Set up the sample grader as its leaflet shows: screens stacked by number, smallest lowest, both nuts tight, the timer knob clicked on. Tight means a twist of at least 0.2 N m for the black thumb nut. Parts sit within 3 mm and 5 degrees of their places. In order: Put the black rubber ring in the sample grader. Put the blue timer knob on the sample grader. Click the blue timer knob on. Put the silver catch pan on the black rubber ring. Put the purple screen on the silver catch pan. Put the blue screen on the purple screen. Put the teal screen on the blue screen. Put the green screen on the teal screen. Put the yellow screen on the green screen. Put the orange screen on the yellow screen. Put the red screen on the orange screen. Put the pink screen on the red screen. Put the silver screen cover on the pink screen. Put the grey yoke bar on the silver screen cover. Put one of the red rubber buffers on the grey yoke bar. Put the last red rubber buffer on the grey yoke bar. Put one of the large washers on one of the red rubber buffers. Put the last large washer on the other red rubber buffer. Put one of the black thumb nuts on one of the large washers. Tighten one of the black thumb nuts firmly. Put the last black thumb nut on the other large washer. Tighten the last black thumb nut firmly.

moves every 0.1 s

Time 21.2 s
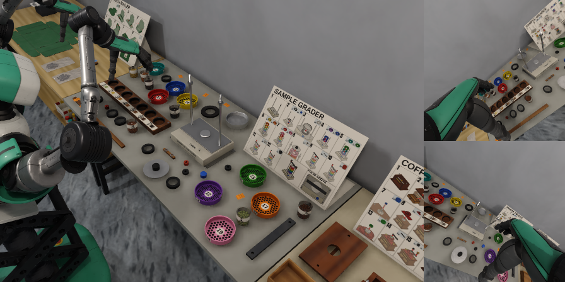C542 R437647498500600500581500558096t515488623i521606624m504606625r487607622l472604602e426646413 L381646561501600500419500442096t515512623i521394624m504394625r487393622l472396602e301648579

hold
R499500500
R498501502501499502500
R494504506503499505500
R490506510506498509500
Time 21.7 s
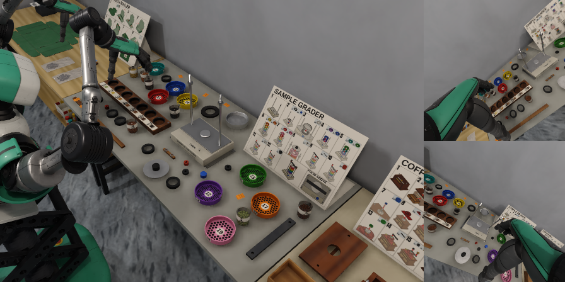C542 R436648500496600503581502559096t515488623i521606624m504606625r487607622l472604602e426647414 L381646561501600500419500442096t515512623i521394624m504394625r487393622l472396602e301648579

R485508513508497512500
R481508515510497516500
R476508518511497521500e506510498
R471506519513497525500e506510497
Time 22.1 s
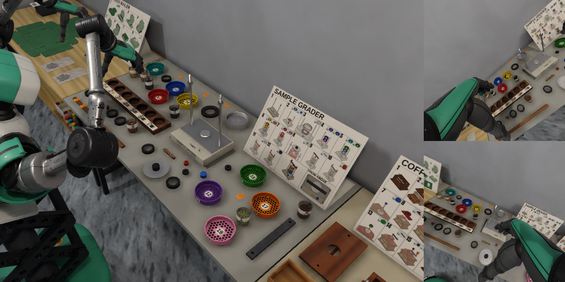C542 R426651508470594517576513564096t515488623i521606624m504606625r487607622l472604602e429650413 L381646561501600500419500442096t515512623i521394624m504394625r487393622l472396602e301649579

R466502519514497530500e508514497
R463496517514498535500e510518497
R462490515513500541500e510520497
R463481512512501546500e510522495
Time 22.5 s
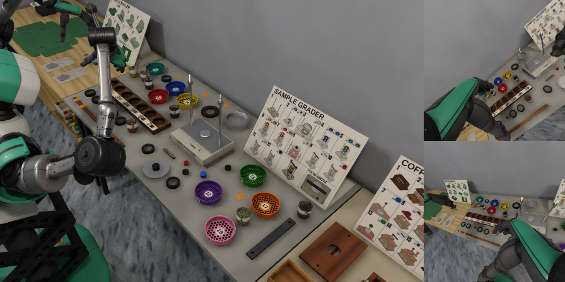C542 R409648515428562532562536570096t515488623i521606624m504606625r487607622l472604602e433657412 L381646561501600500419500442096t515512623i521394624m504394625r487393622l472396602e301649579

R467472508511502551500e509522494
R474463504508503556500
R485457500505504560500
R499453498502504564500
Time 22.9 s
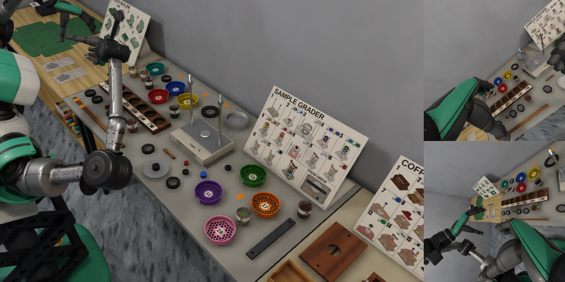C542 R399629517409488539523564573096t515488623i521606624m504606625r487607622l472604602e436666410 L381646561501600500419500442096t515512623i521394624m504394625r487393622l472396602e301648579

R515452496498503568500
R532455495495502571500
R547464494492500573500
R560477495489498574500
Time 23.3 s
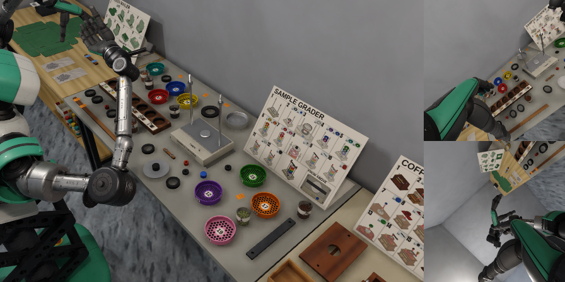C542 R415609515462420546456559567096t515488623i521606624m504606625r487607622l472604602e438677406 L381646561501600500419500442096t515512623i521394624m504394625r487393622l472396602e301648579

R569493497487497575500
R573511499486496576500
R572529501485494576500
R566546502485493576500
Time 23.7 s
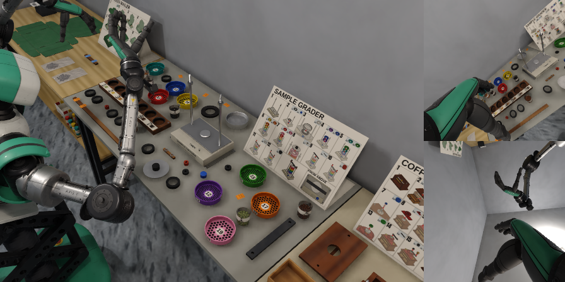C542 R448616516545436563417496555096t515488623i521606624m504606625r487607622l472604602e437686399 L381646561501600500419500442096t515512623i521394624m504394625r487393622l472396602e301648579

R555561502485493574500
R543573501485494573500
R529581499484495571500e492515485
R516589495482496570500e491513485
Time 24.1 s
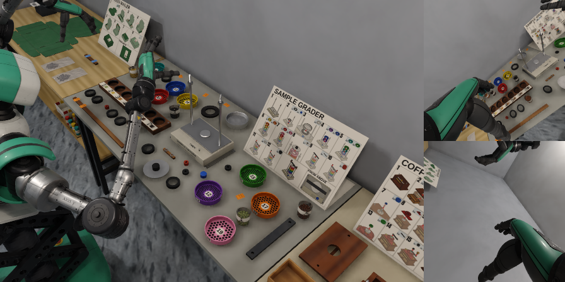C542 R465651516565517574452434558096t515488623i521606624m504606625r487607622l472604602e433693393 L381646561501600499419500442096t515512623i521394624m504394625r487393622l472396602e301649579

R506597487480500567500e488511481
R501598478478505557500e486508480
R501592470477509543500e485505479
R503581465477511531500e485501480
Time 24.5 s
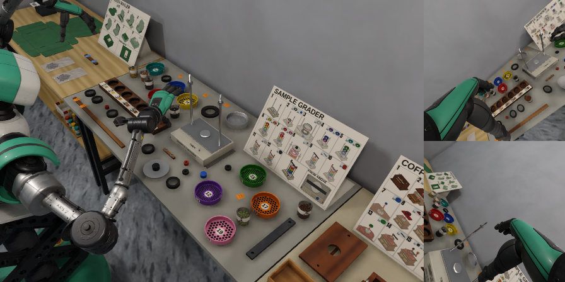C542 R465693506534577554510440579096t515488623i521606624m504606625r487607622l472604602e428697384 L381646561501600500419500442096t515512623i521394624m504394625r487393622l472396602e301649579

R503572463477512524500e487499483
R500563463478511519500e489497487
R497555463480510516500e489496487
R495545465482509514500
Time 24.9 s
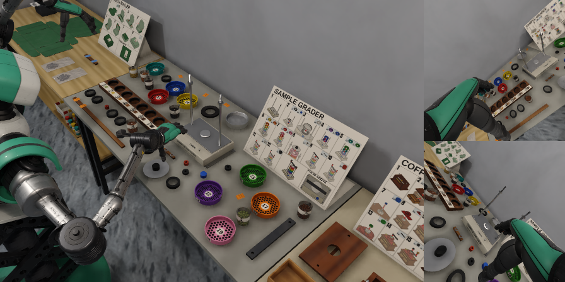C542 R465720489516596525537471588096t515488623i521606624m504606625r487607622l472604602e422695377 L381646561501600499419500442096t515512623i521394624m504394625r487393622l472396602e301648579

R493538468484508512500
R493531472486507510500
R494525477488506508500
R494518482490504507500
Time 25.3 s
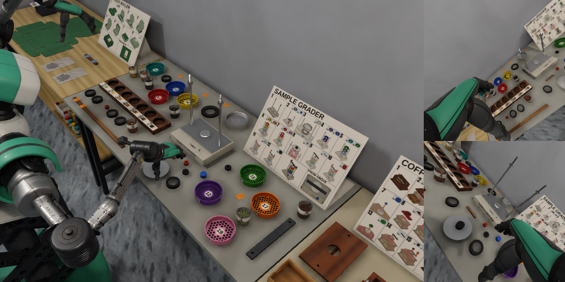C542 R461732477504600505548494588096t515488623i521606624m504606625r487607622l472604602e419692374 L381646561501600500419500442096t515512623i521394624m504394625r487393622l472396602e301649579

R495513486493503505500
R497507491496502503500
R499503497
R500500500499500500500
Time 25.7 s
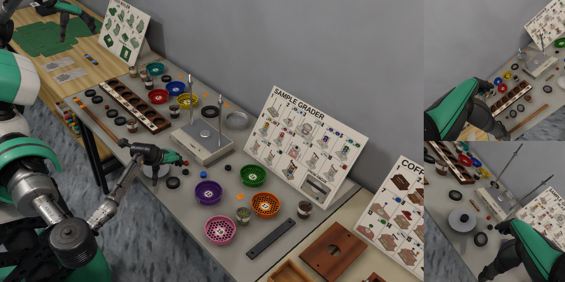C542 R460735474500600500550500587096t515488623i521606624m504606625r487607622l472604602e418691374 L381646561501600500419500442096t515512623i521394624m504394625r487393622l472396602e301649579

R500500500
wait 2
Rt500498500i500503499m500501500
Rt500491496i500511495m500507497r500503498l500501499
Rt500484491i500516491m500512493r500511494l499507496
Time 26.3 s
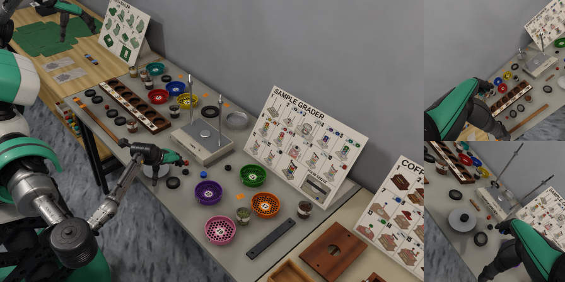C542 R460735474500600500550500587096t515485622i521609623m504608625r487607621l472604602e419692374 L381646561501600500419500442096t515512623i521394624m504394625r487393622l472396602e301649579

Rt503480486i500519485m500519486r500515490l499511492
Rt499484487i500515488m500513489r500516489l498518484
Rt500491491i500510490m500510491
Rt497497496i500504495m500506495r500508493l499508492
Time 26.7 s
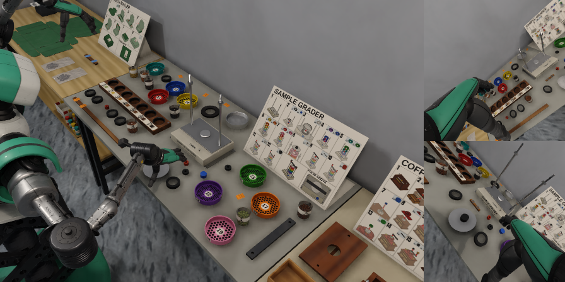C542 R460735474500600500550500587096t515465607i521628609m504626611r487625610l471619591e419692374 L381646561501600500419500442096t515512623i521394624m504394625r487393622l472396602e301649579

Rt500499499r500506495
Rt500501502i500496503m500499502r500498502l501499501
R505500504500502500500t501507507i500491508m500492507r500490508l502491509 L503505499500502500500
R513502509500505500500t500512510i500489510m500488510r500487510l501489510e511521513 L507513498500505500500
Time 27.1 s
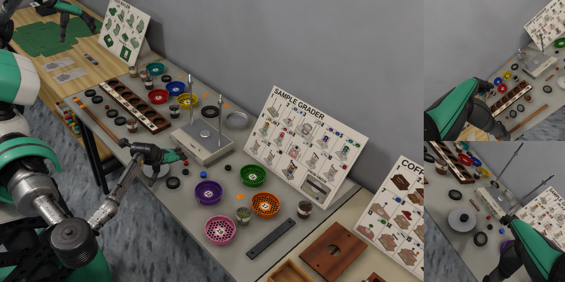C542 R461735475500600500551500586096t515466609i521626611m504627612r487625610l471619591e419693375 L382647561501600500418500443096t515512623i521394624m504394625r487393622l472396602e301649579

R523504516500509500500t500512509i500488509m500487509r500487509l501489509 L512523498500509500500
R531507521500512500500t500509505i500486509m500487508r500488508l500489508 L517531497500511500500
R537507526500513499500t500505503i500485508m500488507r500488506l500490506 L520538496500512500500
R540509529500513499500t500504502i500486506m500488505r500487503l500490505 L522541495499512500500
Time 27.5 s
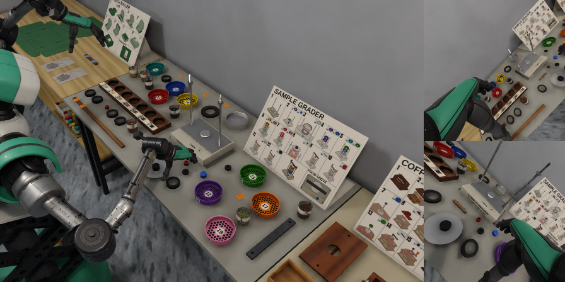C542 R473738483499600500563500577096t515479618i521610623m504610623r487609621l472603603e427707387 L388659559500600500410500455096t515512623i521394624m504394625r487393622l472396602e302654583

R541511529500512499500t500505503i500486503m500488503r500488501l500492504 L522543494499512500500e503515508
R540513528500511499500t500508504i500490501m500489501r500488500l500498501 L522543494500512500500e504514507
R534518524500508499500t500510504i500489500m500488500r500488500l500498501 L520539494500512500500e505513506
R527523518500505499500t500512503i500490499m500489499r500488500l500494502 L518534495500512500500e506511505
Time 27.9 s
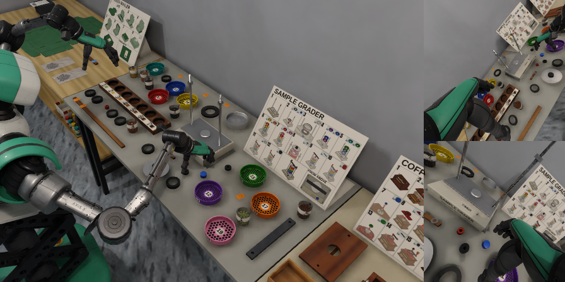C542 R489743494499600500574501567093t515487623i521593626m504596626r487593621l472595607e434716404 L398677557499600500404499472096t515512623i521394624m504394625r487393622l472396602e304660586

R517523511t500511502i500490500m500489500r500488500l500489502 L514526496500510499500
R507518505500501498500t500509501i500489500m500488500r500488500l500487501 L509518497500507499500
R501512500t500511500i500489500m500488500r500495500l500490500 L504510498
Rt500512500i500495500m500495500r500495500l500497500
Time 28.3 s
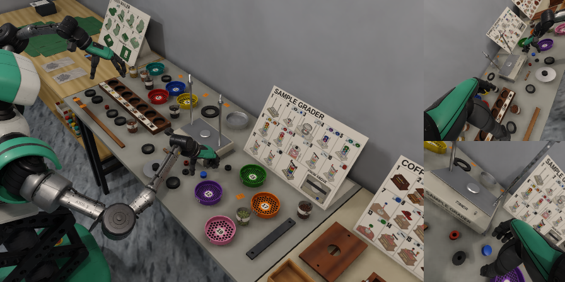C542 R494752497500600500576500565065t515500625i521579626m504580625r487579622l473580609e434719409 L402685556500600500402500482096t515512623i521394624m504394625r487393622l472396602e306663587

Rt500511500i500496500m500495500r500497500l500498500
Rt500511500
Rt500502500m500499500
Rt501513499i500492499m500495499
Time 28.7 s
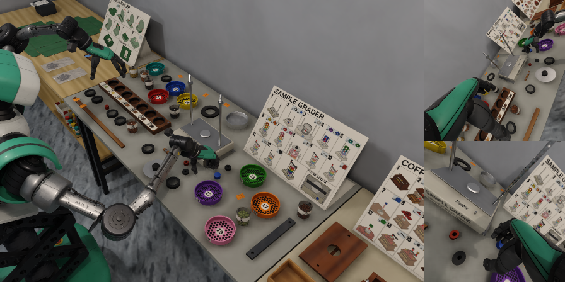C542 R494752497500600500576500565048t515513625i521575626m504576625r488576622l473578609e434719408 L402685556500600500402500482096t515512623i521394624m504394625r487393622l472396602e306663587

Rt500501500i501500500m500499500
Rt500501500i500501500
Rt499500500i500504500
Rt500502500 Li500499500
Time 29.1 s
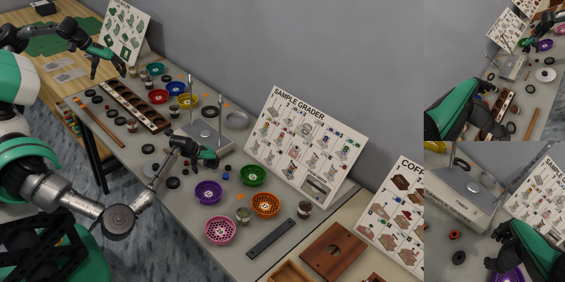C542 R494752497500600500576500565043t515517624i521575625m504575625r488576622l473578609e434719408 L402685556500600500402500482096t515512623i521394624m504394625r487393622l472396602e306663587

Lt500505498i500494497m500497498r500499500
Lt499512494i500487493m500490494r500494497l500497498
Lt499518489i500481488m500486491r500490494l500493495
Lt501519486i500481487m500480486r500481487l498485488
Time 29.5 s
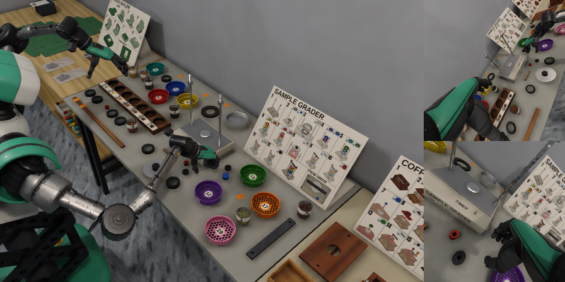C542 R494752497500600500576500565042t515518624i521575625m504575625r488576622l473578609e434719408 L402685556500600500402500482096t514527615i521380617m504382618r487385617l472392600e306663587

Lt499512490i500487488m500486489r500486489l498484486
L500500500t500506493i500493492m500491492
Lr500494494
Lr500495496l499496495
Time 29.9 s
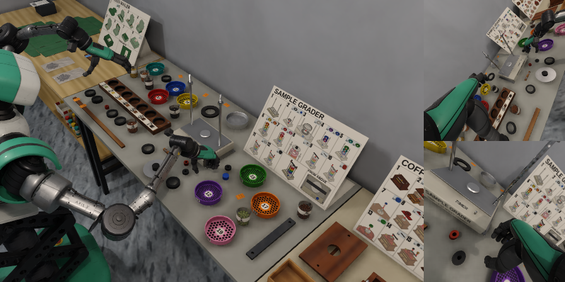C542 R494752497500600500576500565042t515518624i521575625m504575625r488576622l473578609e434719408 L402685556500600500402500482096t515536606i521371607m504370608r487372606l470378587e306663587

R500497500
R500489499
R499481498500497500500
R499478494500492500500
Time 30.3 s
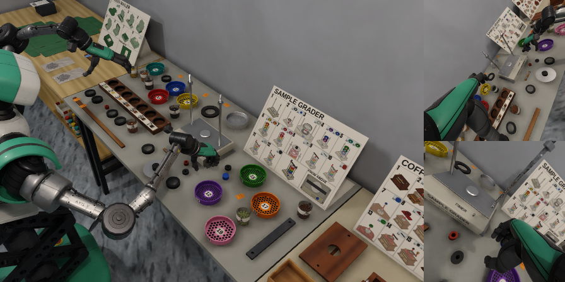C542 R493747496500600500574500567042t515518624i521575625m504575625r488576622l473578609e434718408 L402685556500600500402500482096t515536606i521371607m504370608r487369605l469376585e306663587

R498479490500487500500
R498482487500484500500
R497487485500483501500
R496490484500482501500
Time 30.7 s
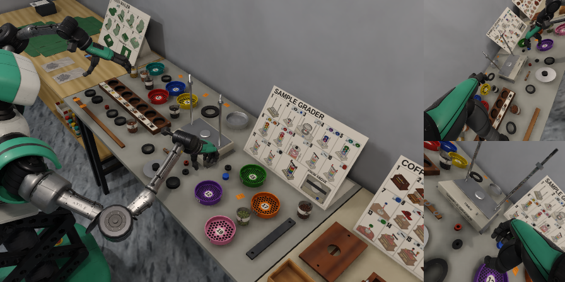C542 R492740491500600500556500583042t515518624i521575625m504575625r487576622l473578609e434715404 L402685556500600500402500482096t515536606i521371607m504370608r487369605l469376585e306663587

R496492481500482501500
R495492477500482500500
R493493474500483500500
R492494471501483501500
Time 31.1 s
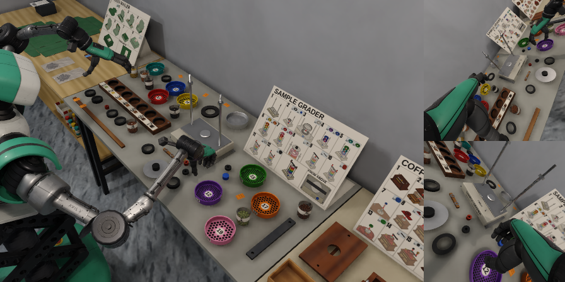C542 R490737481501600500533500594042t515518624i521575625m504575625r487576622l473578609e432712397 L402685556500600500402500482096t515536606i521371607m504370608r487369605l469376585e306663587

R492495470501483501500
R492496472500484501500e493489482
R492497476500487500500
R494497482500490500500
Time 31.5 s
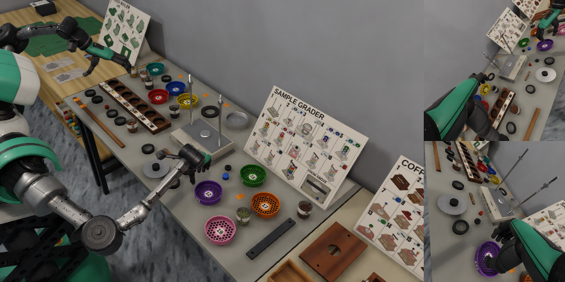C542 R487735470501600501513499599042t515518624i521575625m504575625r487576622l473578609e429708389 L402685556500600500402500482096t515536606i521371607m504370608r487369605l469376585e306663587

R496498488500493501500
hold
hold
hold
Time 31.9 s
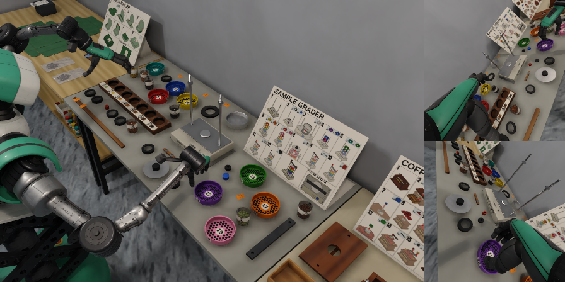C542 R486735468500600501508499600042t515518624i521575625m504575625r487576622l473578609e428707388 L402685556500600500402500482096t515536606i521371607m504370608r487369605l469376585e306663587

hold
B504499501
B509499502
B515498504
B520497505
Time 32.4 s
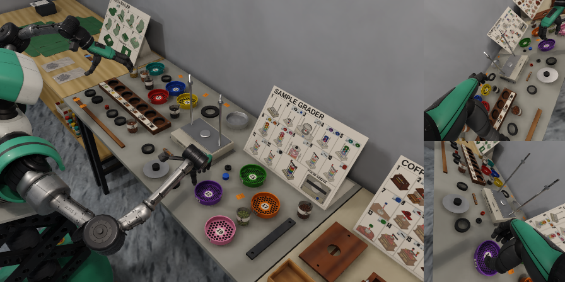C542 R489735470500600501508499600042t515518624i521575625m504575625r487576622l473578609e432707390 L405685558500600500402500481096t515536606i521371607m504370608r487369605l469376585e308663589

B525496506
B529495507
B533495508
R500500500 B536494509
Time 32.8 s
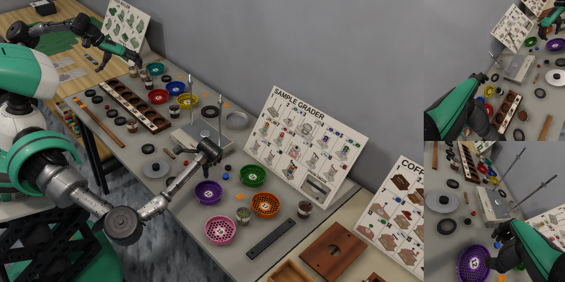C542 R499735479500600501506499600042t515518624i521575625m504575625r487576622l473578609e444707398 L413685565500600500402500479096t515536606i521371607m504370608r487369605l469376585e316663594

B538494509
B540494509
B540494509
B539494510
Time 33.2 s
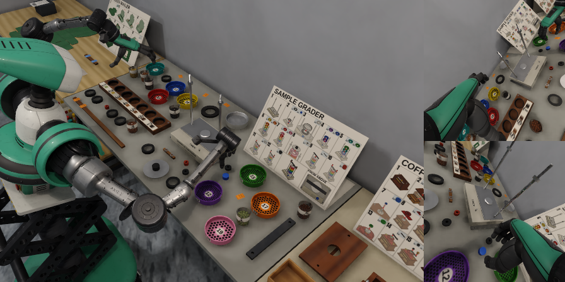C542 R514735491500600500503500600042t515518624i521575625m504575625r487576622l473578609e460707409 L426685575500600500403500477096t515536606i521371607m504370608r487369605l469376585e327663601

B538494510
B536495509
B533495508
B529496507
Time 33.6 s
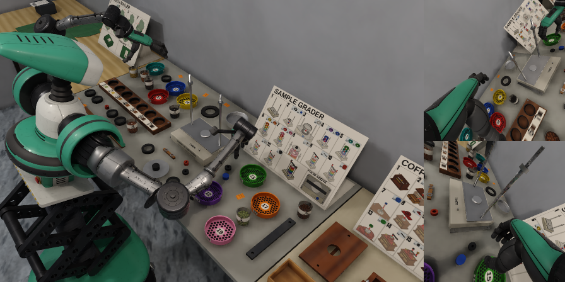C542 R527735504500600500500500600042t515518624i521575625m504575625r487576622l473578609e475707419 L436685585500600500403500474096t515536606i521371607m504370608r487369605l469376585e337663608

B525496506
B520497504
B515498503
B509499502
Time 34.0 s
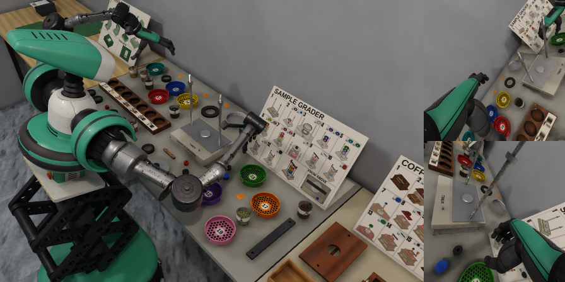C542 R534735510500600500499500600042t515518624i521575625m504575625r487576622l473578609e484707426 L443685590500600500404500473096t515536606i521371607m504370608r487369605l469376585e343663612

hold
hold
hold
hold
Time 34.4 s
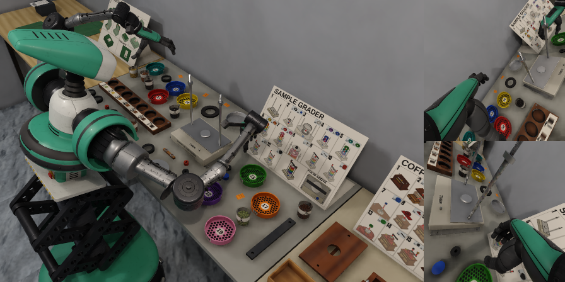C542 R534735511500600501499499600042t515518624i521575625m504575625r487576622l473578609e485707426 L443685591500600500404500473096t515536606i521371607m504370608r487369605l469376585e344663613

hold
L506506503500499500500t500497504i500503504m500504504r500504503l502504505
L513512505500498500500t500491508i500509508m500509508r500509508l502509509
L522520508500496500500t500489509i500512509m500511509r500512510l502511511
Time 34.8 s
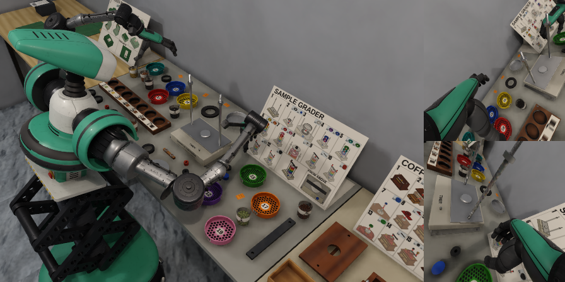C542 R534735511500600500499500600042t515518624i521575625m504575625r487576622l473578609e484707426 L445688592500600500404500471096t515533610i521374611m504374612r487373608l471380590e346664613

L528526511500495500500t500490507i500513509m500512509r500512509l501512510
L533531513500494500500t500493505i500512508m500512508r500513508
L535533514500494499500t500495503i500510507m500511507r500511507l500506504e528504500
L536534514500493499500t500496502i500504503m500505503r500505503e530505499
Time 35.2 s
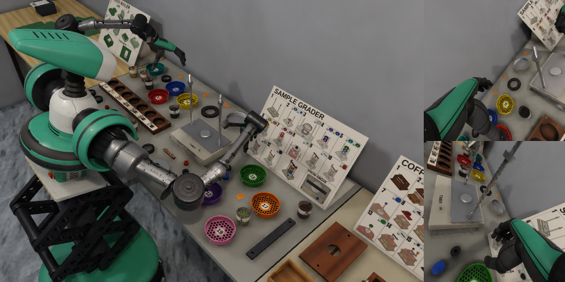C542 R534735511500600500499500600042t515518624i521575625m504575625r487576622l473578609e484707426 L459700597499600500407499464096t515522618i521389621m504389623r487389619l473395602e356666614

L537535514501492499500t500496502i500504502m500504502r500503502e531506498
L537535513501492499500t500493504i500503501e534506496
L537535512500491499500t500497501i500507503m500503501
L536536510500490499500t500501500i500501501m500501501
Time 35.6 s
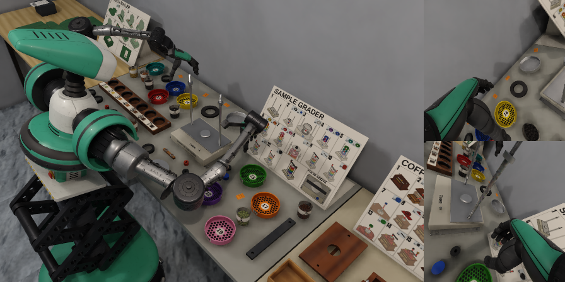C542 R534735511500600500499500600042t515518624i521575625m504575625r487576622l473578609e484707426 L474714602499600499412499453096t515515622i521394624m504393625r487392621l473398603e370668612

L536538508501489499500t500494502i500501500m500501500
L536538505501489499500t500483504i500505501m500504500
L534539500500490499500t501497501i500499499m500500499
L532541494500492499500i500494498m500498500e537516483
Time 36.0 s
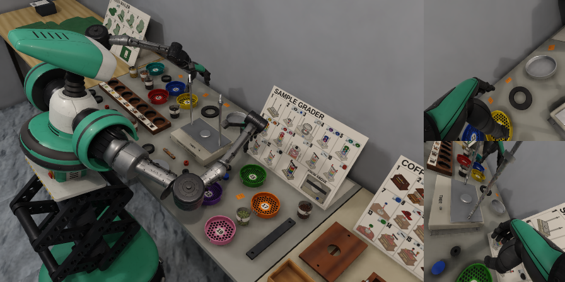C542 R534735511500600500499500600042t515518624i521575625m504575625r487576622l473578609e484707426 L489731605499600499420499440092t515505624i521402626m504396625r487392621l473397603e386675607

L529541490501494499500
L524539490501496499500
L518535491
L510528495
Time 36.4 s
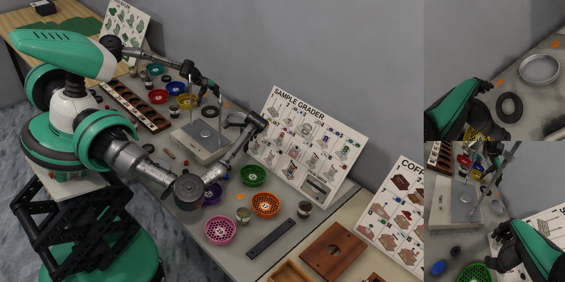C542 R534735511500600500499500600042t515518624i521575625m504575625r487576622l473578609e485707426 L499747601499600500423499436096t516513622i521394624m504392625r487392621l473397603e398683600

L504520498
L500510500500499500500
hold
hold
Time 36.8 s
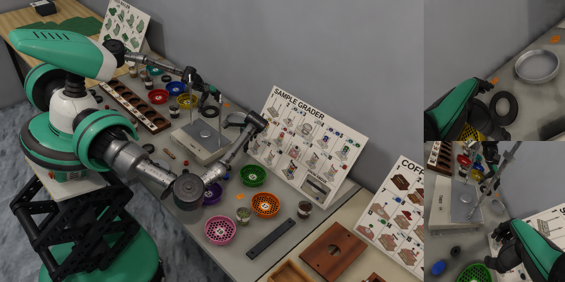C542 R534735511500600500499500600042t515518624i521575625m504575625r487576622l473578609e485707426 L500753600499600500424499435096t516513622i521394624m504392625r487392621l473397603e399686599

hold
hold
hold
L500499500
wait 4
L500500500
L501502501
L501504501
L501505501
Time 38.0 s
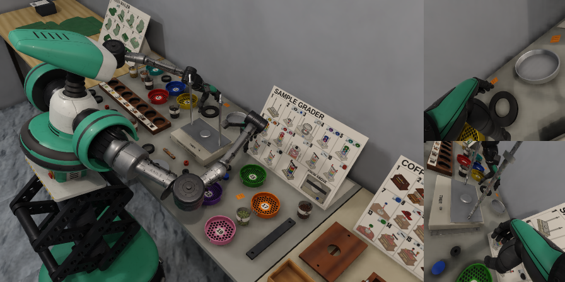C542 R534735511500600500499500600042t515518624i521575625m504575625r487576622l473578609e485707426 L501753601499600500424499435096t516513622i521394624m504392625r487392621l473397603e400687599

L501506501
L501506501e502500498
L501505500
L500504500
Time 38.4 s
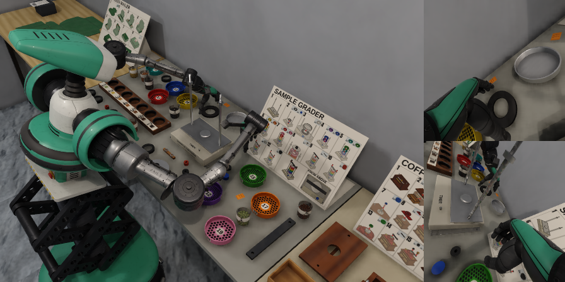C542 R534735511500600500499500600042t515518624i521575625m504575625r487576622l473578609e485707426 L501756601500600500424499435096t516513622i521394624m504392625r487392621l472396603e400687598

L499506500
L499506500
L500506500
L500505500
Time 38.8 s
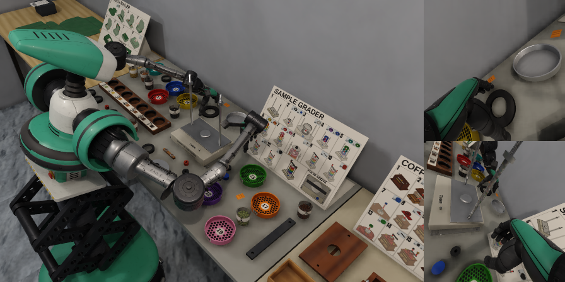C542 R534735511500600500499500600042t515518624i521575625m504575625r487576622l473578609e485707426 L501758601500600500424499435096t516513622i521394624m504392625r487392621l472396602e401689598

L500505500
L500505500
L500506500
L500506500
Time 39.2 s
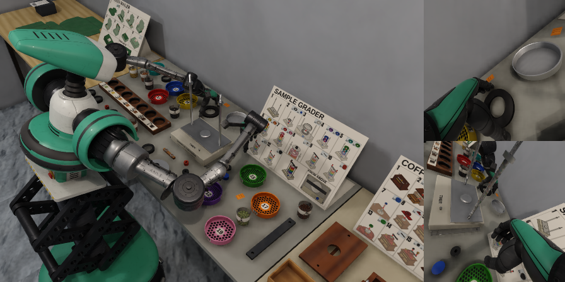C542 R534735511500600500499500600042t515518624i521575625m504575625r487576622l473578609e485707426 L502760601500600500424500435096t516513622i521394624m504393625r487392621l472396602e401690598

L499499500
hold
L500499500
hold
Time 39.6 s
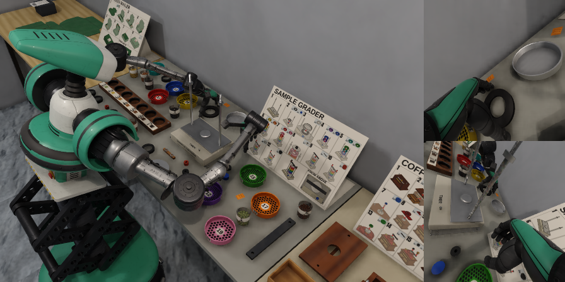C542 R534735511500600500499500600042t515518624i521575625m504575625r487576622l473578609e485707426 L501760601500600500424500435096t516513622i521394624m504393625r487392621l472396602e401690598

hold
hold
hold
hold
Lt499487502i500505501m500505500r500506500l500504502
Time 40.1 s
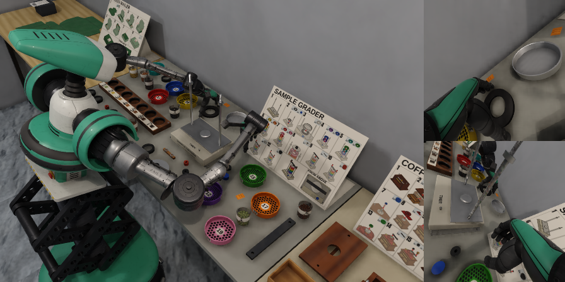C542 R534735511500600500499500600042t515518624i521575625m504575625r487576622l473578609e485707426 L501760601500600500424500435096t515512622i521394624m504392625r487392621l472396602e401690598

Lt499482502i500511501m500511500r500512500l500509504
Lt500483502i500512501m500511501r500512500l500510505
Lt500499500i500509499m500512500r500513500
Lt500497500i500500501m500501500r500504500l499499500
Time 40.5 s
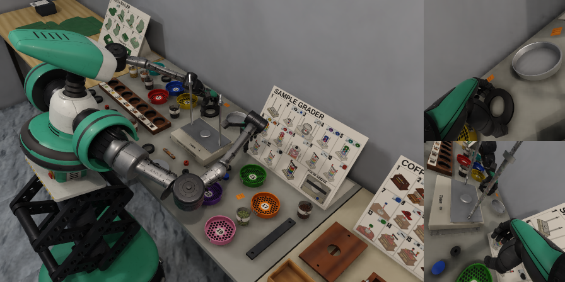C542 R534735511500600500499500600042t515518624i521575625m504575625r487576622l473578609e485707426 L501760601500600500424500435083t515502624i521404625m504404625r488408621l473408608e401690598

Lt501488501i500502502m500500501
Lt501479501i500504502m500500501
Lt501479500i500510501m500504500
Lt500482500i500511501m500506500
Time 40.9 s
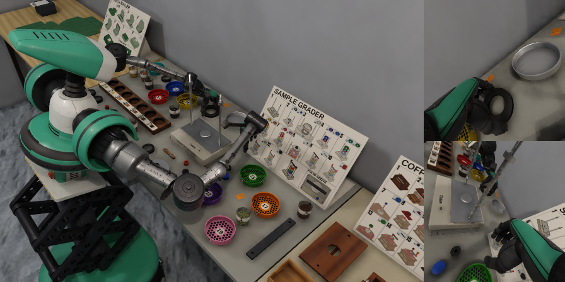C542 R534735511500600500499500600042t515518624i521575625m504575625r487576622l473578609e485707426 L501760601500600500424500435080t515496625i521401626m504401625r487407621l472406608e401690598

Lt500484500m500507500
Li499511502
L500500500500500500500
hold
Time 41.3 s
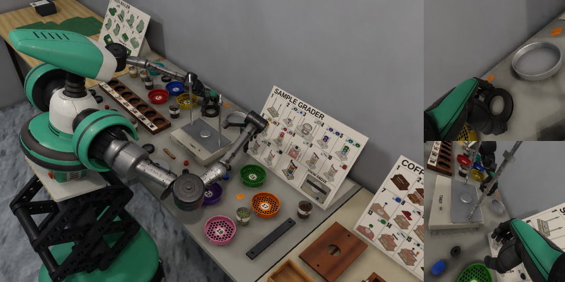C542 R534735511500600500499500600042t515518624i521575625m504575625r487576622l473578609e485707426 L502760601500600500424500435079t515496625i521402626m504402625r487407621l472406608e401690598

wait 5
L499501499
hold
hold
hold
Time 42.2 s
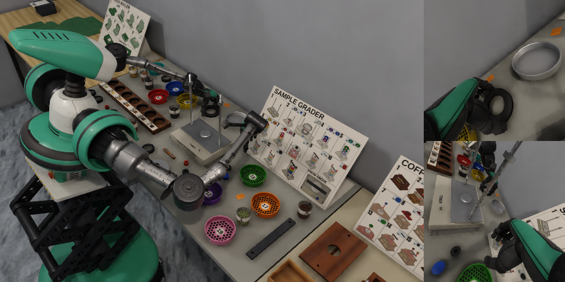C542 R534735511500600500499500600042t515518624i521575625m504575625r487576622l473578609e485707426 L501760601500600500424500435078t515496625i521402626m504402625r487407621l472406608e401690598

L499491500
L499480499500499500500
L499465499500497499500
L498456498500495500500e497477500
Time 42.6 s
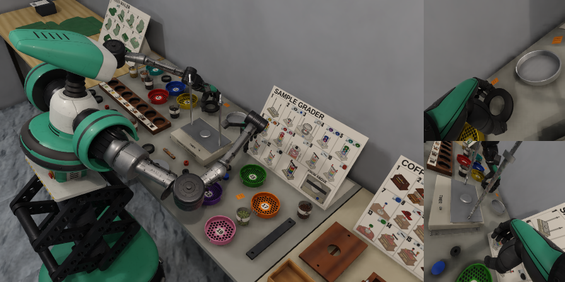C542 R534735511500600500499500600042t515518624i521575625m504575625r487576622l473578609e485707426 L501750601501600500426500433078t515496625i521402626m504403625r487407621l472406608e400686599

L497449497500492500500e498473498
L496446494500491500500e499473496
L496446492500491501500e500475494
L498446489500492501500e503475490
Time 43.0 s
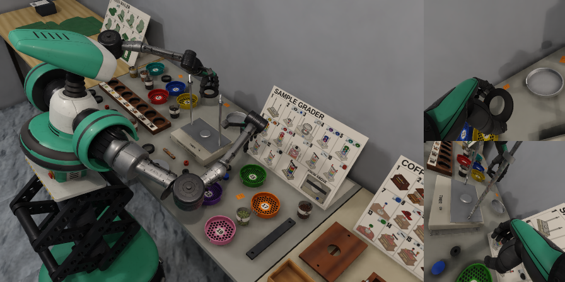C542 R534735511500600500499500600042t515518624i521575625m504575625r487576622l473578609e485707426 L499728598500600500435500424078t515496625i521402626m504403625r487407621l472406608e399675597

L500450480500494501500e506477486
L503453472500496500500
L505462462500499500500
L507472455500502500500
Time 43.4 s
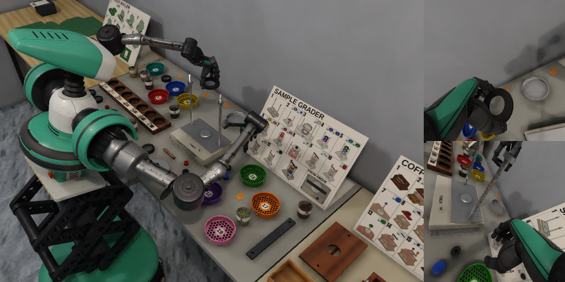C542 R534735511500600500499500600042t515518624i521575625m504575625r487576622l473578609e484707426 L501711585501600500438500422078t515496625i521402626m504403625r487407621l472406608e402667591

L509481451500504500500
Re500500499 L508490448500505500500e514492476
L504503448500506501500e513500482
L500515451500507500500e513517491
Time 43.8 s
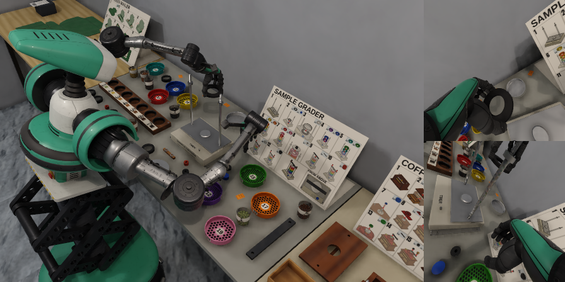C542 R534735511500600500499500600042t515518624i521575625m504575625r487576622l473578609e485707426 L503709563500600500432500427078t515496625i521402626m504403625r487407621l472406608e408664582

L495529459500507500500e510526500
L490540468500506500500e505525505
L487546476500505500500e502529509
L486547481499504500500t499485499i500510501e501530509
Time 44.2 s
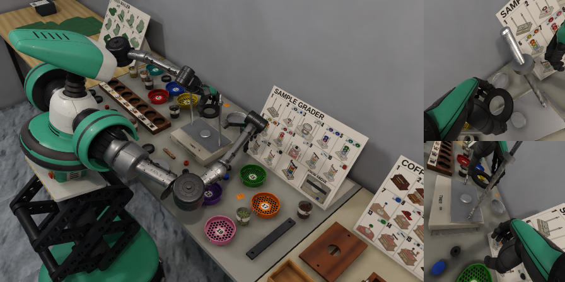C542 R534735511500600500499500600042t515518624i521575625m504575625r487576622l473578609e485707426 L499726551500600501426501433078t515496625i521402626m504403625r487407621l472406608e411675583

L488546484499503500500
L490541487499503500500
L493532491
L496521496
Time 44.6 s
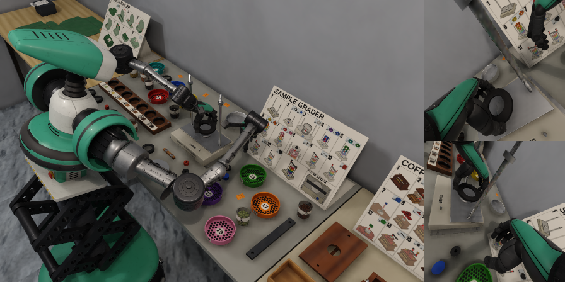C542 R534735511500600500499500600042t515518624i521575625m504575625r487576622l473578609e484707426 L496741546500600500424500435078t513496624i521403626m504403625r487407621l472406608e411685585

L499511499t502485500
hold
L500499500
hold
hold
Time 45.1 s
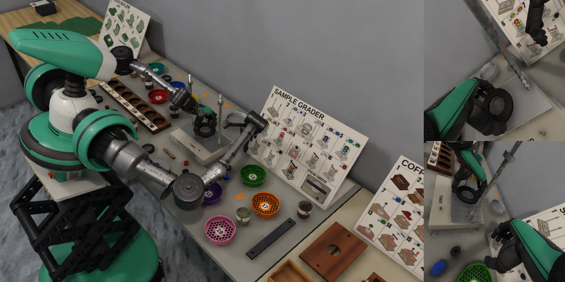C542 R534735511500600500499500600042t515518624i521575625m504575625r487576622l473578609e484707426 L496743546500600500424500435078t514496624i521403626m504403625r487407621l472406608e411686585

hold
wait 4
L499502500
L499504500
L499505500
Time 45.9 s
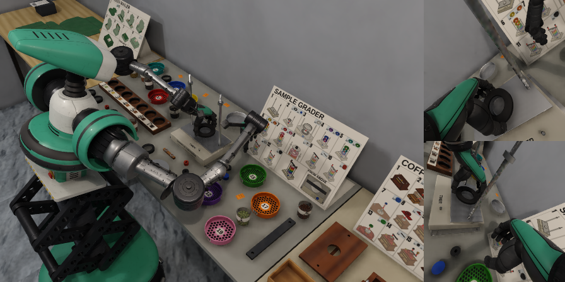C542 R534735511500600500499500600042t515518624i521575625m504575625r487576622l473578609e484707426 L496744546500600500424500435078t514496624i521403626m504403625r487407621l472406608e411687585

L500505500
L500506500
L500506500
L499506500
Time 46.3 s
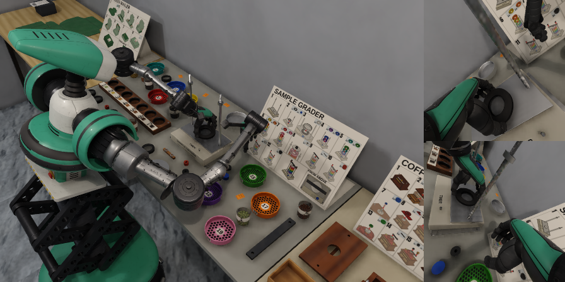C542 R534735511500600500499500600042t515518624i521575625m504575625r487576622l473578609e484707426 L496747546500600500424500435078t514496624i521403626m504403625r487407621l472406608e411688585

L499505500
L500505500
L500505499
L500505499
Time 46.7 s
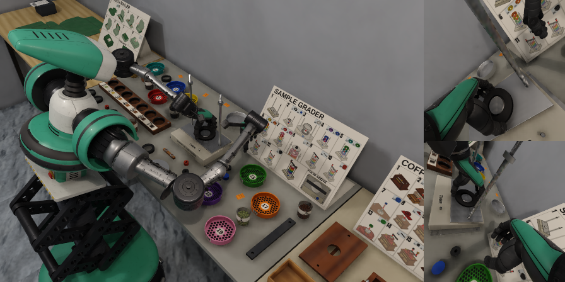C542 R534735511500600500499500600042t515518624i521575625m504575625r487576622l473578609e484707426 L496749546500600500424500435079t514496624i521402626m504402625r487407621l472406608e412689585

L499504499
L500499500500500500500
hold
L500499499
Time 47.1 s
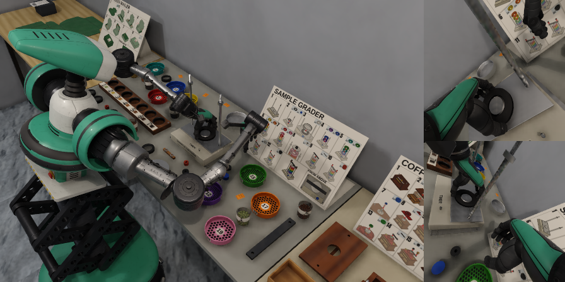C542 R534735511500600500499500600042t515518624i521575625m504575625r487576622l473578609e484707426 L496749546500600500424500435081t514498624i521401625m504401625r487407621l472406608e412689585

L499499499
hold
hold
R499500499500497500500 Lt501489500i499507501m500504500
R498500498500493500500 Lt500498500i500501500m500501500
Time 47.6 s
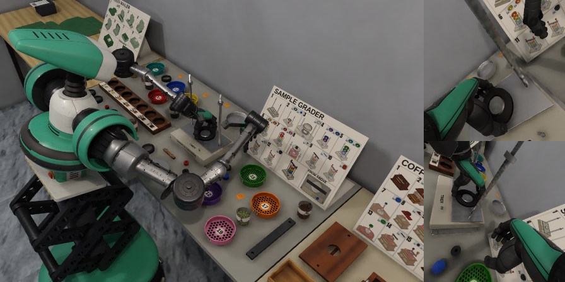C542 R534735511500600500496500600042t515518624i521575625m504575625r487576622l473578609e485707426 L496749546500600500424500435082t514498624i521401625m504401625r487407621l472406608e412689585

R496500497500489500500 Lt500501500i500499500m500499500r500499500
R495501496500486500500 L500498499t500501500i500499500m500499500r500498500l500498499
R495501496500483500500 L500491499t500501500i500498500m500498500r500497500l500497499
R495501495500482500500 L498483499500501500500t500502500m500498500r500497500
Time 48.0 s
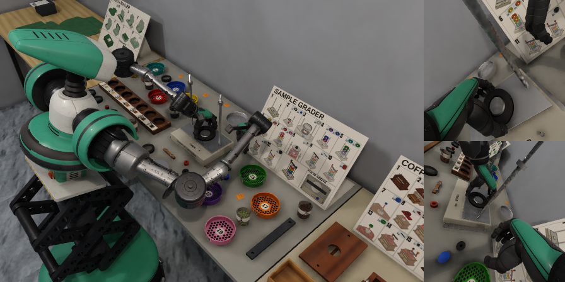C542 R532736509500600500475500597042t515518624i521575625m504575625r487576622l473578609e485708429 L496746546500600500424500435087t514500624i521398625m504399625r487404621l472405607e412689585

R494502495500481500500 L486478496500504500500t500510500i500494499m500493500r500492500l500492496
R493502495500482500500 L473478491500508500500t501513498i500491496m500491498r500492500l500491495
R493501495500482500500 L462481486500512500500t501510498i500494498m500494499r500492500l500492496e483487520
R493501494499482500500 L456484484500514501500i500499500m501499500r500494500e481488521
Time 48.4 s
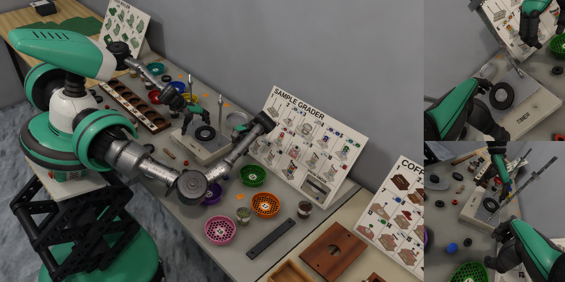C542 R530737507500600501450500587042t515518624i521575625m504575625r487576622l473578609e487710432 L484738541501600500416501446096t515512623i521390622m503391624r487394621l472395602e407684591

R493502493499481500500 L451487489500515501500i500503501m501502501e476491525
R492503493500481501500 L450490499500515501500i500503501e469494529
R492502493500482501500 L454493515500513501500e460496533
R491502492500482500500 L460496529500511501500e452499534
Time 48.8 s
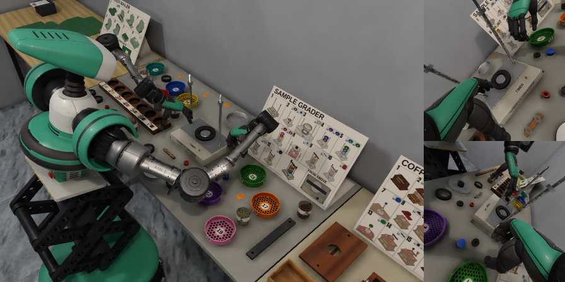C542 R527738504500600500429499570042t515518624i521575625m504575625r487576622l473578609e488710436 L465734543501600500407501463096t515514622i521393623m504392625r487392621l472396602e394681602

R489504491499481500500 L469500540499509501500e446503533
R488505490499481500500 L477501547499509501500e443505528
R486508488500482500500e499497494 L484502551500509501500e444506522
R484511485500482500500e497493487 L489502551500511501500e446506516
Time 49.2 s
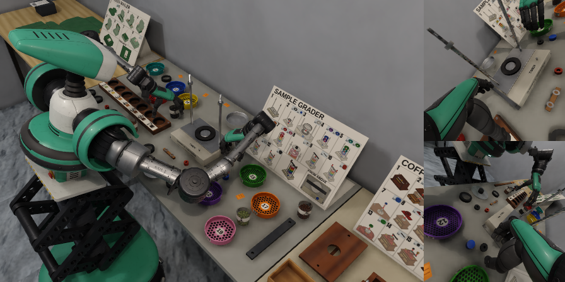C542 R521741499500600500412500548042t515518624i521575625m504575625r487576622l473578609e488710435 L456735563500600500403500476096t515513622i521393623m504393625r487392621l472396602e371683615

R483517483500484500500e495495485 L493501552500512500500
R484524484500487501500 L496500552500514500500
R489524490500492501500 L500500553500515500500
R495519496 L503500552500516500500
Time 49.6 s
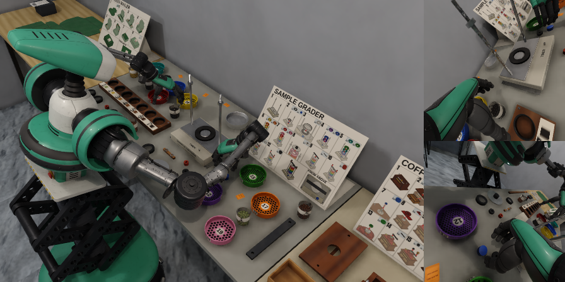C542 R516750494500600500406500533042t515518624i521575625m504575625r487576622l473578609e485710430 L455735585500600499400500497096t515513622i521393623m504393625r487392621l472396602e353686618

R499511499 L504500548500515500500
L504500541501514500500
L503500531501511500500
L503499521500507499500
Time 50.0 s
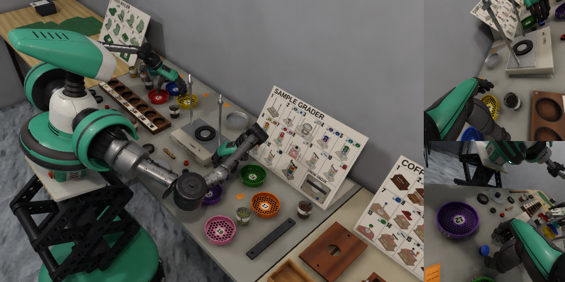C542 R516752494500600500406500533042t515518624i521575625m504575625r487576622l473578609e485710429 L456735601500600500401500515096t515513622i521393623m504393625r487392621l472396602e350688618

L502499511500504499500
hold
hold
hold
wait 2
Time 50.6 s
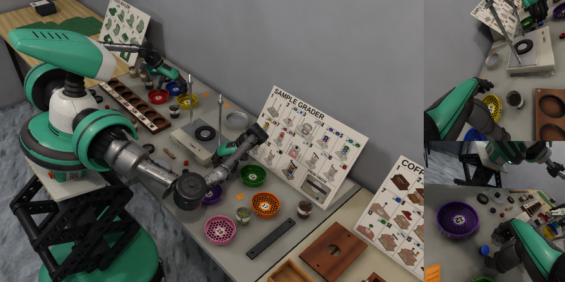C542 R516752494500600500406500534042t515518624i521575625m504575625r487576622l473578609e485710429 L457735602500600500401500517096t515513622i521393623m504393625r487392621l472396602e350688618

R501501498
R501503497
R501505497
R501505497
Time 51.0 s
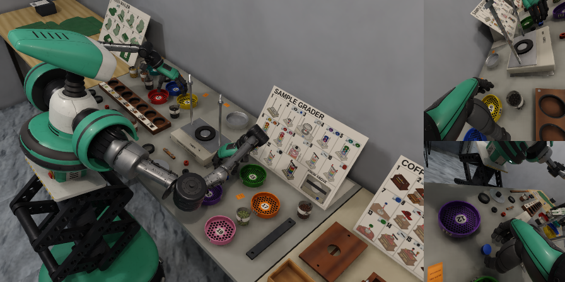C542 R516753493500600500406500534042t515518624i521575625m504575625r487576622l473578609e485710429 L457735602500600500401500517096t515513622i521393623m504393625r487392621l472396602e350688618

R502505497
R501505497
R500505499
R500505500
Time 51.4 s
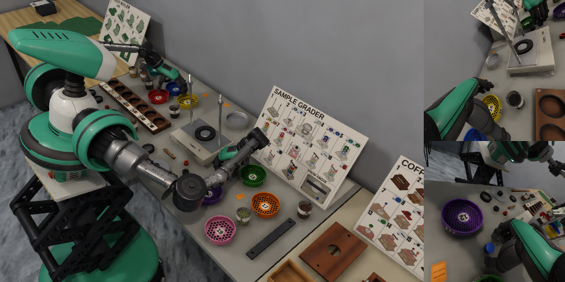C542 R517756492500600500406500534042t515518624i521575625m504575625r487576622l473578609e485711429 L457735602500600500401500517096t515513622i521393623m504393625r487392621l472396602e350688618

R500505500
R499506500
R499506500
R500505500
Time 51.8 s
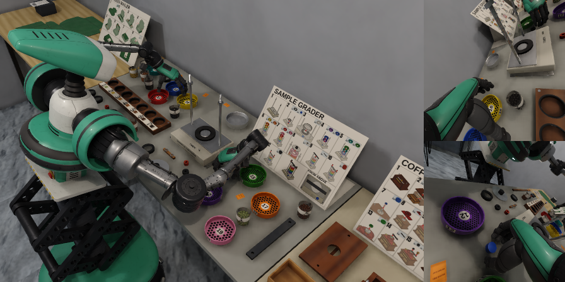C542 R516758493500600500406500533042t515518624i521575625m504575625r487576622l473578609e484712429 L457735602500600500401500517096t515513622i521393623m504393625r487392621l472396602e350688618

R500505499
R500506499
R500506500
R500505500
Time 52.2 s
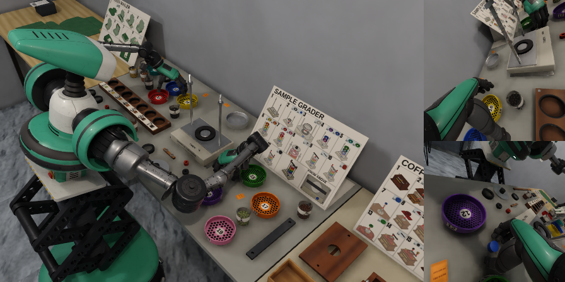C542 R517760493500600500406500534042t516518624i521575625m504575625r487576622l473578609e484712429 L457735602500600500401500517096t515513622i521393623m504393625r487392621l472396602e350688618

R500500500
hold
hold
Rt499500500
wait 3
R499498500
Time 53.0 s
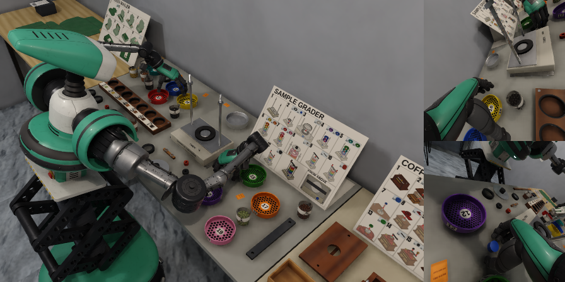C542 R517760492500600500406500534042t515518624i521575625m504575625r487576622l473578609e484712429 L457735602500600500401500517096t515513622i521393623m504393625r487392621l472396602e350688618

R499497500
hold
hold
hold
Rt500506500i500495500m500494500r500494500l500495500
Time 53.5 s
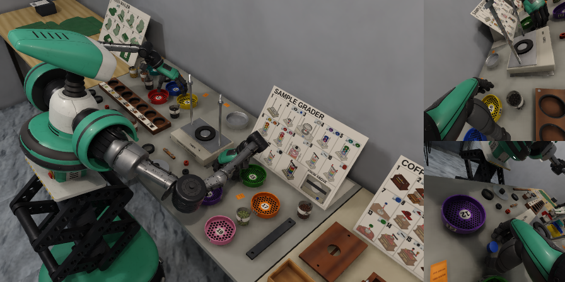C542 R516760492500600500406500534042t515518624i521575625m504575625r487576622l473578609e484712429 L457735602500600500401500517096t515513622i521393623m504393625r487392621l472396602e350688618

Rt500511500i500490500m500489500r500489500l500489500
Rt500512500i500489500m500488500r500488500l500489500
Rt500511500i500489500r500489500l500489500
Rt500504500i500496500m500494500r500495500l500495500
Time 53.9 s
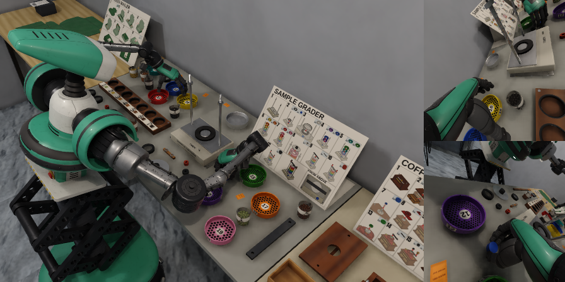C542 R516760493500600500406500534020t515529625i521564626m504564626r487562622l472564609e484712429 L457735602500600500401500517096t515513622i521393623m504393625r487392621l472396602e350688618

Rt500501499i500501500m500498499r500495500l500495500
Rt501507497i500498498m500497498
Rt502515495i500494498m500496498
Rt501515496i499493498
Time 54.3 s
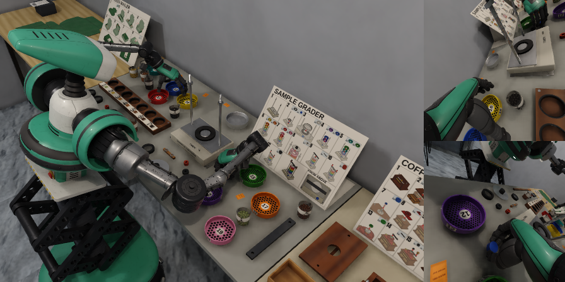C542 R516760493500600500406500534019t516530624i521564625m504564626r487559622l472561609e484712429 L457735602500600500401500517096t515513622i521393623m504393625r487392621l472396602e350688618

Rm501495498
Ri499492498m501493498l500499500
hold
Rt500513496
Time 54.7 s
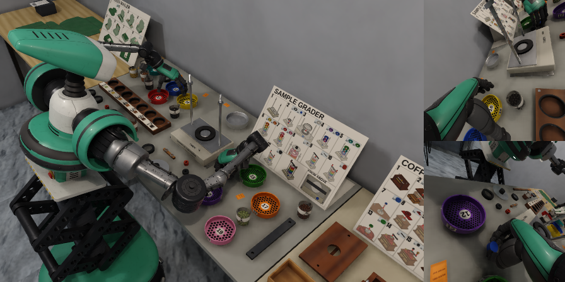C542 R516760493500600500406500534018t516531624i521563625m504564626r487558622l472560609e484712429 L457735602500600500401500517096t515513622i521393623m504393625r487392621l472396602e350688618

Rm500493497
Rt500514496
R499494501i500492498
R499485501500501500500
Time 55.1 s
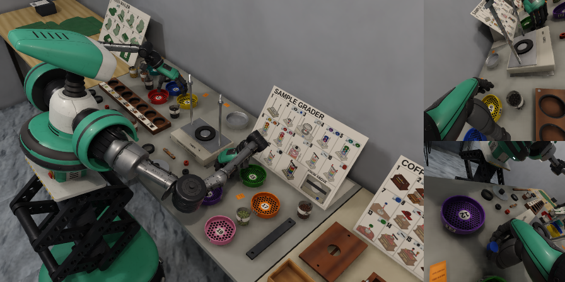C542 R516758493500600500406500534017t515531624i521563625m504564626r487558622l472560609e484712429 L457735602500600500401500517096t515513622i521393623m504393625r487392621l472396602e350688618

R496477503500505500500
R491472507500510500500
R487472510500515500500
R486474512500517500500
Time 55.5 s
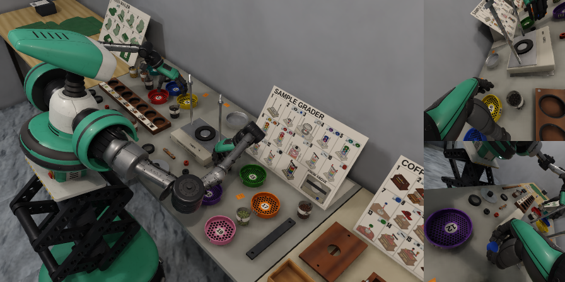C542 R512747496500600500413500549017t515531624i521563625m504564626r487558622l472560609e484708425 L457735602500600500401500517096t515513622i521393623m504393625r487392621l472396602e350688618

R483477514500518500500
R481479517500519500500
R477480521500519500500
R473480527501518500500
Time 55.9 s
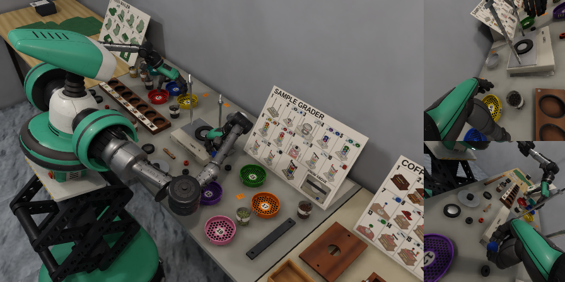C542 R504738504500600499429501570017t515531624i521563625m504564626r487558622l472560609e482704420 L457735602500600500401500517096t515513622i521393623m504393625r487392621l472396602e350688618

R470484531501518500500
R470491534501518500500
R473500533501518500500
R478509529501516501500e502504504
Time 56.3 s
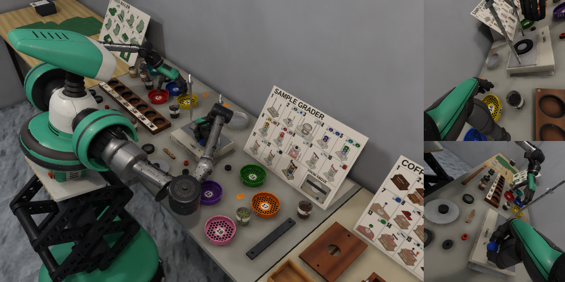C542 R492736517500600500449500586017t515531624i521563625m504564626r487558622l472560609e482704421 L457735602500600500401500517096t515513622i521393623m504393625r487392621l472396602e350688618

R485515520500512501500
R492517511500507500500
R497514505
R499508501t499514495
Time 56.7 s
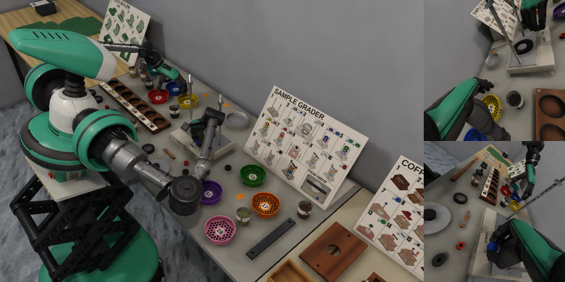C542 R489742522500600499457500590017t515531624i521563625m504564626r487558622l472560609e482706422 L457735602500600500401500517096t515513622i521393623m504393625r487392621l472396602e350688618

R500502500
hold
hold
R500502497
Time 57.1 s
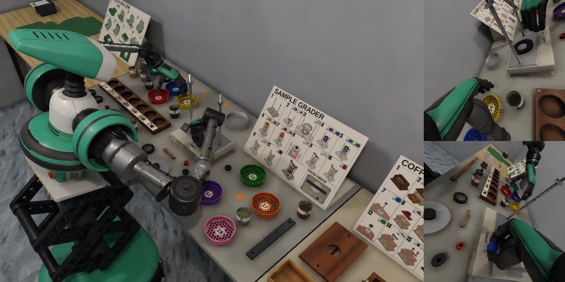C542 R489742522500600500457500590017t514531623i521563625m504564626r487558622l472560609e482706422 L457735602500600500401500517096t515513622i521393623m504393625r487392621l472396602e350688618

R501505494
R501507495
R500507498
hold
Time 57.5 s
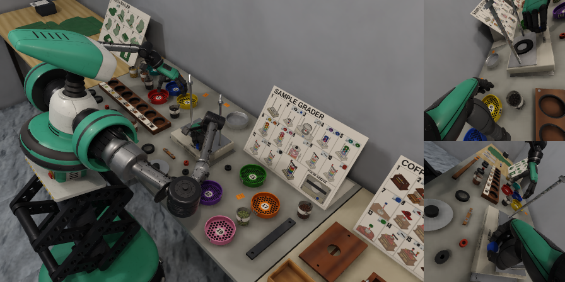C542 R489745520500600500457500590017t514531623i521563625m504564626r487558622l472560609e481705420 L457735602500600500401500517096t515513622i521393623m504393625r487392621l472396602e350688618

R500501500
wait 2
R500500500t501513497m501492497
R500501500
R500502501
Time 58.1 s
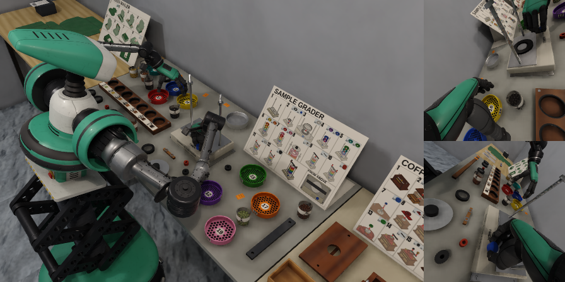C542 R489745520500600500457500590018t514530624i521562625m504564626r487558622l472560609e481705420 L457735602500600500401500517096t515513622i521393623m504393625r487392621l472396602e350688618

R500503501
R500503501
R500503501
R500503500t502515496
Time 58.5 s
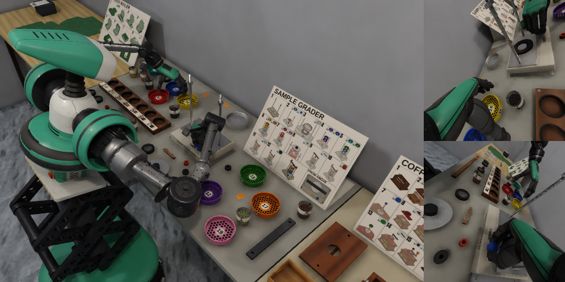C542 R489747521500600500457500590018t514530624i521562625m504564626r487558622l472560609e481706420 L457735602500600500401500517096t515513622i521393623m504393625r487392621l472396602e350688618

R500505500
R500506499
R499506499
R500505499
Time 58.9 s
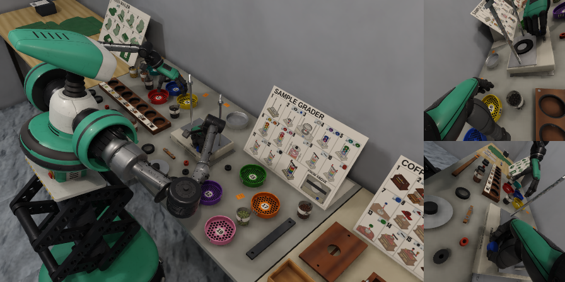C542 R489749521500600500457500590017t515531624i521562625m504564626r487558622l472560609e481706420 L457735602500600500401500517096t515513622i521393623m504393625r487392621l472396602e350688618

R500505500
R500500500
hold
hold
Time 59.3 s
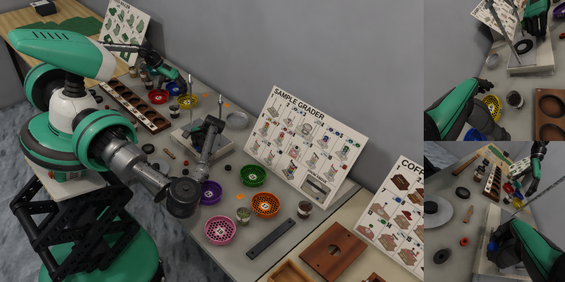C542 R489749521500600500457500590017t515531624i521562625m504563625r487558622l472560609e481706420 L457735602500600500401500517096t515513622i521393623m504393625r487392621l472396602e350688618

hold
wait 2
Rt500513496
Rt500506498i500497499m500497499
Rt500499500i500501500m500500501
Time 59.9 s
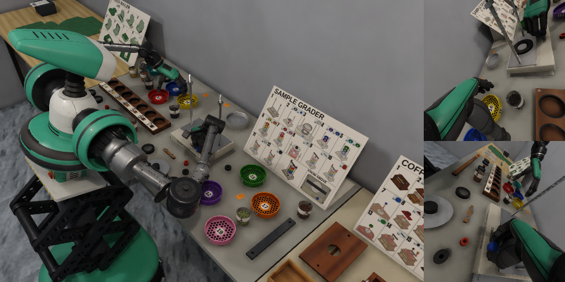C542 R489749521500600500457500590018t515530624i521563625m504564625r487558622l472560609e481706420 L457735602500600500401500517096t515513622i521393623m504393625r487392621l472396602e350688618

Rm500501500r500501500l500501500
Rt500499500i500502500m500502500r500502500l500502500
Rt500499500i500502500m500502499r500503500l500503500
Rt500497500i500503500m500503500r500504500l500504500
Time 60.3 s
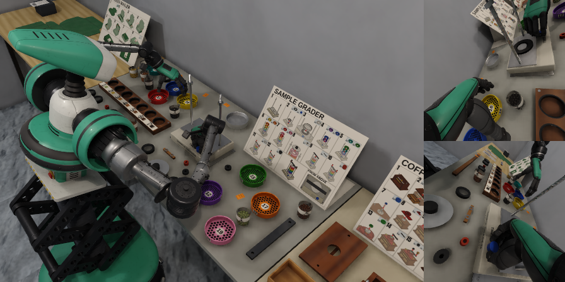C542 R489750521500600500457500590023t515528624i521565625m504566625r487561622l472562609e481706420 L457735602500600500401500517096t515513622i521393623m504393625r487392621l472396602e350688618

Rt500491500i500509500m500508500r500510500l500512500
Rt500491500i500509500m500509500r500514500l501512500
Rt500493500r500511500l501511500
Ri500503500r500507500l500506500
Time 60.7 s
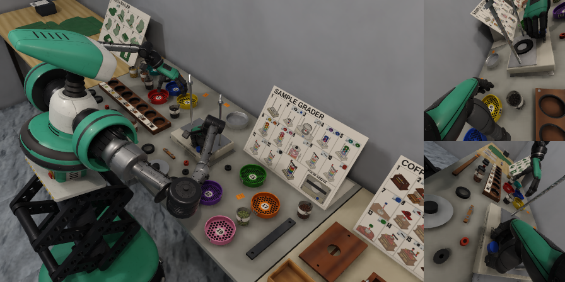C542 R489750521500600500457500590041t515519624i521574625m504575625r487574622l473576610e481706420 L457735602500600500401500517096t515513622i521393623m504393625r487392621l472396602e350688618

hold
Rr500501500
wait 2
R500499500
hold
R500494500
R500487499
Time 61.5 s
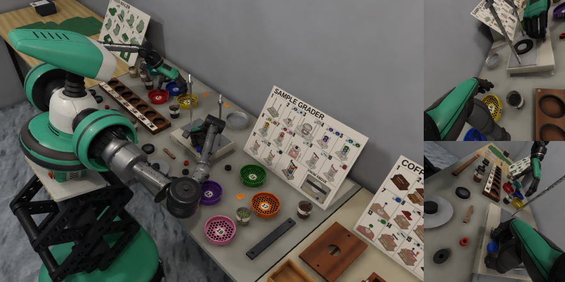C542 R489749521500600500457500590042t515518624i521575625m504575625r487576622l472577610e481706420 L457735602500600500401500517096t515513622i521393623m504393625r487392621l472396602e350688618

R502485495
R505490489
R507495485
R507498485
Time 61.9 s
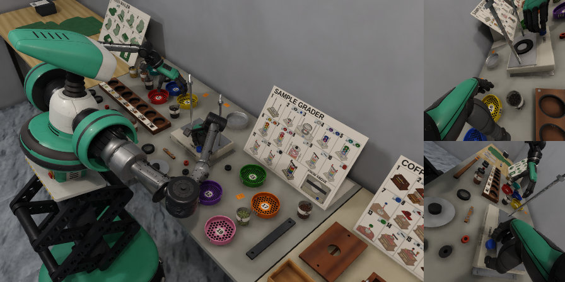C542 R491744517500600500457500590042t515518624i521575625m504575625r487576622l472577610e480702417 L457735602500600500401500517096t515513622i521393623m504393625r487392621l472396602e350688618

R505499490
R502500495
hold
hold
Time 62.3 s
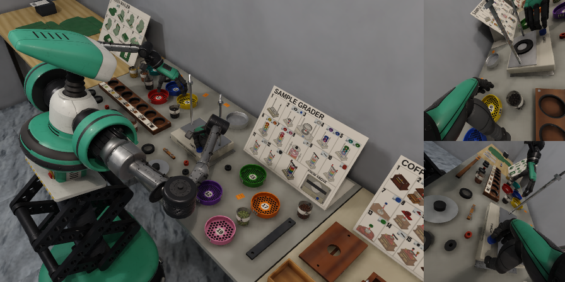C542 R492744514500600500457500590042t515518624i521575625m504575625r487576622l472577610e479700415 L457735602500600500401500517096t515513622i521393623m504393625r487392621l472396602e350688618

hold
R500501500
R500503500
R500505500
R500506500
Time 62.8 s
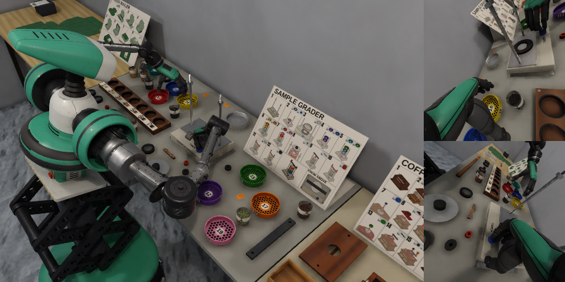C542 R493746514500600500457500590042t515518624i521575625m504575625r487576622l472577610e479700415 L457735602500600500401500517096t515513622i521393623m504393625r487392621l472396602e350688618

R500506500
R500508499
R500510499
R500512499i499502501
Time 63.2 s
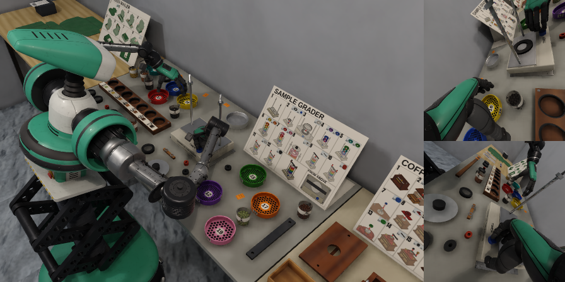C542 R492746515500600501457499590041t515518624i521573625m504574624r487576622l472577610e479700415 L456735602500600500401501517096t515513622i521393623m504393625r487392621l472396602e350688618

R501514499
R501501500500500500500i499503501m500503502
R501500499498500500500i499504501m500504502
R501501500i500504501
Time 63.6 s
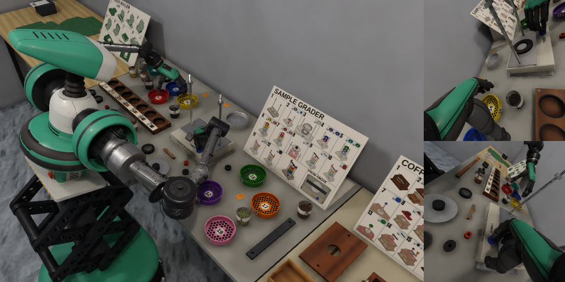C542 R492746515499600501457498590042t515518624i520576625m504575625r487576622l472577610e479700415 L457735602500600500401500517096t515513622i521393623m504393625r487392621l472396602e350689618

Ri500501500
hold
Rm500502501 L500500500
Ri501499500
R500498499
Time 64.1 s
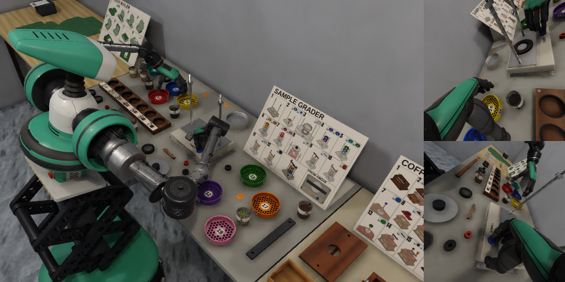C542 R492746515499600501457499590043t515518624i521576626m504575625r487576622l472577610e479700415 L457735602500600500401500517096t515513622i521393623m504393625r487392621l472396602e350688618

R500493498i500499500
R500491499
Rm500499499
hold
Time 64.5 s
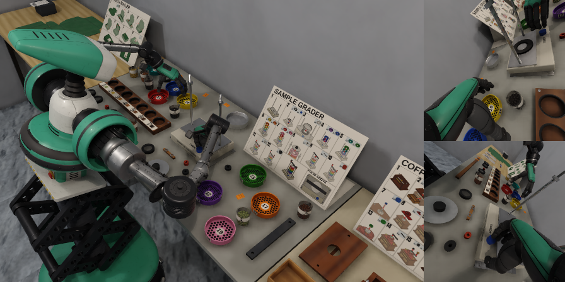C542 R492743514500600500457500590043t515518624i521575626m504576626r487576622l472577610e479700415 L457735602500600500401500517096t515513622i521393623m504393625r487392621l472396602e350688618

hold
R500490501499501499500t500497500i500503500m500503500r500503500l500504500
R499479502499502499500t500491500i500509500m500509500r500509500l500510500
R496469508500507500500t500486500i500514500m500514500r500514500l501511499
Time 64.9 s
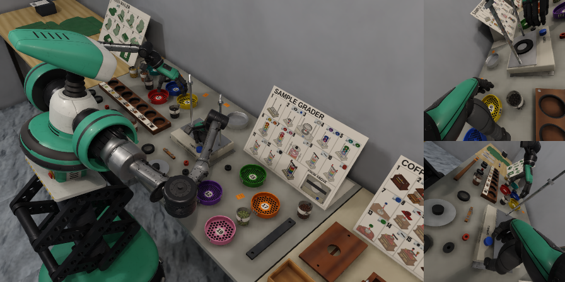C542 R492738515500600499459501591054t515513624i521581626m504582625r487582622l472585610e479699416 L457735602500600500401500517096t515513622i521393623m504393625r487392621l472396602e350688618

R493464514500513500500t500483500i500517500m500516500r500517500l501512498
R492461518500517500500t500482500i500517500m500517500r500515499l500512496
R492460519500519500500t500483498i500513499m500517499r500517499l500512495
R491461519500519500500t500483495i500516495m500517497r500518496l499516491
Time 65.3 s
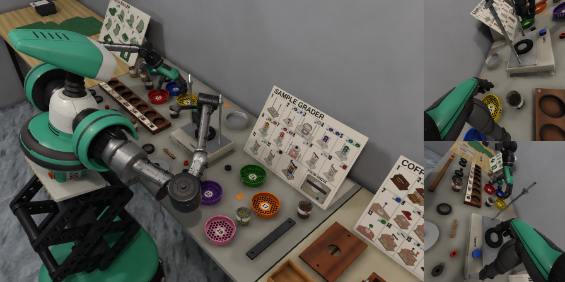C542 R489722522500600499483501598096t515491624i521602625m504603625r487603621l473600605e482701420 L457735602500600500401500517096t515513622i521393623m504393625r487392621l472396602e350688618

R491462520500519500500t500487494i500513494m500514495r500515496
R491463521500519500500
R493464521500519500500t500496498l500505496
R497465522500519500500
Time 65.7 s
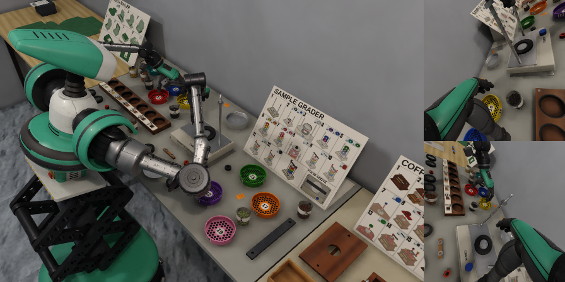C542 R486706531500600500510500599096t515480619i521613620m504614621r487615618l473609599e489703434 L457735602500600500401500517096t515513622i521393623m504393625r487392621l472396602e350688618

R500467524500519500500
R504470526500519499500l499504497
R509473527500519499500
R516477530500518499500
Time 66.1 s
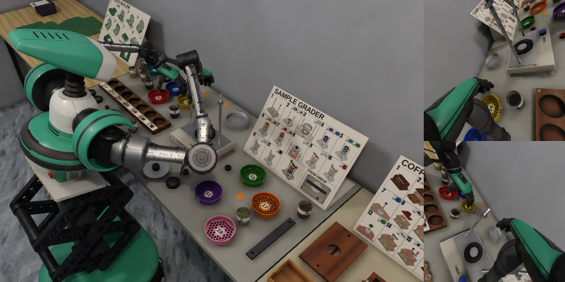C542 R489694542500600499537500593096t515480619i521613620m504615620r487615617l472611598e494698452 L457735602500600500401500517096t515513622i521393623m504393625r487392621l472396602e350688618

R522480532500518499500l499502499e503481538
R529486535500518499500e501482535
R535492536500518499500
R537501536500519499500
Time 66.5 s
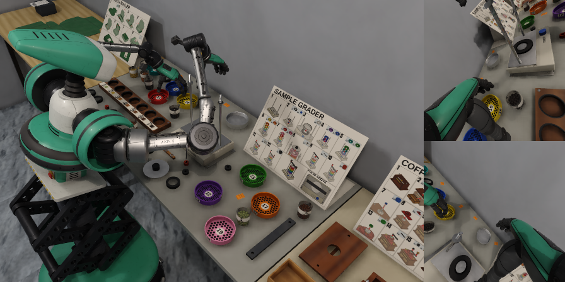C542 R502689557500600499560501580096t515480619i521613620m504615620r487615617l471612597e495691468 L457735602500600500401500517096t515513622i521393623m504393625r487392621l472396602e350689618

R536509534501519499500
R533518530501519499500
R530526525501519499500
R526533522501519499500
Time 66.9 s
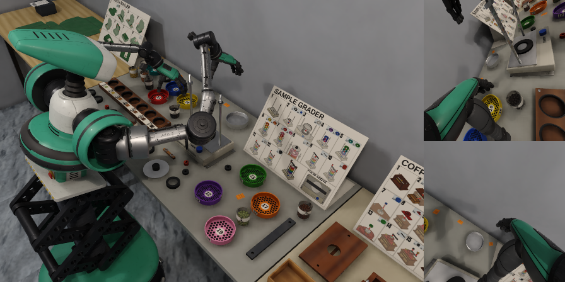C542 R515697569500600499580501560096t515480619i521613620m504615620r487615617l471612597e493690479 L457735602500600500401500517096t515513622i521393623m504393625r487392621l472396602e350688618

R524539519500518499500
R521544516500518499500
R518548514500519499500e494513513
R516551513501519499500
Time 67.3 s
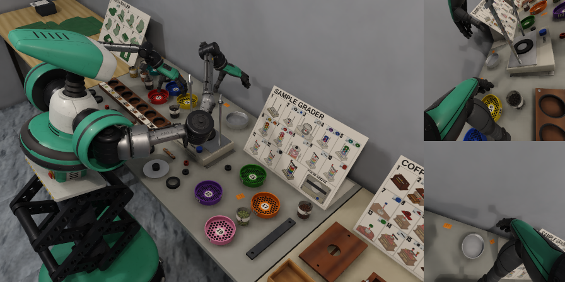C542 R523714576500600499593501536096t515480619i521613620m504615620r487615617l471612597e491695486 L457735602500600500401500517096t515513622i521393623m504393625r487392621l472396602e350688618

R515552512501519499500
R514554510500518499500
R513554510500517499500
R512550509500515499500
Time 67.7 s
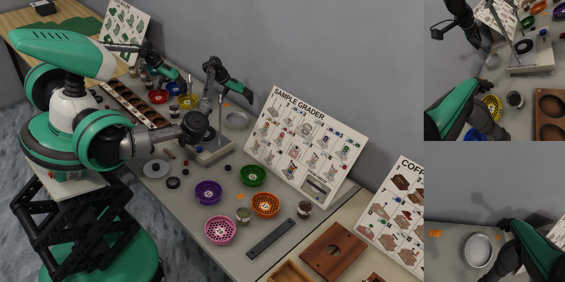C542 R529736580500600499599500511096t515480619i521613620m504615620r487615617l471612597e486702494 L457735602500600500401500517096t515513622i521393623m504393625r487392621l472396602e350688618

R510544507500512500500
R506534504500508500500
R502525501
R501513500
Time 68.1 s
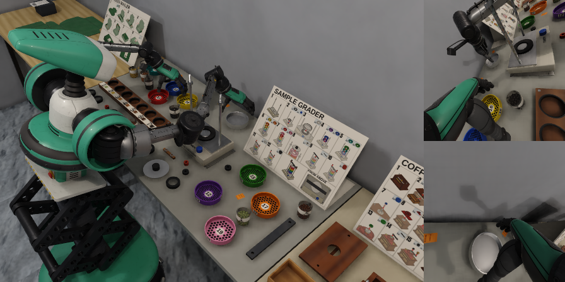C542 R532749582500600499600500501096t515480619i521613620m504615620r487615617l471612597e482706500 L457735602500600500401500517096t515513622i521393623m504393625r487392621l472396602e350688618

hold
hold
R499500499500501500500
Re502497499
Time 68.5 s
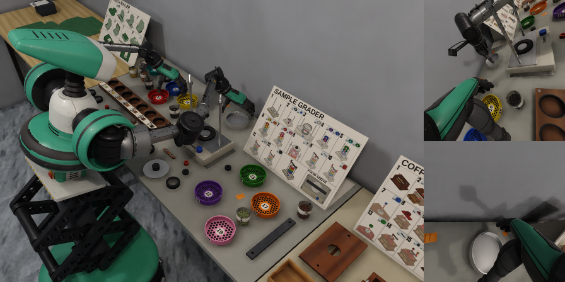C542 R532749582500600499600500500096t515480619i521613620m504615620r487615617l471612597e481707500 L457735602500600500401500517096t515513622i521393623m504393625r487392621l472396602e350688618

hold
hold
R501508499
R502517498
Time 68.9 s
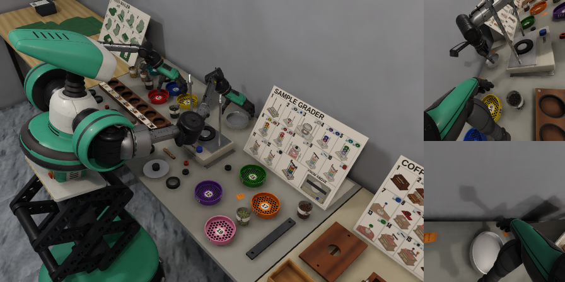C542 R532752582500600499600500500096t515480619i521613620m504615620r487615617l471612597e482706500 L457735602500600500401500517096t515513622i521393623m504393625r487392621l472396602e350688618

R502521498
R501518499
R500511500
R499504500
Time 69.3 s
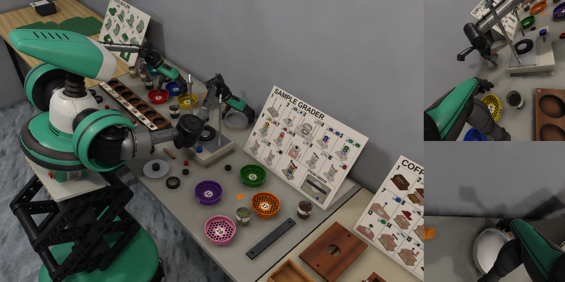C542 R532758582500600499600500500096t515480619i521613620m504615620r487615617l471612597e481709500 L457735602500600500401500517096t515513622i521393623m504393625r487392621l472396602e350688618

hold
hold
Rt499500501m500496503r500495503
Rt500510504m500491502r499491503
Rt501508504m499491502r499491503
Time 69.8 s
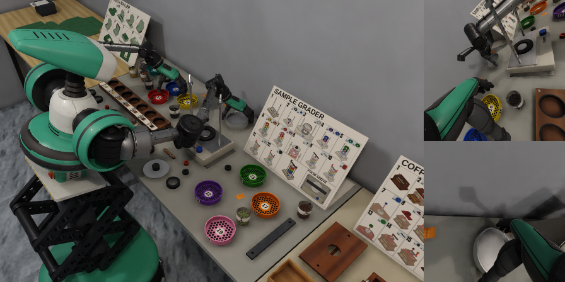C542 R532758581500600499600500500096t514481620i521613620m504611623r487610620l471612597e481710500 L457735602500600500401500517096t515513622i521393623m504393625r487392621l472396602e350688618

Rt502512504m499491502r499491502
Rt502508502m500491501r500491502
Rm500491501r500491502
Rt501506501r500491501
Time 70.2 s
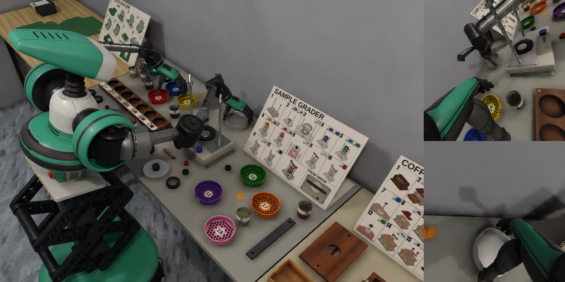C542 R532758581500600499600500500096t517489623i521613620m503604623r486600622l471612597e481710500 L457735602500600500401500517096t515513622i521393623m504393625r487392621l472396602e350688618

Rt500509501r500491501
Rt500512502r501491501
Rr501491501
Rt497510502
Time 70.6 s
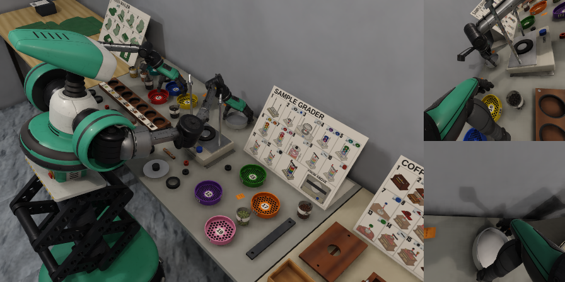C542 R532758581500600499600500500096t520490623i521613620m503603624r486598622l471612597e481710500 L457735602500600500401500517096t515513622i521393623m504393625r487392621l472396602e350688618

hold
R500498500
R499490500500499500500
R498479499500498500500
R494465497500495500500
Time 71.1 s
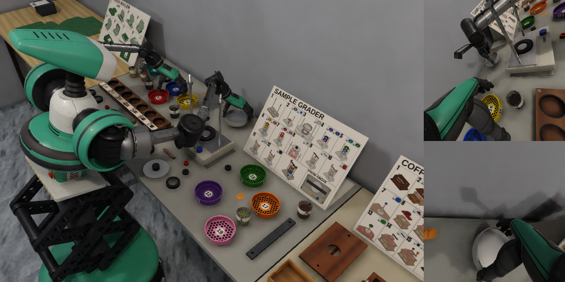C542 R532753581500600499600500502096t519489623i521613620m503603624r486598622l471612597e482709499 L457735602500600500401500517096t515513622i521393623m504393625r487392621l472396602e350688618

R489456494500492500500
R484450491500489500500e515485480
R480449489500487501500e515484477
R476452484500485501500e514487474
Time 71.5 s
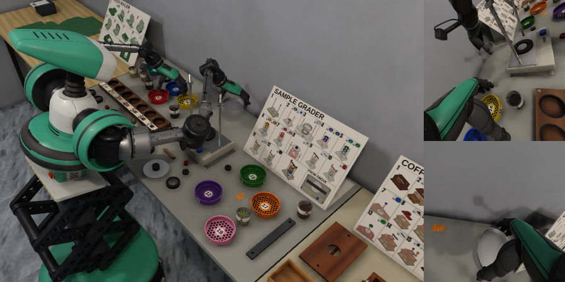C542 R524732578501600500598499519096t520490623i521613620m503603624r486598622l471612597e488703491 L457735602500600500401500517096t515513622i521393623m504393625r487392621l472396602e350688618

R471458478500483501500e513492470
R467467471500483501500e512496465
R463476465499484501500e511500462
R462488462499485501500e509504460
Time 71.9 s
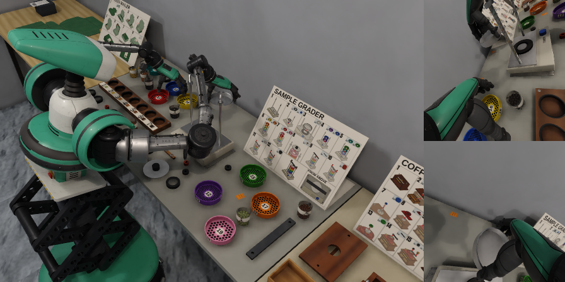C542 R510720565501600500591499541096t520490623i521613620m503603624r486598622l471612597e493701476 L457735602500600500401500517096t515513622i521393623m504393625r487392621l472396602e350688618

R463500461499487501500e506507459
R468518463499491501500
R475531468499495501500
R482540475
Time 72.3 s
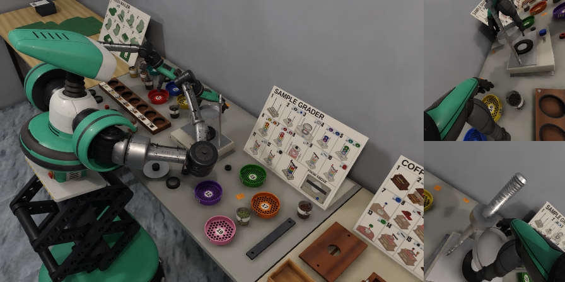C542 R498729551501600500586499551096t520490623i521613620m503603624r486598622l471612597e494706460 L457735602500600500401500517096t515513622i521393623m504393625r487392621l472396602e350688618

R488540482499500501500
R493533489500501501500
R497523495
R499512498
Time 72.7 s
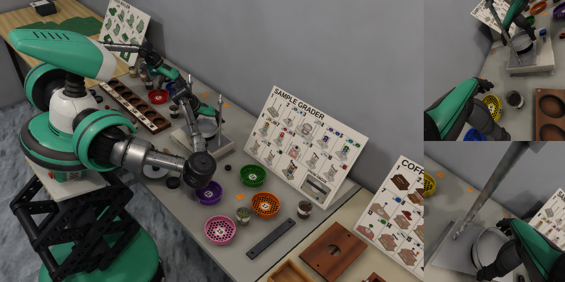C542 R495741547500600500586500551096t520490623i521613620m503603624r486598622l471612597e492711453 L457735602500600500401500517096t515513622i521393623m504393625r487392621l472396602e350688618

hold
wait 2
R499500501
R499502502
R499504501
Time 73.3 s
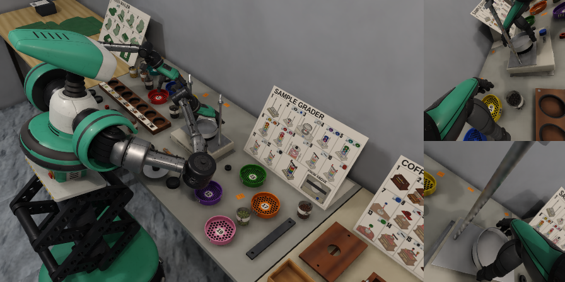C542 R495742547500600500586500551096t520490623i521613620m503603624r486598622l471612597e492712453 L457735602500600500401500517096t515513622i521393623m504393625r487392621l472396602e350688618

R499505500
R500505500
R500505500
R500505500
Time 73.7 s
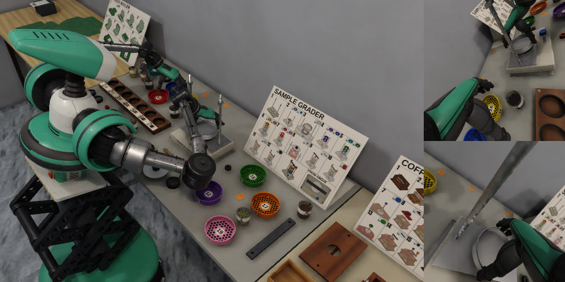C542 R495745548500600500586500551096t520490623i521613620m503603624r486598622l471612597e491713453 L457735602500600500401500517096t515513622i521393623m504393625r487392621l472396602e350688618

R500506499
R500506499
R499505500e500498499
R499506500
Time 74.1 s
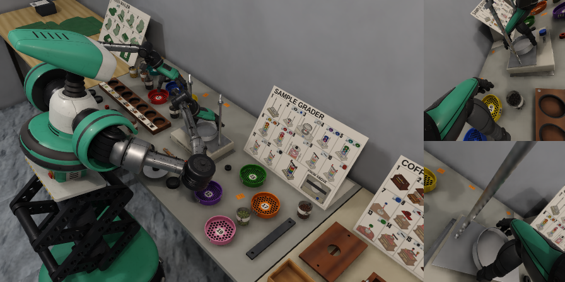C542 R495746548501600500586499550096t520490623i521613620m503604623r486599622l471612597e491713452 L457735602500600500401500517096t515513622i521393623m504393625r487392621l472396602e350688618

R500499500
hold
hold
hold
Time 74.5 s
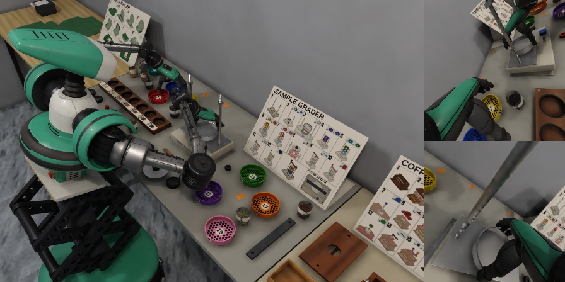C542 R495746548501600500586500550096t520490623i521613620m503604624r486599622l471612597e491712452 L457735602500600500401500517096t515513622i521393623m504393625r487392621l472396602e350688618

hold
hold
Rt498505501m500496500r501495501e499504501
Rt500501500m500500501r500500501
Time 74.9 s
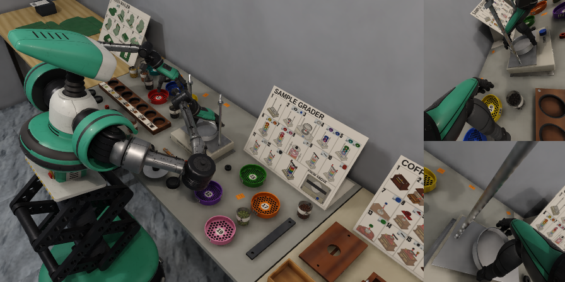C542 R495746548500600500586500550096t520490623i521613620m503604623r486599622l471612597e491713452 L457735602500600500401500517096t515513622i521393623m504393625r487392621l472396602e350688618

Rt500499500i500501499m500501500r500501500l500501499
R500499499t500498500i500502499m500501500r500501500l500502498
R500492500t499498500i500503498m500502500r500502500l500503498
R499482500t500498500i500504498m500503500r500503500l500503497
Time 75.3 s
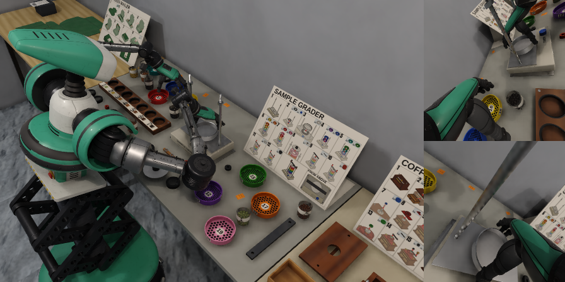C542 R495744548500600500586500551096t520487623i521616618m503606624r486602622l471615595e491713452 L457735602500600500401500517096t515513622i521393623m504393625r487392621l472396602e350688618

R498473498500498500500t498492497i500509494m501509497r501512496l499507493
R496466495500496500500t497490495i500508494r501512495
R492458489500491500500t496493496i500504497l500503497
R488452484500487500500i500499500r501504498l501499501
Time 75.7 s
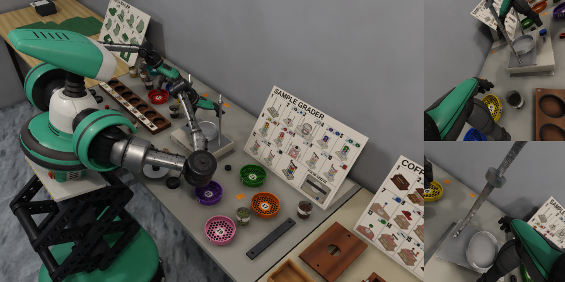C542 R493729544501600500581500558096t516478619i521623613m504615621r487614618l470620589e492709452 L457735602500600500401500517096t515513622i521393623m504393625r487392621l472396602e350688618

R485449480500484501500t498501500i500497503l501498503e503477484
R485449479499483501500t499501500i500496503l501497503
R486449477500482500500i500495503l501496504
R488449475500482501500t500501500i500495503l500496503
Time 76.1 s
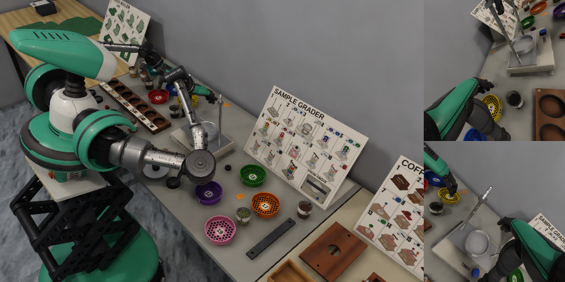C542 R487708535501600500565499576096t515479619i521618616m504615621r487615617l472615594e493700445 L457735602500600500401500517096t515513622i521393623m504393625r487392621l472396602e350689618

R491452469500482501500i500495503l500498502
R496455464500483501500i500496503l500498502
R503461459500484501500
R510468455500486501500i500499501
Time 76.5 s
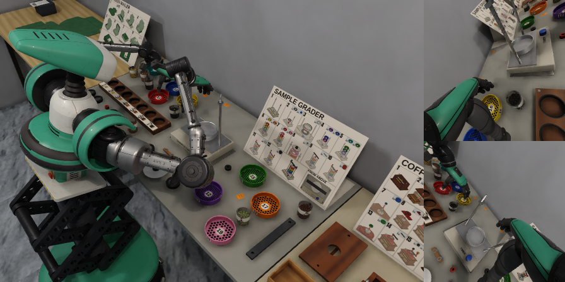C542 R486690520501600500545500589096t515480619i521614620m504615621r487615617l472612597e490694434 L457735602500600500401500517096t515513622i521393623m504393625r487392621l472396602e350689618

R516480451500488501500e474487448
R520491448500490501500e461481438
R519505451500493500500e446470433
R515517457500495500500e436465440
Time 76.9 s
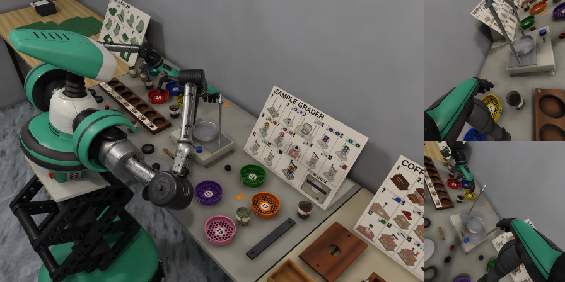C542 R493689500501600500532500595096t515480619i521614620m504615621r487615617l472612597e474686409 L457735602500600500401500517096t515513622i521393623m504393625r487392621l472396602e350689618

R512529462500497500500
R509539465
R507546469
R505550474
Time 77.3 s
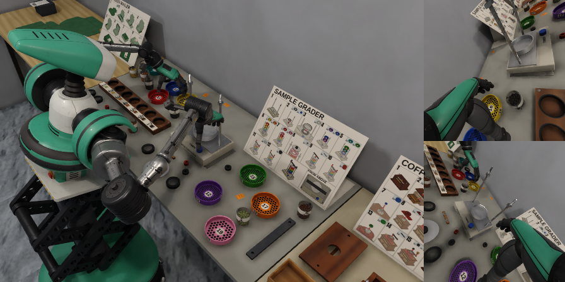C542 R496706486500600500530500595096t515480619i521614620m504615621r487615617l472612597e449675394 L457735602500600500401500517096t515513622i521393623m504393625r487392621l472396602e350688618

R503552477500501500500
R501553479
R501554480500501500500
R501554481499502500500
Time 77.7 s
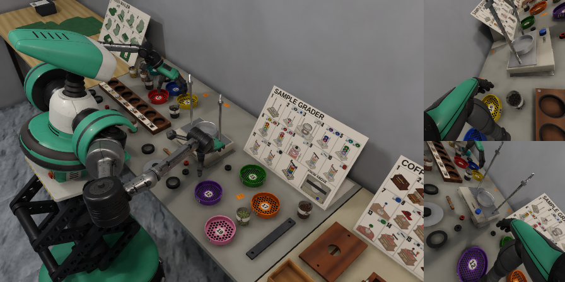C542 R497729477499600500532500595096t515480619i521614620m504615621r487615617l472612597e438674391 L457735602500600500401500517096t515513622i521393623m504393625r487392621l472396602e350688618

R501551483
R501546485
R500537489
R500527494
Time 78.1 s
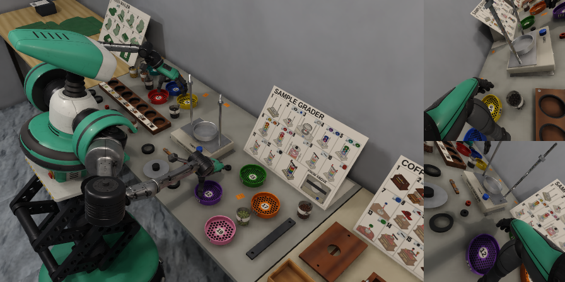C542 R497747472499600500533500594096t515480619i521614620m504615621r487615617l472612597e437673391 L457735602500600500401500517096t515513622i521393623m504393625r487392621l472396602e350688618

R500515498
hold
hold
hold
hold
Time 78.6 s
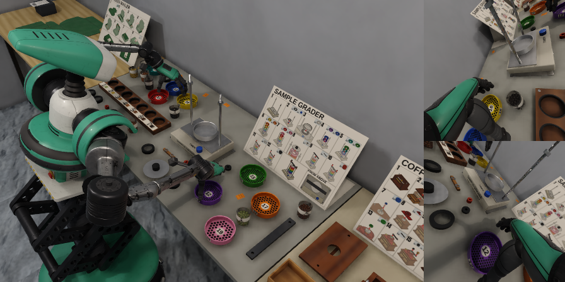C542 R498749472500600500533501594096t515480619i521614620m504615621r487615617l472612597e438673391 L457735602500600500401500517096t515513622i521393623m504393625r487392621l472396602e350688618

R498505500
R497511500
R498516500
R499518499
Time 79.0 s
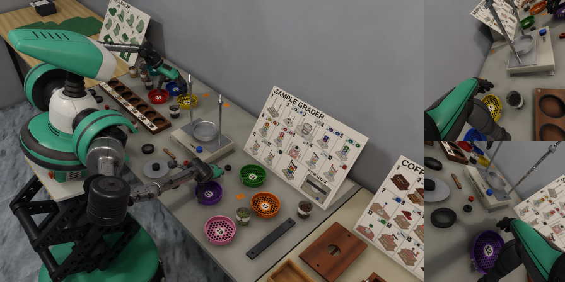C542 R497753472500600499533501594096t515480619i521614620m504615621r487615617l472612597e439673391 L457735602500600500401500517096t515513622i521393623m504393625r487392621l472396602e350688618

R500516499
R500512500e504504500
R500506500
hold
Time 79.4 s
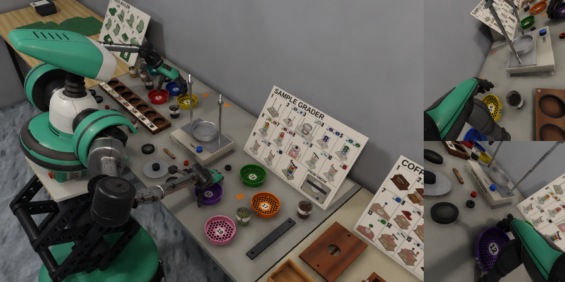C542 R497759472500600500533501594096t515480619i521614620m504615621r487615617l472612597e442674392 L457735602500600500401500517096t515513622i521393623m504393625r487392621l472396602e350689618

hold
hold
Rt499499500m500496503r500496503
Rt500508504m500491502r499491503
Rt501512505m500491502
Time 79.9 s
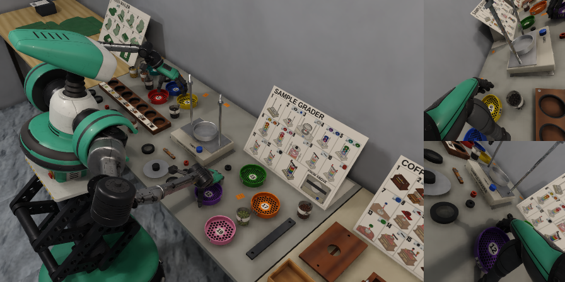C542 R497759472500600500533500594096t514481619i521614620m504611623r487611620l472612597e441674392 L457735602500600500401500517096t515513622i521393623m504393625r487392621l472396602e350689618

Rt502507503m500491502r499491503
Rt502506502m500491501r500491502
Rm500491501r500491502
Rt500502501m500491501r500491501
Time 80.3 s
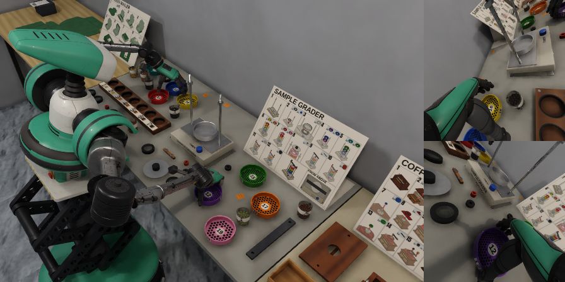C542 R497759472500600500533500594096t517488623i521614620m504603624r487600622l472612597e441674392 L457735602500600500401500517096t515513622i521393623m504393625r487392621l472396602e350689618

Rt500504501m500491501r500491501
Rt500508501m500491501r500491501
Rm500491501r501491501
Rr501491501
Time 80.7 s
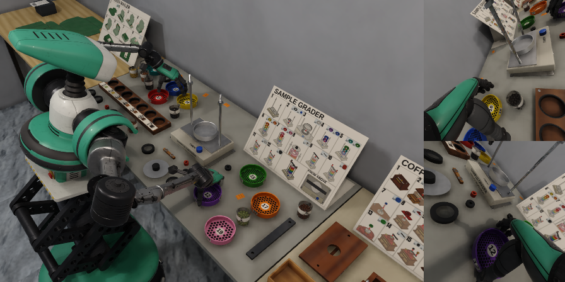C542 R497758472500600500533500594096t520488622i521614620m503600624r486596623l472612597e441674392 L457735602500600500401500517096t515513622i521393623m504393625r487392621l472396602e350689618

Rt496506501m501490500
R500499500
R500491502
R500481505500499500500
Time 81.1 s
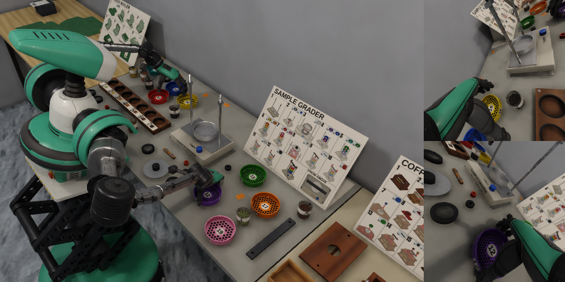C542 R497757472500600500533500594096t519487622i521614620m503600624r486595623l472612597e441674392 L457735602500600500401500517096t515513622i521393623m504393625r487392621l472396602e350689618

R502472514500494500500
R503468525500490500500
R504468536500486500500
R503470542500484500500
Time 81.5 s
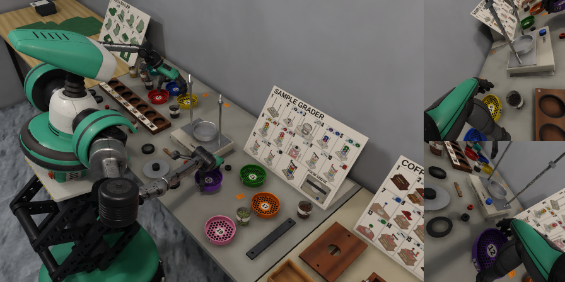C542 R498745481500600499520501598096t519487622i521614620m503599624r486595623l472612597e447677393 L457735602500600500401500517096t515513622i521393623m504393625r487392621l472396602e350689618

R498472546500486501500
R493475547501489501500
R486478547501493500500
R482480546500496499500
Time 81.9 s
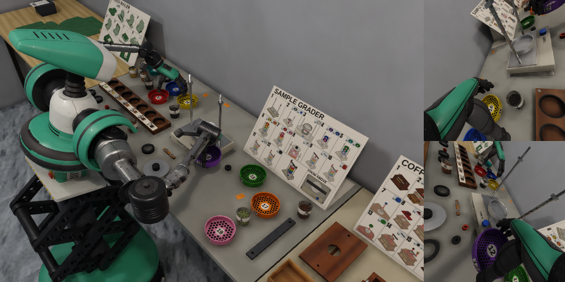C542 R496735501500600500504500600096t519487622i521614620m503599624r486595623l472612597e463683400 L457735602500600500401500517096t515513622i521393623m504393625r487392621l472396602e350689618

R479483547
R479486548501501500500
R484490549501504500500
R491493551500507500500e536519547
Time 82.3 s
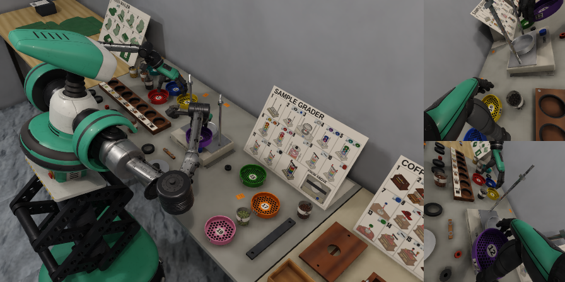C542 R488729521500600499505501600096t519487622i521614620m503599624r486595623l472612597e479692414 L457735602500600500401500517096t515513622i521393623m504393625r487392621l472396602e350689618

R502500551500510500500
R511506550501513499500
R515512543501514499500
R515515535500512499500
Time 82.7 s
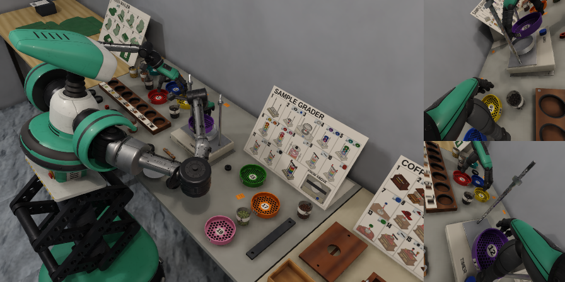C542 R491731541500600499521501598096t519487622i521614620m503599624r486595623l472612597e490698434 L457735602500600500401500517096t515513622i521393623m504393625r487392621l472396602e350689618

R511516522500508499500
R506516510501504499500
R503510502
hold
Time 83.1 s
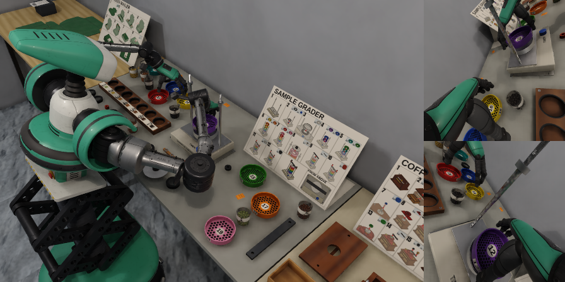C542 R494736548500600500529500596096t519487622i521614620m503599624r486595623l472612597e492702440 L457735602500600500401500517096t515513622i521393623m504393625r487392621l472396602e350689618

R500500499500500500500
hold
hold
R500501500
R501503500
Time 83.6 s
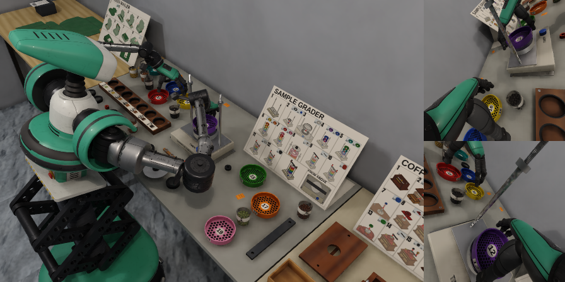C542 R494737547500600500529500596096t519487622i521614620m503599624r486595623l472612597e492702440 L457735602500600500401500517096t515513622i521393623m504393625r487392621l472396602e350689618

R500505500
R500505499
R500505499
R500505500
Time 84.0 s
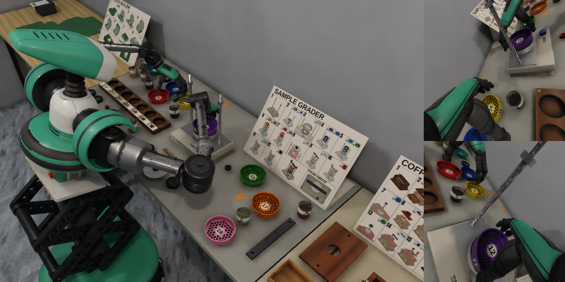C542 R495739547500600500529500596096t519487622i521614620m503599624r486595623l472612597e491702440 L457735602500600500401500517096t515513622i521393623m504393625r487392621l472396602e350689618

R499506500
R499506500
R500505499
R500505499
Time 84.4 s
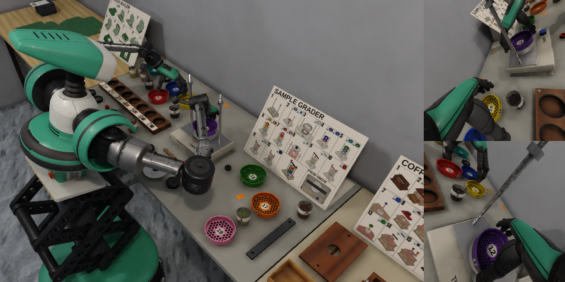C542 R495741547500600500529500596096t519486622i521614620m503599624r486595623l472612597e491703440 L457735602500600500401500517096t515513622i521393623m504393625r487392621l472396602e350689618

R500506499
R500499500
hold
hold
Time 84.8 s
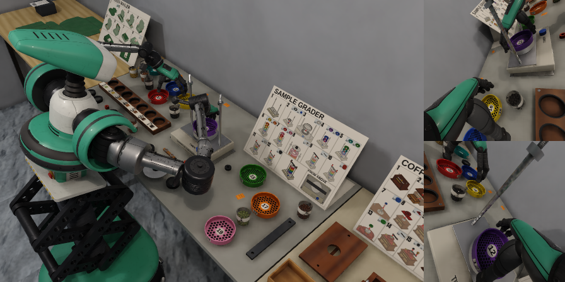C542 R495741547500600500529500596096t519486622i521614620m504599624r486595623l472612597e491703440 L457735602500600500401500517096t515513622i521393623m504393625r487392621l472396602e350689618

hold
hold
hold
Rt498504501m500496500r500496500 L500500509500499500500t500507496i500494496m500494496r500494496l500494496
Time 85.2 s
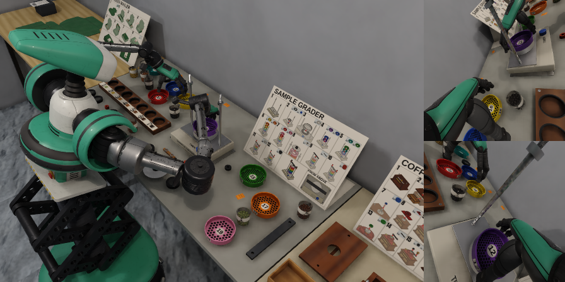C542 R495741547500600500529500596096t519486622i521614620m503599624r486595623l472612597e491703440 L457735603500600500401500517096t515514622i521393623m504392624r487391621l472396602e350689618

Rt500501500m500500501r500500501 L500501520500497500500t500508496i500493496m500493496
Rt500499499i500501499m500501500r500501500l500501499 L501502532500495500500t500505497l500494496
R500499500t500498499i500502499m500501500r500501500l500502499 L502504541500494500500t500502499l500497497
R500492500t499497499i500503498m500502500r500502500l500503497 L502505548500493500500r500499499
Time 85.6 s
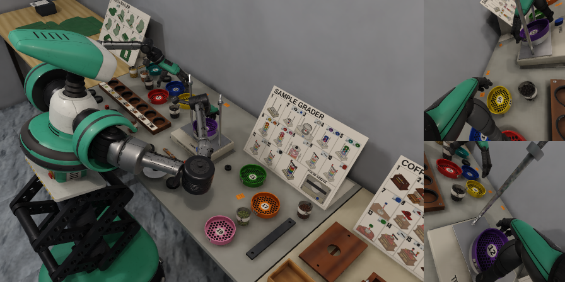C542 R495741547500600500529500596096t519484621i521615619m503601624r486597623l472613596e491703440 L457736617500600499400500510096t515520619i521386620m504386621r487386617l473390598e350690618

R500483500t500497499i500504498m500503500r500503500l500504497 L501506551500493500500
R500474500500501500500t498495497i500504497m500508499r500510498l500502498 L501508552501494500500l499497498
R501468499500503500500t497497498i500501499m501512496r501513495l500499501 L501511551501495500500e511503500
R502460498500506500500i500498501r501512495l500497502 L501518543501496500500e510504499
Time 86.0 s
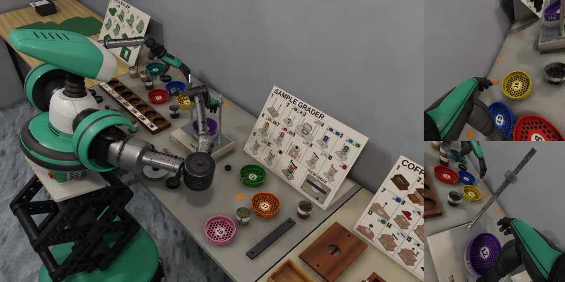C542 R495730547500600500532500595096t517480618i521618617m504611622r487608620l472615595e492701441 L458740638500600499400500502096t515520619i521386619m504386621r487385617l472388597e353692618

R504452497499510500500t498500500i500496502r501508496l500497502 L500522533501497499500l500499499
R505447496499512500500t499500500i500496502r500505498 L500522518
R507446495500513500500l500499501 L499518508500499500500
R511449489500514500500i500499501 L500510501
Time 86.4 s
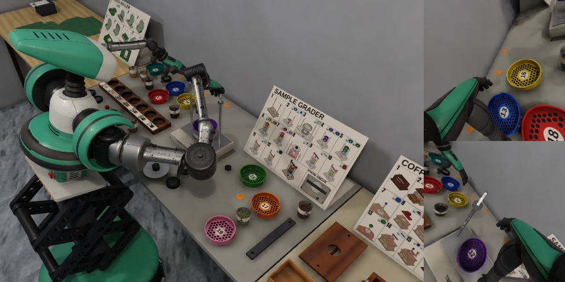C542 R497708545500600500548500588096t516480618i521614619m504615621r487615617l472612596e494694445 L458749646500600499400500500096t515521619i521386619m504386621r487385617l472388597e356695618

R517454482500513500500e500480500
R524465473500510500500
R530477465500508500500
R534492461499505500500
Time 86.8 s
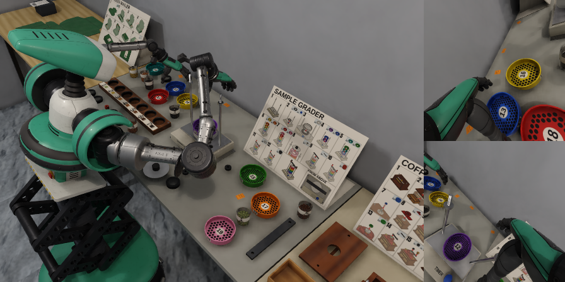C542 R508695533500600500560500580096t516480618i521614619m504615621r487615617l472612597e493688441 L458749645500600499400500500096t515521619i521386619m504386621r487385617l472388596e356695618

R535502459499503500500
R534510460500503500500
R533517461500504500500
R531524464500506500500
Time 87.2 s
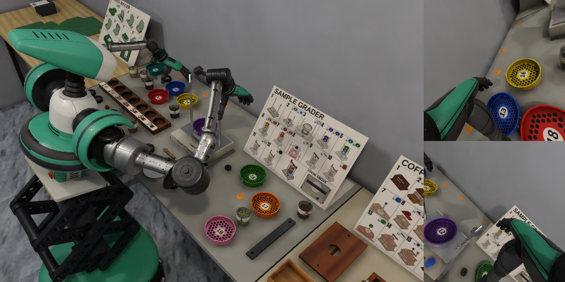C542 R522700516500600500564500577096t516480618i521614619m504615621r487615617l472612597e487690426 L458749645500600500400500500096t515521619i521386619m504386621r487385617l472388596e356695618

R529530467500509500500
R526537471500511499500
R523541474499512499500
R519545477499513500500
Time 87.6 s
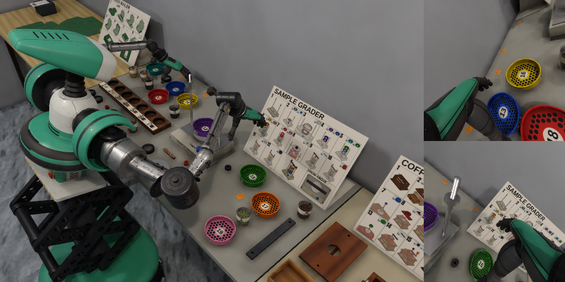C542 R533716504500600499575501566096t516480618i521614619m504615621r487615617l472612597e480690416 L458749645500600500400500500096t515521619i521386619m504386621r487385617l472388596e356695618

R516547480500513500500
R515549483500513499500 L500500500
R514548484500513499500
R512545486500511500500
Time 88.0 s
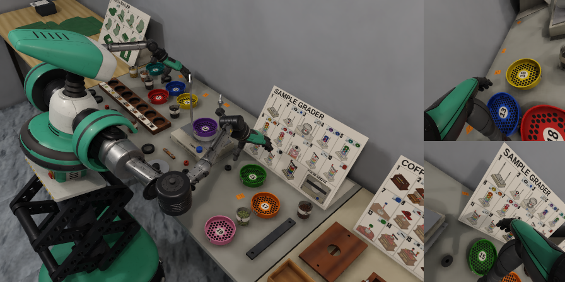C542 R539737497500600500586501550096t516480618i521614619m504615621r487615617l472612597e476690411 L458749645500600500400500500096t515521619i521386619m504386621r487385617l472388596e356695618

R509540489500508500500
R506531493500505499500
R502521497
R500511499
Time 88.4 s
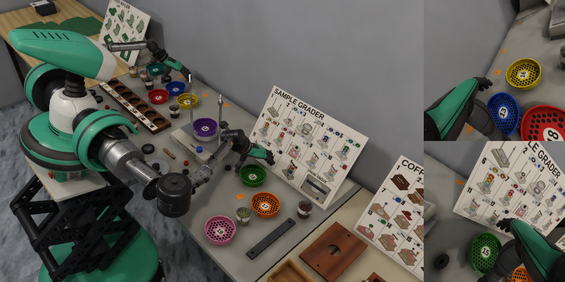C542 R541748495500600500589500545096t516480618i521614619m504615621r487615617l472612597e476692411 L458749645500600500400500500096t515521619i521386619m504386621r487385617l472388596e356695618

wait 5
R500499500
hold
R500499500
hold
hold
L497504499
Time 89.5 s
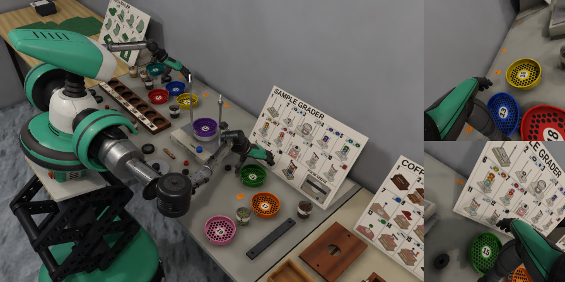C542 R541749495500600500589500545096t516480618i521614619m504615621r487615617l472612597e476692411 L458749645500600500400500500096t515521619i521386619m504386621r487385617l472388596e356695618

L494509499
L495515499
L497517500
L499515500
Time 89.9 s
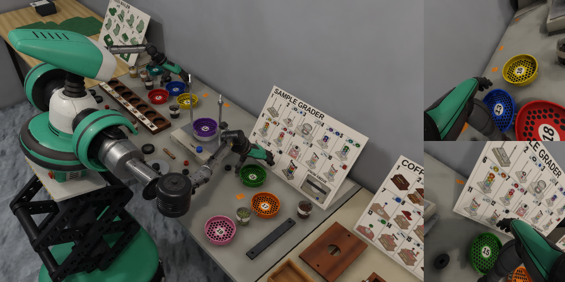C542 R541749495500600500589500545096t516480618i521614619m504615621r487615617l472612597e476692411 L456755645500600499400500500096t515521619i521386619m504386621r487385617l472388596e355697617

L500511500
L500506500
hold
hold
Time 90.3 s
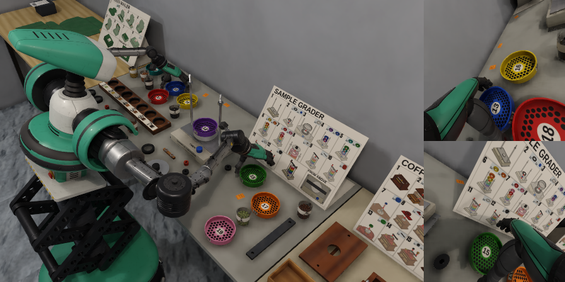C542 R541749495500600500589500545096t516480618i521614619m504615621r487615617l472612597e476692411 L456758645500600500400500500096t515521619i521386619m504386621r487385617l472388596e355699617

hold
Lt500495502m500508502r500509503
Lt501487505m499509502r499509503
Lt501494503m499509502r499509503
Lt501494502m499509501r499509502
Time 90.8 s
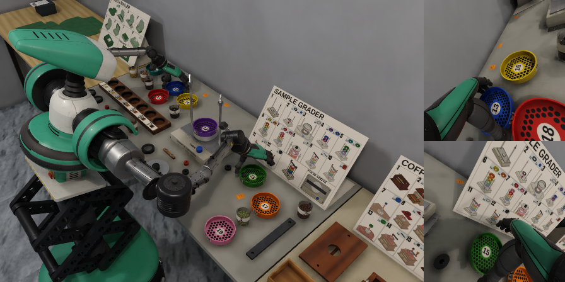C542 R541749495500600500589500545096t516480618i521614619m504615621r487615617l472612597e476692411 L456758645500600500400500500096t516512622i521386619m504395623r486395620l472388596e355699617

Lt501497501m500509501r500509502
Lt501495501m500509501r500509501
Lt500494502m501509501r501509501
Lt500489503m501509500r501509501
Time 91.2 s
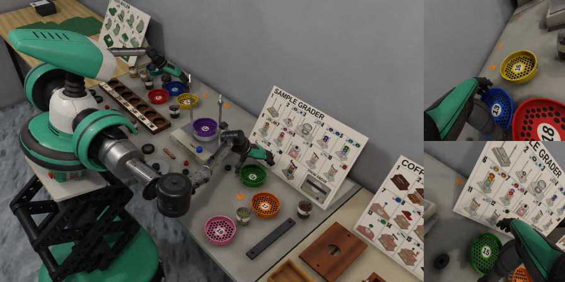C542 R541749495500600500589500545096t516480618i521614619m504615621r487615617l472612597e476692411 L456758645500600500400500500096t518513622i521386619m504400623r487403621l472388596e355699617

Lt500482504m501508500r501509501
Lt500480504r500509501
hold
Lt498482503
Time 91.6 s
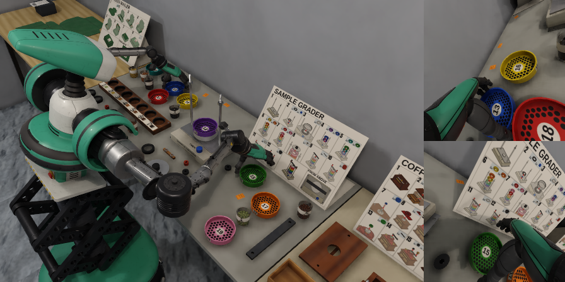C542 R541749495500600500589500545096t516480618i521614619m504615621r487615617l472612597e476692411 L456758645500600500400500500096t519512623i521386619m504399623r486403622l472388597e355699617

hold
hold
L501491499
L502480497
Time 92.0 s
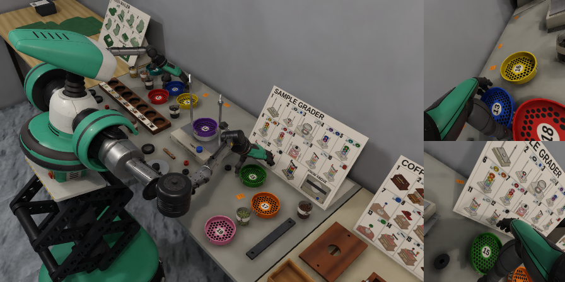C542 R541749495500600500589500545096t516480618i521614619m504615621r487615617l472612597e476692411 L456756645500600499400500500096t520511623i521386619m503398623r486402622l472388597e355698617

L506467494500502499500
L510458489500503500500e505483501
L514452485500503500500e510480501
L516451483500504500500e511481499
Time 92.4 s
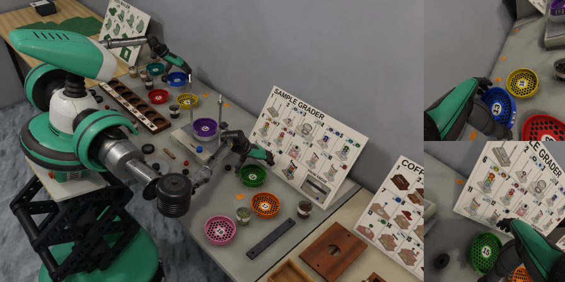C542 R541749495500600500589500545096t516480618i521614619m504615621r487615617l472612597e476692411 L461738640500600500400500503096t520510623i521386619m503398623r486402622l472388596e357692618

L517451481500504500500
L518451480500504500500
L518453478500503500500
L519455475500503500500
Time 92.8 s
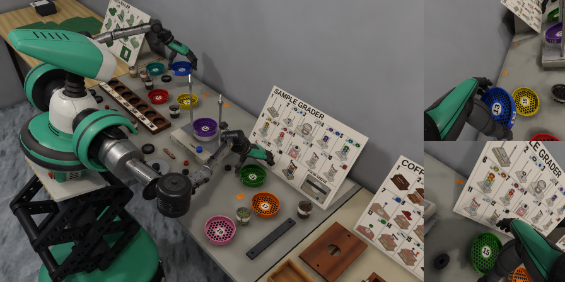C542 R541749495500600500589500545096t516480618i521614619m504615621r487615617l472612597e476692411 L468718631500600500400500509096t520510623i521386619m503398623r486402622l472388596e363685617

L519457471e519479494
L519460468e520479493
L520463464e518479491
L520465462500498500500
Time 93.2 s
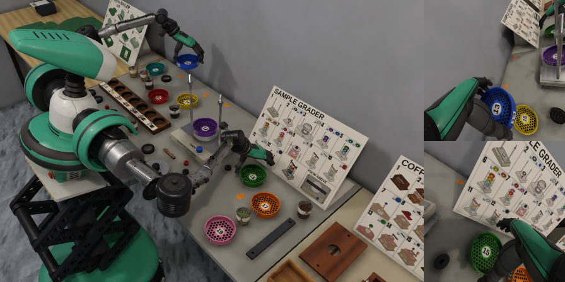C542 R541749495500600500589500545096t516480618i521614619m504615621r487615617l472612597e476692411 L477702617500600499400500510096t520510623i521386619m503398623r486402622l472388596e371677614

L520467460500497500500
L520470458500497500500
L520473456500496500500
L519475456500495500500
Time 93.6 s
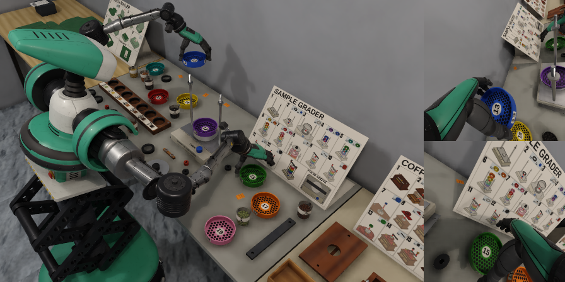C542 R541749495500600500589500545096t516480618i521614619m504615621r487615617l472612597e476692411 L485690599500600500400500504096t520510623i521386619m503398623r486402622l472388596e380669608

L519476455500495499500e521479481
L519478454500495499500
L519481452500495500500
L519484451500495500500
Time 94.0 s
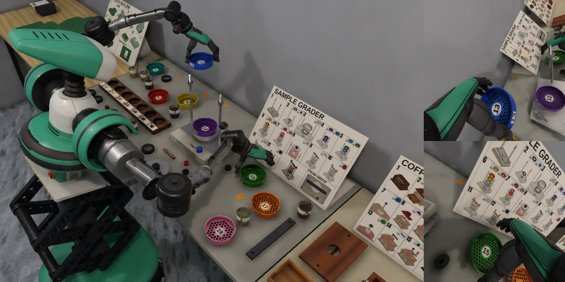C542 R541749495500600500589500545096t516480618i521614619m504615621r487615617l472612597e476692411 L493682580500600499400500496096t520510623i521386619m503398623r486402622l472388596e390661599

L519489450500495500500e523485472
L517495449500495499500e521487473
L514507450e519493477
L511518454
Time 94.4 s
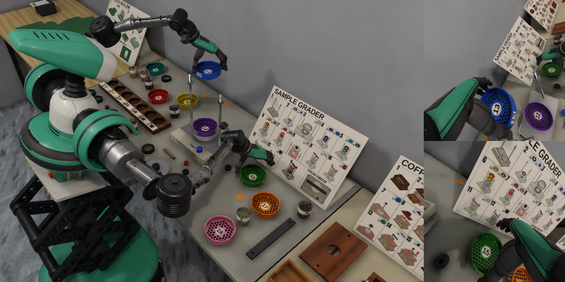C542 R541749495500600500589500545096t516480618i521614619m504615621r487615617l472612597e476692411 L500682558501600500400501491096t520510623i521386619m503398623r486402622l472388596e399657588

L506533463500501500500
L500543474500503500500
L495550483500505500500e501515510
L493552490500506500500e498518514
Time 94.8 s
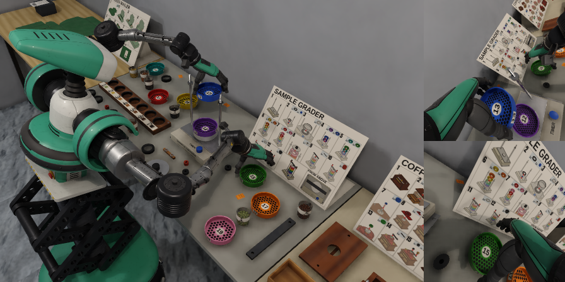C542 R541749495500600500589500545096t516480618i521614619m504615621r487615617l472612597e476692411 L500701548500600500400500496096t520510623i521386619m503398623r486402622l472388596e402661588

L492553492500506500500e498519513
L492553493499506500500e500520511
L494549493499505500500e500517508
L495542494500504500500e501517506
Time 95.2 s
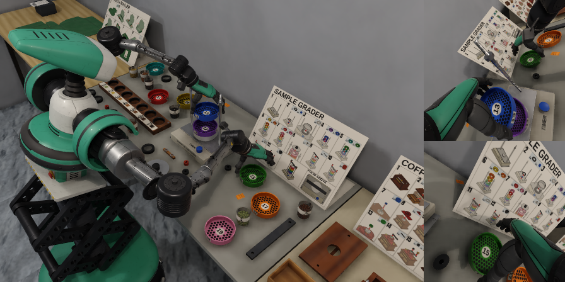C542 R541749495500600500589500545096t516480618i521614619m504615621r487615617l472612597e476692411 L498722545500600500400500504096t520510623i521386619m503398623r486402622l472388596e401669593

L496532496e501513504
L498521499500501500500
L499510500
L499503500
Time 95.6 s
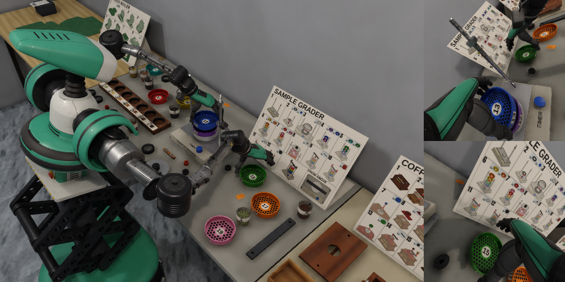C542 R541749495500600500589500545096t516480618i521614619m504615621r487615617l472612597e476692411 L497730545500600500400500505096t520510623i521386619m503398623r486402622l472388596e402673594

hold
hold
L500500500
L499501501
L498503501
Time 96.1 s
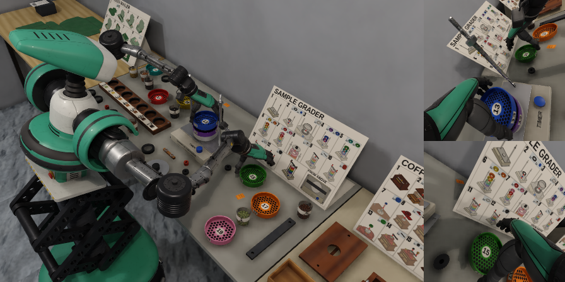C542 R541749495500600500589500545096t516480618i521614619m504615621r487615617l472612597e476692411 L497731545500600500400500505096t520510623i521386619m503398623r486402622l472388596e402674594

L499504501
L500505500
L500505499
L499505499
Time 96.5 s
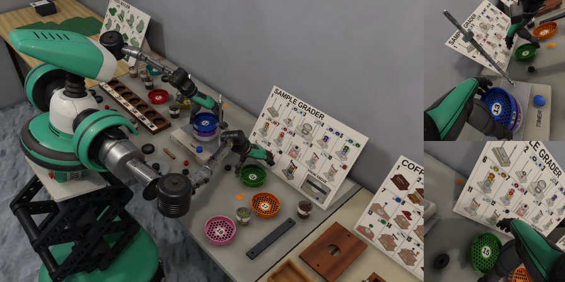C542 R541749495500600500589500545096t516480618i521614619m504615621r487615617l472612597e476692411 L497733545500600500400500505096t520510623i521386619m503398623r486402622l472388596e402675594

L499506500
L500506500
L500505500
L500505500
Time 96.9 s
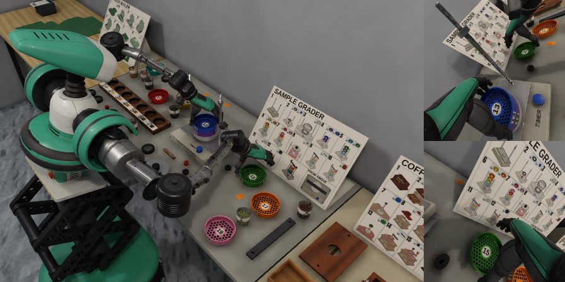C542 R541749495500600500589500545096t516480618i521614619m504615621r487615617l472612597e476692411 L497735545500600500400500505096t520510623i521386619m503398623r486402622l472388596e402676594

L499505500
L500499500
L500499500
hold
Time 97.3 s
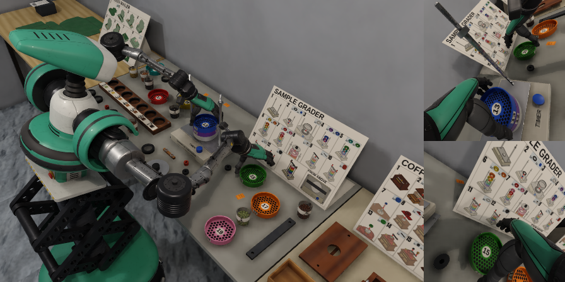C542 R541749495500600500589500545096t516480618i521614619m504615621r487615617l472612597e476692411 L497735545500600500400500505096t520510623i521386619m503398623r486402622l472388596e402676594

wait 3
Lt498490502m501506500r501507501
Lt499498501m500501500r500502500
Lt500501500m500499500r500499500l500499499
L500499500t500501500i500498499m500499500r500498500l500498499
L499491500t500501500i500497498m500498500r500498500l500497498
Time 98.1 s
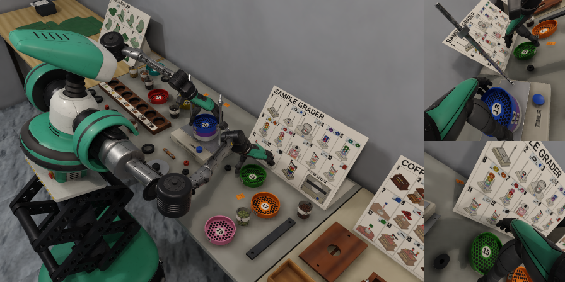C542 R541749495500600500589500545096t516480618i521614619m504615621r487615617l472612597e476692411 L496735545500600500400500505096t521513623i521385619m503396623r486400622l472386595e402676594

L499482500t500501500i500496497m500497500r500498500l500497498
L499473501500499500500t499505498i500493495m500492499r500494499l500495495
L498466502500496500500t497508495i500492494m500489497r501490497l500496496
L496457505500492500500t496507495i500495496m501492497r501490497e494477497
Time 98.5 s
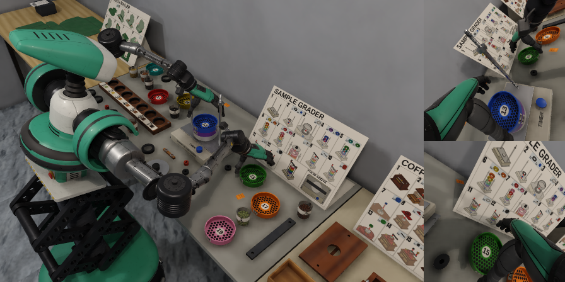C542 R541749495500600500589500545096t516480618i521614619m504615621r487615617l472612597e476692411 L496723546500600500400500501096t519519620i521377613m503387621r487392620l471381591e401672594

L494450507500488500500t496504497i500500499r501491497e492471496
L492445509500485500500t497501499i500503502m501500500l500501501e490469494
L490446512500485500500i500504503l500502502
L487452522500486500500i500504504l501503503
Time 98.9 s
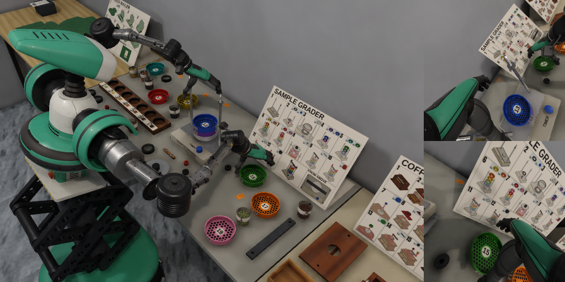C542 R541749495500600500589500545096t516480618i521614619m504615621r487615617l472612597e476692411 L492700550501600499402501481096t515521618i521380615m504385620r487385618l471382592e397660593

L482462533500489501500t500499500i500504503l501504504
L478474542500492501500t502499500i500505503l500504504
L476485548501495500500i500505503l500504503e469498521
L475494550i500503502e465502523
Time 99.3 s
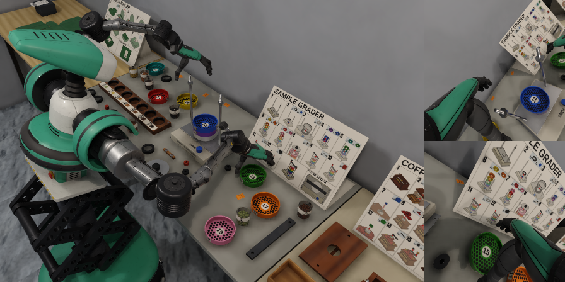C542 R541749495500600500589500545096t516480618i521614619m504615621r487615617l472612597e476692411 L483691568501600500405501470096t517520618i521386619m504386620r487385618l472388596e386657599

L475499551l500501501e466508523
L476502551500501501500t498500500e466512522
L476505551500502501500e467515520
L476508550e467515517
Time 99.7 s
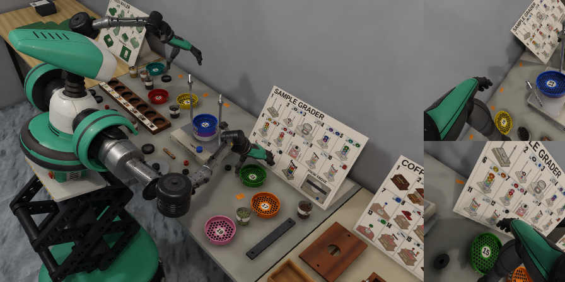C542 R541749495500600500589500545096t516480618i521614619m504615621r487615617l472612597e476692411 L473692590501600500404501472096t515520618i521386619m504386620r487385618l472388597e372661609

L476510550500502500500e469517515
L476511550500503500500e469518513
L476511550500503500500e471516510
L476513550500503501500e475516508
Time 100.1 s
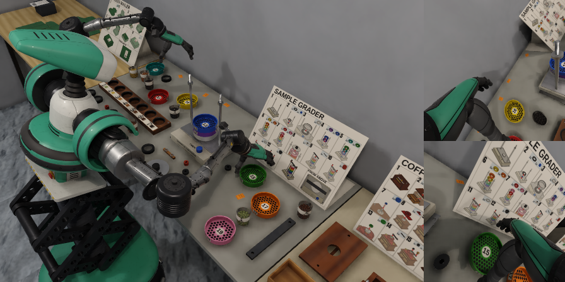C542 R541749495500600500589500545096t516480618i521614619m504615621r487615617l472612597e476692411 L463697611501600500403501476096t515520618i521386619m504386620r487385618l472388597e358669614

L477513550500503500500e476514505
L477514550500502500500
L477516550500501500500
L478515549
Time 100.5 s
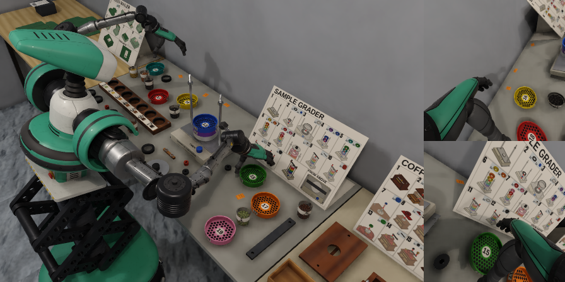C542 R541749495500600500589500545096t516480618i521614619m504615621r487615617l472612597e476692411 L453704632501600499402501479096t515520618i521386619m504386620r487385618l472388597e349675616

L477516549
L477518549e489509501
L478519548e491507500
L479520548501498500500
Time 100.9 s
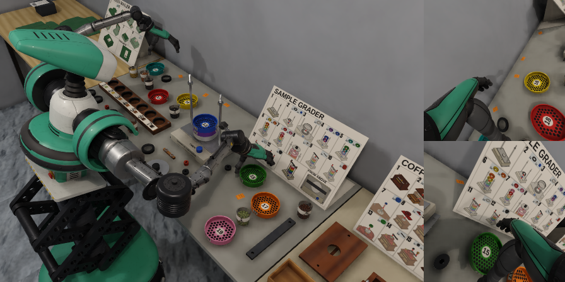C542 R541749495500600500589500545096t516480618i521614619m504615621r487615617l472612597e476692411 L444711652501600499402501479096t515520618i521386619m504386620r487385618l472388597e345679617

L478522547501496500500
L479525546500494500500
L480527545500492500500
L481531543501490500500
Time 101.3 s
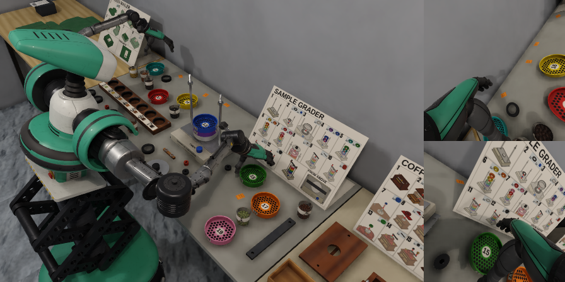C542 R541749495500600500589500545096t516480618i521614619m504615621r487615617l472612597e476692411 L435722672501600499405500469096t515520618i521386619m504386620r487385618l472388597e345684618

L482534541501487500500
L483537538501485501500e506508501
L485539536501485501500e509508501
L487538532501486500500
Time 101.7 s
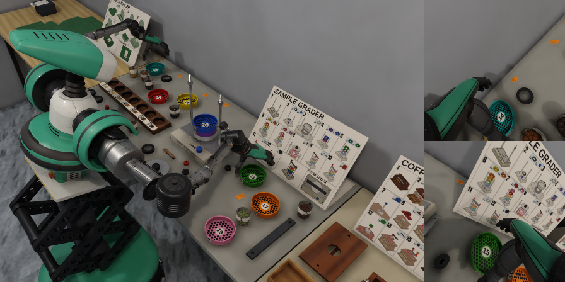C542 R541749495500600500589500545096t516480618i521614619m504615621r487615617l472612597e476692411 L428738688500600500413500451096t515520618i521386619m504386621r487385618l472388597e348688618

L489536526500489500500
L493528517500493499500
L497521508501496500500
L499511503
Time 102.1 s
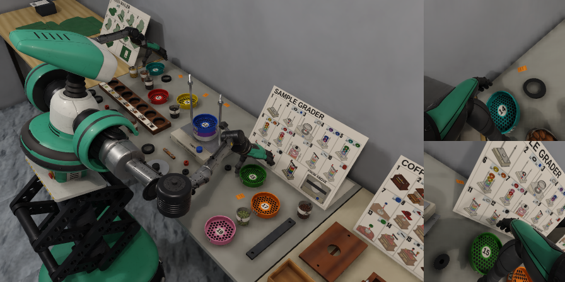C542 R541749495500600500589500545096t516480618i521614619m504615621r487615617l472612597e476692411 L426749694500600500418500443096t515520618i521386619m504386621r487385618l472388597e352693618

hold
hold
L500500499
hold
L500501500
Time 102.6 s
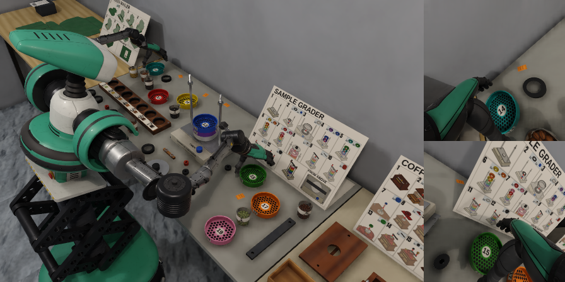C542 R541749495500600500589500545096t516480618i521614619m504615621r487615617l472612597e476692411 L426750694500600500418500442096t515520618i521386619m504386621r487385618l472388597e352693618

L500508500
L500516500
L499520500
L499518500
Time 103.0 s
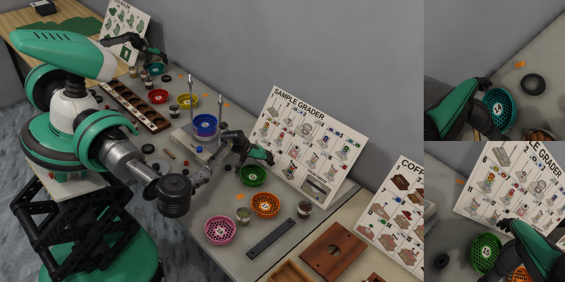C542 R541749495500600500589500545096t516480618i521614619m504615621r487615617l472612597e476692411 L426756694500600500418500443096t515520618i521386619m504386621r487385618l472388597e353696618

L499510499
L500503500500500499500
hold
hold
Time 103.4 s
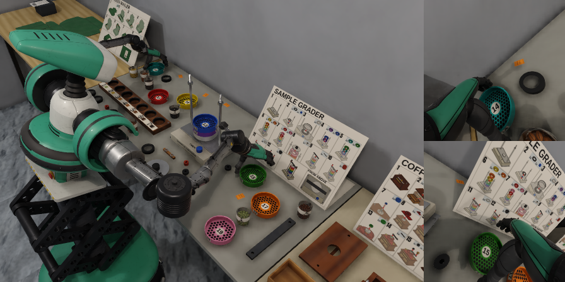C542 R541749495500600500589500545096t516480618i521614619m504615621r487615617l472612597e476692411 L426758694501600500418501443096t515520618i521386619m504386621r487385618l472388597e353697618

Lt499501500m500503502r500504503
Lt500493503m499509502r500509503
Lt501487505r499509503
Lt501494503m499509501r499509503
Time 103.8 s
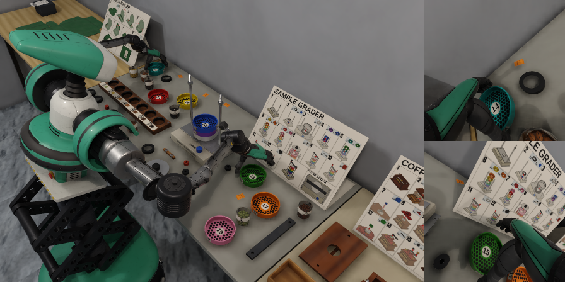C542 R541749495500600500589500545096t516480618i521614619m504615621r487615617l472612597e476692411 L426758694501600500418500443096t515512622i521386619m504394622r487394621l472388597e353697618

Lt502494502m500509501r499509502
Lt501496502m500509501r500509502
Lt501494502m501509500r500509501
Lt500489503m501509500r501509501
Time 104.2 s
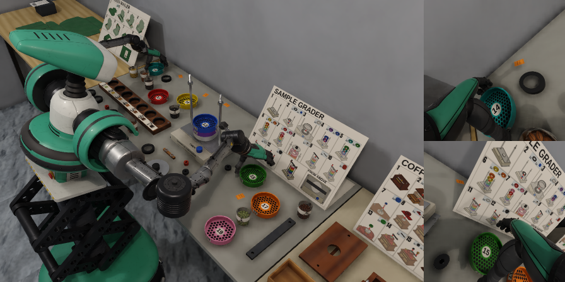C542 R541749495500600500589500545096t516480618i521614619m504615621r487615617l472612597e476692411 L426758694501600500418500443096t517513622i521386619m504399623r486402623l472388597e353697618

Lt500485503r501509501
Lt500482504m501509500r501509501
hold
hold
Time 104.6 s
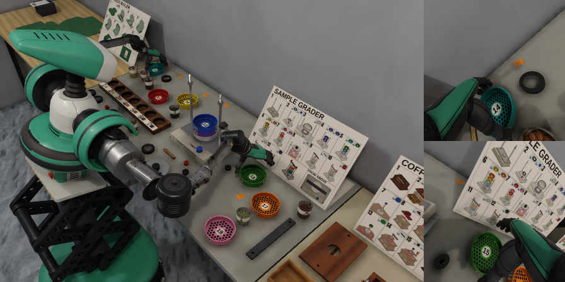C542 R541749495500600500589500545096t516480618i521614619m504615621r487615617l472612597e476692411 L426758694500600500418500443096t518512623i521386619m504399623r486403623l472388597e353697618

L501490498
L504480497
L508467493500501500500e496483500
L513459487500503500500
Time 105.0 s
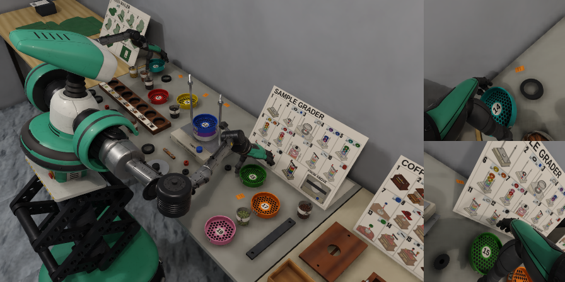C542 R541749495500600500589500545096t516480618i521614619m504615621r487615617l472612597e476692411 L428749692500600500418500443096t520512623i521386619m504399623r486403623l472388597e352694618

L518453482500503500500
L520452480500503500500
L521451479500503500500
L522452479500504500500
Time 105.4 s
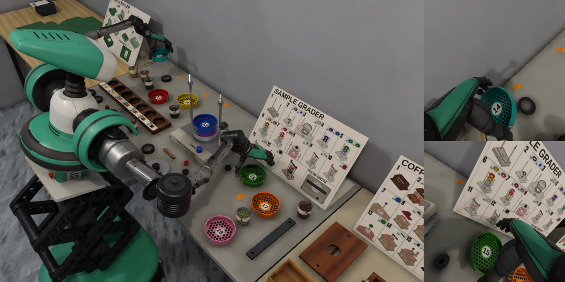C542 R541749495500600500589500545096t516480618i521614619m504615621r487615617l472612597e476692411 L436729684501600500415500447096t520512623i521386619m504398623r486403623l472388597e351686618

L523453478500504500500e509480497
L523454477500504500500
L523456475500503500500
L524458472500503500500
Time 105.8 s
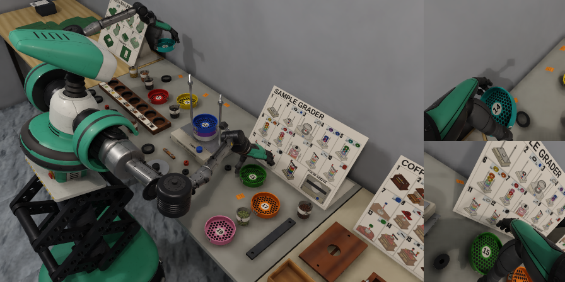C542 R541749495500600500589500545096t516480618i521614619m504615621r487615617l472612597e476692411 L446710674501600500412501452096t520512623i521386619m504398623r486403623l472388597e355678617

L526461469500503500500
L527464466
L527469462500502500500e514481495
L527472460
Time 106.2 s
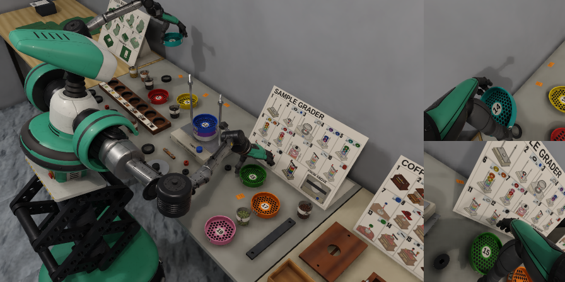C542 R541749495500600500589500545096t516480618i521614619m504615621r487615617l472612597e476692411 L457696659501600500411501455096t520512623i521386619m504398623r486403623l472388597e361672615

L528476458
L528480456499501500500
L528484455
L528486454e517486490
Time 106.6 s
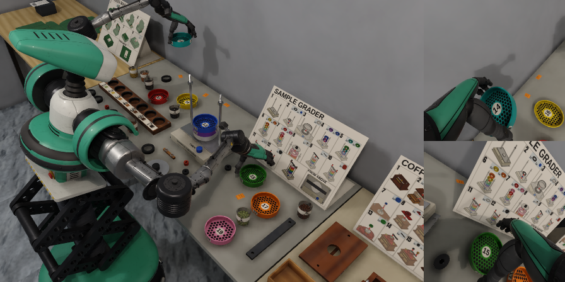C542 R541749495500600500589500545096t516480618i521614619m504615621r487615617l472612597e476692411 L469688640501600500410500456096t520512623i521386619m504398623r486403623l472388597e368666612

L527489453
L527491452
L527494452
L527496451500499500500e522490486
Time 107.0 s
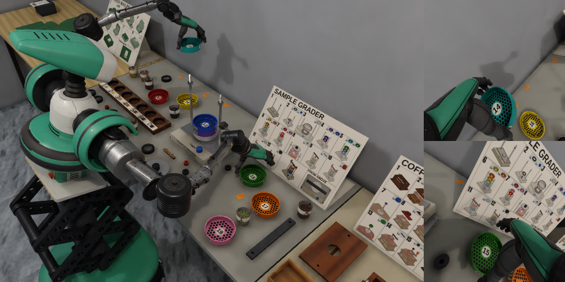C542 R541749495500600500589500545096t516480618i521614619m504615621r487615617l472612597e476692411 L481685620500600500411500455096t520512623i521386619m504398623r486403623l472388597e376662607

L526498451e523489484
L526499450500499500500e524490482
L525502451500499500500e525494482
L525501451500499499500e525493480
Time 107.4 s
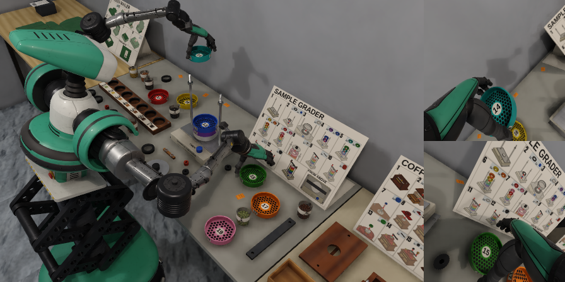C542 R541749495500600500589500545096t516480618i521614619m504615621r487615617l472612597e476692411 L492685600500600500411500454096t520512623i521386619m504398623r486403623l472388597e386658600

L523504450
L522506449500499500500
L520509449500499500500
L518512449e523498476
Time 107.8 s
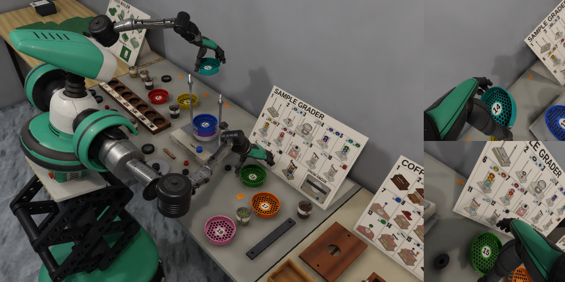C542 R541749495500600500589500545096t516480618i521614619m504615621r487615617l472612597e476692411 L501689578500600500412500452096t520512623i521386619m504398623r486403623l472388597e397657590

L514517450e520499478
L510522452500499500500e517501480
L502531457e512504488
L495537462e506506496
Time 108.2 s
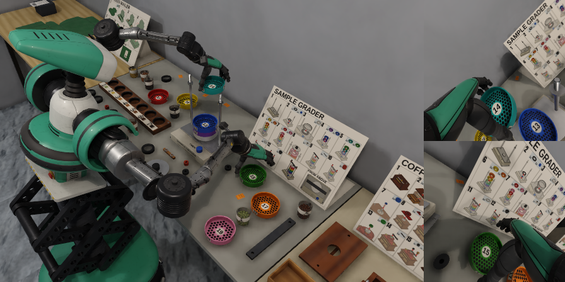C542 R541749495500600500589500545096t516480618i521614619m504615621r487615617l472612597e476692411 L504700559500600500413500451096t520512623i521386619m504398623r486403623l472388597e404657582

L489542468500501499500e503507502
L486545473e502508504
L486542478499501500500e502507503
L488538482
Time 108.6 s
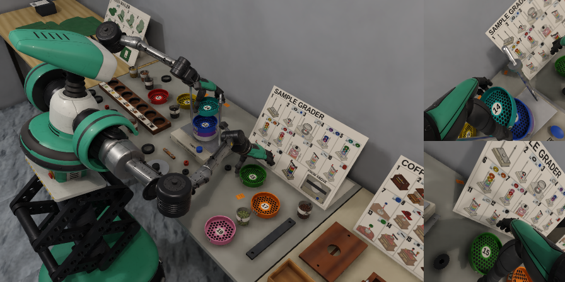C542 R541749495500600500589500545096t516480618i521614619m504615621r487615617l472612597e476692411 L499718548501600500412501453096t520512623i521386619m504398623r486403623l472388597e405660583

L492531488
L496521493
L499510498
L499503499
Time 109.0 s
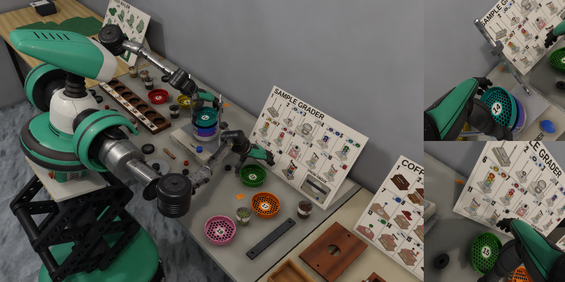C542 R541749495500600500589500545096t516480618i521614619m504615621r487615617l472612597e476692411 L497726546501600500412500453096t520512623i521386619m504398623r486403623l472388597e406663583

hold
hold
L500500500
L500501500
L500503500
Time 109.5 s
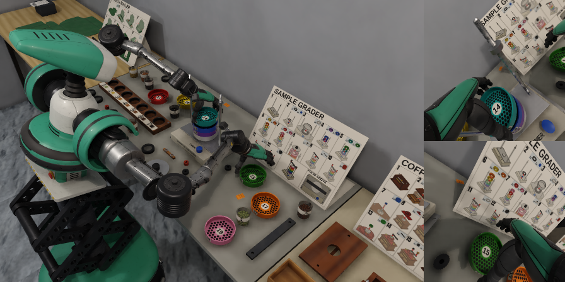C542 R541749495500600500589500545096t516480618i521614619m504615621r487615617l472612597e476692411 L497726546501600500412500453096t520512623i521386619m504398623r486403623l472388597e406663583

L500504500
L499505500
L499505500
L500505500
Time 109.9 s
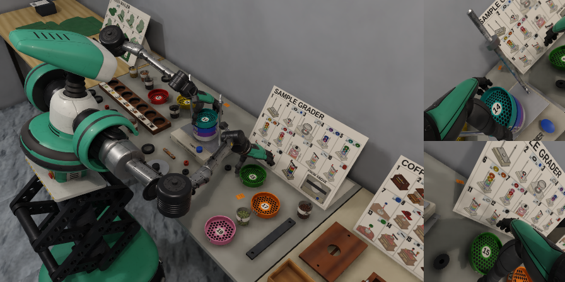C542 R541749495500600500589500545096t516480618i521614619m504615621r487615617l472612597e476692411 L497728546501600500412500453096t520512623i521386619m504398623r486403623l472388597e407664584

L500505500
L500505500
L499506500
L499506500
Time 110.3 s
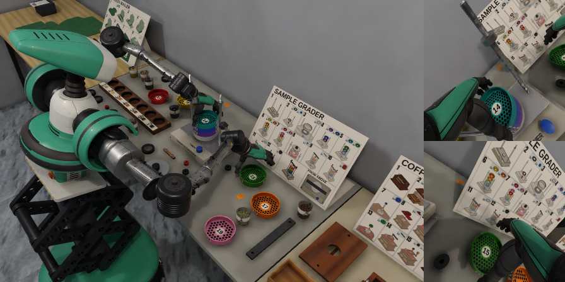C542 R541749495500600500589500545096t516480618i521614619m504615621r487615617l472612597e476692411 L497730546501600499412500453096t520512623i521386619m504398623r486403623l472388597e407665584

L500499500
hold
hold
hold
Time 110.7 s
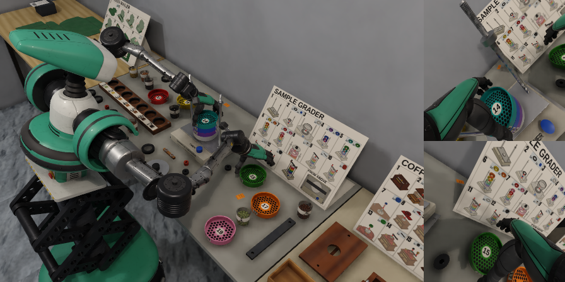C542 R541749495500600500589500545096t516480618i521614619m504615621r487615617l472612597e476692411 L498730546500600499412500453096t520512623i521386619m504398623r486403623l472388597e407666584

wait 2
L499500500t498489502m501506500r501506501
Lt500497501m500501500r500501500
Lt500501500i500499499m500499500r500499500l500499499
L500498500t500502500i500498499m500499500r500499500l500498499
L500491500t500501500i500497498m500498500r500498500
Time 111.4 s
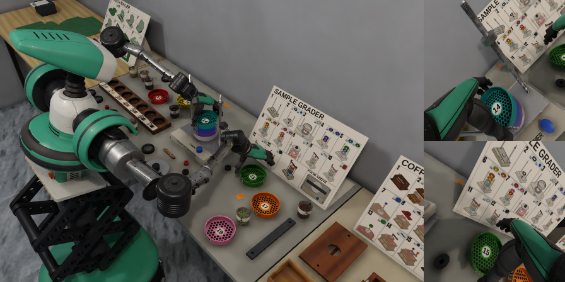C542 R541749495500600500589500545096t516480618i521614619m504615621r487615617l472612597e476692411 L497730546500600500412500453096t520515622i521385619m504397623r486401623l472388597e407665584

L500482500t500501500i500497498m500498500r500498500
L499473502t499505498i500493495m500492500r500490497l500495496
L497467504t497509495i500491494m500488497r501487495
L494458509t496507496i500494496m500491497r501488495l500499499e487482504
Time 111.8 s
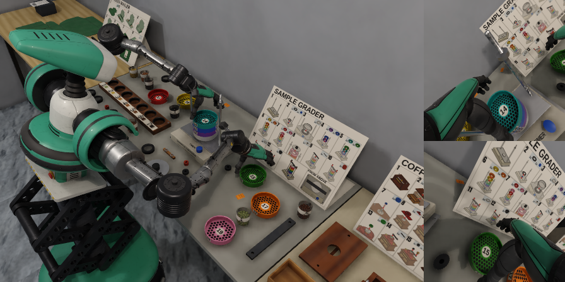C542 R541749495500600500589500545096t516480618i521614619m504615621r487615617l472612597e476692411 L497720546501600500412500453096t519519621i521378614m504389622r487392620l471384593e405662584

L490453515t497503497i500499499m500496498l500503503e483479506
L484453522501501500500t498499500i500503502l500504504
L478459528501502501500t499498500i500504503m500501501
L472472535500504501500i500505504
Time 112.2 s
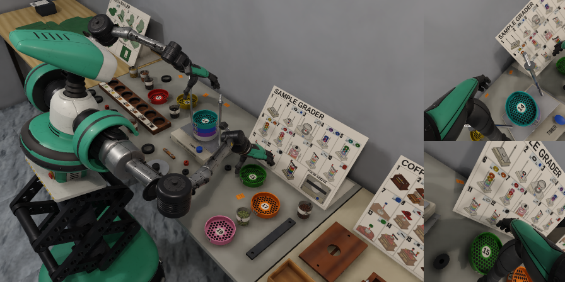C542 R541749495500600500589500545096t516480618i521614619m504615621r487615617l472612597e476692411 L491701555501600500411501454096t515521618i521378614m504385620r487386617l471387596e396655590

L467487540500507500500i500505503e459501534
L464500543500509500500t501500500i500505503e455508536
L464508543500510501500i500504503e454512533
L466517541500511501500t499500500i500503502
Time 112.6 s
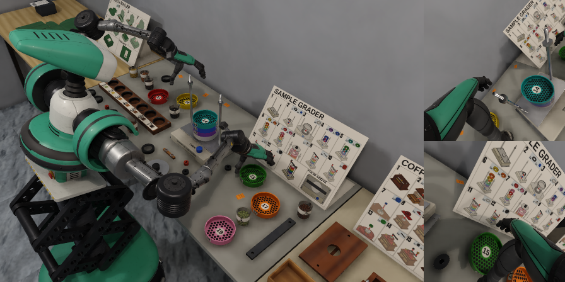C542 R541748495500600500589500545096t516480618i521614619m504615621r487615617l472612597e476692411 L476699572501600500406501465096t516520618i521384618m504386621r487386617l471387596e378657604

L469524539500513501500t499500500
L472531537500515501500
L476536535500516500500
L479541532500517500500e467527513
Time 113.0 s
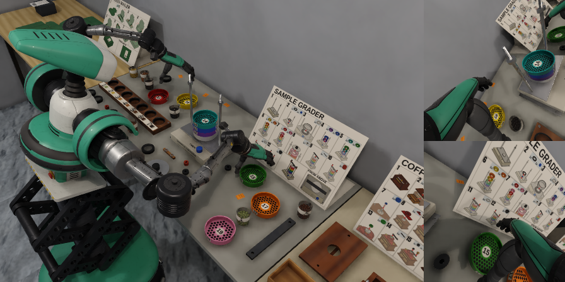C542 R541749495500600500589500545096t516480618i521614619m504615621r487615617l472612597e476692411 L465712588501600501401501485096t515520618i521386619m504386621r487386617l471387596e361669614

L481542530500517501500
L484541526500517501500l500501500
L488538522500515500500
L491530516500512500500
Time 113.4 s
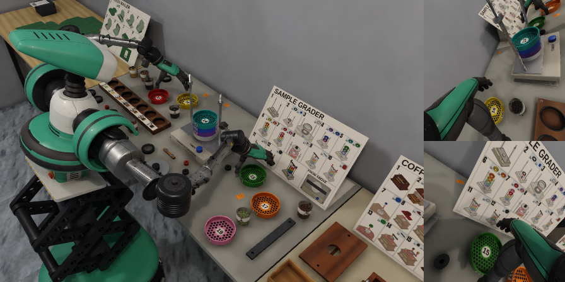C542 R541749495500600500589500545096t516480618i521614619m504615621r487615617l472612597e476692411 L458729599500600501400500509096t515520618i521386619m504386621r487386617l472389597e351680617

L494521511500508500500
L497510505500504500500l501500501
L499503502
hold
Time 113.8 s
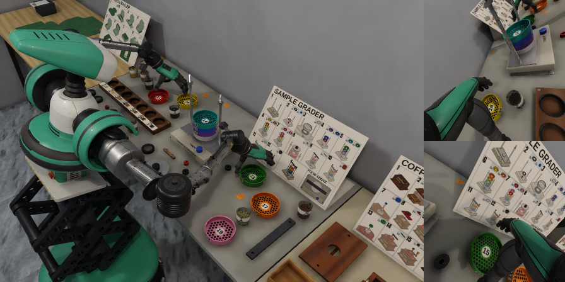C542 R541749495500600500589500545096t516480618i521614619m504615621r487615617l472612597e476692411 L456735602500600501401500517096t515520618i521386619m504386621r487386617l472388597e350683618

hold
R500506499
R500512498
R500516498 Ll499499499
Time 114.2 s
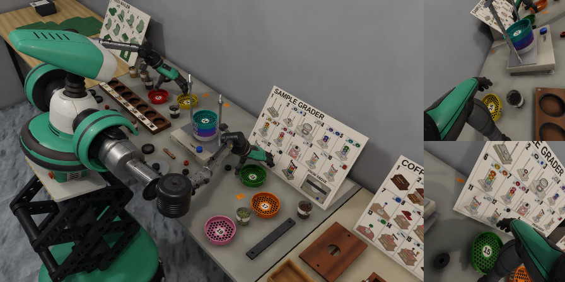C542 R541751495500600500589500545096t516480618i521614619m504615621r487615617l472612597e476692411 L456735603500600501401500516096t515520618i521386619m504386621r487386617l472389597e350683618

R500517499
R499516500
R499513500
R500507500
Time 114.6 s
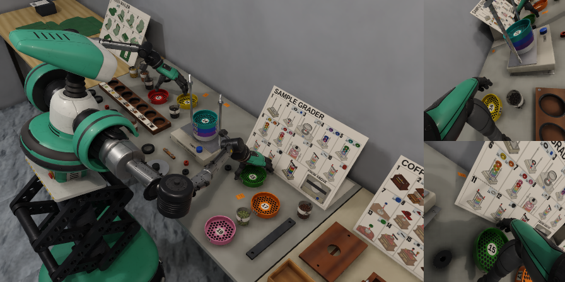C542 R541758494500600500589500545096t516480618i521614619m504615621r487615617l472612597e476693411 L456735603500600501401500516096t515520618i521386619m504386621r487386617l471388596e350683618

hold
hold
hold
Rt499503502m500492502r500491503
Rt500511505m499491502r499491503
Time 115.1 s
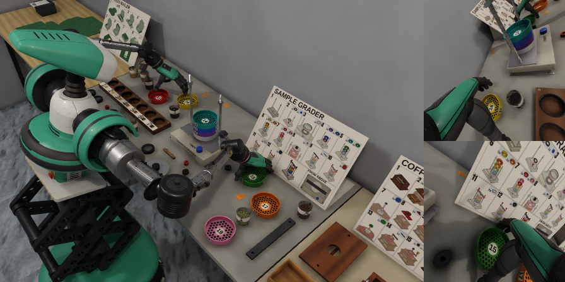C542 R541758494500600500589500545096t515481619i521614619m504610622r487610619l472612597e476694411 L456735603500600501401500516096t515520618i521386619m504386621r487386617l471388596e350683618

Rt500506503m499491502r499491503
Rt501507503m500491501r500491502
Rt501504501m500491501r500491502
Rt501504501m500491501r500491502
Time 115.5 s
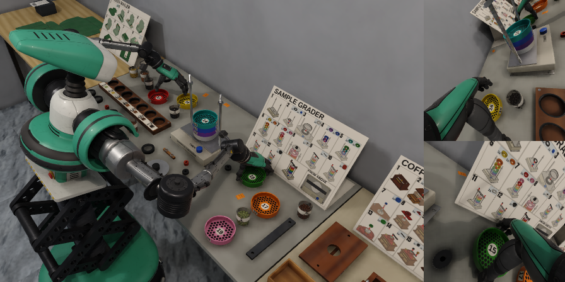C542 R541758494500600500589500545096t516487622i521614619m504603623r486599622l472611597e476694411 L456735603500600501401500516096t515520618i521386619m504386621r487386617l471388596e350683618

Rt501506501m500491500r500491501
Rt501511502m500491500r501491501
Rt501518503r501491501
Rt499516503
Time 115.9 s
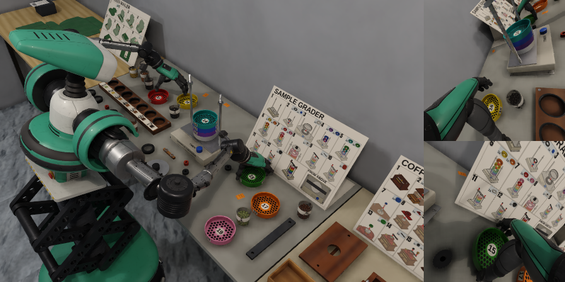C542 R541758494500600500589500545096t520489623i521614619m503602623r486597622l472611597e476694411 L456735603500600501401500516096t515520618i521386619m504386621r487386617l471388596e350683618

Rt497514503m501492501
Rt495513502r502491501
R499498500
R499491500
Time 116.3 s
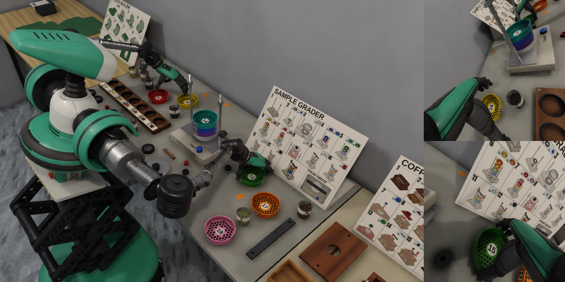C542 R541758494500600500589500545096t519490623i521614619m503602623r486597622l472611597e476693411 L456735603500600501401500516096t515520618i521386619m504386621r487386617l471388596e350683618

R497481500
R491471501500499500500
R483464501
R475460503500498500500
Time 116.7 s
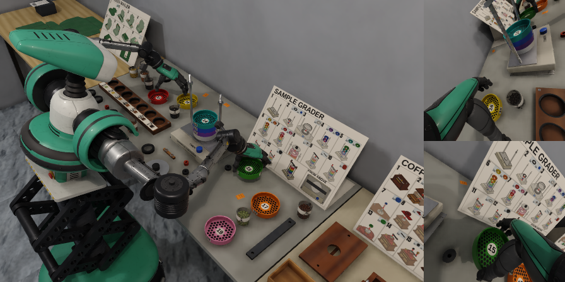C542 R536746495500600500589500546096t520490623i521614619m503603623r486598622l472611597e474691409 L456735603500600501401500516096t515520618i521386619m504386621r487386617l471388596e350683618

R470459504500497500500
R468459507500495500500
R468460511500494501500
R468461515500492501500
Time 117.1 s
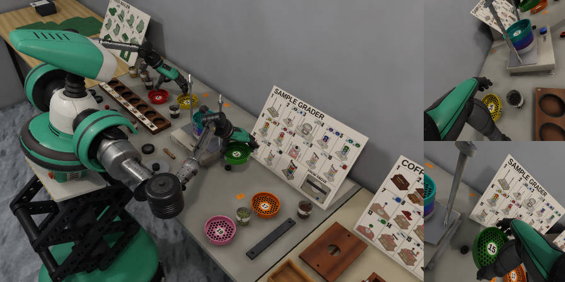C542 R523729498501600500585499552096t520491623i521614619m503604623r486599622l472611597e471687406 L456735603500600501401500516096t515520618i521386619m504386621r487386617l471388596e350683618

R469462518500491501500
R472466518500491501500
R476470517500492501500
R482477514500493500500
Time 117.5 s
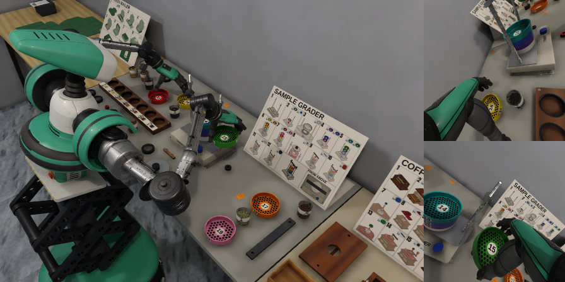C542 R512716505500600500578500562096t520491623i521614619m503604623r486599622l472611597e474688409 L456735603500600501401500516096t515520618i521386619m504386621r487386617l471388596e350683618

R488485509500495500500
R494492505
hold
R500499500
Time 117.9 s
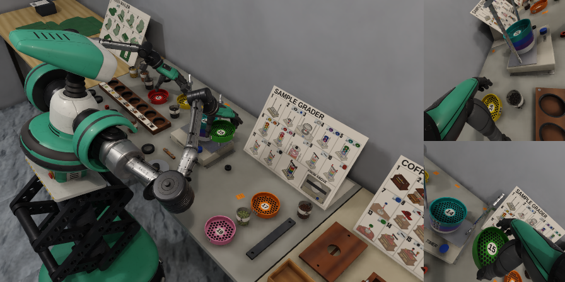C542 R510713507500600500576500564096t520491623i521614619m503604623r486599622l472611597e476689411 L456735603500600501401500516096t515520618i521386619m504386621r487386617l471388596e350683618

hold
hold
R499494499e499496500 L499494499e499502499
R499487499e499489499 L499486499500500499500e498503498
R499479499e498482499 L500478499e498499496
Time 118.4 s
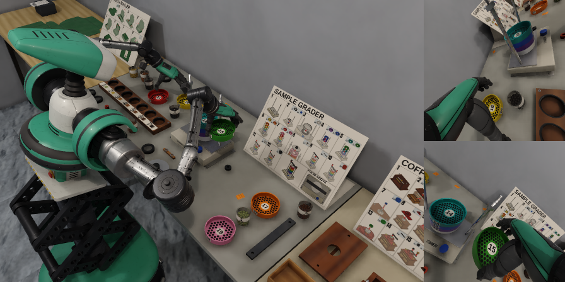C542 R510710507500600500576500564096t520491623i521614619m503604623r486599622l472611597e476687411 L456732602500600501401500516096t515520618i521386619m504386621r487386617l471388596e349684617

R498475499500500499500e498479500 L499475499e499494495
R499471499e500481502 L499472499e501493494
R500473500e500483502 L500473500501500500500e501491494
R500477501e499483502 L501477500e501488494
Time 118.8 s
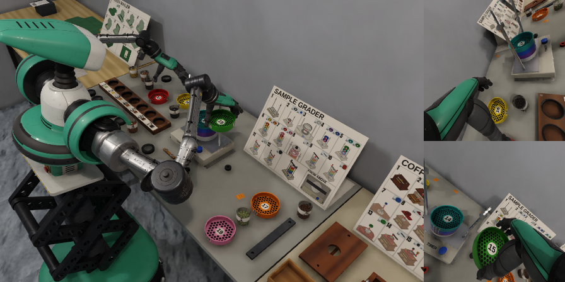C542 R509699507501600500576499564096t520491623i521614619m503604623r486599622l472611597e475679411 L456721602501600501401501516096t515520618i521386619m504386621r487386617l471388596e349680615

R500479500e499483501 L500480500e500487494
R499481500e498483500 L500481500e500487494
R499481500e498483501 L500481500e500487494
R500480500e498483501 L500480499e500487494
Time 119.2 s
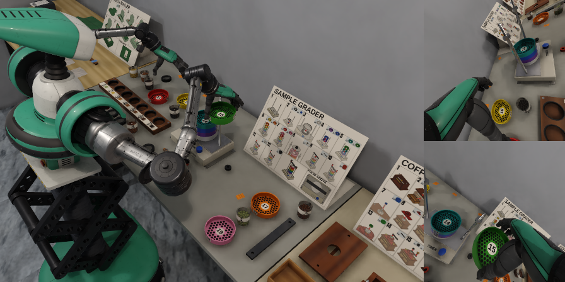C542 R509690507501600500576499564096t520491623i521614619m503604623r486599622l472611597e475671412 L456712602501600502401501517096t515520618i521386619m504386621r487386617l471388596e349675612

R500481500e499485502 L500481500e501488494
R500481500e499486503 L500481500e501489494
R501481500e499486503 L500482500499500500500e501489493
R500480501e499485503 L500481500e502489493
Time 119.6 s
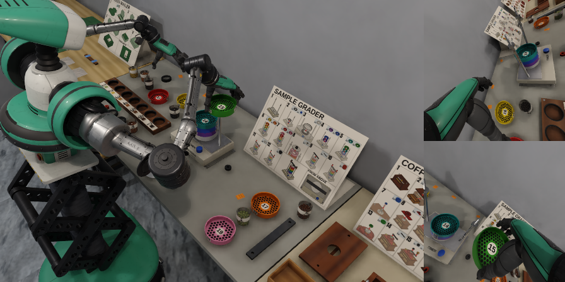C542 R509682507501600500576499564096t520491623i521614619m503604623r486599622l472611597e475665413 L456704602501600501401501516096t515520618i521386619m504386621r487386617l471388596e350670610

R500482501500500500500e499486503 L500483500e503492492
R500488501e498487502 L500488500e502494492
Re498493501 Le503501493
L500500500500500501500
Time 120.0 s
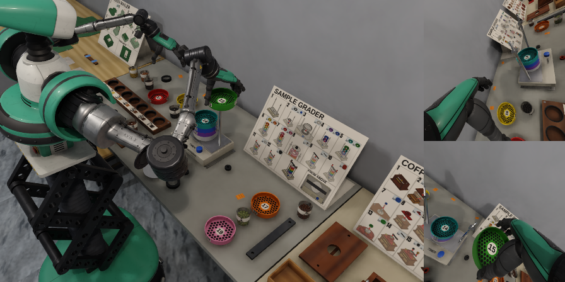C542 R510677507501600500576499564096t520491623i521614619m503604623r486599622l472612597e474660414 L456699602501600501401501517096t515520618i521386619m504386621r487386617l471388596e351667607

R500500500500500501500 L500502500
hold
hold
R491499504
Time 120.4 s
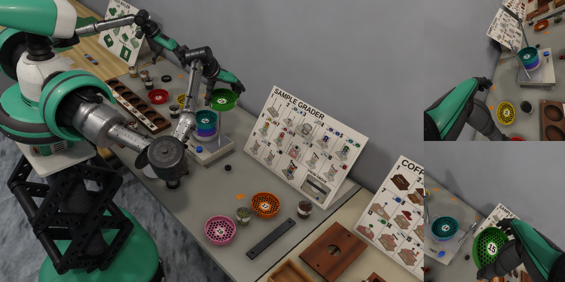C542 R510677507500600500576500564096t520491623i521614619m503604623r486599622l472611597e474660414 L456700603500600500401500517096t515520618i521386619m504386621r487386617l471388596e351668606

R481501510
R470503517
R462506523
R459511529500499500500
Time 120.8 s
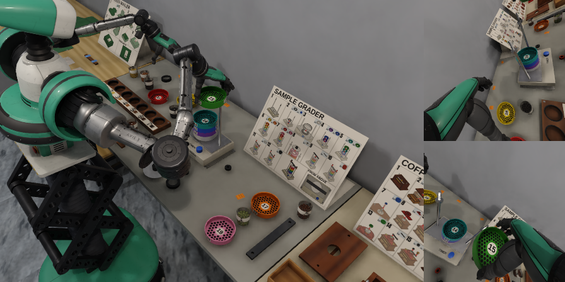C542 R499679514500600500577500564096t520491623i521614619m503604623r486599622l472611597e476664419 L456699602500600501401500517096t515520618i521386619m504386621r487386617l471388596e351668606

R460516532
R467523535500498500500
R478530537
R493537535500498500500
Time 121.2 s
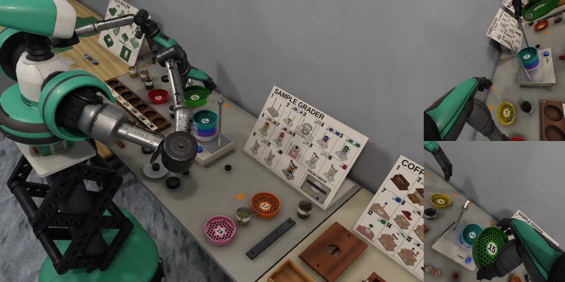C542 R485689528500600500575500566096t520491623i521614619m503604623r486599622l472612597e479673434 L456699602500600501401500517096t515520618i521386619m504386621r487386617l471388596e351668606

R506542532500498500500
R515544529500497500500
R519544526
R519542522501498499500e497512510
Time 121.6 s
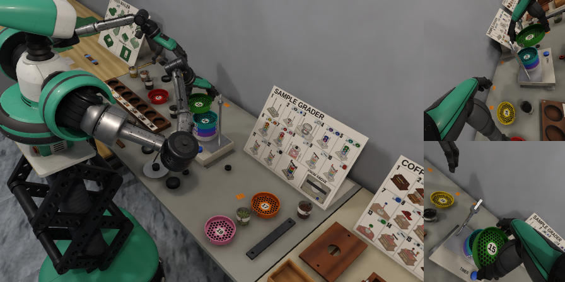C542 R490707541500600499573501568096t520491623i521614619m503604623r486599622l472612597e478681442 L456699602500600501401500517096t515520618i521386619m504386621r487386617l471388596e351668606

R517537518501498499500
R512529511
R506521506
R503512501
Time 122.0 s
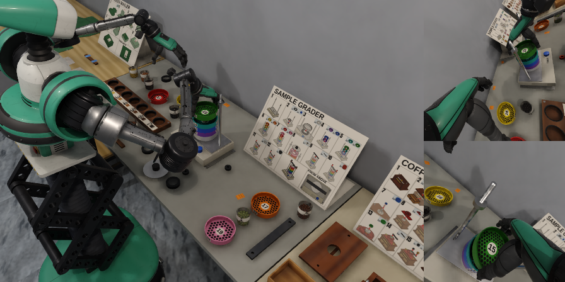C542 R495720547500600499572500570096t520491623i521614619m503604623r486599622l472611597e477685445 L456699603500600501401500517096t515520618i521386619m504386621r487386617l471388596e351669607

hold
hold
hold
hold
R499501500
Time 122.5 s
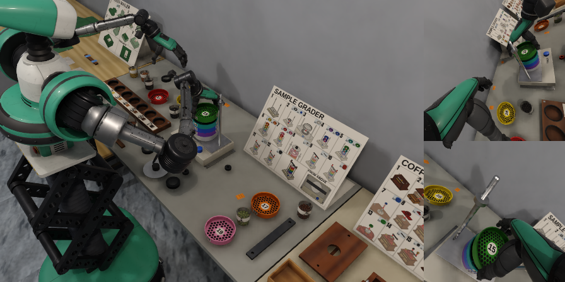C542 R495721547500600500572500570096t520491623i521614619m503604623r486599622l472611597e477685445 L456699603500600501401500517096t515520618i521386619m504386621r487386617l471388596e351669607

R499503500
R499504500
R500505500
R500505500
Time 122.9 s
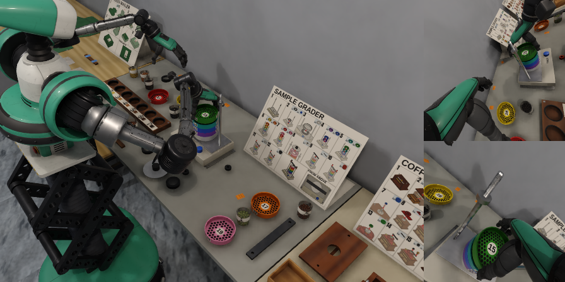C542 R495723547500600500572500570096t520491623i521614619m503604623r486599622l472612597e476686445 L456699602500600501401500517096t515520618i521386619m504386621r487386617l471388596e351669607

R500505500
R500505500
R499505500
R499505500
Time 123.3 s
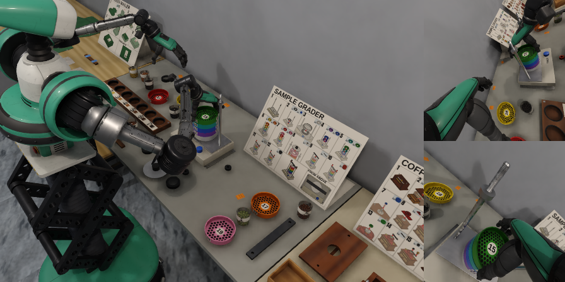C542 R495725547500600500572500569096t520491623i521614619m503604623r486599622l472611597e476687445 L456699602500600501401500517096t515520618i521386619m504386621r487386617l471388596e351669607

R499506500
R500499500
hold
hold
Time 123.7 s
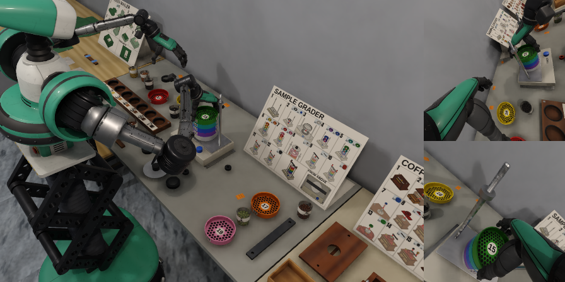C542 R495725547500600500572500570096t520491623i521614619m503604623r486599622l472611597e476687445 L456699602500600501401500517096t515520618i521386619m504386621r487386617l471388596e351669607

hold
hold
hold
Rt497508501m501492501r501492501 L503508503500497500500
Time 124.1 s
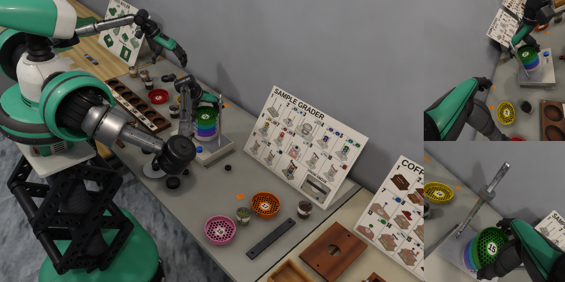C542 R495725547500600500572500570096t520491623i521614619m503604623r486599622l472611597e476687445 L456699603500600501401500516096t515520618i521386619m504386621r487386617l471388596e351669607

Rt499502500m500498500r500498500 L507518506500493500500
Rt500499500i500501500m500501500r500501500l500501500 L512529509500489500500
R500499500t500498500i500502499m500501500r500501500l500502499 L515536512500485500500
R500492500t499498500i500503498m500502500r500502500l500502498 L518542515500483499500
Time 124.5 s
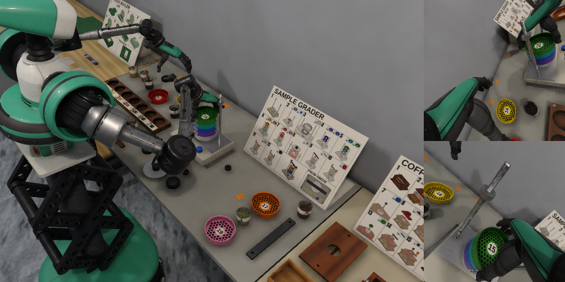C542 R495725547500600500572500570096t520489623i521615619m503606623r486601622l471613596e476687445 L462712607499600500400499498096t515520618i521386619m504386621r487386617l471388596e354672605

R500482500t500499500i500503497m500502500r500502500l500502498 L519545516500482499500
R502473499t499495498i500506495m500507498r500508498l500507494 L518544516500481499500
R505468496500499500500t497490495i500508494m500509497r501508497l500507494 L517542514500481500500
R511462492500498500500t496492495i500505496m501507497r501507497l500505496 L514537512501481500500
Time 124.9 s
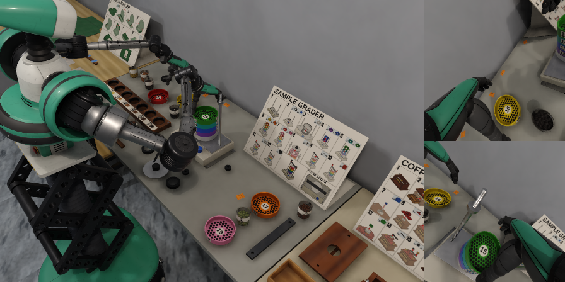C542 R497713546501600500571499570096t518482620i521623613m503614621r487609620l472618592e477684445 L469730614499600499404499472096t515520618i521386619m504386621r487386617l471388596e361679601

R519457486500497501500t497495497i500501500m501503499r501507497l500501499 L512534510501481500500e516510490
R525461477500496501500t498499499i500498502l500498502 L509534508501483499500e514510490
R528470468500494500500i500496503m500499500l500498502 L507533506501486499500
R529484460500492500500i500496503m500499500l500497503 L504528503501491500500
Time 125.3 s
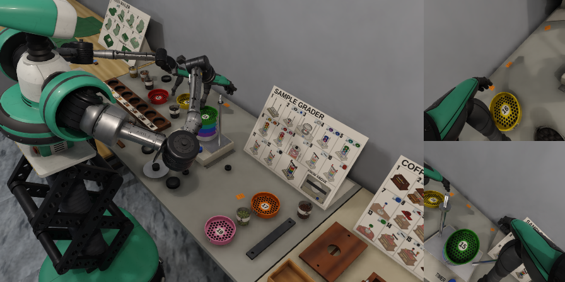C542 R507699535501600500566499575096t515479618i521620615m504615620r487615617l472616593e479676438 L473744617500600499413500451096t515520618i521386619m504386621r487386617l471388596e367684596

R529497454500491500500i500495503l500496503 L502520501501495500500
R527507452500491500500t501500500i500495503l500496503 L501512500
R525512452500491501500i500495503 L500504500
R525515453500491501500
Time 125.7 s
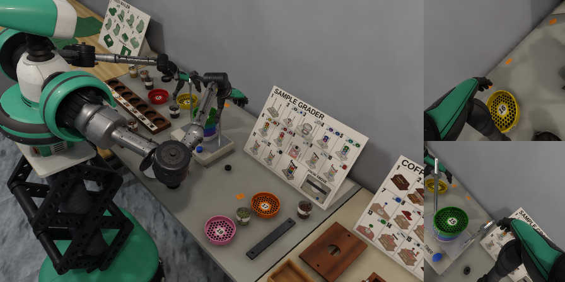C542 R518702515500600500555500583096t516480618i521615619m504614620r487615617l472612597e475669419 L473749617500600500414500449096t515520618i521386619m504386621r487386617l471388596e369686594

R525517453500491500500t499500500
R523520453500491500500
R523521453500492500500
R523522454500492500500
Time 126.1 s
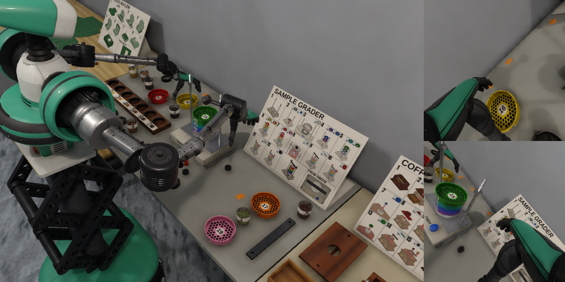C542 R528711496500600500544500590096t515480618i521614619m504614620r487615617l472612597e469661407 L473749617500600500414500449096t515520618i521386619m504386621r487386617l471388596e369686594

R523524455500493500500
R523526457500494500500
R522528458500495500500
R521531459499496500500
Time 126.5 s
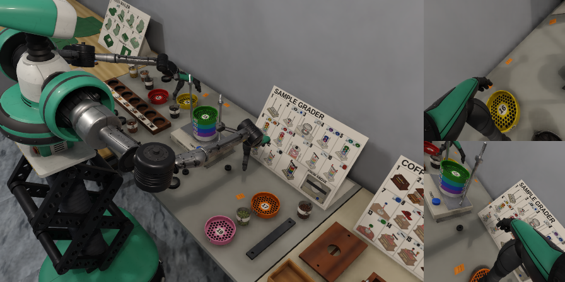C542 R537722478500600501536499593096t515480618i521614619m504614620r487615617l472612597e467657404 L473749617500600500414500449096t515520618i521386619m504386621r487386617l471388596e369686594

R521534461499497500500
R520537464
R518539466500499500500e503517508
R515538471
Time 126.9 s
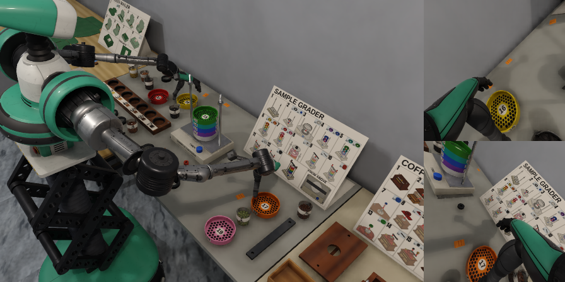C542 R545737463500600500534500594096t515480618i521614619m504614620r487615617l472612597e468663406 L473748617500600500414500449096t515520618i521386619m504386621r487386617l471388596e369686594

R512535478
R507529487
R503521494
R501511499
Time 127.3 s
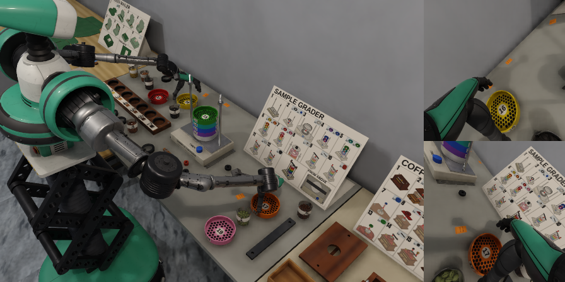C542 R548749458500600500534500594096t515480618i521614619m504614620r487615617l472612597e469671410 L473749617500600500414500449096t515520618i521386619m504386621r487386617l471388596e369686594

hold
R500499500
hold
L500501500
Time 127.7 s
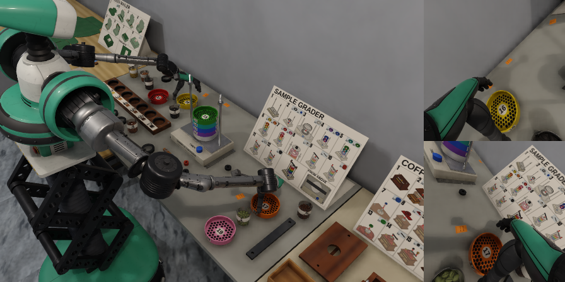C542 R548749458500600500534500594096t515480618i521614619m504614620r487615617l472612597e469672410 L473748617500600500414500449096t515520618i521386619m504386621r487386617l471388596e369686594

L501506501
L501511501
L501516501
L500518501
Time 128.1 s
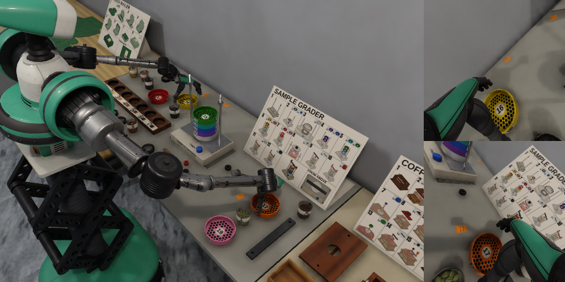C542 R548749458500600500534500594096t515480618i521614619m504614620r487615617l472612597e469672410 L474754618500600500414500449096t515520618i521386619m504386621r487386617l471388596e370687593

L499516500
L500512499
L500507500
hold
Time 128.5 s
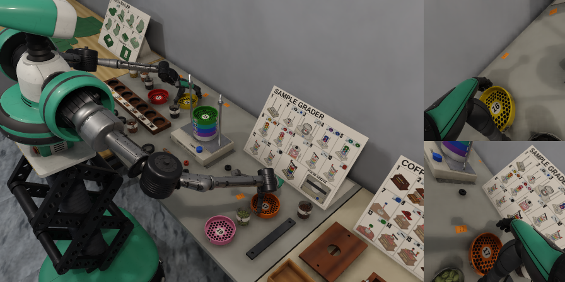C542 R548749458500600500534500594096t515480618i521614619m504614620r487615617l472612597e469672410 L473758618500600500414500449096t515520618i521386619m504386621r487386617l471388596e371689591

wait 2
Lt499498501m500508502r500509503
Lt500489505m500509502r499509503
Lt501493503m500509501r499509503
Lt502493503m500509501r499509502
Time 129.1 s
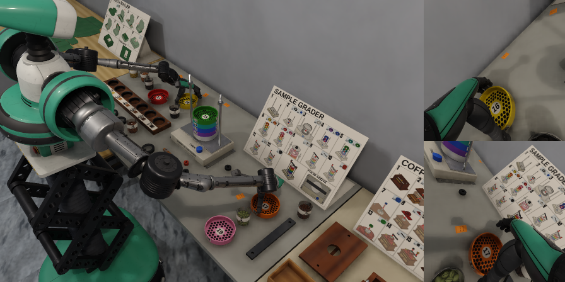C542 R548749458500600500534500594096t515480618i521614619m504614620r487615617l472612597e469672410 L474758618500600500414500449096t515513622i521386619m504394623r487394620l471388596e371689591

Lt501496502m500509501r500509502
Lt501496502m500509501r500509501
Lt500495502m500509501r500509501
Lt500492502m500509500r500509501
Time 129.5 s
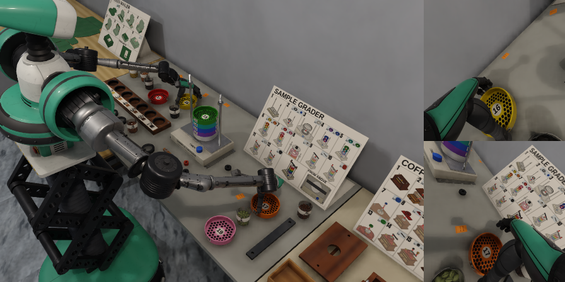C542 R548749458500600500534500594096t515480618i521614619m504614620r487615617l472612597e469672410 L474758618500600500414500449096t517514622i521386619m504399623r486403622l471388596e371689591

Lm500509500r501509501
Lr501509501
Lt499490502r501508500
Lr501507500
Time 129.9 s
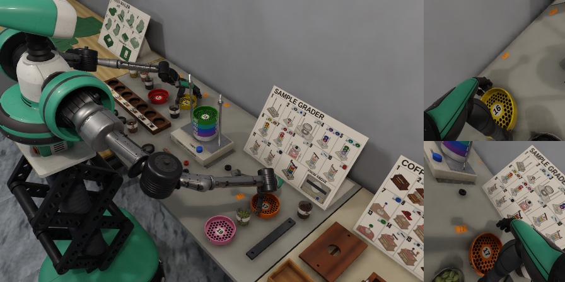C542 R548749458500600500534500594096t515480618i521614619m504614620r487615617l472612597e469672410 L473758618500600500414500449096t518515622i521386619m503401623r486405622l471388596e371689591

hold
hold
hold
hold
hold
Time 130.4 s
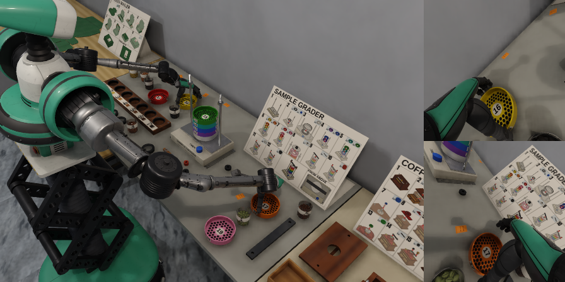C542 R548749458500600500534500594096t515480618i521614619m504614620r487615617l472612597e469672410 L473758617500600500414500449096t520513623i521386619m503400623r486404622l471388596e371689591

L501491500
L502481499500499499500
L505467498500497499500
L508458496500496500500t496493501e502485508
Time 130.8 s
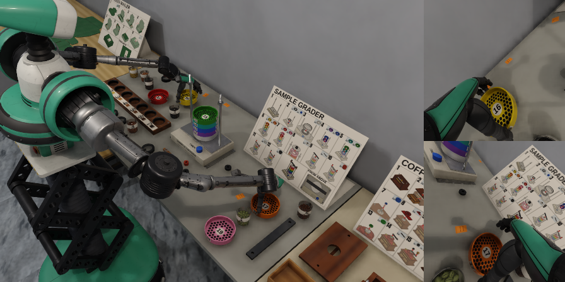C542 R548749458500600500534500594096t515480618i521614619m504614620r487615617l472612597e469672410 L475749617501600500415501447096t520512623i521386619m503399623r486404622l471388596e370687592

L511451494500495500500e507481507
L512449493500494500500e510481505
L514448493500493500500
L515448492500493501500
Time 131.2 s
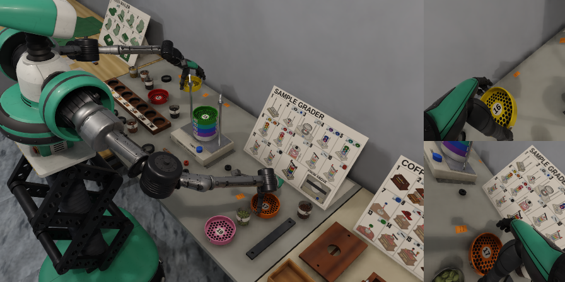C542 R548749458500600500534500594096t515480618i521614619m504614620r487615617l472612597e469672410 L480728614501600500421501439096t520512623i521386619m503399623r486404622l471388596e374679595

L516449489500494501500
L516450487500495500500
L517452483500497500500
L518454478
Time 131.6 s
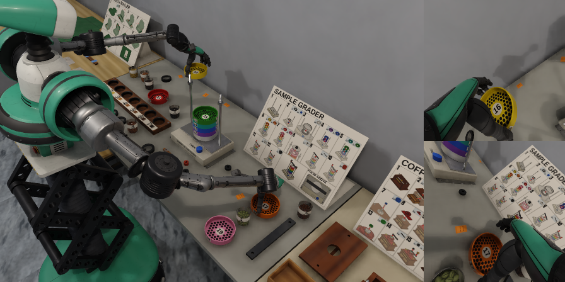C542 R548749458500600500534500594096t515480618i521614619m504614620r487615617l472612597e469672410 L487707608500600500425500434096t520512623i521386619m503399623r486404622l471388596e382672593

L520459471500502500500e522478490
L520464466500505500500
L521471461500509500500
L521477457500512500500
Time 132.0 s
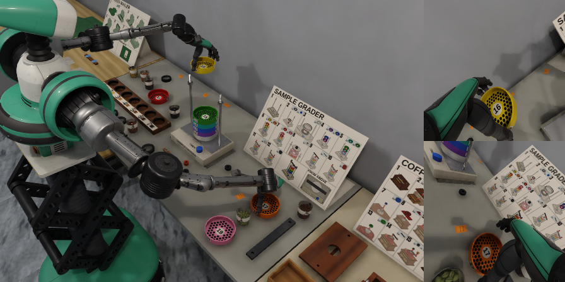C542 R548749458500600500534500594096t515480618i521614619m504614620r487615617l472612597e469672410 L496694593500600500419500442096t520512623i521386619m503399623r486404622l471388596e391664587

L520483453500514500500
L518488451500514500500
L516494450500513500500
L513500449500511500500e512498483
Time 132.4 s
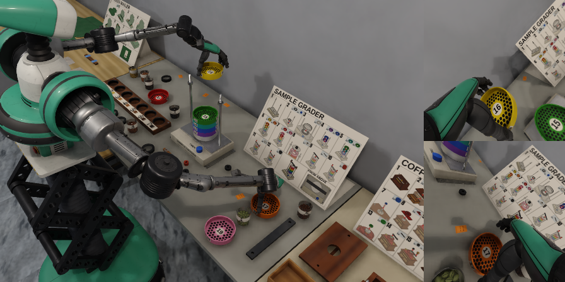C542 R548749458500600500534500594096t515480618i521614619m504614620r487615617l472612597e469672410 L503690572500600500409500458096t520512623i521386619m503399623r486404622l471388596e399661579

L506510450500508499500e508499490
L499519452e503497496
L491530460500498500500e499501500
L486536467499495500500e498510500
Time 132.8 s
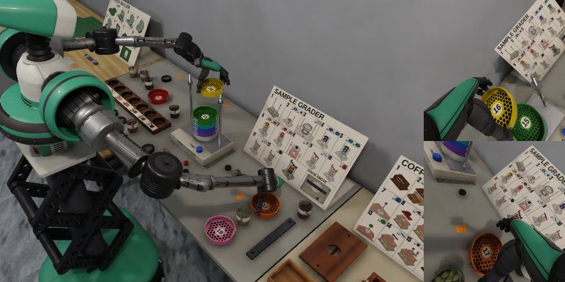C542 R548749458500600500534500594096t515480618i521614619m504614620r487615617l472612597e469672410 L502699553500600501408501461096t521512623i521386619m503399623r486404622l471388596e401661576

L485538474499494500500
L487535479499495500500
L492528487500497501500
L496519493500498501500
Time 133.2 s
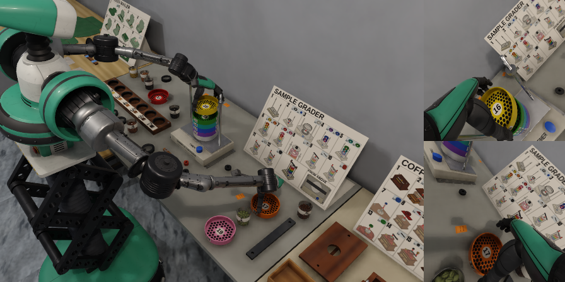C542 R548749458500600500534500594096t515480618i521614619m504614620r487615617l472612597e469672410 L498713546500600500411500455096t521512623i521386619m503399623r486404622l471388596e400668575

L499510497
hold
hold
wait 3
L499498501
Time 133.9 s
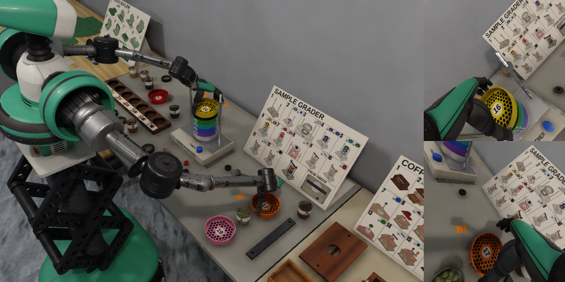C542 R548749458500600500534500594096t515480618i521614619m504614620r487615617l472612597e469672410 L498715546500600500411500454096t521512623i521386619m503399623r486404622l471388596e400669575

hold
L499499500
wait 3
L499501501
L499503503
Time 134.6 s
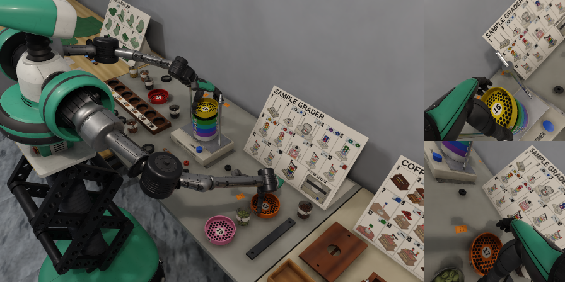C542 R548749458500600500534500594096t515480618i521614619m504614620r487615617l472612597e469672410 L497715546500600500411500454096t521512623i521386619m503399623r486404622l471388596e400669575

L499505502
L499505501
L500505500
L500505500
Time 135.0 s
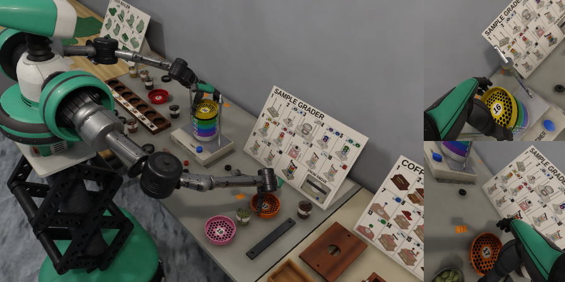C542 R548749458500600500534500594096t515480618i521614619m504614620r487615617l472612597e469672410 L497717546500600500411500454096t521512623i521386619m503399623r486404622l471388596e399670575

L500505500
L500505500
L500505500
L499506500
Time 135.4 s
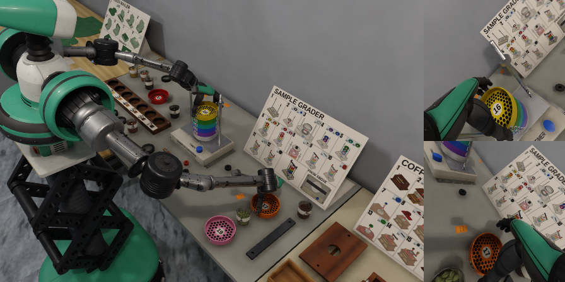C542 R548749458500600500534500594096t515480618i521614619m504614620r487615617l472612597e469672410 L497719546500600500411500454096t521512623i521386619m503399623r486404622l471388596e399671575

L499506500
L499505500
L500499500
hold
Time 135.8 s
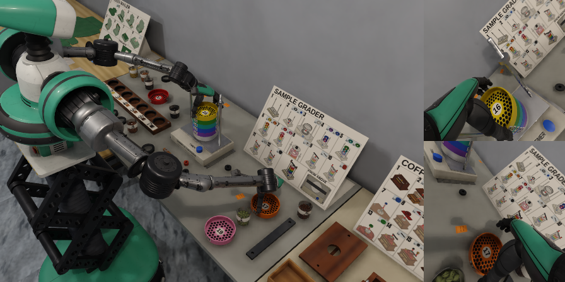C542 R548749458500600500534500594096t515480618i521614619m504614620r487615617l472612597e469672410 L497720546500600500411500454096t520512623i521386619m503399623r486404622l471388596e399672575

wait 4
Lt498497501m500505500r501505500
Lt500499500m500501500r500501500
L499500500t500501500i500499499m500499500r500499500l500499499
L499498500i500498498m500498500r500498500l500498498
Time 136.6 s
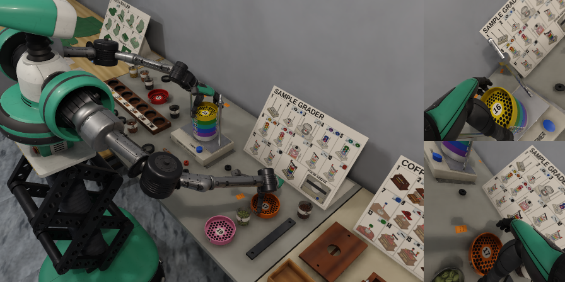C542 R548749458500600500534500594096t515480618i521614619m504614620r487615617l472612597e469672410 L497720546500600500411500454096t521514622i521386619m503398623r486403622l471387596e399672575

L499491500t499501500i500497498m500498500r500498500l500497498
L499483501t500502500i500496498m500497500r500497500l500497497
L497475503500501499500t499507497i500492494m500490498r500489499l500494494
L493470508500503499500t497507495i500491493m501488496r501486496l500495495
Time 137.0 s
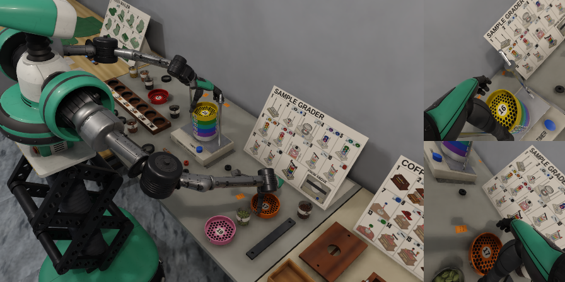C542 R548749458500600500534500594096t515480618i521614619m504614620r487615617l472612597e469672410 L496712547501600500411501455096t520519620i521379614m503391622r486395621l471384593e399670576

L485467518500506500500t496504497i500494496m501492498r501487495l499494494
L476467528500509500500t496501498i500499500l500499499e476487533
L470473536500511500500t498500500i500503503l501502502
L467482540500512501500t499500500i500504503l501504504
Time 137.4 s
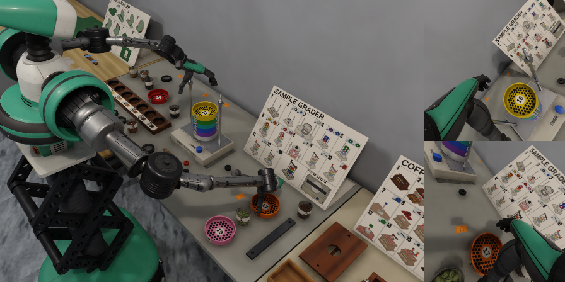C542 R548749458500600500534500594096t515480618i521614619m504614620r487615617l472612597e469672410 L486700559501600500405501468096t516521618i521377613m504385621r487385617l471382591e390665589

L466494543500511501500t499499500i500504503l501504504
L466504545500510501500t501499500i500504503l500504504
L467513545499509501500i500505503l500504503
L468517543499509500500i500505503l500503503e455505519
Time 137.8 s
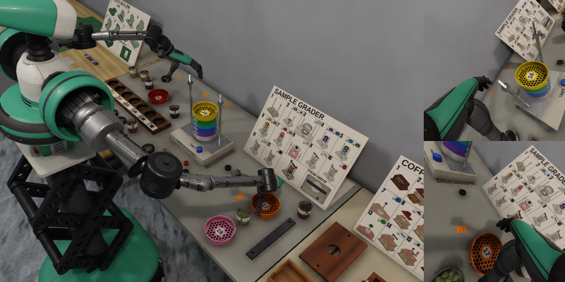C542 R548749458500600500534500594096t515480618i521614619m504614620r487615617l472612597e469672410 L473702578501600500402501482096t517520618i521383617m504385621r487385617l472387596e371668600

L469522542500507500500i500505503e457504515
L470525541500506500500i500503502
L470528539500505501500t498500500
L471529539500504501500
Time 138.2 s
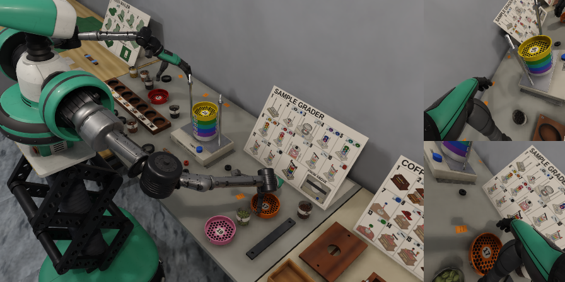C542 R548749458500600500534500594096t515480618i521614619m504614620r487615617l472612597e469672411 L460713595501600500400501490096t516520618i521386619m504385621r487385617l472388597e354670606

L472531537499504500500t499500500
L472532537499503500500
L472533536500503500500
L472534535
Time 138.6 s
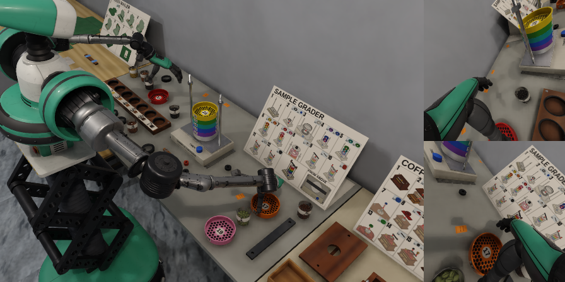C542 R548749458500600500534500594096t515480618i521614619m504614620r487615617l472612597e469672410 L448727610501600500400501496096t515520618i521386619m504385621r487385617l472388597e341673606

L473535534500502500500
L474536532500502500500e486502499
L478536529500502500500e491504498
L482534524500502500500
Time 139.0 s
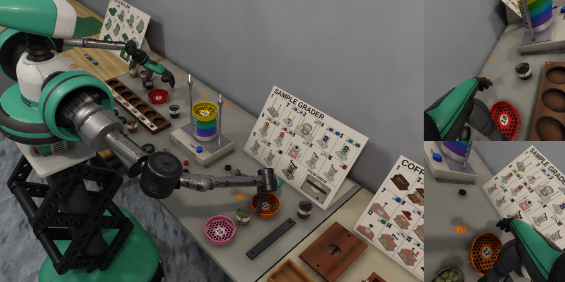C542 R548749458500600500534500594096t515480618i521614619m504614620r487615617l472612597e469672410 L438742623501600500400501498096t515520618i521386619m504385621r487385617l472388597e335674605

L489529514
L494521506
L498511501
hold
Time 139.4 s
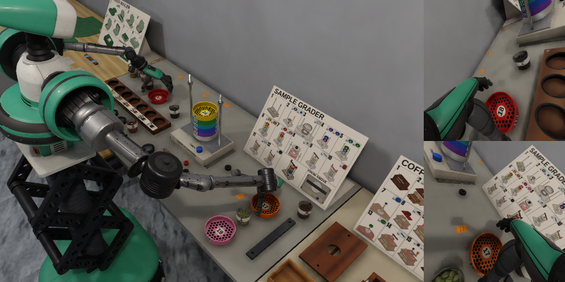C542 R548749458500600500534500594096t515480618i521614619m504614620r487615617l472612597e469672410 L436749626501600500400501499096t515520618i521386619m504385621r487385617l472388597e335678604

hold
L500500500
R500501500
R500505499
R500510497
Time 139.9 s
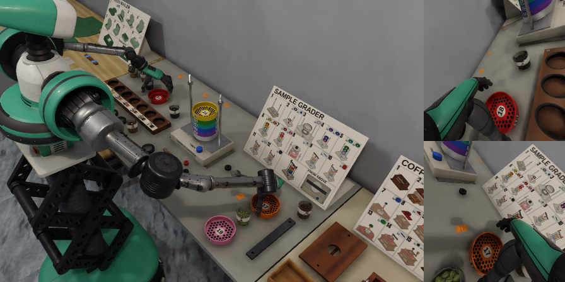C542 R548750458500600500534500594096t515480618i521614619m504614620r487615617l472612597e469672411 L436749626500600500400500499096t515520618i521386619m504385621r487385617l472388597e335678604

R500515498
R500518499
R500516500
R500511500
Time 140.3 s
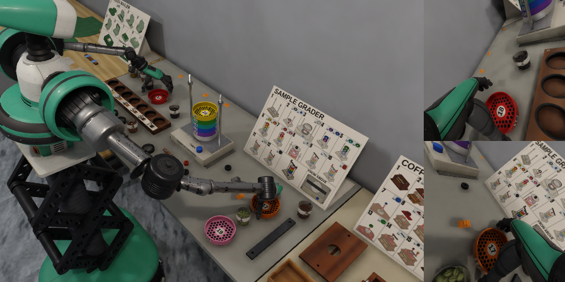C542 R548757457500600500534500594096t515480618i521614619m504614620r487615617l472612597e469677414 L436749626500600500400500499096t515520618i521386619m504385621r487385617l472388597e335678604

R500505500
hold
hold
R500500500t499499500m500497503r500496503
Rt500508504m500491502r499491503
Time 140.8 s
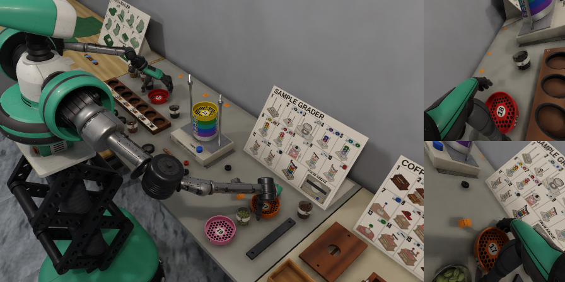C542 R548758457500600500534500594096t514479618i521614619m504613622r487613619l472612597e469677414 L436749626500600500400500499096t515520618i521386619m504385621r487385617l472388597e335678604

Rt501514506
Rt502507503m499491501r499491503
Rt502505502m500491501r500491502
Rt501501500m499491501r500491502
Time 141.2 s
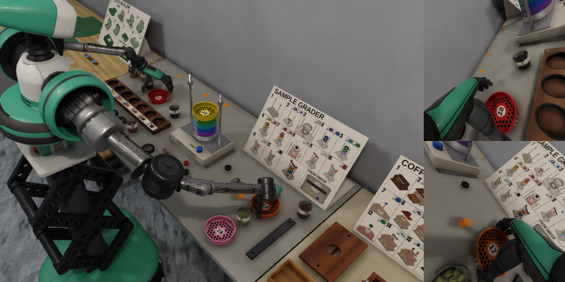C542 R548758457500600500534500594096t517488623i521614619m504603623r487600622l472612597e469678415 L436749626500600500400500499096t515520618i521386619m504385621r487385617l472388597e335678604

Rt500501500m500491501r500491501
Rt500504500m500491500r500491501
Rt501511502m501491500r501491501
Rt501515503m501491500r501491501
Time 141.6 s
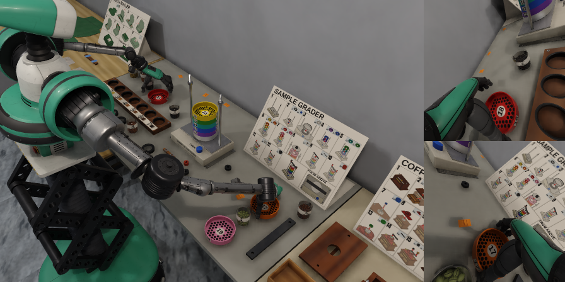C542 R549758457500600500534500594096t519487622i521614619m503600623r486596623l472612597e469678415 L436749626500600500400500499096t515520618i521386619m504385621r487385617l472388597e335678604

hold
hold
R499490502
R499479505
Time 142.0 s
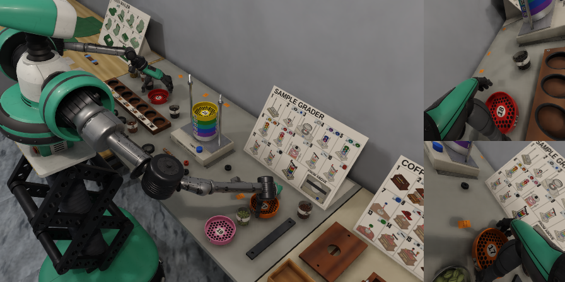C542 R548756458500600500534500594096t521488622i521614619m503600623r486595623l472612597e469677414 L436749626500600500400500499096t515520618i521386619m504385621r487385617l472388597e335678604

R498468514
R496462523500501500500
R494457530
R493455533500501500500
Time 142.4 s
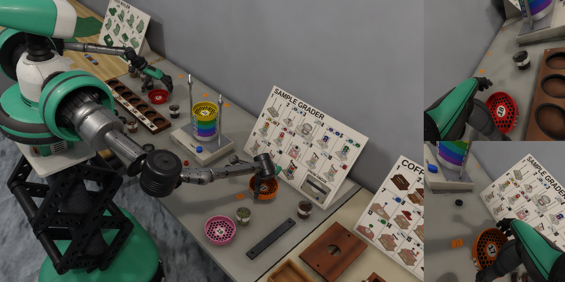C542 R546740468500600500535500594096t521488622i521614619m503600623r486595623l472612597e469669409 L436749626500600500400500499096t515520618i521386619m504385621r487385617l472388597e335678604

R493456535500501500500
R493456536501502500500
R493457536
R493457536500501501500
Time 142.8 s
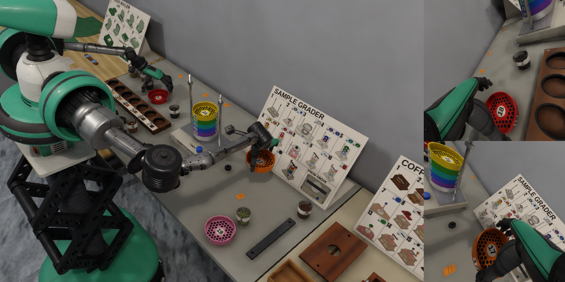C542 R544721483500600500537500593096t521488622i521614619m503600623r486595623l472612597e470664409 L436749626500600500400500499096t515520618i521386619m504385621r487385617l472388597e335678604

R493457537500501501500
R492458538
R491459538501501500500e510500516
R490459539e512499520
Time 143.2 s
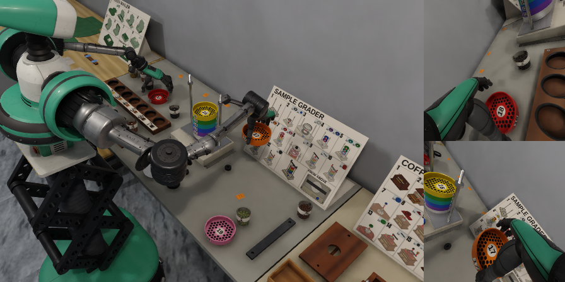C542 R540704498500600500539500592096t521488622i521614619m503600623r486595623l472612597e474665415 L436749626500600500400500499096t515520618i521386619m504385621r487385617l472388597e335678604

R488460539500501500500
R486462540
R484464541
R482466542
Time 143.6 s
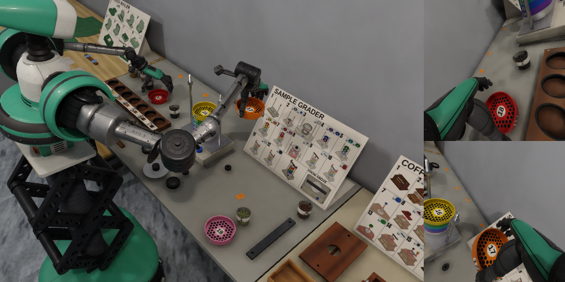C542 R534689515499600500539500592096t521488622i521614619m503600623r486595623l472612597e479665426 L436749626500600500400500499096t515520618i521386619m504385621r487385617l472388597e335678604

R479469543500499499500
R475473543
R471480543500498500500
R467487543500497500500
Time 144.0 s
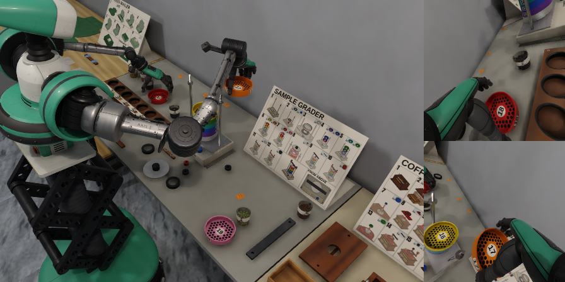C542 R524679533500600500538500593096t521488622i521614619m503600623r486595623l472612597e483665440 L436749626500600500400500499096t515520618i521386619m504385621r487385617l472388597e335678604

R463495541500497500500
R460504538500496500500e501502521
R460517529501496500500
R462529520501497500500
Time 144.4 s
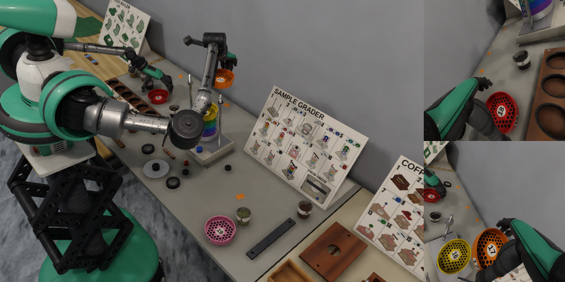C542 R508683548500600500533500594096t521488622i521614619m503600623r486595623l472612597e484666449 L436749626500600500400500499096t515520618i521386619m504385621r487385617l472388597e335678604

R467541508500497500500
R474546499500497500500
R480547495
R483542495501498500500
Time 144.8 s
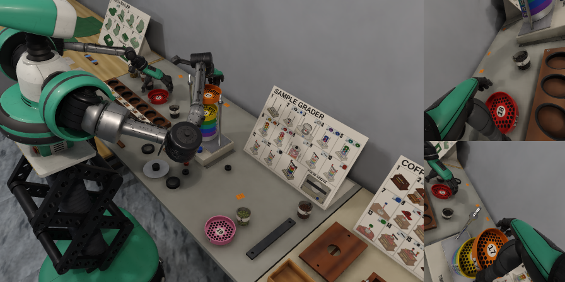C542 R497702548500600500530500595096t521488622i521614619m503600623r486595623l472612597e481674444 L436749626500600500400500499096t515520618i521386619m504385621r487385617l472388597e335678604

R489532497
R494523498
R498512499499500501500
hold
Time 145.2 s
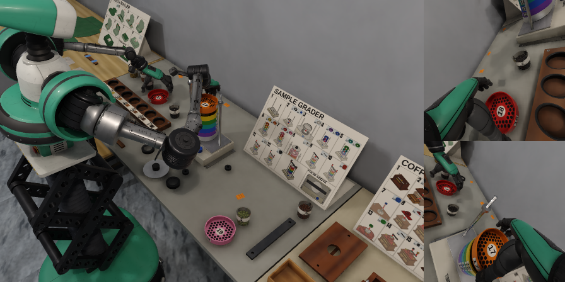C542 R495710548500600500529500596096t521488622i521614619m503600623r486595623l472612597e479678442 L436749626500600500400500499096t515520618i521386619m504385621r487385617l472388597e335678604

R500499500500500500500
hold
hold
R501501499
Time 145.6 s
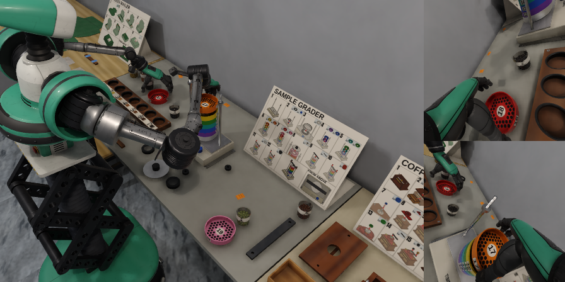C542 R495710548500600500529500596096t521488622i521614619m503600623r486595623l472612597e479678442 L436749626500600500400500499096t515520618i521386619m504385621r487385617l472388597e335678604

R501503499
R501504499
R500505499
R500506499
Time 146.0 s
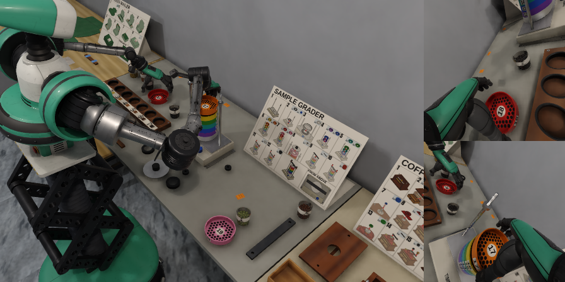C542 R495712547500600500529500596096t521488622i521614619m503600623r486595623l472612597e479678441 L436749626500600500400500499096t515520618i521386619m504385621r487385617l472388597e335678604

R500506500
R500505500
R499505500
R499505500
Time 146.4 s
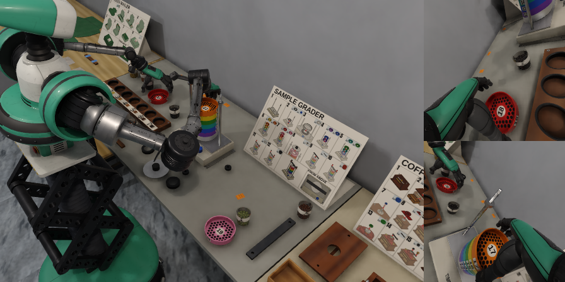C542 R495715547500600500529500596096t521488622i521614619m503600623r486595623l472612597e479679441 L436749626500600500400500499096t515520618i521386619m504385621r487385617l472388597e335678604

R500505500
R500505499
R500499500
R500499500
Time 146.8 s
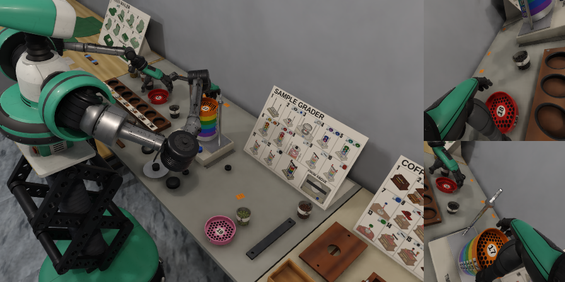C542 R495715548500600500529499596096t521488622i521614619m503600623r486595623l472612597e479679441 L436749626500600500400500499096t515520618i521386619m504385621r487385617l472388597e335678604

hold
hold
hold
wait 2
R499500499
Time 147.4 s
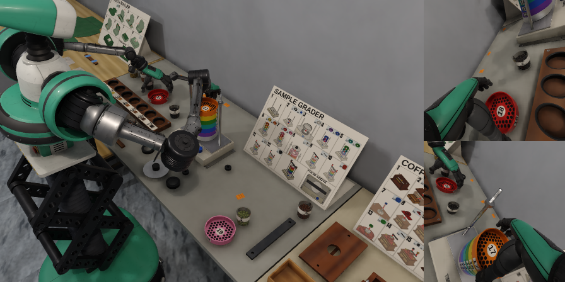C542 R495715548500600500529500596096t521488622i521614619m503600623r486595623l472612597e479679441 L436749626500600500400500499096t515520618i521386619m504385621r487385617l472388597e335678604

hold
R499500499
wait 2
Rt498512502m501493500r501493501
Rt499505501m500497500r500497500
Rt500499500m500501500r500501500
R500499500t500498499i500501499l500501499
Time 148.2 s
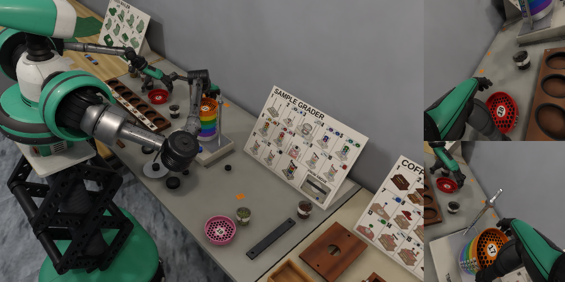C542 R495715547500600500529500596096t521487622i521614619m503601623r486597623l472612597e479679441 L436749626500600500400500499096t515520618i521386619m504385621r487385617l472388597e335678604

R500492500t500498499i500503498m500501500r500501500l500502498
R500482499t499498498m500502500r500502500l500503497
R499474496t499496497i500505496m500505500r500505500l500505496
R499470489t497495498i500503498m500508500r501512497l500502499
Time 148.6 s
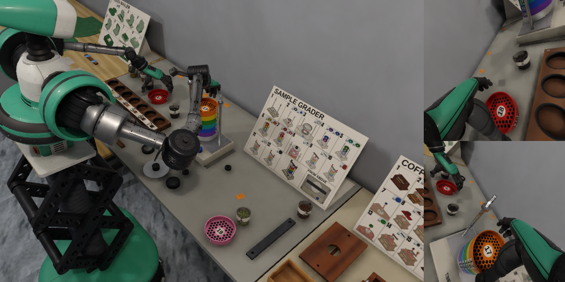C542 R495709547500600500529500596096t521484620i521617617m503604623r486599623l471615594e479677441 L436749626500600500400500499096t515520618i521386619m504385621r487385617l472388597e335678604

R498467476t496497499i500501499m501511497r501513495l500499501
R498465464t496498500i500499502r501511495l501496504
R497466456i500497503l500496503
R496467454t498499500i500496503m500501500r500503499l500498502
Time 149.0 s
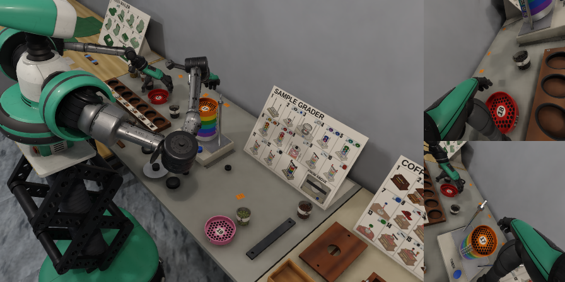C542 R494695533501600501529499596096t516480619i521618617m504614620r487613618l472613596e479670429 L436749626500600500400500499096t515520618i521386619m504385621r487385617l472388597e335678604

R496470452
R497474450499501501500
R498482446i500499501
R498490444
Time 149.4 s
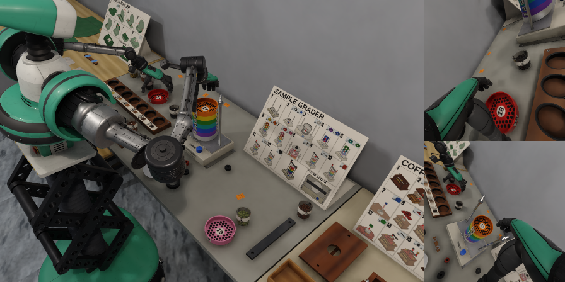C542 R492684513501600500530500595096t515480619i521614619m504614621r487615617l472612597e471657409 L436749626500600500400500499096t515520618i521386619m504385621r487385617l472388597e335678604

R499499443500501501500e450441448
R499506443
R500512444500502500500
R501518446
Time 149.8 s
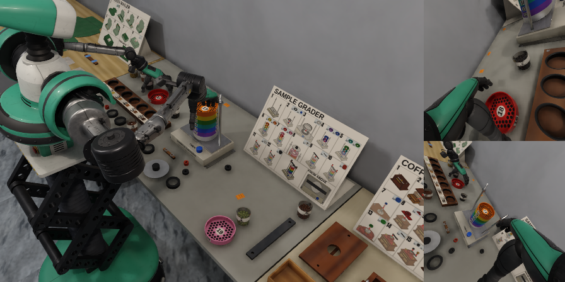C542 R491686489501600500531500595096t515480619i521614620m504614621r487614618l472612597e448634391 L436749626501600500400501499096t515520618i521386619m504385621r487385617l472388597e335678604

R502523448499501501500
R502526450499501501500
R502529451
R503530452500499500500
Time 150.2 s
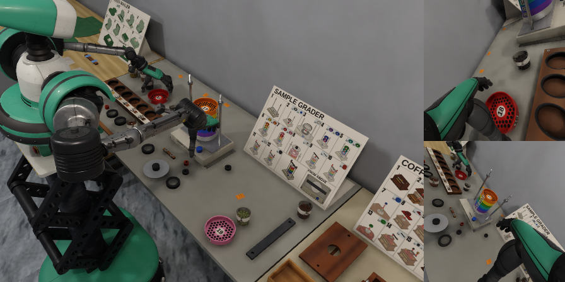C542 R492697468500600500532500595096t515480619i521614620m504614621r487614618l472612597e432628385 L436749626501600500400501499096t515520618i521386619m504385621r487385617l472388597e335678604

R505532453500497500500
R507534455499495500500
R509537458499492500500
R511539461499489500500
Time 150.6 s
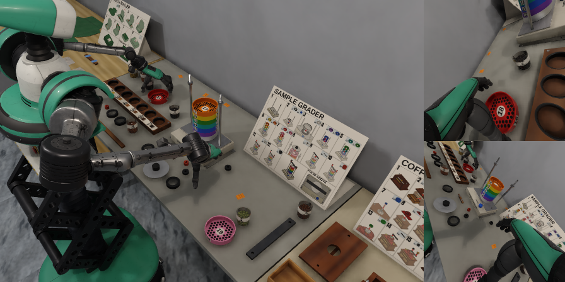C542 R495711449500600500526499597096t515480619i521614620m504614621r487614618l472612597e426633382 L436749626501600500400501499096t515520618i521386619m504385621r487385617l472388597e335678604

R514541466499486500500
R517542471499483500500
R519543475499481500500
R519544478499481500500
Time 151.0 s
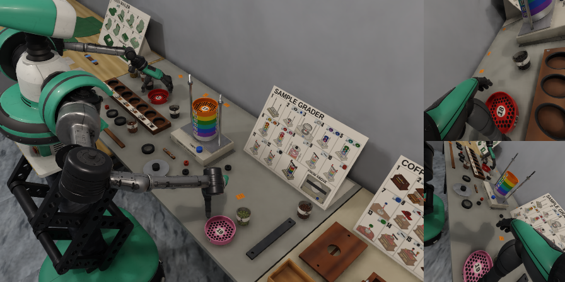C542 R501729437500600500503500600096t515480619i521614620m504614621r487614618l472612597e437643383 L436749626501600500400500499096t515520618i521386619m504385621r487385617l472388597e335678604

R516543482499483500500
R513540486500487499500
R508532491500492499500
R503522496499496499500
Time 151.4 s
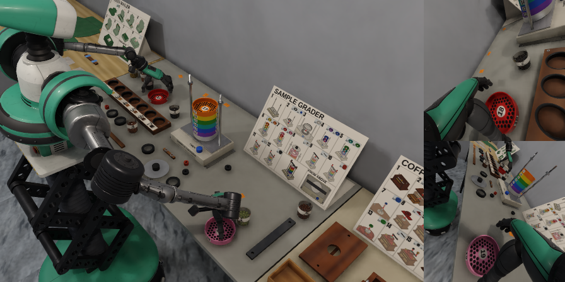C542 R507746431500600501483499599096t515480619i521614620m504614621r487614618l472612597e450650389 L436749626500600500400500499096t515520618i521386619m504385621r487385617l472388597e335678604

R500511499
hold
hold
hold
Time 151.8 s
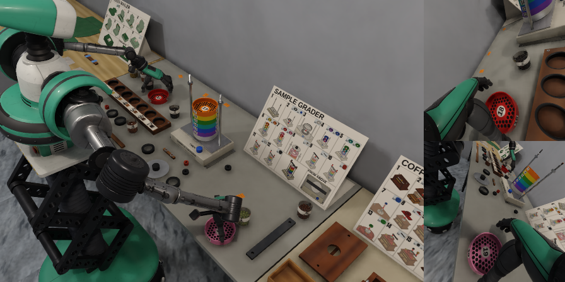C542 R507749430500600499482501598096t515480619i521614620m504614621r487614618l472612597e451650390 L436749626500600500400500499096t515520618i521386619m504385621r487385617l472388597e335678604

L500509502
R500500500 L499518504
L499521503
L500518501
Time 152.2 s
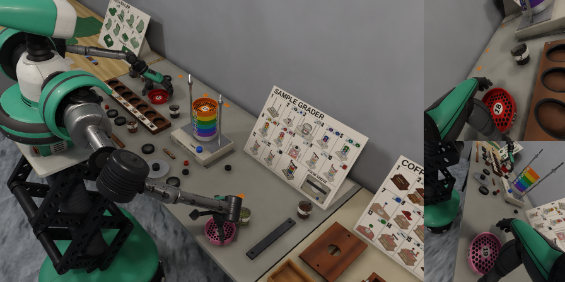C542 R507749430500600499482501598096t515480619i521614620m504614621r487614618l472612597e451650390 L436756627500600499400500499096t515520618i521386619m504385621r487385617l472388597e337680603

L500511499
hold
hold
Lt499501500m500504502r500503503
L500500501t500491504m500509502r500509503
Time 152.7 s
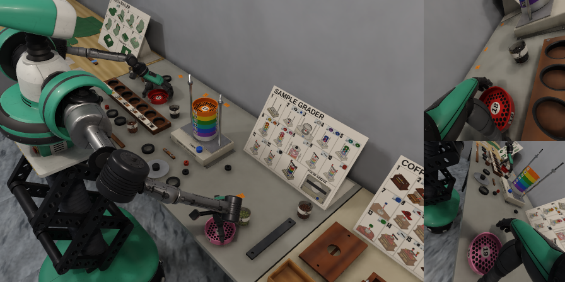C542 R507749430500600499482501598096t515480619i521614620m504614621r487614618l472612597e451650390 L436758627500600500400500499096t515520618i521386619m504386621r487385617l472388597e337682603

Lt501487505m500509502r499509503
Lt501493503m500509501r499509503
Lt501496502m500509501r500509502
Lm500509501r500509502
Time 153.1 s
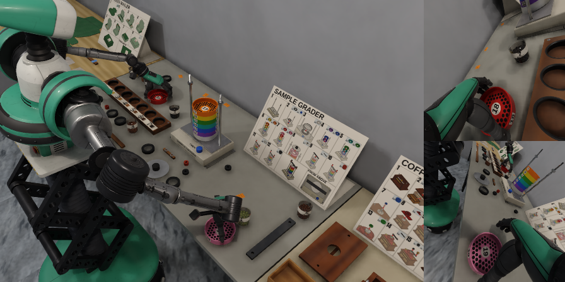C542 R507749430500600499482501598096t515480619i521614620m504614621r487614618l472612597e451650390 L436758627500600500400500499096t516512622i521386619m504396623r486397622l472388597e338682603

Lt500499500m499509500r500509501
Lt500497501m499509501r500509501
Lm500509500r501509501
Lm501509500r501509501
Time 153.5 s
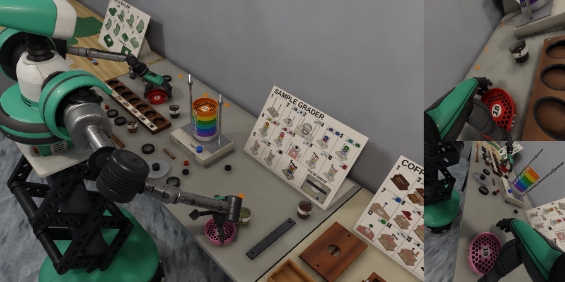C542 R507749430500600499482501598096t515480619i521614620m504614621r487614618l472612597e451650390 L436758627501600500400501499096t517516621i521386619m503401624r486405622l472388597e338682603

Lt499493502r501509500
hold
L500498500
L501490499r501509500
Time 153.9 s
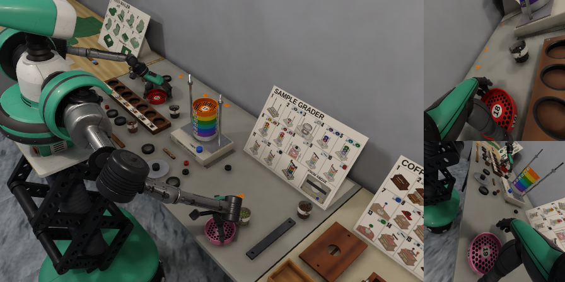C542 R507749430500600499482501598096t515480619i521614620m504614621r487614618l472612597e451650390 L436758627500600500400500499096t518517621i521386619m503402623r487407622l472388597e338682603

L502480498
L504467494t496493502
L507458490
L510452486
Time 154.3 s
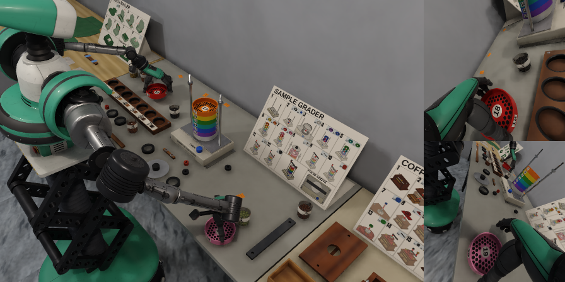C542 R507749430500600499482501598096t515480619i521614620m504614621r487614618l472612597e451650390 L438746624501600500400501499096t519517621i521386619m503403623r487407622l472388597e335677604

L511450484e498482506
L511449482500499500500e501482506
L512449482e504484505
L514451480
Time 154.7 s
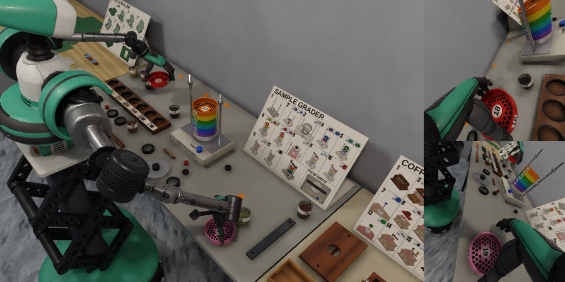C542 R507749430500600499482501598096t515480619i521614620m504614621r487614618l472612597e451650390 L442725617501600500400501498096t518517621i521386619m503403623r487407622l472388597e335670607

L516452479
L519454477
L521455475500499501500
L523459472
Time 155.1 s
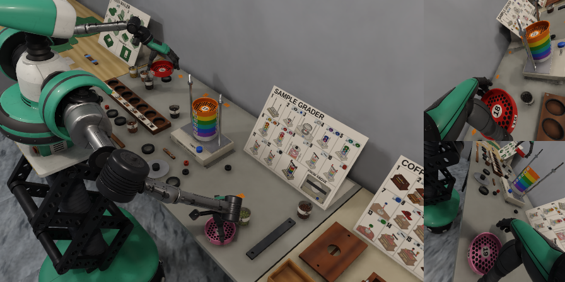C542 R507749430500600499482501598096t515480619i521614620m504614621r487614618l472612597e451650390 L450706608500600500400500497096t518517621i521386619m503403623r487407622l472388597e342666608

L526462470
L528465468e533487499
L530467467
L531470466
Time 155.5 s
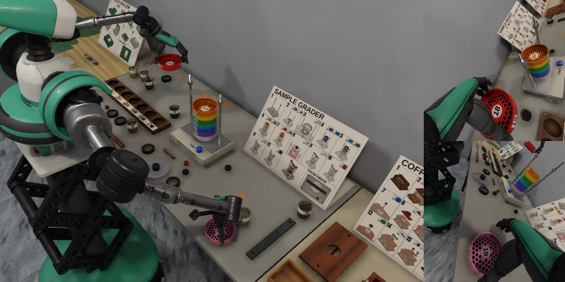C542 R507749430500600499482501598096t515480619i521614620m504614621r487614618l472612597e451650390 L461691594500600500400500497096t518517621i521386619m503403623r487407622l472388597e356661607

L532473465
L533476464500499499500
L535478464
L535481463e540485481
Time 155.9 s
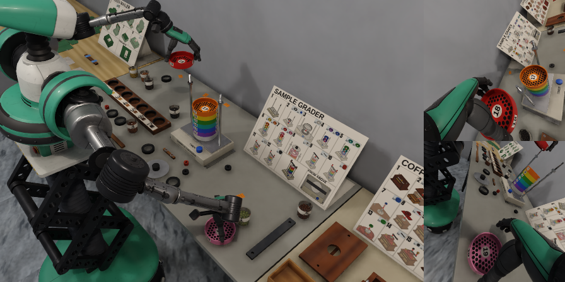C542 R507749430500600499482501598096t515480619i521614620m504614621r487614618l472612597e451650390 L475680580500600500400500496096t518517621i521386619m503403623r487407622l472388597e373657602

L535484461e539484478
L534489460
L533496459500501500500
L529509460500502499500
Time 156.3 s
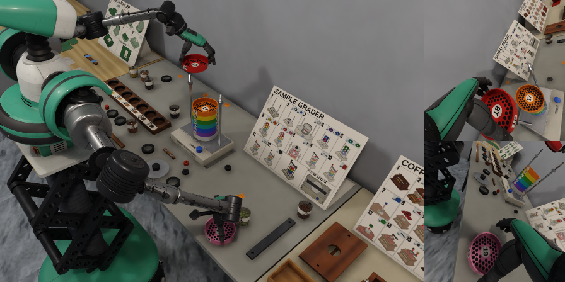C542 R507749430500600499482501598096t515480619i521614620m504614621r487614618l472612597e451650390 L490676563500600500400500496096t518517621i521386619m503403623r487407622l472388597e389651591

L524523462500502499500
L515538470500502499500
L507546477500502499500e505519492
L502547483500502499500
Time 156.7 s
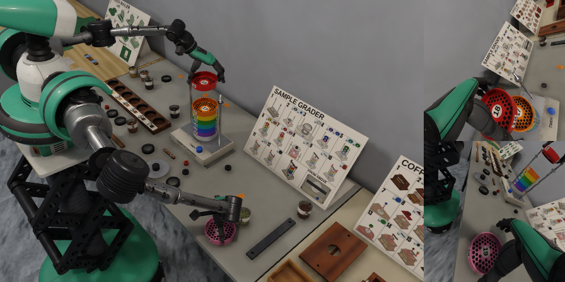C542 R507749430500600499482501598096t515480619i521614620m504614621r487614618l472612597e451650390 L497690550500600500400500499096t518517621i521386619m503403623r487407622l472388597e396657583

L500541486500502499500
L500532491
L500522496500501500500
L500511499
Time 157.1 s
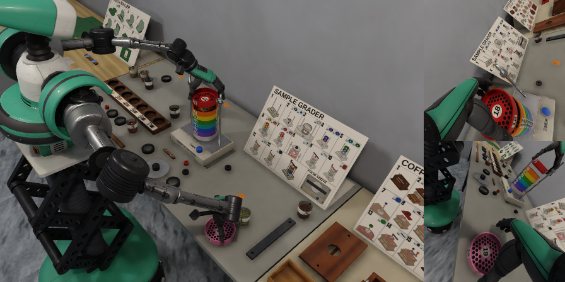C542 R507749430500600499482501598096t515480619i521614620m504614621r487614618l472612597e451650390 L498704545501600500400501501096t518517621i521386619m503403623r487407622l472388597e396663582

hold
hold
L499500500
L500502500
L500503500
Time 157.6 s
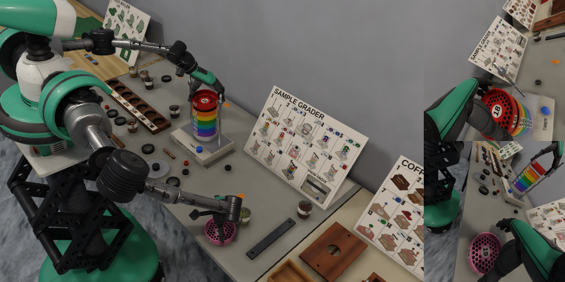C542 R507749430500600499482501598096t515480619i521614620m504614621r487614618l472612597e451650390 L498705545501600500400501502096t518517621i521386619m503403623r487407622l472388597e396664582

L500504500
L500505500
L500506500
L499505500
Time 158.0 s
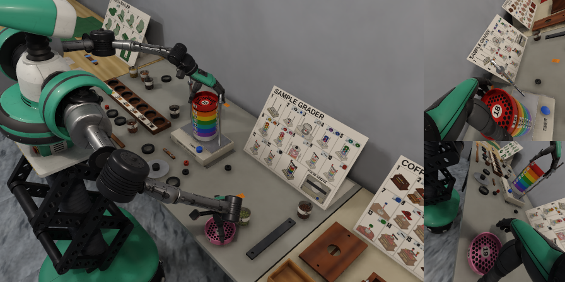C542 R507749430500600499482501598096t515480619i521614620m504614621r487614618l472612597e451650390 L498708545500600500400500502096t518517621i521386619m503403623r487407622l472388597e396665581

L499505500
L500505500
L500505500
L500505500
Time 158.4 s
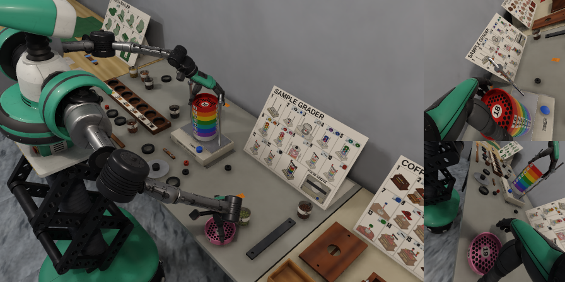C542 R507749430500600499482501598096t515480619i521614620m504614621r487614618l472612597e451650390 L498710545500600500400500502096t518518621i521386619m503403623r487407622l472388597e396666581

L500506500
L500499500
hold
hold
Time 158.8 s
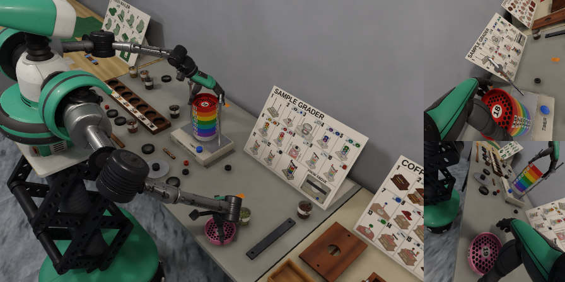C542 R507749430500600499482501598096t515480619i521614620m504614621r487614618l472612597e451650390 L498710545500600500400500502096t518518621i521386619m503403623r487407622l472388597e396666581

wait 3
Lt498496501m500503500r501505500
Lt500499500m500501500r500501500
Lt500501499i500499499m500499500r500499500l500499499
L500499500t499502499i500498499m500498500r500498500l500498498
L500492500t500502499i500497498m500498500r500498500l500497498
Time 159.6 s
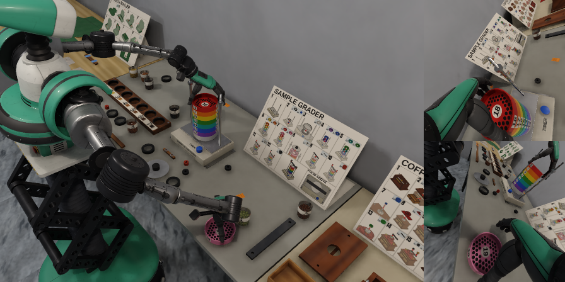C542 R507749430500600499482501598096t515480619i521614620m504614621r487614618l472612597e451650390 L498710545500600500400500502096t519520620i521386619m503401623r487406622l472387596e396666581

L499483500t501503499i500496498m500497500r500497500l500497497
L494477500t499504497i500494496m500491501r500492500l500495495
L487476499500501500500t499501498i500496497m500487498r501485497l500497497
L472480496500503501500t498499499i500499499m501488496r501484495l500499500
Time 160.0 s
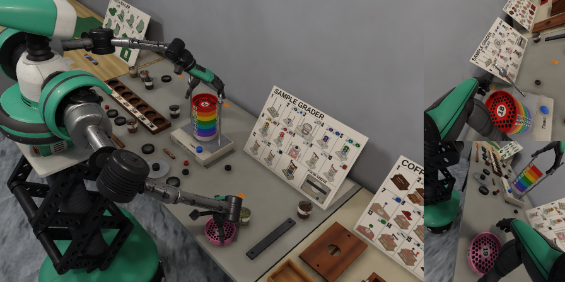C542 R507749430500600499482501598096t515480619i521614620m504614621r487614618l472612597e451650390 L495702545501600500400501502096t518523618i521380615m503392624r487397622l472382591e395663583

L457486494499505501500t498497501i500502502m501493497l500502502
L448493495499506500500i500503503l500503503e468501529
L445498498500506500500i500504503r500498499l500504503
L446506503500505501500t499500500i500505503l500504503
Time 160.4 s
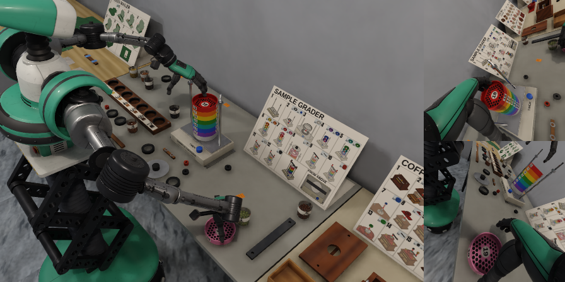C542 R507749430500600500482500598096t515480619i521614620m504614621r487614618l472612597e451650390 L476698543502600500400502510096t516520618i521383618m504385621r487386617l472385594e382664595

L448514509500505502500
L453521515l500501501
L457526520499502501500
L460531524499502501500
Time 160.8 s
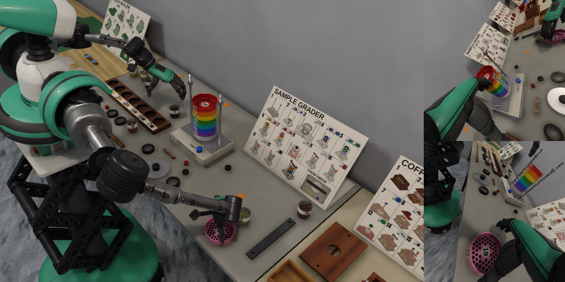C542 R507749430500600500482500598096t515480619i521614620m504614621r487614618l472612597e451650390 L456705549501600500401501514096t515520618i521386620m504385621r487385617l472388596e364668603

L463533526e451505510
L467533529500501501500
L470532532
L472533534
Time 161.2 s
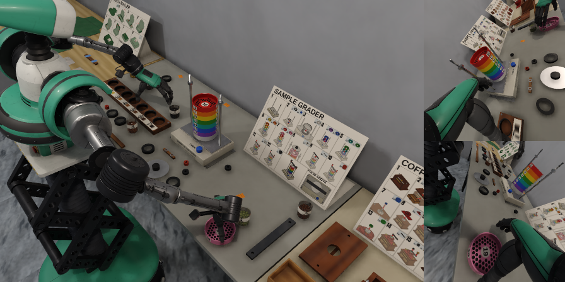C542 R507749430500600499482501598096t515480619i521614620m504614621r487614618l472612597e452650390 L441719561500600500401500516096t515521618i521386620m504385621r487385617l472388597e343670607

L475532534
L478530533
L482526530
L487520523
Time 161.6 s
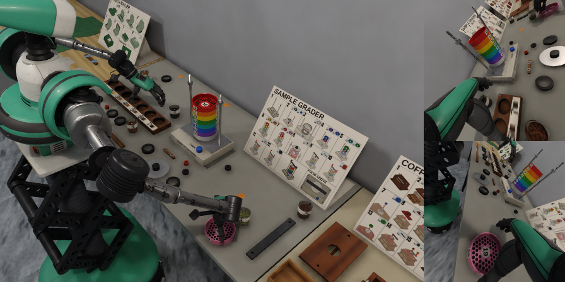C542 R507749430500600499482501598096t515480619i521614620m504614621r487614618l472612597e452650390 L432732575500600500401500516096t515521618i521386620m504385621r487385617l472388597e329670606

L491513516
L496506508
L499502503
hold
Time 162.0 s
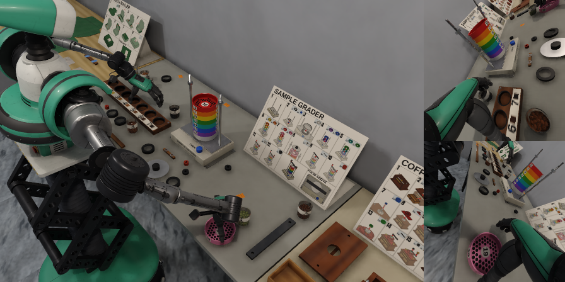C542 R507749430500600499482501598096t515480619i521614620m504614621r487614618l472612597e452650390 L430735579500600500401500516096t515521618i521386620m504385621r487385617l472388597e326670605

hold
R500505499
R500512497
R500517498
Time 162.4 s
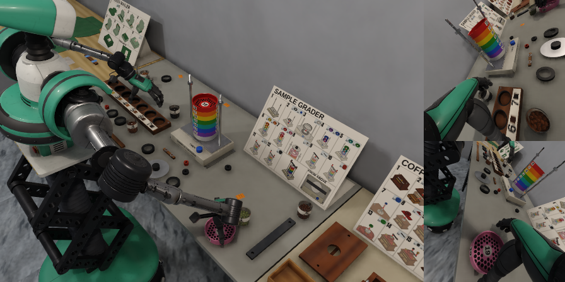C542 R507752430500600499482500598096t515480619i521614620m504614621r487614618l472612597e453651391 L430735579500600500401500516096t515521618i521386620m504385621r487385617l472388597e326670605

R500518499
R500516500
R500512499
R500507500
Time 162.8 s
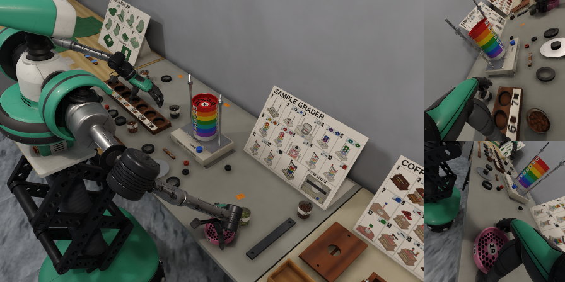C542 R507758429500600500482500598096t515480619i521614620m504614621r487614618l472612597e456653394 L430735579500600500401500516096t515521618i521386620m504385621r487385617l472388597e326670605

hold
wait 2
Rt500504502m500492502r500491503
Rt500512505m499491502r499491503
Rt501505503m499491502r499491503
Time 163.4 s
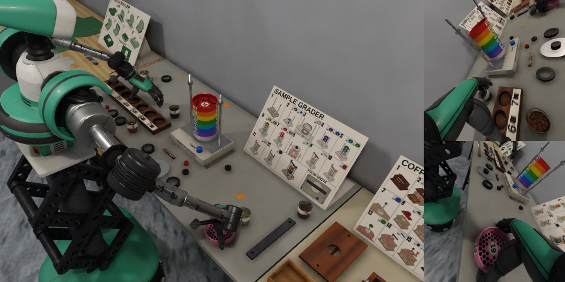C542 R507758429500600499482501598096t515484621i521614620m504608622r487608620l472612597e457653394 L430735579500600500401500516096t515521618i521386620m504385621r487385617l472388597e326670605

Rt501507503m500491501r500491502
Rt501505501m500491501r500491502
Rt501506501m501491501r500491501
Rm501491501r500491501
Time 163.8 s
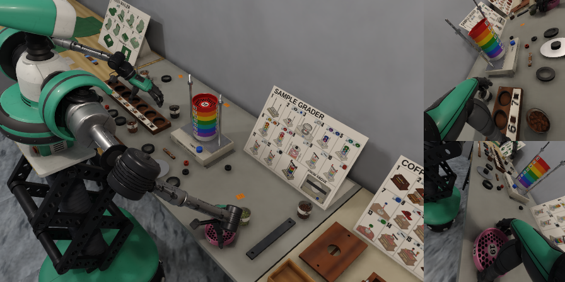C542 R507758430500600500482500598096t517488622i521614620m503602623r486599622l472612597e457653394 L430735579500600500401500516096t515521618i521386620m504385621r487385617l472388597e326670605

Rt501511502m501491501r500491501
Rt501518503m501491500r501491501
Rt501519503r501491501
Rt498517503
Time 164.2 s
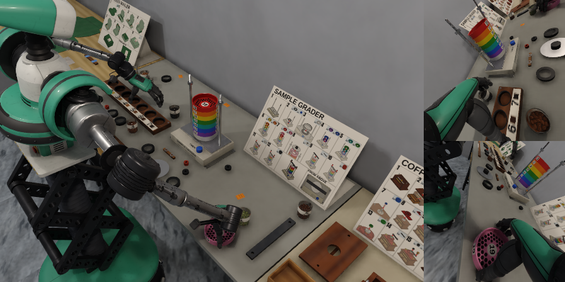C542 R507758429500600500482500598096t521490623i521614620m504602623r486597622l471612597e457653394 L430735579500600500401500516096t515521618i521386620m504385621r487385617l472388597e326670605

hold
hold
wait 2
R500501501
hold
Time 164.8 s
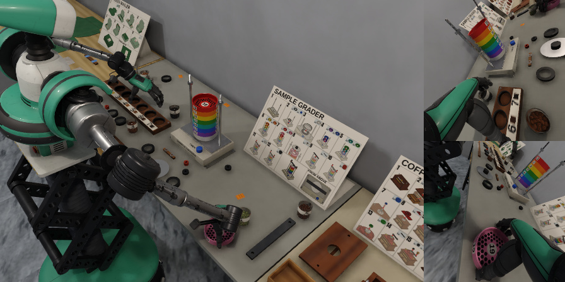C542 R507758430500600500482500598096t522490623i521614620m504602623r486598622l471612597e457653394 L430735579500600500401500516096t515521618i521386620m504385621r487385617l472388597e326670605

hold
R498491502
R496480506
R490470514500499500500
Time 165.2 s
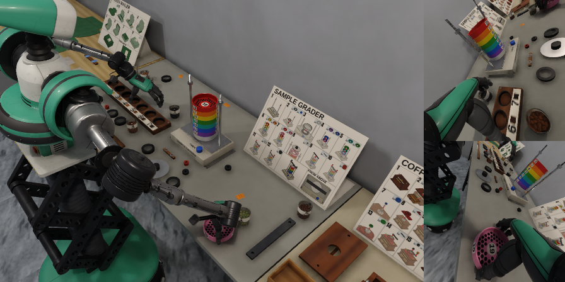C542 R506753431500600499482501598096t522490623i521614620m504603623r486598622l471612597e454652392 L430735579500600500401500516096t515521618i521386620m504385621r487385617l472388597e326670605

R483465522
R478463529500498500500
R475463533
R474464536500498501500
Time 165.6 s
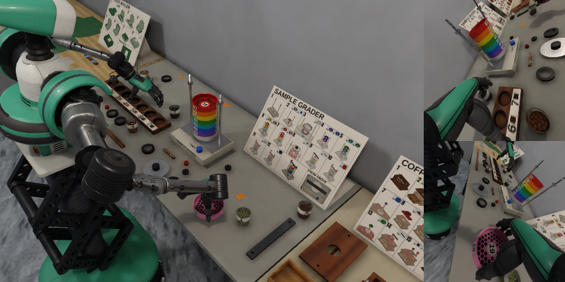C542 R497738444501600499480501598096t522490623i521614620m504603623r486598622l471612597e445646387 L430735579500600500401500516096t515521618i521386620m504385621r487385617l472388597e326670605

R475465538501497501500
R477466540
R479467541501498500500
R481469544500498501500e504501502
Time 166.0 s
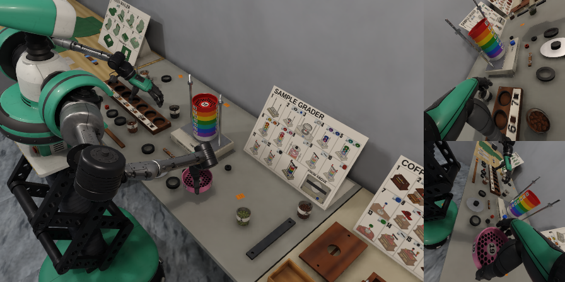C542 R487724461501600499476501597096t522490623i521614620m504603623r486598622l471612597e441642385 L430735579500600500401500516096t515521618i521386620m504385621r487385617l472388597e327670605

R484470546
R488472548
R491473549501499500500
R493474551
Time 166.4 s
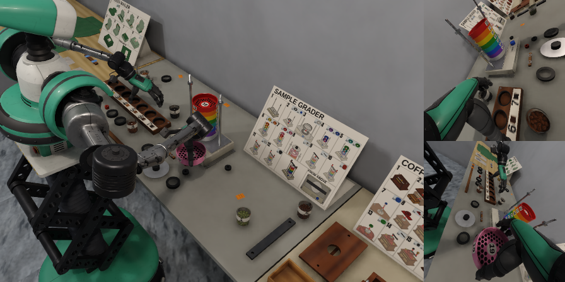C542 R482712481500600499474501597096t522490623i521614620m504603623r486598622l471612597e448644389 L430735579500600500401500516096t515521618i521386620m504385621r487385617l472388597e326670606

R495475551
R497476552
R499478553
R501479553
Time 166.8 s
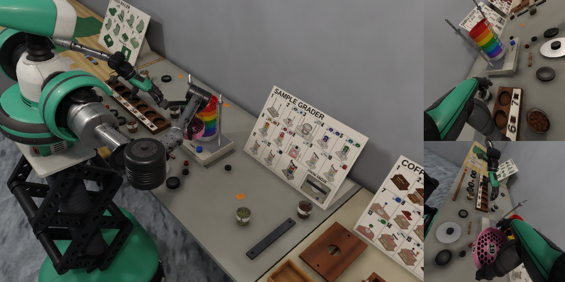C542 R482703503500600499474501597096t522490623i521614620m504603623r486598622l471612597e463650399 L430735579500600500401500516096t515521618i521386620m504385621r487385617l472388597e326670606

R503481553
R506483554e533510547
R509486554e529507549
R515490553500501499500e525504552
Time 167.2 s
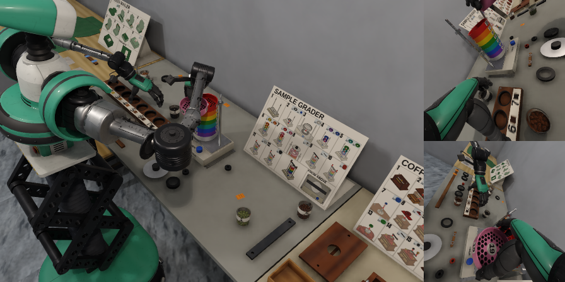C542 R485696525500600499475501597096t522490623i521614620m504603623r486598622l471612597e477655419 L430735579500600500401500516096t515521618i521386620m504385621r487385617l472388597e326670605

R519496551
R520501547
R519505541501501499500
R514510527
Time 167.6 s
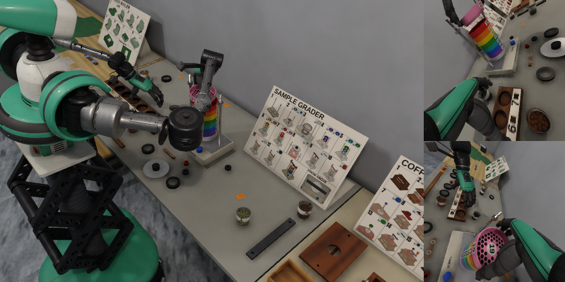C542 R493697544500600499476501597096t522490623i521614620m504603623r486598622l471612597e484657439 L430735579500600500401500516096t515521618i521386620m504385621r487385617l472388597e326670606

R508514513501501499500
R503510504
hold
R501500499
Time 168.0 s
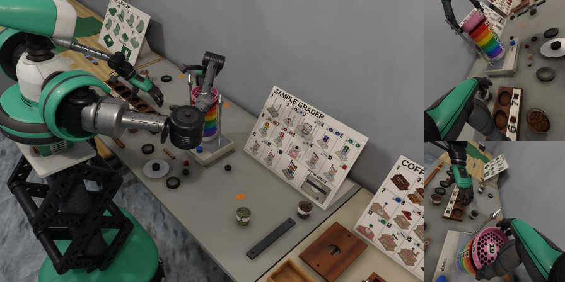C542 R494700546500600499477501597096t522490623i521614620m504603623r486598622l471612597e484659443 L430735579500600500401500516096t515521618i521386620m504385621r487385617l472388597e326670606

hold
hold
R501501499
R501503498
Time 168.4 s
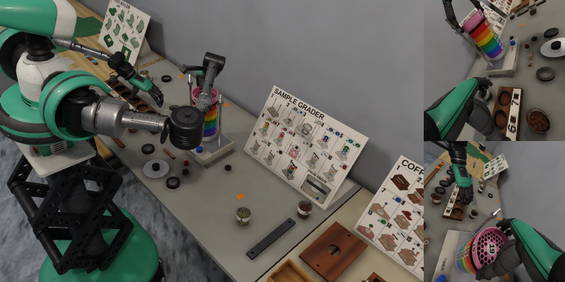C542 R495701546500600500477501597096t522490623i521614620m504603623r486598622l471612597e484659442 L430735579500600500401500516096t515521618i521386620m504385621r487385617l472388597e326670606

R501505498
R500505499
R500506499
R500506500
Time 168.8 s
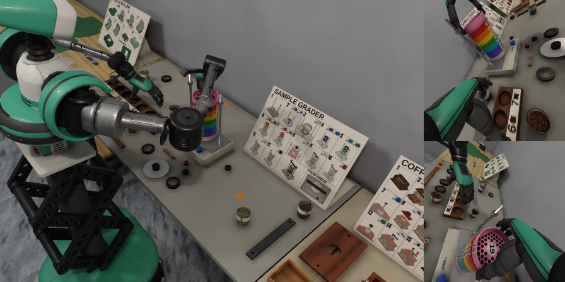C542 R495703546500600500477501597096t522490623i521614620m504603623r486598622l471612597e484660442 L430735579500600500401500516096t515521618i521386620m504385621r487385617l472388597e326670605

R500505500
R499505500
R499505499
R500499500
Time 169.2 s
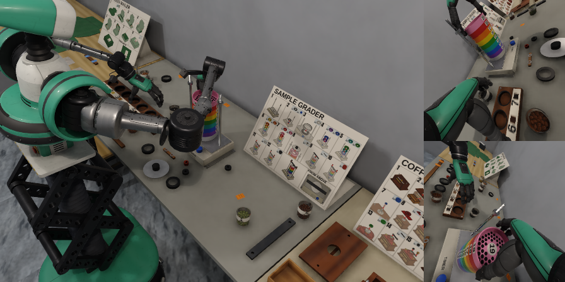C542 R495704546501600500477500597096t522490623i521614620m504603623r486598622l471612597e484660442 L430735579500600500401500516096t515521618i521386620m504385621r487385617l472388597e326670606

R500499500
hold
hold
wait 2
Rt497512502m501491500r501492501 L502500491500501500500t500499500i500503501m500502501r500502501l500503503
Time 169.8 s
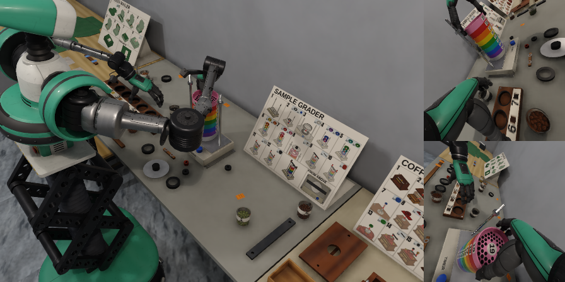C542 R495704546501600500477501597096t522490623i521614620m504603623r486598622l471612597e484660442 L430735579500600500401500516096t515521618i521386620m504385621r487385617l472388597e326670606

Rt499504501m500497500r500497500 L504501481t500493504i500508505m500508505r500508504l500508506
Rt500499500m500501500r500501500 L506501469500502500500t500490505i500511505m500512504r500512504l501510507
R500499500t500499500i500502499m500501500r500501500l500502499 L508502461500503500500t500489505i500511504m500512503r500511503l501510506
R500492500t500499500i500503498m500502500r500502500 L510502453500505500500t500490503i500510502m500511501r500509501l501509505
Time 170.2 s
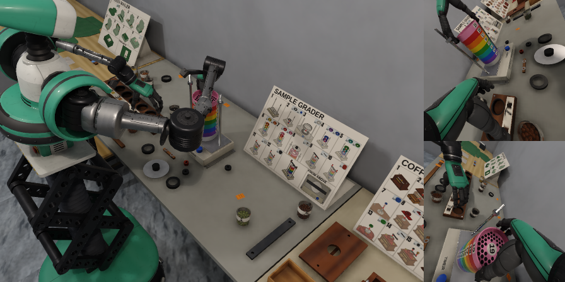C542 R495704546501600499477501597096t522488623i521614620m503605623r486600622l471612597e484660442 L432736568500600500402500519096t515512623i521397625m504397625r488397621l472398604e332674605

R500484499t500499500i500503498m500502500r500502500 L511502450500506500500t500491502i500509501m500512501r500511501l500509504
R500476497500502500500t499496499i500505496m500505500r500504500l501502498 L511502448500508500500t500493500i500512500m500512500r500513500l500509504
R500473494500504500500t496490495i500508493m500511496r501513496l500506495 L511503449500509500500t500495500i500512500m500512500r500512500l500509503e534515493
R501474487500509500500t495492496i500506496m500508497 L511503449500510499500t500491500i500511500m500512500r500512500l500509502e536514491
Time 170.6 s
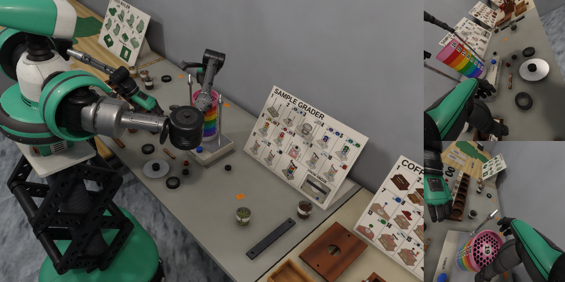C542 R495695545500600500479501598096t521484622i521620615m503611622r486606621l472613596e484657441 L437737547499600500404500529075t515502625i521411625m504412625r488411621l472410609e345682602

R502476480500515500500t495495497i500502499r501509496l499503497 L511503449500511499500t500489500i500511500m500511500r500511500e536514488
R502478475500518501500t497499499i500497502l500497502 L512504448500513500500t500489500i500505500m500505500r500505500l500504500
R503479474500518500500i500495503l500496503 L512505449500514500500t500490500i500505500m500504500r500504500l500503499
R503482473500518500500t499501500i500495504m501500501 L511508450500515499500t500500499i500502500l500504499
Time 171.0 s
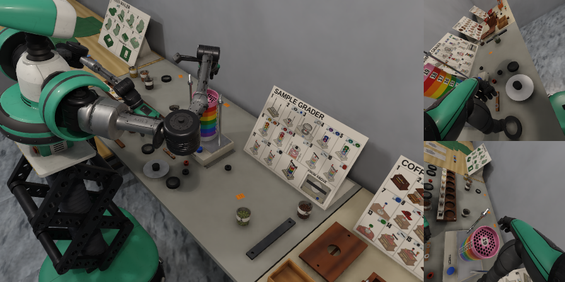C542 R496686535500600500503500600096t516479619i521620615m503615620r487614617l472611597e482653430 L442740525499600500411499546053t515489625i521421625m504421625r488420622l473417609e361687596

R503484471500518500500i500496504 L510511452499514499500t500494499i500506499m500504499
R504487468500518501500i500495503l499503498 L509516458499512500500t500497500i500501500m499500500l500501500
R506491465499518500500i500496502m500499500 L507520467500510500500t500495500i500502500m500501500
R508497461499517500500 L504520481500506499500i500498500m500499500
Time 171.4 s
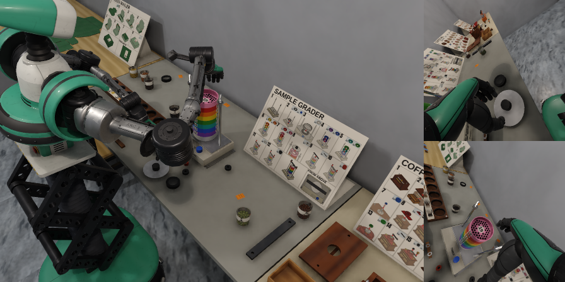C542 R497681522500600500529500596096t515480619i521615619m504615621r487615617l472612597e477651417 L446746507499600500421499562046t515485624i521424625m504423625r488422622l472420609e373692587

R509503458500517500500l500500499 L501517492t500499500
R510512458500518500500l500499500 L500510499m500499500
R511520460499518501500
R512528463499518501500
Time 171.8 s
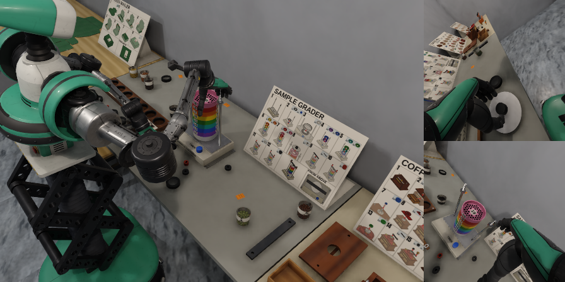C542 R502685504500600500553500585096t515480619i521614619m504614621r487615617l472611597e466649403 L446751505500600500422500563046t515484624i521423625m504423625r488422622l472420609e373694585

R512531466499518500500l500500501
R511532470499516500500 L500500500
R510529475500514500500
R507523482500511500500
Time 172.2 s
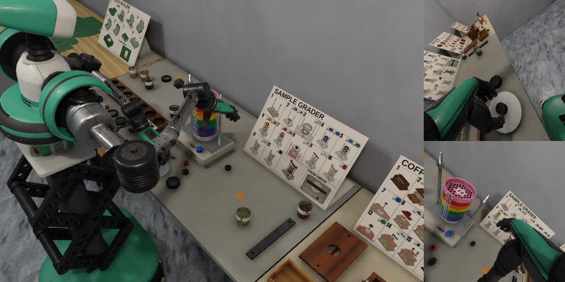C542 R506698492499600500571501570096t515480619i521614619m504614621r487615617l472611597e458648395 L446751506500600500422500563046t515484624i521423625m504423625r488422622l472420609e373694585

R505516488500507499500
R503508494499504500500l500501499
hold
R500500500500500500500
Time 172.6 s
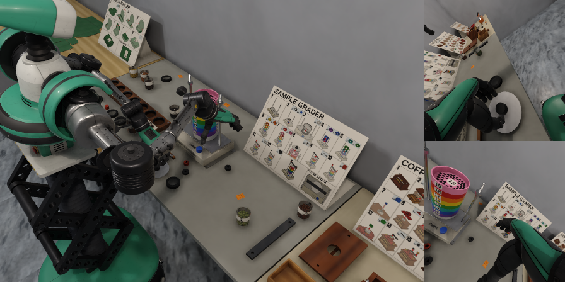C542 R508703488499600500576501565096t515480619i521614619m504614621r487615617l472611598e457648394 L446751505500600500422500563046t515484624i521423625m504423625r488422622l472420609e373694585

hold
hold
R500499500 L499500500
L499502500
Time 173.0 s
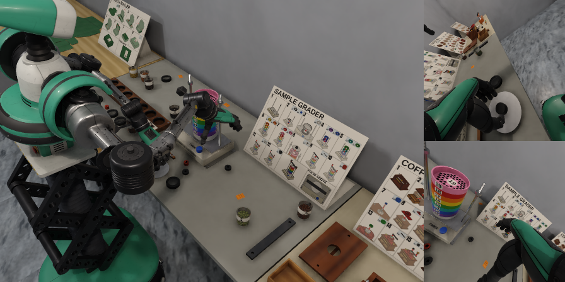C542 R508703488499600500576501565096t515480619i521614619m504614621r487615617l472610598e457648394 L446751505500600500422500563046t515484624i521423625m504423625r488422622l472420609e373694585

L499505500
L500506500
L500506500
L500505500e502498500
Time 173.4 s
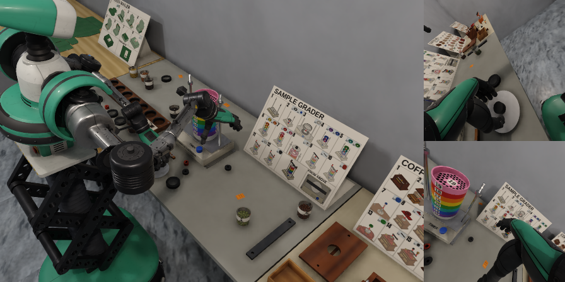C542 R508703488499600500576501565096t515480619i521614619m504614621r487615617l472610598e457648394 L446754505500600500422500563046t515484624i521423625m504423625r488422622l472420609e373695584

L500505500e502498500
L500505500e501500499
L499506500e499503499
L500506500
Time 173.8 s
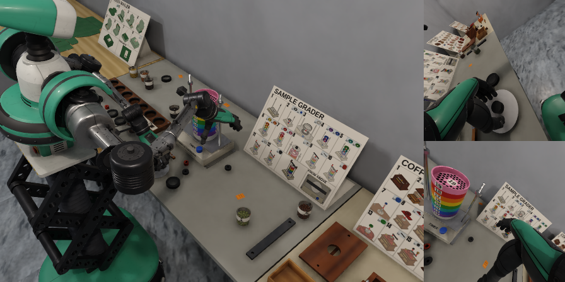C542 R508703488499600500576501565096t515480619i521614619m504614621r487615617l472610598e457648394 L446756505500600500422500563046t515484624i521423625m504423625r488422622l472420609e373695584

L500506500
L500505500
L500506500
L500506500
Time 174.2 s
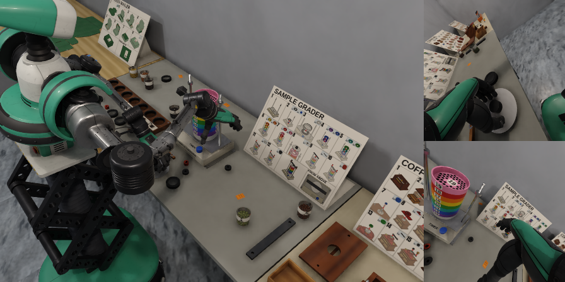C542 R508703488499600500576500565096t515480619i521614619m504614621r487615617l472610598e457648394 L446759505500600500422500563046t515484624i521423625m504423625r488422622l472420609e373696584

L500505500
L500500500
hold
hold
hold
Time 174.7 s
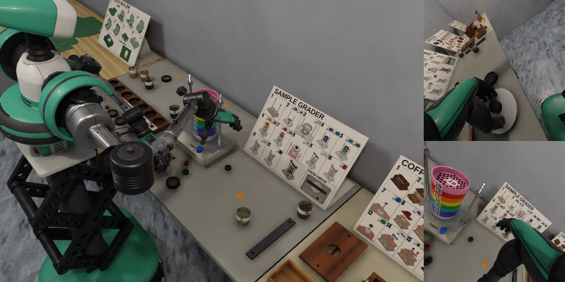C542 R508703488499600500576501565096t515480619i521614619m504614621r487615617l472610598e457648394 L446759505500600500422500563046t515484624i521423625m504423625r488422622l472420609e373696583

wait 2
Lt500497500i500503500m500503500r500503500l500504500
Lt500491500i500508500m500509500r500509500l500510500
Lt500488500i500511500m500512500r500512500l500513500
Lt500489500i500511500m500512500r500512500l500512500
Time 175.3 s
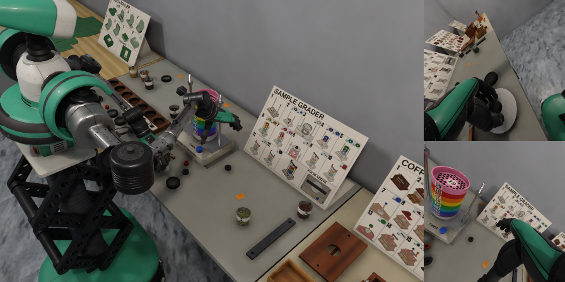C542 R508703488499600500576501565096t515480619i521614619m504614621r487615617l472610598e457648394 L446759505500600500422500563033t515478624i521430625m504431625r488430622l472429609e373696583

Lt500490500i500509500m500505500r500505500l500505500
Lt500499499i500499500m500500499r500502500
Lt501491497i500501499m500501498
Lt501484494i499505497m500504497
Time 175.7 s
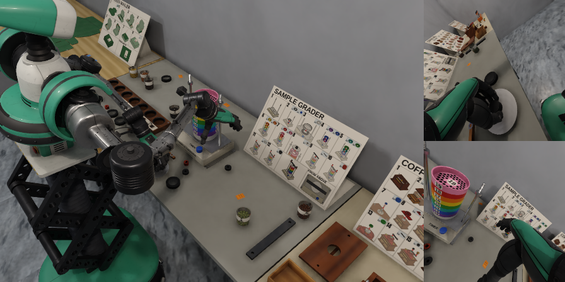C542 R508703488499600500576501565096t515480619i521614619m504614621r487615617l472610598e457648394 L446759505500600500422500563025t515473624i521434625m504433625r488436622l472434609e373696583

Lt501491498i500503499m500503499
Lt500491498i500506499m500507499r500503500l500503500
hold
Lr500503500
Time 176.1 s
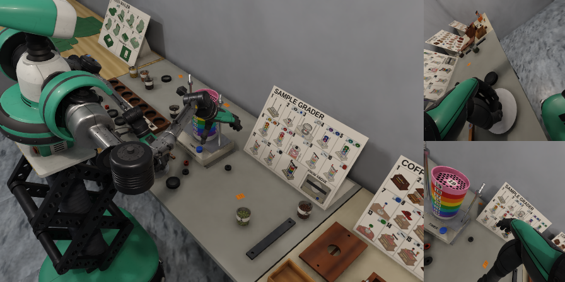C542 R508703488499600500576501565096t515480619i521614619m504614621r487615617l472610598e457648394 L446759505500600500422500563022t516472624i521436625m504433625r488438622l472436609e373696583

Lt500489497i499506498m501507498r500502500l500502500
L499498501
L500489501
L502478502
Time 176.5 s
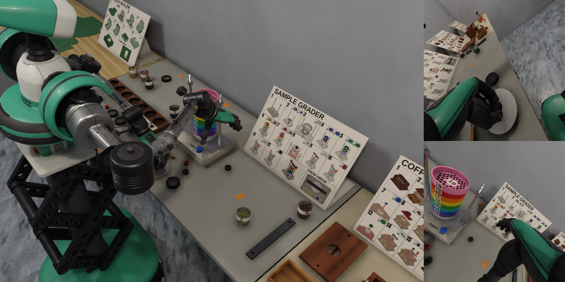C542 R508703488499600500576501565096t515480619i521614619m504614621r487615617l472610598e457648394 L446756506500600500422500563022t516472624i521436625m504434625r488440622l472438609e373696584

L507466506t500487497
L511457509
L514452511t500485496i500507499m500507498
L515450513500501501500t501483495i500508498m500508497
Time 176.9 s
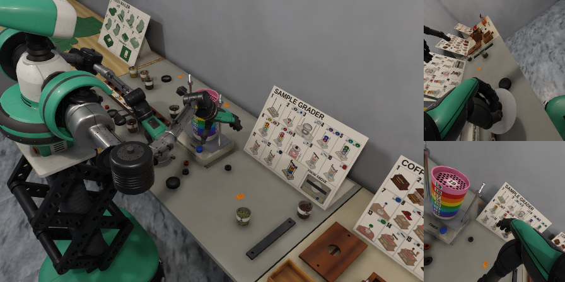C542 R508703488499600500576501565096t515480619i521614619m504614621r487615617l472610598e457648394 L451738509500600500422500563022t515471624i521436625m504433626r488440622l472438609e376689588

L517449514t501483495m500509497e513472509
L518449515t501482495i499510497m501510497r500501500l500501500e513472508
L519450516e512474506
L520452517e511476504
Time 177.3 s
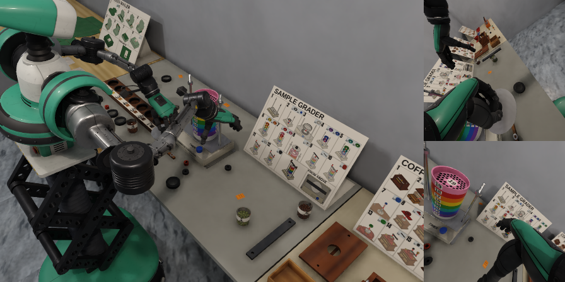C542 R508703488499600500576501565096t515480619i521614619m504614621r487615617l472610598e457648394 L459717516500600500423500564021t515471624i521437625m504434626r488441622l472439609e381678591

L522452518
L524454520
L526456522
L529459524
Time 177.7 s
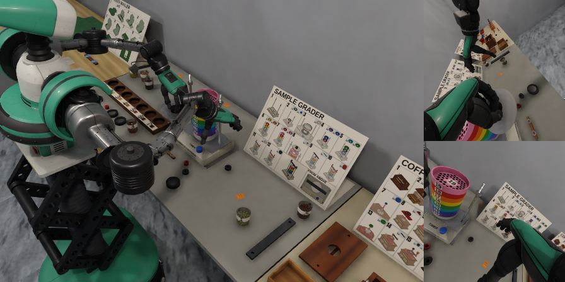C542 R508703488499600500576500565096t515480619i521614619m504614621r487615617l472610598e457648394 L469698524500600499423500564021t515471624i521437625m504434626r488441622l472439609e386668591

L533465527
L536472530
L539483533
L540494534
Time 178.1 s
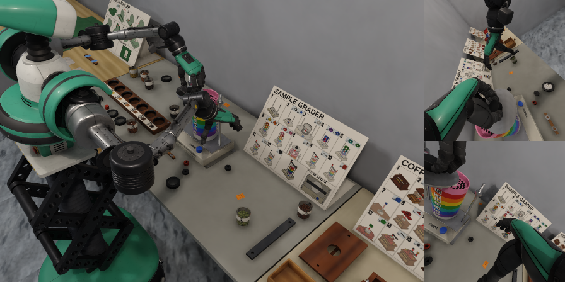C542 R508703488499600500576500565096t515480619i521614619m504614621r487615617l472610598e457648394 L484688537499600499423500564021t515471624i521437625m504434626r488441622l472439609e392662587

L537506531501500499500
L531513526e515495484
L519517517
L509516508
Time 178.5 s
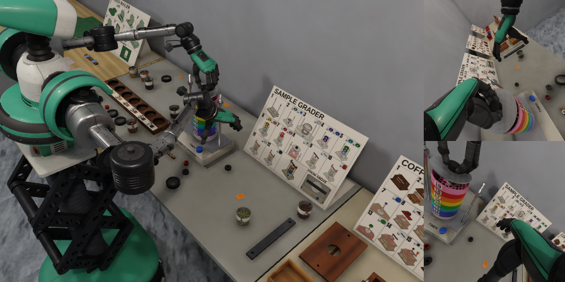C542 R508703488499600500576501565096t515480619i521614619m504614621r487615617l472610598e457648394 L495693546499600499423500564021t515471624i521437625m504434626r488441622l472439609e398660580

L503510503
hold
L500500500
hold
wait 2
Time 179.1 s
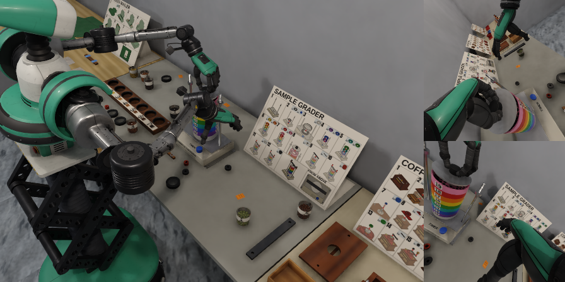C542 R508703488499600500576501565096t515480619i521614619m504614621r487615617l472610598e457648394 L496695547500600500423500564021t515471624i521437625m504434626r488441622l472439609e398661580

L499501499
L498502499
L498504499
L499505499
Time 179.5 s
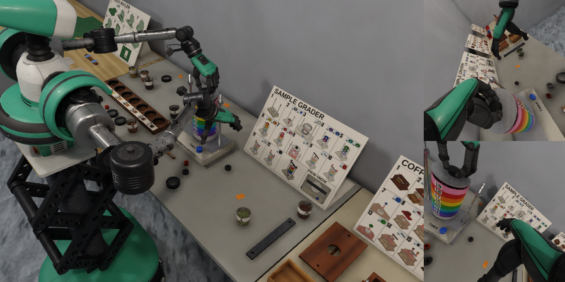C542 R508703488499600500576501565096t515480619i521614619m504614621r487615617l472610598e457648394 L495696546500600500423500564021t515471624i521437625m504434626r488441622l472439609e398662580

L499506499
L499505500
L499504501
L499504500
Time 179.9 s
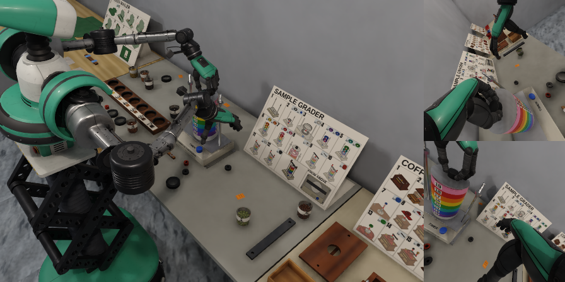C542 R508703488499600500576501565096t515480619i521614619m504614621r487615617l472610598e457648394 L495698546500600500423500564021t515471624i521437625m504434626r488441622l472439609e398663580

L499505500
L500506500
L500499500
hold
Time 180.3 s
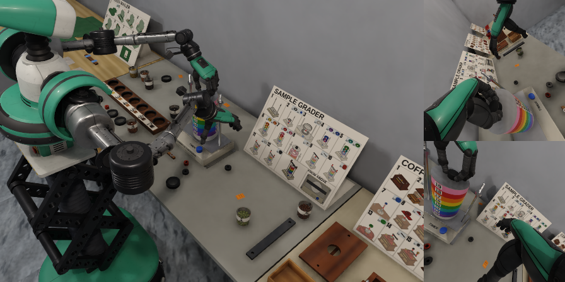C542 R508703488499600500576500565096t515480619i521614619m504614621r487615617l472610598e457648394 L495698546500600500423500564021t515471624i521437625m504434626r488441622l472439609e398664580

hold
hold
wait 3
Ri500499501 L500500500
Rt500502501i501497502m500499501r500489502l499500500
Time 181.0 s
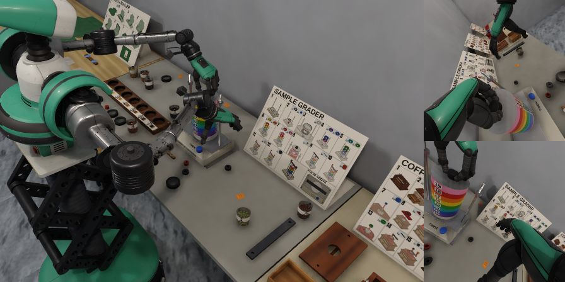C542 R508703488499600500576501565096t515480619i521614620m504614621r487614617l472610598e457648394 L495699546500600500423500564021t515472624i521437625m504434626r488441622l472439609e398664580

Rt500505503i502495504m501496503r500455498l501477509
Rt500507504i502493504m502494504r502431471l505442499
Rt500506503i502494503m502494503r502443452l507433472
Rm501496502r502473457l505457453
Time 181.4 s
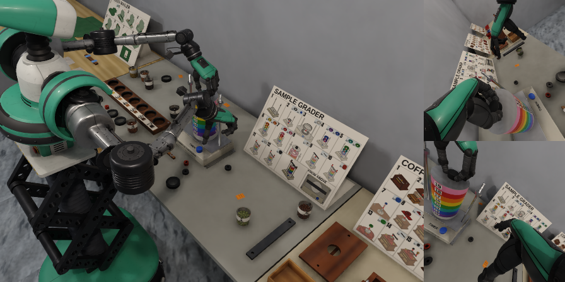C542 R508703488499600500576501565096t515487623i524606624m506608625r489542582l478543586e457648394 L495699546500600500423500564021t515472624i521437625m504434626r488441622l472439609e398664580

Rr501494479l502486465
Rr501499495l500500485 Lt500481494i500508497m500510496
Rr501500498l501500498
Rr500500495l501500497
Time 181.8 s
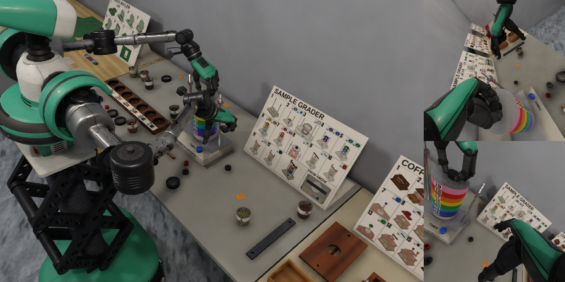C542 R508703488499600500576501565096t515488623i524606624m506607625r490540570l479539562e457648394 L495699546500600500423500564021t515471624i521437625m503434626r488441622l472439609e398664580

R500500499t500507502i500495501m500497500 Lt500485495i499506498m501508497
R503502495500503500500t500513502i500489501m500492500r500500497 Lt500494499i500502500m500503499
R508506489500507500500t500516501i500486501m500488500 Lt500501500i500499500m500499500
R513511481500511500500i500488500m500488500 Lt500501500i500499500m500499500r500498500l500498500
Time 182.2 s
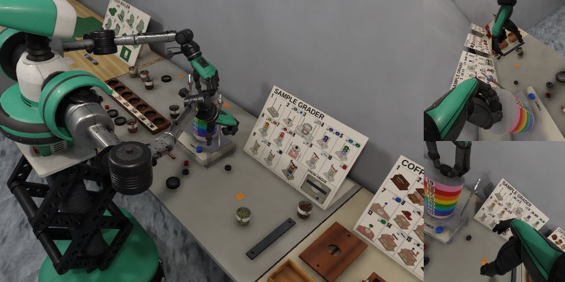C542 R510704485499600500580500560078t515502625i524593626m506597625r490540566l479539559e456647393 L495699546500600500423500564024t515473624i522436625m503433626r488441622l472439609e398664580

R517514474500514500500t500509500i500489500m500488500 L500499500t500502500i500498500m500498500r500497500l500497500
R520517470500517500500t500511500i500489500m500488500 L500493500t500502500i500498500m500498500r500497500l500497500
R523518467499519500500t500514500i500489500m500488500 L499484501t500505500i500495500m500495500r500494500l500494500
R523520466499519500500i500494500m500488500 L495477503500497500500t500510500i500489500m500491499r500484500l500487501
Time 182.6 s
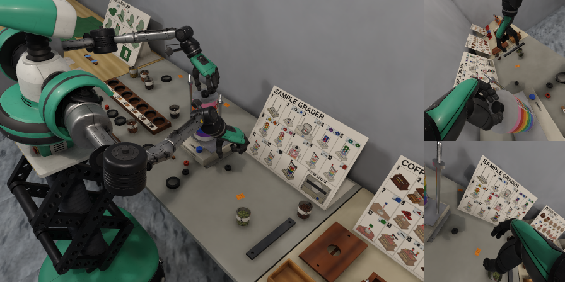C542 R519712472499600500593501538050t515516625i524579626m506582626r490540566l479539559e453646392 L495694546500600500423500564032t515477624i521432625m503429626r488435622l472434609e398662580

R524520465499519499500t500502500i500495500m500495500 L490475505500493500500l500487500
R524521464500519499500t500502500i500497500m500495500 L482476508500488500500m501495500l501489500
R524521463500519499500t500503499i500496499m500498499 L475479511500484501500t500502500
R525523462499519499500t499500500i500499500m500498500 L472481513500482501500
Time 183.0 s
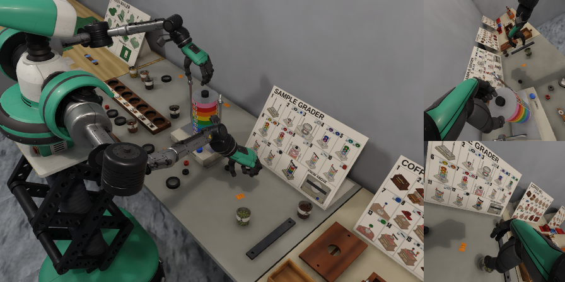C542 R529721457499600500599501511041t515519624i524574625m506576625r490540566l479539559e453646391 L487685550500600500412500548046t515484624i522423625m504422626r488422622l473420610e392659588

R526524462499519499500t500503500i500498500m500498500 L473483513500481501500e475491523
R526525462499519500500t500499500i500501500m500499500 L473486514500481500500e475491521
R525525464500519500500 L473490515500482501500e474494519
R523523467499519499500t500499500i500501500 L472496516500482501500e474497517
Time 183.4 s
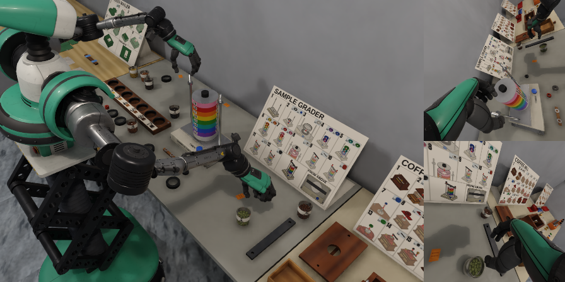C542 R540732441499600501599501484041t515519624i524575625m506574625r490540566l479539559e456648393 L475680556500600500403500522047t515484624i522423625m504422626r488422622l473420610e381656597

R520522471499519499500 L471502518500482501500
R517520475499520500500 L470508520500482501500
R515517479499520499500 L470512522499481501500
R512516483499519499500 L470516523500481501500
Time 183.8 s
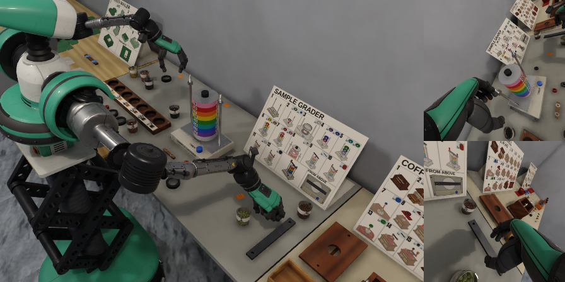C542 R547740431499600500590501456041t515519624i524575625m506574625r490540566l479539559e461652398 L463683565500600500400500495047t515484624i522423625m504422626r488422622l473420610e369658604

R509515486500519499500 L470520524500482501500
R507515488500519500500 L470524525500482501500
R507515490499519500500 L470527526500482501500
R506517491499517500500 L470530527500482500500e465507505
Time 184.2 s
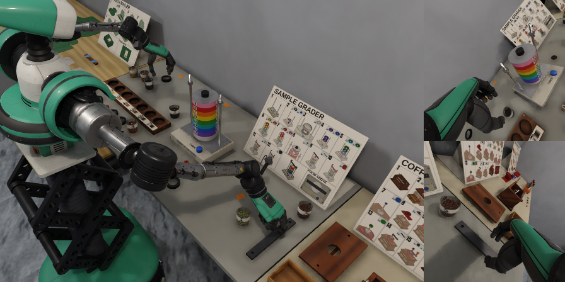C542 R550746426499600500575501433041t515519624i524575625m506574625r490540566l479539559e466656403 L450694576500600500405500469047t515484624i522423625m504422626r488422622l473420610e355662607

R505519492499515500500 L469533528500481500500e465506503
R504519494499511500500 L468534527500481501500
R502518498500506499500 L468534526500482501500
R501511499 L467533526500482501500
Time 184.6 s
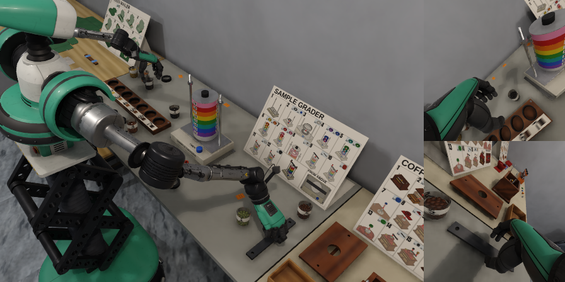C542 R552754424499600500565500424041t515519624i524575625m506574625r490540566l479539559e471661409 L437708587500600499417500444047t515484624i522423625m504422626r488422622l473420610e340665608

R500504500 L465533525500482500500
L463532524501482500500
L462531522501482501500
L461530521500483501500
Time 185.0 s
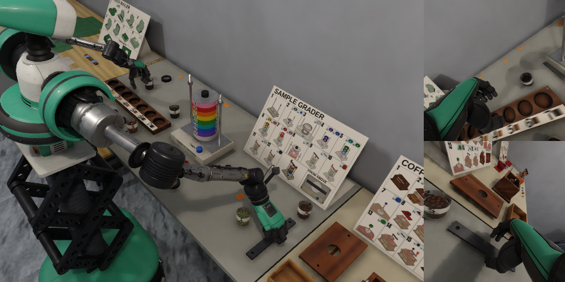C542 R552755424500600500565500424041t515519624i524575625m506574625r490540566l479539559e471661409 L421722597500600500435500424047t515484624i522423625m504422626r488422622l473420610e326667606

L459530519500483501500
L457528516500483500500
L456526513500483500500
L453525511500484501500
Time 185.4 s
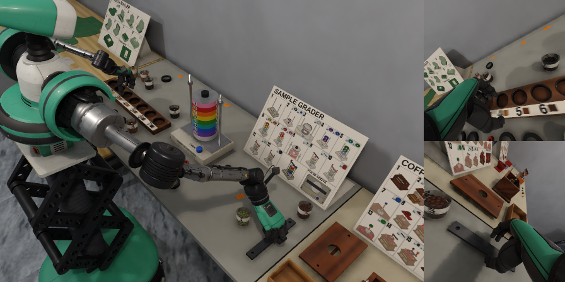C542 R552755424500600500565500424041t515519624i524575625m506574625r490540566l479539559e471661409 L403733604500600500455500411047t515484624i522423625m504422626r488422622l473420610e312665603

L452523509500485501500
L452523508500485501500
L453525507500485500500
L459526506500487500500
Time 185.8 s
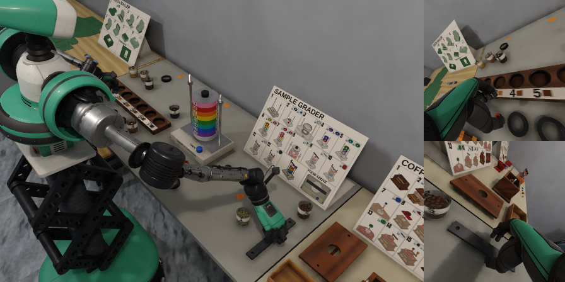C542 R552755424500600500565500424041t515519624i524575625m506574625r490540566l479539559e471661409 L383744608500600500475500403047t515484624i522423625m504422626r488422622l473420610e302660598

L466526505500489501500
L478524503500493501500
L489520501
L497511500
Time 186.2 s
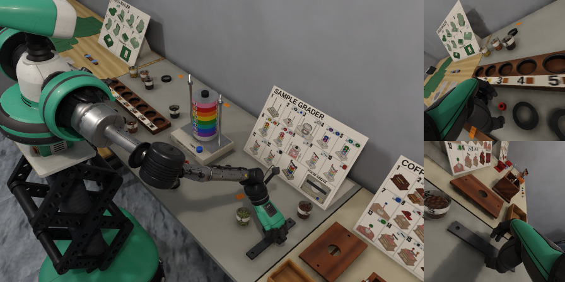C542 R552755424500600500565500424041t515519624i524575625m506574625r490540566l479539559e471661409 L375753609500600500483500401047t515484624i522423625m504422626r488422622l473420610e300660597

L500504500500500500500
hold
hold
hold
R500502500
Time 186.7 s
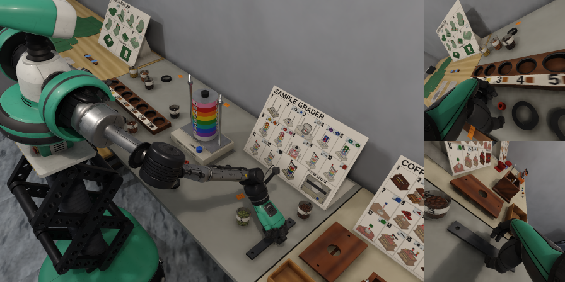C542 R552755424500600500565500424041t515519624i524575625m506574625r490540566l479539559e471661409 L375753609500600500483500401047t515484624i522423625m504422626r488422622l473420610e300660597

R501504501
R502505502
R501505502
R500506501e504500505
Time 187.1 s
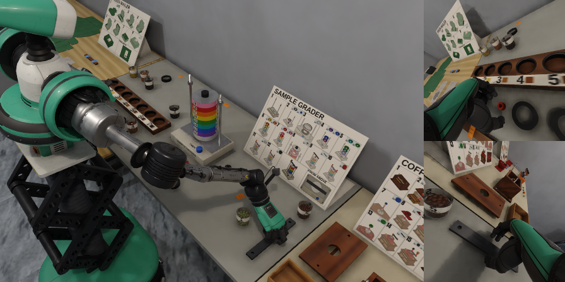C542 R552757425500600500565500424041t515519624i524575625m506574625r490540566l479539559e471663411 L375753609500600500483500401047t515484624i522423625m504422626r488422622l473420610e300660597

R500506500
R501505500500501500500
R499506499
R500505500
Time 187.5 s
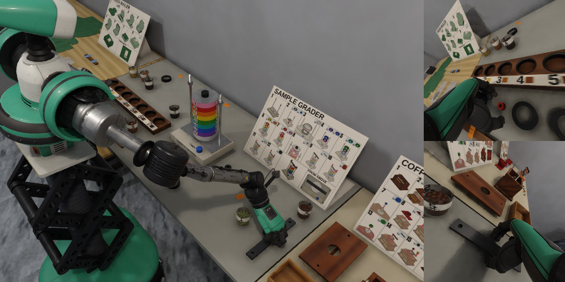C542 R552760425499600500564500424041t515519624i524575625m506574625r490540566l479539559e473663412 L375753609500600500483500401047t515484624i522423625m504422626r488422622l473420610e300660597

R500505500
R500505500
hold
R500500500
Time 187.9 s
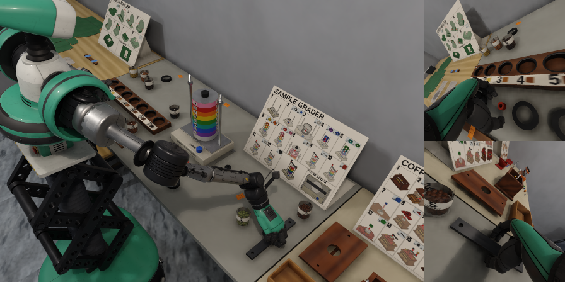C542 R552760425500600500565500424041t515519624i524575625m506574625r490540566l479539559e473664413 L375753609500600500483500401047t515484624i522423625m504422626r488422622l473420610e300660597

hold
hold
hold
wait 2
Rt500506500i500495500m500495500
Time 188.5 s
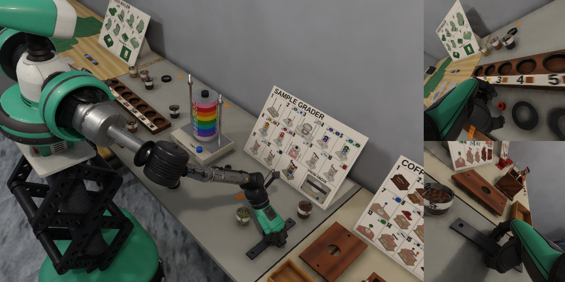C542 R552760425500600500565500424041t515519624i524575625m506574625r490540566l479539559e473664413 L375753609500600500483500401047t515484624i522423625m504422626r488422622l473420610e300660597

Rt500511500i500489500m500489500
Rt500512500i500488500m500489500
Rt500503500i500497500m500499500
Rt501507498i499499499m500499499r500500499l500501499
Rt502516495i499496498m500495497r500500497l500500498
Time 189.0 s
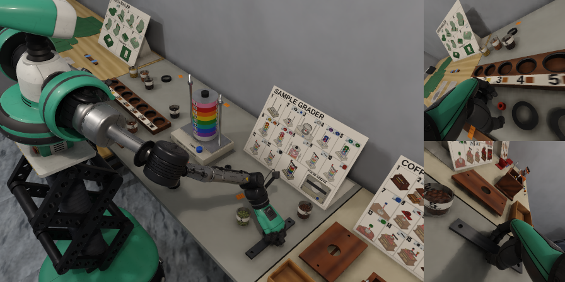C542 R552760425500600500565501424026t515526625i524567625m506567625r490540566l479539559e473664413 L375753609500600500483500401047t515484624i522423625m504422626r488422622l473420610e300660597

Rt502521493i499492497m500492496l501500497
Ri499491497r500500497l501500497
Rt501520494i499488497m500489496r500500497
Rr500500497l500500498
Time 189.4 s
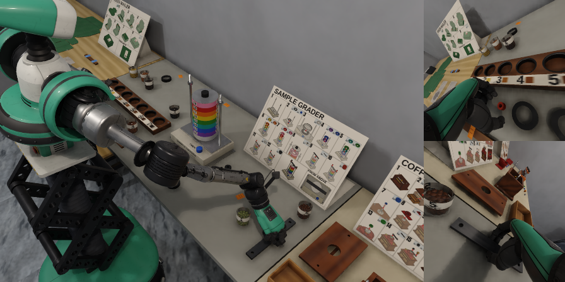C542 R552761425500600500565500424023t515529624i524567625m506567624r490540562l479539556e473664413 L375753609500600500483500401047t515484624i522423625m504422626r488422622l473420610e300660597

Rr500500497l500500498
Rr500500497l500500498
hold
Rr500501498l500501498
hold
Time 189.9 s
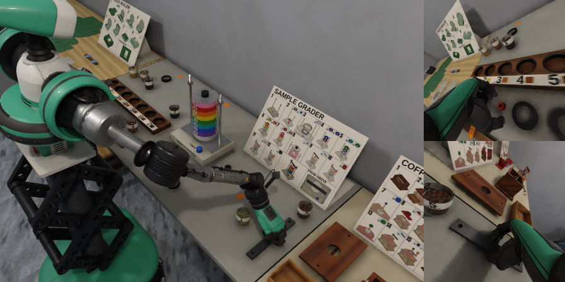C542 R552761425500600500564500424023t515528624i524566625m507566625r491540558l479540552e473664413 L375753609500600500483500401047t515484624i522423625m504422626r488422622l473420610e300660597

hold
R499490502500499500500r499501499l500501499
R497479505500498500500
R495468513500495500500
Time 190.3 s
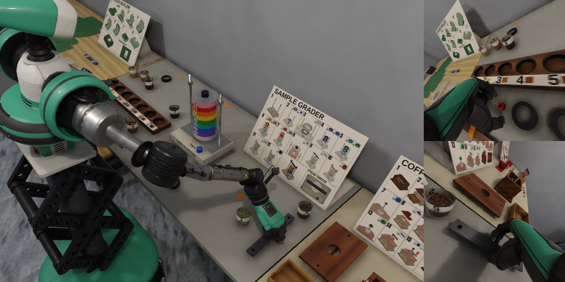C542 R552755426500600500566500425023t515528624i524566625m507566625r490541557l478541551e472662411 L376753609500600500483500401047t515484624i522423625m504422626r488422622l473420610e300660597

R491462522500493500500t503521493i498490497r500501499l500501499
R488458530500491500500
R486458533500489500500
R486459536500488501500
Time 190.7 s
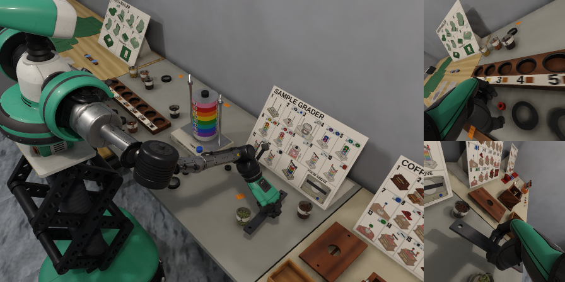C542 R546738439500600500576500435023t515528624i524566625m507566625r490542556l478542551e468656405 L375753609500600500483500401047t515484624i522423625m504422626r488422622l473420610e300660597

R486459536500488501500
R486459537500488501500
R486459538500488500500
R485461539500487500500
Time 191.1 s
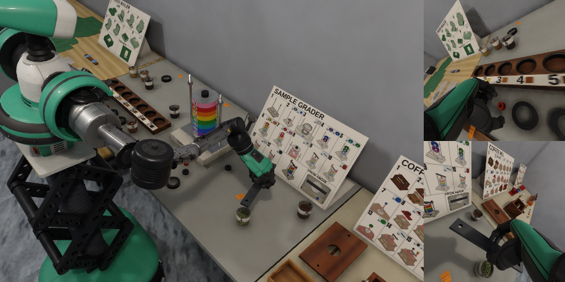C542 R541721454500600499586499449023t515528624i524566625m507566625r490542556l478542551e466653402 L375753609500600500483500401047t515484624i522423625m504422626r488422622l473420610e300660597

R485462539500486501500
R485462539501486501500
R485462540501486501500
R484464541500486500500
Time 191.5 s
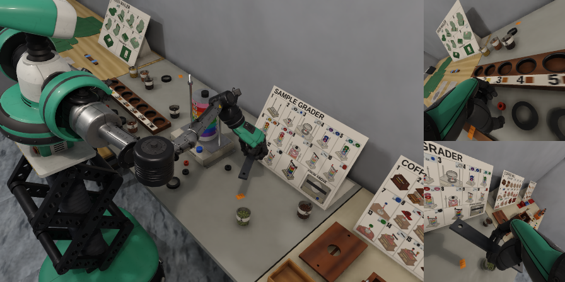C542 R534705471500600500595500468023t515528624i524566625m507566625r490542556l478542551e467652404 L375753609500600500483500401047t515484624i522423625m504422626r488422622l473420610e300660597

R484465542500485500500
R484466543500485501500
R484467543500484501500e513496516
R483468544501483500500
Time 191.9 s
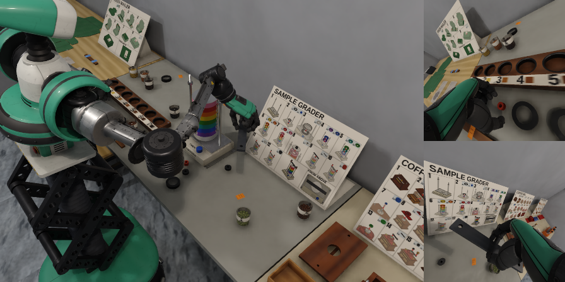C542 R528692488500600499599500490023t515528624i524566625m507566625r490542556l478542551e472652410 L375753609500600500483500401047t515484624i522423625m504422626r488422622l473420610e300660597

R483468544501483500500
R481472545500483501500
R481473546500483500500
R479477546500482500500
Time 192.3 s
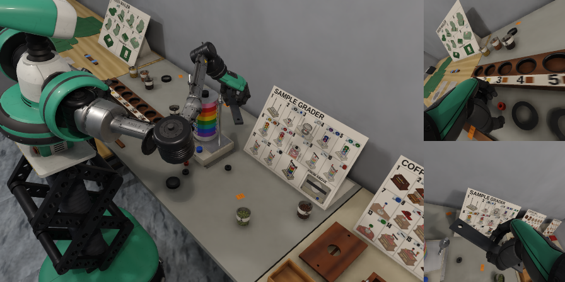C542 R520680508500600499599500515023t515528624i524566625m507566625r490542556l478542551e478650420 L375753609500600500483500401047t515484624i522423625m504422626r488422622l473420610e300660597

R477480547501481500500
R474485547501481501500e510494528
R472490547501481500500e509495531
R469496546500481500500e508498531
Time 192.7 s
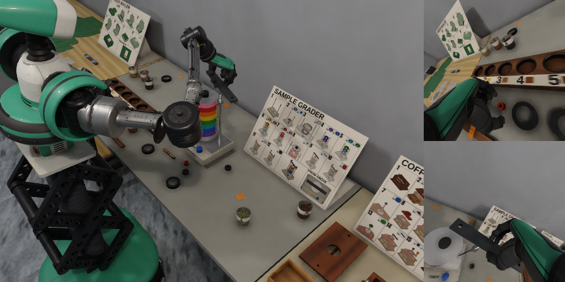C542 R509675527500600499591500542023t515528624i524566625m507566624r490542556l478542551e483648433 L375753609500600500483500401047t515484624i522423625m504422626r488422622l473420610e300660597

R468503545500481500500e506500529
R470508541501483500500
R474511534501486500500
R482515522501491501500
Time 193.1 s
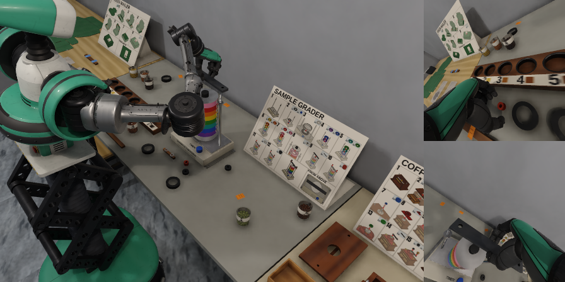C542 R497679544500600499579501561023t515528624i524566625m507566624r490542556l478542551e485649445 L375754609500600500483500401047t515484624i522423625m504422626r488422622l473420610e300660597

R490513512501495500500
R497509504
R499503500500499500500
hold
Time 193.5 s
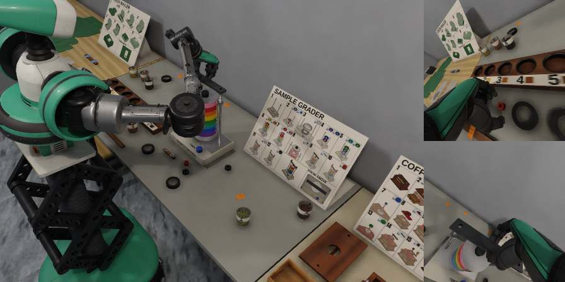C542 R496682545500600499577500564023t515528624i524566625m507566625r490542556l478542551e485651446 L376753609500600500483500401047t515484624i522423625m504422626r488422622l473420610e300660597

hold
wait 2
R500504501501500501500
R500508502
R500506501
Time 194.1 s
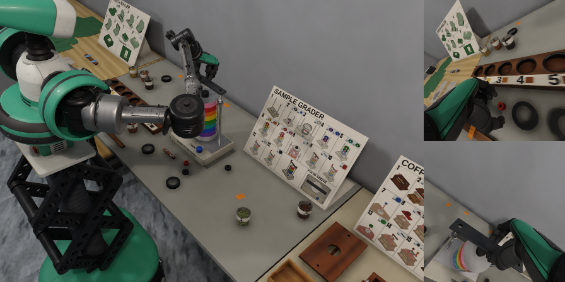C542 R496684546499600500577501564023t515528624i524566625m507566625r490542556l478542551e485652446 L375753609500600500483500401047t515484624i522423625m504422626r488422622l473420610e300660597

R500501500500499500500
hold
hold
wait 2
R500500500
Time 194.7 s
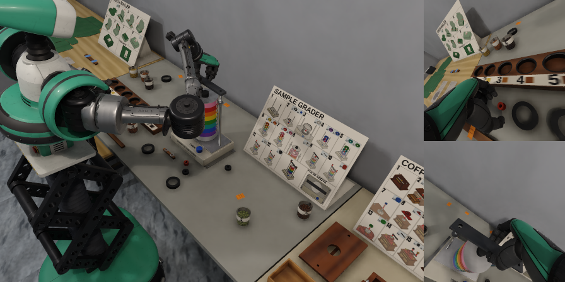C542 R496684546499600500576501565023t515528624i524566625m507566625r490542556l478542551e485652446 L375753609500600500483500401047t515484624i522423625m504422626r488422622l473420610e300660597

R500502500
R500503499
R500503499
R500502500
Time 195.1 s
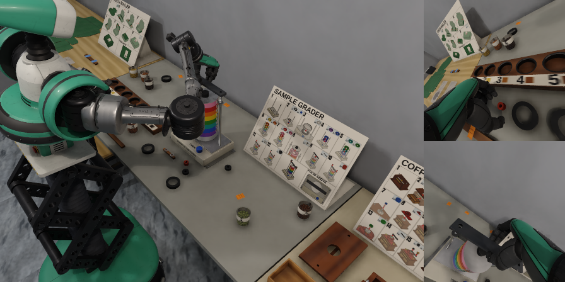C542 R496685546499600500576501565023t515528624i524566625m507566624r490542556l478542551e485652446 L375753609500600500483500401047t515484624i522423625m504422626r488422622l473420610e300660597

R500503500
hold
R500501500
hold
hold
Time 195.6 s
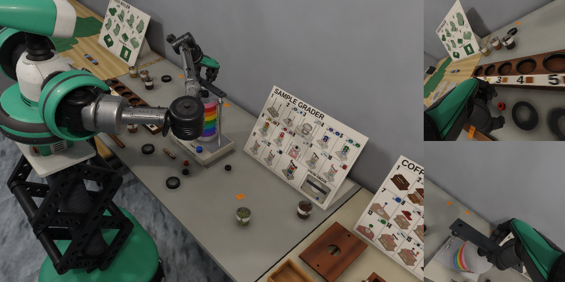C542 R496686546499600500576501565023t515528624i524566625m507566625r490542556l478542551e485653446 L375753609500600500483500401047t515484624i522423625m504422626r488422622l473420610e300660597

hold
R499500499
R499503499500500499500
R499505499
R500505500
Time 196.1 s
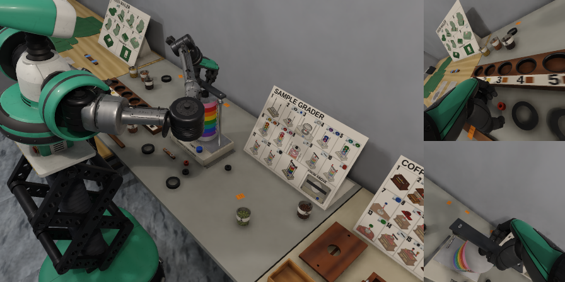C542 R496688546500600500576500565023t515528624i524566625m507566625r490542556l478542551e485653445 L375753609500600500483500401047t515484624i522423625m504422626r488422622l473420610e300660597

R500505500
R500505500
R500505500
R500505500
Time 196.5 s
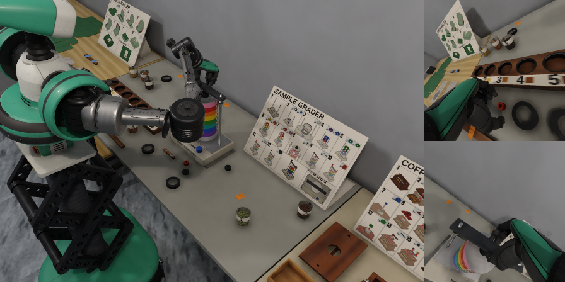C542 R496691546500600500576500565023t515528624i524566625m507566624r490542556l478542551e485654445 L375753609500600500483500401047t515484624i522423625m504422626r488422622l473420610e300660597

R499505500
R499505499
R500505499
R500505500
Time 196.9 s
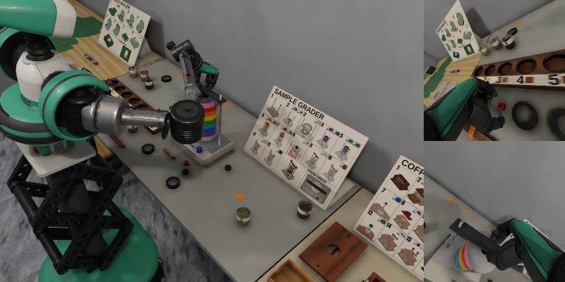C542 R496693546500600500576500565023t515528624i524566625m507566625r490542556l478542551e485655445 L375753609500600500483500401047t515484624i522423625m504422626r488422622l473420610e300660597

R500505500e501498499
R499505500
R500504500
R500499500 L500500500
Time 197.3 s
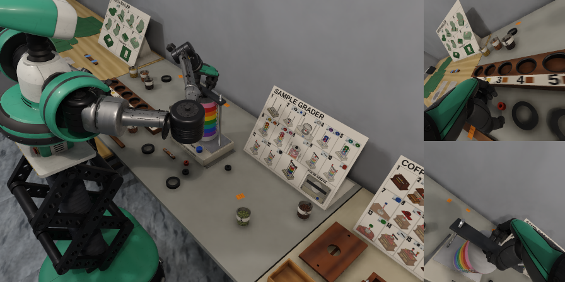C542 R496695546500600501576500564023t515528624i524566625m507566624r490542556l478542551e485655445 L375753609500600500483500401047t515484624i522423625m504422626r488422622l473420610e300660597

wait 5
R499500500t501516496i500493498m499492498r500501500
Rt500505499i500498500m499497500
Rt500499500i500501500m500501500r500499500
Rt500499500r500499500
Rt500498500i500502500m501502500
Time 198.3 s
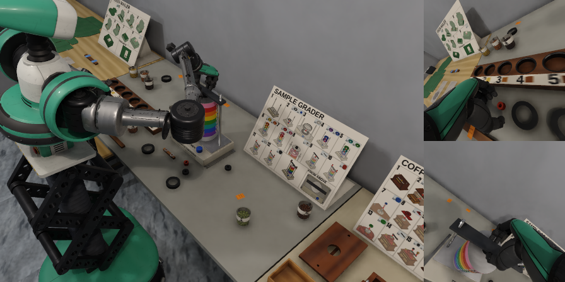C542 R496694546500600500576500565027t515526624i524568625m507568625r490542556l478542551e485655445 L375754609500600500483500401047t515484624i522423625m504422626r488422622l473420610e300661597

Rt500498500i500502500m500502500
R500500500t500494500i500506500m500506500r500500501l500499501
Rt500493500i500506500m500506500r500498503l500499503
Rt500495500r500499506l501497504
Rr500499504l501498505
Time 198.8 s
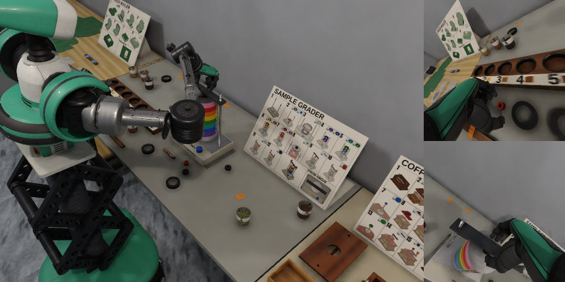C542 R496695546500600500576500565040t515520624i524574625m507574625r490540559l478540553e485655445 L375754609500600500483500401047t515484624i522423625m504422626r488422622l473420610e300661597

Rm499501500r500500503
Rr500500502
R500498500r500500502l500500502
R500490500r500500502
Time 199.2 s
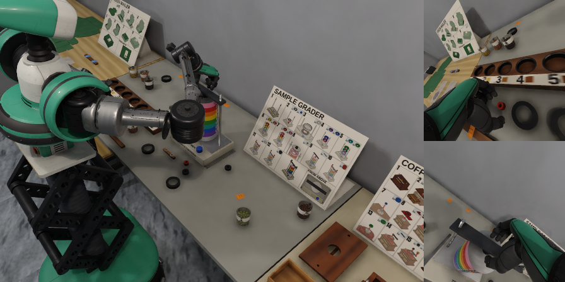C542 R496694546500600500576500565041t515519624i524574625m506575625r490540563l479539557e485655445 L375754609500600500483500401047t515484624i522423625m504422626r488422622l473420610e300661597

R500482500500499500500r500500502l500500502
R498481498500494500500r500500502
R496485495500488500500l500500502
R496490493500483500500
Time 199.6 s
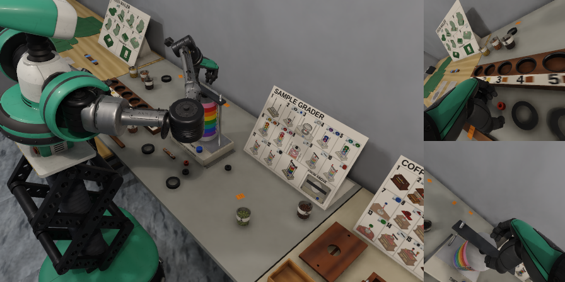C542 R495687545500600500568500573041t515519624i524574625m506575625r490540565l478539559e485653443 L375754609500600500483500401047t515484624i522423625m504422626r488422622l473420610e300661597

R496494493500481500500
R495496493500481501500
R494497493500481501500
R494498492500480500500
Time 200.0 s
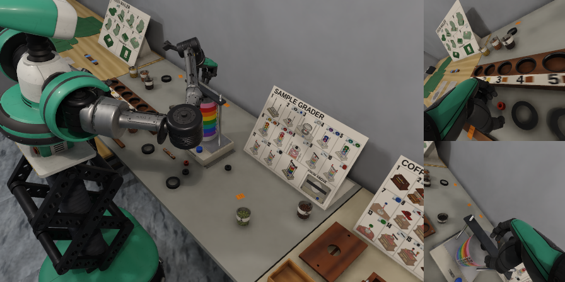C542 R492686542500600500545500589041t515519624i524574625m506575625r490540566l478539560e484653437 L375754609500600500483500401047t515484624i522423625m504422626r488422622l473420610e300661597

R494498492500480500500
R494500491500481501500
R494501490500481501500
R493503489500480501500e497499489
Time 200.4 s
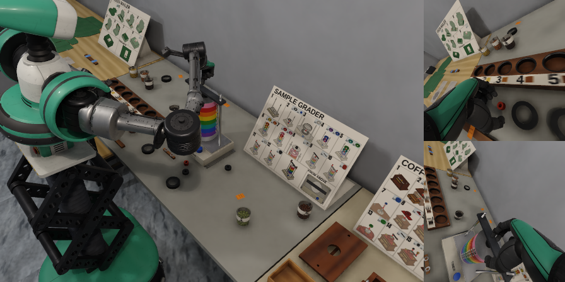C542 R490686538500600500518500598041t515519624i524574625m506575625r490540566l478539560e483654432 L375754609500600500483500401047t515484624i522423625m504422626r488422622l473420610e300661597

R493505487500480500500
R491508484500481500500
R489512481500481501500
R488517477500480501500
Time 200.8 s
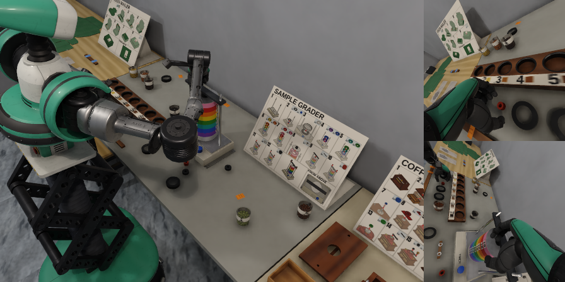C542 R486690531500600500490500599041t515519624i524574625m506575625r490540566l478539560e481655426 L375754609500600500483500401047t515484624i522423625m504422626r488422622l473420610e300661597

R487523475500480500500
R488527476500481500500
R489530479500481501500
R491533482500480501500
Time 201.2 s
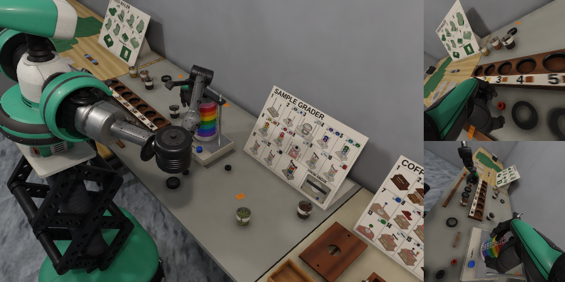C542 R481702522500600500462500593041t515519624i524574625m506575625r490540566l478539560e477657419 L375754609500600500483500401047t515484624i522423625m504422626r488422622l473420610e300661597

R493534485500480500500
R494535488499480500500
R495535491499480500500
R496535492500481500500
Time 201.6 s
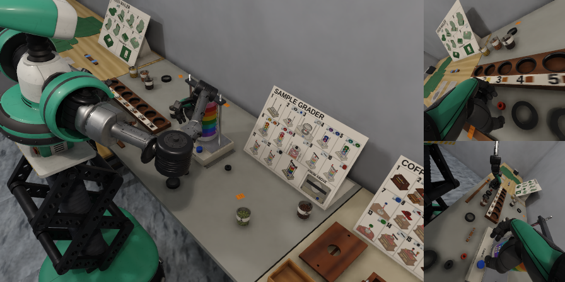C542 R478716517500600499437501578041t515519624i524574625m506575625r490540566l478539560e477661419 L375754609500600500483500401047t515484624i522423625m504422626r488422622l473420610e300661597

R496536493500481501500e503509510
R496537493500480500500
R497537495500480500500
R497539495500480500500
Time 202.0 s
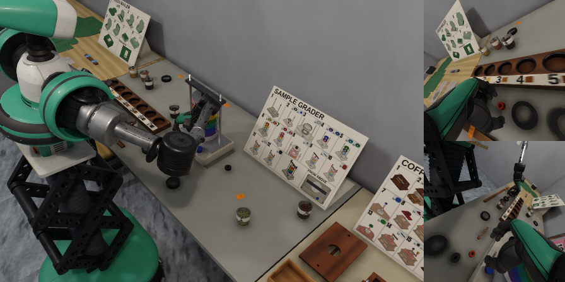C542 R477732514500600500418500557041t515519624i524574625m506575625r490540566l478539560e478666424 L375754609500600500483500401047t515484624i522423625m504422626r488422622l473420610e300660597

R497540495500481500500
R497541495500483500500
R498540495500485500500
R499532497500490499500e501510513
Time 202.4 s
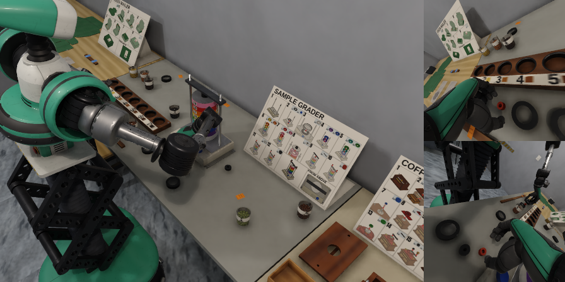C542 R476749512499600500407500536041t515519624i524574625m506575625r490540566l478539560e479674432 L375754609500600500483500401047t515484624i522423625m504422626r488422622l473420610e300660597

R499523498500495499500
R500511499
hold
hold
hold
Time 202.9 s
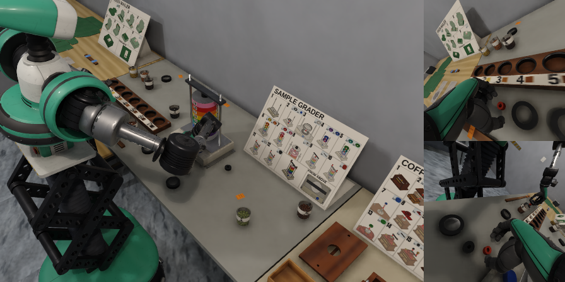C542 R476753512500600500406500534041t515519624i524574625m506575625r490540566l478539560e479675434 L375754609500600500483500401047t515484624i522423625m504422626r488422622l473420610e300661597

hold
L501506502
L501513504
L501515503
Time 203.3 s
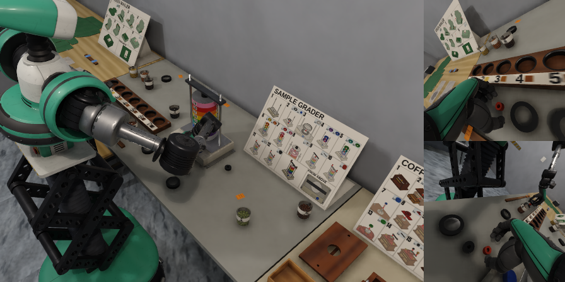C542 R476753512500600500406500534041t515519624i524574625m506575625r490540566l478539560e479675434 L376757610499600500483500401047t515484624i522423625m504422626r488422622l473420610e301662597

L500513501
L500508500
hold
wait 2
Lt500494500i499504501m500506500r500505500l500503500
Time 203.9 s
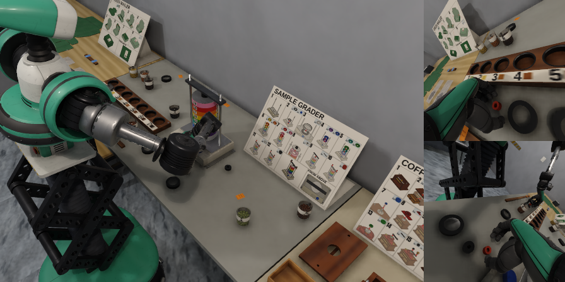C542 R476753512500600500406500534041t515519624i524574625m506575625r490540566l478539560e479675434 L376760610500600500483500401047t515484624i522423625m504422626r488422622l473420610e302664597

hold
Lt500494500i500505500m500506500r500505500l500503500
Lt500496500i500506500m500506500r500505500l500503500
Lt500496500i500506500m500506500r500505500l500504500
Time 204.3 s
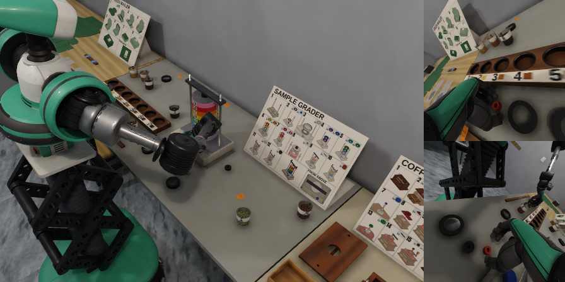C542 R476753512500600500406500534041t515519624i524574625m506575625r490540566l478539560e479675434 L376760610500600500483500401033t515478624i521429626m504429626r488428622l473424610e302664597

Lt500496500i500506500m500506500r500505500
Lt500496500i500506500m500506500r500505500l500504500
Lt500496500i500506500m500506500r500505500l500504500
Lt500496500i500506500m500506500r500505500l500504500
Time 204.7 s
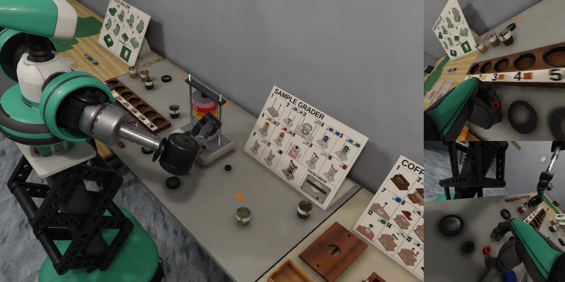C542 R476753512500600500406500534041t515519624i524574625m506575625r490540566l478539560e479675434 L376760610500600500483500401021t515473624i521437626m504437626r488435622l473429610e302664597

Lt500495500i500507500m500506500r500506500l500505500
Lt500495500r500506500l500505500
Lt500499499i500502499m500501499r500507500l500507500
Lt500495498i500503498m500501498r500507500l500510500
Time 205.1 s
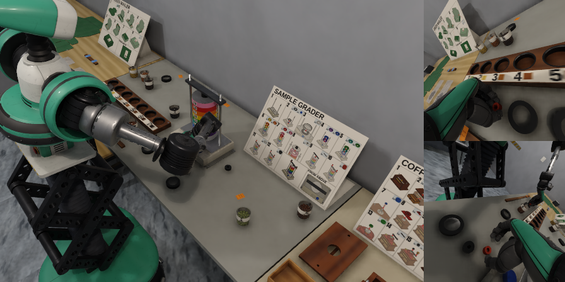C542 R476753512500600500406500534041t515519624i524574625m506575625r490540566l478539560e479675434 L376760610500600500483500401014t515471625i521441626m504442626r488442622l472435610e302664597

Lt501490497i500505498m500502498l500510500
Lt501488497i500506498m500503499
hold
Li499507498m500504499
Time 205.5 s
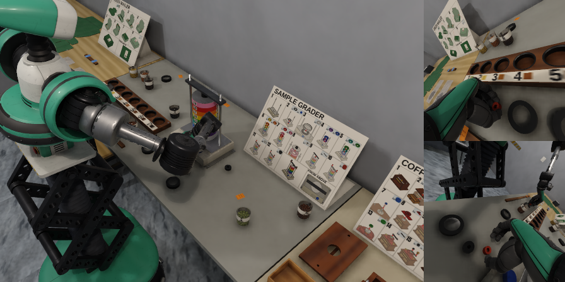C542 R476753512500600500406500534041t515519624i524574625m506575625r490540566l478539560e479675434 L376760610500600500483500401012t515468624i522441626m504441625r488447622l472445610e302664597

hold
Lt501494499i499506499l500501500
Lm500503499
hold
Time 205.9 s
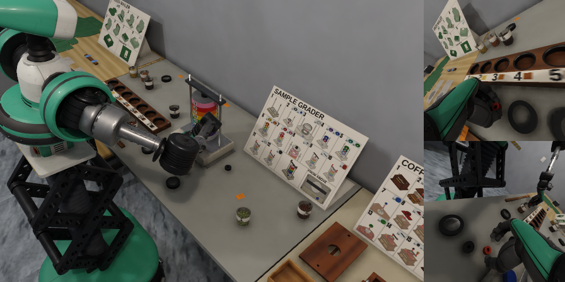C542 R476753512500600500406500534041t515519624i524574625m506575625r490540566l478539560e479675434 L376760610500600500483500401012t515469624i521442626m504442625r488447622l472446610e302664597

L501495500t500492498i500505498
L503486500
L512477499500502500500
R500500500 L524471496500503500500
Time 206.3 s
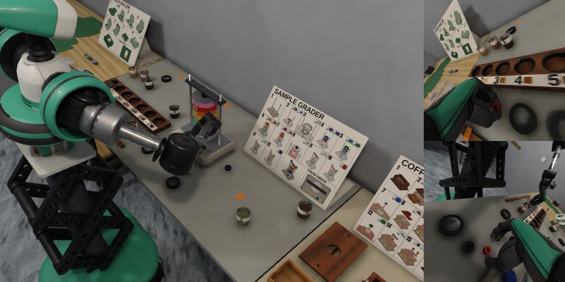C542 R476753512500600500406500534041t515519624i524574625m506575625r490540566l478539560e479675434 L378755610500600500482500402012t515469624i521442626m504442625r488447622l472446610e301662597

L535468494500505500500
L542469493500506500500
L545471492500506500500
L546471491500506500500
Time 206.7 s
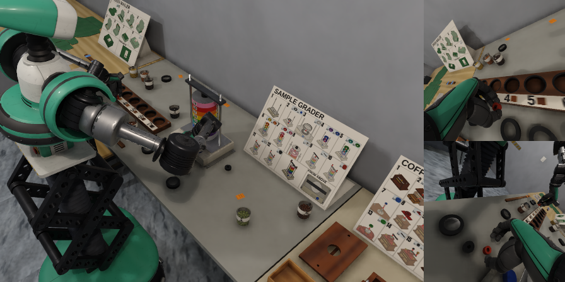C542 R476754512500600500406500534041t515519624i524574625m506575625r490540566l478539560e479675434 L394742606500600500475500403012t515469624i521442626m504442625r488447622l472446610e309667601

L546470490500507500500
L545469488500508500500e536509510
L544469486500508500500e538505510
L543468485500508500500e539505508
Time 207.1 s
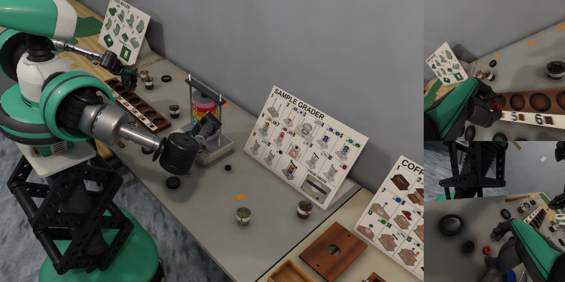C542 R476753512500600500406500534041t515519624i524574625m506575625r490540566l478539560e479675434 L413729601500600500465499406012t515469624i521442626m504442625r488447622l472446610e324671605

L541467484500509500500
L541466483500509499500
L540466482500509499500
L539466481500509500500
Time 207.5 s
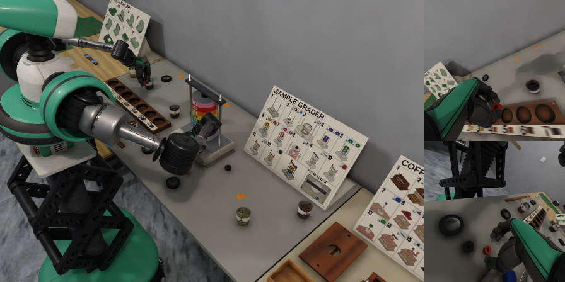C542 R476754512500600500406500534041t515519624i524574625m506575625r490540566l478539560e479675434 L431715594500600499453499412012t515469624i521442626m504442625r488447622l472446610e340673606

L539465481501510500500
L538465481500510500500t502492498e541490498
L538465480500510499500e540487496
L538465480500510499500e540486493
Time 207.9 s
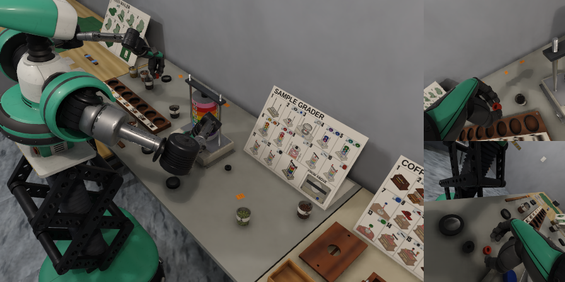C542 R476754512500600500406500534041t515519624i524574625m506575625r490540566l478539560e479675434 L447701586499600500441499419012t515469624i521442626m504442625r488447622l472446610e358669605

L538465479500509499500
L538466479500509499500
L539468478500509499500
L540469477500509499500t501491498i499506498
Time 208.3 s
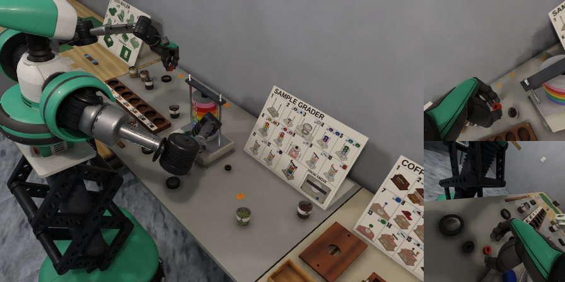C542 R476754512500600500406500534041t515519624i524574625m506575625r490540566l478539560e479675434 L463687577500600500431499428012t516469624i521442626m504442625r488447622l472446610e375663600

L539474476500508500500t501490497
L536483476500506500500t501489497i499507498e533484479
L528495480500504499500
L516507488i500508497
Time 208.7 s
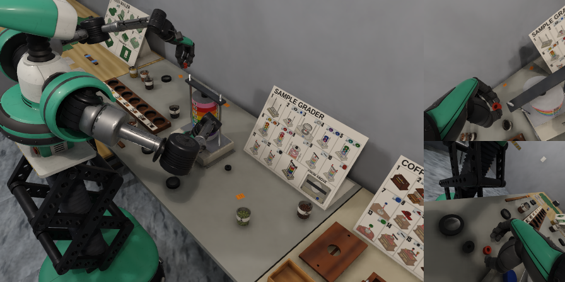C542 R476754512500600500406500534041t515519624i524574625m506575625r490540566l478539560e479675434 L478679567499600500424499435012t516469624i521442626m504442625r488447622l472446610e388657591

L507510495
L502506499
L500502500t500493498i499505498
hold
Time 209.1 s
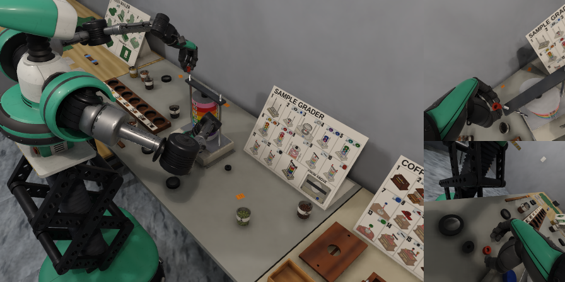C542 R476753512500600500406500534041t515519624i524574625m506575625r490540566l478539560e479675434 L480682566500600499424499435012t515469624i521442626m504442625r488447622l472446610e390658590

hold
hold
L502500497
L504502495
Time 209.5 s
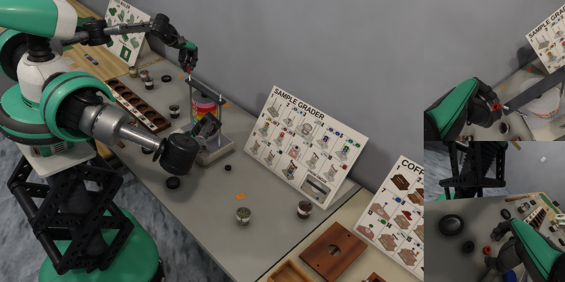C542 R476754512500600500406500534041t515519624i524574625m506575625r490540566l478539560e479675434 L480682565500600499424499435012t515469624i520442625m504442625r488447622l472446610e390658590

L505504495
L503505497
hold
hold
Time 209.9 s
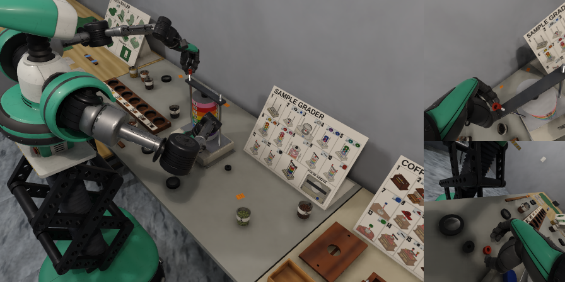C542 R476754512500600500406500534041t515519624i524574625m506575625r490540566l478539560e479675434 L482684564500600499424499435012t515469624i520442625m504442625r488447622l472446610e391659589

hold
L500500500
hold
L500502500
L500503501
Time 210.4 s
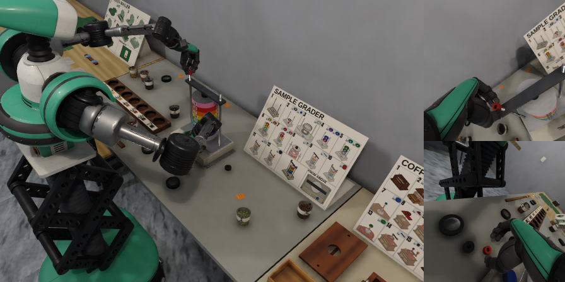C542 R476754512500600500406500534041t515519624i524574625m506575625r490540566l478539560e479675434 L482684564500600499424499435012t515469624i520442625m504442625r488447622l472446610e391659589

L500504502
L500505501
L500505500
L499505500
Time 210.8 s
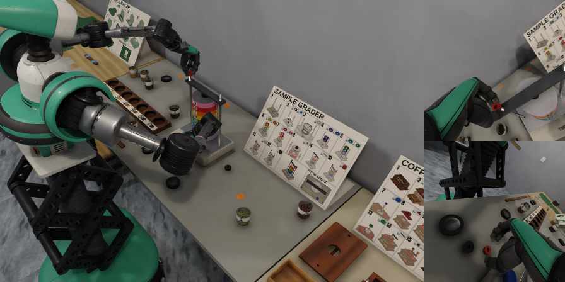C542 R476754512500600500406500534041t515519624i524574625m506575625r490540566l478539560e479675434 L482686564500600499424499435012t515469624i520442625m504442625r488447622l472446610e391660589

L499506500
L500506500
L500505500
L500505500
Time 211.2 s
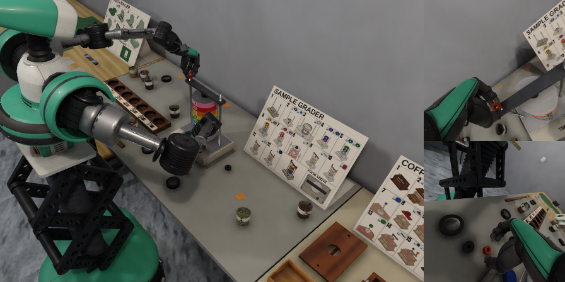C542 R476754512500600500406500534041t515519624i524574625m506575625r490540566l478539560e479675434 L482689565500600499424499435013t515469624i520442625m504442625r488447622l472446610e390662589

L499506500
L499506499
L500506499
L500506500
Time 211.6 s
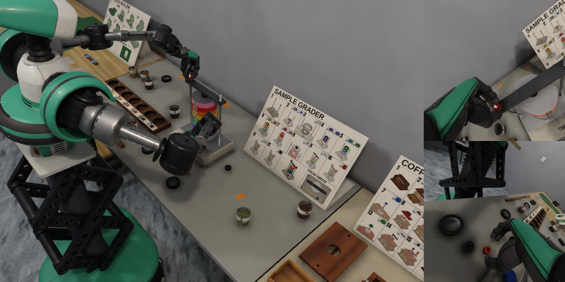C542 R476754512500600500406500534041t515519624i524574625m506575625r490540566l478539560e479675434 L482691564500600500424500435013t515469624i520442625m504442625r488447622l472446610e390663589

L500504500
L500500500t500491497
Lt500490497i500506498
hold
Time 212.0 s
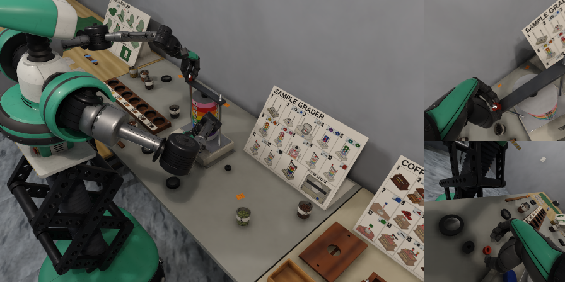C542 R476754512500600500406500534041t515519624i524574625m506575625r490540566l478539560e479675434 L482692564500600500424500435013t515469624i521442625m504442625r488447622l472446610e390663589

hold
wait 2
Lt501491498
L499500500t500496499i500502499m500501499
Lt500501500i500499500m500499500
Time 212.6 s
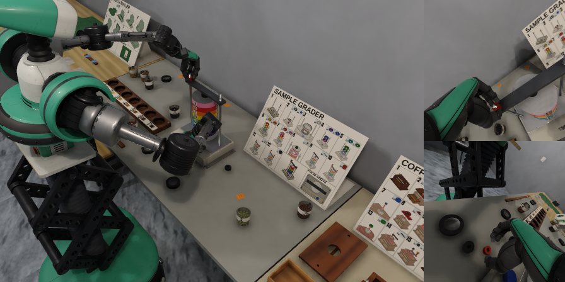C542 R476754512500600500406500534041t515519624i524574625m506575625r490540566l478539560e479675434 L482692564500600500424500435013t515470624i521441625m504442625r488447622l472446610e390663589

Li500499500m500499500r500499500l500499500
Lt500502500i500499500m500498500r500498500l500498500
Lt500502500i500498500m500498500r500497500l500497500
Lt500504500i500496500m500496500r500495500l500495500
Lt500509500i500489500m500489500r500490499l499488500
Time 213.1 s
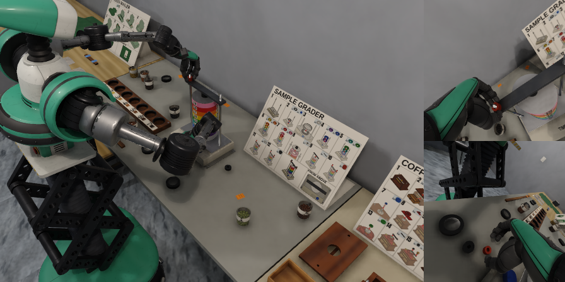C542 R476754512500600500406500534041t515519624i524574625m506575625r490540566l478539560e479675434 L482692564500600499424499435019t514473624i521438625m504439625r488444622l472443610e390663589

L500499500t500507500i500489500m500489500r500485500l500484500
Lt500504500l501486500
Lr500491500
Lr500496500
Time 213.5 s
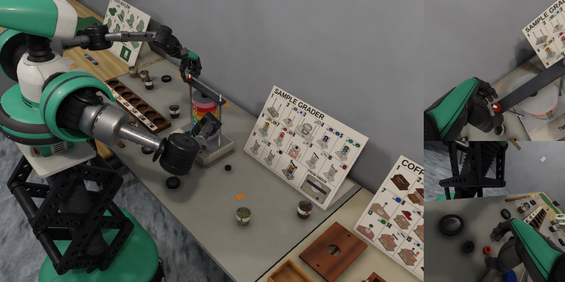C542 R476754512500600500406500534041t515519624i524574625m506575625r490540566l478539560e479675434 L482692564500600499424499435037t514479624i521428625m504428625r488429622l473426610e390663589

hold
hold
hold
L500494500t501499500
L500486500
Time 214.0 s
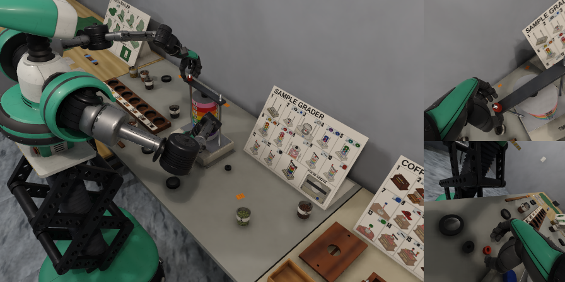C542 R476754512500600500406500534041t515519624i524574625m506575625r490540566l478539560e479675434 L482690564500600499424499435036t515479624i521428625m504428625r488427622l473426610e390663589

L497479502500502500500
L494477504501505500500
L486482510501509500500
L479491516500514500500
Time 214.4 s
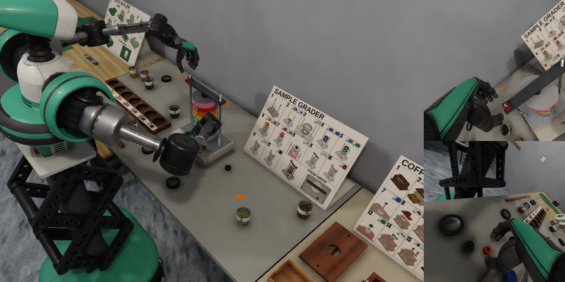C542 R476754512500600500406500534041t515519624i524574625m506575625r490540566l478539560e479675434 L478682567500600501418500443036t515478624i521427625m504428625r488427622l473426610e388660592

L473503521499518500500
L471513523499519500500
L470522524500518500500e455513521
L470528523500518500500
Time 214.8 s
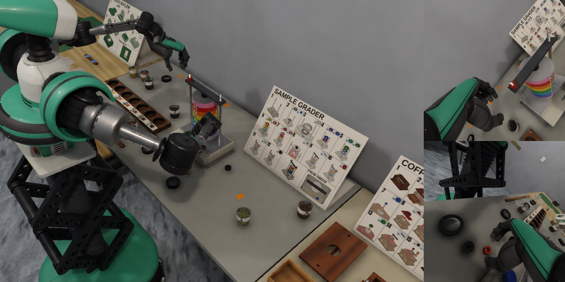C542 R476753512500600500406500534041t515519624i524574625m506575625r490540566l478539560e479675434 L466689577500600501406500467036t515478624i521427625m504428625r488427622l473426610e371665602

L470532522500518500500
L470536520499519501500
L471538519499519501500
L471540518500518500500
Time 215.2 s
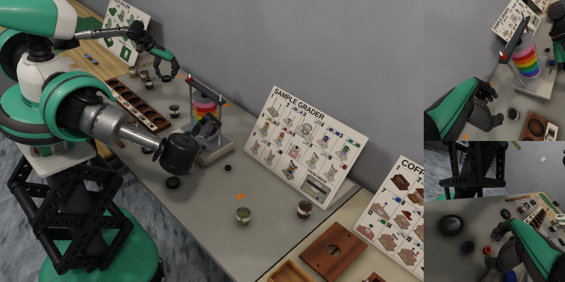C542 R476754512500600500406500534041t515519624i524574625m506575625r490540566l478539560e479675434 L453704585500600500400500493036t515478624i521427625m504428625r488427622l473426610e351671606

L473539515500517500500
L475536512500515500500
L481528510499512500500
L486520507499509500500
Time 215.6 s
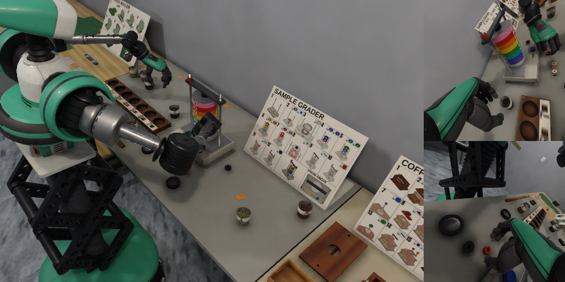C542 R476753512500600500406500534041t515519624i524574625m506575625r490540566l478539560e479675434 L444718590500600500401500514036t515478624i521427625m504428625r488427622l473426610e338674606

L493511504500505500500
L497505501
hold
hold
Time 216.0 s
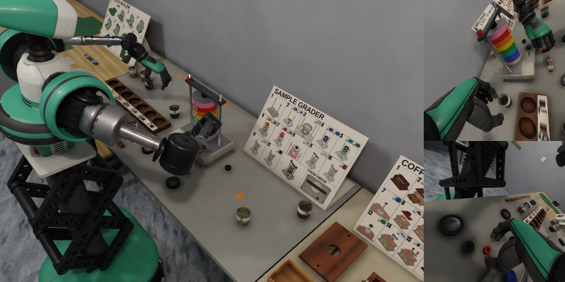C542 R476754512500600500406500534041t515519624i524574625m506575625r490540566l478539560e479675434 L443720591500600500401500517036t515478624i521427625m504428625r488427622l473426610e336675606

R501507500
R502514500
R502516499
R501514499
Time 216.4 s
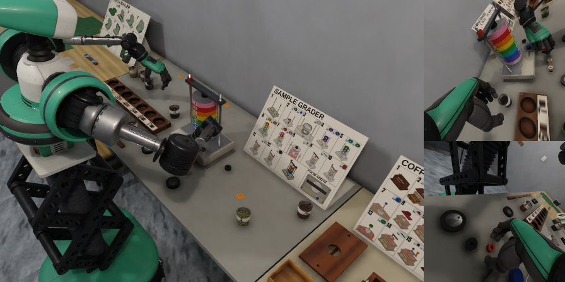C542 R477759512500600499406500534041t515519624i524574625m506575625r490540566l478539560e479677435 L443720591500600500401500517036t515478624i521427625m504428625r488427622l473426610e336675606

R500509500
hold
hold
Rt500503500i500497500m500498500
Rt500505500i500495500m500496500
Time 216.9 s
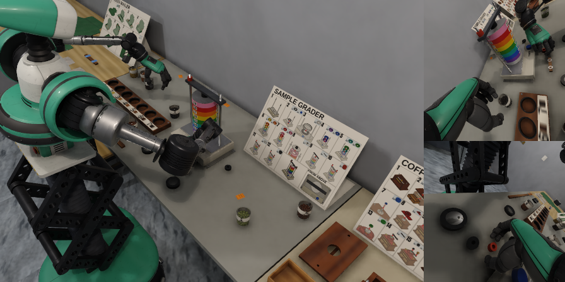C542 R477760512500600500406500534038t515520624i524573625m506574625r490540566l478539560e479678436 L443720591500600500401500517036t515478624i521427625m504428625r488427622l473426610e336674606

Rm500496500
Rt500504500i500495500m500496500
Rt500504500i500495500m500496500
Ri500495500m500496500
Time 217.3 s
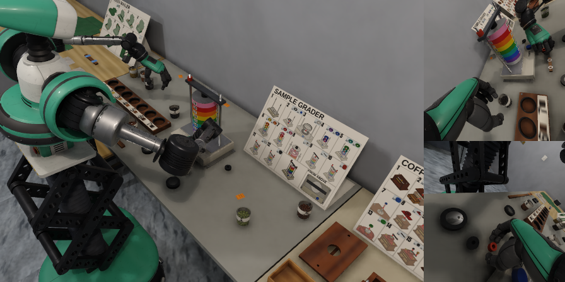C542 R477760512500600500406500534028t515525624i524567625m506569625r490540566l478539560e479678436 L443720591500600500401500517036t515478624i521427625m504428625r488427622l473426610e336674606

Rt500504500i500495500m500496500
Rt500504500i500495500m500496500
Rt500504500i500495500m500496500
Rt500504500i500495500m500496500
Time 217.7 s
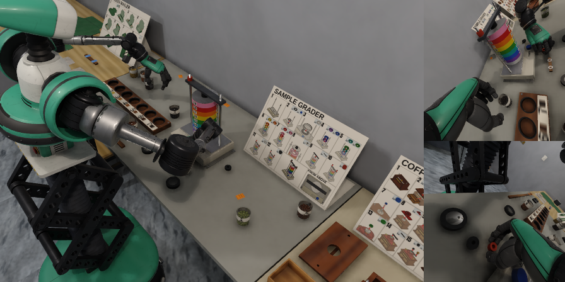C542 R477760512500600500406500534018t515529624i524561626m506564625r490540566l478539560e479678436 L443720591500600500401500517036t515478624i521427625m504428625r488427622l473426610e336674606

Rt500504500i500495500m500496500
Rt500504500m500496500
Rt499500500m500495500
Rt500504499i499498499m500499499l501500499
Rt500508497i499496498m500498498r500500498l501501498
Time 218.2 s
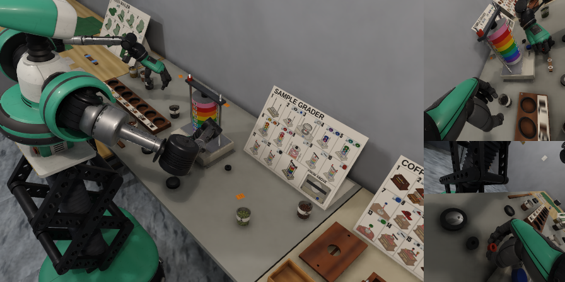C542 R477760512500600500406500534014t515530625i524557626m506560626r490540566l479539560e479678436 L443720591500600500401500516036t515478624i521427625m504428625r488427622l473426610e336674606

Rt501513496i499495498m500497498r500500497l501500497
Rm500496498l501500497
Rt501510497m500495498r500500497
Rr500500497l500500497
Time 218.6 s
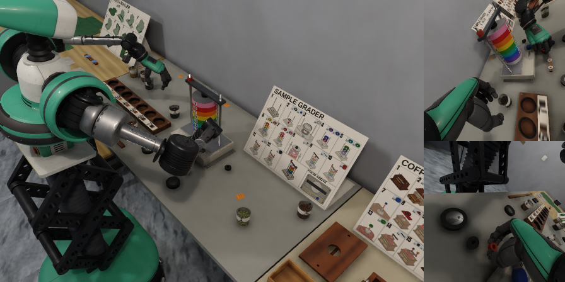C542 R477760512500600500406500534011t515533624i524557625m506561625r490540562l479539556e479678436 L443720591500600500401500517036t515478624i521427625m504428625r488427622l473426610e336674606

hold
Rr500500497l500500498
R500498500l500501498
R500490500500501500500
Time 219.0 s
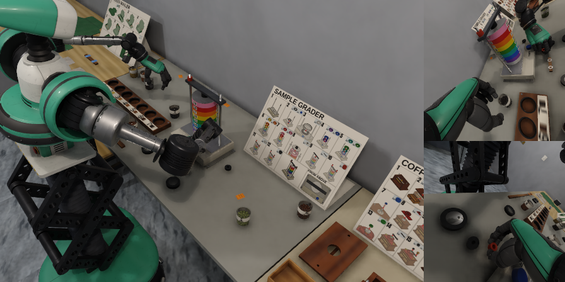C542 R477760512500600500406500534011t515533624i524557625m506561625r491540559l479539554e479678436 L443720591500600500401500516036t515478624i521427625m504428625r488427622l473426610e336674606

R502479500500503500500r499501498l500501498
R504468501500508500500
R506461502500514500500
R507458502500517500500r500501499l500501499
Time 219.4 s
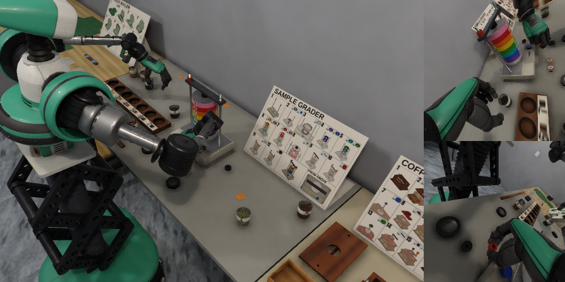C542 R478748513500600500410501544011t515533624i524557625m506561625r490541557l479540552e479673431 L443720591500600500401500517036t515478624i521427625m504428625r488427622l473426610e336674606

R508458503500519500500
R509459503500519500500
R509461503500519500500r500502499e498481483
R509462502500519500500
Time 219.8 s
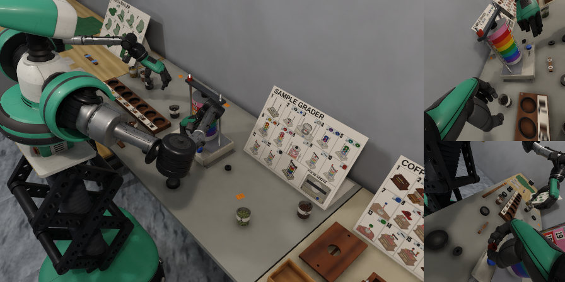C542 R482731514501600500426501567011t515533624i524557625m506561625r490542556l478541551e478666423 L443720591500600500401500517036t515478624i521427625m504428625r488427622l473426610e336675606

R509462502500519500500
R509462503500519500500
R510462503500519500500
R511462504500519500500
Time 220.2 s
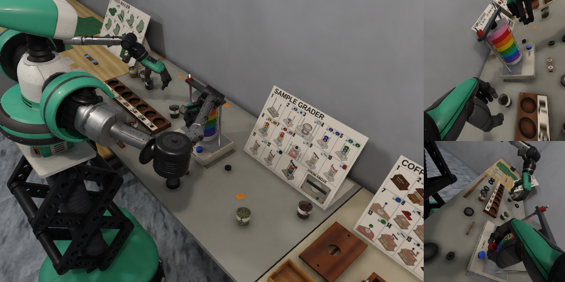C542 R486715515501600499447501585011t515533624i524557625m506561625r490543556l478541551e476660417 L443720591500600500401500516036t515478624i521427625m504428625r488427622l473426610e336675606

R512461505500519500500
R513461506500519500500
R515461506500519500500
R518459508500519500500
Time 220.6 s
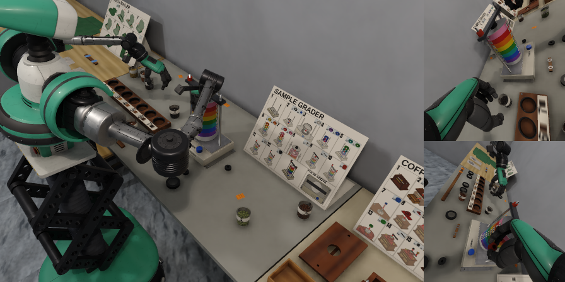C542 R491699517500600499472501596011t515533624i524557625m506561625r490543556l478541551e476656415 L443720591500600500401500516036t515478624i521427625m504428625r488427622l473426610e336675606

R521459510500519500500
R521463512500519500500e506491510
R520469512500519500500
R517477510500519499500
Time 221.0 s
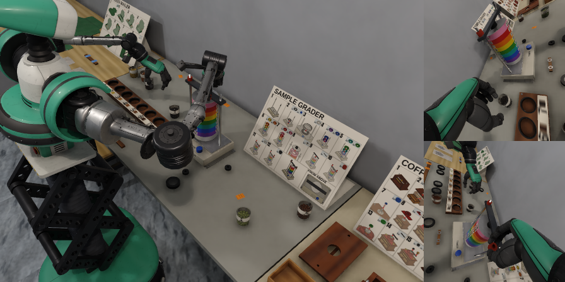C542 R500683521500600500500500600011t515533624i524557625m506561625r490543556l478541551e478653419 L443720591500600500401500516036t515478624i521427625m504428625r488427622l473426610e336675606

R514483508500519499500
R511488506500519499500
R510492505500519500500
R509495505500519500500
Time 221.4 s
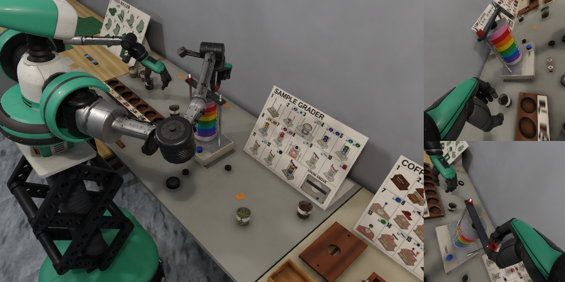C542 R505678524500600500527500596011t515533624i524557625m506561625r490543556l478541551e479652422 L443720591500600500401500517036t515478624i521427625m504428625r488427622l473426610e336675606

R508497504500519499500
R506498504500519499500
R506499503500519499500
R506500503500519500500
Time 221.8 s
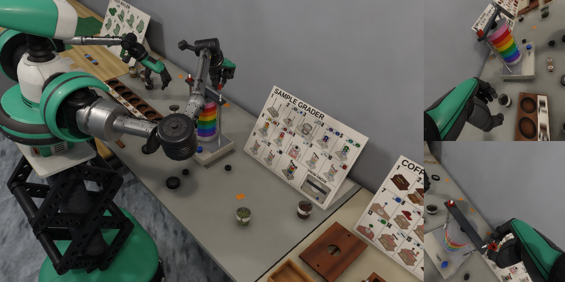C542 R508677526500600500553500585011t515533624i524557625m506561625r490543556l478541551e480651425 L443720591500600500401500516036t515478624i521427625m504428625r488427622l473426610e336675606

R506502504500518500500
R506504503500517499500
R505506503500515499500
R503509502500511500500e502499506
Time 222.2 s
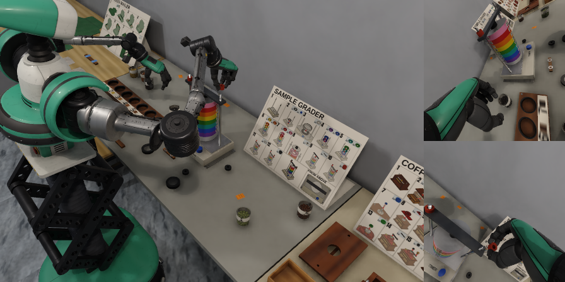C542 R511679527500600500572500569011t515533624i524557625m506561625r490543556l478541551e482652428 L443720591500600500401500516036t515478624i521427625m504428625r488427622l473426610e336675606

R502511501499506500500e501499502 Le500496501
R501508500
R500503500500501500500t502509498m500494498
hold
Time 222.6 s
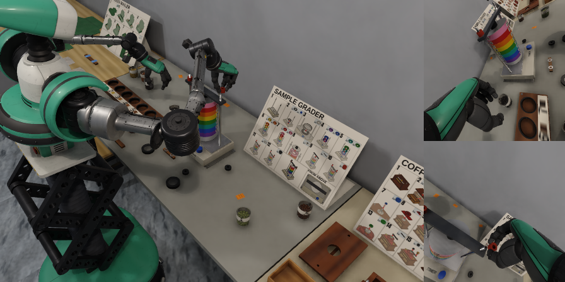C542 R512682527500600500576500565011t515533624i524557625m506561625r490543556l478541551e482651429 L443720591500600500401500516036t515478624i521427625m504428625r488427622l473426610e336674606

hold
R496500502
R494502504
R494504504
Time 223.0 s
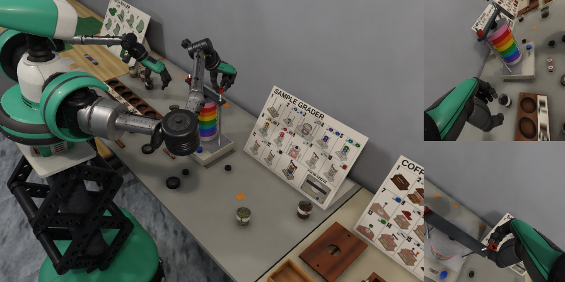C542 R510682528500600500576500565011t516533624i524557625m506560625r490543556l478541551e482652429 L443720591500600500401500516036t515478624i521427625m504428625r488427622l473426610e336674606

R497506503
hold
hold
hold
Rt500510497
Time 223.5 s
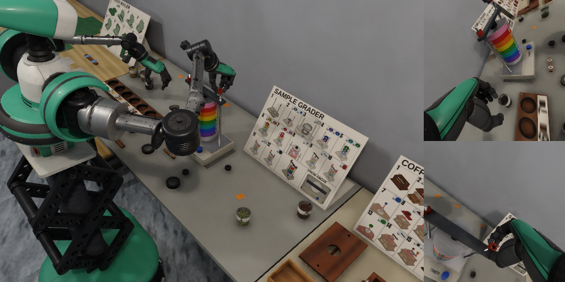C542 R510684529500600500576500565011t516533624i524557625m506560625r490543556l478541551e482652430 L443720591500600500401500516036t515478624i521427625m504428625r488427622l473426610e336674606

hold
hold
R500499499
hold
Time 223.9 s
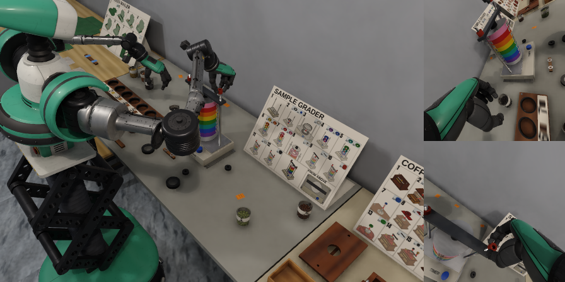C542 R510684529500600500576500565011t516533624i524557625m506560625r490543556l478541551e482652429 L443720591500600500401500516036t515478624i521427625m504428625r488427622l473426610e336674606

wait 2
R499500500
R499502501
R500503501
R502503500
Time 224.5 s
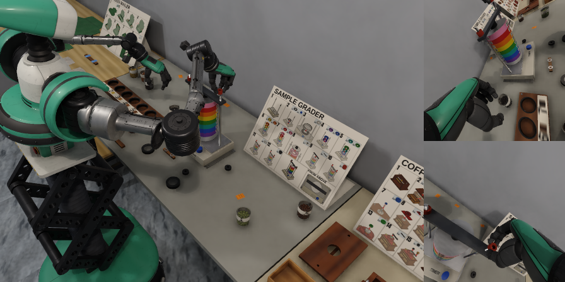C542 R509684529500600500576500565011t516533624i524557625m506560625r490543556l478541551e482652430 L443720591500600500401500516036t515478624i521427625m504428625r488427622l473426610e336674606

R502504500
R501505500
R500506500
R499506499
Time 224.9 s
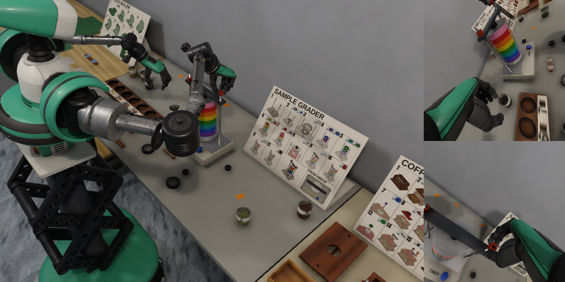C542 R510686529500600500576500565011t516533624i524557625m506560625r490543556l478541551e482653429 L443720591500600500401500516036t515478624i521427625m504428625r488427622l473426610e336674606

R499506500
R499506500t499509497
R499506500
R499506500
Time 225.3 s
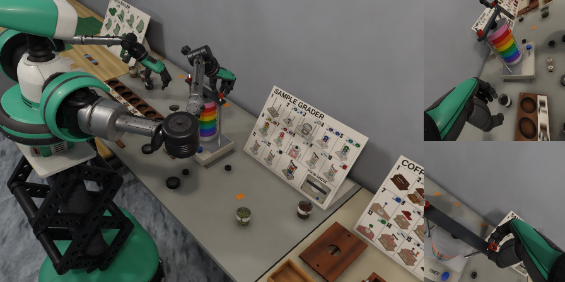C542 R510689529500600500576500565011t515532624i524557625m506561625r490543556l478541551e482654429 L443720591500600500401500516036t515478624i521427625m504428625r488427622l473426610e336674606

R500506500
R500506500
R499506500
R499505500
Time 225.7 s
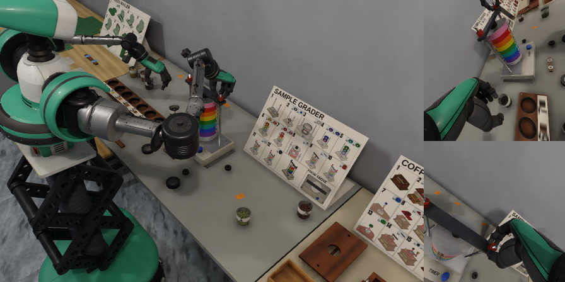C542 R510692529500600500576500565012t515532624i524557625m506561625r490543556l478541551e482654429 L443720591500600500401500516036t515478624i521427625m504428625r488427622l473426610e336674606

R499504500
R500500500t502510497i499497499m499494497
hold
hold
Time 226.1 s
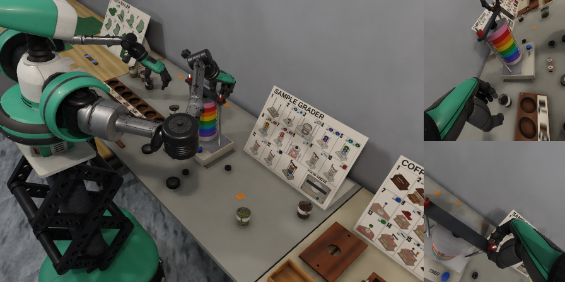C542 R510692529500600500576500565011t515532624i524556625m506561625r490543556l478541551e482655429 L443720591500600500401500516036t515478624i521427625m504428625r488427622l473426610e336674606

hold
hold
hold
Rt501509498
Rt500504499i500498500m500497499
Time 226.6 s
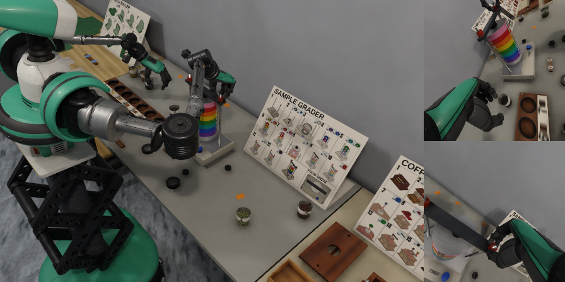C542 R510692529500600500576500565012t515532624i524557625m505561625r490543556l478541551e482655429 L443720591500600500401500516036t515478624i521427625m504428625r488427622l473426610e336674606

Rt500499500i500501500m500501500
hold
Rt500499500i500502500m500502500
Rt500498500i500503500m500502500
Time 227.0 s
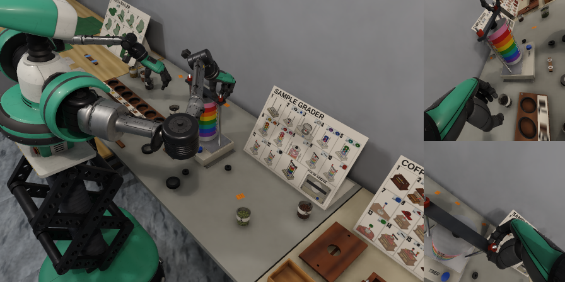C542 R510692529500600500576500565015t515530624i524558625m505563625r490543556l478541551e482655429 L443720591500600500401500516036t515478624i521427625m504428625r488427622l473426610e336674606

Rt500497500i500504500m500503500
Rt500491500i501515500m500509500r500499502l501498502
Rt500493500i501517500r500498506l501498505
Ri500514500m501506500r500499505l500498505
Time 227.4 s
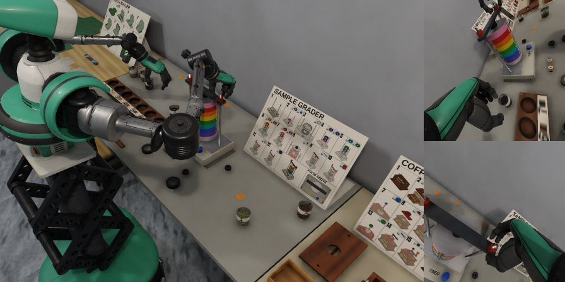C542 R510692529500600500576500565034t515523624i525573625m505571625r490541560l479539554e482655429 L443720591500600500401500516036t515478624i521427625m504428625r488427622l473426610e336674606

Ri499503500r500499503
Ri499498500r500498503l500500502
Rr500498503
Rr500499503l501500502
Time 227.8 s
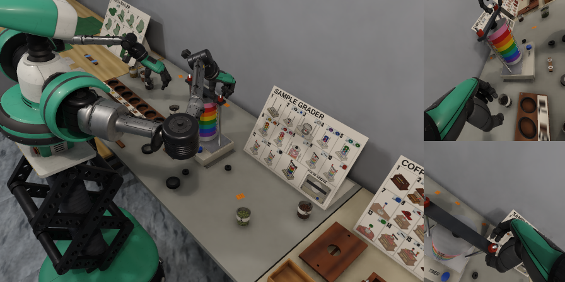C542 R510692529500600500576500565036t515522624i524573625m506572625r490539564l479539557e482655429 L443720591500600500401500516036t515478624i521427625m504428625r488427622l473426610e336674606

hold
R499494500r500501502l500500502
R499486500
R499479499500498500500l500500501
R498476499500495500500
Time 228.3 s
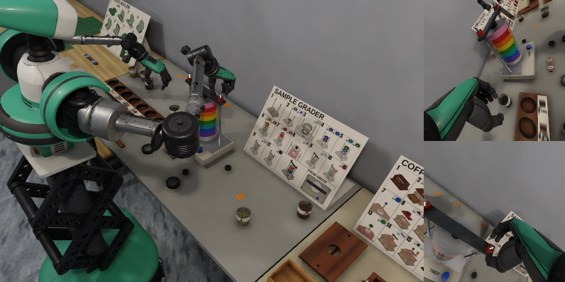C542 R510687529500600500576500565036t515522624i524573625m506572625r490540566l478539559e482653429 L443720591500600500401500516036t515478624i521427625m504428625r488427622l473426610e336674606

R497478498500490500500
R496484497500485500500
R495488496500482500500
R493490495500481500500
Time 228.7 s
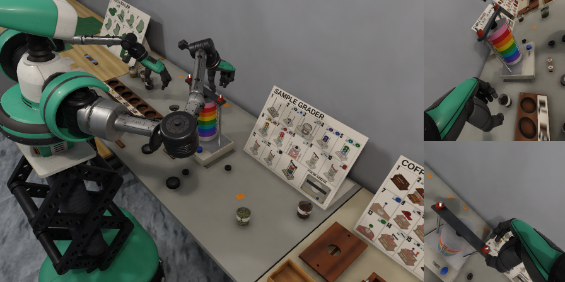C542 R508680528500600500562500579036t515522624i524573625m506572625r490540566l479539559e481652427 L443720591500600500401500516036t515478624i521427625m504428625r488427622l473426610e336674606

R491490495500482500500
R489490495500484500500
R488490495500487501500
R488491496500490501500
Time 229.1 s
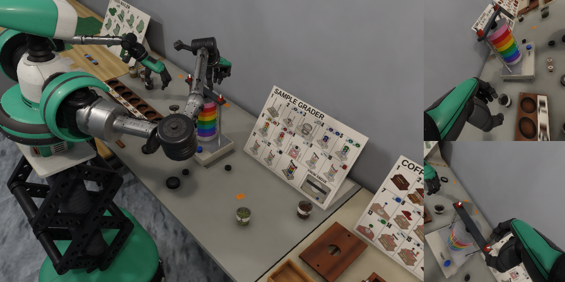C542 R504676526501600500541500591036t515522624i524573625m506572625r490540566l479539559e480651424 L443720591500600500401500516036t515478624i521427625m504428625r488427622l473426610e336674606

R492494497500494500500
hold
R499499499
hold
hold
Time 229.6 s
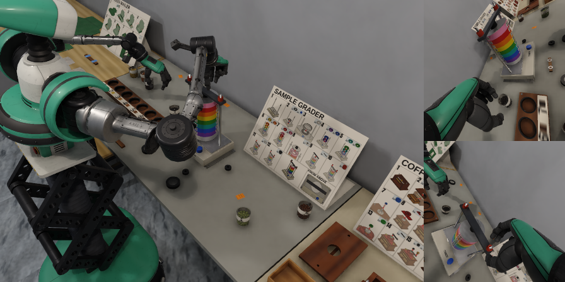C542 R502674525501600500537500593036t515522624i524573625m506572625r490540566l479539559e480651423 L443720591500600500401500516036t515478624i521427625m504428625r488427622l473426610e336674606

Rt501498500i500502501m500499500
Rt500491502i498511503m499489494
Rt500479502i496520502m499476477
Rt500473500i493525499m500474458
Rt501476497i495521496m499484462
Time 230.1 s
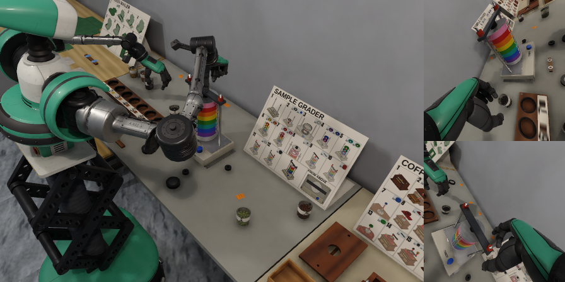C542 R502674525501600500537500593053t515502626i521592628m505549601r490540566l479539559e480651423 L443720591500600500401500516036t515478624i521427625m504428625r488427622l473426610e336674606

Rm501495475
Ri497506498m501499490
Rm500500495
Ri499499500m500500498
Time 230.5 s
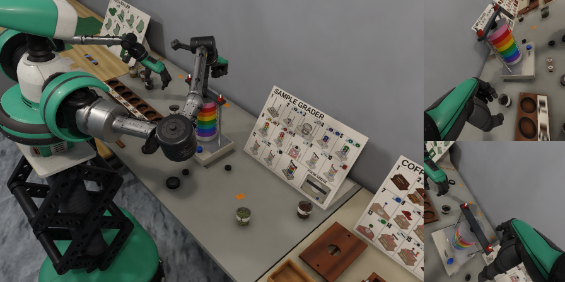C542 R502674525501600500537500593071t515488623i516605624m506543575r490540566l479539559e480651423 L443720591500600500401500516036t515478624i521427625m504428625r488427622l473426610e336674606

R496505500500498501500t499506501i499491501
R491512498500495501500t500511501i500488501
R484522496500490500500t500513501i500486496
R477530495500486500500t500511498i500488489
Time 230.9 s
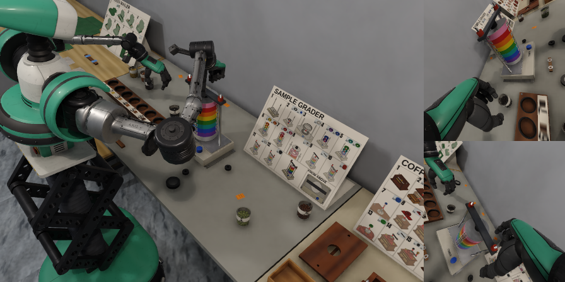C542 R498679524500600500530500596054t515498624i515591625m506543574r490540566l479539559e479652421 L443720591500600500401500516036t515478624i521427625m504428625r488427622l473426610e336674606

R472537494500484500500t500510492i501487483
R471540494501482500500t500512484i501490487
R471542494501481501500t500510485i501490493
R472542495500481501500t501511490i501490499e496504493
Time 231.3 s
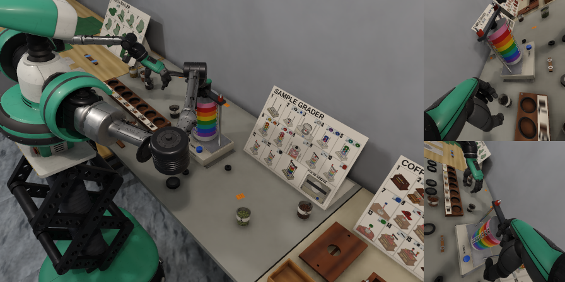C542 R486696522501600500504500600031t516514611i516575608m506543575r490540566l479539559e475656415 L443720591500600500401500516036t515478624i521427625m504428625r488427622l473426610e336674606

R473541496500481500500t501512496i500495500
R475540497500481500500t501510498i500495500
R477540497500481501500t500500499i500499499
R479539498500481501500t500499499i501496498m500500498r500500499l500500499
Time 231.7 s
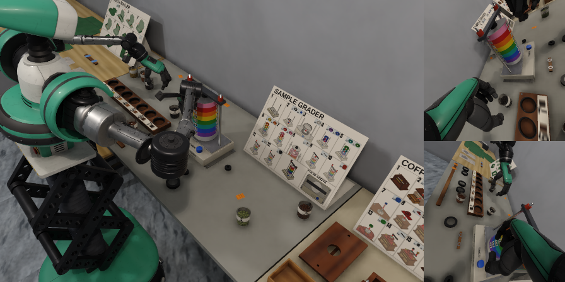C542 R476713521500600500477500597017t517524606i517568608m506543574r490540566l479539559e475659415 L443720591500600500401500516036t515478624i521427625m504428625r488427622l473426610e336674606

R481539499500481500500t500499500i500499500m501500500r499500500l501500500
R483538501500481500500t500503500m500500501
R484538502500481500500t501504500m500500501r500500501l500500501
R486537503500482500500t500502499i500497499r501500500l500501500
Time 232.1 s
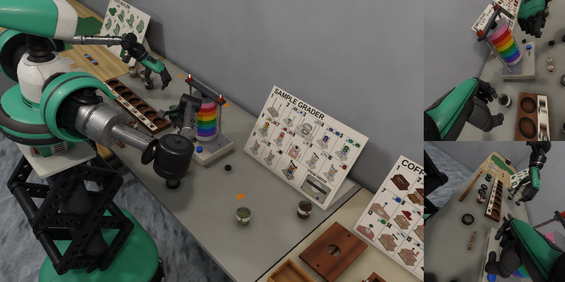C542 R468729521500600500451500587016t517525606i517567608m506543575r490540566l479539559e477665420 L443720591500600500401500516036t515478624i521427625m504428625r488427622l473426610e336674606

R488538503500482500500t500502500i500499500l500500501
R489539503500481500500i500498499l501500500e504516521
R490539503500482500500t500501501i500501501r499500500e503516522
R490538503500484500500i500501500e502517521
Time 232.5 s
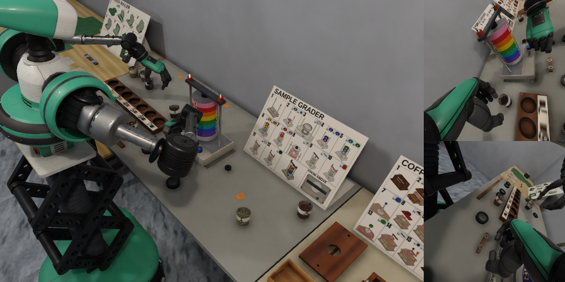C542 R464746523500600499430501571013t517527606i517566607m506543574r490540566l479539560e479672429 L443720591500600500401500516036t515478624i521427625m504428625r488427622l473426610e336674606

R492534502500488500500
R496525501501493500500
R499514500
R500506499
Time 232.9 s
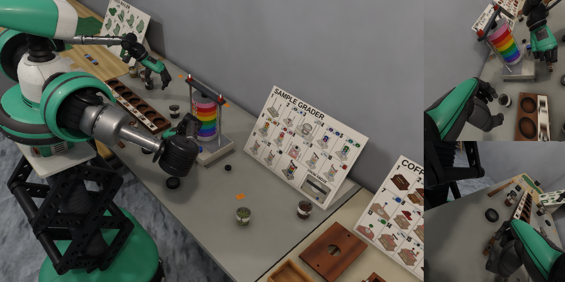C542 R462757524500600500422500562013t517527607i517567607m506543574r490540566l479539560e479678434 L443720591500600500401500516036t515478624i521427625m504428625r488427622l473426610e336674606

hold
hold
hold
R500501500
R500503500
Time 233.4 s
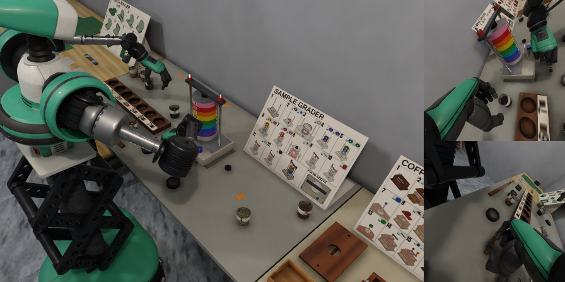C542 R462758523500600500422500562013t517527607i517567607m506543574r490540566l479539560e478678434 L443720591500600500401500516036t515478624i521427625m504428625r488427622l473426610e336674606

R500505499
R500506499
R499506499
R499505499
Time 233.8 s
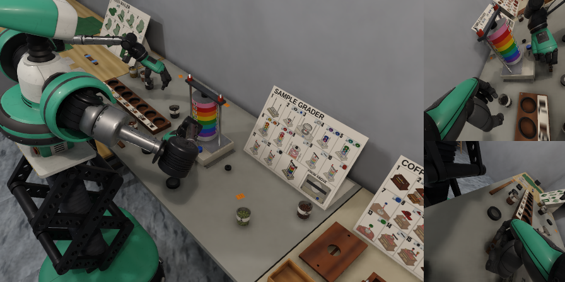C542 R462760523500600500422500562013t517527607i517567607m506543574r490540566l479539560e478679434 L443720591500600500401500516036t515478624i521427625m504428625r488427622l473426610e336674606

R500505499
R500505501
R499504502
R499504503
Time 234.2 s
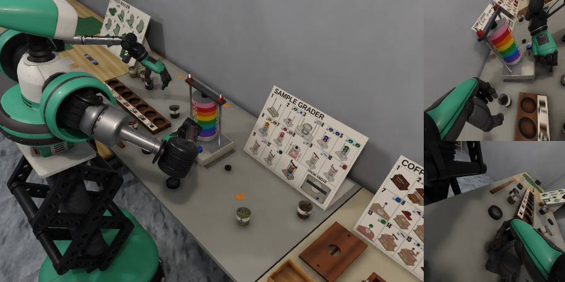C542 R461762524500600500422500562013t517527607i517567607m506543574r490540566l479539560e478680435 L443720591500600500401500516036t515478624i521427625m504428625r488427622l473426610e336674606

R500505503
R500504502
R500499499
R500499499
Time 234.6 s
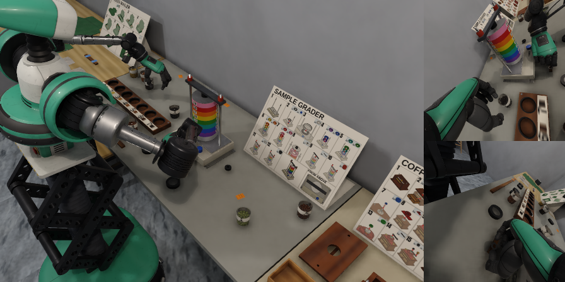C542 R461762524500600500422500562013t517527606i517567607m506543574r490540566l479539560e478680436 L443720591500600500401500516036t515478624i521427625m504428625r488427622l473426610e336674606

hold
hold
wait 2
Rt500505500i500496501
R500500500
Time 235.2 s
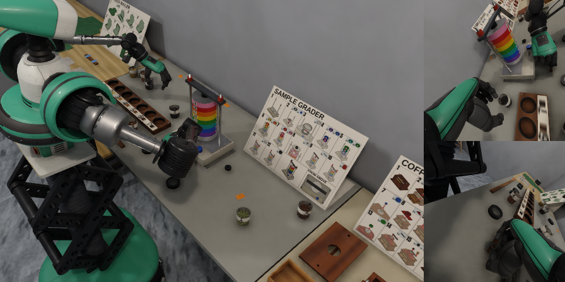C542 R461762524500600500422500562010t517529607i517565608m506543574r490540566l479539560e478680436 L443720591500600500401500516036t515478624i521427625m504428625r488427622l473426610e336674606

R500501500i500495500
Ri501495500
Ri501495500
Rt501501500i501495500
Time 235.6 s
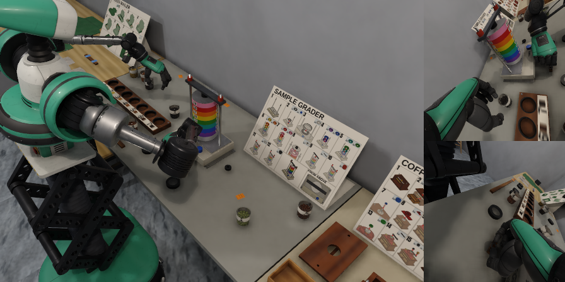C542 R461763524500600500422500562004t517532606i519560608m506543574r490540566l479539560e478680436 L443720591500600500401500516036t515478624i521427625m504428625r488427622l473426610e336674606

Rt500503500i500495500
R500500500t500503500i500495500
Rt500500499i500499499
Rt501503497i501497497m500500497r500501498l500500498
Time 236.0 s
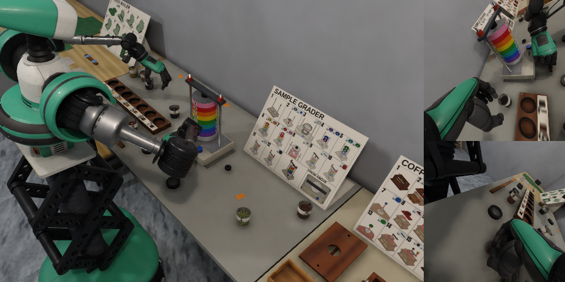C542 R461762524500600500422500562003t517532607i518558608m506543574r490540566l479539560e478680436 L443720591500600500401500516036t515478624i521427625m504428625r488427622l473426610e336674606

Rr500500497l500500497
Rt501504498i501496498m500500497
Rm500500497r500500497l501500497
Rm500500497r500500497
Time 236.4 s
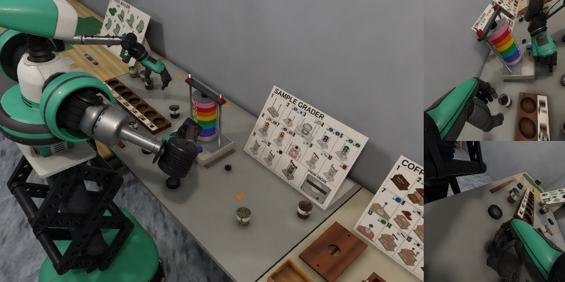C542 R462763524500600500422500562003t518533606i519558607m506543570r490540562l479539556e478680436 L443720591500600500401500516036t515478624i521427625m504428625r488427622l473426610e336674606

R500501499t499503498m500500497l501501498
Rm500500497r500501497l500501498
hold
R500500500m500500497l500501498
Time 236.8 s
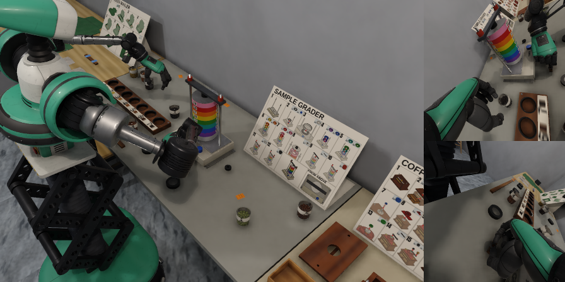C542 R462763524500600500422500562003t518533606i519558608m506543567r490541559l479540554e478680436 L443720591500600500401500516036t515478624i521427625m504428625r488427622l473426610e336674606

hold
R500501500m500501498r500501499
hold
hold
R501491499
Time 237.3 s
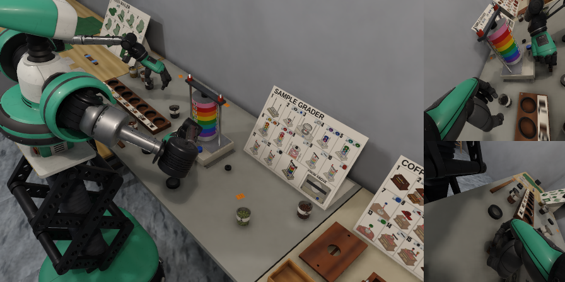C542 R461762524500600500422500562003t518533606i519558608m506544564r490542558l479541553e478680436 L443720591500600500401500516036t515478624i521427625m504428625r488427622l473426610e336674606

R502481499499501500500
R506468499499502500500
R509459498500504500500
R513452496500505500500
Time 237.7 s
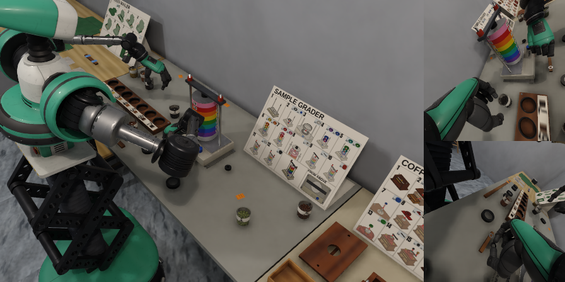C542 R464748523500600500424500566003t517533606i519559608m506544564r490542558l479541553e479675432 L443720591500600500401500517036t515478624i521427625m504428625r488427622l473426610e336674606

R515450495500506500500
R516449495500506500500
R517449495500506500500e501477488
R518449496499506501500
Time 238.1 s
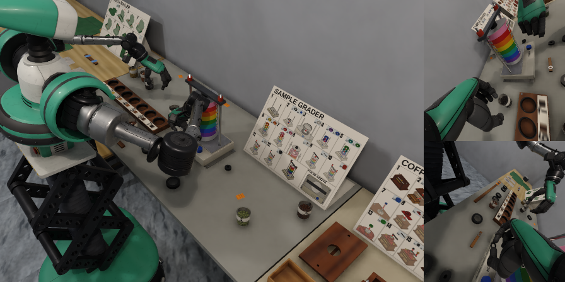C542 R471727521501600500430500572003t517533606i519559608m506544564r490542558l479541553e479666425 L443720591500600500401500516036t515478624i521427625m504428625r488427622l473426610e336674606

R519449496499507501500
R521450497500507500500
R523451499500506500500
R526453502499506500500
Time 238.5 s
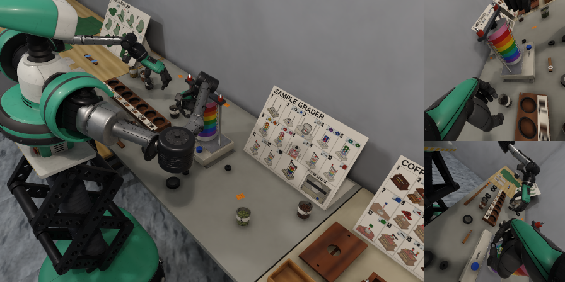C542 R480706520500600500438500578003t517533606i519559608m506544564r490542558l479541553e479660422 L443720591500600500401500516036t515478624i521427625m504428625r488427622l473426610e336674606

R528455505499506500500
R532458508500506500500
R535461511500506500500
R539465513500506500500e509490524
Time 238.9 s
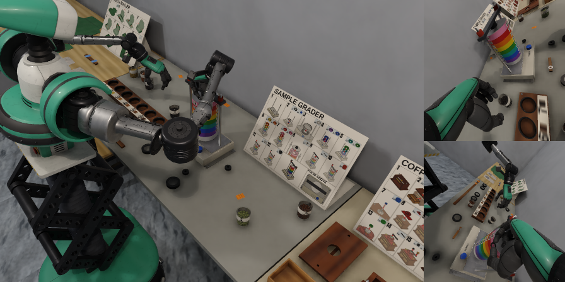C542 R494688523500600500445500583003t517533606i519559608m506544564r490542558l479541553e481657428 L443720591500600500401500516036t515478624i521427625m504428625r488427622l473426610e336674606

R540469515500507500500e509490528
R539480515500509500500e507493526
R535491514499510499500e505495522
R524505509499507499500
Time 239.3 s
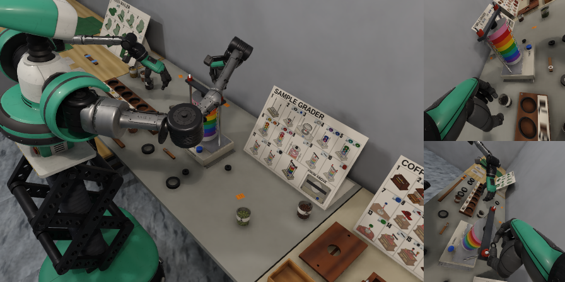C542 R510681529500600499455501590003t517533606i519559608m506544564r490542558l479541553e484654438 L443720591500600500401500517036t515478624i521427625m504428625r488427622l473426610e336674606

R511512505500503499500
R503511501
hold
hold
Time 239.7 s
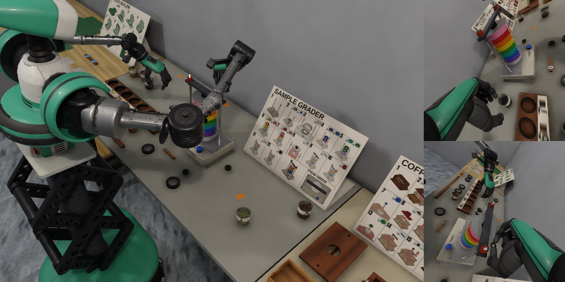C542 R511685530500600499457501590003t517533606i519559608m506544564r490542558l479541553e485655439 L443720591500600500401500517036t515478624i521427625m504428625r488427622l473426610e336674606

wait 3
R500500500
hold
hold
R499504498
R499507496
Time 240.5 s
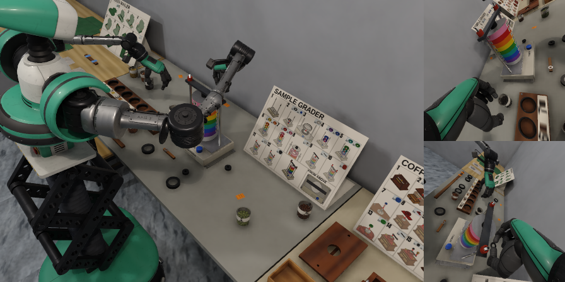C542 R511685529500600499457501590003t517533606i519559608m506544564r490542558l479541553e484655439 L443720591500600500401500516036t515478624i521427625m504428625r488427622l473426610e336674606

R500508496
R500507498
R500505499
hold
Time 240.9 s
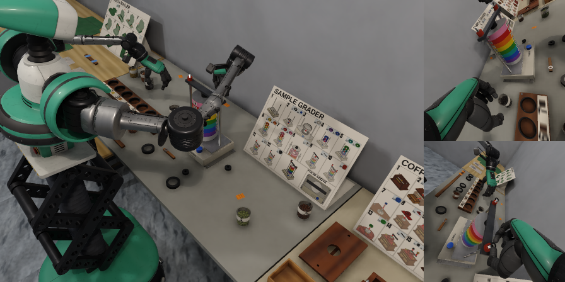C542 R511688528500600499457501590003t517533606i519559608m506544564r490542558l479541553e484656438 L443720591500600500401500516036t515478624i521427625m504428625r488427622l473426610e336674606

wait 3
R499500500
R499501501
R500503502
R500505503
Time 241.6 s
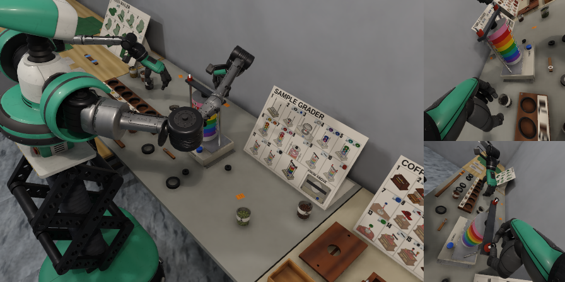C542 R511689529500600499457501590003t517533606i519559608m506544564r490542558l479541553e484656438 L443720591500600500401500516036t515478624i521427625m504428625r488427622l473426610e336674606

R500505502
R500503500
R500499500
R500499500
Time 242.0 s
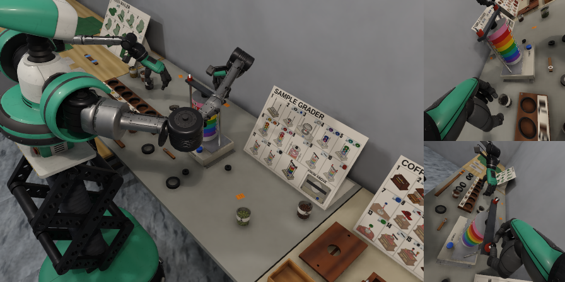C542 R511690529500600499457501590003t517533606i519559608m506544564r490542558l479541553e484657438 L443720591500600500401500516036t515478624i521427625m504428625r488427622l473426610e336674606

hold
hold
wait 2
R500494500
R500488500
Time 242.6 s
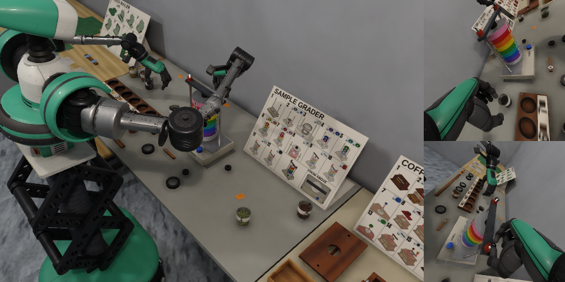C542 R511689529500600499457501590003t517533606i519559608m506544564r490542558l479541553e484656438 L443720591500600500401500516036t515478624i521427625m504428625r488427622l473426610e336674606

R501485500
R501486501
R501490501
hold
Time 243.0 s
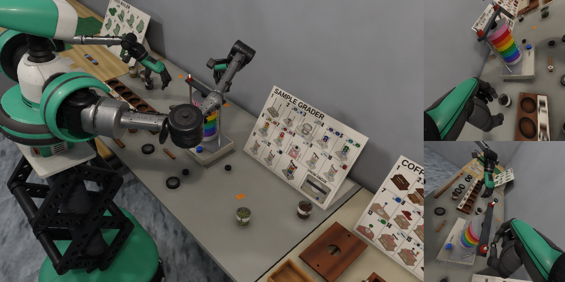C542 R512684529500600499457501590003t517533606i519559608m506544564r490542558l479541553e485655440 L443720591500600500401500516036t515478624i521427625m504428625r488427622l473426610e336674606

hold
hold
R498505498
R497509496
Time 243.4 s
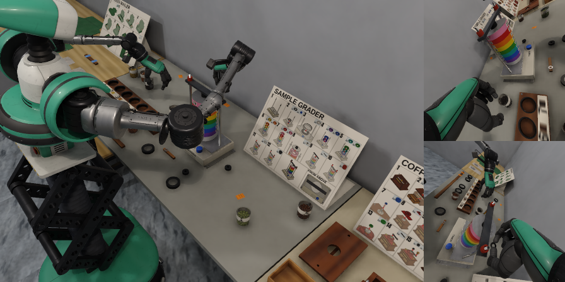C542 R511685529500600499457501590003t517533606i519559608m506544564r490542558l479541553e484655439 L443720591500600500401500516036t515478624i521427625m504428625r488427622l473426610e336674606

R498510496
R500509498
R500506500t500502499i500494497r500501499
hold
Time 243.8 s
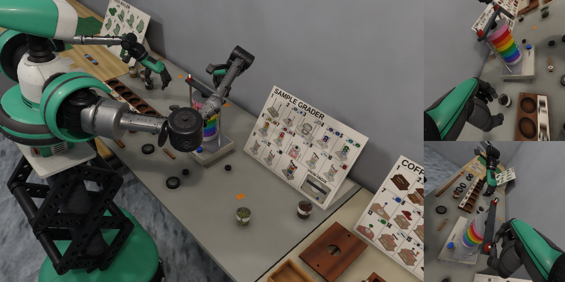C542 R511689528500600499457501590003t517533607i518558608m506544564r490542558l479541553e484657438 L443720591500600500401500516036t515478624i521427625m504428625r488427622l473426610e336674606

hold
Rt500502499i501496498m500500501
Ri501497499m500500502r500499501l500500501
Rm500500503r500499502
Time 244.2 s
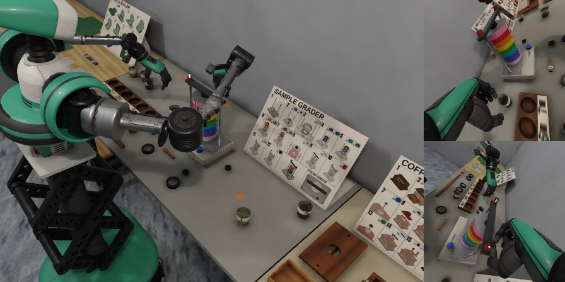C542 R511689528500600499457501590004t517533607i519558608m506544565r490542558l478541553e484656438 L443720591500600500401500516036t515478624i521427625m504428625r488427622l473426610e336674606

R500500500l500499502
Rr500500502
R500501500
R501503502
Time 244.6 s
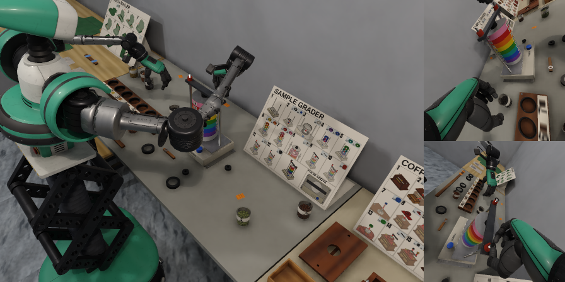C542 R511689528500600499457501590004t517533607i519558608m506544567r490542560l478540555e484657438 L443720591500600500401500516036t515478624i521427625m504428625r488427622l473426610e336674606

R501505503
R501505502
R500503500
R500502499
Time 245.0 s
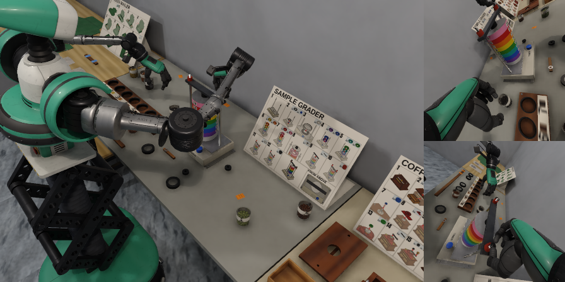C542 R511691529500600499457501590003t517533607i519558608m506544567r490542560l478540555e484657438 L443720591500600500401500516036t515478624i521427625m504428625r488427622l473426610e336674606

hold
hold
hold
R500501499
R500503499
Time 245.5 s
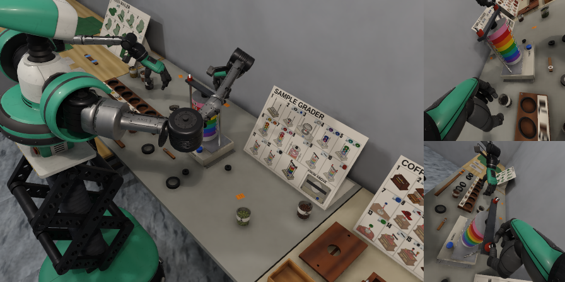C542 R511691529500600499457501590003t517533607i519558608m506544567r490542560l478540555e484657438 L443720591500600500401500516036t515478624i521427625m504428625r488427622l473426610e336674606

R500505499
R500506499
R500505499
R500503499
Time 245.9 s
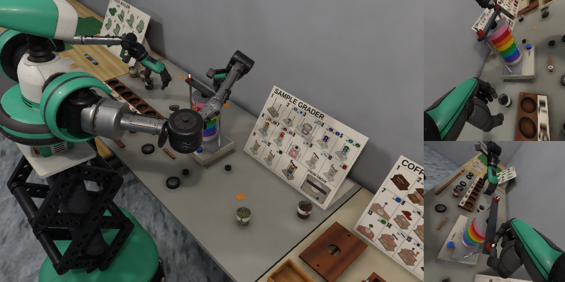C542 R511693529500600499457501590003t517533607i519558608m506544567r490542560l478540555e484658438 L443720591500600500401500516036t515478624i521427625m504428625r488427622l473426610e336674606

R500500500
hold
hold
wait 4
Lt500505501i500494501m500505497r500501499
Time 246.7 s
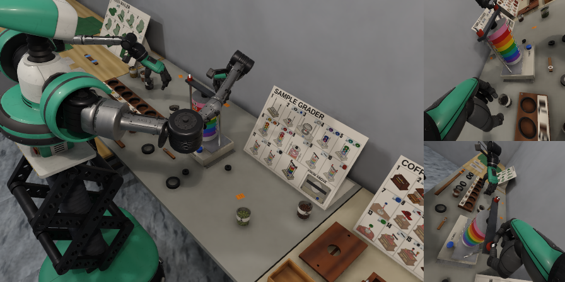C542 R511693529500600499457501590003t517533607i519558608m506544567r490542560l478540555e484658438 L443720591500600500401500516036t515479624i521427625m504428625r488427622l473426610e336674606

Lt500515502i498483502m501518485r501515492l500505499
Lt500526501i496474500m502528465r501527476l504524488
Lt500527498i495476497m502522458r502528457l507536467
Lt500519497i496484496m501508470r503516457l505528458
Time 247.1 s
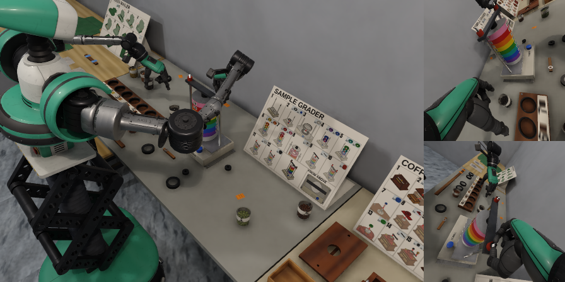C542 R511693529500600499457501590003t517533607i519558608m506544567r490542560l478540555e484658438 L443720591500600500401500516063t515506625i517399625m506457585r490458586l478458587e336674606

Lm501500485r501504471l502510465
Lm500500493r500501492l500499485
Lr500500498l500499496
Lr500500498l501500498
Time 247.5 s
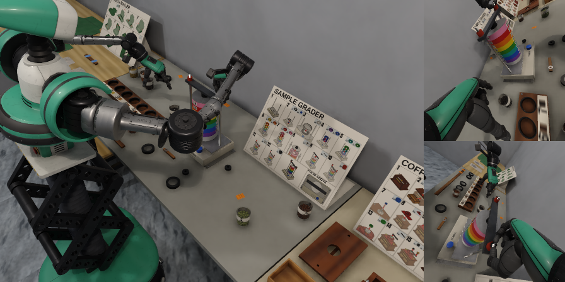C542 R511693529500600499457501590003t517533607i519558608m506544567r490542560l478540555e484658438 L443720591500600500401500516071t515512623i515395624m506456574r490460569l479461563e336674606

Rr500500499 Li500502501l500500497
R500500499t500501499i500498499 L501502495500502500500t500495501i500512502
Rt500499500i500501500r500500501 L503505488500505500500t500489501i500518498
Rr500500501 L505509478500508500500t500488501
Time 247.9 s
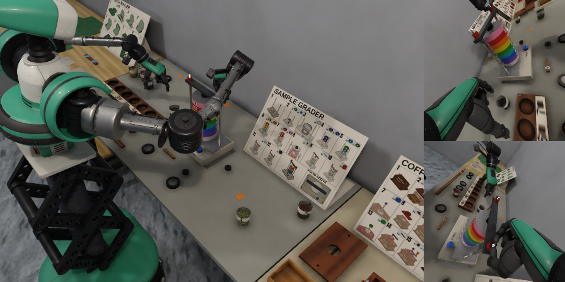C542 R511693529500600499457501590004t517533607i519558608m506544567r490541560l478540555e484658438 L444721588500600500402500521056t515504624i515410624m506457574r490459567l478461560e337675606

Rt500498500i500502500 L507512469500512500500t500489499i500510489
R500495500t500497500i500503500 L508515461500515500500t500490494i501510485
R500487500t500496500i500504500 L509517457500516500500t500488486i501511487
R500479500500501500500t500492500i499510500m500499503r500500502l500500502 L509518455500517500500t500489484i501510493
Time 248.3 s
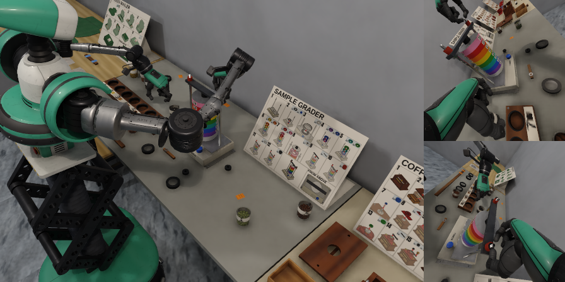C542 R511690529500600500457501590010t517529607i519562608m506544567r490541561l478540555e484657438 L447728571499600501409499541033t516489615i516424608m506457574r490459567l478461560e344679604

R500475498t499490500i498512500m500499505r500499503 L509518454500518499500t501491488i501510499
R503479487501504500500t499493500i498509500m500500505r500498503 L509519454499518499500t501489494i500505500
R508489470501509500500m500500504r500499503l500500502 L509519456499517500500t501490498i500504500
R511507459500511501500 L508520458500517500500t500499499i500501499r500500499e527510489
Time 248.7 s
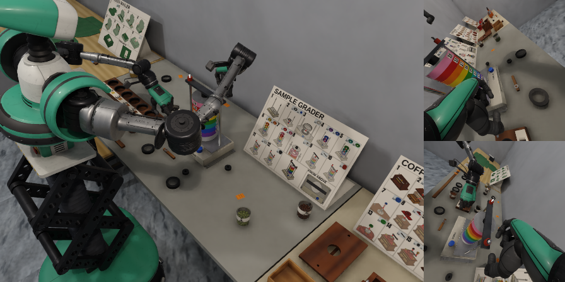C542 R513683521501600500465500594023t516520607i517573608m506544573r490540564l478540557e483655433 L451736553499600500423500563018t517476606i517431608m506457574r490459567l478461560e355686600

R511523458500508501500r500500502 L507520460500517500500t500501499i501504498m500500499r500500498l501499498
R509535465500504500500l501500501 L507522465500517499500t501500500i500502500m501500500r500501500l501500500
R507543472l501499502 L506524468500517499500i500501501
R505548480500501500500l500500501 L505526473500516500500t501496501m500500501r500500501
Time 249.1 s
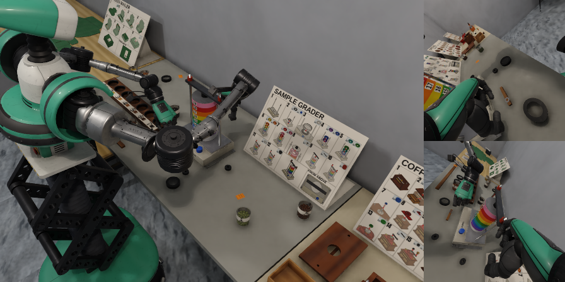C542 R517699507500600500470500595023t516520607i517573608m506543574r490540566l479539559e478658420 L454746538500600500441500581017t517477606i517433608m507457574r490460566l479461560e365690594

R504550487500502500500l500500501e493505488 L504527477500514500500t499499500i500501500
R503552492500503500500 L502525484500509500500t500497499i501503499m500500499r500499498l500499499
R502552496500504500500 L501520492500504499500t500500499i500501500m500499500r500500499
R501553499500504500500 L500513498t500498500i500499500
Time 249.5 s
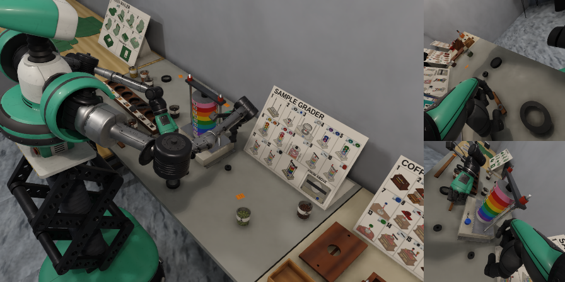C542 R518721504500600500475500597023t516520607i517573608m506543574r490540566l479540560e476661417 L455756532500600501451499587014t517474606i518435608m506456574r490460565l479460559e370694588

R501553502500504500500 Lm500500501r500500501l500500501
R501553502500504500500 L500500500500500500500
R501553502500504499500
R501549501500503499500e501513510
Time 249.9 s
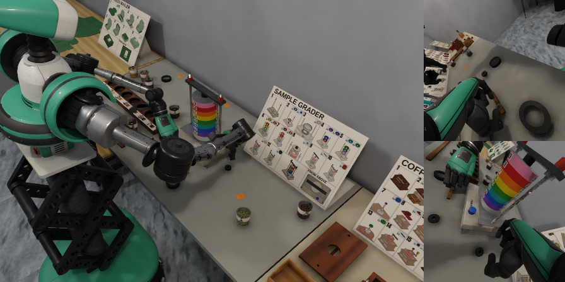C542 R519743505499600500480500598023t516520607i517573608m506543574r490540566l479540560e477668421 L455757532500600500451499587013t517473606i517433608m506456575r490460566l479460560e370695588

R500544501500502499500
R500535501500502499500
R499526500
R500514500
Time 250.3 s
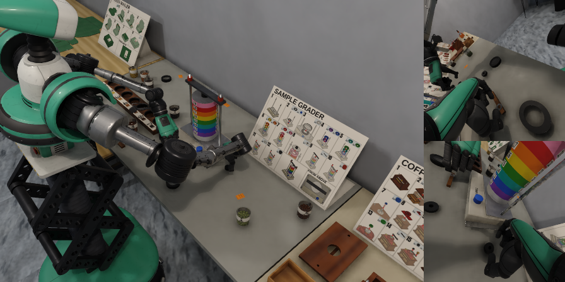C542 R519757505500600500482500598023t516520607i517573608m506543574r490540566l479540560e477673425 L455757532500600500451499587013t517473606i517433608m506456575r490460566l479460560e370695588

hold
R500501500
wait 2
L500501500
L499504500
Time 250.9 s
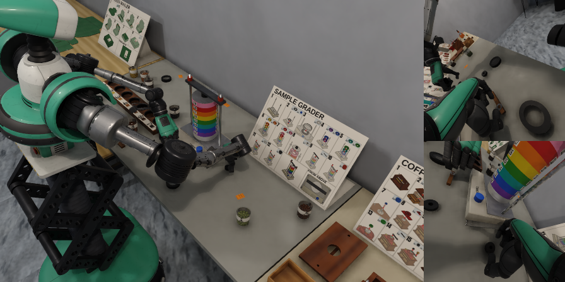C542 R519758505500600500482500598023t516520607i517573608m506543574r490540566l479540560e477674426 L455757533500600500451499587013t517473606i517433608m506456575r490460566l479460560e370695588

L498505500
L498506500
L499506500
L499506499
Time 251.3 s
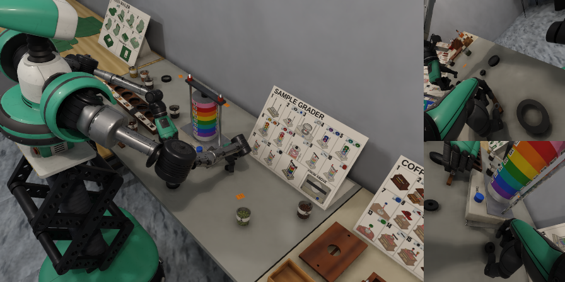C542 R519758505500600500482500598023t516520607i517573608m506543574r490540566l479540560e477674426 L454759533500600501451499587013t517473606i517433608m506456575r490460566l479460560e370696587

L499505499
L499505499
L501504500
L502504500
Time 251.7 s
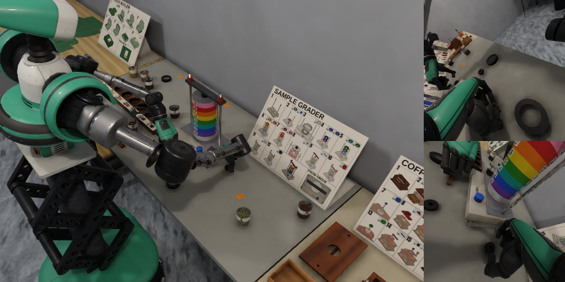C542 R519758505500600500482500598023t516520607i517573608m506543574r490540566l479540560e477674426 L454762532500600501451499587013t517473606i517433608m506456575r490460566l479460560e370697586

L503505500
L503505499
L502504499
L501503499
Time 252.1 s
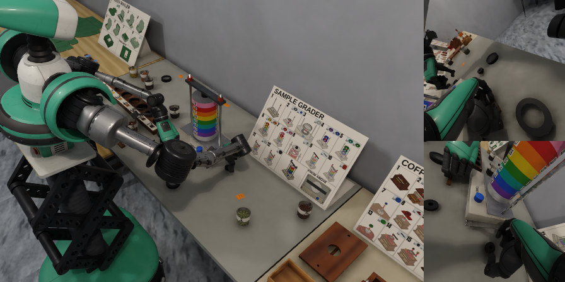C542 R519758505500600500482500598023t516520607i517573608m506543574r490540566l479540560e477674426 L455763532500600500451500587013t517473606i518434607m506456575r490460566l479460560e371697585

L499500500
hold
hold
hold
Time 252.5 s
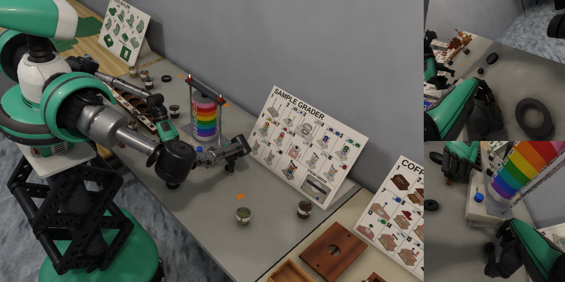C542 R519758505500600500482500598023t516520607i517573608m506543574r490540566l479540560e477674426 L455763532500600500451499587013t517473606i518433607m506456575r490460566l479460560e371697585

Li499499501
hold
Lt500496500i500504500
Lt500495500
Li501505500
Li500505500
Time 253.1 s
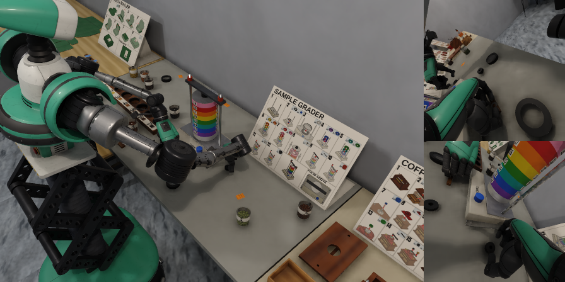C542 R519758505500600500482500598023t516520607i517573608m506543574r490540566l479540560e477674426 L455763532500600500451499587007t517469606i518437607m506457574r490460566l479460560e371697585

hold
Lt500498500i500505500
L500501500t500498500i500504500
Lt500497500i500504500
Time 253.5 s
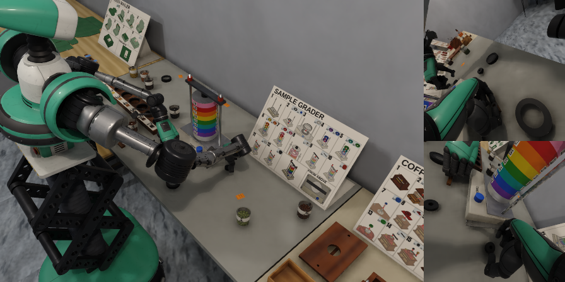C542 R519758505500600500482500598023t516520607i517573608m506543574r490540566l479540560e477674426 L455763532500600500451500587004t517467606i518441608m506457574r490460566l479460560e371697585

Lt500500499i500501499l500500499
L500501501t501497498i501503498m500500497r500500497l500500498
Ll500500497
Li501504499m500500497r500500497
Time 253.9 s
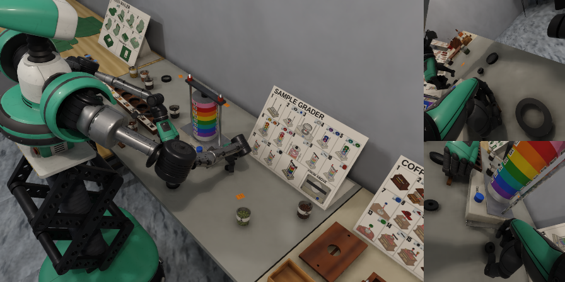C542 R519758505500600500482500598023t516520607i517573608m506543574r490540566l479540560e477674426 L455763532500600500451499587003t518467606i519441607m506456572r490460564l479460558e371697585

Lm500500497r500500497l501500498
Lm500500497l501499498
Lm500500497r500500497l501499498
hold
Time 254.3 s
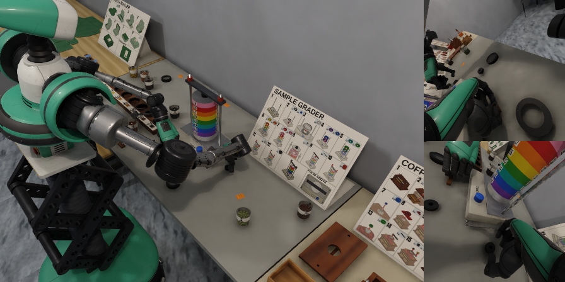C542 R519758505500600500482500598023t516520607i517573608m506543574r490540566l479540560e477674426 L455763532500600500451500587003t518467606i519441608m507456568r491460560l479460555e371697585

Lm500500497r500500497l500500498
hold
hold
L499500500m500499498r499499499l500499499
hold
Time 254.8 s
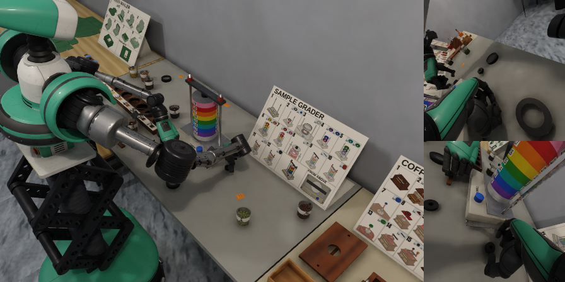C542 R519758505500600500482500598023t516520607i517573608m506543574r490540566l479540560e477674426 L455763532500600500451500587003t518467606i519441608m507456565r490459558l479459553e371697585

hold
L500490501
L501479502
L504465505499500499500
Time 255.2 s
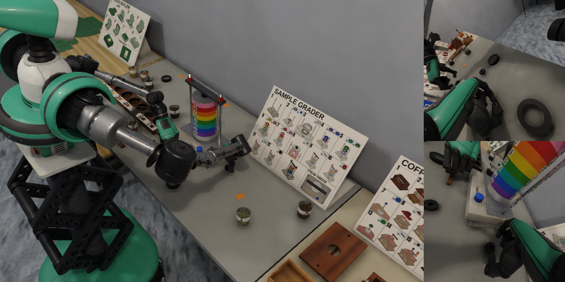C542 R519758505500600500482500598023t516520607i517573608m506543574r490540566l479540560e477674426 L455759532500600500451500587004t518467606i519441608m507455564r490459558l478459553e370696587

L505456509499499500500
L507449512500498500500
L508447513500498500500
L508446515500497501500e506477512
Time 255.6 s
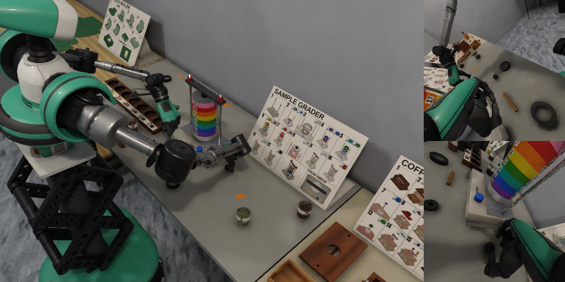C542 R519758505500600500482500598023t516520607i517573608m506543574r490540566l479540560e477674426 L458739537501600500449500586004t518467606i519441608m507455564r490459558l478459553e371689592

L509446515500497501500e507475511
L510446515500497500500e508476509
L511447516500496500500e508477507
L512448517500494501500e509477505
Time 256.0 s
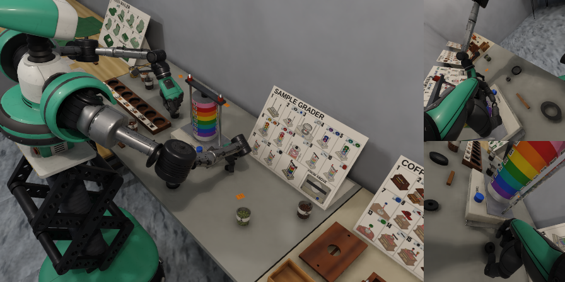C542 R519758505500600500482500598023t516520607i517573608m506543574r490540566l479540560e477674426 L462716543501600500444500583004t518467606i519441608m507455564r490459558l478459553e374679596

L514448518500493501500e511476504
L517450519500491500500e512475502
L520452521500488500500e512475501
L523453523500486500500e513474499
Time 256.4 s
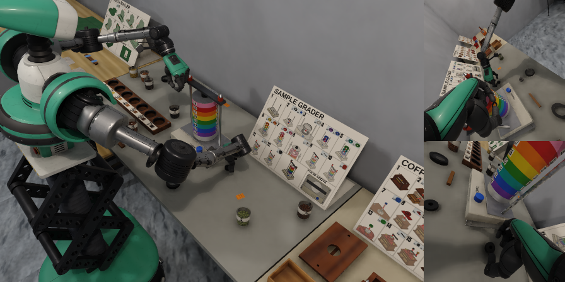C542 R519757505500600500482500598023t516520607i517573608m506543574r490540566l479540560e477674426 L469695551500600500434501575004t518467606i519441608m507455564r490459558l478459553e379669597

L524459525500485500500e514475497
L526468528500485500500
L525482528501487500500
L518499520501492500500
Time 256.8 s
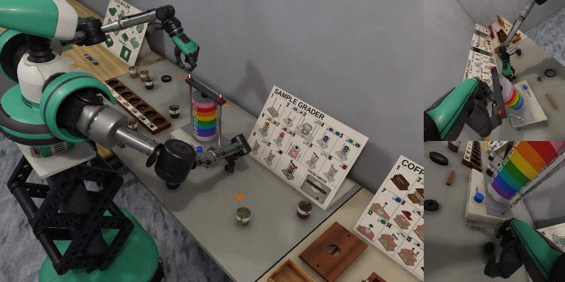C542 R519758505500600500482500598023t516520607i517573608m506543574r490540566l479540560e477674426 L479682562500600499420500559004t518467606i519441608m507455564r490459558l478459553e384660595

L509510510
L502511504
L500505501
hold
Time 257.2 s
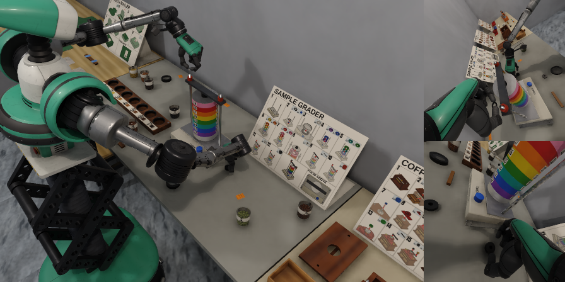C542 R519758505500600500482500598023t516520607i517573608m506543574r490540566l479540560e477674426 L482685565500600500418500557004t518467606i519441608m507455564r490459558l478459553e385661594

hold
hold
hold
L497503499
L494506498
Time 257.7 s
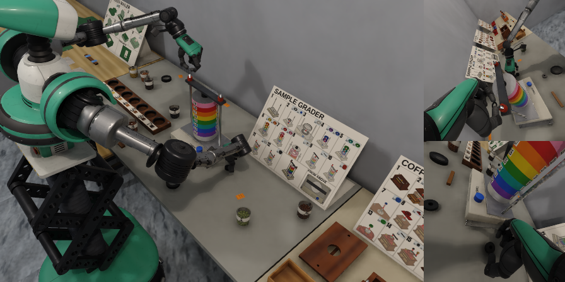C542 R519758505500600500482500598023t516520607i517573608m506543574r490540566l479540560e477674426 L481686565500600500418500557004t518467606i519441608m507455564r490459558l478459553e385661594

L495508498t499498499i500505497r500499499
L498508499
L500505500
hold
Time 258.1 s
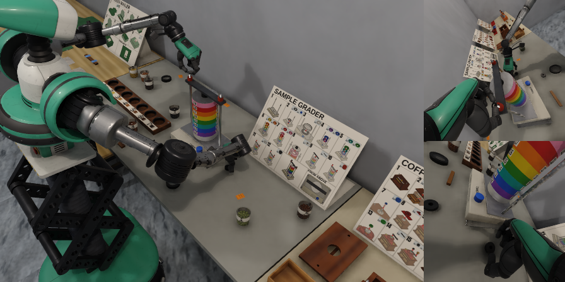C542 R519758505500600500482500598023t516520607i517573608m506543574r490540566l479540560e477674426 L480688565500600500418500557004t517467607i518442608m507455564r490458557l478459553e383663595

hold
hold
L500500499
L500501499
L500503500
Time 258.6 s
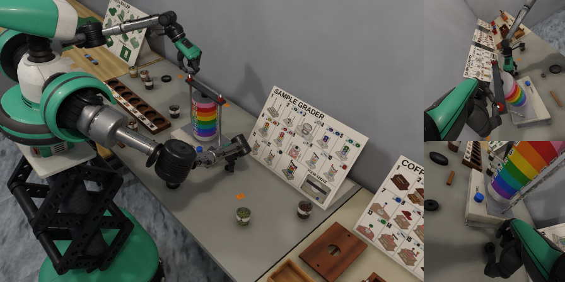C542 R519758505500600500482500598023t516520607i517573608m506543574r490540566l479540560e477674426 L480689564500600500418500557004t517467607i518442608m507455564r490458557l478459553e383663595

L501504500
L502504500
L502504500
L501503500
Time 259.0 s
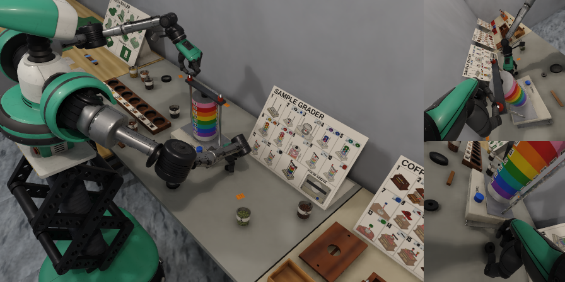C542 R519758505500600500482500598023t516520607i517573608m506543574r490540566l479540560e477674426 L481690564500600500418500557004t517467607i518442607m507455564r490458557l478459553e384664594

L500502500
hold
L499500500
hold
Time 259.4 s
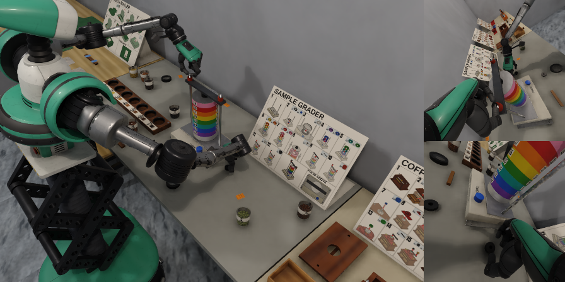C542 R519758505500600500482500598023t516520607i517573608m506543574r490540566l479540560e477674426 L481691564500600500418500557004t517467607i518442607m507455564r490458557l478459553e384664594

hold
L499502500
L499504500
L499506500
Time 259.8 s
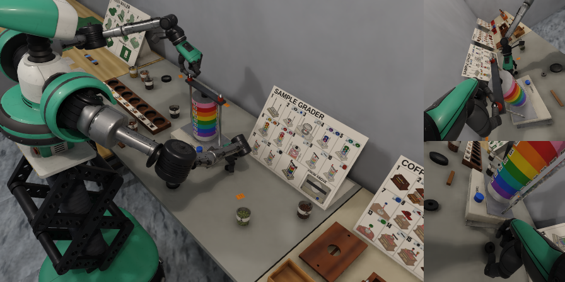C542 R519758505500600500482500598023t516520607i517573608m506543574r490540566l479540560e477674426 L481692564500600500418500557004t517467607i518442607m507455564r490458557l478459553e383665594

L499506500
L499504500
hold
L499501500
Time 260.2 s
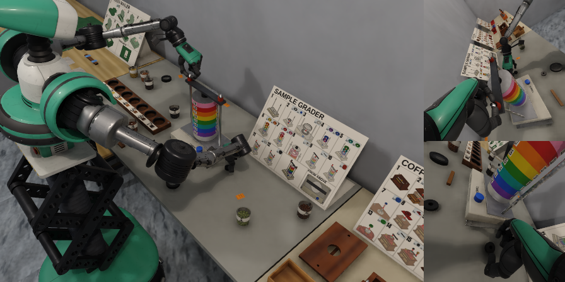C542 R519758505500600500482500598023t516520607i517573608m506543574r490540566l479540560e477674426 L481693564500600500418500557004t517467607i518442608m507455564r490458557l478459553e383666594

hold
Li501504498
Lt500499499i500502499
Lt500501500i500499500
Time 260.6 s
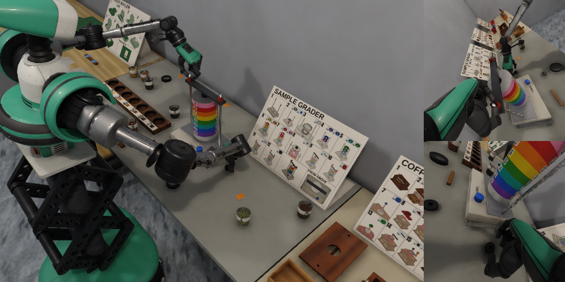C542 R519758505500600500482500598023t516520607i517573608m506543574r490540566l479540560e477674426 L481693564500600500418500557004t517467606i518441608m507455564r490458557l478459553e383666594

hold
Lt500503500i500498500
Lt500503501i499497500
Lt500506502i499495500
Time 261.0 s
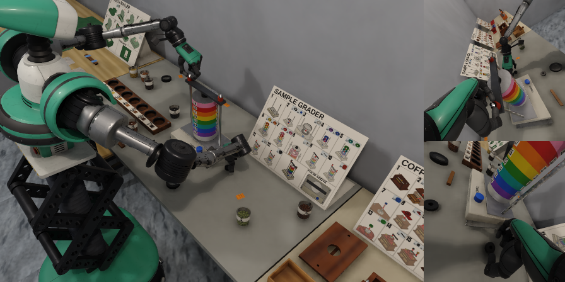C542 R519758505500600500482500598023t516520607i517573608m506543574r490540566l479540560e477674426 L481694564500600500418500557007t517470607i518439607m507455564r490458557l478459553e383666594

Lt499510501i498488500m500501504r500501504l500502502
Lt500509499i498485500m500500506l500501504
Li499491500m500500506
Li500498500m500500506r500500502l500500503
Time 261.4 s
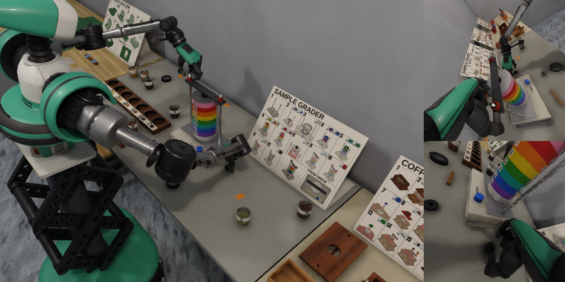C542 R519758505500600500482500598023t516520607i517573608m506543574r490540566l479540560e477674426 L481694564500600500418500557024t517479606i516425607m507456570r490459561l478460556e383666594

Lr500500502
Lr500500502l500500502
Lr500500502
Lr500500502l501500501
L500494500m500500501r500500502
L500486500r500500502l501501501
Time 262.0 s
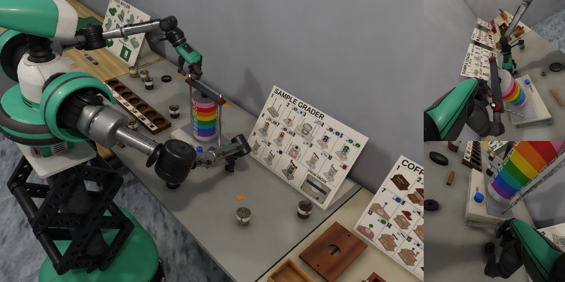C542 R519758505500600500482500598023t516520607i517573608m506543574r490540566l479540560e477674426 L481693564500600500418500557023t517479606i517427607m507456574r490459565l479460559e383665594

L499478499500499500500
L499474497
L496483483500497500500e501490501
L493496466500495500500e499498501
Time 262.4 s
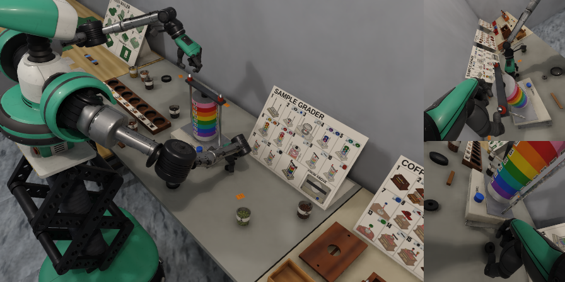C542 R519758505500600500482500598023t516520607i517573608m506543574r490540566l479540560e477674426 L480684562500600500417500556023t517479606i517427607m506456574r490459566l479461560e384661595

L490512455500495500500e499505500
L490522453499496500500
L492528454499497500500
L493530455500498500500
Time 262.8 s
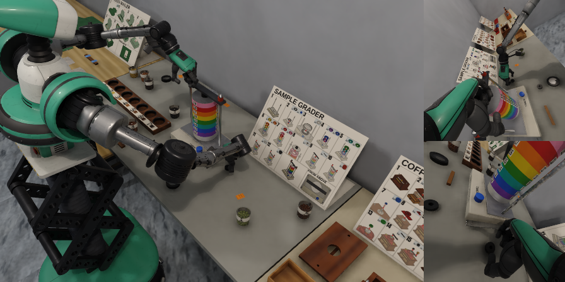C542 R519758505500600500482500598023t516520607i517573608m506543574r490540566l479540560e477674426 L477692543500600500413500550023t517479606i517427607m506456575r490459566l479461560e384665594

L493533457500497500500
L494534458500496500500
L495537461500494500500
L497540463500492500500
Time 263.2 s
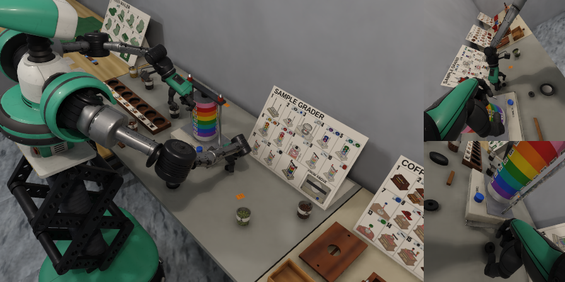C542 R519758505500600500482500598023t516520607i517573608m506543574r490540566l479540560e477674426 L474707526500600500411500545023t517479606i517427607m506456575r490459566l479461560e388672589

L499542467499489499500
L500544469499488499500e509520481
L501546472500486500500
L503547474500484500500
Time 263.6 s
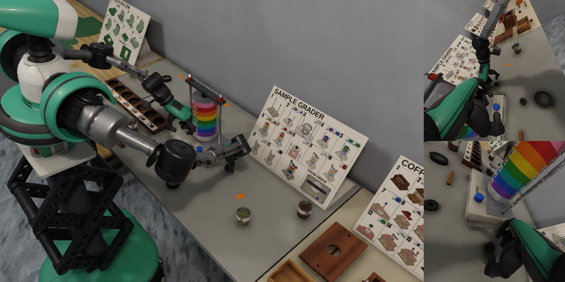C542 R519758505500600500482500598023t516520607i517573608m506543574r490540566l479540560e477674426 L474726512500600500404500529023t517479606i517427607m506456575r490459566l479461560e392681580

L503548476500484500500
L503549478500484499500
L503547481501486499500
L502543484501489500500e498526470
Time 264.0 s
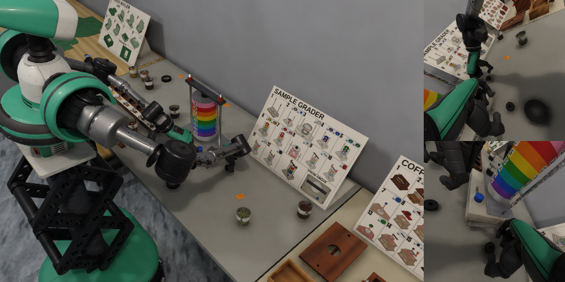C542 R519758505500600500482500598023t516520607i517573608m506543574r490540566l479540560e477674426 L476746503500600499400500507023t517479606i517427607m506456575r490459566l479461560e393692568

L502534490500493500500e495522476
L501525496500496499500
L500514500
L499506500
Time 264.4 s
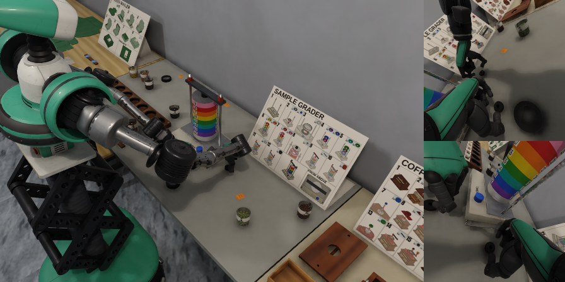C542 R519758505500600500482500598023t516520607i517573608m506543574r490540566l479540560e477674426 L476757500500600500400500500023t517479606i517427607m506456575r490459566l479461560e392698561

hold
hold
R501506498
R501512497
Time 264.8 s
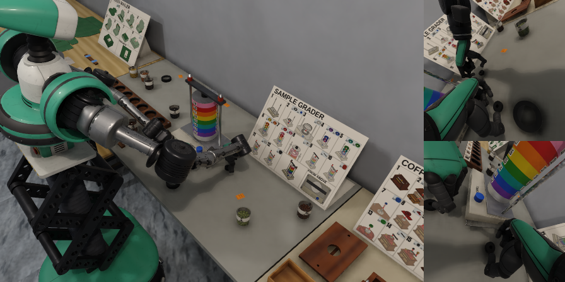C542 R519758505500600500482500598023t516520607i517573608m506543574r490540566l479540560e477674426 L476758500501600500400501500023t517479606i517427607m506456575r490459566l479461560e392698561

R501515498
R500512500
R500507500
hold
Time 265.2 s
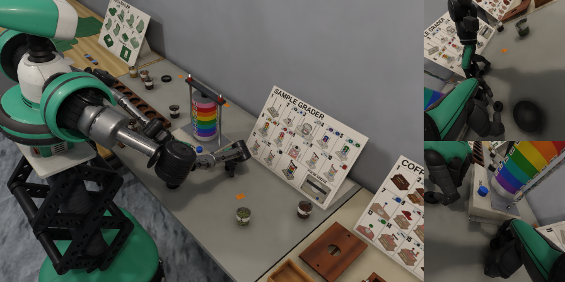C542 R520764505500600500482500598023t516520607i517573608m506543574r490540566l479540560e477677428 L476758500501600500400501500023t517479606i517427607m506456575r490459566l479461560e392698561

hold
L500500500
R500500500t500503500i500497500
Rt501509500i501492500
Rt501512500i501488500
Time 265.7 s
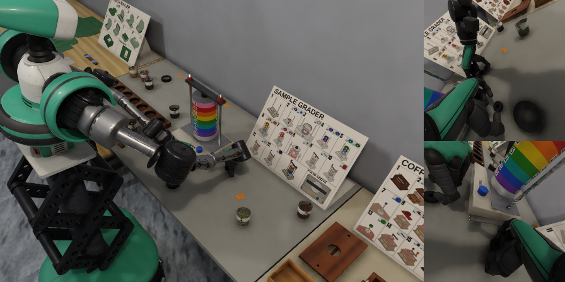C542 R520764505500600500482500598015t517526607i517568608m506543574r490540566l479540560e477677428 L476758500501600500400501500023t517479606i517427607m506456575r490459566l479461560e392698561

Ri501492500
Rt500502500i500500499
Rt500497498i501498498r500501499l500500499
Rt500499497i501494496m500500497r500500497l500500497
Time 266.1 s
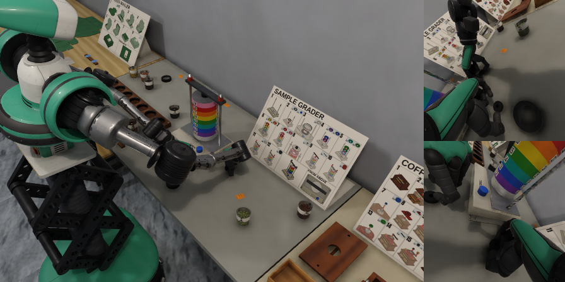C542 R520764505500600500482500598013t517527606i518565607m506543574r490540565l479540559e477677428 L476758500501600500400501500023t517479606i517427607m506456575r490459566l479461560e392698561

Rt500502497i501493497l501500497
Rm500500497r500500497
Rt501506499i501494499m500500497r500500497l501501498
Ri501493499m500500497l500500498
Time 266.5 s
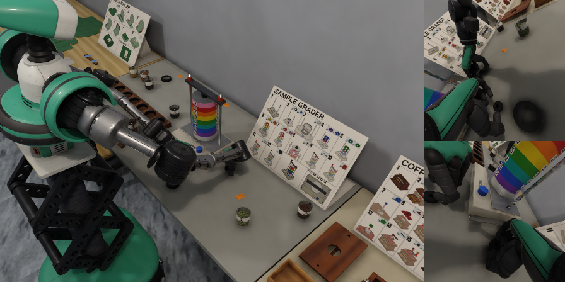C542 R520764505500600500482500598010t517528606i518564607m506543569r491540562l479540556e477677428 L476758500501600500400501500023t517479606i517427607m506456575r490459566l479461560e392698561

Rm500500497r500500497l500500498
Rt500505498i501492497m500500497r500500497l500500498
R499498500
R500490501m500500497r499501498l500501498
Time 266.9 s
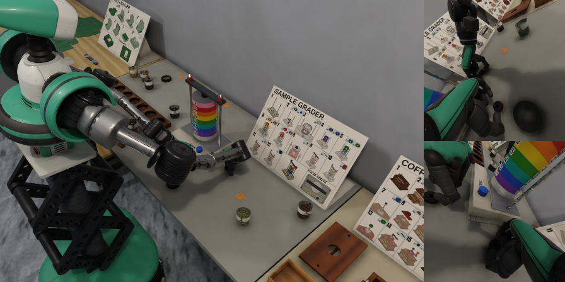C542 R519763505500600500482500598010t518529606i518564608m506543566r491540559l479540553e477677427 L476758500501600500400501500023t517479606i517427607m506456575r490459566l479461560e392698561

R501479501
R501466502
R501457504m500501498r500501499l500501498
R502449506
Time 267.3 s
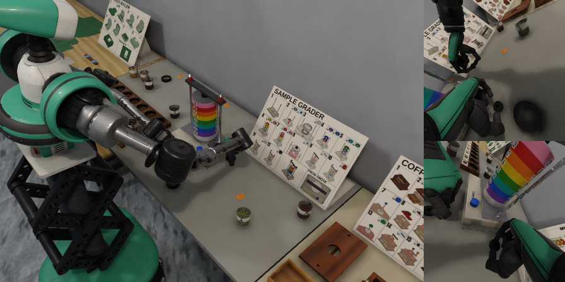C542 R520748506500600500482500598010t518529606i518564608m506544563r490541557l478541551e477672424 L476758500501600500400501500023t517479606i517427607m506456575r490459566l479461560e392698561

R502446507
R502445507t500504498m500501500r500501499e502480494
R502445507
R503444508
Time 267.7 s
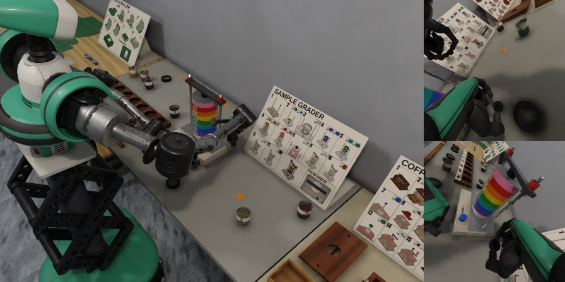C542 R521725509500600500482500598011t518529607i518564608m506545563r490542556l478542551e478664421 L476758500501600500400501500023t517479606i517427607m506456575r490459566l479461560e392698561

R502445508
R501445509
R501445509
R501445510
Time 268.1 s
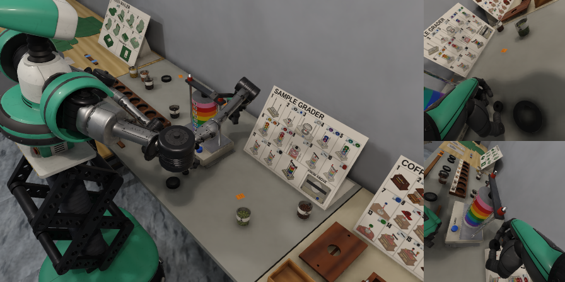C542 R521702512500600500482500598011t518529607i518564608m506545563r490542556l478542551e479659422 L476758500501600500400501500023t517479606i517427607m506456575r490459566l479461560e392698561

R499446512e506487512
R493450519e508486517
R487456525500499500500
R481472531
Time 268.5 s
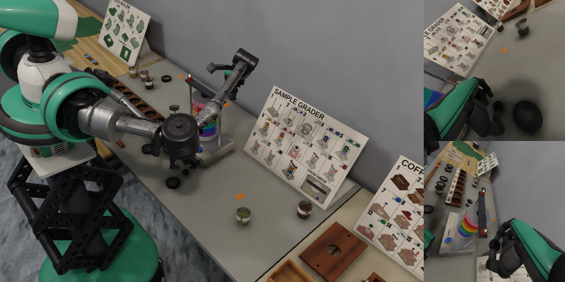C542 R518682521500600500482500598011t518529607i518564608m506545563r490542556l478542551e482654428 L476758500501600500400501500023t517479606i517427607m506456575r490459566l479461560e392698561

R479488532
R485504523500501500500
R493512511
R497510503
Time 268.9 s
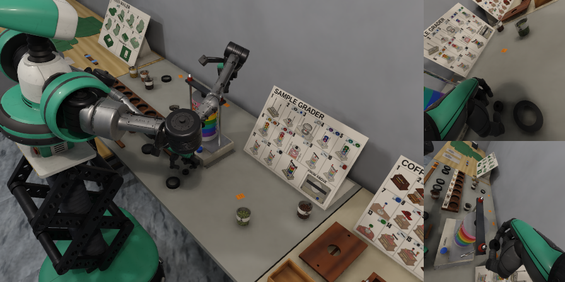C542 R513684529500600500482500598011t518529607i518564608m506545563r490542556l478542551e483655434 L476758500501600500400501500023t517479606i517427607m506456575r490459566l479461560e392698561

R499504500
hold
hold
R497503499
R494506498
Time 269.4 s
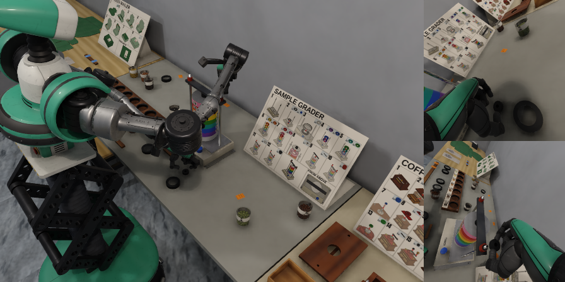C542 R512685529500600500482500598011t518529607i518564608m506545563r490542556l478542551e483655433 L476758500501600500400501500023t517479606i517427607m506456575r490459566l479461560e392698561

R495508498
R498508499
hold
hold
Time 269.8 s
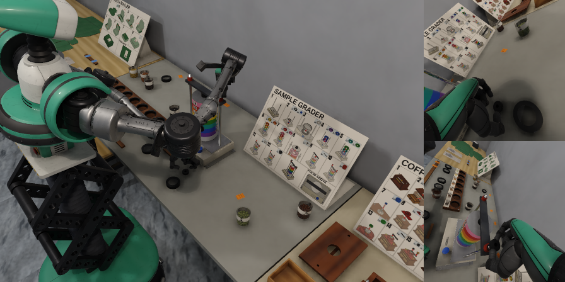C542 R511688528500600500482500598011t518529607i518564608m506545563r490542556l478542551e483656432 L476758500501600500400501500023t517479606i517427607m506456575r490459566l479461560e392698561

hold
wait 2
R500500500
R500501500
R500502500
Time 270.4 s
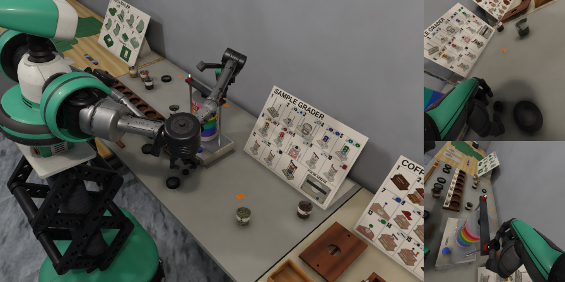C542 R511688528500600500482500598011t518529607i518564608m506545563r490542556l478542551e483656432 L476758500501600500400501500023t517479606i517427607m506456575r490459566l479461560e392698561

R501502501
R501503502
R500503502
R500503500
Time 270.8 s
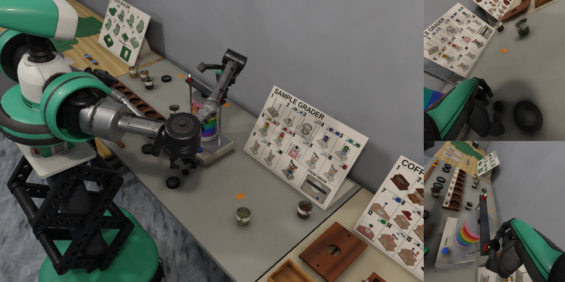C542 R512689529500600500483500598011t518529607i518564608m506545563r490542556l478542551e483657432 L476758500501600500400501500023t517479606i517427607m506456575r490459566l479461560e392698561

R500504500
R499505500
R499505500
R500499500
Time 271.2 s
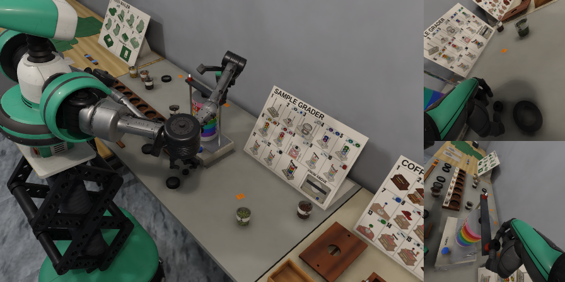C542 R511691529500600500483500598011t518529606i518563608m506545563r490542556l478542551e483657432 L476758500501600500400501500023t517479606i517427607m506456575r490459566l479461560e392698561

hold
hold
hold
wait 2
R501500500500519500500
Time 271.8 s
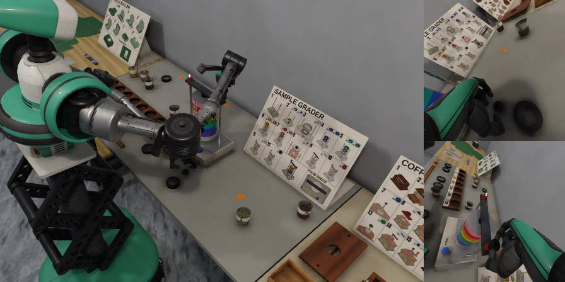C542 R511690529500600500482500598011t518528607i518563608m506545563r490542556l478542551e483657432 L476758500501600500400501500023t517479606i517427607m506456575r490459566l479461560e392698561

R501500499500539500500
R501499498500548500500
R501500498500548500500
R501500498500548500500
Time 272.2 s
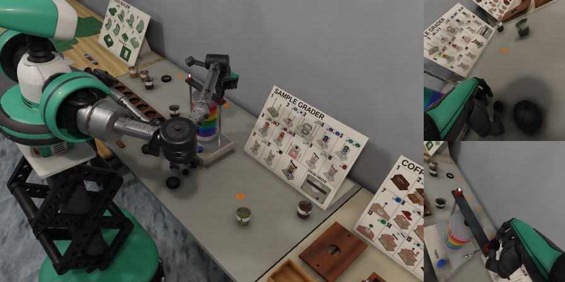C542 R512690528500600500542500591011t518529607i518563608m506545563r490542556l478542551e481655426 L476758500501600500400501500023t517479606i517427607m506456575r490459566l479461560e392698561

R501499497500548499500
R500499497499548499500e506496517
R500500498499549499500
R500499498500549499500t498504498i501492496r500501499
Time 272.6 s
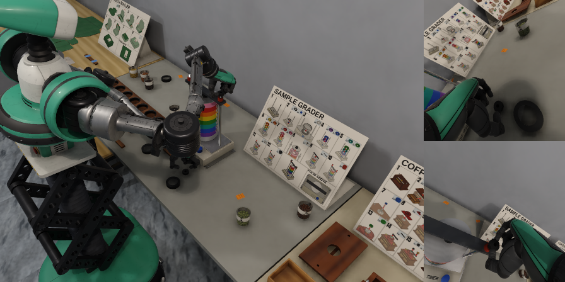C542 R511690528500600500590500543011t518528607i518563608m506545563r490542556l478542551e483654432 L476757500501600500400501500023t517479606i517427607m506456575r490459566l479461560e392698561

R500499497500545499500
R500499498499529500500
R500499498499512500500
hold
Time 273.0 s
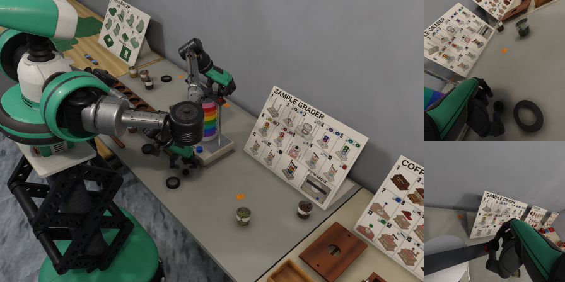C542 R511690527501600499600499500011t517528607i518563608m506545563r490543555l478542551e485655442 L476758500501600500400501500023t517479606i517427607m506456575r490459566l479461560e392698561

hold
R500499499500500500500
hold
hold
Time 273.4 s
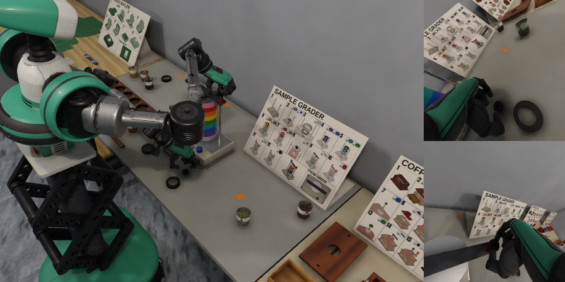C542 R511690527501600499600499499011t517528607i518563608m506545563r490543555l478542551e485655443 L476758500501600500400501500023t517479606i517427607m506456575r490459566l479461560e392698561

hold
Rt499503499i501493497
Rt500502499i501497499
Rt500499500i500501500
hold
Rt499498500i499502500
R500500499t499498500i499502500
Rt499495501i499505500m500500501r500500501
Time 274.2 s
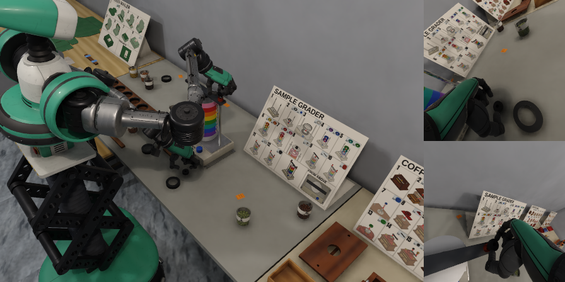C542 R511690527501600499600499499015t517526608i517566608m506545563r490543555l478542551e485655443 L476758500501600500400501500023t517479606i517427607m506456575r490459566l479461560e392698561

Rt499490499i499510499m500499505r500499502l500499501
Rt498487504i498514503m500498507r500498506l500498505
Rt498486511i498516512m500498508r500499504l500498504
Rt499487515i499516517m500500506r500499506l501499506
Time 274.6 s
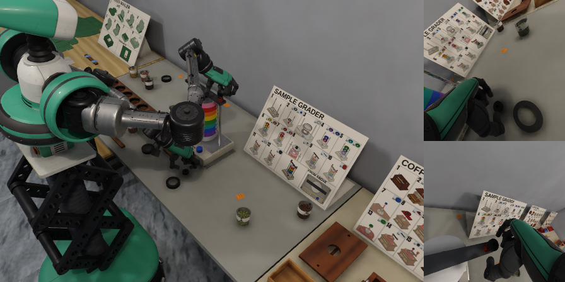C542 R511690527501600499600499500035t515512613i515581613m506543570r490541560l478540554e485655442 L476758500501600500400501500023t517479606i517427607m506456575r490459566l479461560e392698561

Rt501491512r500499505
Rt503494506m500500502l501500504
Rt501498502m500500501l500500502
Rt499499500r500500501
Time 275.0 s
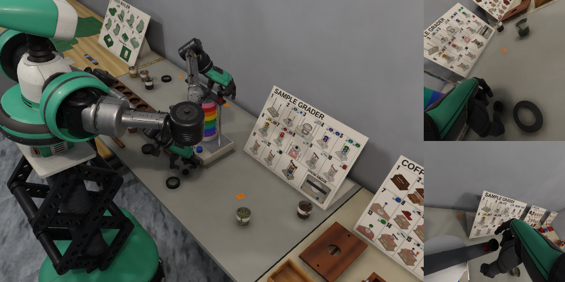C542 R511690527501600499600499500050t517502625i515591626m506543574r490540565l479539559e485655442 L476758500501600500400501500023t517479606i517427607m506456575r490459566l479461560e392698561

Rt499500500
Rt499500500
R500495500
R501489499501500501500
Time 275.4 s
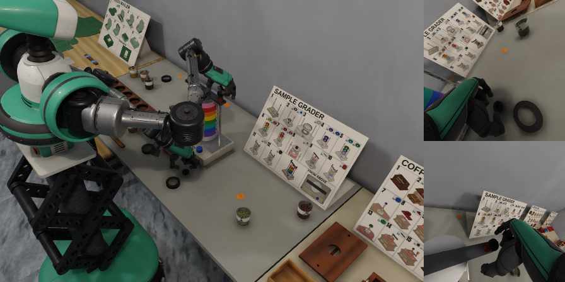C542 R511690527501600499600499500050t515502625i515591626m506544574r490540566l479539559e485655443 L476758500501600500400501500023t517479606i517427607m506456575r490459566l479461560e392698561

R501486499
R500486499500498500500
R500490500500484500500
R501496501500466501500
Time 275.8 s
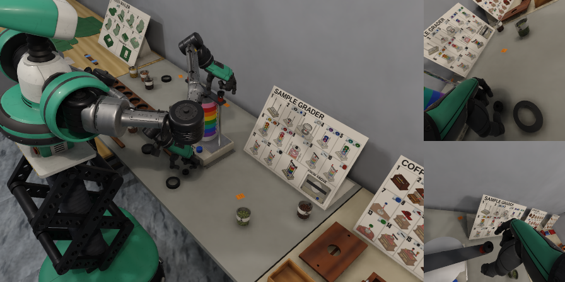C542 R511684527500600500600500509050t515502625i515591626m506544574r490540566l479539559e485654441 L476758500501600500400501500023t517479606i517427607m506456575r490459566l479461560e392698561

R501500500500455501500
R501500499501452500500
R501499499501451500500e491498471
R501499501501451500500
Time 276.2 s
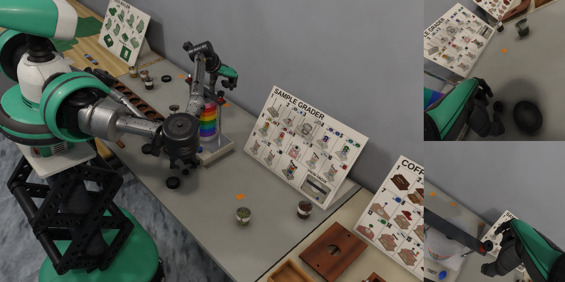C542 R512684527500600499573501569050t515502625i515591626m506544574r490540566l479539559e481654428 L476758500501600500400501500023t517479606i517427607m506456575r490459566l479461560e392698561

R501499502501451501500
R501501501501452501500
R501500501501452501500
R500500501501453501500
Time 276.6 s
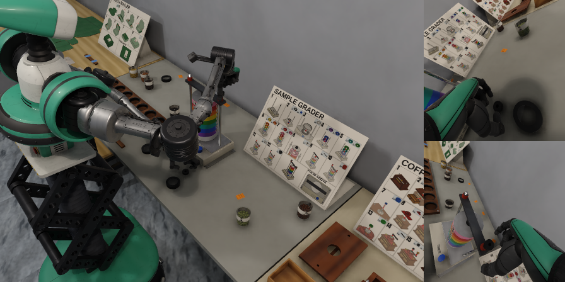C542 R512684527500600499512501599050t515502625i515591626m506544574r490540566l479539559e481655428 L476758500501600500400501500023t517479606i517427607m506456575r490459566l479461560e392698561

R499500498501467501500
R499500493501485500500
R498501488
R498502487
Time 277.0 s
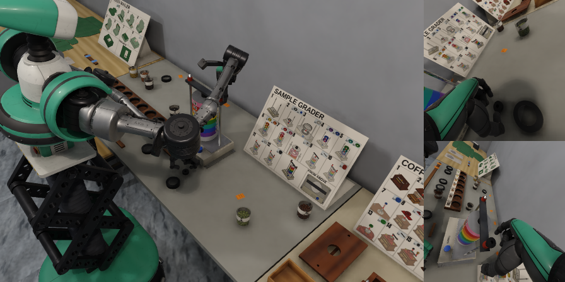C542 R512685525500600500482500598050t515502625i515591626m506544574r490540566l479539559e482657430 L476758500501600500400501500023t517479606i517427607m506456575r490459566l479461560e392698561

R499503491
hold
hold
hold
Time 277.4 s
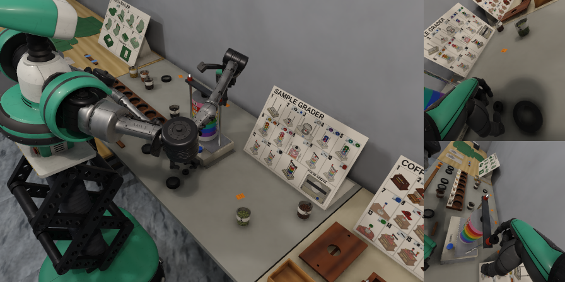C542 R512685523500600500482500598050t515502625i515591626m506544574r490540566l479539559e481657428 L476758500501600500400501500023t517479606i517427607m506456575r490459566l479461560e392698561

hold
R501499498
R503499497
R504500496
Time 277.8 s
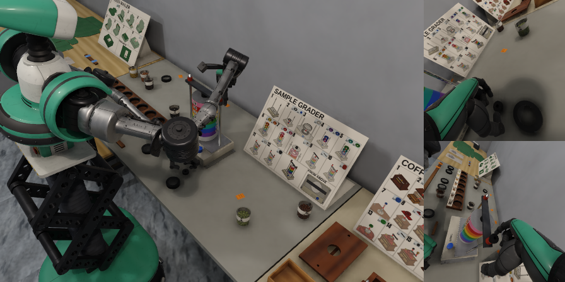C542 R512685522500600500482500598051t515502625i515592626m506544574r490540566l479539559e481657428 L476758500501600500400501500023t517479606i517427607m506456575r490459566l479461560e392698561

R504500496
R504500495i500498500
R504500494
R505500494
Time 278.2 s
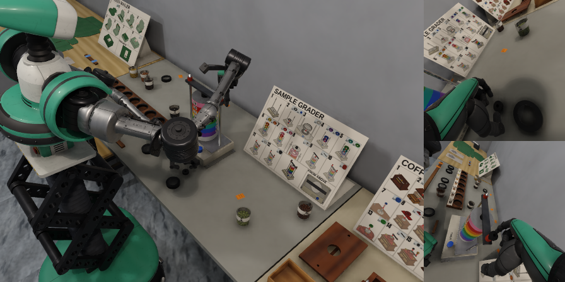C542 R513685521500600500482500598053t515502625i516596625m506544574r490540566l479539559e481657427 L476758500501600500400501500023t517479606i517427607m506456575r490459566l479461560e392698561

R506500494i499493501
R506500494i499491501
R505500494i500489501
R503499493i501488501
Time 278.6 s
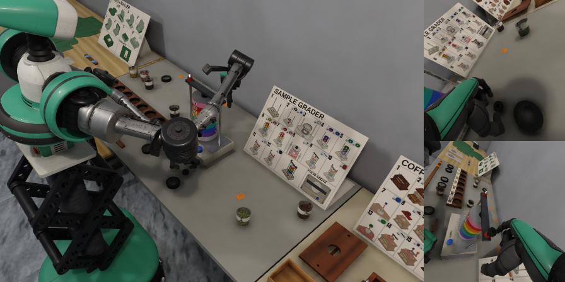C542 R516685519500600500482500598053t515502625i513596624m506544574r490540566l479539559e481657427 L476758500501600500400501500023t517479606i517427607m506456575r490459566l479461560e392698561

R501499492i502488501
R499499492i502489501
R497500493i502492501
R495500494i502497501
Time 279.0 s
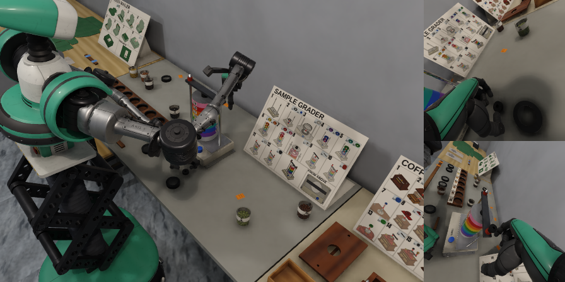C542 R516685516500600500482500598047t515502625i515584625m506544574r490540566l479539559e480657425 L476758500501600500400501500023t517479606i517427607m506456575r490459566l479461560e392698561

R495499495i502501501
R495499497i501504500
R495500498i500506500
R494500498i499507499
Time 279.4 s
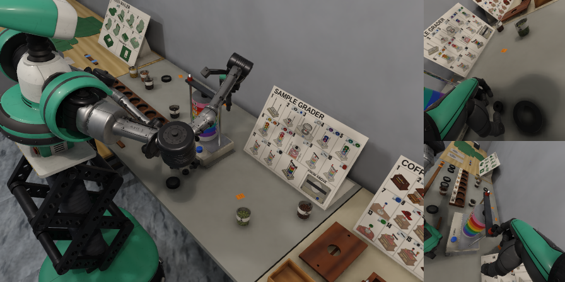C542 R514685514500600500482500598047t515502625i516584626m506544574r490540566l479539559e479656422 L476758500501600500400501500023t517479606i517427607m506456575r490459566l479461560e392698561

R494499498i500508499
R493499500i500508499
R493500502i500508499
R493500503i500509499
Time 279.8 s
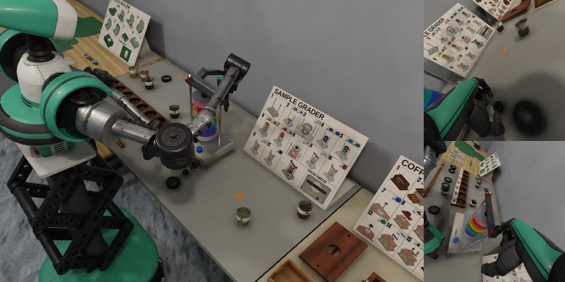C542 R512685514500600500482500598048t515502625i515587626m506544574r490540566l479539559e478656421 L476758500501600500400501500023t517479606i517427607m506456575r490459566l479461560e392698561

R493500504i500510499
R494499505i500511499
R494499507
R495500508i500513498e501496501
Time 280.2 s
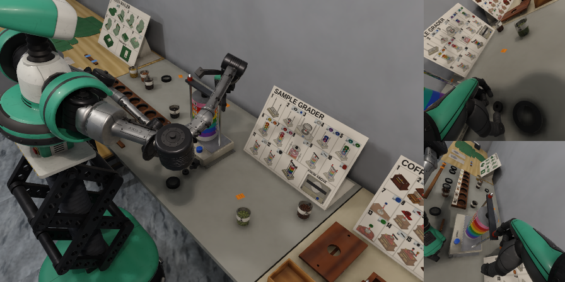C542 R510685514500600499482501598048t515502625i516587626m506544574r490540566l479539559e478656421 L476758500501600500400501500023t517479606i517427607m506456575r490459566l479461560e392698561

R498500509e502497504
R501499508i499510498
R502499507i498507498
R503500506i498504499
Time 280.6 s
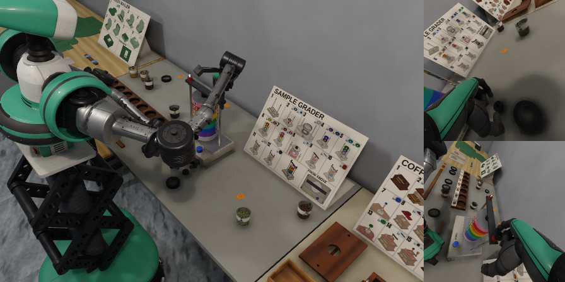C542 R509685518500600500482500598054t515502625i516599624m506544574r490540566l479539559e479655423 L476758500501600500400501500023t517479606i517427607m506456575r490459566l479461560e391698561

R504500506i498499500
R505500504i499496501
R505500503i499494501
R505500502i499493501
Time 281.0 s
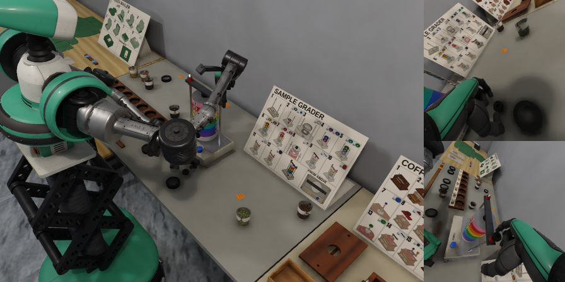C542 R511686520500600500482500598054t515502625i515599624m506544574r490540566l479539559e480656425 L476758500501600500400501500023t517479606i517427607m506456575r490459566l479461560e392698561

R506500501i499493501
R508500500i499492501
R508500499500501500500i499491501
R508500498i499490501
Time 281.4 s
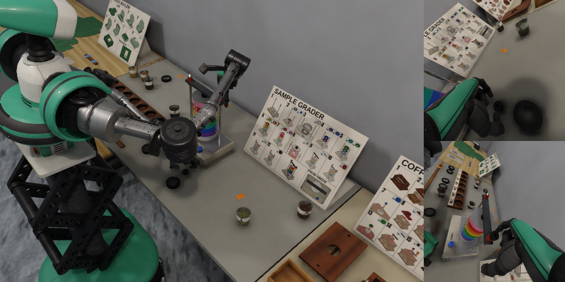C542 R513686520500600500482500598053t515502625i515598624m506544574r490540566l479539559e481656427 L476758500501600500400501500023t517479606i517427607m506456575r490459566l479461560e392698561

R507500496i499489501
R506499494i500488501
R505499493i501488501
R503500493i502488502
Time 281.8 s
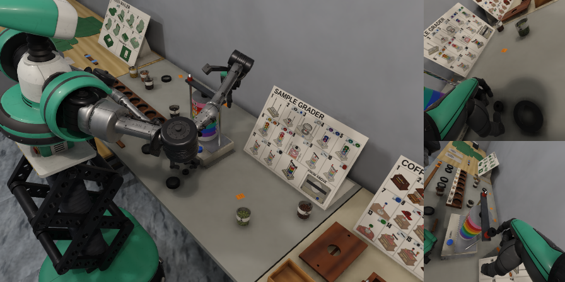C542 R516686519500600500483500598051t515502625i513594624m506544574r490540566l479539559e481656427 L476758500501600500400501500023t517479606i517427607m506456575r490459566l479461560e392698561

R501500493i503489502
R499500492i503491501
R497500493i503495501
R496499494i502499500
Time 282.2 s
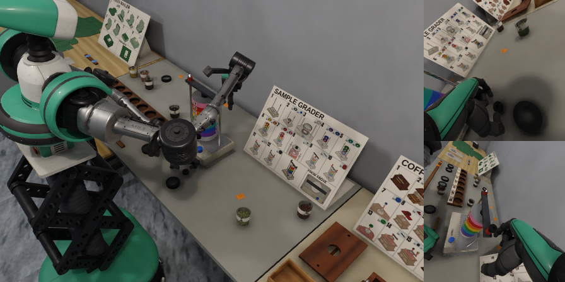C542 R516686516500600500483500599046t515502625i515583626m506544574r490540566l479539559e480656425 L476758500501600500400501500023t517479606i517427607m506456575r490459566l479461560e392698561

R496499495i501504500
R495500496i500506500
R495500497i499507500
R494500498i499508499
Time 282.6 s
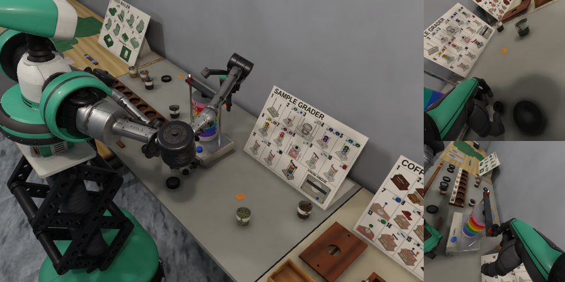C542 R515686514500600500483500598047t515502625i515586626m506544574r490540566l479539559e479656422 L476758500500600500400500500023t517479606i517427607m506456575r490459566l479461560e392698561

R493499499i500508499
R492499501i500508499
R492499502i501508499
R493499502i501509499
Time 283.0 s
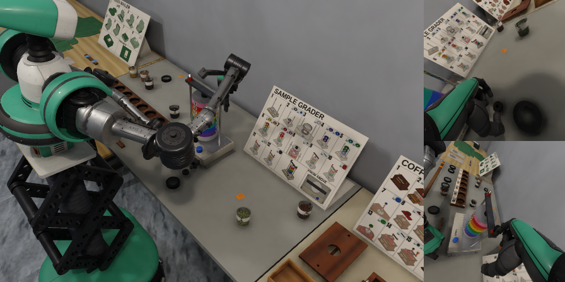C542 R512686514500600500483500599048t515502625i514587626m506544574r490540566l479539559e478656421 L476758500500600500400500500023t517479606i517427607m506456575r490459566l479461560e392698561

R493500503i501510498
R493500505i501511498
R494500506i501512498
R495500508i501513498
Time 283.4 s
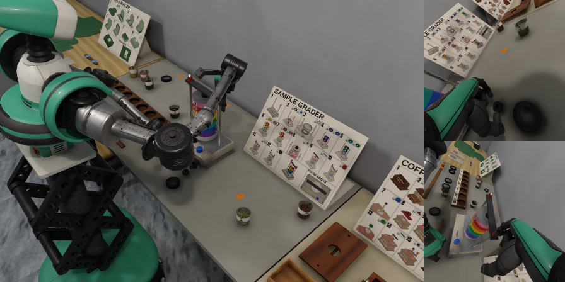C542 R510686514500600500483500598048t515502625i516588625m506544574r490540566l479539559e478656420 L476758500501600500400501500023t517479606i517427607m506456575r490459566l479461560e392698561

R497499509i499513498
R500499508
R502500507
R503500506i498501500
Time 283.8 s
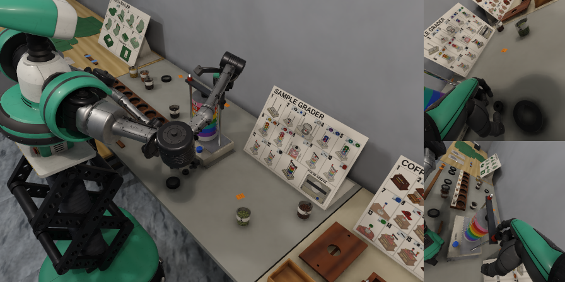C542 R509686518500600500482500598054t515502625i516600624m506544574r490540566l479539559e479656423 L476758500501600500400501500023t517479606i517427607m506456575r490459566l479461560e392698561

R503500505i498498501
R504500504i498496501
R505500503i498495501
R506500503i498494501
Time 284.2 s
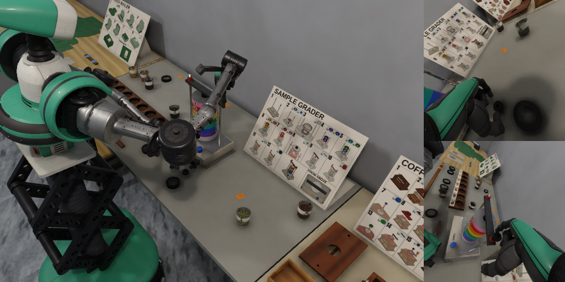C542 R510686519500600500482500598054t515502625i515598624m506544574r490540566l479539559e480656425 L476758500501600500400501500023t517479606i517427607m506456575r490459566l479461560e392698561

R507500502i498493501
R507500500i499492501
R507500498i499491501
R507500498i499490501
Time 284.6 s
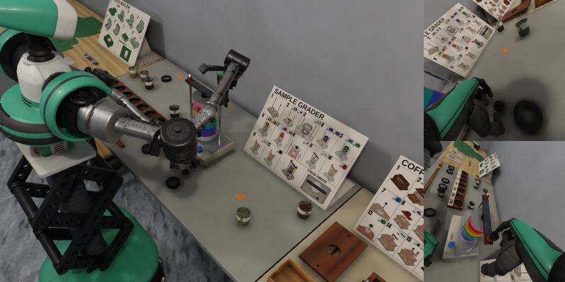C542 R513686520500600500482500598053t515502625i515598625m506544574r490540566l479539559e481657426 L476758500501600500400501500023t517479606i517427607m506456575r490459566l479461560e392698561

R507500496i499489501
R507500495i500488501
R506500493i501487501
R503500493i502487501
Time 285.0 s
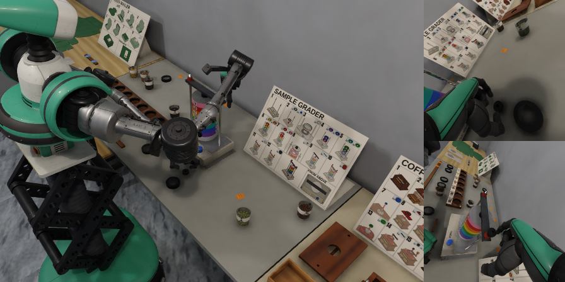C542 R516686519500600500483500598051t515502625i513593625m506544574r490540566l479539559e481657427 L476758500501600500400501500023t517479606i517427607m506456575r490459566l479461560e392698561

R501500492
R499500492i503492501
R498500493
R497500495i502500501
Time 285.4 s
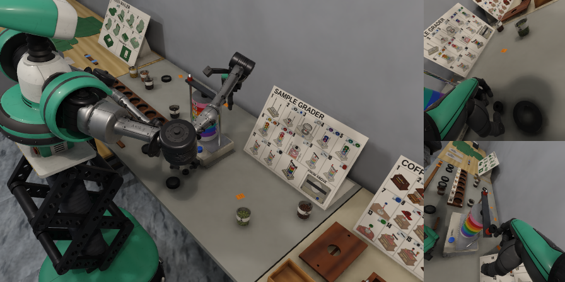C542 R516686516500600500483500598046t515502625i515583626m506544574r490540566l479539559e480657425 L476758500501600500400501500023t517479606i517427607m506456575r490459566l479461560e392698561

R497500495i501503501
R496499496i501505500
R494499497i501505500
R493499498i501506499
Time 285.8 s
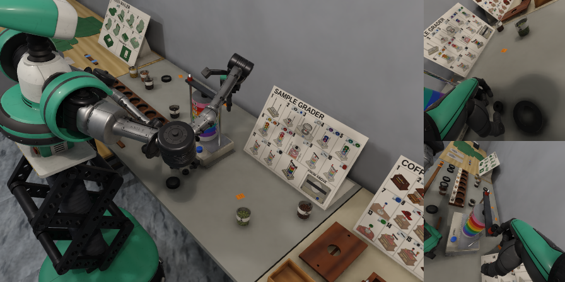C542 R515686515500600500483500598047t515502625i516585626m506544574r490540566l479539559e479656423 L476758500500600500400500500023t517479606i517427607m506456575r490459566l479461560e392698561

R493499498i501507499
R493499500i500508499
R494500501i500508499
R494500502i500508499
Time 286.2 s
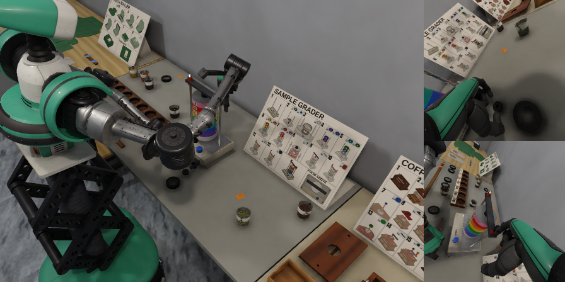C542 R512686514500600500483500598048t515502625i515587626m506544574r490540566l479539559e478656421 L476758500501600500400501500023t517479606i517427607m506456575r490459566l479461560e392698561

R493500503i500509499
R493499505i500510499
R494499506i500511499
R495499507i500512499
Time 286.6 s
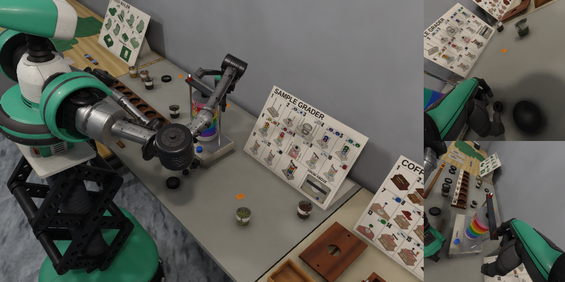C542 R510686514500600500482500598048t515502625i516587626m506544574r490540566l479539559e478656421 L476758500501600500400501500023t517479606i517427607m506456575r490459566l479461560e392698561

R498499508i499513498
R500500508i498510498
R502500507
R503500506i497504499
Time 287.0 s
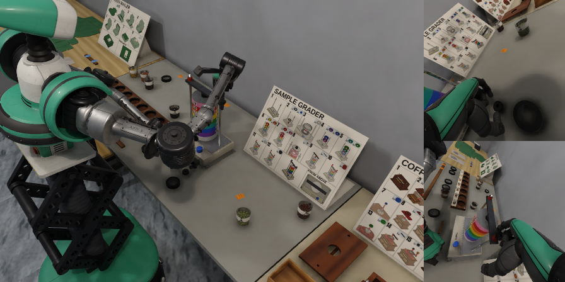C542 R509686517500600500482500598054t515502625i516598625m506544574r490540566l479539559e479657423 L476758500501600500400501500023t517479606i517427607m506456575r490459566l479461560e392698561

R504500505i497500499e502497504
R504500504i498497500
R505499504i498496500
R506500503i499494501
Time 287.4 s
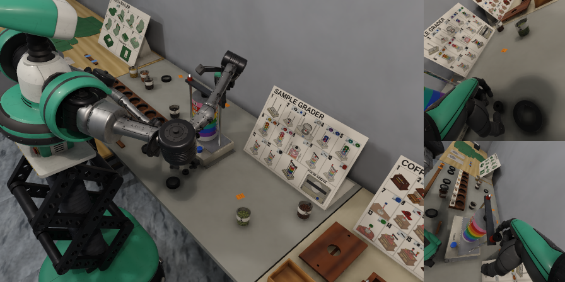C542 R510686519500600500482500598054t515502625i515599624m506544574r490540566l479539559e480656425 L476758500501600500400501500023t517479606i517427607m506456575r490459566l479461560e392698561

R506500502i499493501
Ri499493501
Ri499492502
Ri499491502
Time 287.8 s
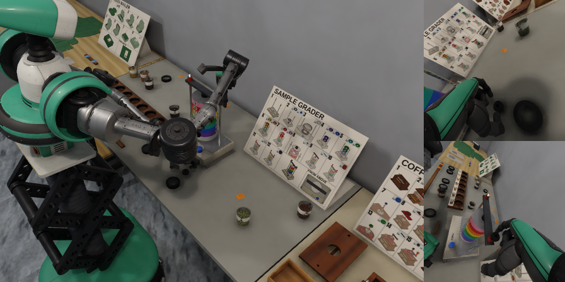C542 R512686520500600500482500598053t515502625i515597625m506544574r490540566l479539559e481656426 L476758500501600500400501500023t517479606i517427607m506456575r490459566l479461560e392698561

Ri499490502
R502501498i499489501
R505501498i500488501
R507501497
R508501496i500487501
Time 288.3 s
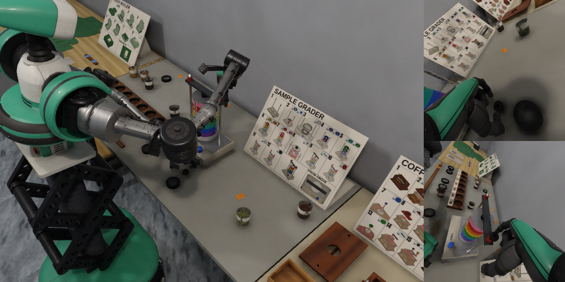C542 R513686521500600500482500598052t515502625i515596625m506544574r490540566l479539559e481656426 L476758500501600500400501500023t517479606i517427607m506456575r490459566l479461560e392698561

R507501495
R506500494i500486501
R505500493i501485501
R504500492
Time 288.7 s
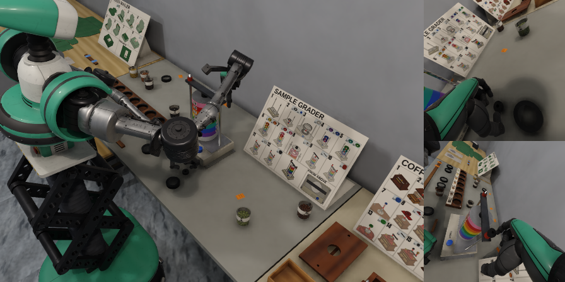C542 R516686520500600500483500599051t515502625i512592625m506544574r490540566l479539559e481656427 L476758500500600500400500500023t517479606i517427607m506456575r490459566l479461560e392698561

R501500492i503487500
R499500493i503493500
R498500494i503499500
R498500495i501508500
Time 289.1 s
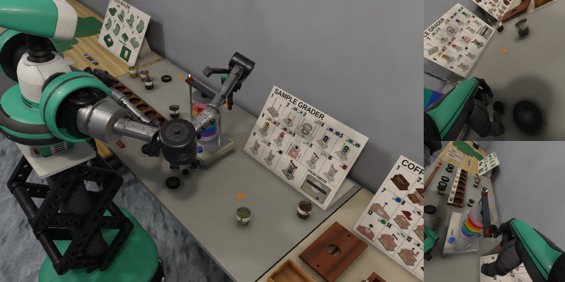C542 R516686516500600500483500598045t515502625i516580625m506544574r490540566l479539559e480656425 L476758500501600500400501500023t517479606i517427607m506456575r490459566l479461560e392698561

R498500495i500510500
R497499496i499510500
R494499497i499509500
R493499498i500509500
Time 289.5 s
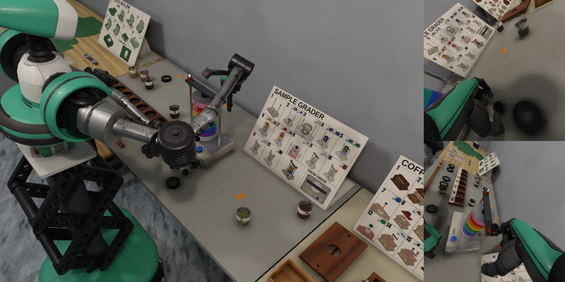C542 R515686514500600500483500599048t515502625i514587626m506544574r490540566l479539559e479656423 L476758500500600500400500500023t517479606i517427607m506456575r490459566l479461560e392698561

R492499499i501509499
R491499500
R491499502i502509499
R492499502i502510499
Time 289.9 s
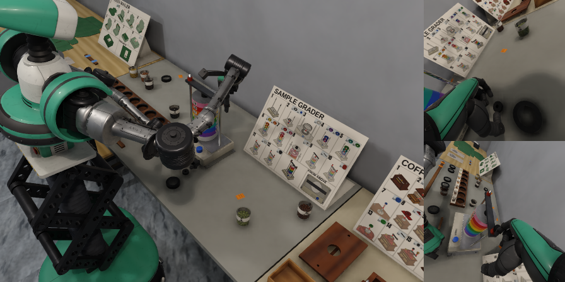C542 R513686513500600500483500599048t515502625i514588626m506544574r490540566l479539559e478656421 L476758500501600500400501500023t517479606i517427607m506456575r490459566l479461560e392698561

R492499503
R493500505i502511498
R493500507i501512498
R494500508
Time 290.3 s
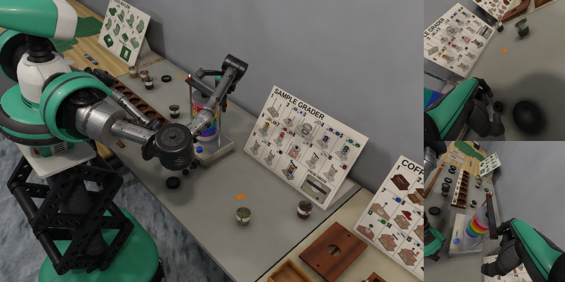C542 R510686514500600500483500599048t515502625i517588626m506544574r490540566l479539559e478656420 L476758500501600500400501500023t517479606i517427607m506456575r490459566l479461560e392698561

R496500508i499513498
R499499508i498510498
R501499507i498507498
R502500507i497503498
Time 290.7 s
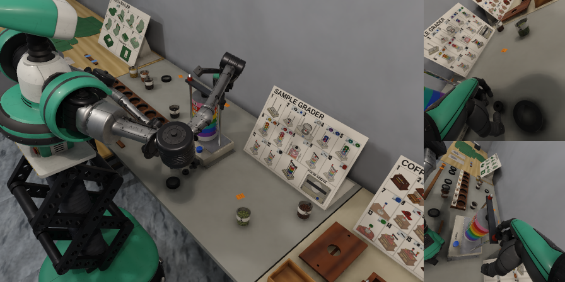C542 R509686517500600500482500598055t515502625i516600624m506544574r490540566l479539559e479656422 L476758500501600500400501500023t517479606i517427607m506456575r490459566l479461560e392698561

R503500506i498498500
R503500505i498496500
R504500503i499494501
R505500502i499494501
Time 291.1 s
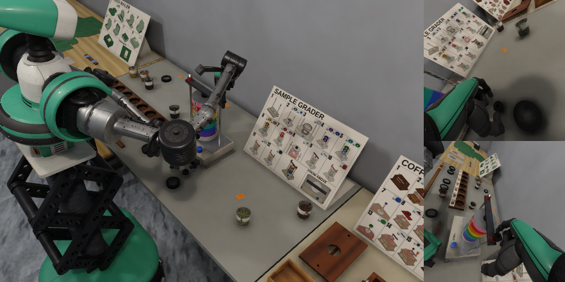C542 R510686519500600500482500598054t515502625i515598624m506544574r490540566l479539559e480656424 L476758500501600500400501500023t517479606i517427607m506456575r490459566l479461560e392698561

R507500502i499493501
R508500501i499493501
R508501499i499492501
R507501498i499490502
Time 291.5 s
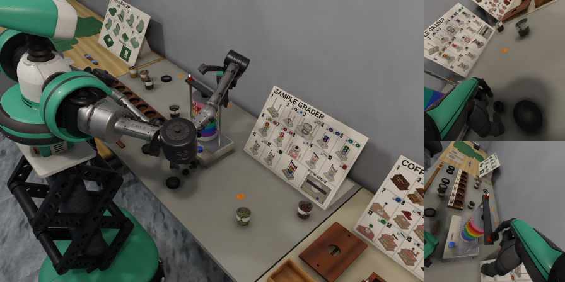C542 R513686520500600500482500598053t515502625i515597624m506544574r490540566l479539559e481657426 L476758500501600500400501500023t517479606i517427607m506456575r490459566l479461560e392698561

R507501497i499489502
R506500496i499488502
R506501494i500487502
R505501493i501487502
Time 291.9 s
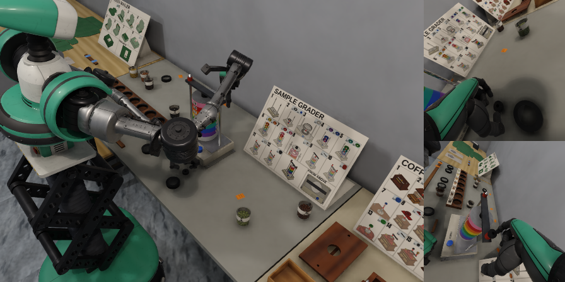C542 R515686520500600500482500598052t515502625i513595625m506544574r490540566l479539559e481657427 L476758500501600500400501500023t517479606i517427607m506456575r490459566l479461560e392698561

R503501492i502487501
R501500492
R499500492i503491500
R497500494i503496500
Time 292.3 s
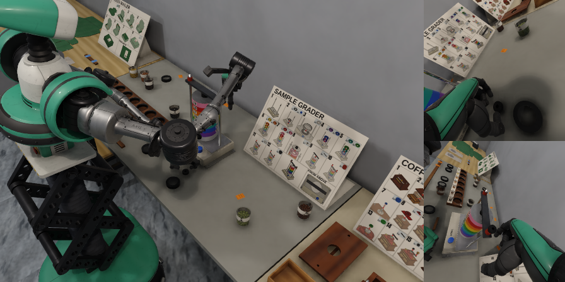C542 R516686517500600500483500598046t515502625i515583626m506544574r490540566l479539559e480657425 L476758500501600500400501500023t517479606i517427607m506456575r490459566l479461560e392698561

R497500495i501504500
R497500495i500508500
R496500496i500509500
R494499497i500509500
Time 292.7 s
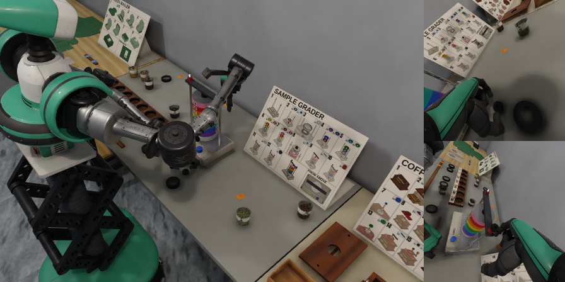C542 R515686515500600500483500599047t515502625i515586626m506544574r490540566l479539559e479656423 L476758500500600500400500500023t517479606i517427607m506456575r490459566l479461560e392698561

R493499498i500509499
R492499500
R492499502i501508499
R492499502i501509499
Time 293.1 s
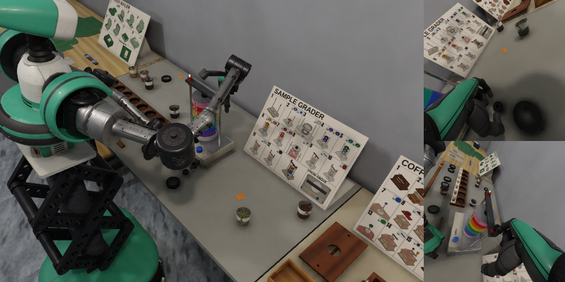C542 R513686514500600500483500599048t515502625i514587626m506544574r490540566l479539559e479656421 L476758500500600500400500500023t517479606i517427607m506456575r490459566l479461560e392698561

R492499503i501510499
R492499504i502511499
R493499506i502511498
R494499507i502513498
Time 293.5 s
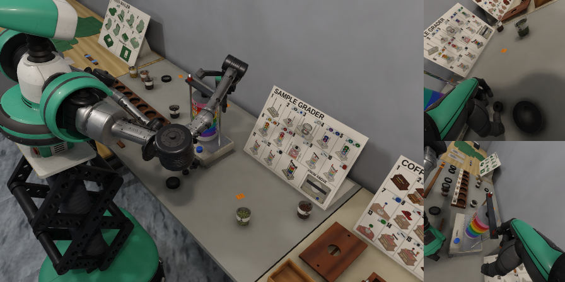C542 R511686514500600500483500599048t515502625i516587626m506544574r490540566l479539559e478656420 L476758500501600500400501500023t517479606i517427607m506456575r490459566l479461560e392698561

R495499508
R498499508i499512498
R500500508
R502500506i498502499
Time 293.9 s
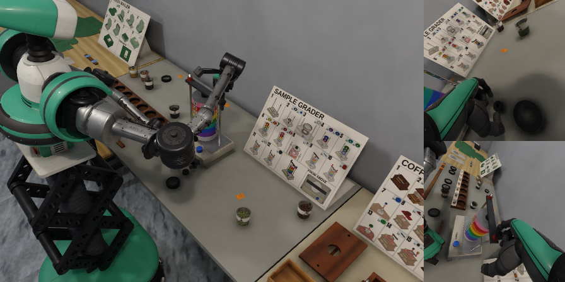C542 R509686517500600500482500598054t515502625i517600624m506544574r490540566l479539559e479656422 L476758500501600500400501500023t517479606i517427607m506456575r490459566l479461560e392698561

R502500505i497499500
R503499505i498494501
R504499504i498492501
R505500503i499492501e502497504
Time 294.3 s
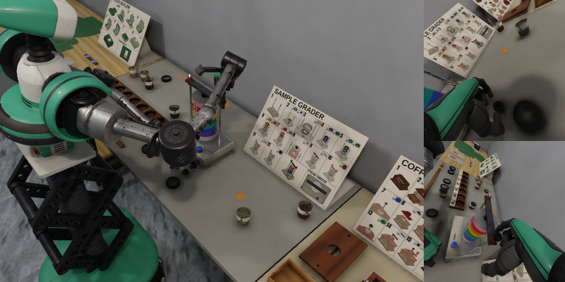C542 R510686519500600500482500598053t515502625i516597624m506544574r490540566l479539559e480657424 L476758500501600500400501500023t517479606i517427607m506456575r490459566l479461560e392698561

R507500503i498492501
R508500501i498492501
R508500499i498492501
R508500498i498490501
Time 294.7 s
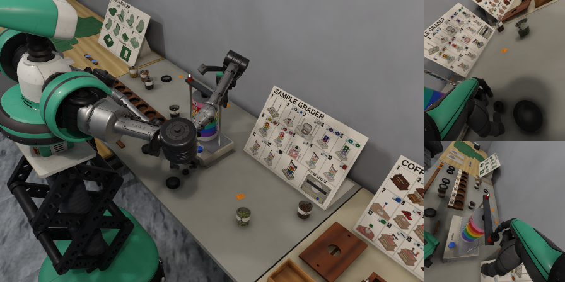C542 R512686521500600500482500598053t515502625i515596625m506544574r490540566l479539559e481656426 L476758500501600500400501500023t517479606i517427607m506456575r490459566l479461560e392698561

R508500497i498489501
R507500496i499488501
R506500494i500487501
R506500493i501487501
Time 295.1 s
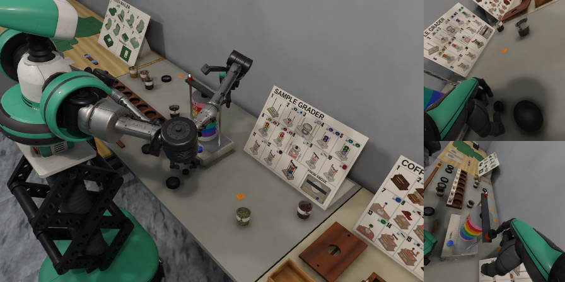C542 R515686520500600500482500598052t515502625i513595624m506544574r490540566l479539559e481656427 L476758500501600500400501500023t517479606i517427607m506456575r490459566l479461560e392698561

R504500492i502487502
R501500492i503488501
R500500493i503492501
R498500494i503496500
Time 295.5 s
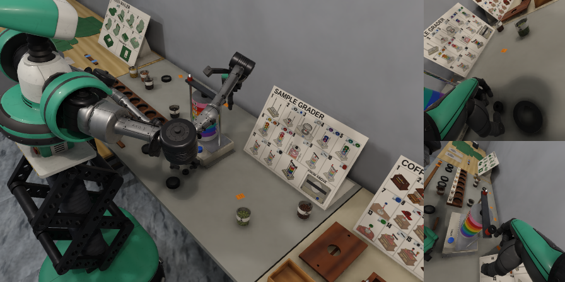C542 R516686517500600500483500599046t515502625i515582626m506544574r490540566l479539559e480656425 L476758500501600500400501500023t517479606i517427607m506456575r490459566l479461560e392698561

R497500495i501504500
R497500495i500508500
R496500495i500510500
R494499497i500509500
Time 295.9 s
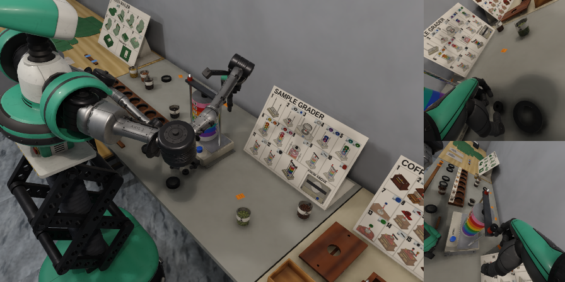C542 R516686515500600500483500599048t515502625i514586626m506544574r490540566l479539559e479656423 L476758500500600500400500500023t517479606i517427607m506456575r490459566l479461560e392698561

R492499498i501508499
R491499499i502508499
R491499501
R491499502i503509499
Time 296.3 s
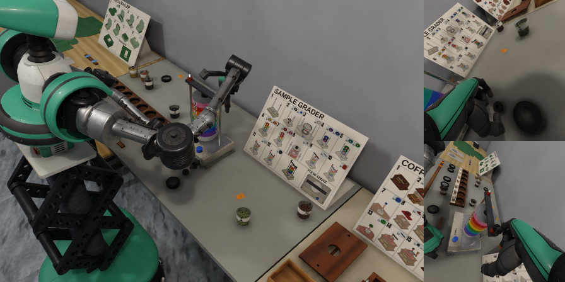C542 R513687514500600500483500599048t515502625i515587626m506544574r490540566l479539559e479656421 L476758500500600500400500500023t517479606i517427607m506456575r490459566l479461560e392698561

R492499502i502510499
R493499503i502511498
R493499505i501512498
R493499507
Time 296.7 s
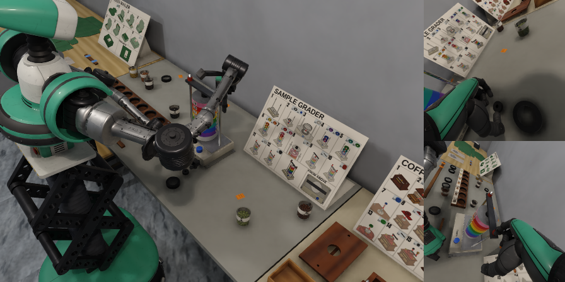C542 R511686514500600499483501599048t515502625i517588626m506544574r490540566l479539559e478656420 L476758500501600500400501500023t517479606i517427607m506456575r490459566l479461560e392698561

R495499508i499513498
R497500508
R499500508
R501500508i498508498
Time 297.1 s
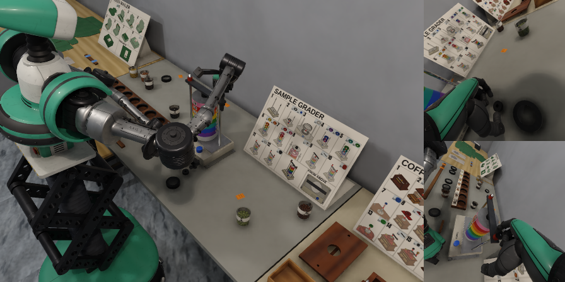C542 R509686517500600500482500598054t515502625i517598625m506544574r490540566l479539559e479656422 L476758500501600500400501500023t517479606i517427607m506456575r490459566l479461560e392698561

R503500506i497502499
R503500505i497498500
R504500504i498496501
R505500503i499495501
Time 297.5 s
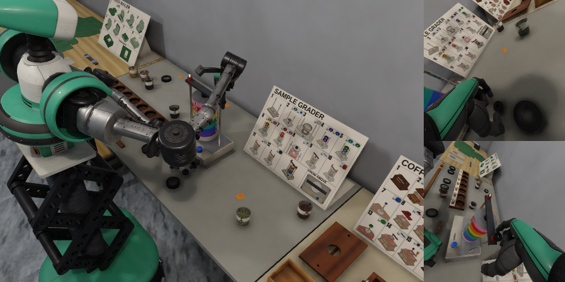C542 R510686519500600500482500598054t515502625i515600624m506544574r490540566l479539559e480657424 L476758500501600500400501500023t517479606i517427607m506456575r490459566l479461560e392698561

R505500503i499493501
R506500502i499492501
Ri499492501
Ri499491501
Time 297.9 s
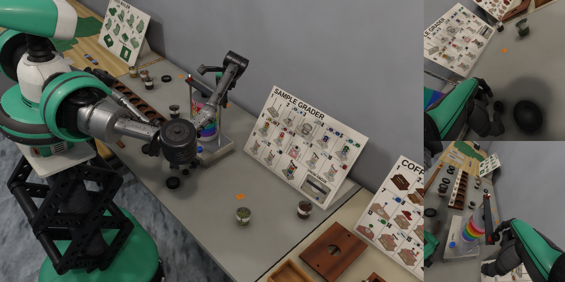C542 R511686520500600500482500598053t515502625i516597624m506544574r490540566l479539559e481657426 L476758500501600500400501500023t517479606i517427607m506456575r490459566l479461560e392698561

Ri498491501
Ri498490501
R502500500t500501500i499493501
R502500506t500504496i499495501
R501500513t500509490i499497501
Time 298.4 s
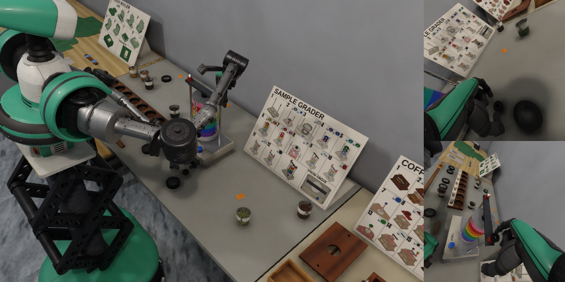C542 R512686521500600500482500598050t515504624i516594625m506544574r490540566l479539559e481657427 L476758500501600500400501500023t517479606i517427607m506456575r490459566l479461560e392698561

R499500518t500512483
R497500518t501509486
R498501512t501510491i500501500
R499502504t499500500i500496500
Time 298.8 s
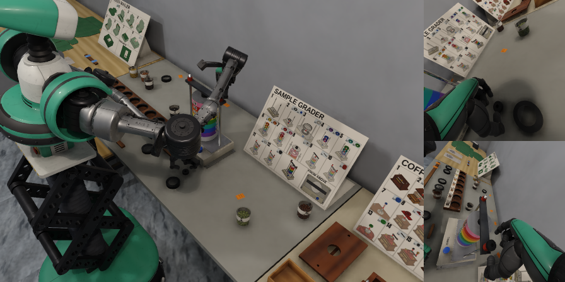C542 R511687528500600500482500598036t516518607i515593626m506544574r490540566l479539559e483658432 L476758500501600500400501500023t517479606i517427607m506456575r490459566l479461560e392698561

R499503500t500508498i501481500m500500498r500500498l500500498
R499504499t500504499i500497499m500500501r500500501l500499500
R500505500t501504498i500498489m500500501r500500501l500500501
R500506500i501498482
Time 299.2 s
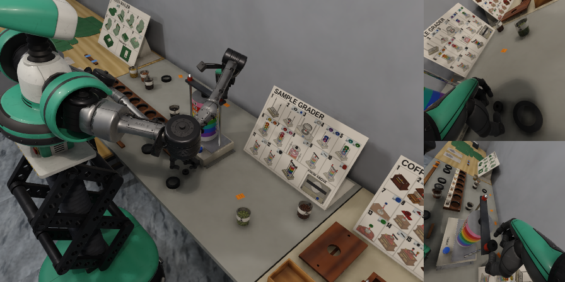C542 R511688528500600500482500598026t516523606i515584623m506544574r490540566l478539559e483658432 L476758500501600500400501500023t517479606i517427607m506456575r490459566l479461560e392698561

R500506500i501493484e500498499
R500506500i501491492
Rt501506499i500496501m500500499r500500499l501500499
Rt501514496i501489497m500500497r500500497l501500497
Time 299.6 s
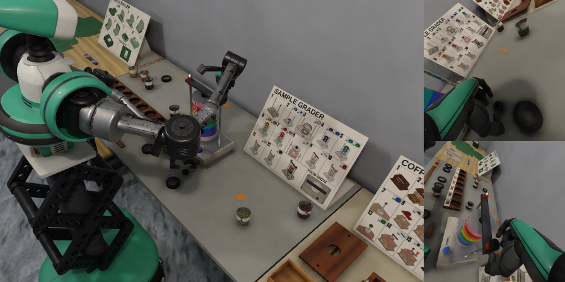C542 R511691528500600500482500598020t517524606i516574608m506544574r490540566l479539560e482658432 L476758500501600500400501500023t517479606i517427607m506456575r490459566l479461560e392698561

Rt500499500i500497499m499500500r499500500l500499500
Rt500500499i502491496m500500499r500500499l500500499
Rt499494501i500498500m500500501r500500501l500500501
Rt501506498i502490496m500500498r500501499l500501499
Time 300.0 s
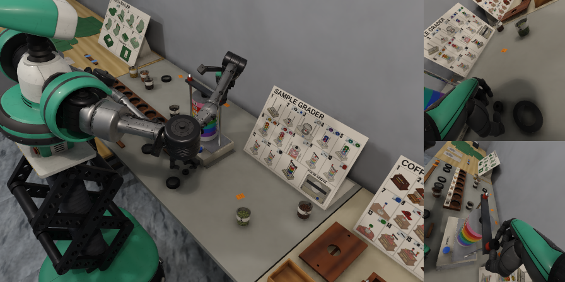C542 R511691528500600500482500598013t517527605i517567607m506544573r490540565l479539558e482658432 L476758500501600500400501500023t517479606i517427607m506456575r490459566l479461560e392698561

Rt502514496i503484493m500500497r500500497l500500497
Rt502517494i503483491l501500497
Rt502518493i504481491m500500497r500500497l501501498
Rt502518492i504480490m500500497r500500497l501501498
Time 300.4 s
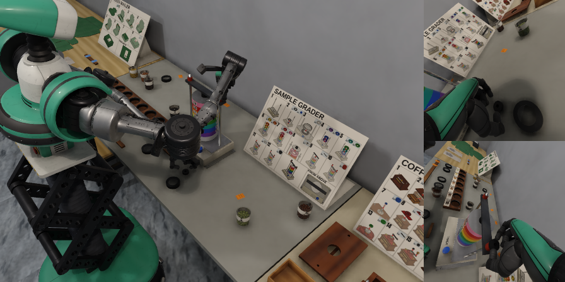C542 R511691528500600500482500598010t517530605i517566607m506544570r490540562l479540556e482658432 L476758500501600500400501500023t517479606i517427607m506456575r490459566l479461560e392698561

Rt502518491i504479489m500500497l500500498
Rm500500497r500500497l500500498
Ri504479488m500500497l500500498
R499502499500501500500
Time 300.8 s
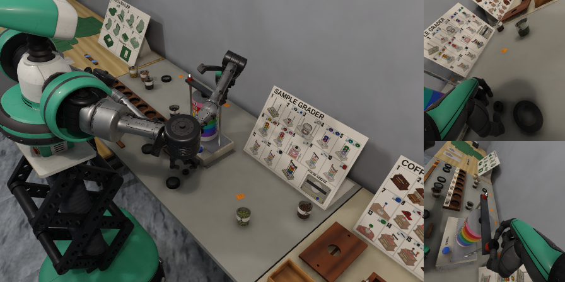C542 R511690528500600500482500598010t516530606i519565608m506544566r490540559l479540553e482658432 L476758500501600500400501500023t517479606i517427607m506456575r490459566l479461560e392698561

R499501498500506500500m500501497r500501498l500501498
R500501498500512500500
R500501498500516500500
R500501498500517500500t504519490r499501499l500501499
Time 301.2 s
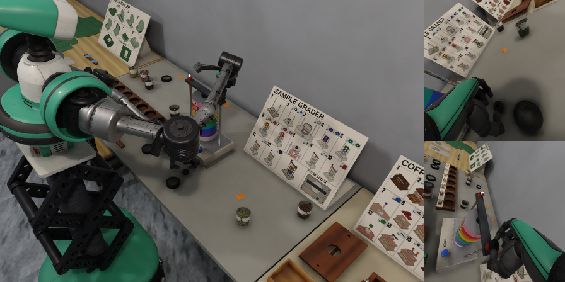C542 R511690528500600500497500600011t516529606i517565608m506545563r491541557l478541551e482658429 L476758500501600500400501500023t517479606i517427607m506456575r490459566l479461560e392698561

R500501499500517500500
R500501499500517500500
R500501498500517500500r500502499
R500501498500516500500
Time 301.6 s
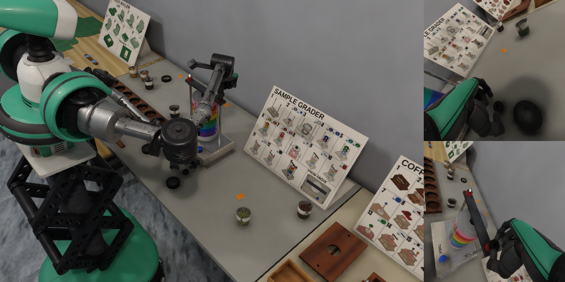C542 R511690528500600500521500598011t516530606i517565608m506545563r490542556l478542551e481657426 L476758500501600500400501500023t517479606i517427607m506456575r490459566l479461560e392698561

R500501499500516500500
R500501499500517499500
R500501498500517499500
R500501499500516500500
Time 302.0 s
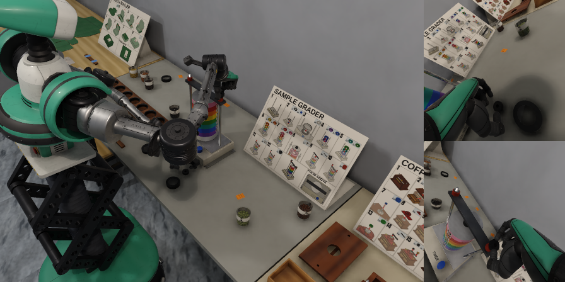C542 R511690528500600500543500590011t516530606i517565608m506545563r490543555l478542550e480656425 L476758500501600500400501500023t517479606i517427607m506456575r490459566l479461560e392698561

R500501499500512500500
R500501499500509500500
R500501499500507500500
R500500500500499500500
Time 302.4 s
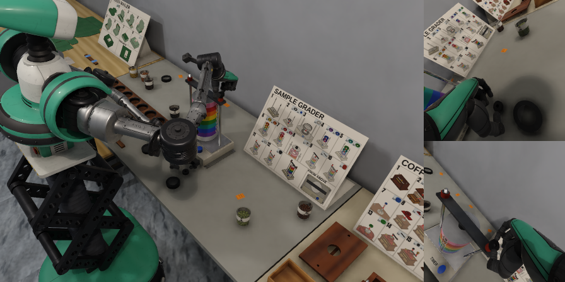C542 R511690528500600500555500583011t515530606i517565608m506545563r490543555l478542550e480656426 L476758500501600500400501500023t517479606i517427607m506456575r490459566l479461560e392698561

hold
hold
hold
hold
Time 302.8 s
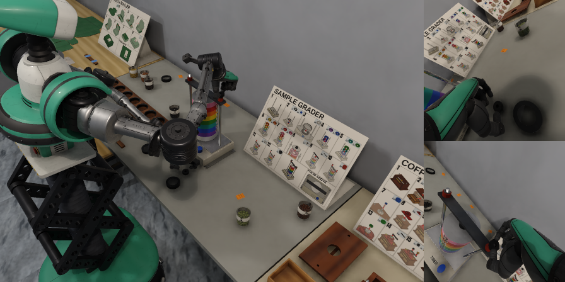C542 R511690528500600500552500585011t516529606i517565608m506545563r490543555l478542550e480656426 L476758500501600500400501500023t517479606i517427607m506456575r490459566l479461560e392698561

R500500500500506500500
R500500500500512500500
R500500500500515500500
R500500500500514499500
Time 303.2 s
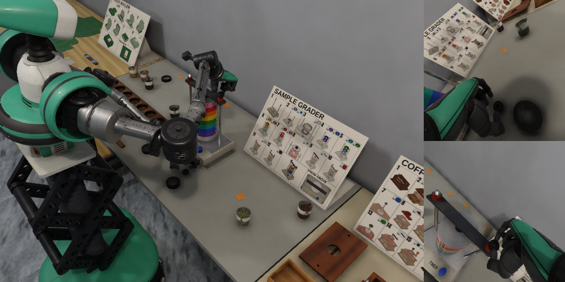C542 R511690528500600500565500576011t515529606i517565608m506545563r490543555l478542550e481657426 L476758500501600500400501500023t517479606i517427607m506456575r490459566l479461560e392698561

R500500500500509499500
hold
hold
R500500501500508500500t506519490
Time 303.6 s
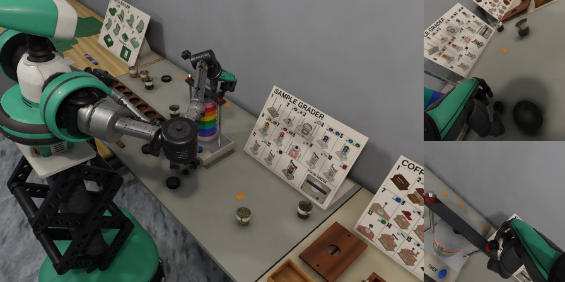C542 R511690528501600500570500572010t515530606i517565608m506545563r490543555l478542550e481657427 L476758500501600500400501500023t517479606i517427607m506456575r490459566l479461560e392698561

R500500501500515500500
R499500501501513500500
hold
hold
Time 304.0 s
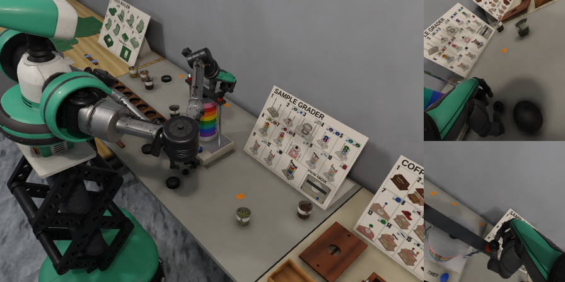C542 R511690528500600501579499562010t515530606i517565608m506545563r490543555l478542550e482657429 L476758500501600500400501500023t517479606i517427607m506456575r490459566l479461560e392698561

R500500501
R500500501500502500500
R500500501500509500500
R499500501499515500500
R499500502500512500500
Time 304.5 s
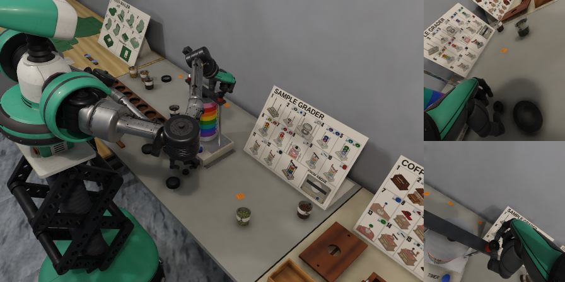C542 R511690528500600500585500553010t514530606i518565608m506545563r490543555l478542550e482657431 L476758500501600500400501500023t517479606i517427607m506456575r490459566l479461560e392698561

hold
hold
R500500501499509500500
R500500501499516499500t509519490i504480488
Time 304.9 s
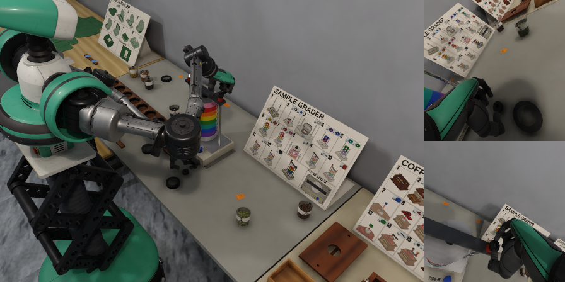C542 R511690528500600500589500546010t513529606i518565608m506545563r490543555l478542550e483657433 L476758500501600500400501500023t517479606i517427607m506456575r490459566l479461560e392698561

R500500501500513499500
hold
hold
R499500501500509500500e502497508
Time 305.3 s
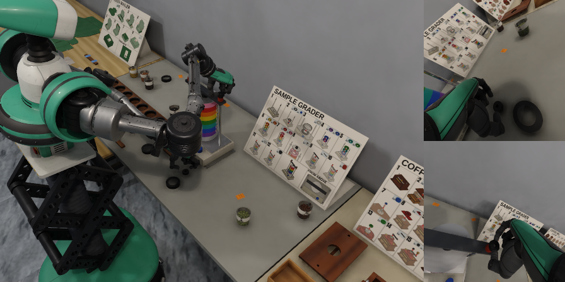C542 R511690528501600501593499536010t513529606i519565608m506545563r490543555l478542550e483658435 L476758500501600500400501500023t517479606i517427607m506456575r490459566l479461560e392698561

R499500501499516500500
R499500501499513500500
hold
Rt510520489
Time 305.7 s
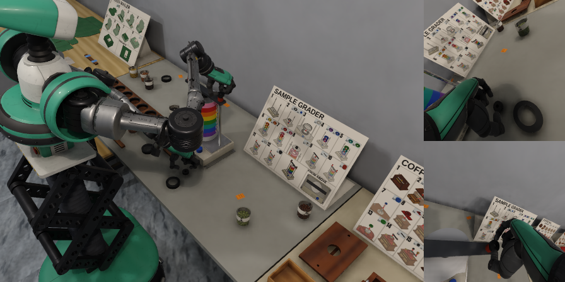C542 R511690528500600500598500522010t513530606i519565608m506545563r490543555l478542550e484657438 L476758500501600500400501500023t517479606i517427607m506456575r490459566l479461560e392698561

hold
R499500501500502500500
R499500501500509500500
R499500501500515500500
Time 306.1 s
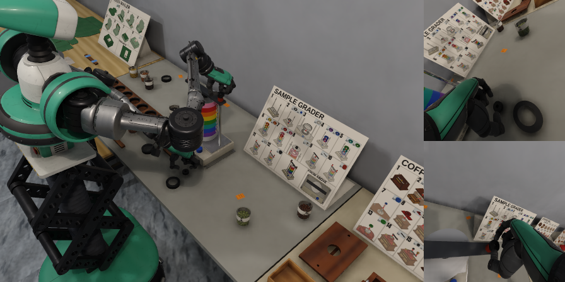C542 R511690528500600500598500518010t514530606i519565608m506545563r490543555l478542550e484657439 L476758500501600500400501500023t517479606i517427607m506456575r490459566l479461560e392698561

R500500501500513500500
hold
Rt511520489
R500500500500500500500
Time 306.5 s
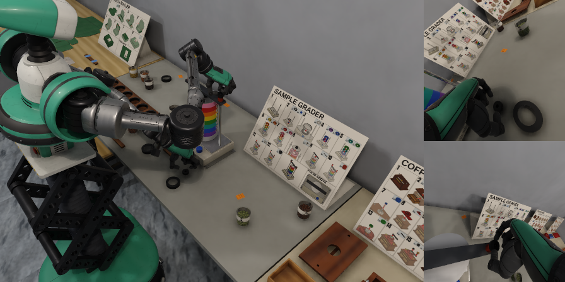C542 R511690528500600500600500508010t514530606i519565608m506545563r490543555l478542550e485657442 L476758500501600500400501500023t517479606i517427607m506456575r490459566l479461560e392698561

hold
hold
hold
hold
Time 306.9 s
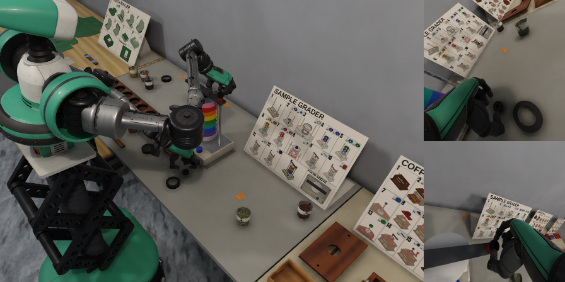C542 R511690528500600500600500509010t515529606i519565608m506545563r490543555l478542550e485657441 L476758500501600500400501500023t517479606i517427607m506456575r490459566l479461560e392698561

Rt509518492i502483490
Rt504508497i500492497
Rt499500500i499500500
Rt497499500i497502500
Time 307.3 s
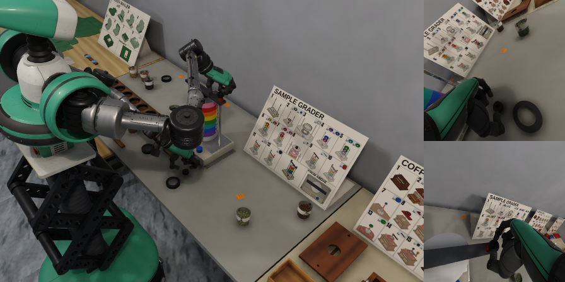C542 R511690528500600500600500508011t515529606i520565608m506545563r490543555l478542550e485657441 L476758500501600500400501500023t517479606i517427607m506456575r490459566l479461560e392698561

Rt499498500i499502500
Rt500497501i499503500
Rt500495500i499505500m500500501
Rt501492501i499506499m500499505r500499502l500499501
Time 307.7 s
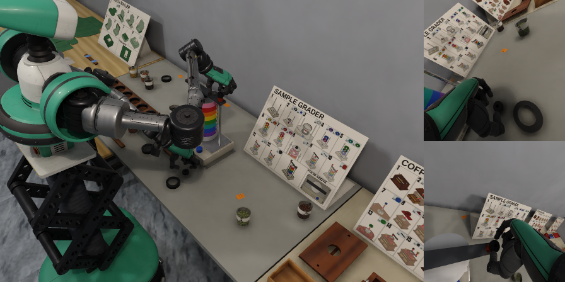C542 R511691528500600500600500508017t514525607i519569608m506545563r490543555l478542550e485657442 L476758500501600500400501500023t517479606i517427607m506456575r490459566l479461560e392698561

Rt502495500i499505499m500500506r500498506l501498505
Ri498503500m500500506r500496506l501497505
R500499500m500500506r500498506l501498506
R500493500t501500499i499500500m500499505r500500504
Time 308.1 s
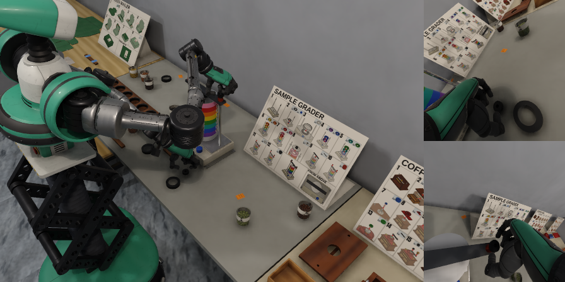C542 R511690528500600500600500508023t516521607i517573608m506544572r490540563l479539557e485657442 L476758500501600500400501500023t517479606i517427607m506456575r490459566l479461560e392698561

R500485500r500501503l500500503
R499479500r500500502
R500476500m500500501r500500502l500500501
R508476494500497500500l500500501
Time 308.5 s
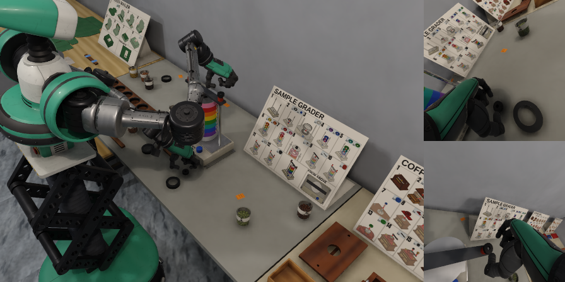C542 R511681528500600500600500508023t516521606i517573608m506543574r490540566l479539559e485655443 L476758500501600500400501500023t517479606i517427607m506456575r490459566l479461560e392698561

R519480485500494500500
R531491477500492500500
R538503472500492500500
R538512472500493500500
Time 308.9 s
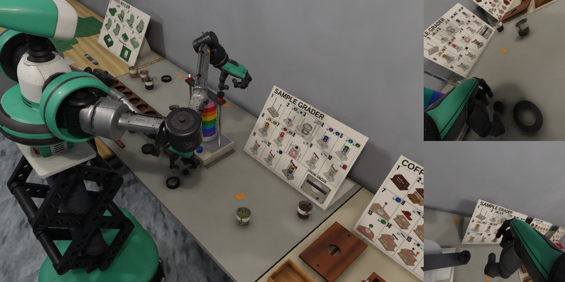C542 R524679518500600500598500519023t517521606i517573608m506543574r490540566l478539560e483654434 L476758500501600500400501500023t517479606i517427607m506456575r490459566l479461560e392698561

R534516475500494500500
R525515481500495500500e494500481
R517511486500497499500
R509505493500498499500
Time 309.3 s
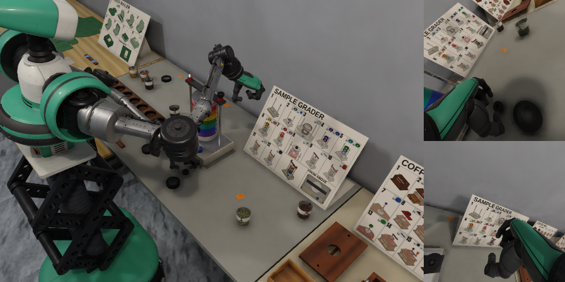C542 R534685511500600500597500525023t517521606i517573608m506543574r490540566l478539560e481655427 L476758500501600500400501500023t517479606i517427607m506456575r490459566l479461560e392698561

hold
R500500500
hold
L500500500
L500505501
L500512502
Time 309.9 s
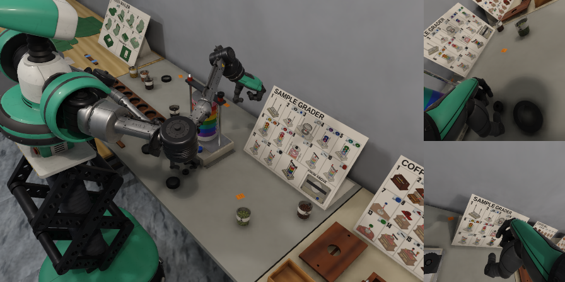C542 R534685511500600500597500526023t517521606i517573608m506543574r490540566l478539560e481655426 L476758500501600500400501500023t517479606i517427607m506456575r490459566l479461560e392699561

L500515502
L500514501e495507494
L499510500
hold
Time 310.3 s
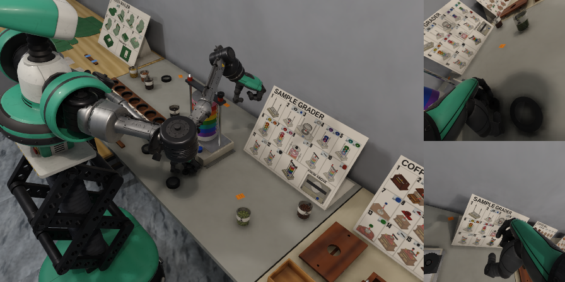C542 R534685511500600500597500526023t517521606i517573608m506543574r490540566l478539560e481655426 L476764501500600500400500500023t517479606i517427607m506456575r490459566l479461560e390701559

hold
hold
Lt500496500i500504500
Lt501490500i501510500
Lt500489500i501512500
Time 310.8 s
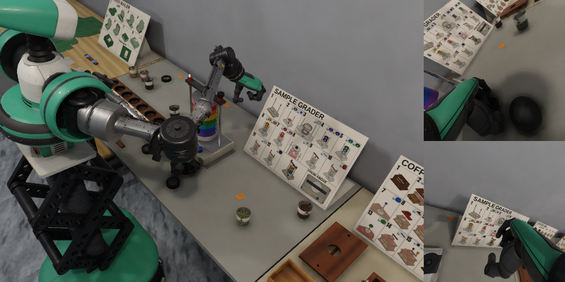C542 R534685511500600500597500526023t517521606i517573608m506543574r490540566l478539560e481655426 L476764501501600500400501500017t517476606i517431607m506456575r490459566l479461560e390701559

Lt501491500i501507500
Lt500501500i500500499
Lt500503499i501503498m500500498r500500499l500500499
Lt500500498i501506497m500500497r500500497l500500497
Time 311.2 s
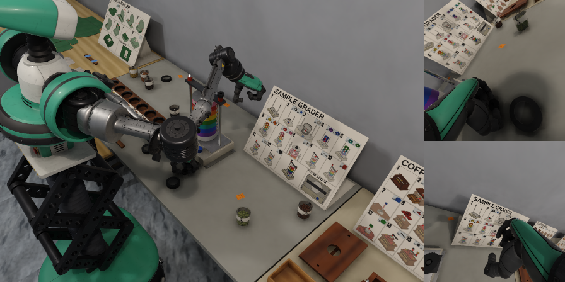C542 R534685511500600500597500526023t517521606i517573608m506543574r490540566l478539560e481655426 L476764501501600500400501500013t517473607i518435607m507456574r490459566l479461559e390701559

Lt500497498m500500497l501500497
Lt501494498i501506498m500500497r500500497
Lt500494498i501507498m500500497r500500497l501499498
Lt500494498m500500497l500500498
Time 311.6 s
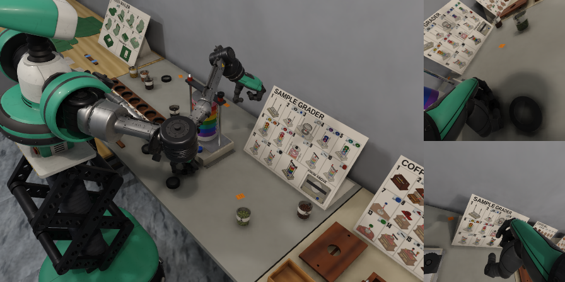C542 R534685511500600500597500526023t517521606i517573608m506543574r490540566l478539560e481655426 L476764501501600500400501500011t518472606i518436608m507456570r490460562l479460556e390701559

Li501508497m500500497r500500497l500500498
Lm500500497l500500498
L500496501m500500497r500499497l500499498
L500488502
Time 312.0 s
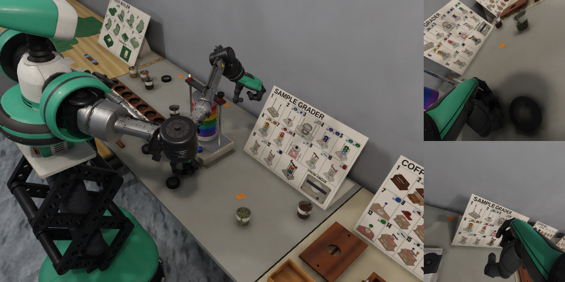C542 R534685511500600500597500526023t517521606i517573608m506543574r490540566l478539560e481655426 L476764501500600500400500500011t518472607i518436608m507456566r490459559l479460553e390701559

L499478504m500500497r500499498l500499498
L498468509500499500500
L497460515m500499498r499499498
L496455520500499500500
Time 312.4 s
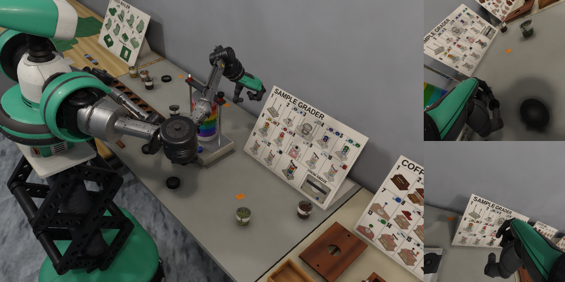C542 R534685511500600500597500526023t517521606i517573608m506543574r490540566l478539560e481655426 L476751505501600500400501499011t518472607i518436608m507456563r490458557l478459552e390698565

L496453523500499501500e499483524
L496453524500498501500e500481524
L496453525
L495454525500498501500
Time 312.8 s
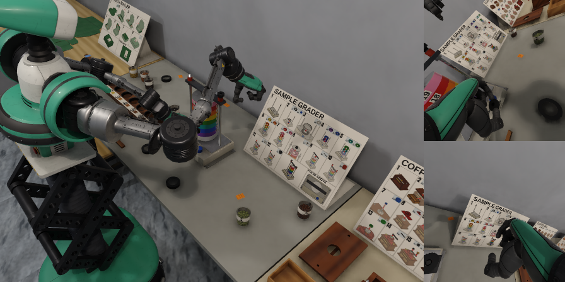C542 R534685511500600500597500526023t517521606i517573608m506543574r490540566l478539560e481655426 L474732514501600500400501497011t518472607i518436608m507455563r490458556l478459551e389692574

L496453526500498501500
L497454528501497500500
L498455530501496500500
L500456531500495501500e499479515
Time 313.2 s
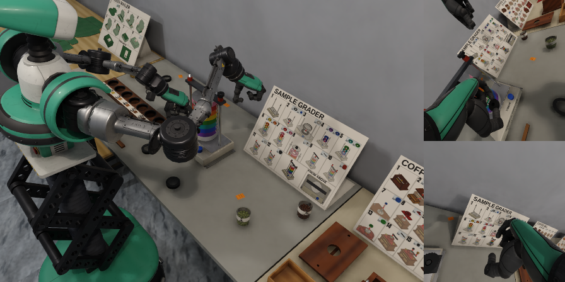C542 R534685511500600500597500526023t517521606i517573608m506543574r490540566l478539560e481655426 L472713526501600500400501492011t518472607i518436608m507455563r490458556l478459551e387685582

L502458532500494501500e500478514
L504460534500493501500
L505462537500491500500
L507464539500489500500
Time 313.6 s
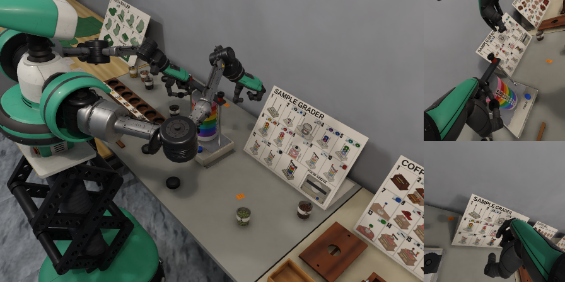C542 R534685511500600500597500526023t517521606i517573608m506543574r490540566l478539560e481655426 L474695540501600500402501482011t518472607i518436608m507455563r490458556l478459551e387677587

L509467540500488500500
L510469541500488501500
L510473541501489500500
L510483539501489500500
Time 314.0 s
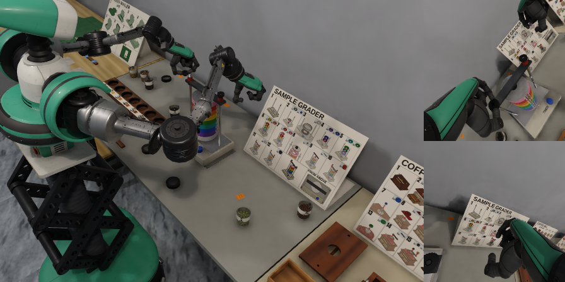C542 R534685511500600500597500526023t517521606i517573608m506543574r490540566l478539560e481655426 L478682557501600500406500466011t518472607i518436608m507455563r490458556l478459551e388669589

L508495533500491500500
L505506520500495500500
L502511508
L501508502
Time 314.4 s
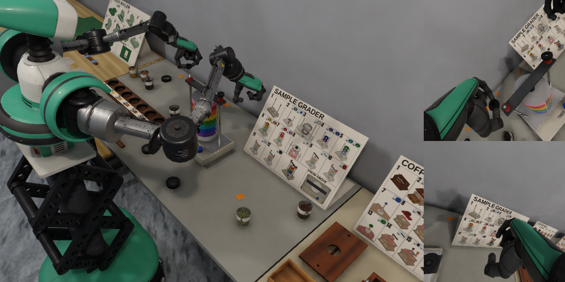C542 R534685511500600500597500526023t517521606i517573608m506543574r490540566l478539560e481655426 L480683566500600499409500458011t518472607i518436608m507455563r490458556l478459551e387669590

hold
hold
L500503495
L501506492
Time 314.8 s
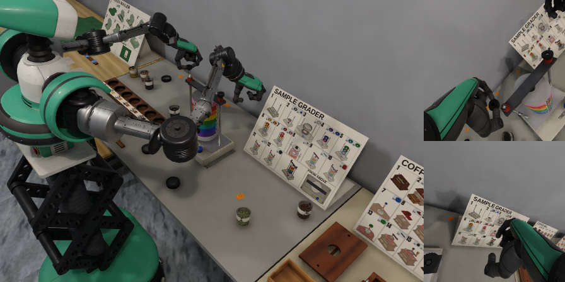C542 R534685511500600500597500526023t517521606i517573608m506543574r490540566l478539560e481655426 L480684566500600500409500458011t518472607i518436608m507455563r490458556l478459551e387670590

L501508494e501501499
L501508497e499501501
L500505499
hold
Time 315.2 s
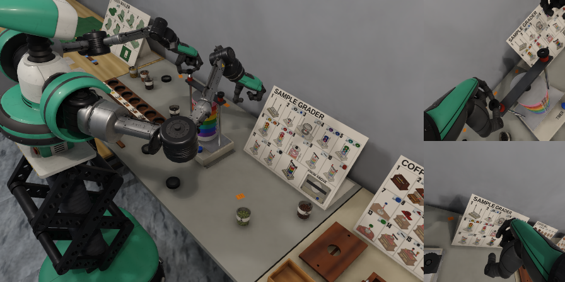C542 R534685511500600500597500526023t517521606i517573608m506543574r490540566l478539560e481655426 L481688564500600500409500458011t518472607i518436608m507455563r490458556l478459551e387670590

hold
hold
L500500500
L500501501
L500502502
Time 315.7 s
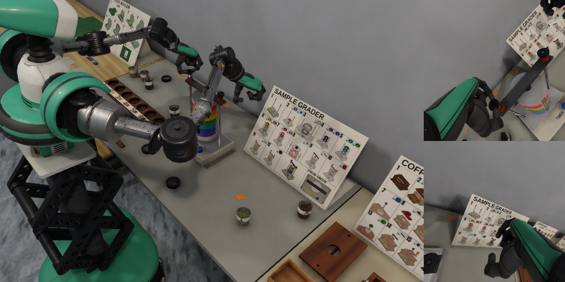C542 R534685511500600500597500526023t517521606i517573608m506543574r490540566l478539560e481655426 L481688564500600500409500458011t518472607i518436608m507455563r490458556l478459551e387670590

L500502503
L501503503
L501503502
L500503500
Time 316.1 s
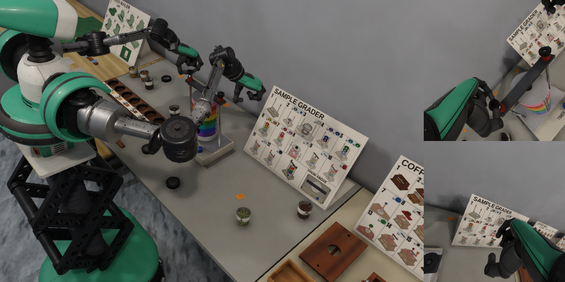C542 R534685511500600500597500526023t517521606i517573608m506543574r490540566l478539560e481655426 L481689565501600500409500458011t518472607i518436608m507455563r490458556l478459551e387671590

L500500500
hold
Lt499495497i502509496r500499500l500499499
hold
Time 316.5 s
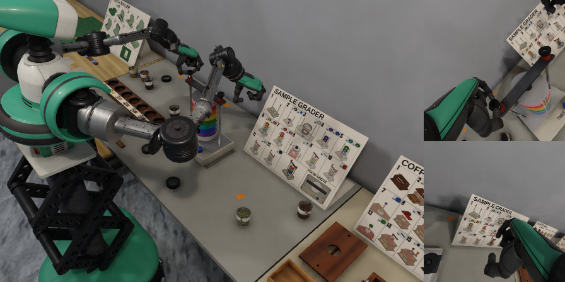C542 R534685511500600500597500526023t517521606i517573608m506543574r490540566l478539560e481655426 L481689565500600500409500458011t518472607i518436608m507455563r490458556l478458551e387671590

hold
hold
hold
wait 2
L500502500
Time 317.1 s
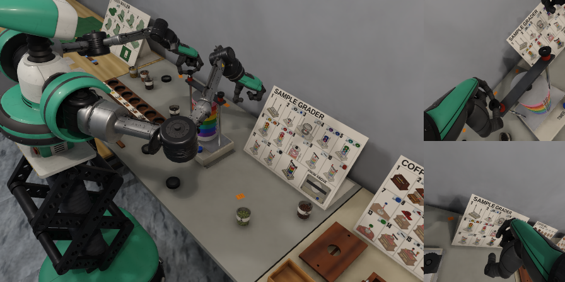C542 R534685511500600500597500526023t517521606i517573608m506543574r490540566l478539560e481655426 L481689565500600500409500458011t518472607i518436608m507455563r490457556l478458550e387671590

L500504500
L500506500
L500505500
hold
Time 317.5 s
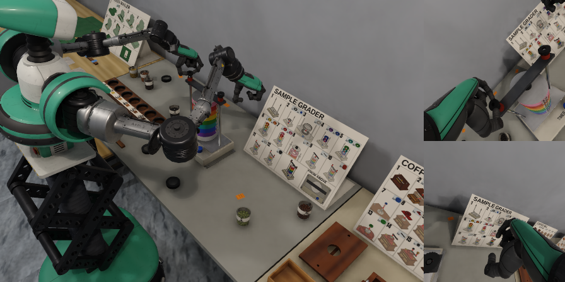C542 R534685511500600500597500526023t517521606i517573608m506543574r490540566l478539560e481655426 L481690565501600500409501458011t518472606i518436608m507455563r490457556l478458550e386672590

L500500500
hold
hold
hold
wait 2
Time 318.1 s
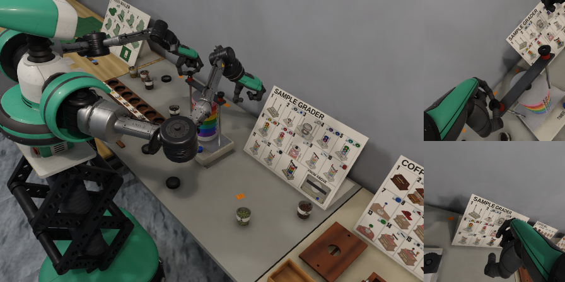C542 R534685511500600500597500526023t517521606i517573608m506543574r490540566l478539560e481655426 L481690565501600500409500458011t518472607i518436608m507455563r490457556l478458550e386672590

L501500500500519500500
L501500500500538500500
L501500500500547500500
L502500499500548499500
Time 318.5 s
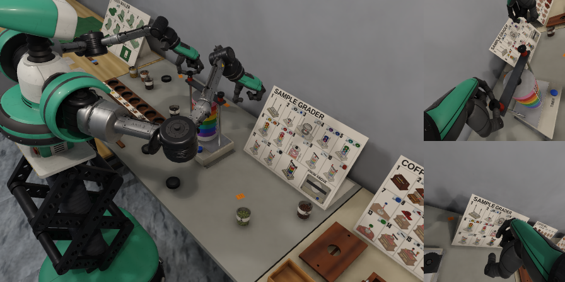C542 R534685511500600500597500526023t517521606i517573608m506543574r490540566l478539560e481655426 L481690565500600500400500500011t518472607i518436608m507455563r490457556l478458550e383672592

L502500498500549499500
L502500498500549499500
L502500498500549500500
L501500497500548500500
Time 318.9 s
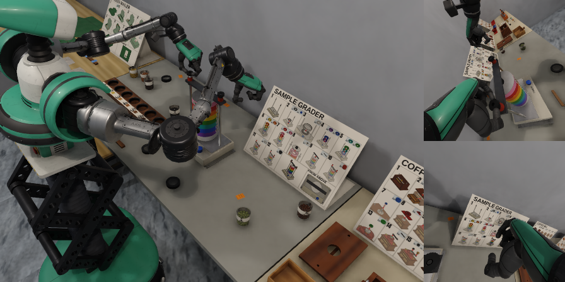C542 R534685511500600500597500526023t517521606i517573608m506543574r490540566l478539560e481655426 L481690565500600501423500564011t518472607i518436608m507455563r490457556l478458550e387670590

L501500497500548500500
L501500496499546500500
L500500496499530500500
hold
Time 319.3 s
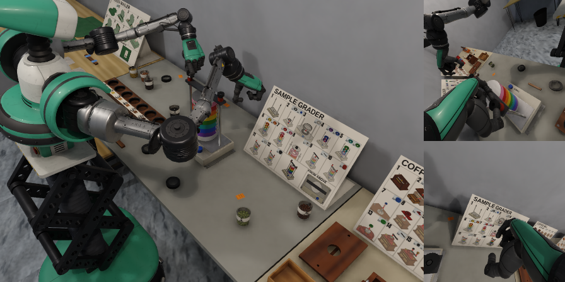C542 R534685511500600499597500526023t517521606i517573608m506543574r490540566l478539560e481655426 L481690564500600500472500596011t519472607i518437608m507455563r490457556l478458550e398662580

L500500497500503500500
hold
hold
L500500499
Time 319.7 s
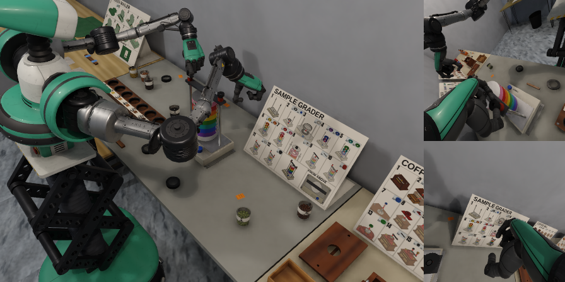C542 R534685511500600499597500526023t517521606i517573608m506543574r490540566l478539560e481655426 L481690564501600500474501597011t518472607i518436608m507455563r490457556l478458550e399662579

hold
hold
hold
L500500500
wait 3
Lt498495498
Lt499498499i500504498
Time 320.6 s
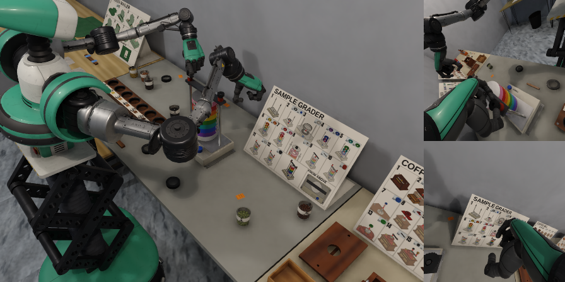C542 R534685511500600500597500526023t517521606i517573608m506543574r490540566l478539560e481655426 L481690564500600500474500597011t518472607i518436608m507455563r490457556l478458550e399662579

Lt500501500i500501500
Li500499500
Lt500502500i500498500
Lt500503500i500497500
Lt500504500i500497500
Lt499508500i499491499m500501505r500502504l500501501
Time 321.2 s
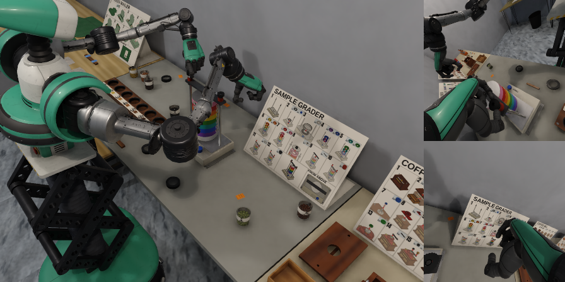C542 R534685511500600500597500526023t517521606i517573608m506543574r490540566l478539560e481655426 L481690565500600500474500597017t518476607i518433608m507455563r490457556l478458550e399662579

Lt497511504i498487502m500502507r500501504l501502505
Lt496514511i497483510m500502508r500503504l500502504
Lt498514515i498486517m500500506r500501505l501501506
Lt500511513m500499504r500501505
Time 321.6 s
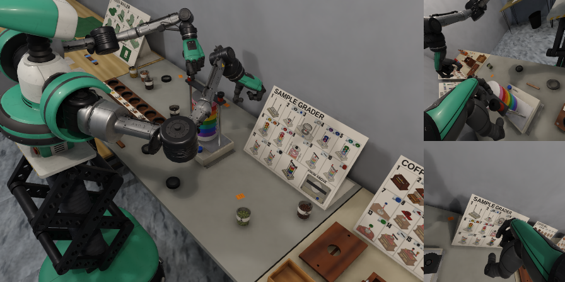C542 R534685511500600500597500526023t517521606i517573608m506543574r490540566l478539560e481655426 L481690564500600500474500597041t515491618i515414619m507457571r490460561l478460555e399662579

Lr500499503l501501504
Lt501501502i500498501r500500502l500500502
Lt501501500m500500501r500500502l500500501
Lt499501500
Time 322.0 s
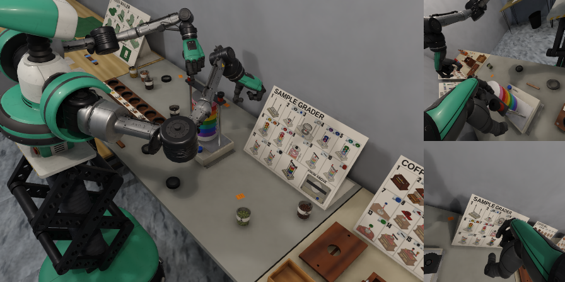C542 R534685511500600500597500526023t517521606i517573608m506543574r490540566l478539560e481655426 L481690564500600500474500597049t516496625i515410625m507456574r490460565l478461559e399662579

hold
L500496499
L500490498
L501486497
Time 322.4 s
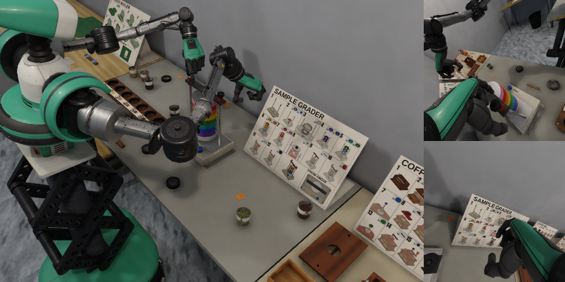C542 R534685511500600500597500526023t517521606i517573608m506543574r490540566l478539560e481655426 L481688564500600500474500597050t515498625i515409625m507456574r490460566l478461559e399661579

L500486498
L500490500500487500500
L500494501500469500500
L498499502500456500500
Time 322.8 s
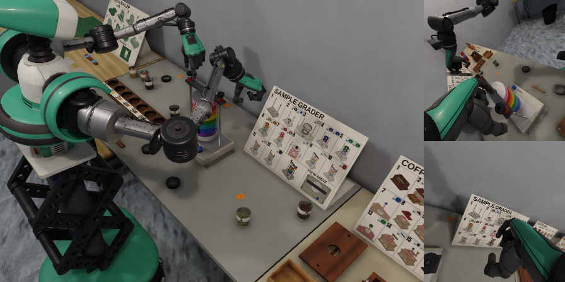C542 R534685511500600500597500526023t517521606i517573608m506543574r490540566l478539560e481655426 L482684564500600500455500589050t515498625i515409625m507456574r490460566l478461559e396663583

L497499501500452500500
L498500500499452500500
L499499499499452499500e479506516
L499499499499452500500
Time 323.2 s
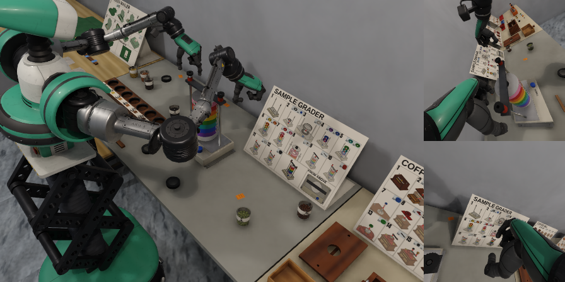C542 R534685511500600500597500526023t517521606i517573608m506543574r490540566l478539560e481655426 L481684564500600500408500540050t515498625i515409625m507456574r490460566l478461559e385669592

L499500499499452500500
L499500499499452500500
L499499499500452500500
L496499498500464500500
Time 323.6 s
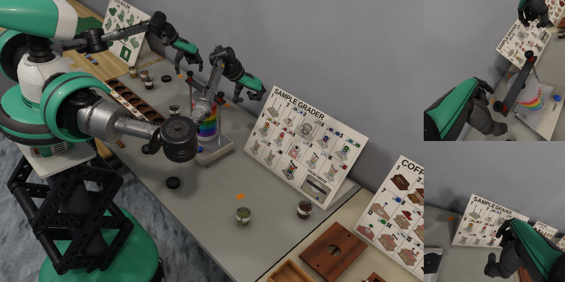C542 R534685511500600500597500526023t517521606i517573608m506543574r490540566l478539560e481655426 L481684564501600499404501472050t515498625i515409625m507456574r490460566l478461559e385668592

L493500496500483500500
L490502495500496501500
L488504496
L491504497
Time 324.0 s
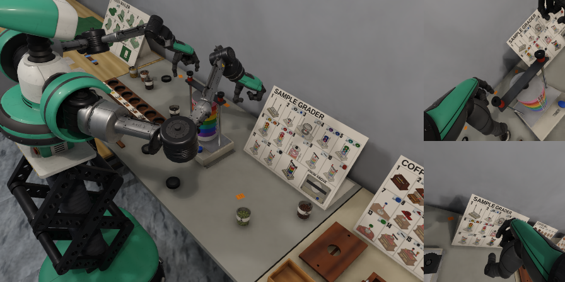C542 R534685511500600500597500526023t517521606i517573608m506543574r490540566l478539560e481655426 L477685563501600500409501458050t515498625i515409625m507456574r490460566l478461559e385669592

hold
L499500499
hold
hold
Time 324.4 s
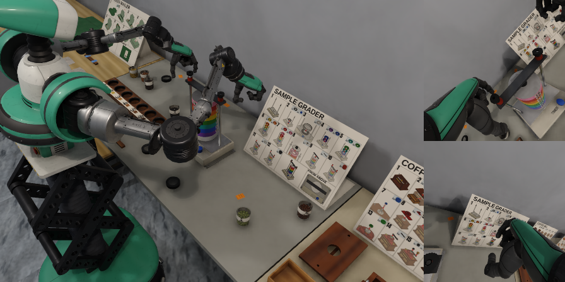C542 R534685511500600500597500526023t517521606i517573608m506543574r490540566l478539560e481655426 L476685562501600500409500458050t515498625i515409625m507456574r490460566l478461559e385670592

L499499499
L498500497
L497500495
L496500495
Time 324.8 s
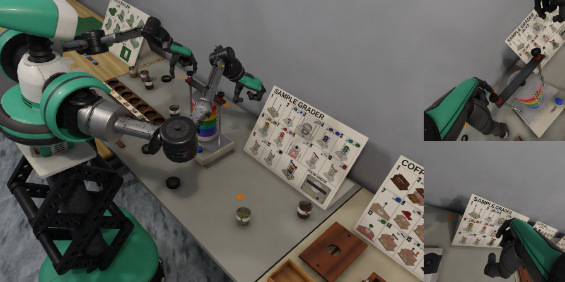C542 R534685511500600500597500526023t517521606i517573608m506543574r490540566l478539560e481655426 L475685561501600500409501458051t515498625i514407625m507456574r490460566l478461559e385670592

L496500495
L496500495i501503501
L496500494i501505501
L496500493i501507501
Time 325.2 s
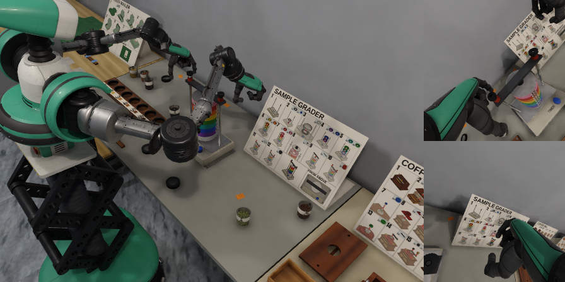C542 R534685511500600499597500526023t517521606i517573608m506543574r490540566l478539560e481655426 L474685559501600500409501458053t515498625i515403625m507456574r490460566l478461559e385670592

L496500492i501509502
L496500493i501510502
L494500495i500511501
L493501497i500510501
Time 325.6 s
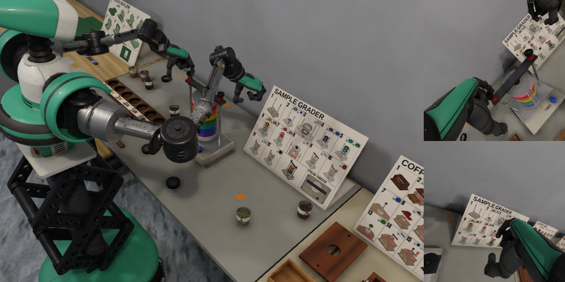C542 R534685511500600500597500526023t517521606i517573608m506543574r490540566l478539560e481655426 L473685556501600500409501458050t515498625i516409626m507456574r490460566l478461559e385671592

L493501499i499508500e497498503
L493500501i499505500
L494499502i499501500
L494500502i499498500
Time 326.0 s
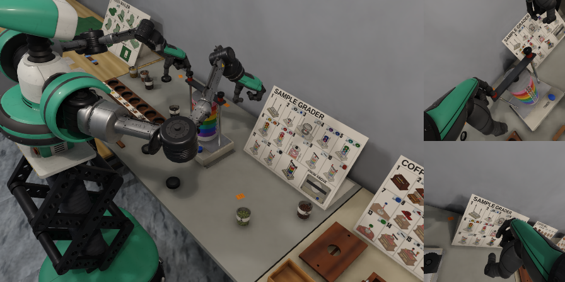C542 R534685511500600500597500526023t517521606i517573608m506543574r490540566l478539560e481655426 L470685557501600500409501458047t515498625i516416626m507456574r490460566l478461559e384670593

L495500503i499497500
L496500504i499496499
L496500505i499495499
L497500506i498493499
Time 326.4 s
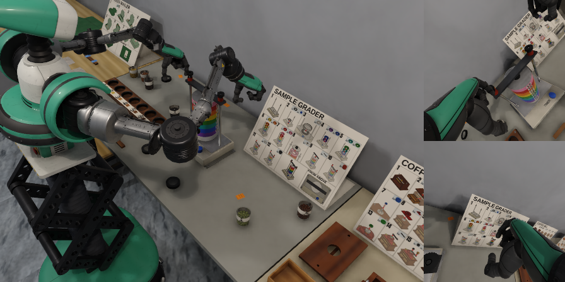C542 R534685511500600500597500526023t517521606i517573608m506543574r490540566l478539560e481655426 L468686558501600500409500458048t515498625i515414626m507456574r490460566l478461559e382671594

L498499506i499493499
L499499507i499492499
L500500508i499491499
L502500508i498490499
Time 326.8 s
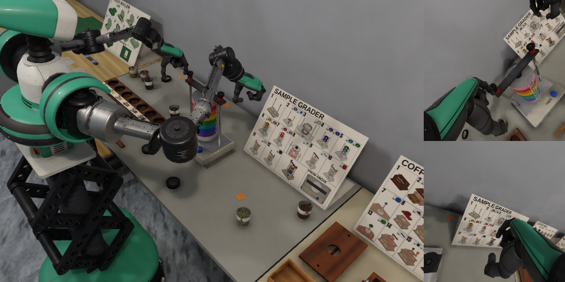C542 R534685511500600500597500526023t517521606i517573608m506543574r490540566l478539560e481655426 L467686560500600500409500458048t515498625i516414626m507456574r490460566l478461559e380671595

L503500508i498489499
L505500508i498487499
L507500506i499486498
L508500504i500487498
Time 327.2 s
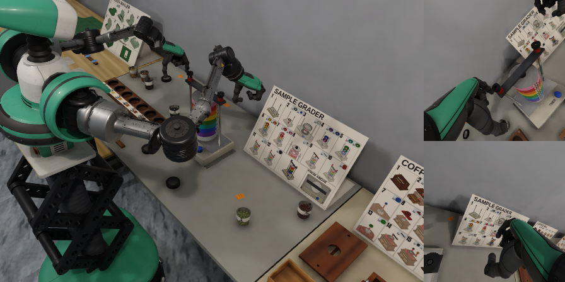C542 R534685511500600499597500526023t517521606i517573608m506543574r490540566l478539560e481655426 L468686563500600500409500457051t515498625i513408625m507456574r490460566l478461559e380671595

L508499501i501490498
L507499498i502493499
L506499497i502498500
L505500497i502502501
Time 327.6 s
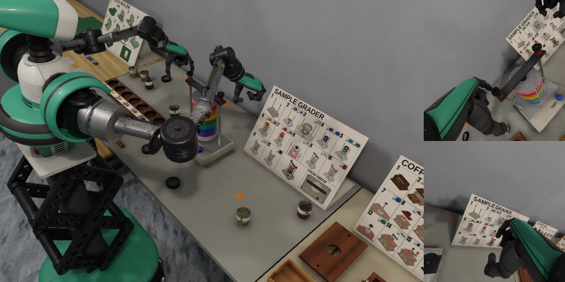C542 R534685511500600500597500526023t517521606i517573608m506543574r490540566l478539560e481655426 L471686563500600500409500458055t515498625i514399624m507456574r490460566l478461559e381670594

L505500497i502505501
L504500496i502506501
L504499494500500500500i502507501
L503499493i502508501
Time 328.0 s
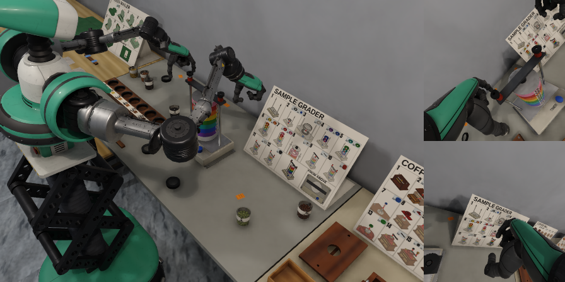C542 R534685511500600499597500526023t517521606i517573608m506543574r490540566l478539560e481655426 L473686562500600500410500457054t515498625i514402624m507456574r490460566l478461559e383670593

L502500492i502509501
L500500492i502509502
L499500492i502510502
L498500493i501511502
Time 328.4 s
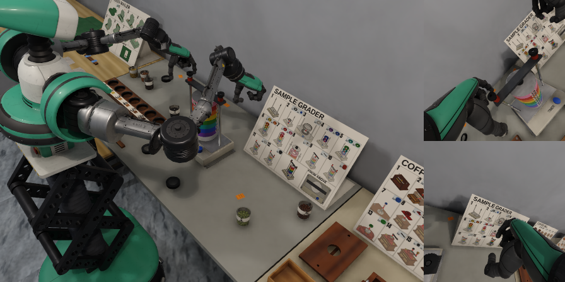C542 R534685511500600500597500526023t517521606i517573608m506543574r490540566l478539560e481655426 L474686559501600500409501457053t515498625i516404625m507456574r490460566l478461559e385670592

L497500493i500512501
L495500494i500512501
L494500496
L493500497i499508500
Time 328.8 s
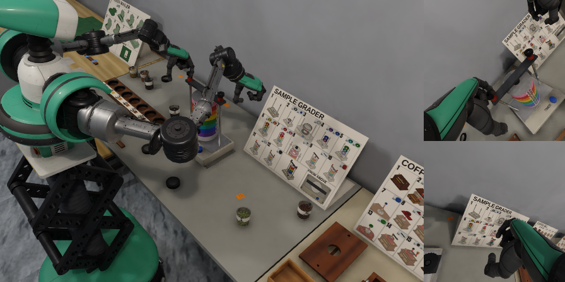C542 R534685511500600500597500526023t517521606i517573608m506543574r490540566l478539560e481655426 L473686556501600500409500458048t515498625i517415626m507456574r490460566l478461559e385670592

L493500498i498504500
L494500500i498497500
L494500501i499493500
L494500502i499492500
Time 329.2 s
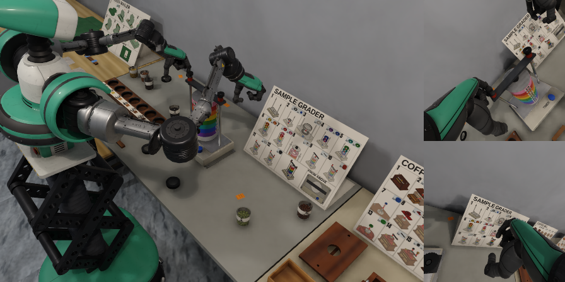C542 R534685511500600500597500526023t517521606i517573608m506543574r490540566l478539560e481655426 L470686556501600500409500458048t515498625i516413626m507456574r490460566l478461559e384671592

L495500504i499493499
L496500506i499494499
L496500508
L496500509i497494499
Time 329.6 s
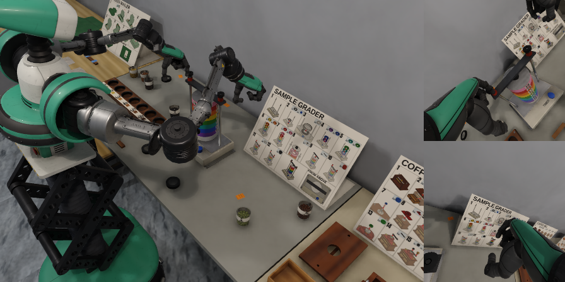C542 R534685510500600500597500526023t517521606i517573608m506543574r490540566l478539560e481655426 L468686557501600500409501459049t515498625i517412626m507456574r490460566l478461559e382671594

L497500509
L499500509i496492498
L500501509
L502501509i497491498
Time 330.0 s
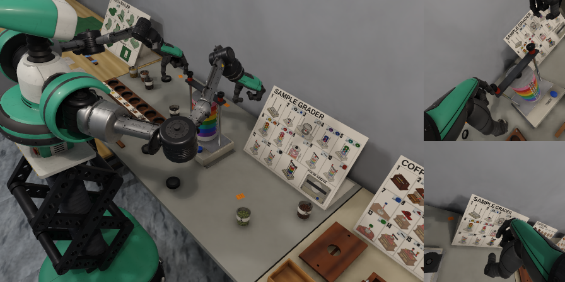C542 R534685511500600500597500526023t517521606i517573608m506543574r490540566l478539560e481655426 L467685560501600500409501458048t515498625i515413625m507456574r490460566l478461559e380672595

L503501508i497489498
L504501508i498487498
L506501506
L507501504i501490499
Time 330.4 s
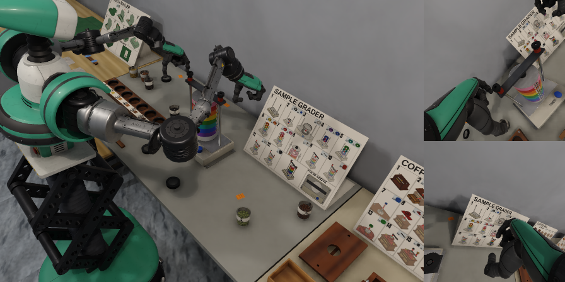C542 R534685511500600499597500526023t517521606i517573608m506543574r490540566l478539560e481655426 L468686563500600500410500457053t515498625i512404624m507456574r490460566l478461559e380671595

L507500501i502493500
L506500499i503498500
L506500498i503502501
L506500498i503505501
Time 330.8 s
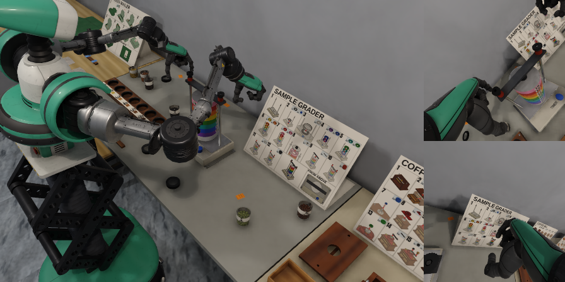C542 R534685511500600500597500526023t517521606i517573608m506543574r490540566l478539560e481655426 L471686563500600500410500457054t515498625i513401624m507456574r490460566l478461559e381671594

L505499497i503505501
L505499495i503506501
L504500493i503506501e504496498
L503500492i503507502
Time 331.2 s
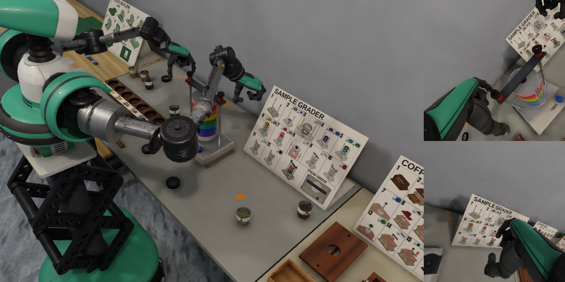C542 R534685511500600499597500526023t517521606i517573608m506543574r490540566l478539560e481655426 L473686562500600500410500457054t515498625i515402624m507456574r490460566l478461559e383670593

L502499492i503509502
L500500492i502510502
L500500492i501511501
L498500492i500512501
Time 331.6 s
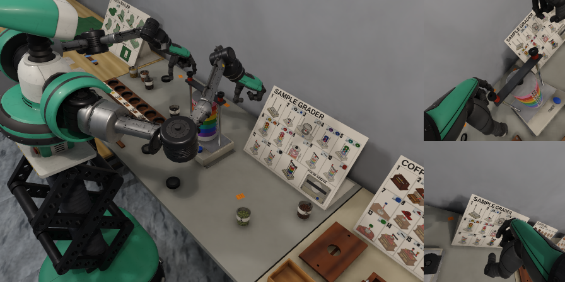C542 R534685511500600499597500526023t517521606i517573608m506543574r490540566l478539560e481655426 L474686559501600500410500457053t515498625i517405625m507456574r490460566l478461559e385670592

L497500493i500512501
L495500494i500511501
L494500496i499510501
L493500497
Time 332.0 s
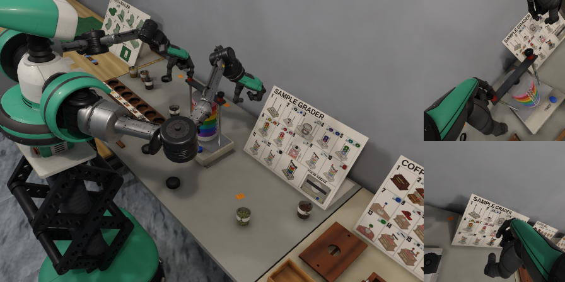C542 R534685511500600500597500526023t517521606i517573608m506543574r490540566l478539560e481655426 L473686557501600500409500458048t515498625i517415626m507456574r490460566l478461559e385670592

L493500498i498504500
L494500500i498500500
L495500501i499495500
L494500501i499493499
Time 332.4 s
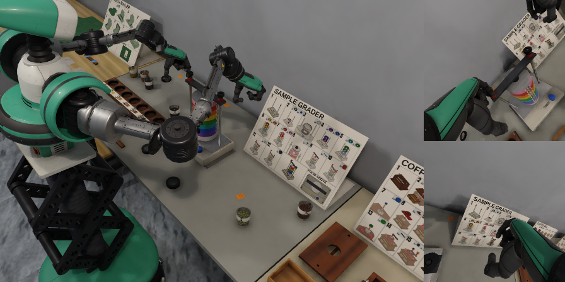C542 R534685511500600500597500526023t517521606i517573608m506543574r490540566l478539560e481655426 L470686556501600500409500458047t515498625i516415626m507456574r490460566l478461559e384671592

L494500503i499492499
L495499505i499493499
L496499507i498494499
L497499508i498494499
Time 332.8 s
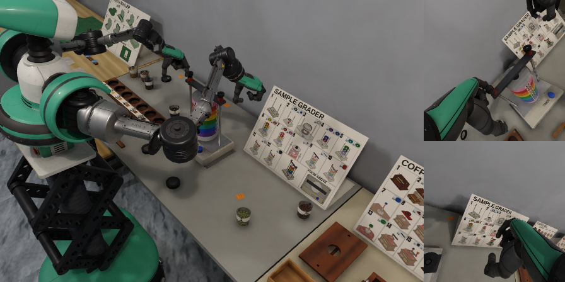C542 R534685510500600500597500526023t517521606i517573608m506543574r490540566l478539560e481655426 L468686557500600500409500458049t515498625i516413626m507456574r490460566l478461559e382671594

L498499508i497493499
L499499508i497492499
L500500508i497491498
L501500509i497490498
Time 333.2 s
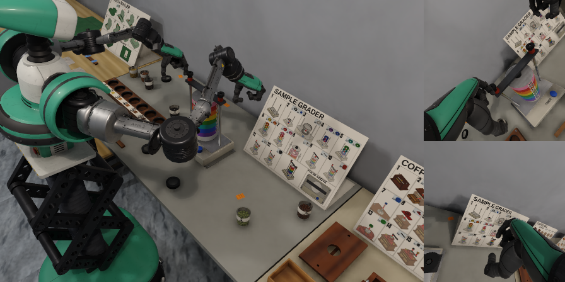C542 R534685511500600500597500526023t517521606i517573608m506543574r490540566l478539560e481655426 L467686560500600500409500458048t515498625i515414626m507456574r490460566l478461559e380671595

L503500509i497488498
L504500509i498487498
L506500507i499485498
L507499503i501488498
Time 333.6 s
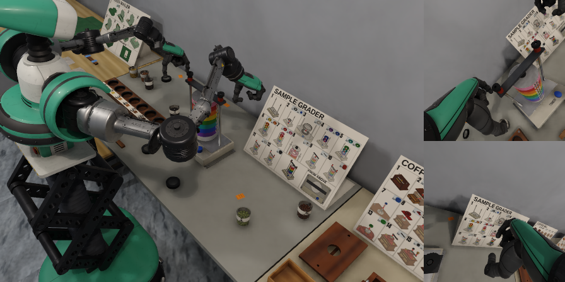C542 R534685511500600499597500526023t517521606i517573608m506543574r490540566l478539560e481655426 L468686563500600500410500457053t515498625i512403624m507456574r490460566l478461559e380671595

L507499501i502492499
L506499500i503498500
L506500499i503502501
L505500498i502505501
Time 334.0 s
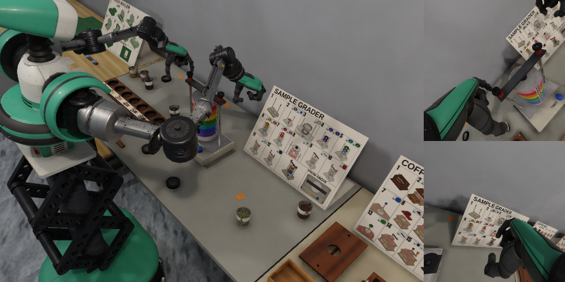C542 R534685511500600500597500526023t517521606i517573608m506543574r490540566l478539560e481655426 L471686563500600500410500457055t515498625i514400624m507456574r490460566l478461559e381671594

L505500497i502506501
L505500495i502507502
L504500494i502507502
L503499494i502508502
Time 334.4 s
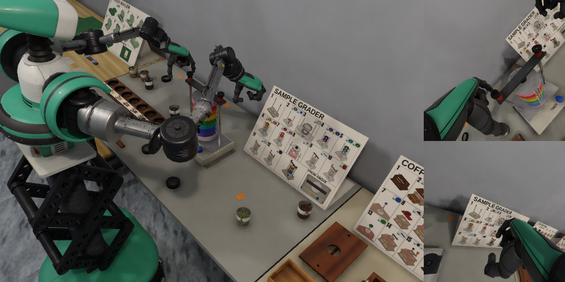C542 R534685511500600499597500526023t517521606i517573608m506543574r490540566l478539560e481655426 L473686562500600500410500457054t515498625i514402625m507456574r490460566l478461559e383670593

Li502509501
L500500497i502510501
Li502511501
Li502511501
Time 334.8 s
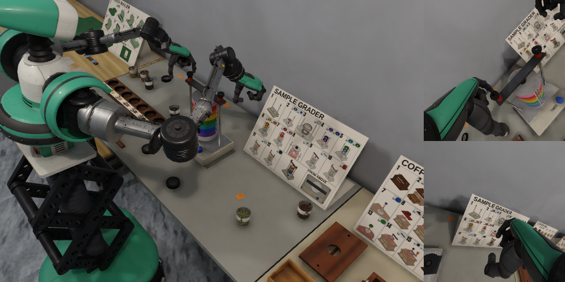C542 R534685511500600499597500526023t517521606i517573608m506543574r490540566l478539560e481655426 L474686562501600500410500457053t515498625i515404625m507456574r490460566l478461559e384670593

L498500496i502512501
L498500494i502512501
L499500492i502513502
L499500491i502514502
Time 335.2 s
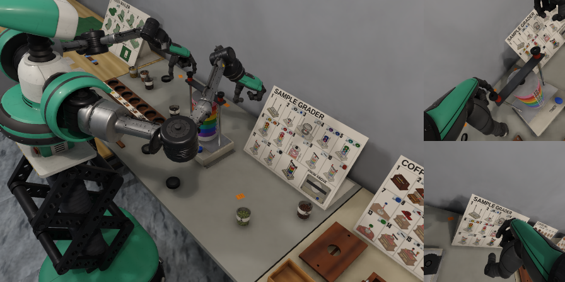C542 R534685511500600499597500526023t517521606i517573608m506543574r490540566l478539560e481655426 L474686560501600500410501457053t515498625i516405625m507456574r490460566l478461559e384670592

L498499491i502515502
L496500492i501515501
L495500493i500514501
L494500495i499510500
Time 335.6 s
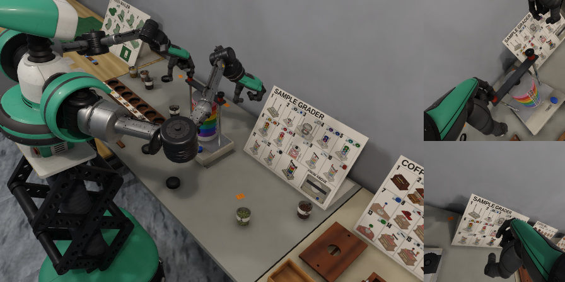C542 R534685511500600500597500526023t517521606i517573608m506543574r490540566l478539560e481655426 L473686557501600500409500458046t515498625i518418626m507456574r490460566l478461559e385671591

L494500498i499504500
L494500498i498493500
L494500498i498490499
L494500500i498491499
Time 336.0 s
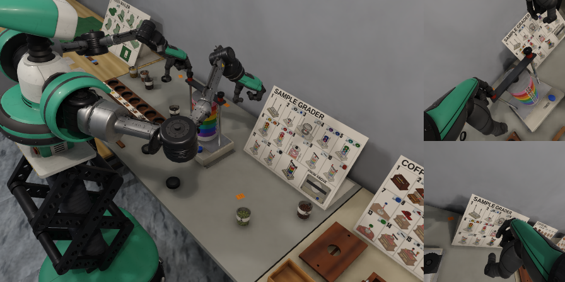C542 R534685511500600500597500526023t517521606i517573608m506543574r490540566l478539560e481655426 L471686556501600500409500458048t515498625i516414626m507456574r490460566l478461559e384671592

L494500502i499493499
L494499504i498494499
L495499506
L495499507i497497499
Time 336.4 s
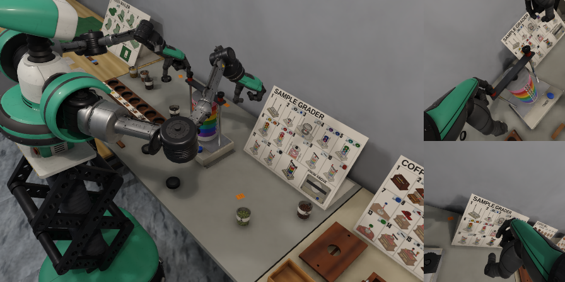C542 R534685510500600500597500526023t517521606i517573608m506543574r490540566l478539560e481655426 L469686556500600499409500459050t515498625i518409626m507456574r490460566l478461559e383672593

L495499508e495497505
L496499510i496496499
L498499511i495495499
L500499510
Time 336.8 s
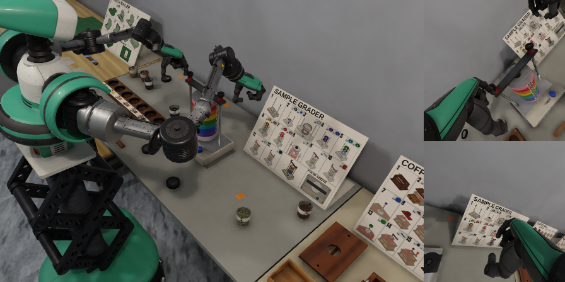C542 R534685511500600500597500526023t517521606i517573608m506543574r490540566l478539560e481655426 L467686559500600500409500458048t515498625i515413626m507456574r490460566l478461559e381671595

L501500508i496492499
L503500508i497490499
L504500508i498489499
L505499507i500488498
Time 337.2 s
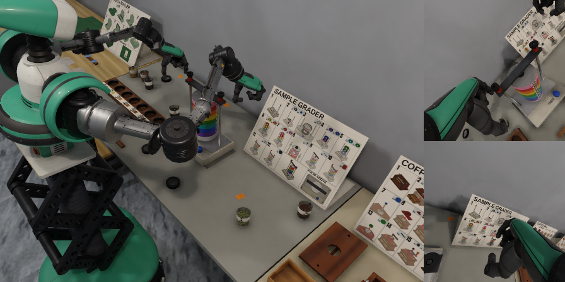C542 R534685511500600500597500526023t517521606i517573608m506543574r490540566l478539560e481655426 L468686562500600500409500457050t515498625i512409626m507456574r490460566l478461559e380671595

L506499504i501490498
L507499502i502492499
L507500500i503497500
L506500499i504499500
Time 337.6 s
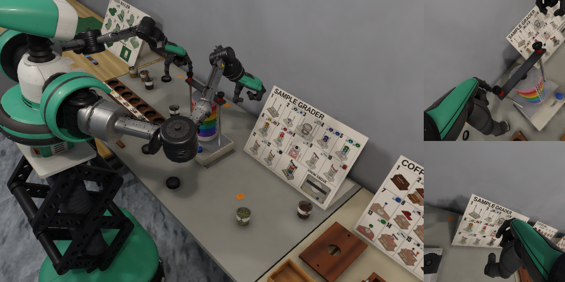C542 R534685511500600500597500526023t517521606i517573608m506543574r490540566l478539560e481655426 L470686563500600500410500457054t515498625i513401624m507456574r490460566l478461559e381671595

L506500498i503502500
L506499497i503504501
L505499495i503504501
L504500493i503505501
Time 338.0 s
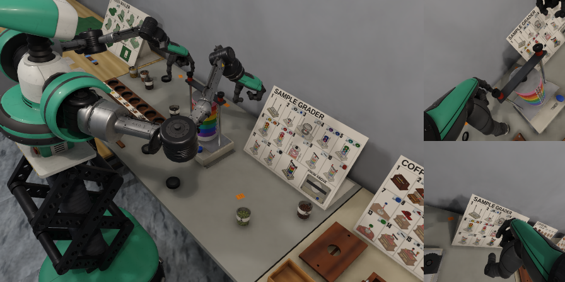C542 R534685511500600499597500526023t517521606i517573608m506543574r490540566l478539560e481655426 L472686563500600500410500457054t515498625i514403624m507456574r490460566l478461559e382670594

L504500493i503506501
L503500493i503508502
L501500492i503509502
L500500492i502510502
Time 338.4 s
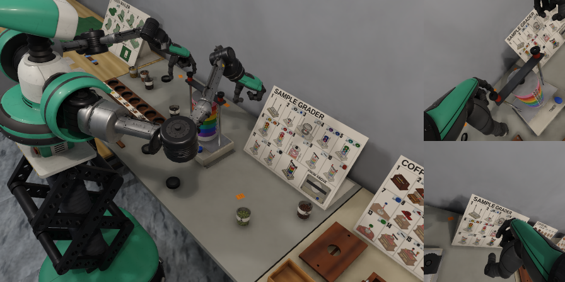C542 R534685511500600499597500526023t517521606i517573608m506543574r490540566l478539560e481655426 L474686560501600500410501457053t515498625i516403625m507456574r490460566l478461559e384670593

L499500492i501511501
L497500493i500512501
L496500493
L495501494i499511501
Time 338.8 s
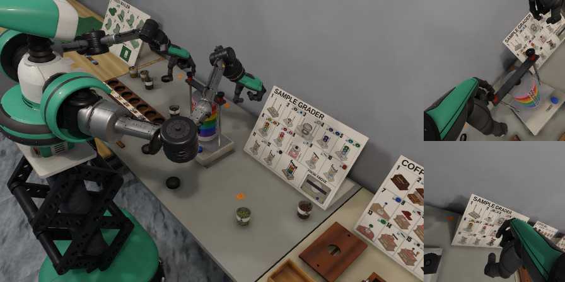C542 R534685511500600500597500526023t517521606i517573608m506543574r490540566l478539560e481655426 L474686557501600500409501458050t515498625i517409626m507456574r490460566l478461559e385670592

L494501496
L493501498
L494500499i499501500
L494500500i499495500
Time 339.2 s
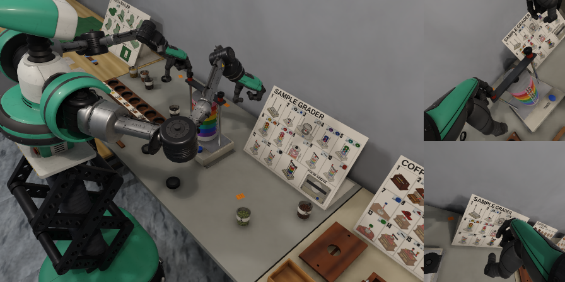C542 R534685511500600500597500526023t517521606i517573608m506543574r490540566l478539560e481655426 L471686556501600500409500458047t515498625i516416626m507456574r490460566l478461559e384671592

L494500501i499493500
L494500502i499493499
L495499504i498494499
L496499506i498495499
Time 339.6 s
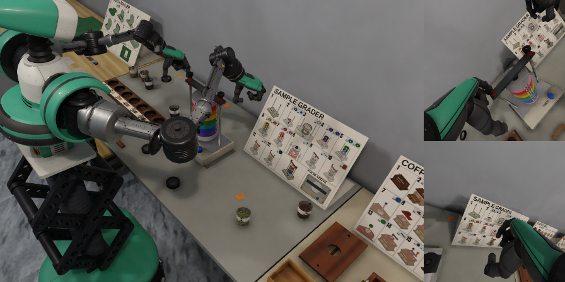C542 R534685510500600500597500526023t517521606i517573608m506543574r490540566l478539560e481655426 L469686556500600500409500458049t515498625i517411626m507456574r490460566l478461559e383672593

L496499508i497495499
L497500509
L498500509i496493499
L499500509i497492499
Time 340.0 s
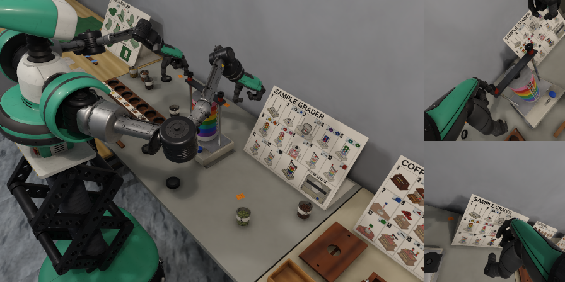C542 R534685511500600500597500526023t517521606i517573608m506543574r490540566l478539560e481655426 L467686559501600500409500458049t515498625i515412626m507456574r490460566l478461559e381672594

L500501509i497492498
L502501509i498491498
L504501509i498489498
L505501508i499488498
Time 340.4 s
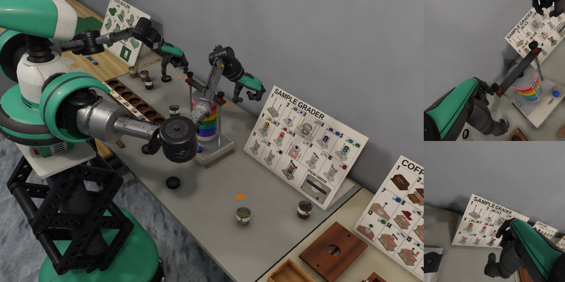C542 R534685511500600500597500526023t517521606i517573608m506543574r490540566l478539560e481655426 L467686562501600500409500458049t515498625i513411625m507456574r490460566l478461559e380672595

L506501505i500487498
L507500502i502490499
L507500501i502493499
L507500499i503496500
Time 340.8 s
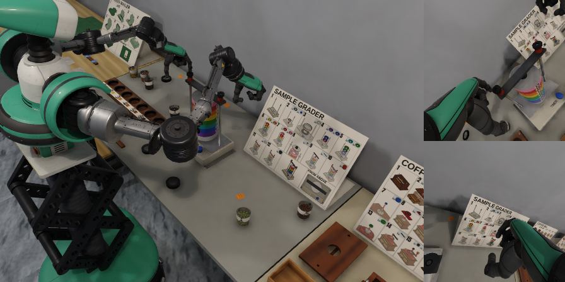C542 R534685511500600500597500526023t517521606i517573608m506543574r490540566l478539560e481655426 L470686563500600500410500457055t515498625i513401624m507456574r490460566l478461559e380672595

L507500498i503500500
L506500497i503503501
L505500496i503505501
L504499495i502506502
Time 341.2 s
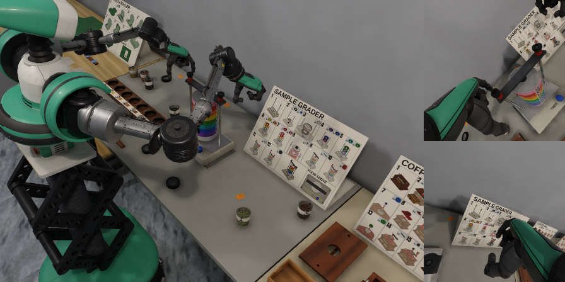C542 R534685511500600499597500526023t517521606i517573608m506543574r490540566l478539560e481655426 L472687562500600500410500457054t515498625i515401624m507456574r490460566l478461559e382671593

L504499494i501508502
L503499493i501509502
L501500493i502509502
L500500492i502510501
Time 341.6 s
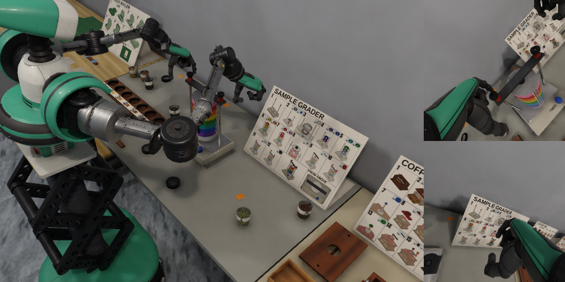C542 R534685511500600499597500526023t517521606i517573608m506543574r490540566l478539560e481655426 L474686561501600500410501457054t515498625i515403625m507456574r490460566l478461559e384671592

L499500492i502511501e502497499
L498500492i501512501
L496500493i500512501
L495500494i499511501
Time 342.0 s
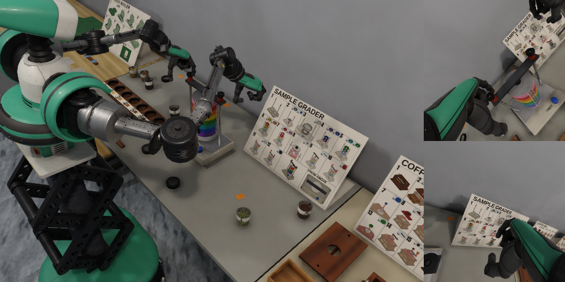C542 R534685511500600500597500526023t517521606i517573608m506543574r490540566l478539560e481655426 L474686557501600500409501458050t515498625i517409625m507456574r490460566l478461559e385670592

L494500496
L493500498
L494500499i499502500
L494500500i499499500
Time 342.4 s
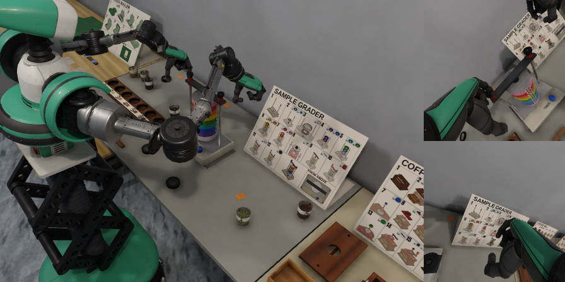C542 R534685511500600500597500526023t517521606i517573608m506543574r490540566l478539560e481655426 L471687556501600500409500458047t515498625i516416626m507456574r490460566l478461559e384671592

L494500501i498496500
L494500502i498495500
L495500504i499494499
L496500505i499494499
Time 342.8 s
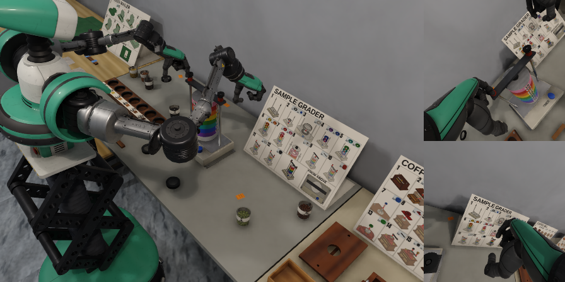C542 R534685511500600500597500526023t517521606i517573608m506543574r490540566l478539560e481655426 L469687557501600500409500458048t515498625i516414626m507456574r490460566l478461559e383671593

L496499506i498494499
L497499507i498493499
L498499508i498493499
L499500508i498492499
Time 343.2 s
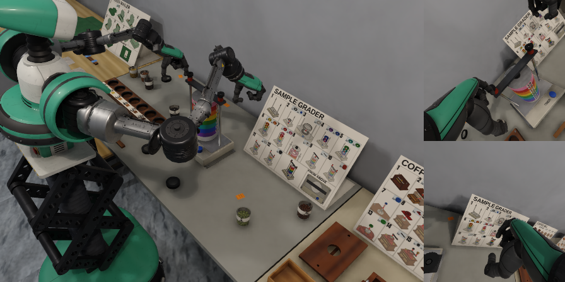C542 R534685511500600500597500526023t517521606i517573608m506543574r490540566l478539560e481655426 L468686559501600500409500458048t515498625i515413626m507456574r490460566l478461559e381671594

L500501509i498491499
L501501509i498490498
L503501509i498489498
L505501508i498487498
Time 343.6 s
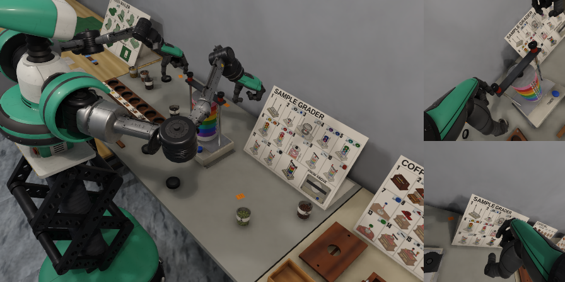C542 R534685511500600500597500526023t517521606i517573608m506543574r490540566l478539560e481655426 L467686562501600500409500458048t515498625i513413625m507456574r490460566l478461559e380672595

L506501506i499486498
L507501503i501488498
L508500501
L507500499i503496500
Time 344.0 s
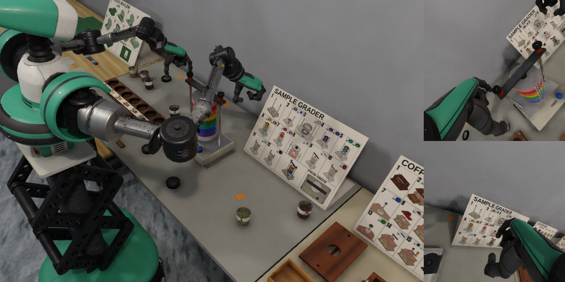C542 R534685511500600499597500526023t517521606i517573608m506543574r490540566l478539560e481655426 L470687563500600500410500457055t515498625i513400623m507456574r490460566l478461559e380671595

L506500498i503500501
L505500498i503503501
L505500497i502506501
L504499495i502507501
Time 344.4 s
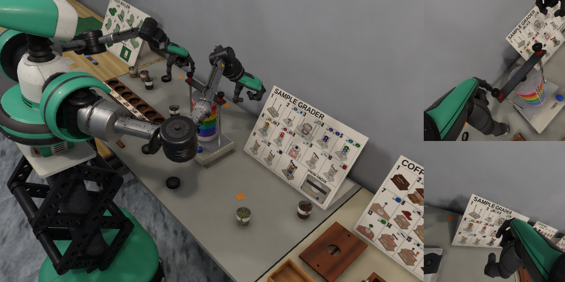C542 R534685511500600499597500526023t517521606i517573608m506543574r490540566l478539560e481655426 L472687563500600500410500457054t515498625i514402624m507456574r490460566l478461559e382671594

L504499494i502507502
L503499494i502508502
Li503509502
L500500496i503509502
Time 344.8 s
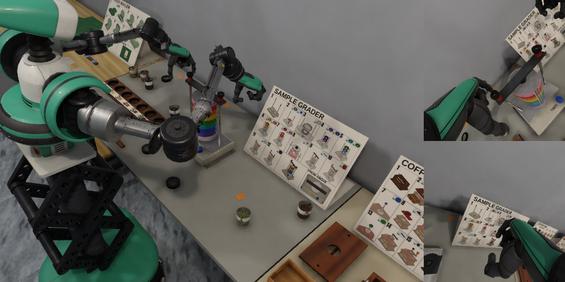C542 R534685511500600499597500526023t517521606i517573608m506543574r490540566l478539560e481655426 L473687562501600500410500457053t515498625i514403625m507456574r490460566l478461559e383671593

Li503510502
Li503511501
Lt500501500i503508502
L503500499t500497498i501503501
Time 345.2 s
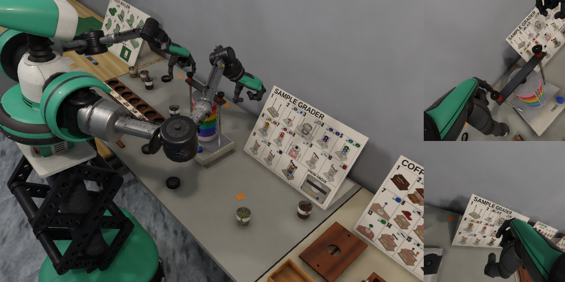C542 R534685511500600499597500526023t517521606i517573608m506543574r490540566l478539560e481655426 L474687562501600500410501457053t515498625i515404625m507456574r490460566l478461559e384671593

L509500503t501493493i501502501
L515500506t500489485i501500500
L517500509t501490485i500499500
L512500508t501490489
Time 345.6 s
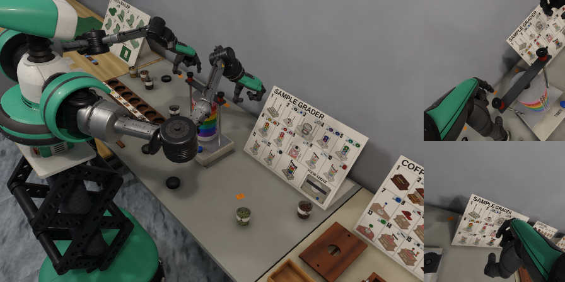C542 R534685511500600500597500526023t517521606i517573608m506543574r490540566l478539560e481655426 L480687564500600500409500458040t516485610i515405626m507456574r490460566l478461559e386670591

L505501504t500498498i500501500
L501502501t500493497i500515500m500500499r500500498l501500499
L500504500t500496499i499501500m499500500r500500499l501500500
L499505500t501495498i500503496r500500501
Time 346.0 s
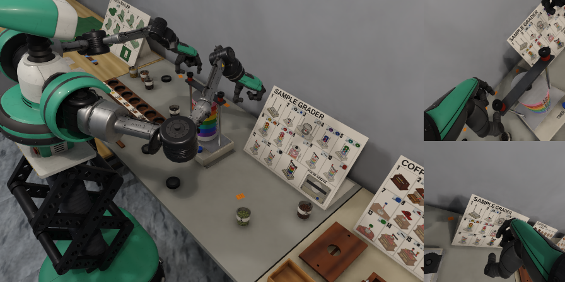C542 R534685511500600500597500526023t517521606i517573608m506543574r490540566l478539560e481655426 L480688565500600500409500458030t516479607i515411626m506456574r490460565l479461559e386670591

L499506500i500504487m500500501r500500501l500500501
L500506500i501511482
L500506500i501510486
Li501510494
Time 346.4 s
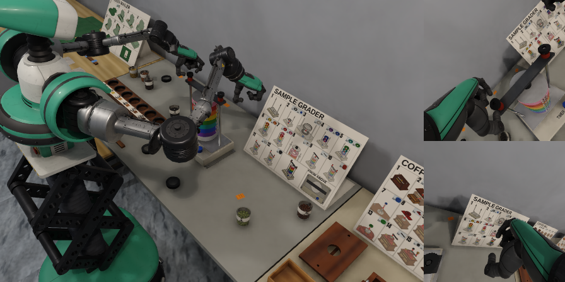C542 R534685511500600500597500526023t517521606i517573608m506543574r490540566l478539560e481655426 L480691565500600500409500458022t517477606i516424608m506456575r490460566l479461560e386671591

Lt500496499i500505501m500500498r500500499l500500499
L500500500t501486495i502512495m500500497r500500497l500500497
Lt500501500i500501499m499500500r500499500l500501500
Lt500499500i501507497m500501500r500500499l501500500
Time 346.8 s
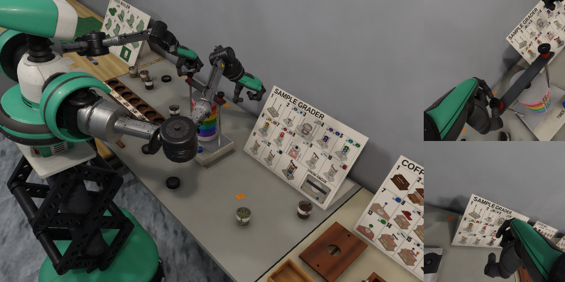C542 R534685511500600500597500526023t517521606i517573608m506543574r490540566l478539560e481655426 L480691565500600500409500458013t517472605i517432606m506456573r490460565l479461558e386671591

Lt499508502i499496502m500500502r500500502l500500502
Lt500503501i500499501
L499499499t500502501r500500501l500500501
L499499498
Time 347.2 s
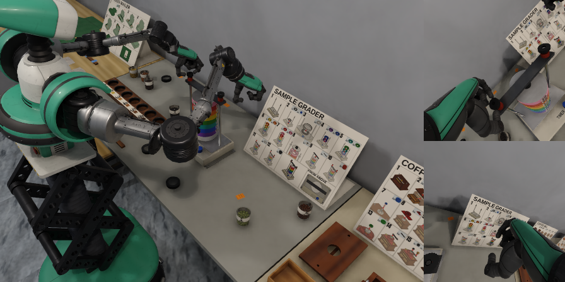C542 R534685511500600500597500526023t517521606i517573608m506543574r490540566l478539560e481655426 L480691565500600500409500458017t517476606i517431607m506456574r490460566l478461560e386671591

L500499499
hold
hold
hold
Lt500495500i500504500
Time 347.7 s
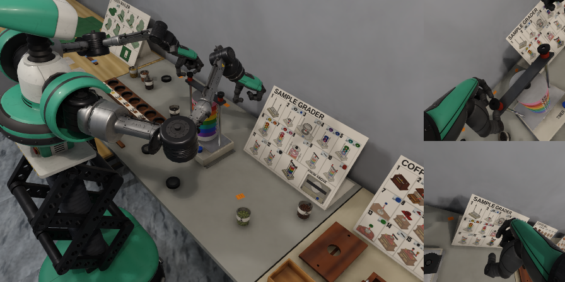C542 R534685511500600500597500526023t517521606i517573608m506543574r490540566l478539560e481655426 L480691565500600500409500458017t517475606i517431607m506456574r490460566l479461560e386671591

hold
Li500505501
Lt501498500i500499500
hold
Lt500498498i501506497m500500499r500500499l500500499
Lt501490495i503514494m500500497r500500497l500500498
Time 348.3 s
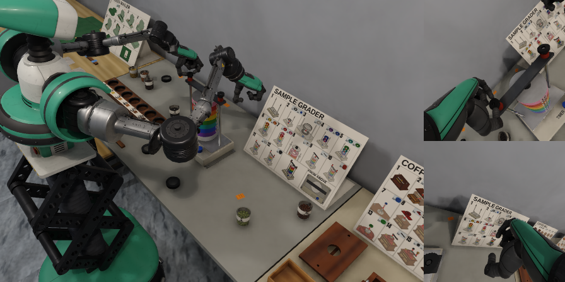C542 R534685511500600500597500526023t517521606i517573608m506543574r490540566l478539560e481655426 L480691565500600500409500458011t517470606i517433607m506456574r490460566l479461560e386671591

Lt502483491i504520490l501500497
Lt502482491i504520489m500500497r500500497
Lt502481491i503521489m500500497r500500497l501499497
Lt502481490m500500497r500500497
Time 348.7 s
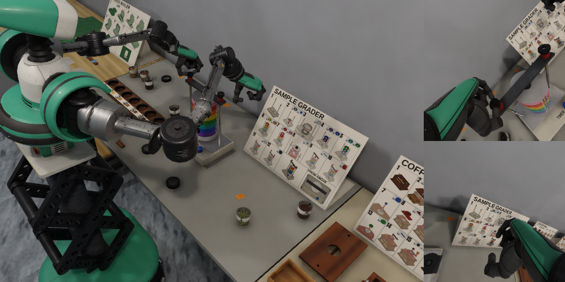C542 R534685511500600500597500526023t517521606i517573608m506543574r490540566l478539560e481655426 L481691565500600500409500458010t518470606i517434608m506456570r490460562l479461556e386671591

Lm500500497r500500497l500500498
Lm500500497r500500497l500500498
L499501499500504500500
L499501499500510500500i505521488m500500497r500499497l500499498e494498505
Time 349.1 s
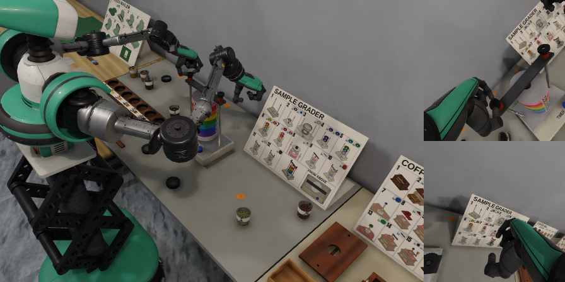C542 R534685511500600500597500526023t517521606i517573608m506543574r490540566l478539560e481655426 L481690565501600500409500459010t518470606i517434608m506456566r490460559l479460553e386671591

L499501499500515500500
L499501499500517500500
L499501499500517500500m500499498r499499499l500499499
L500501499500517500500
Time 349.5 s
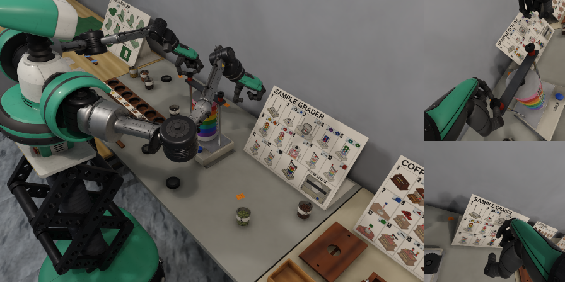C542 R534685511500600499597500526023t517521606i517573608m506543574r490540566l478539560e481655426 L481690565500600500402500480010t520470606i517434608m506456564r490459557l478459552e383671593

L499501499500514500500
L499501498500510500500r500498499
L499501498500507500500
L499501498500506500500
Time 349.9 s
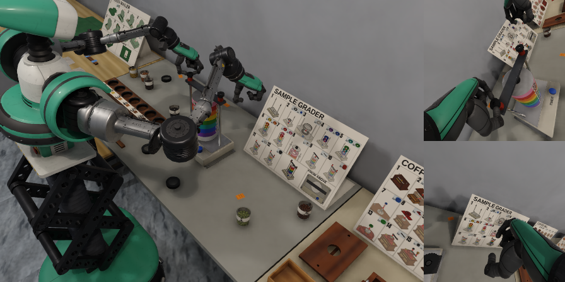C542 R534685511500600499597500526023t517521606i517573608m506543574r490540566l478539560e481655426 L481690565500600500400500496010t520470606i517434608m506455563r490457556l478458551e382671594

L499501498500506500500
L499501498500506500500
L500499499500500500500
hold
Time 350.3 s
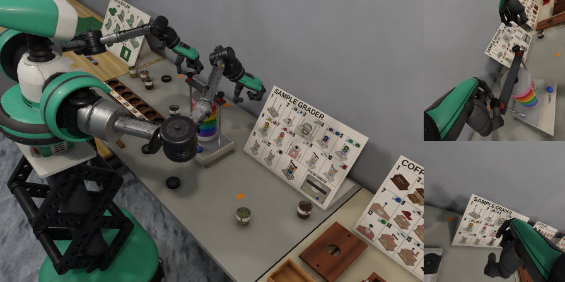C542 R534685511500600499597500526023t517521606i517573608m506543574r490540566l478539560e481655426 L481690565500600500400500501010t520470606i517434608m506455563r490457556l478458551e382671594

hold
Lt499481490i505521487
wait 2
L499500500500504500500
L500500500500509500500
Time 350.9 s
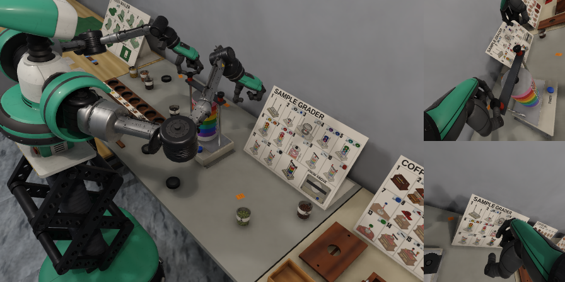C542 R534685511500600500597500526023t517521606i517573608m506543574r490540566l478539560e481655426 L481690565500600500400500501010t520470606i517434608m506455563r490457556l478458551e382671594

L500500500500513500500
L500500500500515499500
L500500500500511499500
L500500500500505500500
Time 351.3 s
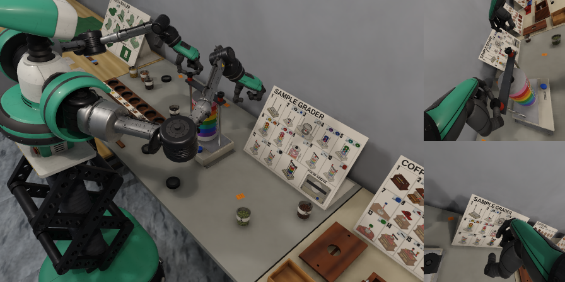C542 R534685511500600500597500526023t517521606i517573608m506543574r490540566l478539560e481655426 L481690565501600500402501519010t520470606i517434608m506455563r490457556l478458551e381672594

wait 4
L499500500
hold
Lt498482490i505522486
hold
hold
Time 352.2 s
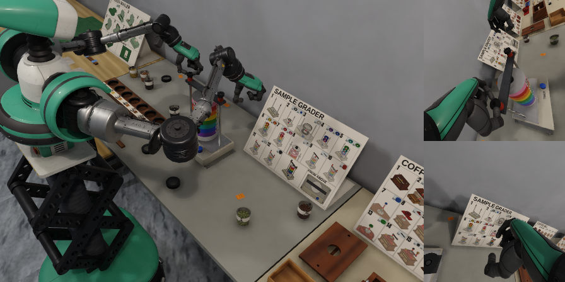C542 R534685511500600500597500526023t517521606i517573608m506543574r490540566l478539560e481655426 L481690565500600500402500520010t520470606i517434608m506455563r490457556l478458551e382672594

L500500500501509500500
L500500500501516500500
L500500500500513499500
hold
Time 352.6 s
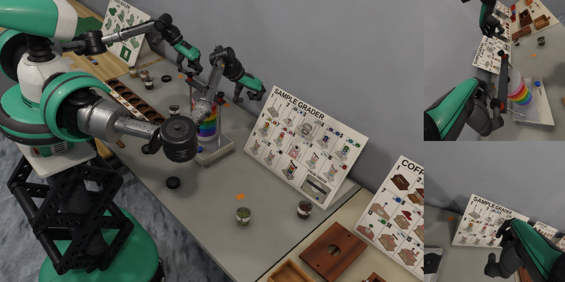C542 R534685511500600500597500526023t517521606i517573608m506543574r490540566l478539560e481655426 L481690565501600500406501535010t520470606i517435608m506455563r490457556l478458551e382671593

hold
L500500500500500500500
L500500500500501500500
L500500500500509500500
L500500500500515500500t497481490
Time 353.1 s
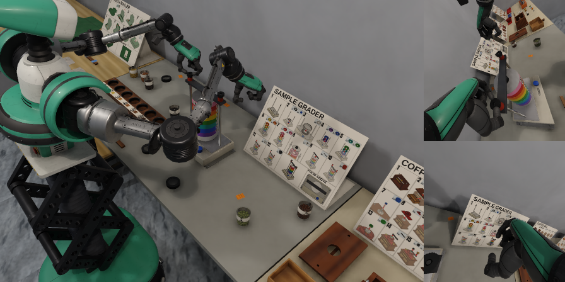C542 R534685511500600500597500526023t517521606i517573608m506543574r490540566l478539560e481655426 L481690565501600500409500542010t520470606i517435608m506455563r490457556l478458551e383671593

L500500500500512500500
hold
hold
hold
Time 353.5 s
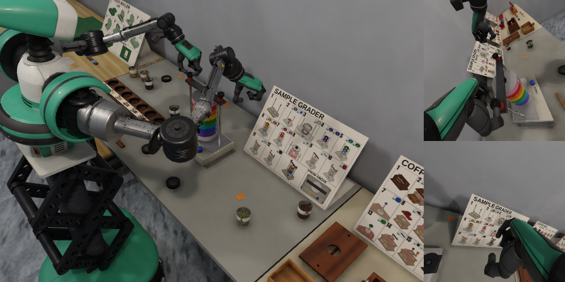C542 R534685511500600500597500526023t517521606i517573608m506543574r490540566l478539560e481655426 L481690565500600500412500548010t520470606i517435608m506455563r490457556l478458551e384671592

L500500500500509500500
L500500500500516500500
L500500500500512500500
hold
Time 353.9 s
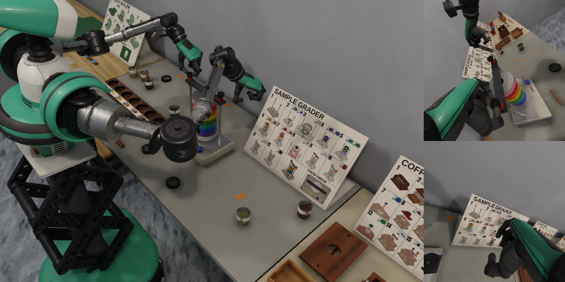C542 R534685511500600500597500526023t517521606i517573608m506543574r490540566l478539560e481655426 L481690565500600500420500560010t520470606i517435608m506455563r490457556l478458551e386670591

hold
L500500500500509500500t496482490i505522485
L500501500500516500500
L500500500500513499500
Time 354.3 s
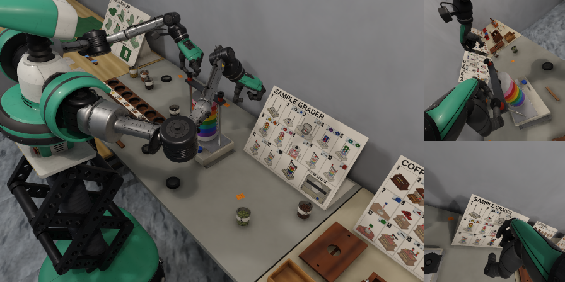C542 R534685511500600500597500526023t517521606i517573608m506543574r490540566l478539560e481655426 L481690565500600500428500570010t520470606i517435608m506455563r490457556l478458551e387670590

hold
hold
L499500500500501500500
L499501500500502500500
L500501500500509500500
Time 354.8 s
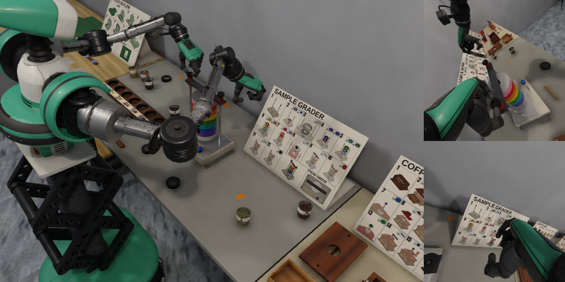C542 R534685511500600500597500526023t517521606i517573608m506543574r490540566l478539560e481655426 L481690565501600500430500572010t520470606i517435608m506455563r490457556l478458551e388669589

L500501500500515500500
L500501500500513500500
hold
Lt495482491
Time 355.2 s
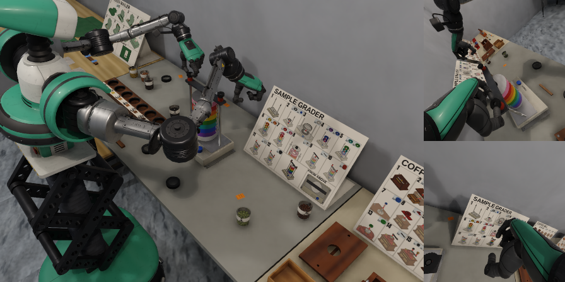C542 R534685511500600500597500526023t517521606i517573608m506543574r490540566l478539560e481655426 L481690565501600500441500581010t520470606i517435608m506455563r490457556l478458551e391668587

hold
L499501500500502500500
L500501500500509500500
L500501500500515500500
L500501500500512500500t494481490
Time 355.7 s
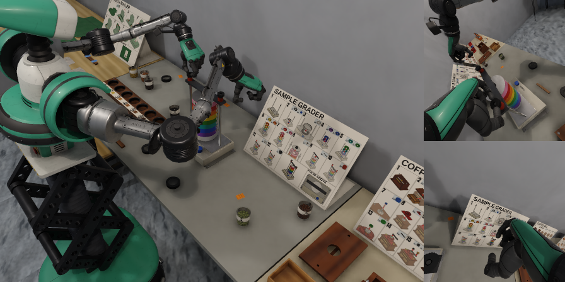C542 R534685511500600500597500526023t517521606i517573608m506543574r490540566l478539560e481655426 L482690565501600500450500586010t520470607i517435608m506455563r490457556l478458551e393666585

hold
hold
Lt495486493i504517489
Lt498495498i501507497
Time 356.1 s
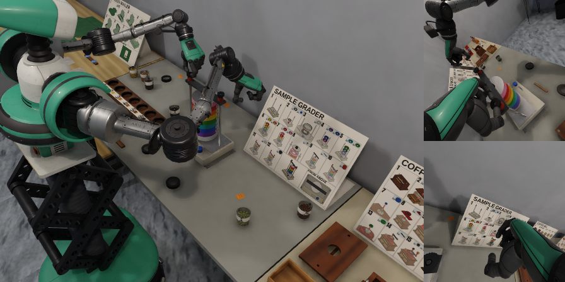C542 R534685511500600500597500526023t517521606i517573608m506543574r490540566l478539560e481655426 L482690565501600500453500588010t520470607i518435608m506455563r490457556l478458551e394666585

Lt500501500i499500500
Lt500501500i498499501
L500501501t500502500i499497500
Lt500503501i499497500
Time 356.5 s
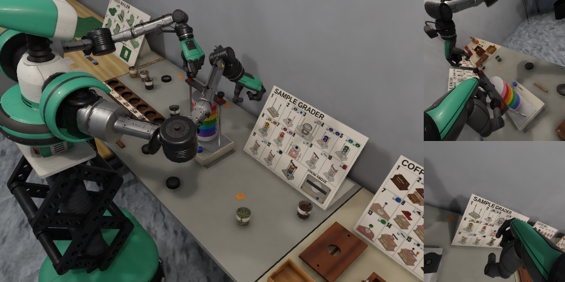C542 R534685511500600500597500526023t517521606i517573608m506543574r490540566l478539560e481655426 L482690565501600500454500589012t520472607i518434608m506455563r490457556l478458551e394666584

Lt499506500i498494500m500500502r500501501l500501501
Lt497510501i498490500m500501506r500501502l500501504
Lt496509501r500502506l500501503
Lt497505499m500500506r500501504l501501505
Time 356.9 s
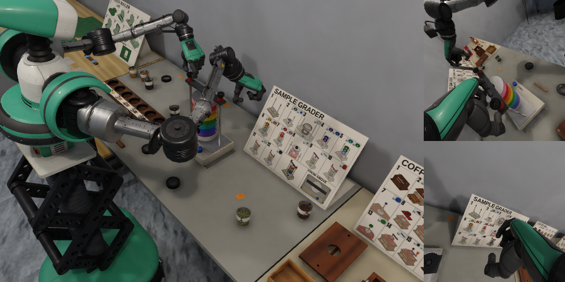C542 R534685511500600500597500526023t517521606i517573608m506543574r490540566l478539560e481655426 L482691565500600500454500589026t517481608i516424608m506456568r490458559l478460554e394666584

Lt499502499m500500506r500503504l501501504
Lr500502504l501501504
L500498500
L499491500m500500501
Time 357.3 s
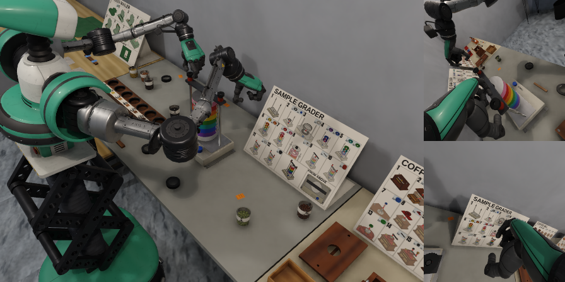C542 R534685511500600500597500526023t517521606i517573608m506543574r490540566l478539560e481655426 L482690565500600500454500589029t517483607i516422608m506456574r490461564l479461559e394666584

L499483500r500499501l500500501
L500477500r500499501
L499475502r500499501
L491476513500495500500e492489511
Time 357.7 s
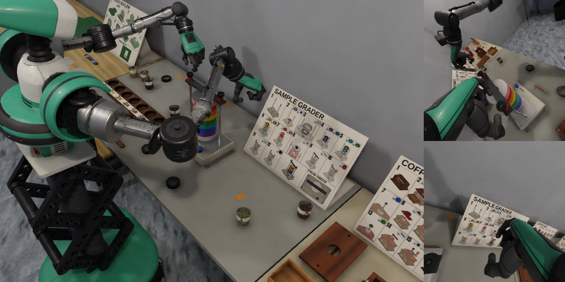C542 R534685511500600500597500526023t517521606i517573608m506543574r490540566l478539560e481655426 L481682566501600500454500589029t517483607i516422608m506456574r490460565l478461560e395661584

L482481526500489500500r500500501
L474492538500485500500
L470504544500484500500
L469511546500484501500
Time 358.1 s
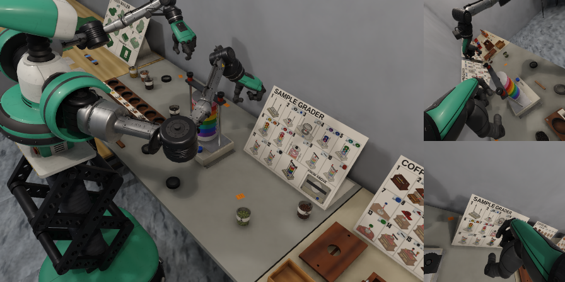C542 R534685511500600500597500526023t517521606i517573608m506543574r490540566l478539560e481655426 L472678580501600501438500578029t517483607i516422608m506456574r490460566l478461560e383663595

L469513544499484501500
L471513540499486501500
L474512536500488500500e466507514
L480510528500491500500
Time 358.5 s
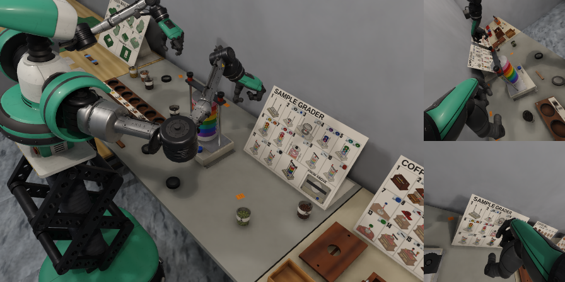C542 R534685511500600500597500526023t517521606i517573608m506543574r490540566l478539560e481655426 L460683597501600500423500564029t517483607i516422608m506456574r490460566l478461560e368668602

L486507519500493500500
L493503509
L498500503
hold
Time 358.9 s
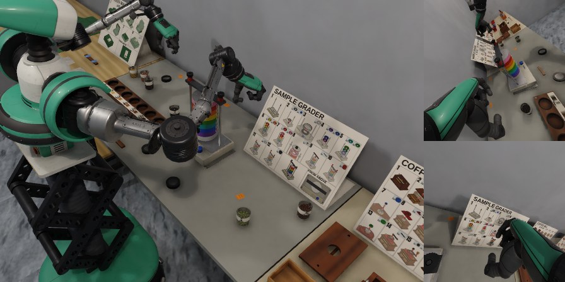C542 R534685511500600500597500526023t517521606i517573608m506543574r490540566l478539560e481654426 L456685602501600500419501559029t517483607i516422608m506456574r490460566l478461560e363669604

hold
hold
hold
hold
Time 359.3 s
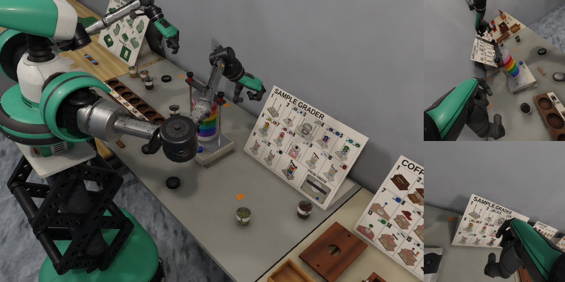C542 R534685511500600500597500526023t517521606i517573608m506543574r490540566l478539560e481654426 L456685602501600500419500559029t517483607i516422608m506456574r490460566l478461560e363669604

hold
hold
hold
hold
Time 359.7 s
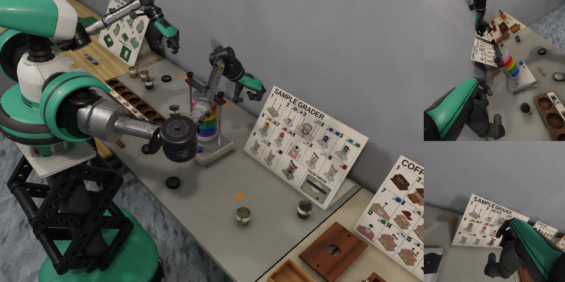C542 R534685511500600500597500526023t517521606i517573608m506543574r490540566l478539560e481654426 L456685602501600500419500559029t517483607i516422608m506456574r490460566l478461560e363669604

done
